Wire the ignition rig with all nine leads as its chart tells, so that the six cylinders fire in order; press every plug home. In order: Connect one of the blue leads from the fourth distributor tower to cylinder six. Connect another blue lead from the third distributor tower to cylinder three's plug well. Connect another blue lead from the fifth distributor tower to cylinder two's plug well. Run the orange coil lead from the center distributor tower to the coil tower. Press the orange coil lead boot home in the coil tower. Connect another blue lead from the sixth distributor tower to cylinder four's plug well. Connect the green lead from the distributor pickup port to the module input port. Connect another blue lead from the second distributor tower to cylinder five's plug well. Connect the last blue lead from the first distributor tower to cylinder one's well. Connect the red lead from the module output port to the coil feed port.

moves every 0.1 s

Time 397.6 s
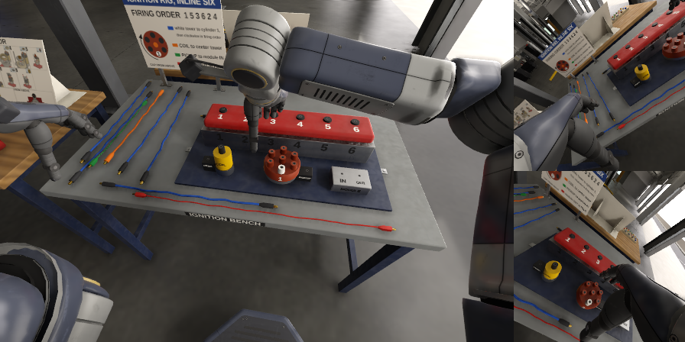C550 R500577345500600500516500599096t515488623i521606624m504606625r487607622l472604602e572533301 L408576327500600500484500401096t515512623i521394624m504394625r487393622l472396602e377581254 E509550

R501499499 L501499499
Lm500502500
Li498500500m500519499r500511501l500502501
Li496500500m500544485r500542494l502524507
Li495500500m501555462r502563467l506554496
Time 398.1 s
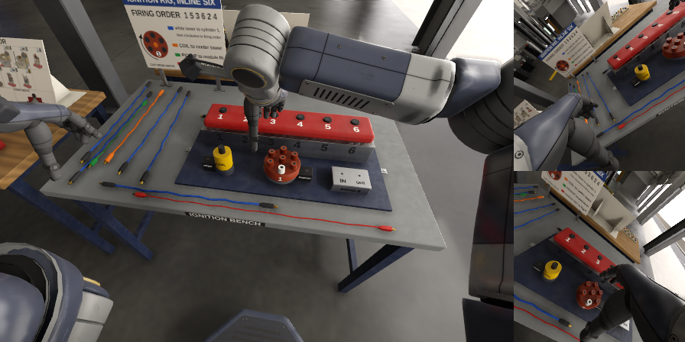C550 R500577345500600500516500599096t515488623i521606624m504606625r487607622l472604602e572533301 L408576327500600500484500401086t515512623i518395624m504428617r487423620l473411608e377580254 E509550

Lm502541456r503551448l507561468
Li498500500m502518469r502523457l505539455
Lm501504488l501510465
Lm500501494l500499484
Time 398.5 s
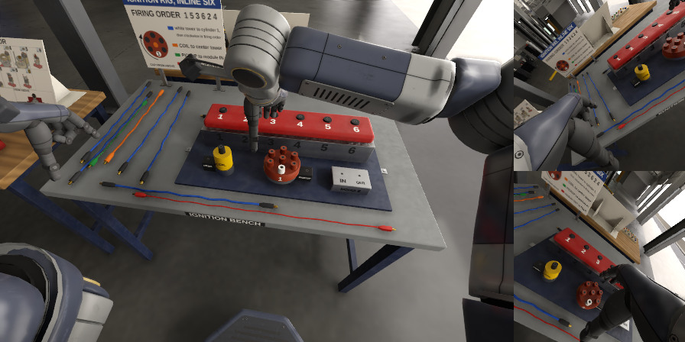C550 R500577345500600500516500599096t515488623i521606624m504606625r487607622l472604602e572533301 L408576327500600500484500401071t515512623i515395624m506457579r490460571l478461564e377580254 E509550

Lm500500495r500500498
Rm500498500 Lr500499496l501500497
Ri498500500m500481499r500489501l500498501 Lr500500498
Ri496500500m500456485r500458494l502476507 Lr500500498
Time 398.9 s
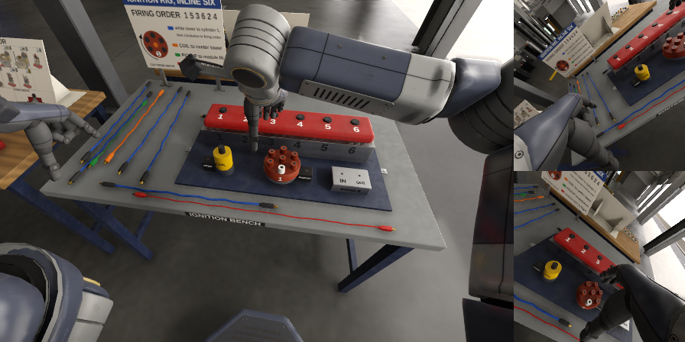C550 R500577345500600500516500599096t515488623i520606624m504594625r487599622l472602603e572533301 L408576327500600500484500401072t515512623i515394624m506457574r490460568l479461560e377580254 E509550

Ri495500500m502445462r502437467l506446496 Lr500500498
Rm502459456r503449447l507439468
Ri498500500m502482469r502477457l505461455
Rl501489465
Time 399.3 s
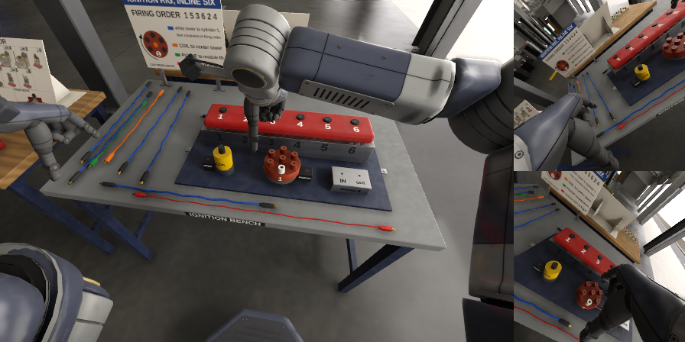C550 R500577345500600500516500599071t515488623i516605624m506544580r490539572l479537570e572533301 L408576327500600500484500401072t515512623i515394624m506457574r490460566l479461560e377580254 E509550

Rm500499494r500500496l500500486
Rm500500496r500500498l501500496
Rr500500498l501500498 E493509
Rr500500498l501500498 E479528
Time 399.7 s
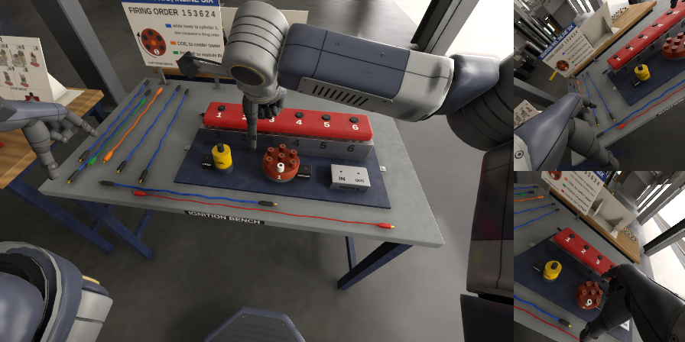C551 R499576346500600500515500599072t515488623i515605624m506543575r490539569l479538562e572533302 L407576326500600500485500401072t515512623i515394624m506457574r490460566l479461560e377580253 E509550

Rm500500499r500500498 E466546
Rr500500498l500500499 E464549
hold
Rr500501499l500501499
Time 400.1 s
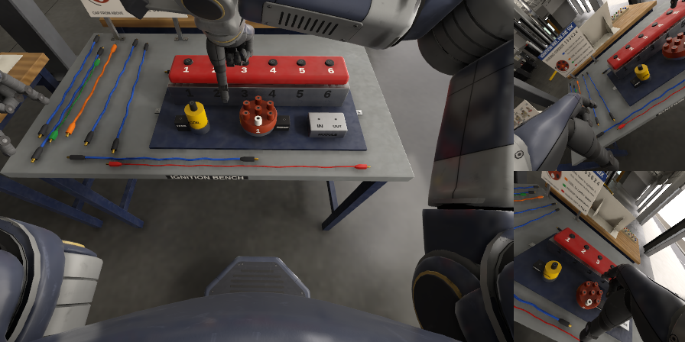C561 R483573347500600500502500600072t515488623i515605624m506543574r490539567l479538561e562530314 L395573316500600500498500400072t515512623i515394624m506457574r490460566l479461560e375577240 E501561

Rr500501499
hold
hold
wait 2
R518496489499500500500t500505501i500495501 L501503501503500500500t500495501i500505501
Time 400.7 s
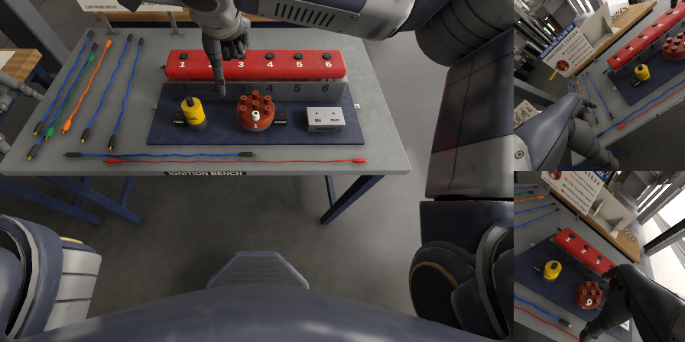C562 R482573347500600500500500600071t515488623i515605624m506543574r490540566l479539560e561529315 L394573315500600500499500400071t515512623i515395624m506457574r490460566l479461560e375577238 E500562

R535493480498500500500t500512501i500489501 L502506503505500500500t500488501i500511501
R545491475497500500500t500512501i500487501e542495488 L503508504506500500500t500488501i500513501
R548490473496500500500t500513500i500487500e543498486 L503508505507500500500t500487500i500514500
R548490473496500500500t500512500i500487500e542509487 L502509505507500500500t500488500i500513500
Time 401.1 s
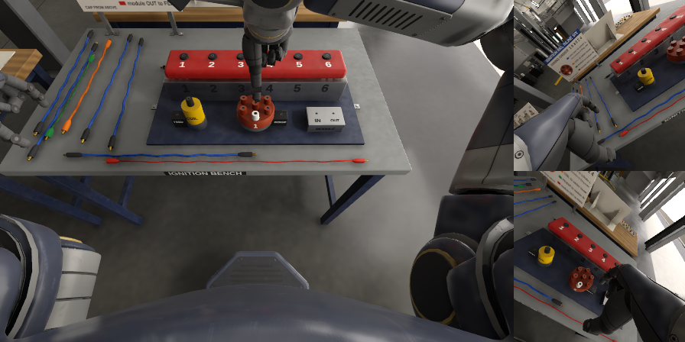C562 R501569337500600495501505600048t515503624i516589625m506543574r490540566l479539560e577528311 L394577318501600510499510400047t515497624i516412625m506457574r490460566l479461560e378584237 E500562

R547491473496500500500t500513500i500487500e540516487 L501509505507500501500t500487500i500513500
R547491473496500500500t500513500i500488500e538519485 L501509506507500500500t500487500i500512500
R548491473496500499500t500510500i500495500e537519482 L502509506507500500500t500490500i500505500e513524503
R550491475497500499500t500502500i500496500e536521480 L503510506507500500500t500498500i500504500e517528508
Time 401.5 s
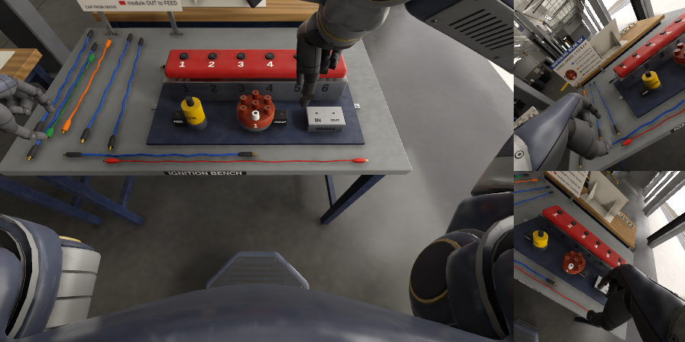C562 R522565325500600491501509600027t515518624i516576625m506543574r490540566l479539560e594536304 L394581321500598520499520402027t515482624i516424625m506457574r490460566l479461560e383593236 E500562

R551492477t500502500e537520474 L504511507507500500500t500498500e519527507
R552494480i500497500e539520467 L505513509506500501500i500503500e520527507
R553495483501500500500t501514498i501486498m500500498r500500498l500500498e541515455 L506515510506500501500t501486498i501514498m500500498r500500498l500500498e523528510
R554497487504500500500t500504500i500496500m500501500r500500499l500500499e544509438 L507516512507500500500t500496500i500504500m500499500r500499500l500500499e524527507
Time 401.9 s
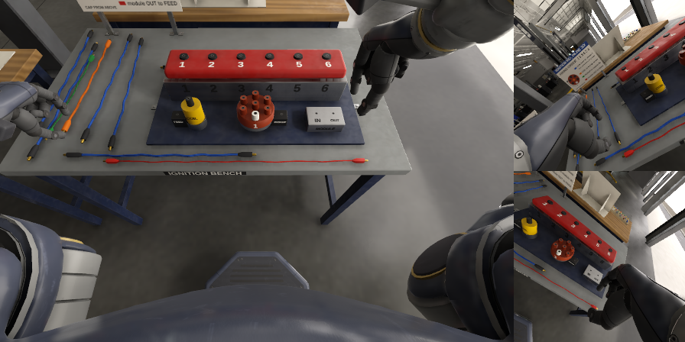C562 R541563318499600491501509600022t515521624i516571625m506543574r490540566l479539559e611544289 L396586326500596528499528404021t515479624i516429625m506457574r490460566l479461559e392606239 E500562

R555500490506500499500t499499500i499503500m500500501l500500501e541508424 L507517513506500500500t499501500i499497500m500500501r500500501l500500501e524523503
R555501494508500499500t499494501r500500501l500500501e532513418 L509519515506500500500t499506501i499492501r500500501l500500501e525521502
R554503498510500500500e520526425 L510521516506500500500
R553505503512500500500e510545437 L511522518505500500500
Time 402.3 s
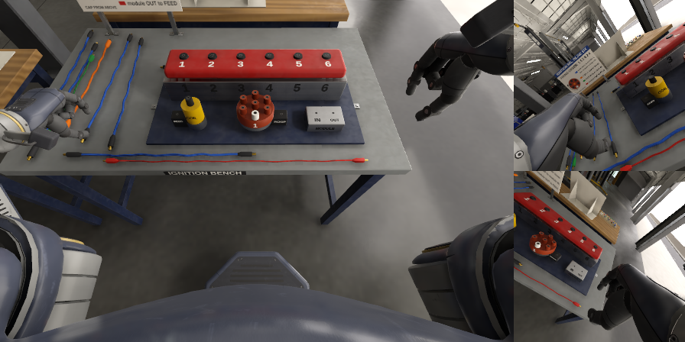C562 R565563317500600503501497600024t515520624i515574625m506543575r490540566l478539560e625551256 L399595333501593537499537407023t515480624i515426625m506457574r490460566l478461560e402615241 E500562

R553506507514500500500e500560454 L511523519505500501500
R552508510516500499500e490567465 L512524520505500501500
R550510512517500499500e482566471 L513524520505500500500
R545510513516500499500e475567488 L513522518504500500500
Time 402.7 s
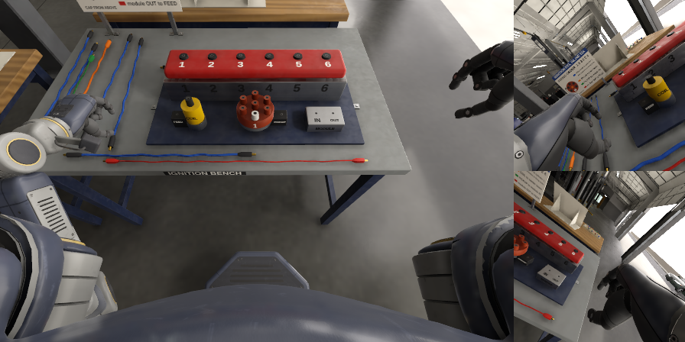C562 R590567323500596529501471596024t515520625i515574625m506543575r490540566l478539560e622578238 L405606343500590544499544410024t515480625i515426625m506457574r490460566l478461560e414622241 E500562

R538509512514501499500e473559500 L511519515503500500500
R521506508509501499500e481534502 L506511509
R506502502
hold
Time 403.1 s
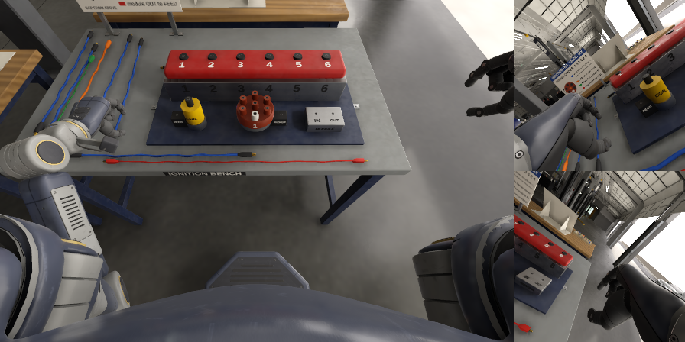C562 R598570326501592539501461592024t515520625i515574625m506543575r490540566l478539560e614595238 L408611347500589545499545411024t515480625i515426625m506457574r490460566l478461560e420625242 E500562

R499499498500500500500
hold
hold
R499499500
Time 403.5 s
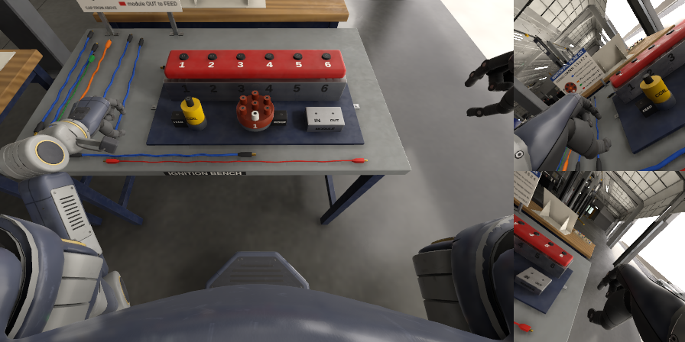C562 R598570326500592539501461592024t515520625i515574625m506543575r490540566l478539560e614595238 L408611347500589545499545411024t515480625i515426625m506457574r490460566l478461560e420625242 E500562

R498498499
hold
hold
L499499499
R500500499
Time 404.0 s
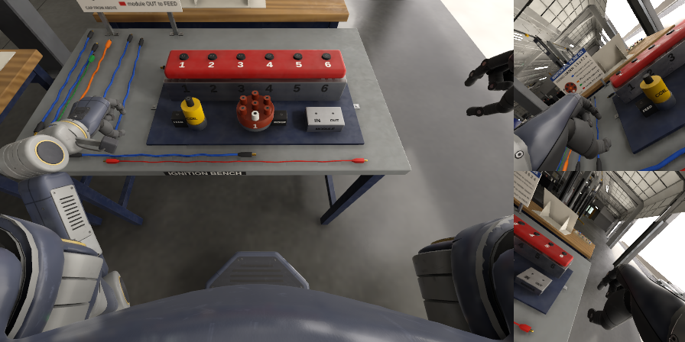C562 R598569326500592539501461592024t515520625i515574625m506543575r490540566l478539560e614595238 L408611347500589545499545411024t515480625i515426625m506457574r490460566l478461560e420625242 E500562

B503500500
B510500500
B521501500
B532502501
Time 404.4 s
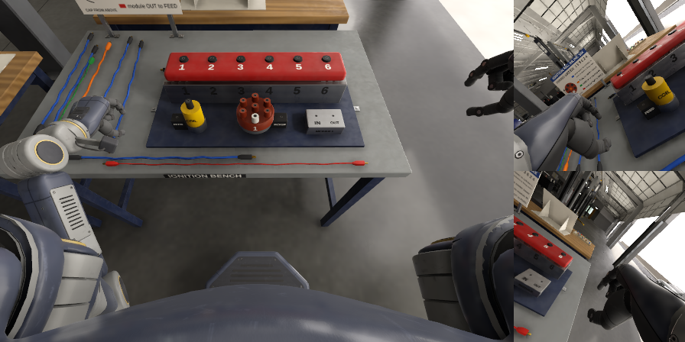C562 R598569327500592540501460592024t515520625i515574625m506543575r490540566l478539560e614595240 L408610348500589546499546411024t515480625i515426625m506457574r490460566l478461560e419625244 E500562

B541502501
B548502501
B553502501
B557502501
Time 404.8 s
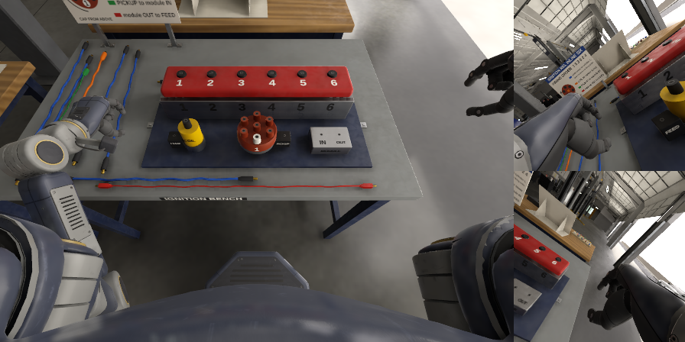C562 R598569326500592539501461592024t515520625i515574625m506543575r490540566l478539560e614595239 L408610347500589545499545411024t515480625i515426625m506457574r490460566l478461560e420625242 E500562

B558502501
B556503501
B553502501
L499499497 B548502501
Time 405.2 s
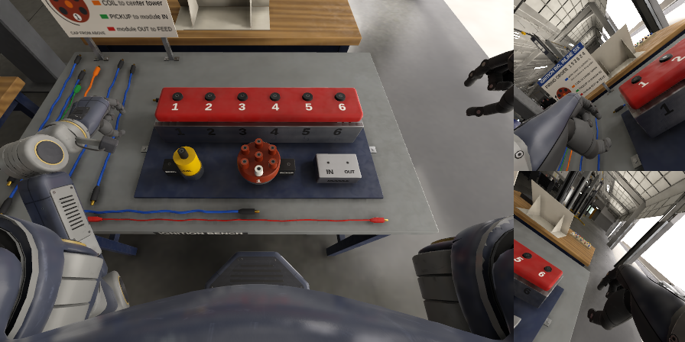C562 R598570326500592539501461592024t515520625i515574625m506543575r490540566l478539560e614595238 L408611347500589545499545411024t515480625i515426625m506457574r490460566l478461560e420624241 E500562

B540502501
B531501500
B521500500
B510500500
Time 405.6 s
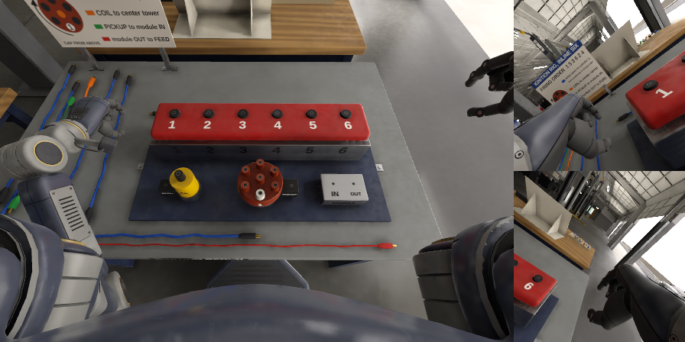C562 R598570325500592539501461592024t515520625i515574625m506543575r490540566l478539560e614595237 L408611346500589545499545411024t515480625i515426625m506457574r490460566l478461560e420625240 E500562

hold
hold
hold
hold
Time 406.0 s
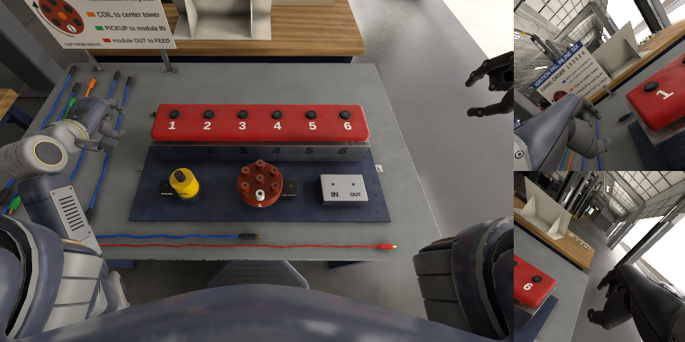C562 R598569326500592539501461592024t515520625i515574625m506543575r490540566l478539560e614595239 L408610347500589546499546411024t515480625i515426625m506457574r490460566l478461560e420625242 E500562

hold
hold
hold
hold
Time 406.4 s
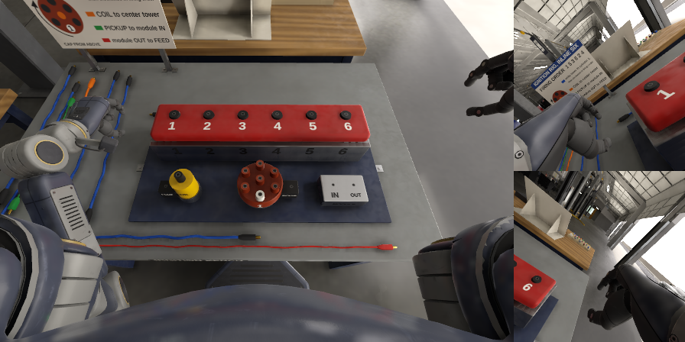C562 R598570326500592539501461592024t515520625i515574625m506543575r490540566l478539560e614595238 L408611347500589545499545411024t515480625i515426625m506457574r490460566l478461560e420625242 E500562

hold
R496511514507500500500 L504503505497500500500
R493524529514500500500 L508507512495500500500
R489530536516500500500 L509509515493500500500
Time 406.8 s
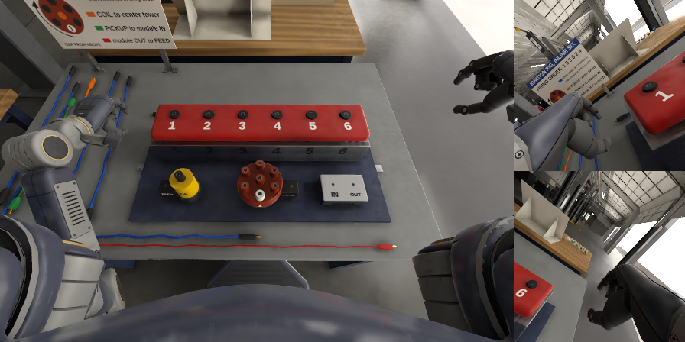C562 R597574333500588548501452588024t515520625i515574625m506543575r490540566l478539560e607604240 L409612349500591542499542409024t515480625i515426625m506457574r490460566l478461560e417623244 E500562

R485531538516500499500 L509510516492500500500
R480530538513500499500e455535507 L509509516492500500500
R475528537509500500500e464524509 L508507516491500500500
R470526537506500500500e473516513 L506506516490500500500
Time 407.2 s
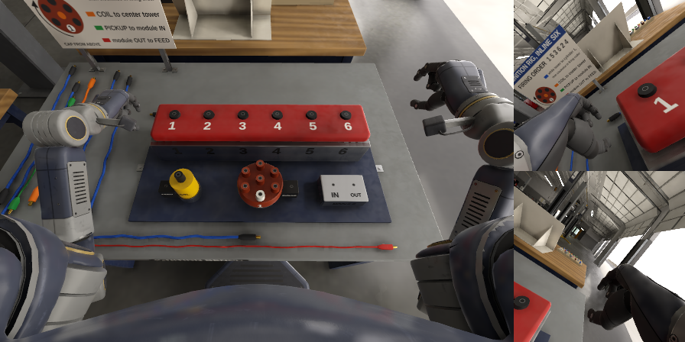C562 R589587350500578563501437578024t515520625i515574625m506543575r490540566l478539560e589619243 L413617356500596529499529404024t515480625i515426625m506457574r490460566l478461560e408619252 E500562

R467525536 L506506517490500500500
R465523535498500500500 L505506517490500500500
R464522535493500500500 L504505518490501500500
R464521535489500500500 L503504519490501500500
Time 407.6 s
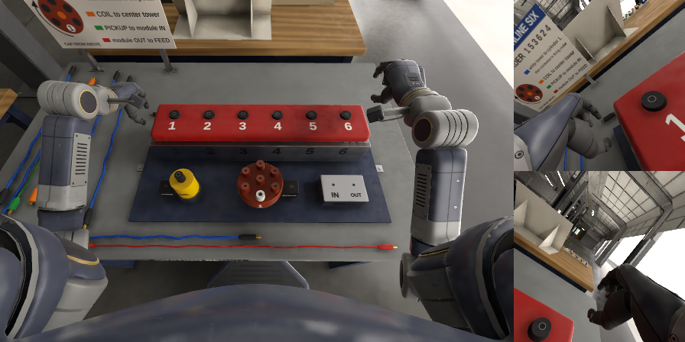C562 R574598366500580561501439580024t515520625i515574625m506543575r490540566l478539560e585621253 L415620364500599513498513401024t515480625i515426625m506457574r490460566l478461560e400611265 E500562

R465520534486501500500 L502504519490500500500
R469516530483501500500 L500503517491500500500
R473513525482500500500 L499502515492500500500
R476513520482500500500 L499502514492500501500
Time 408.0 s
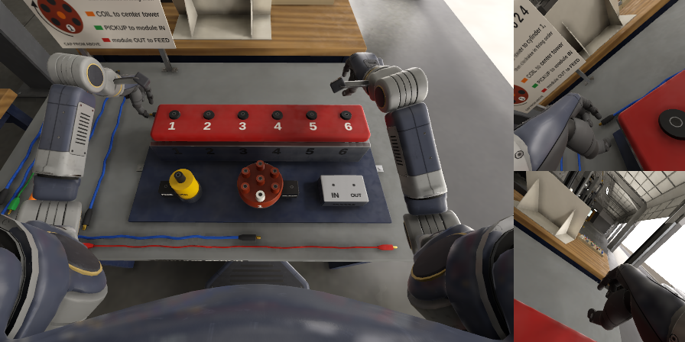C562 R562605377500591542502458591024t515520625i515574625m506543575r490540566l478539560e590611275 L416621370500600500498500400024t515480625i515426625m506457574r490460566l478461560e398603276 E500562

R479513516482500500500 L499502514493500500500
R482514512482500500500e497474537 L498502514493500500500
R485515508482501500500 L497502513494500500500
R488516503481501501500 L497501513494500501500e502482520
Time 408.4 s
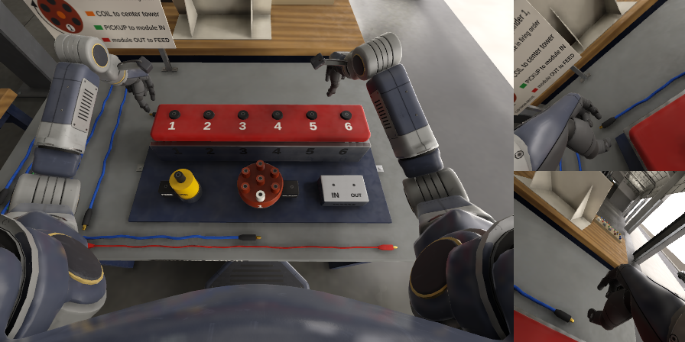C562 R553613384500599512502488599024t515520625i515574625m506543575r490540566l478539560e589600291 L415623377500599487498487401024t515480625i515426625m506457574r490460566l478461560e398596286 E500562

R490518500481500501500 L496502513494500501500e503481520
R491522497482500500500 L497505513494500500500
R493526496483500500500 L497509512495500500500
R495529496487500500500 L497516509496500500500
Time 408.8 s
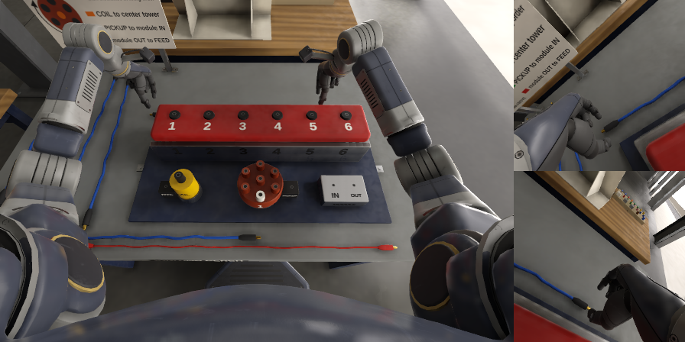C562 R549623382500599483503517599024t515520625i515574625m506543575r490540566l478539560e583595299 L413625383500598478498478403024t515480625i515426625m506457574r490460566l478461560e401589294 E500562

R497529497492500500500 L498520506498500500500
R499518498496500500500 L500514501
L501504499
hold
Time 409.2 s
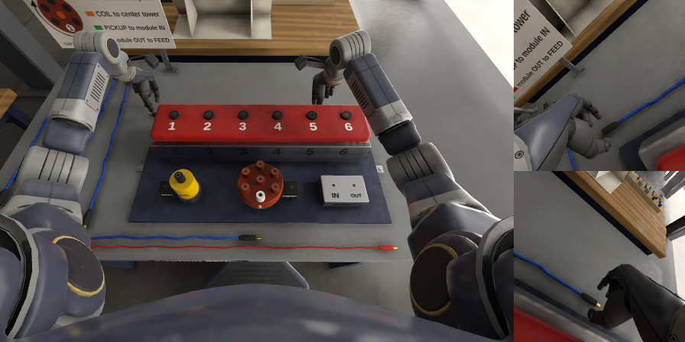C562 R548631381500597475503525597024t515520625i515574625m506543575r490540566l478539560e581595300 L413631384500597476498476403024t515480625i515426625m506457574r490460566l478461560e403590295 E500562

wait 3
R501500499
L501499499
hold
hold
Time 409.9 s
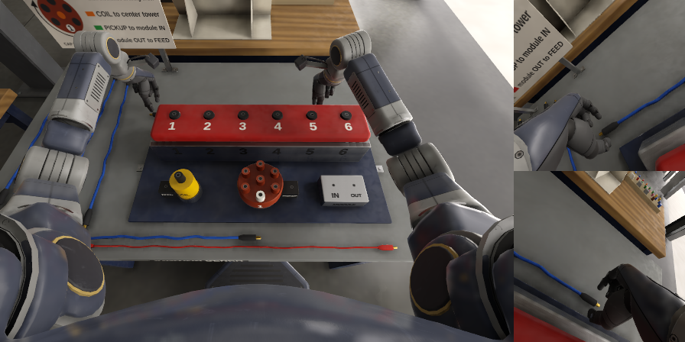C562 R548631381500597476503524597024t515520625i515574625m506543575r490540566l478539560e581596300 L413631384500597476498476403024t515480625i515426625m506457574r490460566l478461560e403590295 E500562

hold
R500510498t500505500i500496501 L500509499t500495500i500505500
R499520498 L500520499
R499522498i500495500 L501522498t500498500i500502500
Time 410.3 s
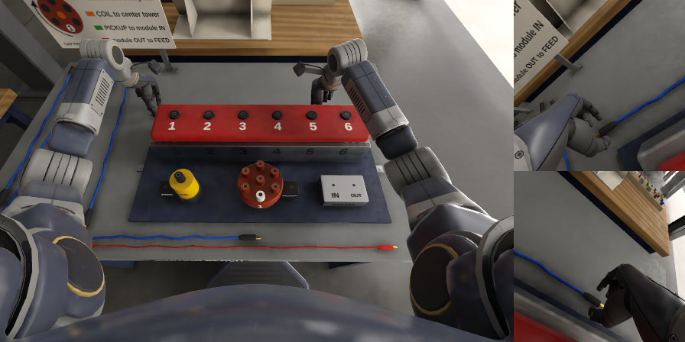C562 R548637381500597476503524597019t515524625i515571626m506543574r490540566l478539560e580597299 L413637384500597476498476403018t515476625i515430625m506457574r490460566l478461560e404591295 E500562

R499519498t500505499i500495499m500500499 L501518498t500494499i500504499m500500499r500500499
R500513498t500501500i500498500m500501500 L500513499t500499500i500501500m500499500r500499500
R500508499501500500500 L500508499t500494499i500505499m500500499r500500499
R500503503505500500500e503502497 L501502500505500500500t501491498i501510498m500500497r500500497l501500497
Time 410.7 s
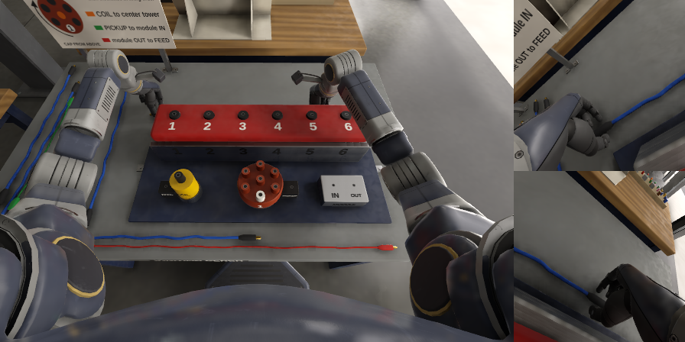C562 R547642381500597477503523597015t515525624i515567625m506544574r490540566l478539560e579600297 L413642385500597477498477403013t515472624i516433625m506456574r490460566l478461559e405594294 E500562

R500501507509500500500 L501501501509500500500t500502500i499499500m500500501r500501500l501500500
R501500509511500500500i499504500 L500499503511500500500t500505501i499496501r500500501l500500501
R501500509511500500500 L501499503511500500500t499507501m500500502e496509487
R501501505507500500500m500499500 L500500501507500500500t500504501
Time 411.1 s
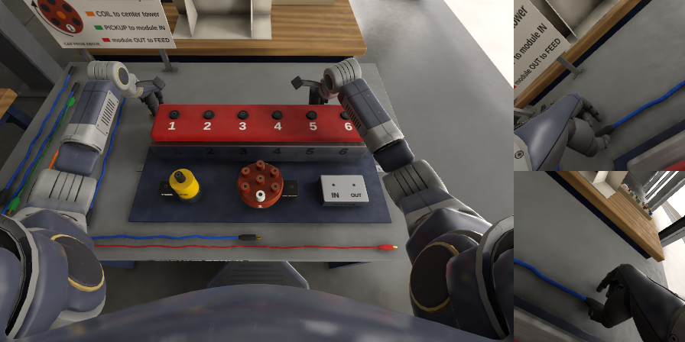C562 R548642386500600492503508600018t515524625i515569625m506544575r490540566l478539560e581602294 L413642387500600492498492400017t515476624i515431625m506456574r490460566l478461560e403599288 E500562

R500502501 L500501499
R500501500i500499500
L500501500
Lt500498499
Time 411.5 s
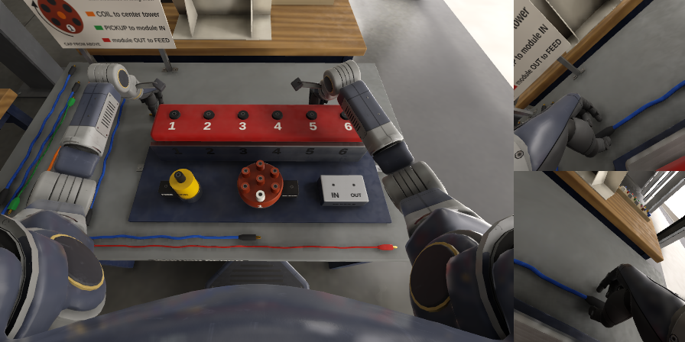C562 R548643386500600493503507600016t515524625i515569625m506543574r490540566l478539560e581603294 L413643387500600493498493400020t515479625i515431625m506457574r490460566l478461560e403599287 E500562

Lt500497499
Rt500504500i500497500 Li500503500
Rt500506500i500496500 Lt500499500i500504500
Rt500506500i500495500 Li500505500
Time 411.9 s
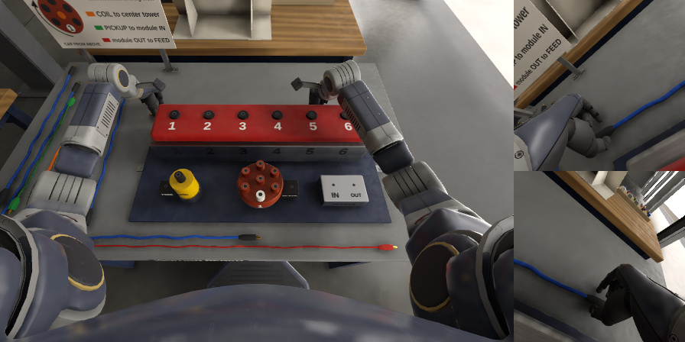C562 R548643386500600493503507600011t515529625i515566625m506543574r490540566l478539560e581603294 L413643387500600493498493400018t515478624i515434625m506457574r490460566l478461560e403599287 E500562

Rt500505500i500495500 Li500505500
Rt500505500i500495500 Li501505500
Rt500505500i500495500 Li501505500
Rt500505500i501495500 Li501505500
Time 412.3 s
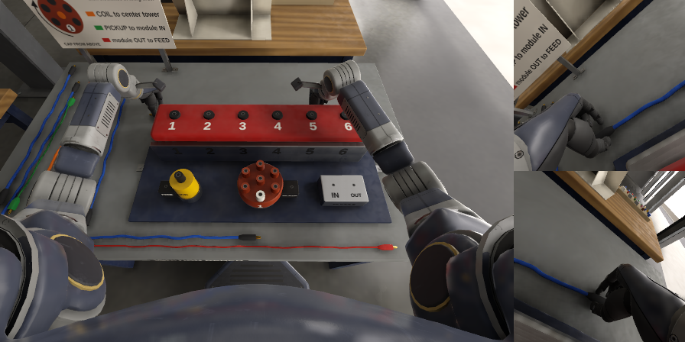C562 R548642386500600493503507600005t515533625i515562626m506543574r490540566l478539560e581603294 L413643387500600493498493400015t515479625i516440625m506457574r490460566l478461560e403599287 E500562

Rt500503499i500496499 Li500505500
Rt501508497i502491497m500500498r500500498l501500498 Li500505500
Rt501514495i502486495m500500497r500500497 Li500505500
Rt501515495i502486495m500500497r500500497l501500497 Li501505500
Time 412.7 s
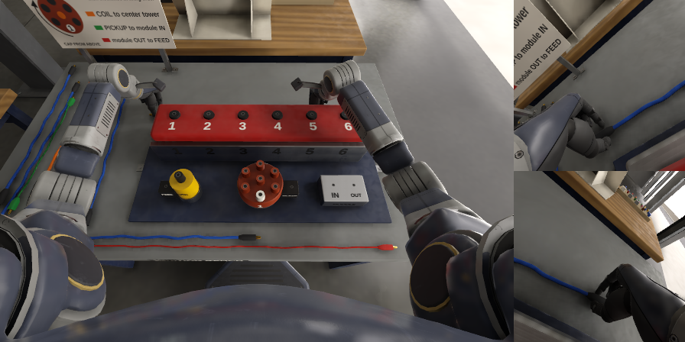C562 R548643386500600493503507600003t515534624i516560625m506543572r490540564l479539558e581603293 L413643387500600493498493400012t515479625i516446626m506457574r490460566l478461560e403599287 E500562

Ri502486495m500500497r500500497 Lt500495499i500503499
Rm500500497r500500497l501500497 Lt500490498i501506497m500500498r500500498l501500498
Rt502515495m500500497r500500497 Lt501485497i502509495m500500497r500500497l501500497
Rm500500497r500500497l500500498 Lt501484497i502510495m500500497
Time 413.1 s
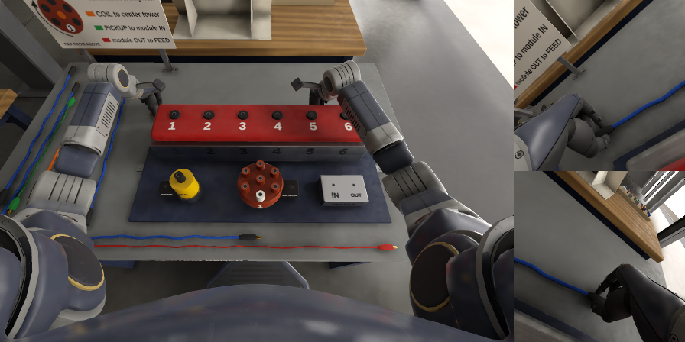C562 R548643386500600493503507600002t515534624i516560625m506544569r490540561l479539555e581603293 L413643387500600493498493400008t515475624i517449624m506457572r490460564l479461558e403599287 E500562

Rm500500497r500501497l500500498 Li502511495m500500497r500500497l501500497
Lm500500497r500500497
Rm500500497r500501498l500501498 Lm500500497l501499498
Lm500500497r500500497l500500498
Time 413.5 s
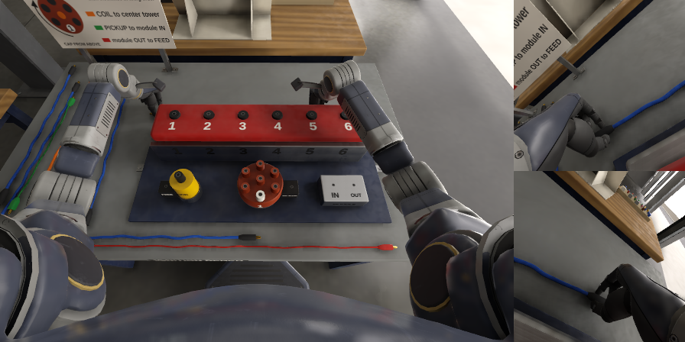C562 R548643386500600493503507600002t515535624i516560625m506544565r490541558l479540552e581603294 L413643387500600493498493400007t515475624i517449624m506456568r490460561l479460555e403599287 E500562

Li502510496m500500497l500500498
Rm500501498r499501499l500501499
Lm500500497r500499498l500499498
hold
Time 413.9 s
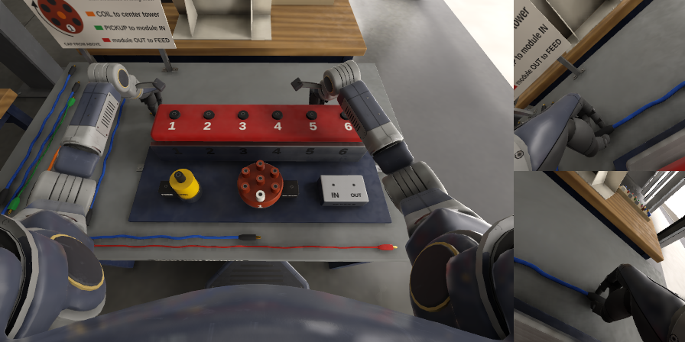C562 R548643386500600493503507600003t515535624i516560625m506545563r490541557l478541551e581603294 L413642387500600493498493400007t515475624i517449624m506456565r490460558l479460552e403599287 E500562

R500499499r500502499l500501499 L501500499
R500495499 L501496499m500499498r500499499l500499499
R499490499 L501491499
R499484500501500500500 L501483499t503485496i502513495m500499499r499499499l500499499
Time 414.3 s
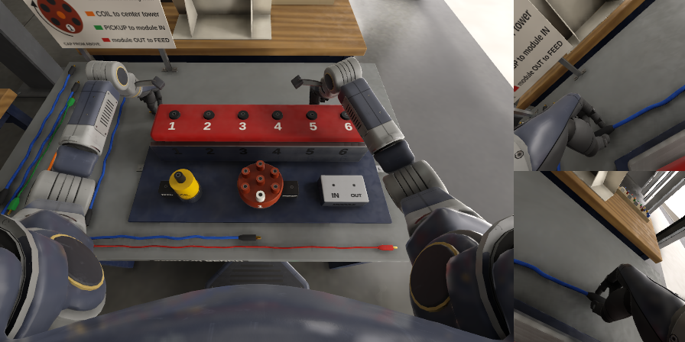C562 R547640386500600493503507600003t515535624i516560625m506545563r490543556l478542551e581603294 L413640386500600493498493400007t515474624i518449625m506455563r490459557l478459551e403599287 E500562

R499480500 L502479499501500500500
R500476504501500500500 L500476504502500500500
R499475511502499500500 L495475511503499500500t502486497i500514494r500498499
R487482520503499500500 L483480518504499500500
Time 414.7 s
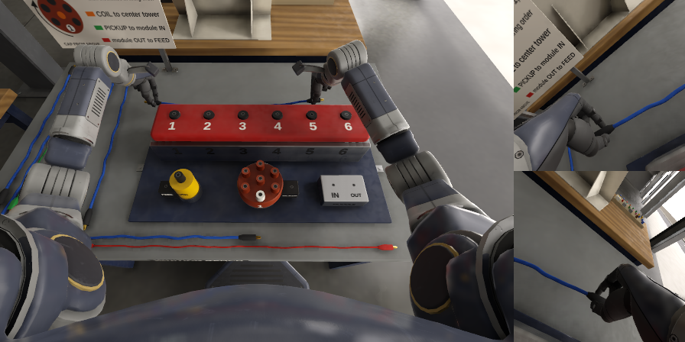C562 R546630390500600495502505600003t515535624i516560625m506545563r490543556l478542551e581599297 L411630390500600496498496400006t515474624i516449625m506455563r490457556l478458551e402595290 E500562

R471490526505499500500 L472488522505499500500
R467503520 L471503520
R472515511502500500500e483496510 L478516516
R484522504502500500500 L489523509501500500500
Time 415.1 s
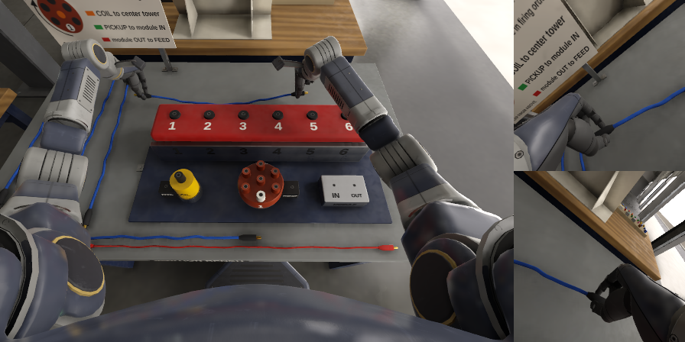C562 R534633398500600499501501600003t516535624i516560625m506545563r490543556l478542551e574594304 L401633399500600499499499400006t515474624i517449625m506455563r490457556l478458551e403590295 E500562

R495524501 L497523503
R499521499 L500521499
R499516499 L501516499
R500509499 L501510499
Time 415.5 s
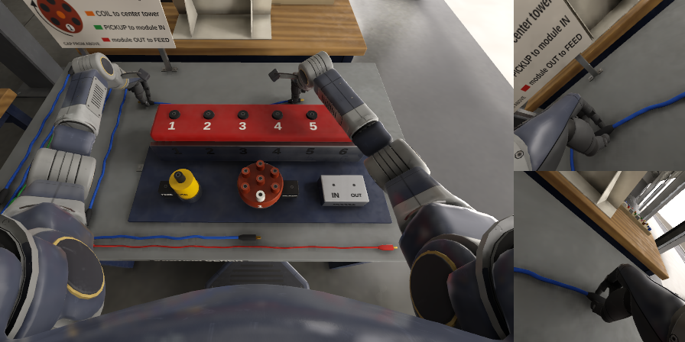C562 R533642398500600500501500600003t515535624i516560625m506545563r490543556l478542551e571597303 L400642399500600500499500400006t515474624i517449625m506455563r490457556l478458551e405592296 E500562

hold
R501500499
hold
R500500499t501511496i502489496 Lt503488497i502510496
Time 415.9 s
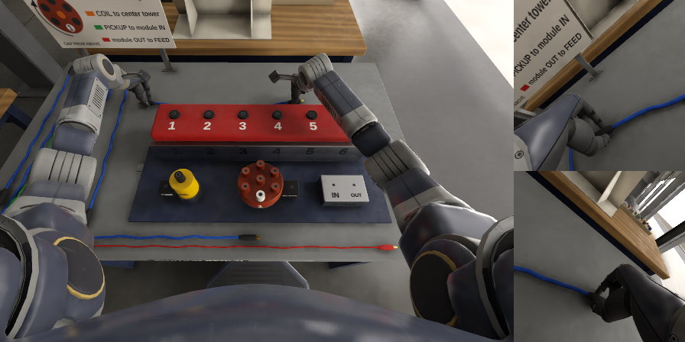C562 R533642398500600500501500600003t515535624i516560625m506545563r490543556l478542551e571597303 L400642400500600500499500400007t515474624i517449625m506455563r490457556l478458551e406592296 E500562

Rt501504499i501496499 Lt501495499i501504499
Rt500499500i500501500 Lt500501500i500499500
Rt500498500i499502500 Lt500502500i500498500
Rt500497500i499503500 Lt500503500i499497500
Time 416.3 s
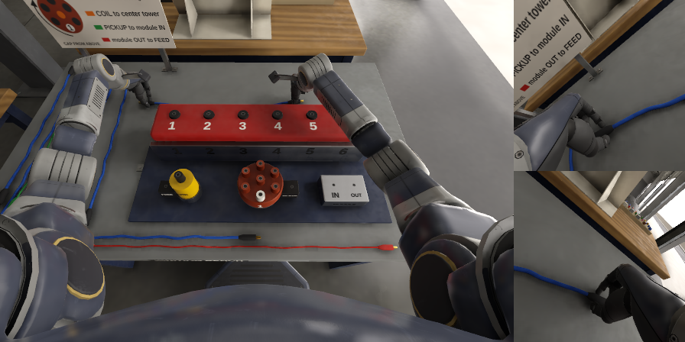C562 R533642398500600500501500600006t515532624i515563625m506545563r490543556l478542551e571598303 L400642400500600500499500400010t514476624i517447625m506455563r490457556l478458551e406592296 E500562

Rt500496500i499504500 Lt500504500i499496500
Rt500489500i500510500m500499505r500499502l500499501 Lt500510500i498482500m500499503r500501502l500501501
Rt500489500i500509500m500499504r500498506l501498505 Lt501511500i499481500m500500505r500502506l501502505
Rm500498505r500499504l500498504 Lt500505500m500503506r500502504l500501504
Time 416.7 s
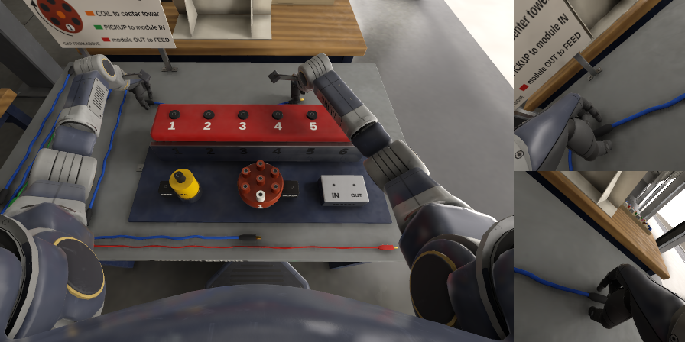C562 R533642398500600500501500600021t515522624i515572626m506544567r490541560l478540554e571597303 L400642399500600500499500400028t515486625i515430625m507455566r490458559l478460554e406592296 E500562

Rm500500506r500497504l501499506 Lt501498500m500502506r500502506l501501506
Ri500501500m500500506r500498504 Lt500494500i500498500m500500506r500501505
Rl501499504 Lm500499505l501501504
Rm500500502l500500502 Lr500500502l500500502
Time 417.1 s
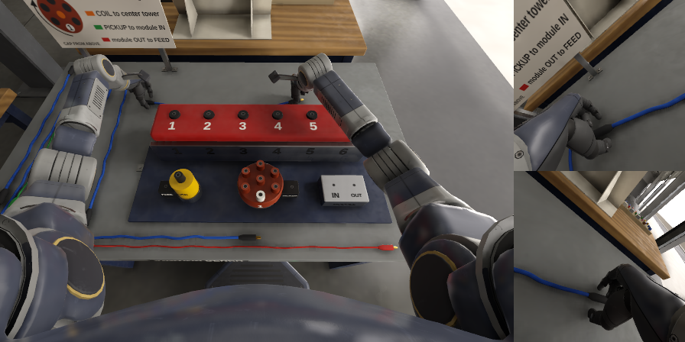C562 R533642398500600500501500600024t515520624i515574626m506543573r490539564l479539559e571598303 L400642399500600500499500400024t515481625i515426625m507456574r490460565l479461559e406592296 E500562

Rr500500502 Lr500500501l500500501
R501498499r500501501 L501497498r500500501
R501489499r500501501 L501489498
R502478499r500501501 L501480498501500500500e495493502
R509474504506500503500 L500477497506500501500e491500492
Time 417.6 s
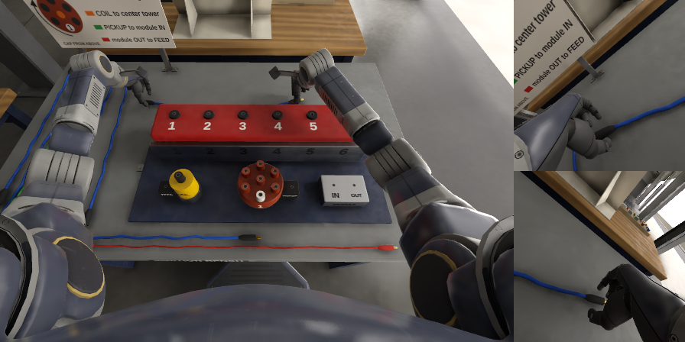C562 R533638398500600500501500600024t515520624i515574626m506543574r490540566l478539559e572596303 L400638399500600501499501400024t515481625i515426625m507456574r490460566l479461559e404591295 E500562

R519475510512499506500 L500481494511500501500
R526480513516499507500 L499488492514500501500
R527484515517499507500 L499493492516500501500
R523486515518499505500 L500495493516499503500
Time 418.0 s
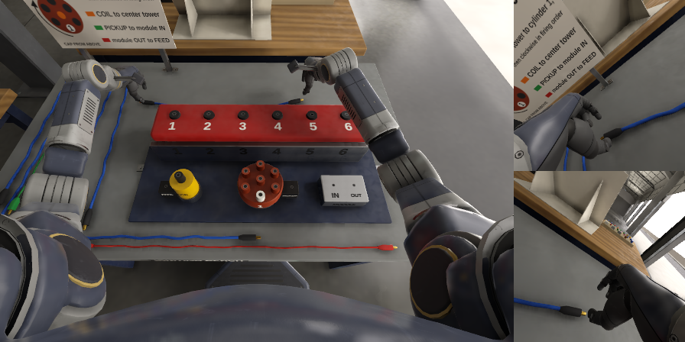C562 R542629405491597522501478598024t515520624i515574626m506543574r490540566l478539559e578600298 L399633398498598520499520402024t515481625i515426625m507456574r490460566l479461559e401600285 E500562

R517486513519500502500 L501495495515498504500
R508487509519501498500 L503494497512498506500
R499486506518503494500 L504492499509497508500
R491489502513505490500 L505492501504496510500
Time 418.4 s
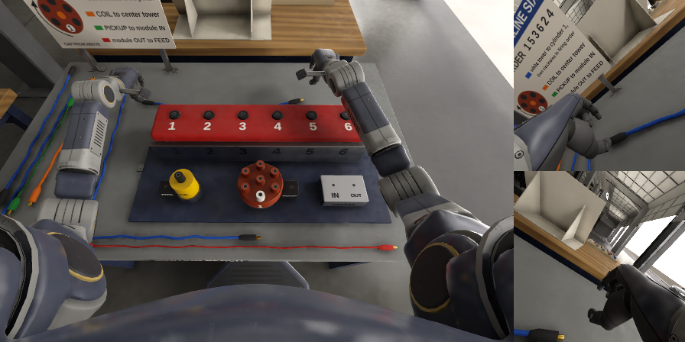C562 R546623411494588547501453588024t515520624i515574626m506543574r490540566l478539559e578606292 L400630397489592538500538408024t515481625i515426625m507456574r490460566l479461559e404608277 E500562

R484492498509507487500 L505492502500496512500
R481496495503509485500e478503507 L505493502497496512500
R480500492498510484500e479496513 L505494502495496511500
R482501491494510484500 L504495501492496511500
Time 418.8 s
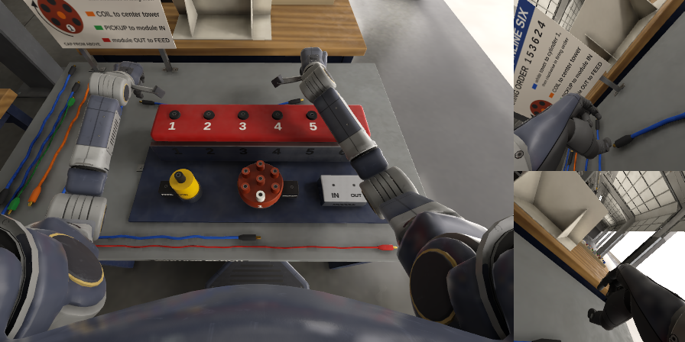C562 R539621410518584551500448585024t515520624i515574626m506543574r490540566l478539559e569608294 L401627398471589534499535406024t515481625i515426625m507456574r490460566l479461559e407607281 E500562

R484502490490509486500 L503496501491496510500
R487502489487506487500 L502496502490497509500
R490503489485505489500 L502497501490498508500
R493503490484504490500 L502497501490499508500
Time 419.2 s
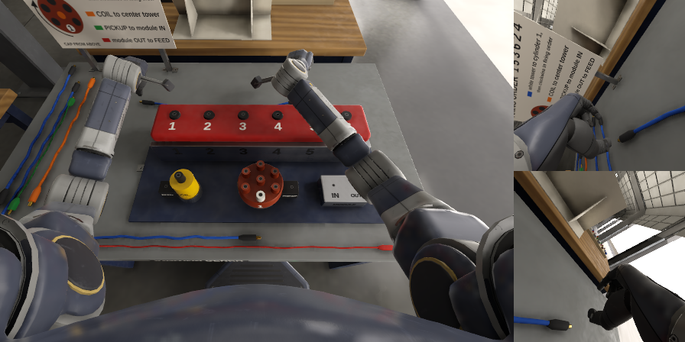C562 R534622405539586533501464593024t515520624i515574626m506543574r490540566l478539559e561602301 L401626399457588519499521402024t515481625i515426625m507456574r490460566l479461559e408602288 E500562

R494503490483502491500 L501498501490499507500
R496506491482502492500 L501500501490499506500
R497510491482502493500 L501504501491499505500
R498517492485501495500 L501512501492500505500
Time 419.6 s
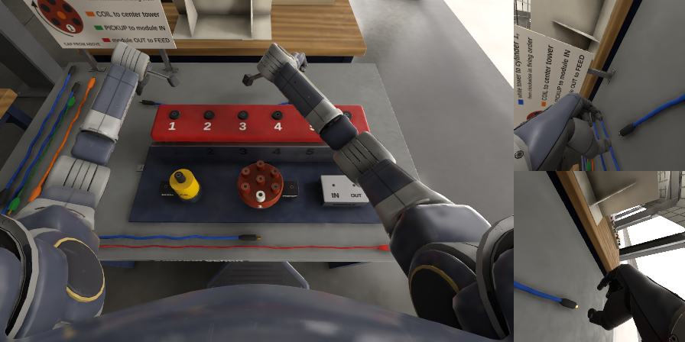C562 R532626400551585508501490599024t515520624i515574626m506543574r490540566l478539559e554595307 L401626399449586505499506400024t515481625i515426625m507456574r490460566l479461559e409597295 E500562

R499523493489500496500 L501520500494500504500
R500516496 L501515499497500502500
R500505498498500499500
hold
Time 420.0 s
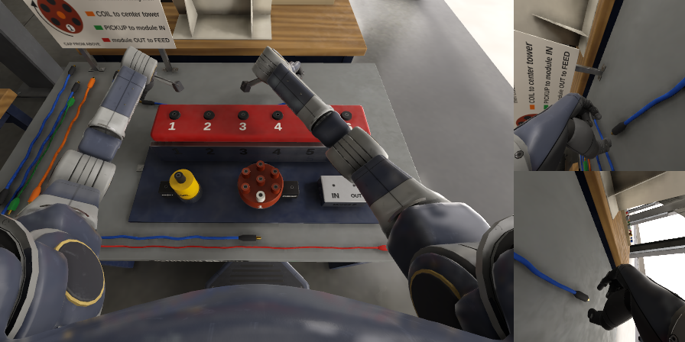C562 R532632398555584499501500600024t515520624i515574626m506543574r490540566l478539559e550594308 L401632399446584500499500400024t515481625i515426625m507456574r490460566l479461559e411596296 E500562

hold
R512495494501497506500 L508497498500501495500e498496502
R523492491501495511500 L517495498499502490500e499496502
R530491492499495513500 L521493497499503488500
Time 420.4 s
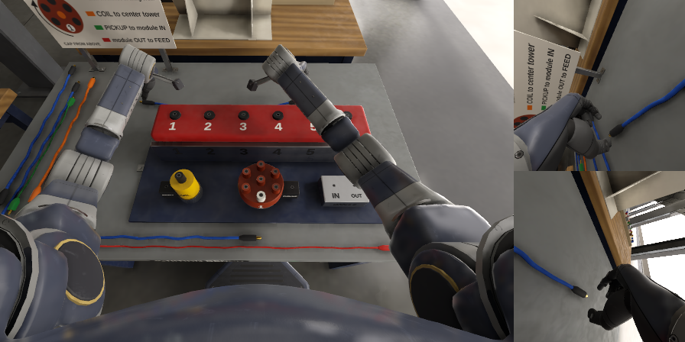C562 R536631396548588502497500600024t515520624i515574626m506543574r490540566l478539559e558598305 L405632399452588501498500400024t515481625i515426625m507456574r490460566l479461559e411596296 E500562

R529492495498494513500 L522494497499503487500
R527494498498494513500 L520495498499503487500
R523496500498495512500e520502494 L520495498499503488500
R514497501499497508500 L512496498499502492500
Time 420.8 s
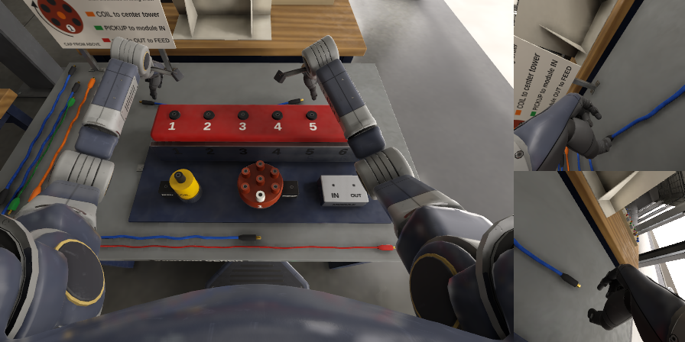C562 R547629396530595502489501599024t515520624i515574626m506543574r490540566l478539559e567601301 L414630398469595501493499400024t515481625i515426625m507456574r490460566l479461559e411596297 E500562

hold
R501499499 L500499499
hold
B500501500
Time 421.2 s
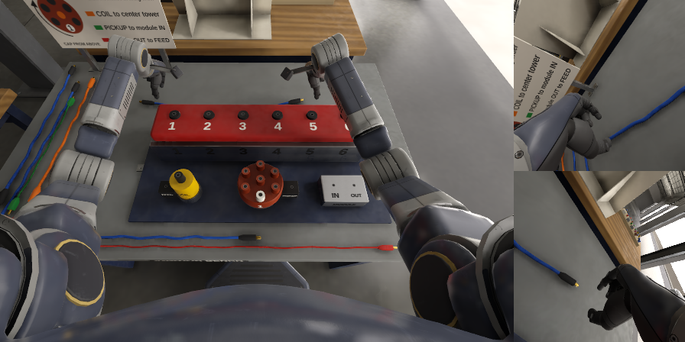C562 R548628396528596502488501599024t515520624i515574626m506543574r490540566l478539559e569601301 L415630398472596501492498400024t515481625i515426625m507456574r490460566l479461559e411596297 E500562

B500509500
B501523500
B501538500
B501547501
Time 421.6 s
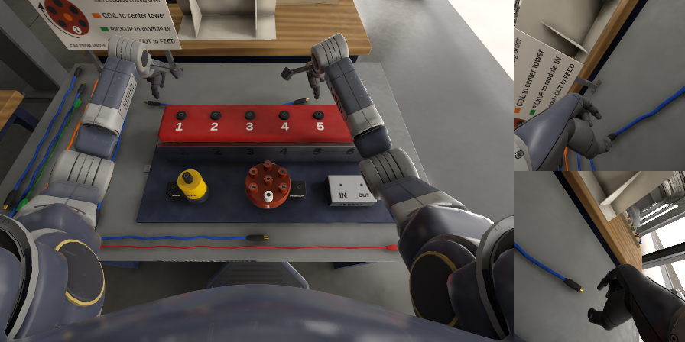C562 R547629396527596502488501599024t515520624i515574626m506543574r490540566l478539559e566601301 L414629398471596501492498400024t515481625i515426625m507456574r490460566l479461559e409596297 E500562

B501549501
B501543501
B501531501
B500514500
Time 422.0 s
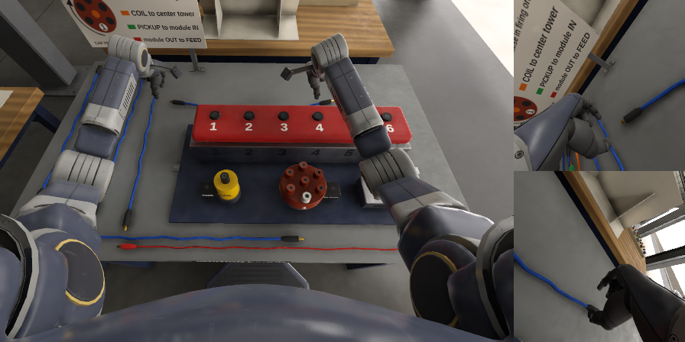C562 R549628396528596502488501599024t515520624i515574626m506543574r490540566l478539559e571601301 L416630398473596501492498400024t515481625i515426625m507456574r490460566l479461559e414596297 E500562

hold
hold
hold
hold
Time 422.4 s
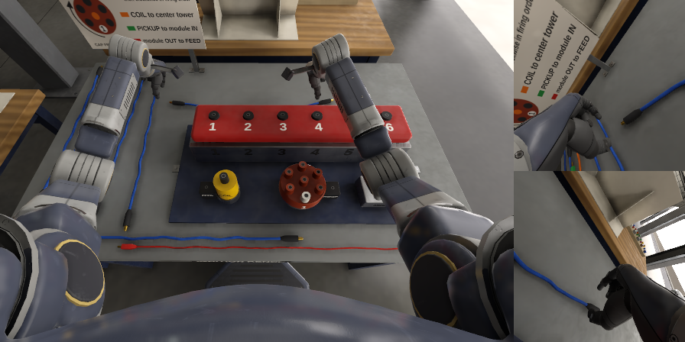C562 R548628396527596502488501599024t515520624i515574626m506543574r490540566l478539559e567601301 L415629398472596501492498400024t515481625i515426625m507456574r490460566l479461559e410596297 E500562

hold
hold
hold
hold
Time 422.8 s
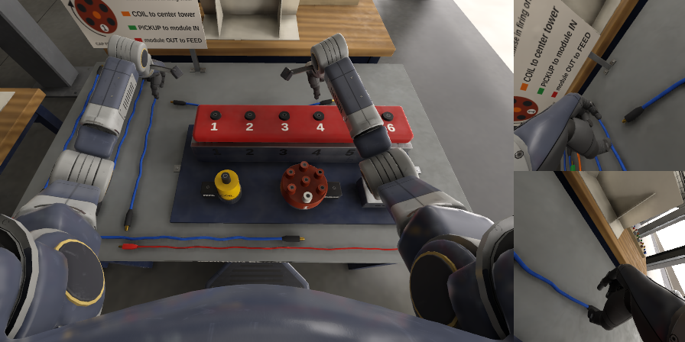C562 R548628396528596502488501599024t515520624i515574626m506543574r490540566l478539559e569601301 L415630398472596501492498400024t515481625i515426625m507456574r490460566l479461559e412596297 E500562

R513498500499497507500 L512496498500502493500
R525496502498494514500 L521493498499503486500
R532493504498492517500 L526489498499504483500
R531493505498493516500 L526490498499504484500
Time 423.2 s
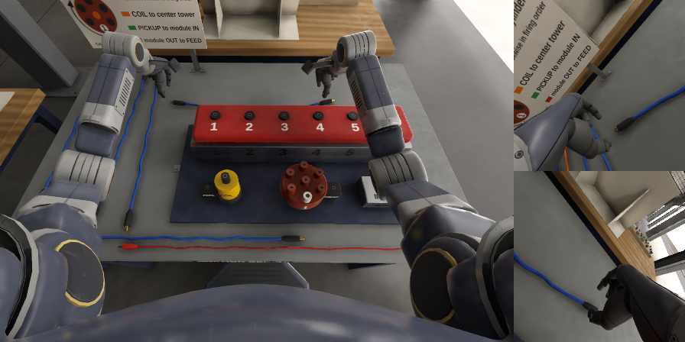C562 R556627397512599501480501598024t515520624i515574626m506543574r490540566l478539559e574600299 L423627398489599500488499401024t515481625i515426625m507456574r490460566l479461559e412596297 E500562

R522505503499495512500 L518504499499502489500
R511519501500497506500 L509518499500501494500
R504516500500499502500 L503515499
hold
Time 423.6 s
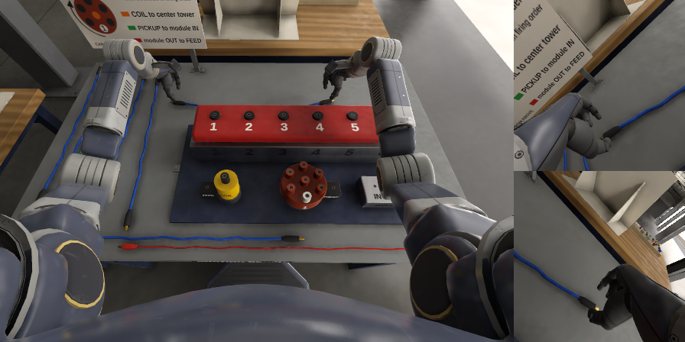C562 R562632398500600500475500597024t515520624i515574626m506543574r490540566l478539559e575600299 L428632398500600500486500401024t515481625i515426625m507456574r490460566l479461559e414598297 E500562

hold
hold
hold
hold
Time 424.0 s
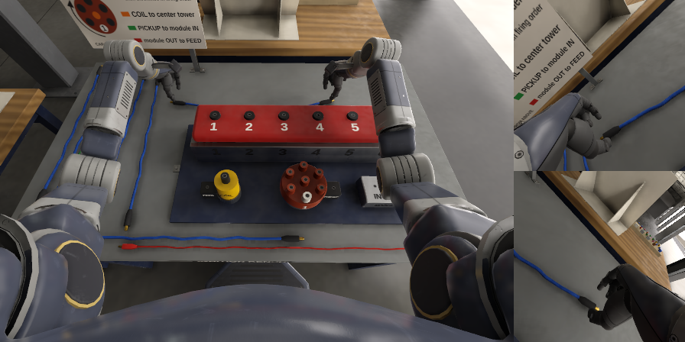C562 R562632398500600500475500597024t515520624i515574626m506543574r490540566l478539559e575600299 L428631398500600500486500401024t515481625i515426625m507456574r490460566l479461559e414598297 E500562

R499499498
R499499498
hold
hold
R499510499t500505500i500494500 L500511499t500495500i500504500
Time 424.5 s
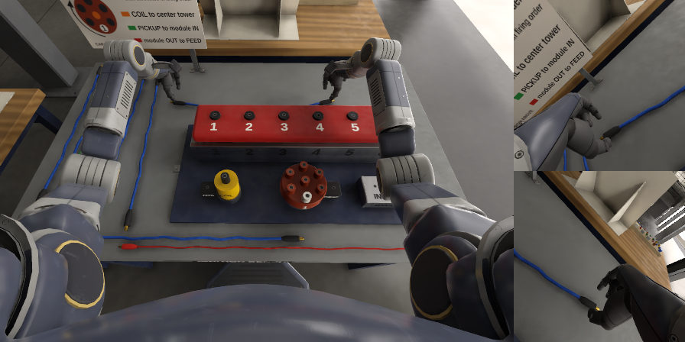C562 R561632398500600500475500597024t515520624i515574626m506543574r490540566l478539559e575600298 L428631398500600500486500401024t515481625i515426625m507456574r490460566l479461559e414598297 E500562

R499520500 L500521499
R499523500t500505500i500494500 L500523499t500495500i500504500
R499519500t500504500i500494500 L500519499t500495500i500504500
R499513498t500504500i500494500 L500513499t500495500i500504500
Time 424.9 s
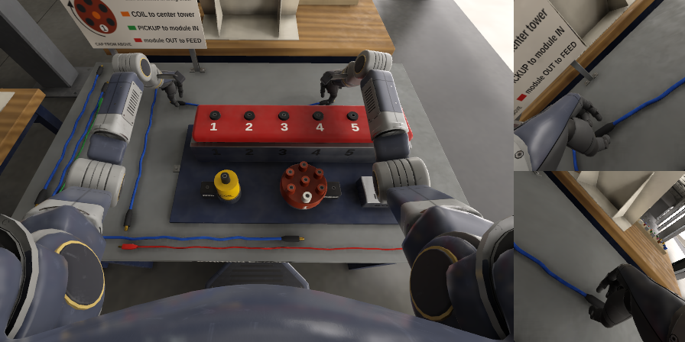C562 R561641398500600500475500597015t515525624i515567626m507543574r490540566l478539559e574602297 L428641398500600500486500401016t515475625i515431625m507456574r490460566l479461559e416601295 E500562

R500507498t500504500i500494500 L500508499t500495500i500504500
Rt500504500i500494500 Lt500495500i500504500
Rt500504500i501494500 Lt500496500i500504500
Rt500504500i501493500 Lt500495500i500504500
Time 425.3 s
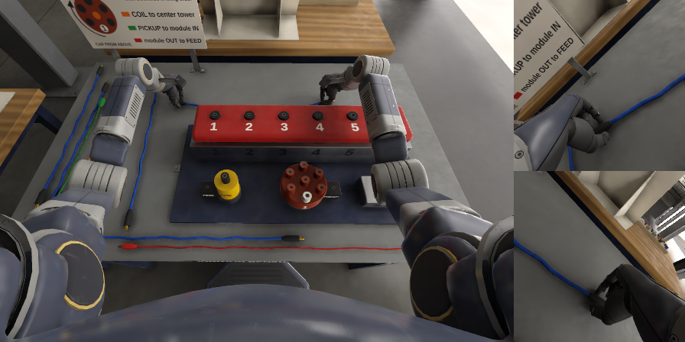C562 R561643399500600500475500597007t515530624i515560626m507543574r490540566l478539559e574603297 L428643398500600500486500401008t515469625i515436625m507456574r490460566l479461559e416601295 E500562

Rt500505500i501493500 Lt500495500i500505500
Rt500503499i501495498 Lt500494500i500505500
R500501499t501509497i502490496m500500498r500500498l501500498 Lt500498499i500501500
Rt501514495i502485493m500500497r500500497 Lt501493497i501505498m500500499r500500499
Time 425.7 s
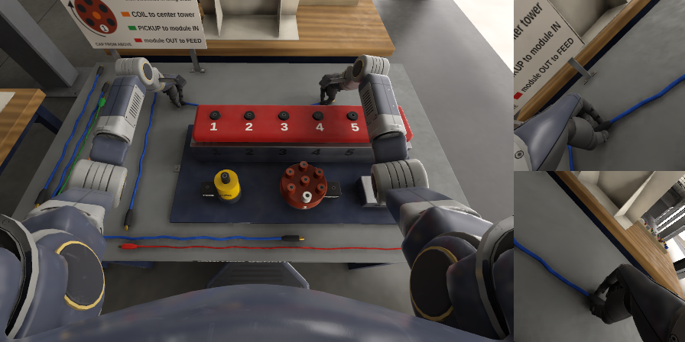C562 R561643399500600500475500597005t515531625i516558626m507543573r490540566l479539559e574603297 L428643398500600500486500401004t515467625i515439626m507456574r490460566l479461559e416601296 E500562

Rt501515495m500500497l501500497 Lt501488496i502510496m500500497r500500497l500500497
Rt501515496m500500497r500500497 Lt501485495i502514495l501500497
Rm500500497r500500497l500500498 Lm500500497r500500497
R500499499m500500497r500500497l500500498 Lm500500497r500500497l501499498
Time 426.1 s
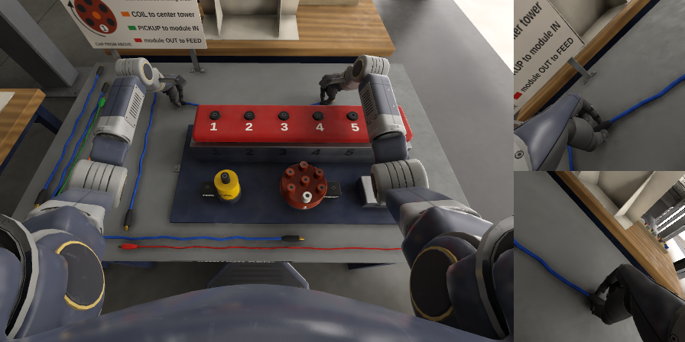C562 R561643399500600500475500597004t515532624i516557625m507543569r490540562l479540556e574603297 L428643398500600500486500401002t515465624i516439625m507456571r490460563l479461557e416601295 E500562

R500494499i503485495m500500497r500500497l500500498 L501494499m500500497l500500498
R499488499500500501500 L501488499500501499500m500500497r500500497l500500498
R499480499500502503500t502515495m500500497r500501497l500501498 L501480499499502497500m500500497r500500497l500500498
R501474497501503505500 L503474497498503496500
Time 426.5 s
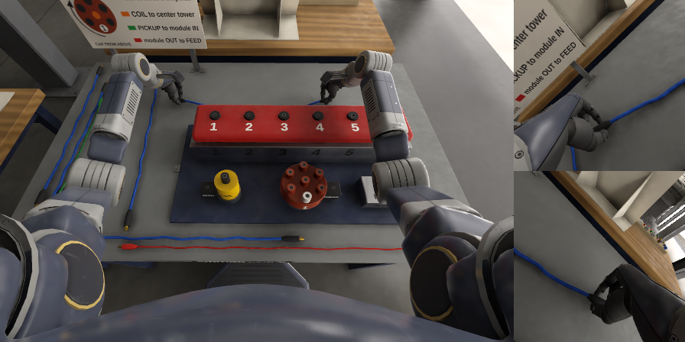C562 R560639398498600500476500597004t515532624i517557626m507543566r490540559l479540553e574602297 L429639398502600499484500401002t515465624i516439625m507456568r490460560l479460554e416600296 E500562

R510470492502505508500 L509467492495505493500m500500497r500499497l500499498e494484510
R520469487503507510500m500501498r500501499l500501498 L518463485492507490500
R528471483505508512500 L525461479490508489500m500500497l500499498
R533474480506508512500e515509482 L531463475489508489500
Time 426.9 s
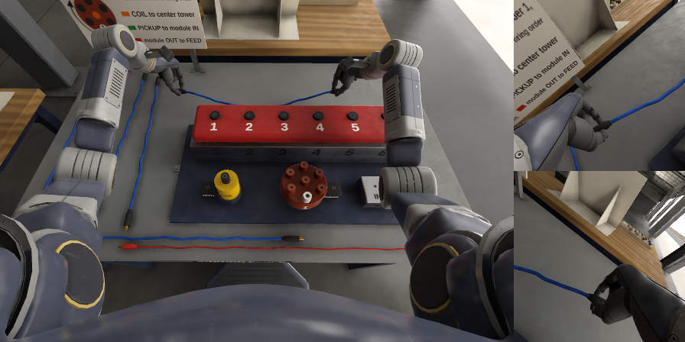C562 R567626394484599506486492599004t515532624i517558626m507544564r490542557l478541551e578605293 L436624392514598488474492404002t515465624i516439625m507456564r490459557l478459552e414594299 E500562

R534476479506508512500t503514496m500501499r499501499 L533465473489507488500m500499498r499499499l500499499
R532476479506507512500 L535468472489507488500
R529477479506507513500 L535471471488507488500
R527476479505507513500 L536473469488506487500r500498500
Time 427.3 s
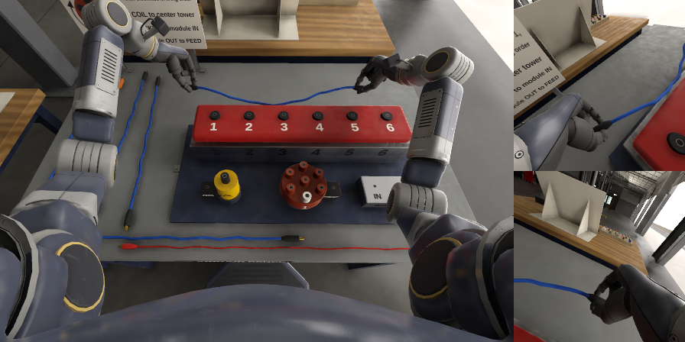C562 R581615386468593518501481598004t515532624i517558626m507545563r490542556l478541551e582610284 L451609380528591471462482409003t515465624i516439625m507455563r490458556l478458551e415592302 E500562

R524477479505506513500 L537475468488506487500
R523477479506506514500 L537478467488506487500
R523478479506506514500 L537482465489506487500e509507500
R523477480505506514500 L537485463489506486500
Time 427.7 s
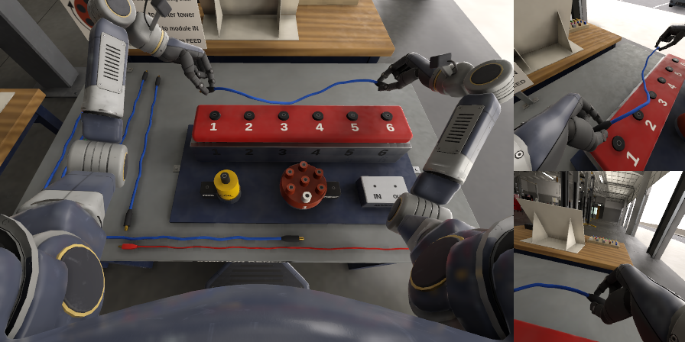C562 R591605377452582530515474595004t515532624i517558626m507545563r490542556l478541551e584612279 L468599365541578453451476416003t515465624i516439625m507455563r490457556l478458551e419594303 E500562

R522478481504506514500 L535490461490506485500
R522478482503506514500 L535494459490506485500
R520479483502505514500 L535497458492506486500
R516480483501505513500 L536499459494505488500
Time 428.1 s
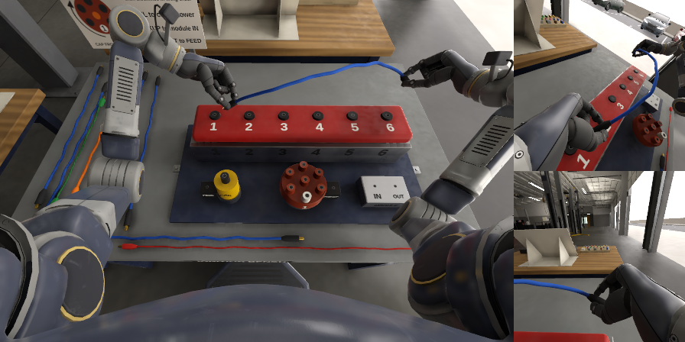C562 R600595370439569539529474592004t515532624i517558626m507545563r490542556l478541551e586613277 L484596347551561440438477425003t515465624i516439625m507455563r490457556l478458551e425604297 E500562

R509483482499504510500t504515495i501485494 L538499462498504490500
R501486482496503507500 L541498464502502493500
R493488482493502504500 L545496468506501496500
R486490482491501502500 L548496471509501499500e513508493
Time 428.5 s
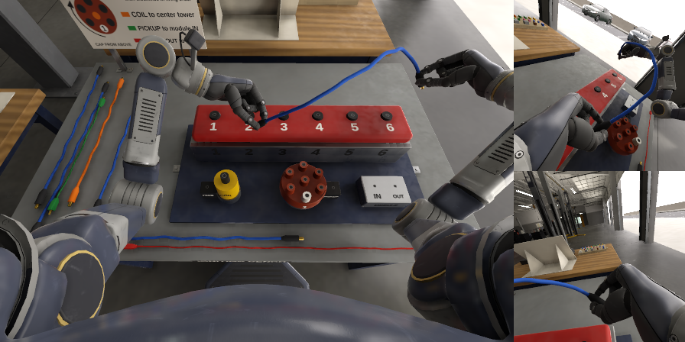C562 R601589362433564539536482591004t516532624i516558626m507545563r490542556l478541551e587612276 L503595331555557439433485427003t515465624i516439625m507455563r490457556l478458551e433613290 E500562

R481495482490499500500 L549498474511500501500
R479500482489499499500 L548501476512499502500
R480509484490499499500 L540510479511498502500
R484518488493499499500 L530518484509498501500
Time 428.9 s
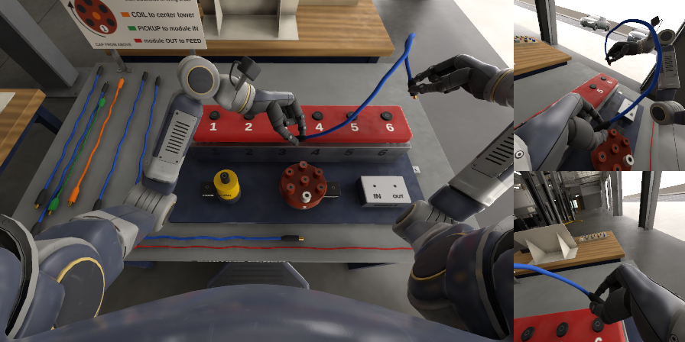C562 R593590355433569528536497593004t517532624i516558626m507545563r490542556l478541551e586613275 L523597322553568450434496425003t515465624i516439625m507455563r490457556l478458551e439616288 E500562

R490522493496499499500 L518522490506499500500
R494521496 L508521495
R497512498t501514496 L502513499t502487496
R499503499 L499504499
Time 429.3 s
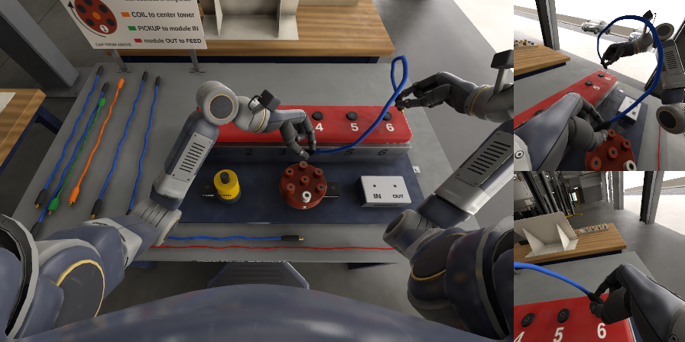C562 R590598353433570525535500594004t517532624i516558626m507545563r490542556l478541551e582617271 L529605319554570454435500424003t515465624i516439625m507455563r490457556l478458551e440620282 E500562

hold
hold
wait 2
L498500499
R498498499
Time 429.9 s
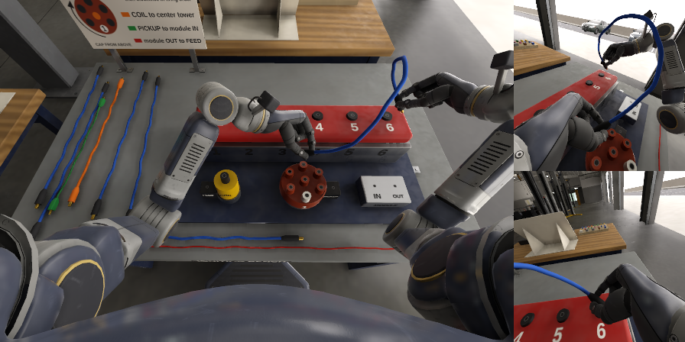C562 R590598353434570525535500594004t516532624i516558626m507545563r490542556l478541551e582617271 L528605319554570454435500424003t515465624i516439625m507455563r490457556l478458551e440620281 E500562

hold
hold
hold
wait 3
R499494499500500499500 L499493499501500501500
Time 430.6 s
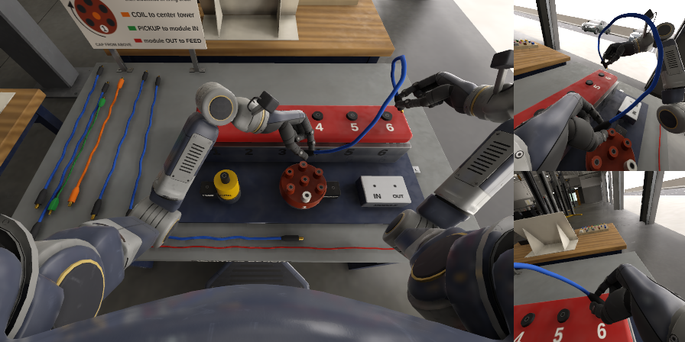C562 R590598353434570525535500594004t516532624i516558626m507545563r490542556l478541551e582617271 L528605319554571454435500424003t515465624i516439625m507455563r490457556l478458551e440620281 E500562

R499488499500499498500 L498488500501499502500
R501484501500498496500e513490507 L493484501500497504500
R505483504501498495500 L487483504499495505500
R512487508505499497500 L474488511496496504500
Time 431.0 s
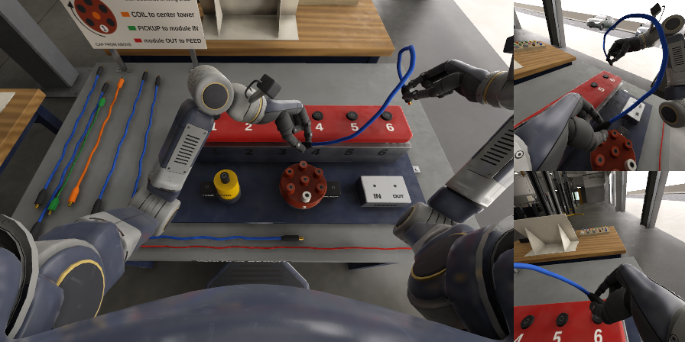C562 R592591355437574525533496594004t516532624i516558626m507545563r490542556l478541551e587613274 L524599321552573456439495421003t515465624i516439625m507455563r490457556l478458551e440617287 E500562

R518493513509500499500 L460494517493499502500
R521497516511501501500 L452497522491500500500
R521499516512501501500 L449499524490500500500
R516502516510500499500t501514495 L450499527492499502500e480488510
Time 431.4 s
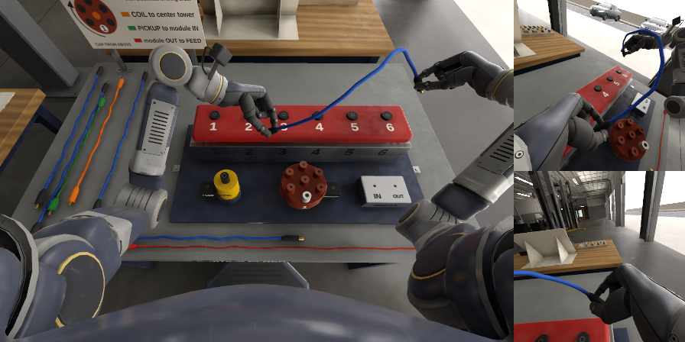C562 R602590362437568536533482593005t516532624i516558626m507545563r490542556l478541551e588612275 L503598331551567447440484421003t515465624i516439625m507455563r490457556l478458551e434614289 E500562

R508504516507500497500 L453499529495498504500
R499506515505500494500 L455499532498497507500
R491508514503499492500 L458498535501495509500t503487496
R483510514500498489500 L461498537505494512500
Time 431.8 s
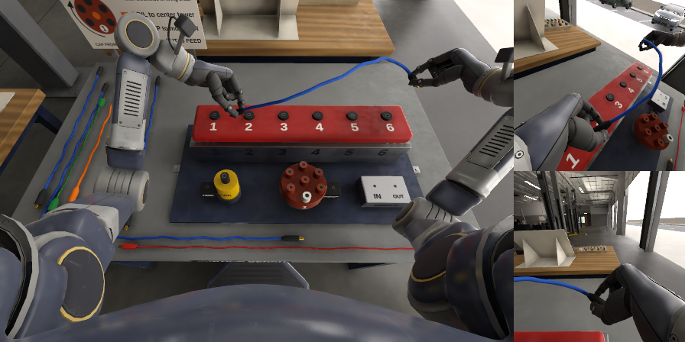C562 R601594369443572539529473592005t515532624i516557626m507545563r490542556l478541551e587612276 L485597346547572449447477418003t516465624i516440625m507455563r490457556l478458551e426607295 E500562

R477512514497498487500 L463499538508493513500
R473514515496499487500 L463502538509492514500
R472515516495499487500 L462506537509492514500
R472516517495498487500 L462510535509492513500
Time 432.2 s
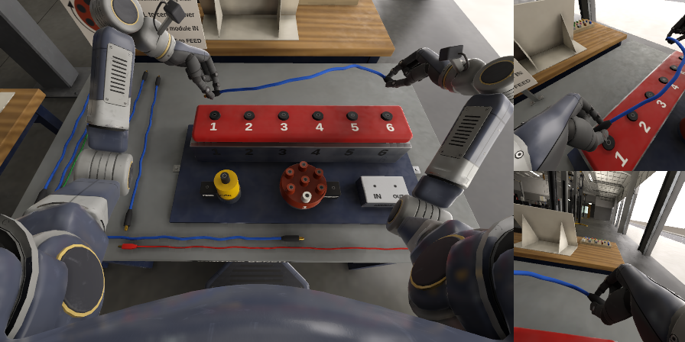C562 R590601376458585532521475594005t515532624i516557626m507545563r490542556l478541551e584613278 L468600364536586463462478410003t516465624i516440625m507455563r490457556l478458551e420598300 E500562

R473517519494497487500 L462513533509492513500
R473518520494497488500 L461516531509492512500e487494498
R473519520494498488500 L461519530510492512500
R472519520493498488500 L461520529509492511500
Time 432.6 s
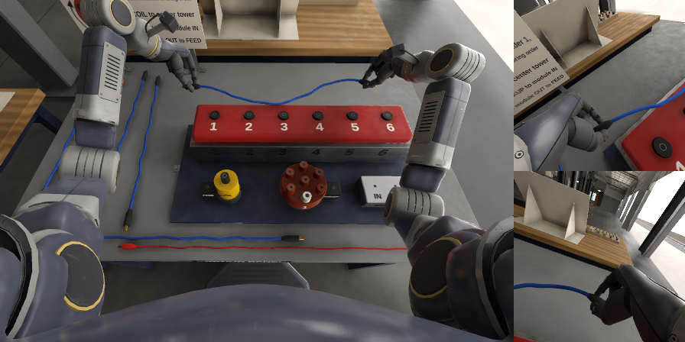C562 R579610385473594522513481597005t515532624i516557626m507545563r490542556l478541551e581611284 L450607378523595479476484404003t516465624i516440625m507455563r490457556l478458551e415595300 E500562

R470519521493497489500 L461521529509492511500
R468520522493497489500 L462522530508492510500
R466520522493497490500 L463524530508492509500
R465520522494497491500 L464525530508493509500
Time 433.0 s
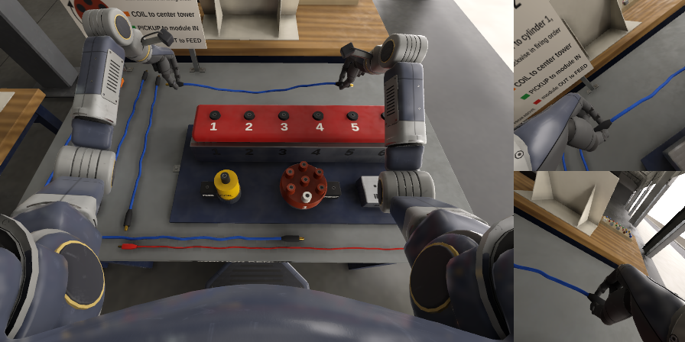C562 R567618394486598511507490599005t515532624i516557626m507545563r490542556l478541551e577606292 L435616391512599490488491401003t517465624i516440625m507455563r490457556l478458551e413594300 E500562

R465522521494497491500e487484522 L466528528507493509500t500487496
R469527518494498492500 L471532525506494507500
R475532514496498494500 L477536520505495506500
R483532509497498496500 L485535513503497504500
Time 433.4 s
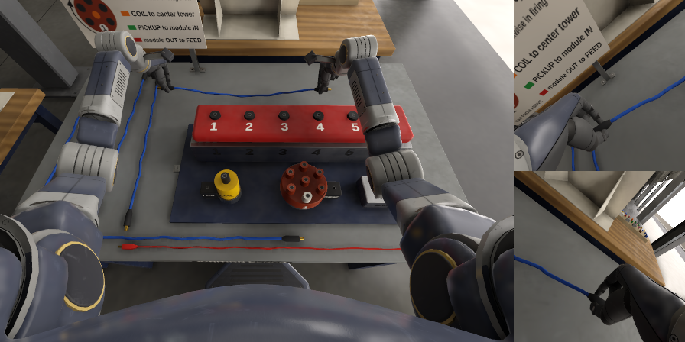C562 R553633402498600501501499600005t515532624i516557626m507545563r490542556l478541551e571600300 L420632403501600498498498400003t516465624i516440625m507455563r490457556l478458551e415593301 E500562

R491529504 L492531507502498502500
R497523501500500499500 L498525503502499501500
R499518499 L501518500
R499509499 L501509499
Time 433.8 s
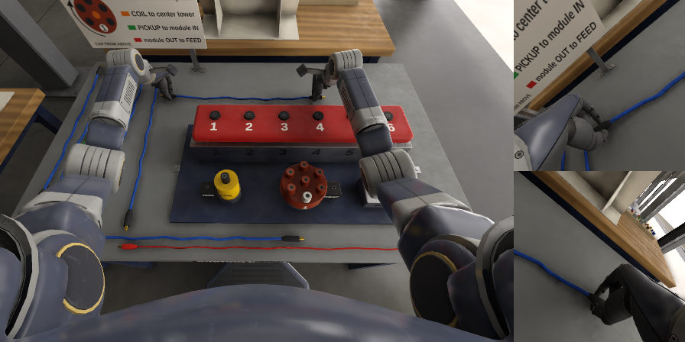C562 R552642403500600500501500600005t515532624i516557626m507545563r490542556l478541551e568601301 L418642405500600500499500400003t515465624i516440625m507455563r490457556l478458551e417595301 E500562

hold
hold
hold
hold
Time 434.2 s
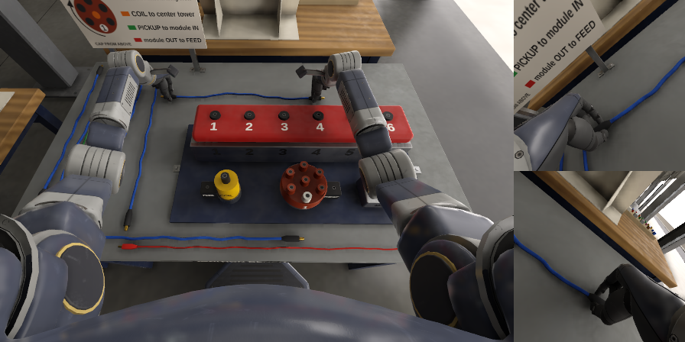C562 R552642403500600500501500600005t515532624i516557626m507545563r490542556l478541551e568601301 L419642405500600500499500400003t515465624i516440625m507455563r490457556l478458551e417595301 E500562

hold
R501499499 L502499498
R502499499
hold
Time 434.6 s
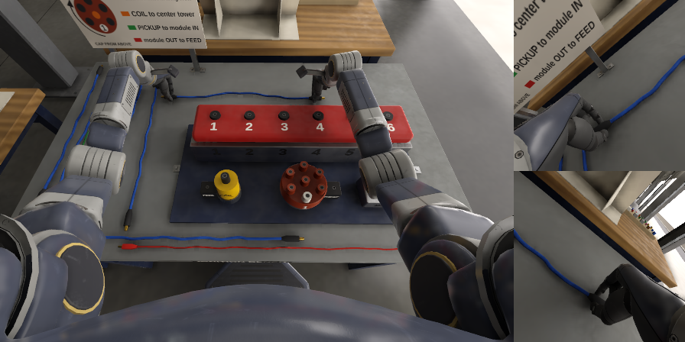C562 R552642403500600500501500600005t515532624i516557626m507545563r490542556l478541551e568601301 L419642405500600500499500400003t516465624i516440625m507455563r490457556l478458551e417596301 E500562

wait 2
Rt500507498i501492497 Lt500493498i501507498
Rt499500500i500499500 Lt499500500i500501500
Rt500499500i500502500 Lt500502500i500499500
Rt500498500i499503500 Lt500503500i500497500
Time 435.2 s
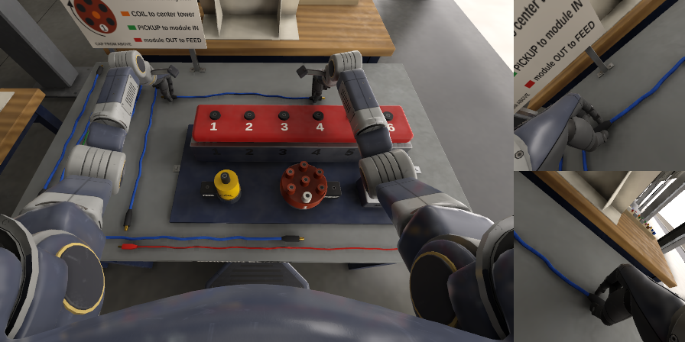C562 R552642403500600500501500600007t515530624i516559626m507545563r490542556l478541551e568601301 L419642405500600500499500400005t515467625i515438625m507455563r490457556l478458551e417596300 E500562

Rt501497500i500503500 Lt500503500i500496500
Rt500492500i499510500m500500502r500499502l500499501 Lt500509500i500492500m500500502r500501502l500501501
Rt500489500i500514499m500498506r501497503l501497503 Lt500512500i500490500m500503504r500502506l501503503
Rt500493500m500499504r500499506l501498505 L501499499m500502507r500501504l501502505
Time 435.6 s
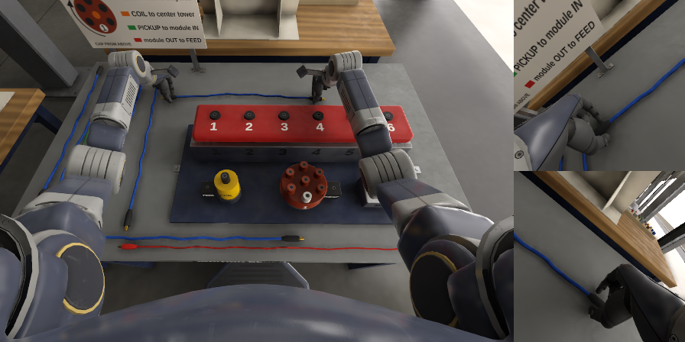C562 R552642403500600500501500600019t515523624i515568626m507545565r490541558l478540552e568601301 L419642405500600500499500400017t515475625i515430625m507456564r490458559l478460552e417596301 E500562

Ri500506500m500499507r500499504 Lm499502508r500503504
Rm499500506r500500503 Lm499500506r500502504l500500502
Rr500500502l500501503 Lm500499504l500500502
Rm500500503r500500502l500500504 Lm500499502
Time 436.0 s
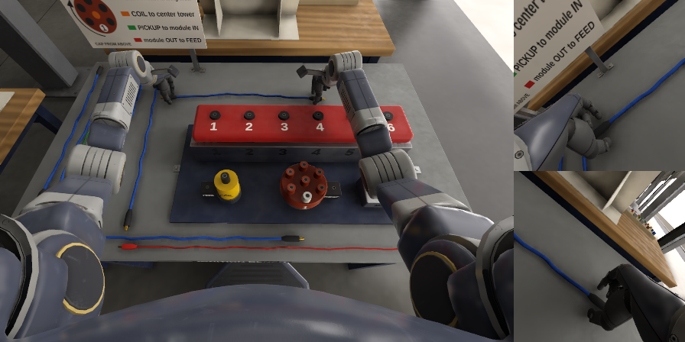C562 R552642403500600500501500600024t515520624i515575626m506544573r490540563l479539556e568601301 L419642405500600500499500400024t515481624i515426625m506457573r490461564l478461556e417596301 E500562

Rr500500502l500500502 Lr500500502l500500502
Rm500500501r500500502l500500501 Lm500500501r500499502
R500495498r500500502l500500501 L500494498l501500502e497495501
R500485498 L500485498
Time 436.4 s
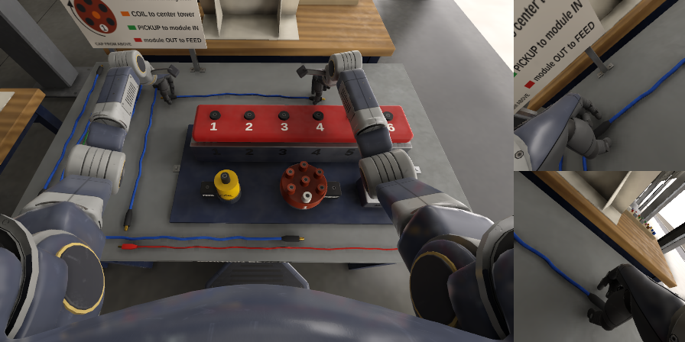C562 R552642403500600500501500600024t515520624i515575626m506543574r490540565l478539559e568601301 L419642405500600500499500400024t515481624i515426625m506457574r490460566l478461559e417595300 E500562

R500479498502500498500 L500478497503500502500
R501480497505500496500 L501478493507500505500
R501486496507500493500 L501484490510499507500
R500493495508501490500 L501491489512499509500
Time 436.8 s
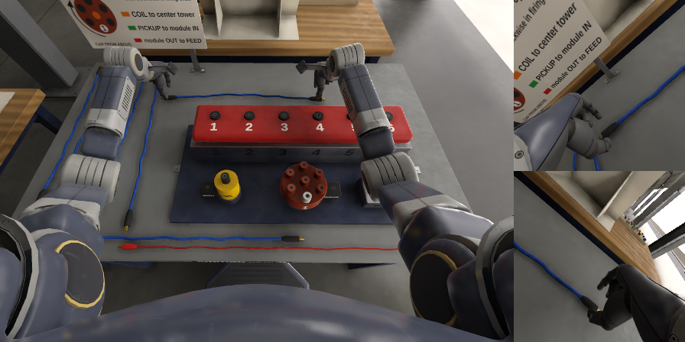C562 R553634403506600507501493600024t515520624i515575626m506543574r490540566l478539560e569603299 L419634403494599509499509400024t515481624i515426625m506457574r490460567l479461559e414599295 E500562

R499498496508501487500 L502495493510499512500
R498499497506502485500 L503496498506498515500
R497497498503502485500 L505495502503497516500
R497495498500502484500 L505494504500497516500
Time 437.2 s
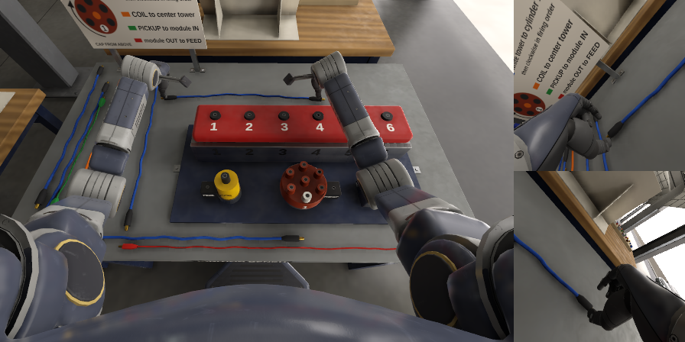C562 R552633402527595515501484599024t515520624i515575626m506543574r490540566l478539560e567605297 L419632402473594519499520402024t515481624i515426625m506457574r490460567l479461559e415604292 E500562

R498493499498502484500 L504493504496497517500
R497491499496502485500 L504493503493497516500
R497489501494502485500 L504492503492498515500
R496488503491501485500 L503491503491499514500
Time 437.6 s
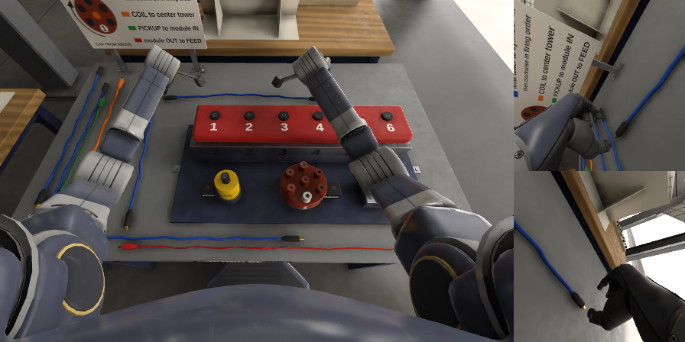C562 R552629402549587508501490599024t515520624i515575626m506543574r490540566l478539560e563600303 L420629404450586510499511401024t515481624i515426625m506457574r490460567l479461559e419599299 E500562

R496496503491501488500 L503498503491499511500
R497511502494501492500 L502512501493500508500
R499516501497500496500 L501516499496500504500
R500508499
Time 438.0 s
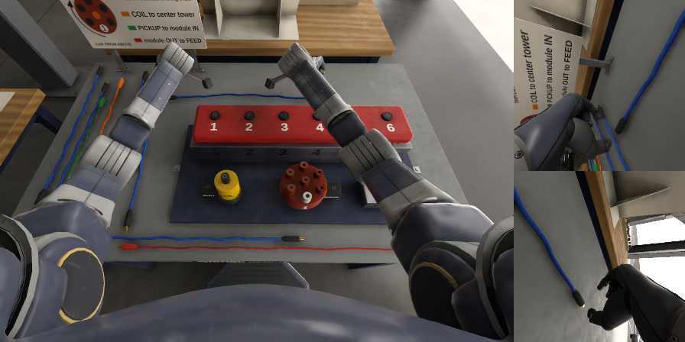C562 R551631403560580499501500600024t515520624i515575626m506543574r490540566l478539560e557595307 L420631404440580501499500400024t515481624i515426625m506457574r490460567l479461559e424595304 E500562

L501501499
hold
L500499499
R501505499500502500500t500504501i500494500 L500505499500498500500t500495500i500504500
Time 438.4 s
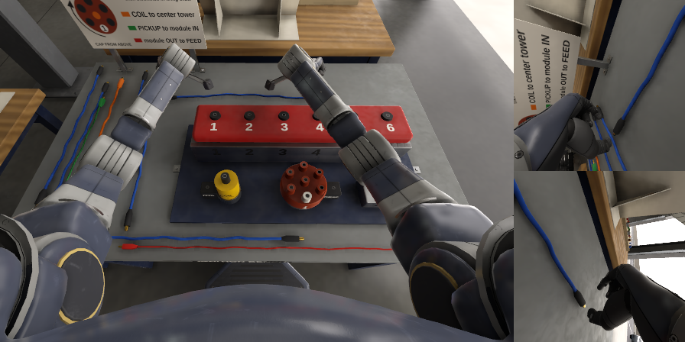C562 R551632403560580500501500600024t515520624i515575626m506543574r490540566l478539560e557595307 L420632405440580501499500400024t515481624i515426625m506457574r490460567l479461559e424595304 E500562

R501516499500505500500 L500516500500494500500
R501522499500507500500t500505500i500494500 L500522500500493501500t500495500i500504500
R502521499500506500500t500506500i500494500 L500520500500493500500t500496500i500504500
R502515499500504500500t500506500i500494500 L501515500500495500500t500496500i500504500
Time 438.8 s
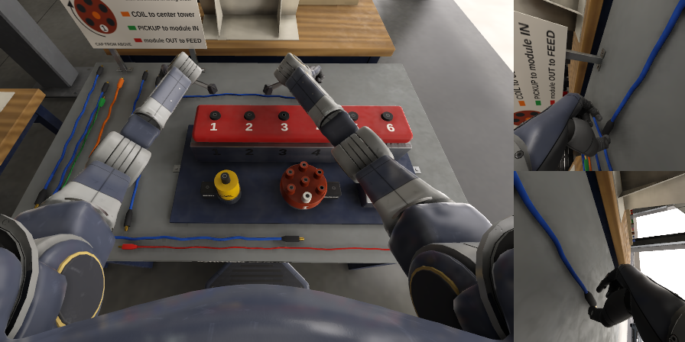C562 R552640403560580494509500600015t516525625i515568626m506543574r490540566l478539560e553594308 L420640405440580495509500400016t515475624i516431625m506457574r490460567l479461559e429594306 E500562

R501510498i500493500 L501510499t500496500i500504500
R500505498t499505500i500493500 L500505498t500495500i500504500
Rt499506500i500493500 Lt500495500i500504500
Rt500506499i501492499 Li500505500
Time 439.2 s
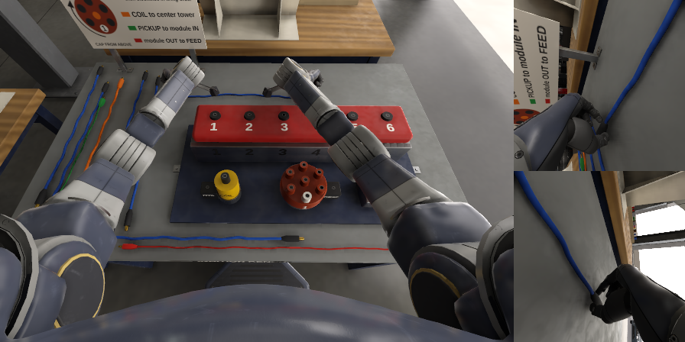C562 R552643403560580493511500599006t515531625i515561626m506544574r490540566l478539560e551593309 L420643405440580494510500401009t515470625i516435626m506457574r490460567l479461559e431594307 E500562

Rt500502499i501493499 Lt500495500i500505500
Rt501511496i502486495m500500499r500500499l501500499 Lt500495500i500506500
Rt502522492i504477490m500500497r500500497l501500497 Lt500495500i501506500
Rt504530488i506470485 Lt501498499i501503499
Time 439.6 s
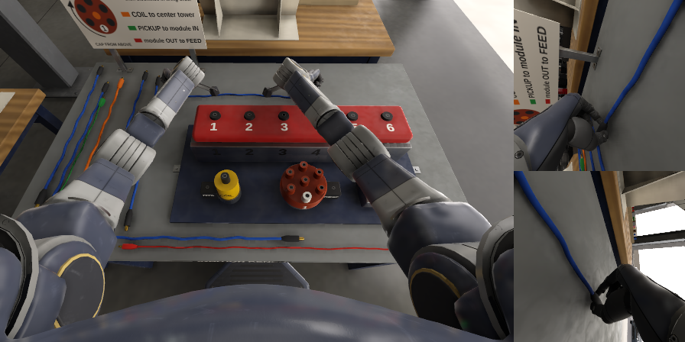C562 R552643403560580494511500599003t515533624i516558626m506544573r490540565l479539559e551593309 L420643405440580494510500401004t515466625i515438626m506457574r490460567l479461559e431594307 E500562

Ri506472486m500500497r500500497l501500497 Lt501488496i502513495m500500499r500500498l500500499
Rm500500497r500500497l501500497 Lt503478491i504523490m500500497r500500497l500500497
Rm500500497 Lt503472488i505528487
Rm500500497r500500497l500500498 Lm500500497r500500497l501500497
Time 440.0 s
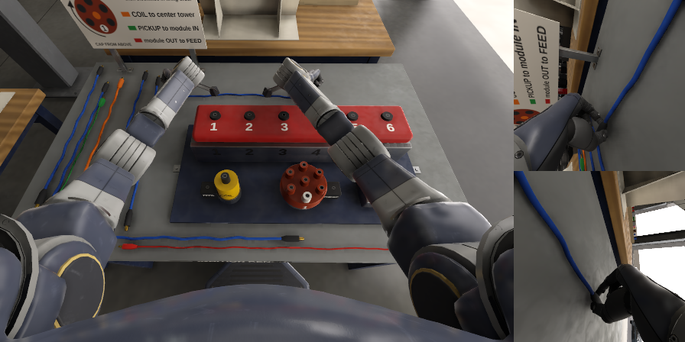C562 R552643403560580494511500599003t514533624i516558626m506544569r490540561l479539555e551593309 L420643405440580494510500401001t515465624i516440625m507456572r490460564l479461557e431594307 E500562

R500498498500500501500m500500497r500501497l500500498 L500498498m500500497r500500497
R500493498 L501493498500500499500m500500497r500500497l501499498
R500485498500500502500t504526490i505475489m500500497r500501498l500501498 L501485499500501497500i504528487m500500497r500500497l500500498
R500478498501500505500t503517494i503483493m500500497r499501498 L501477499499502494500t503481493i502521492m500500497l500500498e491493502
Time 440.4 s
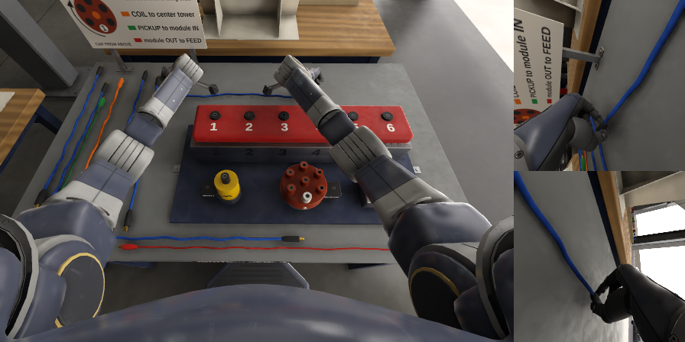C562 R552640403559581493511500599003t515533624i516558626m506544566r491541558l479540553e552593308 L420640405441581494510500400001t514464624i517440626m507456568r490460561l479460554e429594306 E500562

R503474497502500510500t502514495i502487495e517499500 L505472495498503490500t503489496i501513495m500500497r500500497l500500498e488493501
R508470493502501515500m500501498r500501499l500501499 L511469489498504486500m500500497l500499498e486498497
R515468489503501517500t502515495i503485494r500501499 L518467482498505484500t503487496i503515495m500500497r500499498
R522468486504500517500r500502499l500501499 L524466475498505483500t503483494i503517494m500499498l500499499
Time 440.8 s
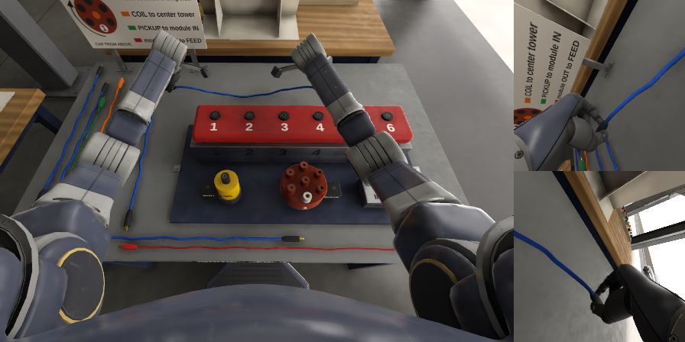C562 R554628401541591497512498599004t515533624i516558626m506545563r490542556l478541551e562596306 L425628401457590495503496400002t515466624i516440625m507456565r490460558l479460552e423594304 E500562

R525470484504500517500t502518494i503482493 L530468472497506483500t503480493i503519493m500499498r500499499l500499499
R525472484503500517500t503521493i503479492 L533470471497506484500t503477491i503522491r499499499
R523474486503500516500t504523491i504476490 L535472472497505484500t503475490i503524489
R521475488502500516500t503521492i504478491 L537473474497505484500t504473488i504527487r499499499
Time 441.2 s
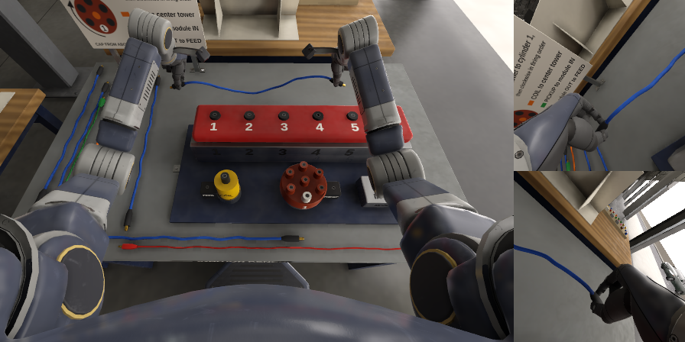C562 R564616395517598502512495599003t515533624i516558626m506545563r490543556l478542551e572601300 L440615389480598495493493400002t515465624i517440625m507455563r490458557l478459551e421597301 E500562

R520475489502501516500t503518494i504481493m500500499 L539475475496505484500r500499499
R519475490502501515500t502513496i502486495 L540476476496505485500
R518476490502500515500 L540476476496505485500i505527488r500499499e507498505
R517476490502499516500 L541476477496505484500
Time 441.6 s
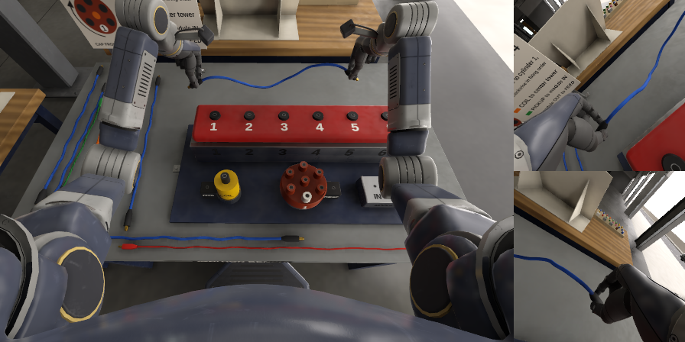C562 R570607391497600505514495599004t515533624i517559626m506545562r490543556l478542551e577600298 L455606380499600491484491402002t515465624i516440625m507455563r490458556l478459551e424597302 E500562

R516478491502500515500 L539478479496505485500
R514480493501500513500 L536480481496505486500
R510486495501500510500 L526485486497504490500t503477491i505524490
R504494497 L511493493t502475490i505526488
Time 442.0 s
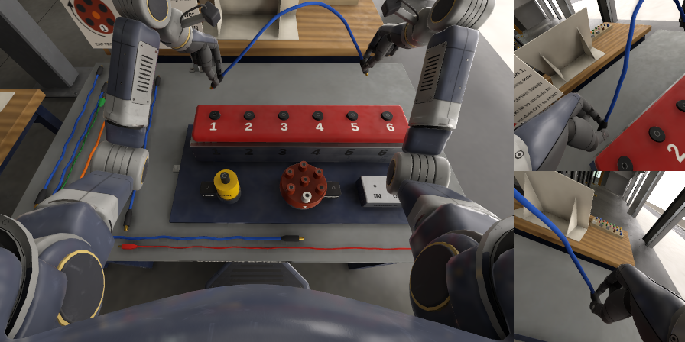C562 R576597388474596508515496599004t516533624i516559626m506545562r490543556l478542551e580598298 L473596371520597485475490404002t516464624i515440625m507455563r490457556l478459551e428597304 E500562

R500498498 Lt501482494i503520493l500499500
L499500499500500499500t500489497i502513496
R499499499
hold
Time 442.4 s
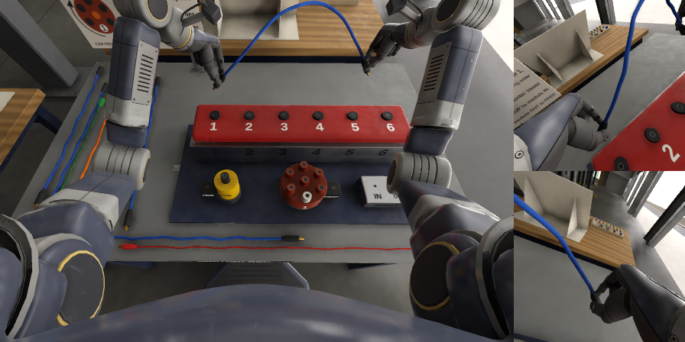C562 R577597388474596508515496599004t516533624i516559626m506545562r490543556l478542551e580598298 L474596370521596484474490404003t516466625i515440626m507455562r490457556l478458551e429597304 E500562

Lt501487496
R499500499 L499500499
hold
hold
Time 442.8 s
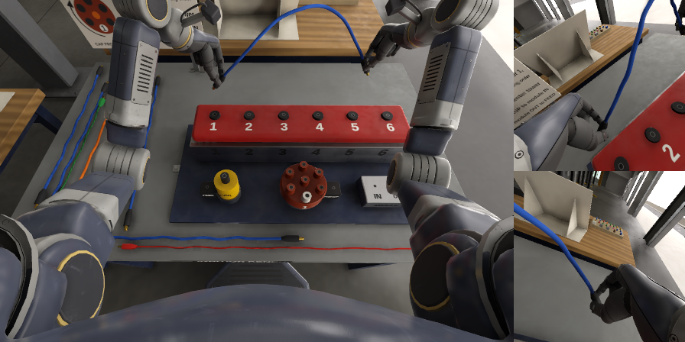C562 R576597388474596508515496599004t516533624i516559626m506545562r490543556l478542551e580598298 L474596370521596484474490404003t516465624i515440626m507455562r490457556l478458551e428597304 E500562

R499499499
hold
B499500500
B491500500
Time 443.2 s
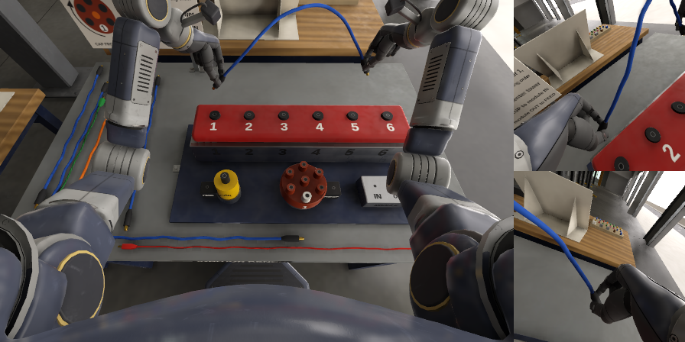C562 R576597388474596508515496599004t516533624i516559626m506545562r490543556l478542551e580598298 L474596370521596484474490404003t516465624i515440626m507455562r490457556l478458551e428597304 E500562

B476500499
Rt500513496i503485495 B461500498
B452500497
B451500497
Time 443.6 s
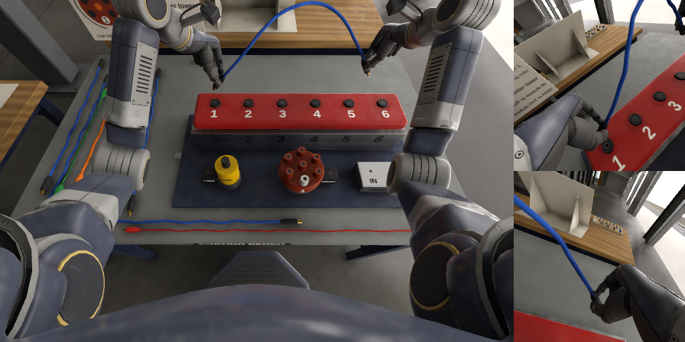C562 R576597387474596508515496599004t515533624i517559626m506545562r490543556l478542551e580598297 L474595369521596484474490404003t516465624i515440626m507455562r490457556l478458551e428597303 E500562

B458500498
Lt500487495 B471500499
B488500499
hold
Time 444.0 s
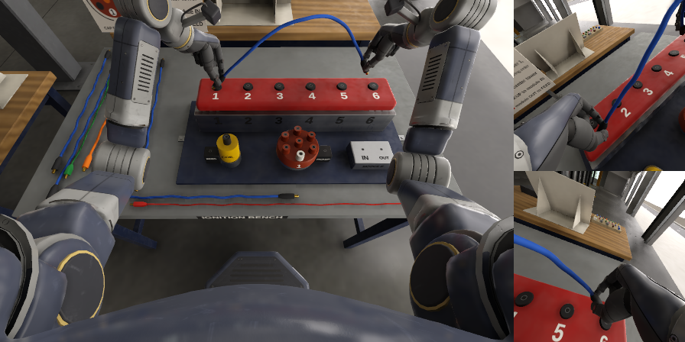C562 R576597389474596508515496599004t514533624i517559626m506545562r490543556l478542551e580598300 L474595372521597485474491404003t515465624i515440626m507455562r490457556l478458551e428597306 E500562

hold
hold
Rt503513496
hold
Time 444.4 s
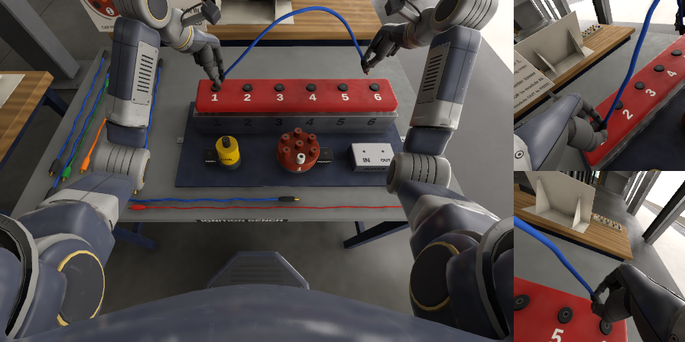C562 R576598388474596507515496599004t514533624i517559626m506545562r490543556l478542551e580598297 L474596370521596484474490404003t515465624i515440626m507455562r490457556l478458551e428597303 E500562

hold
hold
hold
hold
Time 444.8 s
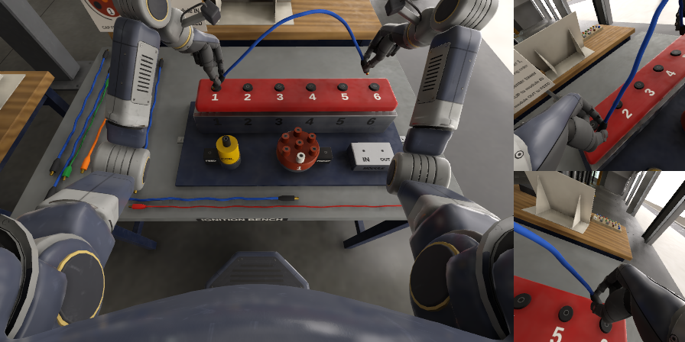C562 R576598388474596508515496599004t515533624i517559626m506545562r490543556l478542551e580598298 L474596370521596484474490404003t515465624i515440626m507455562r490457556l478458551e428597304 E500562

hold
Rt504514496
hold
hold
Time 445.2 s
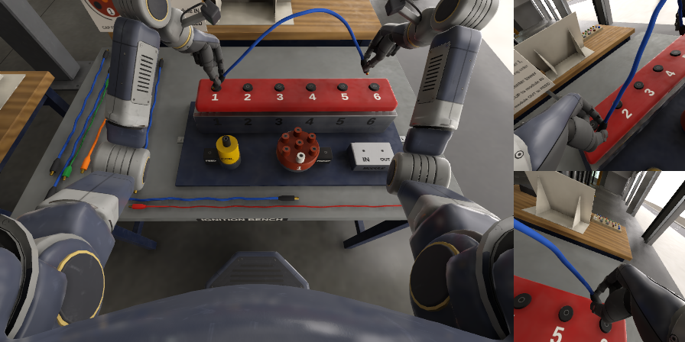C562 R576597388474596508515496599004t515533624i517559626m506545562r490543556l478542551e580598298 L474596370521596485474490404003t515465624i515440626m507455562r490457556l478458551e428597304 E500562

hold
hold
hold
hold
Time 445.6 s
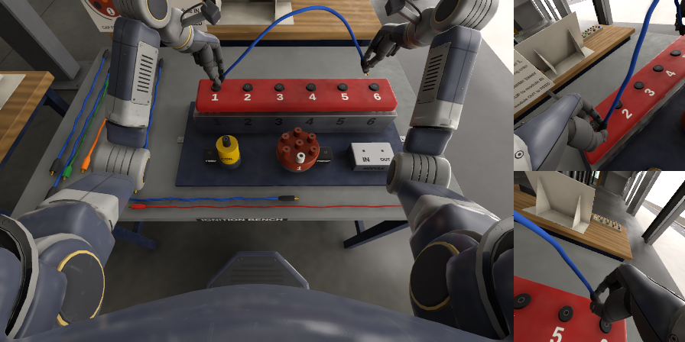C562 R576597388474596508515496599004t516533624i517559626m506545562r490543556l478542551e580598298 L474596370521596484474490404003t515465624i515440626m507455562r490457556l478458551e428597304 E500562

R502498498501500507500 L509500495498502493500
R506496497501500513500 L520500490497504486500
R509495495501501515500 L533501484496505484500
R511493494501501516500 L542500479496505485500
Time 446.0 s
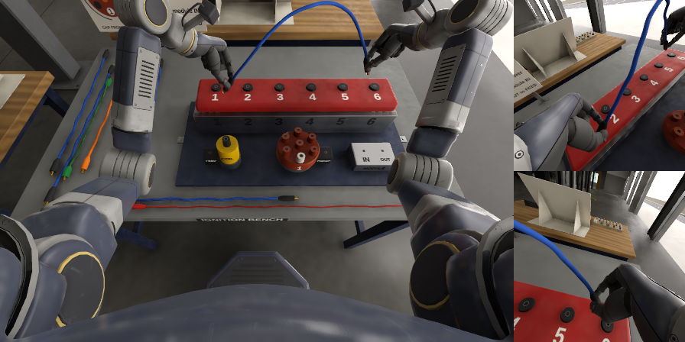C562 R578596387459591509516497599004t516533624i517559626m506545562r490543556l478542551e581598297 L483596366536591479468491406003t515465624i515440626m507455562r490457556l478458551e432601302 E500562

R512492493502500516500 L547500478496506484500t501488496
R513492493502500516500 L547501478496506484500
R513492493501501516500 L547501478496505484500
R513491493502501515500 L547499478496505483500
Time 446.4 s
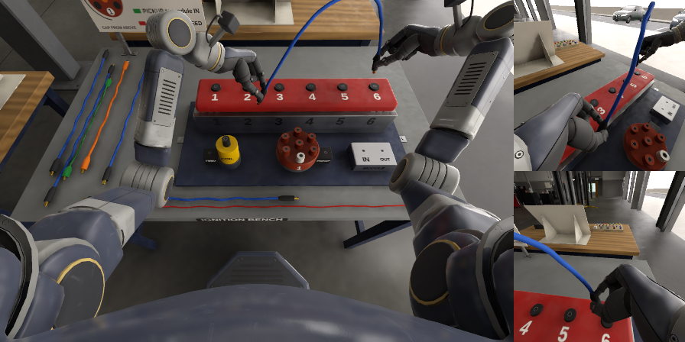C562 R583592385438578511517499599004t516533624i517559626m506545562r490543556l478542551e583598296 L504596357554579470458494409003t515465624i515440626m507455562r490457556l478458551e440608297 E500562

R514488492502500515500 L547497479496505483500
R514488492502500515500 L544498480496505484500
R511501494501500512500 L534509484497504488500
R507516495501500508500 L522521489498503492500i503514495
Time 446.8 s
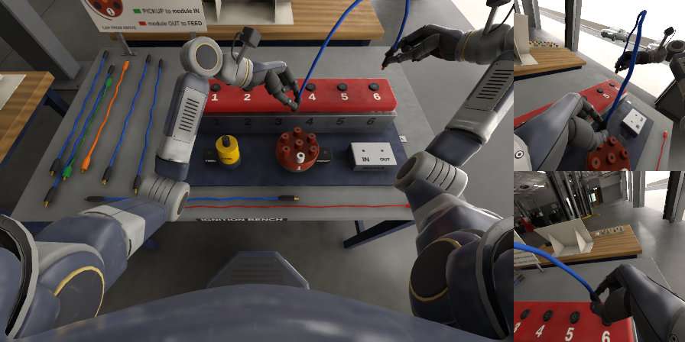C562 R588589382423563513517500599004t516533624i517559626m506545562r490543556l478542551e585598296 L523596349567564462451499413003t515465624i515440626m507455562r490457556l478458551e446613292 E500562

R502522497 L511525494499501495500
R500521498 L503522497i502514495
R499512499500500500500 L499513498
R499504499
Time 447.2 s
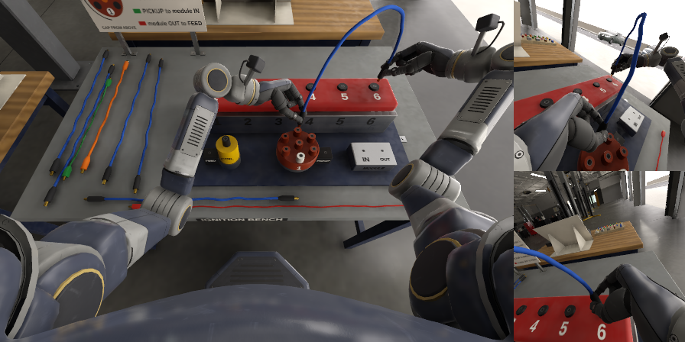C562 R589598382421560514517500599004t516533624i517559626m506545562r490543556l478542551e584601293 L527605347569560460450500413003t515466624i516440625m507455562r490457556l478458551e447617286 E500562

hold
hold
hold
hold
R498497499
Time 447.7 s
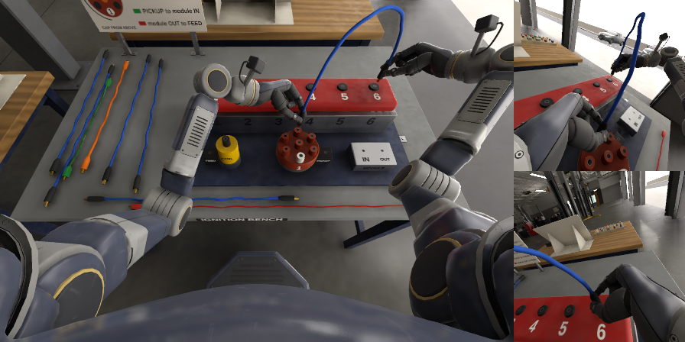C562 R589598382421560514517500599004t516533624i517559626m506545562r490543556l478542551e584601293 L527605347569560460450500413003t515466624i516440625m507455562r490457556l478458551e447617286 E500562

hold
hold
hold
R499504499 L498502500
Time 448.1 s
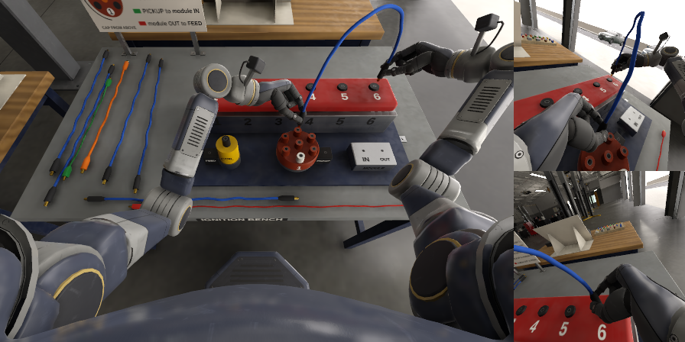C562 R589598382421560514517500599004t516533624i517559626m506545562r490543556l478542551e583601293 L527605347569560460450500413003t515466624i516440625m507455562r490457556l478458551e447617286 E500562

R499509499 L498505500
R499509500 L499507500
R499507500 L499507499
R499506499 L499506498
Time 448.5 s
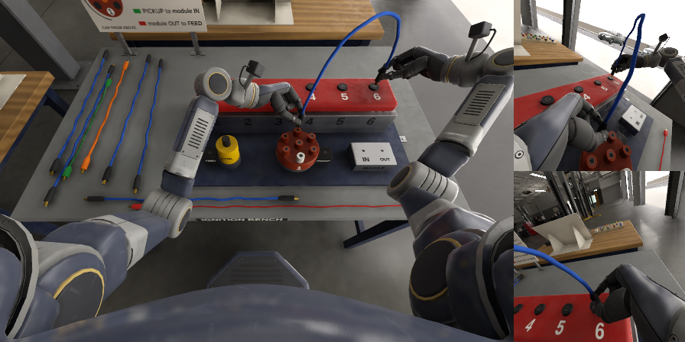C562 R589601382421560514517500599004t516533624i517559626m506545562r490543556l478542551e583602293 L527608348569560460450500413003t515466624i516440625m507455562r490457556l478458551e447618285 E500562

R499505498 L499504499
R499503498 L499503499
R499502499 L499503499
hold
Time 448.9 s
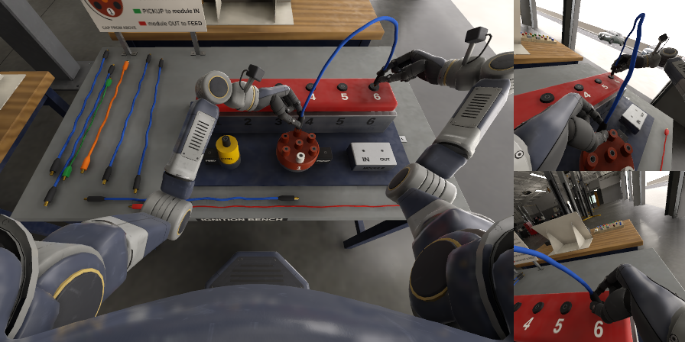C562 R589603382421560514517500599004t516533624i517559626m506545562r490543556l478542551e583603292 L527610347569560460450500413003t515466624i516440625m507455562r490457556l478458551e447618284 E500562

Rt503515496i501484494m500500501
Rt504518494i502481492 Lt501484495i503516494
Rt504521493i503479491 Lt501481494i503518493
Rt504523491i504477490 Lt502479492i504521491
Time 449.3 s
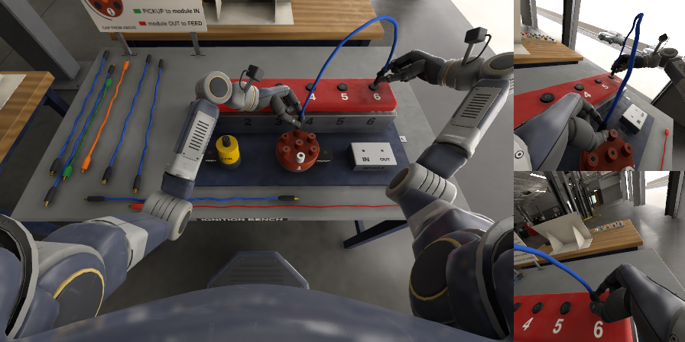C562 R589603382421560514517500599004t517533625i516558626m506545563r490543556l478542551e583603292 L527610348569560460450500413003t515466624i516440625m507455562r490457556l478458551e447618284 E500562

Rt504525490i504475489 Lt502478492i504522491
Rt502521492i501479491 Lt502476491i504523490
Rt502513496i500486495m500500499 Lt500479492i501521491
Rt503516495i503483494 Lt501476491i501523490
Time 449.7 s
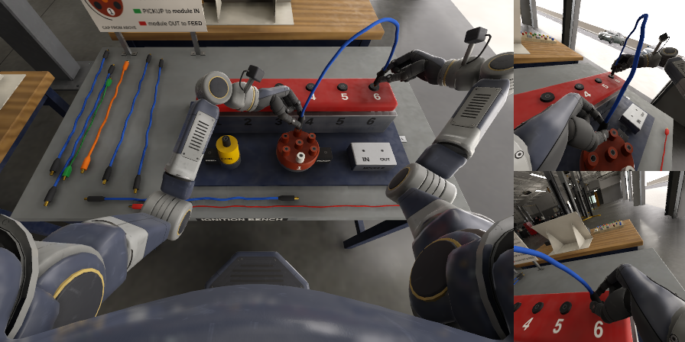C562 R589603382421560514517500599004t516533624i516558626m506545563r490543556l478542551e583603292 L527610348569560460450500413002t516466624i516441625m507455562r490457556l478458551e447618284 E500562

Rt503518494i503482493 Lt502474490i505525489
R499501498t503521492i504478491 L499501498t502477491i504522490
R499502498500500501500t503524491i504475489m500500501 L499502498501500501500t502474489i505525488
R499504499t503527489i505473487 L499503499t502473488i503527487
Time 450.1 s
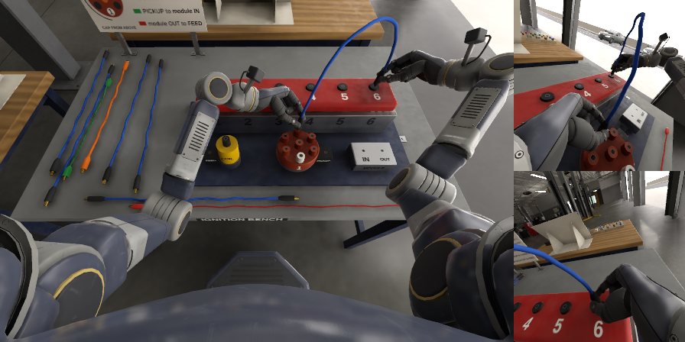C562 R589603382421560514517499599003t517533624i516558626m506545562r490543556l478542551e583603292 L527611347569561461450500413002t517466624i520441625m507455563r490457556l478458551e447619284 E500562

R500505499500500501500t504528488i506472486 L500503500
R499505499 L500504499
R499503499
Rt503528488
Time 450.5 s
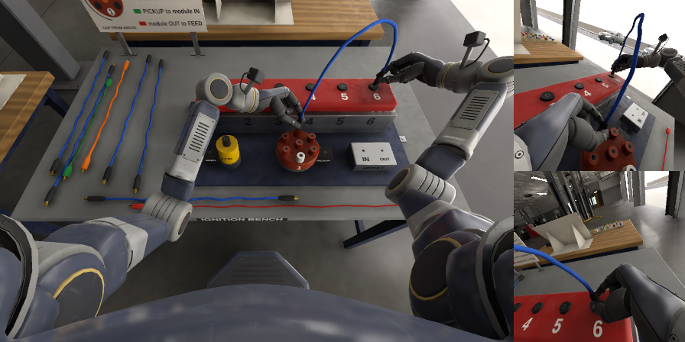C562 R589604383420559515517499598003t517533624i516558626m506545563r490543556l478542551e582603292 L527611347569561461450501413002t516465624i518441625m507455563r490457556l478458551e447619284 E500562

L499502499
hold
Rt503534484i507466481 Lt504466484i505532483
R499504498500500500500t504536483i508464480 L499503500t504465482i505534481
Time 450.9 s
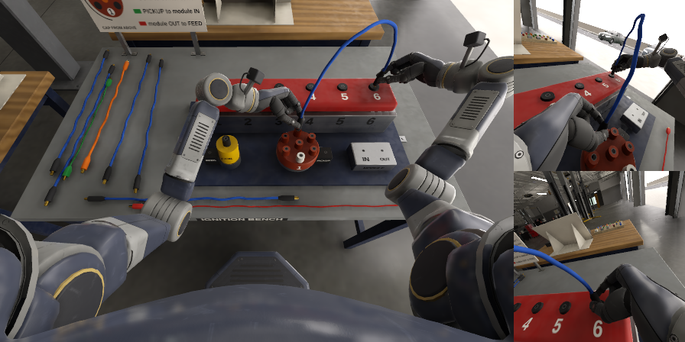C562 R589604383420559515517499598003t517534624i516558626m506545563r490543556l478542551e583603292 L526611348569561461450501413002t516465624i517441625m507455563r490457556l478458551e447619284 E500562

R499506498t504536482i508464479 L499506500t504464482
R499510497 L499509498
R498514497499500500500 L498513497
R498518497 L498518497
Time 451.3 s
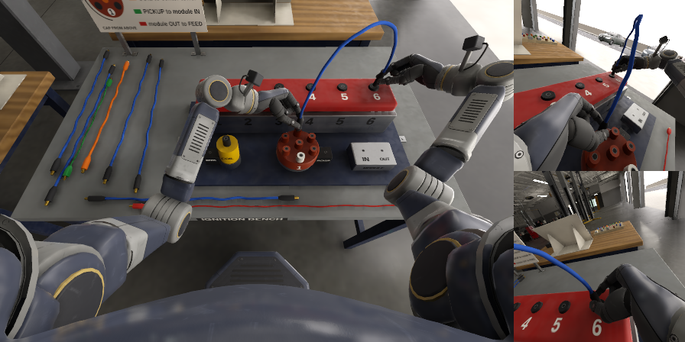C562 R590605383420558516518497598002t518534624i516558626m506545563r490543556l478542551e582604292 L526612348570561462451502413002t517465624i517441625m507455563r490457556l478458551e447619283 E500562

R498520497 L499519497499501501500
R498517496 L499517496
R497517495 L498516495
R497517494 L498516495
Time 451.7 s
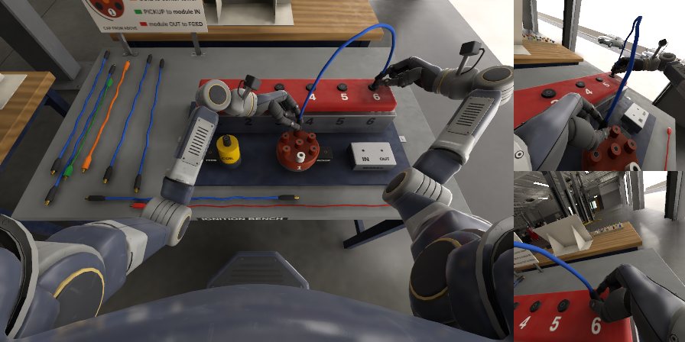C562 R590607383420557517518496598002t519536624i516560626m506545563r490543556l478542551e582605292 L526614348571560462451504413001t519463624i517440625m507455563r490457556l478458551e447620282 E500562

R497516494 L498516494
R497516493 L498515493
R497512495 L499511495
R498504499 L501503498
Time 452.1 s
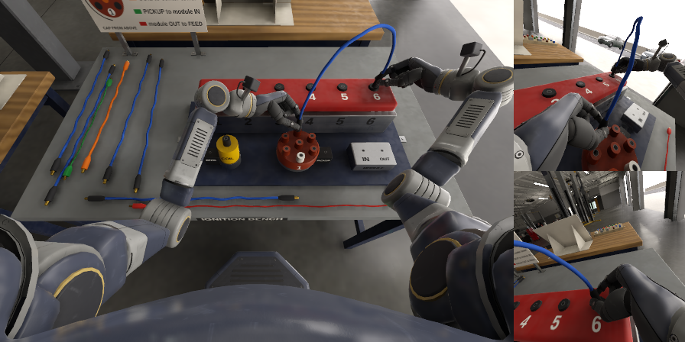C562 R590607382420557517518496598001t519538623i516562626m506545563r490543556l478542551e581606291 L526614347571560462451504413000t519462623i517438626m507455563r490457556l478458551e447620281 E500562

R498499502 L502498500
R499497501 L502496501
R499496500 L500496500
Lt503469484i506533483
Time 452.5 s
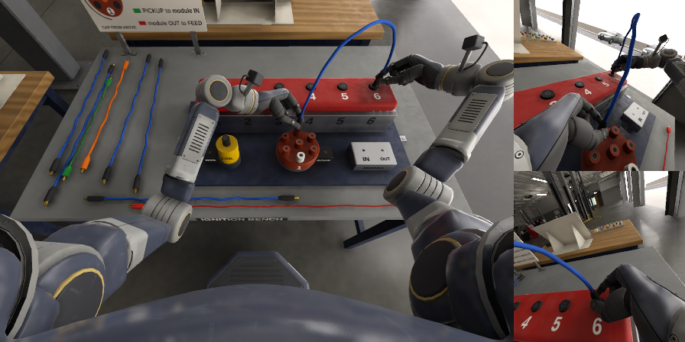C562 R589606382420558515518499598002t517536624i515560626m506545563r490543556l478542551e582604291 L526612347569561461450501413001t516463624i516439625m507455563r490457556l478458551e447619283 E500562

R499499499 L499498499t503474488i505528488
R499502498t504535482i508463480 L499502498t504470485i506531485
R499503498 L498503498t505467483i507534483
Lt504468484i507533484
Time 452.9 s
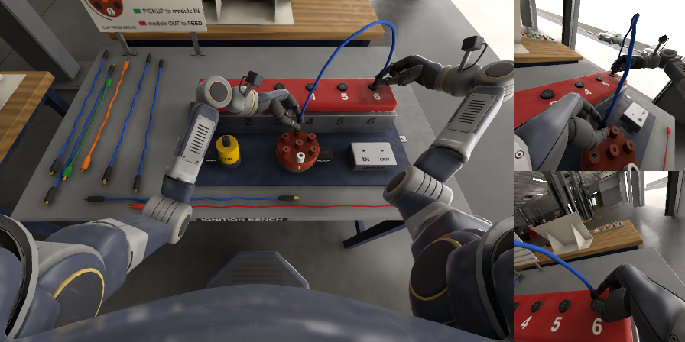C562 R589606382420558515518498598002t517536624i515560626m506545563r490543556l478542551e582605291 L526613347569561461450501413001t517463624i515439625m507455562r490457556l478458551e447619283 E500562

L499503499t504467483i507534483
Lt504466481i507536481
R499503499
Rt502519493i504479493 Lt502481493i503519493
Rt500501500i500500501 Lt499500500i499500500
Rt500499500i499501500 Lt499502500i499499500
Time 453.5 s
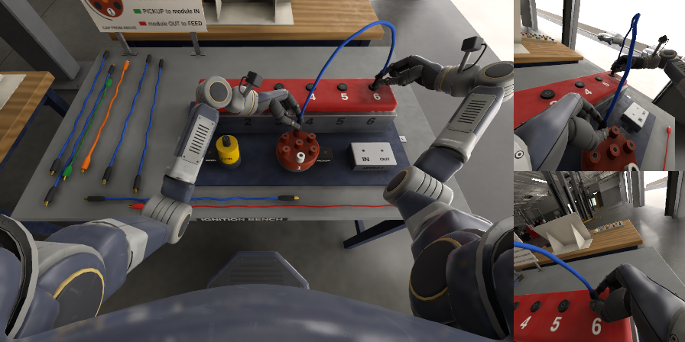C562 R590606382420558515518498598003t518535624i517561627m506545563r490543556l478542551e582604291 L526613348569561461450501413002t517464624i516439626m507455562r490457556l478458551e447619283 E500562

Rt499498500i498503499 Lt500502500i500497500
Rt499497500i499503499 Lt500503500i500497500
Rt498492500i499507499m500500502r500499502l500499501 Lt500509500i500493500m500500502r500501502l500501501
Rt498485500i500512500m500499506r500497503l501497503 Lt499515500i500489500m500503504r500503503l501503503
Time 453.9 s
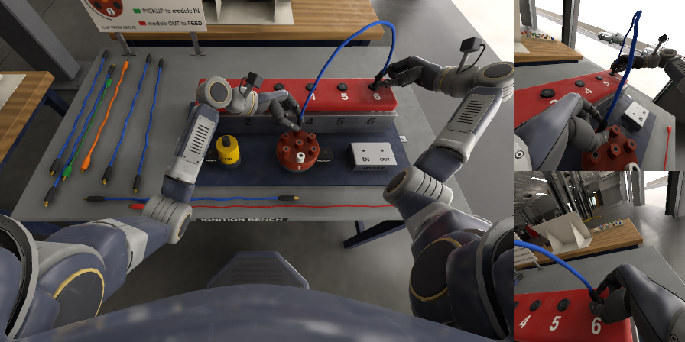C562 R589607382420558515518499598009t517531624i515565626m506545563r490543556l478541551e582605291 L526614347569561461450501413009t517469624i515434626m507455563r490457556l478458551e447619282 E500562

Rt498489500i500510500m500499504r500499505l501498505 Lt499512500i500492500m500501509r500502506l501502506
Ri500505500m500498505r500499503 Lt499507500m500501507r500501504l501501504
Rm500500506r500501505l500500502 Lt499502500m500499506l500500502
Rm500500506r500499505l500500502 Lm499499503r500500502l500500502
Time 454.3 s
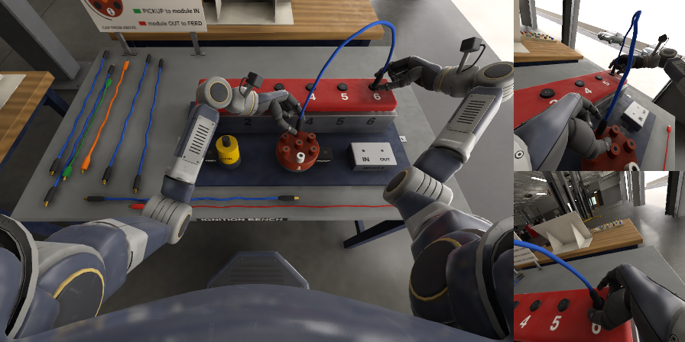C562 R589607382420558515517499598024t515520624i515574626m506543570r490541561l479539556e582605291 L526614347569561461450501413024t516481624i515426626m507457572r490459561l478460556e447619282 E500562

Lm499499502
Rl500500502 Lr500500502
Rr500500501 Lm500500501r500500502l500500502
R503495498l501500502 L495496501r500500502e496497504
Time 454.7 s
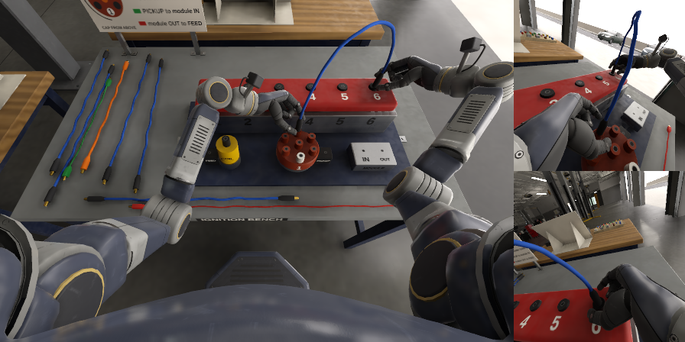C562 R589607382420558515517499598024t515519624i515574626m506544574r490540566l478539558e582605291 L526614347569561461450501413025t515481624i515426626m506456574r490460564l478460558e447619282 E500562

R511489496 L489489505r500500502e494495508
R519481493500499499500 L482482507501499501500
R524472490500498498500 L476479508502498502500l501501501
R521465486500496494500 L475483503504497505500
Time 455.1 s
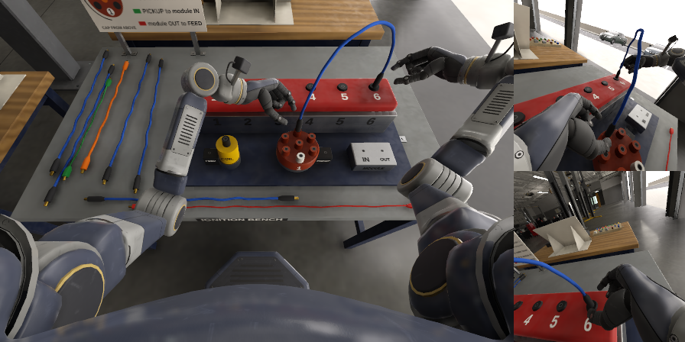C562 R597599379421559513516499599024t515519624i515574626m506544574r490540566l479539559e587599292 L519607350569562463451501413025t515481624i515426626m506456574r490460566l478461559e444617286 E500562

R513462481499492489500 L479493493506494508500
R504464481498489487500 L483505487507492511500
R499470486497488486500 L485514488507491512500
R496477493497487486500 L485519491506490512500
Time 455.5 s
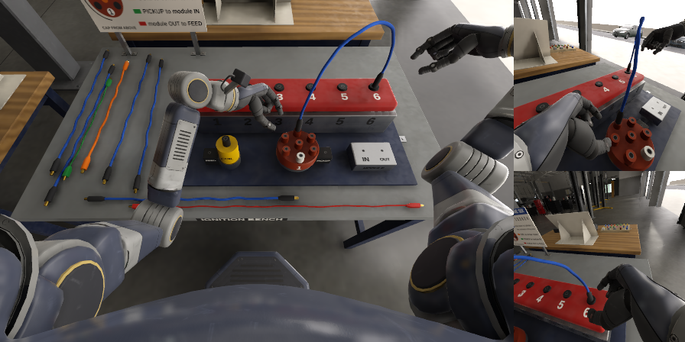C562 R601584372434575499499501600024t515519624i515574626m506544574r490540566l479539559e594589296 L510610347560577479463504407025t515481624i515426626m506456574r490460566l479461560e442620281 E500562

R495481498497487487500 L483522494504489512500
R494483500497486488500 L483525495503489512500
R494485501496486488500 L483527496503488512500
R495489501497490491500 L487521497503491509500
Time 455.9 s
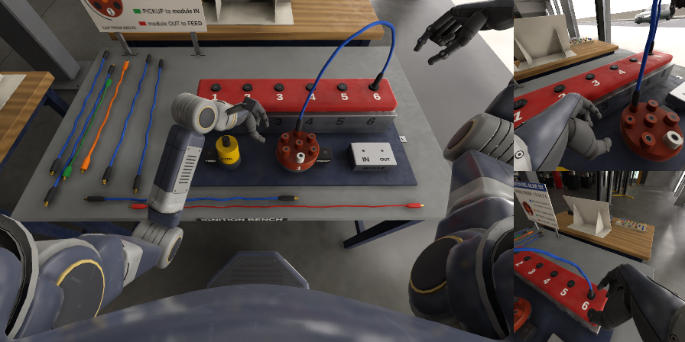C562 R600578372450585483480508598024t515519624i515574626m506544574r490540566l479539559e597575300 L503622346548587493479503402025t515481624i515426626m506456574r490460566l479461560e442625270 E500562

R497494500499495496500 L493509498501496504500
L498502499500499501500
hold
hold
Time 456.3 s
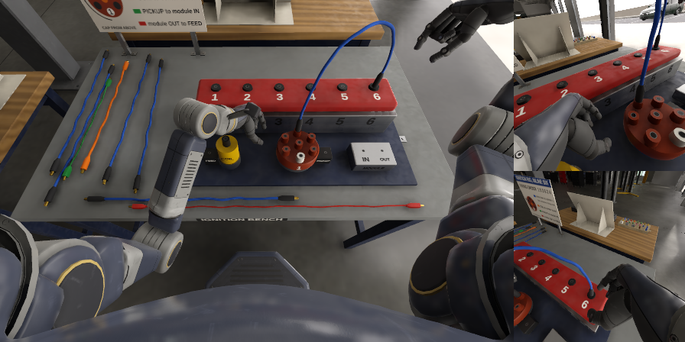C562 R599577372452586481477509597024t515519624i515574626m506544574r490540566l479539559e597571301 L502623346547588494481503402025t515481624i515426626m506456574r490460566l479461560e442626268 E500562

hold
hold
R499495499e502496499 L499495499e499496502
R499489499e502489499 L499489499e499490502
R499482498e501483500 L499482499e499483501
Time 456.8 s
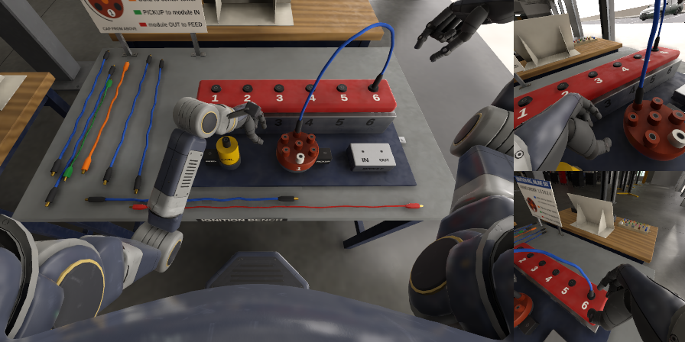C562 R599577372452586481477509597024t515519624i515574626m506544574r490540566l479539559e597571301 L502622346547588494481503402025t515481624i515426626m506456574r490460566l479461560e441625269 E500562

R499477498e500478501 L499477499e500479502
R499474498e500475501 L499474499e500478504
R498476499e500477501 L499477499e500479503
R498479499e499479501 L499479499e500480501
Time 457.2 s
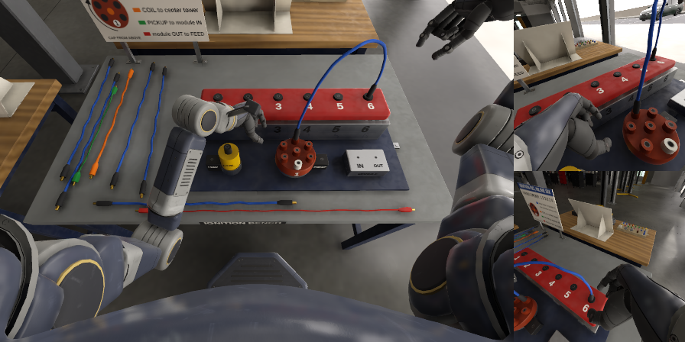C562 R599575372452586481477509597024t515519624i515574626m506544574r490540566l479539559e598570301 L502621346547588494481503402025t515481624i515426626m506456574r490460566l479461560e441625270 E500562

R499480499e499480501 L499480499e500480500
R499479499e500479500 L499480499e500480500
R499478499e500479500 L499479499e500479501
R499479498e500479500 L499479499e500479501
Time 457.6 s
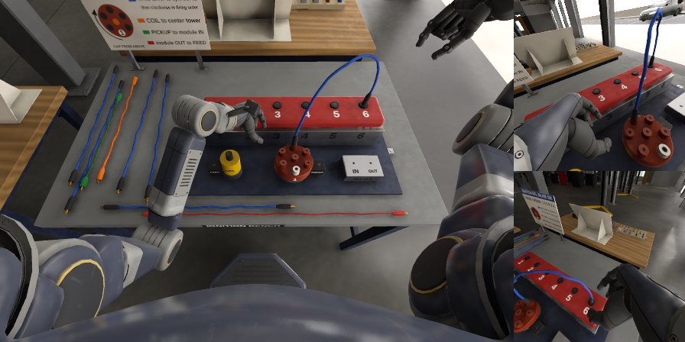C562 R600575372452586481477509597024t515519624i515574626m506544574r490540566l479539559e597570301 L502621346547588494481503402025t515481624i515426626m506456574r490460566l479461560e442625269 E500562

R498479498e499479501 L499479499e500479501
R499479499e499479501 L499480499e500479501
R499479499e500479501 L499480499e500480501
R499483499e500482500 L499483499e500481499
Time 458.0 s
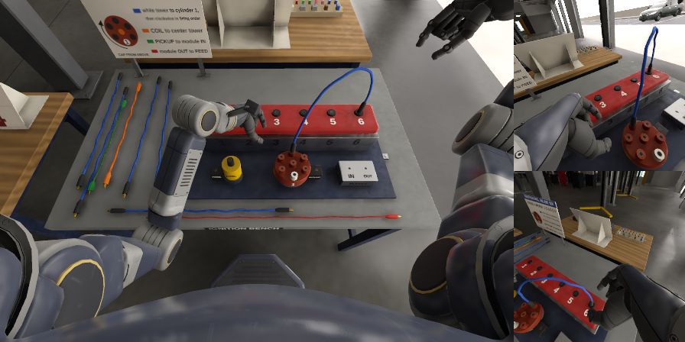C562 R600576372452586481477509597024t515519624i515574626m506544574r490540566l479539559e597570301 L502621346547588494481503402025t515481624i515426626m506456574r490460566l479461560e442625269 E500562

R498489498e499488499 L499489499e500484496
Le500492497
hold
R499499499 L499500499
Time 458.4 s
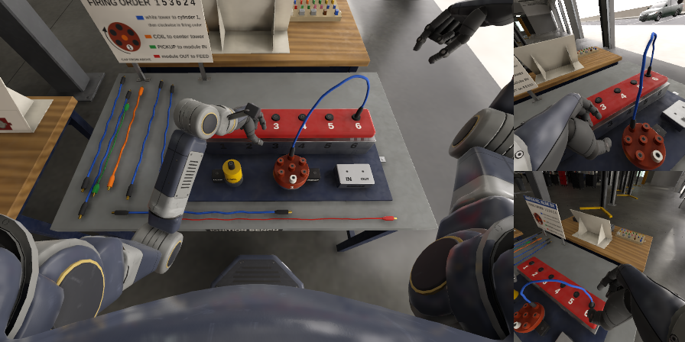C562 R599578372452586481477509597024t515519624i515574626m506544574r490540566l479539559e597572301 L502623346547588494481503402025t515481624i515426626m506456574r490460566l479461560e442626268 E500562

hold
hold
B501500502
B503499508
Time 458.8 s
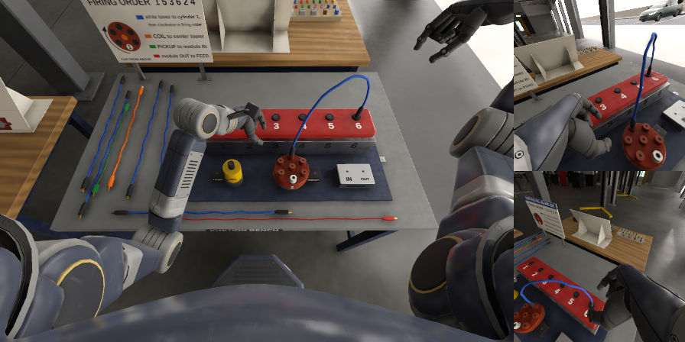C562 R599577372452586481477509597024t515519624i515574626m506544574r490540566l479539559e597572301 L502623346547588494481503402025t515481624i515426626m506456574r490460566l479461560e442626268 E500562

B506497519
B511495531
B515494542
B519494551
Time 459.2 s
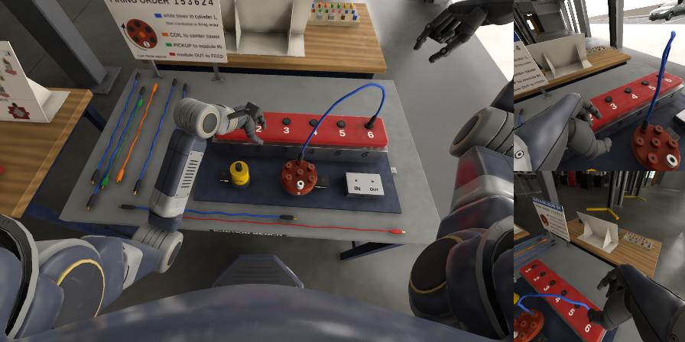C562 R599577372452586481477509597024t515519624i515574626m506544574r490540566l479539559e597572302 L502623347547588494481503402025t515481624i515426626m506456574r490460566l479461560e441626269 E500562

B521493559
B524492566
B526491572
B527491576
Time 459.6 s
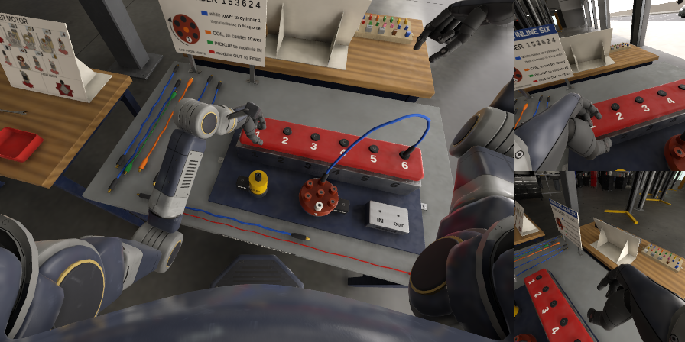C562 R599577372452586481477509597024t515519624i515574626m506544574r490540566l479539559e597572301 L502623346547588494481503402025t515481624i515426626m506456574r490460566l479461560e441626268 E500562

R499499499 B527490577
B528490577
B527491576
B526492573
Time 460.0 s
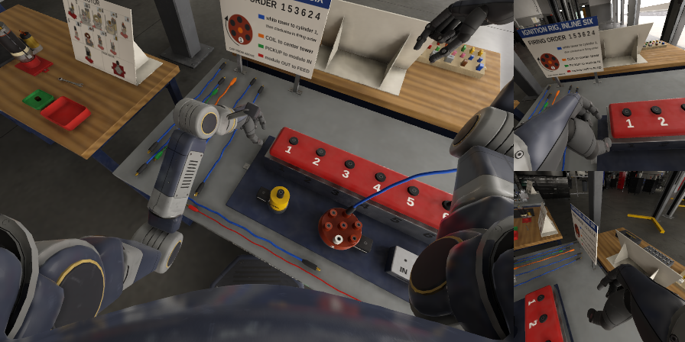C562 R599578372452586481477509597024t515519624i515574626m506544574r490540566l479539559e597572301 L502623346547588494481503402025t515481624i515426626m506456574r490460566l479461560e441626268 E500562

B524492567
B522492561
B519493553
B515494543
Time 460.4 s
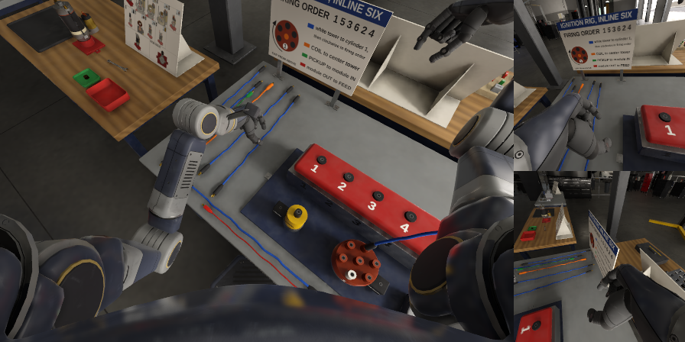C562 R599577371452586481477509597024t515519624i515574626m506544574r490540566l479539559e597572300 L502623346547588494481503402025t515481624i515426626m506456574r490460566l479461560e442626267 E500562

B511496533
B508497522
B504498511
hold
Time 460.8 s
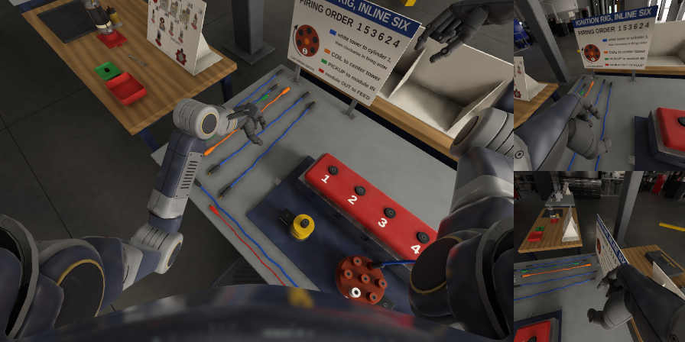C562 R600577371452586481477509597024t515519624i515574626m506544574r490540566l479539559e598572300 L502623346547588494481503402025t515481624i515426626m506456574r490460566l479461560e442626267 E500562

hold
hold
hold
hold
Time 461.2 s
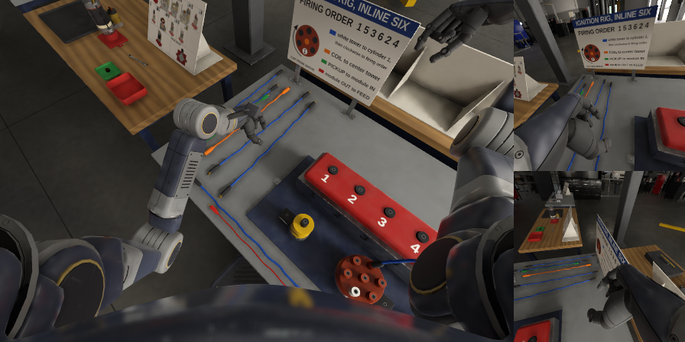C562 R600577372452586481477509597024t515519624i515574626m506544574r490540566l479539559e597572301 L502623346547588494481503402025t515481624i515426626m506456574r490460566l479461560e441626268 E500562

R484511499504497497500 L493511499500496504500
R470524498509494493500 L487522497501493508500
R462531499511492491500 L484527495501491510500
R459532501511491491500 L482528495501489511500
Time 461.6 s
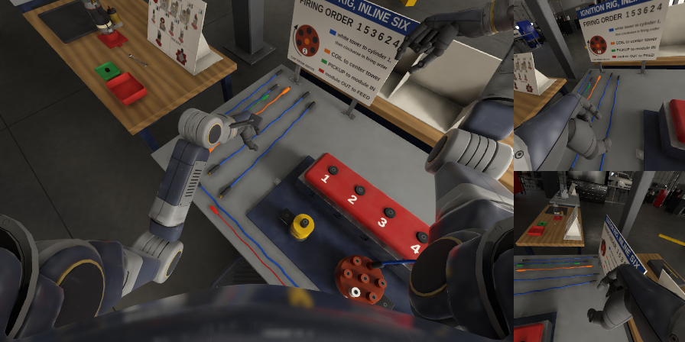C562 R590586372461591487470501596024t515519624i515574626m506544574r490540566l479539559e592585299 L497631346538592498490502401025t515481624i515426626m506456574r490460566l479461560e442627262 E500562

R459534503510491491500 L481530496500488512500
R460534505509492490500 L481531497499488513500
R461534507507492490500 L481530496498487513500
R462534508506491490500 L480528496497487512500
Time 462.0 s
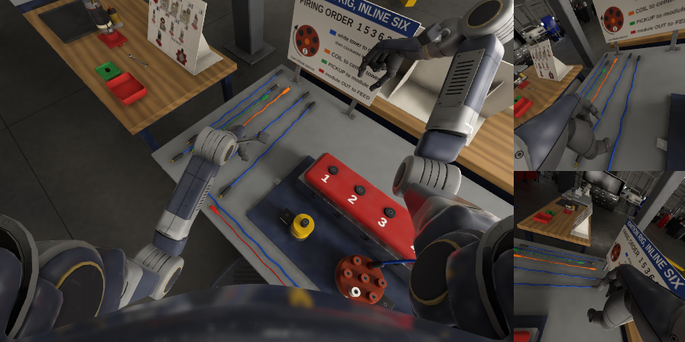C562 R573602375476597496458494590024t515519624i515574626m506544574r490540566l479539559e583600295 L488645344520598502508501400025t515481624i515426626m506456574r490460566l479461560e443629256 E500562

R462534509506491490500 L480526496497487512500
R462534510506492490500 L480526494497487512500
R463533510506492490500 L481523493496487512500
R464532510506491491500 L483520493495487512500
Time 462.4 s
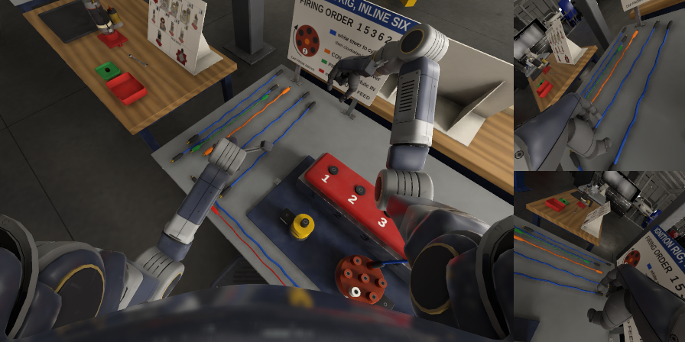C562 R558617380492600502445494583024t515519624i515574626m506544574r490540566l479539559e575607293 L479656342502600499528499404025t515481624i515426626m506456574r490460566l479461560e443629255 E500562

R467530509505492492500 L486514492495488512500
R471527508504493492500 L490510490494488512500
R474523507504494493500 L493505489493488512500
R477521506504495494500 L496502488492488511500
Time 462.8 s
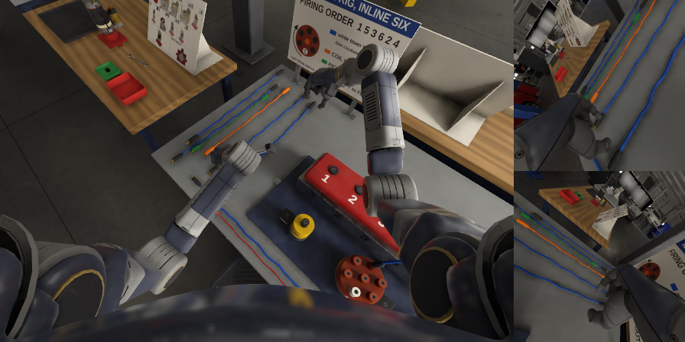C562 R545630385503600508436496576024t515519624i515574626m506544574r490540566l479539559e569610292 L474661338485598489546497411025t515481624i515426626m506456574r490460566l479461560e445628260 E500562

R479519505504495495500 L497499488492488511500
R480517504504495495500 L498497487492488511500
R481516504503495495500 L499497487492489512500
R483515504503496495500 L500497488492489511500
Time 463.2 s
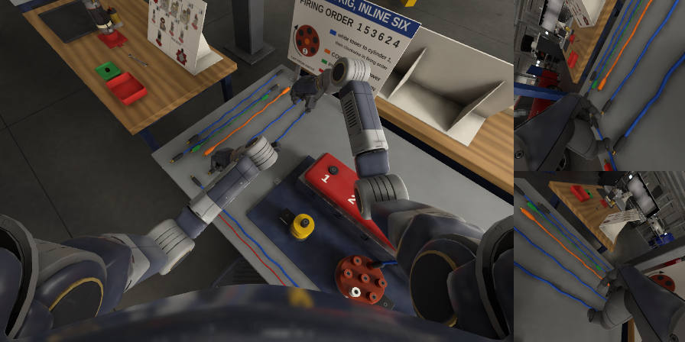C562 R537637387509599513430497572024t515519624i515574626m506544574r490540566l479539559e566611292 L473661333473593476560496420025t515481624i515426626m506456574r490460566l479461560e449625270 E500562

R486513503503497496500 L500497490493491509500e522495508
R488511502502497497500 L500499491494493508500e531499493
R489509501502497497500 L500502490494494508500e534499488
R489508502502497497500 L499509490495494507500e526498492
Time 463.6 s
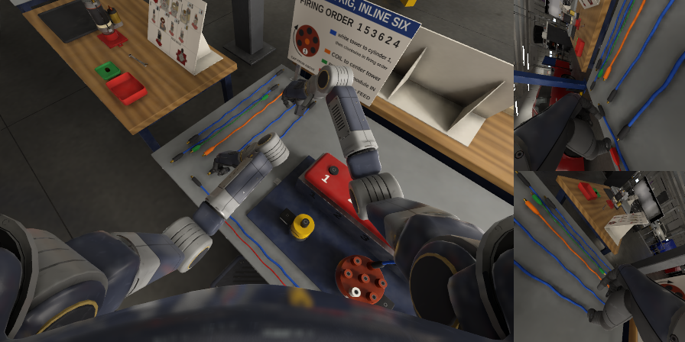C562 R531643389515597517426500567024t515519624i515574626m506544574r490540566l479539559e563611292 L472660328464585461571498430025t515481624i515426626m506456574r490460566l479461560e460624269 E500562

R489509502502497498500 L499518490495494507500e516496500
R492506502502498499500 L499515494496495505500e509496504
R496503500 L499506497499498502500
hold
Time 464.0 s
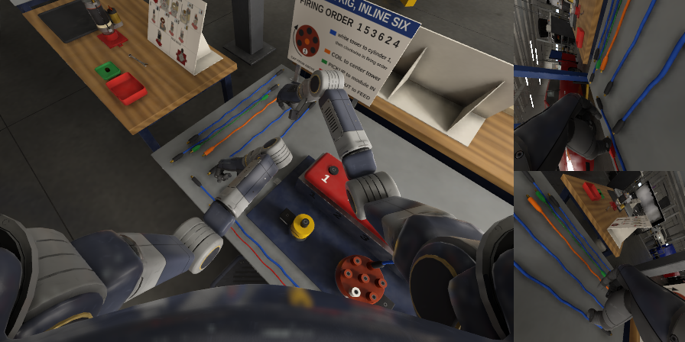C562 R528646390517597519424500565024t515519624i515574626m506544574r490540566l479539559e562611292 L472665325461580454576500435025t515481624i515426626m506456574r490460566l479461560e465623268 E500562

hold
R500498498
hold
L500500500
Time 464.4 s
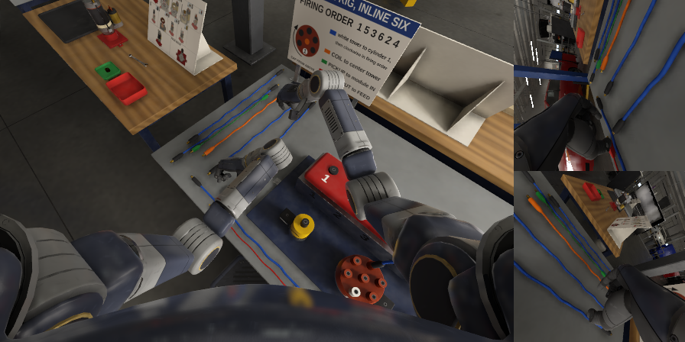C562 R528646390516597520424500565024t515519624i515574626m506544574r490540566l479539559e562611293 L472665325461580455575500434025t515481624i515426626m506456574r490460566l479461560e464623268 E500562

L500501501
hold
hold
L500509498t500499500i500503500
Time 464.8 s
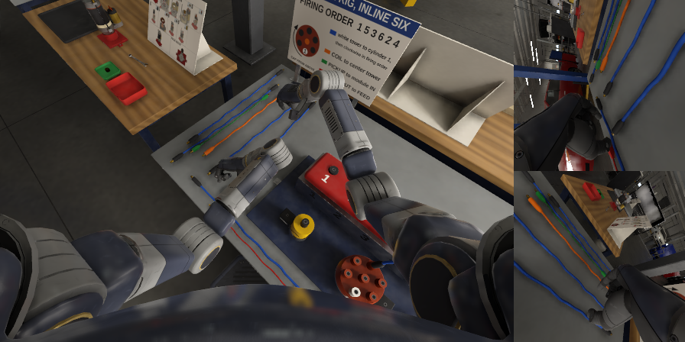C562 R528646390516597519424500565024t515519624i515574626m506544574r490540566l479539559e562611292 L472666325461580455575500434025t515481624i515426626m506456574r490460566l479461560e465623269 E500562

L500520498500499500500t500495500i500506500
L500522498
L500518499t500496500i500506499
L500512499t500497500i500506499
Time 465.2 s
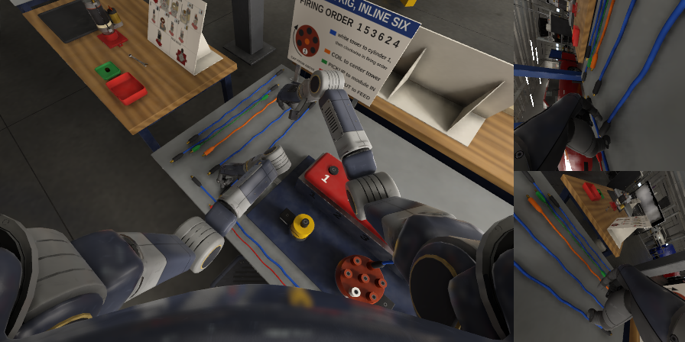C562 R528646390516597519424500565024t515519624i515574626m506544574r490540566l479539559e562611292 L472675325461580454576500435016t515476624i516433625m506456574r490460566l479461560e465623269 E500562

L499507499t500497500i500505500
L499503499t500496500
Lt500496500i500504500
Lt500496500i500505500
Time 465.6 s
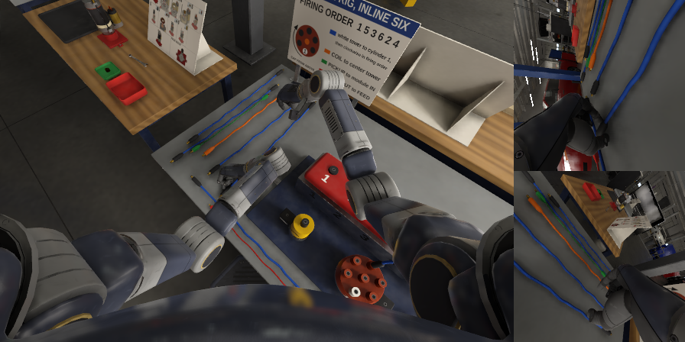C562 R528646390516597520424500565024t515519624i515574626m506544574r490540566l479539559e562611293 L472676325461580455576500435011t515472624i515436626m506456574r490460566l479461560e466623269 E500562

Lt500496500i500506500
Lt501496500i501506500
Lt500496500i501507499
Lt500496500i501509499
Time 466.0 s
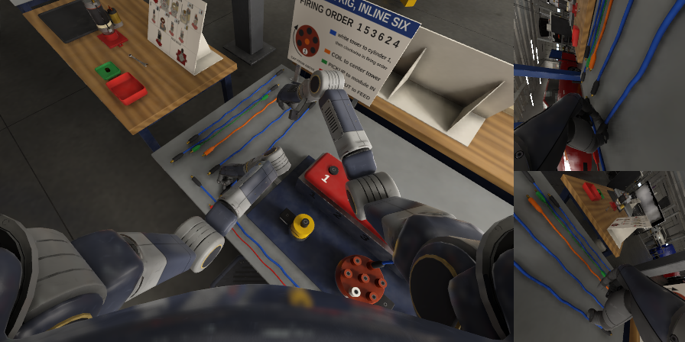C562 R528646390516597520424500565024t515519624i515574626m506544574r490540566l479539559e562611293 L472676326461580455576501435005t515468624i515440626m506456574r490460566l479461560e466623269 E500562

Lt500499500i501505499
Lt501489497i502514495m500500499r500500499l500499498
Lt502479492i504524490m500500497r500500497l501500497
Lt503472488i506529486l501500497
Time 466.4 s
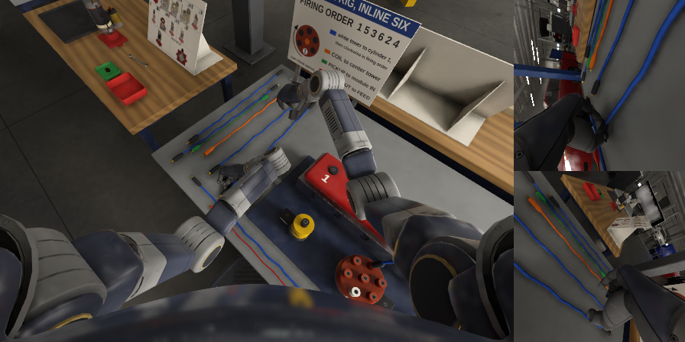C562 R528646390516597520424500565024t515519624i515574626m506544574r490540566l479539559e562611293 L472676325460580455576501435003t515467624i517442626m506456573r490460565l479461558e466623269 E500562

L500498498m500500497r500500497l501500497
R500500500500500499500 L500495499i502530485m500500497r500500497
R500500500 L498486500501500499500t505477491i504528487m500500497l500500498
R499502499502500499500 L494484502503500499500t504485495i503519492m500500497r500500497l500500498
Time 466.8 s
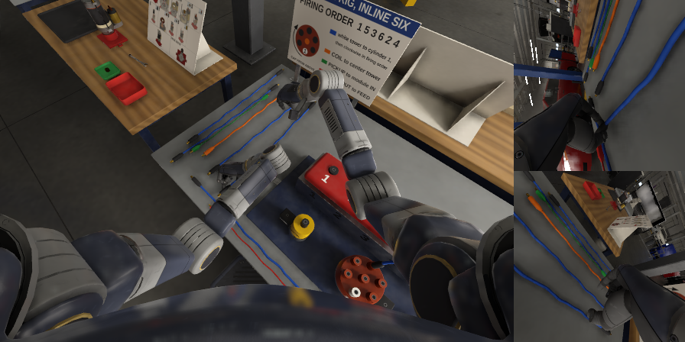C562 R528647390517596520424500565024t515519624i515574626m506544574r490540566l479539559e562611292 L472672325462581456576500435002t513466624i516442626m506456569r490460561l479461555e465623268 E500562

R500506498505500498500 L483491507505500499500t503488497i502516495m500500497l500500498
R501511499508500496500 L472500511507500499500m500500497r500499497l500499498
R501516501511500494500 L464501505509500498500t502486496i503515495m500500497l500499498
R499518501513500492500 L460498494509500498500m500500497r500499498
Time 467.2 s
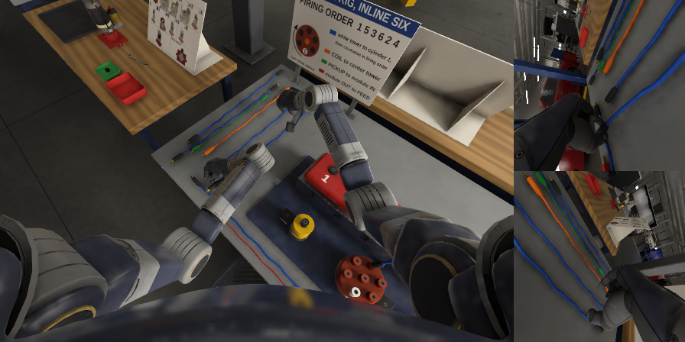C562 R529652391524592532424497565024t515519624i515574626m506544574r490540566l479539559e562615288 L459671329464586465576506436004t514468625i516443626m506456565r490459558l479460552e458626264 E500562

R498516500513501491500 L462493478507500498500t502482494i503517493r500499499l500499499
R497512499512501492500 L466490465504501499500t502479493i503519492m500499498l500499499
R496509500510500492500 L469496460503501499500t502476491i503522490r499499499
R496508500508500492500 L472503459502500499500t503474490i503524488r499499499l500499499
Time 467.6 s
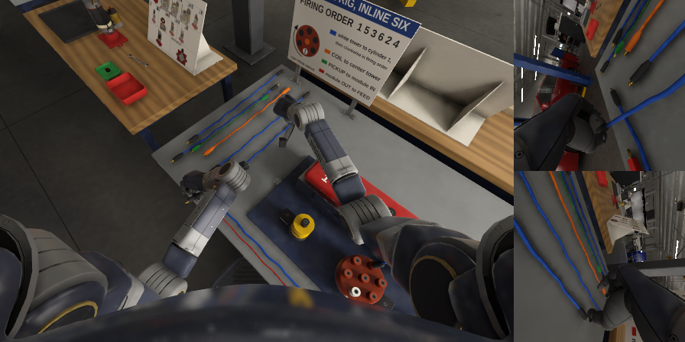C562 R528657393535581546424496565024t515519624i515574626m506544574r490540566l479539559e560619282 L445669315466589471576508435003t511467624i520444626m506455563r490458556l478459551e446629246 E500562

R496506498507500492500 L479505456500500499500t505472489i501527487
R497503496506500492500 L487503454497500499500t508472488i502527486r500499499
R498503493505500493500 L497500458494500499500t509475490i502524488
R500505492504501494500 L504497464493500499500t508479492i502522490
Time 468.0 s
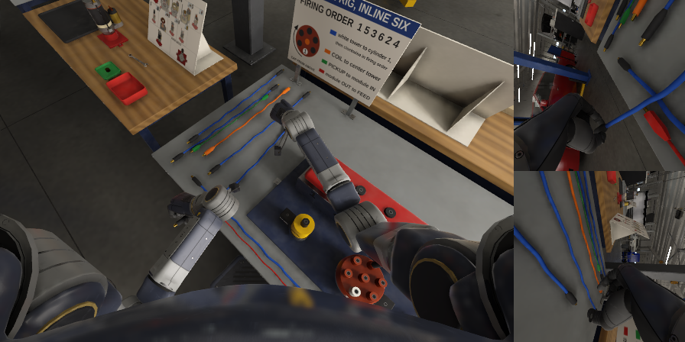C562 R528659391544573553424499565024t515519624i515574626m506544574r490540566l479539559e558621279 L441670296467588466576503435003t510467624i516443626m506455563r490457556l478458551e437627230 E500562

R501514493 L506497475494500500500t509476491i504525489
R500521496501500498500 L504498485t507478492i503523490
R500516498 L502499494498499500500t506480493i502520491
Lt504487496i501514494
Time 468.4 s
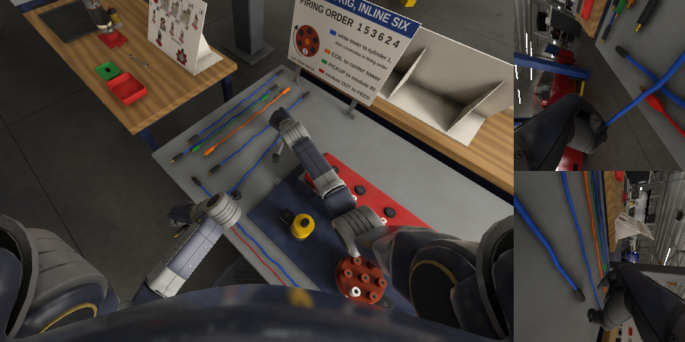C562 R528665390546571553424500565024t515519624i515574626m506544574r490540566l479539559e556622276 L442669291468587462576500435003t513467624i516442626m506455563r490457556l478458551e435626228 E500562

L500499499i501514495
hold
hold
hold
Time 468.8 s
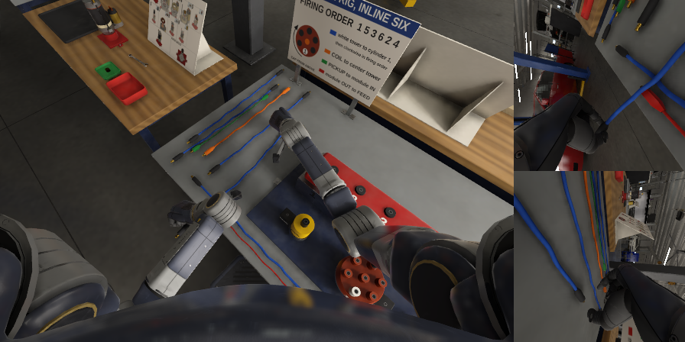C562 R528665390546571553424500565024t515519624i515574626m506544574r490540566l479539559e556622276 L442669290468587462576500435004t514467624i516442626m506455563r490457556l478458551e435626228 E500562

R501500499
R502500500 L501500499
Lt501486496i503516494
hold
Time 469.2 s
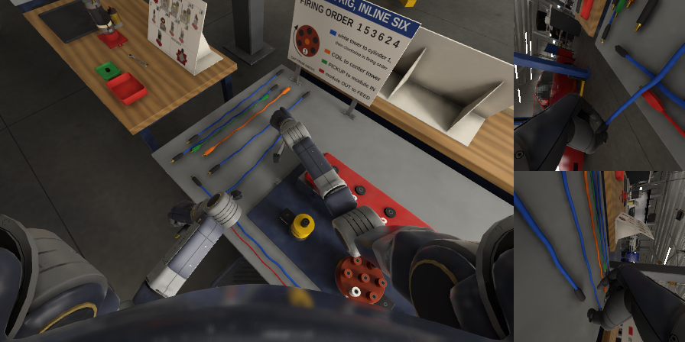C562 R528666390546571553424500565024t515519624i515574626m506544574r490540566l479539559e557622276 L442669290468587462576500435004t514468624i516442626m506455563r490457556l478458551e435626228 E500562

hold
hold
R500510499500498500500t500505500i500494500
R499520499500497500500
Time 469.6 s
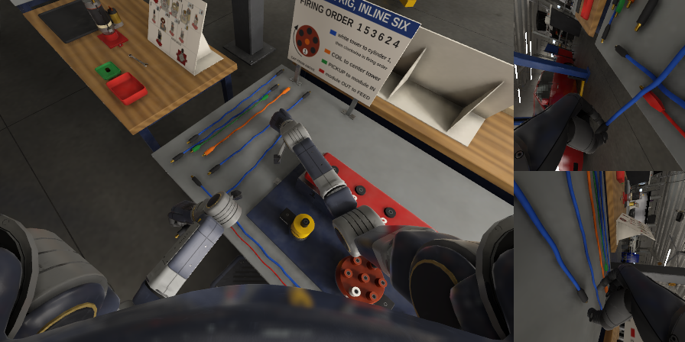C562 R528669390545571554423500564021t515522624i515571626m506544574r490540566l479539559e557622276 L442669290468587462576500435004t513468624i517443626m506455563r490457556l478458551e435626228 E500562

R499522500500497500500i500493500
R499518500501497500500t500504500i500493500
R500513499i500493500
R500508499t499504500i500493500
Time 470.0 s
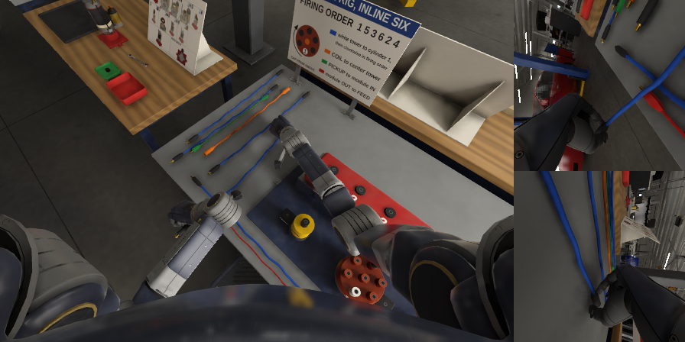C562 R528676390544570556421500562012t515526624i515563626m507544574r490540566l479539559e556622277 L442669290468587462576500435004t513468624i517443626m506455563r490457556l478458551e435626228 E500562

Rt500504500i501493500
Rt500504500i501493500
Rt500504500i501492499 Lt501486496i502515495
Rt500504500i501491499
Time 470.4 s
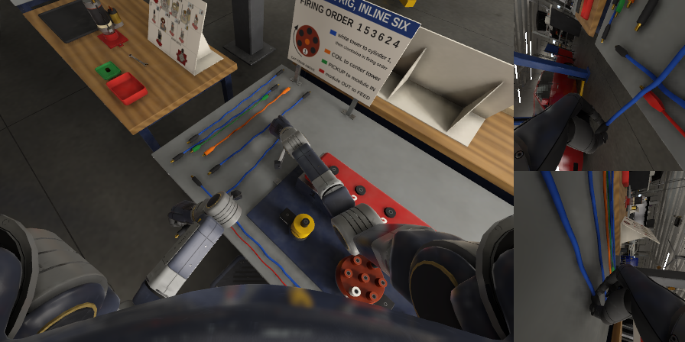C562 R528676391543570556421500561006t515530625i516558627m507544574r490540566l479539559e556622277 L442669290468587462576500435004t513468624i517443626m506455563r490457556l478458551e435626228 E500562

R501501498499500500500t500505498i501491497
Rt501516495i503482493m500500498r500500498l500500498
Rt503526490i506473486m500500497r500500497
Rt503529489i506471486m500500497l501500497
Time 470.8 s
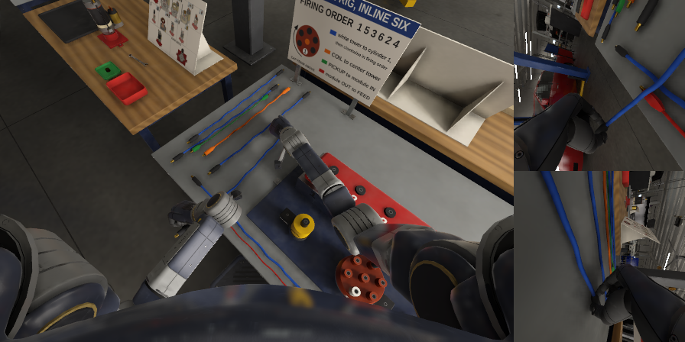C562 R528676391543571556421500561004t515531624i516555626m507544572r490540564l479539557e556622277 L442669290468587462576500435004t512468624i517443626m506455563r490457556l478458551e435626228 E500562

Rm500500497r500500497
Rm500500497r500500497l501501498
Rm500500497l500500498
Rt504528489i506471486m500500497r500500497l500500498
R500500499 L500499500
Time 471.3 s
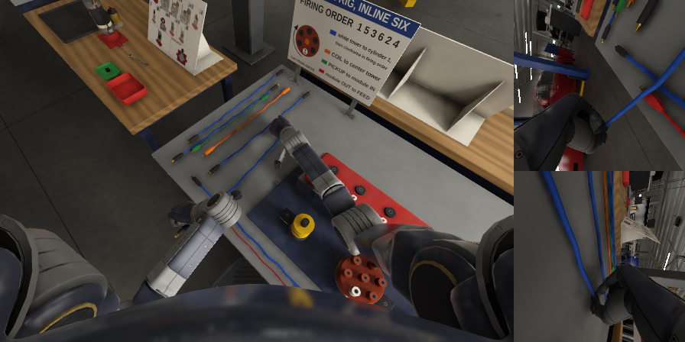C562 R528676391543571556421500561004t515531624i516555626m507544568r490540560l479539554e556622277 L442669290468587462576500435004t512468624i517443626m506455563r490457556l478458551e435626228 E500562

R500496499m500500497r500501497l500501498 L500494500
R500489498500501502500 L501488500501501499500
R500481498500504505500t503521493i504478491m500500497r500501498l500501498 L501482499502503496500
R500476498499506508500t503514496i503486495r499501498 L500478499502505493500
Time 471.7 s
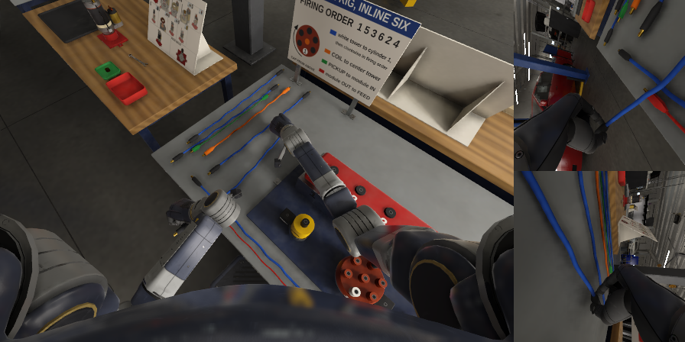C562 R527672390542572554423497563004t515531624i516555626m507544565r491541558l479540552e557622276 L443665291469588464575499434004t512468624i517443626m506455563r490457556l478458551e434626227 E500562

R501473499499509511500m500501498l500501499 L499478503502506490500
R502473500498511514500r499501499e503499501 L499481508503507488500
R503474500496511514500i501485494r500502499 L498485512503508487500
R505473501496511514500 L498488515503508487500
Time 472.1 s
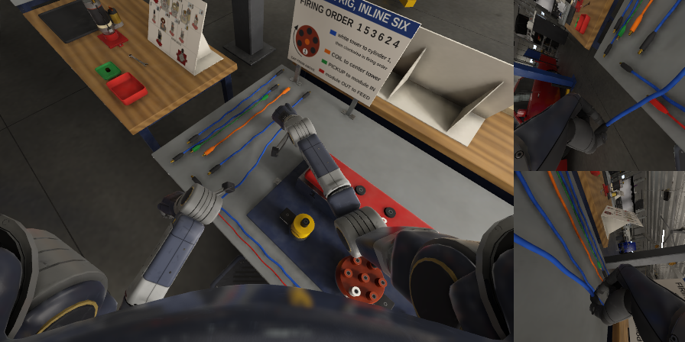C562 R528661390535582546435486574005t515530624i517556626m507545563r490542556l478541551e558622276 L443657295482593469566489426004t512468624i517443626m506455563r490457556l478458551e434625223 E500562

R506474501496512514500 L497490517502508487500
R507474500495512514500 L497491518502508487500
R506474499495512514500 L498491519503508487500
R507473499495512514500 L499490519503507487500
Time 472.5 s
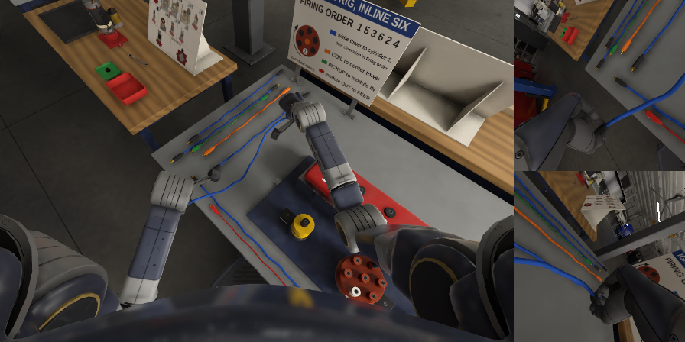C562 R530650390523591535453479586005t515530624i516556626m507545563r490543556l478541551e557621278 L442653303497596473553479418004t511468624i517443626m506455563r490457556l478458551e438626224 E500562

R506473495496513514500 L500488519504507487500
R506472490496513513500 L502486520505508486500
R505472485496513513500t503516495 L504482521506508485500
R505471482497513513500 L506480521506508485500
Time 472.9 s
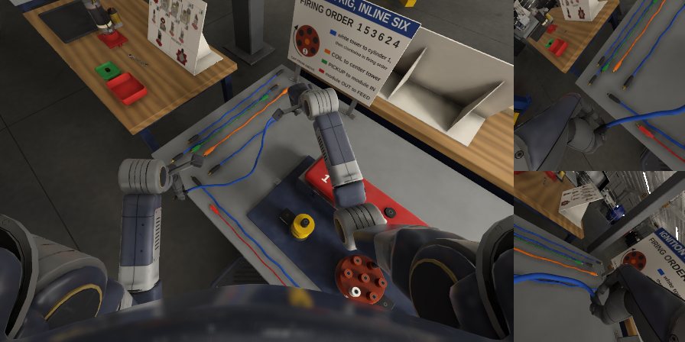C562 R532638386510596526475477594005t515530624i516556626m507545563r490543556l478541551e556621278 L444647312515597479538475411004t510468624i517443626m506455563r490457556l478458551e443628231 E500562

R504471479498513513500t503519494i503482493 L509478521506509485500
R504470476498513513500t504521493i504479491 L510477521506509485500i502514495
R504470473498513513500t504524491i504476489 L511476521507509485500t505485496
R503470472498513513500t504526490i505474488 L512474521507509485500
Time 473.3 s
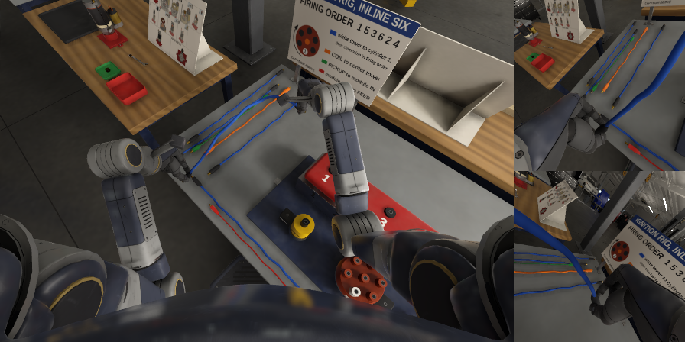C562 R534626376495597523499477597005t515531624i516556626m507545563r490543556l478541551e555623274 L449637322534593485520477405004t511468624i517443626m506455563r490457556l478458551e448629244 E500562

R503470470499513512500t505529488i506472486 L513473520507509485500
R502470469499512512500 L514473520507509485500
R502470467499512512500 L515473520508509485500
R502471466499512512500 L515472521508509485500
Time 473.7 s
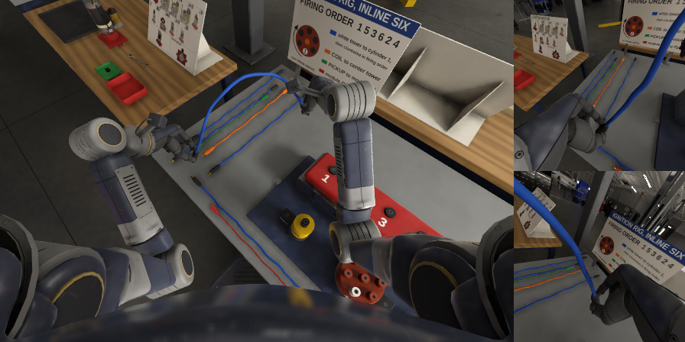C562 R534613362481595524522480595004t516531624i516556626m507545563r490543556l478541551e554624271 L455624332553584488502485401004t511468624i517443626m506455563r490457556l478458551e450628258 E500562

R502472467500512512500 L515473520508509486500e506493531
R501474470500510511500 L514475518507508488500e506493527
R501484481499506506500 L509484510504505493500
R501494493 L503494502502502497500
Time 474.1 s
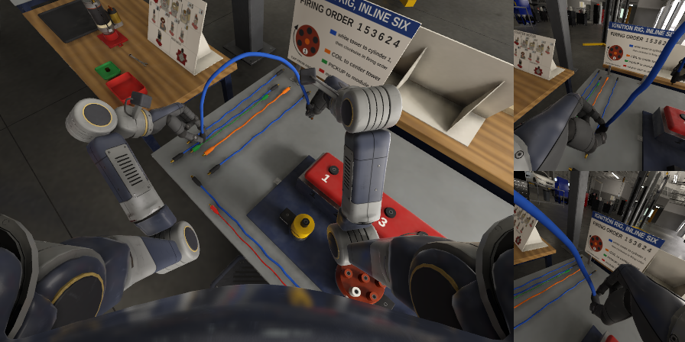C562 R534602351470591528539485591004t516531624i516556626m507545563r490543556l478541551e552625271 L461614339565575489489495401004t511468624i517443626m506455563r490457556l478458551e452625269 E500562

Rt504525491i505474488
Rt503516495i503482493l500501499
Rt503513496i503486495
L500500499
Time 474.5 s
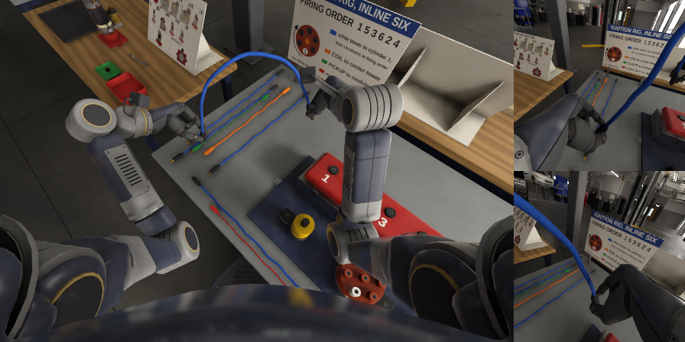C562 R534602351471592527539485591005t516531624i516556626m507545563r490543556l478542551e552625271 L462614339565575489488496401004t511468624i517443626m506455563r490457556l478458551e452626268 E500562

Rt502514496 B500501498
B499503492
B497506484
R499499498 B495510474
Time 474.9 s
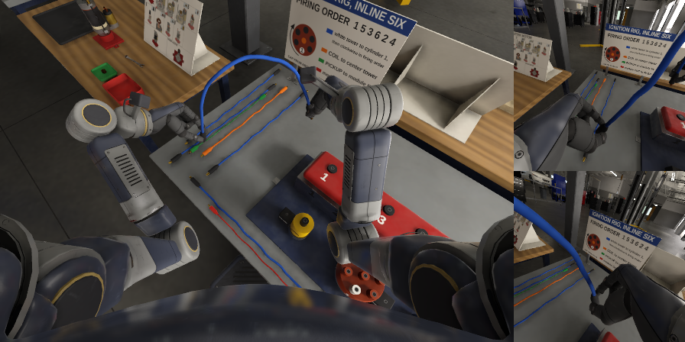C562 R534602350471592527539485591005t516531624i518556626m507545563r490544556l478542550e552624271 L461614339565575489488496401004t511468624i517443626m506455563r490457556l478458551e451626268 E500562

B493514465
B492517456
Lt505485496 B491520449
B489522442
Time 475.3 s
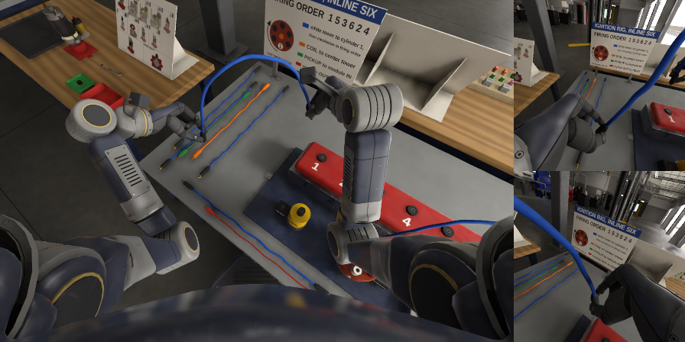C562 R534602350471592527538485591005t516531624i518556626m507545563r490544556l478542550e552625271 L461614339565575489488496401004t511468624i517443626m506455563r490457556l478458551e452626268 E500562

B488524436
B488527430
B488529426
B487530423
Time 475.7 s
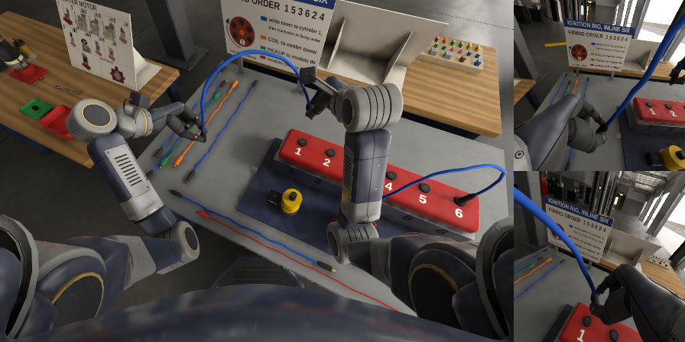C562 R534602351470592527538485591005t516531624i518556626m507545563r490544556l478542550e552625271 L461614339565575489488496401004t513468624i517443626m506455563r490457556l478458551e451626268 E500562

B487531421
B486531419
Rt503514496l500500501 B486531419
B487531421
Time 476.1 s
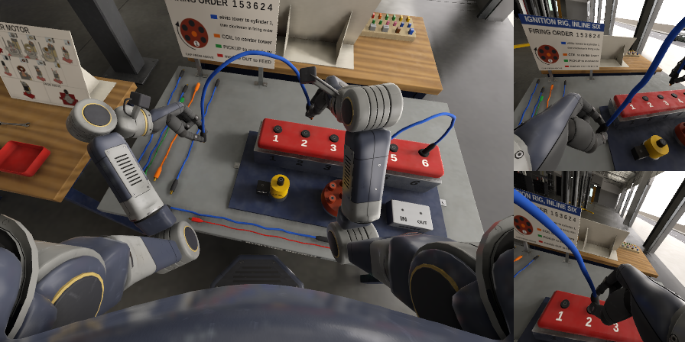C562 R534602351471592527538485591005t516531624i518556626m507545563r490544556l478542550e552625271 L462614340565575489488496401004t513468624i517443626m506455563r490457556l478458551e452626268 E500562

B487530423
B487528427
B488527431
B489525436
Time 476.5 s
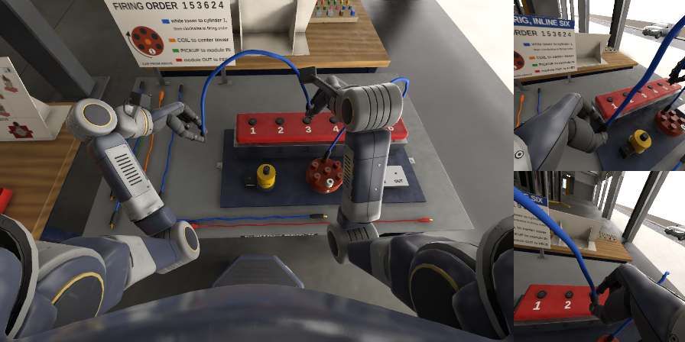C562 R534602351471592527538485591005t517530624i518556626m507545563r490544556l478542551e552625272 L462614340565575489488496401004t513468624i517443626m506455563r490457556l478458551e452626269 E500562

B490522442
B491519450
B493516458
B494513466
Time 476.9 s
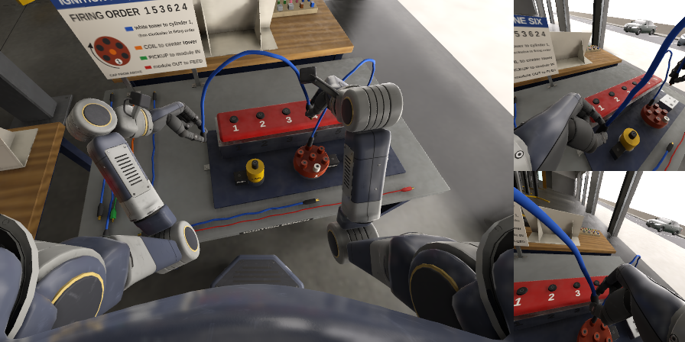C562 R534602351471592527538485591005t517530624i518556626m507545563r490544556l478542551e552625270 L462614340565575489488496401004t513468624i517443626m506455563r490457556l478458551e452626269 E500562

B495510475
B497506484
B499503493
hold
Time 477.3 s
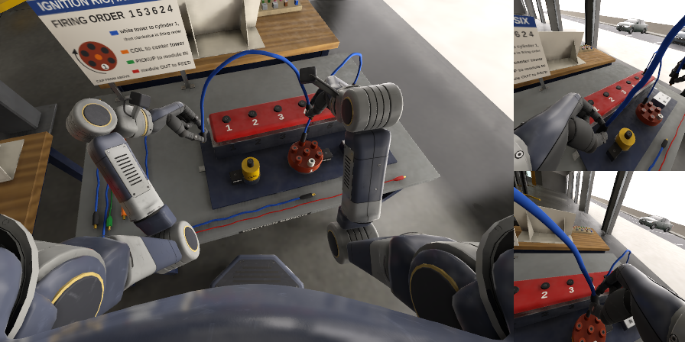C562 R534602351471592527538485591005t517530624i518556626m507545563r490544556l478542551e553625272 L462614340565575489488496401004t513468624i517443626m506455563r490457556l478458551e452626269 E500562

hold
hold
Rt504514496
hold
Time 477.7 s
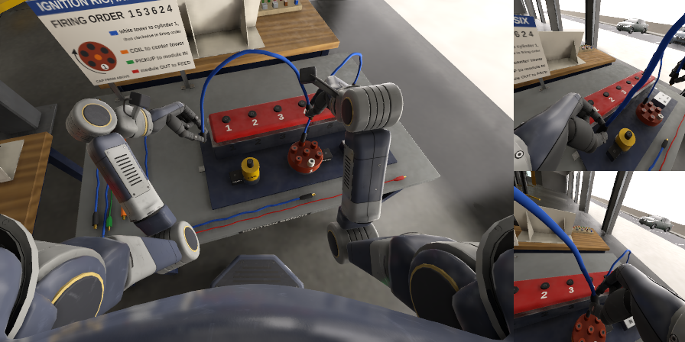C562 R534602350471592527538485591005t517530624i518556626m507545563r490544556l478542551e552625271 L462614339565575489488496401004t513468624i517443626m506455563r490457556l478458551e452626268 E500562

hold
hold
hold
R500502499 L500502499
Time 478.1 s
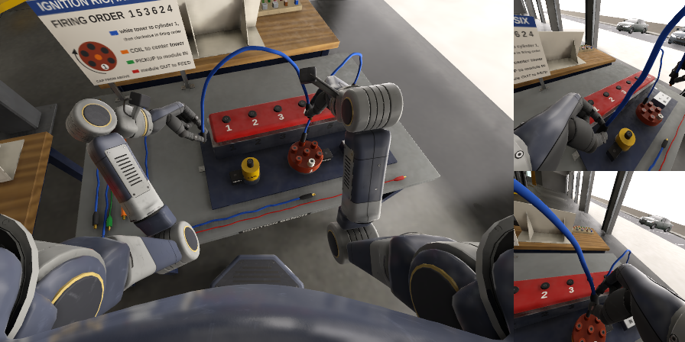C562 R534602350471592527538485591005t519530624i518556626m507545563r490544556l478542551e552625271 L462614339565575489488496401004t513468624i517443626m506455563r490457556l478458551e452626268 E500562

R500507499e500508501 L500507499e500508501
R500514498e500516502 L500514499e500516502
R500520499e500521500 L500520499e500521501
R500525500t501514496e500522496 L500524499e500521497
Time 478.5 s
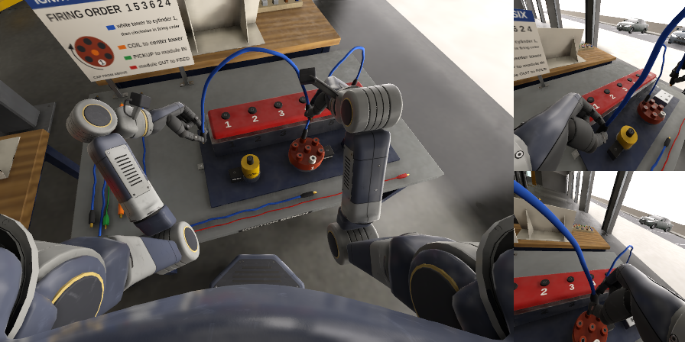C562 R534603351471592527538485591005t519530624i518556626m507545563r490544556l478542551e552625271 L461615340565575489488496401004t513468624i517443626m506455563r490457556l478458551e452626268 E500562

R500525499e500522495 L500524499e500521497
R500521498e500521499 L500521499e500520499
R500518498e500520501 L501519499e500520501
R500519499e500520501 L501519499e500520501
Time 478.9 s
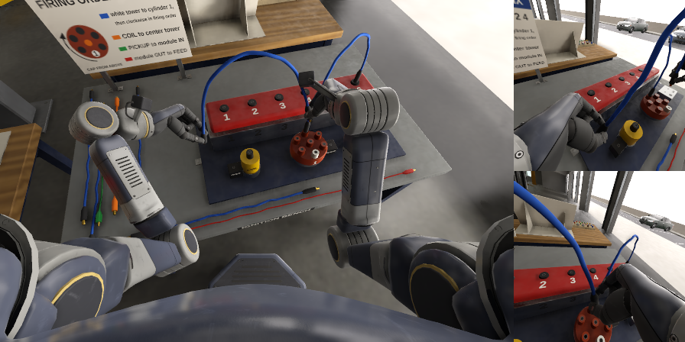C562 R534604350471592527538485591005t518530624i518556626m507545563r490544556l478542551e552625269 L462616340565575489488496401004t513468624i517443626m506455563r490457556l478458551e452626267 E500562

R501519499e500520501 L500519499e500520501
R501519499e500520502 L500519499e500520501
R500519499e500520501 L500519499e500520501
R500519499e500520501 L500519499e501520501
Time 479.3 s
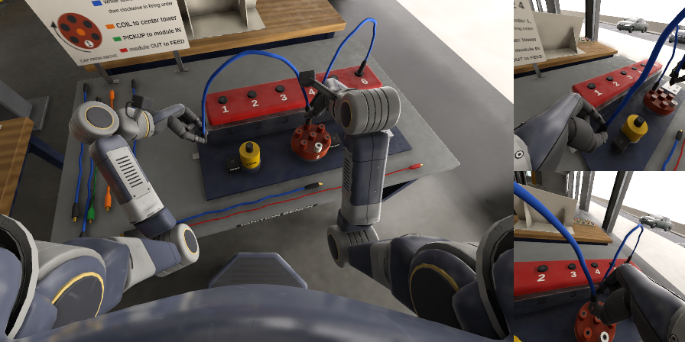C562 R534604351471592527539485591005t518530624i518556626m507545563r490544556l478542551e552625270 L462616340565575489488496401004t513468624i517443626m506455563r490457556l478458551e452626267 E500562

R500519499e500520501 L500519499e501520501
R500519499e500520501 L500519499e500520501
R500517499e500519503 L500517499e500519503
R500511499e500516507 L500511499e500516506
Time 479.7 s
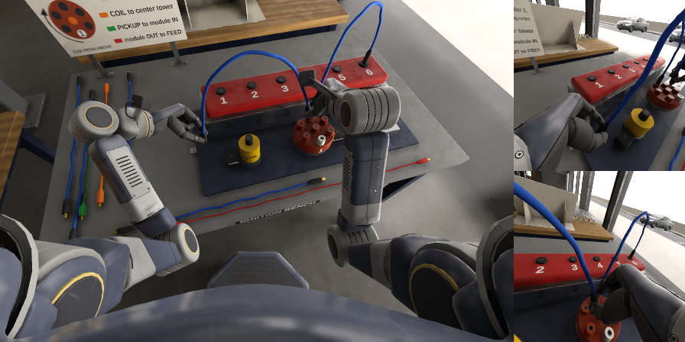C562 R534603351471592527538485591005t518530624i518556626m507545563r490544556l478542551e552625270 L462615340565575489488496401004t513468624i517443626m506455563r490457556l478458551e452626267 E500562

R500504499 L500504499e500508504
Le500502501
hold
hold
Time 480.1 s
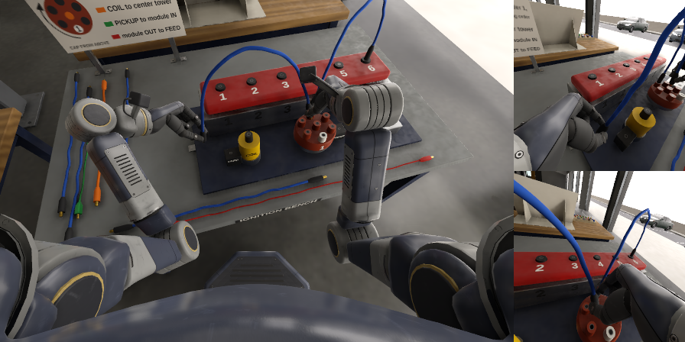C562 R534602351471592527538485591005t518530624i518556626m507545563r490544556l478542551e552624271 L462614340565575489488496401004t513468624i517443626m506455563r490457556l478458551e452626268 E500562

hold
hold
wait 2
Rt500514496
hold
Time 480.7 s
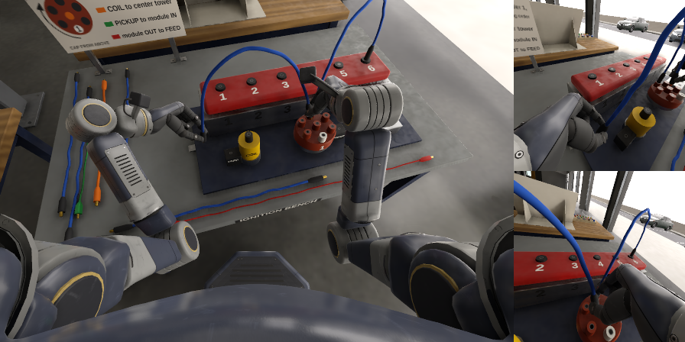C562 R534602351471592527538485591005t517530624i518556626m507545563r490544556l478542551e552625271 L462614340565575489488496401004t513468624i517443626m506455563r490457556l478458551e452626268 E500562

hold
Lt502485495i501513495
hold
hold
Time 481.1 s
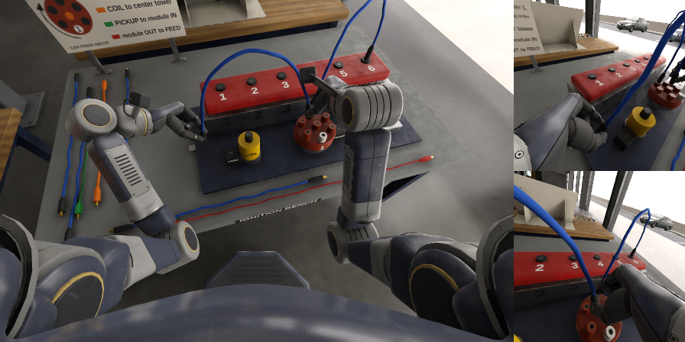C562 R534602351471592527538485591005t517531624i518556626m507545563r490544556l478542551e552625271 L462614340565575489488496401004t512467624i516442626m506455563r490457556l478458551e452626268 E500562

hold
hold
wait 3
R501496498500504505500 L508492507501502498500
R502493497500508509500 L517484516501503495500
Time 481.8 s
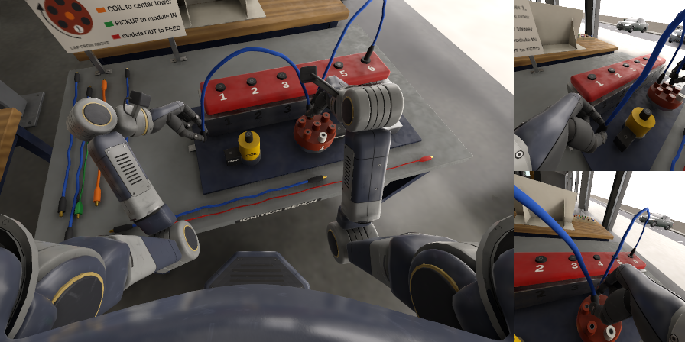C562 R534602351469591528541486590005t517531624i518556626m507545563r490544556l478542551e552624272 L463613341566574489487497401004t512467624i516442626m506455563r490457556l478458551e452625270 E500562

R503490497500509510500 L524477525500504494500
R503488498499509510500 L527472530499504495500
R501486499498509510500 L528470533497503495500
R499486499499509510500t503514496 L528472535495502495500t503483494i502517493
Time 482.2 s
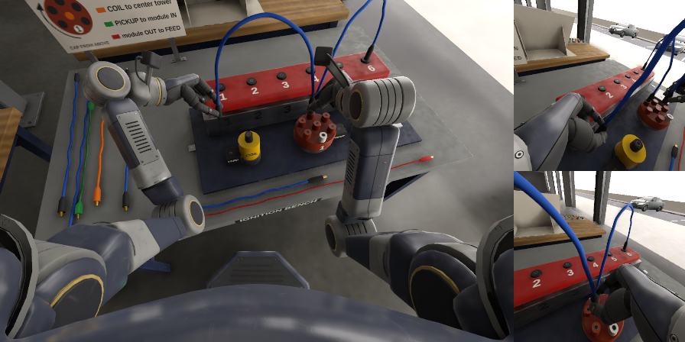C562 R535596350459586532555495584005t517531624i518556626m507545563r490544556l478542551e551623275 L474601353571568483481496402004t512467624i516442626m506455563r490457556l478458551e455618284 E500562

R497487499499508509500 L528477538495502495500t503480493i503520492
R495488498500508507500 L529484541497502496500t504477492i504523491
R494490499501507506500 L530490542498502497500t505475490i505525489
R493492499502506506500 L532493541499501497500t505473489i505528487
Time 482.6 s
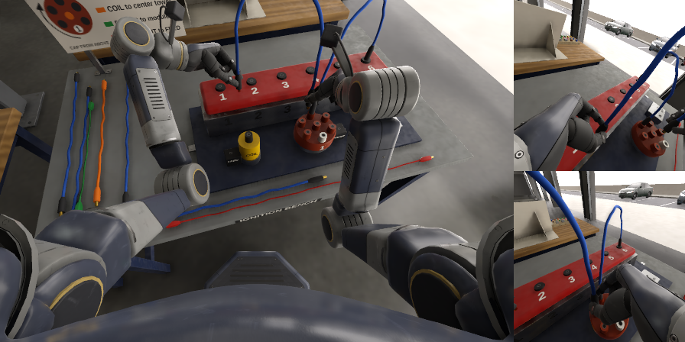C562 R533591350453580537564502576005t518530624i518556626m507545563r490544556l478542551e549621279 L487594371574562475476490403003t511467624i517443626m506455563r490457556l478458551e459606298 E500562

R495495500503505505500 L536491537501500497500t506472488i504528486
R497498501504504504500 L539489532503500498500i505529486
R500502502505503503500 L542486527505500498500
R502507502505502503500 L543487523506500499500
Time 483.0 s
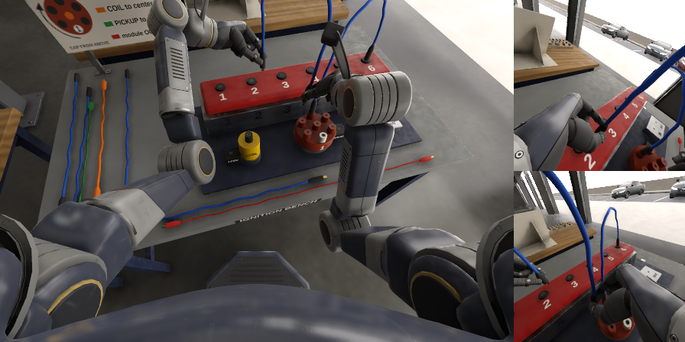C562 R531590351451575544569503572005t518530624i518556626m507545563r490544556l478542551e548622276 L502590385576560475474493404002t510466623i517443626m506455563r490457556l478458551e463595305 E500562

R503517502505502502500 L537499517505500499500
R502526501504501502500 L527513512504499499500
R500527500 L515520506503499499500
R500522499501501500500 L505520502
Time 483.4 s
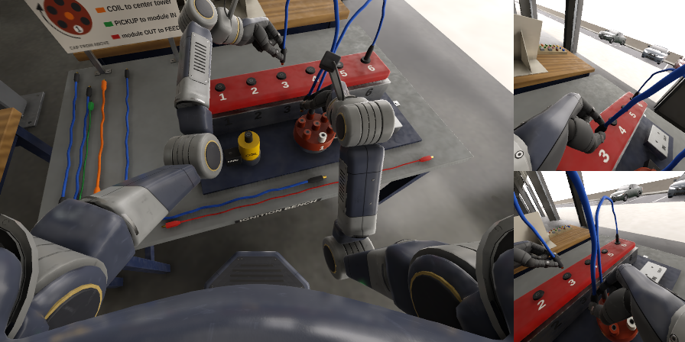C562 R532599352450571549570501571005t518530624i518556626m507545563r490544556l478542551e549627262 L516591392577560478474499404002t509466623i517443626m506455563r490457556l478458551e467592306 E500562

R500513499 L501513500t509476491i504526488
Lt508484495i502518493
L499500499t508487497i502514495
Li502514495
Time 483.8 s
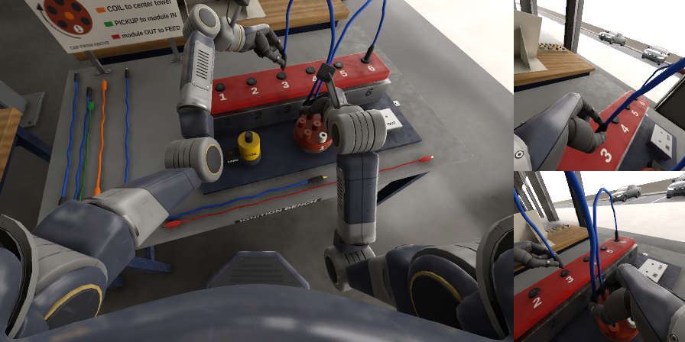C562 R532603353450571550571500571005t518530624i518556626m507545563r490544556l478542551e550628258 L517596392577560479474500403003t512467624i516442626m506455563r490457556l478458551e467594305 E500562

Lt505485496
Lt503485495
hold
R499499499 L499499498
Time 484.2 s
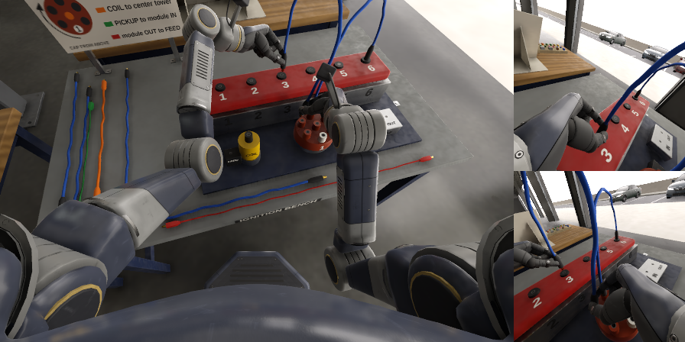C562 R532603353450571550571500571005t518530624i518556626m507545563r490544556l478542551e550628259 L517596393577560479474500403004t514468624i516442626m506455563r490457556l478458551e467594305 E500562

hold
hold
Rt500514496
Lt501485496
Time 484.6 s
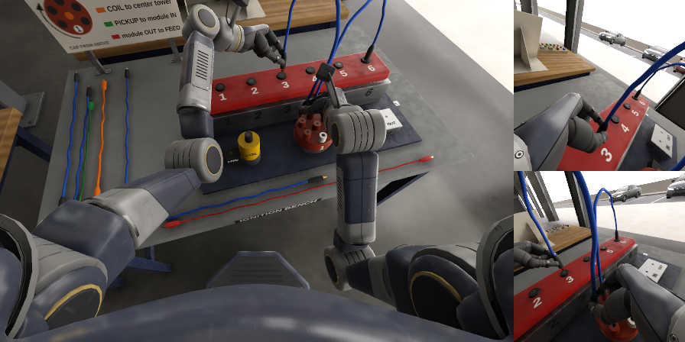C562 R532603353450571550571500571005t518530624i518556626m507545563r490544556l478542551e550628259 L517596392577560479474500403004t514467624i516442626m506455563r490457556l478458551e467594305 E500562

hold
hold
hold
hold
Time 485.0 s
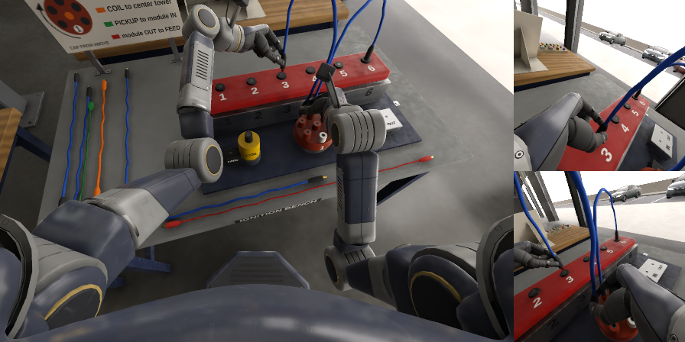C562 R532603353450571550571500571005t517530624i518556626m507545563r490544556l478542551e550628259 L517596392577560479474500403004t512467624i516442626m506455563r490457556l478458551e467594305 E500562

hold
R504504499 L499501499
R507508499 L499504500
R506509499 L499506500
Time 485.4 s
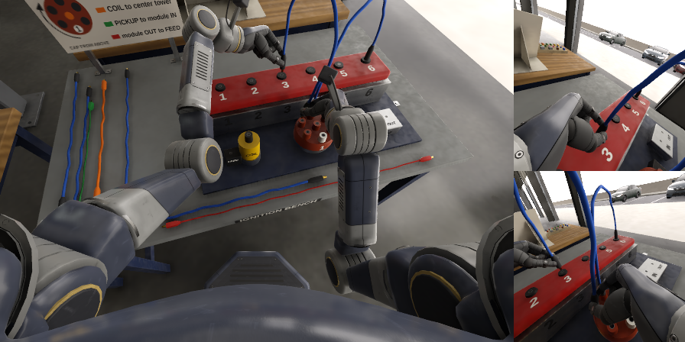C562 R533605353450571550571500571005t517530624i518556626m507545563r490544556l478542551e550628257 L517596392577560479474500403004t512467624i516442626m506455563r490457556l478458551e467594305 E500562

R502507499 L499506499
R500506498 L499506499
R499504499 L500505499
R499503499 L500503498
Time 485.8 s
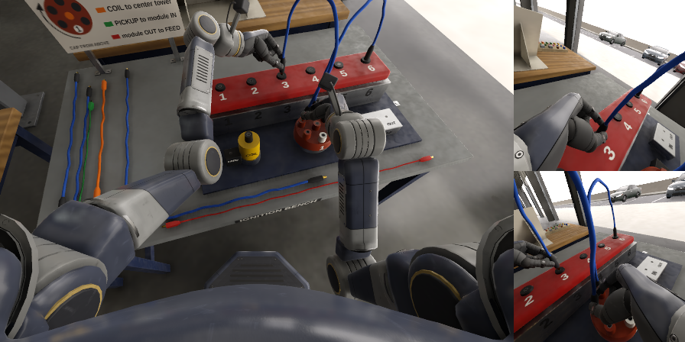C562 R534608353450571550571500571005t517530624i518556626m507545563r490544556l478542551e551629254 L516599393577560479474500403004t512467624i516442626m506455563r490457556l478458551e466595305 E500562

R499503499 L500504498t501484494i503516494
Lt501481493i503519493
Rt501516496i501484494 Lt502478492i504521491
Rt501518494i501481492 Lt503476491i504524490
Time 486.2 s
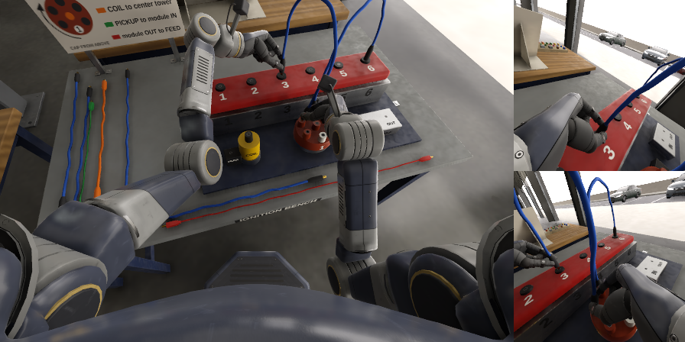C562 R534609353450571550571500571005t517531624i517556626m507545563r490544556l478542551e551629253 L516600393577560479474500403003t512467624i516443626m506455563r490457556l478458551e466595305 E500562

Rt501521493i502479491 Lt503473489i504526488
Rt502524491i505477489 Lt503471487i503528486
Rt502525491i505475489 Li504528486
Rt502527489i504472486 Lt503472488
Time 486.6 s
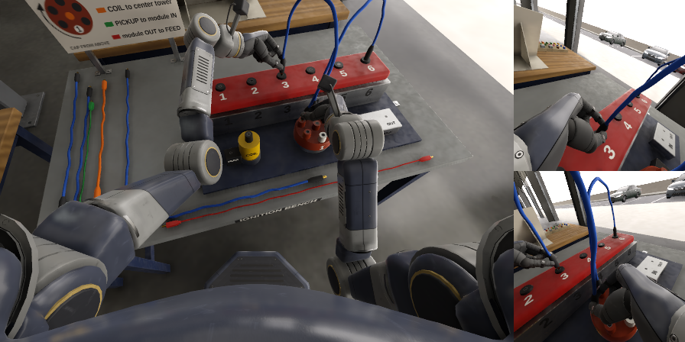C562 R534609353450571550571500571004t518531624i517556626m507545563r490544556l478542551e551629253 L516600393577560479474500403003t512466624i518443626m506455563r490457556l478458551e466595305 E500562

Rt502528488
Ri506471486
hold
R498501500497500497500 L500500499
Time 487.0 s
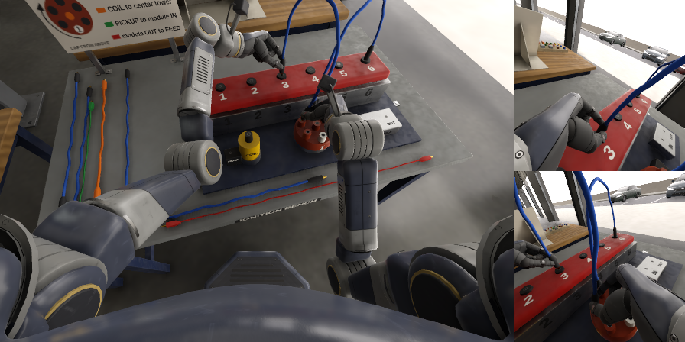C562 R534609353450571550571500571004t518532624i516556626m507545563r490544556l478542551e551629253 L516600393577560479474500403003t512467624i517443626m506455563r490457556l478458551e466595305 E500562

R496500501494500494500 L500497499
R495501501492500493500 L500495500
R495501500493499493500t501527489i506470485 L500494499t506476491i504524489
R496503499 L500495498t507484496i502516494
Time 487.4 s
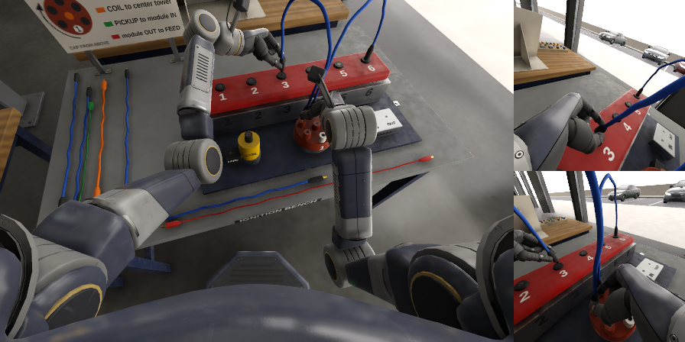C562 R533608353457579544571499571004t518532624i516557626m507545563r490544556l478542551e550628261 L516598393577560479474500403002t507466623i516443626m506455563r490457556l478458551e467595305 E500562

R497505498498500498500 Lt509487497i502513495
R498505498
L499499499
hold
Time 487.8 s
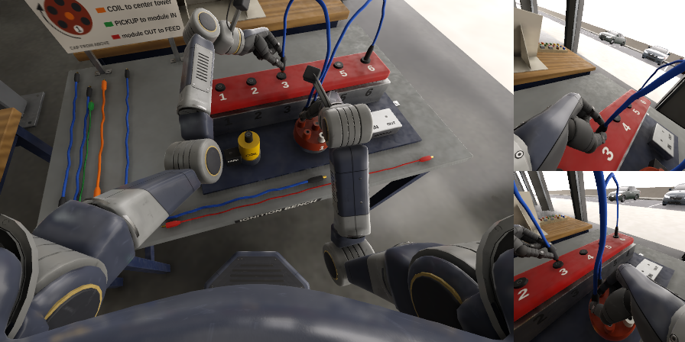C562 R533609353458580543571499570004t517532624i516557626m507545563r490544556l478542551e549628261 L517598393577560479474500403004t511467624i517443626m506455563r490457556l478458551e467595305 E500562

hold
hold
hold
hold
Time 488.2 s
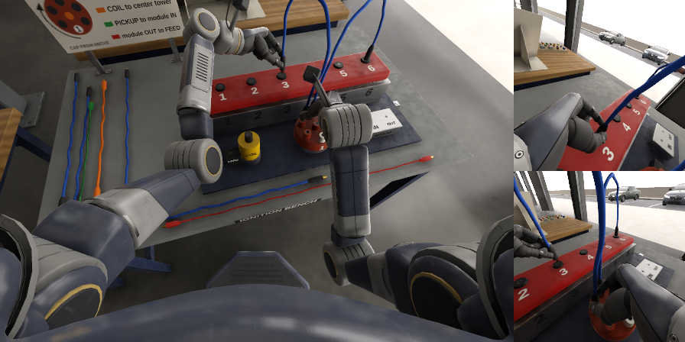C562 R533609353458580543571499570004t517532624i516557626m507545563r490544556l478542551e549628261 L516598393577560479474500403004t512468624i517443626m506455563r490457556l478458551e467595305 E500562

Rt500526489
hold
L499499498
L498499497
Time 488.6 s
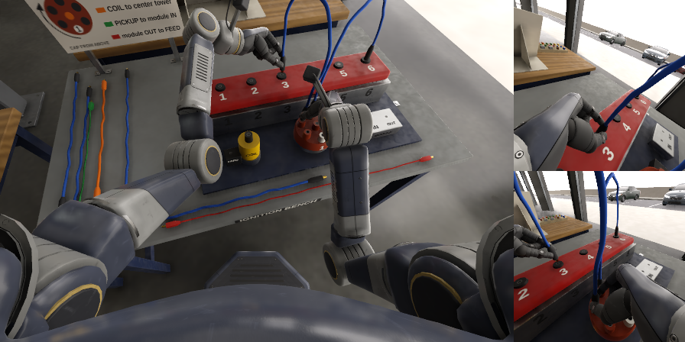C562 R533609353458580543571499570004t517532624i516556626m507545563r490544556l478542551e549628261 L516598393577560479474500403004t512468624i517443626m506455563r490457556l478458551e467595305 E500562

L499501497
L499504498
L500505498
L500505499
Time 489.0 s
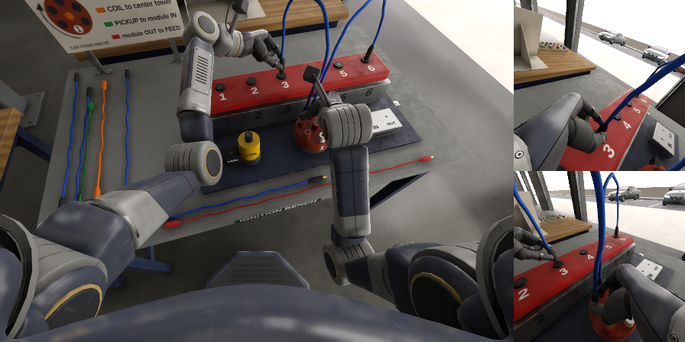C562 R533609353458580543571499570004t516532624i516556626m507545563r490544556l478542551e549628261 L516599392577560479474500403004t512468624i517443626m506455563r490457556l478458551e466596304 E500562

L500504499
L499503499
hold
L500502499t504483494i502515494
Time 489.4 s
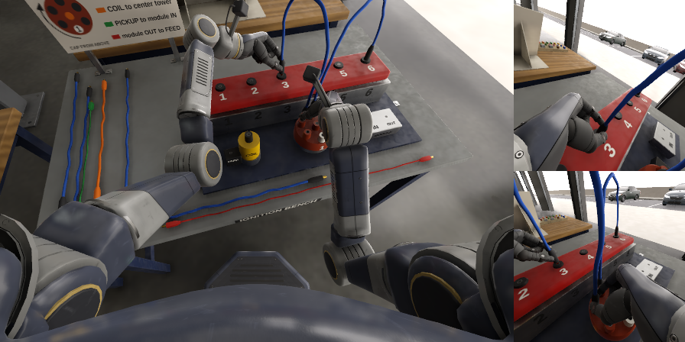C562 R533609353458580543571499570004t516532624i516556626m507545563r490544556l478542551e549628261 L516600392577560479474500403004t512468624i517443626m506455563r490457556l478458551e466596304 E500562

Lt504480493i502518493
Lt504477492i502521492
Lt504475490i503524489
Lt505475490i505525489
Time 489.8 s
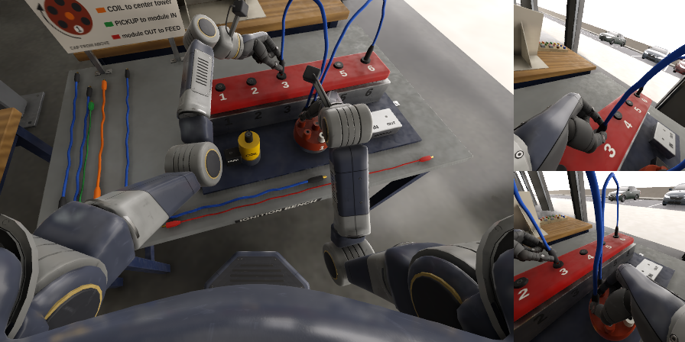C562 R533609353458580543571499570004t516532624i516556626m507545563r490544556l478542551e549628261 L516600392577560479474500403003t512467624i516442626m506455562r490457556l478458551e466596304 E500562

Lt505474489i505526488
Lt505473489i504527488
Lt506472488i505528487
hold
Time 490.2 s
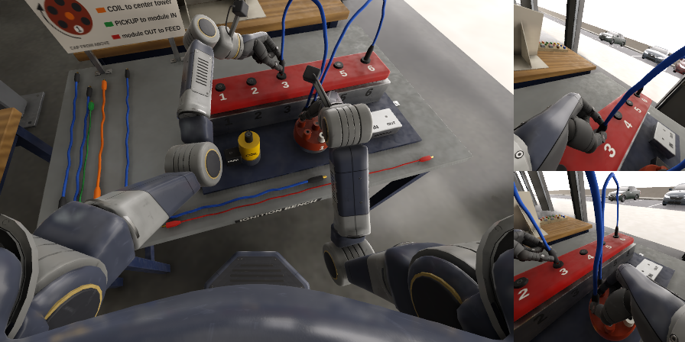C562 R533609353458580543571499570004t516532624i516556626m507545563r490544556l478542551e549628262 L516600392577560479474500403003t512466624i516442626m506455562r490457556l478458551e466596304 E500562

L501501499501500502500i505528486
L502501500501500503500
L502502501501500504500
L502502501501500504500
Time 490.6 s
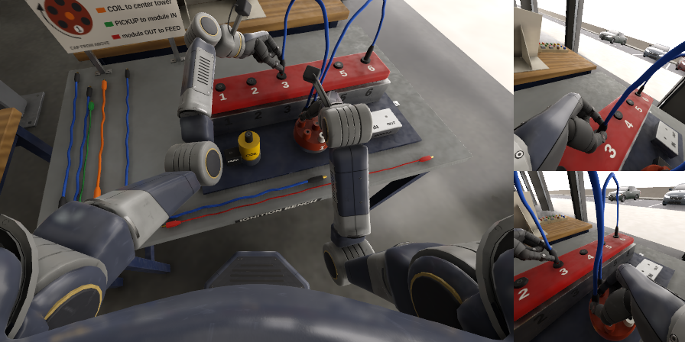C562 R533609353458580543571499570004t516532624i516556626m507545563r490544556l478542551e550628262 L516601393575563480474500403003t512467624i516443626m506455562r490457556l478458551e467596305 E500562

L502503500
L501505500
hold
hold
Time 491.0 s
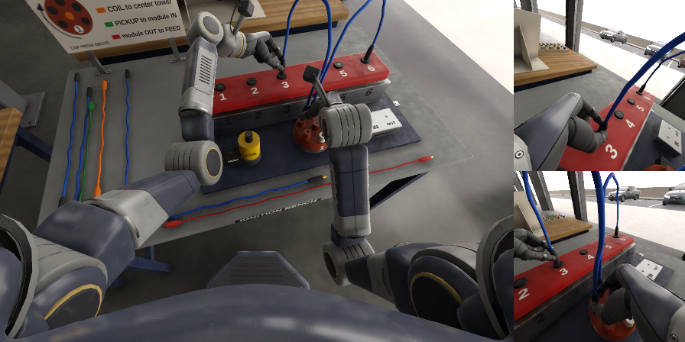C562 R533609353458580543571499570004t516532624i516556626m507545563r490544556l478542551e550628262 L517601393574564480474500403003t514467624i516442626m506455562r490457556l478458551e467595305 E500562

hold
Lt503472488
Rt501533485i507463479 L501503499t504465483i506534481
R498504499498500499500t502535484i508462478 L501504499t504464482i507536480
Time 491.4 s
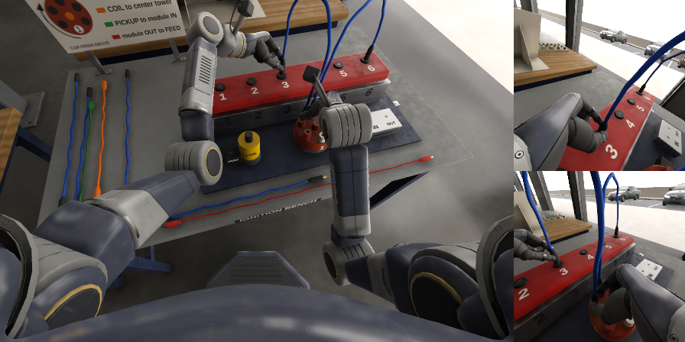C562 R533609353458580543571499570004t516532624i516556626m507545563r490544556l478542551e550628262 L517601393574564481474500403003t513466624i516443626m506455562r490457556l478458551e467595305 E500562

R498508499i508462477 L500508499i507536479
R498512498499500499500 L500512498t504464482
R498516498 L500516497500500501500
R497520498 L501520497
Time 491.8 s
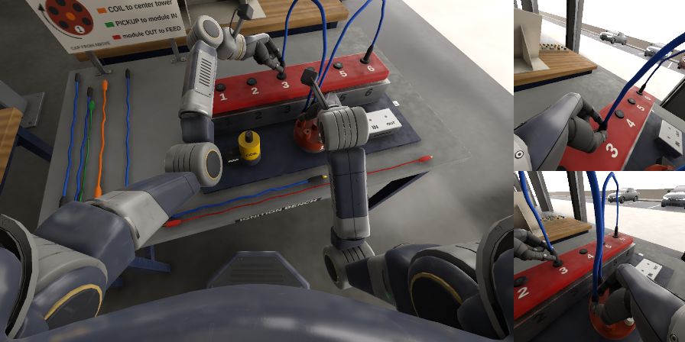C562 R533610354459580544571498570003t516532624i516556626m507545563r490544556l478542551e550628260 L517602394575564481475501403002t514466624i517442626m506455562r490457556l478458551e467596305 E500562

R497519498 L501521497t506465483i507537478
R496518497496499499500t504535483 L500518497
R495517497 L501518496
R494517497 L501517495
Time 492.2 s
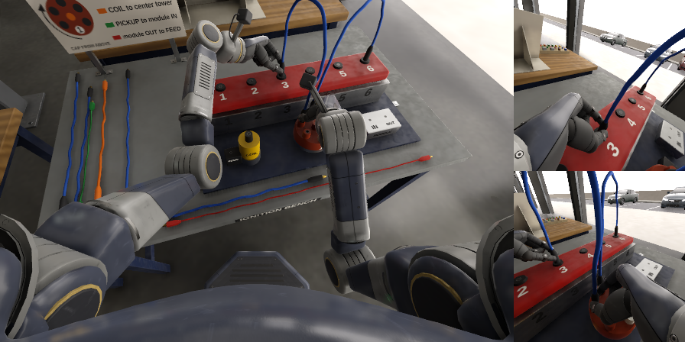C562 R532611354459579545571496570003t517533623i517557626m507545563r490544556l478542551e550628259 L516604394575563483475503403002t515465623i517442626m506455562r490457556l478458551e466597305 E500562

R493517496 L501517493
R494516496 L500516493
R497509498 L501509497
R499501501 L502501500
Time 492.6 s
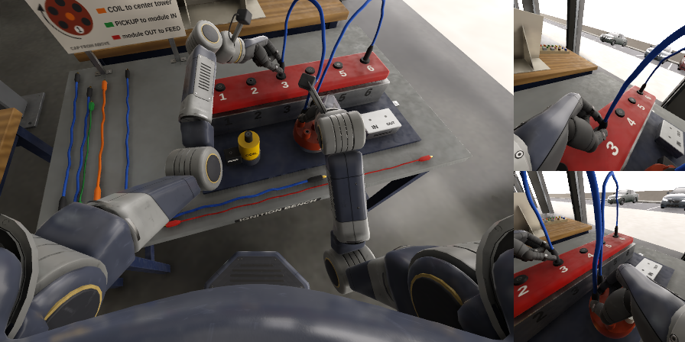C562 R532611353460580545571497570002t517535623i517558627m507545563r490544556l478542551e550628259 L516603393575564482475502403001t515464623i517440626m506455562r490457556l478458551e466598304 E500562

R500498501 L502498501
R500497500 L501497500
R500497499 L500497499
Rt503527488i506467483l501500499
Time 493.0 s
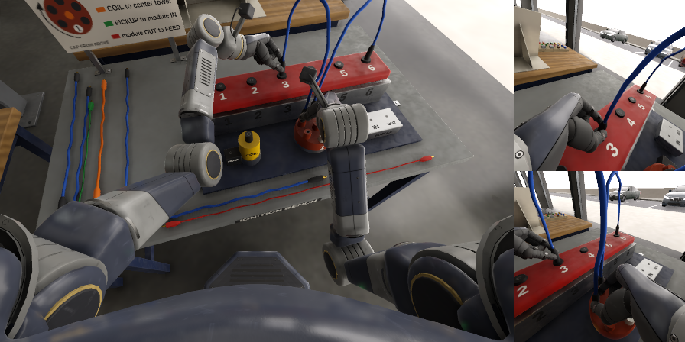C562 R532610353460581542571499571003t516534623i516558626m507545563r490544556l478542551e549627261 L517603393574564480474500403002t514465623i516441626m506455562r490457556l478458551e467596304 E500562

R500501498 L500500499t505473488i506532484
R499503498t504531486i507464481l501500500 L500503499
R499504498t504530487i506465482 L500504498t506469485i507535481
Rt504531486i507464481 Lt507465483i508538479
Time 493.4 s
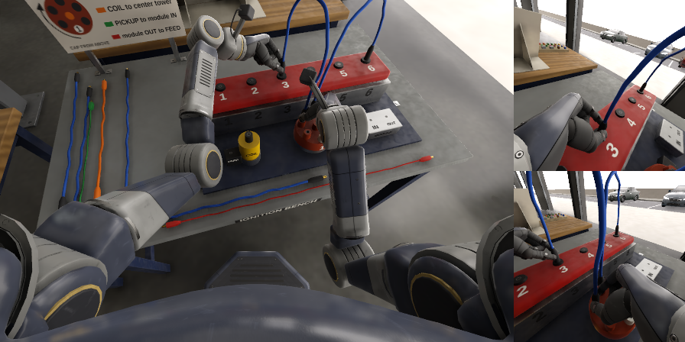C562 R532611353460581543571498570003t516533623i516557626m507545563r490544556l478542551e550628261 L517603393574564481475501403002t514465623i516441626m506455562r490457556l478458551e467596304 E500562

Rt505535483i508461478
L500503499
Rt503527489i505470485 Lt505474489i506530486
Rt501510497i502489496 Lt501491497i501511497
Rt500499500i500501500 Lt500501500i500499500
R499503499t500498500i499502500 Lt500502500i500498500
Rt500497500i499503500 Lt500503500i500497500
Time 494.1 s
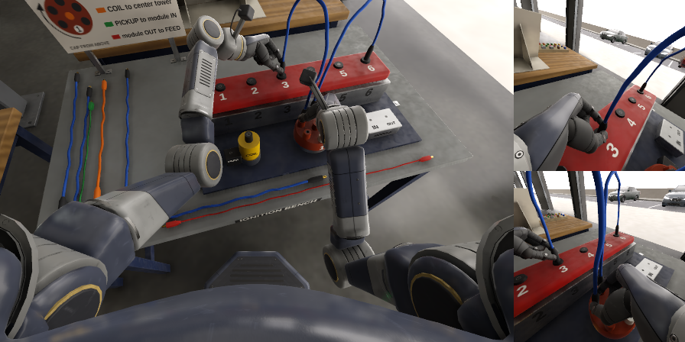C562 R532611353460581543571498571005t516532624i516559627m507545563r490544556l478542551e550628261 L517603393574564481474501403005t514467624i516440626m506455562r490457556l478458551e466596304 E500562

Rt500496500i500503500 Lt500503500i500496500
Rt499492500i499510498m500499505r500498504l500498503 Lt500512500i499488499m500501505r500502504l501502504
Rt499495501i499507499m500499504r500499503l501497505 Lt501513500i500488499m500501504r500501503l500501503
Rt499499500i499504499m500499507r500499505l500499503 Lt501509500m500501508r500502507l501502506
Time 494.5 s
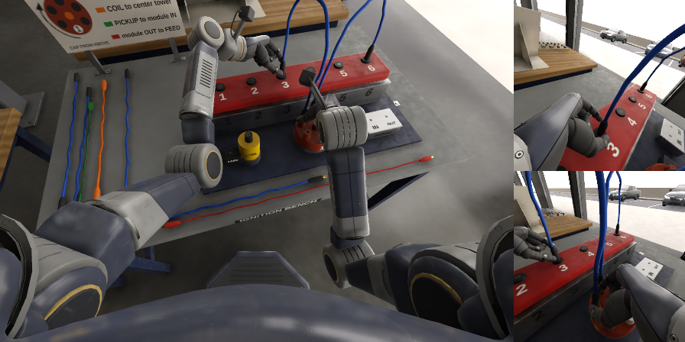C562 R532612353460581542571499571016t516525624i515567625m507544566r490542559l478540553e549628260 L517604393574565481474500403020t514477624i515429626m506456566r490459558l478459553e466597304 E500562

Rt500502500m500500504l500499505 Li500497500m500500506r500501504l500501503
Rt500502500i500499500m500501504r500497504l500499504 Lt500500501m500500506
Rm500500502r500498505l501499504 Lr500500502l500500502
R500498499m499500502 L499499499m500500502r500500502
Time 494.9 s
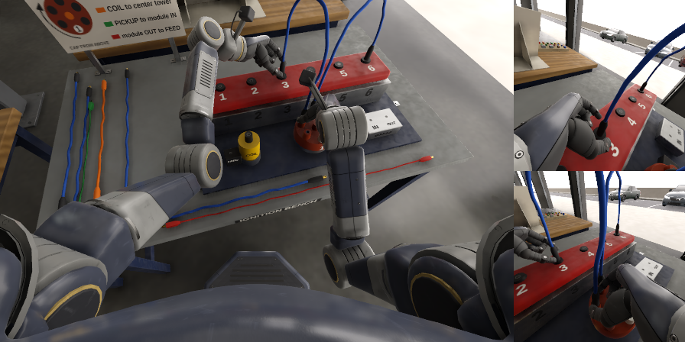C562 R532612353460581542571499571014t515526624i515567625m507544571r490540564l478539558e549628260 L517604393574565481474500403024t515481624i515426626m506456573r490460563l478461557e466597304 E500562

R503491495m499500502 L493493500r500500502
R507483491m500500502 L485485501r500500502l501500502
R511477487499499500500m500500502 L477479499501499501500r500500502
R513476485498498499500 L471478492502499502500e495500501
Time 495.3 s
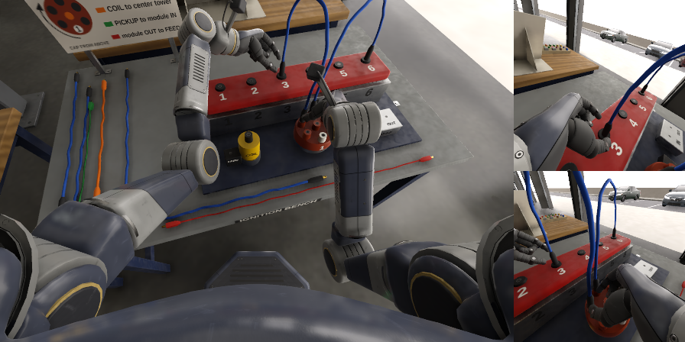C562 R535605350459582541570499571014t515526624i515567625m506544573r490540566l479539559e549627264 L511599393574565482475501403024t515480625i515426626m506456574r490460566l479461559e465595305 E500562

R512488488495495497500 L470485476504498504500
R508501492492492495500 L473495461506496506500
R504508493492491495500 L476503453506495508500
R500509493493491495500 L477508452505495509500
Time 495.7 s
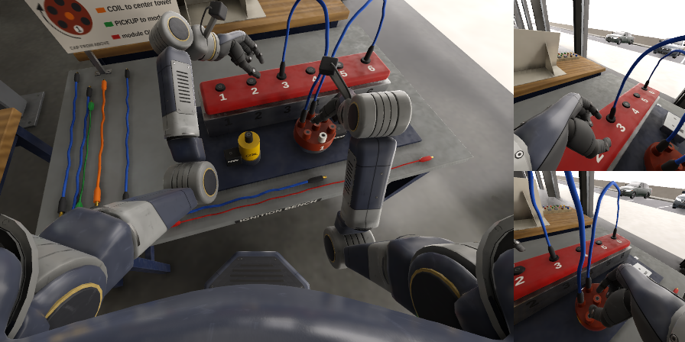C562 R539604345461587529563502578014t515526624i515567625m506544574r490540566l479539559e550625269 L499596379568572492481507402024t515480625i515426626m506456574r490460566l479461560e463607296 E500562

R494508492495489494500 L477513454504494510500
R488505491496488494500 L477517456503493510500
R484503490498488494500 L477521457502492511500
R482502489500487494500 L477523458501491511500
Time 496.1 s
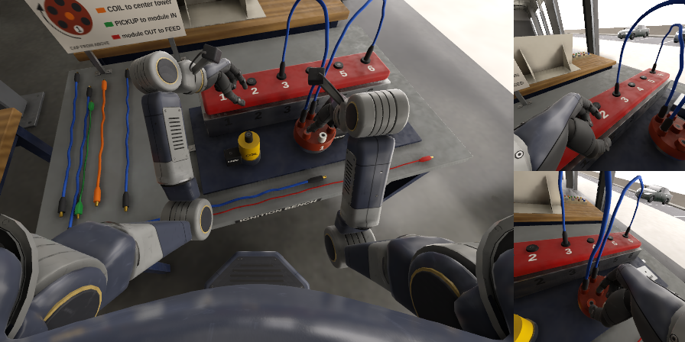C562 R535607341465592517549502587014t515526624i515567625m506544574r490540566l479539559e550625269 L488603361557582503491510401024t515480625i515426626m506456574r490460566l479461560e459620280 E500562

R480501487500486494500 L477525459501490511500
R479499487501486494500 L477526461501490511500
R479499488501488494500 L479524464500491511500
R482499489501490495500 L483521470499492509500
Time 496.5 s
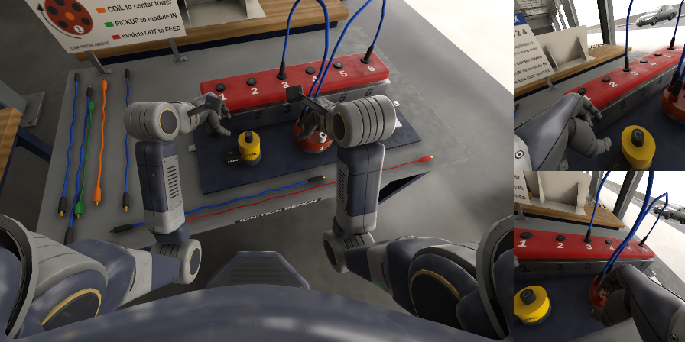C562 R526607336471595512530498595014t515526624i515567625m506544574r490540566l479539559e550626268 L477614345542590512505511401024t515480625i515426626m506456574r490460566l479461560e453628260 E500562

R489499494501493497500 L490513483500495505500
L497505494500499502500
hold
hold
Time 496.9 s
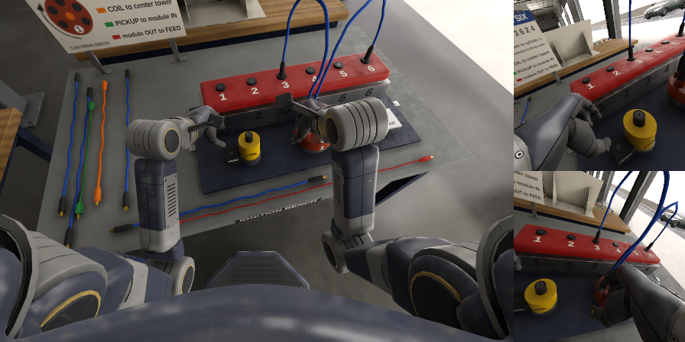C562 R523607335473596511524496597014t515526624i515567625m506544574r490540566l479539559e550626268 L475618341537592514508511401024t515480625i515426626m506456574r490460566l479461560e451629253 E500562

hold
R500499498
R500498498 L500498499
R500493499e502494501 L500493499e502494501
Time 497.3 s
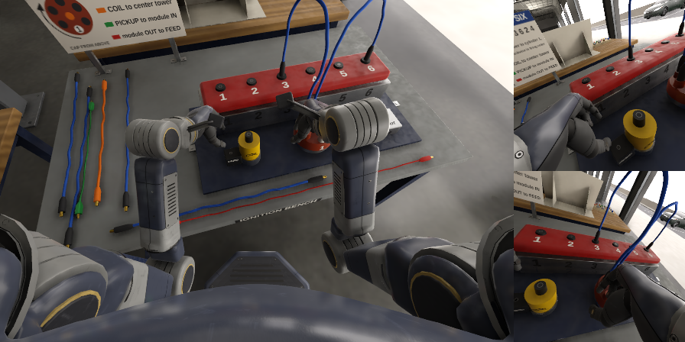C562 R523607335473596511524496597014t515526624i515567625m506544574r490540566l479539559e550626268 L475617341537592513508511401024t515480625i515426626m506456574r490460566l479461560e451629254 E500562

R500486499e502486501 L500486499e501486500
R500480499e501481500 L500480499e500481501
R500476499e499478504 L500476499e501479504
R500474499e499477506 L500474499e502479505
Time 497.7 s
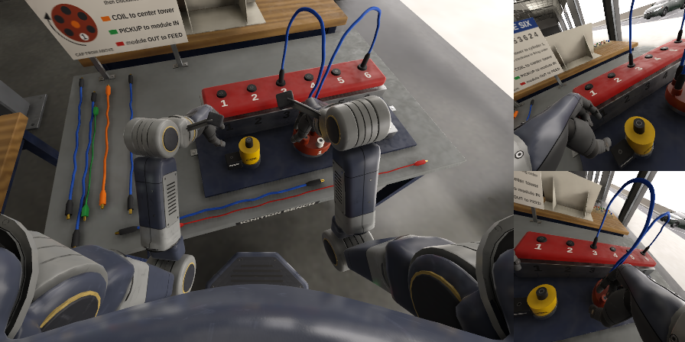C562 R523606335473596511524496597014t515526624i515567625m506544574r490540566l479539559e550625269 L475616341537592513508511401024t515480625i515426626m506456574r490460566l479461560e451629254 E500562

R500477499e500478503 L500477499e501479503
R500480499e500480500 L500479499e500480500
R500480499e500480499 L500480499e500480500
R500480499e500480500 L500479499e500479500
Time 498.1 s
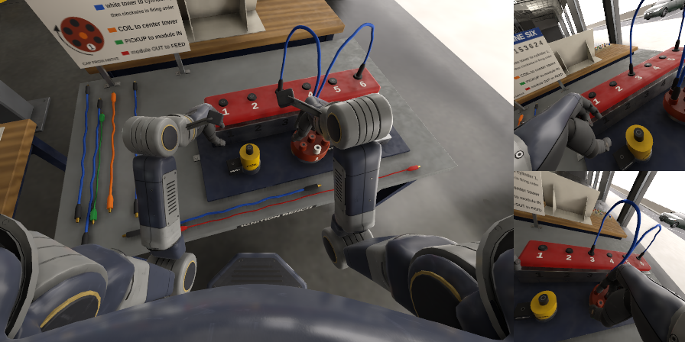C562 R523605335473596511524496597014t515526624i515567625m506544574r490540566l479539559e550625270 L474616341537592513508511401024t515480625i515426626m506456574r490460566l479461560e452629255 E500562

R500478499e500479501 L500478499e501479501
R500479499e500479500 L500479499e500479500
R500479499e500479500 L500479499e500479500
R500479499e500479500 L500479499e500479500
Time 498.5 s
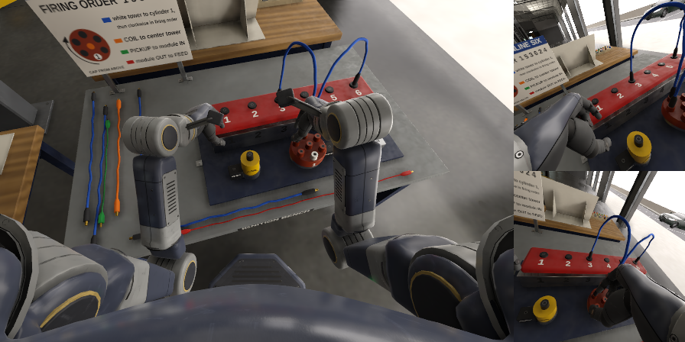C562 R523605335473596511524496597014t515526624i515567625m506544574r490540566l479539559e550625270 L474616341537592513508511401024t515480625i515426626m506456574r490460566l479461560e452629255 E500562

R500479499e500479500 L500479499e500479500
R500482499e501481496 L500482499e499480497
R500488499e501484492 L500488499e498483494
hold
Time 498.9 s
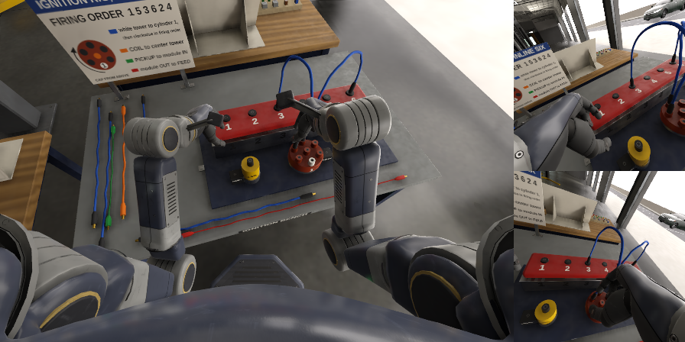C562 R523607335473596511524496597014t515526624i515567625m506544574r490540566l479539559e550626268 L475617341537592513508511401024t515480625i515426626m506456574r490460566l479461560e451629254 E500562

hold
hold
R500498499
hold
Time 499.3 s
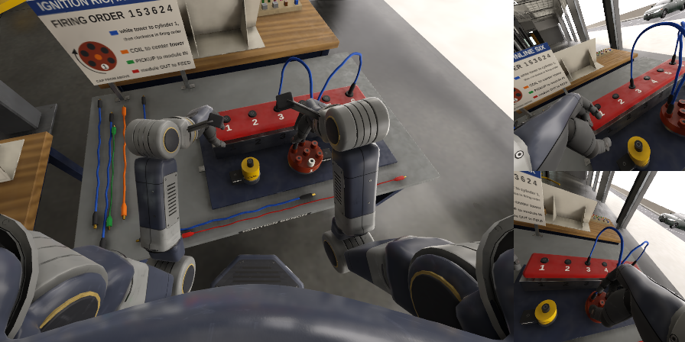C562 R523607335473596511524496597014t515526624i515567625m506544574r490540566l479539559e550626268 L475618341537592513508511401024t515480625i515426626m506456574r490460566l479461560e451629253 E500562

hold
B501499505
B503497513
B505494522
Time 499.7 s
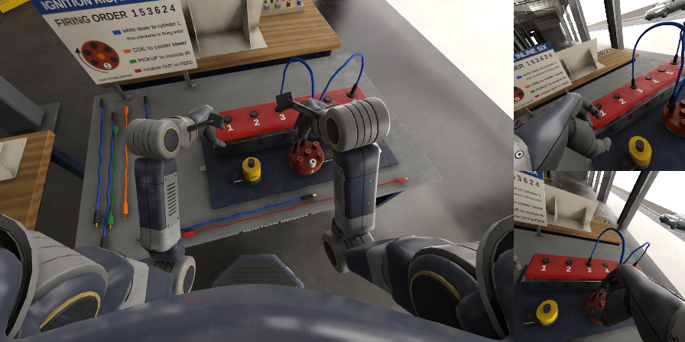C562 R523607335473596511524496597014t515526624i515567625m506544574r490540566l479539559e550626268 L475617341537592513508511401024t515480625i515426626m506456574r490460566l479461560e451629254 E500562

B507492530
B509490539
B511489547
B512487554
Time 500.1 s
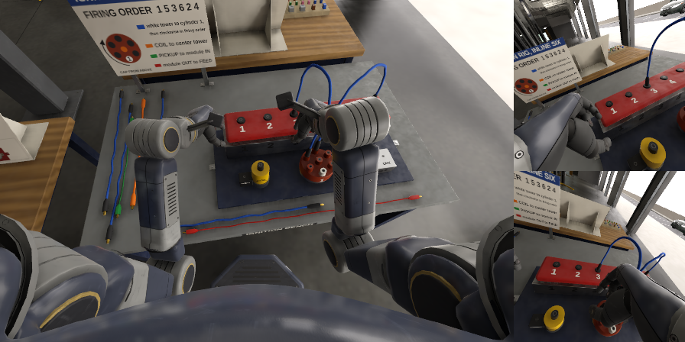C562 R523607335473596511524496597014t515526624i515567625m506544574r490540566l479539559e550626268 L474617341537592513508511401024t515480625i515426626m506456574r490460566l479461560e451629254 E500562

B514485561
B515484566
B517483571
B518482575
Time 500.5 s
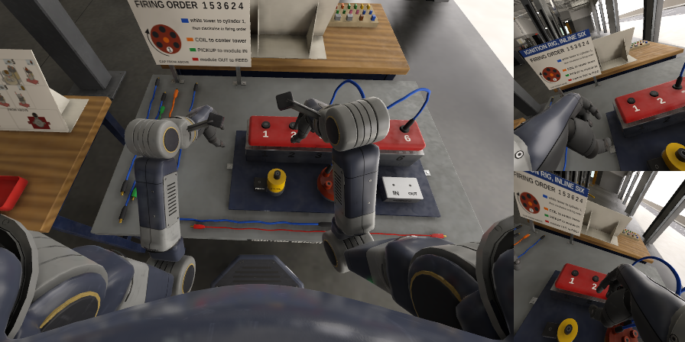C562 R523607335473596511524496597014t515526624i515567625m506544574r490540566l479539559e550626268 L474617341537592513508511401024t515480625i515426626m506456574r490460566l479461560e451629254 E500562

B518482578
B518482580
B519481581
B519481580
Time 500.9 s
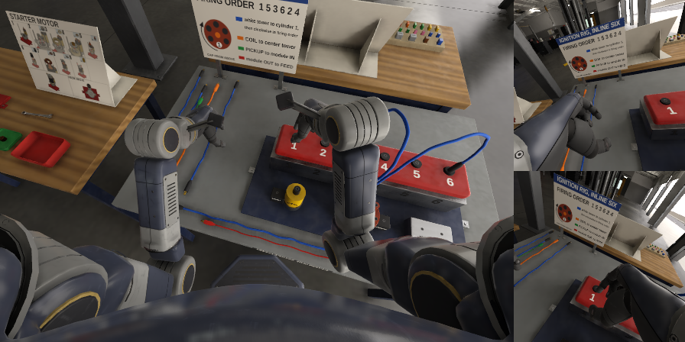C562 R523607335473596511524496597014t515526624i515567625m506544574r490540566l479539559e550626268 L475617341537592513508511401024t515480625i515426626m506456574r490460566l479461560e451629254 E500562

B519481579
B518482577
B517482574
B516483569
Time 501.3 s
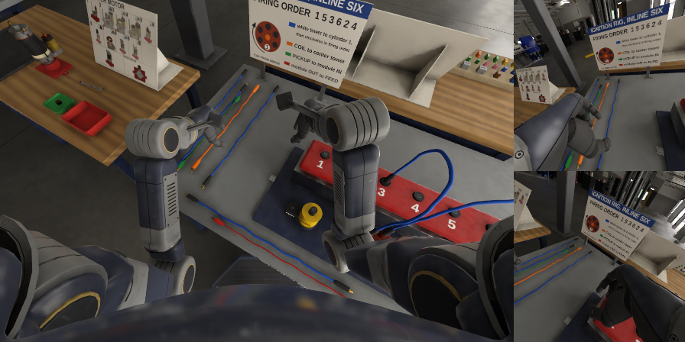C562 R523607335473596510524496597014t515526624i515567625m506544574r490540566l479539559e550626268 L474617341537592513508511401024t515480625i515426626m506456574r490460566l479461560e451629253 E500562

B515485564
B513486558
B512488551
B510489544
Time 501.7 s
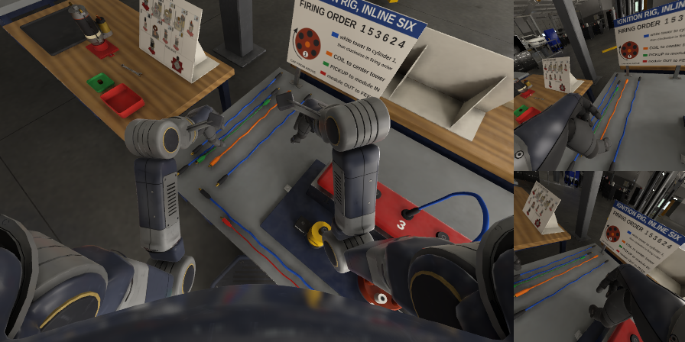C562 R523607335473596511524496597014t515526624i515567625m506544574r490540566l479539559e550626268 L474617341537592513508511401024t515480625i515426626m506456574r490460566l479461560e451629253 E500562

B508491536
B506493527
B504496518
B502498509
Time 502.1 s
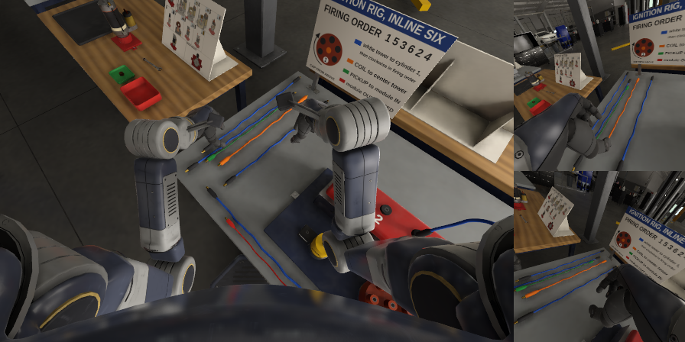C562 R523607334473596511524496597014t515526624i515567625m506544574r490540566l479539559e550626268 L474617341537592513508511401024t515480625i515426626m506456574r490460566l479461560e451629253 E500562

hold
hold
hold
hold
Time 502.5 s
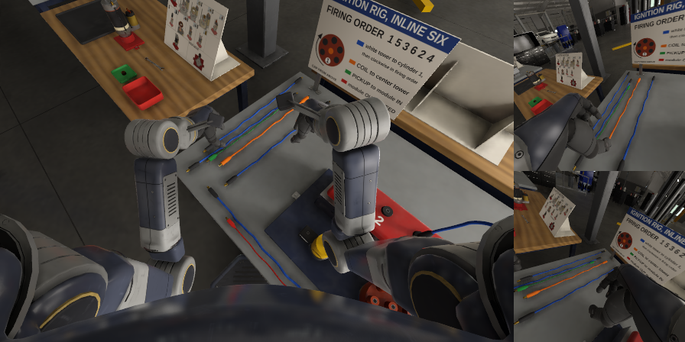C562 R523607335473596511524496597014t515526624i515567625m506544574r490540566l479539559e550626268 L475617341537592513508511401024t515480625i515426626m506456574r490460566l479461560e451629253 E500562

R499504516500494497500t500494500i500505500 L500513501499496505500
R497508532499488493500t500493500i500507500 L499526502497492510500
R497509536499485491500 L498532503496491513500
R498508534501485491500 L498532504495490513500
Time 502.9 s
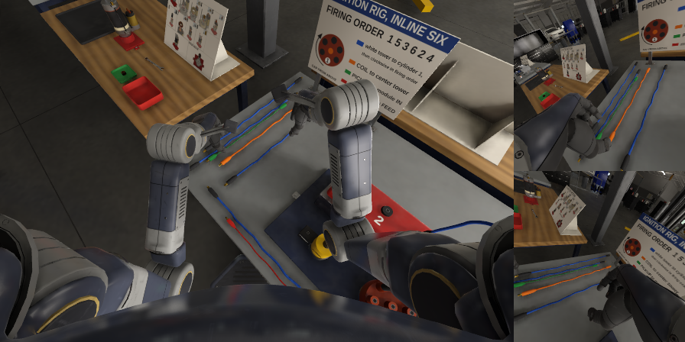C562 R523610345480598506509496599023t515520624i515573625m506544574r490540566l479539559e550623274 L473627342524596512516509402024t515480625i515426626m506456574r490460566l479461560e450629251 E500562

R499507530502485492500 L498531503495490513500
R499506526502485492500 L499530502495490513500
R499505524503485492500 L499529501494489513500
R500505522503485492500 L499527501493489513500
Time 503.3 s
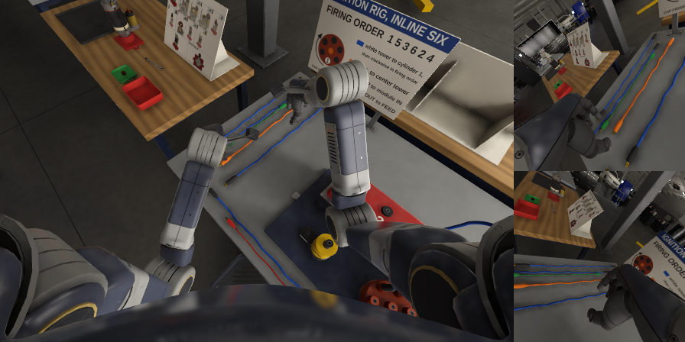C562 R523613358491600505486494599024t515520624i515574625m506544574r490540566l479539559e552620281 L472641343503600506530505405024t515480625i515426626m506456574r490460566l479461560e451629251 E500562

R500505521503485492500 L500525502493490513500
R500504521503485492500 L501523501493490513500
R499504519503486492500 L502520499492490512500
R499503516503487492500 L503517497492490512500
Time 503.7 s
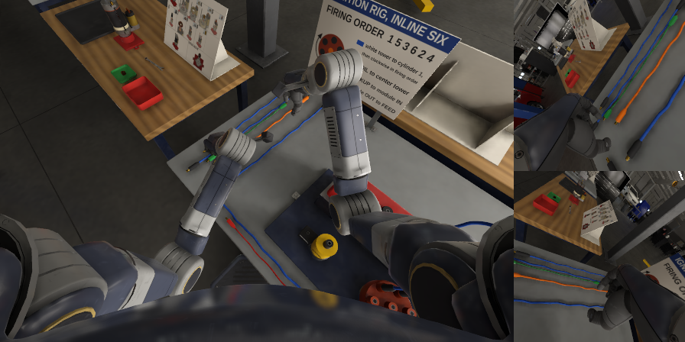C562 R523616367502600507463494593024t515520624i515574625m506544574r490540566l479539559e554617286 L471651343484598493544501410024t515480625i515426626m506456574r490460566l479461560e455628257 E500562

R499503514503487493500 L504514496492490512500
R499503513502488493500 L506510494491491512500
R500502512502489493500 L507507493491491512500
R500502510502489494500 L508505492491491512500
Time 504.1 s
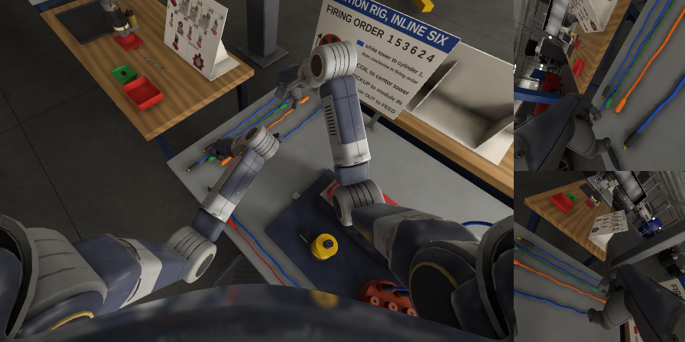C562 R523617373511599511448496585024t515520624i515574625m506544574r490540566l479539559e555614290 L473656341470593479555499417024t515480625i515426626m506456574r490460566l479461560e462625265 E500562

R500502509502489494500 L509507491491491512500
R499502509502489494500 L509510491491491511500
R499501507502492495500 L507517493493493509500
R499501504502495497500 L504522495495496506500
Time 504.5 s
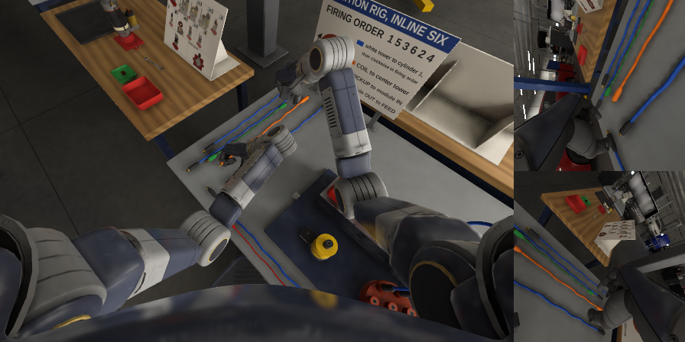C562 R523618378518597516434500575024t515520624i515574625m506544574r490540566l479539559e556611293 L476661337457582462567500426024t515480625i515426626m506456574r490460566l479461560e470620273 E500562

R499500501501497499500 L501515497497498503500
R499499499 L500505498
hold
hold
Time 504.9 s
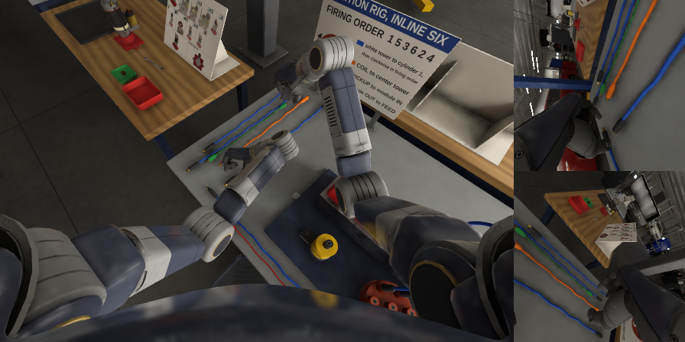C562 R523618379519597517432500573024t515520624i515574625m506544574r490540566l479539559e556611293 L477665336455579459568500427024t515480625i515426626m506456574r490460566l479461560e471619274 E500562

L500510499t501495500i500505500
L499520499t501494500i500506500
L499522499t500494500i500506500
L499518499t500495500i500506500
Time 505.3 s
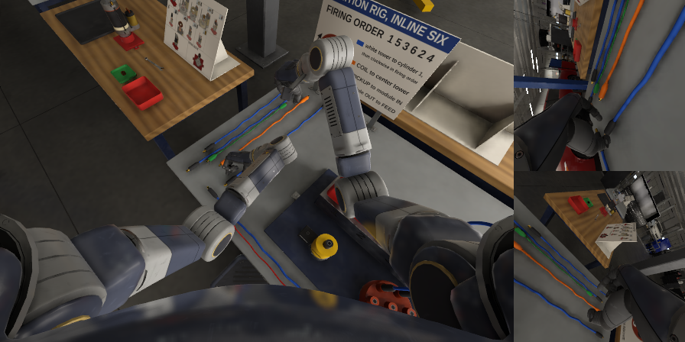C562 R523618379519597517432500573024t515520624i515574625m506544574r490540566l479539559e556611293 L477672336455579459568500427016t515475625i515431626m506456574r490460566l479461560e472618274 E500562

L500513499t500495500i500506500
L500508499t500495500i500506500
Lt499495500i500507500
Lt501494500i501507500
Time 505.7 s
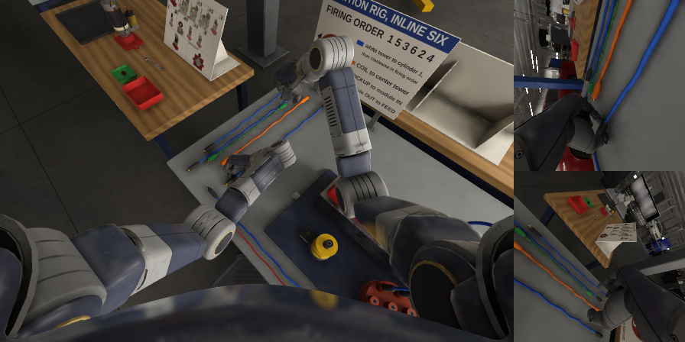C562 R523618379519597517432500573024t515520624i515574625m506544574r490540566l479539559e556611293 L477676336456580459568500427009t514470625i515436626m506456574r490460566l479461560e472618275 E500562

Lt500494499i501508499
Lt500496500i501509499
Lt501493498i502510497
Lt502482494i503520492m500500498r500500497l500500498
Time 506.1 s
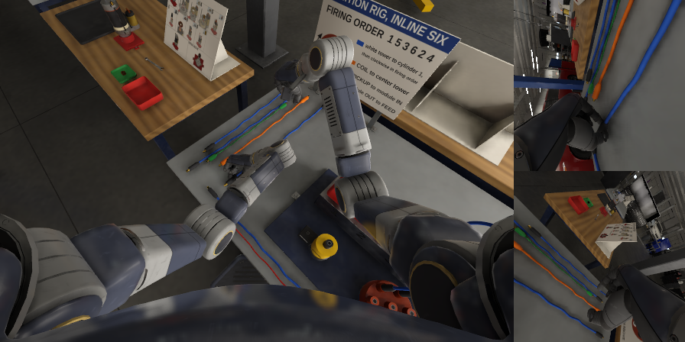C562 R523618379519597517432500573024t515520624i515574625m506544574r490540566l479539559e556611293 L477676336455580459568500427004t514467625i515440627m506456574r490460566l479461560e472618275 E500562

Lt504472488i506529486m500500497
Lt504471487i506530486m500500497r500500497l501500497
Lm500500497r500500497
Li506530486m500500497r500500497l501500498
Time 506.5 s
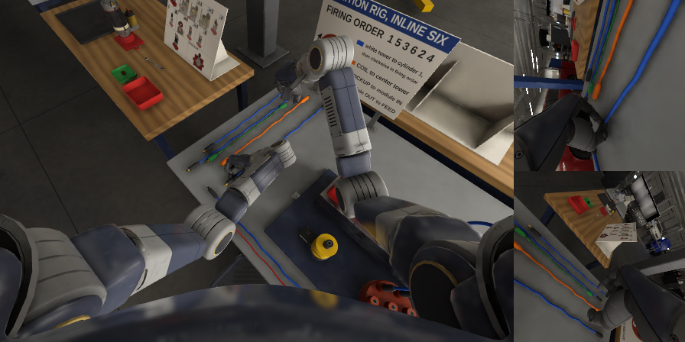C562 R523618379519597517432500573024t515520624i515574625m506544574r490540566l479539559e556611293 L477676336455580459568500427002t515465624i516441626m506456571r490460563l479461557e472618275 E500562

Lm500500497r500500497l500500498
Lm500500497r500500497l500500498
L499496498
L499490498500500499500m500500497r500499497l500499498
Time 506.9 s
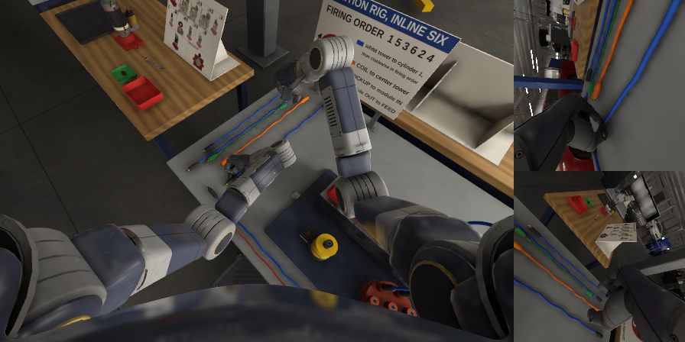C562 R523618379519597517432500573024t515520624i515574625m506544574r490540566l479539559e556611293 L477675336456580459568500427002t515465624i516441626m506456567r490460559l479460554e472618275 E500562

R499501499501500499500 L496484497501500499500t503475490i505527488m500500497l500499498
R499504498 L491483494502500499500t502483494i504520492l500499498
R499510498502500497500 L482488488502500499500t502487496i503516495m500500497r500499498l500499498
R499516498504500495500 L474495483503500499500m500499498
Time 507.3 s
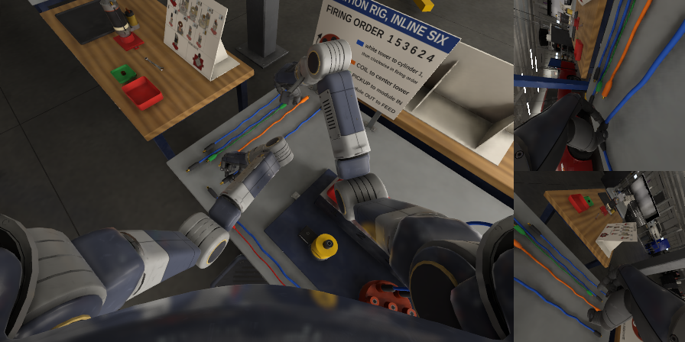C562 R523621379521596519432500573024t515520624i515574625m506544574r490540566l479539559e556612292 L473669333457581461568501427002t515466624i518441626m507456564r490459557l478459552e467622270 E500562

R499524497506500494500 L465499476504500499500t502485495i501518493r499499499l500499499
R499529497507500493500 L459499469504500499500t502481494i502520492r499498500
R499532497508500492500 L458497463503500498500t503478492i503523490
R498534497509500491500 L459495460502500498500t504475490i504525489
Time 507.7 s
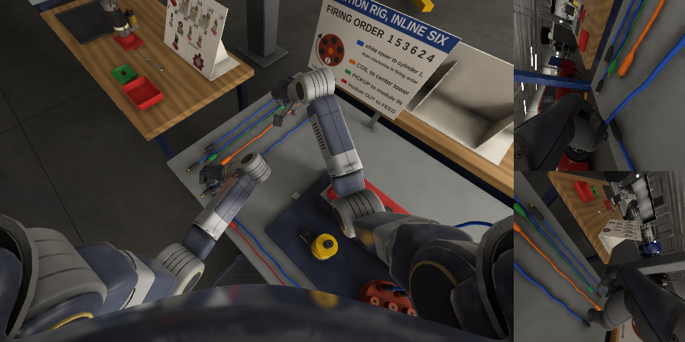C562 R524633379531591528432500573024t515520624i515574625m506544574r490540566l479539559e556618283 L457669321459585466568503427003t515466625i517441626m507455562r490457556l478458551e453629253 E500562

R498536497509500490500 L461496459501500499500t504473489i504527488
R498536497509500490500 L462498459501499499500t505470487i505529486
R498534498509500491500 L463500458500499499500
R498532498509500491500 L463501459499500498500
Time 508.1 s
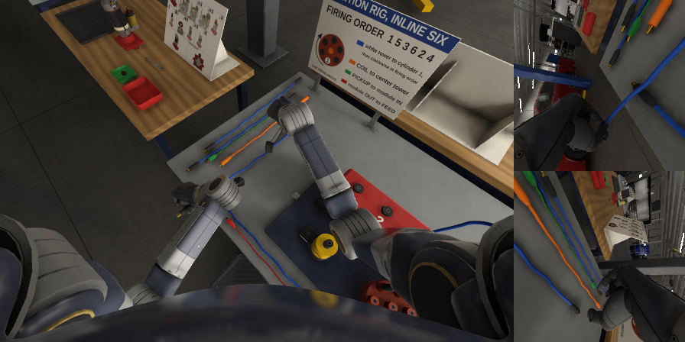C562 R523648379543581539432501574024t515520624i515574625m506544574r490540566l479539559e555623274 L440668303462586467568502427003t515466624i516441626m507455562r490457556l478458551e438628233 E500562

R498528498508500492500 L467501463e471486461
R498525498507499493500 L473501468e475485468
R499527499505499495500 L481500478t504474489i505526488
R500529499503500498500 L489500488t502482494i503518493r500500499
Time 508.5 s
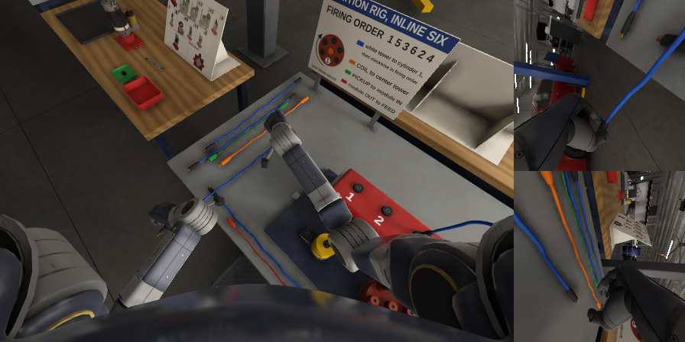C562 R523660379551572547432501573024t515520624i515574625m506544574r490540566l479539559e554625269 L428668290463587466568501427003t515466624i516441626m507455562r490457556l478458551e427622219 E500562

R500518499 L496500495499500500500t502486496i502515495
R501506499
Lt502485495
hold
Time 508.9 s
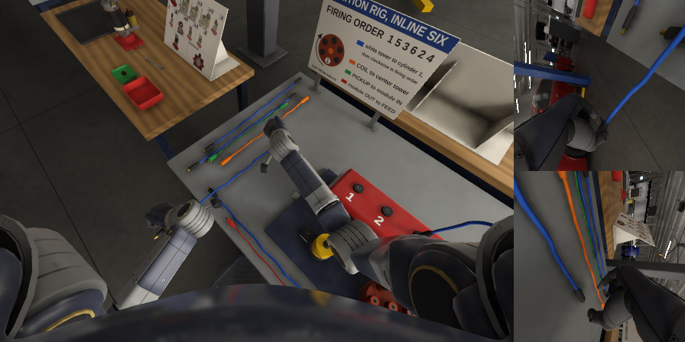C562 R523665379552571548432500573024t515520624i515574625m506544574r490540566l479539559e553626268 L427668289463586466568500427003t515466625i515441626m507455562r490457556l478458551e427621217 E500562

hold
R500499499
L501500499
hold
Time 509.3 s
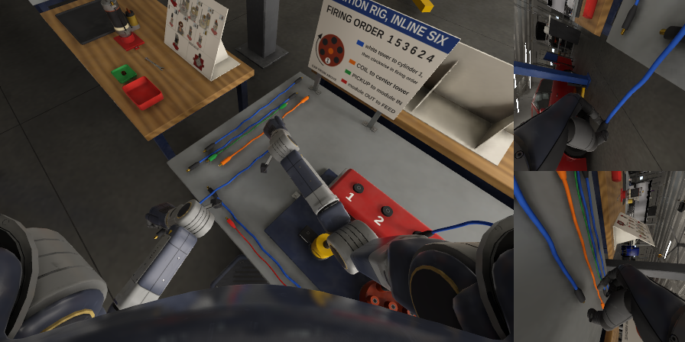C562 R523665379551571548432500573024t515520624i515574625m506544574r490540566l479539559e553626268 L427669289463586465568500427003t515466625i515441626m507455562r490457556l478458551e427621218 E500562

hold
R500510500t500504500i500496500
R500520501t500505500i500495500
R500522501i500495500
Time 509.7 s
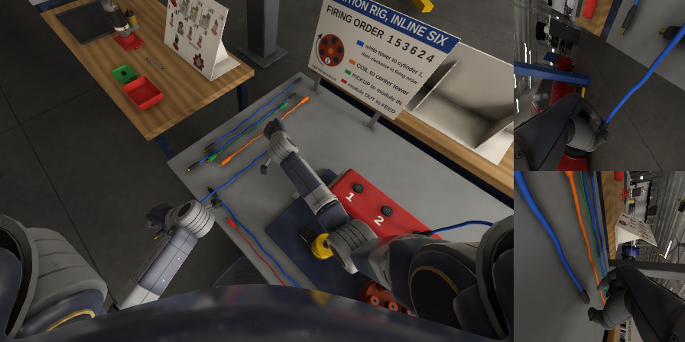C562 R523670379552571548432500573020t515523624i515571626m506544574r490540566l479539559e553625269 L427669289463586466568500427003t515466625i515441626m507455562r490457556l478458551e427621218 E500562

R500518501t500504500i500495500
R500513500t500503500i500495500
R500507499t500503500i500495500
R500503499t500504500i500494500
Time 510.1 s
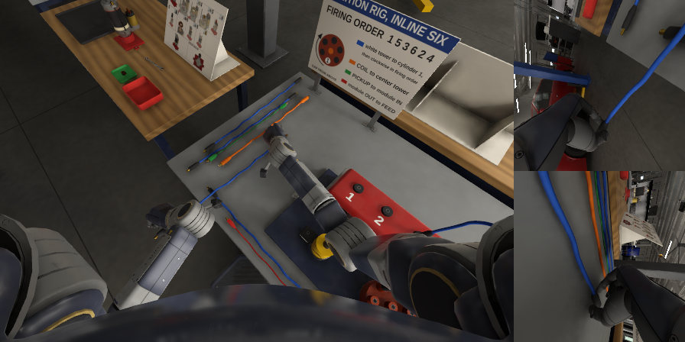C562 R523676380552571548432500573013t515526624i516566626m506544574r490540566l479539559e552625270 L427669289463586466568500427003t515466625i515441626m507455562r490457556l478458551e427621218 E500562

Rt500504500i500494500
Rt500504500i500494500
Rt500504500i501493500
Rt500504500i501493499
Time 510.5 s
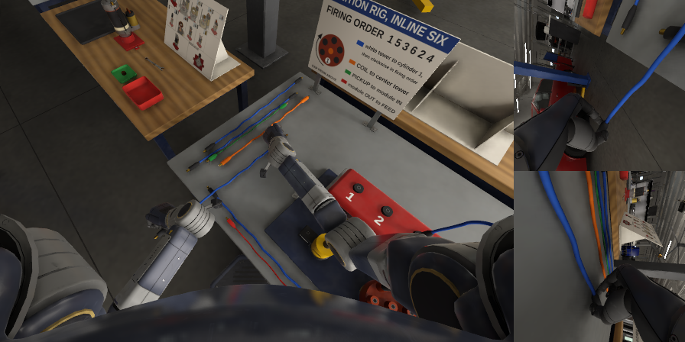C562 R523676380551571548432500573007t515531624i515561626m506544574r490540566l479539559e552625270 L427669289463586466568500427003t515466625i515441626m507455562r490457556l478458551e427621218 E500562

Rt500504500i501492499
Rt501506498i502491497
Rt502516495i504481493m500500497r500501498l500500498
Rt503526489i505473487r500500497
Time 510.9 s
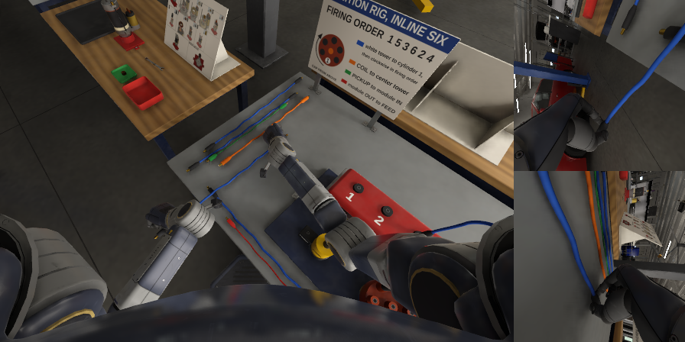C562 R523676380551571548432499573004t515532624i517558626m506544573r490540565l479539559e552625270 L427669289463586466568500427003t515466625i515441626m507455562r490457556l478458551e427621218 E500562

Rt503528489i505472486m500500497l501500497
Rt503528489i504470486m500500497r500500497
Rt504527489i505471486m500500497r500500497l501501497
Rm500500497
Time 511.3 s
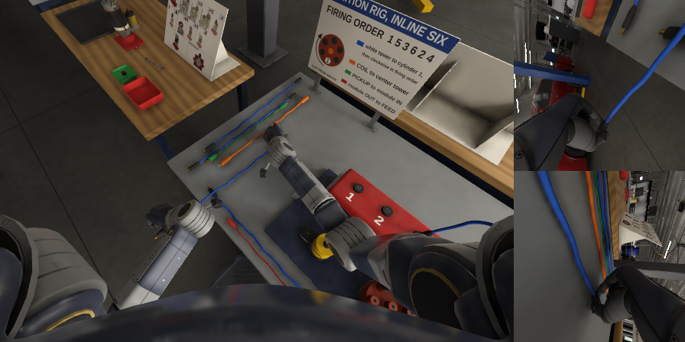C562 R523676380551571548432499573003t514533624i516557626m506544570r490540562l479539556e552625270 L427669289463586466568500427003t515466625i515441626m507455562r490457556l478458551e427621218 E500562

Rm500500497r500500497l500500498
Rm500500497l500500498
R501500499
R501495499m500500497r500501498l500501498 L501495500501500499500
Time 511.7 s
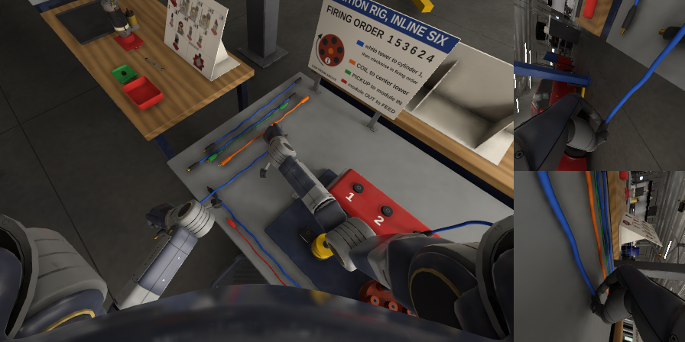C562 R523676380551571548432500573003t515533624i516557626m506544566r490540558l479540553e552625270 L427668289463586466568500427003t515466625i515441626m507455562r490457556l478458551e427621218 E500562

R501489498499501501500 L501488500501500498500
R500481499498501503500t504521493i504478491m500501498 L501481499502501497500
R500476498496502506500t503513496i503486495m500501498r499501499l500501499 L500478500503502494500
R501472495493503510500i502486495 L498478502503503490500
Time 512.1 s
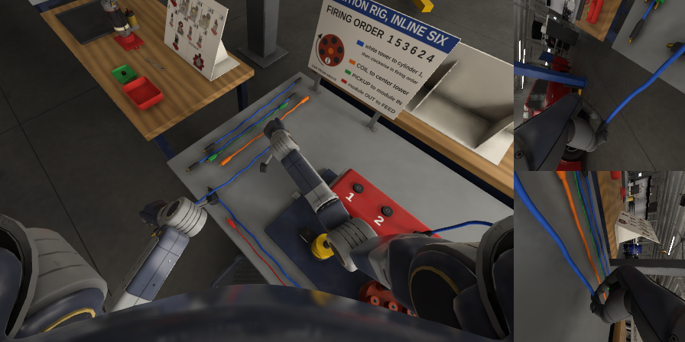C562 R522668379548577543434499575004t515532624i517558626m506545563r490541557l478541551e553625270 L427660290469590469566497425003t515466625i515441626m507455562r490457556l478458551e426620216 E500562

R501470491491504513500r500501499l500501499 L495481505502503487500
R502471487489504514500t502515495i502484494r500502499 L493486508500503486500
R502474483488504514500t502518494i503481493 L491490510498503486500
R503475481487505514500t503521493i504479491 L490492512497503486500
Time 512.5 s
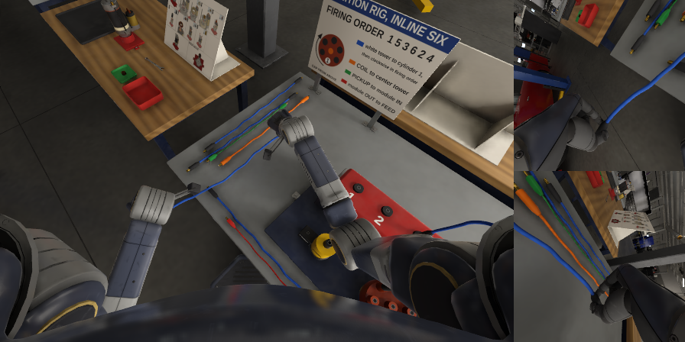C562 R522656372532591527439498579004t515532624i516557626m506545562r490543556l478542551e555625270 L424655294487594469561483423003t515466625i515441626m507455562r490457556l478458551e430620214 E500562

R503476480487505513500t503523491i505476489 L491493512497502485500
R501477477488505513500t503526490i505474488 L494494512500502484500
R499479474489505513500t504529488i506472486 L497494511503502483500
R498481472490505512500 L500493510506501483500
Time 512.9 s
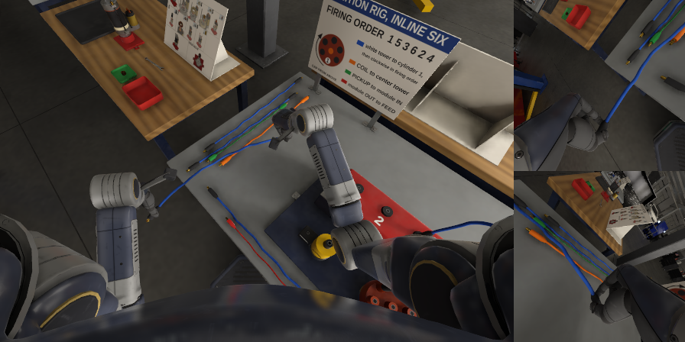C562 R522647361514599510445500583004t516532624i516557626m506545562r490543556l478542551e555625269 L423652299510595470552469421003t516466625i515440626m507455562r490457556l478458551e439625221 E500562

R497483471492505510500 L504492509508500483500
R496485472493505509500t503528488 L506492508509501484500
R495487472494504509500 L507493507510501484500t500486495
R494488473495503509500 L509493507511500484500
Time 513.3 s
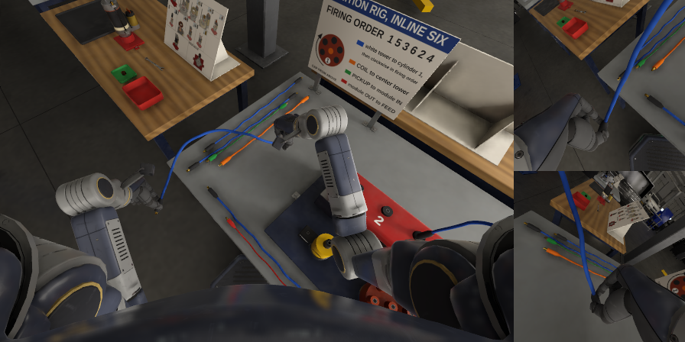C562 R519641349500600500450500587003t516533624i516557626m506545562r490543556l478542551e555627265 L426649304534593483544468416003t516466624i515440626m507455562r490457556l478458551e444626224 E500562

R494489473496503509500t503525490i505474488 L510493506511500485500
R494490473496504508500t503523491i505476489 L510494506511501486500e501498493
R493490473496503507500t502515495i503484494 L511494506511501485500e501497491
R493490474497503507500t501513496i502486495 L511494506512501485500
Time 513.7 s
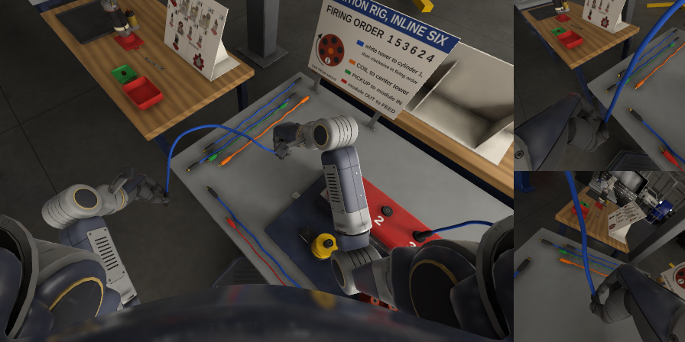C562 R515636337488599495454499589004t516532624i516557626m506545562r490543556l478542551e554628258 L432646308554584497536474410003t516466624i515440626m507455562r490457556l478458551e445625221 E500562

R493491474497503507500 L511494505513502486500
R493492474497502507500t501514496 L513495505513502486500
R493492474498502507500 L513495506512502486500
R493492474498502507500 L513494506512502486500
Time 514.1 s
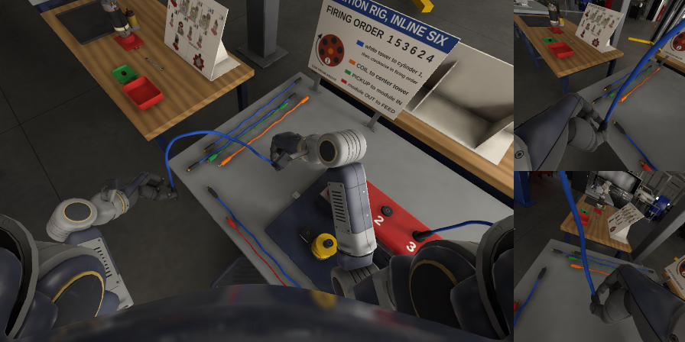C562 R512632326477597492458497591005t516531624i516557626m506545562r490543556l478542551e553629249 L438644311570570510529485405003t515466624i515440626m507455562r490457556l478458551e446624217 E500562

R494492476498502506500 L512495505512502487500
R496495485499501504500 L507497502508501492500
hold
hold
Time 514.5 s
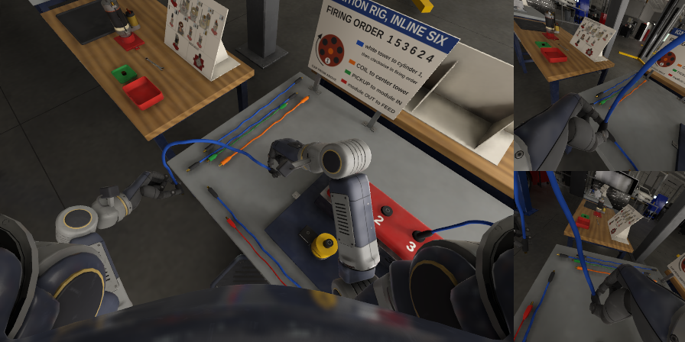C562 R510631321473596492460496591005t516531624i516557626m506545562r490543556l478542551e552629243 L440642313577562515526491404003t515466624i515440626m507455562r490457556l478458551e447623215 E500562

hold
hold
hold
R501500498
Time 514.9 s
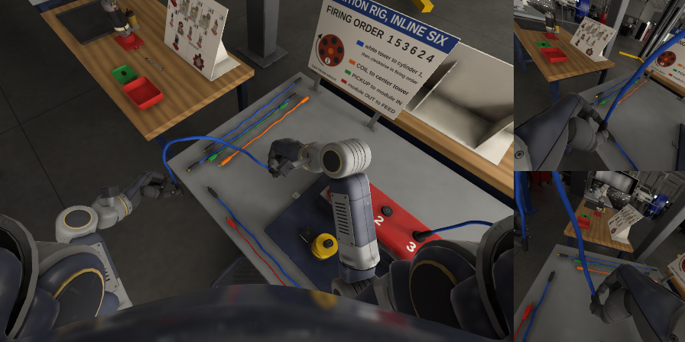C562 R510631321473596491459497591005t516531624i516557626m506545562r490543556l478542551e552629243 L440642312577562515526491404003t515466624i515440626m507455562r490457556l478458551e447623215 E500562

hold
R501500499
hold
Lt500486496i503517494
hold
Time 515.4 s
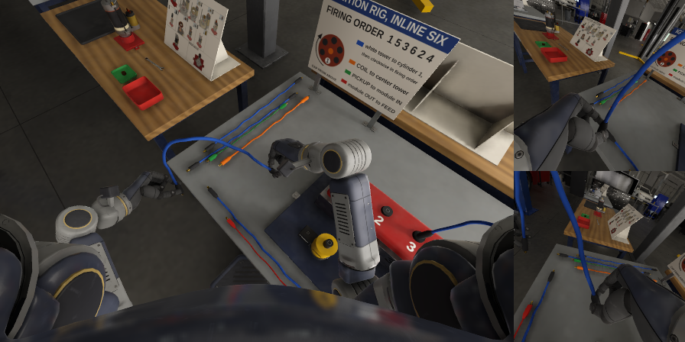C562 R510631321473596491459497591005t516531624i516557626m506545562r490543556l478542551e552629243 L440642312577562515526491404003t515466624i515441626m507455562r490457556l478458551e447623215 E500562

B498500496
B494500489
B490501479
Lt503485495 B486501470
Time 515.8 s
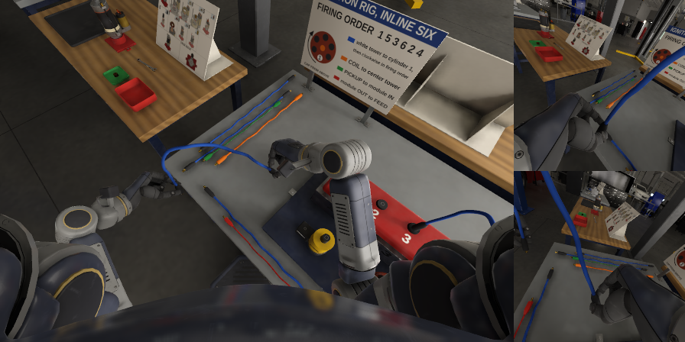C562 R510631321473596491459497591005t516531624i516557626m506545562r490543556l478542551e552629243 L440642312577562515526491404004t513467625i516441626m507455562r490457556l478458551e448623214 E500562

B482501462
B478502454
B474502447
B471503441
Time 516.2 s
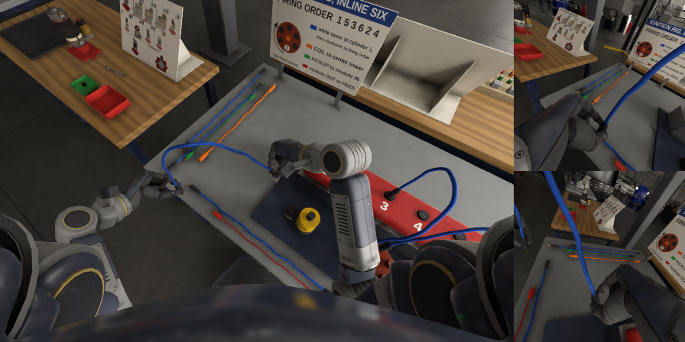C562 R510631321473596491459497591005t516531624i516557626m506545562r490543556l478542551e552629242 L440642312577562515526491404003t514466624i516441626m507455562r490457556l478458551e447623214 E500562

B469503435
B466504429
B464504425
B463504422
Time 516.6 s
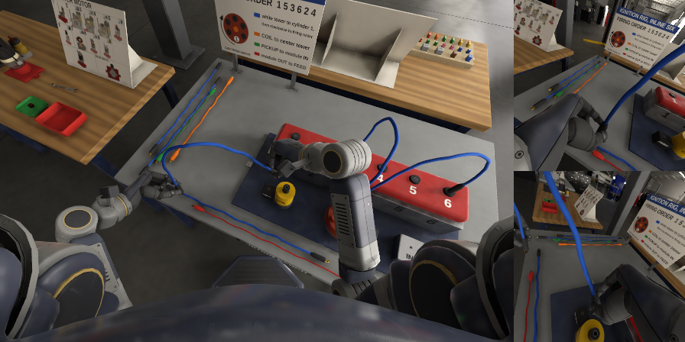C562 R510631321473596491459497591005t516531624i516557626m506545562r490543556l478542551e552629246 L440642312577562515526491404003t514466624i516441626m507455562r490457556l478458551e448623215 E500562

Lt504485496i503515495 B462504421
B461504420
B461505419
B462505420
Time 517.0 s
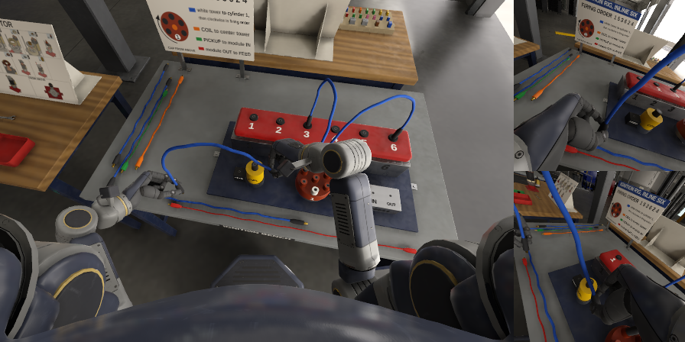C562 R510631321472596491459497591005t516531624i516557626m506545562r490543556l478542551e551629247 L440642312577562515526491404003t515466625i517441627m507455562r490457556l478458551e447623215 E500562

B463504422
B464504425
B466504429
B469503434
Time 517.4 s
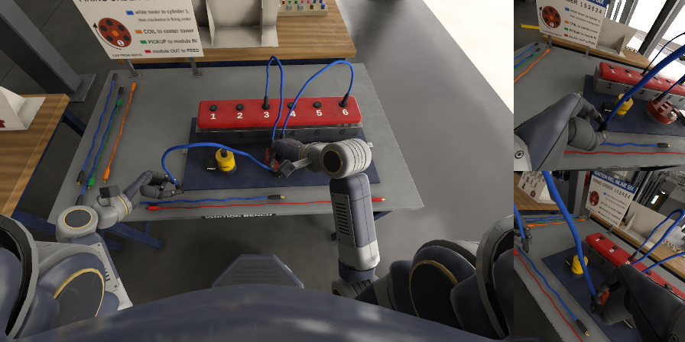C562 R510631321472596491459497591005t516531624i516557626m506545562r490543556l478542551e552629246 L440642313577562515526491404003t515466625i517441627m507455563r490457556l478458551e447623216 E500562

B472502440
B474502446
B477502454
B481502462
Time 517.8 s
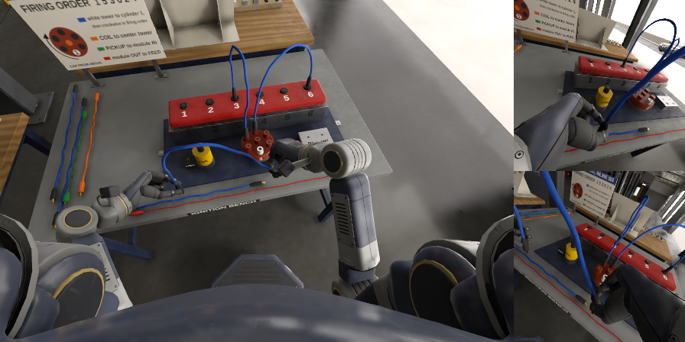C562 R510631321473596492459496591005t516531624i516557626m506545562r490543556l478542551e552629245 L440642313577562515526491404003t515466625i517441627m507455563r490457556l478458551e447623216 E500562

Rt500515495 B486501470
Lt504485495i501516494 B490501478
B494500487
hold
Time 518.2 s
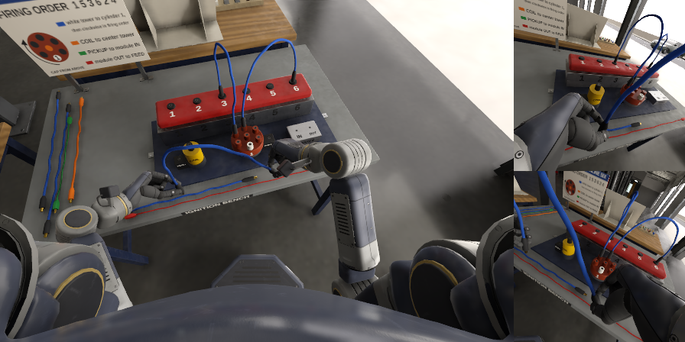C562 R510631321473596492459497591004t515532624i516557626m506545562r490543556l478542551e552629243 L440642313577562515526491404004t516467625i516441626m507455562r490457556l478458551e447623215 E500562

hold
hold
hold
hold
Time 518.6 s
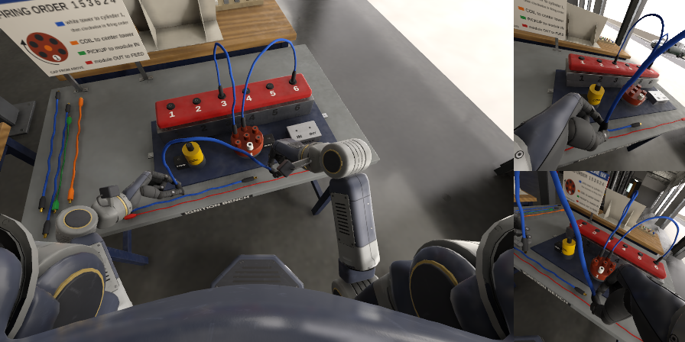C562 R510631321473596491459497591004t515532624i516557626m506545562r490543556l478542551e552629243 L440642312577562515526491404004t517467625i516441626m507455562r490457556l478458551e447623215 E500562

hold
hold
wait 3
Lt501485495i502515495
hold
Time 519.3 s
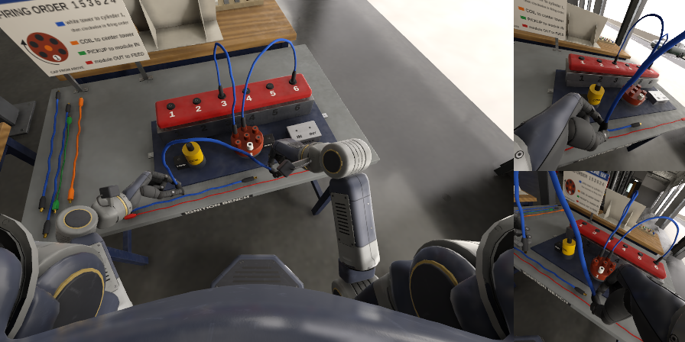C562 R510631321473596491459497591004t515532624i516557626m506545562r490543556l478542551e552629243 L440642312577562515526491404004t517467625i516441626m507455562r490457556l478458551e447623215 E500562

hold
R503501505499501503500 L509500504504500500500
R508503512497502508500 L520501511509500500500
R512504520495503510500 L530501519513500500500
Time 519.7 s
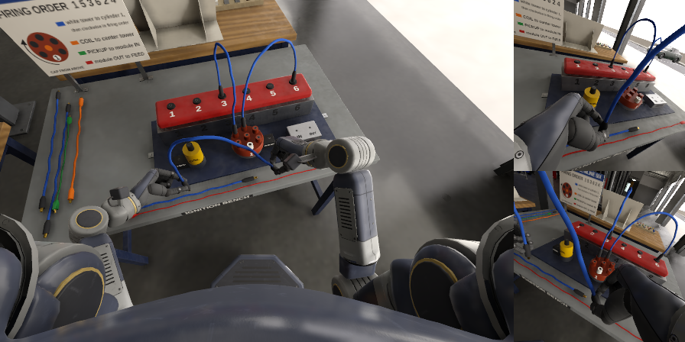C562 R512632325465593489462497592004t515532624i516557626m506545562r490543556l478542551e552629244 L446643316577560520526499403003t517466625i516441626m507455562r490457556l478458551e447622213 E500562

R515505527496503509500 L536500527516499500500t501485495i503516494
R515506530496502508500 L535498534516499500500t501482494i503519493
R515507530496502508500t502514496i502486495 L529494540513499500500t501479492i504522491
R513507530497502508500 L522492544510499500500t502476491i504524490
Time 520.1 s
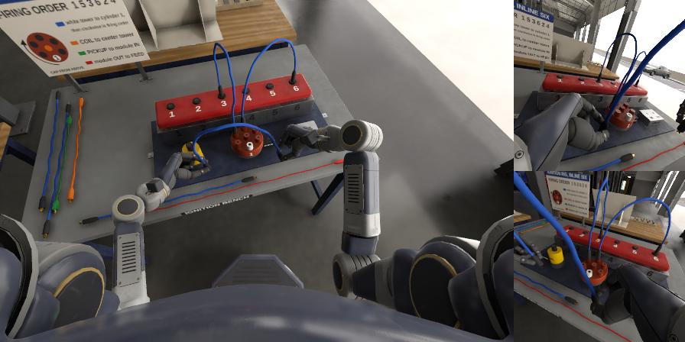C562 R518635338453587484465498594004t515532624i516557626m506545562r490543556l478542551e554629254 L460641333577555533527519406003t516466625i521441627m507455563r490457556l478458551e446623215 E500562

R512506531497503508500 L516490547508500500500t502473489i503527487
R510505530497503507500t503517495i503485494 L508487549505500500500t505472488i500530485
R509505529497503507500t503520494i503482493 L500486549502499500500t508471488
R506505528497502506500t503522492i504479491 L493485549500499500500i504529486
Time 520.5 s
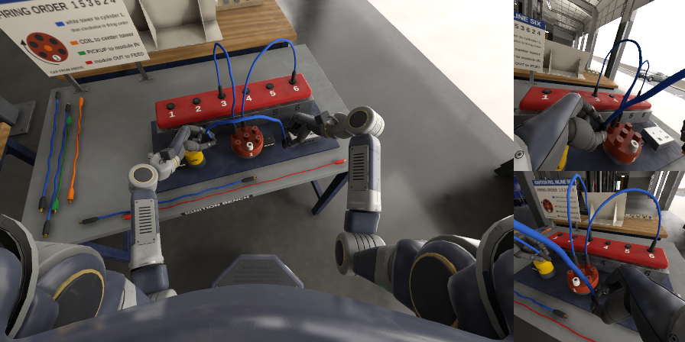C562 R522637351443580482469500595004t515532624i516557626m506545562r490543556l478542551e556627264 L462636354577553536527524407002t513466624i516442626m507455562r490457556l478458551e447628234 E500562

R503503527497502505500t503525491i504476490 L489485548498499500500t509471488
R497500525498502505500t504526490i505475489 L485484547496499500500
R491496524499502505500t503517494i503483493 L482483545495499501500
R483491522499502504500t502514496i502486495 L480482544494500501500
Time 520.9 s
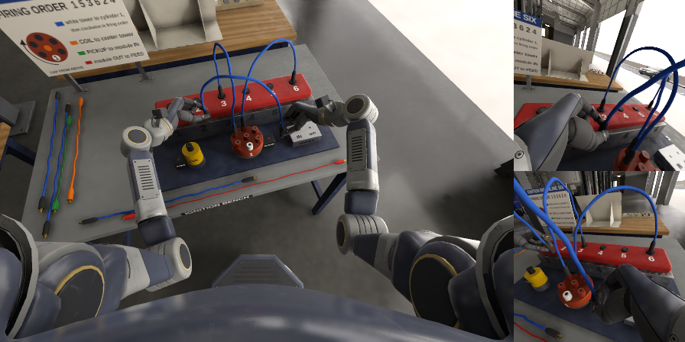C562 R519637363437575480471501596004t515532624i516557626m506545562r490543556l478542551e557623273 L455629375577555533527519406003t516466625i516442626m507455562r490457556l478458551e448628260 E500562

R476487521499501503500 L479481544492500500500
R469485520500501503500i502486495 L477482543491499500500
R464484519500501503500 L476484542491499501500
R466492516500501503500t502516494i502484494 L478494537492499501500
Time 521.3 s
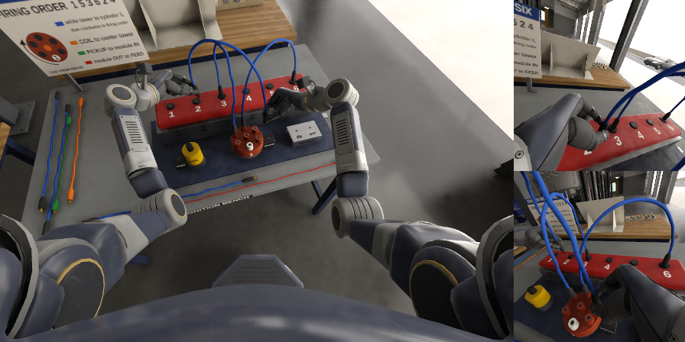C562 R505631372433572480472500596004t515532624i516558626m506545562r490543556l478542551e555619282 L446623394577559525527506404003t516466625i516442626m507455562r490457556l478458551e444618285 E500562

R472505512t502515495i502486495 L482507529493499500500
R482515507500501501500t503518494i503483494 L489516518496499500500
R492519502t502520493i503480492 L495519508498500501500
R498514499t502521492i503478491 L499514501
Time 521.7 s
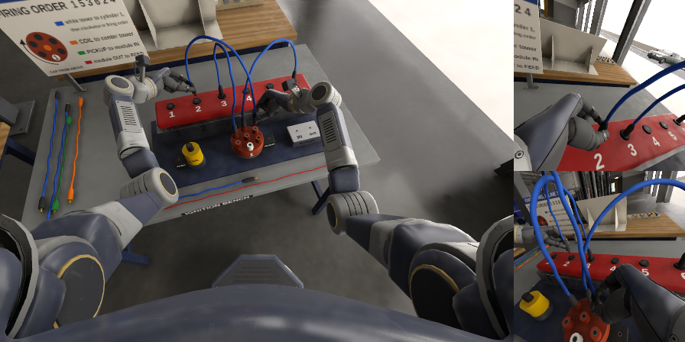C562 R498637375432571480472501596004t516533624i516558626m506545562r490543556l478542551e552618285 L441630401577560521527499404003t516466625i516442626m507455562r490457556l478458551e440610294 E500562

Rt502514496i502486495 L501506499i505528487
R501500499 Lt504479492i503520492
Ri498485494 Lt503485495i502514495
hold
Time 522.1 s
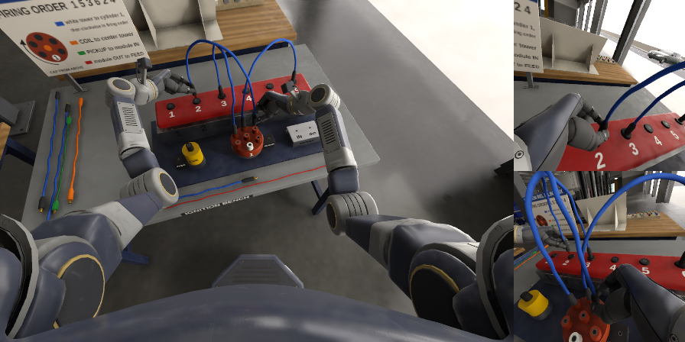C562 R498638375432571480472500596004t516532624i517558626m506545562r490543556l478542551e552618284 L441631401577560521527500404003t517466625i516441626m507455562r490457556l478458551e440611294 E500562

hold
Ri501487495 Lt501485495
R501498499 L501498498
hold
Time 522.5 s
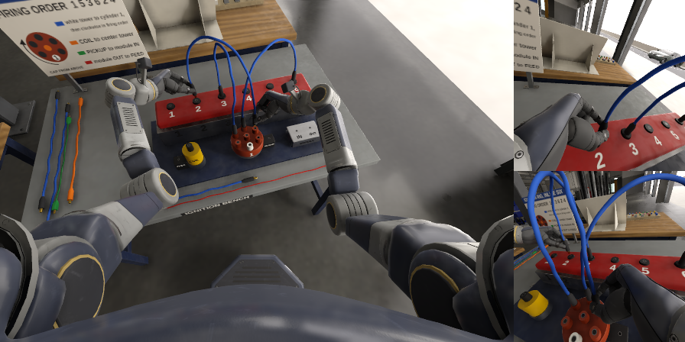C562 R498638375432571480473500596004t516532624i516558626m506545562r490543556l478542551e552618284 L441631401577560522527500404003t517466625i516441626m507455562r490457556l478458551e440611294 E500562

hold
hold
hold
hold
R500504500 L499503500
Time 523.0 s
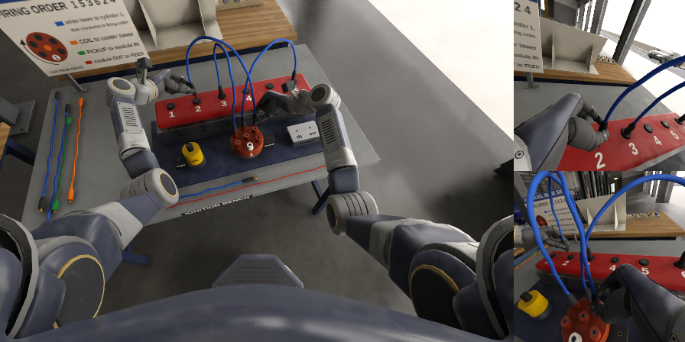C562 R498638375432571480473500596004t516532624i516558626m506545562r490543556l478542551e552618284 L441631401577560521527500404003t517466625i516441626m507455562r490457556l478458551e440611294 E500562

R501508502 L498507502
R501508502 L498508501
R500507500 L499507500
R500506499 L500505499
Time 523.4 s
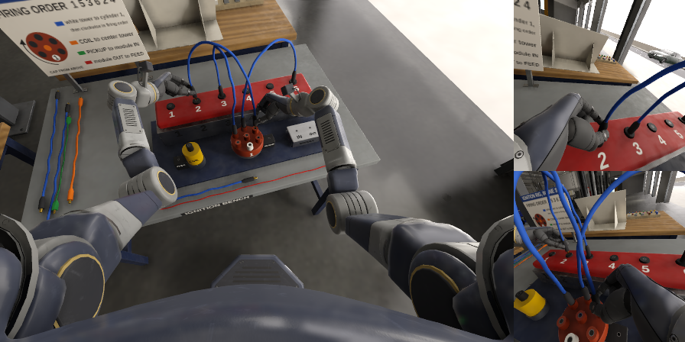C562 R499641376432571480472500596004t516532624i516558626m506545562r490543556l478542551e552618285 L441634402577560521527500404003t517466625i516441626m507455562r490457556l478458551e439610295 E500562

R501505498 L500504498
R501503498 L500503498
R501502499 L501503499
R500502499 Lt500485495
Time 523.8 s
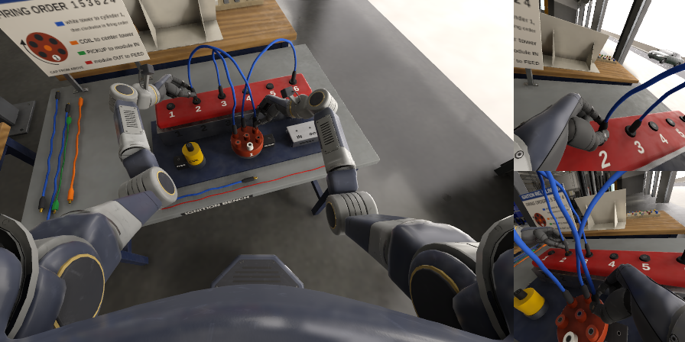C562 R499643376432571481473500596004t517532624i516558626m506545562r490543556l478542551e552618285 L441636402577560522527500404003t517466625i516441626m507455563r490457556l478458551e439610295 E500562

Rt500515495i503484495 Lt500484495i503517494
R500501499500500500500t500518493i503482493 Lt500481493i504520492
Rt500521492i504479491 Lt500478492i504522491
Rt500523491i504476489 Lt500475490i503525489
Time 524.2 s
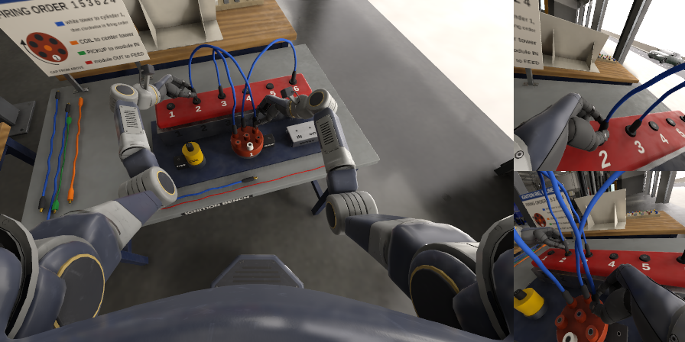C562 R498643377432571481473500596004t517533624i516558626m506545562r490543556l478542551e551618285 L441636402577560521527500404003t517466625i520441626m507455563r490457556l478458551e439610295 E500562

Lt500473489i501527487
Rt500520493i501479492 L500499500
Rt501523491i502476490 Lt502471487i503530485
Rt501524491i503475489
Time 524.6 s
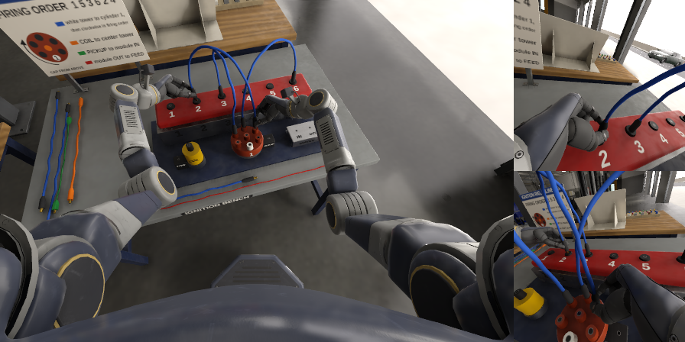C562 R498643377432571481473500596004t516533624i516558626m506545562r490543556l478542551e551618285 L441636402577560521527500404003t516466624i517441626m507455563r490457556l478458551e439610295 E500562

Rt502525490i505473488 Li505529486
Rt502527488i506471486
R500501497501500499500 L501501498
R500502496501500498500 L502502498
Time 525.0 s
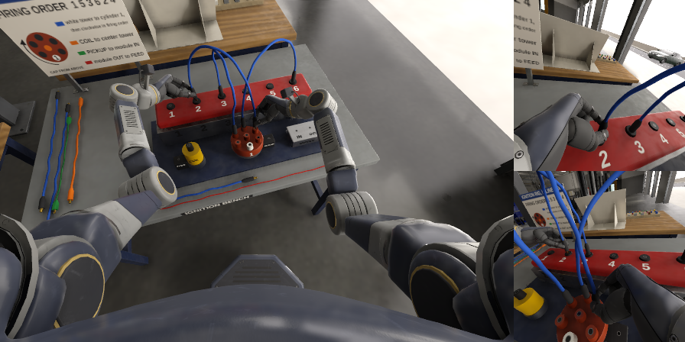C562 R498643376432571481473500596003t516534624i516558626m506545562r490543556l478542551e551618285 L441636402577560522527500404002t516465624i516441626m507455563r490457556l478458551e439610295 E500562

R500503496 L502503498
R501505497 L501505498
R501505497 L501505498
L501505498500500501500
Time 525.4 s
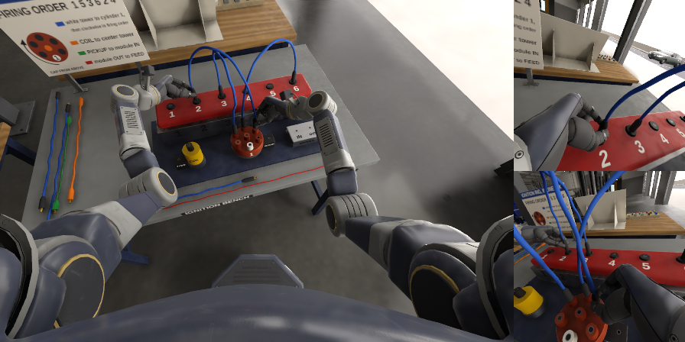C562 R498644376433572482473499596003t516534624i516558626m506545562r490543556l478542551e551618284 L441636402577560522527500404002t517465624i516441626m507455563r490457556l478458551e439610295 E500562

hold
R500503498
Rt502528488i506469485 Lt502470487i506531485
R500503498500500499500t504534483i508463479 L502503498499500501500t503464482i507537479
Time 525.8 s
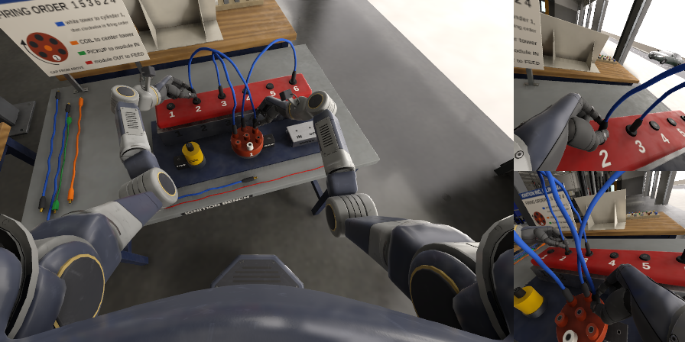C562 R498644376433572482473499596003t516534624i516558626m506545562r490543556l478542551e551618284 L441637402577560522527501404002t517465624i516441626m507455563r490457556l478458551e439611295 E500562

R500503497501500499500t504535483 L503503496499500502500
R500506497i508463478 L504506496500500503500t503463481
R501510496500500499500 L503511496i507538478
R501515496 L503515496
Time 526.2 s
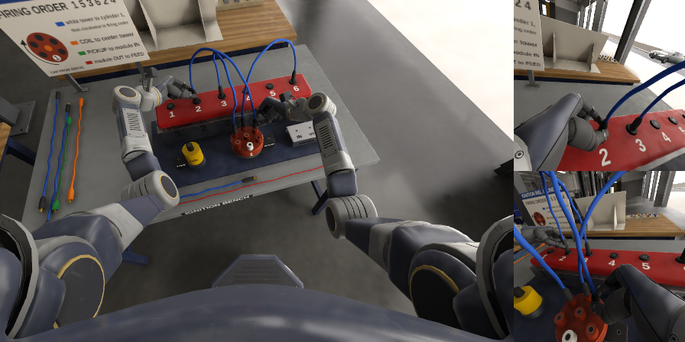C562 R498644376433572483473498596003t516534624i516557626m506545562r490543556l478542551e551619283 L441637402575562523528502404002t516465624i516441626m507455563r490457556l478458551e440612294 E500562

R501519496 L502519496
R500520495 L503520496
R500517494 L504517495
R500517492 L504517493
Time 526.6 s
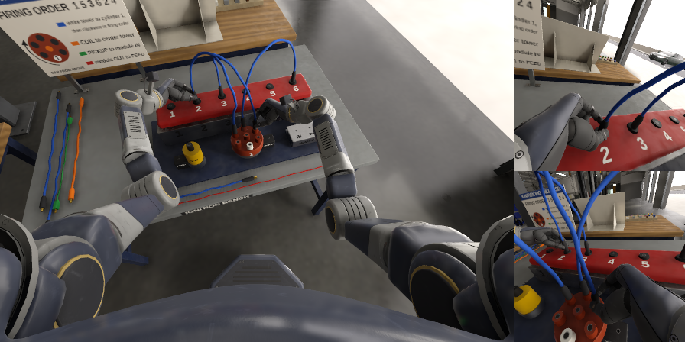C562 R499646377432572485474496596002t517534624i516558626m506545562r490543556l478542551e551619284 L441639402575561525529504404002t517464624i517440626m507455563r490457556l478458551e440612294 E500562

R501517492 L505517493
R501517491 L505517492
R501516491
R500511493 L504511495
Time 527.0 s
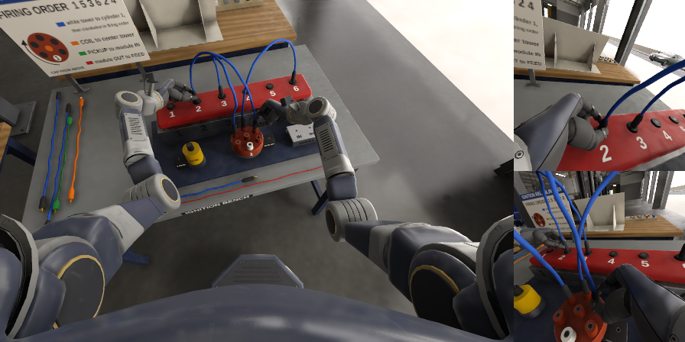C562 R499646376432572485474496596001t517536623i516560626m506545562r490543556l478542551e551620282 L441639402575561525529504404001t518462623i517438627m507455563r490457556l478458551e440613293 E500562

R499503498 L502503499
R499499499 L502499500
R499497499 L501497500
R500496499 L501497499
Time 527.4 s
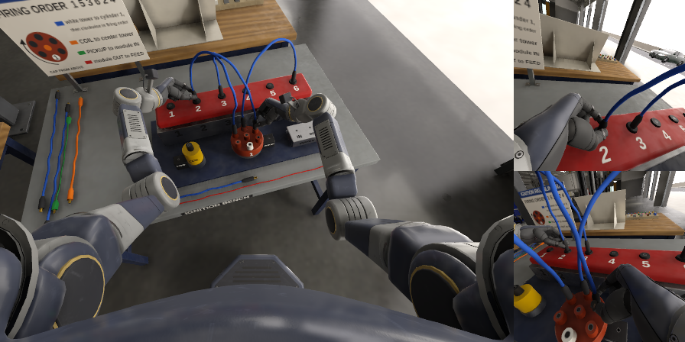C562 R499645375434573483473498596002t515536623i516559626m506545562r490543556l478542551e551619282 L441638401575562523528502404001t516463624i516439626m507455563r490457556l478458551e440612293 E500562

L501497499
R500499498t505531485i508463480 L501500499t504469485i506536482
R501502498t505533483i508461478 L501503498t504477491i505528488m500500499
R501503498 L501504498t504475489i505529487
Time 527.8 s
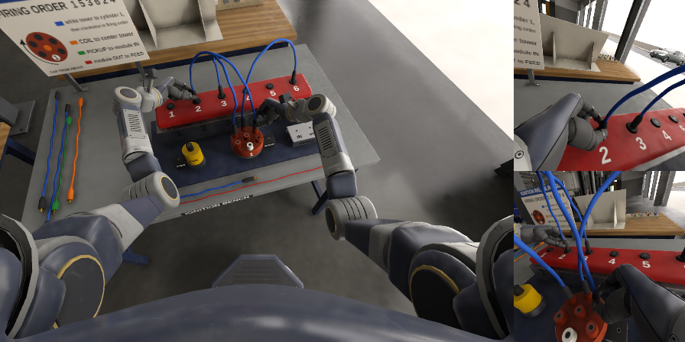C562 R498645375434573483473498596002t515535623i516559626m506545562r490543556l478542551e551619282 L441638401575562523528502404002t515464624i516440626m507455562r490457556l478458551e440612292 E500562

L501504498499500500500t504471487i506532485
Lt505467484i507535482m500500501
Lt505464481i508538479
R500503498t504530486i507464481 Lt505467484i507535482
Rt502514495i503483494 Lt502484494i503517494
Rt500499500i500501500 Lt500501500i500499500m500500499
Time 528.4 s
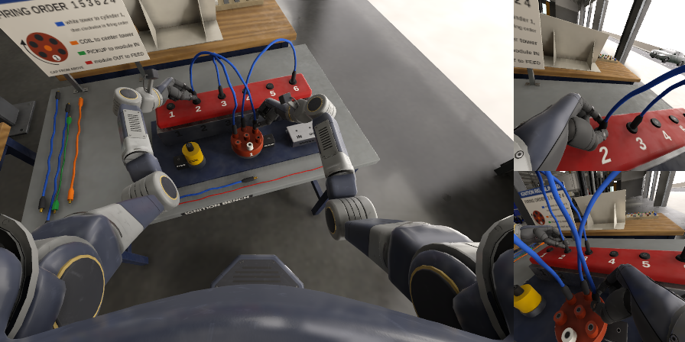C562 R498646375433573483473498596003t516535624i517560626m506545562r490543556l478542551e551619283 L441638401575562523528502404002t516464624i517439626m507455563r490457556l478458551e440612293 E500562

Rt500498500i500502500 Lt500502500i500498500
R500502498t500498500i499503500 Lt500503500i499497500
Rt499497500i499503500 Lt499503500i499497500
Rt499492500i499507499m500500502r500499502l500499501 Lt499509500i499492499m500500503r500501502l500501501
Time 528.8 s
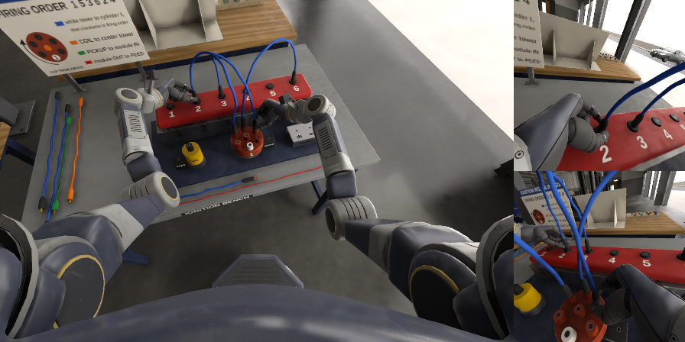C562 R498646375434573483473499596007t516532624i516563626m506545562r490543556l478542551e551619282 L441639401575563522528501404007t516468624i516436627m507455562r490457556l478458551e440612292 E500562

Rt499494500i499505499m500499507r500498506l501498505 Lt499513500i499489499m500501504r500502506l501502505
Ri500502499m500499505r500499504l500498504 Lm500502508r500501504l500502504
Rt500500501m500499507r500497504l501498504 Li500496500m500500506r500501507l501502504
Ri500499500m500501504r500498504l500499504 Lm500500506r500501505l501501504
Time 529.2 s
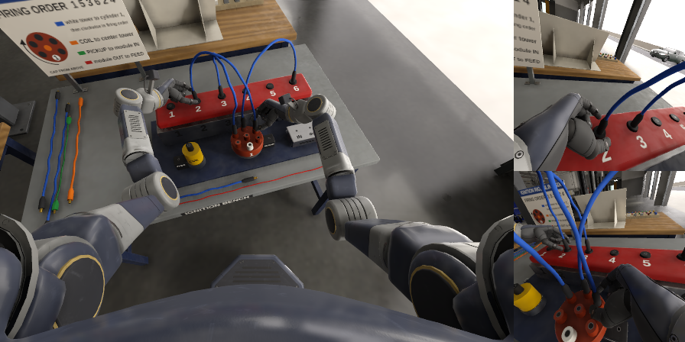C562 R498646375434573483473499596014t515527624i516568625m506544570r490540561l478539556e551619282 L441639401575563522528501404024t515480624i515426626m507456570r490459563l478461556e440612292 E500562

Rm500501504 Lm500500505r500501505l501500504
Rm500500502l500501503 Lr500500502
Rm500500502r500500502l501500502 Lr500500501
Ll500500501
R505494500m500500502r500501501 L495494497
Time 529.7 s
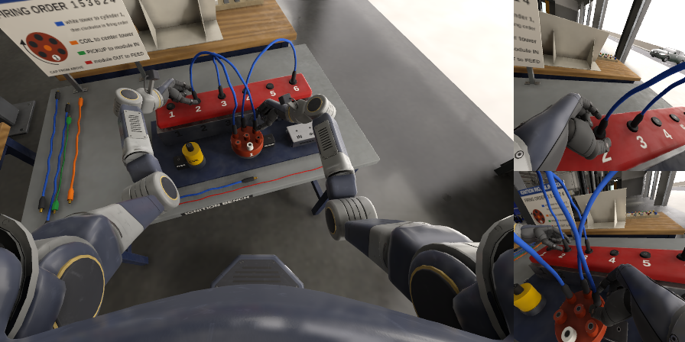C562 R498646375434573483473499596014t515527625i515567626m506544573r490539565l479539560e551619282 L441639401575563522528501404024t515481624i515426626m507456574r490460566l479461559e440612292 E500562

R512486502r500501501 L488487495
R518475503500499499500 L483481492500500501500
R521466502500499498500 L481479489500500502500
R522458499501497495500 L487485486501499505500
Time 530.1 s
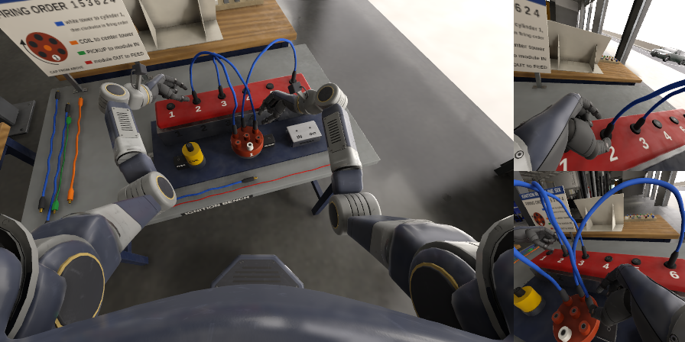C562 R505636376435574482472499596014t515527625i515567626m506544574r490540566l479539560e554618285 L435632398574564523528502404024t515481624i515426626m507456574r490460566l479461560e438612292 E500562

R519452495501495492500 L497494484501497508500
R516448494501494490500 L506500483502496510500
R513448493501493489500 L510503483502496510500
R509447494502492488500 L512505482500495511500
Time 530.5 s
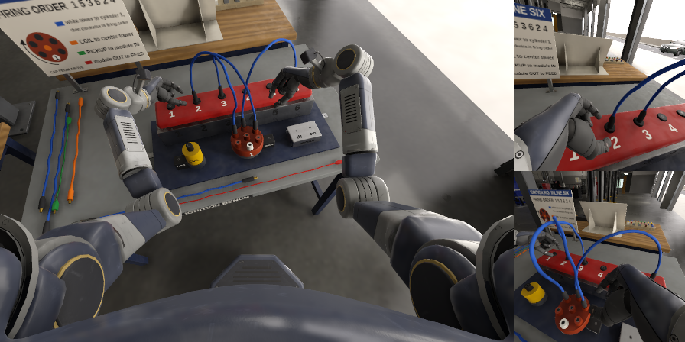C562 R513615374448583479465501594013t515527625i515567626m506544574r490540566l479539560e557611293 L435632392563573528533508406024t515481624i515426626m507456574r490460566l479461560e442618284 E500562

R503446496502492488500e508467532 L513504482498494512500
R497445499502491488500 L514504482497493513500
R494446501502491488500 L515504482496493514500
R489447503503490488500 L516503483495493514500
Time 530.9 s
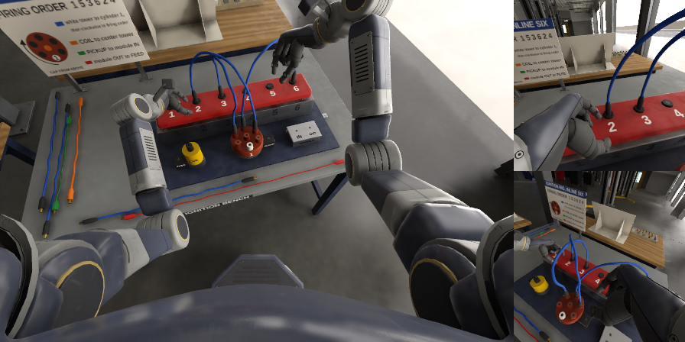C562 R513592374467591476454506588013t515527625i515567626m506544574r490540566l479539560e559595307 L440635384544585530540511409024t515481624i515426626m507456574r490460566l479461560e446624274 E500562

R486447505503490488500 L516502483494492514500
R484448506503491488500 L516503483493491515500
R483449506503491489500 L515502483493491515500
R483452506503491490500 L514502484493492513500
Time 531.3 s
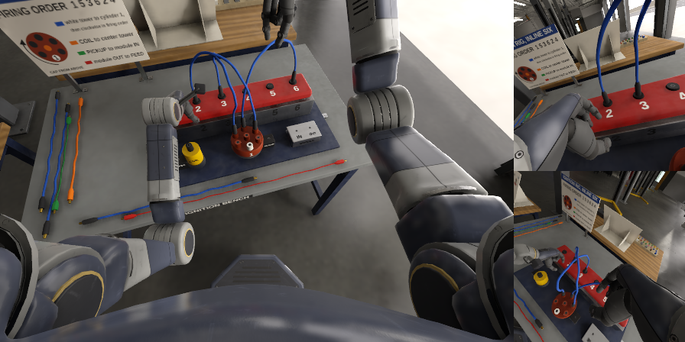C562 R508570377487596477443512581013t515527625i515567626m506544574r490540566l479539560e553571318 L446636377520594526549513414024t515481624i515426626m507456574r490460566l479461560e450625269 E500562

R484457506503491491500 L513502487493493512500
R489472504502494494500 L509501491495495508500
R496489501
R500499499 L501500499499500501500
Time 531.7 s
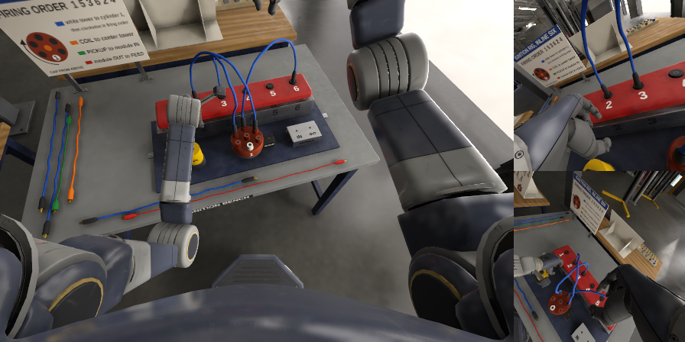C562 R503557379498598478437516576013t515527625i515567626m506544574r490540566l479539560e547554320 L449637373508598521554513417024t515481624i515426626m507456574r490460566l479461560e452625269 E500562

hold
L501499499
hold
hold
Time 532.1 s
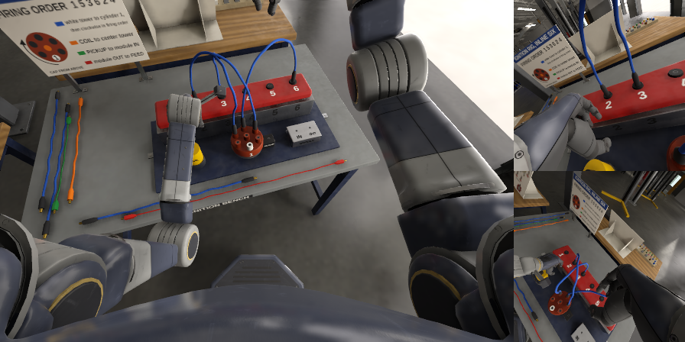C562 R503557379498598478437516576013t515527625i515567626m506544574r490540566l479539560e547554319 L449637373507598520554513417024t515481624i515426626m507456574r490460566l479461560e452625269 E500562

R500500497
hold
hold
hold
B501500503
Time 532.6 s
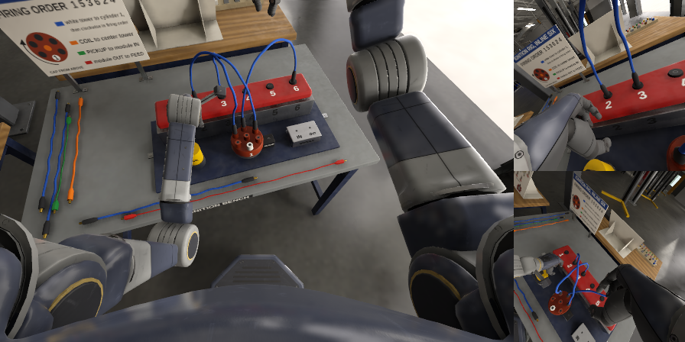C562 R503558379498598478437516576013t515527625i515567626m506544574r490540566l479539560e547555319 L449637373507598520554513417024t515481624i515426626m507456574r490460566l479461560e452625269 E500562

B505500510
B510500519
B514499529
B518499538
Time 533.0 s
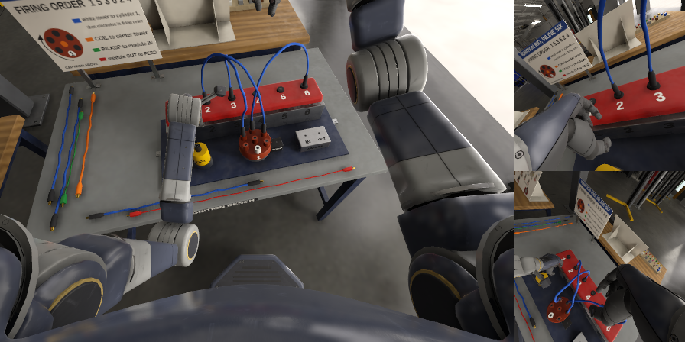C562 R503558379498598479437515576013t515527625i515567626m506544574r490540566l479539560e547555320 L449637373507598520554513417024t515481624i515426626m507456574r490460566l479461560e452625270 E500562

B523500545
B526500552
B529500560
B532500566
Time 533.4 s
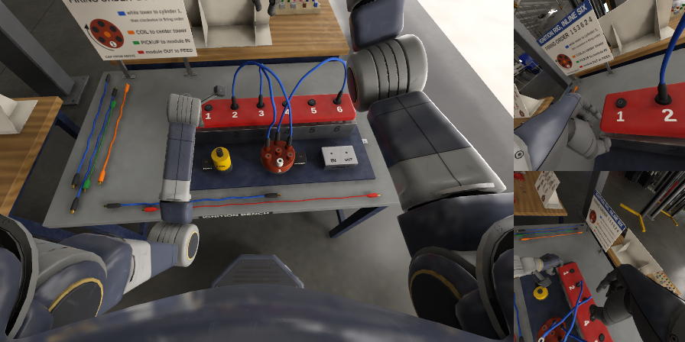C562 R503558379498598479437515576013t515527625i515567626m506544574r490540566l479539560e549555317 L449637373507598520554513417024t515481624i515426626m507456574r490460566l479461560e453625269 E500562

B535500571
B536500575
B538501577
B539501579
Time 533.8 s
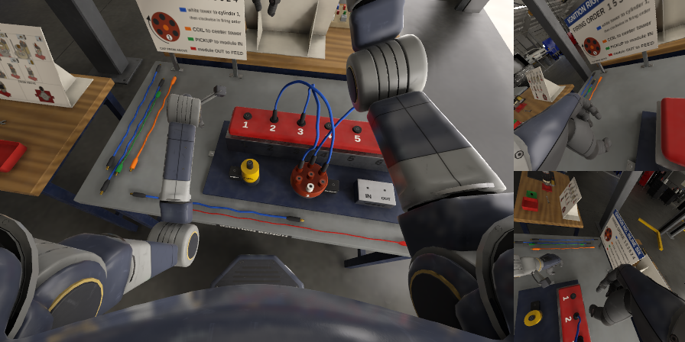C562 R503558379498598478437515576013t515527625i515567626m506544574r490540566l479539560e549555316 L449637373507598520554513417024t515481624i515426626m507456574r490460566l479461560e453625269 E500562

B540501581
B539501581
R499499498 B538501579
B537500576
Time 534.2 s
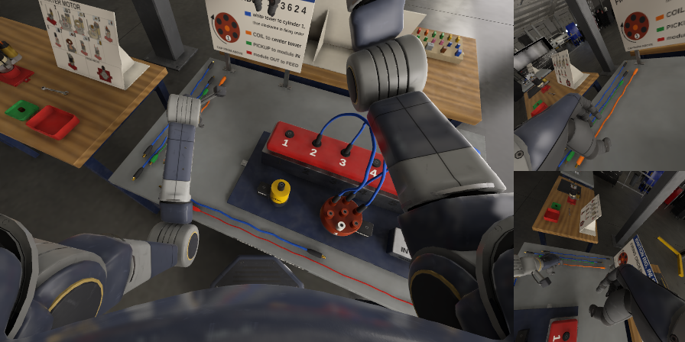C562 R503558379498598478437516576013t515527625i515567626m506544574r490540566l479539560e549555316 L449637373507598520554513417024t515481624i515426626m507456574r490460566l479461560e453625268 E500562

B536500573
B534500569
B531500563
B528500557
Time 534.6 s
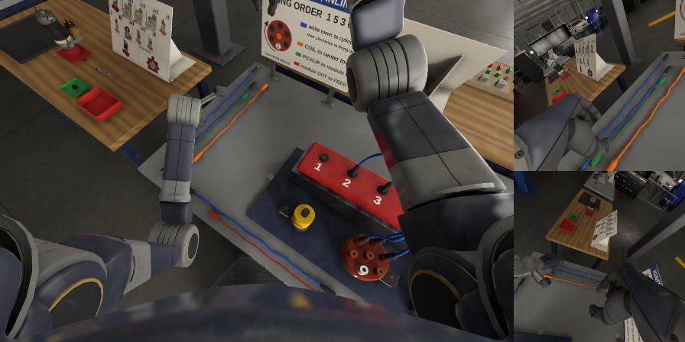C562 R503558379498598478437516576013t515527625i515567626m506544574r490540566l479539560e549555316 L449637372507598520554513417024t515481624i515426626m507456574r490460566l479461560e453625268 E500562

B524500550
B520500542
B516500534
B512500525
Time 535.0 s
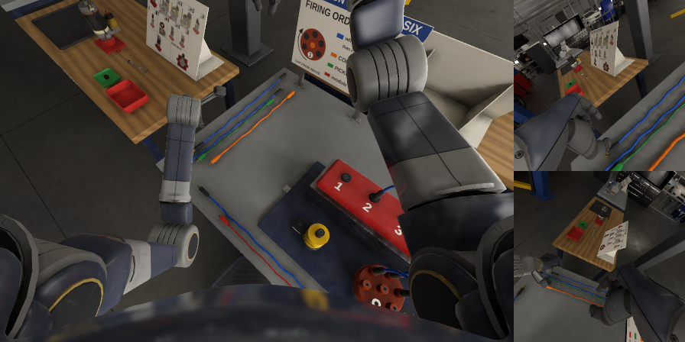C562 R503558378498598478437516576013t515527625i515567626m506544574r490540566l479539560e548555318 L449637372507598520554513417024t515481624i515426626m507456574r490460566l479461560e453625268 E500562

B508500516
hold
hold
hold
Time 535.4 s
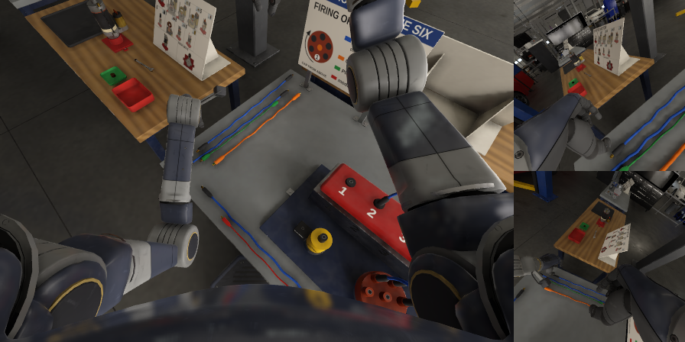C562 R503558378498598478437516576013t515527625i515567626m506544574r490540566l479539560e547555319 L449637372507598520554513417024t515481624i515426626m507456574r490460566l479461560e452625269 E500562

hold
hold
hold
R500502499 L500501499
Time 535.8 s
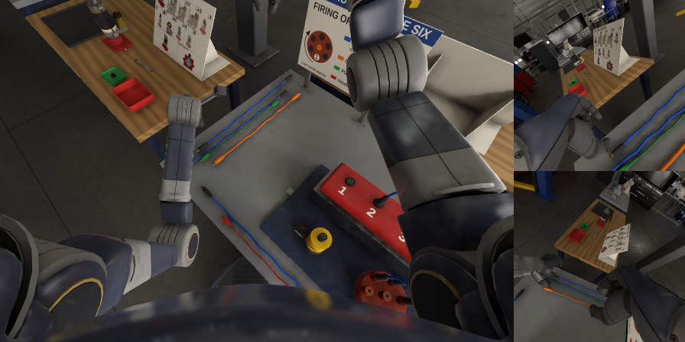C562 R503558379498598478437515576013t515527625i515567626m506544574r490540566l479539560e547555319 L449637373507598520554513417024t515481624i515426626m507456574r490460566l479461560e452625269 E500562

R500507498e500507500 L500507499e500507501
R501515498e500515500 L500515498e500516501
R501522498e500521500 L500522498e500521501
R500525499e500524500 L501525499e500521500
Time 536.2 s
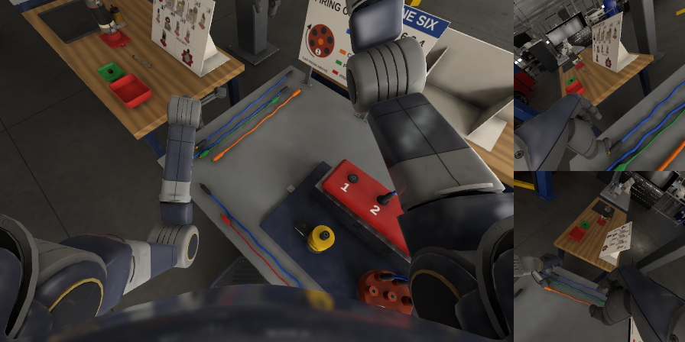C562 R503559379498598479437515576013t515527625i515567626m506544574r490540566l479539560e547554320 L449638373507598520554513417024t515481624i515426626m507456574r490460566l479461560e452624269 E500562

R500523499e500522500 L501523500e500520501
R501520498e499520500 L500520499e500520501
R501517498e499517500 L500517499e501520502
R500512498e499512500 L500512499e501518504
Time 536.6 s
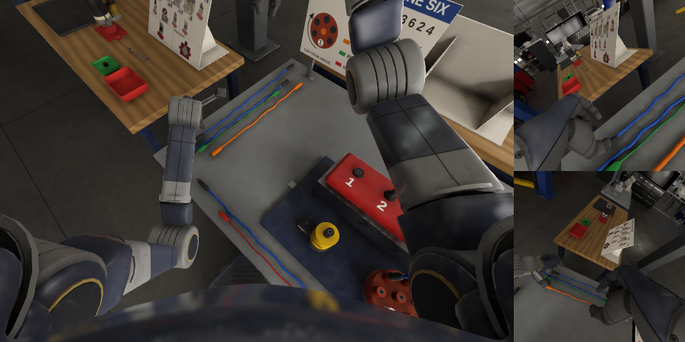C562 R503559379498598478437515576013t515527625i515567626m506544574r490540566l479539560e547555320 L449638373507598520554513417024t515481624i515426626m507456574r490460566l479461560e452624269 E500562

L500504499
hold
hold
hold
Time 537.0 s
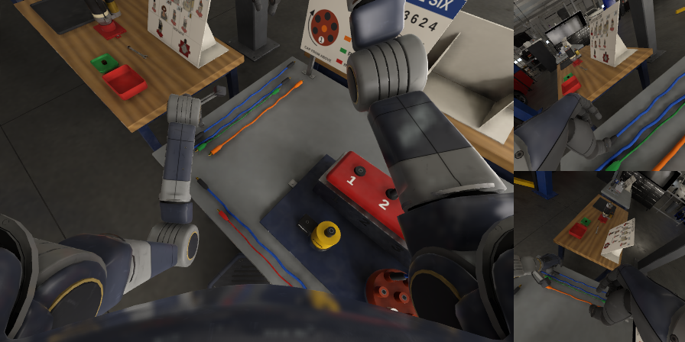C562 R503558379498598479437515576013t515527625i515567626m506544574r490540566l479539560e547555320 L449637373507598520554513417024t515481624i515426626m507456574r490460566l479461560e452625270 E500562

hold
R499516495507499498500t500494500i500505500 L505504495496498505500
R498532492513497496500t500492500i500507500 L511507491491495509500
R496537496514497495500 L513507490489494511500
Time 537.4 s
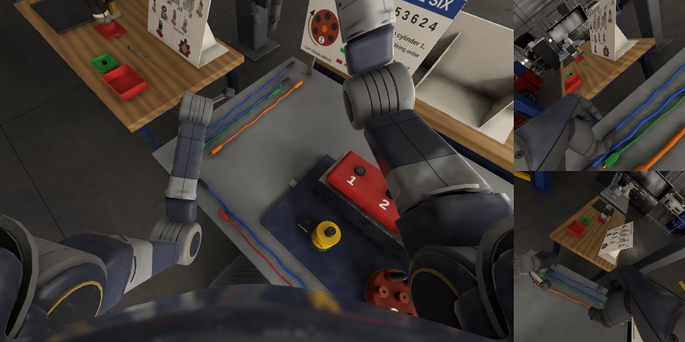C562 R503567378502600491436508576022t515521625i515573626m506544574r490540566l479539560e549565319 L452639370498599512557511418024t515481624i515426626m507456574r490460566l479461560e453624271 E500562

R494535503512497495500 L513507490488494512500
R492534508509496495500 L513508489488494512500
R491532512507496496500 L512507489488494512500
R490531514506497496500 L512506490487494512500
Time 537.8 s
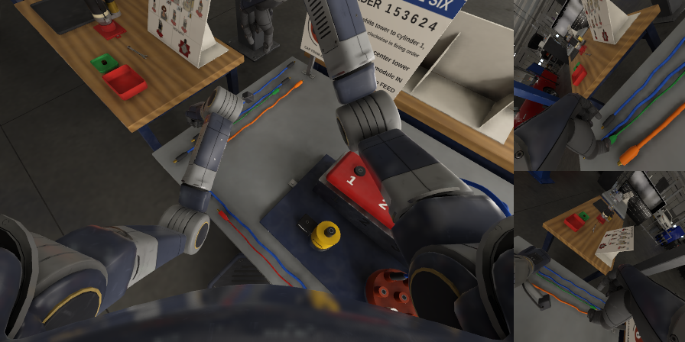C562 R499581383509599504432503573025t515519625i515574626m506544574r490540566l479539560e550577316 L456643365479598493563507422024t515481624i515426626m507456574r490460566l479461560e458621277 E500562

R490530513506497496500 L512505491487494512500
R491529510506497496500 L512503491487494511500
R492528507506498496500 L512499491487495510500
R493526504506498497500 L511496491486495510500
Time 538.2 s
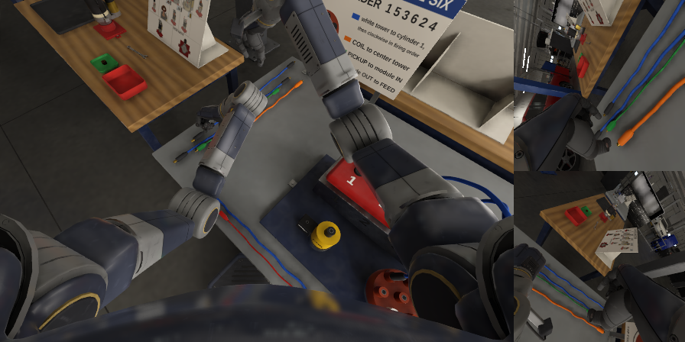C562 R496594388515598513430502571025t515519625i515574626m506544574r490540566l479539560e548583314 L461643361465589471568503427024t515481624i515426626m507456574r490460566l479461560e464615285 E500562

R494523502505498497500 L510498492486495510500
R495518501504498498500 L508508494489496508500
R496512500503499499500 L505518496493497505500
R498505499 L502514497
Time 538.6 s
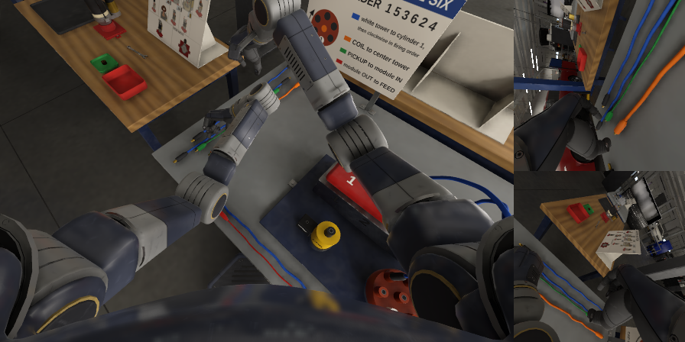C562 R494601389518597518428500569025t515519625i515574626m506544574r490540566l479539560e548588311 L463647358458580457572500431024t515481624i515426626m507456574r490460566l479461560e469609291 E500562

hold
L500500498
hold
hold
hold
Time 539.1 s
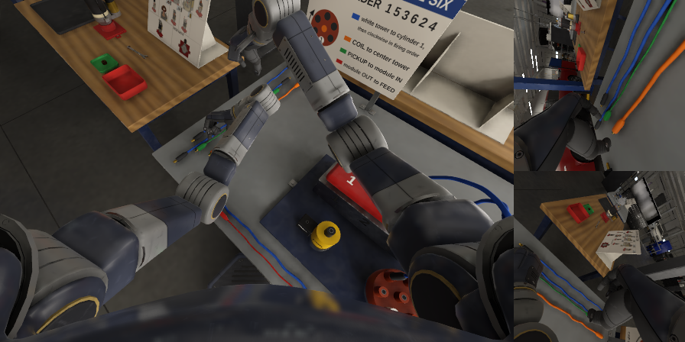C562 R494601389518597519428500569025t515519625i515574626m506544574r490540566l479539560e548589311 L464648358458580457572500431024t515481624i515426626m507456574r490460566l479461560e469609291 E500562

R500499500 L499500499
L498500499
hold
hold
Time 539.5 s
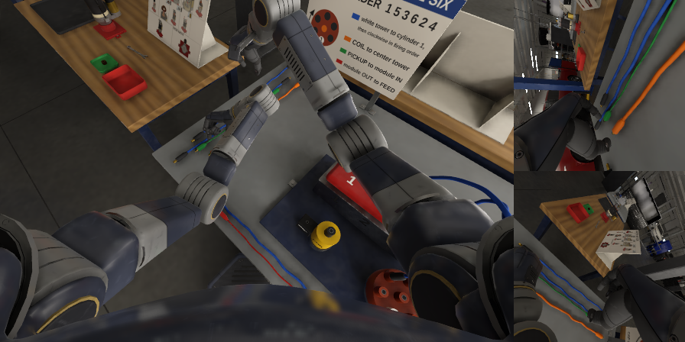C562 R494601389518597518428500570025t515519625i515574626m506544574r490540566l479539560e548588311 L463648358458580457572500431024t515481624i515426626m507456574r490460566l479461560e469609291 E500562

L500499499
hold
L500505499t500495500i500506499
L500515499
L500521499i500506500
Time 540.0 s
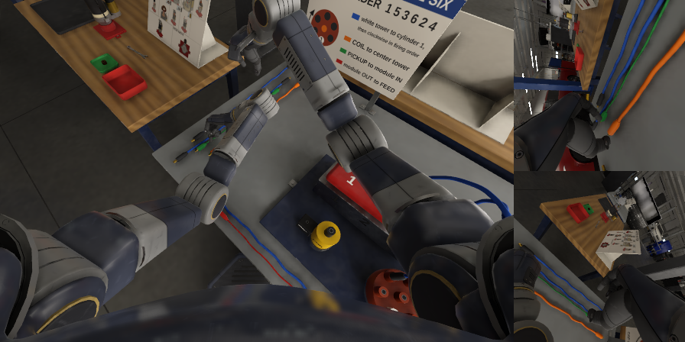C562 R494601389518597519428500570025t515519625i515574626m506544574r490540566l479539560e548588311 L463652358458580457572500431018t515476624i515431625m507456574r490460566l479461560e469609291 E500562

L501520499t500496500i500504500
L501515498500500500500i500504500
L500509498t500496500i500505500
L500505499t500496500
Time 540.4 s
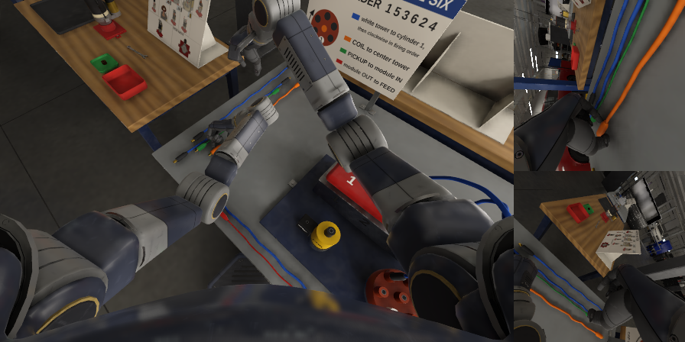C562 R494601389518597518428500570025t515519625i515574626m506544574r490540566l479539560e548588311 L464658358458580457572500431012t515473624i515435625m507456574r490460566l479461560e469609291 E500562

Lt500496500i500504500
Lt501496500i501505500
Lt501496500i501506500
Lt501496500i501506500
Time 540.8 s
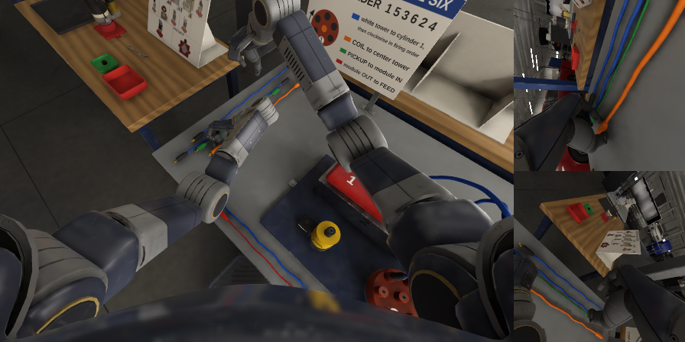C562 R494601389518597518428500570025t515519625i515574626m506544574r490540566l479539560e548588311 L464658358458580457572501431006t515468624i515438626m507456574r490460566l479461560e469609291 E500562

Lt500496500i501507499
Lt500501500i501509499
Lt501491497i502513496m500500499r500500499l500500499
Lt502480493i504522491m500500497r500500497l501500497
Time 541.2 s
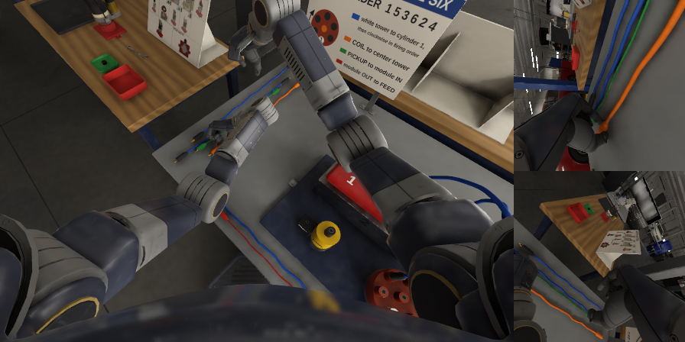C562 R494601389518597518428500570025t515519625i515574626m506544574r490540566l479539560e548588311 L464658358458580457572501431004t515468624i516442626m507456573r490460565l478461559e469608291 E500562

Lt504471488i506529486
Lm500500497r500500497l501499497
L500499498t503471488m500500497r500500497l501500498
L500494498t503472488m500500497l500500498
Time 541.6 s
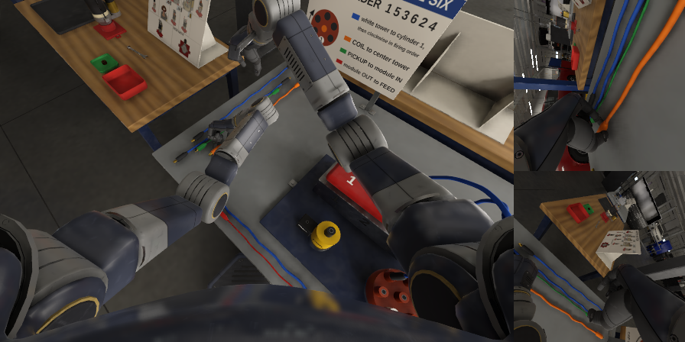C562 R494601389518597519428500570025t515519625i515574626m506544574r490540566l479539560e548588311 L464658358458580457572500431002t515467624i516442626m507456570r490460562l479460556e469609291 E500562

R500500499 L499488497t503475490i505525488m500500497r500500497l500500498
R501501499 L497483496501500499500t502483494i503517493m500500497l500500498
R503504500501500499500 L493485493502500499500t501487496i502514495m500500497r500499497l500499498
R505508501 L488490488503500499500t502487496m500500497r500499497l500499498
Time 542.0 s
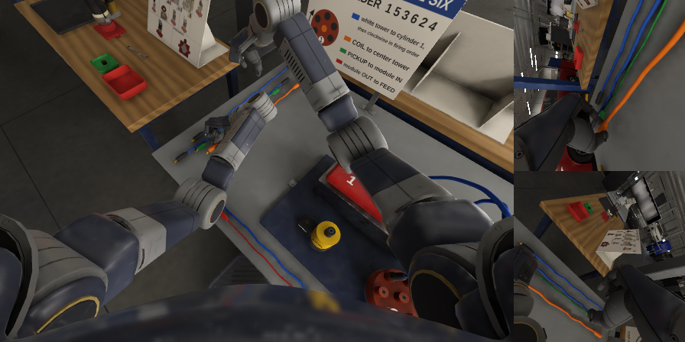C562 R494602390518596519428500570025t515519625i515574626m506544574r490540566l479539560e549589311 L462653357459581458572500431003t515467624i516441626m507456566r490460559l479460553e467611289 E500562

R508513503502500499500 L482495482504500500500m500500497l500499498
R512519505503500498500 L476497476506500500500m500499498r500499498
R514525505504500497500 L470498470506500499500
R515529504506500496500 L466498465506500499500t502484495i503517494m500499499r500498499l500499499
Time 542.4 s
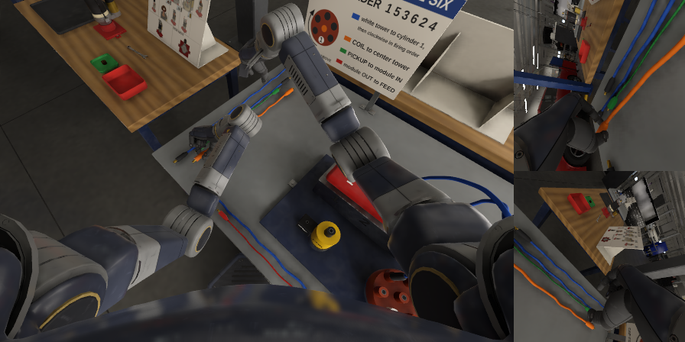C562 R500612392522595524428499570025t515519625i515574626m506544574r490540566l479539560e551594308 L450651345461585466572505431004t515467624i516441626m507455563r490458556l478459551e459621276 E500562

R514533504509500495500e512520486 L464497462505500499500t502481493i504520492
R510535502511500494500e511522483 L464497461504500499500t502478492i504523491
R506536499512501492500e506523481 L464497462502500499500t503476491i504525489
R500536496513501491500e501522481 L465498462500500499500t504473489i503528486
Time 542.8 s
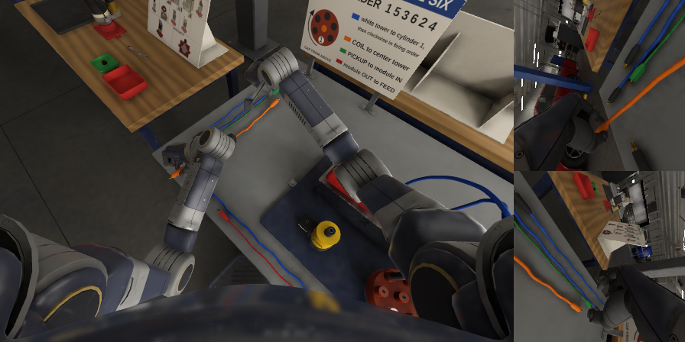C562 R504626394530588536428496570025t515519625i515574626m506544574r490540566l479539560e556603301 L437651331462588471572508431003t514466624i518442626m507455563r490457556l478458551e450628256 E500562

R493533494513501490500 L465500462498499498500t505472489i503529486r499500500
R485530491512500489500 L465501462497500498500t505472488
R479525489509500489500 L468502465496500499500i505528487
R477519489505500490500 L472502470496500499500
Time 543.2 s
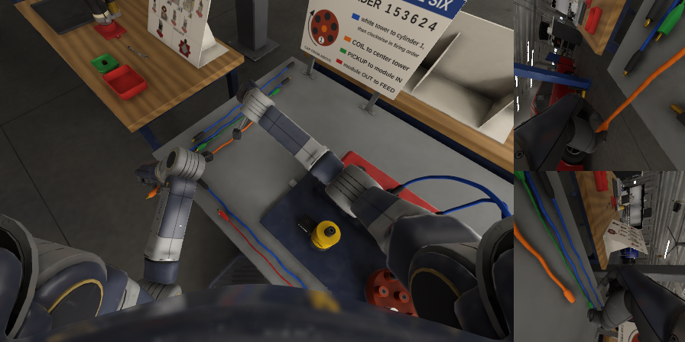C562 R498640391545574551428496569025t515519625i515574626m506544574r490540566l479539560e552610296 L420651314465587466572502431003t515466624i517442626m507455563r490457556l478458551e445629240 E500562

R481518491502500493500 L480501478497500500500
R489523494500501496500 L489501486498500500500t504480493i503522491
R495521497500500498500 L495500493t504483494i502519492
R499510498 Lt504487496i502514495
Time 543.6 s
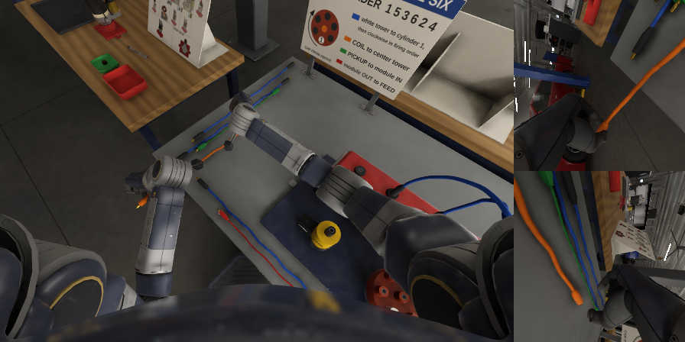C562 R493648389549570551428500569025t515519625i515574626m506544574r490540566l479539560e547610295 L416652309465587464572500430003t516467624i516441626m507455563r490457556l478458551e444628233 E500562

Lt503487496
hold
Lt501486496
hold
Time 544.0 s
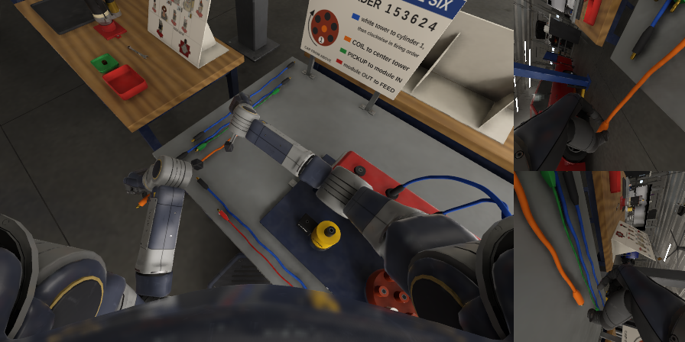C562 R493648389549571551428500569025t515519625i515574626m506544574r490540566l479539560e547610295 L416652309465587464572500430004t517467624i517441626m507455563r490457556l478458551e444628233 E500562

hold
L501500500
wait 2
L501499499
hold
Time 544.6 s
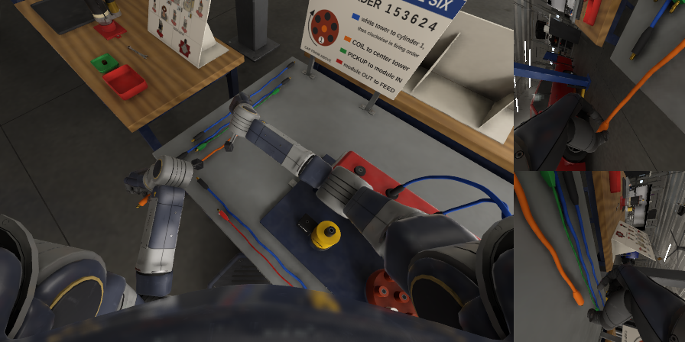C562 R493648389549571551428500569025t515519625i515574626m506544574r490540566l479539560e547610295 L416652309465587464572500430004t516467624i517441626m507455563r490457556l478458551e444628234 E500562

R501501499t500506500i499495500
R502510499500501500500t500507500
R502520499i500494500
R502521499t500505500i500494500
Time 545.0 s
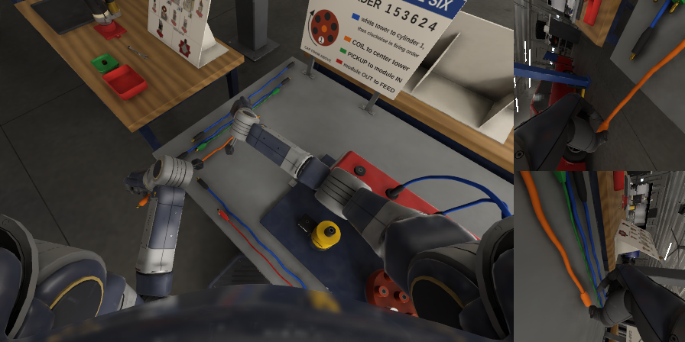C562 R494654389550571550428500570016t515526625i515569626m506544574r490540566l479539560e546611294 L416652309465587464572500430004t516467624i517441626m507455563r490457556l478458551e444628234 E500562

R502518498t500505500i500494500
R501513498t500505500i500494500
R501508498t500505500i501494500
R501503499t500505500i501494500
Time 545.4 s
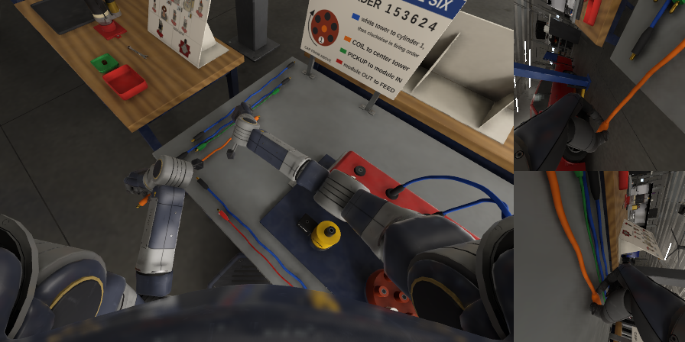C562 R494659389549570551428500570007t515532625i515562626m506544574r490540566l479539560e546611293 L416652309465587464572500430004t516467624i517441626m507455563r490457556l478458551e444628234 E500562

Rt500505500i501494500
R501501499t500501500i501492500
Rt501507498i502491497r500500499
Rt502518493i503482492m500500497r500500497l500500498
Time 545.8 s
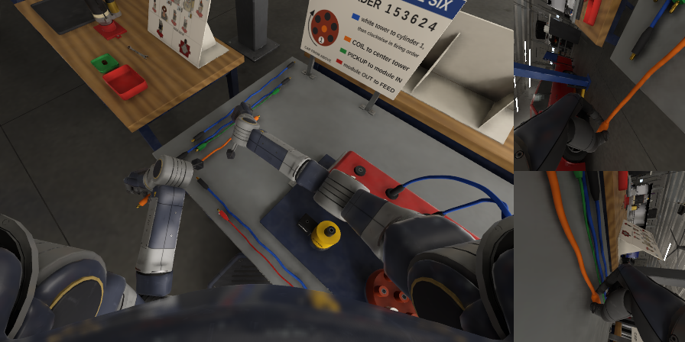C562 R494659389549570551428500570004t515533625i516559627m506544574r490540566l479539560e546611294 L416652309465587464572500430004t516467624i517441626m507455563r490457556l478458551e444628234 E500562

Rt503529488i505474487
Rt504529487i506472486m500500497r500500497l501500497
Rt504528488m500500497r500500497
Rm500500497r500500497l501501497
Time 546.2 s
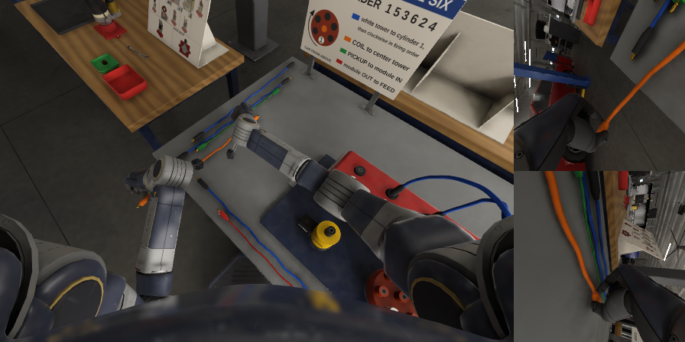C562 R494659389549570551428500570002t515535624i516559626m507544570r490540562l479539557e546611294 L416652309465587464572500430004t516467624i517441626m507455563r490457556l478458551e444628234 E500562

Rm500500497r500500497
Rm500500497r500500497l500500498
R501496498500501500500m500500497l500500498 L501494499
R501490498500502501500m500500497r500501497l500500498 L501488499500501499500
R501481499500504505500t503524490i505475489m500500497l500501498 L501482500501502496500
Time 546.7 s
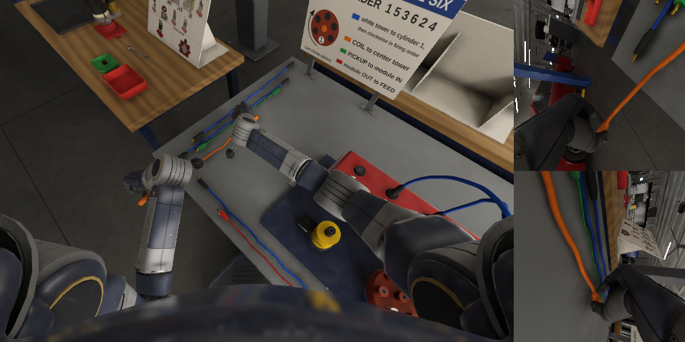C562 R494658389550571551429500570002t515535624i516559626m507544566r491540559l479539554e546611293 L416650309465587464572500430004t516467624i517441626m507455563r490457556l478458551e445629234 E500562

R501476498500506508500t502516494i503482493m500500497l500501498 L501478500502504493500
R504475499500509511500t502513496i503486495r499501499 L503478502503506491500
R508474500500511513500i502486495m500501498l500501499 L506481504503507489500
R515473501498512514500r499501499 L509485507503508488500
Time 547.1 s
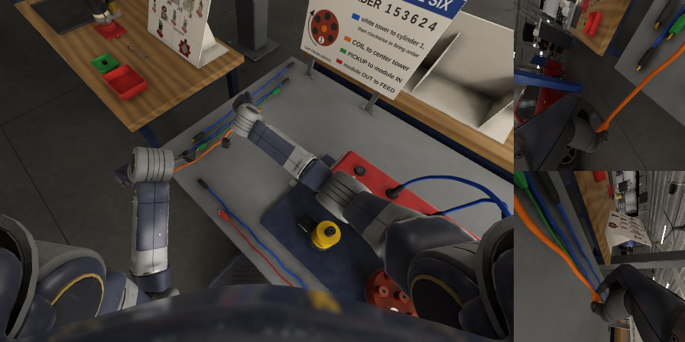C562 R495647389544578545440489579003t515534624i516559626m507545563r490541557l478541551e547612293 L418641310475592470565493424004t516467624i517441626m507455563r490457556l478458551e446629237 E500562

R520474501496512513500r500502499e509499503 L513488510503508487500
R524474502496512513500e510497504 L516490511503508487500
R526474502495512513500 L518492513504508487500
R527475499495513513500 L520492515504508487500
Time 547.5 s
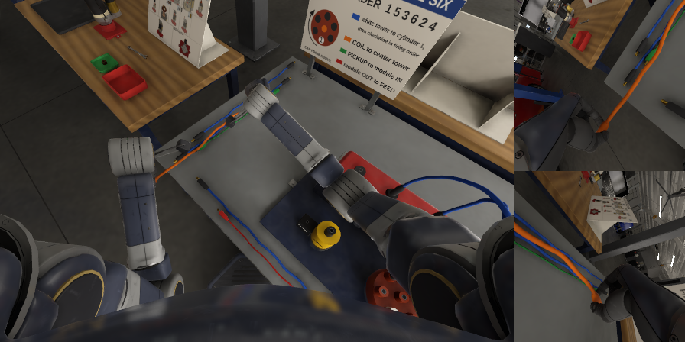C562 R505636389533589532458484589004t515534624i516559626m507546562r490543556l478541551e551612293 L424637316490597477553485416004t516467624i517441626m507455563r490457556l478458551e447629243 E500562

R528476497496513512500 L522492516504508487500
R528478495496513511500t502515495i503485495 L524491517504508487500
R527479494496514511500t502514496i502486496 L526490517504508487500
R527479493496514511500t502516495i502485495 L527490518504508487500
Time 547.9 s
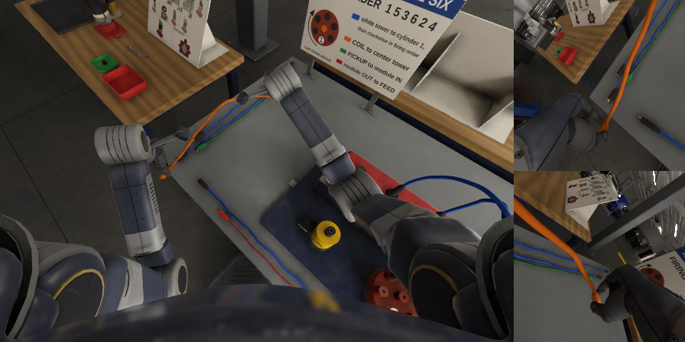C562 R516627387522595521480484597004t515534624i516559626m507546562r490543556l478541551e554612293 L436633324507598482539481410004t516467624i517441626m507455563r490457556l478458551e448629251 E500562

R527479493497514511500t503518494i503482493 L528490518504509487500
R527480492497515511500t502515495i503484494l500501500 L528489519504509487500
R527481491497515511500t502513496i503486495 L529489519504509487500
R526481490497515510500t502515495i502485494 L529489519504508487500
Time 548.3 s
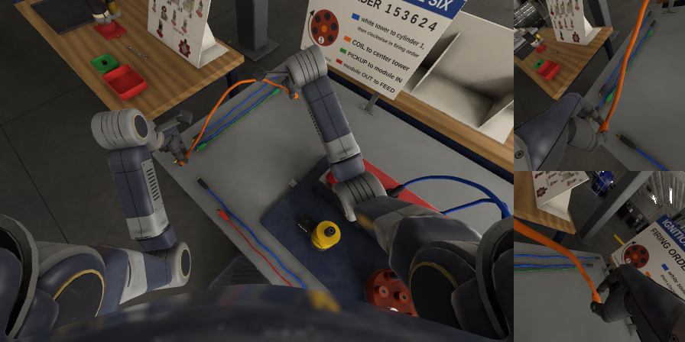C562 R528618383509599513505487599004t515534624i516559626m507546562r490543556l478542551e556612293 L449629332524596486522480404004t516467624i517441626m507455563r490457556l478458551e448628260 E500562

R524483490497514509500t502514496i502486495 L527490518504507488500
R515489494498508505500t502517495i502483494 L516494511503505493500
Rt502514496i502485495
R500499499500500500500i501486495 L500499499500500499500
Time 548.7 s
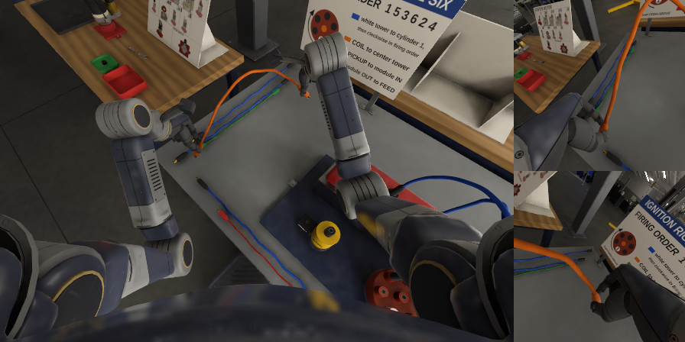C562 R534614381501600509518490598004t515534625i516559626m507546562r490543556l478542551e557611293 L456626338533594487513482402000t517464624i517445625m507455563r490457556l478458551e449627263 E500562

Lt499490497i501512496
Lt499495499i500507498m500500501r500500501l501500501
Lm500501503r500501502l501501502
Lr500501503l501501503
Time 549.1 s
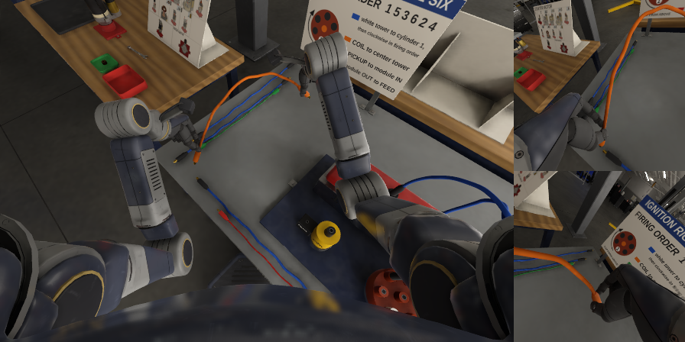C562 R534614381501600510518490598004t515534625i516559626m507546562r490543556l478542551e557611293 L456626338534593487513482403000t516464624i516445625m507455564r490458557l478458551e449627264 E500562

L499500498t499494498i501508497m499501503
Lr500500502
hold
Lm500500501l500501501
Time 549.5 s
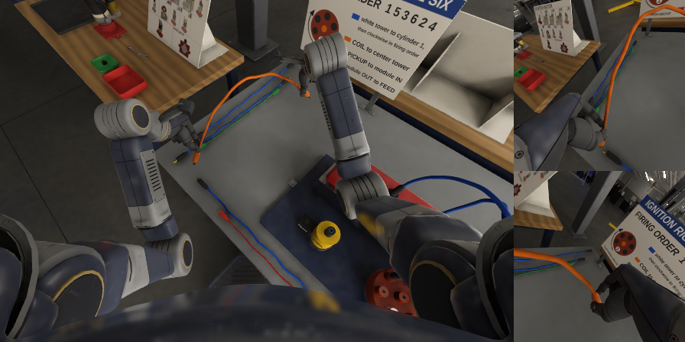C562 R534614381501600510518490598004t515534625i516559626m507546562r490543556l478542551e557611293 L456626337534593487513482403000t516464624i516445625m506456567r490458559l479459554e449627263 E500562

hold
hold
B499501498
B494505491
B488512479
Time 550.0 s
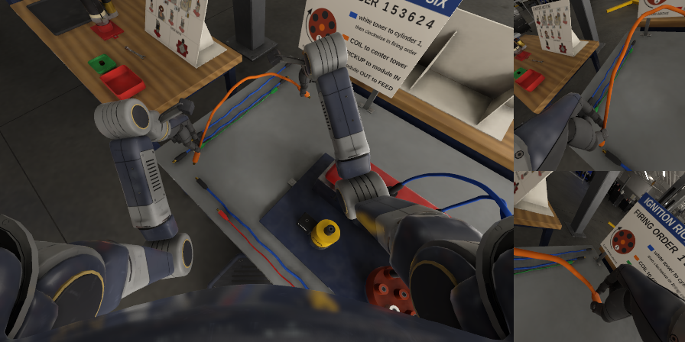C562 R534614381501600509518491598004t515534625i516559626m507546562r490543556l478542551e556611292 L456626337534593487513481403000t516464624i516445625m506456567r490458560l478460554e449627263 E500562

B481519467
B476525457
B470531448
B466536440
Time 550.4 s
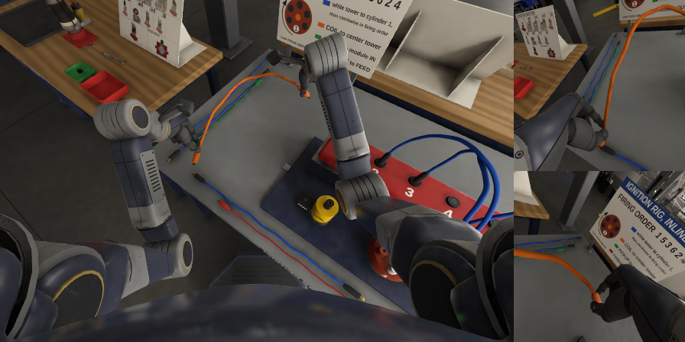C562 R534614380501600509518490598004t515534625i516559626m507546562r490543556l478542551e556611296 L456626337533593487513482403000t516464624i516445625m506456567r490458560l478460554e450627264 E500562

B463540433
B461543428
B459546424
B458547423
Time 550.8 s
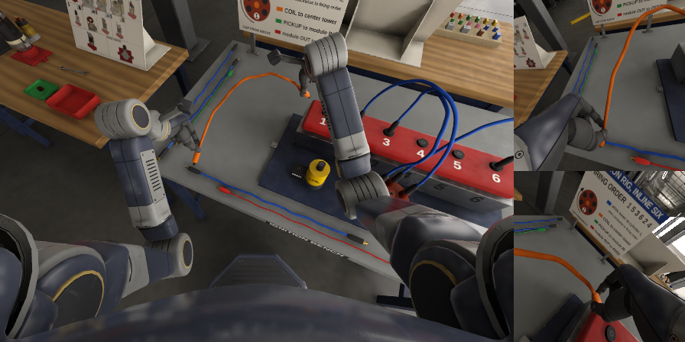C562 R534614381501600510518490598004t515534625i516559626m507546562r490543556l478542551e557611298 L456626337533593487513482403000t516464624i516445625m506456567r490458560l478460554e450627264 E500562

B458546423
B459545425
B461542429
B464539435
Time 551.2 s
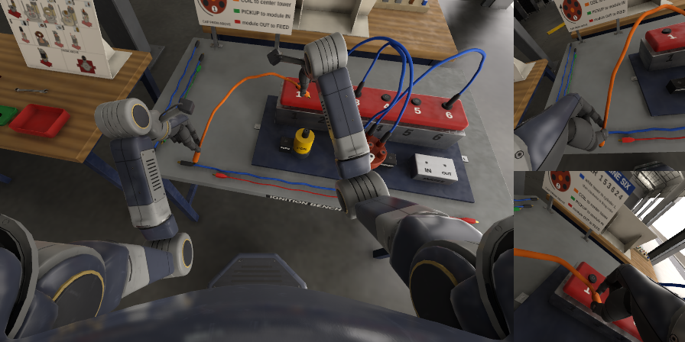C562 R534614381501600510518490598004t515534625i516559626m507546562r490543556l478542551e557611298 L456626338534593487513482403000t516464624i516445625m506456567r490458560l478460554e450627265 E500562

B468534442
B473529451
B478523461
B483517471
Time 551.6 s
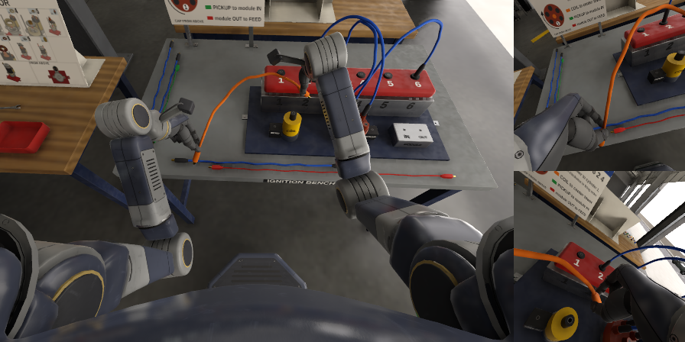C562 R534614381501600510518490598004t515534625i516559626m507546562r490543556l478542551e557611296 L456626338534593487513482403000t516464624i516445625m506456567r490458560l478460554e450627265 E500562

B490510482
hold
hold
hold
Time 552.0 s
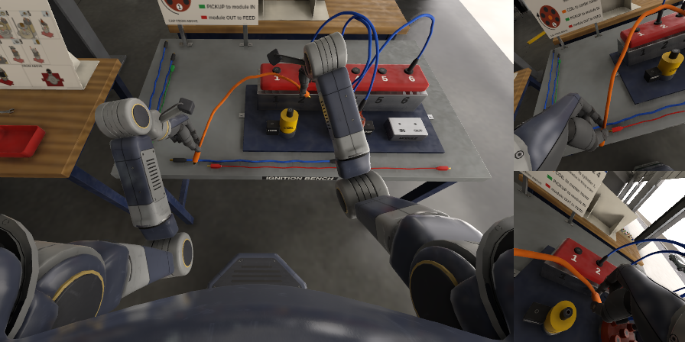C562 R534614381501600509518491598004t515534625i516559626m507546562r490543556l478542551e557611293 L456626338534593487513482403000t516464624i516445625m506456567r490458560l478460554e449627263 E500562

hold
hold
hold
hold
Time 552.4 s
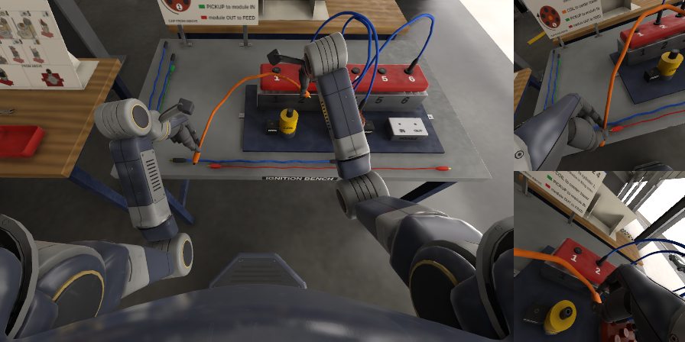C562 R534614381501600510518490598004t515534625i516559626m507546562r490543556l478542551e557611293 L456626337534593487513482403000t516464624i516445625m506456567r490458560l478460554e449627264 E500562

hold
hold
hold
hold
R504499495503506505500 L505498502501503495500
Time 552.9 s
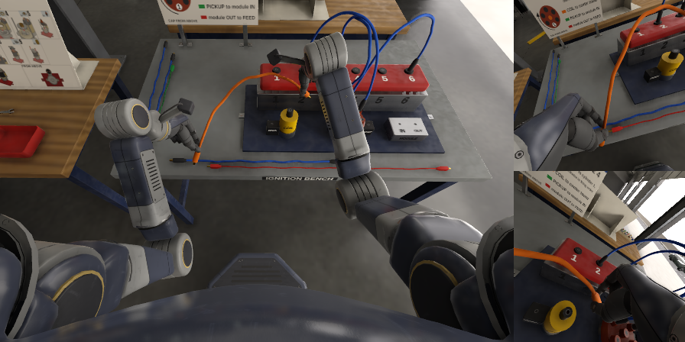C562 R534614381501600510518490598004t515534625i516559626m507546562r490543556l478542551e557611293 L456626337534593487513482403000t516464624i516445625m506456567r490458560l478460554e449627263 E500562

R510500491506511510500 L513496507502506491500
R519500485507513512500 L527492514502508489500
R527500480507514512500 L540489521502508489500
R531501477506514512500 L545487525502507489500
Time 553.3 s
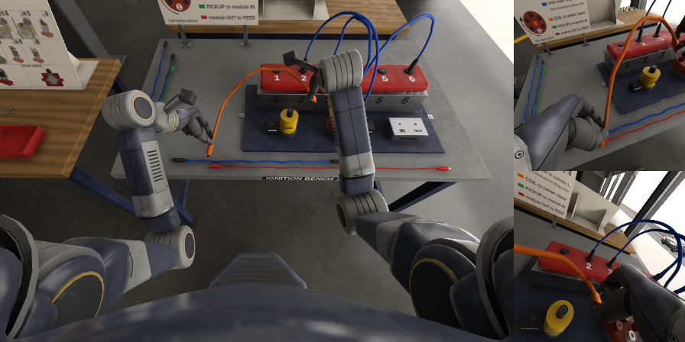C562 R541614376488597520538486591004t515534625i516559626m507546562r490543556l478542551e558618284 L468623344546587485500483401000t516464624i516445625m506456567r490458560l478460554e451625269 E500562

R532501477506513512500t502516494i503483493 L546486525502507488500
R531501479507513512500t503519493i504480492 L545487525502507488500m500500501r500501501
R530501480507513512500t502517494i503482493 L544487525503507489500t499493498l501500501
R529500483506513512500t502514495i502485495 L544487525503507489500t500491498i502510497
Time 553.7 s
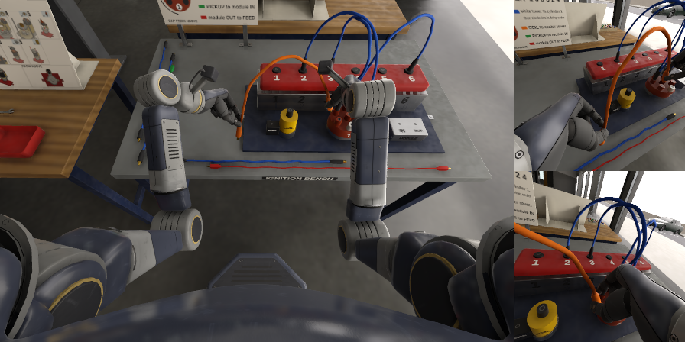C562 R554614367475591534558486580003t515534624i517559626m507546562r490543556l478542551e558625270 L488617355558579481486487402000t516464624i516445625m506456568r490459561l478460555e454621278 E500562

R529499486506514512500t502513496i501486495 L544487525502507489500t500490497i502511496
R529498491507514512500t502514496 L543486525502506489500t500489497i502512496
R528497498507513512500 L543485525503506489500t500487496i502514495l500500499
R526493508506513512500 L542485525503506490500t500486495m500500499r500499499
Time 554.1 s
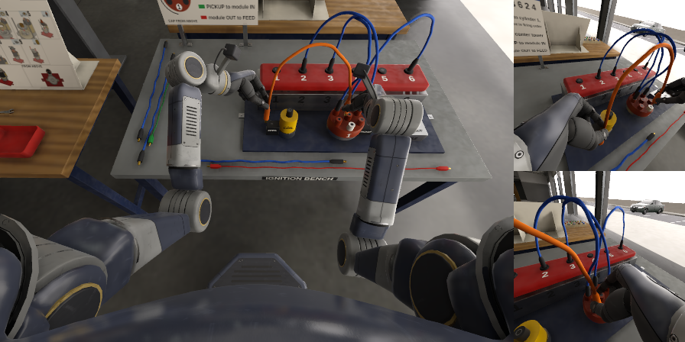C562 R567613364468581549575491565004t515534624i516559626m507546562r490543556l478542551e557627263 L508611366568569476473493404000t516464624i516446626m506456568r490459561l479460555e460615287 E500562

R525493517506513511500 L540487524503506490500t500485495i503516494
R520503521506512510500 L535499521502505491500t500483494i503517493l500499499
R515516519504509508500t502515495i503484495 L527513516502503493500t500482493i503518492m500500499r500500499
R507522511502505504500t502518494i503482493 L515521509502501496500t501481493i504519492
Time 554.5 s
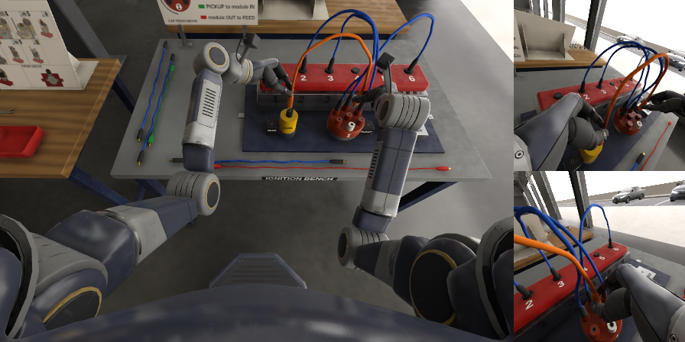C562 R576615373465572560586499551004t515534625i516559626m507546562r490543556l478542551e557626266 L523610375574561471465499406000t517464625i517446626m506456567r490458560l478459554e464608294 E500562

R502521503502503502500t502521492i504479491 L505521502t500479492i502520491m500500499r500500499
R500512499t502519493i503481492 L499513499i501521490m500500499r500499499l501500499
R499504499t501514495i501487495 L498507498t500482494i503518493m500499497r500499498l500499498
Rt502513496i499486495 Lt498488496i499512495m500499498
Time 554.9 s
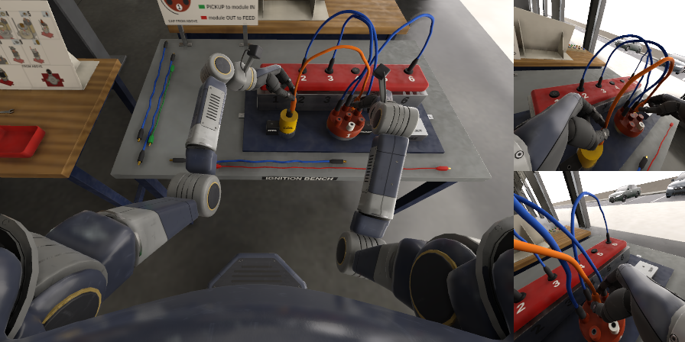C562 R577621374465570562587500549003t514534624i516559626m507546562r490543556l478542551e556627264 L525615377575560472465501406000t518464625i519446626m506456566r490458558l479459553e465609293 E500562

Lt498492498i499508497m500500501r500501500l500500501
Rt503514496 Lm500501503r500501502l501501502
Lm500501504r500501503l501501503
hold
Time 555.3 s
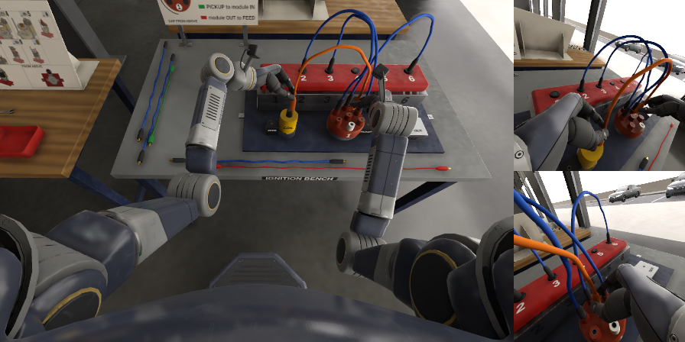C562 R577621375465570562587500549004t515534624i516559626m507546562r490543556l478542551e556627264 L525615377576560473465501406000t516464625i516445626m506456567r490459560l479459554e465609293 E500562

R499498499 Lm500500502r500500502l500501502
hold
Lm500500501
hold
hold
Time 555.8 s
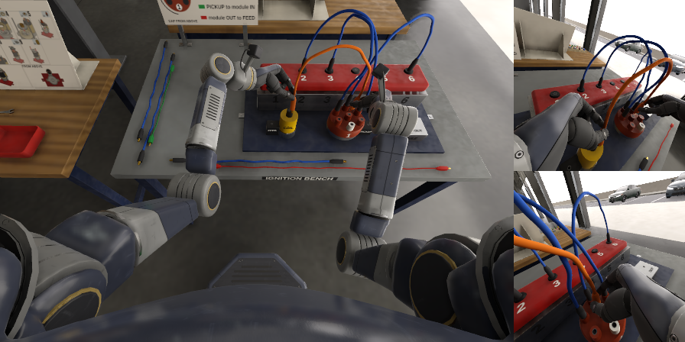C562 R576621374465570562587500549004t515534624i516559626m507546562r490543556l478542551e556627264 L525615377576560473465501406000t516464625i516445626m506456570r490459562l478460556e465609293 E500562

R501504499t501512496i502488496 L499513498
R502509499t501510497i502489497 L499520498
R501509499t501509497i501490497 L497520498499501502500
R500507499i501491497m500500501 L497515499
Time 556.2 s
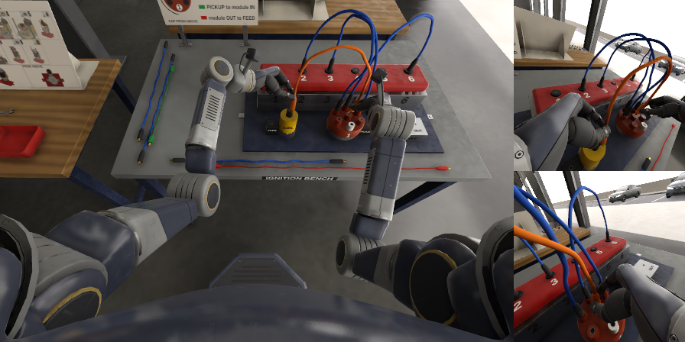C562 R577624375465570562587500549004t515533624i515560626m507545562r490543556l478542551e556627263 L524617378576559473466502406000t523461624i516444626m506456570r490459562l478460556e465609294 E500562

R500507500t501508498m500499501r500500501l501499500 L498513498m500500499
R500506500i501492497m500499502l501499501 Ll501500499
R500503499t501508498i501492498r500499501 Lr500500499
R500503499i501493498r500499501
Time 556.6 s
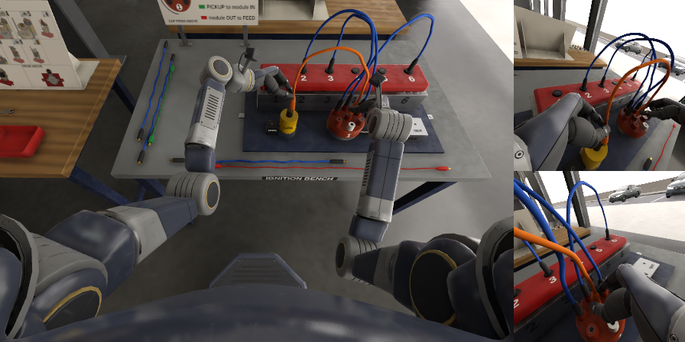C562 R577626374465570562587500549004t516533625i516560626m507544564r490543557l478541552e556627261 L524617379576559473466502406000t523461624i516444626m506456569r490459561l479460555e464609294 E500562

Rm500500501l500500501
Rt500509498i501491498 Lm500500499l500499500
Rt500510497i501490497
Rt500511497i502488496m500500499r500501499l500500499
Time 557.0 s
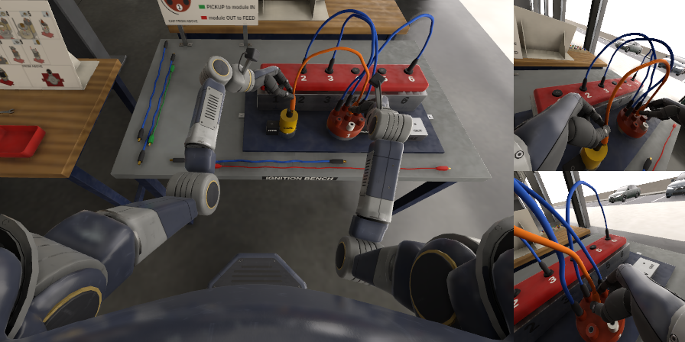C562 R577626374465570562587500549003t516534625i515560626m507544565r490542557l478541552e556628261 L524617379576559473466502406000t523461624i516444626m506456568r490459561l479460555e464609294 E500562

R499501500499500499500t500512496i502487495 L501511495
R498502501497500498500m500501498 L501506495r500500499l500500499
R497502502495500497500i502488496l500501499 L501502495m500500499
R498504501496500498500t500511497i502489497r499500499 L500502496
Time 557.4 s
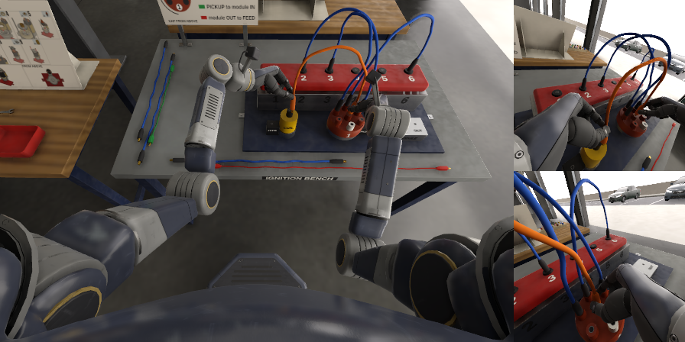C562 R577626375468574559587499548004t516533624i516559626m507545563r490543556l478542551e556627263 L524617378575560472465501406000t522461624i516444626m506456568r490459560l478460554e464609294 E500562

R499506500 L498503497
Rt500510497i502490497 Lm500500499r500499499
Ri501490497 Ll500500499
Rt499510497
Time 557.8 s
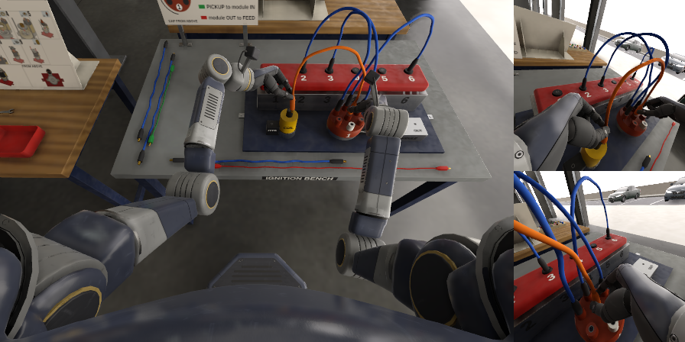C562 R577627375468574559587499548004t516533624i516559626m507545563r489543556l478542551e556627263 L523617378575560472465501406000t521461624i516444626m506456567r490458559l478460554e464609294 E500562

hold
hold
L497504504
L495504509
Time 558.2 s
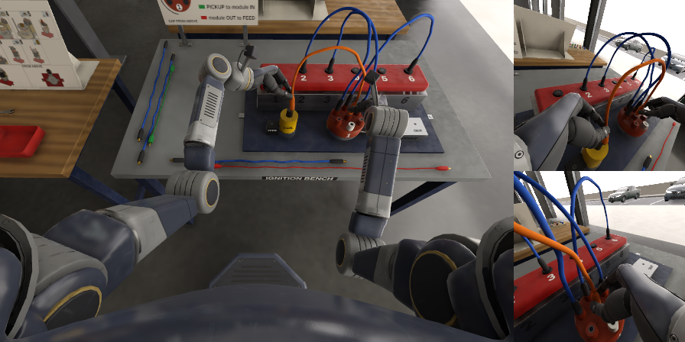C562 R577627375468574559587499548004t516533624i516559626m507545563r489543556l478542551e556627263 L523617379575560472465500406000t521461624i516444626m506456567r490458559l478460553e464608295 E500562

L496502507
hold
L499501499t495496498m500500499r499500499
L500504499t494498499i501507498
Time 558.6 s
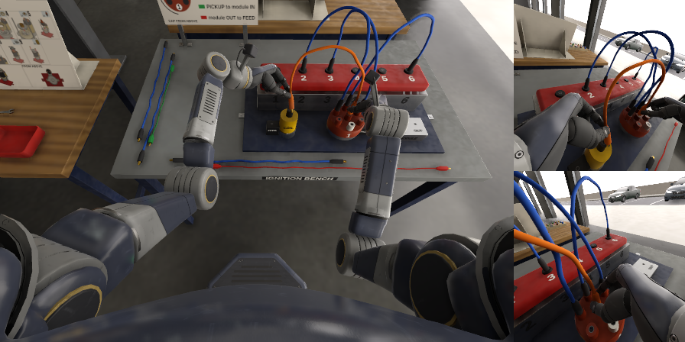C562 R577627375468574559587499549004t516533624i516559626m507545563r489543556l478542551e556627263 L522617381575560472465500406000t521462624i516445626m506456566r490458559l478460553e464607296 E500562

L500505499m500500501r500501501l501500501
L500505499t495497499i501507498
L500505498t495496499i501508498
Lt495495499i501510497
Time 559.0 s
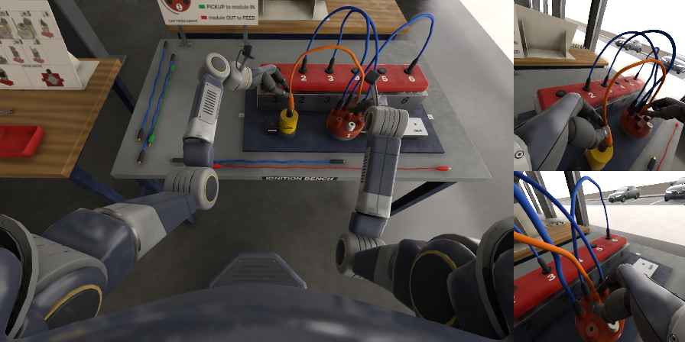C562 R577627375468574559587499548004t516533624i516559626m507545563r489543556l478542551e556627263 L522618381575560472465500406000t521461624i516444627m506456567r490459560l479460554e464607296 E500562

Li502511497m500500499r500499499l500499499
Lt495495498m500500498r500499498
hold
L502501497t495494498i502511496
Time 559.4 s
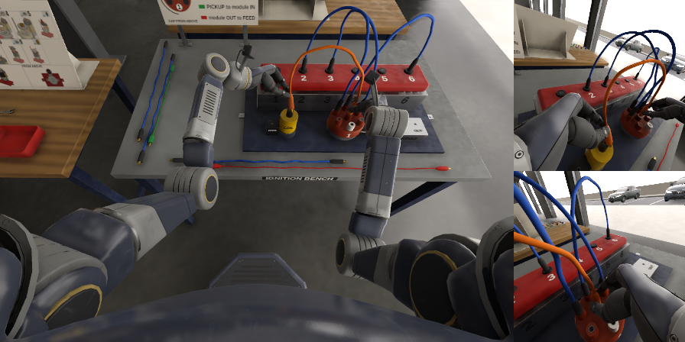C562 R577627375468574559587499548004t516533624i516559626m507545563r489543556l478542551e556627263 L522618381575560472465500406000t520461624i516445627m506456565r490458558l478459553e464607296 E500562

L502499497m500500501
L501496497r500500501
L500493498
L500492499
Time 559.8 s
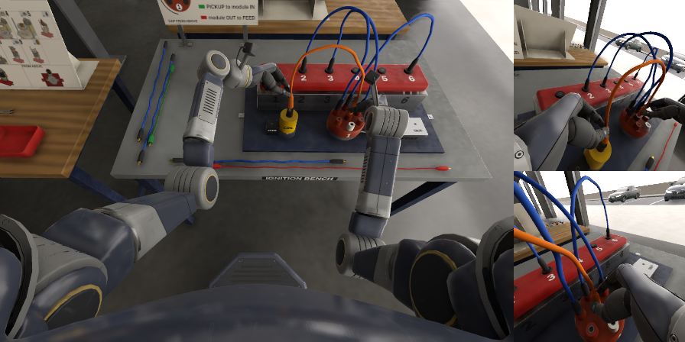C562 R577627375468574559587499549004t516533624i516559626m507545563r489543556l478542551e556627263 L522617381575560472465500406000t519462624i516445626m506456566r490458559l478459553e464607296 E500562

Rt498509498 L500493499t496495499i501508498m500500499
L500495499t497495499i501507498m500500501l500501501
hold
Li501507498r500501501
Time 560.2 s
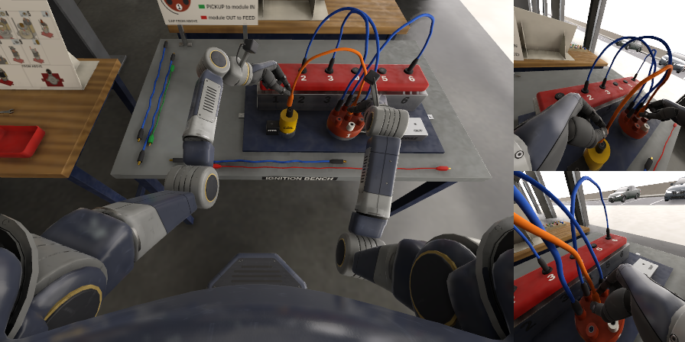C562 R577627375468574559587499549004t515533625i516559626m507545563r489543556l478542551e556627263 L522615381575560472465500406000t515461624i517449625m506456567r490458559l478460554e464606297 E500562

hold
Rt499513495i502487495m500500501r500500501l501499501
R500504498501500501500t501525490i505476489m500499502 Lt500496499i501505499
R500505497502500501500t503536482i507465481
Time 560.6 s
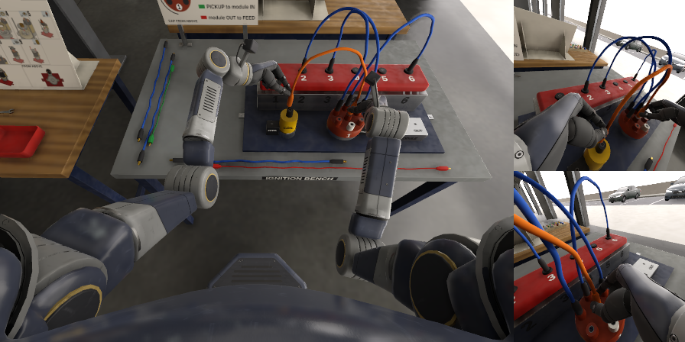C562 R577627375467573560587499549003t516534624i516559625m507545564r490543557l478541552e556627262 L522615380575560472465500406000t515461624i517450625m506456567r490459560l478460554e464606297 E500562

R499508497t503537482i508464480m499500500 Lt500495499
R499512498500500500500r500500499 Li500503499m500500501l501500501
R498516498l500501499 Lt501492498i501505498r500500501
R497520498m500500499
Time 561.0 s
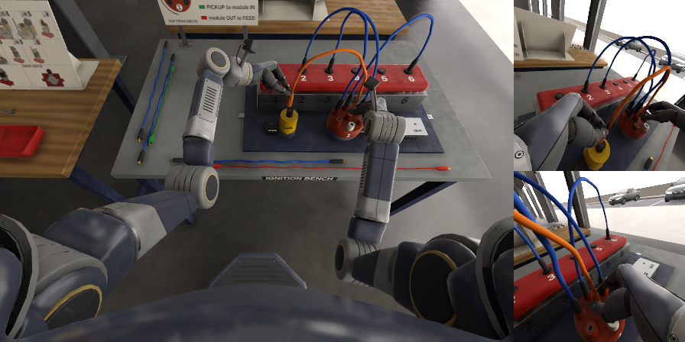C562 R577629375468571562587497548002t516535624i516559625m506545564r490543556l478542551e556628261 L522615381575560472465500406000t515462625i517451625m506456568r490459560l479460555e464606297 E500562

R497519498
R496517497t503536482 Lt500491498i500505498
R496517496 Lt501490497i501506498m500500499r500500499l500500499
R495517496 Lt501488497i501507498m500500498r499499498
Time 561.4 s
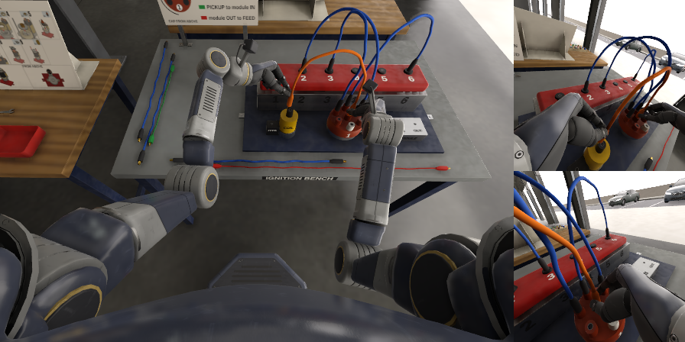C562 R577629375468571563588497548002t517536624i516559626m506545563r490543556l478542551e555628259 L522615381575560472465500406000t515462625i517452625m506456568r490459560l479460555e464606297 E500562

R494517496 Lt501487496i502509497m500500497r499499497l500499498
Lt501489497i501509497m500500497l500499498
R494516496 Lt500493498i500507498m500500499
Lt500492498m500500501r500500501l501500500
Lt501491497i501508497r500500501
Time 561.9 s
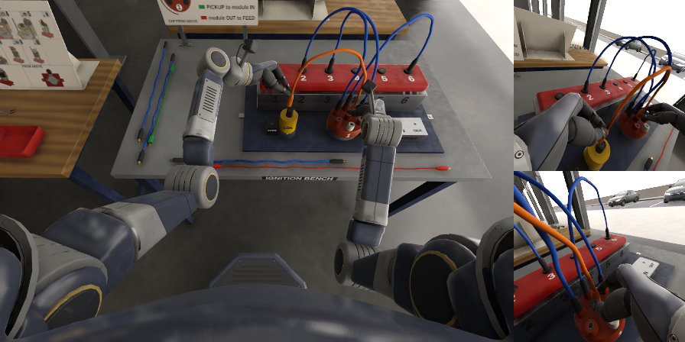C562 R576629374468570563588496548001t518537623i516561626m506545563r490543556l478542551e555628259 L522615381575560472465500406000t515461625i517451625m506456565r490458558l478459553e464606297 E500562

R500500500500500500500 Lt501490497l500500501
hold
Lt501496499i500498500m500500502r500501502l500501502
Lm500500505r500501504l501501503
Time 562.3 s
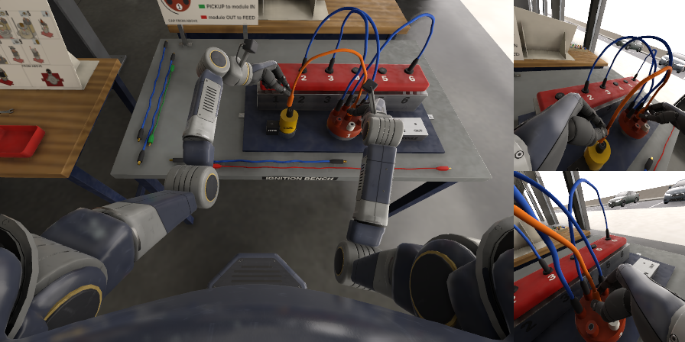C562 R576629374469570564588496548001t516536624i515560626m506545563r490543556l478542551e555628258 L522615381575560472465500406000t515461625i517451625m506456567r490458559l478459554e464606297 E500562

Lm500500506r500501505l501501504
R498505498 Lt500496499r500501504l501501504
R495514496497499501500 Lt500497499m500500503r500501503
R495517496495499502500
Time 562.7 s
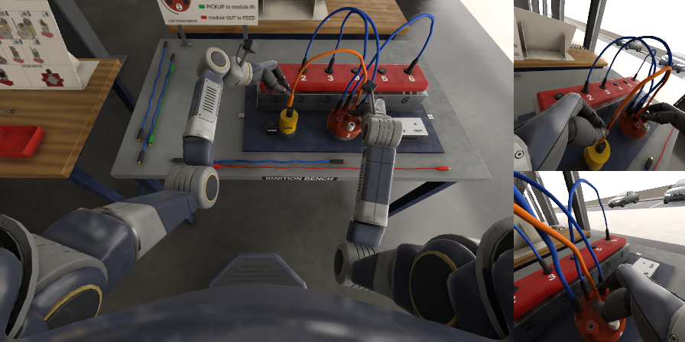C562 R576629374468570564588496548001t517537624i516561626m506545563r490543556l478542551e555628258 L522615380575560472465500406000t515462625i517450625m506456573r490460565l479461559e464606297 E500562

R498509498 Li500498500
R500503500 Lm500500501
R501500500
R501499499
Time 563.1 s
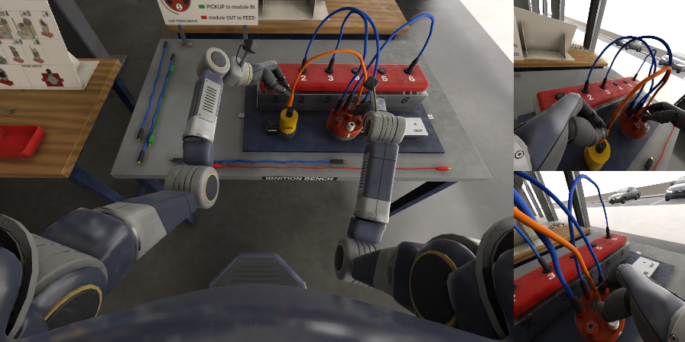C562 R576629374467572561587499549001t516536624i515560626m506545563r490543556l478542551e555628260 L522615381575560472465500406000t515462625i517450625m506456574r490460565l479461559e464606297 E500562

R501499499
R500501499 Lt500496499i499499500
R500504499
R500505499 Lr500500501
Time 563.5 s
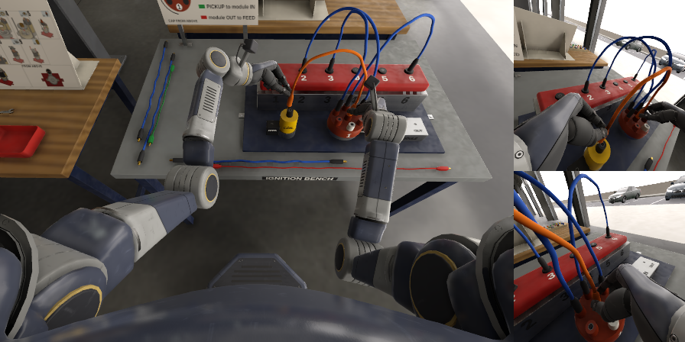C562 R576629374467572561587499549001t516536624i515560626m506545563r490543556l478542551e555628260 L522615380575560472465500406000t514462625i517450625m506456574r490460565l479461559e464606296 E500562

R500506499
Lt501496499
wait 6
Rt505535482i508463480
hold
hold
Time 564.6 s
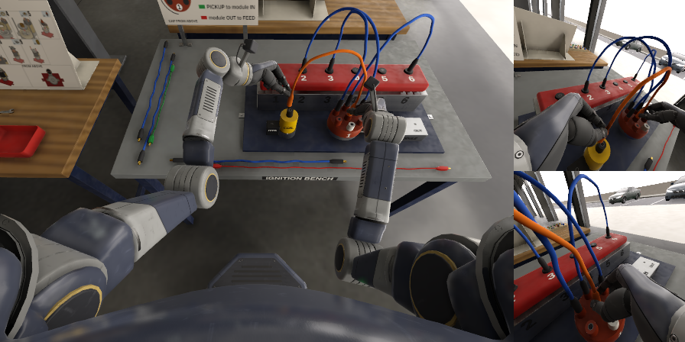C562 R577629375467572561587498549001t517536624i516560626m506545563r490543556l478542551e555628260 L522615381575560472465500406000t515462625i517450625m506456574r490460566l479461559e464606297 E500562

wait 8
Rt503529487i506470486
Rt501512496i502488496 Lt500497499
Rt500499500i500501500 Li500498500
R499505499t500498500i500502500
Rt499498500i499503500 Lt501496499
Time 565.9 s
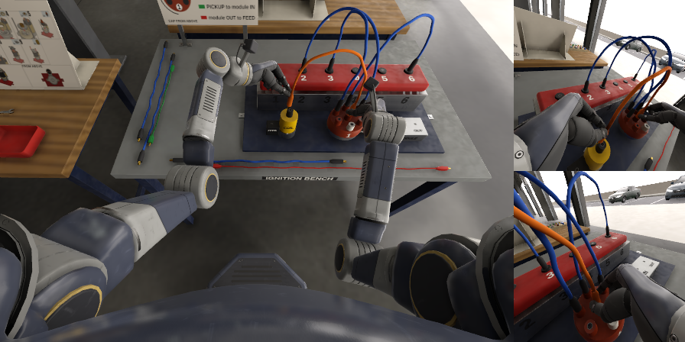C562 R577630374467572561587499549005t517533624i516562626m506545563r490543556l478542551e555628260 L522615381575560472465500406000t514462625i517450625m506456574r490460566l479461559e464606297 E500562

R499502499499500500500t499497500i499504500 Li500499500
Rt498493500i499506500m500500502r500498503l500499501 Lt501495499
Ri500503500m500499507r500498506l501497503
Rt499496500m500499505r500500505l501498506
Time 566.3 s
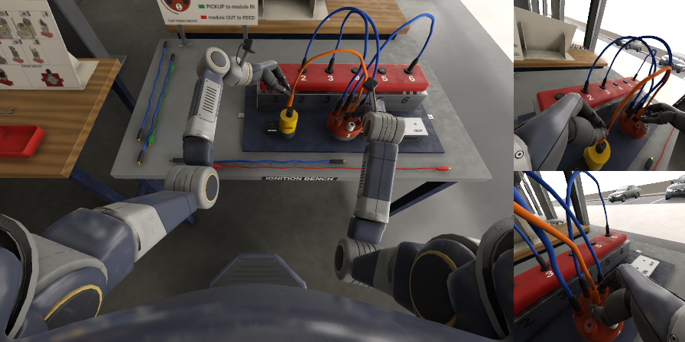C562 R576630374467573560587500549013t516528624i515568626m506544565r490541559l478541552e555628260 L522615380575560472465500406000t515462625i517450625m506456574r490460566l479461559e464606296 E500562

Rm500498505r500500503l501499504 Lt500496499
Rm500498504r500500502
Rr500500502l500500502
R500498499m500500502r500500502
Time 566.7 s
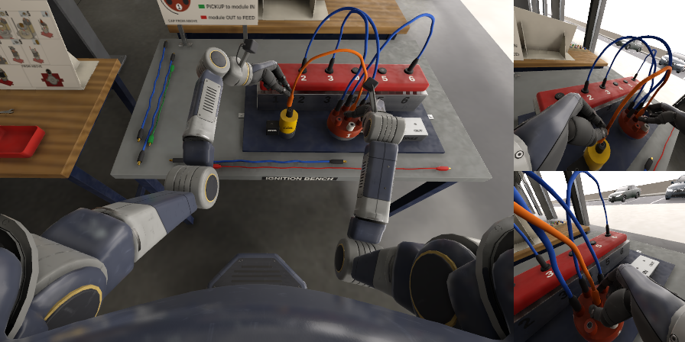C562 R576630374467573560587500549013t516526624i515567626m506542571r490541563l478540557e555628260 L522615380575560472465500406000t514462625i517450625m506456574r490460566l479461559e464606296 E500562

R502494495m500501502r500500502
R504489491r500500502l500500502
R506483486
R509477482m500501501r500499501l501500501
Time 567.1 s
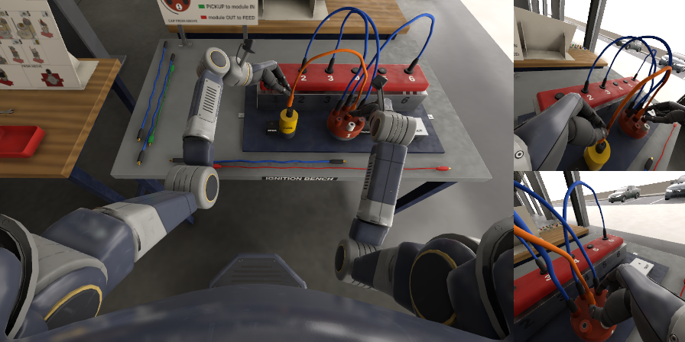C562 R579625370467573560587499549014t516526624i515567626m506542573r490541565l478539559e555628259 L522615380575560472465500406000t514462625i517450625m506456574r490460566l479461559e464606296 E500562

R509476481m500501501r500499501l501500501
R508479484m500501501
R504487490
R501495496
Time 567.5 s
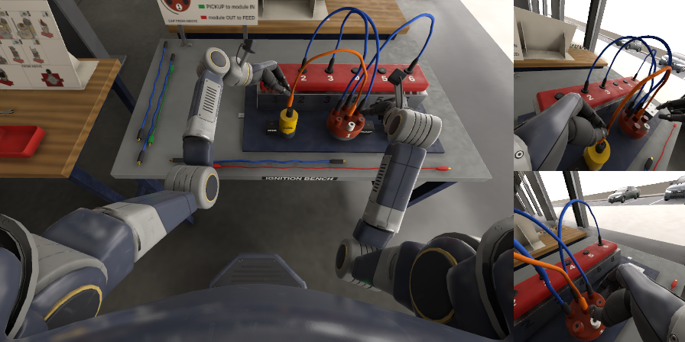C562 R582617364467573560587499549014t516526624i515567626m507543574r490540566l479539560e556628259 L522615380575560472465500406000t514462625i517450625m506456574r490460566l479461559e464606296 E500562

hold
hold
R492516513t500498500i500502499
R487529521t500495500i500505499
R492513504500499500500
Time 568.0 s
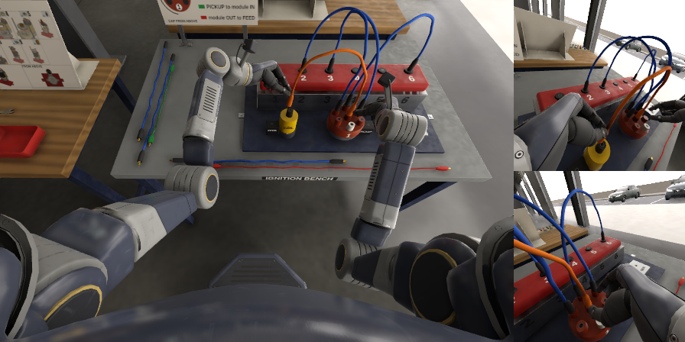C562 R579624369467573560587500549017t515525624i515569625m507544574r490540566l479539560e555628260 L522615380575560472465500406000t514462625i517450625m506456574r490460566l479461559e464606296 E500562

R499492480501498500500
R493495466502495501500
R480509465502492502500
R467506481503489503500
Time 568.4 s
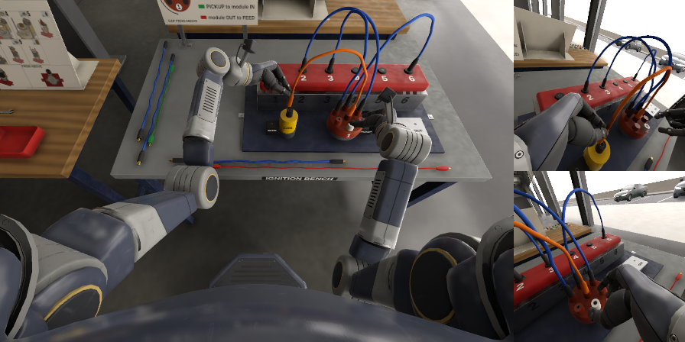C562 R575624358461571559584500555021t515522624i515572625m507544574r490540566l479539560e552629248 L522615380575560472465500406000t514462625i517450625m506456574r490460566l479461559e464606296 E500562

R459495499503487503500
R456486512502487503500
R458481517502488503500
R458478518503488503500
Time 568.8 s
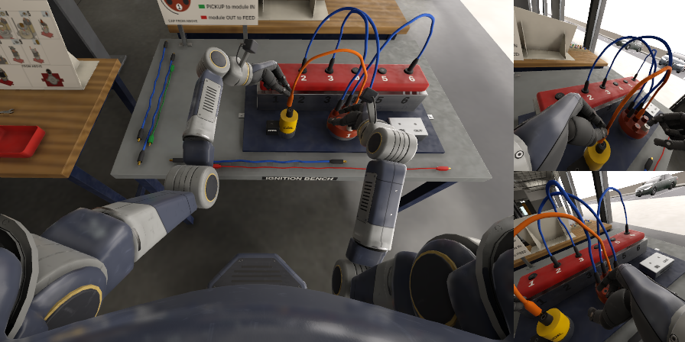C562 R558621360449567554573501568021t515522624i515572625m507544574r490540566l479539560e553629250 L522615381575560472465500406000t514462625i517450625m506456574r490460566l479461559e464606297 E500562

R459478517503488503500
R460482517503489503500
R463489517502492502500
R469501516502495501500
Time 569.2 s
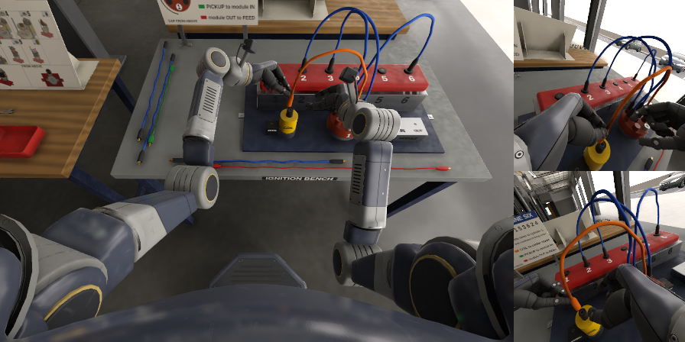C562 R539612369437563546560501580021t515522624i515572625m507544574r490540566l479539560e554628260 L522615380575560472465500406000t514462625i517450625m506456574r490460566l479461559e464606296 E500562

R477509513501498501500
R487507506
R496502501
hold
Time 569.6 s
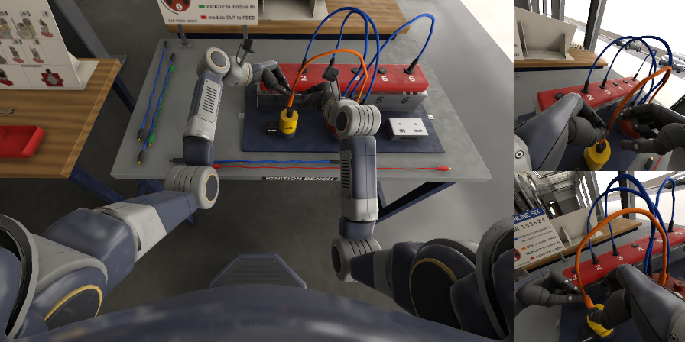C562 R532615373436562546558501581021t515522624i515572625m507544574r490540566l479539560e554627262 L522615380575560472465500406000t514462625i517450625m506456574r490460566l479461559e464606296 E500562

hold
hold
hold
R494504504t500506500i500497500
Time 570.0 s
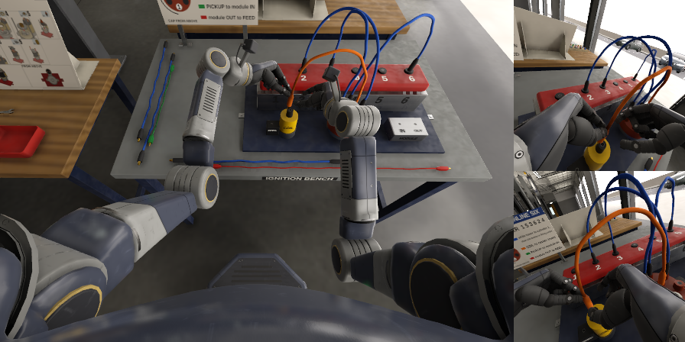C562 R532615373436562546559501581021t515522624i515572625m507544574r490540566l479539560e554627262 L522615380575560472465500406000t514462625i517450625m506456574r490460566l479461559e464606296 E500562

R488510508
R486511509i500497500
R488509507t500504500i500497500
R492506504t500504500i500497500
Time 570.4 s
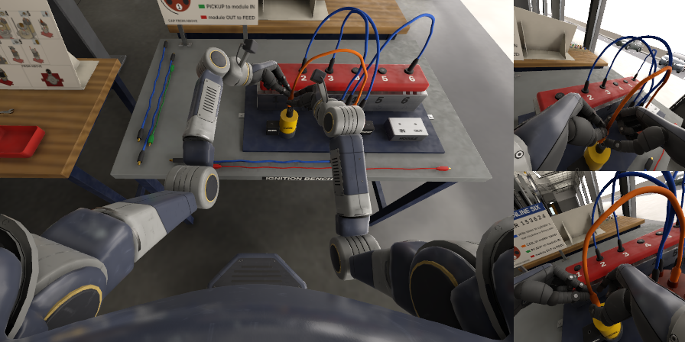C562 R527620377436562546559501581013t516528624i515568625m507544574r490540566l479539560e553627263 L522615380575560472465500406000t514462625i517450625m506456574r490460566l479461559e464606296 E500562

R495504502i500497500
Rt499504500i499497500
Rt499504500i499497500
Rt500504500i500496500
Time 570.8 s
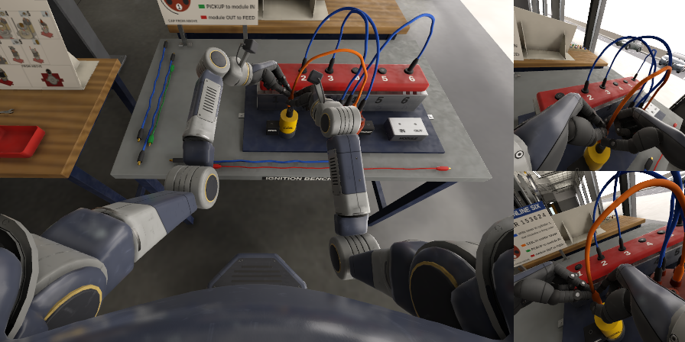C562 R526621378436562546559501581007t515533624i515565625m507543574r490540566l479539560e553627263 L522615380575560472465500406000t514462625i517450625m506456574r490460566l479461559e464606296 E500562

Rt500504500i500496500
Rt500504500i501496500
Rt500501500i500499500 Lt501489497i501509497m500500499r500500499
Rt501510496i502491497m500500499r500500499l500500499 Lt501488496i501510496m500500497r500500497l500500497
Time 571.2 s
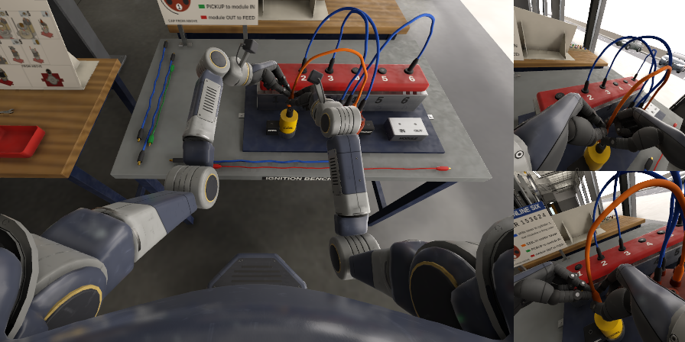C562 R526621377436562546559501581004t515534625i515563625m507544574r490540566l479539560e553627263 L522615380575560472465500406000t514461625i517451625m506456574r490460566l479461559e464606296 E500562

Rt502521492i503481493m500500497r500500497l500500497 Lt502487496i502511496
Rt503528488i505474489 Lt502487496i502511496m500500497r500500497l501500497
Rm500500497r500500497l501500497 Lt502487496i502512495m500500497r500500497l501499498
Rm500500497r500500497l501501498 L499499499m500500497l500500498
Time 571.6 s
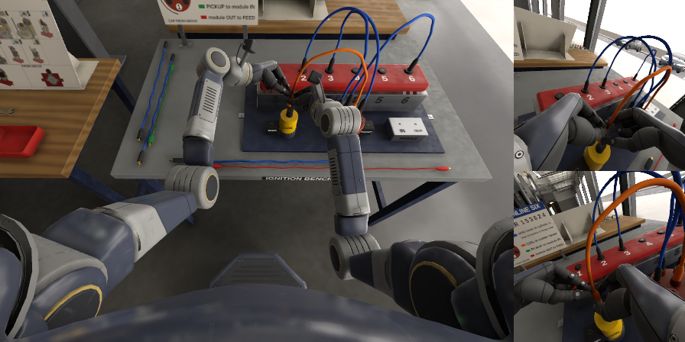C562 R526621377436562546559501581001t515536624i515561625m507544571r490540563l479540556e553627263 L522615380575560472465500406000t514460625i517451625m506456570r490460562l479460555e464606296 E500562

R499498499i505475489m500500497l501501498 L495495501t502493497i501504498m500500499r500500499l500500499
R500497499m500500497r500500497l500500498 L489490503t501509499i499488501m500500503r500500502l500500502
R500495497 L483485505t501521500i499477502m500500505l500500502
R501494495m500500497r500501497l500500498 L480482506t500521500i498477500m500500505r500500502
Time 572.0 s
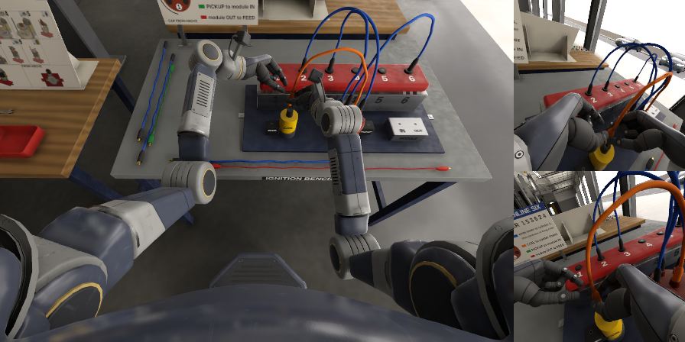C562 R526620377436562546559501581001t515536624i515561625m507544567r490540559l479540554e553627263 L517610382575560472465500406012t515473625i516435627m506456573r490460563l479461556e462605298 E500562

R501495494 L480480506t500514500m500500502r500500502l500500502
R502497493m500500497r500501498l500501498 L482483505i499494499m500500501r500500502
L489489502t500501500
Rm500501498r500501498 Lr500499501l500500502
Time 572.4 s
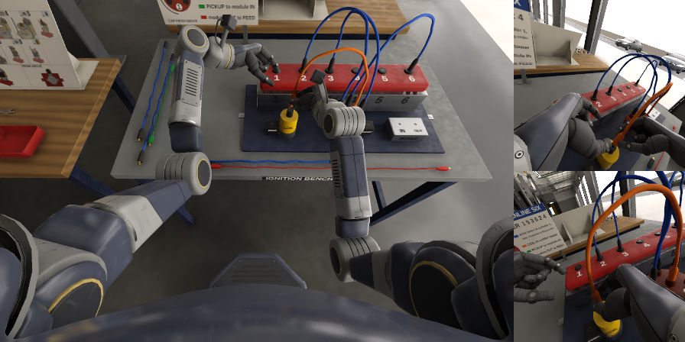C562 R527619375436562546559501581001t515536624i515561625m507544564r490541557l478541552e553627262 L511604384575560472465500406025t515481624i515425625m506456574r490460565l478461558e460602302 E500562

L500499499
Lt500499500i500501500r500500501
Rr499501499l500501499
R500499498
R501500498
R501503498
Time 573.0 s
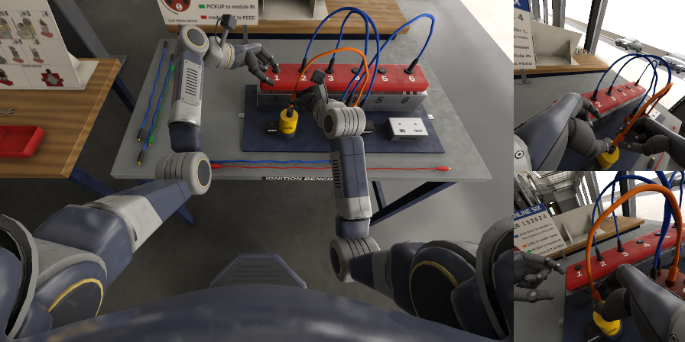C562 R527619375436562546559501581002t515536624i515561625m507545563r489543556l478542551e553627262 L511604385575560472465500406024t515480624i515426625m506456574r490460566l478461560e460601302 E500562

R501505499
R500505499
R500505499
R500504499
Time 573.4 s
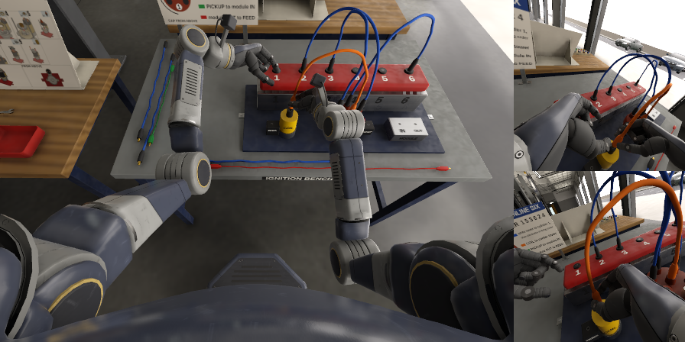C562 R527621375436562546559501581002t515536624i515561625m507545563r489543556l478542551e553628260 L511605385575560472465500406024t515480624i515426625m506456574r490460566l478461560e460601302 E500562

R500503499
hold
hold
R498502499498500498500
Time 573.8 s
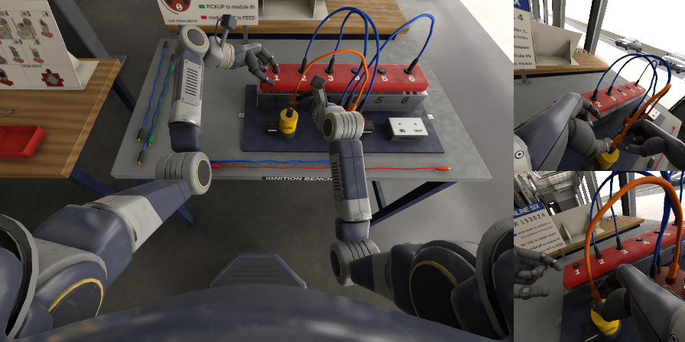C562 R528622375436561546559501581002t515536624i515561625m507545563r489543556l478542551e553628260 L511605385575560472465500406024t515480624i515426625m506456574r490460566l478461560e460601302 E500562

R497503499497500496500
R497504498
R498506498499500498500
hold
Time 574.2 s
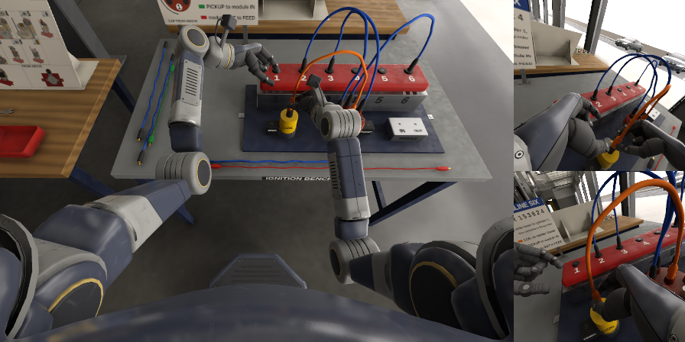C562 R527623375438565545559500581002t516537624i515561625m507545563r489543556l478542551e553628261 L511605385575560472465500406024t515480624i515426625m506456574r490460566l478461560e460601302 E500562

hold
hold
R499504499499500499500t504533483i506469484
R498504498499500498500t505534482i507467483
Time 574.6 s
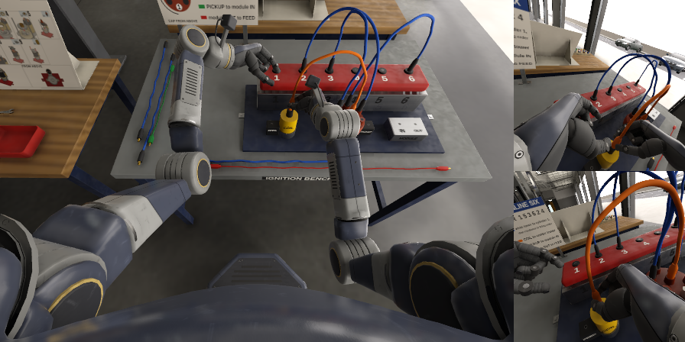C562 R527623375439565545559499581001t516537624i516561625m507545563r489543556l478542551e553628261 L511604385575560472465500406024t515480624i515426625m506456574r490460566l478461560e460601302 E500562

R498507497
R498512497
R497516497
R497519496
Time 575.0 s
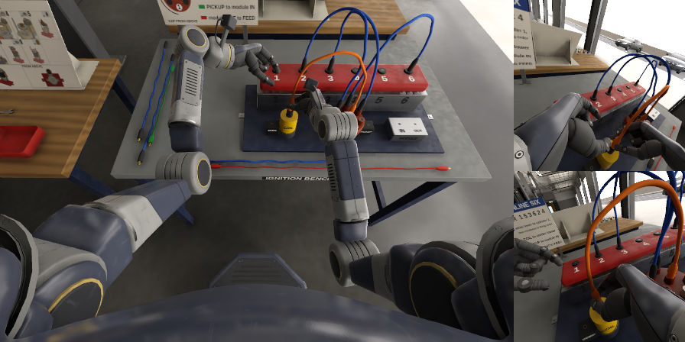C562 R527624375440565546559497581001t517538624i516561625m507545563r489543556l478542551e552628260 L511604385575560472465500406024t515480624i515426625m506456574r490460566l478461560e460601302 E500562

R496519496
R495517496
R495516495
R494516494
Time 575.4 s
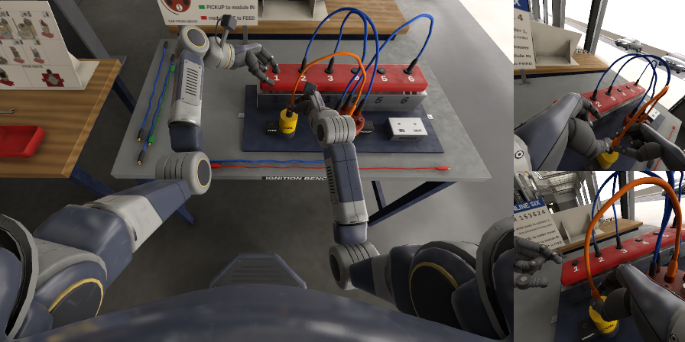C562 R527625375440564547559496580000t518538623i516562625m507545563r489543556l478542551e552628259 L511605385575560472465500406024t515480624i515426625m506456574r490460566l478461560e460601303 E500562

R494516494
R494515494
R496508496
R498501499
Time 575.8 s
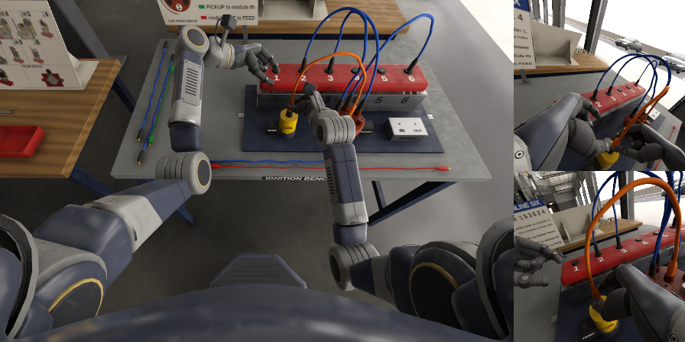C562 R526625374440565547559497580000t517539623i516563625m507545563r489543556l478542551e552628259 L511605385575560472465500406024t515480624i515426625m506456574r490460566l478461560e460601302 E500562

R499498500
R499496500
hold
hold
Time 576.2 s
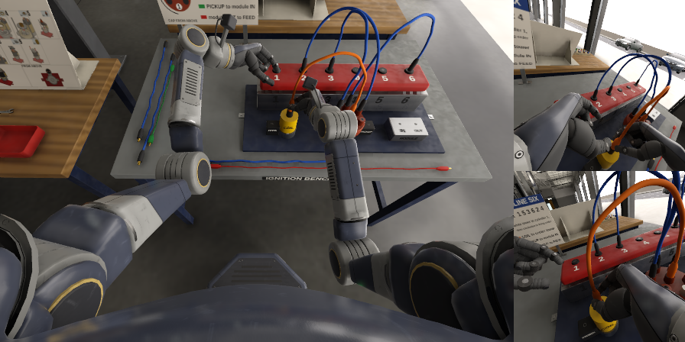C562 R526624375440566545559499581000t515538623i515562625m507545563r489543556l478542551e552628261 L511604385575560472465500406024t515480624i515426625m506456574r490460566l478461560e460601302 E500562

R499500498
R499503498
R499503498
hold
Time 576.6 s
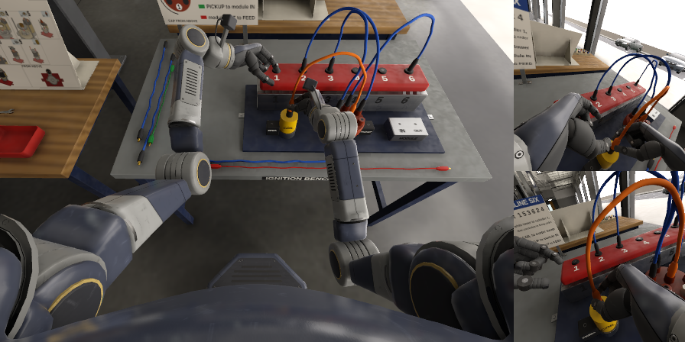C562 R526624375440566545559498581000t516538623i515562625m507545563r489543556l478542551e552628260 L511604385575560472465500406024t515480624i515426625m506456574r490460566l478461560e460601302 E500562

hold
Rt502518493i503481494
Rt500501500i500500501
Rt500499500i500501500
Rt500498500i500502500
Rt500497499i500503499
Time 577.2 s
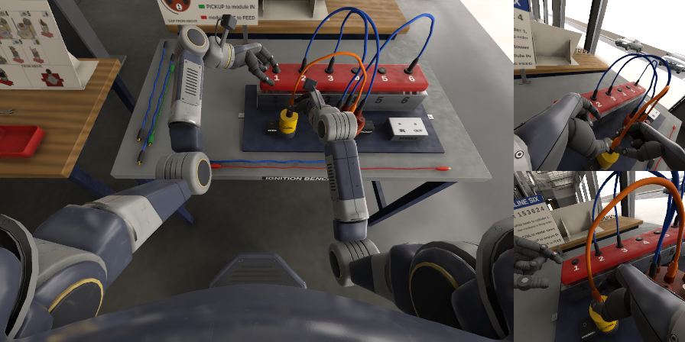C562 R526625375440566545559499581004t516536624i515565626m507545563r489543556l478542551e552628260 L511604385575560472465500406024t515480624i515426625m506456574r490460566l478461560e460601302 E500562

Rt500488500i500507500m500500502r500499502l500499501
Rt499484501i500513500m500499505r500498506l501497503
Ri500509500m500500506r500499504l500499504
R500499499i500502500m499500506r500499503l501499503
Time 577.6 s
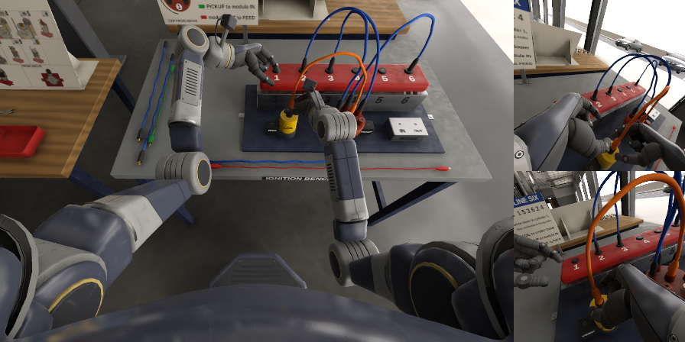C562 R526625374440566544559499581023t515522624i515576625m507544568r490541560l478540554e552628260 L511604385575560472465500406024t515480624i515426625m506456574r490460566l478461560e460601302 E500562

Rm499500506r500499505l501499505
hold
Rm500500502r500500504l501500504
R503496497m500500501
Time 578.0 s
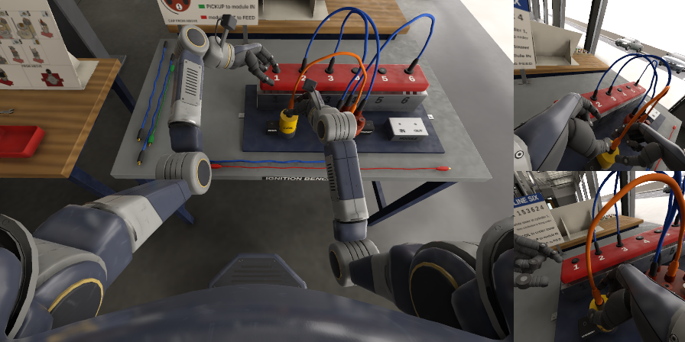C562 R526625374440566544559499581025t515519624i515575626m506544573r490540565l479539559e552628260 L511604385575560472465500406024t515480624i515426625m506456574r490460566l478461560e460601302 E500562

R508489492
R512482487500499500500 L499501498501500500500
R514476483500498499500 L498503497502500501500
R507478480498497497500m500500501 L494509494504499502500
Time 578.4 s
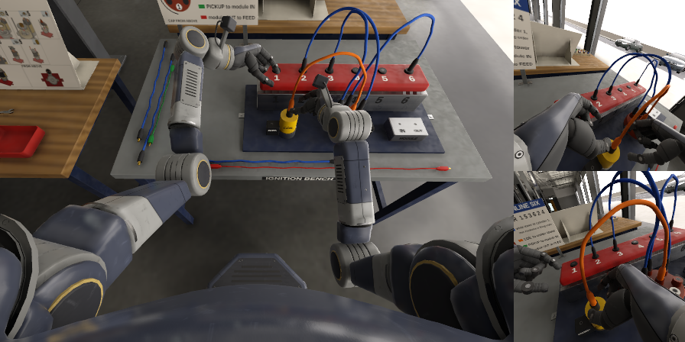C562 R531618370439567544558499582025t515519624i515575626m506544574r490540566l479539560e553628259 L511605384574561473465501406024t515480624i515426625m506456574r490460566l478461560e460602301 E500562

R493484478496495495500 L489518490508498503500
R479488478495492493500 L484527487511497504500
R469489478494490491500 L481534484513496506500
R463489483493488491500e502493526 L479535484513494508500
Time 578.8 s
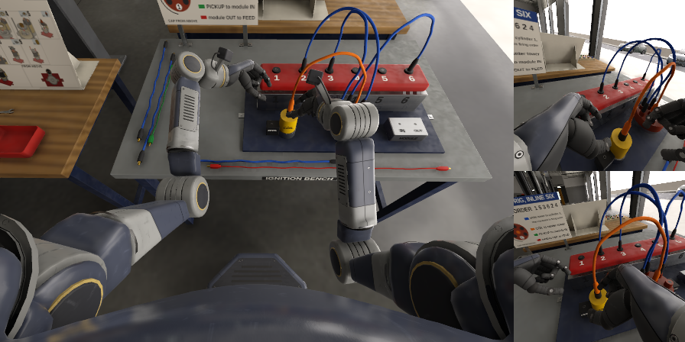C562 R524613360443575532549500587025t515519624i515575626m506544574r490540566l479539560e553627262 L504617380571569486469513406024t515480624i515426625m506456574r490460566l478461560e458613290 E500562

R460487494493487491500 L480533485511491511500
R461486505493487491500 L482529486508489512500
R461486510493487492500 L483527487505489512500
R462486513493488492500 L484525488504488512500
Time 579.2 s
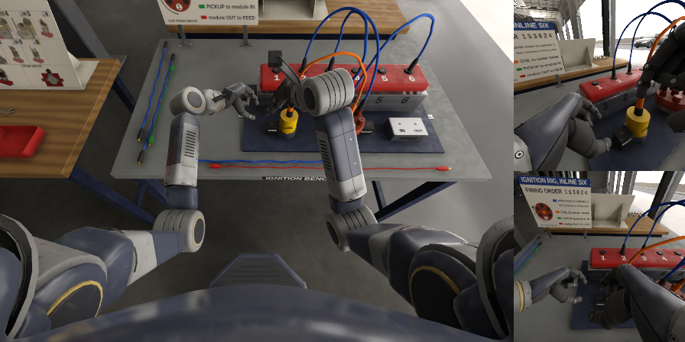C562 R507607360449585513531504595025t515519624i515575626m506544574r490540566l479539560e551620281 L495631375558581506480521404024t515480624i515426625m506456574r490460566l478461560e455623275 E500562

R462486515494488493500 L484523489503487512500
R463486516494488494500 L485521489503486512500
R463486518494488494500 L486520489502486512500
R464485519495489495500 L487520490502486511500
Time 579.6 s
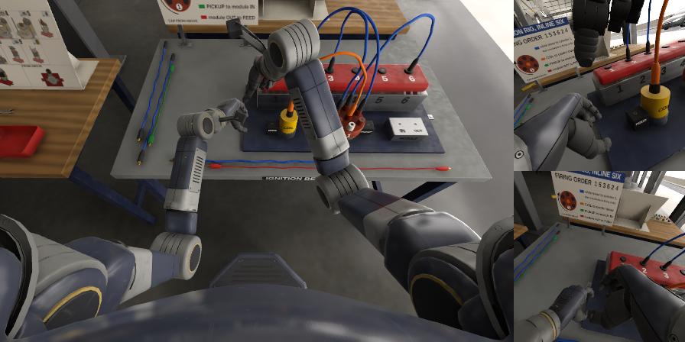C562 R491602367458590495514512598025t515519624i515575626m506544574r490540566l479539560e544607298 L488641371540590520496523403024t515480624i515426625m506456574r490460566l478461560e454627263 E500562

R466486518495489495500 L487519491502486510500
R475490513496492497500 L490514493501490508500
R489494506 L495505496501495504500
R499498501
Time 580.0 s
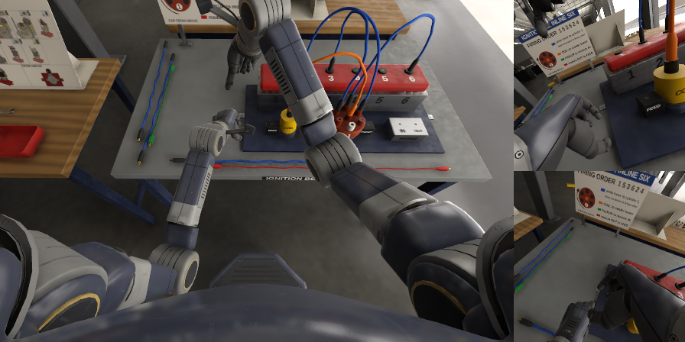C562 R481598373463592485503517598025t515519624i515575626m506544574r490540566l479539560e538595306 L483647369527593527508525404024t515480624i515426625m506456574r490460566l478461560e453628256 E500562

R501500499501500500500
R501500499
hold
hold
hold
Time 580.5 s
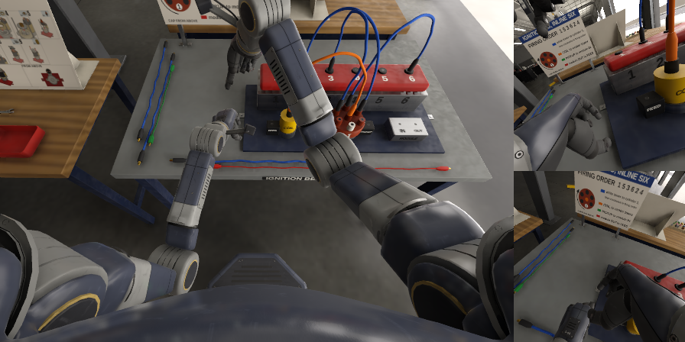C562 R480598373464592486503517599025t515519624i515575626m506544574r490540566l479539560e538595306 L483647369526593527508525404024t515480624i515426625m506456574r490460566l478461560e452628256 E500562

R501500499
hold
R501500499
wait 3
B503498506
B509494516
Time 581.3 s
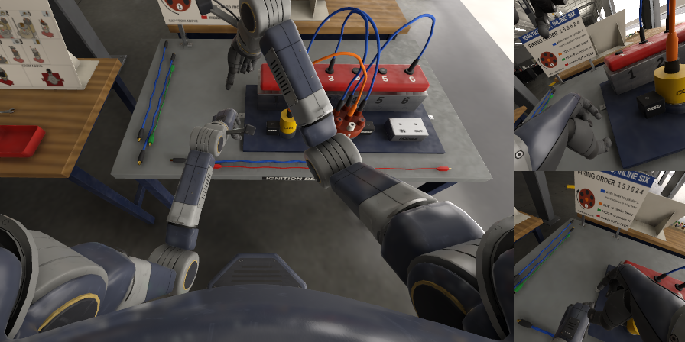C562 R481598373463592486503516599025t515519624i515575626m506544574r490540566l479539560e538595307 L483647369527593527508526404024t515480624i515426625m506456574r490460566l478461560e453628257 E500562

B515489528
B521485539
L502501501 B527481549
B532478557
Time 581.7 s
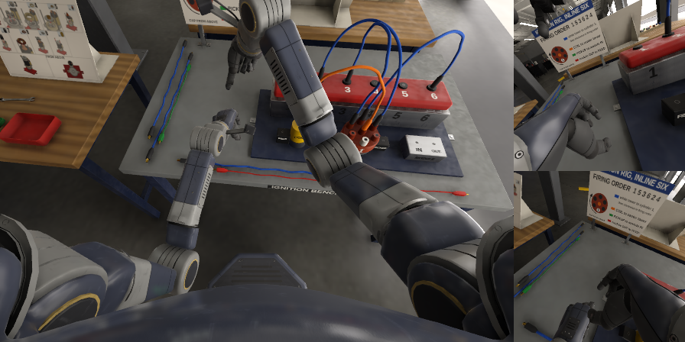C562 R481598373463592486503516599025t515519624i515575626m506544574r490540566l479539560e538595307 L483647369527593527508525404024t515480624i515426625m506456574r490460566l478461560e453628257 E500562

B536476564
B539474570
B541473575
B542473577
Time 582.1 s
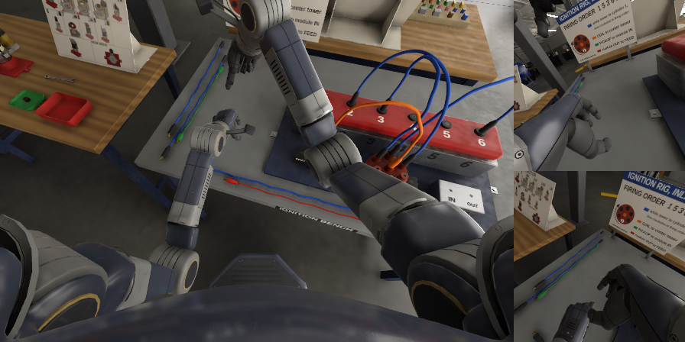C562 R481598373463592486503517599025t515519624i515575626m506544574r490540566l479539560e538595306 L483647369526593527508525404024t515480624i515426625m506456574r490460566l478461560e452628257 E500562

B543473577
B542473575
B540474572
B537476567
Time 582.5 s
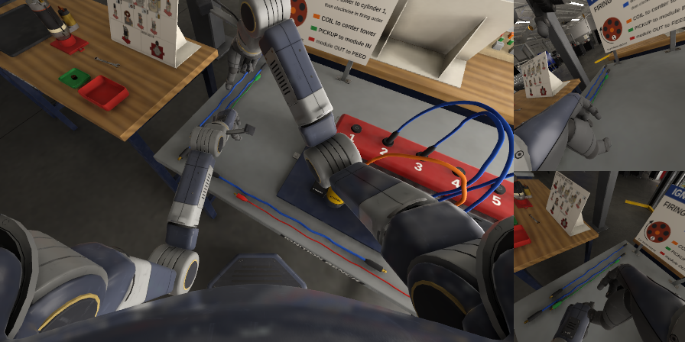C562 R480598373463592486503517599025t515519624i515575626m506544574r490540566l479539560e537595306 L483647369526593527508525404024t515480624i515426625m506456574r490460566l478461560e452628256 E500562

B533478560
B528480552
B523484543
B517488533
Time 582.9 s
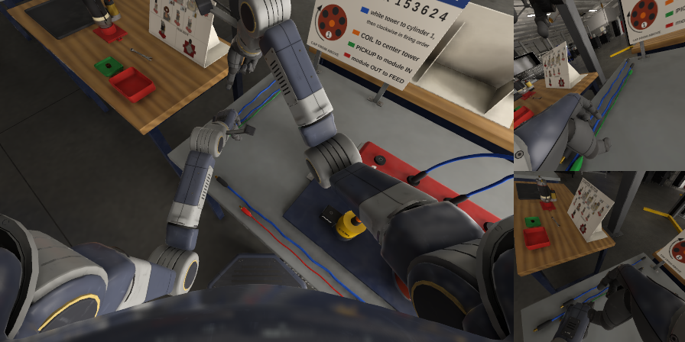C562 R480598372463592486503517599025t515519624i515575626m506544574r490540566l479539560e537595305 L483647368526593527508525404024t515480624i515426625m506456574r490460566l478461560e452628256 E500562

B511492521
B505496510
hold
hold
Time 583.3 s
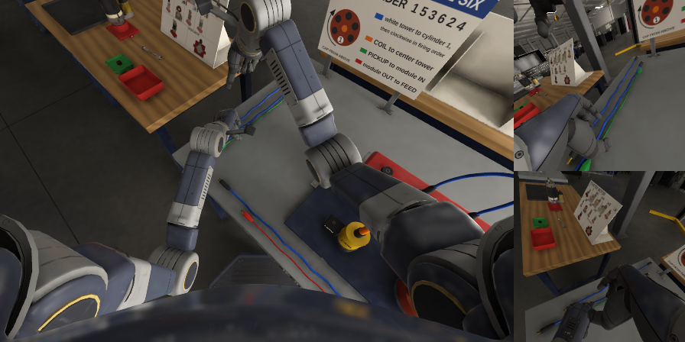C562 R481598372464592486503517599025t515519624i515575626m506544574r490540566l479539560e538595306 L483647368527593527508525404024t515480624i515426625m506456574r490460566l478461560e452628256 E500562

hold
hold
hold
hold
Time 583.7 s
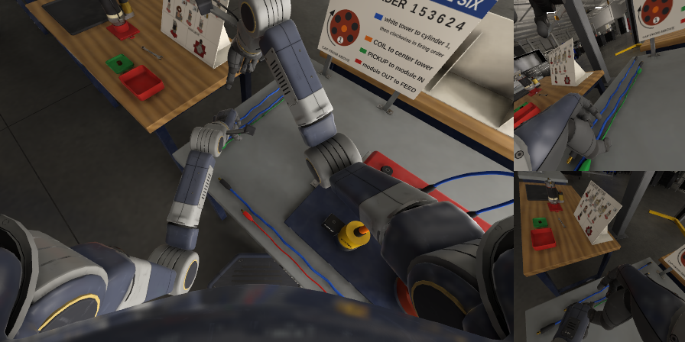C562 R481598373463592486503517599025t515519624i515575626m506544574r490540566l479539560e538595306 L483647369526593527508525404024t515480624i515426625m506456574r490460566l478461560e452628256 E500562

hold
hold
R502500502502495497500 L496502497498495506500
R503501506503489493500 L491504495496490511500
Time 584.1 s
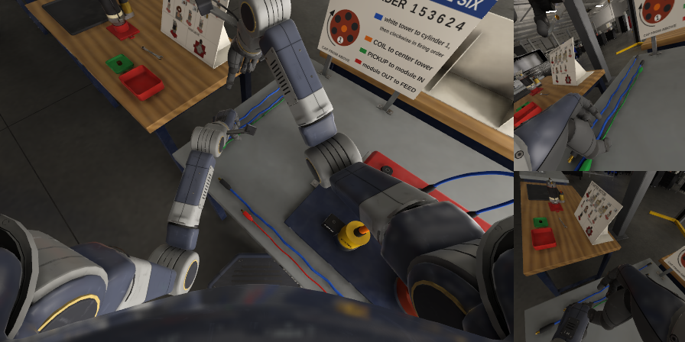C562 R481598373466593486501515599025t515519624i515575626m506544574r490540566l479539560e538595307 L482648368522594526510525404024t515480624i515426625m506456574r490460566l478461560e453628257 E500562

R504501508503487492500 L489503494495488513500
R504501507504487492500 L488502493494488513500
R505501508504488493500 L487502493493488513500
R505501508504488493500 L487502493492488513500
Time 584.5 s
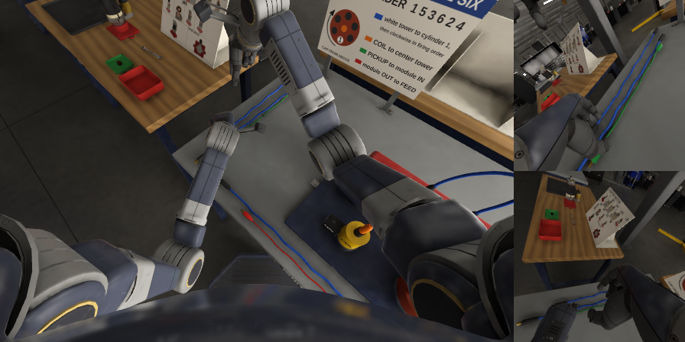C562 R483599377480597485483511598025t515519624i515575626m506544574r490540566l479539560e539591309 L476649366500598520523519405024t515480624i515426625m506456574r490460566l478461560e455627259 E500562

R505501508504488493500 L487502492491488512500
R506503509504488493500 L487502492491488512500
R506503510504488494500 L487502492491488512500
R506503510504489494500 L487502492491488512500
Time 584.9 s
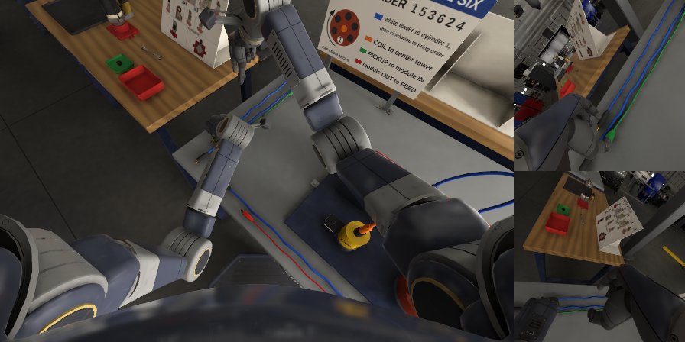C562 R486600382493599488466509594025t515519624i515575626m506544574r490540566l479539560e540588311 L469651362480598505538512408024t515480624i515426625m506456574r490460566l478461560e460625265 E500562

R506504509504489494500 L487501492490489512500
R506505509505489494500 L487500492490489511500
R507507510506489494500 L486497491489489511500
R508510510506489494500 L486495491489489511500
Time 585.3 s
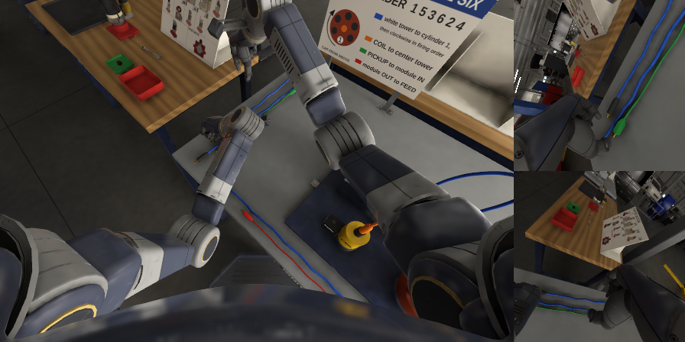C562 R489603387504600495451506587025t515519624i515575626m506544574r490540566l479539560e542586312 L462650358464592485552506415024t515480624i515426625m506456574r490460566l478461560e464622272 E500562

R509513509507489494500 L487491491489489511500
R510516508508488494500 L487488491488490511500
R511518508509488494500 L487487490488490510500
R511520508509489494500 L487489490488491510500
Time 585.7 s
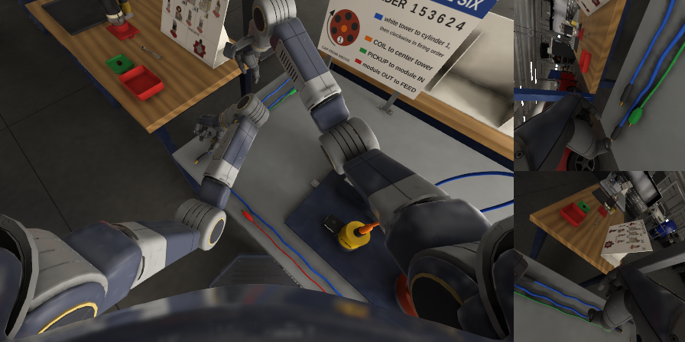C562 R494610392513599508437502578025t515519624i515575626m506544574r490540566l479539560e545590310 L456646353454581463564502423024t515480624i515426625m506456574r490460566l478461560e467617280 E500562

R509517506508491494500 L489501491490492509500
R507513504506493495500 L492512493493494507500
R504506502 L495510496496497504500
R501501500
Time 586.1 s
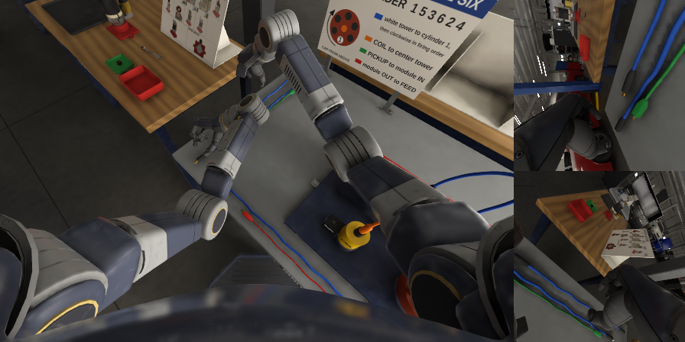C562 R497616395519597518429500571025t515519624i515575626m506544574r490540566l479539560e548593308 L452648350450571450571500429024t515480624i515426625m506456574r490460566l478461560e468615284 E500562

R500499499501500500500 L500500499
hold
hold
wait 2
R499499498
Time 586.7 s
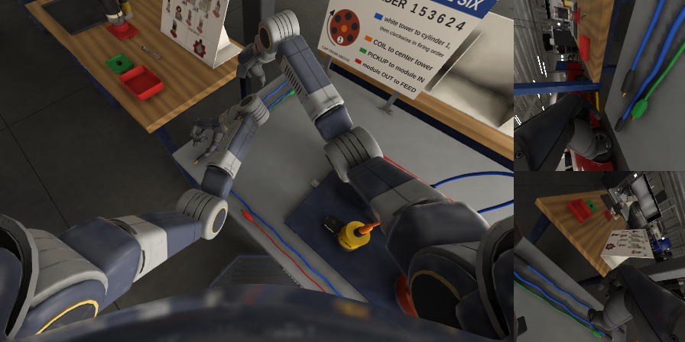C562 R497616395519597519429500571025t515519624i515575626m506544574r490540566l479539560e548594308 L452648350450571450570500429024t515480624i515426625m506456574r490460566l478461560e468615284 E500562

hold
hold
hold
L499510499t500495500i500505500
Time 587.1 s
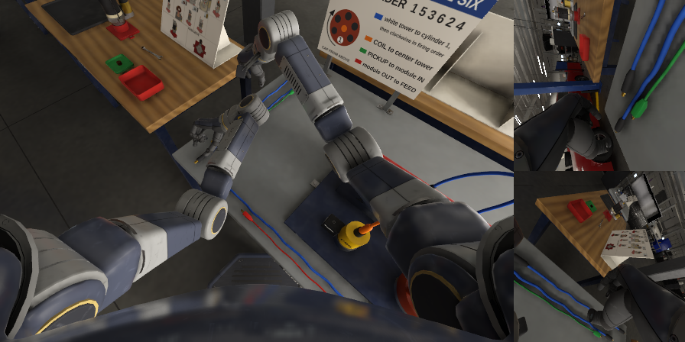C562 R497616395519596519429500571025t515519624i515575626m506544574r490540566l479539560e548594308 L452648350450571450570500429024t515480624i515426625m506456574r490460566l478461560e468615284 E500562

L499521499
L499523499t500495500i500505500
L500519499t500496500i500506500
R500499498 L500513499t500496500
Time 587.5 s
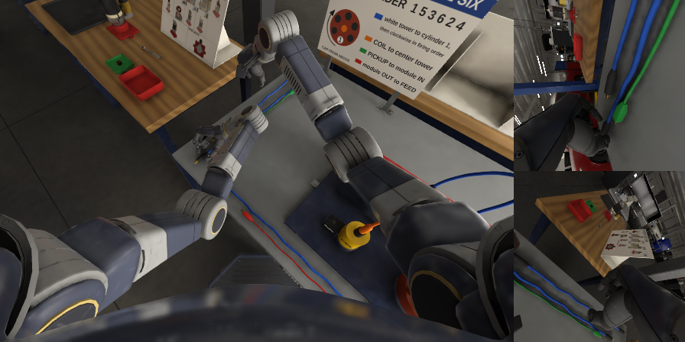C562 R497616395519597519429500571025t515519624i515575626m506544574r490540566l479539560e548594308 L452658350450571450571500429014t515474625i515433626m506456574r490460566l478461560e468615284 E500562

L500507499t500496500i500506500
L500503499t500495500i500506500
Lt501495500i501506500
Lt501495500i501507500
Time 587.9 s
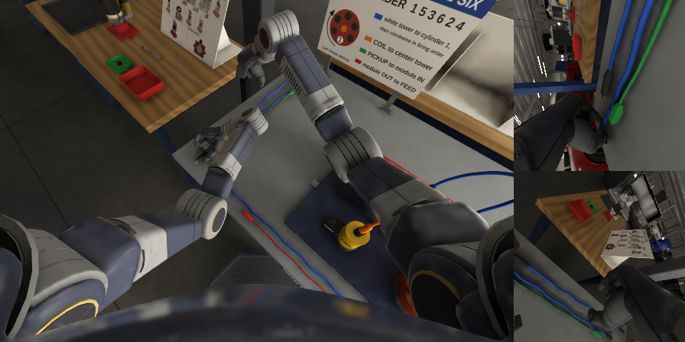C562 R497616395519596519429500571025t515519624i515575626m506544574r490540566l479539560e548594309 L452659350450571450571501429007t515469625i515438626m506456574r490460566l478461560e468615284 E500562

Lt500495500i501508500
Lt500495500i501509499
Lt500498499i501506498
Lt502488496i503516494m500500498r500500498l501500499
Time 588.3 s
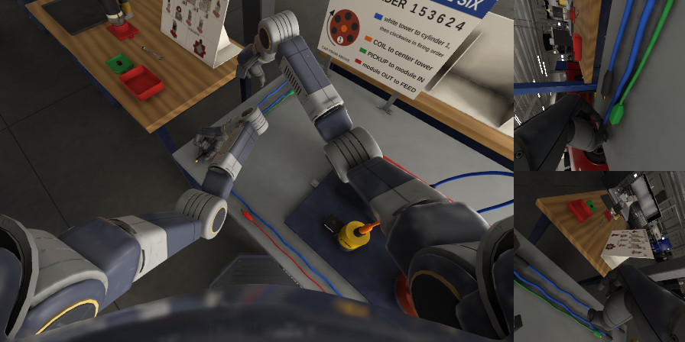C562 R497616395518597519429500571025t515519624i515575626m506544574r490540566l479539560e548594308 L452659351450571451571501429005t514468625i515440627m506456574r490460566l478461560e468615284 E500562

Lt503477491i505525489m500500497r500500497l501500497
Lt504471487i506531485m500500497r500500497
Lt504472488m500500497r500500497l501500497
Lm500500497r500500497l501500498
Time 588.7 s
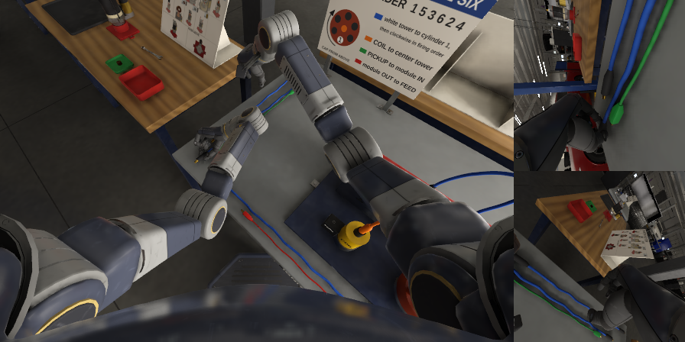C562 R497616395519596519429500571025t515519624i515575626m506544574r490540566l479539560e548594308 L452659351450571451571501429002t515466624i516441626m506456570r490460562l479461556e468615284 E500562

L500500498m500500497r500500497l500500498
L500496498m500500497r500500497l500500498
R500500499 L500490498
R500501500 L498485496t502480493i504524490m500500497r500499497l500499498
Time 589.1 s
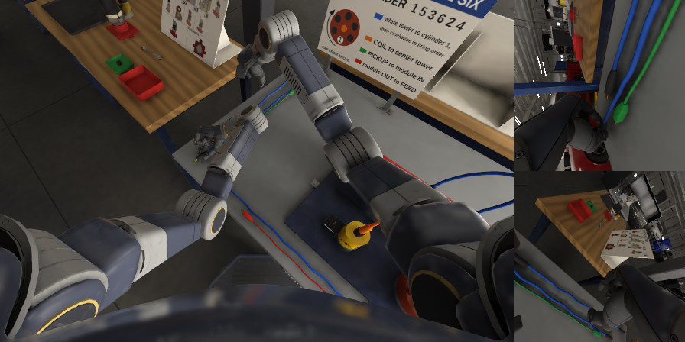C562 R497616395518597519429500571025t515519624i515575626m506544574r490540566l479539560e548594308 L452656350450571450570500429002t515466624i516441626m507456567r491460559l479460554e468615283 E500562

R499503501500500499500 L494484493501500500500t501488496i502516494m500500497l500499498
R498507503501500498500 L486490486502500500500m500500497l500499498
R498513505502500497500 L479497478503500500500m500500497r499499499l500499498
R498520505503500495500 L471502469503500500500t502485495i503517494m500499498
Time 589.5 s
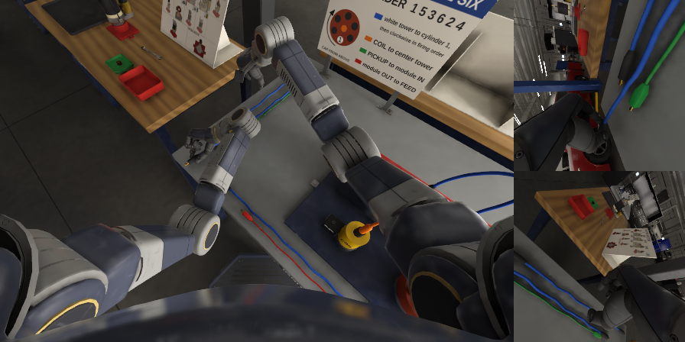C562 R497621397522595520430501571025t515519624i515575626m506544574r490540566l479539560e547593308 L445653343450573453570503429003t515467624i516442626m507456563r490459557l478459551e464620276 E500562

R497525504506500493500 L465503464503499500500t502482494i503519493r499499499l500499499
R497529501509500492500 L463502460t503479492i504522491r500498499
R497531498511500492500 L463499459t503476491i505525489
R495530498511499492500 L463498459t503474490i505527488
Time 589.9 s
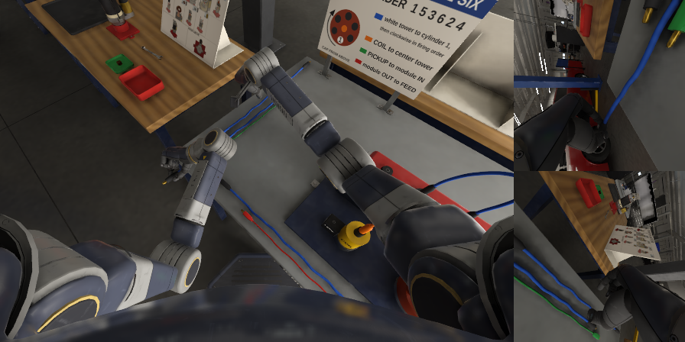C562 R496634398533589532430501571025t515519624i515575626m506544574r490540566l479539560e546599305 L429654326451574454571504429003t515467624i516442626m507455563r490457556l478458551e453628258 E500562

R493528499510499491500 L463497460499500501500t504472488i506530486
R493523497510500491500 L462497461497500501500i506529486
R495516495510500491500 L462497463497500500500
R501507491509500491500 L465497466497500500500
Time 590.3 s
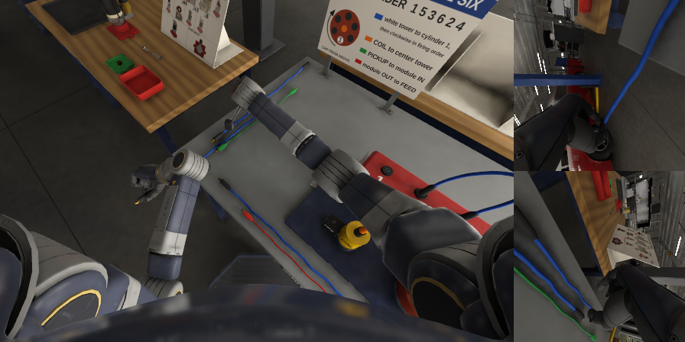C562 R494642398545578544429500571025t515519624i515575626m506544574r490540566l479539560e544603301 L412652310450573452571501429003t515466624i516442626m507455563r490457556l478458551e446629241 E500562

R507502488508500493500 L470497470497500501500
R509510489506500495500e509510492 L479497478
R507519493503500497500 L487498487
R504515497 L494499494t503479493i504522491
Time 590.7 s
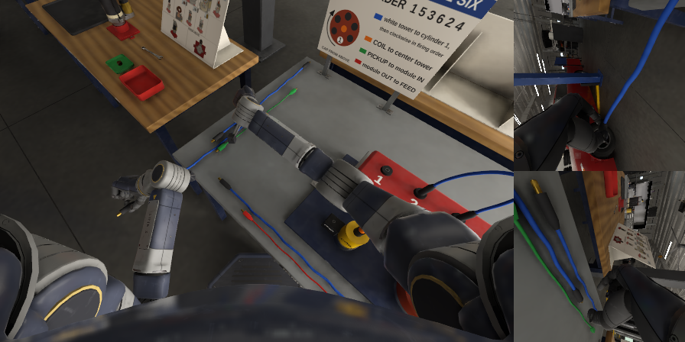C562 R497647395550571550429500571025t515519624i515575626m506544574r490540566l479539560e546608298 L404652302450571450571500429003t515466624i516442626m507455563r490457556l478458551e443628232 E500562

Lt502487496i503515495
hold
Lt502486496
hold
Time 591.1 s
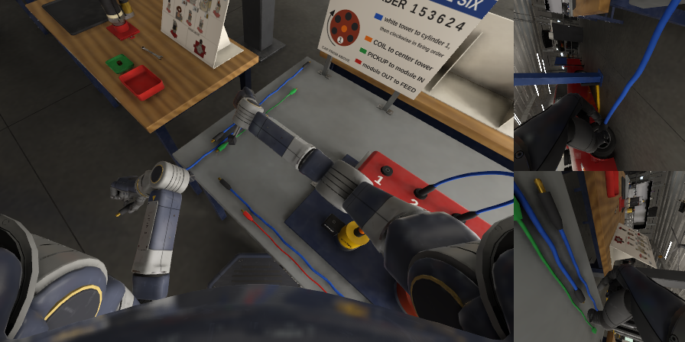C562 R496648394550571550429500571025t515519624i515575626m506544574r490540566l479539560e547608297 L404652302450571450571500429004t515467624i517442626m507455563r490457556l478458551e443628231 E500562

hold
R502499499
R502499500 L501499500
R501499500501500500500
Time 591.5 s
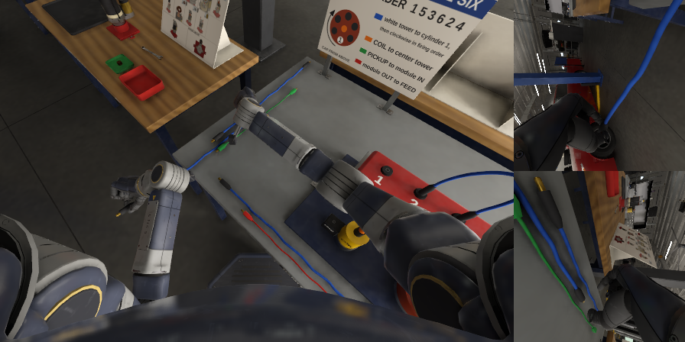C562 R497648395550571550429500571025t515519624i515575626m506544574r490540566l479539560e547608297 L404652302450571450571500429004t515467624i517442626m507455563r490457556l478458551e443628232 E500562

hold
hold
hold
R501511500t500505500i500495500
R501521501
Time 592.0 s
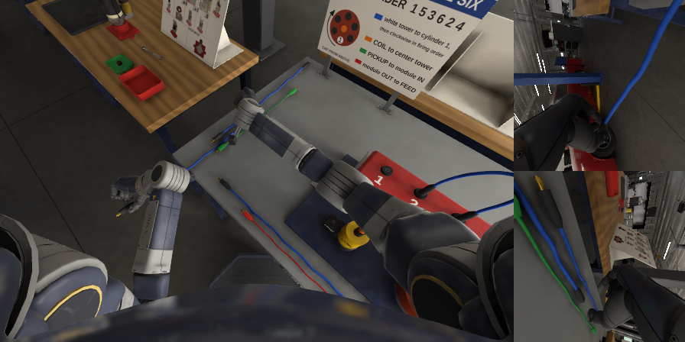C562 R497649395550571550429499571023t515520625i515574626m506544574r490540566l479539560e546608297 L404652302450571450571500429004t515467624i517442626m507455563r490457556l478458551e443628232 E500562

R500523501t500505500i500495500 L501500499t503485496
R500519501t500505500i500494500
R500513500t500504500i500494500
R501507499t500504500i500494500
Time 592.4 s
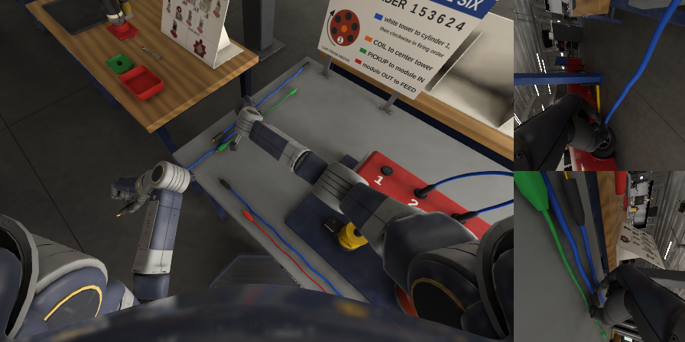C562 R497658396550571550429500571013t515527625i515567626m506544574r490540566l479539560e544608297 L404652302450571450571500429004t516467625i517442626m507455563r490457556l478458551e443628231 E500562

R501503498500500500500t500505500i500494500
Rt501505500i500494500
Rt501505500i500494500
Rt502506500i501493500
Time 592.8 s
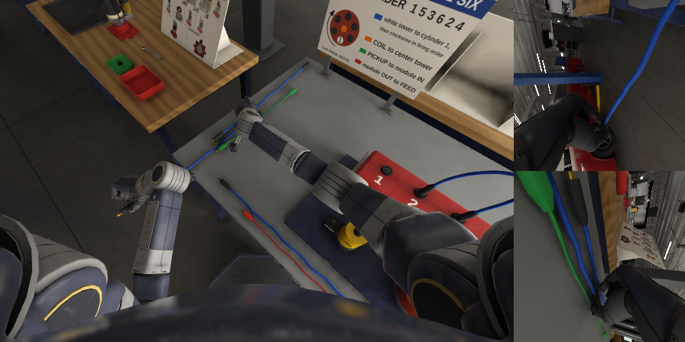C562 R497659396550570550429500571007t513531625i515560626m506544574r490540566l479539560e544608297 L404652302450571450571500429004t516467625i517442626m507455563r490457556l478458551e443628232 E500562

Rt502506500
Rt502512497i502487496m500500499r500500499l500500499
Rt504524492i505475490m500500497r500500497l500500497
Rt505533486i506467484
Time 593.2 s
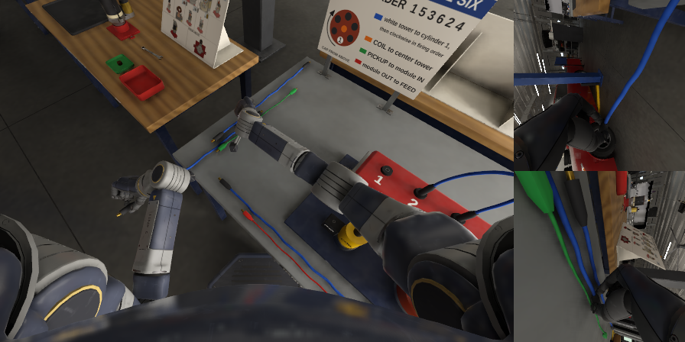C562 R497659396550570551429499571003t513533625i516558626m506544573r490540565l479539558e544608297 L404652302450571450571500429004t516467625i517442626m507455563r490457556l478458551e443628232 E500562

Rm500500497r500500497l501500497
R501501499m500500497r500500497l501501498
Rt506531487m500500497l501501498
R501502499m500500497r500501497l500500498
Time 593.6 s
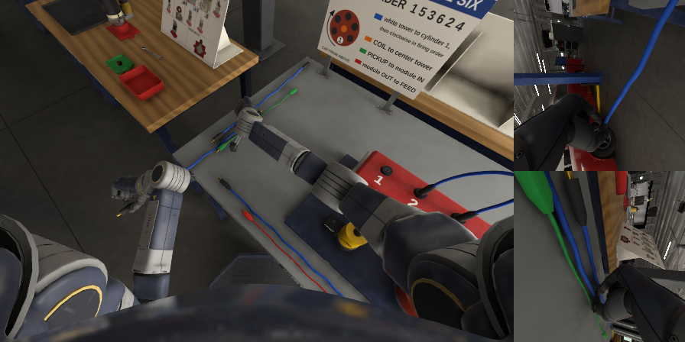C562 R496658396550570551429499571002t512533625i516557626m506544569r490540561l479540555e544608297 L404652302450571450571500429004t516467625i517442626m507455563r490457556l478458551e443628232 E500562

hold
Rm500500497r500501497l500500498
R501501499 L501498499
R501497498m500500497r500501498l500501498 L501494500
R501490498499501501500 L501488500501500499500
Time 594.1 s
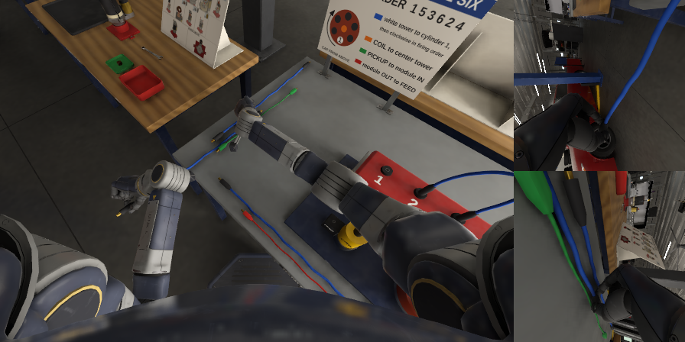C562 R497658396550571550429500571002t512533625i517557626m506544565r490541557l478540552e544608297 L404651302450571450570500429004t516467625i517442626m507455563r490457556l478458551e443628232 E500562

R500481498498502504500t506528489i505471487m500500497r500501498l500501499 L501481499503500497500
R499476498498504508500t505520493i503479492m500501498l500501499 L501477499505500495500
R496478498496506512500t504516495i502483494r500501499 L499479501508500492500
R491483498494507514500 L497484502509500491500
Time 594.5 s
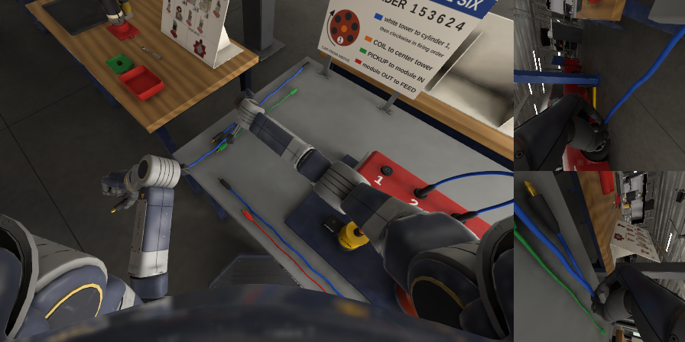C562 R495650395544578545434495575003t513533625i518558627m506545563r490542556l478542551e545608297 L404643303456578456570500429004t516467625i517442626m507455563r490457556l478458551e444628233 E500562

R486487497494508515500 L496490503509500490500
R484491497493509515500t504517495 L495494504509500490500
R483493497493509515500 L495496504510500491500
R483494496493509515500 L495497504510500491500t503485495i501515495
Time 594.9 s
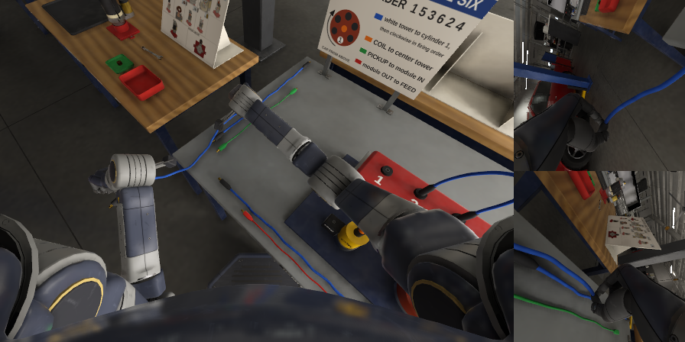C562 R488647393530590531446489583004t513532625i516558627m506545563r490543556l478542551e541605299 L402640305468589468570500429004t516467625i517442626m507455563r490457556l478458551e446628233 E500562

R483495496493509515500 L495498503509500491500
R482496496493509515500 L495498504509500491500
R482496496493509515500 L495499504509500491500
R483497496493509515500 L495499504509500491500
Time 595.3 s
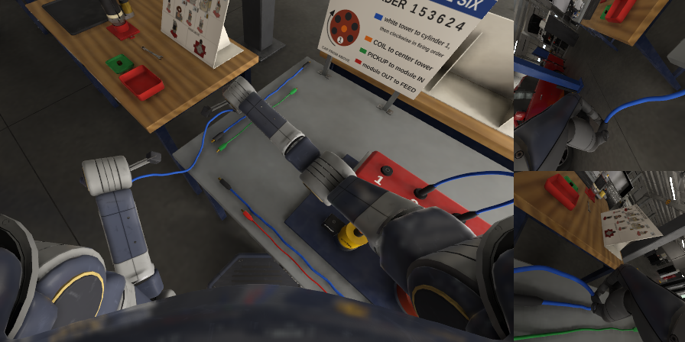C562 R479645392512598518461488591004t513532625i516558627m506545563r490543556l478542551e536603300 L400640308481596480570499429004t516467625i516441627m507455563r490457556l478458551e447628234 E500562

R482497496493509514500 L495499504509499490500
R483496495493510514500 L495499504510499490500
R483497492493510514500 L496499504510500491500
R484497490493510515500 L498499505510500491500
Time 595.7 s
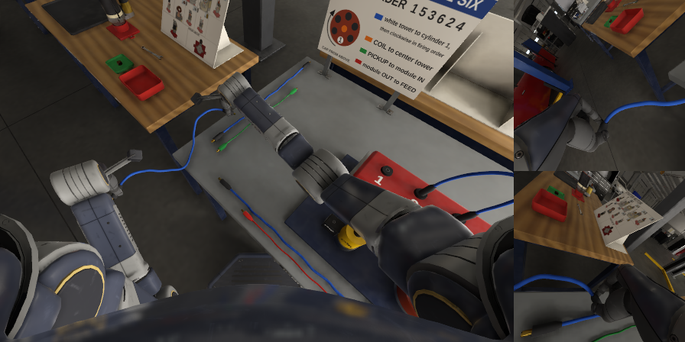C562 R471645389492599507477491597004t513532625i516558627m506545563r490543556l478542551e532601300 L399640310496600494571499429004t516467625i516441627m507455563r490457556l478458551e449629235 E500562

R485496487494510515500 L500499506510500490500
R487496484494510514500 L502498506510500490500
R488496481494511514500 L503497507511500490500
R488495478495511515500t501517495 L505497508512500489500t499487495
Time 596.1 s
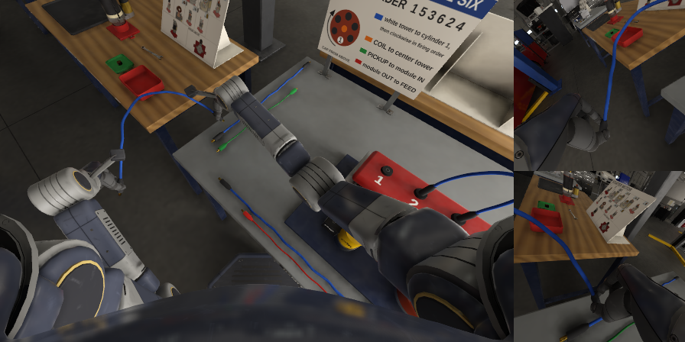C562 R463643383471596501495498600004t514532625i516558627m506545563r490543556l478542551e531605296 L400639314511599510570499429003t519466624i515441627m507455563r490457556l478458551e450629235 E500562

R489495474496511515500e506517484 L507497508512500489500
R490494471496511514500 L509496508512500489500
R491494468496510514500 L512496509513500488500
R492494464497510515500t504520493i504480492 L514495510513499488500
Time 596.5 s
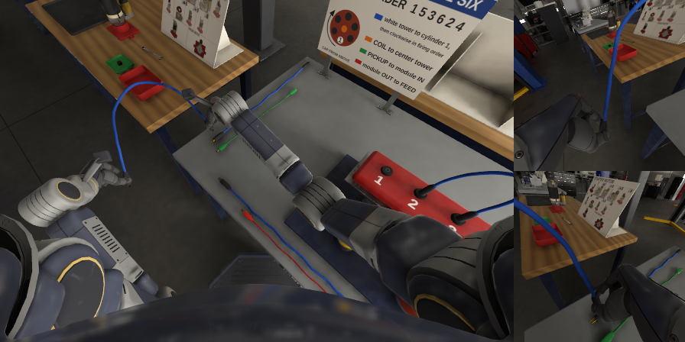C562 R457640371451587502511504599004t512532625i516558627m506545563r490543556l478542551e534614288 L404638319528592527570500429003t518466624i515441627m507455563r490457556l478458551e451628233 E500562

R494494460497511515500t504523492i504477490 L516494511513499488500
R495493457498511515500t504526491i504474489 L518494511514500488500
R496492454499510515500t505528489i501473487 L520494512514500488500t499487496i503516494
R497492451499510515500t508530488i503470485 L522494513514500488500e499496482
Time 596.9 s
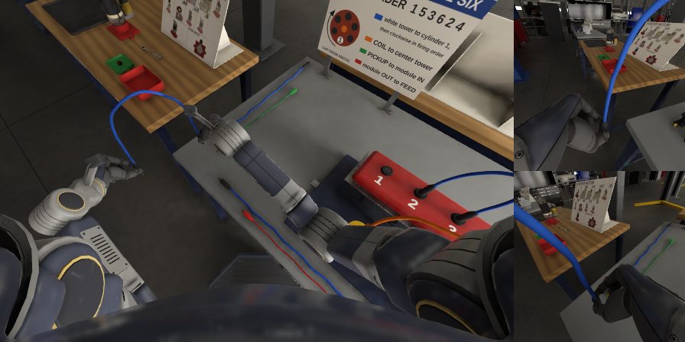C562 R454637352433574509525511596002t509534624i517557627m506545563r490543556l478542551e538623272 L412635326544578545571501429003t517467624i516441627m507455563r490457556l478458551e452627227 E500562

R499493453499509513500t510531487i505469484 L522494513514501488500e498496482
R499494458500507511500t511531487 L520494511512501490500t499485496i502517494
R499496474500504507500 L512496506507500494500t499486496i502515495
R500498491 Lt500486496
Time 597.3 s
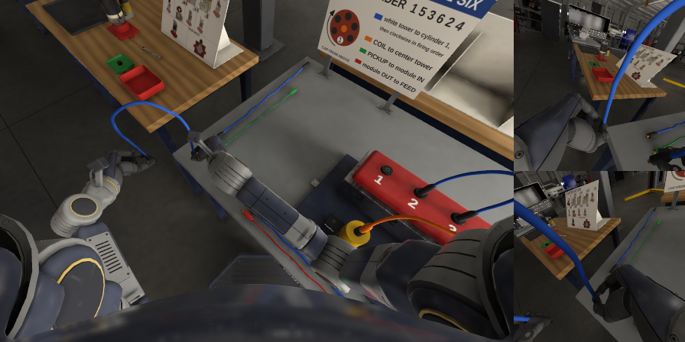C562 R453634336423562517534516593002t509534624i516557626m506545563r490543556l478542551e543627260 L420632331554562556570502429004t515467624i516442626m507455563r490457556l478458551e451625221 E500562

Rt511528489i505472487
Rt510520493i503480492
Rt510517495i502484494
hold
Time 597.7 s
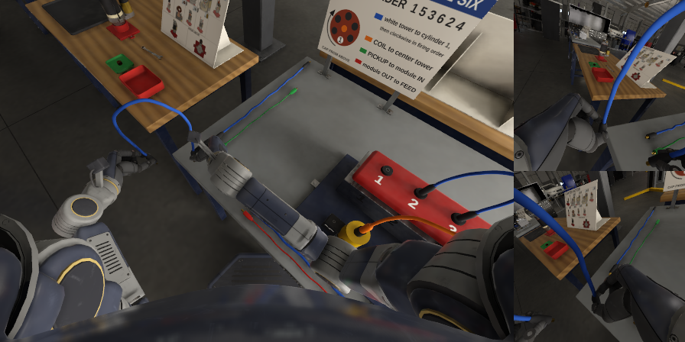C562 R453634336423562517534517593004t513532625i516557626m506545563r490543556l478542551e543627260 L420632331555562556570502429004t515467624i516442626m507455563r490457556l478458551e452625221 E500562

Rt505518495 L501499498
Rt502518495 L501499498
hold
hold
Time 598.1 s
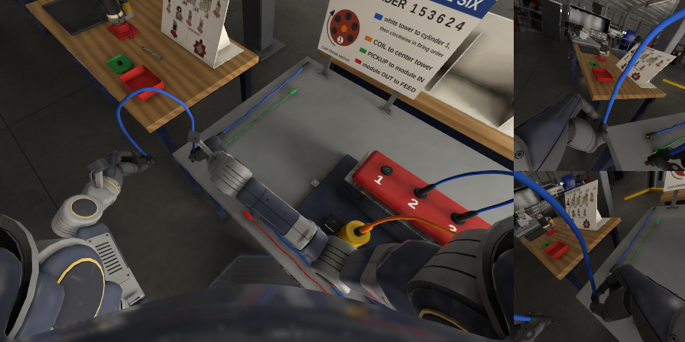C562 R453634336423562517533517593004t515532625i516557627m506545563r490543556l478542551e543627260 L420632331555562556570502429004t515467624i516442626m507455563r490457556l478458551e452625221 E500562

B499499499
B494495496
Rt501518494 B488490491
B481484485
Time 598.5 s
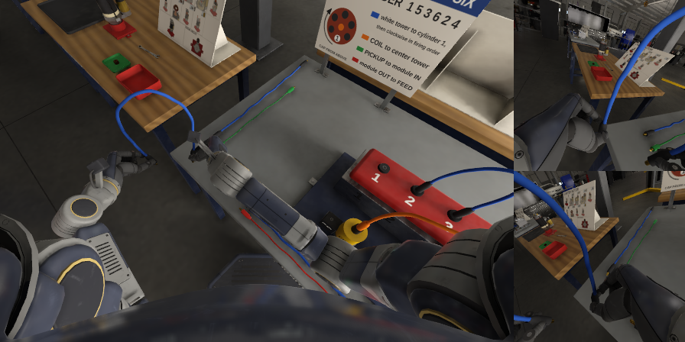C562 R454634336423562516534517593004t515532625i516557627m506545563r490543556l478542551e544627259 L420633330555562556570502429004t515467624i516441626m507455563r490457556l478458551e453625219 E500562

B475478481
B470474477
B465470473
Rt500517495 B460466469
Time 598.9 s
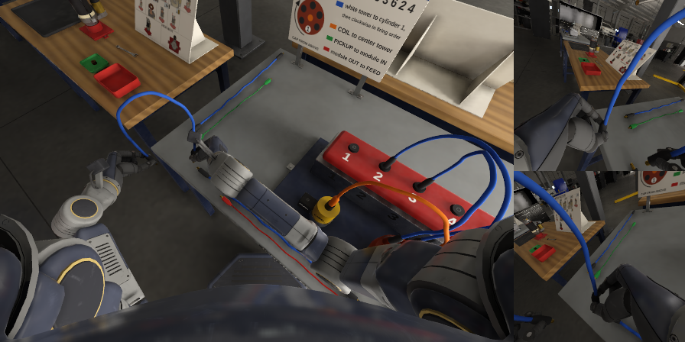C562 R453634336423562517533517593004t514532625i516558627m506545563r490543556l478542551e543627259 L420632330555562556570502429004t515467624i516442626m507455563r490457556l478458551e452625220 E500562

B456463466
B452461463
B449458461
B448457460
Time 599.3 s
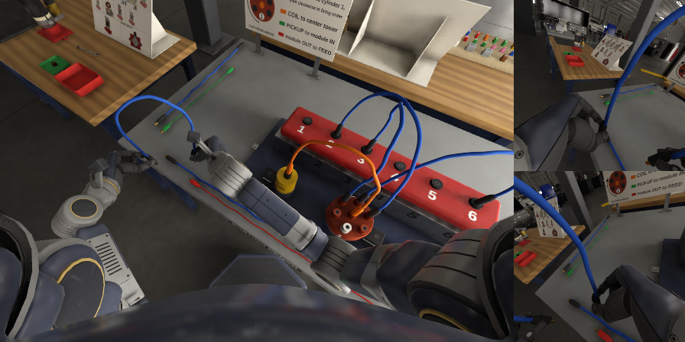C562 R453634336423562517533517593004t511533625i516558627m506545563r490543556l478542551e543627259 L420632330555562556570502429004t515467624i516442626m507455563r490457556l478458551e452625220 E500562

B447456459
B446455458
B446456459
B448457460
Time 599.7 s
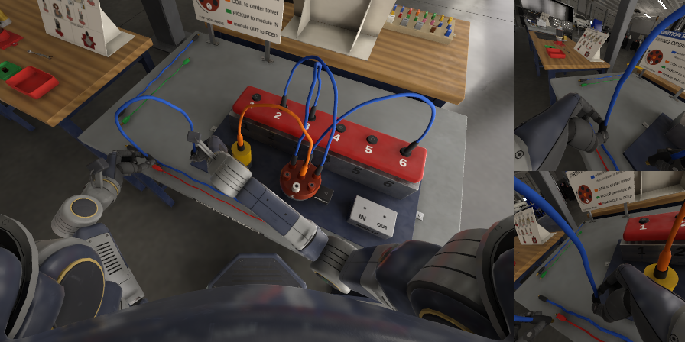C562 R453634336423562517533517593004t511533625i516558627m506545563r490543556l478542551e543627260 L420632331555562556570502429004t515467624i516442626m507455563r490457556l478458551e451625220 E500562

B450458462
Rt504517495 Lt503486496 B453461464
B456464466
B461467469
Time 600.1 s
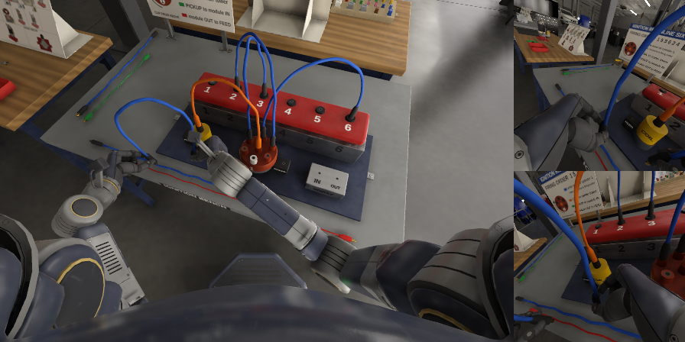C562 R453634336423562517533517593004t512533625i516558627m506545563r490543556l478542551e542627260 L420632331554562556570502429004t516467624i516442626m507455563r490457556l478458551e451625221 E500562

B465470473
B471475477
B476480482
B482485486
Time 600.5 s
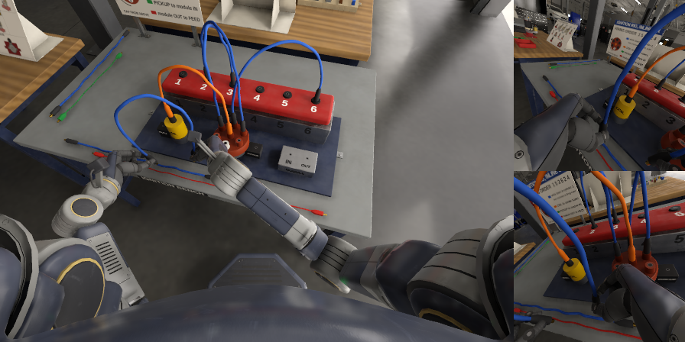C562 R453633337423562517533517593004t512532625i516558627m506545563r490543556l478542551e543627259 L420632331554562556570503429004t516467624i516442626m507455563r490457556l478458551e452625221 E500562

Lt501486496 B489490491
B495495496
hold
hold
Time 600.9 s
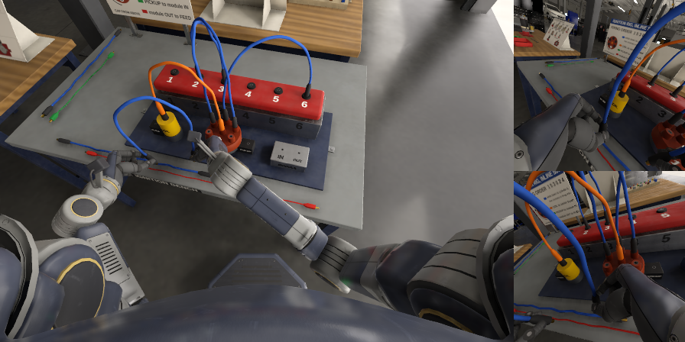C562 R453634336423562517533517593004t512532625i516558627m506545563r490543556l478542551e543627260 L420632331554562556570502429004t516467625i516442626m507455563r490457556l478458551e451625221 E500562

hold
hold
hold
hold
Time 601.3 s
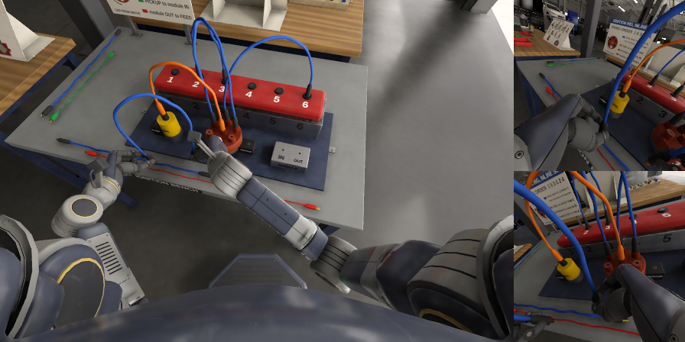C562 R453634336423562517533517593004t512532625i516558627m506545563r490543556l478542551e543627260 L420632331555562556570502429004t516467625i516442626m507455563r490457556l478458551e452625221 E500562

hold
hold
hold
Lt500486495
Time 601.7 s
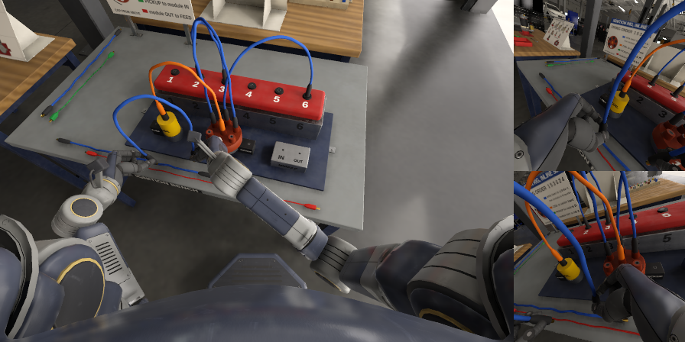C562 R453634336423562517533517593004t512532625i516558627m506545563r490543556l478542551e543627260 L420632331555562556570502429004t516467625i516442626m507455563r490457556l478458551e452625221 E500562

hold
hold
hold
hold
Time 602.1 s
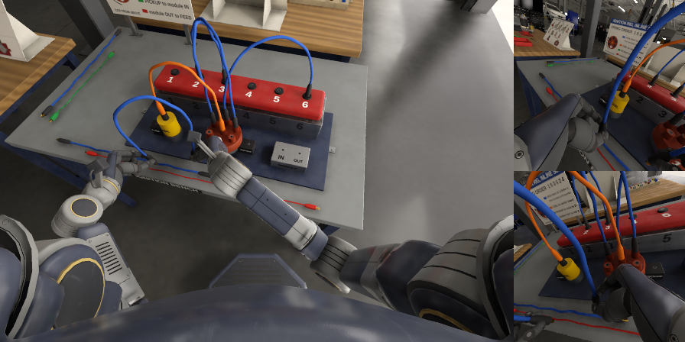C562 R453634336423562517533517593004t512532625i516558627m506545563r490543556l478542551e543627260 L420632331555562556570502429004t515467624i516441626m507455563r490457556l478458551e452625221 E500562

hold
hold
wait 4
R516497494505499498500 L508500501500500501500
R533495489510498496500 L516500504501500502500
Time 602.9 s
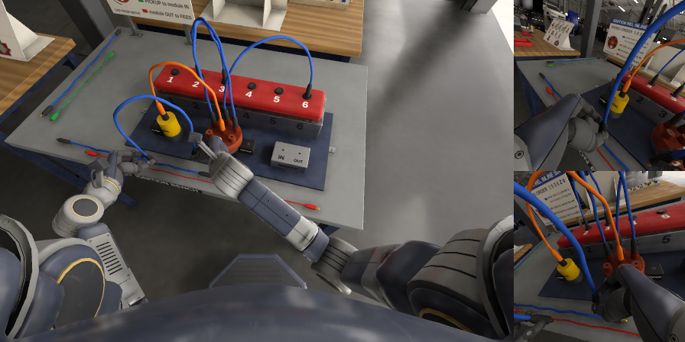C562 R454634336423562517533516593004t512532625i516558627m506545563r490543556l478542551e545628258 L420632331554562556571502429004t515467624i516441626m507455563r490457556l478458551e452625220 E500562

R544495490513498497500t504519494i503482493 L524500505502500502500
R549495495514498497500t505522493i504479492 L528501506502499501500
R551497502514498497500t505525491i505476490 L530501507502499501500
R550498510514499497500t505523492i503478491 L533500508502500502500
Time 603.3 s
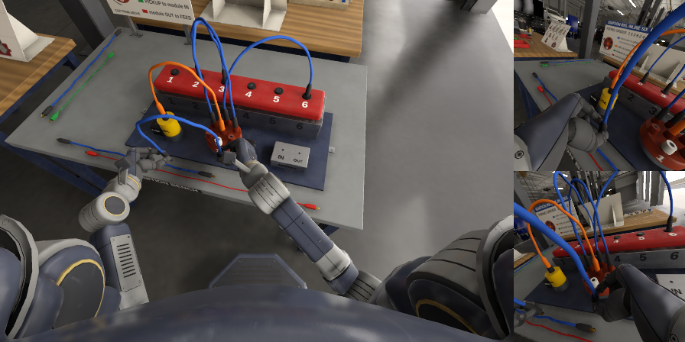C562 R476632334427562528530493595003t511533625i519557627m506545563r490543556l478542551e555629240 L432633334553562558571506430004t515467624i516441626m507455563r490457556l478458551e450623215 E500562

R546498519513499497500t506524491i501477490 L536496508
R542496525512499497500t507527490i505474489 L539492506499500501500
R535492533509499497500t508530488i506471487 L539488506497500501500
R527487539505500497500t508532487i506469485 L537484508497500501500
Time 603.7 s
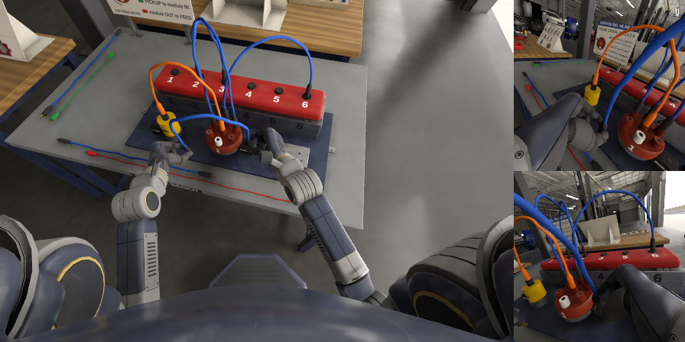C562 R494630346429560537528475593003t511533625i516557627m506545563r490543556l478542551e556628234 L449630338551564557571506429004t514467624i516441626m507455563r490457556l478458551e450623215 E500562

R517481544501500498500t508532486 L533482510497500501500t502483495i503518493
R508478545497500498500 L528481510497499501500t503481493i504521491
R503476546494500498500t508529488i505472486 L524481510t503478492i504524490
R500474545493500499500t509531487i506469485 L523481511498500500500t503475490i504525488
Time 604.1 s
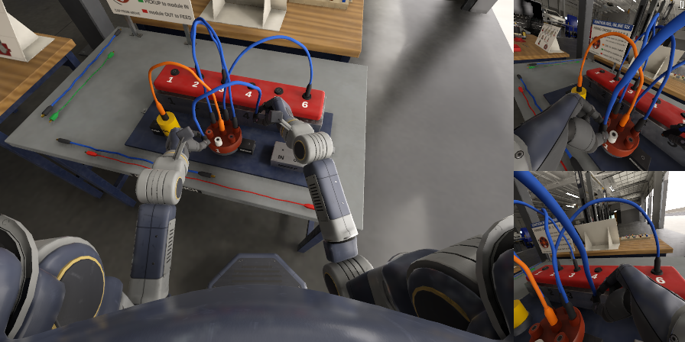C562 R499622363430562536527476593003t510534625i516557627m506545563r490543556l478542551e548629254 L460623341550566555571505430003t515467624i517442626m507455563r490457556l478458551e447627225 E500562

R498473544492500499500 L522482511497501500500t504472489i503528487
R496474545492500499500 L521483511497501500500t504480493i500521491
R495477546491500499500 L521485512497500500500t506478492i502522491
R495481545491500499500 L521488512498500501500t506485495i501515494r500499499
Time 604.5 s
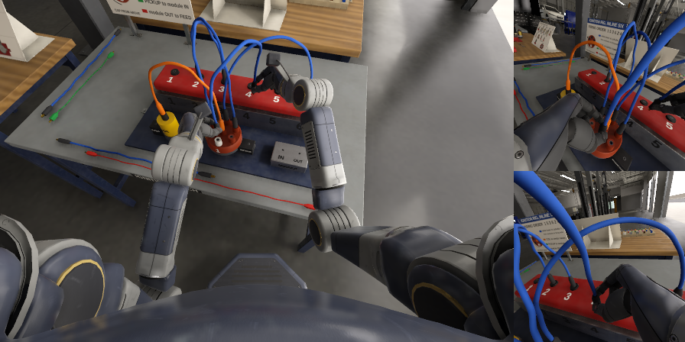C562 R497611386431567526526490596003t511533625i516557627m506545563r490543556l478542551e541620281 L471615347550569552571502430003t513467624i519443626m507455563r490457556l478458551e444629242 E500562

R496489541492500499500 L520497510498500501500t505483494i499517493
R497499534494500499500 L516506508498500500500t505480493i502520492
R498510521496500499500 L511514504t503485495i502514495
R499516509 L505517501
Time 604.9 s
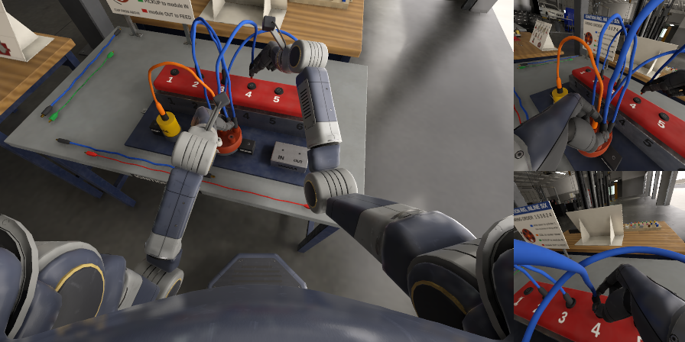C562 R496609399431570519525499597003t511533625i516557627m506545563r490543556l478542551e538608295 L477616351550571551571500430004t517467624i517442626m507455563r490456555l478458551e444629249 E500562

R499511502t509529488i505472487 L502512499t501485496
R500503499t508521493i503480492
Rt508517495i502484494
hold
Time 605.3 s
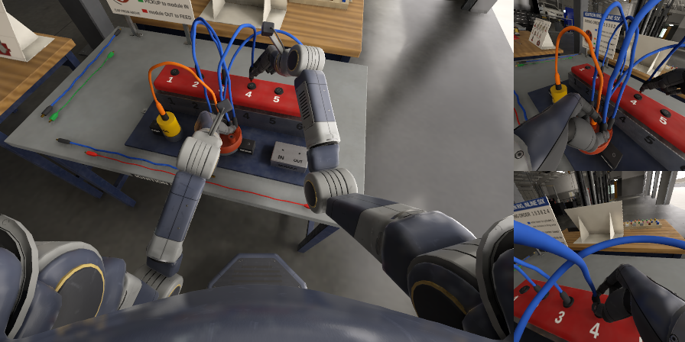C562 R496613401432571518525500597003t512533625i516558627m506545563r490543556l478542551e538609295 L478621351550570551571500430004t517467625i516442626m507455563r490456555l478458551e444629247 E500562

R500500499
Rt504518494
R499500499 L500499500
hold
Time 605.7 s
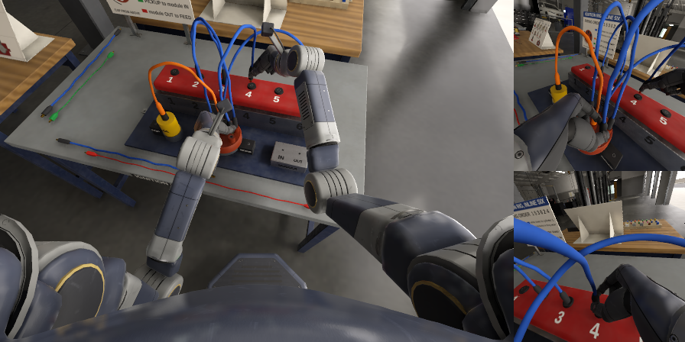C562 R496613401432571518525500597004t514533625i516558627m506545563r490543556l478542551e538609295 L478620351550570551571500430004t517467625i516442626m507455563r490456555l478458551e444629247 E500562

hold
hold
R500499498 Lt499485495
hold
hold
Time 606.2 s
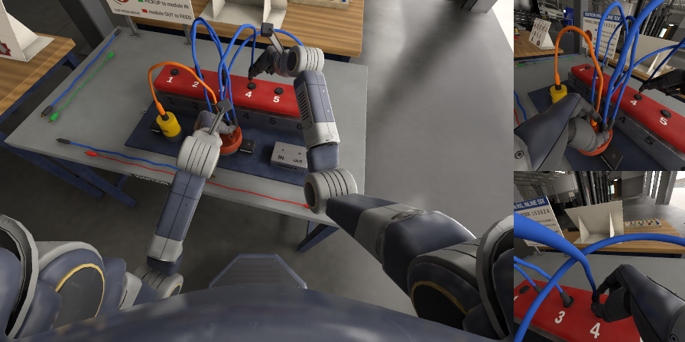C562 R496613401432571518525499597004t514533625i516558627m506545563r490543556l478542551e538609295 L478620352550570551571500430004t516467625i516442626m507455563r490456555l478458551e444629247 E500562

L499500499
R502502500t503517495i503483494 L497504499
R504506500 L495509498
R504507499 L496509498
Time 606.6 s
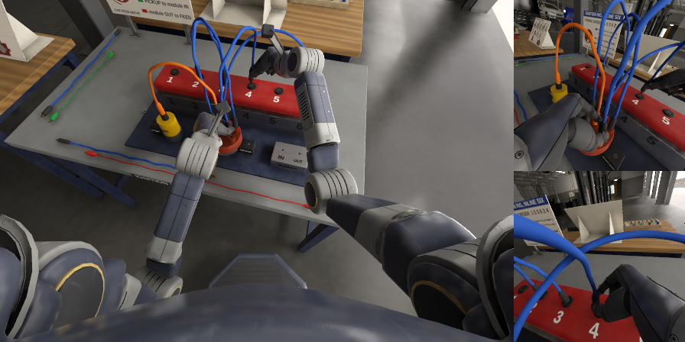C562 R496615401432571518525499597004t513533625i516558627m506545563r490543556l478542551e539609294 L477623351550570551571500430004t516467625i516442626m507455563r490456555l478458551e444629245 E500562

R502506499 L498507498
R501505499 L500505499
R500505499 L500505499
R500503499 L500504499
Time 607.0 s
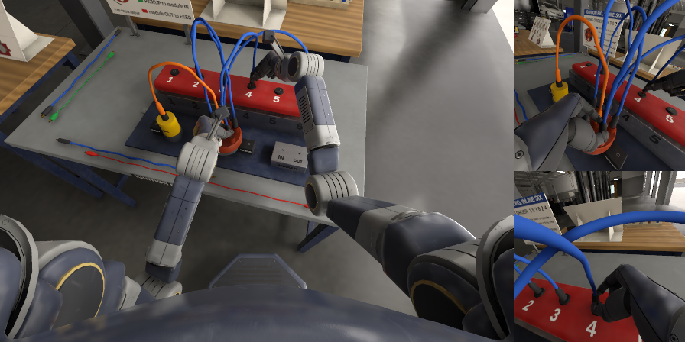C562 R497617401432571518526500597004t513533625i516558627m506545563r490543556l478542551e539610294 L476625351550570551571500430004t516467625i516442626m507455563r490456555l478458551e444629243 E500562

R500502499 L500505499t501484494i503516494
R500502499499500500500 Lt500481493i503519493
Lt500479492i504522491
Rt502520493i503480492 Lt500476491i504524490
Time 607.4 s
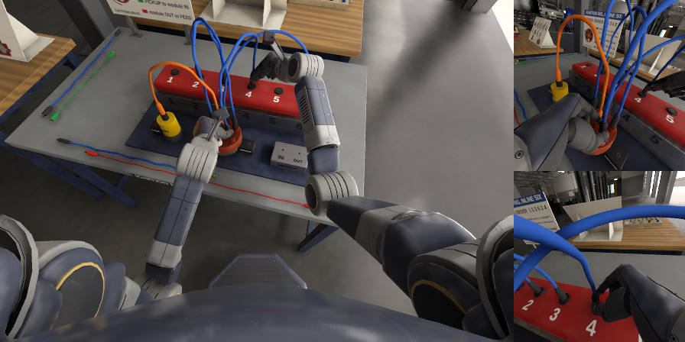C562 R497618402431571518526500597004t513533625i516558627m506545563r490543556l478542551e539610294 L476625352550570551571501430003t517467624i516442626m507455563r490456555l478458551e444629243 E500562

Rt503523492i504477491 Lt501474489i505527488
Rt504526490i505475489 Lt501471488i505529486
Rt504526490
Rt504528489i505473488 Lt501472488
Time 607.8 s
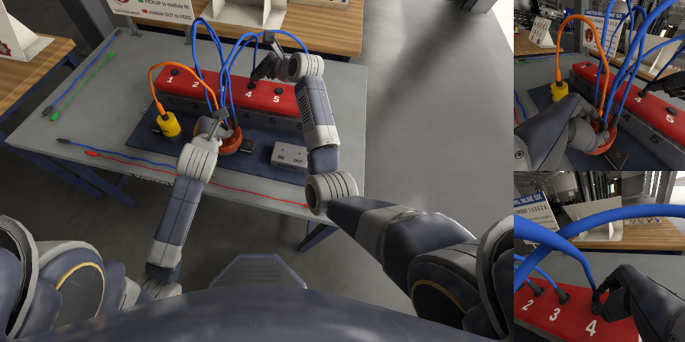C562 R497618402431571518526500597003t513533625i516557626m506545563r490543556l478542551e539610294 L476625352550570551571501430003t517466624i517442626m507455563r490456555l478458551e444629243 E500562

R498501499499500498500t505531487i506470486 L501501499
R497501500498500494500t505532486i506469485 L501498499
R496501500498500492500 L501496499
R496501500498500492500 L501494499t501477491i504525489
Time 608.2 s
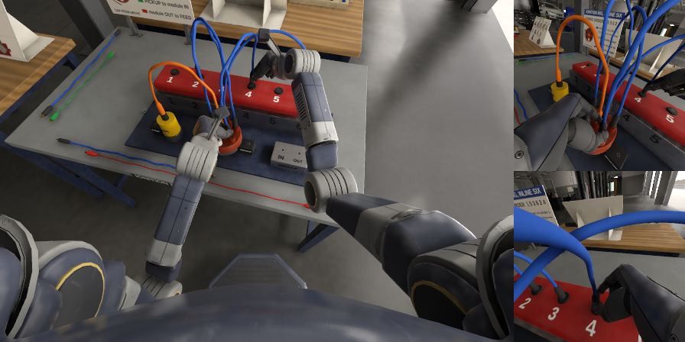C562 R496618402436575517526500597003t512533625i516557627m506545563r490543556l478542551e538608296 L476625352550570551571500430003t516466624i516442626m507455563r490456555l478458551e444629244 E500562

R497502500498500494500 L500495499t500485495i502517494
R499504499 Lt500486496i502515495
R500505499 Lt501486496
hold
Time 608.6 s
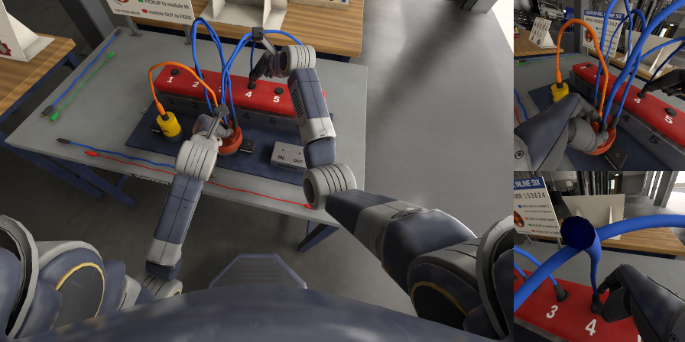C562 R496619402440579515526501597003t512534625i516557627m506545563r490543556l478542551e538607297 L476624352550571551571500430004t515467624i516442626m507455563r490456555l478458551e444629244 E500562

hold
L502499500
L504499501
L503501500
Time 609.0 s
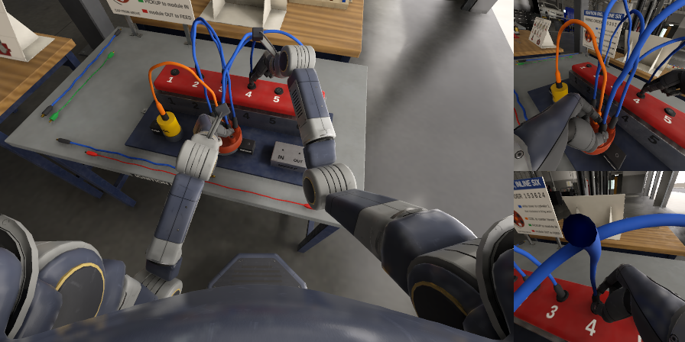C562 R496619402440579515526501597003t512534625i516557627m506545563r490543556l478542551e538607297 L477623352550570551571500430004t515467624i516442626m507455563r490456555l478458551e444629245 E500562

R500503499 L501503499
L500505499
L500505500
L500504500
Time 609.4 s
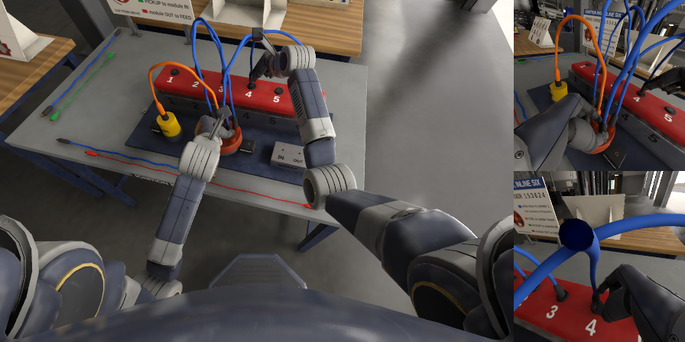C562 R495619402440578515526501597003t512534625i516557627m506545563r490543556l478542551e538607297 L477625352550570551571500430004t515467624i516442626m507455563r490456555l478458551e444629244 E500562

L500503499
hold
Lt502484495i503516494
Lt502481494i504519493
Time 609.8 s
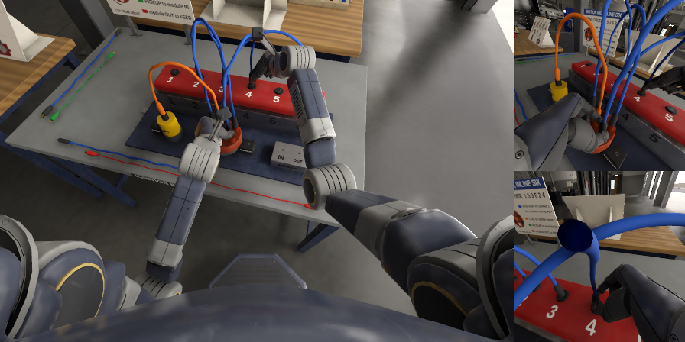C562 R495619402440578515526501597003t512534625i516557627m506545563r490543556l478542551e538607297 L477626352550570551571500430004t515467624i516442626m507455563r490456555l478458551e444629243 E500562

Lt502478492i504522491
Lt502476490i503524489
hold
Lt503475490i505525489
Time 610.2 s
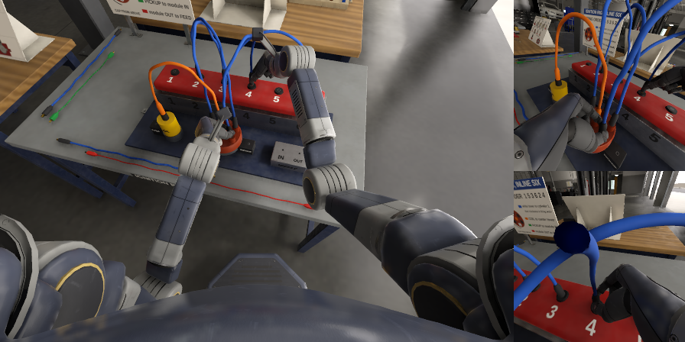C562 R495619402440578515526501597003t512534625i516557627m506545563r490543556l478542551e538607297 L477626352550570551571500430003t515467624i516442626m507455563r490456555l478458551e444629243 E500562

Lt503472488i505528487
L502501501498500502500t503471488i506529486
L503502501496500504500
L502504501496500504500
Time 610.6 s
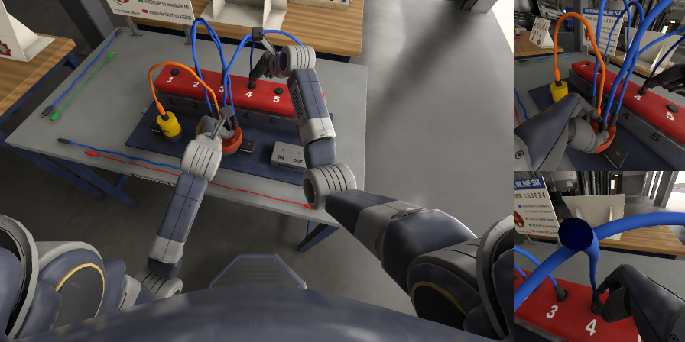C562 R495619402440578515526501597003t512534625i516557627m506545563r490543556l478542551e538607297 L478626352548573549571501430003t515467624i516442626m507455563r490456555l478458551e444629246 E500562

L501506500
hold
hold
hold
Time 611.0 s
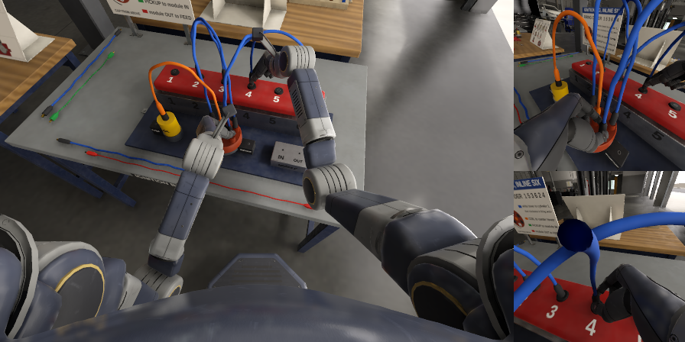C562 R495619402440578515526501597003t512534625i516557627m506545563r490543556l478542551e538607297 L478627352546574548571501430003t516467624i516442626m507455563r490456555l478458551e444629247 E500562

Rt507535484i507464481 L501504499t504467485i507533483
R500504499500500500500t507538481i508461478 L501505498499500501500t504464482i507536480
R500508498t507539480i508461477 L502508498t504463481i508536479
R500512498499500500500 L502512498
R500516497 L502516498i507537479
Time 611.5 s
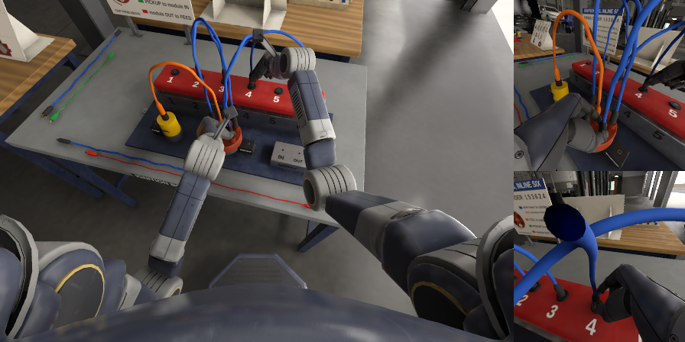C562 R495619402439578516526500597002t512534624i516558627m506545563r490543556l478542551e538608297 L478628352546574549571502430002t516466624i516442626m507455563r490456555l478458551e444629246 E500562

R500520497 L503520498
R499521497 L504518498
R499518496 L504517497t503465483i507538478
R499517495 L505517496
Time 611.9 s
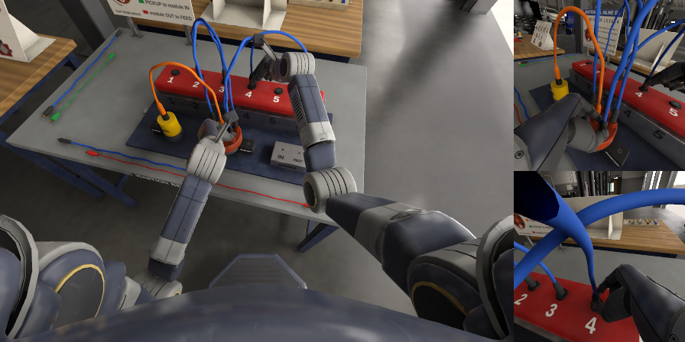C562 R496621403439577517526499597002t513535624i516559627m506545563r490543556l478542551e538609297 L478629353546573550572503430002t518465623i517441626m507455563r490456555l478458551e444629245 E500562

R498517495 L505517496
R498517494 L506517495
R498516494 L506515495
R499509497 L503509498
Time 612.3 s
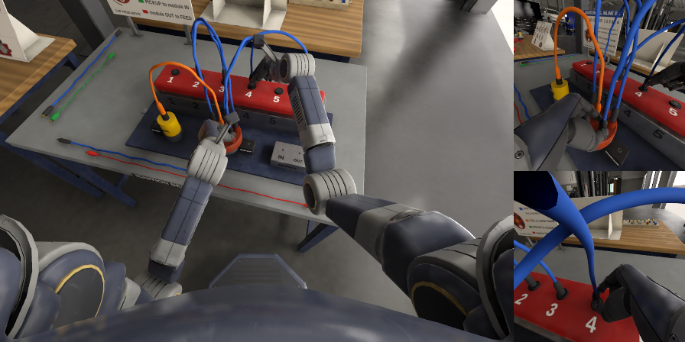C562 R495621402439577518526499596001t513537624i516560627m506545563r490543556l478542551e538609295 L478629352546573550572503430001t518463623i517439627m507455563r490456555l478458551e444629244 E500562

R500502500 L501501501
R500498501 L500498501
R500497500 L500497500
R501497499 L500497499
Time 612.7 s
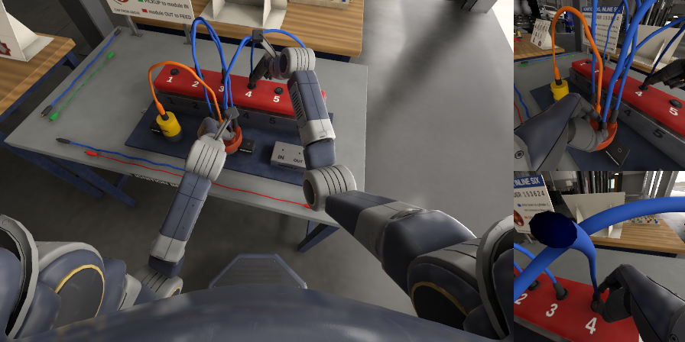C562 R495620401440578515526501597001t511536624i516559627m506545563r490543556l478542551e538607296 L478628351546575547571501430002t516464624i516440626m507455563r490456555l478458551e444629246 E500562

Rt508530487i507465483 L500498499t504468484i507537481
R501500499t507523491i505472488m500500499r499501499l500501499 L500501499t503475490i505530487m500500499
R501503498t507522492i505473489 L500504498t504477490i505528488
Ri505476490 Lt503483494i503520493
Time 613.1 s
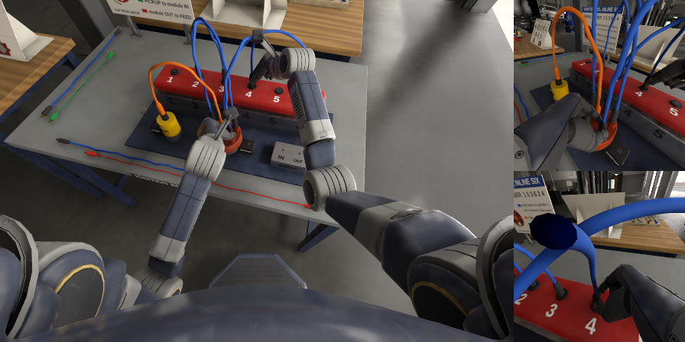C562 R495620401440578515526501597002t512535624i515559627m506545562r490543555l478543550e538608296 L478628351546575548571501430002t516465624i516441626m507455562r490456555l478458551e444629245 E500562

R500503498t506522492l501500500 Lt503479491i504524490
Rt506526490i505472488r500500501 Lt503475490i505527488m500500501
Rt507530488i506469486m500500501l501499501 Lt503472487i506531485
Rt506524491i505475490 Lt503477491i505525490
Rt502508498i501491498m501500500r500500499l499500500 Lt501492498i501509498m500500499
Rt500499500i500501500m500500499l500501499 Lt500501500i500499500m500500499
Rt500497500i500502500 Lt500502500i500498500
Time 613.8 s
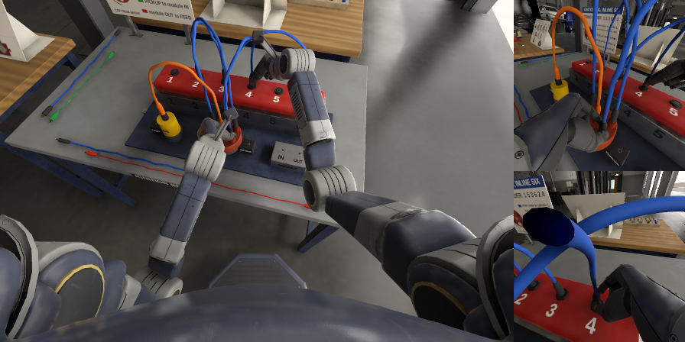C562 R495620401440578515526501597004t512534624i516560627m507545562r490543555l477542550e538608296 L478628352546575548571501430004t516466624i515440627m507455562r490456555l478458551e444629246 E500562

R500503499t500496500i499503499 Lt500503500i500497500
Rt500496500i499503499 Lt500504500i500496500
Rt502490500i499512498m500498504r500497503l500499501 Lt499507500i499492499m500502504r500502504l500502504
Rt503488500i500514499m500499507r500498506l500498503 Lt499504500i499495499m500501507r500501503l500501503
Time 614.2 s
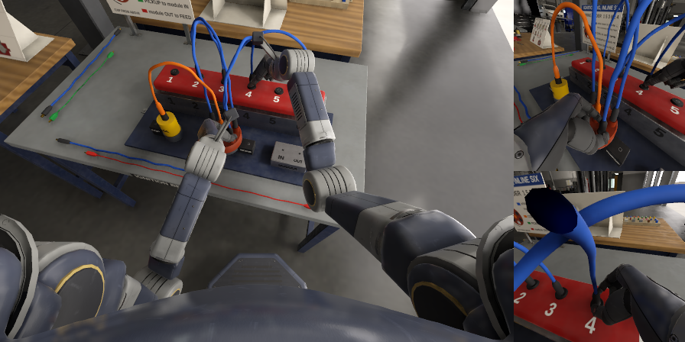C562 R495621401440578515526501597012t512528624i515565626m506545563r490542555l478543550e538608296 L478629351546575547571501430011t516471624i515434626m507455562r490457556l478459551e444629245 E500562

Rt503491500i500510499m500497507r500499505l501498505 L500499499i499498499m500503507r500502506l501502506
Ri500503500m500499507r500499507l501498507 Li500501499m499500507r500501503l501501503
Rm500500506l501499504 Lr500503504l500500503
Rr500499505 Lm500499504r500502503l500500502
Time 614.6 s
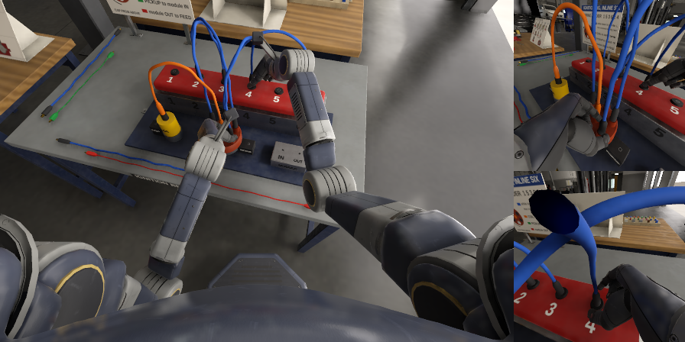C562 R495621401440578515526501597024t515519624i515575625m506542572r490540564l478540557e538608296 L478629351546575547571501430013t515473624i515432625m506457571r490459562l478461556e444629245 E500562

Rr500500502l500500502 Li500501500r500501503l501501502
Ll501501502
R501498499 L500498498m500499501r500499502
R506491497 L496492494
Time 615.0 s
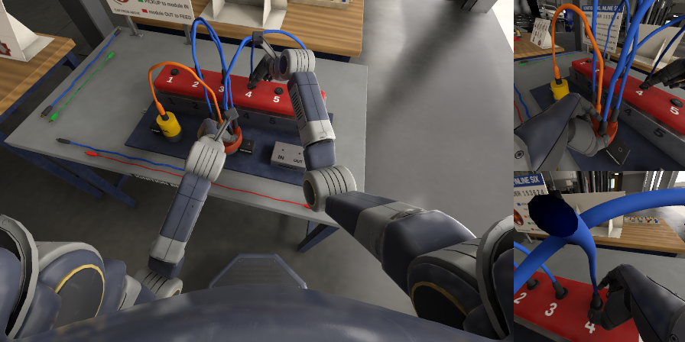C562 R496620401440578515526501597025t515519624i515575625m506543574r490540566l478540559e538608296 L478629351546575547571501430013t515473624i515433625m507457574r490460565l479461559e444629245 E500562

R512483495501500500500 L492483489
R517480489502501501500 L491475481498499502500
R518484481504502502500 L496470473496499504500
R514500470509504504500 L509471465492499507500
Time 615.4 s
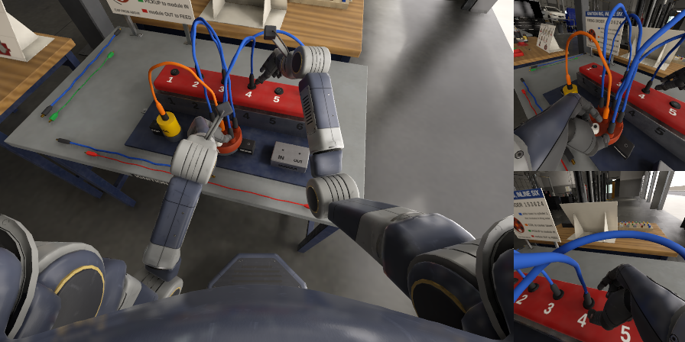C562 R502614397439577519527498596025t515519624i515575625m506543574r490540566l478540559e540611293 L475619343543578546572501430013t515473624i515433625m507456574r490460566l479461559e444629246 E500562

R508515462512506505500 L519477461489498510500
R503515470509504504500 L516486470491498508500
R500508483505501503500 L509494483495499505500
R499504490503501502500 L506497491497499503500
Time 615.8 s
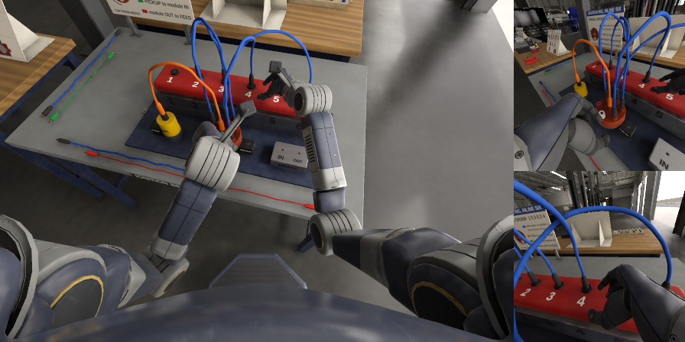C562 R504618385436570533534487593025t515519624i515575625m506543574r490540566l478540559e542622276 L480613331533587537574501433013t515473624i515433625m507456574r490460566l479461559e446628258 E500562

R499504490503501501500 L505498492497499502500
R499503489503501501500 L505497491497500502500
R500503488503500501500 L505497490497500503500
R500503489503500501500 L505497490498499503500e511499504
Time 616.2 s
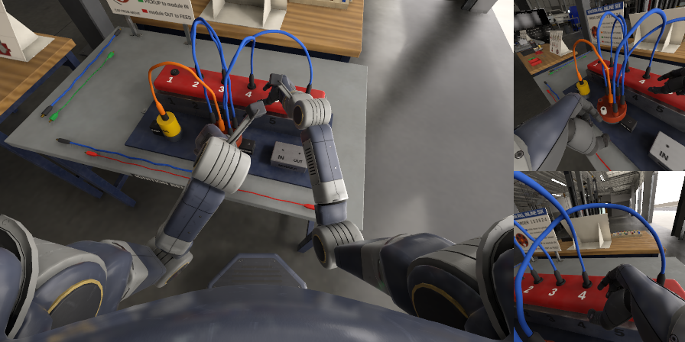C562 R504620381435567537535483592025t515519624i515575625m506543574r490540566l478540559e544625269 L482612327529590534574501433013t515473624i515433625m507456574r490460566l479461559e447627263 E500562

R500503490503501501500 L506497491498499502500e518500496
R499503489503501501500 L506496492498500502500e524500491
R499502488503501501500 L505497491497499503500e526500485
R498492480504499499500 L503502485497499504500e522500479
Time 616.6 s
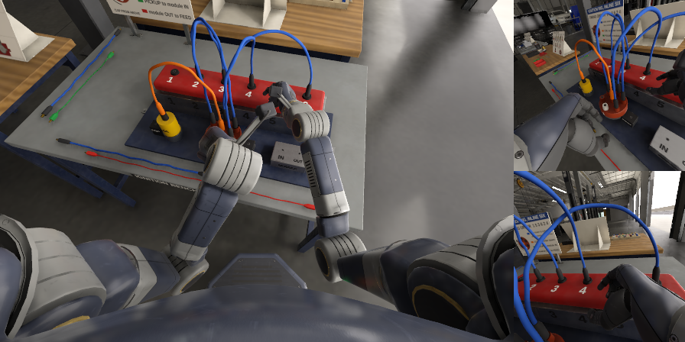C562 R504621377435565540536480591025t515519624i515575625m506543574r490540566l478540559e545627263 L484611324526591531575501434013t515473624i515433625m507456574r490460566l479461559e457627259 E500562

R496478470506498497500 L502506480497498505500e516501475
R494467465507497495500 L498509480498498506500e505502477
R493460467506495493500 L494512483499498505500e490503482
R492456470504494492500 L491514488501498504500e479504487
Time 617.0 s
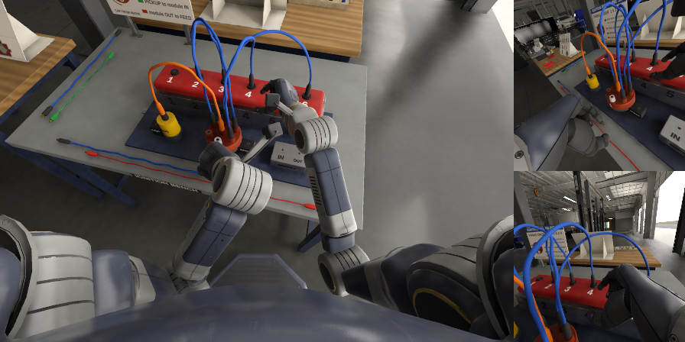C562 R501606363438566543529468590025t515519624i515575625m506543574r490540566l478540559e546628257 L482616316517594529577506436013t515473624i515433625m507456574r490460566l479461559e458628250 E500562

R491453473503494492500 L490515491502499503500
R492451475502494491500 L489516492502499502500
R493449476502494490500 L488517492502499502500
R493449476502494490500 L488517493503499502500
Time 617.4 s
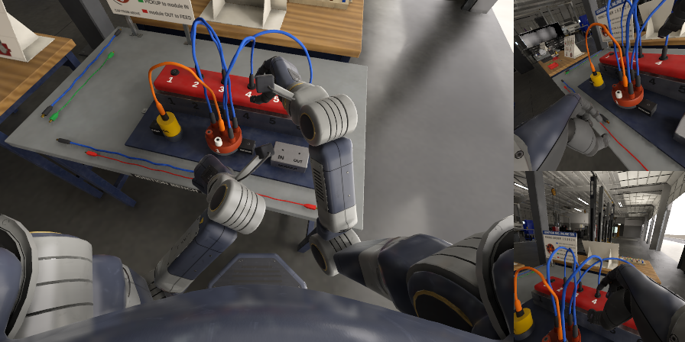C562 R498585352444572541517462591025t515519624i515575625m506543574r490540566l478540559e542626267 L477623313513594533578511438013t515473624i515433625m507456574r490460566l479461559e446629244 E500562

R493449478501494491500 L487516494503499502500
R492451480501494491500 L487515496503500501500
R493455482501494491500 L488515497503500501500
R496467486500496494500 L491511497
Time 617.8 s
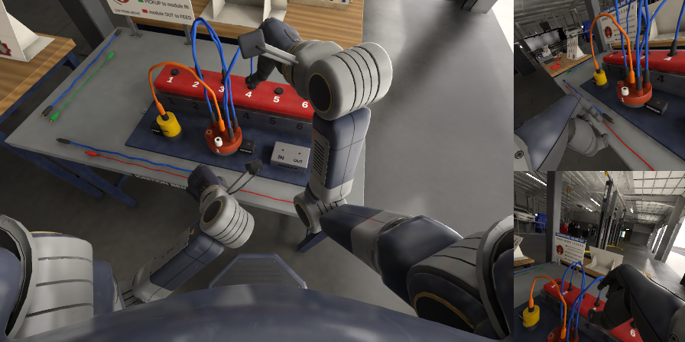C562 R496565343451578538504459591025t515519624i515575625m506543574r490540566l478540559e534614288 L472630312511592537578515439013t515473624i515433625m507456574r490460566l479461559e433628239 E500562

R499485493500498497500
R500497498
hold
L501500499
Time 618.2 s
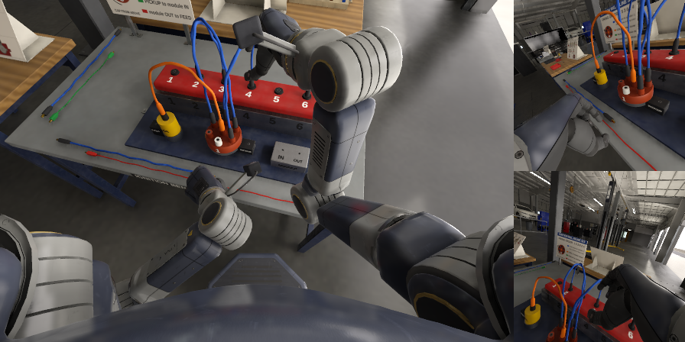C562 R495563343452579537502459591025t515519624i515575625m506543574r490540566l478540559e531610292 L472630311511592537578515439013t515473624i515433625m507456574r490460566l479461559e431627239 E500562

L500500499 B501502501
B504506502
B508512504
R498500500 B512519506
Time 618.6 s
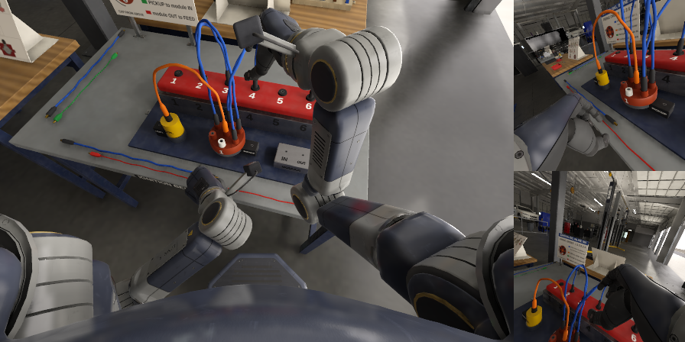C562 R495563343452579537503459591025t515519624i515575625m506543574r490540566l478540559e532610292 L471630312511592537578516439013t515473624i515433625m507456574r490460566l479461559e431628239 E500562

B517525509
B521531511
B524537512
B527542514
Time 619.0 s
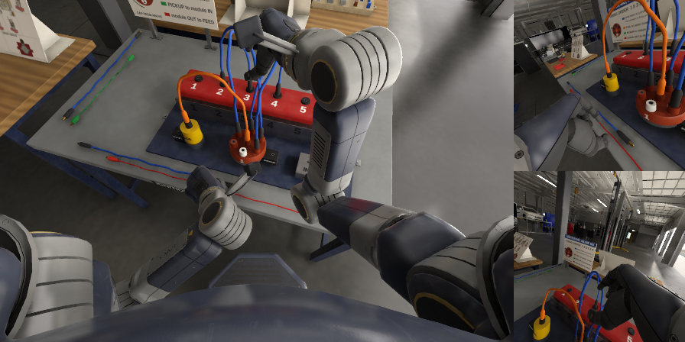C562 R495563343452579537503459591025t515519624i515575625m506543574r490540566l478540559e531610292 L471630312511592537578515439013t515473624i515433625m507456574r490460566l479461559e430628239 E500562

B529546516
B532550517
B534554518
B536556519
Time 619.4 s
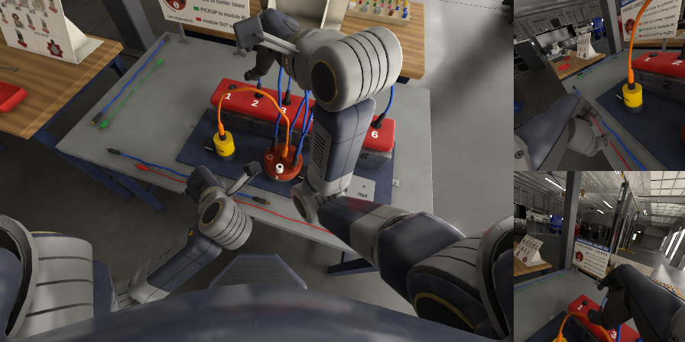C562 R495563343452579537503459591025t515519624i515575625m506543574r490540566l478540559e535610289 L471630311511592537578515439013t515473624i515433625m507456574r490460566l479461559e434628237 E500562

B537558520
B537559520
B537560520
B537559520
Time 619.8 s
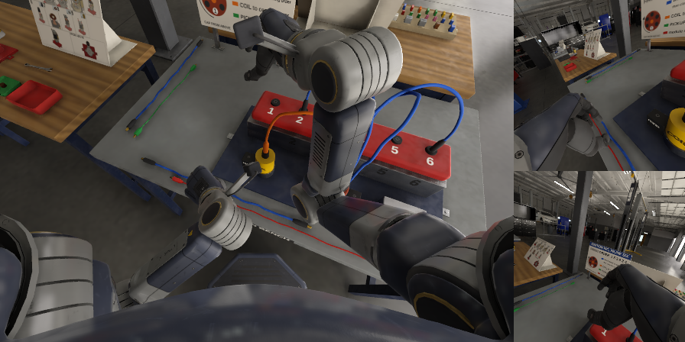C562 R495563342452579537502459591025t515519624i515575625m506543574r490540566l478540559e535610289 L472630311511592537578515439013t515473624i515433625m507456574r490460566l479461559e434627237 E500562

B537558520
B536556519
B534554518
B532550517
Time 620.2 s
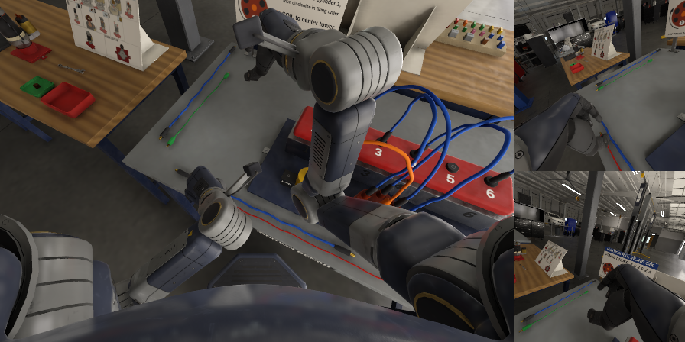C562 R495563342452579537502459591025t515519624i515575625m506543574r490540566l478540559e532610291 L472630311511592537578515439013t515473624i515433625m507456574r490460566l479461559e431627238 E500562

B530546516
B527542515
B524537513
B520532511
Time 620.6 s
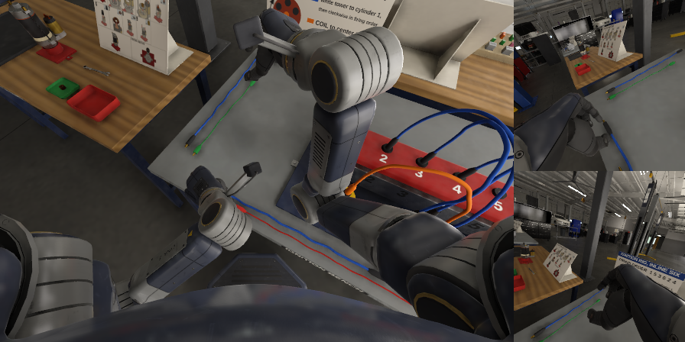C562 R496563342452579537502459591025t515519624i515575625m506543574r490540566l478540559e534610290 L472630311511592537578515439013t515473624i515433625m507456574r490460566l479461559e433627237 E500562

B517526509
B513519506
B509513504
B504507502
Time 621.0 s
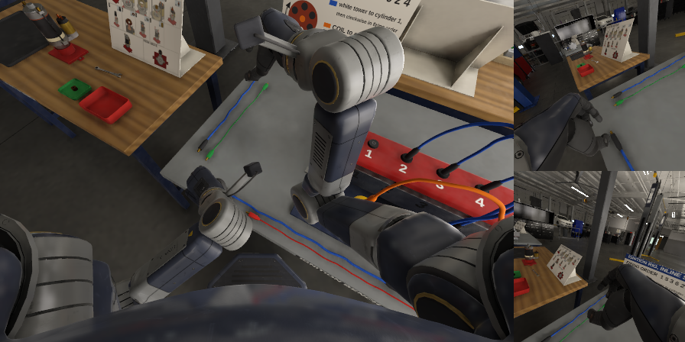C562 R496563342452579537502459591025t515519624i515575625m506543574r490540566l478540559e533610291 L472630311511592537578515439013t515473624i515433625m507456574r490460566l479461559e432627238 E500562

hold
hold
hold
hold
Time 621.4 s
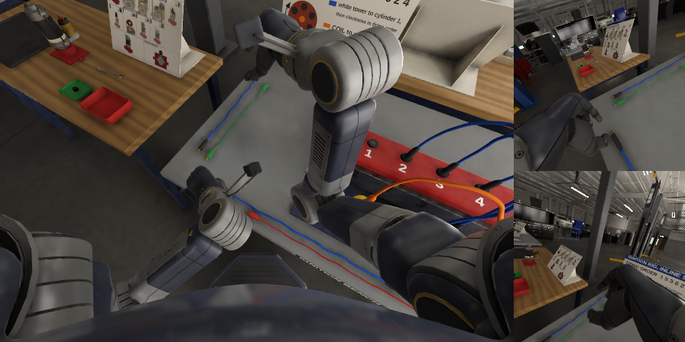C562 R495563343452579537503459591025t515519624i515575625m506543574r490540566l478540559e531610292 L471630311511592537578515439013t515473624i515433625m507456574r490460566l479461559e430627239 E500562

hold
hold
hold
hold
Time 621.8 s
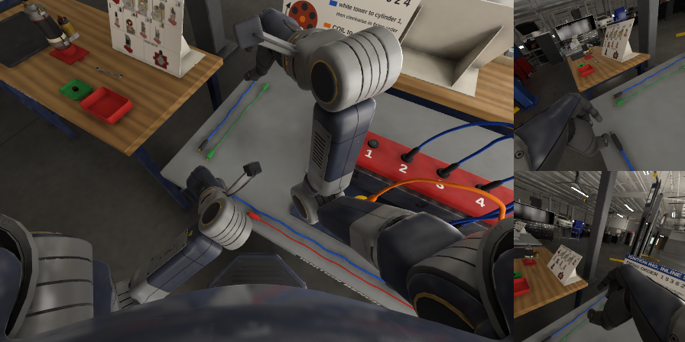C562 R495563343452579537502459591025t515519624i515575625m506543574r490540566l478540559e532610292 L472630311511592537578515439013t515473624i515433625m507456574r490460566l479461559e431627239 E500562

R497505509499495495500 L498508514496499503500t500506500i500494500
R492511521499491490500 L494518530492498505500t500507500i500493500
R490514528499489488500 L492521536490497506500
R490515528498488488500 L492520535489497507500t500503500
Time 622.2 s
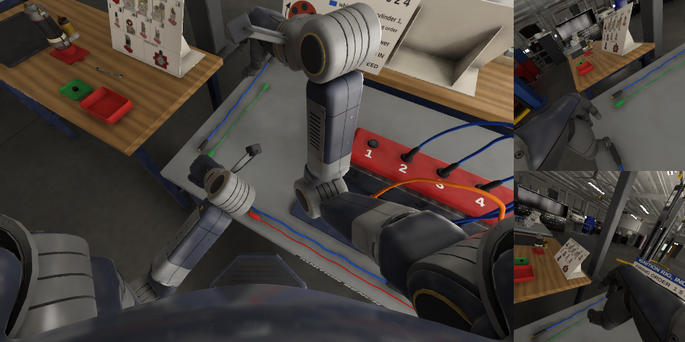C562 R492569352460587529484462591025t515519624i515575625m506543574r490540566l478540559e533608294 L469638323503597526579514440023t515479624i515426625m507456574r490460566l479461559e440629241 E500562

R489515527498487488500 L491518532489497507500
R489516528499487488500 L490515529490497506500
R488516528499487488500 L490513526490497506500
R488517528499487488500 L490512524490497507500
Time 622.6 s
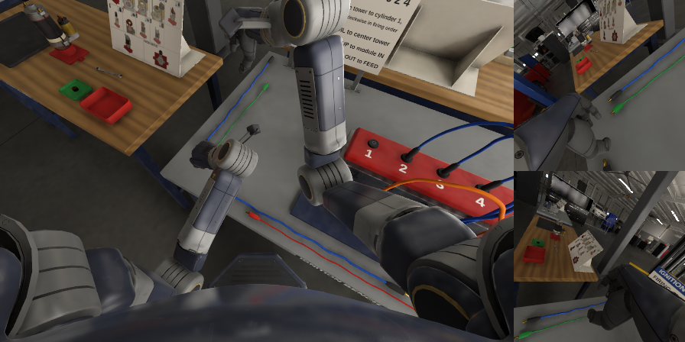C562 R488575363470593520463469588025t515519624i515575625m506543574r490540566l478540559e535604299 L465644334494599511580512441024t515480624i515426625m507456574r490460566l479461559e455629249 E500562

R489518529499487488500 L492512522489497507500
R490519529499488488500 L494511521488497507500
R490520528499487488500 L496510519487497507500
R490522527500487488500 L497509518487496507500
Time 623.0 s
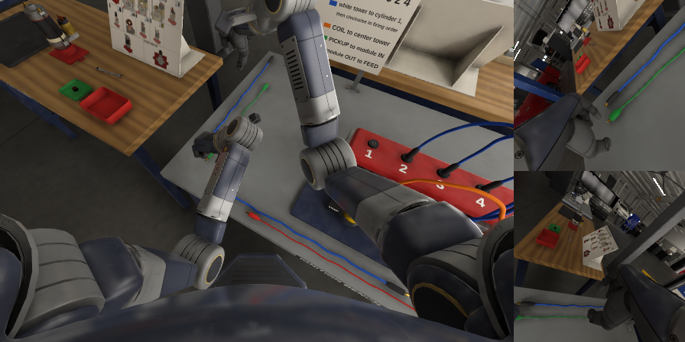C562 R484584375485598513441480579025t515519624i515575625m506543574r490540566l478540559e535596305 L461649343483598492582509443024t515480624i515426625m507456574r490460566l479461559e466625261 E500562

R492525526501487489500 L498505516487496506500
R494529524502487489500 L498499515486497506500
R497535523504487488500 L497491513485497506500
R499540521505487488500 L497485511484497506500
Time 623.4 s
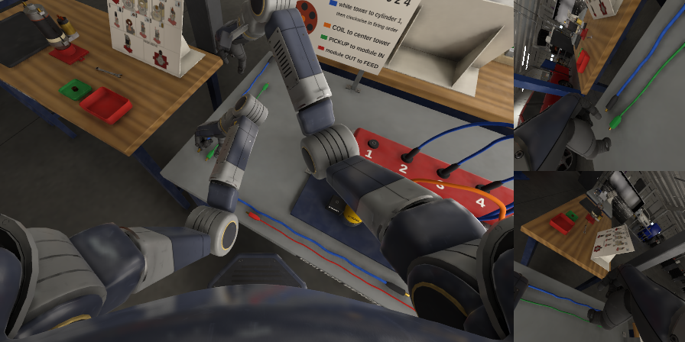C562 R482600388502599514423493563025t515519624i515575625m506543574r490540566l478540559e535591308 L459648350474591466584504447024t515480624i515426625m507456574r490460566l479461559e474617275 E500562

R501540517505489489500 L497484509485498506500
R502537514506490491500 L497487507487498505500
R502529510505493493500 L498499504490499504500
R502519506503495495500 L499511502494499502500
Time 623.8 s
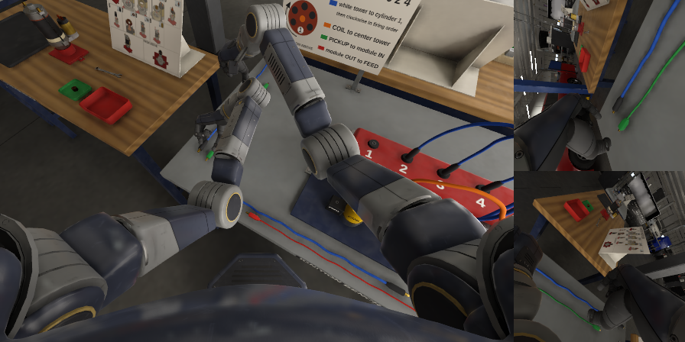C562 R483614394512597521415499552025t515519624i515575625m506543574r490540566l478540559e535590308 L458646352469581450585500448024t515480624i515426625m507456574r490460566l479461559e477608287 E500562

R500509502 L499510500497500501500
hold
R500499498501500500500
hold
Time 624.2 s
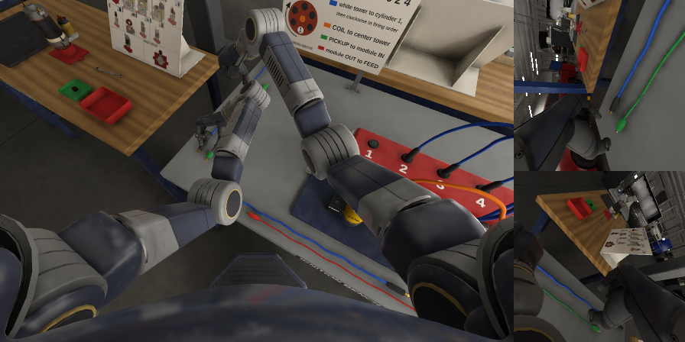C562 R483616395513597523414500551025t515519624i515575625m506543574r490540566l478540559e535591308 L458647352469580448585500448024t515480624i515426625m507456574r490460566l479461559e477607288 E500562

hold
hold
hold
L500511500500498500500t500495500i500504500
L500521500500496500500
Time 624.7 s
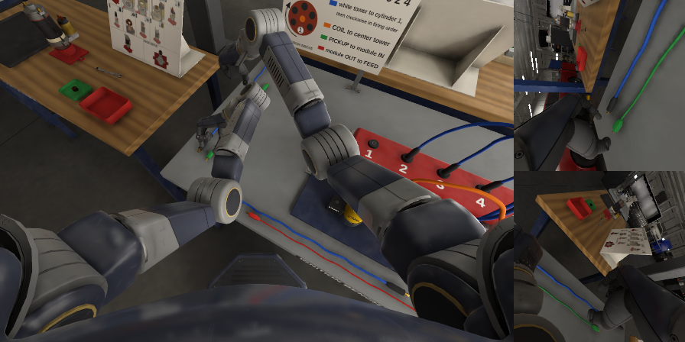C562 R483616395513597523414500551025t515519624i515575625m506543574r490540566l478540559e535591308 L458651352470580448586500450021t515478624i515428625m507456574r490460566l479461559e477607289 E500562

L500522500500496500500t500495500i500504500
L500519501501497500500t500496500i500504500
L500513500t500496500i500504500
L500508499t500496500i500504500
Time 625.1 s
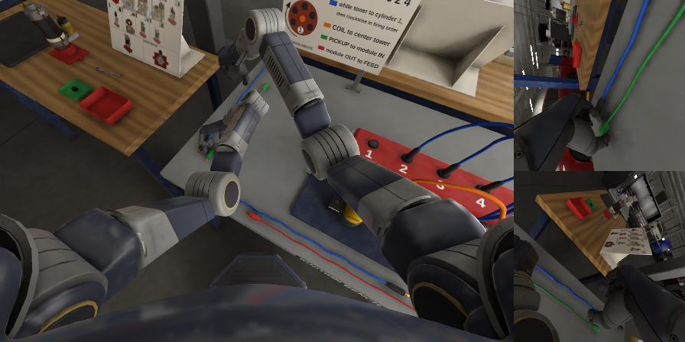C562 R483616395513597523414500551025t515519624i515575625m506543574r490540566l478540559e535591308 L458658353471580447588500453013t515473624i515432625m507456574r490460566l479461559e476605292 E500562

Lt500496500i500505500
Lt501496500
Lt501496500i501505500
Lt501496500i501506500
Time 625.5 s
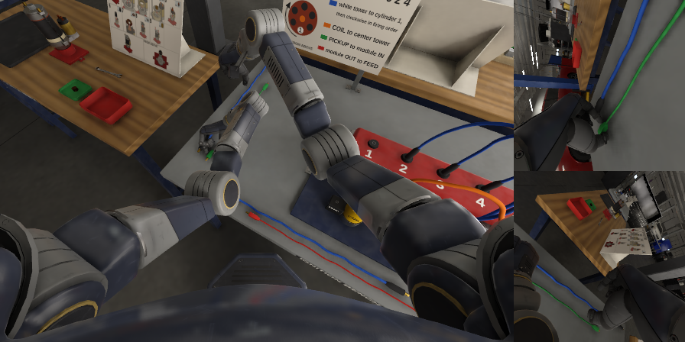C562 R483616395513597523414500551025t515519624i515575625m506543574r490540566l478540559e535591308 L458658353471580447588501453008t514469624i515436626m507456574r490460566l479461559e476605292 E500562

Lt501496500
Lt501496500i501507500
Lt500496500i501508499
Lt500496500i501508499
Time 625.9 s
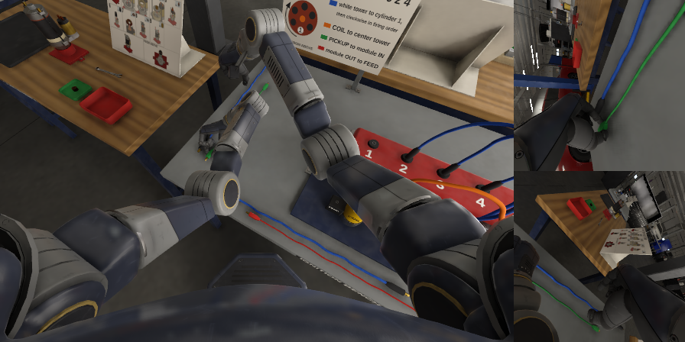C562 R483616395513597523414500551025t515519624i515575625m506543574r490540566l478540559e535591308 L458658353471580447588501453002t515465625i515439627m507456574r490460566l479461559e476605292 E500562

Lt500499500i501506499
Lt501493498i502511497m500500499r500500499
Lt502487495i503517494m500500497r500500497l500500498
L501497498t502483493i504521492l501500497
L501491497500500499500m500500497r500500497
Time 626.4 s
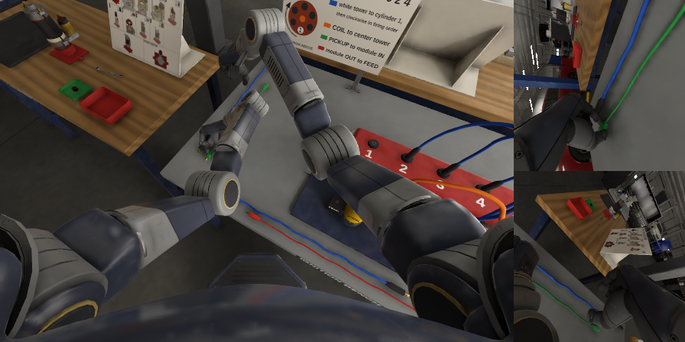C562 R483616395513597523414500551025t515519624i515575625m506543574r490540566l478540559e535591308 L458658353471580447588500453000t515464624i516442626m507456572r490460563l479461557e476605292 E500562

R501499499 L499485496502500498500t501485495i502517494m500500497r500500497l501499497e504504492
R503498498 L497484494504500498500t501490497i500512496m500500497r500500497e504508488
R507497497500500499500 L492490488506500498500t501492498i500510497m500500497r500500497l500500498
R512496496499500498500 L488496481508500498500t502491498m500500497r500500497l500500498
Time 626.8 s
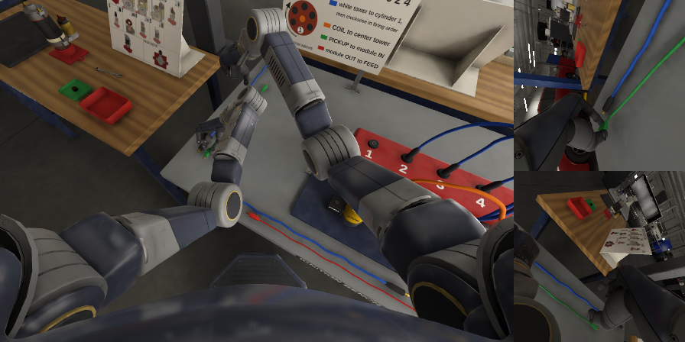C562 R485615394514597522414500551025t515519624i515575625m506543574r490540566l478540559e536591308 L457653351474584452588501453001t515465624i516442626m507456568r491460560l479460554e476610285 E500562

R516499497501500497500 L481500473511500497500t502490497i502511496m500500497l500500498
R519504498503500496500 L475500467513500496500t502488496i502512496m500500497r499499498l500499498
R518517501507500494500 L469493465515500495500t502486495i502514495m500500497
R514530504512499493500 L466486467515500495500t502484495i502516495m500499498l500499499
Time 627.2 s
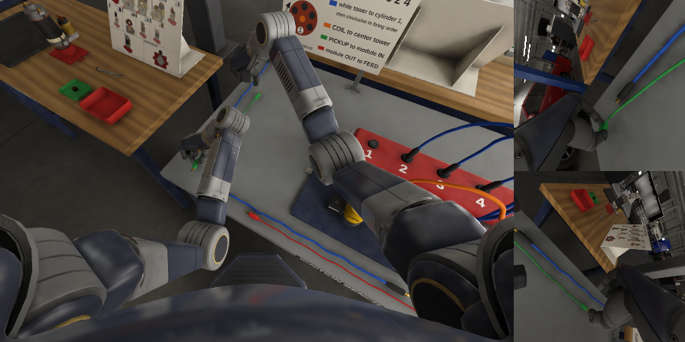C562 R492618395520594527414503551025t515519624i515575625m506543574r490540566l478540559e540596306 L447652339479593469588504453001t515465624i516442626m507456564r490459558l479460552e467623266 E500562

R507538504515499492500 L467485471513500495500t502483494i503517493r500499499l500499499
R502538503516500493500 L471486475512500496500t502482494i503519493
R494535500516500493500 L478488477508501497500m500500499r500499499l500499499
R487531497516500493500 L487490477504501497500r500499499
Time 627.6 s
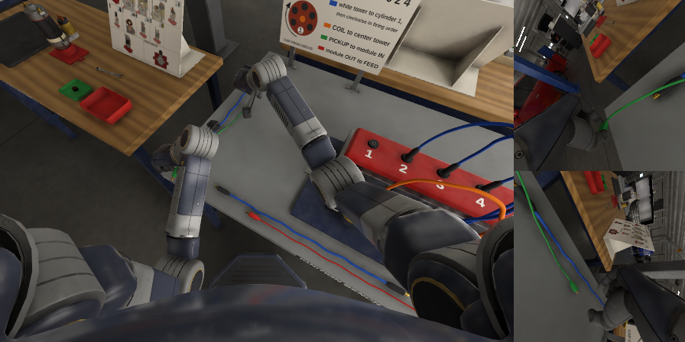C562 R494634397530583548414501551025t515519624i515575625m506543574r490540566l478540559e542607298 L434647328485598486588507453001t515464624i516442626m507455563r490458557l478459551e455629250 E500562

R477523492514500494500 L501491477497500498500r500498499
R472518489511499495500 L512492478492499499500t502488496i502514495
R479520492507499496500 L513495484492499500500t502489497i502512496
R489523495503500498500 L508497491495500500500t502487496i502514495
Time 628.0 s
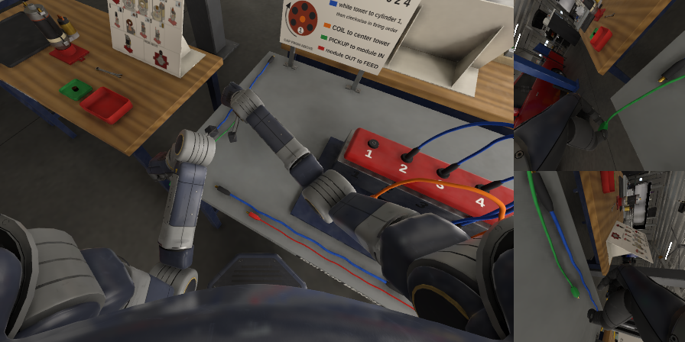C562 R484644395535571561414500550025t515519624i515575625m506543574r490540566l478540559e539611292 L437644319488597480588501453001t515465624i516442626m507455562r490457556l478458551e453629248 E500562

R496515497 L504499497497500500500t502488496i502512496
Lt502491497i502509497
Lm500500501
L500499498t501491497r500500501l500500501
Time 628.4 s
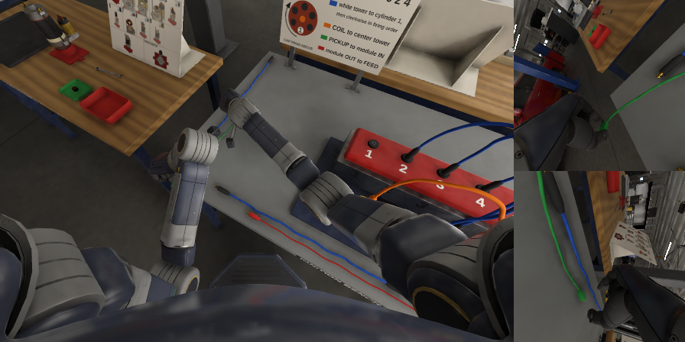C562 R483648394536571561414500551025t515519624i515575625m506543574r490540566l478540559e538611292 L438644318488597477588500453001t516465624i516442626m507455563r490457556l478458551e454629249 E500562

Li501510497
hold
hold
hold
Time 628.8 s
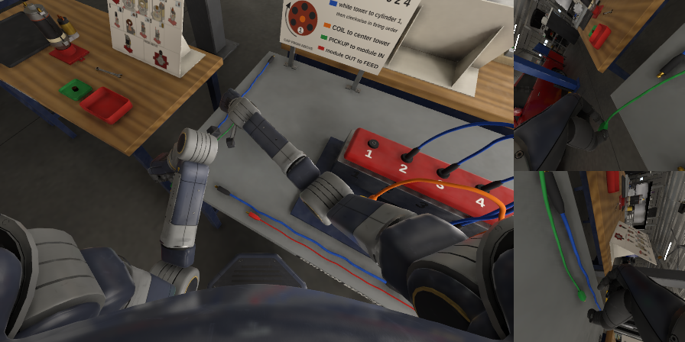C562 R483648394536571561414500551025t515519624i515575625m506543574r490540566l478540559e538611292 L438643318488597477588500453001t516465624i516441626m507455563r490457557l478458552e453629249 E500562

R501498500
hold
hold
hold
R501511505t500505500i500495500l501499501
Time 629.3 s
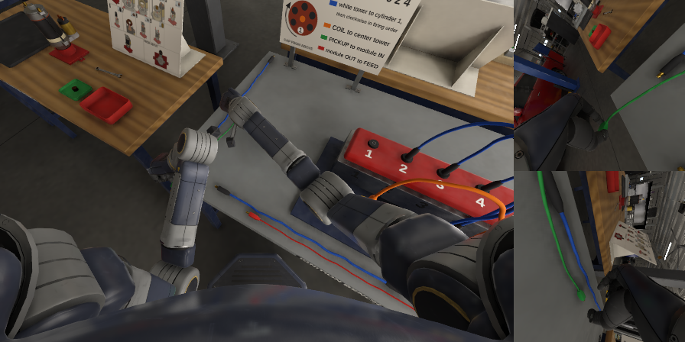C562 R483647395536571561414500551025t515519624i515575625m506543574r490540566l478540559e538611292 L438643318488597477588500453001t516465624i516441626m507455563r490457557l478458552e453629249 E500562

R501522510
R500523511t500505500i500495500
R500518508t500505500i500495500
R501513504t500504500i500495500
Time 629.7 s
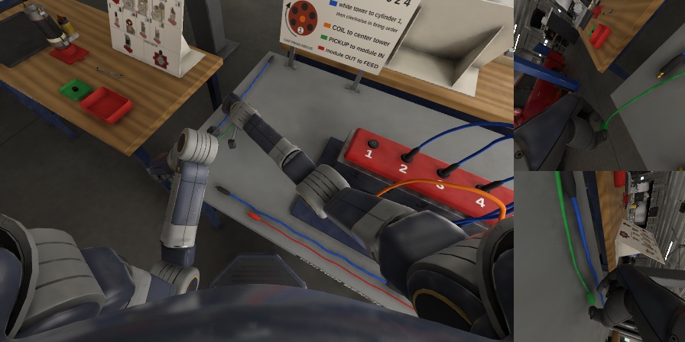C562 R483657399536571561414500551016t515525624i515569625m506543574r490540566l479539560e535608295 L438643318488597477588500453001t516465624i516441626m507455563r490457557l478458552e454629249 E500562

R501508500t500504500i500495500
Rt500505500i500494500
R500501498500501500500t500505500i500494500
Rt501505500i501494500
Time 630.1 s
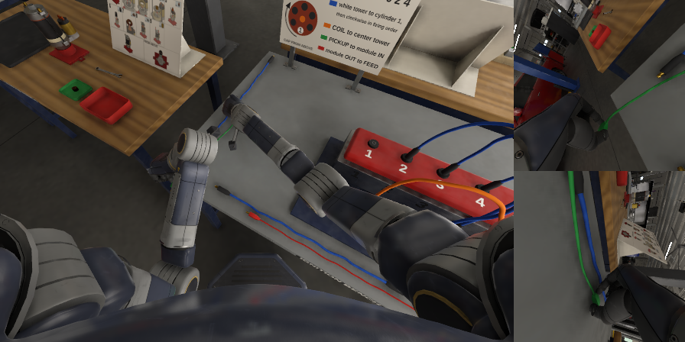C562 R483659400536571561414500551008t514530625i515563626m506543574r490540566l479539560e534607295 L438643318488597477588500453001t516465624i516441626m507455563r490457557l478458552e453629249 E500562

R501500499500500500500t501505500i501493500
Rt500505500i501493500
R502501499t500505500i501492500
Rt500504499i501493498
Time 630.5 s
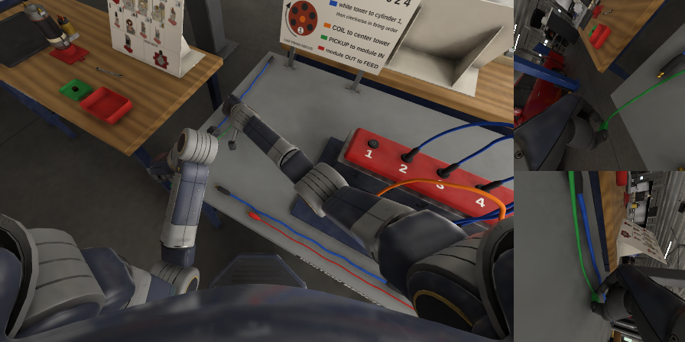C562 R483659400536571561414500551002t515534625i515559627m506543574r490540566l479539560e534607295 L438643318488597477588500453001t516465624i516441626m507455563r490457557l478458552e454629249 E500562

Rt501511496i502488495m500500498r500501498l500501498
Rt502517493i503482492m500500497r500500497l501500497
Rt502518493i503481492m500500497l501500497
Rm500500497r500500497l501500497
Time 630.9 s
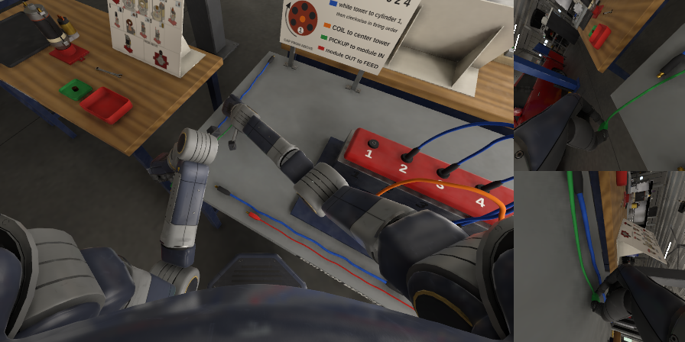C562 R483659400536571561414499551000t515535624i516558626m506543571r490540563l479539557e534607295 L438643318488597477588500453001t516465624i516441626m507455563r490457557l478458552e454629249 E500562

Rm500500497r500500497
Ri504481492m500500497l500500498
Rm500500497r500500497l500500498
R501500499 L501499500
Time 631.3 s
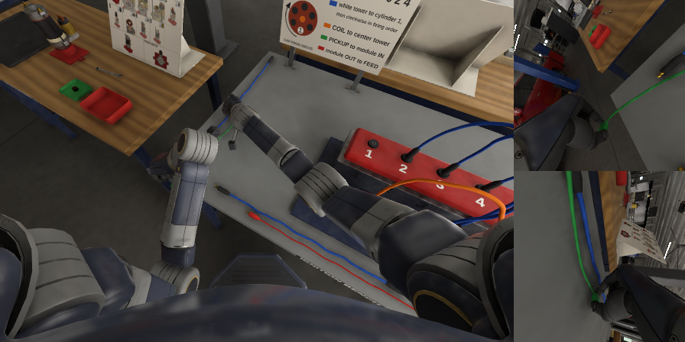C562 R483658400536570561414499551000t515535624i517558626m507543568r490540561l479539555e534607295 L438643318488597477588500453001t516465624i516441626m507455563r490457557l478458552e454629249 E500562

R501498497m500500497r500501497l500501498 L501495500
R501493497498501501500 L500489500501501499500
R501484498497502503500t505517494m500500497l500501498 L500482500502502497500
R500476497496503506500t505512497i498486495m500501498r500501499 L501478500504503496500
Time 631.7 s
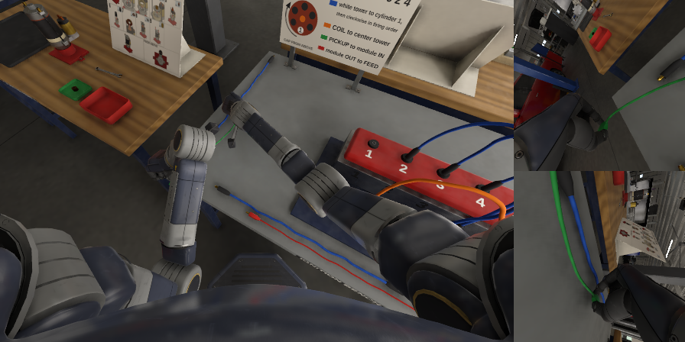C562 R483655399535573559415499552000t513536624i520557626m507543565r490541557l478540552e535608295 L438639319489597479588499452001t516465624i516441626m507455563r490457557l478458552e455629250 E500562

R501474488494505509500t505508498i497491497l500501499 L501480502507505493500
R502475477493506512500t505508498m500501499r500502499 L500485505510506491500
R503479465493506513500t504510497 L498493509511507490500
R504484457493506512500t502512496i502488496 L498500512512508490500
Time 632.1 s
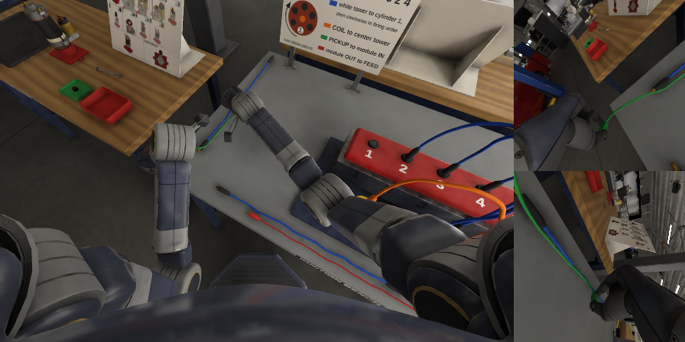C562 R483645390526583549420490559002t517534625i516558626m507545563r490542556l478541551e539613289 L438633322501600492583495444001t515465624i516441626m507455563r490457557l478458552e454629250 E500562

R504488452494506511500t501514496i502487496 L499505513513508490500
R504489450494506511500t500515495i502485494 L500506513513508490500t502489497i502512496
R505491448494506511500t500516495i503483494 L502505511512508490500t502487496i502514495r500500499
R506493448494505512500t501518494i504481493 L505505510511507490500t502486496i503515495l501500499
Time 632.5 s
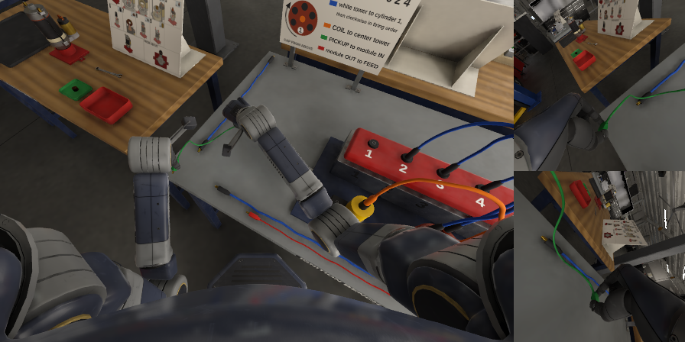C562 R485641368515590540428482567001t517535624i516558626m507545563r490542556l478541551e544623275 L439635329516598509574494433001t516465624i516442626m507455563r490457557l478458552e448629242 E500562

R507495448494505512500 L507504509510507491500t502484494i503516494m500500499
R508496448494506512500i502481492r499501499 L509502508509508491500t502482494i503518493
R508497447494505512500i500480492 L511500507509507491500t501482493i502519492
R509498448494505512500 L512500506508507491500
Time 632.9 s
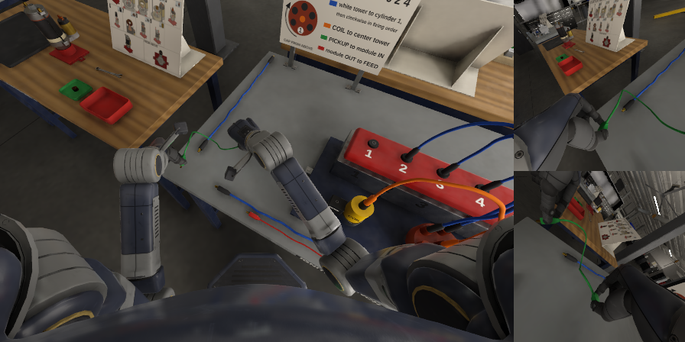C562 R487639346500595532437476574001t516535624i517557626m507545563r490543556l478541551e549629256 L443636333531593520565494425001t516464624i516442626m507455563r490457556l478458551e443629236 E500562

R508499452494505511500 L512500504507507492500t501487496i503514495
R507499459495504510500 L511499503506505493500t501492498i502509498
R504499476497502506500 L507499502503503496500t501491497
R502500492t505518494 Li501510497m500500501l500500501
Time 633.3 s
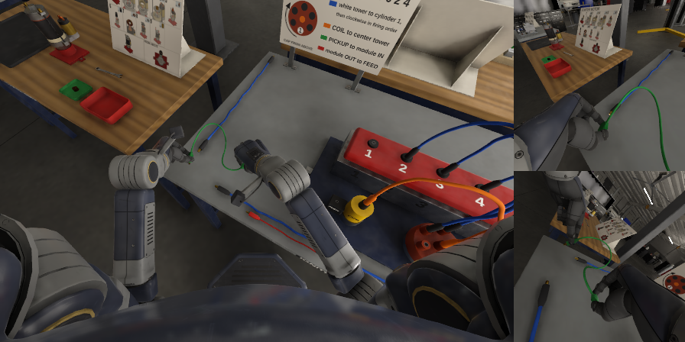C562 R490638329488596526445472579000t514536624i521557626m507545563r490543556l478542551e554629241 L447636336542588524559494419001t516465624i516441627m507455562r490457556l478458551e441628233 E500562

Rt506515495i498483493
Rt506510497i497488495
Rt505508497i497490496
Rt503509497i499491496
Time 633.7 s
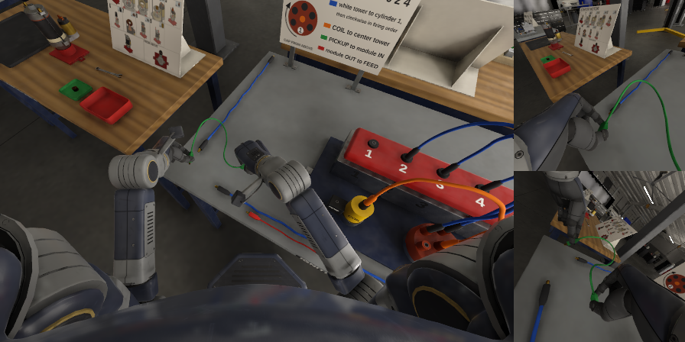C562 R490639329489596525445473579002t518534625i517557626m507545563r490543556l478542551e554629240 L447636335542588524559494419001t516465624i516442626m507455563r490457556l478458551e441628233 E500562

R500500498t500510497i500492497m500500501r500500501 L501499498
R500500498
L501500499
L501500499
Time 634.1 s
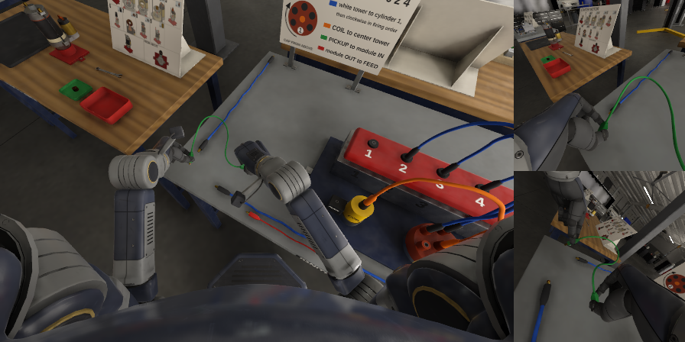C562 R490639329489596525445473579002t518534624i516558626m507545563r490543557l478542551e554629240 L448636335542588524559494419001t516465624i516442626m507455563r490457556l478458551e440628232 E500562

R500500499
hold
Rt499509497 B499499499
B495494495
B488488489
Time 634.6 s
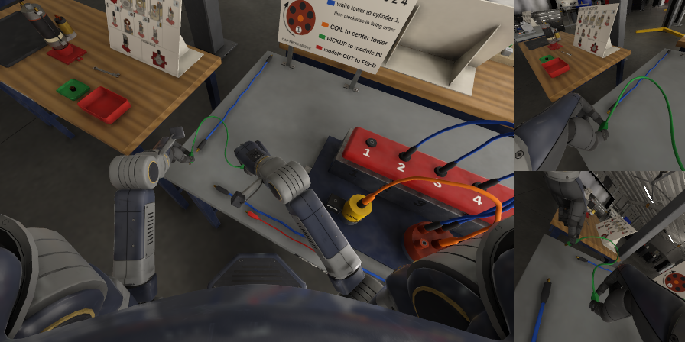C562 R490639328489596525445473579002t517534624i516558626m507545564r490543557l478542551e555629240 L448637335542588523558494419001t516465624i516442626m507455563r490457556l478458551e441628232 E500562

B482481484
B476476479
B471470474
B466466469
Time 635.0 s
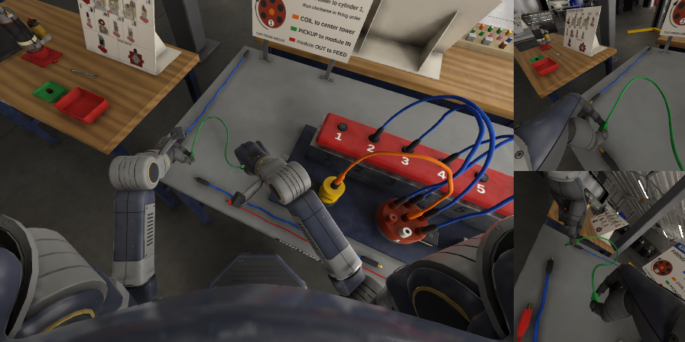C562 R490639328489596525445473579002t517534624i516558626m507545564r490543557l478542551e553629242 L448636335542588524558494419001t516465624i516442626m507455563r490457556l478458551e438628233 E500562

B462462465
B458458462
Rt499509497i502490497 B455455460
B453453458
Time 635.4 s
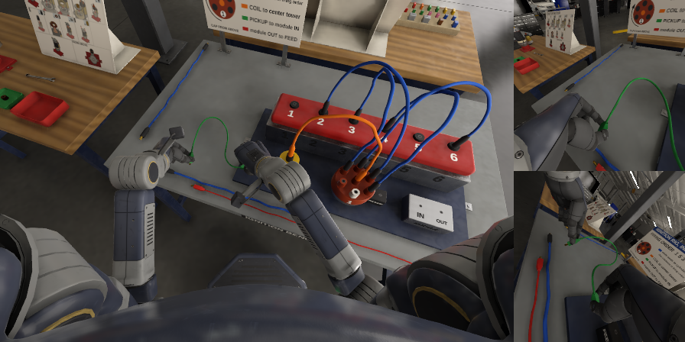C562 R490639328489596525445473579002t516534624i516558626m507545564r490543557l478542551e552629243 L448636335542588524559494419001t516465624i516442626m507455563r490457556l478458551e438628233 E500562

B451452456
B451451455
B451452456
B452453457
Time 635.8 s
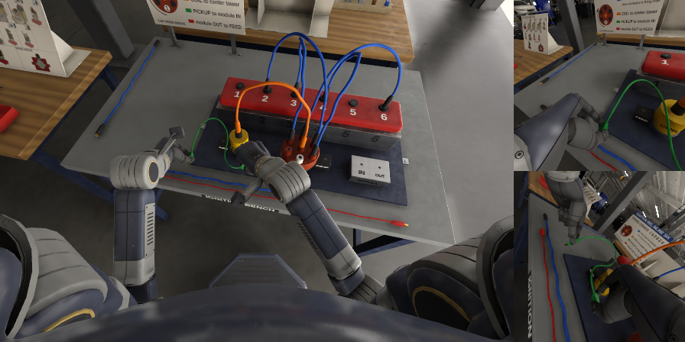C562 R489639329488596525445473579002t516534624i516558626m507545564r490543557l478542551e551629243 L448636335542588524559494419001t516465624i516442626m507455563r490457556l478458551e437628234 E500562

B454454458
B457456461
Lt500491498r499500501 B460460464
B464464467
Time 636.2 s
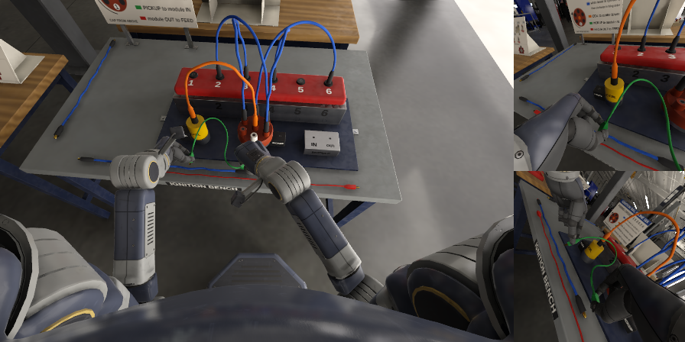C562 R489639329488596525445472579002t515534624i516558626m507545564r490543557l478542551e551629243 L447636335541588524559494419002t516465624i516442626m507455563r490457556l478458552e437628234 E500562

B469468471
B474473476
B479479482
L498500500500500499500 B485485487
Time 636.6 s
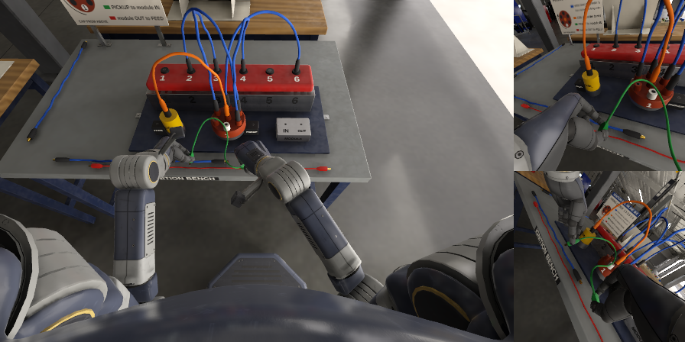C562 R489639329488596526445472579002t515534624i516558626m507545564r490543557l478542551e553629241 L447636336541588524559494419002t516465625i516442626m507455563r489457557l478458552e440628233 E500562

L498500500 B492491492
hold
hold
hold
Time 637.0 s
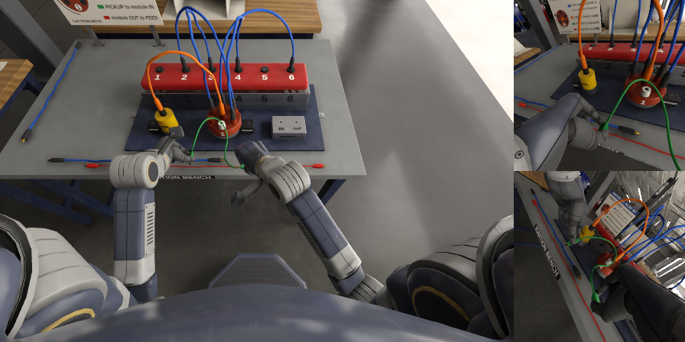C562 R490639329489596525445473579002t515534624i516558626m507545564r490543557l478542551e555629240 L448636335542588524559494419002t516465625i516442626m507455563r489457557l478458552e441628232 E500562

hold
hold
R508499505495503506500 L504498498503503497500
R515499514490505512500 L506498498505505493500
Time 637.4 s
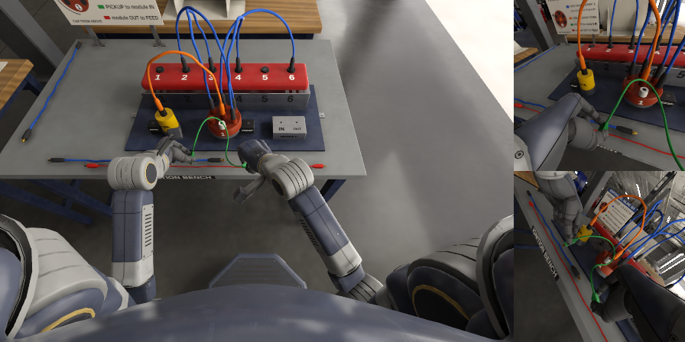C562 R491639331483596521449474582002t515534624i516558626m507545564r490543557l478542551e554629241 L449636335546585525556494417002t516465625i516442626m507455563r489457557l478458552e440628232 E500562

R523498525488506514500 L510497498506506491500
R530498533488506514500 L515495498507507491500
R534497536488506514500 L519494498507507491500
R533497536489506514500 L520494498507506492500
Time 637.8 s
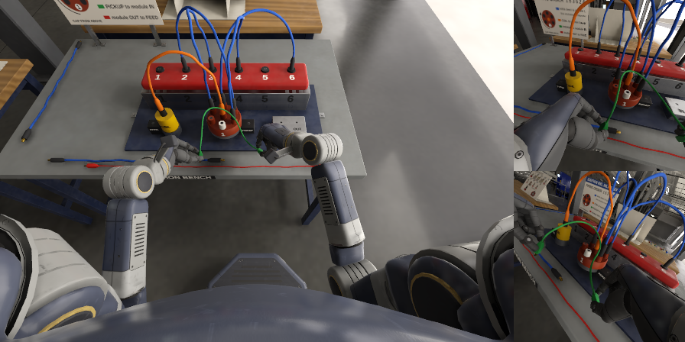C562 R502638342467594507460479589002t515534624i516558626m507545564r490543557l478542551e551629249 L455634335558577527548495412002t516465625i516442626m507455563r489457557l478458552e437626226 E500562

R530496536489506514500t501509498i501490497 L521493498507506492500
R525494537489506514500 L521493497506506492500
R510489539489507513500 L521492496505506493500
R493483539489507513500 L520490496505505494500
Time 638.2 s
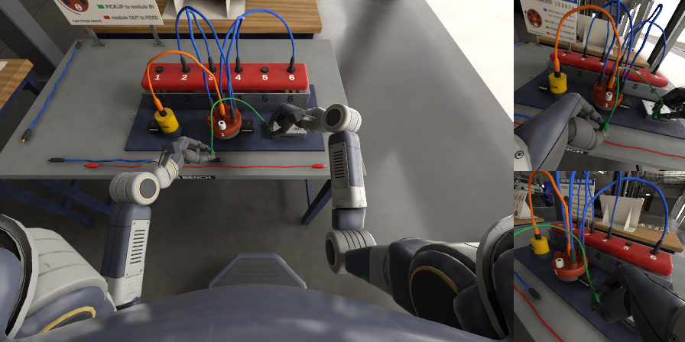C562 R510634361445584495474489596002t515534624i516558626m507545564r490543557l478542551e551626266 L465630334569567528538499408002t516465625i516442626m507455563r489457557l478458552e433624222 E500562

R477479536490506512500t502510497 L518489495504504495500
R467481532491505511500t502512497i502488496 L515490494503503496500
R466492526493504509500t502513496i502486495m500500499r500500499 L512491494502502496500
R472505521495504507500t502515495i503484494 L510493496502502497500
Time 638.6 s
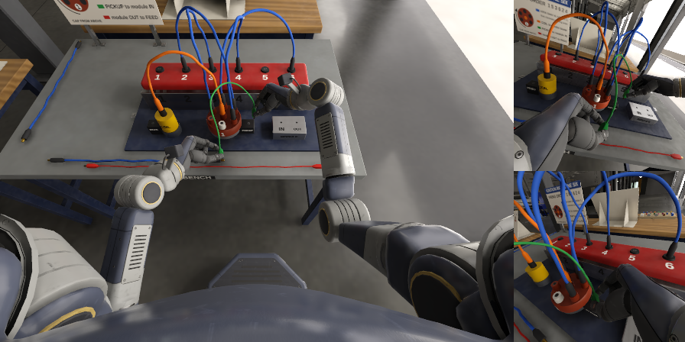C562 R498628373434574488480498598001t516535625i516558626m507545563r490543557l478541551e547620282 L471626332574561527535500406002t516465625i516442626m507455563r489457557l478458552e432623220 E500562

R483516512497503504500t502516494i503482493 L507496497
R493520505t502518494i503481493
R498514500t502515495i502483494
Rt501510497i502489496 L500499499
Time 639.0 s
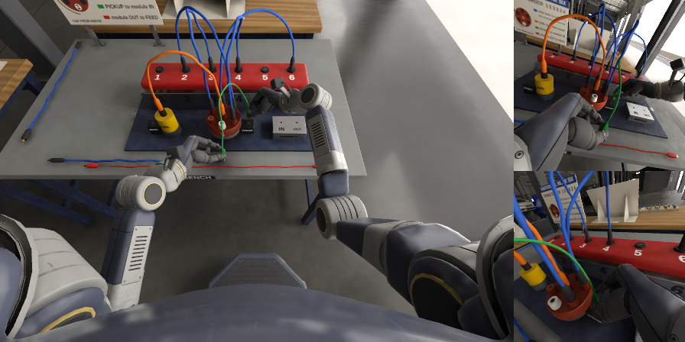C562 R493635377431571488483500599001t516535624i516557626m507545563r490543556l478541551e546619283 L473625331575560527534500406002t516465625i516442626m507455563r489457557l478458552e431623220 E500562

Rt501508498i502490497
hold
Rm500500501
R501500499500500501500i501491497
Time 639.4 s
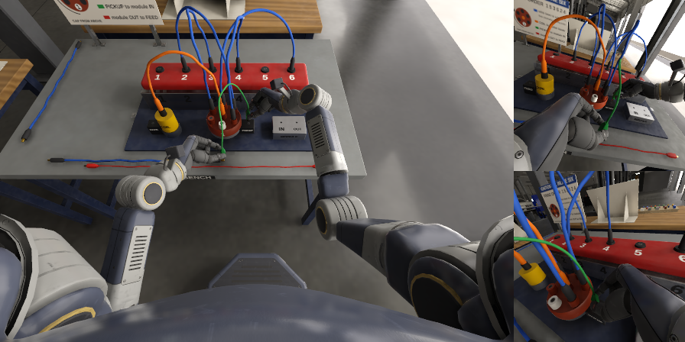C562 R493635377431571488483500599002t516534625i516557626m507545563r490543556l478541551e546619283 L473625331575560527534500406002t516465625i516442626m507455563r489457557l478458552e432623220 E500562

hold
hold
R500499499 L500500500
Lt500490497i501509497
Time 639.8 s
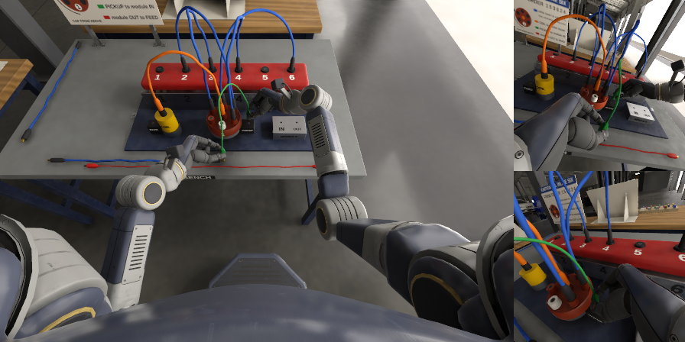C562 R493635377430570488483500599002t516534625i516557626m507545564r490543556l478541551e546619283 L473625332575560527534500406002t516465625i516442626m507455563r489457557l478458552e432623220 E500562

hold
hold
R501503501
R502508503
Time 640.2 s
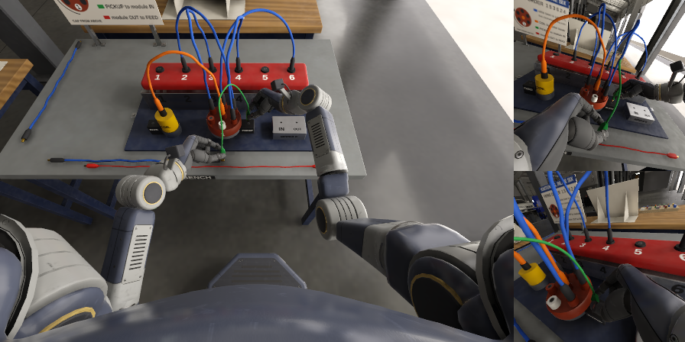C562 R493636377430570488483500599002t516534625i516557626m507545564r490543556l478541551e546619283 L473625332575560527534500406001t515465625i516442626m507455563r489457557l478458552e432624220 E500562

R502508503
R501506501
R501505499
R501505498
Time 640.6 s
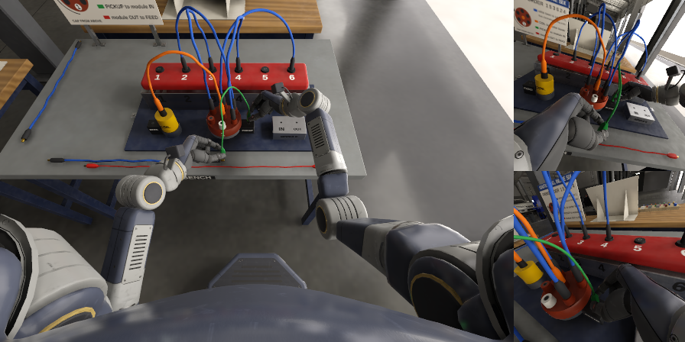C562 R494639378430570488483500599002t516534625i516557626m507545564r490543556l478541551e546619283 L473625332575560527534500406001t515465625i516442626m507455563r489457557l478458552e432624220 E500562

R500503499
R500502499
hold
hold
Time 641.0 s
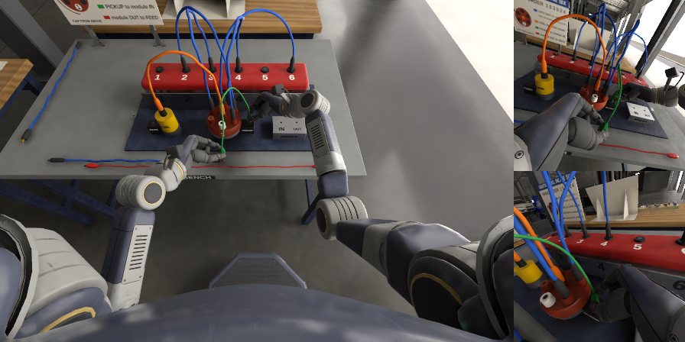C562 R494640378430570488483500599002t516534625i516557626m507545564r490543556l478541551e546619283 L473625332575560527534500406001t515465625i516442626m507455563r489457557l478458552e432624220 E500562

hold
R499502498501500498500
R499503497501500496500
R499505497t500512496i501489496
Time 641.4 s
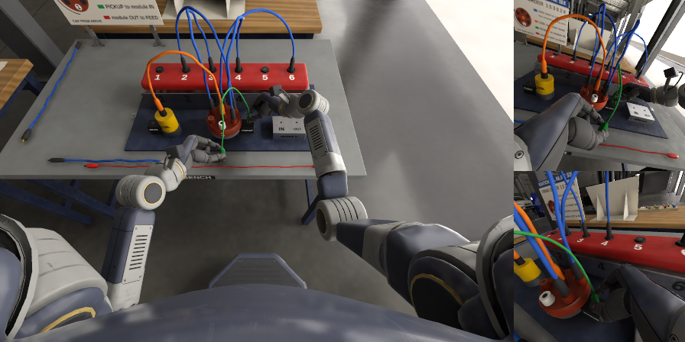C562 R493641378432572489483499599002t516534625i516557626m507545564r490543556l478541551e546619282 L473625332575560527534500406001t515465625i516442626m507455563r489457557l478458552e432624220 E500562

R499506498t500514496i502488496
Rt500515495i502486495m500500499
Rt501516495i503484494
R500503498t500517494i503482493
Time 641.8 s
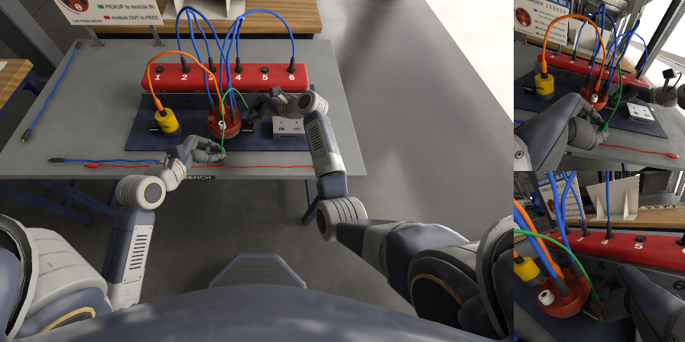C562 R493641378432573489483499599001t516535625i516557626m507545563r490543556l478541551e546619282 L473625332575560527534500406001t515465625i516442626m507455563r489457557l478458552e432624220 E500562

Rt500518494i503481493
R500503498500500499500t501522491i504478490
Rt503533484i507468482m500500501
R500504497500500498500t504537481i508464479
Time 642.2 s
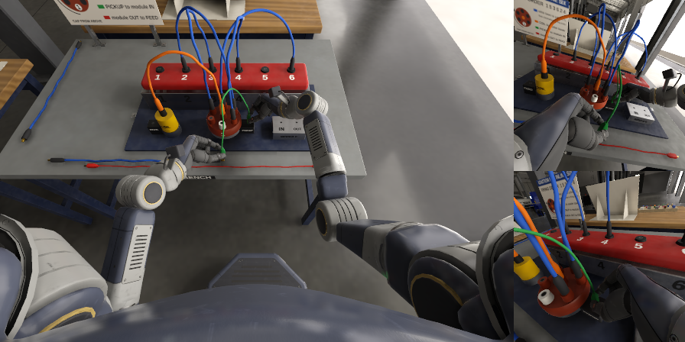C562 R494642378433573489483499599000t516536624i516557626m507545563r490543556l478541551e546619282 L473625332575560527534500406001t515465625i516442626m507455563r489457557l478458552e432624220 E500562

R500506496
R500508495m500500499
R500510495
R500510494
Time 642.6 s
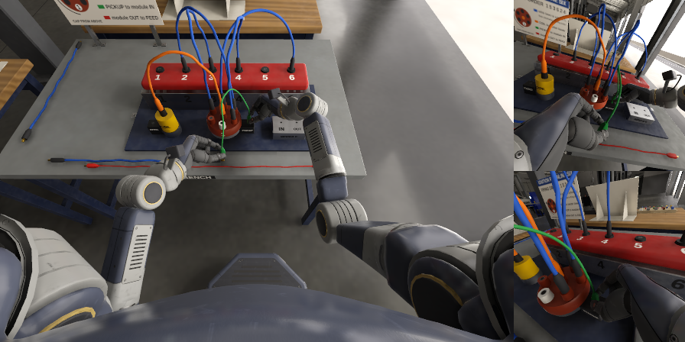C562 R494642378433574491484498599000t517536624i516557626m507545563r490543556l478541551e546620282 L473625332575560527534500406001t515465625i516442626m507455563r489457557l478458552e432624221 E500562

R500511493
R500512493
R500512493
R500513492 L501499499
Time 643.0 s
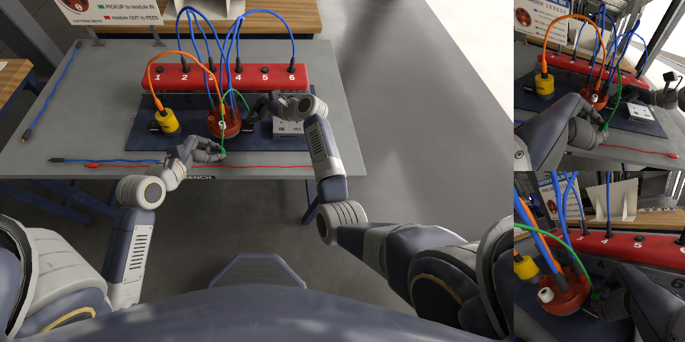C562 R494642377433574491484497599000t517537624i516557626m507545563r490543556l478541551e546620281 L473625332575560527534500406001t515465625i516442626m507455563r489457557l478458552e432624221 E500562

R499515494
R499516495
R500517494
R500516493
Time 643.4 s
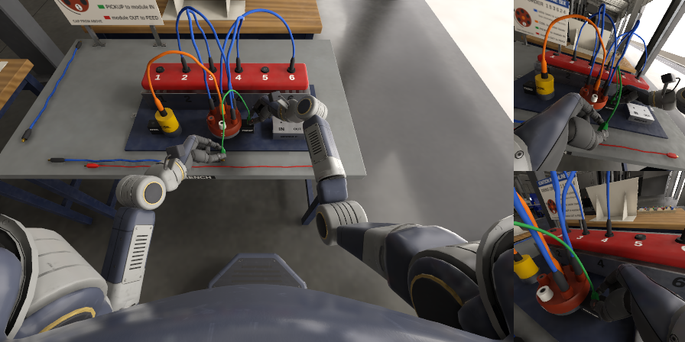C562 R494644378433573491484497599000t517537624i516558626m507545563r490543556l478541551e546620281 L473625332575560527534500406001t515465625i516442626m507455563r489457557l478458552e432624221 E500562

R500513494 Lt501489496
R500510496
R499507498
R499505498
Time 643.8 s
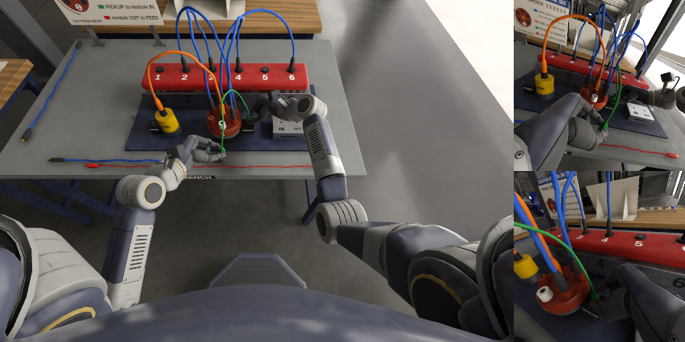C562 R494643378433574491484498599000t517536624i516557626m507545563r490543556l478541551e546620281 L473625332575560527534500406001t515464624i516441626m507455563r489457557l478458552e432624221 E500562

hold
hold
R500505497t501519493i503480492
Rt501500500i500499500
Rt500499500i500501500
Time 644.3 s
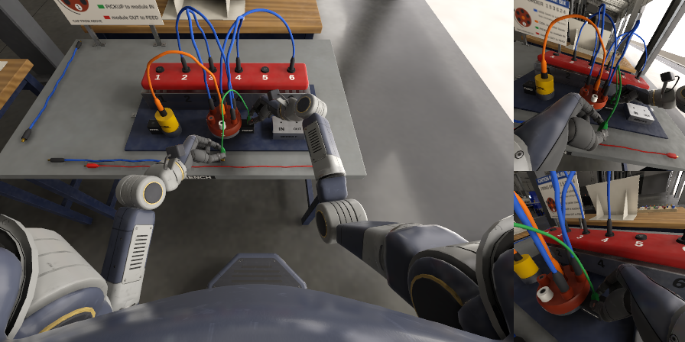C562 R493643378433574490484498599001t517535624i516558626m507545562r490543556l478541551e546620281 L473625332575560527534500406001t515464624i516441626m507455563r489457557l478458552e432624221 E500562

Rt500498500i500503500
Rt499497499i500503499
Rt499492500i500506499m500500502r500499502l500499501
Rt498493500i499508499m500499507r500500504l501497503
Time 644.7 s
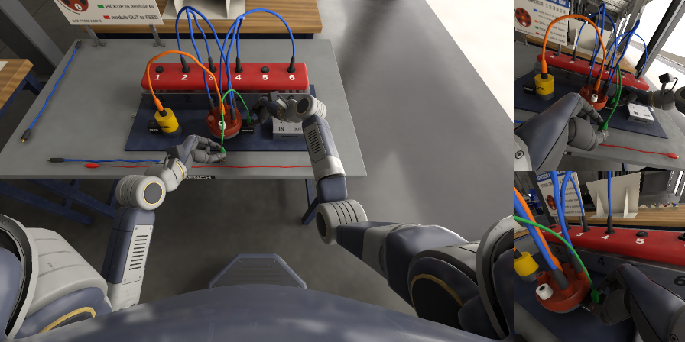C562 R493645377434574489483500599009t517530624i516564625m507545564r490542557l478541552e546620281 L473625332575560527534500406001t515464624i516441626m507455563r489457557l478458552e432624220 E500562

Ri499506500m500499505r500499504l501498505
Ri500502500m500498505r500497504
Ri500499500m500498504r500498504
Ri500498500r500499505l500500502
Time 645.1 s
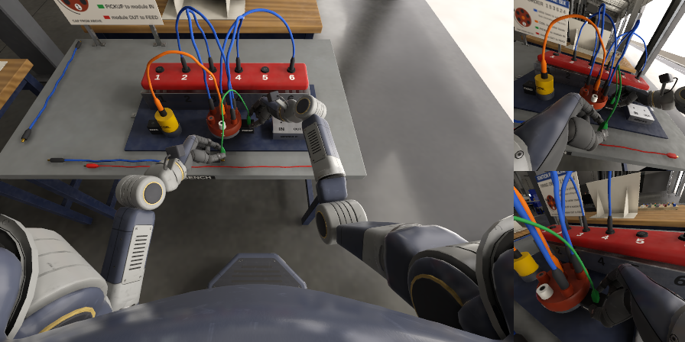C562 R493645377434574489483500599013t516527624i515568625m507542571r490540563l479539556e546620281 L473625332575560527534500406001t515464624i516441626m507455563r489457557l478458552e432624220 E500562

Rm499500502
R502497500m499501502l500500502 Lt501491497
R506493500r500500501
R510488501l501500502 L500500499500499500500
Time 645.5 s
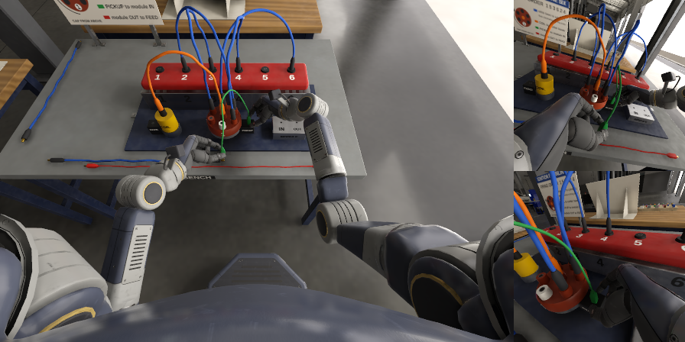C562 R495643377434574489483500599013t516527624i515567625m506542573r490540566l478539558e546620281 L473625332575560527534500406001t515464624i516441626m507455563r489457557l478458552e432624220 E500562

R514483501m500501501 L500500499500498500500
R513484501m500501501 L501501498502497500500
R506491500501500501500m500501501 L503504495506496500500
R498501499502500501500m500501501 L507505492510495500500
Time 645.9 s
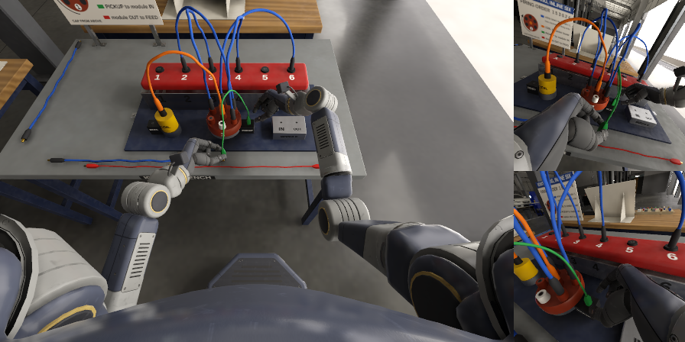C562 R499638378433574490483498599013t516527624i515567625m506543573r490540566l479539559e547619282 L474626331573559535539506408001t515464624i516441626m507455563r489457557l478458552e430622216 E500562

R494510497502500501500 L512503491513495500500
R501509497502500501500 L522500495512495499500
R518498498501500502500 L532497506507494498500
R530492499 L540495519503493498500
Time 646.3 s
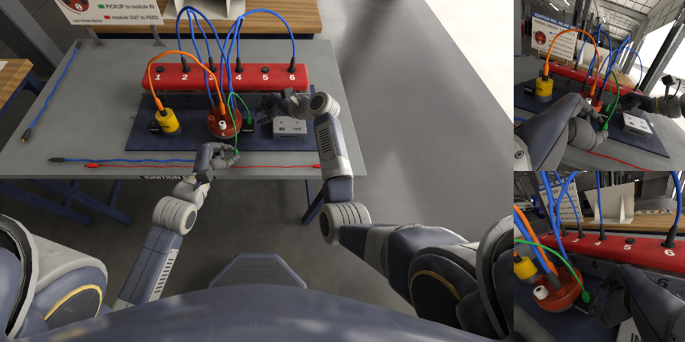C562 R503639377432573492484496599014t516527624i515567625m506544574r490540566l479539559e548621280 L485626333571551549547517414001t515464624i516441626m507455563r489457557l478458552e435620211 E500562

R533493500 L544498528501494499500
R531496500 L545500532500494499500
R528497500500499501500 L544502533499495499500t501489497i502512497r500500499
R527497499499499501500 L543503534499495499500t501487496i502513496l500500499
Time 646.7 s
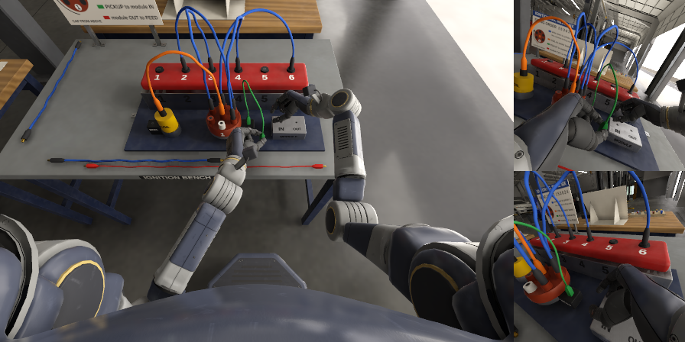C562 R515638377431572491483496598014t516527624i515567625m506544574r490540566l479539559e551620281 L503627347567551554555516418001t515464624i516441627m507455563r490457557l478458552e444628230 E500562

R528498499 L542503535498494499500t501485495i502515495m500500499
R532498499499500500500 L540501537497493499500t502484495i503517494e504497580
R536497499 L538500539496492498500t502482494i503518493e515489576
R538495499499500501500 L529496539494490498500t502481493i503519493
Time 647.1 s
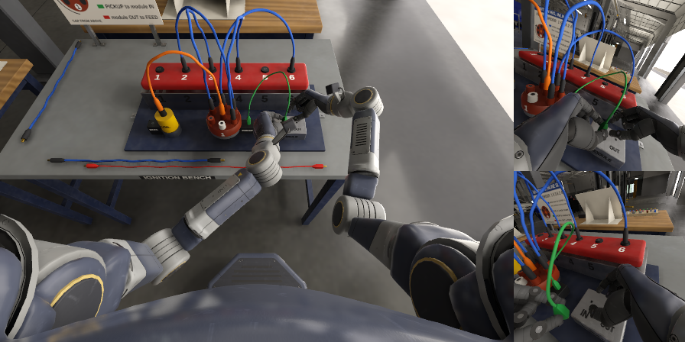C562 R530637377431572490483497599014t516527624i515567625m506544574r490540566l479539559e555619282 L520628364561553559564511424001t515464624i516442626m507455563r490457556l478458551e446627264 E500562

R539495498498500501500 L512493537492488499500
R535495498 L500498530491489499500t502482493
R527495498499500500500 L495511521492491499500
R516497498 L494520512494494500500t501485495i503516494
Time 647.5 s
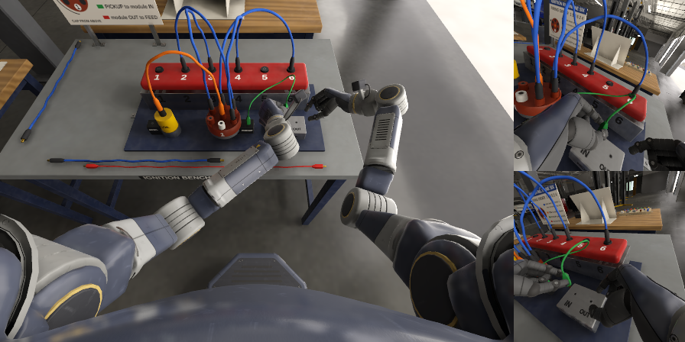C562 R543635377430571489483499599014t516527624i515567625m506544574r490540566l479539559e560617285 L521629376553559561575502433000t516464624i516442627m507455563r490457556l478458551e453620280 E500562

R507498499499500500500 L495523505497497500500t501486496i503515495
R502499499 L498518501t501488496i502513496
Lt501491497i501509497
L499501499
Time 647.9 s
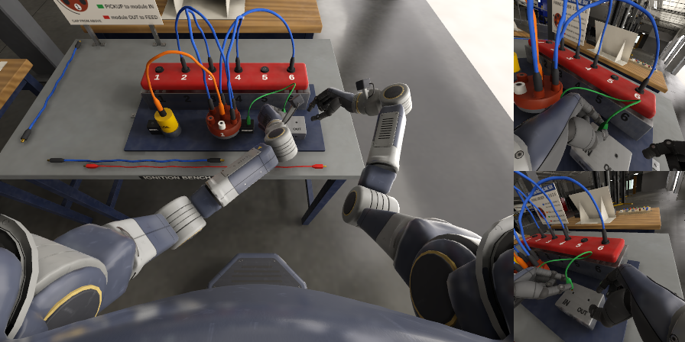C562 R545635376430570488483500599014t516527624i515567625m506544574r490540566l479539559e561616286 L520637378551560561576500435001t515464624i516441627m507455563r490457556l478458551e454620280 E500562

Lm500500501
hold
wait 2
R498499500 L498498499
hold
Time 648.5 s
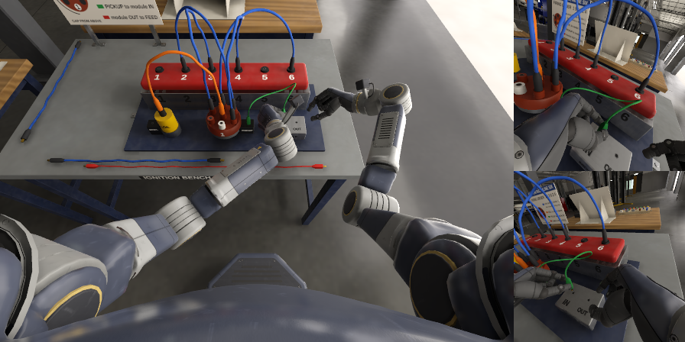C562 R545635377430570488483500599014t516527624i515567625m506544574r490540566l479539559e561616286 L520636378551560561576500435001t515464624i516441626m507455563r490457556l478458551e454620280 E500562

hold
hold
L499503499
L498507499
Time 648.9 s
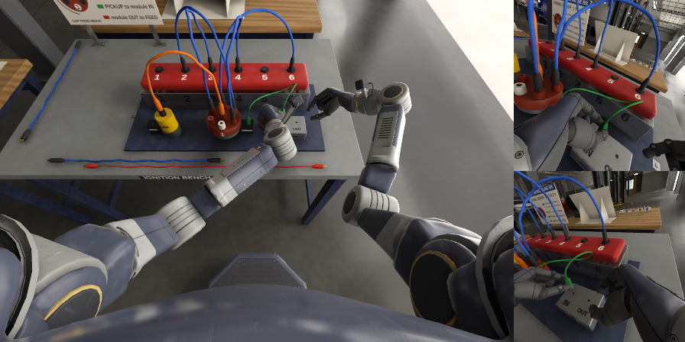C562 R545635377430570488483500599014t516527624i515567625m506544574r490540566l479539559e561616286 L519637378551560561576500435001t515464624i516441626m507455563r490457556l478458551e454620280 E500562

L498508499
L498506499
L499505499
L499504499
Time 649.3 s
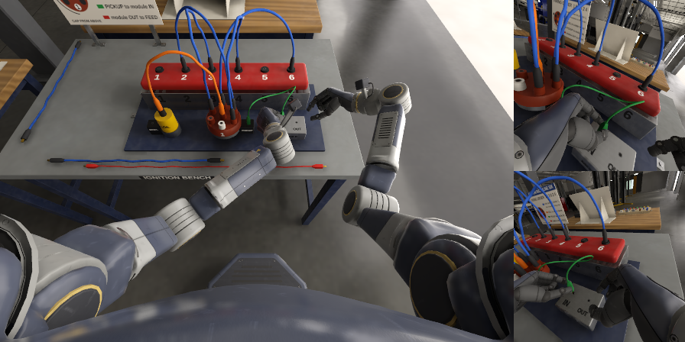C562 R545635377430570488483500599014t516527624i515567625m506544574r490540566l479539559e561616286 L519640378552560561576500435001t515464624i516441626m507455563r490457556l478458551e454621279 E500562

R499499499 L499503499
L499503499
hold
hold
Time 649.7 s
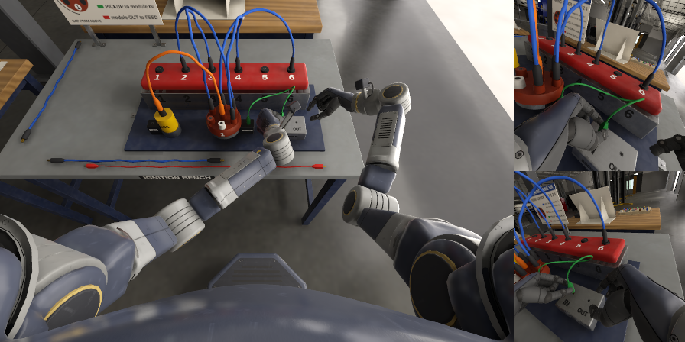C562 R545635377430570488483500599014t516527624i515567625m506544574r490540566l479539559e561616286 L519641378551560561576500435000t516464624i516442626m507455563r490457556l478458551e454621279 E500562

Lt500490497i502510497l501500501
Lt500488496i502512496l501500500
Lt500486495i502515495
L499501498501500499500t500484494i502517494m500500499
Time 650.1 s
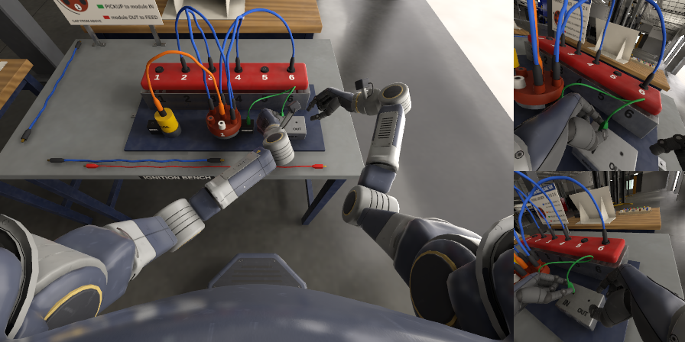C562 R545635377430570488483500599014t516527624i515567625m506544574r490540566l479539559e561616286 L519641378552560561576500435001t516464624i516441626m507455564r490457556l478458551e454621279 E500562

L499502497503500498500t500483493i503518493
L499503496503500497500t501482494i504519493
L499504497503500497500
L500504498
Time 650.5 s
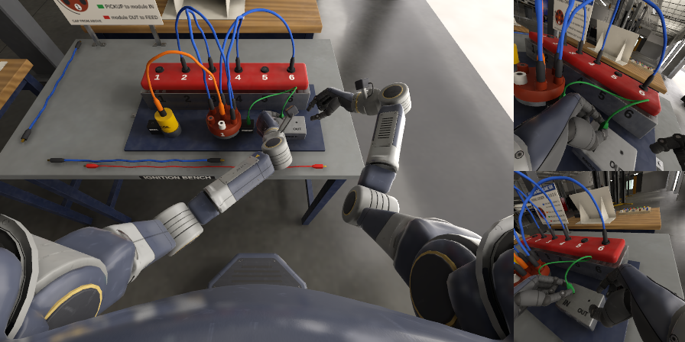C562 R545635377430570488483500599014t516527624i515567625m506544574r490540566l479539559e561616286 L519642377554555564576500435000t516463624i519441627m507455563r490457556l478458551e453622277 E500562

L499505499
hold
hold
hold
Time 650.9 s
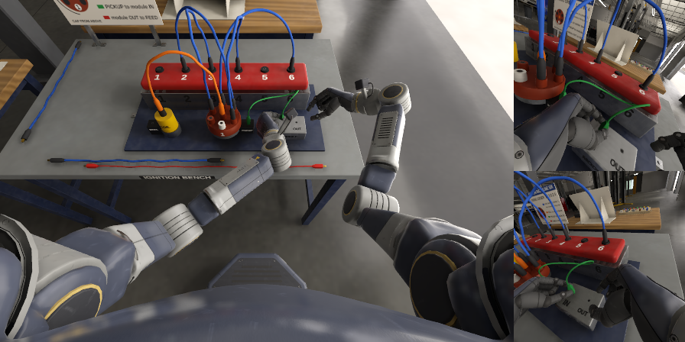C562 R545635377430570488483500599014t516527624i515567625m506544574r490540566l479539559e561616287 L519643377554555564576500435000t517463624i520441627m507455563r490457556l478458551e453622277 E500562

L498503499t502473488i502529487m500500501
L498505499501500500500t504465481i504537479
L498507499t504464480i505538478
L500510498
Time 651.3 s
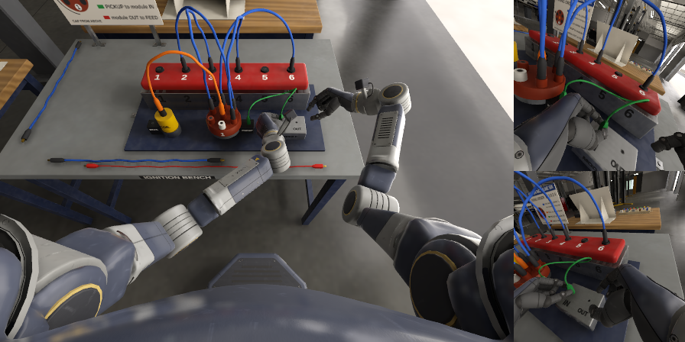C562 R545635377430570488483500599014t516527624i515567625m506544574r490540566l479539559e561616287 L519643377554554565576501435000t517462624i516441626m507455563r490457556l478458551e452622277 E500562

L500511497t503465481m500500499
L501512497
L501513497498500500500
L502513496
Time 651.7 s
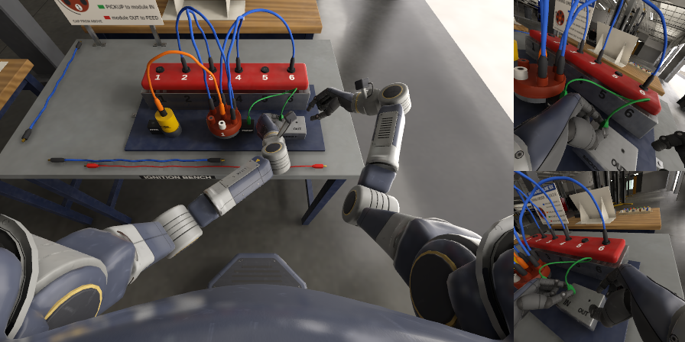C562 R545635377430570488483500599014t516527624i515567625m506544574r490540566l479539559e561616287 L519644377554553565576501435000t518462624i517441627m507455563r490457556l478458551e453622277 E500562

L502513496
L503511496
L502512496
L501514497
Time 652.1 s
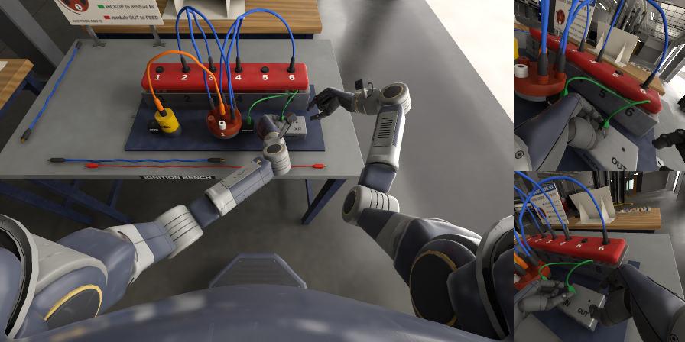C562 R545635377430570488483500599014t516527624i515567625m506544574r490540566l479539559e562616287 L520645377554552566576501436000t518461624i517441627m507455563r490457556l478458551e453622277 E500562

L502516496t502467482i507540477
L502517495
L501513497
L499509498
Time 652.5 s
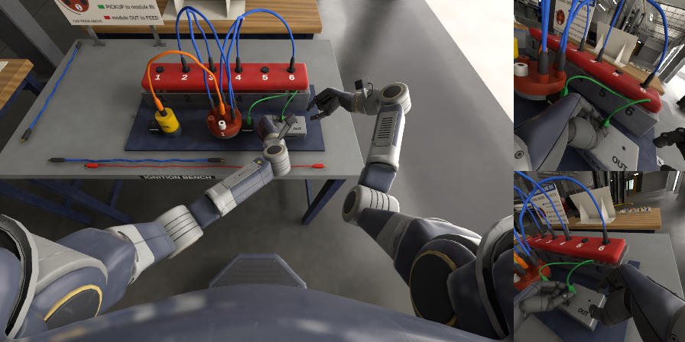C562 R545635377430570488483500599014t516527624i515567625m506544574r490540566l479539559e562616287 L520645377554552566576502435000t520460623i517440627m507455563r490457556l478458551e453622277 E500562

L498506499
L498505499
L498505499
hold
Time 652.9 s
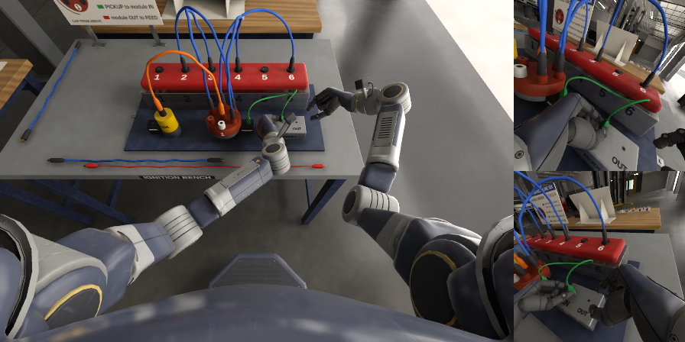C562 R545635377430570488483500599014t516527624i515567625m506544574r490540566l479539559e561616287 L519645377555553565576501435000t519461623i516440627m507455563r490457556l478458551e452622276 E500562

hold
Rt500493500i500507500 Lt500482493i503522491
Lt501500500i500501500
Lt500501500i500498500
Lt500502500i500497500
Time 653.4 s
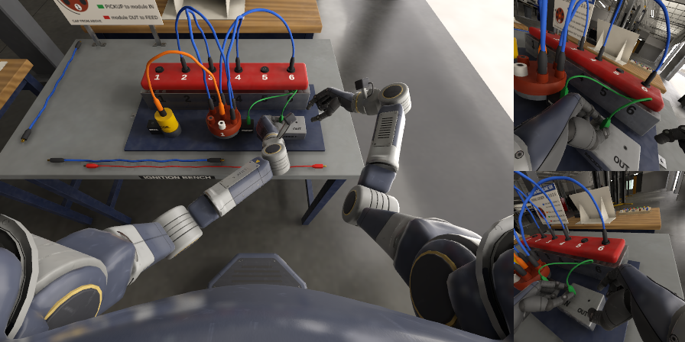C562 R545635377430570488483500599024t515520624i515574626m506544574r490540566l479539559e561616287 L519646377554554564576501435002t520464624i516438627m507455563r490457556l478458551e452622276 E500562

Lt499503499i500497499
Lt497507500i499493499m500500502r500501502l500501501
Lt496517500i499484498m500503504r500500504l500501503
Lt497514501i499484499m499502507r500501504l500501503
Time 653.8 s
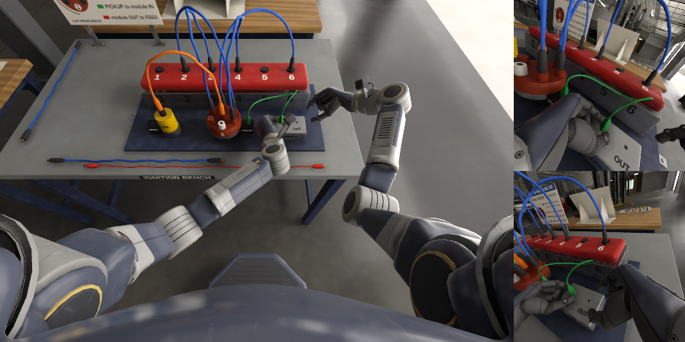C562 R545635377430570488483500599024t515520624i515574626m506544574r490540566l479539559e561616286 L519647376554554564576501435017t517475624i516428625m507457566r490458559l478459553e452623276 E500562

R499499499 Lt498509501i499487499m499501507r501503504l501502506
Lm500500506r500502504
Lt498501500m500499505r500502504l500500503
Lt499499500i500498500r500500504l500500502
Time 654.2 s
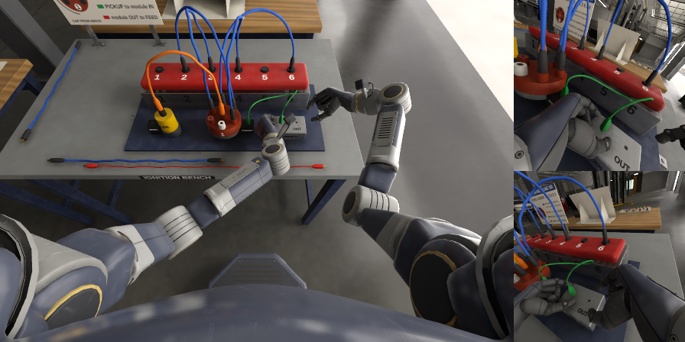C562 R545635377430570488483500599024t515520624i515574626m506544574r490540566l479539559e561616286 L519646377554554564576500435027t516480624i515419624m506457573r490461564l478461558e452623276 E500562

L499498494t499491498i501509500m500499500r500499501l501500500
L498495484t500481496i502520498m500500497r500499498l501500498
L497492471t502472492i503529494r500500497
L496489460t499509501i499498501m500500502r500500502l500500502
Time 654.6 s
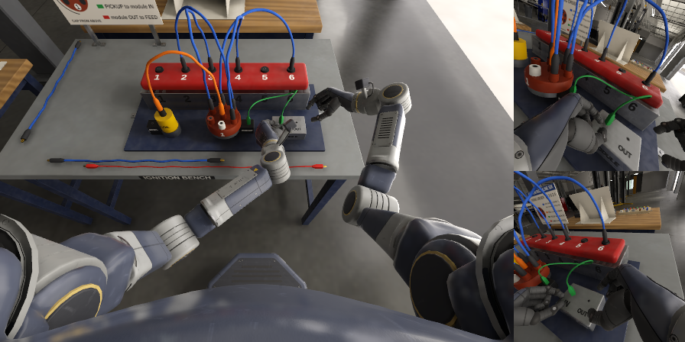C562 R545635377430570488483500599024t515520624i515574626m506544574r490540566l479539559e561616286 L518644367554554564576500435000t517458619i517442621m506456571r490460563l479460557e451625271 E500562

R498497498500499499500 L495487454m500500502r500500502l500500502
R496493499 L494486454500500501500m500500502r500500502
R492485500501498497500 L492484459499500503500m500500501r500500501l500500501
R486475500501497495500 L490482468497500504500
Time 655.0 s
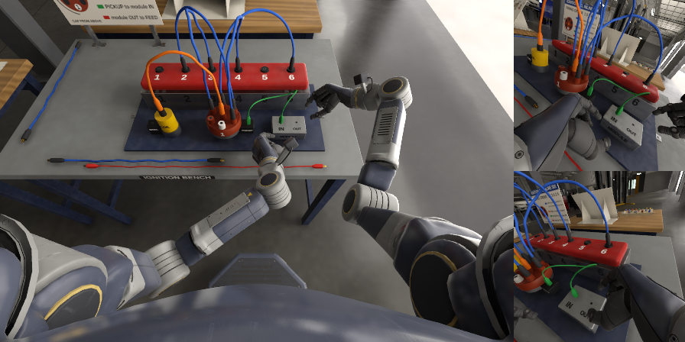C562 R543630377433573487481500598024t515520624i515574626m506544574r490540566l479539559e561615287 L515638349553557563576502435023t515480624i515426625m506456574r490460566l479461559e446628258 E500562

R481464501500495493500 L488480475496500506500
R476455502500494491500 L486478479495500508500
R473451501501493490500 L485477482494500509500
R473450500501493490500 L484477485494500510500
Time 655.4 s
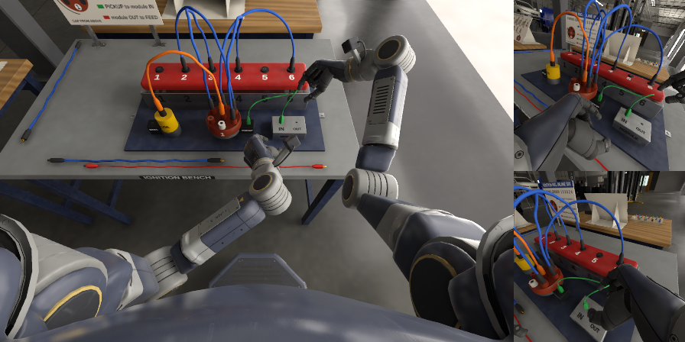C562 R533611378444581482472502596024t515520624i515574626m506544574r490540566l479539559e560610295 L509629340545568558576505435024t515480624i515426625m506456574r490460566l479461560e446629254 E500562

R474449500501492490500 L483478488494499510500
R474449500502492490500 L482479490493499509500e503497517
R473449500502491490500 L481481491492499509500
R473449499502491490500 L480483492491499510500
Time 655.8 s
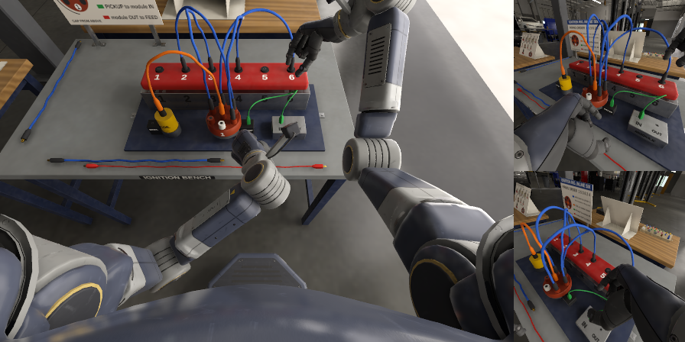C562 R522589378460589478461505592024t515520624i515574626m506544574r490540566l479539559e557596307 L500621336534579550576509435024t515480624i515426625m506456574r490460566l479461560e447628260 E500562

R473449498503491490500 L479485492490499510500
R473450497504491489500 L478486492490499510500
R474452496504491490500 L479487493490499509500
R476455496503491491500 L480488495490499508500e509495514
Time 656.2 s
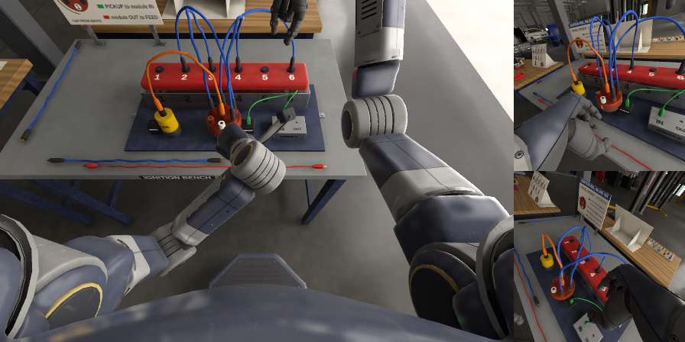C562 R512568377478595479450508586024t515520624i515574626m506544574r490540566l479539559e552577316 L491616332521590538575510435024t515480624i515426625m506456574r490460566l479461560e449626268 E500562

R479458497503492492500 L481489496491499508500e520498500
R481462497504493492500 L483491496492499508500e529500488
R482465496504493493500 L484493496492499507500e531500484
R482465496503493493500 L483494496492499507500e531498486
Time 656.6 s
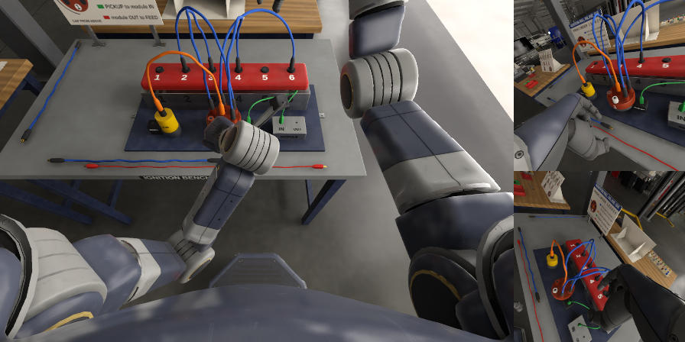C562 R504552376492598481441510580024t515520624i515574626m506544574r490540566l479539559e546559320 L483612331511596526575509434024t515480624i515426625m506456574r490460566l479461560e460625264 E500562

R481463496503492493500 L481494496492499507500e530496489
R482465496504493493500 L482494496492499507500e526494493
R489479497503496496500 L489496497495500505500e515495497
R496493498 L496499499498500502500
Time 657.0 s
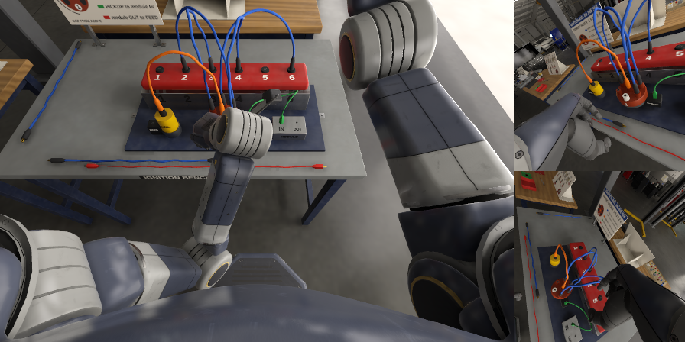C562 R498541376501599485436513575024t515520624i515574626m506544574r490540566l479539559e540542318 L477611329503599517574509433024t515480624i515426625m506456574r490460566l479461560e471624261 E500562

L500500500
hold
hold
hold
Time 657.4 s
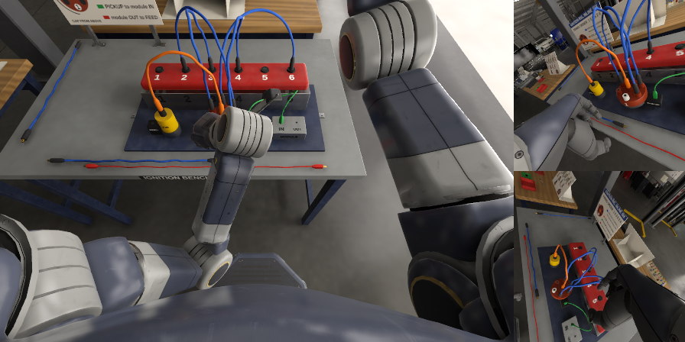C562 R498541376501599485436512575024t515520624i515574626m506544574r490540566l479539559e540542318 L477611329503599516574509434024t515480624i515426625m506456574r490460566l479461560e470623261 E500562

L500500498
R500500498
hold
hold
hold
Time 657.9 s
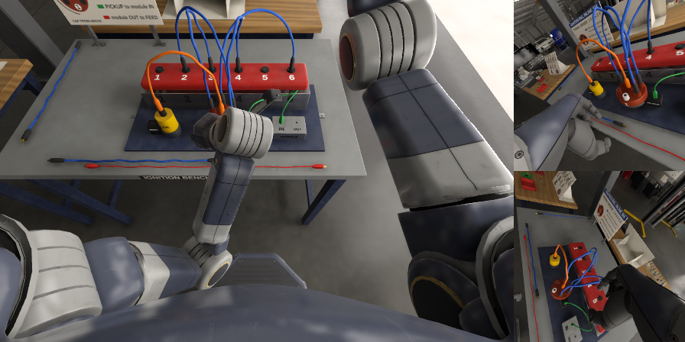C562 R498541376501599485436512576024t515520624i515574626m506544574r490540566l479539559e540543318 L477611329503599516574509434024t515480624i515426625m506456574r490460566l479461560e470624261 E500562

B502501502
B506504506
B512507512
R498501501500500499500 B518510518
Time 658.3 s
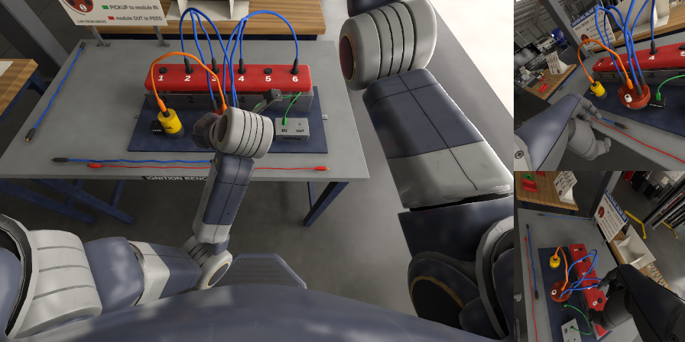C562 R498541376501599485436512576024t515520624i515574626m506544574r490540566l479539559e539543319 L477611330503599517574509434024t515480624i515426625m506456574r490460566l479461560e470624262 E500562

B524514523
B529517528
B534520534
B539523539
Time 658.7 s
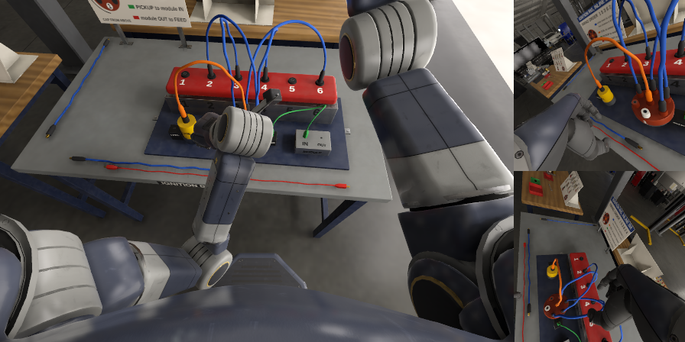C562 R498541376501599485436512576024t515520624i515574626m506544574r490540566l479539559e537542321 L477611330503599516574509434024t515480624i515426625m506456574r490460566l479461560e468623263 E500562

B543526543
B546529546
B549531549
B551532552
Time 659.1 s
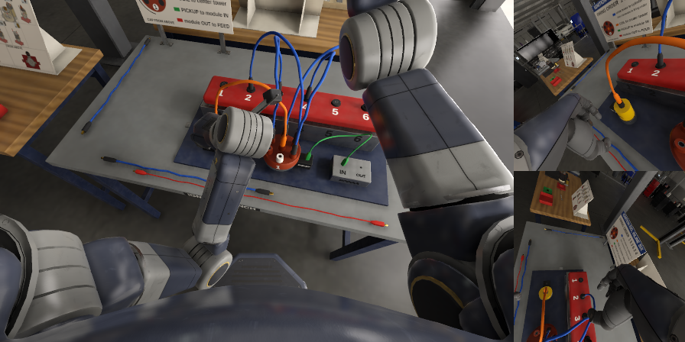C562 R498541376501599485436512576024t515520624i515574626m506544574r490540566l479539559e539542318 L477611329503599516574509434024t515480624i515426625m506456574r490460566l479461560e470623261 E500562

B553533555
B554534556
B555534556
B555535555
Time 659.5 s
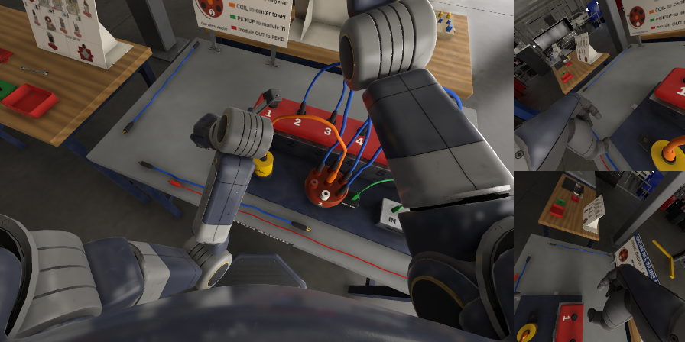C562 R498541376501599485436513576024t515520624i515574626m506544574r490540566l479539559e539542318 L477611329503599516574509434024t515480624i515426625m506456574r490460566l479461560e470623261 E500562

B555534555
B553533554
B551532552
B549531549
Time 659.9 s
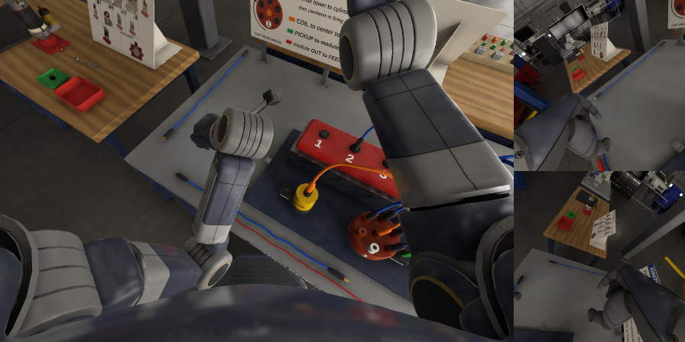C562 R498541376501599485436513576024t515520624i515574626m506544574r490540566l479539559e540542317 L477611329503599516574509434024t515480624i515426625m506456574r490460566l479461560e470623260 E500562

B546528546
B542526543
B538523539
B534520534
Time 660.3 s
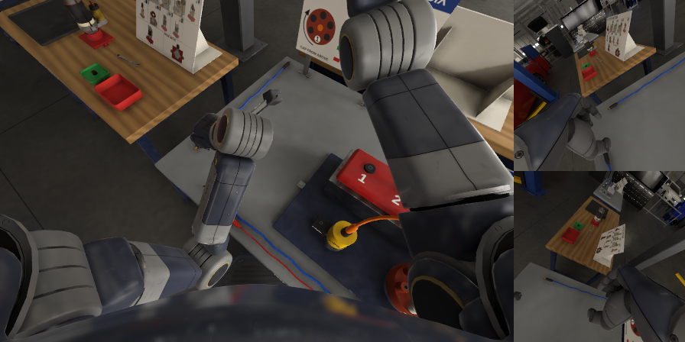C562 R498541375502599485436513576024t515520624i515574626m506544574r490540566l479539559e540542317 L477611329503599516574509434024t515480624i515426625m506456574r490460566l479461560e471623260 E500562

B529517529
B523514523
B518510518
B512507512
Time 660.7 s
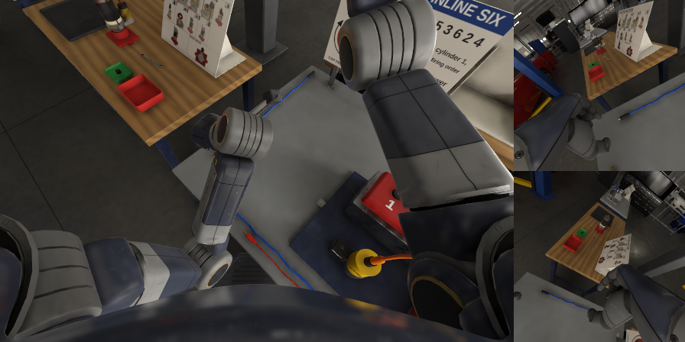C562 R498541375502599485436513576024t515520624i515574626m506544574r490540566l479539559e540542317 L477611329503599516574509434024t515480624i515426625m506456574r490460566l479461560e471623260 E500562

B506503506
hold
hold
hold
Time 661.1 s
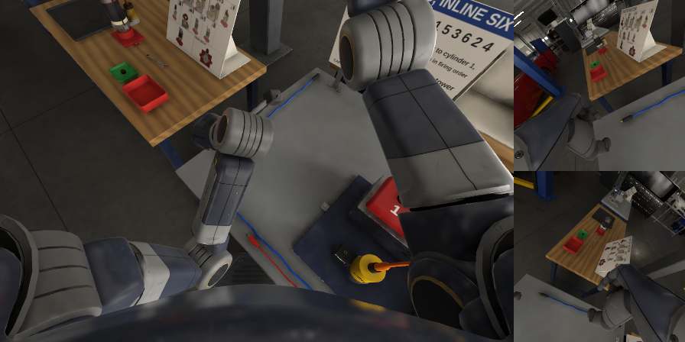C562 R498541375502599485436513576024t515520624i515574626m506544574r490540566l479539559e540542318 L477611329503599516574509434024t515480624i515426625m506456574r490460566l479461560e471624260 E500562

hold
hold
hold
hold
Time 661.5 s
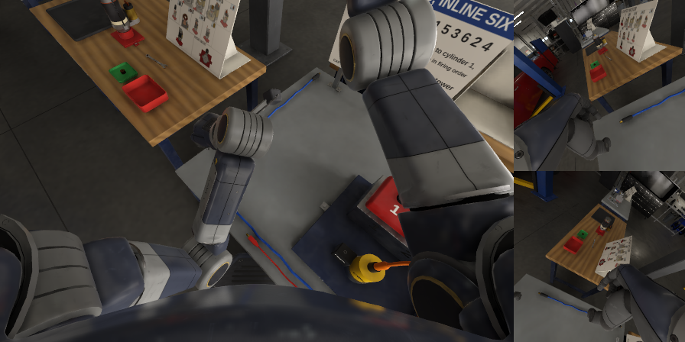C562 R498541376502599485436513576024t515520624i515574626m506544574r490540566l479539559e540542318 L477611329503599516574509434024t515480624i515426625m506456574r490460566l479461560e471623261 E500562

hold
R504514498505499499500 L495509514499500502500e504499499
R508530499510499498500 L489519530497500505500e504498502
R511540500512499498500 L486525538496500506500e502497508
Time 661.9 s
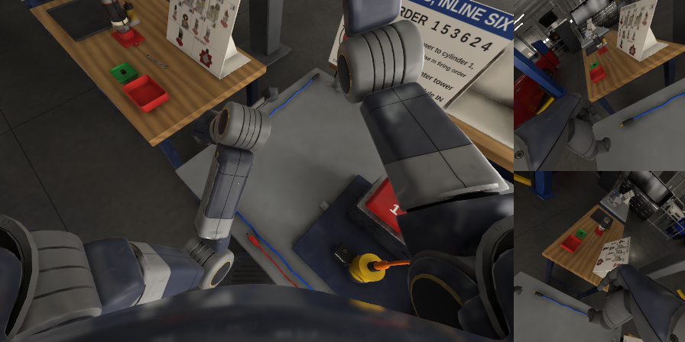C562 R500547376503600492435508576024t515520624i515574626m506544574r490540566l479539559e543553320 L475615336500599514574510433024t515480624i515426625m506456574r490460566l479461560e472623262 E500562

R512542501513498497500 L485527540495500507500
R512545505512498496500 L488528535493499508500
R511545510510498496500 L491526528490499509500
R511542515507498497500 L495523518488500510500
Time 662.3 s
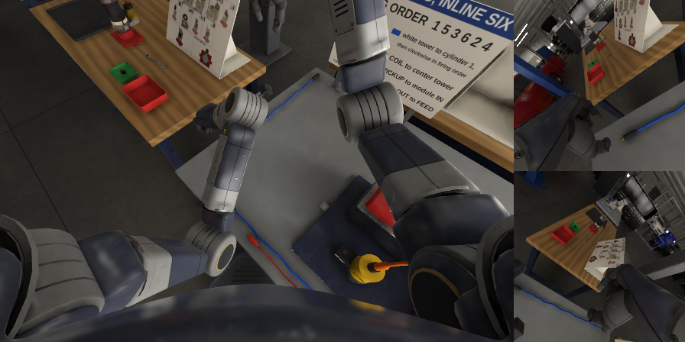C562 R505567380508599511433498574024t515520624i515574626m506544574r490540566l479539559e549575317 L469627350488599502573510433024t515480624i515426625m506456574r490460566l479461560e473620268 E500562

R510538518504498497500 L499520511486500510500
R509536520503498496500 L502518506485499510500
R508536521503497496500 L503517504485499509500
R508535521502497496500 L502515503485500509500
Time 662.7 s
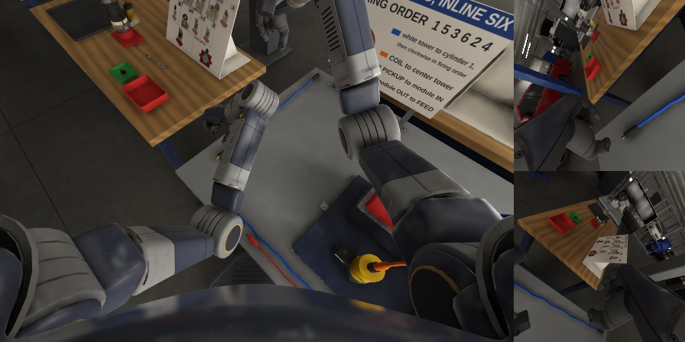C562 R510584389513598516430497572024t515520624i515574626m506544574r490540566l479539559e552584314 L469635353473594479573506432024t515480624i515426625m506456574r490460566l479461560e477615276 E500562

R508534521502498497500 L503512503486500510500
R507532520502498497500 L504511503486500509500
R507528517501498497500 L504513502487500508500
R504520511501499498500 L503519501491500506500
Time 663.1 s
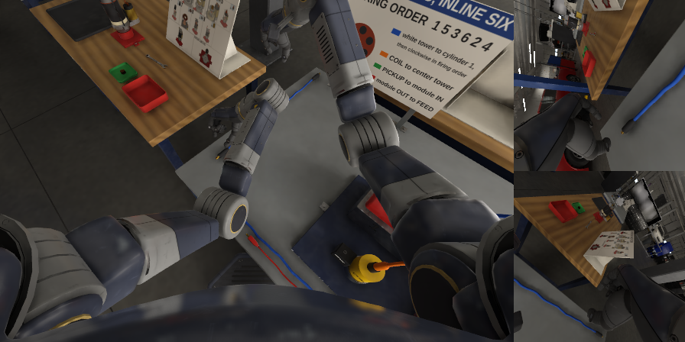C562 R513598398517597518428500569024t515520624i515574626m506544574r490540566l479539559e553586312 L470641354461583460572501431024t515480624i515426625m506456574r490460566l479461560e480609284 E500562

R502511506 L501524500496500503500
R500504502 L500516499
hold
L500500499500500500500
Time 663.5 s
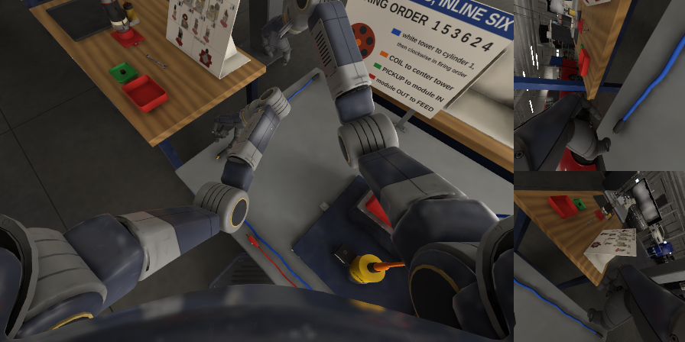C562 R514601400518597519428500569024t515520624i515574626m506544574r490540566l479539559e553587312 L470648354458580457572500431024t515480624i515426625m506456574r490460566l479461560e480608285 E500562

hold
L499499499
L499501499t500496500i500504500
L499510499i500505500
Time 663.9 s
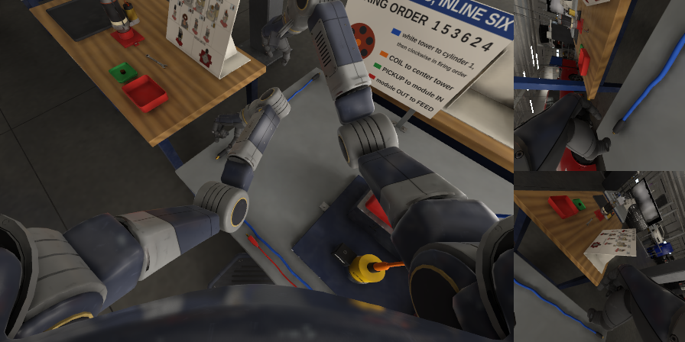C562 R514601400518597519428500569024t515520624i515574626m506544574r490540566l479539559e553587312 L470648354458580457572500431023t515480624i515427625m506456574r490460566l479461560e480607285 E500562

L499519499t500496500i500505500
L500522499t500497500i500505500
L500519499t500497500i500505500
L500513499i500505500
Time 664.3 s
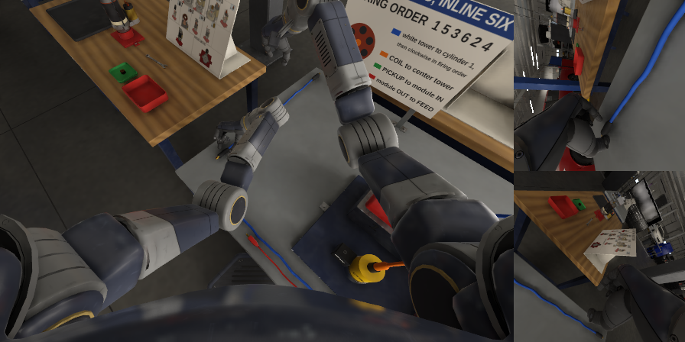C562 R514601400518597519428500569024t515520624i515574626m506544574r490540566l479539559e553587312 L470657355458580456572500431015t515475624i515433625m506456574r490460566l479461560e479607286 E500562

L499508499t500497500i500505500
L499503499t500497500i500505500
Lt500497500i500505500
Lt501497501i501506500
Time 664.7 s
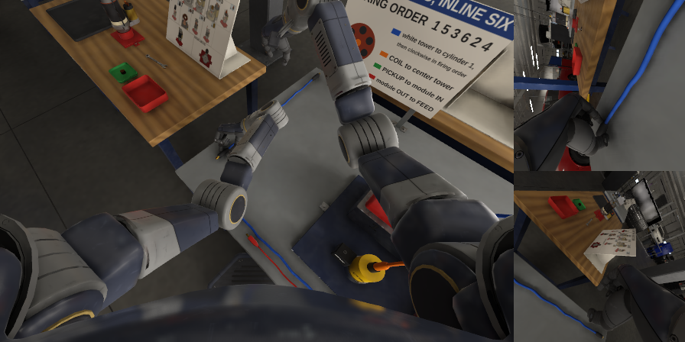C562 R514601400518597519428500569024t515520624i515574626m506544574r490540566l479539559e553587312 L470659355458580457572501431010t515472624i515438626m506456574r490460566l479461560e479607287 E500562

Lt500496500i501507499
Lt500496500i501508499
Lt500494500i501507500
Lt501494498i501508497
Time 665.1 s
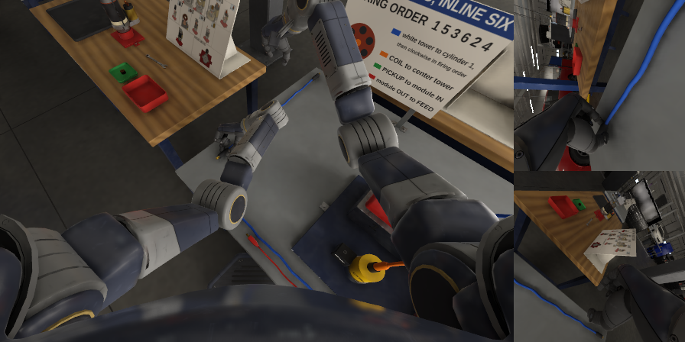C562 R514601400518597519428500569024t515520624i515574626m506544574r490540566l479539559e553587312 L470658355458580457572501431005t515470625i516442627m506456574r490460566l479461560e479607287 E500562

Lt502483494i503517492m500500497r500500498l500500498
Lt503474489i505527486r500500497l501500497
Lt503472489i505528486m500500497
L500500498m500500497r500500497l501499497
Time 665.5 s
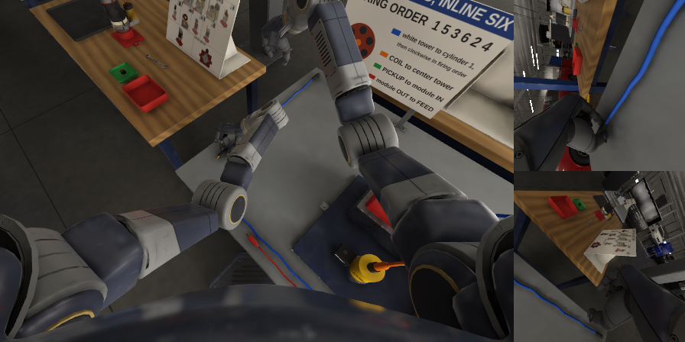C562 R514601400518597519428500569024t515520624i515574626m506544574r490540566l479539559e553587312 L470658355458580457572501431003t515467624i516443626m506456571r490460563l479461557e479607287 E500562

L500496498i505528486m500500497r500500497
L500490498500500499500m500500497l500500498
R500501498501500499500 L497484496501500499500t504476491i504525488m500500497r500500497l500500498
R499503498 L493482491501500499500t503485495i503517493m500500497l500500498
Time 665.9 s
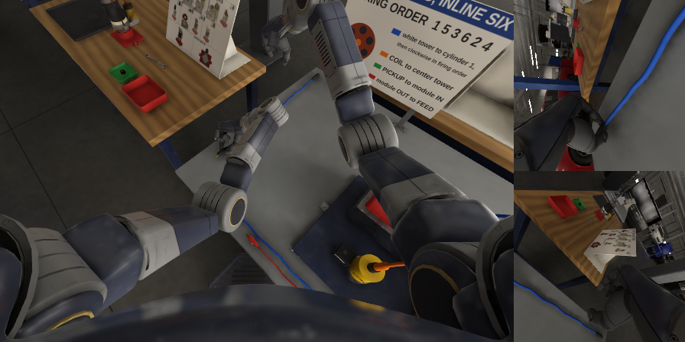C562 R514602400518596519428500569024t515520624i515574625m506544574r490540566l479539559e553587312 L470655354459580457572500431003t514468624i516443625m507456568r490460560l479460554e479608285 E500562

R499509498502500498500 L486486484502500499500t503488496i502513495m500500497r500499497l500499498
R499516497504500496500 L479492477503500499500m500500497l500499498
R499523497506500494500 L470497469504500499500t502486496i501515495m500500497
R498528497508500493500 L464498463504500499500t502483495i503517494m500499498r499499499l500499499
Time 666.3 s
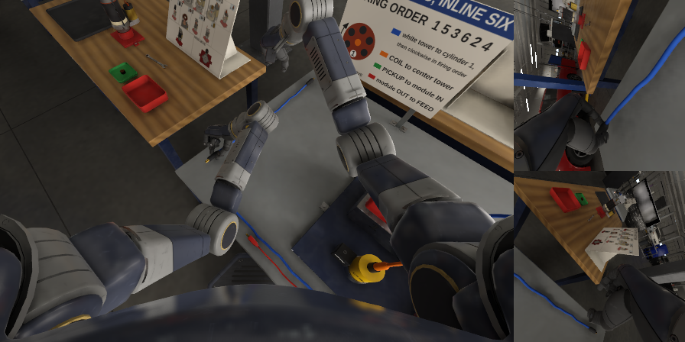C562 R514608400523594524428500569024t515520624i515574626m506544574r490540566l479539559e553592309 L461651345460583461572502431004t515469624i516443626m507456564r490459557l478459552e473618273 E500562

R498533497509500492500 L461498460503500498500t503480494i504520492l500499499e474524460
R498535497509500491500 L461498459t503477492i504522490r500499499
R499535497509500491500 L461499459501500499500t503475490i502526487r500499499
R498535497510500491500 L461500460500499498500t505474489i499528485r500498499
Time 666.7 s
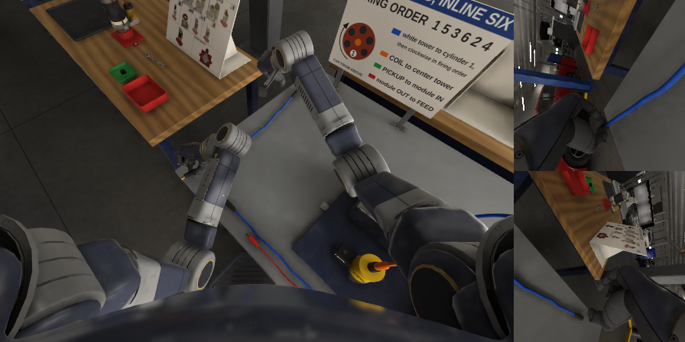C562 R514621400534587535428500569024t515520624i515574626m506544574r490540566l479539559e554602302 L446651330462585464572503431003t514467624i521443626m507455563r490458557l478458551e459627256 E500562

R498534497510500491500 L462501459500499498500t507474489
R498532498510499491500 L463501459500500499500t508473489i504527486
R499529498508500492500 L467500463500500499500
R499527498507500494500 L473499469
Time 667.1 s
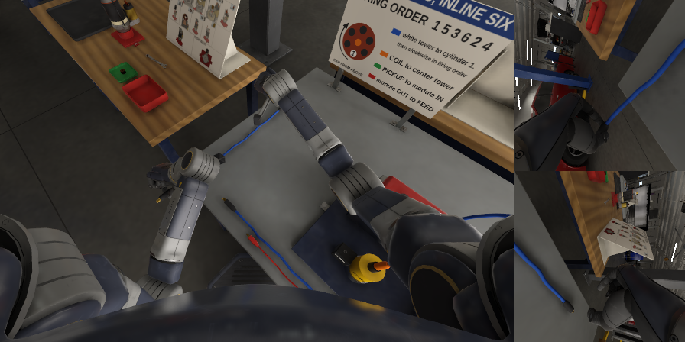C562 R514637400546575548428500569024t515520624i515574626m506544574r490540566l479539559e554609296 L428651311465587465572501431004t516468624i516444625m507455563r490457556l478458551e443629239 E500562

R499528499505500496500e500505494 L482500478t504475491i504523489
R500529499503500498500 L490500487499500500500t502483495i502515494m500500499
R501518500 L496499495t502487496i502512495
hold
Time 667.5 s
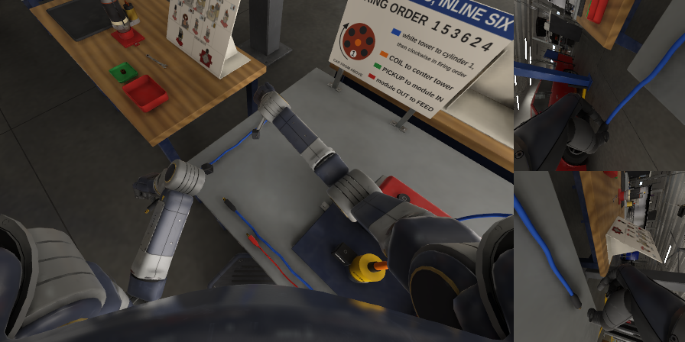C562 R514648400549571551428500569024t515520624i515574626m506544574r490540566l479539559e553612293 L423651305465586464572500431004t516469624i516443626m507455562r490457556l478458551e438628233 E500562

hold
R501499498
hold
hold
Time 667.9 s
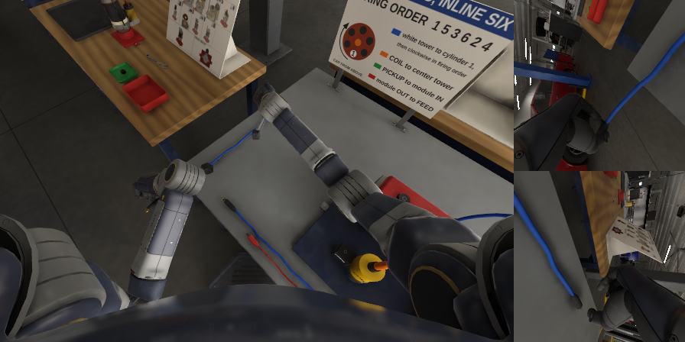C562 R514648400549571551428499569024t515520624i515574626m506544574r490540566l479539559e553612293 L423651305465586464572500431004t517468624i516442625m507455562r490457556l478458551e438628233 E500562

R501499500 L501500499
hold
L501500499
R501499499 Lt501488496
hold
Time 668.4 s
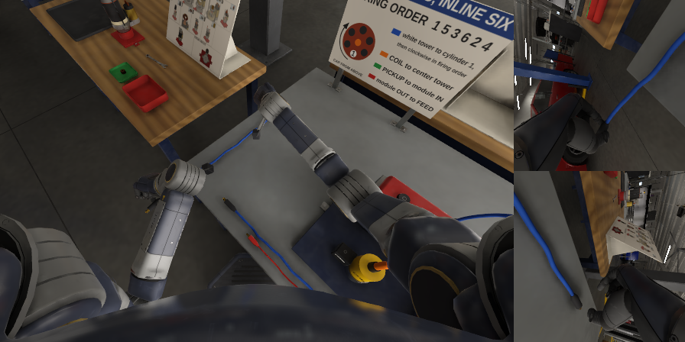C562 R514648400549571551428499569024t515520624i515574626m506544574r490540566l479539559e554612293 L423651305465586464572500431004t517468624i516443625m507455562r490457556l478458551e438628233 E500562

hold
hold
R503510497500501500500t500505500i500495500
R505520495500502500500
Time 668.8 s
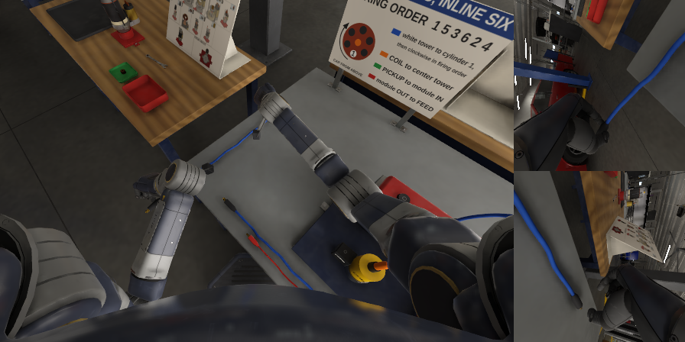C562 R514649400549571551428499570023t515521624i515573626m506544574r490540566l479539559e553612293 L423651305465586464572500431005t516469624i516443625m507455562r490457556l478458551e438628233 E500562

R505523495i500495500
R504518497500501500500t500503500i500494500
R503513497t500503500
R501508498i500494500
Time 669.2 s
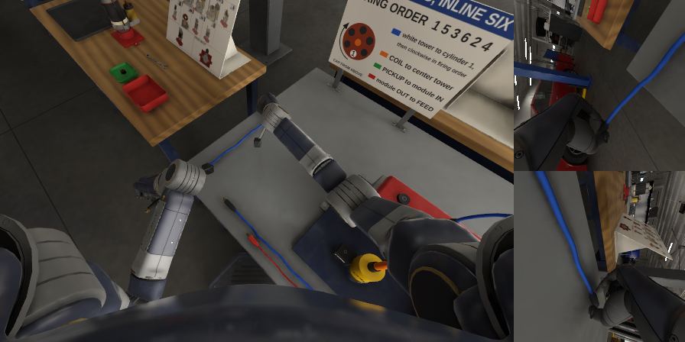C562 R516658399550571550430500571014t516526624i515566626m506544574r490540566l479539559e553614291 L423651305465586464572500431005t516469624i516443625m507455562r490457556l478458551e438628233 E500562

Rt499503500i500494500
Rt500503500i500494500
Rt500504500i501493499
Rt500504500i501493499
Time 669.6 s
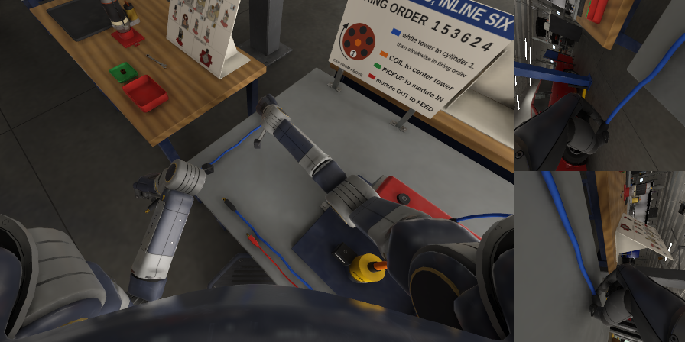C562 R516659399550571550429500571008t515529624i515560626m506544574r490540566l479539559e553614291 L423651305465586464572500431005t516469624i516443625m507455562r490457556l478458551e438628233 E500562

Rt500504500i501493500 Lt500487497
Ri501495498
Rt502514496i503486494m500500498r500500498l500500498
Rt503524490i505477488m500500497r500500497
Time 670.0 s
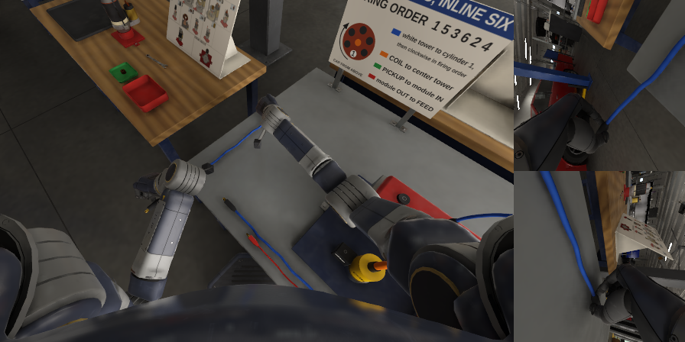C562 R516659399550571550429500571005t515530625i516557625m506544574r490540566l479539559e553614291 L423651305465586464572500431005t516469624i516443625m507455562r490457556l478458551e438628233 E500562

Rt503528488i505474487m500500497l501500497
Rt502523491i504478490m500500497r500500497l501501497
Rt503524491i505476489m500500497r500500497
Rt503525490i505475488m500500497r500500497l500500498
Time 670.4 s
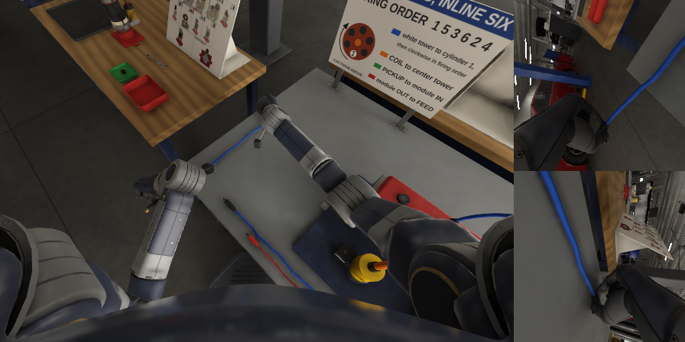C562 R516659399550571550429500571003t515532624i517557625m506544570r490540562l479540556e553614291 L423651305465586464572500431005t515469625i516443625m507455562r490457556l478458551e438628233 E500562

Rm500500497r500500497l500500498
Rt503523491i505477489m500500497l500500498
Rt503525490i505475488m500500497r500501497l500501498
Rm500500497l500501498 L501499500
R500495499m500500497 L501494500500500499500
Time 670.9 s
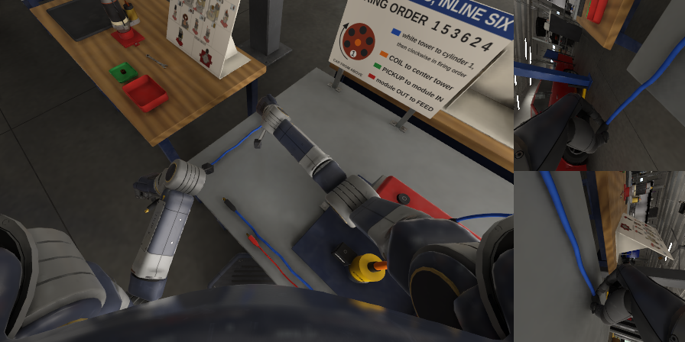C562 R516659399550571550429500571003t515532624i516557625m506544565r490541558l479540552e553614291 L423651305465586464572500431005t515469625i516443625m507455562r490457556l478458551e438628233 E500562

R500489499500501501500r500501499l500501499 L501489500501501498500
R499481499499501504500t503522492i504478490m500501498l500501499 L501483499501503496500
R500475498497502506500t502514495i503486494r499501499 L500478500501504494500
R503465499494503507500t502510497i502489496r499501499 L501477504503506492500
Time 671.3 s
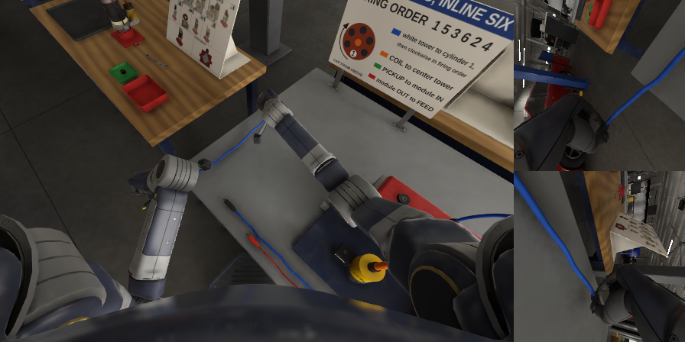C562 R516652398547574547431498572004t515532624i517557625m506545563r490542557l478542551e554613291 L423644305469589466570497428005t515469625i516443625m507455562r490457556l478458551e440628234 E500562

R506458500492503508500 L502481509504507491500
R509452500492502506500t502513496i501488495r500501499 L502486513505505493500
R511449500492502504500 L502490516507503495500
R512447501492501503500t502516495i502485494 L502492518507503497500
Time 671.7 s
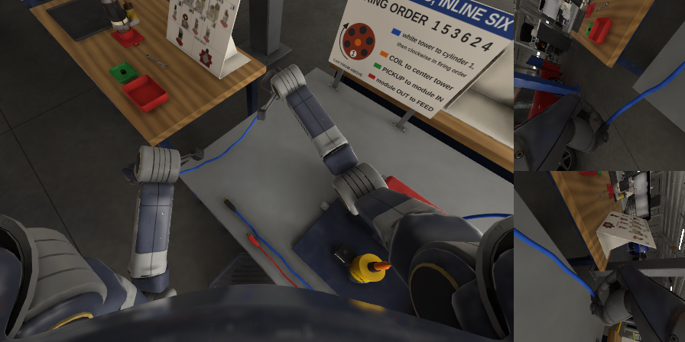C562 R518635398542582538433500575005t515531624i517557625m506545563r490542556l478542551e556608297 L424639310476593474564495423005t515469625i517443625m507455562r490457556l478458551e444629238 E500562

R512446500491501502500t503518494i503482493 L502494518507503497500
R513447499491501502500t502516495i502484494 L504494518507503497500
R513447499492501501500t503518494i502482493 L506493519508503497500t502486496i501513496
R513448499493501501500t503516495i501484494r500501500 L508491519508504496500
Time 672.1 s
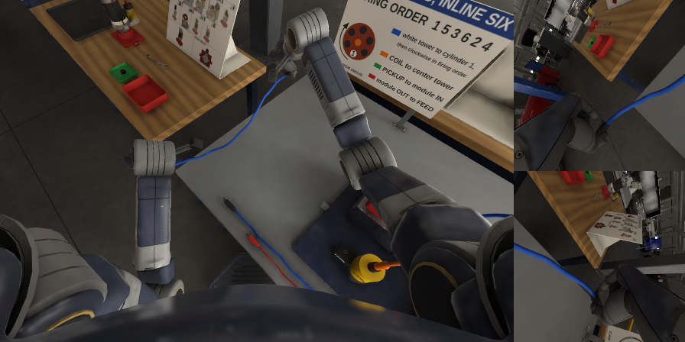C562 R525610398539588525434508575005t515532624i516557625m506545562r490543556l478542551e557596307 L426636320480597486559501420005t515469624i516443625m507455562r490457556l478458551e447629242 E500562

R512448498493500501500t504518494i503482493 L511489518508505495500
R512448496493500500500t503511497i501489496 L514487518508506494500
R512447495494501500500 L517485518509508493500
R511448495494501500500e502457515 L519483518509509493500
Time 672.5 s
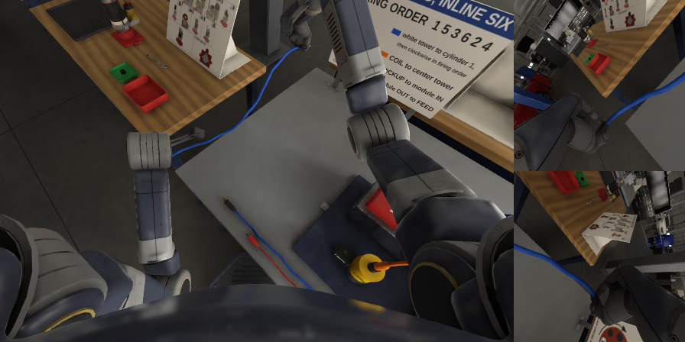C562 R530587396539591516435514574005t516531624i516557625m506545562r490543556l478542551e556580315 L432630329488599500552506415004t515468624i516443626m507455562r490457556l478458551e450629246 E500562

R511448494494500500500 L520482517509510492500
R512448494495500500500 L522481517510511492500
R512448493495500499500 L523480517510512492500
R511448492495500499500 L525478518510513492500
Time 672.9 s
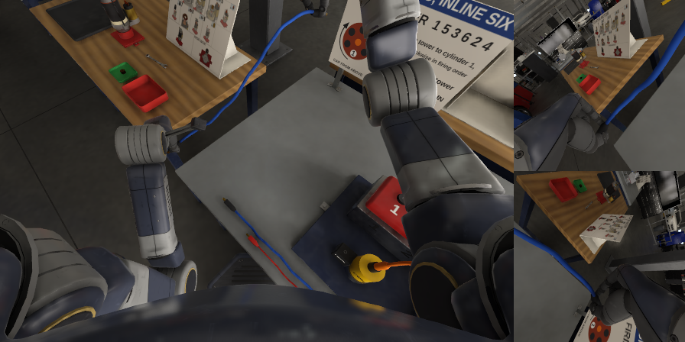C562 R535564394539592509435521573005t516531624i516557625m506545562r490543556l478542551e556560319 L443622338501599514538513408004t515468624i516443626m507455562r490457556l478458551e453629251 E500562

R510450492495500500500 L525478517509513492500
R509454493496499500500 L525479515509513492500
R508460493497499499500t501513496i502488495 L522482513508511493500e511496512
R505476495t502516495i503485494 L513489507505507496500e509497508
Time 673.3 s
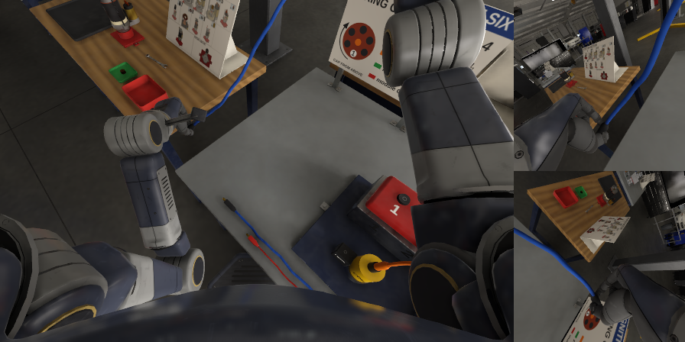C562 R539544391539592503434526570005t516531624i516557625m506545562r490543556l478542551e554540318 L454613346516595525522522405004t515468624i516443626m507455562r490457556l478458551e457628256 E500562

R502492497t501514496i502487495 L505496501e503498503
Rt501512497i501490496 Le500499502
hold
hold
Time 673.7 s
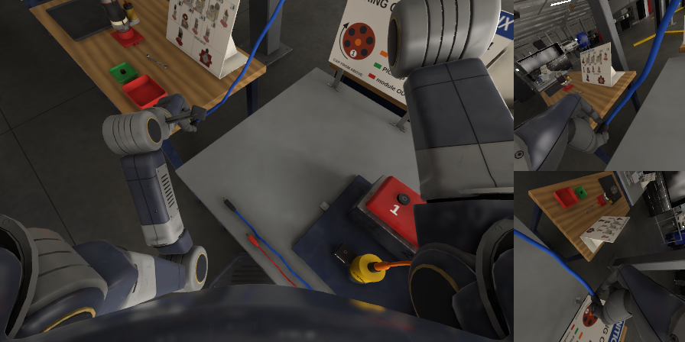C562 R539542391540592503434526570005t516531624i516557625m506545562r490543556l478542551e554538318 L455612347518595526520523405004t515468624i516443626m507455562r490457556l478458551e458627257 E500562

Ri502489496 B497498499
B491495497
B483491494
B476487491
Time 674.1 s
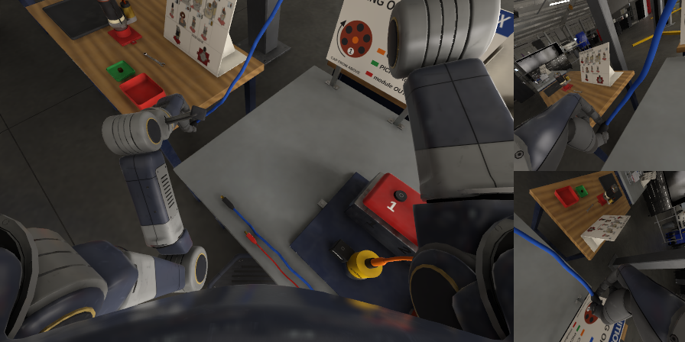C562 R539543390540592503434527570005t516531624i516557625m506545562r490543556l478542551e555538316 L455613346518595526520522405004t515468624i516443626m507455562r490457556l478458551e459627255 E500562

B469484489
R503499496500500501500 B462481487
L501499499 B457477485
B452475484
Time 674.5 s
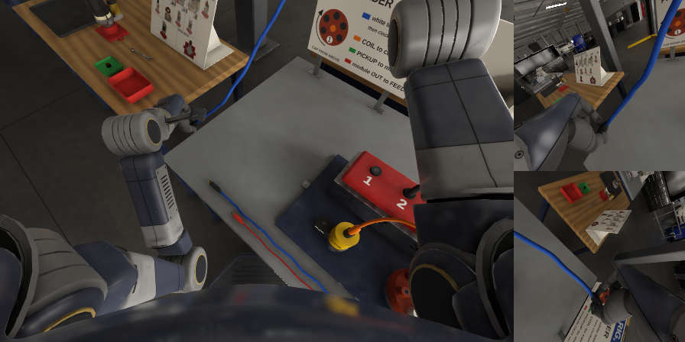C562 R540542390540592503434526570005t516531624i516557625m506545562r490543556l478542551e554538317 L455612346518595526520523405004t515468624i516443626m507455562r490457556l478458551e458628256 E500562

B448473482
B444471480
R500499497 B441470479
B439469479
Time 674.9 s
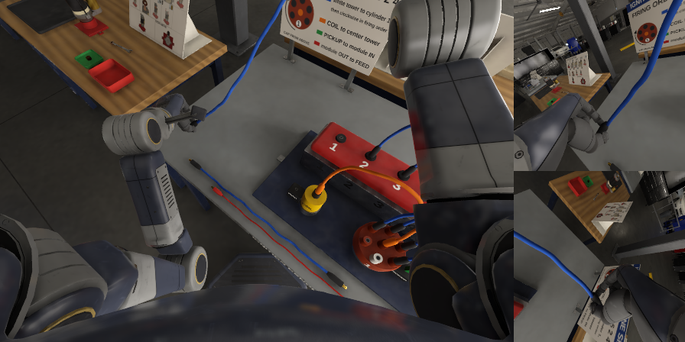C562 R539542390540592503434526570005t516531624i516557625m506545562r490543556l478542551e556538314 L455612346518595526520523405004t515468624i516443626m507455562r490457556l478458551e460627253 E500562

B438468479
B438468478
B439469478
B440469479
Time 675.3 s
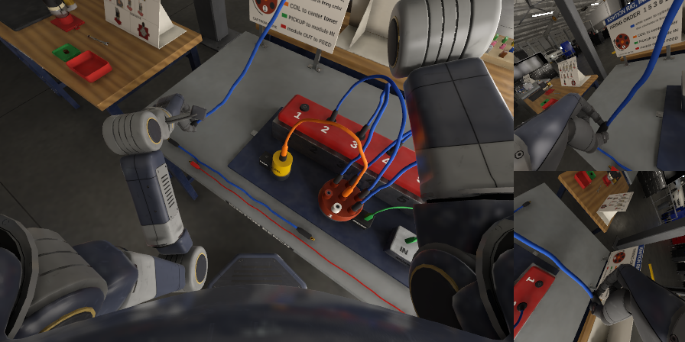C562 R539542391539592503434526570005t516531624i516557625m506545562r490543556l478542551e553538318 L455612347517595526520523405004t515468624i516443626m507455562r490457556l478458551e457627257 E500562

B442470480
B446472481
B450474483
B455476484
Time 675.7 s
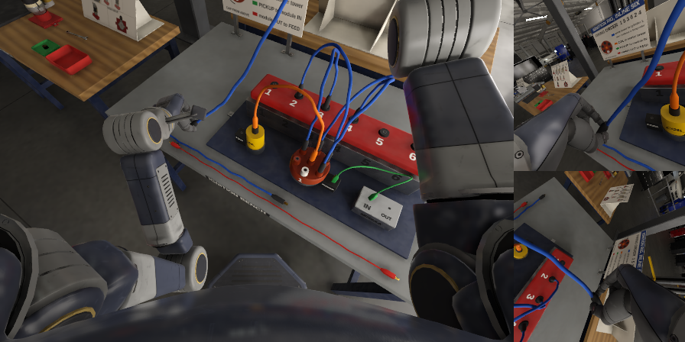C562 R539542391539592503434526570005t516531624i516557625m506545562r490543556l478542551e553538319 L455612347517595526520523405004t515468624i516443626m507455562r490457556l478458551e457627258 E500562

B460479486
B467483488
B473486491
B480489493
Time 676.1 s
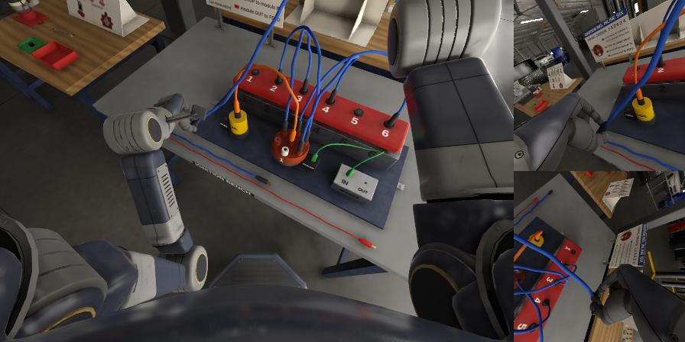C562 R539542391539592503434526570005t516531624i516557625m506545562r490543556l478542551e553537319 L455612347517595527520523405004t515468624i516443626m507455562r490457556l478458551e457627258 E500562

B487493495
B494497498
hold
hold
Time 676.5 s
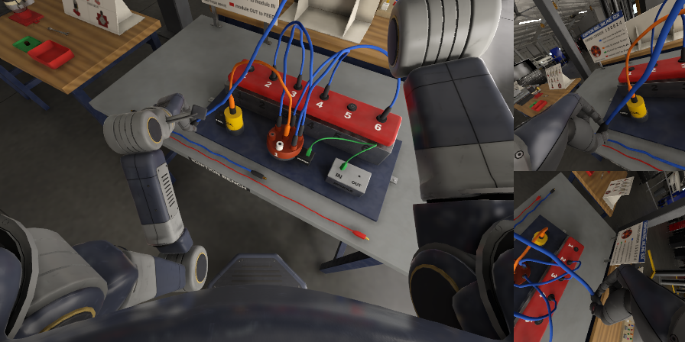C562 R539542391539592503434526570005t516531624i516557625m506545562r490543556l478542551e553537319 L455612347517595526520523405004t515468624i516443626m507455562r490457556l478458551e457627258 E500562

hold
hold
L501498497500500500500
hold
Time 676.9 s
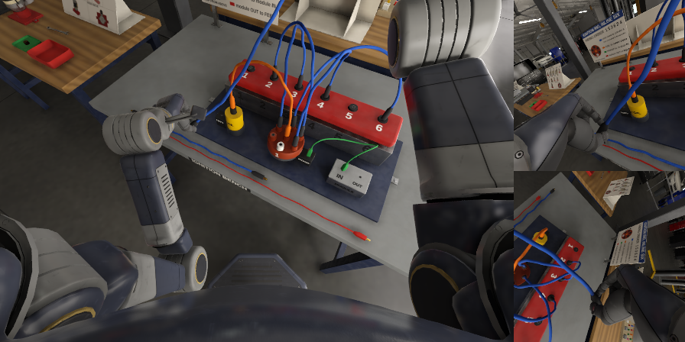C562 R539542391539592503434526570005t516531624i516557625m506545562r490543556l478542551e554538318 L455612347518595526520523405004t515468624i516443626m507455562r490457556l478458551e458627257 E500562

hold
Lt503487496m500500501
hold
hold
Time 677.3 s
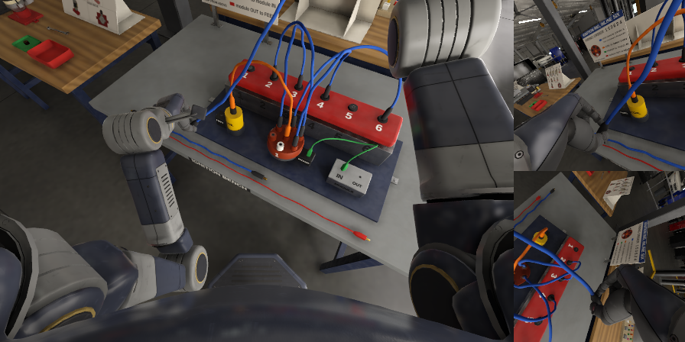C562 R539543391539592503434526570005t516531624i516557625m506545562r490543556l478542551e554538318 L455612347518595526520522405004t515468624i516443626m507455563r490457556l478458551e458627257 E500562

hold
hold
R506504497501504506500 L504500499499505496500
R514509495503507512500 L509501499498509492500
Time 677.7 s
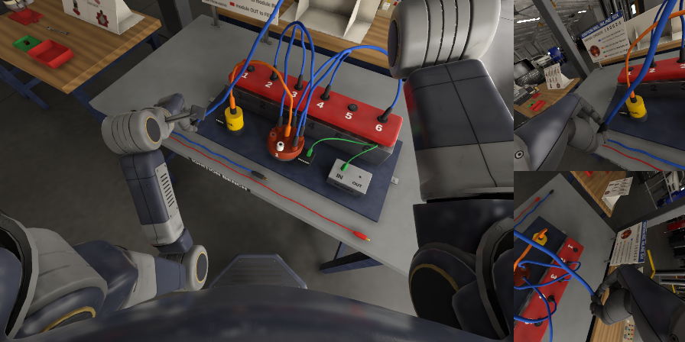C562 R540543390536593503435524572005t516531624i516557625m506545562r490543556l478542551e555540318 L456612347521595525518521404004t516468624i516443626m507455563r490457556l478458551e458627258 E500562

R523516492507506512500t502513496i502488496 L517502499499509492500
R528520489511504509500t501511496i501489496 L524501499502508494500
R532525489512503508500t502513496i502488496 L529502498503508494500
R535530492513503510500t502515495i503485494 L535503497502509493500
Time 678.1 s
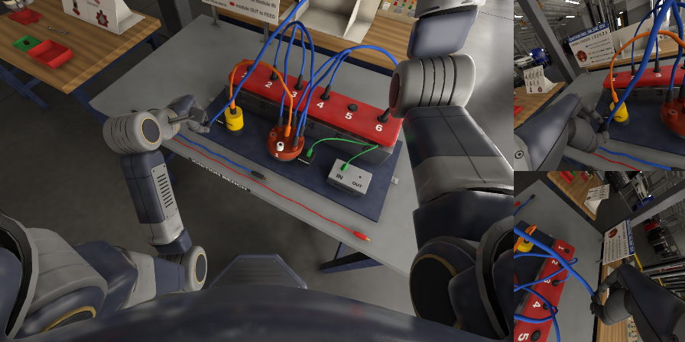C562 R549551388524596512438505578005t515532624i516558625m506545562r490543556l478542551e568562317 L464613346532592522509521403004t516468624i516443626m507455563r490457556l478458551e457628256 E500562

R534534501510504513500t502514496i503486495 L540503498501511492500
R528534512504504516500t501511497i501489496 L540502500499513491500
R521534520499504518500 L538501502497513491500
R515535523496504518500t502513496i501488495 L533500502495513491500t502485495i503514494
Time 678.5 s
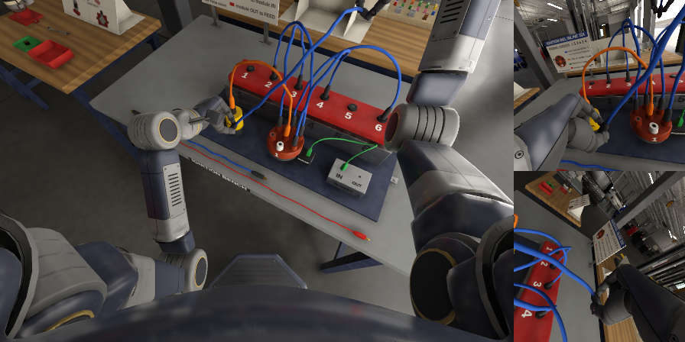C562 R563567392500598522445482582005t515531624i516557625m506545562r490543556l478542551e573579312 L484614346548587513492519402004t516468624i516443626m507455563r490457556l478458551e458627257 E500562

R510536521495504518500i502488496 L528499502494512491500t501487496i502513495
R507537517495504518500t503516495i503485494 L524498502493512491500
R506535511494504517500t503518494i503482493 L522497503492512492500
R507531502492505516500t503521492i503480491 L519496505492511492500
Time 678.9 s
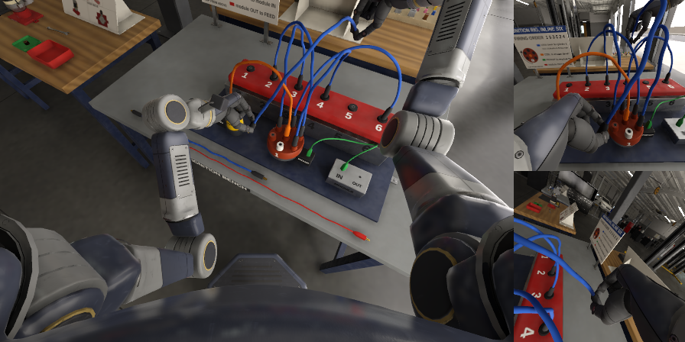C562 R566584400475596514456476586004t515532624i516557625m506545562r490543556l478542551e573583310 L496613347560580494476511404004t516468624i516443626m507455563r490457556l478458551e463625265 E500562

R509526493491505516500t503520493i503481492 L516495506493509493500e514488523
R511521485490505515500t503511497i502489496 L514495506494509493500
R512517479489505514500 L513495507494509493500
R513514474488505514500 L511495508495507494500
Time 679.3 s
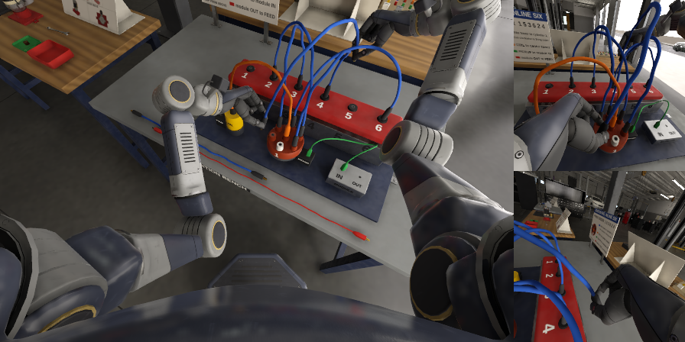C562 R569593396456590504467480592005t515532624i516557625m506545562r490543556l478542551e575588307 L502612349565573479464505407004t516468624i516443626m507455563r490457556l478458551e468620274 E500562

R513514471487505513500t502511497 L511496509495507494500
R513516470487505513500t502513496i502488496 L511499508495507494500
R512520472488505512500 L510506508496506495500
R510527475489505510500t502512496i502489496 L508515507496505495500
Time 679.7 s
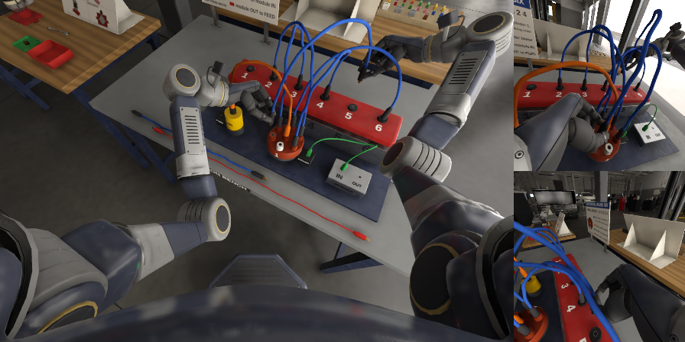C562 R575601382436577491478493597005t516532624i516558625m506545562r490543556l478542551e577595302 L508612353568564465454501411004t516468624i516443626m507455563r490457556l478458551e470616281 E500562

R507530481492504507500t501511497 L506521505497504496500
R503527489496502504500 L502522502499502498500
R500519494498501502500i502487495 L500517500
R499508497 L499508499
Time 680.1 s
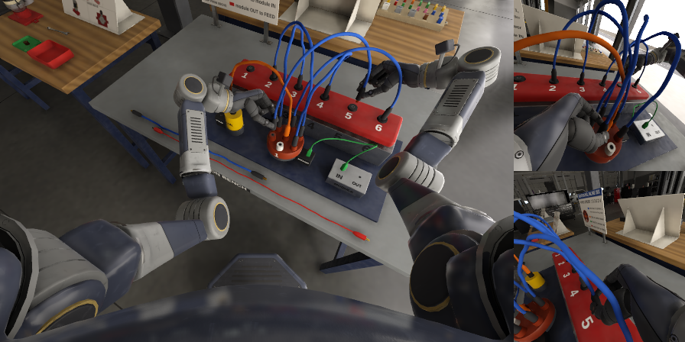C562 R577613376430570488483500599005t516532624i517557625m506545562r490543556l478542551e577601297 L510620355569560460450500413004t516468624i516443626m507455563r490457556l478458551e469616281 E500562

L499502499500500500500
L499499499
hold
hold
hold
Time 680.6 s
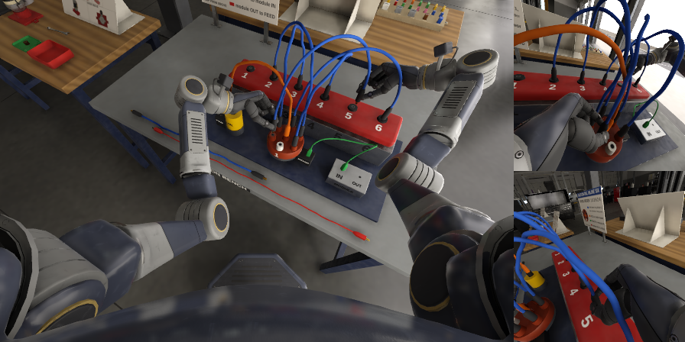C562 R578613376430571488483500599005t515531624i517557625m506545562r490543556l478542551e577601297 L510621355569560460450500413004t516468624i516443626m507455563r490457556l478458551e469616281 E500562

R497499499 L498499499
hold
L498499498
hold
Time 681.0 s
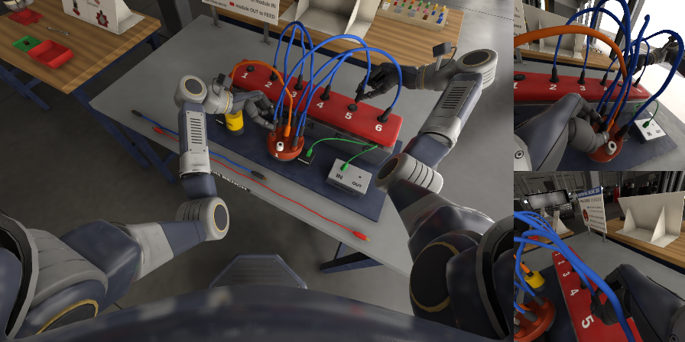C562 R577613376430571488483500599005t515531624i517557625m506545562r490543556l478542551e577601297 L510621355569560460450500413004t516468624i516443626m507455563r490457556l478458551e469616281 E500562

L499499499
hold
R498502500 L500502500
R498506501 L500507501
R498507500 L500508501
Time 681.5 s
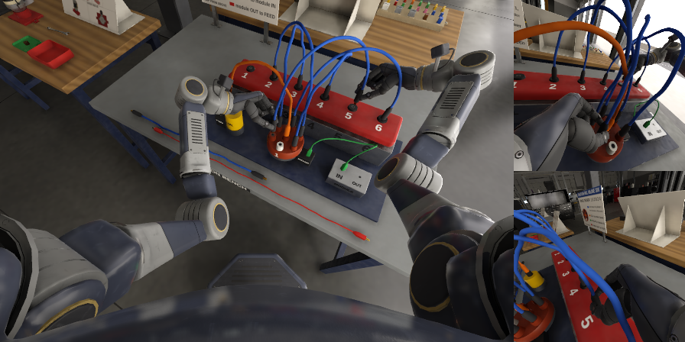C562 R577615377430571488483500599005t515531624i517557625m506545562r490543556l478542551e577601297 L510622355569560460450500413004t516468624i516443626m507455563r490457556l478458551e469616281 E500562

R499506499 L500507499
R499506499 L499506498
R499505499 L499505499
R499503499 L499504499
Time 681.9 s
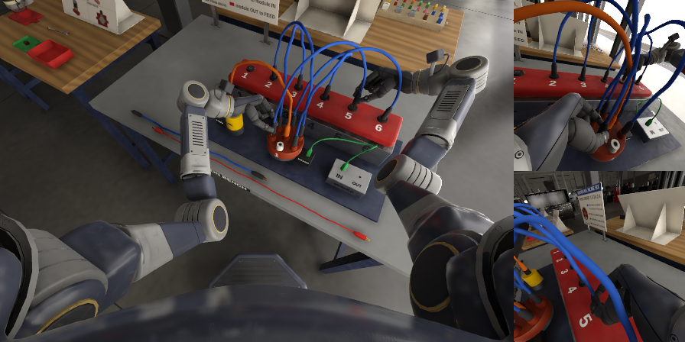C562 R577618377430571488483500599005t515531624i517557625m506545562r490543556l478542551e576602297 L510625355569560460450500413004t516468624i516443626m507455563r490457556l478458551e468617280 E500562

R499502499 L499503499
hold
R499501498 Lt500486495i502514495
Rt501514496i502485495 Lt500483494i503517494
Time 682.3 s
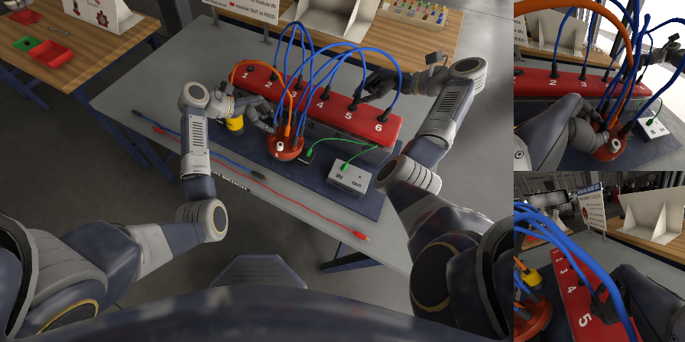C562 R577618377430571488483500599005t516531624i517557625m506545562r490543556l478542551e577602297 L510626356569560460450500413004t516468624i516443626m507455563r490457556l478458551e468617280 E500562

Rt501517494i502482493 Lt501480493i504520492
Rt501521493i503479491 Lt501476491i504524489
R499502499500500502500t502524491i504476489 L499501499
R501503499500500504500t503527490i505474487 L500501500t501476491
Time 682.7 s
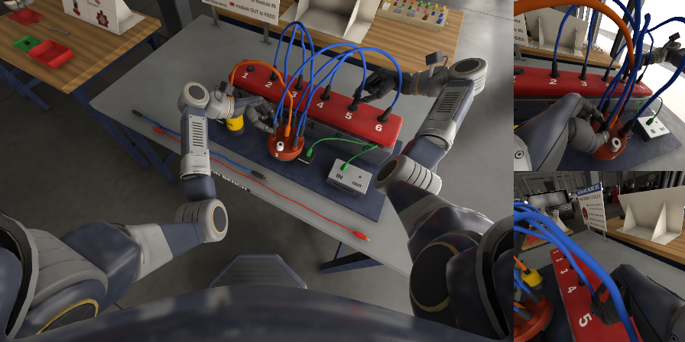C562 R577618377429570488483500599004t515532624i516557625m506545562r490543556l478542551e577602297 L510626356569560460450500413003t516468624i520443626m507455563r490457556l478458551e468617280 E500562

R501504499499500504500 L500503500t502474489i501526487
R500506500 L500505499t503473489i502527487
Li503527486
Li504527487
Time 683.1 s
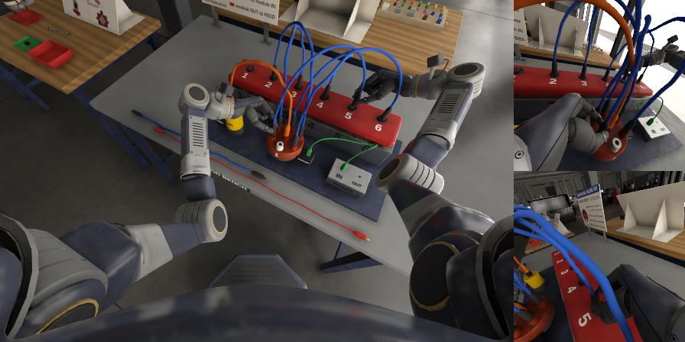C562 R577619378427567488483500599004t516532624i517557625m506545562r490543556l478542551e577601297 L510627356569560460450500413003t516467624i516443626m507455563r490457556l478458551e468617280 E500562

L499503499500500500500
hold
Rt502528488i505472485 Lt503471487i505529485
R499503499t503534484i506467481 L499503498t504465483i506534480
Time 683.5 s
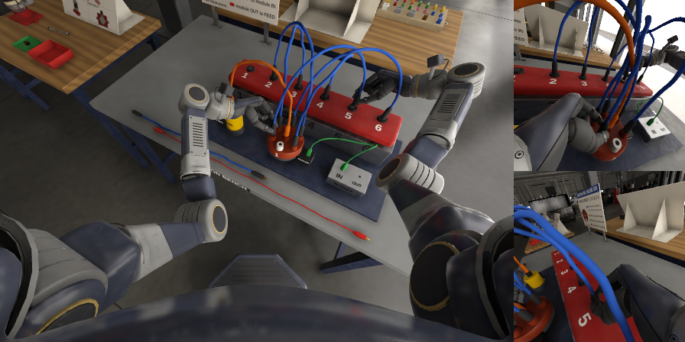C562 R577619378427567488483500599004t516532624i517557625m506545562r490543556l478542551e577601297 L510627356570560460450501413003t516467624i517443626m507455563r490457556l478458551e468617280 E500562

R500504499500500501500i507466480 L499504498
R500506498i507466480 L499507498t504465483i507535480
R500510497 L499511497
R499515497 L498515497
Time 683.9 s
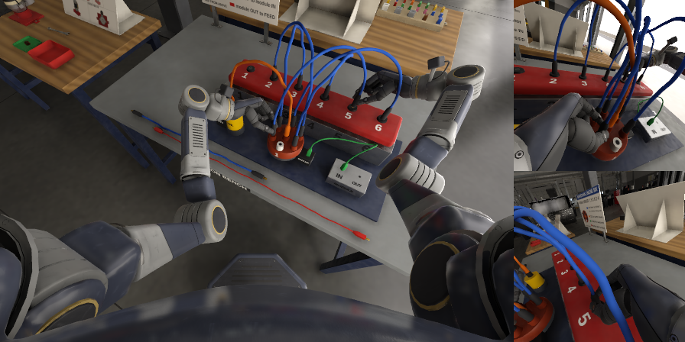C562 R578620378426566488483498599003t517533624i516557625m506545562r490543556l478542551e578601297 L510628356570560461450501413003t516467624i516443626m507455563r490457556l478458551e468617280 E500562

R499518497 L498519496
R499517496 L498517496
R499516495 L498517495
R500516494 L497517494
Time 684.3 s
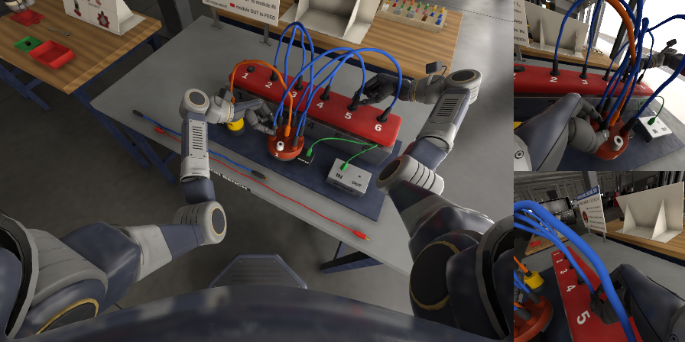C562 R578622378426566490483497599003t518534623i517557625m506545562r490543556l478542551e578602298 L510629357571559462451503413002t518466623i517442626m507455563r490457556l478458551e468618280 E500562

R500516493 L497516493
R500516493 L497516492i507537479
R499515492
R499509495 L498509495
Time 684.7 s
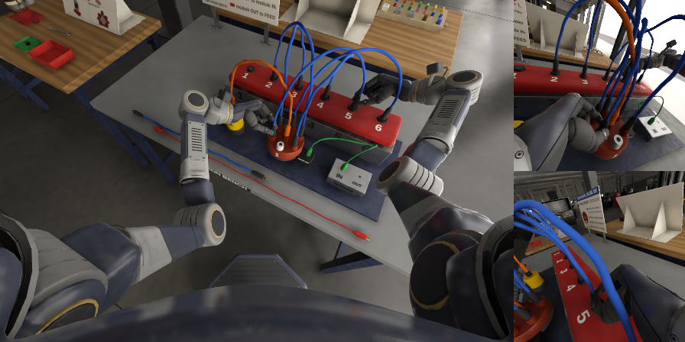C562 R578622377426566490484497599002t518535623i517559626m506545562r490543556l478542551e578603297 L510629356571559462451504413001t518464623i517440626m507455563r490457556l478458551e467618279 E500562

R498501499 L500501499
R498498500 L501498500
R498496500 L500496500
R499496499t503533484 L500496499
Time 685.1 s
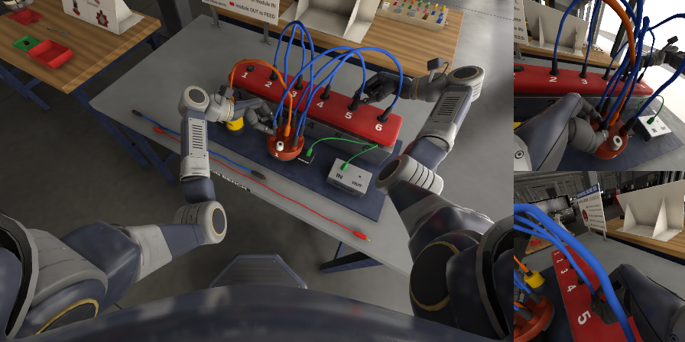C562 R577620377426566488483499599003t516534624i516558625m506545562r490543556l478542551e577602297 L510628355569560460450500413002t516466623i516442626m507455563r490457556l478458551e467618279 E500562

Rt504528487i506470484 Lt504471487i506532484m500500499
R499499499t504527488i506471486 L499500499t504472488i506530485
R499502498t504531486i506468483 L499503498t505469485i507533482
R499503498t504531485 L499503498
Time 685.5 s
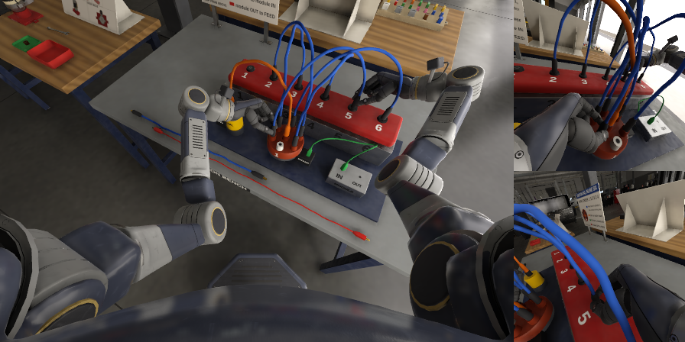C562 R577621377426566488483499599003t516533624i516558625m506545562r490543556l478542551e577602296 L510628355570560461450501413002t515466624i516442626m507455562r490457556l478458551e467618279 E500562

Rt503524490i505475488 L499503498t504475490i505527488
Rt503527488i505472486 Lt504472487i506530485
Rt504531485i506468483 Lt505468485i507533483
Rt504528488i506471486 Lt504471487i506530485
Rt501512496i502487495 Lt501487496i502513495
Rt500499500i500501500 Lt500501500i500499500
Rt500498500i500502500 Lt500502500i500498500
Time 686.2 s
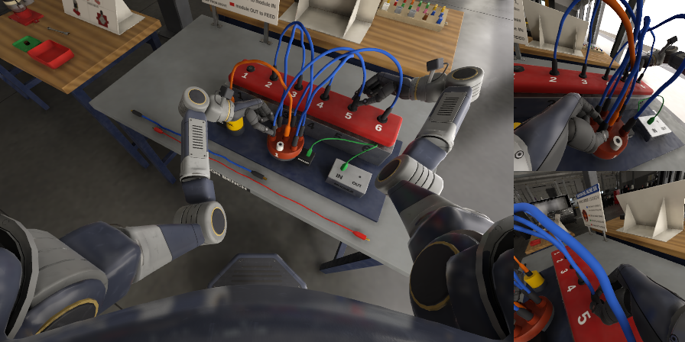C562 R578621377426566488483499599005t516532624i516558625m506545562r490543556l478542551e577602297 L510628355570560461450501413004t516467624i516441626m507455562r490457556l478458551e467618279 E500562

Rt500497500i500503500 Lt500503500i500497500
Rt500496500i500503500 L499502499t500504500i500497500
Rt499490500i499511499m500499504r500498503l500499503 Lt499507500i499493499m500502503r500502503l501502502
Rt499490501i499513500r500499503 Lt499504500i499494499m500501507r500503504l500501503
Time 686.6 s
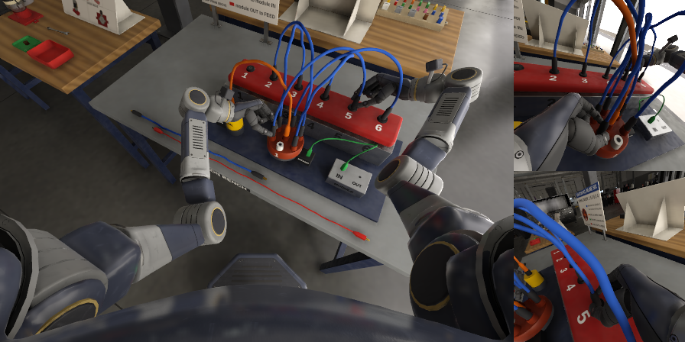C562 R577622377426566488483500599012t516527624i516564625m506545563r490543556l478541551e577602296 L510629355569560460450500413011t516472624i516436626m507456563r490457556l478458551e467618279 E500562

Rm500499507r500498506l501498506 Li499497500m500501505r500502507l501502506
Rm500500506r500499503l500499504 Lm499498505r500500504l500501504
Rm500500506l500500503 Li500501500m499500506r500500503
Rm500500504r500500502l500500502 Lr500500502l500500502
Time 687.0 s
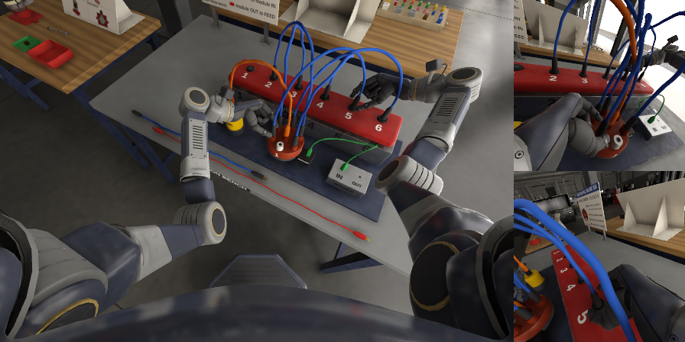C562 R577622377426566488483500599025t515520625i515574625m506544571r490541561l478540557e577602296 L510629355569560460450500413014t515474624i515432626m506456570r490459563l478460557e467618279 E500562

Lr500501503
Rm500500502r500500502 Lm500500502r500500502
R500499499r500500502l501500501 Lr500500502l500500501
R505493500r500500502 L493494502
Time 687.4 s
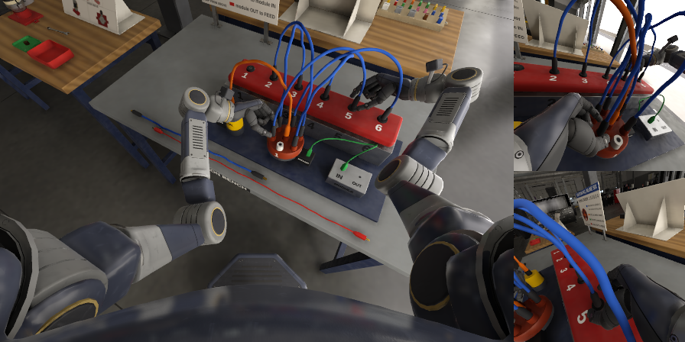C562 R578622377426566487483500599025t515519625i515574625m506544574r490541564l479540559e577602296 L510629355569560460450500413014t515474624i515433625m506457574r490460566l478460559e467618279 E500562

R513485501 L486487505
R519478505501500497500r500499501l500499501 L480483503501500502500l501500501e500494511
R521475508502500494500r500499501 L477484497501499504500
R518477512504501489500 L480491484502498507500
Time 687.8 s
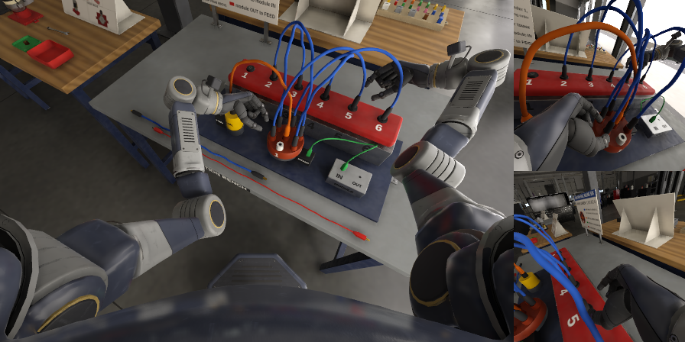C562 R587612380430571489483498599025t515519625i515574625m506544574r490540566l478539560e583594299 L501623355567564462452499413014t515474624i515433625m506457574r490460566l479460559e467616282 E500562

R511482515506502484500 L486501471502498511500
R506486517507502482500 L490508464502498512500
R505488517506503482500 L492510463503498512500
R504490517506503482500 L493510463503498512500
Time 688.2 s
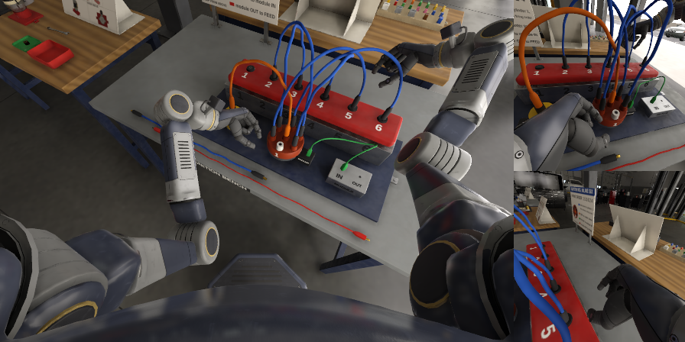C562 R591608387448586497485494599025t515519625i515574625m506544574r490540566l478539560e583590302 L497626343557575467455495411014t515474624i515433625m506457574r490460566l479460560e463623270 E500562

R503491517507503482500 L493511463503497512500
R504491514507504483500 L492512463502497513500
R506491510506504483500 L491512463502498513500
R509492503506505482500 L489512465503498514500
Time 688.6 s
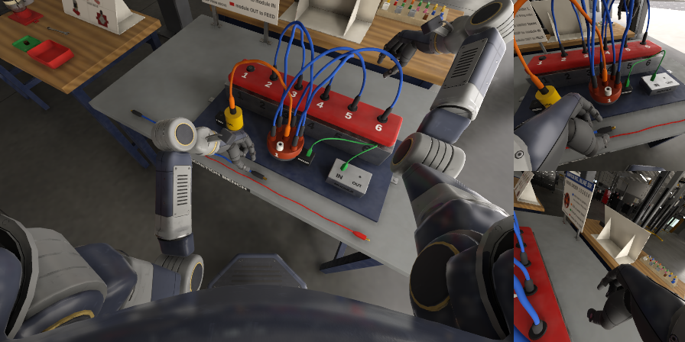C562 R595604395476597509489488599025t515519625i515574625m506544574r490540566l478539560e581591303 L493632325540587473461490408014t515474624i515433625m506457574r490460566l479460560e455628254 E500562

R512493496506505482500 L487513467503497516500
R517493485505504484500 L484513471502497517500
R522492474505504485500 L480513475502497517500
R526494464504504487500 L478513482502497517500
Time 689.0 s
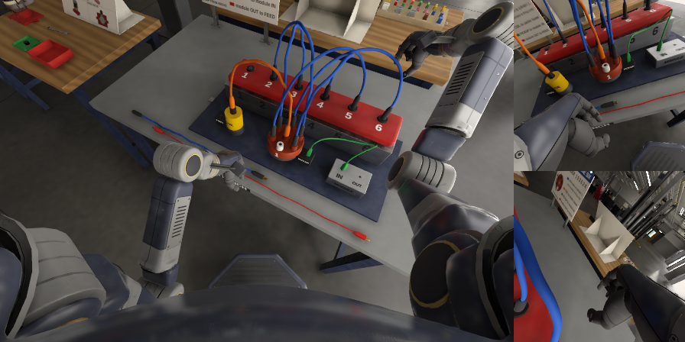C562 R605601387501598518492482598025t515520625i515574625m506544574r490540566l478539560e581598297 L484638314518596479469485406014t515474624i515433625m506457574r490460566l479460560e445629241 E500562

R527495457502503489500 L477512488502497517500
R527496453501503492500 L478509494501498515500
R526497452501502494500e509516475 L479508498501498513500
R523498455500501496500 L481507501501499511500
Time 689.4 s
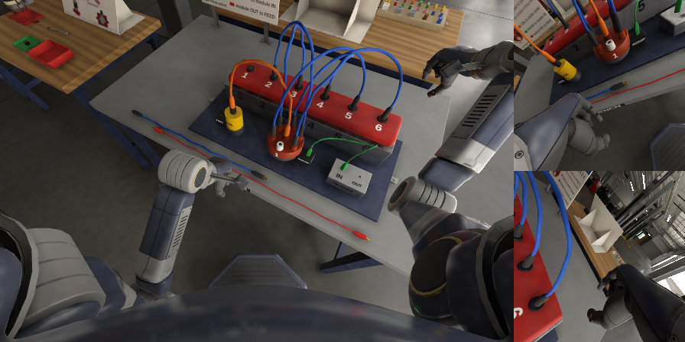C562 R617600368514597520494480598025t515520625i515574625m506544574r490540566l478539560e584607287 L474643312498598481476481405014t515474624i515433625m506457574r490460566l479460560e441629238 E500562

R520498459499501497500 L484505502501499509500
R513498474 L489503502501499506500
R504499490
hold
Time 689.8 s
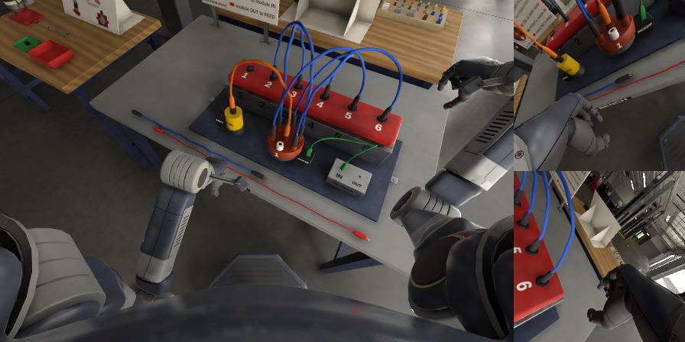C562 R622600359516597520494481598025t515519625i515574625m506544574r490540566l478539560e586610282 L470644313491598482479480404014t515474624i515433625m506457574r490460566l479460560e441629238 E500562

hold
R499499499
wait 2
R500499499
hold
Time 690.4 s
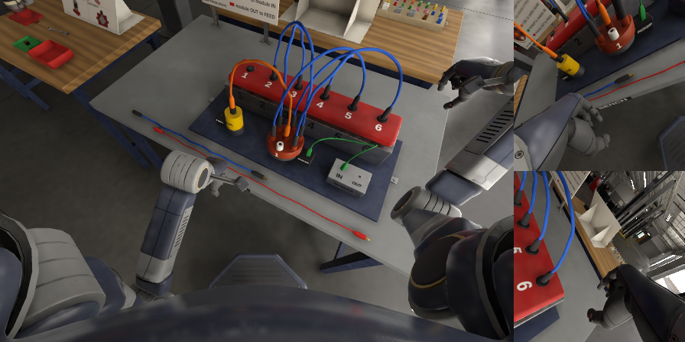C562 R622600359515597519494481598025t515519625i515574625m506544574r490540566l478539560e586609282 L470644313491598482479480404014t515474624i515433625m506457574r490460566l479460560e441629238 E500562

hold
hold
B500501499
B501506496
B502514492
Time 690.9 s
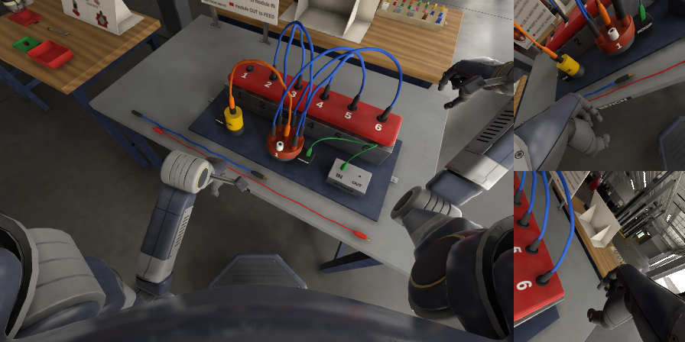C562 R622600359515597519494481598025t515519625i515574625m506544574r490540566l478539560e585609282 L470644313491598482479480404014t515474624i515433625m506457574r490460566l479460560e440629238 E500562

B503523487
R495498499 B505532481
B506539477
B507545473
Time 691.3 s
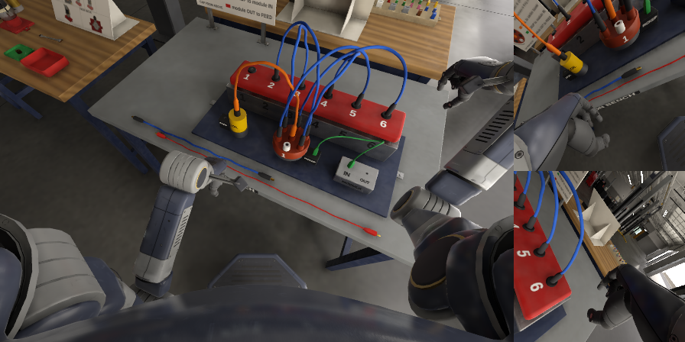C562 R621600359515597519494481598025t515519625i515574625m506544574r490540566l478539560e585610282 L470644313491598482479480404014t515474624i515433625m506457574r490460566l479460560e440629238 E500562

B508551469
B510557466
B511561464
B511564461
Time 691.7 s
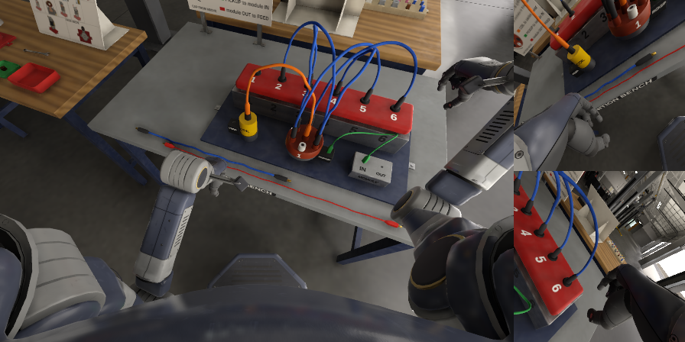C562 R622600359515597519494481598025t515519625i515574625m506544574r490540566l478539560e585610282 L470644313491598482479480404014t515474624i515433625m506457574r490460566l479460560e440629238 E500562

B511567459
B512569459
B512569459
B512567459
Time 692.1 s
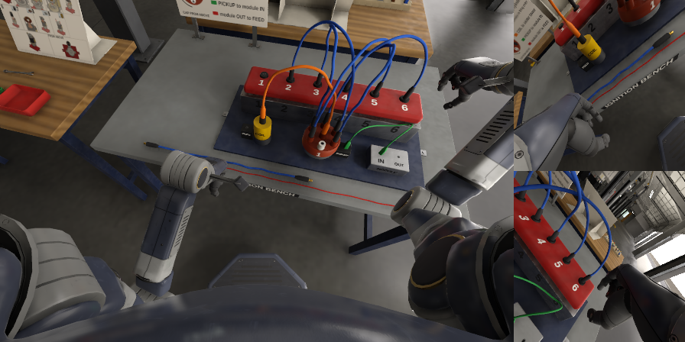C562 R622600359515597519494481598025t515519625i515574625m506544574r490540566l478539560e586610282 L470644313491598482479480404014t515474624i515433625m506457574r490460566l479460560e441629238 E500562

B511565460
B511563462
B510560465
B509555468
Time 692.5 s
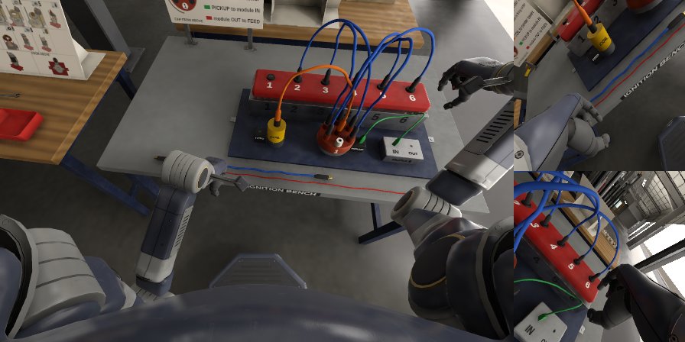C562 R622600359515597519494481598025t515519625i515574625m506544574r490540566l478539560e586609282 L471644313491598482479480404014t515474624i515433625m506457574r490460566l479460560e441629238 E500562

B508548471
B507542474
B505535479
B504528483
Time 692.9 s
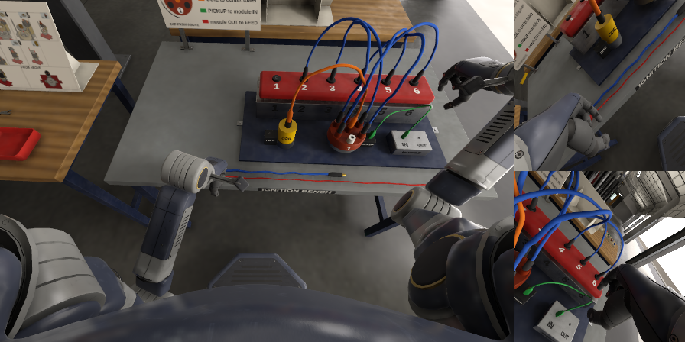C562 R622600359516597519494481598025t515519625i515574625m506544574r490540566l478539560e587609282 L471644313491598482479480404014t515474624i515433625m506457574r490460566l479460560e442629238 E500562

B503519488
B502511493
hold
hold
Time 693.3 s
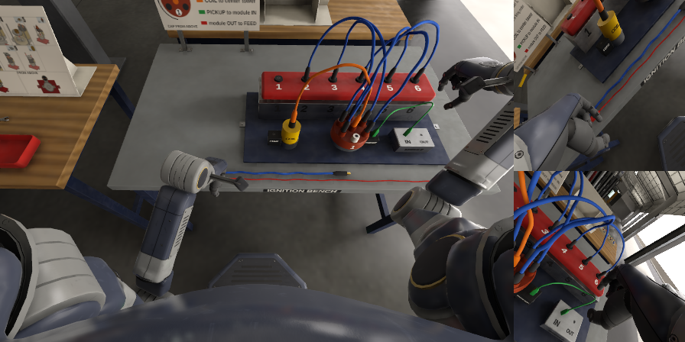C562 R622600359516597519494481598025t515519625i515574625m506544574r490540566l478539560e587610282 L471644313491598482479480404014t515474624i515433625m506457574r490460566l479460560e442629238 E500562

hold
hold
hold
R487507487499501496500 L491500504502499504500t500503501i500497500
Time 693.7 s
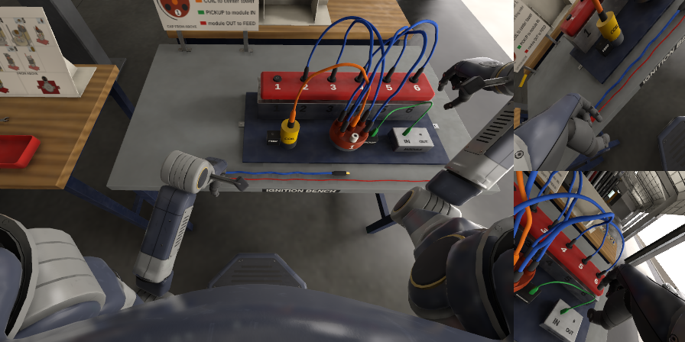C562 R622600359515597519494481598025t515519625i515574625m506544574r490540566l478539560e586610282 L470644313491598482479480404014t515474624i515433625m506457574r490460566l479460560e441629238 E500562

R476517475499502492500 L484499508503498509500t500507501i500493500
R470523469498502490500 L480498510504498512500
R468524468498502489500 L478499510505498513500t500504500
R466526469497502489500 L478499511505498513500
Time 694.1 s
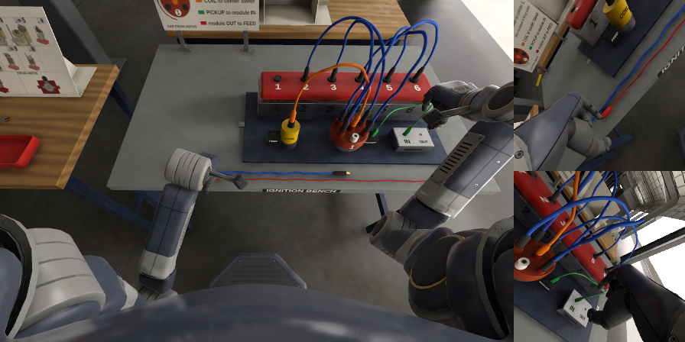C562 R611609347529594517495484599025t515520625i515574625m506544574r490540566l478539560e574621270 L462643318476596487485483403023t515480625i515426625m506457574r490460566l479460560e442629239 E500562

R464527471497503488500 L477499512505498513500
R462527475497503488500 L477499513506498513500
R461528479496503488500 L476499513506498514500
R459529485496503488500 L476499513506498514500
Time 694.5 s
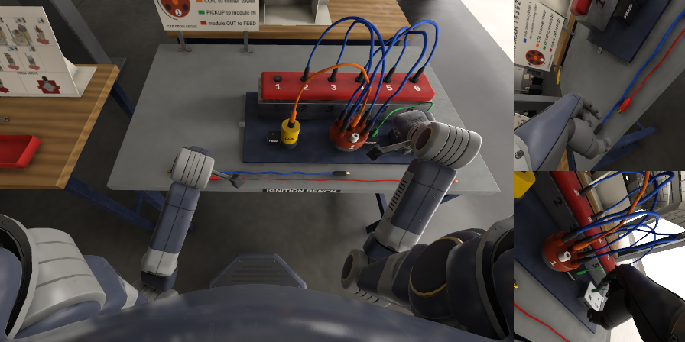C562 R596621336547588511497490599025t515520625i515574625m506544574r490540566l478539560e557629251 L451643324457590493491488401024t515480625i515426625m506457574r490460566l479460560e443629240 E500562

R457529491496503488500 L476498514506498514500
R456528495496503487500 L475497514506498515500
R456528497495502487500 L475497514506498514500
R459528498496502488500 L477500513505498513500
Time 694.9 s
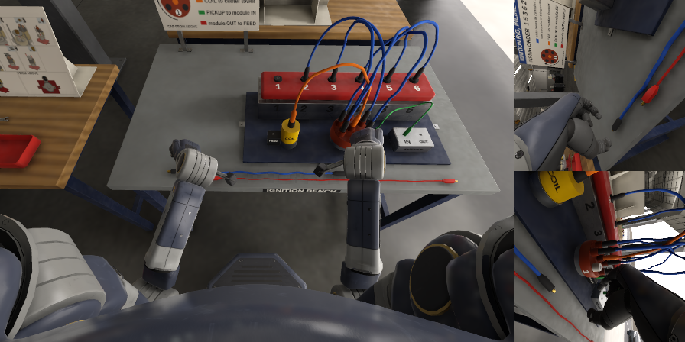C562 R577633333563578503499497600025t515520625i515574625m506544574r490540566l478539560e550629237 L440642331439579499496495400024t515480625i515426625m506457574r490460566l479460560e443629240 E500562

R464529499497502490500 L480505511505498512500
R476529499498502493500 L487512508504499508500
R488526499 L493518503502500504500
R496516499 L498513500
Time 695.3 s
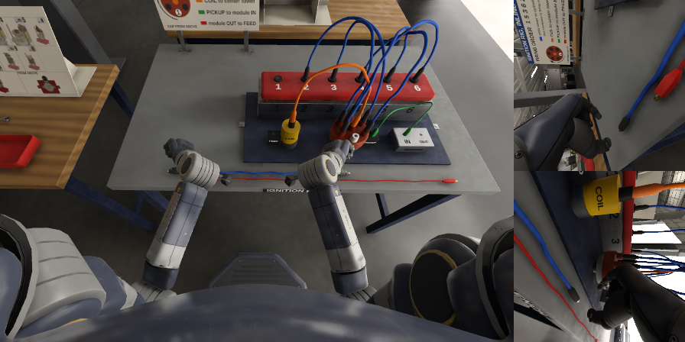C562 R566646333571571499502500600025t515520625i515574625m506544574r490540566l478539560e551629235 L433646335430571501498500400024t515480625i515426625m506457574r490460566l479460560e442629238 E500562

R499505499500500500500
hold
hold
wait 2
R501499500
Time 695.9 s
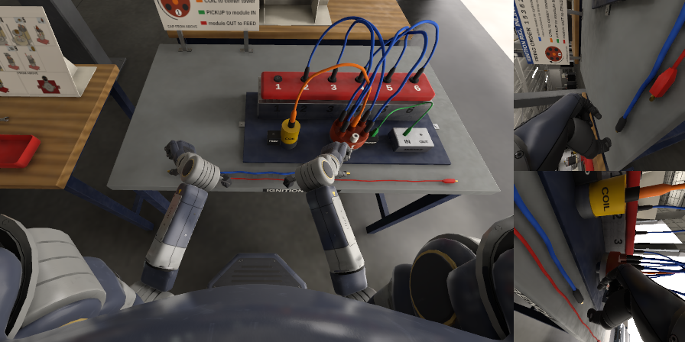C562 R566647333571571499502500600025t515520625i515574625m506544574r490540566l478539560e551629235 L433647335429571502498500400024t515480625i515426625m506457574r490460566l479460560e441629238 E500562

R502500500
L501500500
R500500499
hold
L500499499
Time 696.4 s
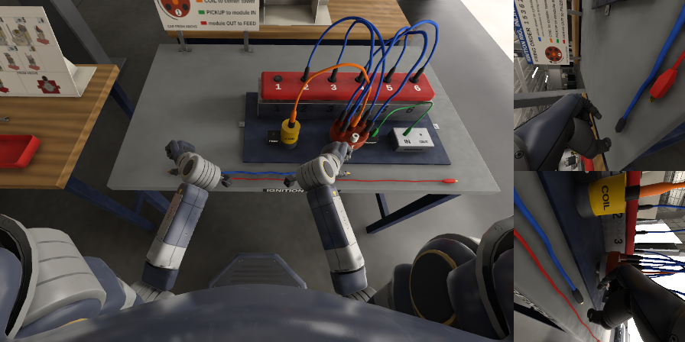C562 R566647333571571499502500600025t515520625i515574625m506544574r490540566l478539560e551629235 L434648335429571502498500400024t515480625i515426625m506457574r490460566l479460560e442629238 E500562

R499505499t499506500i500495500 L500505499500499500500t500493500i500505500
R499516499 L501515498
R499522498t500505500i500495500 L502521498t500494500i500505500
R499520498t500505500i500495500 L502520499500499500500t500495500i500505500
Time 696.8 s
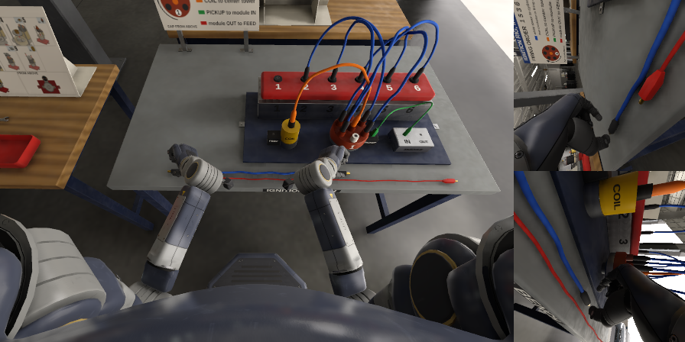C562 R566653333571571499502500600017t515525625i515570625m506544574r490540566l478539560e550628233 L434653335429571501499500400016t515474625i515430625m506457574r490460566l479460560e441629237 E500562

R499516499t500505500i500495500 L501516499t500495500i500505500
R499511500t500505500i500494500 L501510499t500495500i500505500
R500505499t500505500i500494500 L500505499t500495500i500505500
R500501499t500505500i500494500 Lt500495500i500505500
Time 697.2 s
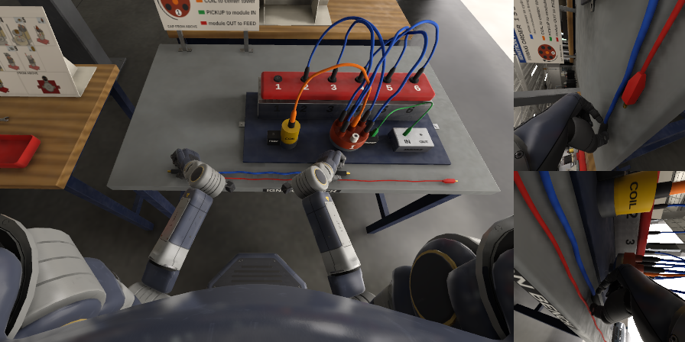C562 R565658333571571499502500600009t515530625i515564626m506544574r490540566l478539560e550628233 L434658335429571500500500400008t515469625i515435626m506457574r490460566l479460560e440629237 E500562

Rt501505500i501494500 L500500499t500495500i500506500
Rt501506500 Lt500495500i501506500
Rt501507498i501492498m500500499 Lt501490497i502510497m500500499r500500499l500500499
Rt502519493i503481493m500500497r500501498l501501498 Lt502480492i503520492m500500497r500500497l500500497
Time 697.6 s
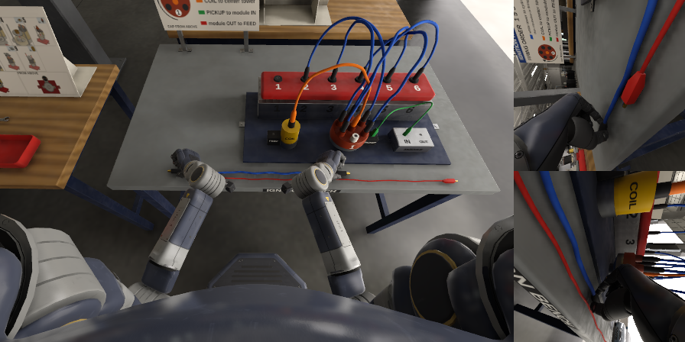C562 R565658333571571499502500600004t514533625i516560626m506544574r490540566l478539560e550628233 L434658335429571500499500400003t515466625i516439626m506457574r490460566l479460559e440629237 E500562

Rt504529488i505471487r500500497 Lt503472487i505528487
Rt504531487i506470486m500500497r500500497l501500497 Li505527487m500500497r500500497
Rm500500497r500500497l501500497 Lt503471488i505528487m500500497r500500497l501500498
Rm500500497r500500497 Lm500500497l501499498
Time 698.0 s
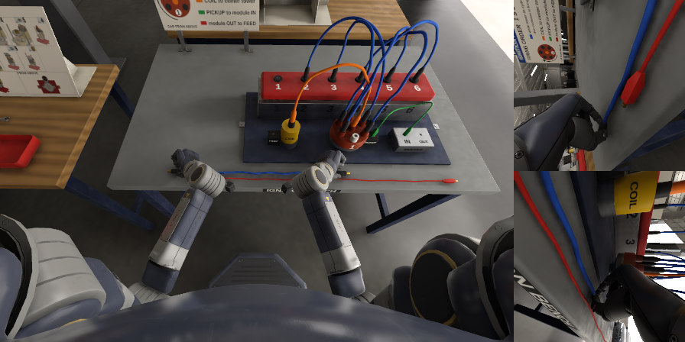C562 R565658333571571499502500600002t514535625i516559626m507544570r490540562l479539557e550628233 L434658335429571500500500400001t515465624i516440626m506456570r490460562l479460556e440629237 E500562

Rm500500497r500500497l500500498 Li505528487m500500497r500500497l501499498
R500497499m500500497r500500497l500500498 L500497499m500500497r500500497l500500498
R499492499 L501492499500500499500
R499484499501501502500m500500497r500501497l500501498 L501484499501500497500t505472487m500500497r500499497l500500498
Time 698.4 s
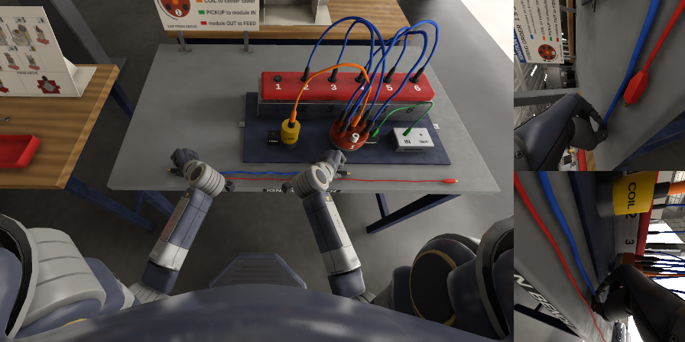C562 R565657333571571499502500600002t514534625i516559626m507544567r490540559l479539554e550628233 L434657335430571500500500400001t514465624i516440626m506456567r490460559l479460554e440629237 E500562

R499478499503503506500 L501478499502499494500
R501475500506506509500m500500497l500501498 L503476500502498490500t505471487m500500497l500499498
R505475500507508512500 L506477501504498486500
R510477500508508513500m500501498r499501499l500501499 L510481502506497484500m500499498r499499499l500499499
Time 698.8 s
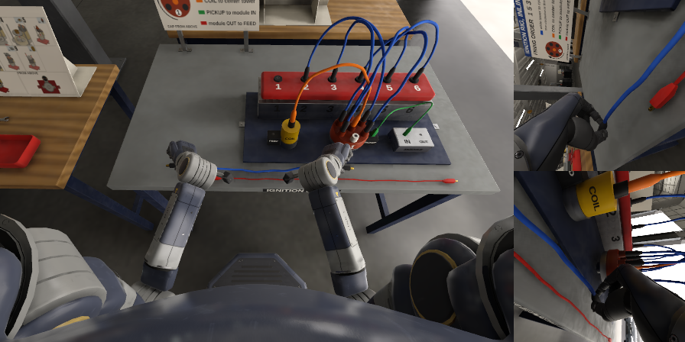C562 R566647333561579499510493599002t514534625i516559626m507544564r490541557l479541552e551629235 L436648335441581502502504400001t515464624i516440626m506456564r490459557l479459551e442629238 E500562

R513480501508508513500 L514486503508497484500
R515483501508508513500 L518489505509498483500
R516485502508507513500r500502499 L521491506509499483500r500498499
R515487502508507513500 L523491508509499483500
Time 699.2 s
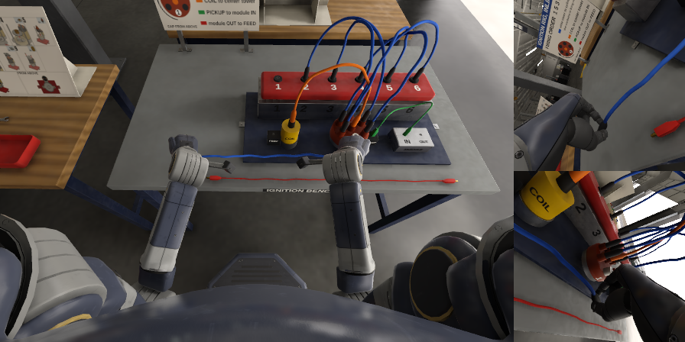C562 R571640334544590504524484596003t514535625i516559626m507545563r490542556l478541551e550629236 L445643338463592511507515401002t515464624i516440626m506455563r490458556l478458551e442629238 E500562

R512487502508508513500 L526490511508499483500
R509487502508508514500 L530488514508499483500
R508487502508508514500 L533488517508500482500
R506488503508508514500 L536487520507501482500
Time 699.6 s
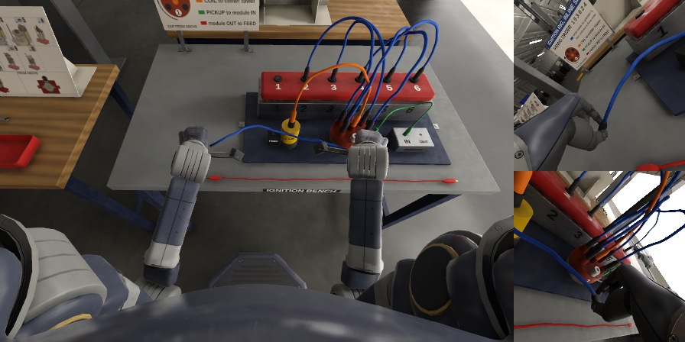C562 R575635336525596511539480590003t513535625i516559626m507545563r490543556l478541551e550629238 L459639345488597522514524404002t515464624i516440626m506455563r490457556l478458551e445629241 E500562

R505488503508508514500 L537485522506501482500
R504487503508509514500 L538484524505500482500
R502487503508509514500 L538483527504500482500e524497524
R501487504508508514500 L537481530504501483500e527495527
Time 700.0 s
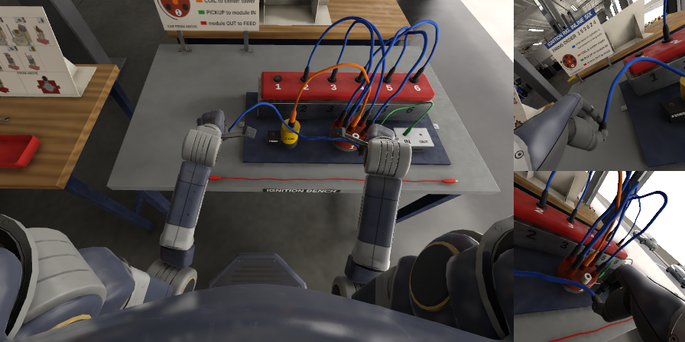C562 R576630338507598520554479581002t512535624i516559626m507545563r490543556l478541551e551629241 L476632356514595529520526406002t515464624i516440626m506455563r490457556l478458551e453629251 E500562

R501487504508508514500 L536480532503501483500
R500488504508508514500t508530487 L533480534502500484500
R500487504508508513500 L532479535501500484500
R500486505508508513500 L530478536500500485500
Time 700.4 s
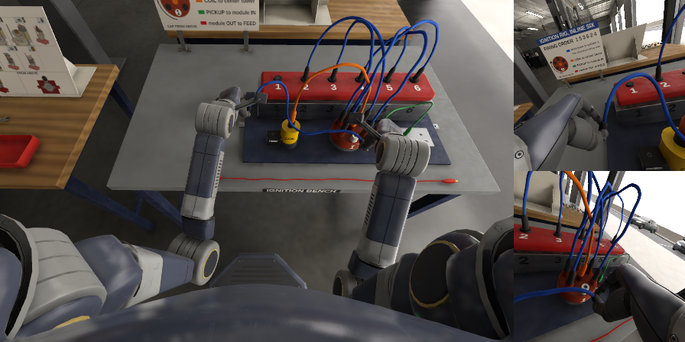C562 R575624340490594532568483571002t511535624i516559626m507545563r490543556l478541551e552629244 L493623371537587531526522406002t515464624i516440626m506455563r490457556l478458551e465624264 E500562

R500485506508508513500 L528477538499500486500
R501484508508508513500 L526477539498500487500
R502483510508508513500 L524477540497500488500
R503483511509508513500 L522477542497499489500
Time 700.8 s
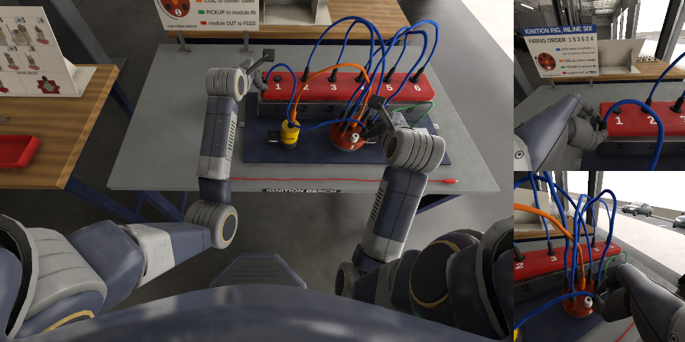C562 R575617345476586545579489561002t511535624i516559626m507545563r490543556l478541551e554629248 L505613389554579528529513405002t515464624i516440626m506455563r490457556l478458551e475614281 E500562

R503483512509508513500t510530487 L520477544496499489500
R503491512509507513500 L517485541495499490500
R502503511508506511500 L514498536496498492500
R501514507505505508500 L510511525497498494500
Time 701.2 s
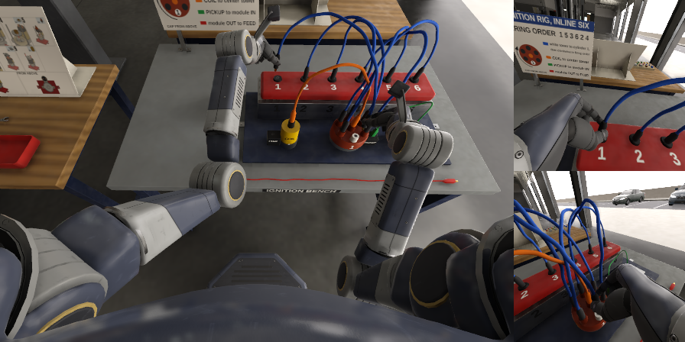C562 R577614351467574559586498551003t516534625i516559626m507545563r490543556l478541551e555629249 L515607407565572523532502405002t515464624i516440626m506455563r490457556l478458551e479598296 E500562

R499519503503503504500 L504518513
R499516500t503530487 L500517504500499499500
R499507499
hold
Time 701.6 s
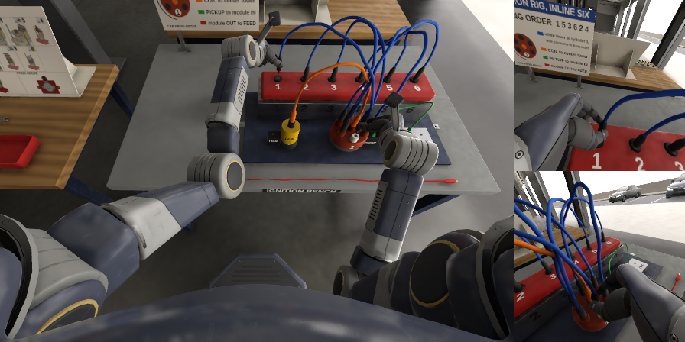C562 R577620352466571562587500549003t516534625i516559626m507545563r490543556l478541551e552629245 L516613411567571523533500405002t515464624i516440626m506455563r490457556l478458551e478597298 E500562

L499500499
hold
hold
hold
L498499498
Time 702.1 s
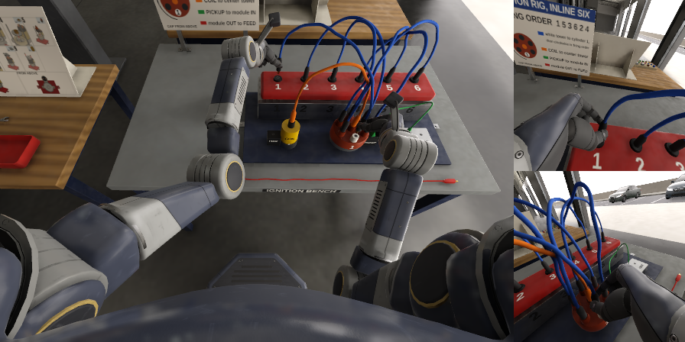C562 R577620352466571562587500549003t516534625i516559626m507545563r490543556l478541551e552629245 L516613411567571523533500406002t515464624i516440626m506455563r490457556l478458551e478597298 E500562

hold
L498499499
R499499499t502530487
hold
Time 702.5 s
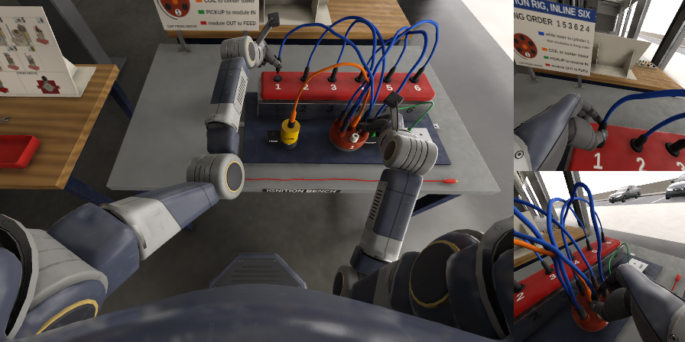C562 R577620352466571562587500549003t516534625i516559626m507545563r490543556l478541551e552629245 L516613411567571523533500406002t515464624i516440626m506455563r490457556l478458551e478597298 E500562

hold
R501503498 L500502498
R502507497 L501506497
R502508497 L500508497
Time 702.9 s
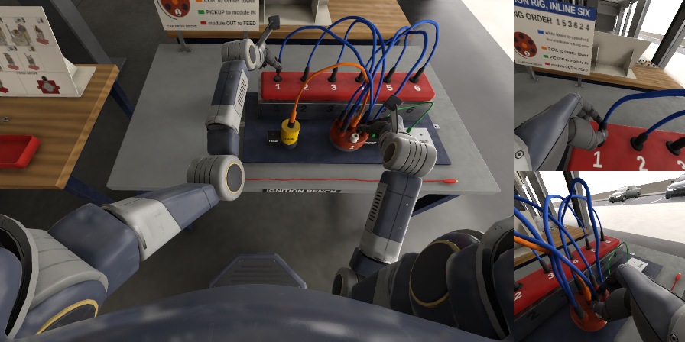C562 R577622352466571562587500549003t515534625i516559626m507545563r490543556l478541551e551629244 L516615410567571523533500406002t515464624i516440626m506455563r490457556l478458551e478597298 E500562

R500507498 L499507498
R499505499 L499506499
R499504500 L499505499
R499504499 L499503499
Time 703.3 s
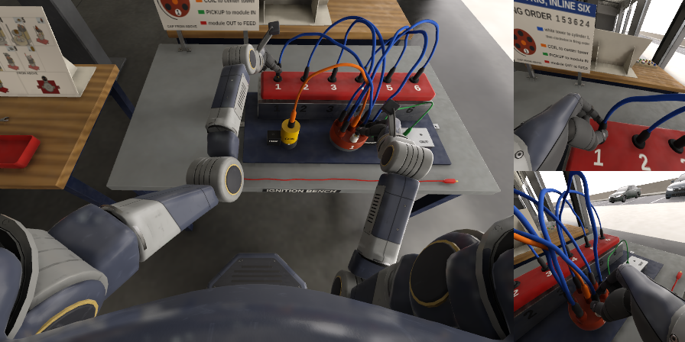C562 R578624352466571562587500549003t516534625i516559626m507545563r490543556l478541551e551629242 L516617410567571523533500406002t515464624i516440626m506455563r490457556l478458551e477598297 E500562

R499503499 L499502499
Rt502530487
hold
L499501499
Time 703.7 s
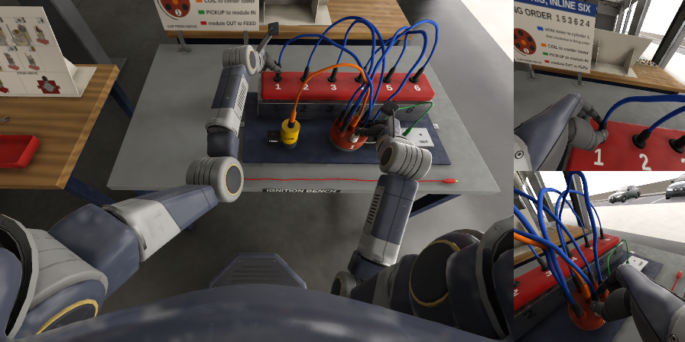C562 R578625352466571562587499549003t516534625i516559626m507545563r490543556l478541551e550629242 L516618411567571523533500406002t515464624i516440626m506455563r490457556l478458551e477598297 E500562

hold
hold
R498502498 L500502499
R498503498500500500500 L500503498500500499500
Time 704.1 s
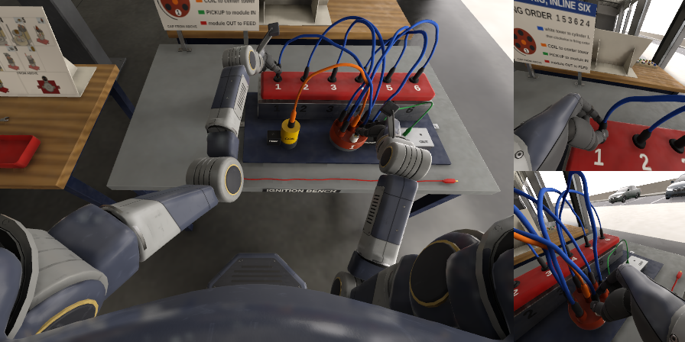C562 R577625352466571562587499549003t516534625i516559626m507545563r490543556l478541551e550629242 L516618411567570523533500406002t516464624i516440626m506455563r490457556l478458551e477599297 E500562

R498505499t501530487i506470486 L500504498
R498506499 L500505499
L500505499
hold
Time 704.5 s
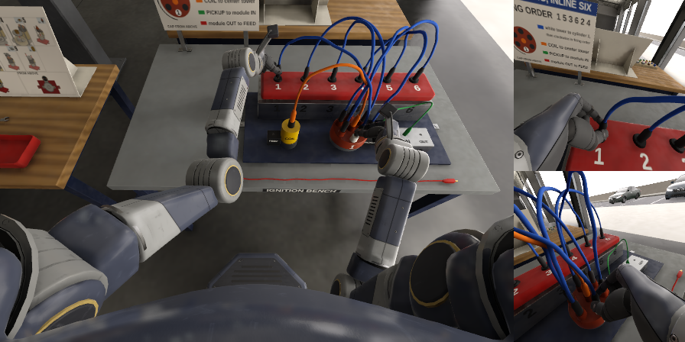C562 R577626352466570562587499549003t515535625i516559626m507545563r490543556l478541551e550629241 L516619411568570524533500406002t516464624i516440626m506455563r490457556l478458551e477599297 E500562

hold
Rt502536482i507464480 Lt504466483i507534482
R499504500t503537481i508463479 L500504498t505464482i508536481
R498508500499500499500t503538481 L500508498i508536480
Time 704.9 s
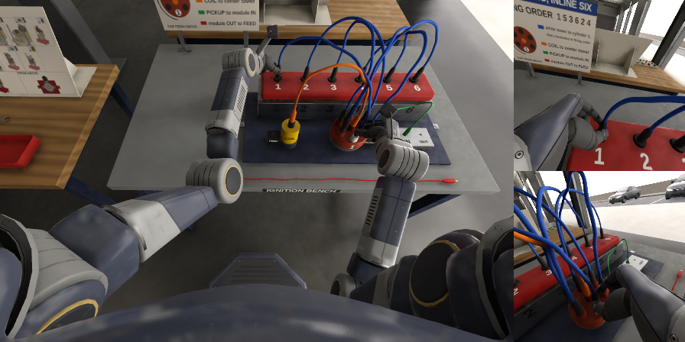C562 R577626352466570563587499549002t515535624i516559626m507545563r490543556l478541551e550629241 L516619411568570524533500406001t516464624i516440626m506455563r490457556l478458551e477599297 E500562

R498512499i507462478 L501512497
R498516498498500500500 L501516496
R497520499 L502520496
R497519500 L503521496
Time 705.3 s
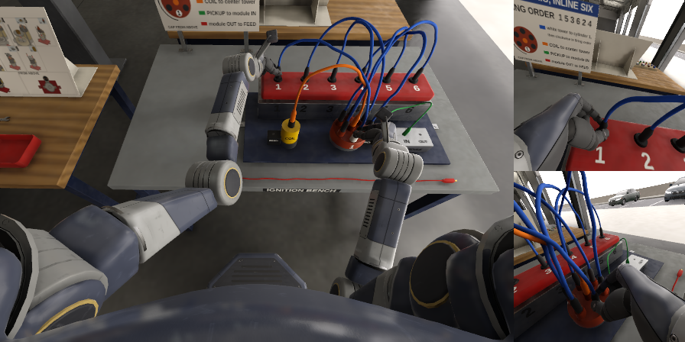C562 R577628353467570564588497548002t515536624i517559626m507545563r490543556l478541551e549629241 L516621411568568526534502406001t518464624i516440625m506455563r490457556l478458551e477600298 E500562

R496517499t505537481 L503520495t502463481
R495517499 L504517494
R494517499 L505517493497501502500
R494517499 L505517493
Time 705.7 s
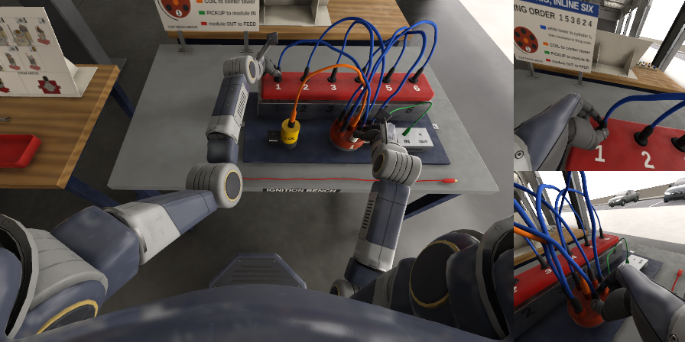C562 R577628352468570564588496548001t516537624i517561626m507545563r490543556l478541551e548629239 L516621410568568527534503406001t518463624i516439626m506455563r490457556l478458551e477601296 E500562

R494515499 L504516493
R496508500 L503509497
R499501501 L501502500
R500498502 L501498501
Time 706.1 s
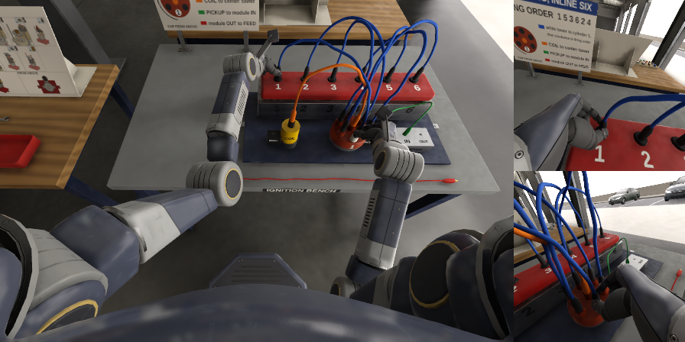C562 R577627352467571562588498548001t515537624i517561626m507545563r490543556l478541551e549629240 L516620410567570525533501406001t516463624i515439626m506455563r490457556l478458551e477600296 E500562

R501496501 L500497500
hold
hold
R499500499 L500500498
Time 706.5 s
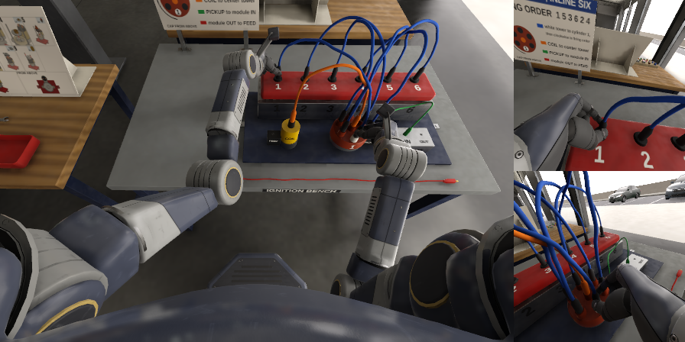C562 R577627351467572561587499548001t514537624i516561626m507545563r490543556l478541551e550629241 L516620410567570524533500406001t516463624i515439626m506455562r490457556l478458551e477600296 E500562

R499503499 L499503498
hold
R499503499
L500503499
hold
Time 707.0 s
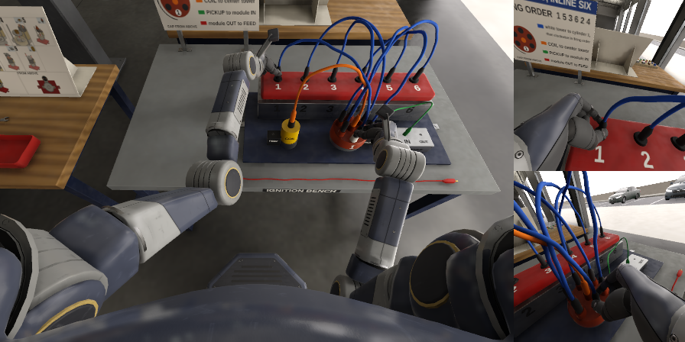C562 R577627352467571562587499548001t515537624i516561626m507545563r490543556l478541551e549629241 L516620410567570524533501406001t516463624i515439626m506455562r490457556l478458551e477600296 E500562

Rt505528488i505469486 Lt504472487i506529487
Rt501510497i501489497 Lt501490497i502510497
Rt500499500i500501500 Lt500501500i500499500
Rt500498500i500502500 Lt500502500i500498500
Rt500497500i500503500 Lt499503500i499497500
Rt500497500i500504500 Lt499504500i499497500
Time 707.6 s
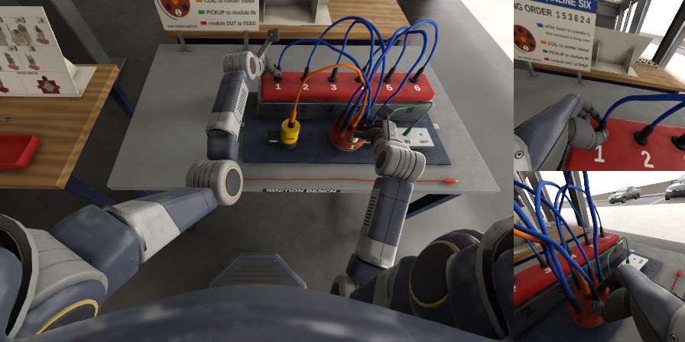C562 R577628352467571562587499548006t515534624i516564627m507545563r490543556l478541551e549629240 L516621410567570524533500406005t516466624i515436626m506455563r490457556l478458551e477600296 E500562

Rt500492500i499506499m500498503r500498504l500499502 Lt499513499i499489499m500501505r500502504l500501504
Ri499503499m500499504l501498505 Lt499514500m500501504r500501503l500501503
Rt500496500i499501499m500499508r500498507l500499504 Li501493500m500501508r500502507l501502506
Ri500499500m500499507r500500504 Lm500500506r500501504l500501503
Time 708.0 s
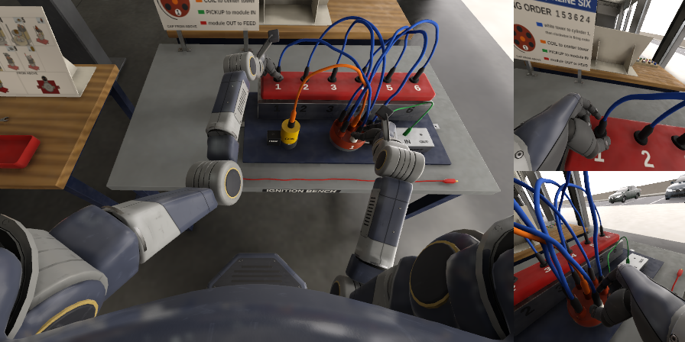C562 R577628351467571561587499549014t514527624i515568626m507544567r490541560l478540555e549629240 L516621410567570523533500406023t515479624i515425625m506457568r490458560l478460555e477600296 E500562

Ri500499500m500498504r500500504l500500502 Lt500501500m500500506r500500504l500500503
Rm499500502r500500502 Li500501500r500500502l500500502
R500499498m499500502r500500502 L498498498m500500502r500500502l501501502
R502494495r500500502l500500502 L494494497l501500501
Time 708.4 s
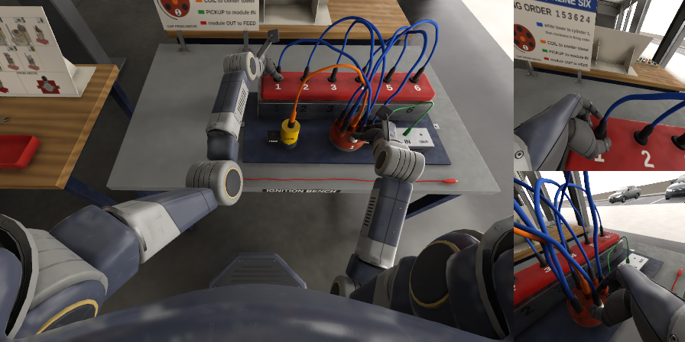C562 R577628351467571561587499549013t514527624i515567626m506543572r490541564l478540557e549629240 L516621410567570524533500406024t515480624i515426626m506457573r490459564l478461558e477600296 E500562

R504488490m500501502 L490489495r500500501l501500501e502500499
R506481485r500499501 L484481494r500501501l500500501
R508477482l501500501 L481477492
R509477482 L480477492r500501501
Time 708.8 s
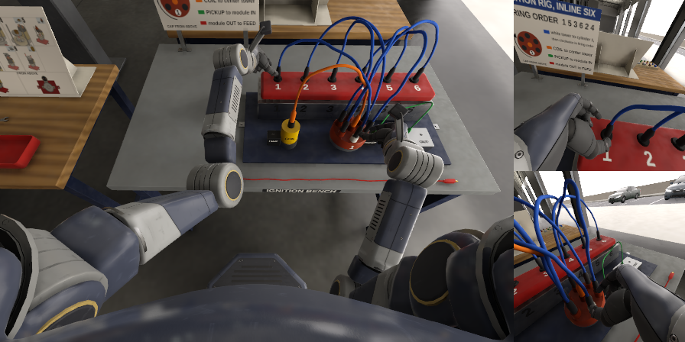C562 R580621346467571562588499548013t514527624i515567626m506543574r490540566l478540559e549629240 L510614407567570524533500406024t515480624i515426626m506457574r490460565l479461560e477601295 E500562

R507480484l501499501 L483480493
R504488490 L489489496
L496496498
hold
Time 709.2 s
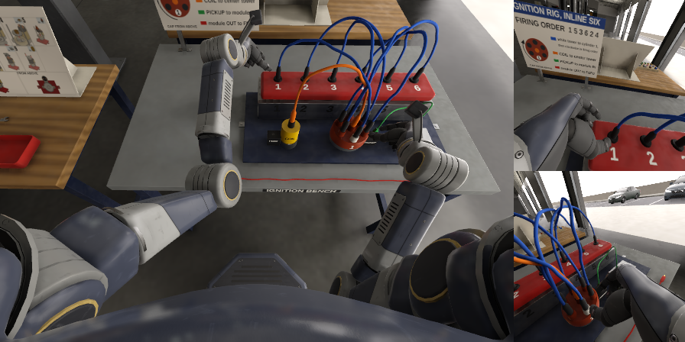C562 R582616342467571561587499548013t514527624i515567626m506543574r490540566l479539560e549629242 L505609406567570524533500406024t515480624i515426626m506457574r490460566l478461560e476602295 E500562

hold
hold
hold
R506495495499499498500t501492500i500507500 L493495494500500502500
R513492492498497496500 L487492488499501504500
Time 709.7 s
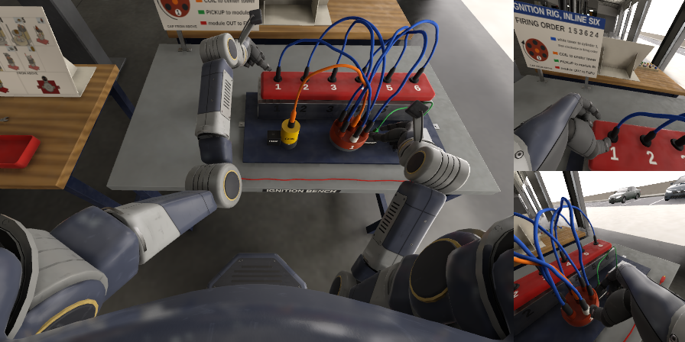C562 R583615341467572561587498549016t515526624i515569626m506544574r490540566l479539560e550629242 L505608405566571523533500406024t515480624i515426626m506457574r490460566l478461560e476602295 E500562

R521498494495495492500 L485497481498502509500
R526506499492493488500t500498500 L486505475498503514500
R529510501491492486500 L488510472498503516500
R529511501491492485500e516499513 L488511472497503516500
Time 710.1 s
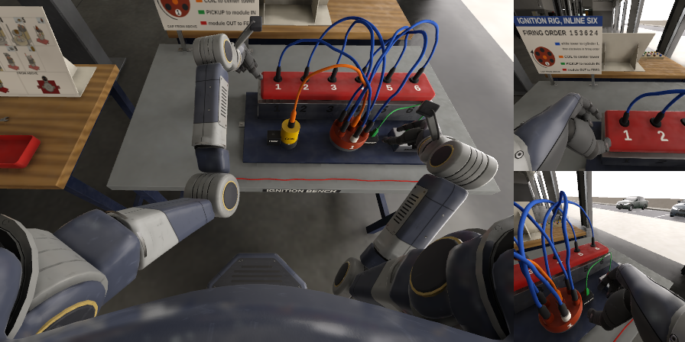C562 R594617340474583550581491558025t515519624i515574626m506544574r490540566l479539560e554629249 L498610395553582519529504405024t515480624i515426626m506457574r490460566l478461560e475606291 E500562

R527511499491492485500e515498510 L488511472497503516500
R526510497491492486500 L488512472497503516500
R524509496491491486500 L488512471497503517500
R524509496492491485500 L487512471497503517500
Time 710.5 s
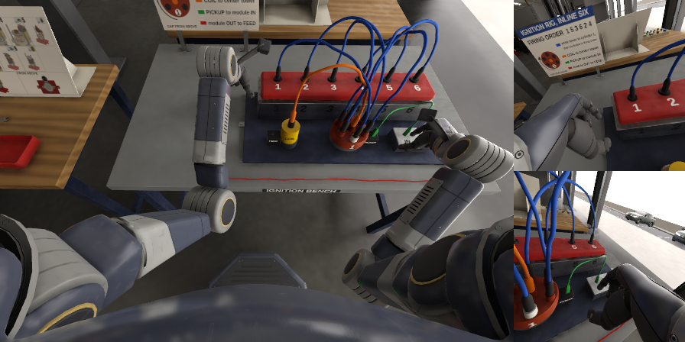C562 R606622339487593535569483570025t515519624i515574626m506544574r490540566l479539560e560628253 L492616383532594514524506403024t515480624i515426626m506457574r490460566l478461560e473612285 E500562

R524509495492492485500 L487512471497504516500
R524508494492492485500 L487512472497504516500
R523508494492492486500 L487512472497503516500
R523508493491492486500 L487512471497503516500
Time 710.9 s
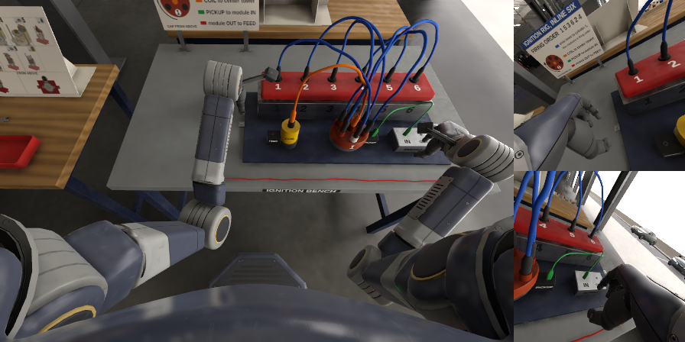C562 R618627336505597522556479580025t515519624i515574626m506544574r490540566l479539560e563628255 L486621371509599509518508402024t515480624i515426626m506457574r490460566l478461560e469617278 E500562

R523508493491492485500 L488513471497503517500
R523508493492491485500 L488513471497503517500
R522508493492491485500 L487513471497503516500
R522508493492492485500 L487513471497503516500
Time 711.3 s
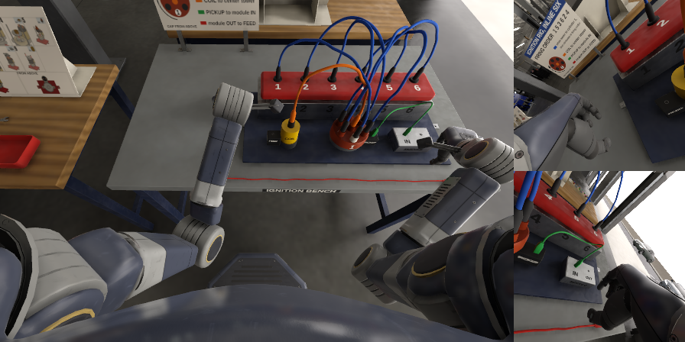C562 R629631333524596511540480590025t515519624i515574626m506544574r490540566l479539560e565627255 L479627358484599506511507401024t515480624i515426626m506457574r490460566l478461560e465623270 E500562

R522508493492492486500 L487513471497503516500
R522509493492492486500 L487513472497503516500
R522508493492491485500 L488512473497503516500
R521508492492491485500 L488512473497503517500
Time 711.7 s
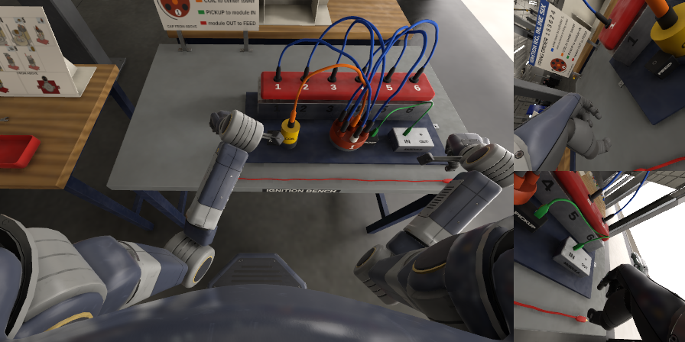C562 R640635330544590504523485596025t515519624i515574626m506544574r490540566l479539560e566627254 L473633346461592503505505400024t515480624i515426626m506457574r490460566l478461560e459626261 E500562

R520507493492492485500 L487512473497503517500
R520508493492492485500 L487513473497502516500
R520511493492491485500 L488515474497502516500
R519515492492492486500 L489518475498503515500
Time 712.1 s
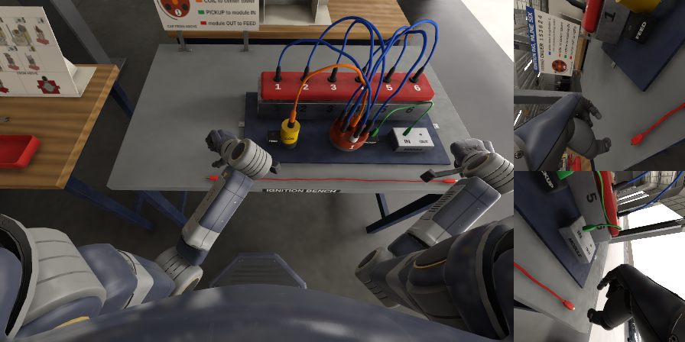C562 R651638327562578500508494599025t515519624i515574626m506544574r490540566l479539560e567627253 L467638335439579502500502400024t515480624i515426626m506457574r490460566l478461560e453629253 E500562

R514520494494494490500 L491524480498502512500
R509523496496496493500 L494526487499501508500
R503515498 L497517494
R500505499
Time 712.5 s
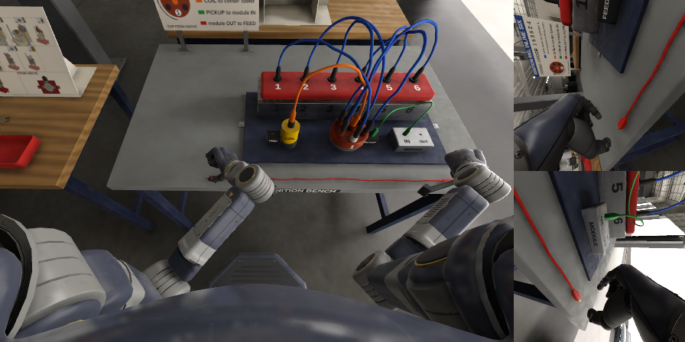C562 R656646326571571499501500600025t515519624i515574626m506544574r490540566l479539560e565628252 L464647329429571502498500400024t515480624i515426626m506457574r490460566l478461560e447629247 E500562

hold
hold
R497509498t500505500i500495500 L500511499t500496500i499505500
R496520498t500506500i500494500 L501521499t500495500
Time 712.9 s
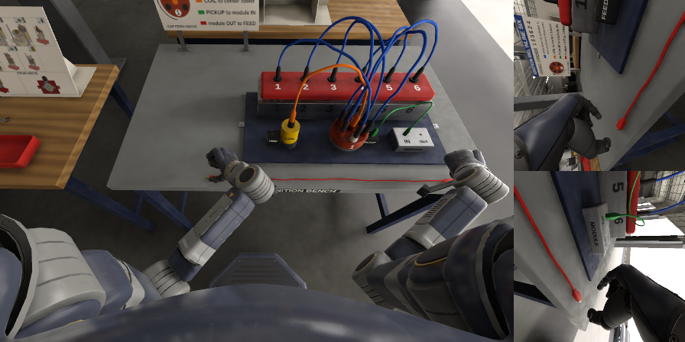C562 R656647326571571499501500600024t515520624i515574626m506544574r490540566l479539560e565628251 L465648329430571502498501400024t515480624i515426626m506457574r490460566l478461560e447629247 E500562

R496523498i500494500 L501522499i500506500
R497518498t500504500i500494500 L501518500500499500500t500496500i500507500
R498513499t500504500i500494500 L500514499t500496500i500507500
R499508499t500504500i500494500 L500508499t500496500i500507500
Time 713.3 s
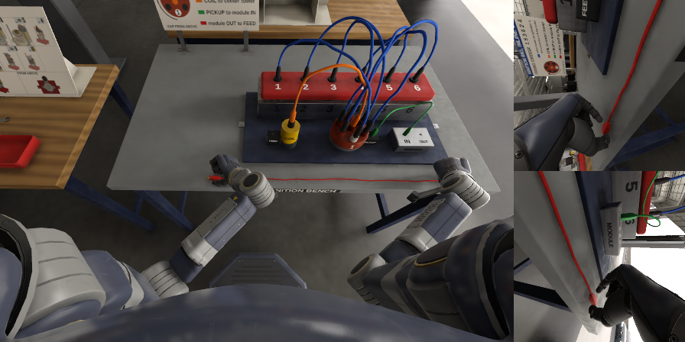C562 R655657325571571499501500600013t515527624i516566626m506544574r490540566l479539560e562628250 L465657329429570501499500400013t515474624i515435626m506457574r490460566l478461560e446629246 E500562

Rt500504500i500493500 L499503499t500496500i501507500
Rt499504500i500493500 Lt500496500i501507500
Rt500504500i501493500 Lt500496500i501507500
Rt500505500i501493500 Lt500496500i501507500
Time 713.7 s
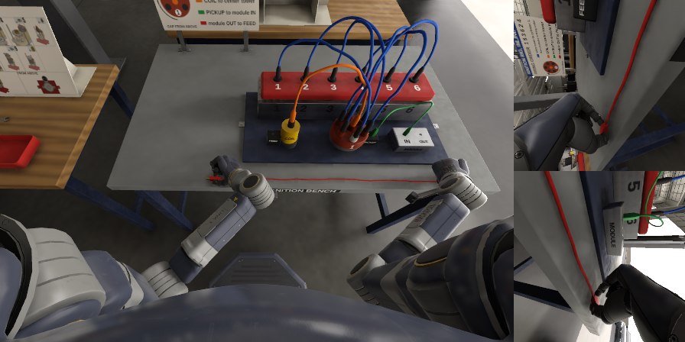C562 R654658325571571499501500600005t515531625i516558626m506544574r490540566l479539560e562628250 L465658329429571501499500400005t515469624i516443626m506457574r490460566l478461560e446629246 E500562

Rt500505500 Lt500495500
Rt500506498i501492497l500500499 Lt500494498i501508497
Rt501512496i502486494m500500497r500500497l500500498 Lt501488496i502514494m500500497r500500497l501500497
Rt502518493i503481491l501500497 Lt502482494i503518492
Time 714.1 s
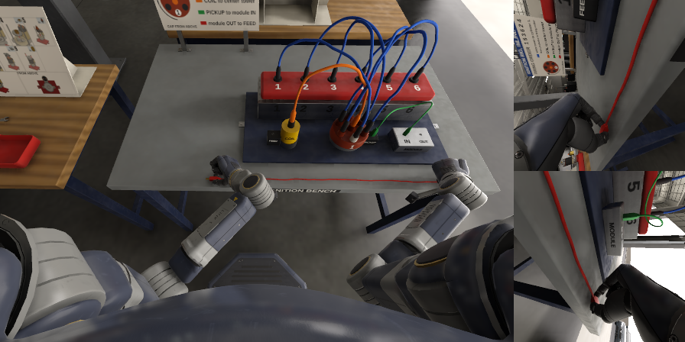C562 R654658325571571499501500600003t515532625i516556626m506544574r490540566l479539559e562628250 L465658329429571501499500400003t515469625i516445626m506457574r490460566l479461560e446629246 E500562

Ri503483493m500500497r500500497 Lt502482494m500500497r500500497
Rt502519494i503482493m500500497r500500497l501501497 Lt502481494i503517493m500500497r500500497l501500497
Rt502518494m500500497r500500497 Lm500500497r500500497
R499494499m500500497r500500497l500500498 L500495499500501499500m500500497r500500497
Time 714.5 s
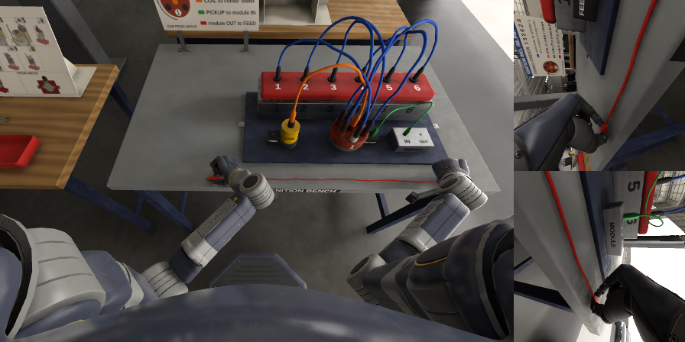C562 R654658325571571499501500600002t515533624i516555626m506544569r490540561l479540555e562628250 L465658329429571501499500400002t515468624i516446626m506456569r490460561l479461555e446629246 E500562

R499488499500500501500m500500497r500500497l500500498 L500489499499501498500m500500497r500500497l500500498
R498481499501501503500 L500482499499501496500
R498477499503503506500m500500497r500501498l500501498 L500477500498501493500m500500497r500499498l500499498
R498476500505504511500 L502476500497502489500
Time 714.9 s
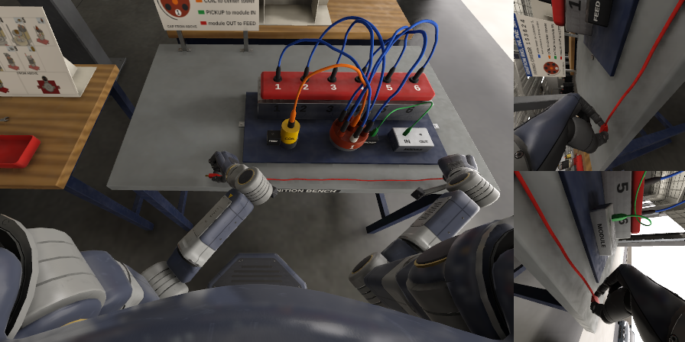C562 R654651325567574499503498600002t515533624i516555626m506544566r491540558l479540553e564628251 L466651329434575501497498400002t515468624i516446626m506456566r491460558l479461553e447629247 E500562

R498478500507505515500m500500497r499501498l500501498 L505477500496504486500
R497483500508505515500 L508482501496504485500t503482494m500499498r499499499l500499499
R496489500509505515500e511497502 L511487502496504484500
R496493500509505515500m500501499r500502499l500501499 L513490503496504484500
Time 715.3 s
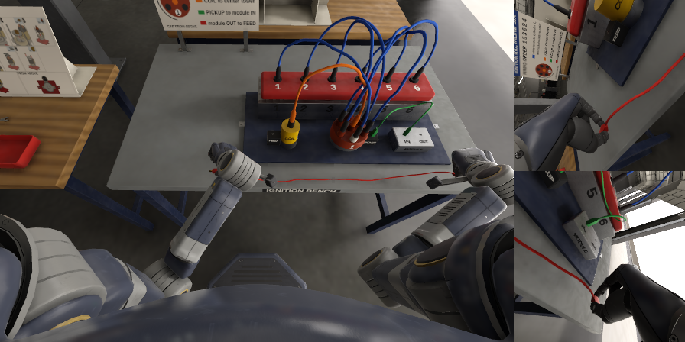C562 R652645326549587505512488599002t515533624i516555626m506544563r490541557l478541551e569627253 L470644329452588499490493401002t515468624i516446626m506455563r490459557l479459552e448629248 E500562

R497494500509505515500 L513491503496504484500r500499499l500499499
R496494501509505516500 L514491503496505485500
R496493502508505516500 L514491504496504484500
R496493502508504516500 L514491503496504484500r500498499
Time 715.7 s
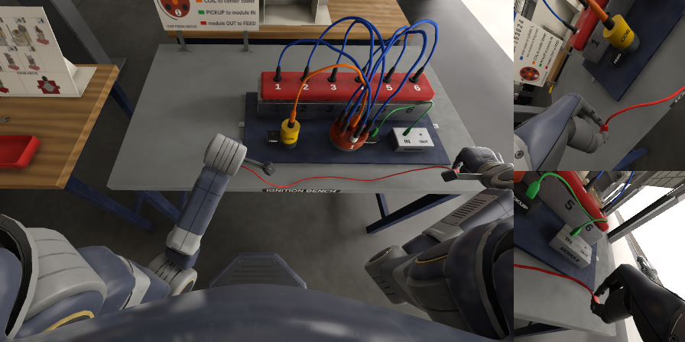C562 R650643327528595513524480595002t515533624i516555626m506545563r490542556l478542551e572625255 L478641331474596496481490402002t515468624i516446626m506455563r490458556l478458551e451629252 E500562

R497493502508504516500 L514491503496504484500
R497492502507505516500 L514491504496504484500
R496491503506504516500 L514491504496505484500
R495490504506504516500 L514491504496505483500e509498509
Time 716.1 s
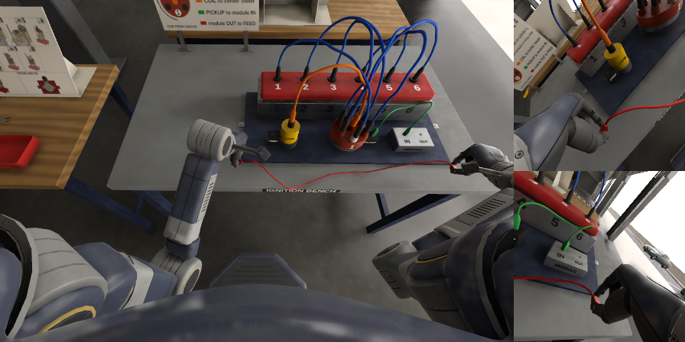C562 R648640329505597523535477591002t515533624i516555626m506545563r490542556l478542551e576624257 L485637333497599490472490404002t515468624i516446626m506455563r490457556l478458551e453628256 E500562

R495490504506505517500 L515491505495504483500e510497509
R495489505505505517500 L516491505495504483500
R496489506505504517500 L515490505495505483500
R496489506505504517500 L516491505495505483500
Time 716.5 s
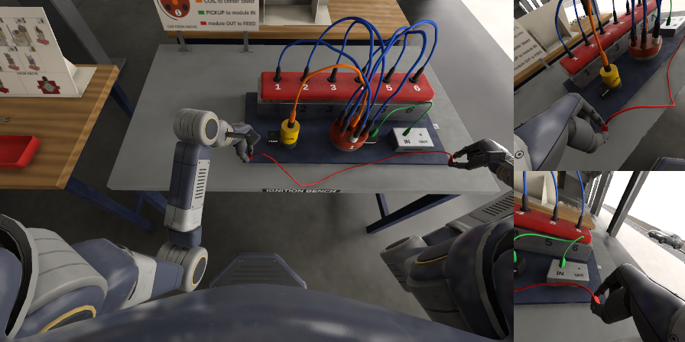C562 R645636332482593531547480586002t515533624i516555626m506545563r490542556l478542551e581622260 L493633335521596482463491408002t515468624i516446626m506455563r490457556l478458551e457627260 E500562

R496488506504505517500 L516491506495504483500
R495488507504505517500 L517491506495504483500
R496489508504505516500 L517491507496504482500
R496490513503505516500t503518494r500501500 L517493512496504482500
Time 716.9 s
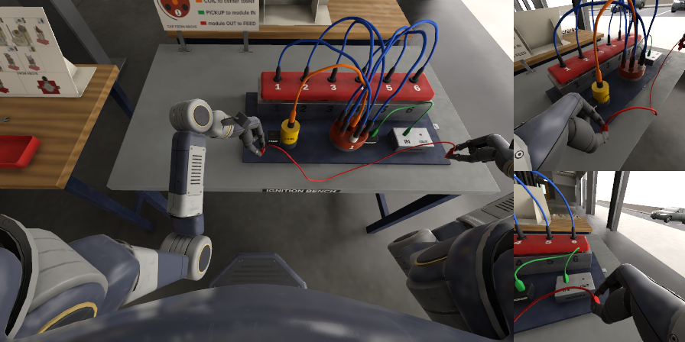C562 R643631336462584539558488581002t515533624i516555626m506545563r490542556l478542551e584619263 L502629338544586473455495411002t515468624i516446626m506455563r490457556l478458551e459626264 E500562

R496493520503505516500 L517497520495504483500
R497501533503505514500 L515504532496504486500
R497509543502504511500 L511510542497503490500
R498511542501503506500 L506512543498501494500
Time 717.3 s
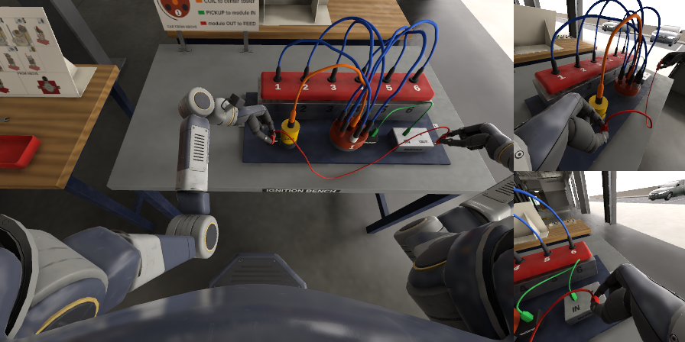C562 R641631350448572545564499577002t515533624i516555626m506545563r490543556l478542551e587615269 L510630351559573464449499414002t515468624i516446626m506455563r490457556l478458551e463621276 E500562

R499511536501502502500 L502512537500500497500
R499509528 L500510527501500499500
R499506520 L500508520
R499503510 L499505510
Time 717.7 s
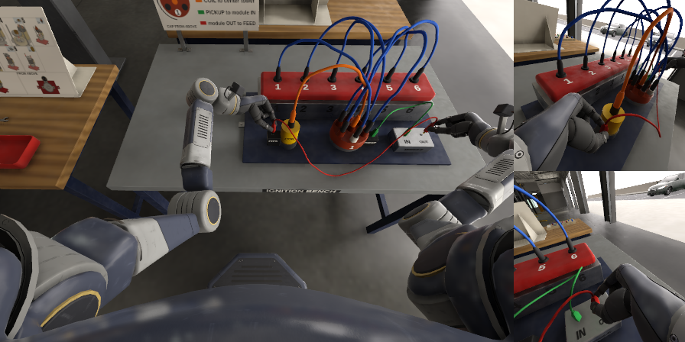C562 R641635363447571546565500576002t515533624i516555626m506545563r490543556l478542551e589611275 L511634364561570463448500414002t515468624i516446626m506455563r490457556l478458551e464614286 E500562

hold
L499500499
hold
hold
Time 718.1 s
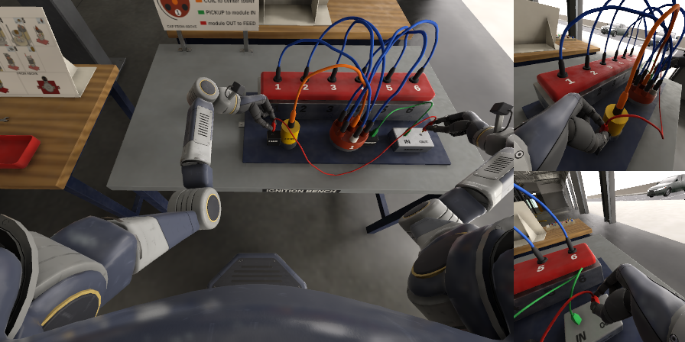C562 R641636364447571546566500575002t515533624i516555626m506545563r490543556l478542551e589611275 L511635365560571464449500414002t515468624i516446626m506455563r490457556l478458551e464614286 E500562

hold
L499499499
R500499499 L499499499
R502502499t504518494 L500503501
R504505499 L501506502t504482494
R503507499 L500507501
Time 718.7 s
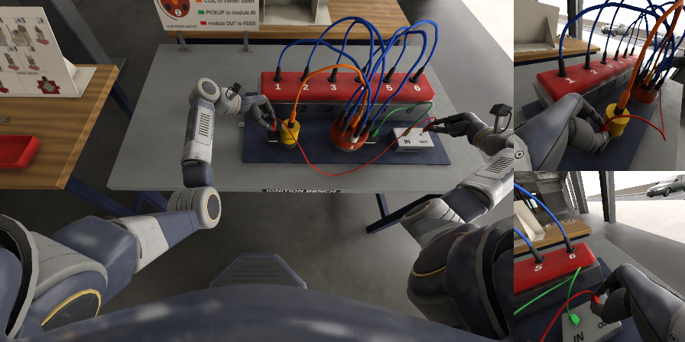C562 R642637364447571546566500575002t516533624i516555626m506545563r490543556l478542551e590610275 L511636366560571464449500414002t515468624i516446626m506455563r490457556l478458551e464614287 E500562

R501506499 L499506500
R499504498 L499506499
R499503498500500500500 L499504499
R499503499 L499503499
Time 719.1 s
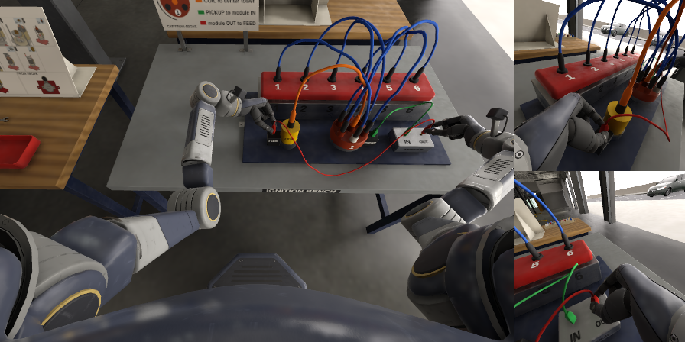C562 R643640364447571546566500576002t516533624i516555626m506545563r490543556l478542551e590610275 L511639366560571464449500414002t516468624i516446626m506455563r490457556l478458551e464614287 E500562

L499502499
R498501499
hold
hold
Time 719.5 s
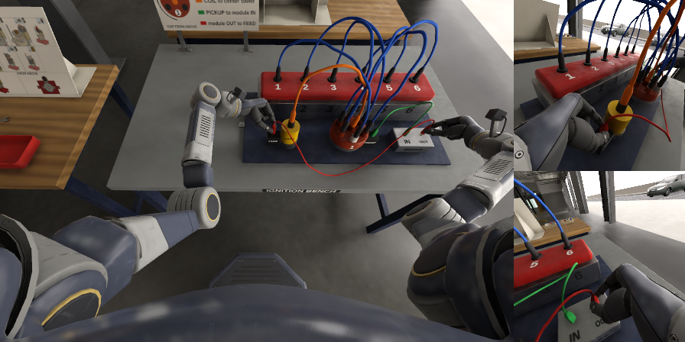C562 R643640364447571547566500575002t516533624i516555626m506545563r490543556l478542551e590610276 L511640366560571464449500414002t516468624i516446626m506455563r490457556l478458551e464614287 E500562

hold
hold
R499502499 L499502499499500499500
R499503499 L499503500499500498500
R499504498 L499504500
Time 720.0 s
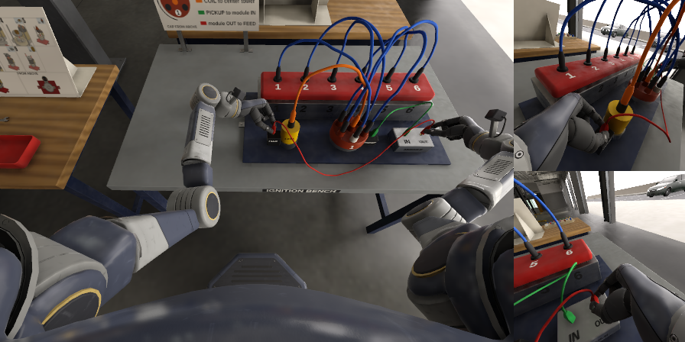C562 R643641364447571547566499575002t517533624i516555626m506545563r490543556l478542551e590610276 L511640367562570463449500414002t517468624i516446626m506455563r490457556l478458551e464614287 E500562

R499505499 L499505499
R498505499 L499505499
hold
R498503499499500499500
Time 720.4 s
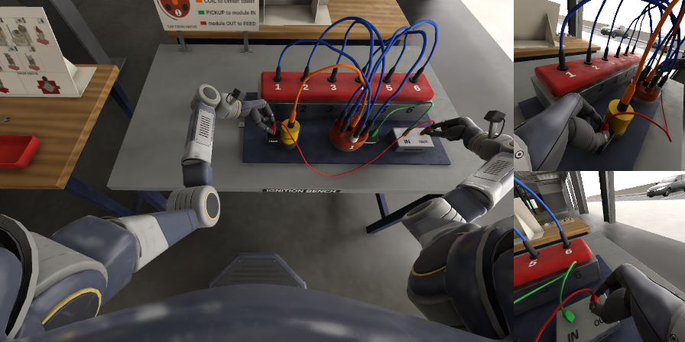C562 R643641364447571547566499575002t517533624i516555626m506545563r490543556l478542551e590610276 L511641367562569463449500414002t517468624i516446626m506455563r490457556l478458551e464614287 E500562

Rt501518494 Lt501482494
L499502498
Rt501522492i504478490l500500501 Lt501478492i504521491
R497502499498500498500t502533485i506468482m500500501 L498503498t502467485i506531483r500500501l500500501
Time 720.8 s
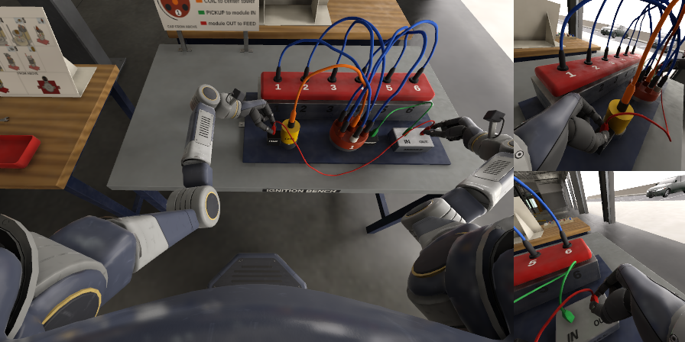C562 R643641364448572546566499575002t517533624i516555626m506545563r490543556l478542551e590610276 L511641367562569463449500414002t517467624i516446626m506455563r490457556l478458551e464614287 E500562

R496503499497500497500t503537482i507464479 L497504498500500499500t504463482i508535479
R495506499i508464479m501500500 L497507497i508536479
R495508498498500499500m500500499 L498509496t504464482r500500499
R495510497i508464478l501500500 L498510496499500501500l500500499
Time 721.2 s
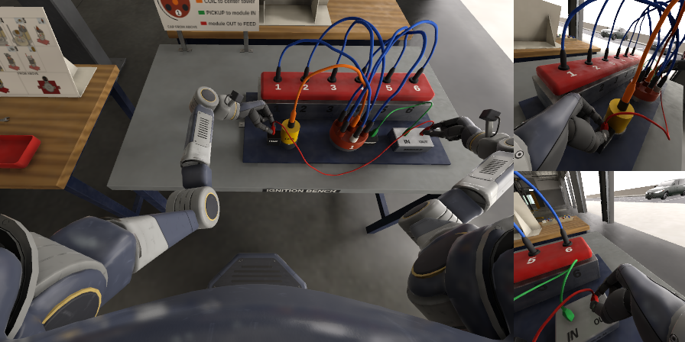C562 R643642364451574545566498575001t517534624i516555626m507545563r490543556l478542551e589611276 L511642367563569464449502414001t517466624i516445626m506455563r490457556l478458552e464614287 E500562

R495511497 L497511495
R494511497 L497511495
R493512497 L497512494
R493513496 L497513493t503466483i508538477
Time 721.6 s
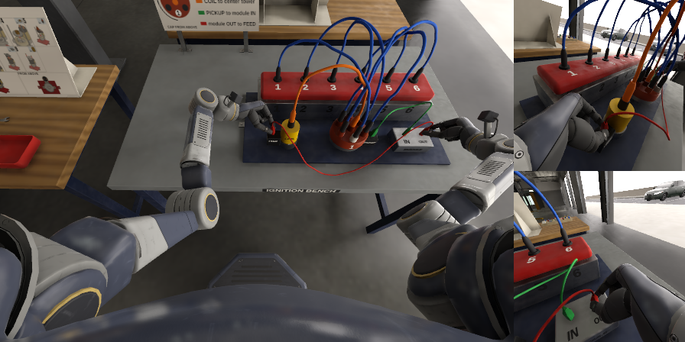C562 R643642364451574546567497575001t517534624i516555626m506545563r490543556l478542551e589612275 L510642367564568465449502414000t517465623i516444626m506455563r490457556l478458551e463615287 E500562

R494514496
R495515497 L498515495
R495516498 L499516496
R494518497 L499518494
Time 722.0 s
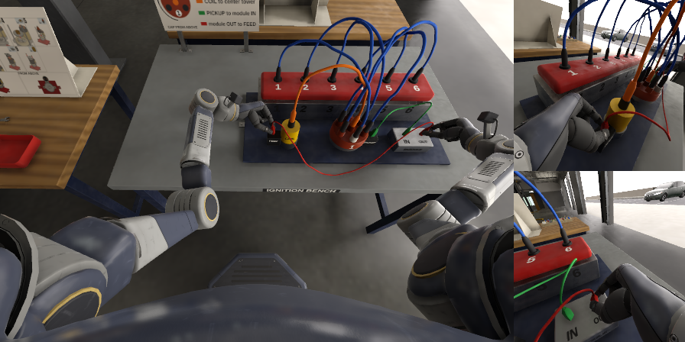C562 R643643364451574547567497574001t517534624i516555626m506545563r490543556l478542551e589612276 L511643367564568465449503414000t519465623i517444626m506455563r490457556l478458551e464615288 E500562

R493520496 L498518493
R494517498 L499515494
R496513500 L501511496
R496510501 L502508497
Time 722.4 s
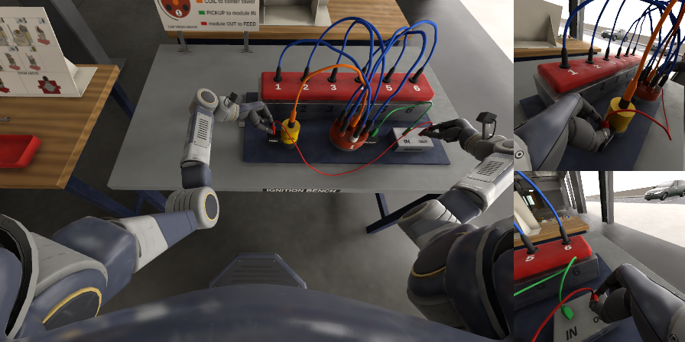C562 R643643364451574546566498575001t519534624i516555626m506545563r490543556l478542551e589611276 L511643367564568464449502414000t521465623i516444626m506455563r490457556l478458551e463615287 E500562

R497505500 L501507497
R497504499 L500506497
hold
hold
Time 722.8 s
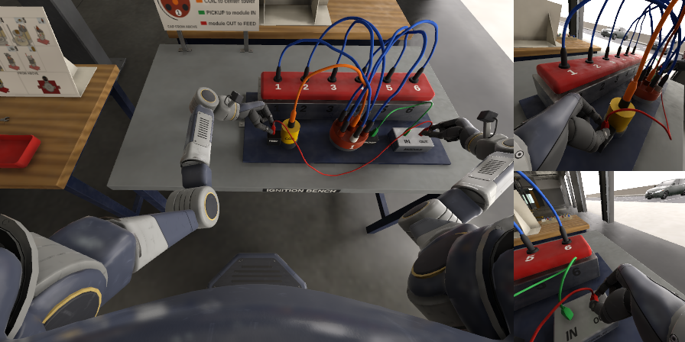C562 R643643364451574545566499575001t518534624i516555626m506545563r490543556l478542551e589611276 L511643367563569464449501414000t520465623i516444626m506455563r490457556l478458551e463614287 E500562

L500503498500500500500t500482493i504521491
L499500499t501500500i500501500
L499500499t500501500i500498500
L499500499t500502500i500497500
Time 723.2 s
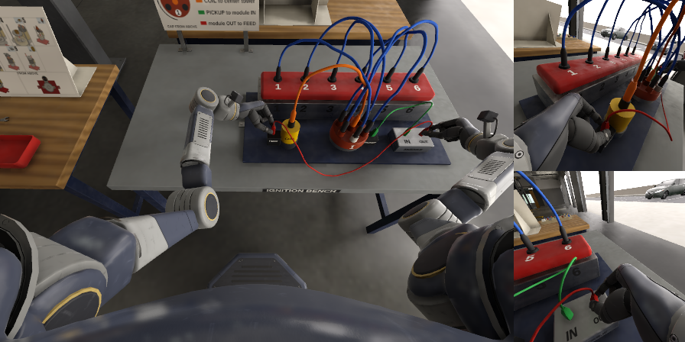C562 R643643364451574545566499575001t518534624i516555626m506545563r490543556l478542551e589611275 L511642367563569464449502414004t521467624i516442627m506455563r490457556l478458551e463614287 E500562

Lt500503499i500497499
Lt498507500i499490499m500500502r500501502l500501501
Lt496512500i499487499m500500504r500504503l501503503
Lt495508501i499491500m500501504r500502506l500501504
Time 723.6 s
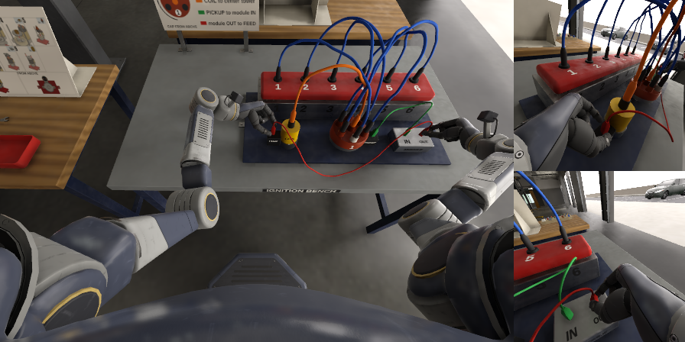C562 R643643364451574545566499575001t518534624i516555626m506545563r490543556l478542551e589611275 L511642367563569464449501414018t518476624i515431625m506455566r490460558l478460553e463614287 E500562

Lt497502501m500501507r500501504l501501503
Lt498499501r500500503l501500506
Lm500499504r500500502
L500500500m500500502r500500502
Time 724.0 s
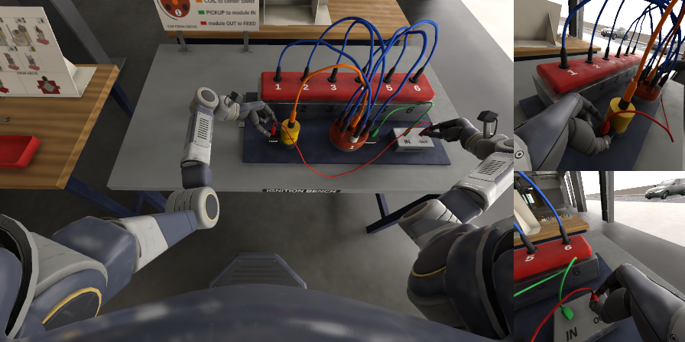C562 R643643364450574545566499575001t518534624i516555626m506545563r490543556l478542551e589611275 L511642367563569464449501414019t516477625i515429626m507456572r490460562l479461559e463614287 E500562

Lm500500502r500500502l500500501
Lr500500502
Lm500500502r500500502
Lr500500502
L500497499t499494500i500506500
L501493498499500501500
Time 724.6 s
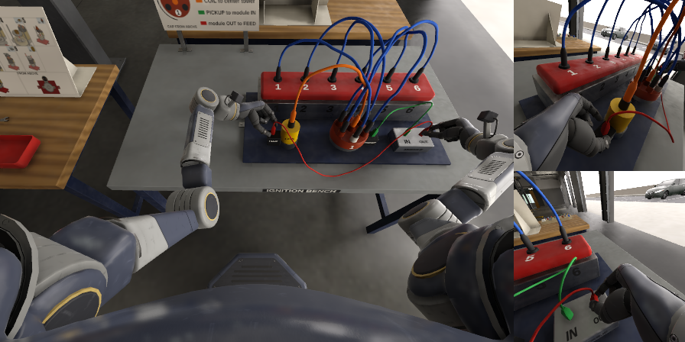C562 R643643364450574545566499575001t518534624i516555626m506545563r490543556l478542551e589611275 L511642367563569464449501414017t515476625i515431626m507457574r490460566l479461559e463614287 E500562

L502489497498501503500t500494500i501507500
L502488497498502503500t500495500i501507500
L502491497499501502500t500495500i500507500
Lt500495500i500507500
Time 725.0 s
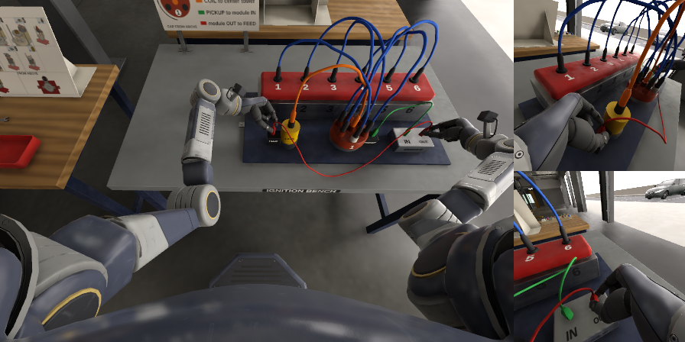C562 R643643364450574545566499575001t518534624i516555626m506545563r490543556l478542551e589611275 L512638366560570461448498415005t515468625i516440626m507457574r490460566l479461559e464613288 E500562

Lt500495500i501507500
Lt500495500i501507500
Lt500498499i501503499
Lt500493497i501509496m500500499r500500499
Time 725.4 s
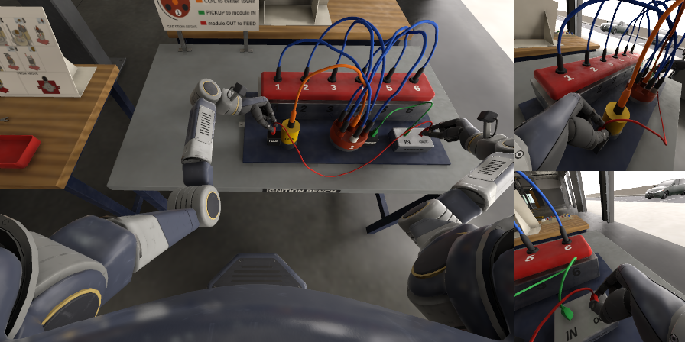C562 R643643364451574545566499575001t518534624i516555626m506545563r490543556l478542551e589611275 L512638366560570461448497415000t515465625i516445626m507457574r490460566l479461559e464613288 E500562

Lt501485494i502513494m500500497r500500497l500500498
Lt502479493i503515493l501500497
L499500499i504518492m500500497r500500497
Li503519492m500500497r500500497l501499498
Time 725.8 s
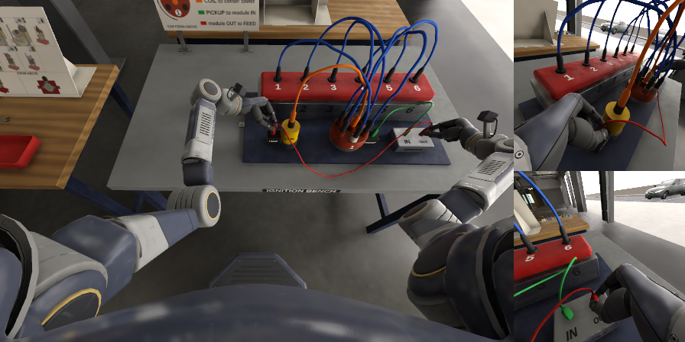C562 R643643364450574545566499575001t518534624i516555626m506545563r490543556l478542551e589611275 L512638366560570461448497415000t515464624i517446626m507456572r491460563l479461557e464614288 E500562

Lm500500497l500500498
Lt502480493i504521491m500500497r500500497l500500498
L500502500t503477491i505524489m500500497l500500498
L501504500t503476491i505525489m500500497r500500497l500499498
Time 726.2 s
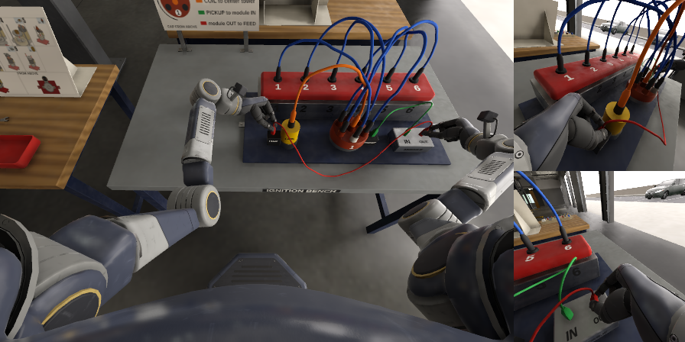C562 R643643364450574545566499575001t518534624i516555626m506545563r490543556l478542551e589611275 L512638366560570461448497415000t515463624i516446626m507456568r491460560l479460554e464613288 E500562

L500507499m500500497r499499498l500499498
L499510498m500500497l500499498
L498514498
L498518497m500499498r500499499l500499499
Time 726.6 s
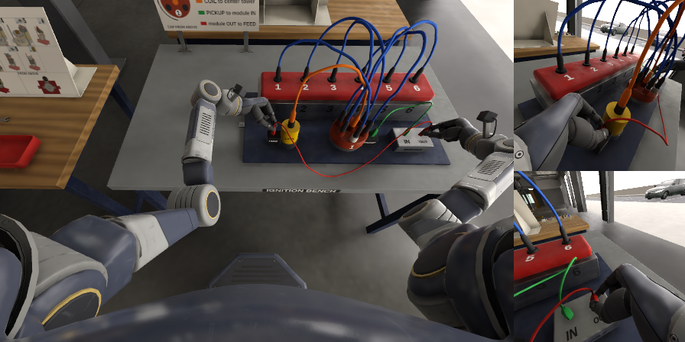C562 R643643364450574545566499575001t518534624i516555626m506545563r490543556l478542551e589611276 L512639366560570462448498415000t516463625i516446626m507456564r490459558l478459552e464613289 E500562

L499516497
L499516496499500501500
L499516496r500499499
Rt503536482i508463478 L499516495
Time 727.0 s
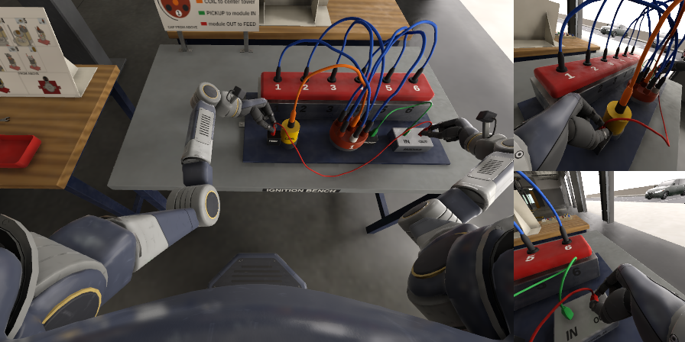C562 R643643364451574545566499575001t518534624i516555626m506545563r490543556l478542551e589611276 L512640367562569462448499414000t518464625i516447626m507455563r490458557l478458551e464614289 E500562

L498516494
hold
L499513495
L500510496
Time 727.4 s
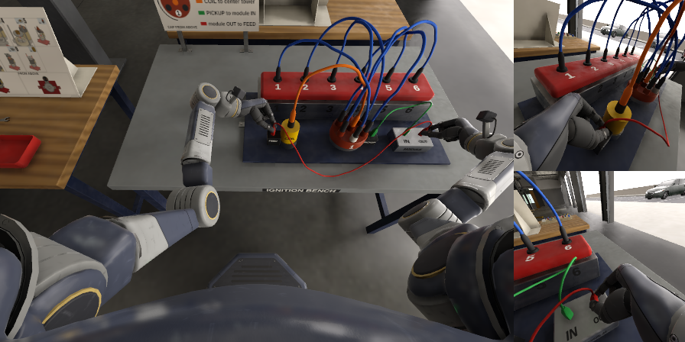C562 R643643364450574545566499575001t518534624i516555626m506545563r490543556l478542551e589611276 L512640367562569462449499414000t517464625i516446626m507455563r490458556l478458551e464614288 E500562

L500507497
L500505498
L500505498
L500505498
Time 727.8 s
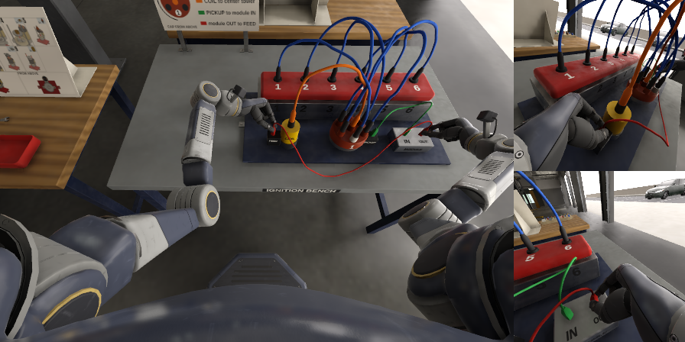C562 R643643364451574545566499575001t518534624i516555626m506545563r490543556l478542551e589611276 L512639366561570462448498415000t516464625i516447626m507455563r490458556l478458551e464613288 E500562

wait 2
Rt501523491i504476489 Lt501477491i504523490r500499500
Rt500504499i501496499 Lt500490496i502509496m500501504r500501502l501501502
Rt500499500i500501500 Lt499507499i499489500m500502508r500502506l501503504
Rt500498500i499502500 Lt498516499i498482499m500501507r500502508l501502507
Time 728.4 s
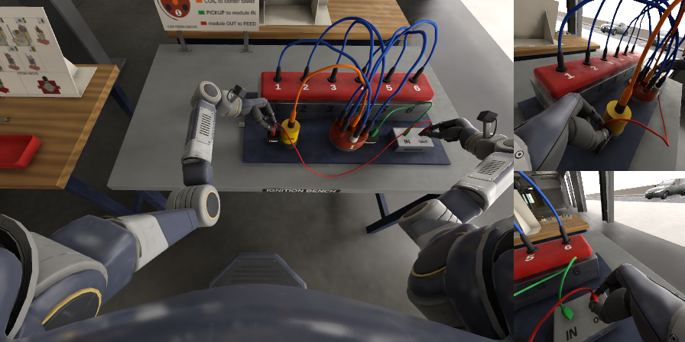C562 R643644364450574545566499575003t519533624i517557627m506545563r490543556l478542551e589611276 L512639366561570462448498415000t517465624i517445626m507457567r490459559l479460553e464614288 E500562

Rt499497499i499503499 Lt498518500i498478499m500500506r500501507
Rt499494500i499507499m500500502r500499501l500499501 Lt499512500i499486499m500500502l500500503
Rt498492500i499511499r500500503l500500503 Lt500504500i500495500m500500502l500500502
Rt498496501i499508500m500499507r500499504l500499504 Lm499500503r500500501
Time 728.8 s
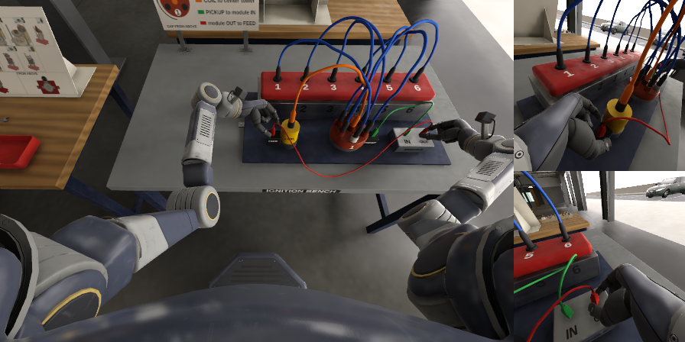C562 R642645363450575544566500575012t518527624i516564625m506545564r490543557l478541552e589611275 L512641365560570461448497415025t515481624i515425625m507457572r490460565l479461559e464614287 E500562

Rt497499501i499503500m500497506r500497505l501497504
Rt498501500m500499507r500497504l501498504 Li500501500
R499499500t499501500m500500505r500499504l501499504
Ri500499500r500501503
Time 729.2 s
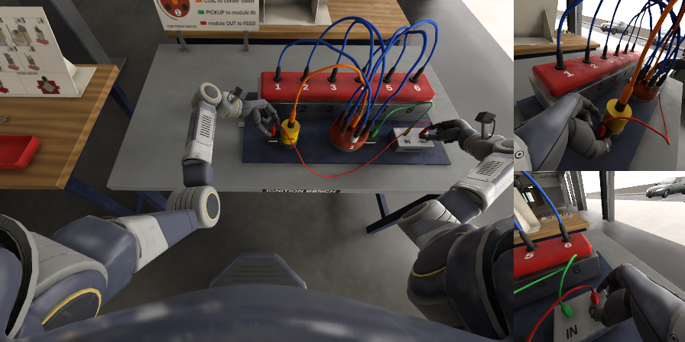C562 R642645363450575544566500575014t515526624i515568626m506543572r490540563l479539558e589611275 L512641365560570461448497415025t515481624i515425625m506457574r490460566l479461560e464614287 E500562

R500496497r500500502 L497497500
R505489493r500500502l500500501 L492490503
R510481489m500500501e509496496 L485483506
R514473484e512494494 L479477507
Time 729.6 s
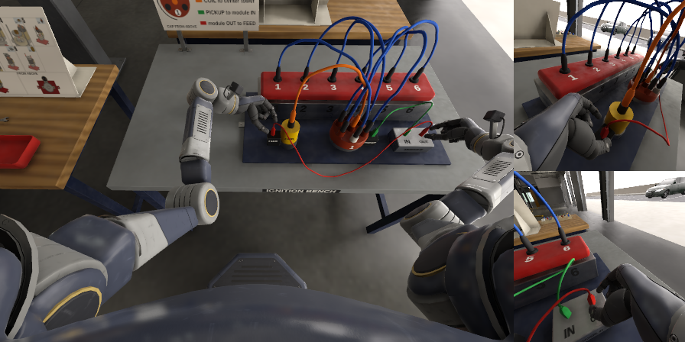C562 R645640361450575544566500575014t515526624i515567626m507543574r490540566l479539560e590611274 L509637367560570461448497415025t515481624i515426625m506457574r490460566l479461560e463613289 E500562

R513473478 L475478500
R507479474 L473490480499500500500
R501487473 L473502464e496520475
R497490474 L476505461
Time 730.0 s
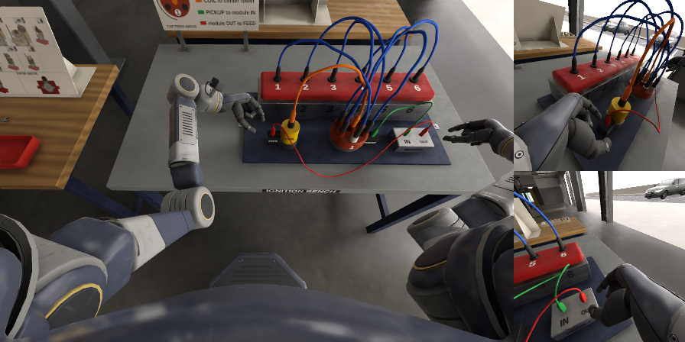C562 R648632351450575544566499575014t515526624i515567626m507543574r490540566l479539560e592611270 L498632360560570461449497414025t515481624i515426625m506457574r490460566l479461560e460616285 E500562

R496491480 L481504469
R497495490 L490502484500501500500
hold
hold
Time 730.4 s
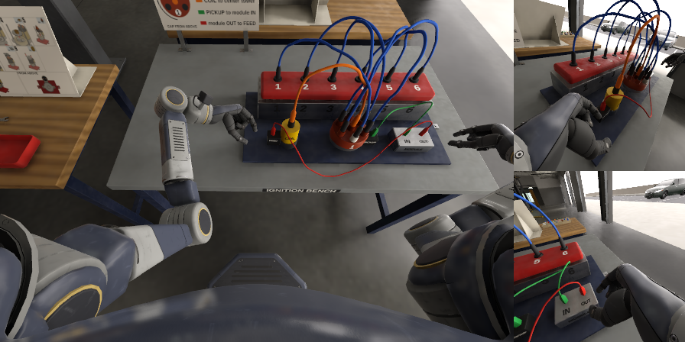C562 R648629346450575544566500575014t515526624i515567626m507543574r490540566l479539560e591613268 L493633353560570461448497414025t515481624i515426625m506457574r490460566l479461560e459620279 E500562

L500500499
hold
hold
L499500498
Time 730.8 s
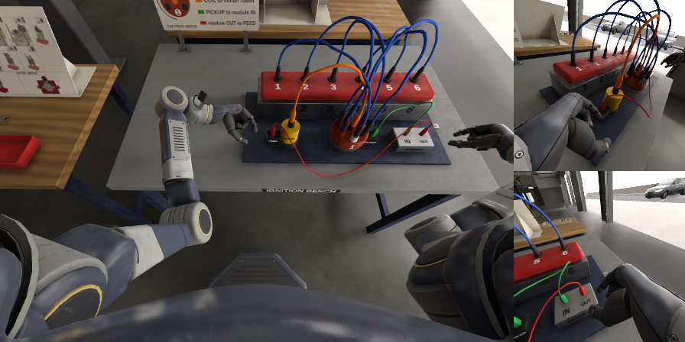C562 R648629346450575544566500575014t515526624i515567626m507543574r490540566l479539560e591613268 L493633353560570461448497415025t515481624i515426625m506457574r490460566l479461560e459620279 E500562

R499499499 L499500498
hold
hold
hold
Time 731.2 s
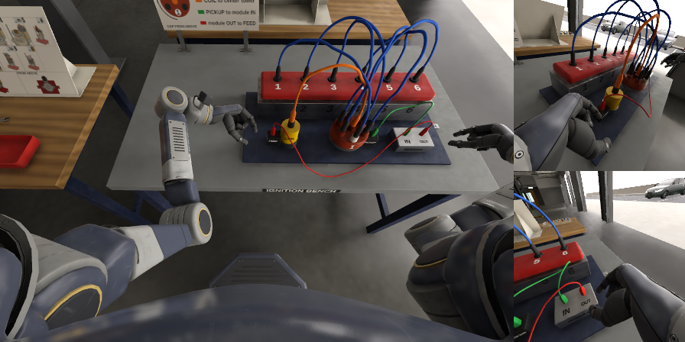C562 R648629346450575544566500575014t515526624i515567626m507543574r490540566l479539560e591613268 L493633353560570461448497415025t515481624i515426625m506457574r490460566l479461560e459620279 E500562

hold
hold
hold
hold
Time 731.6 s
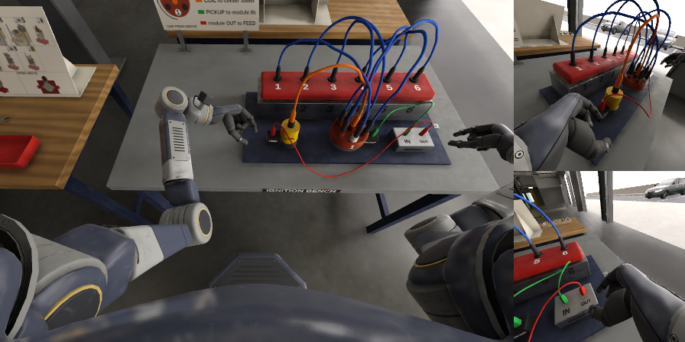C562 R648629346450575544566500575014t515526624i515567626m507543574r490540566l479539560e591613268 L493633353560570461448497415025t515481624i515426625m506457574r490460566l479461560e459620279 E500562

done
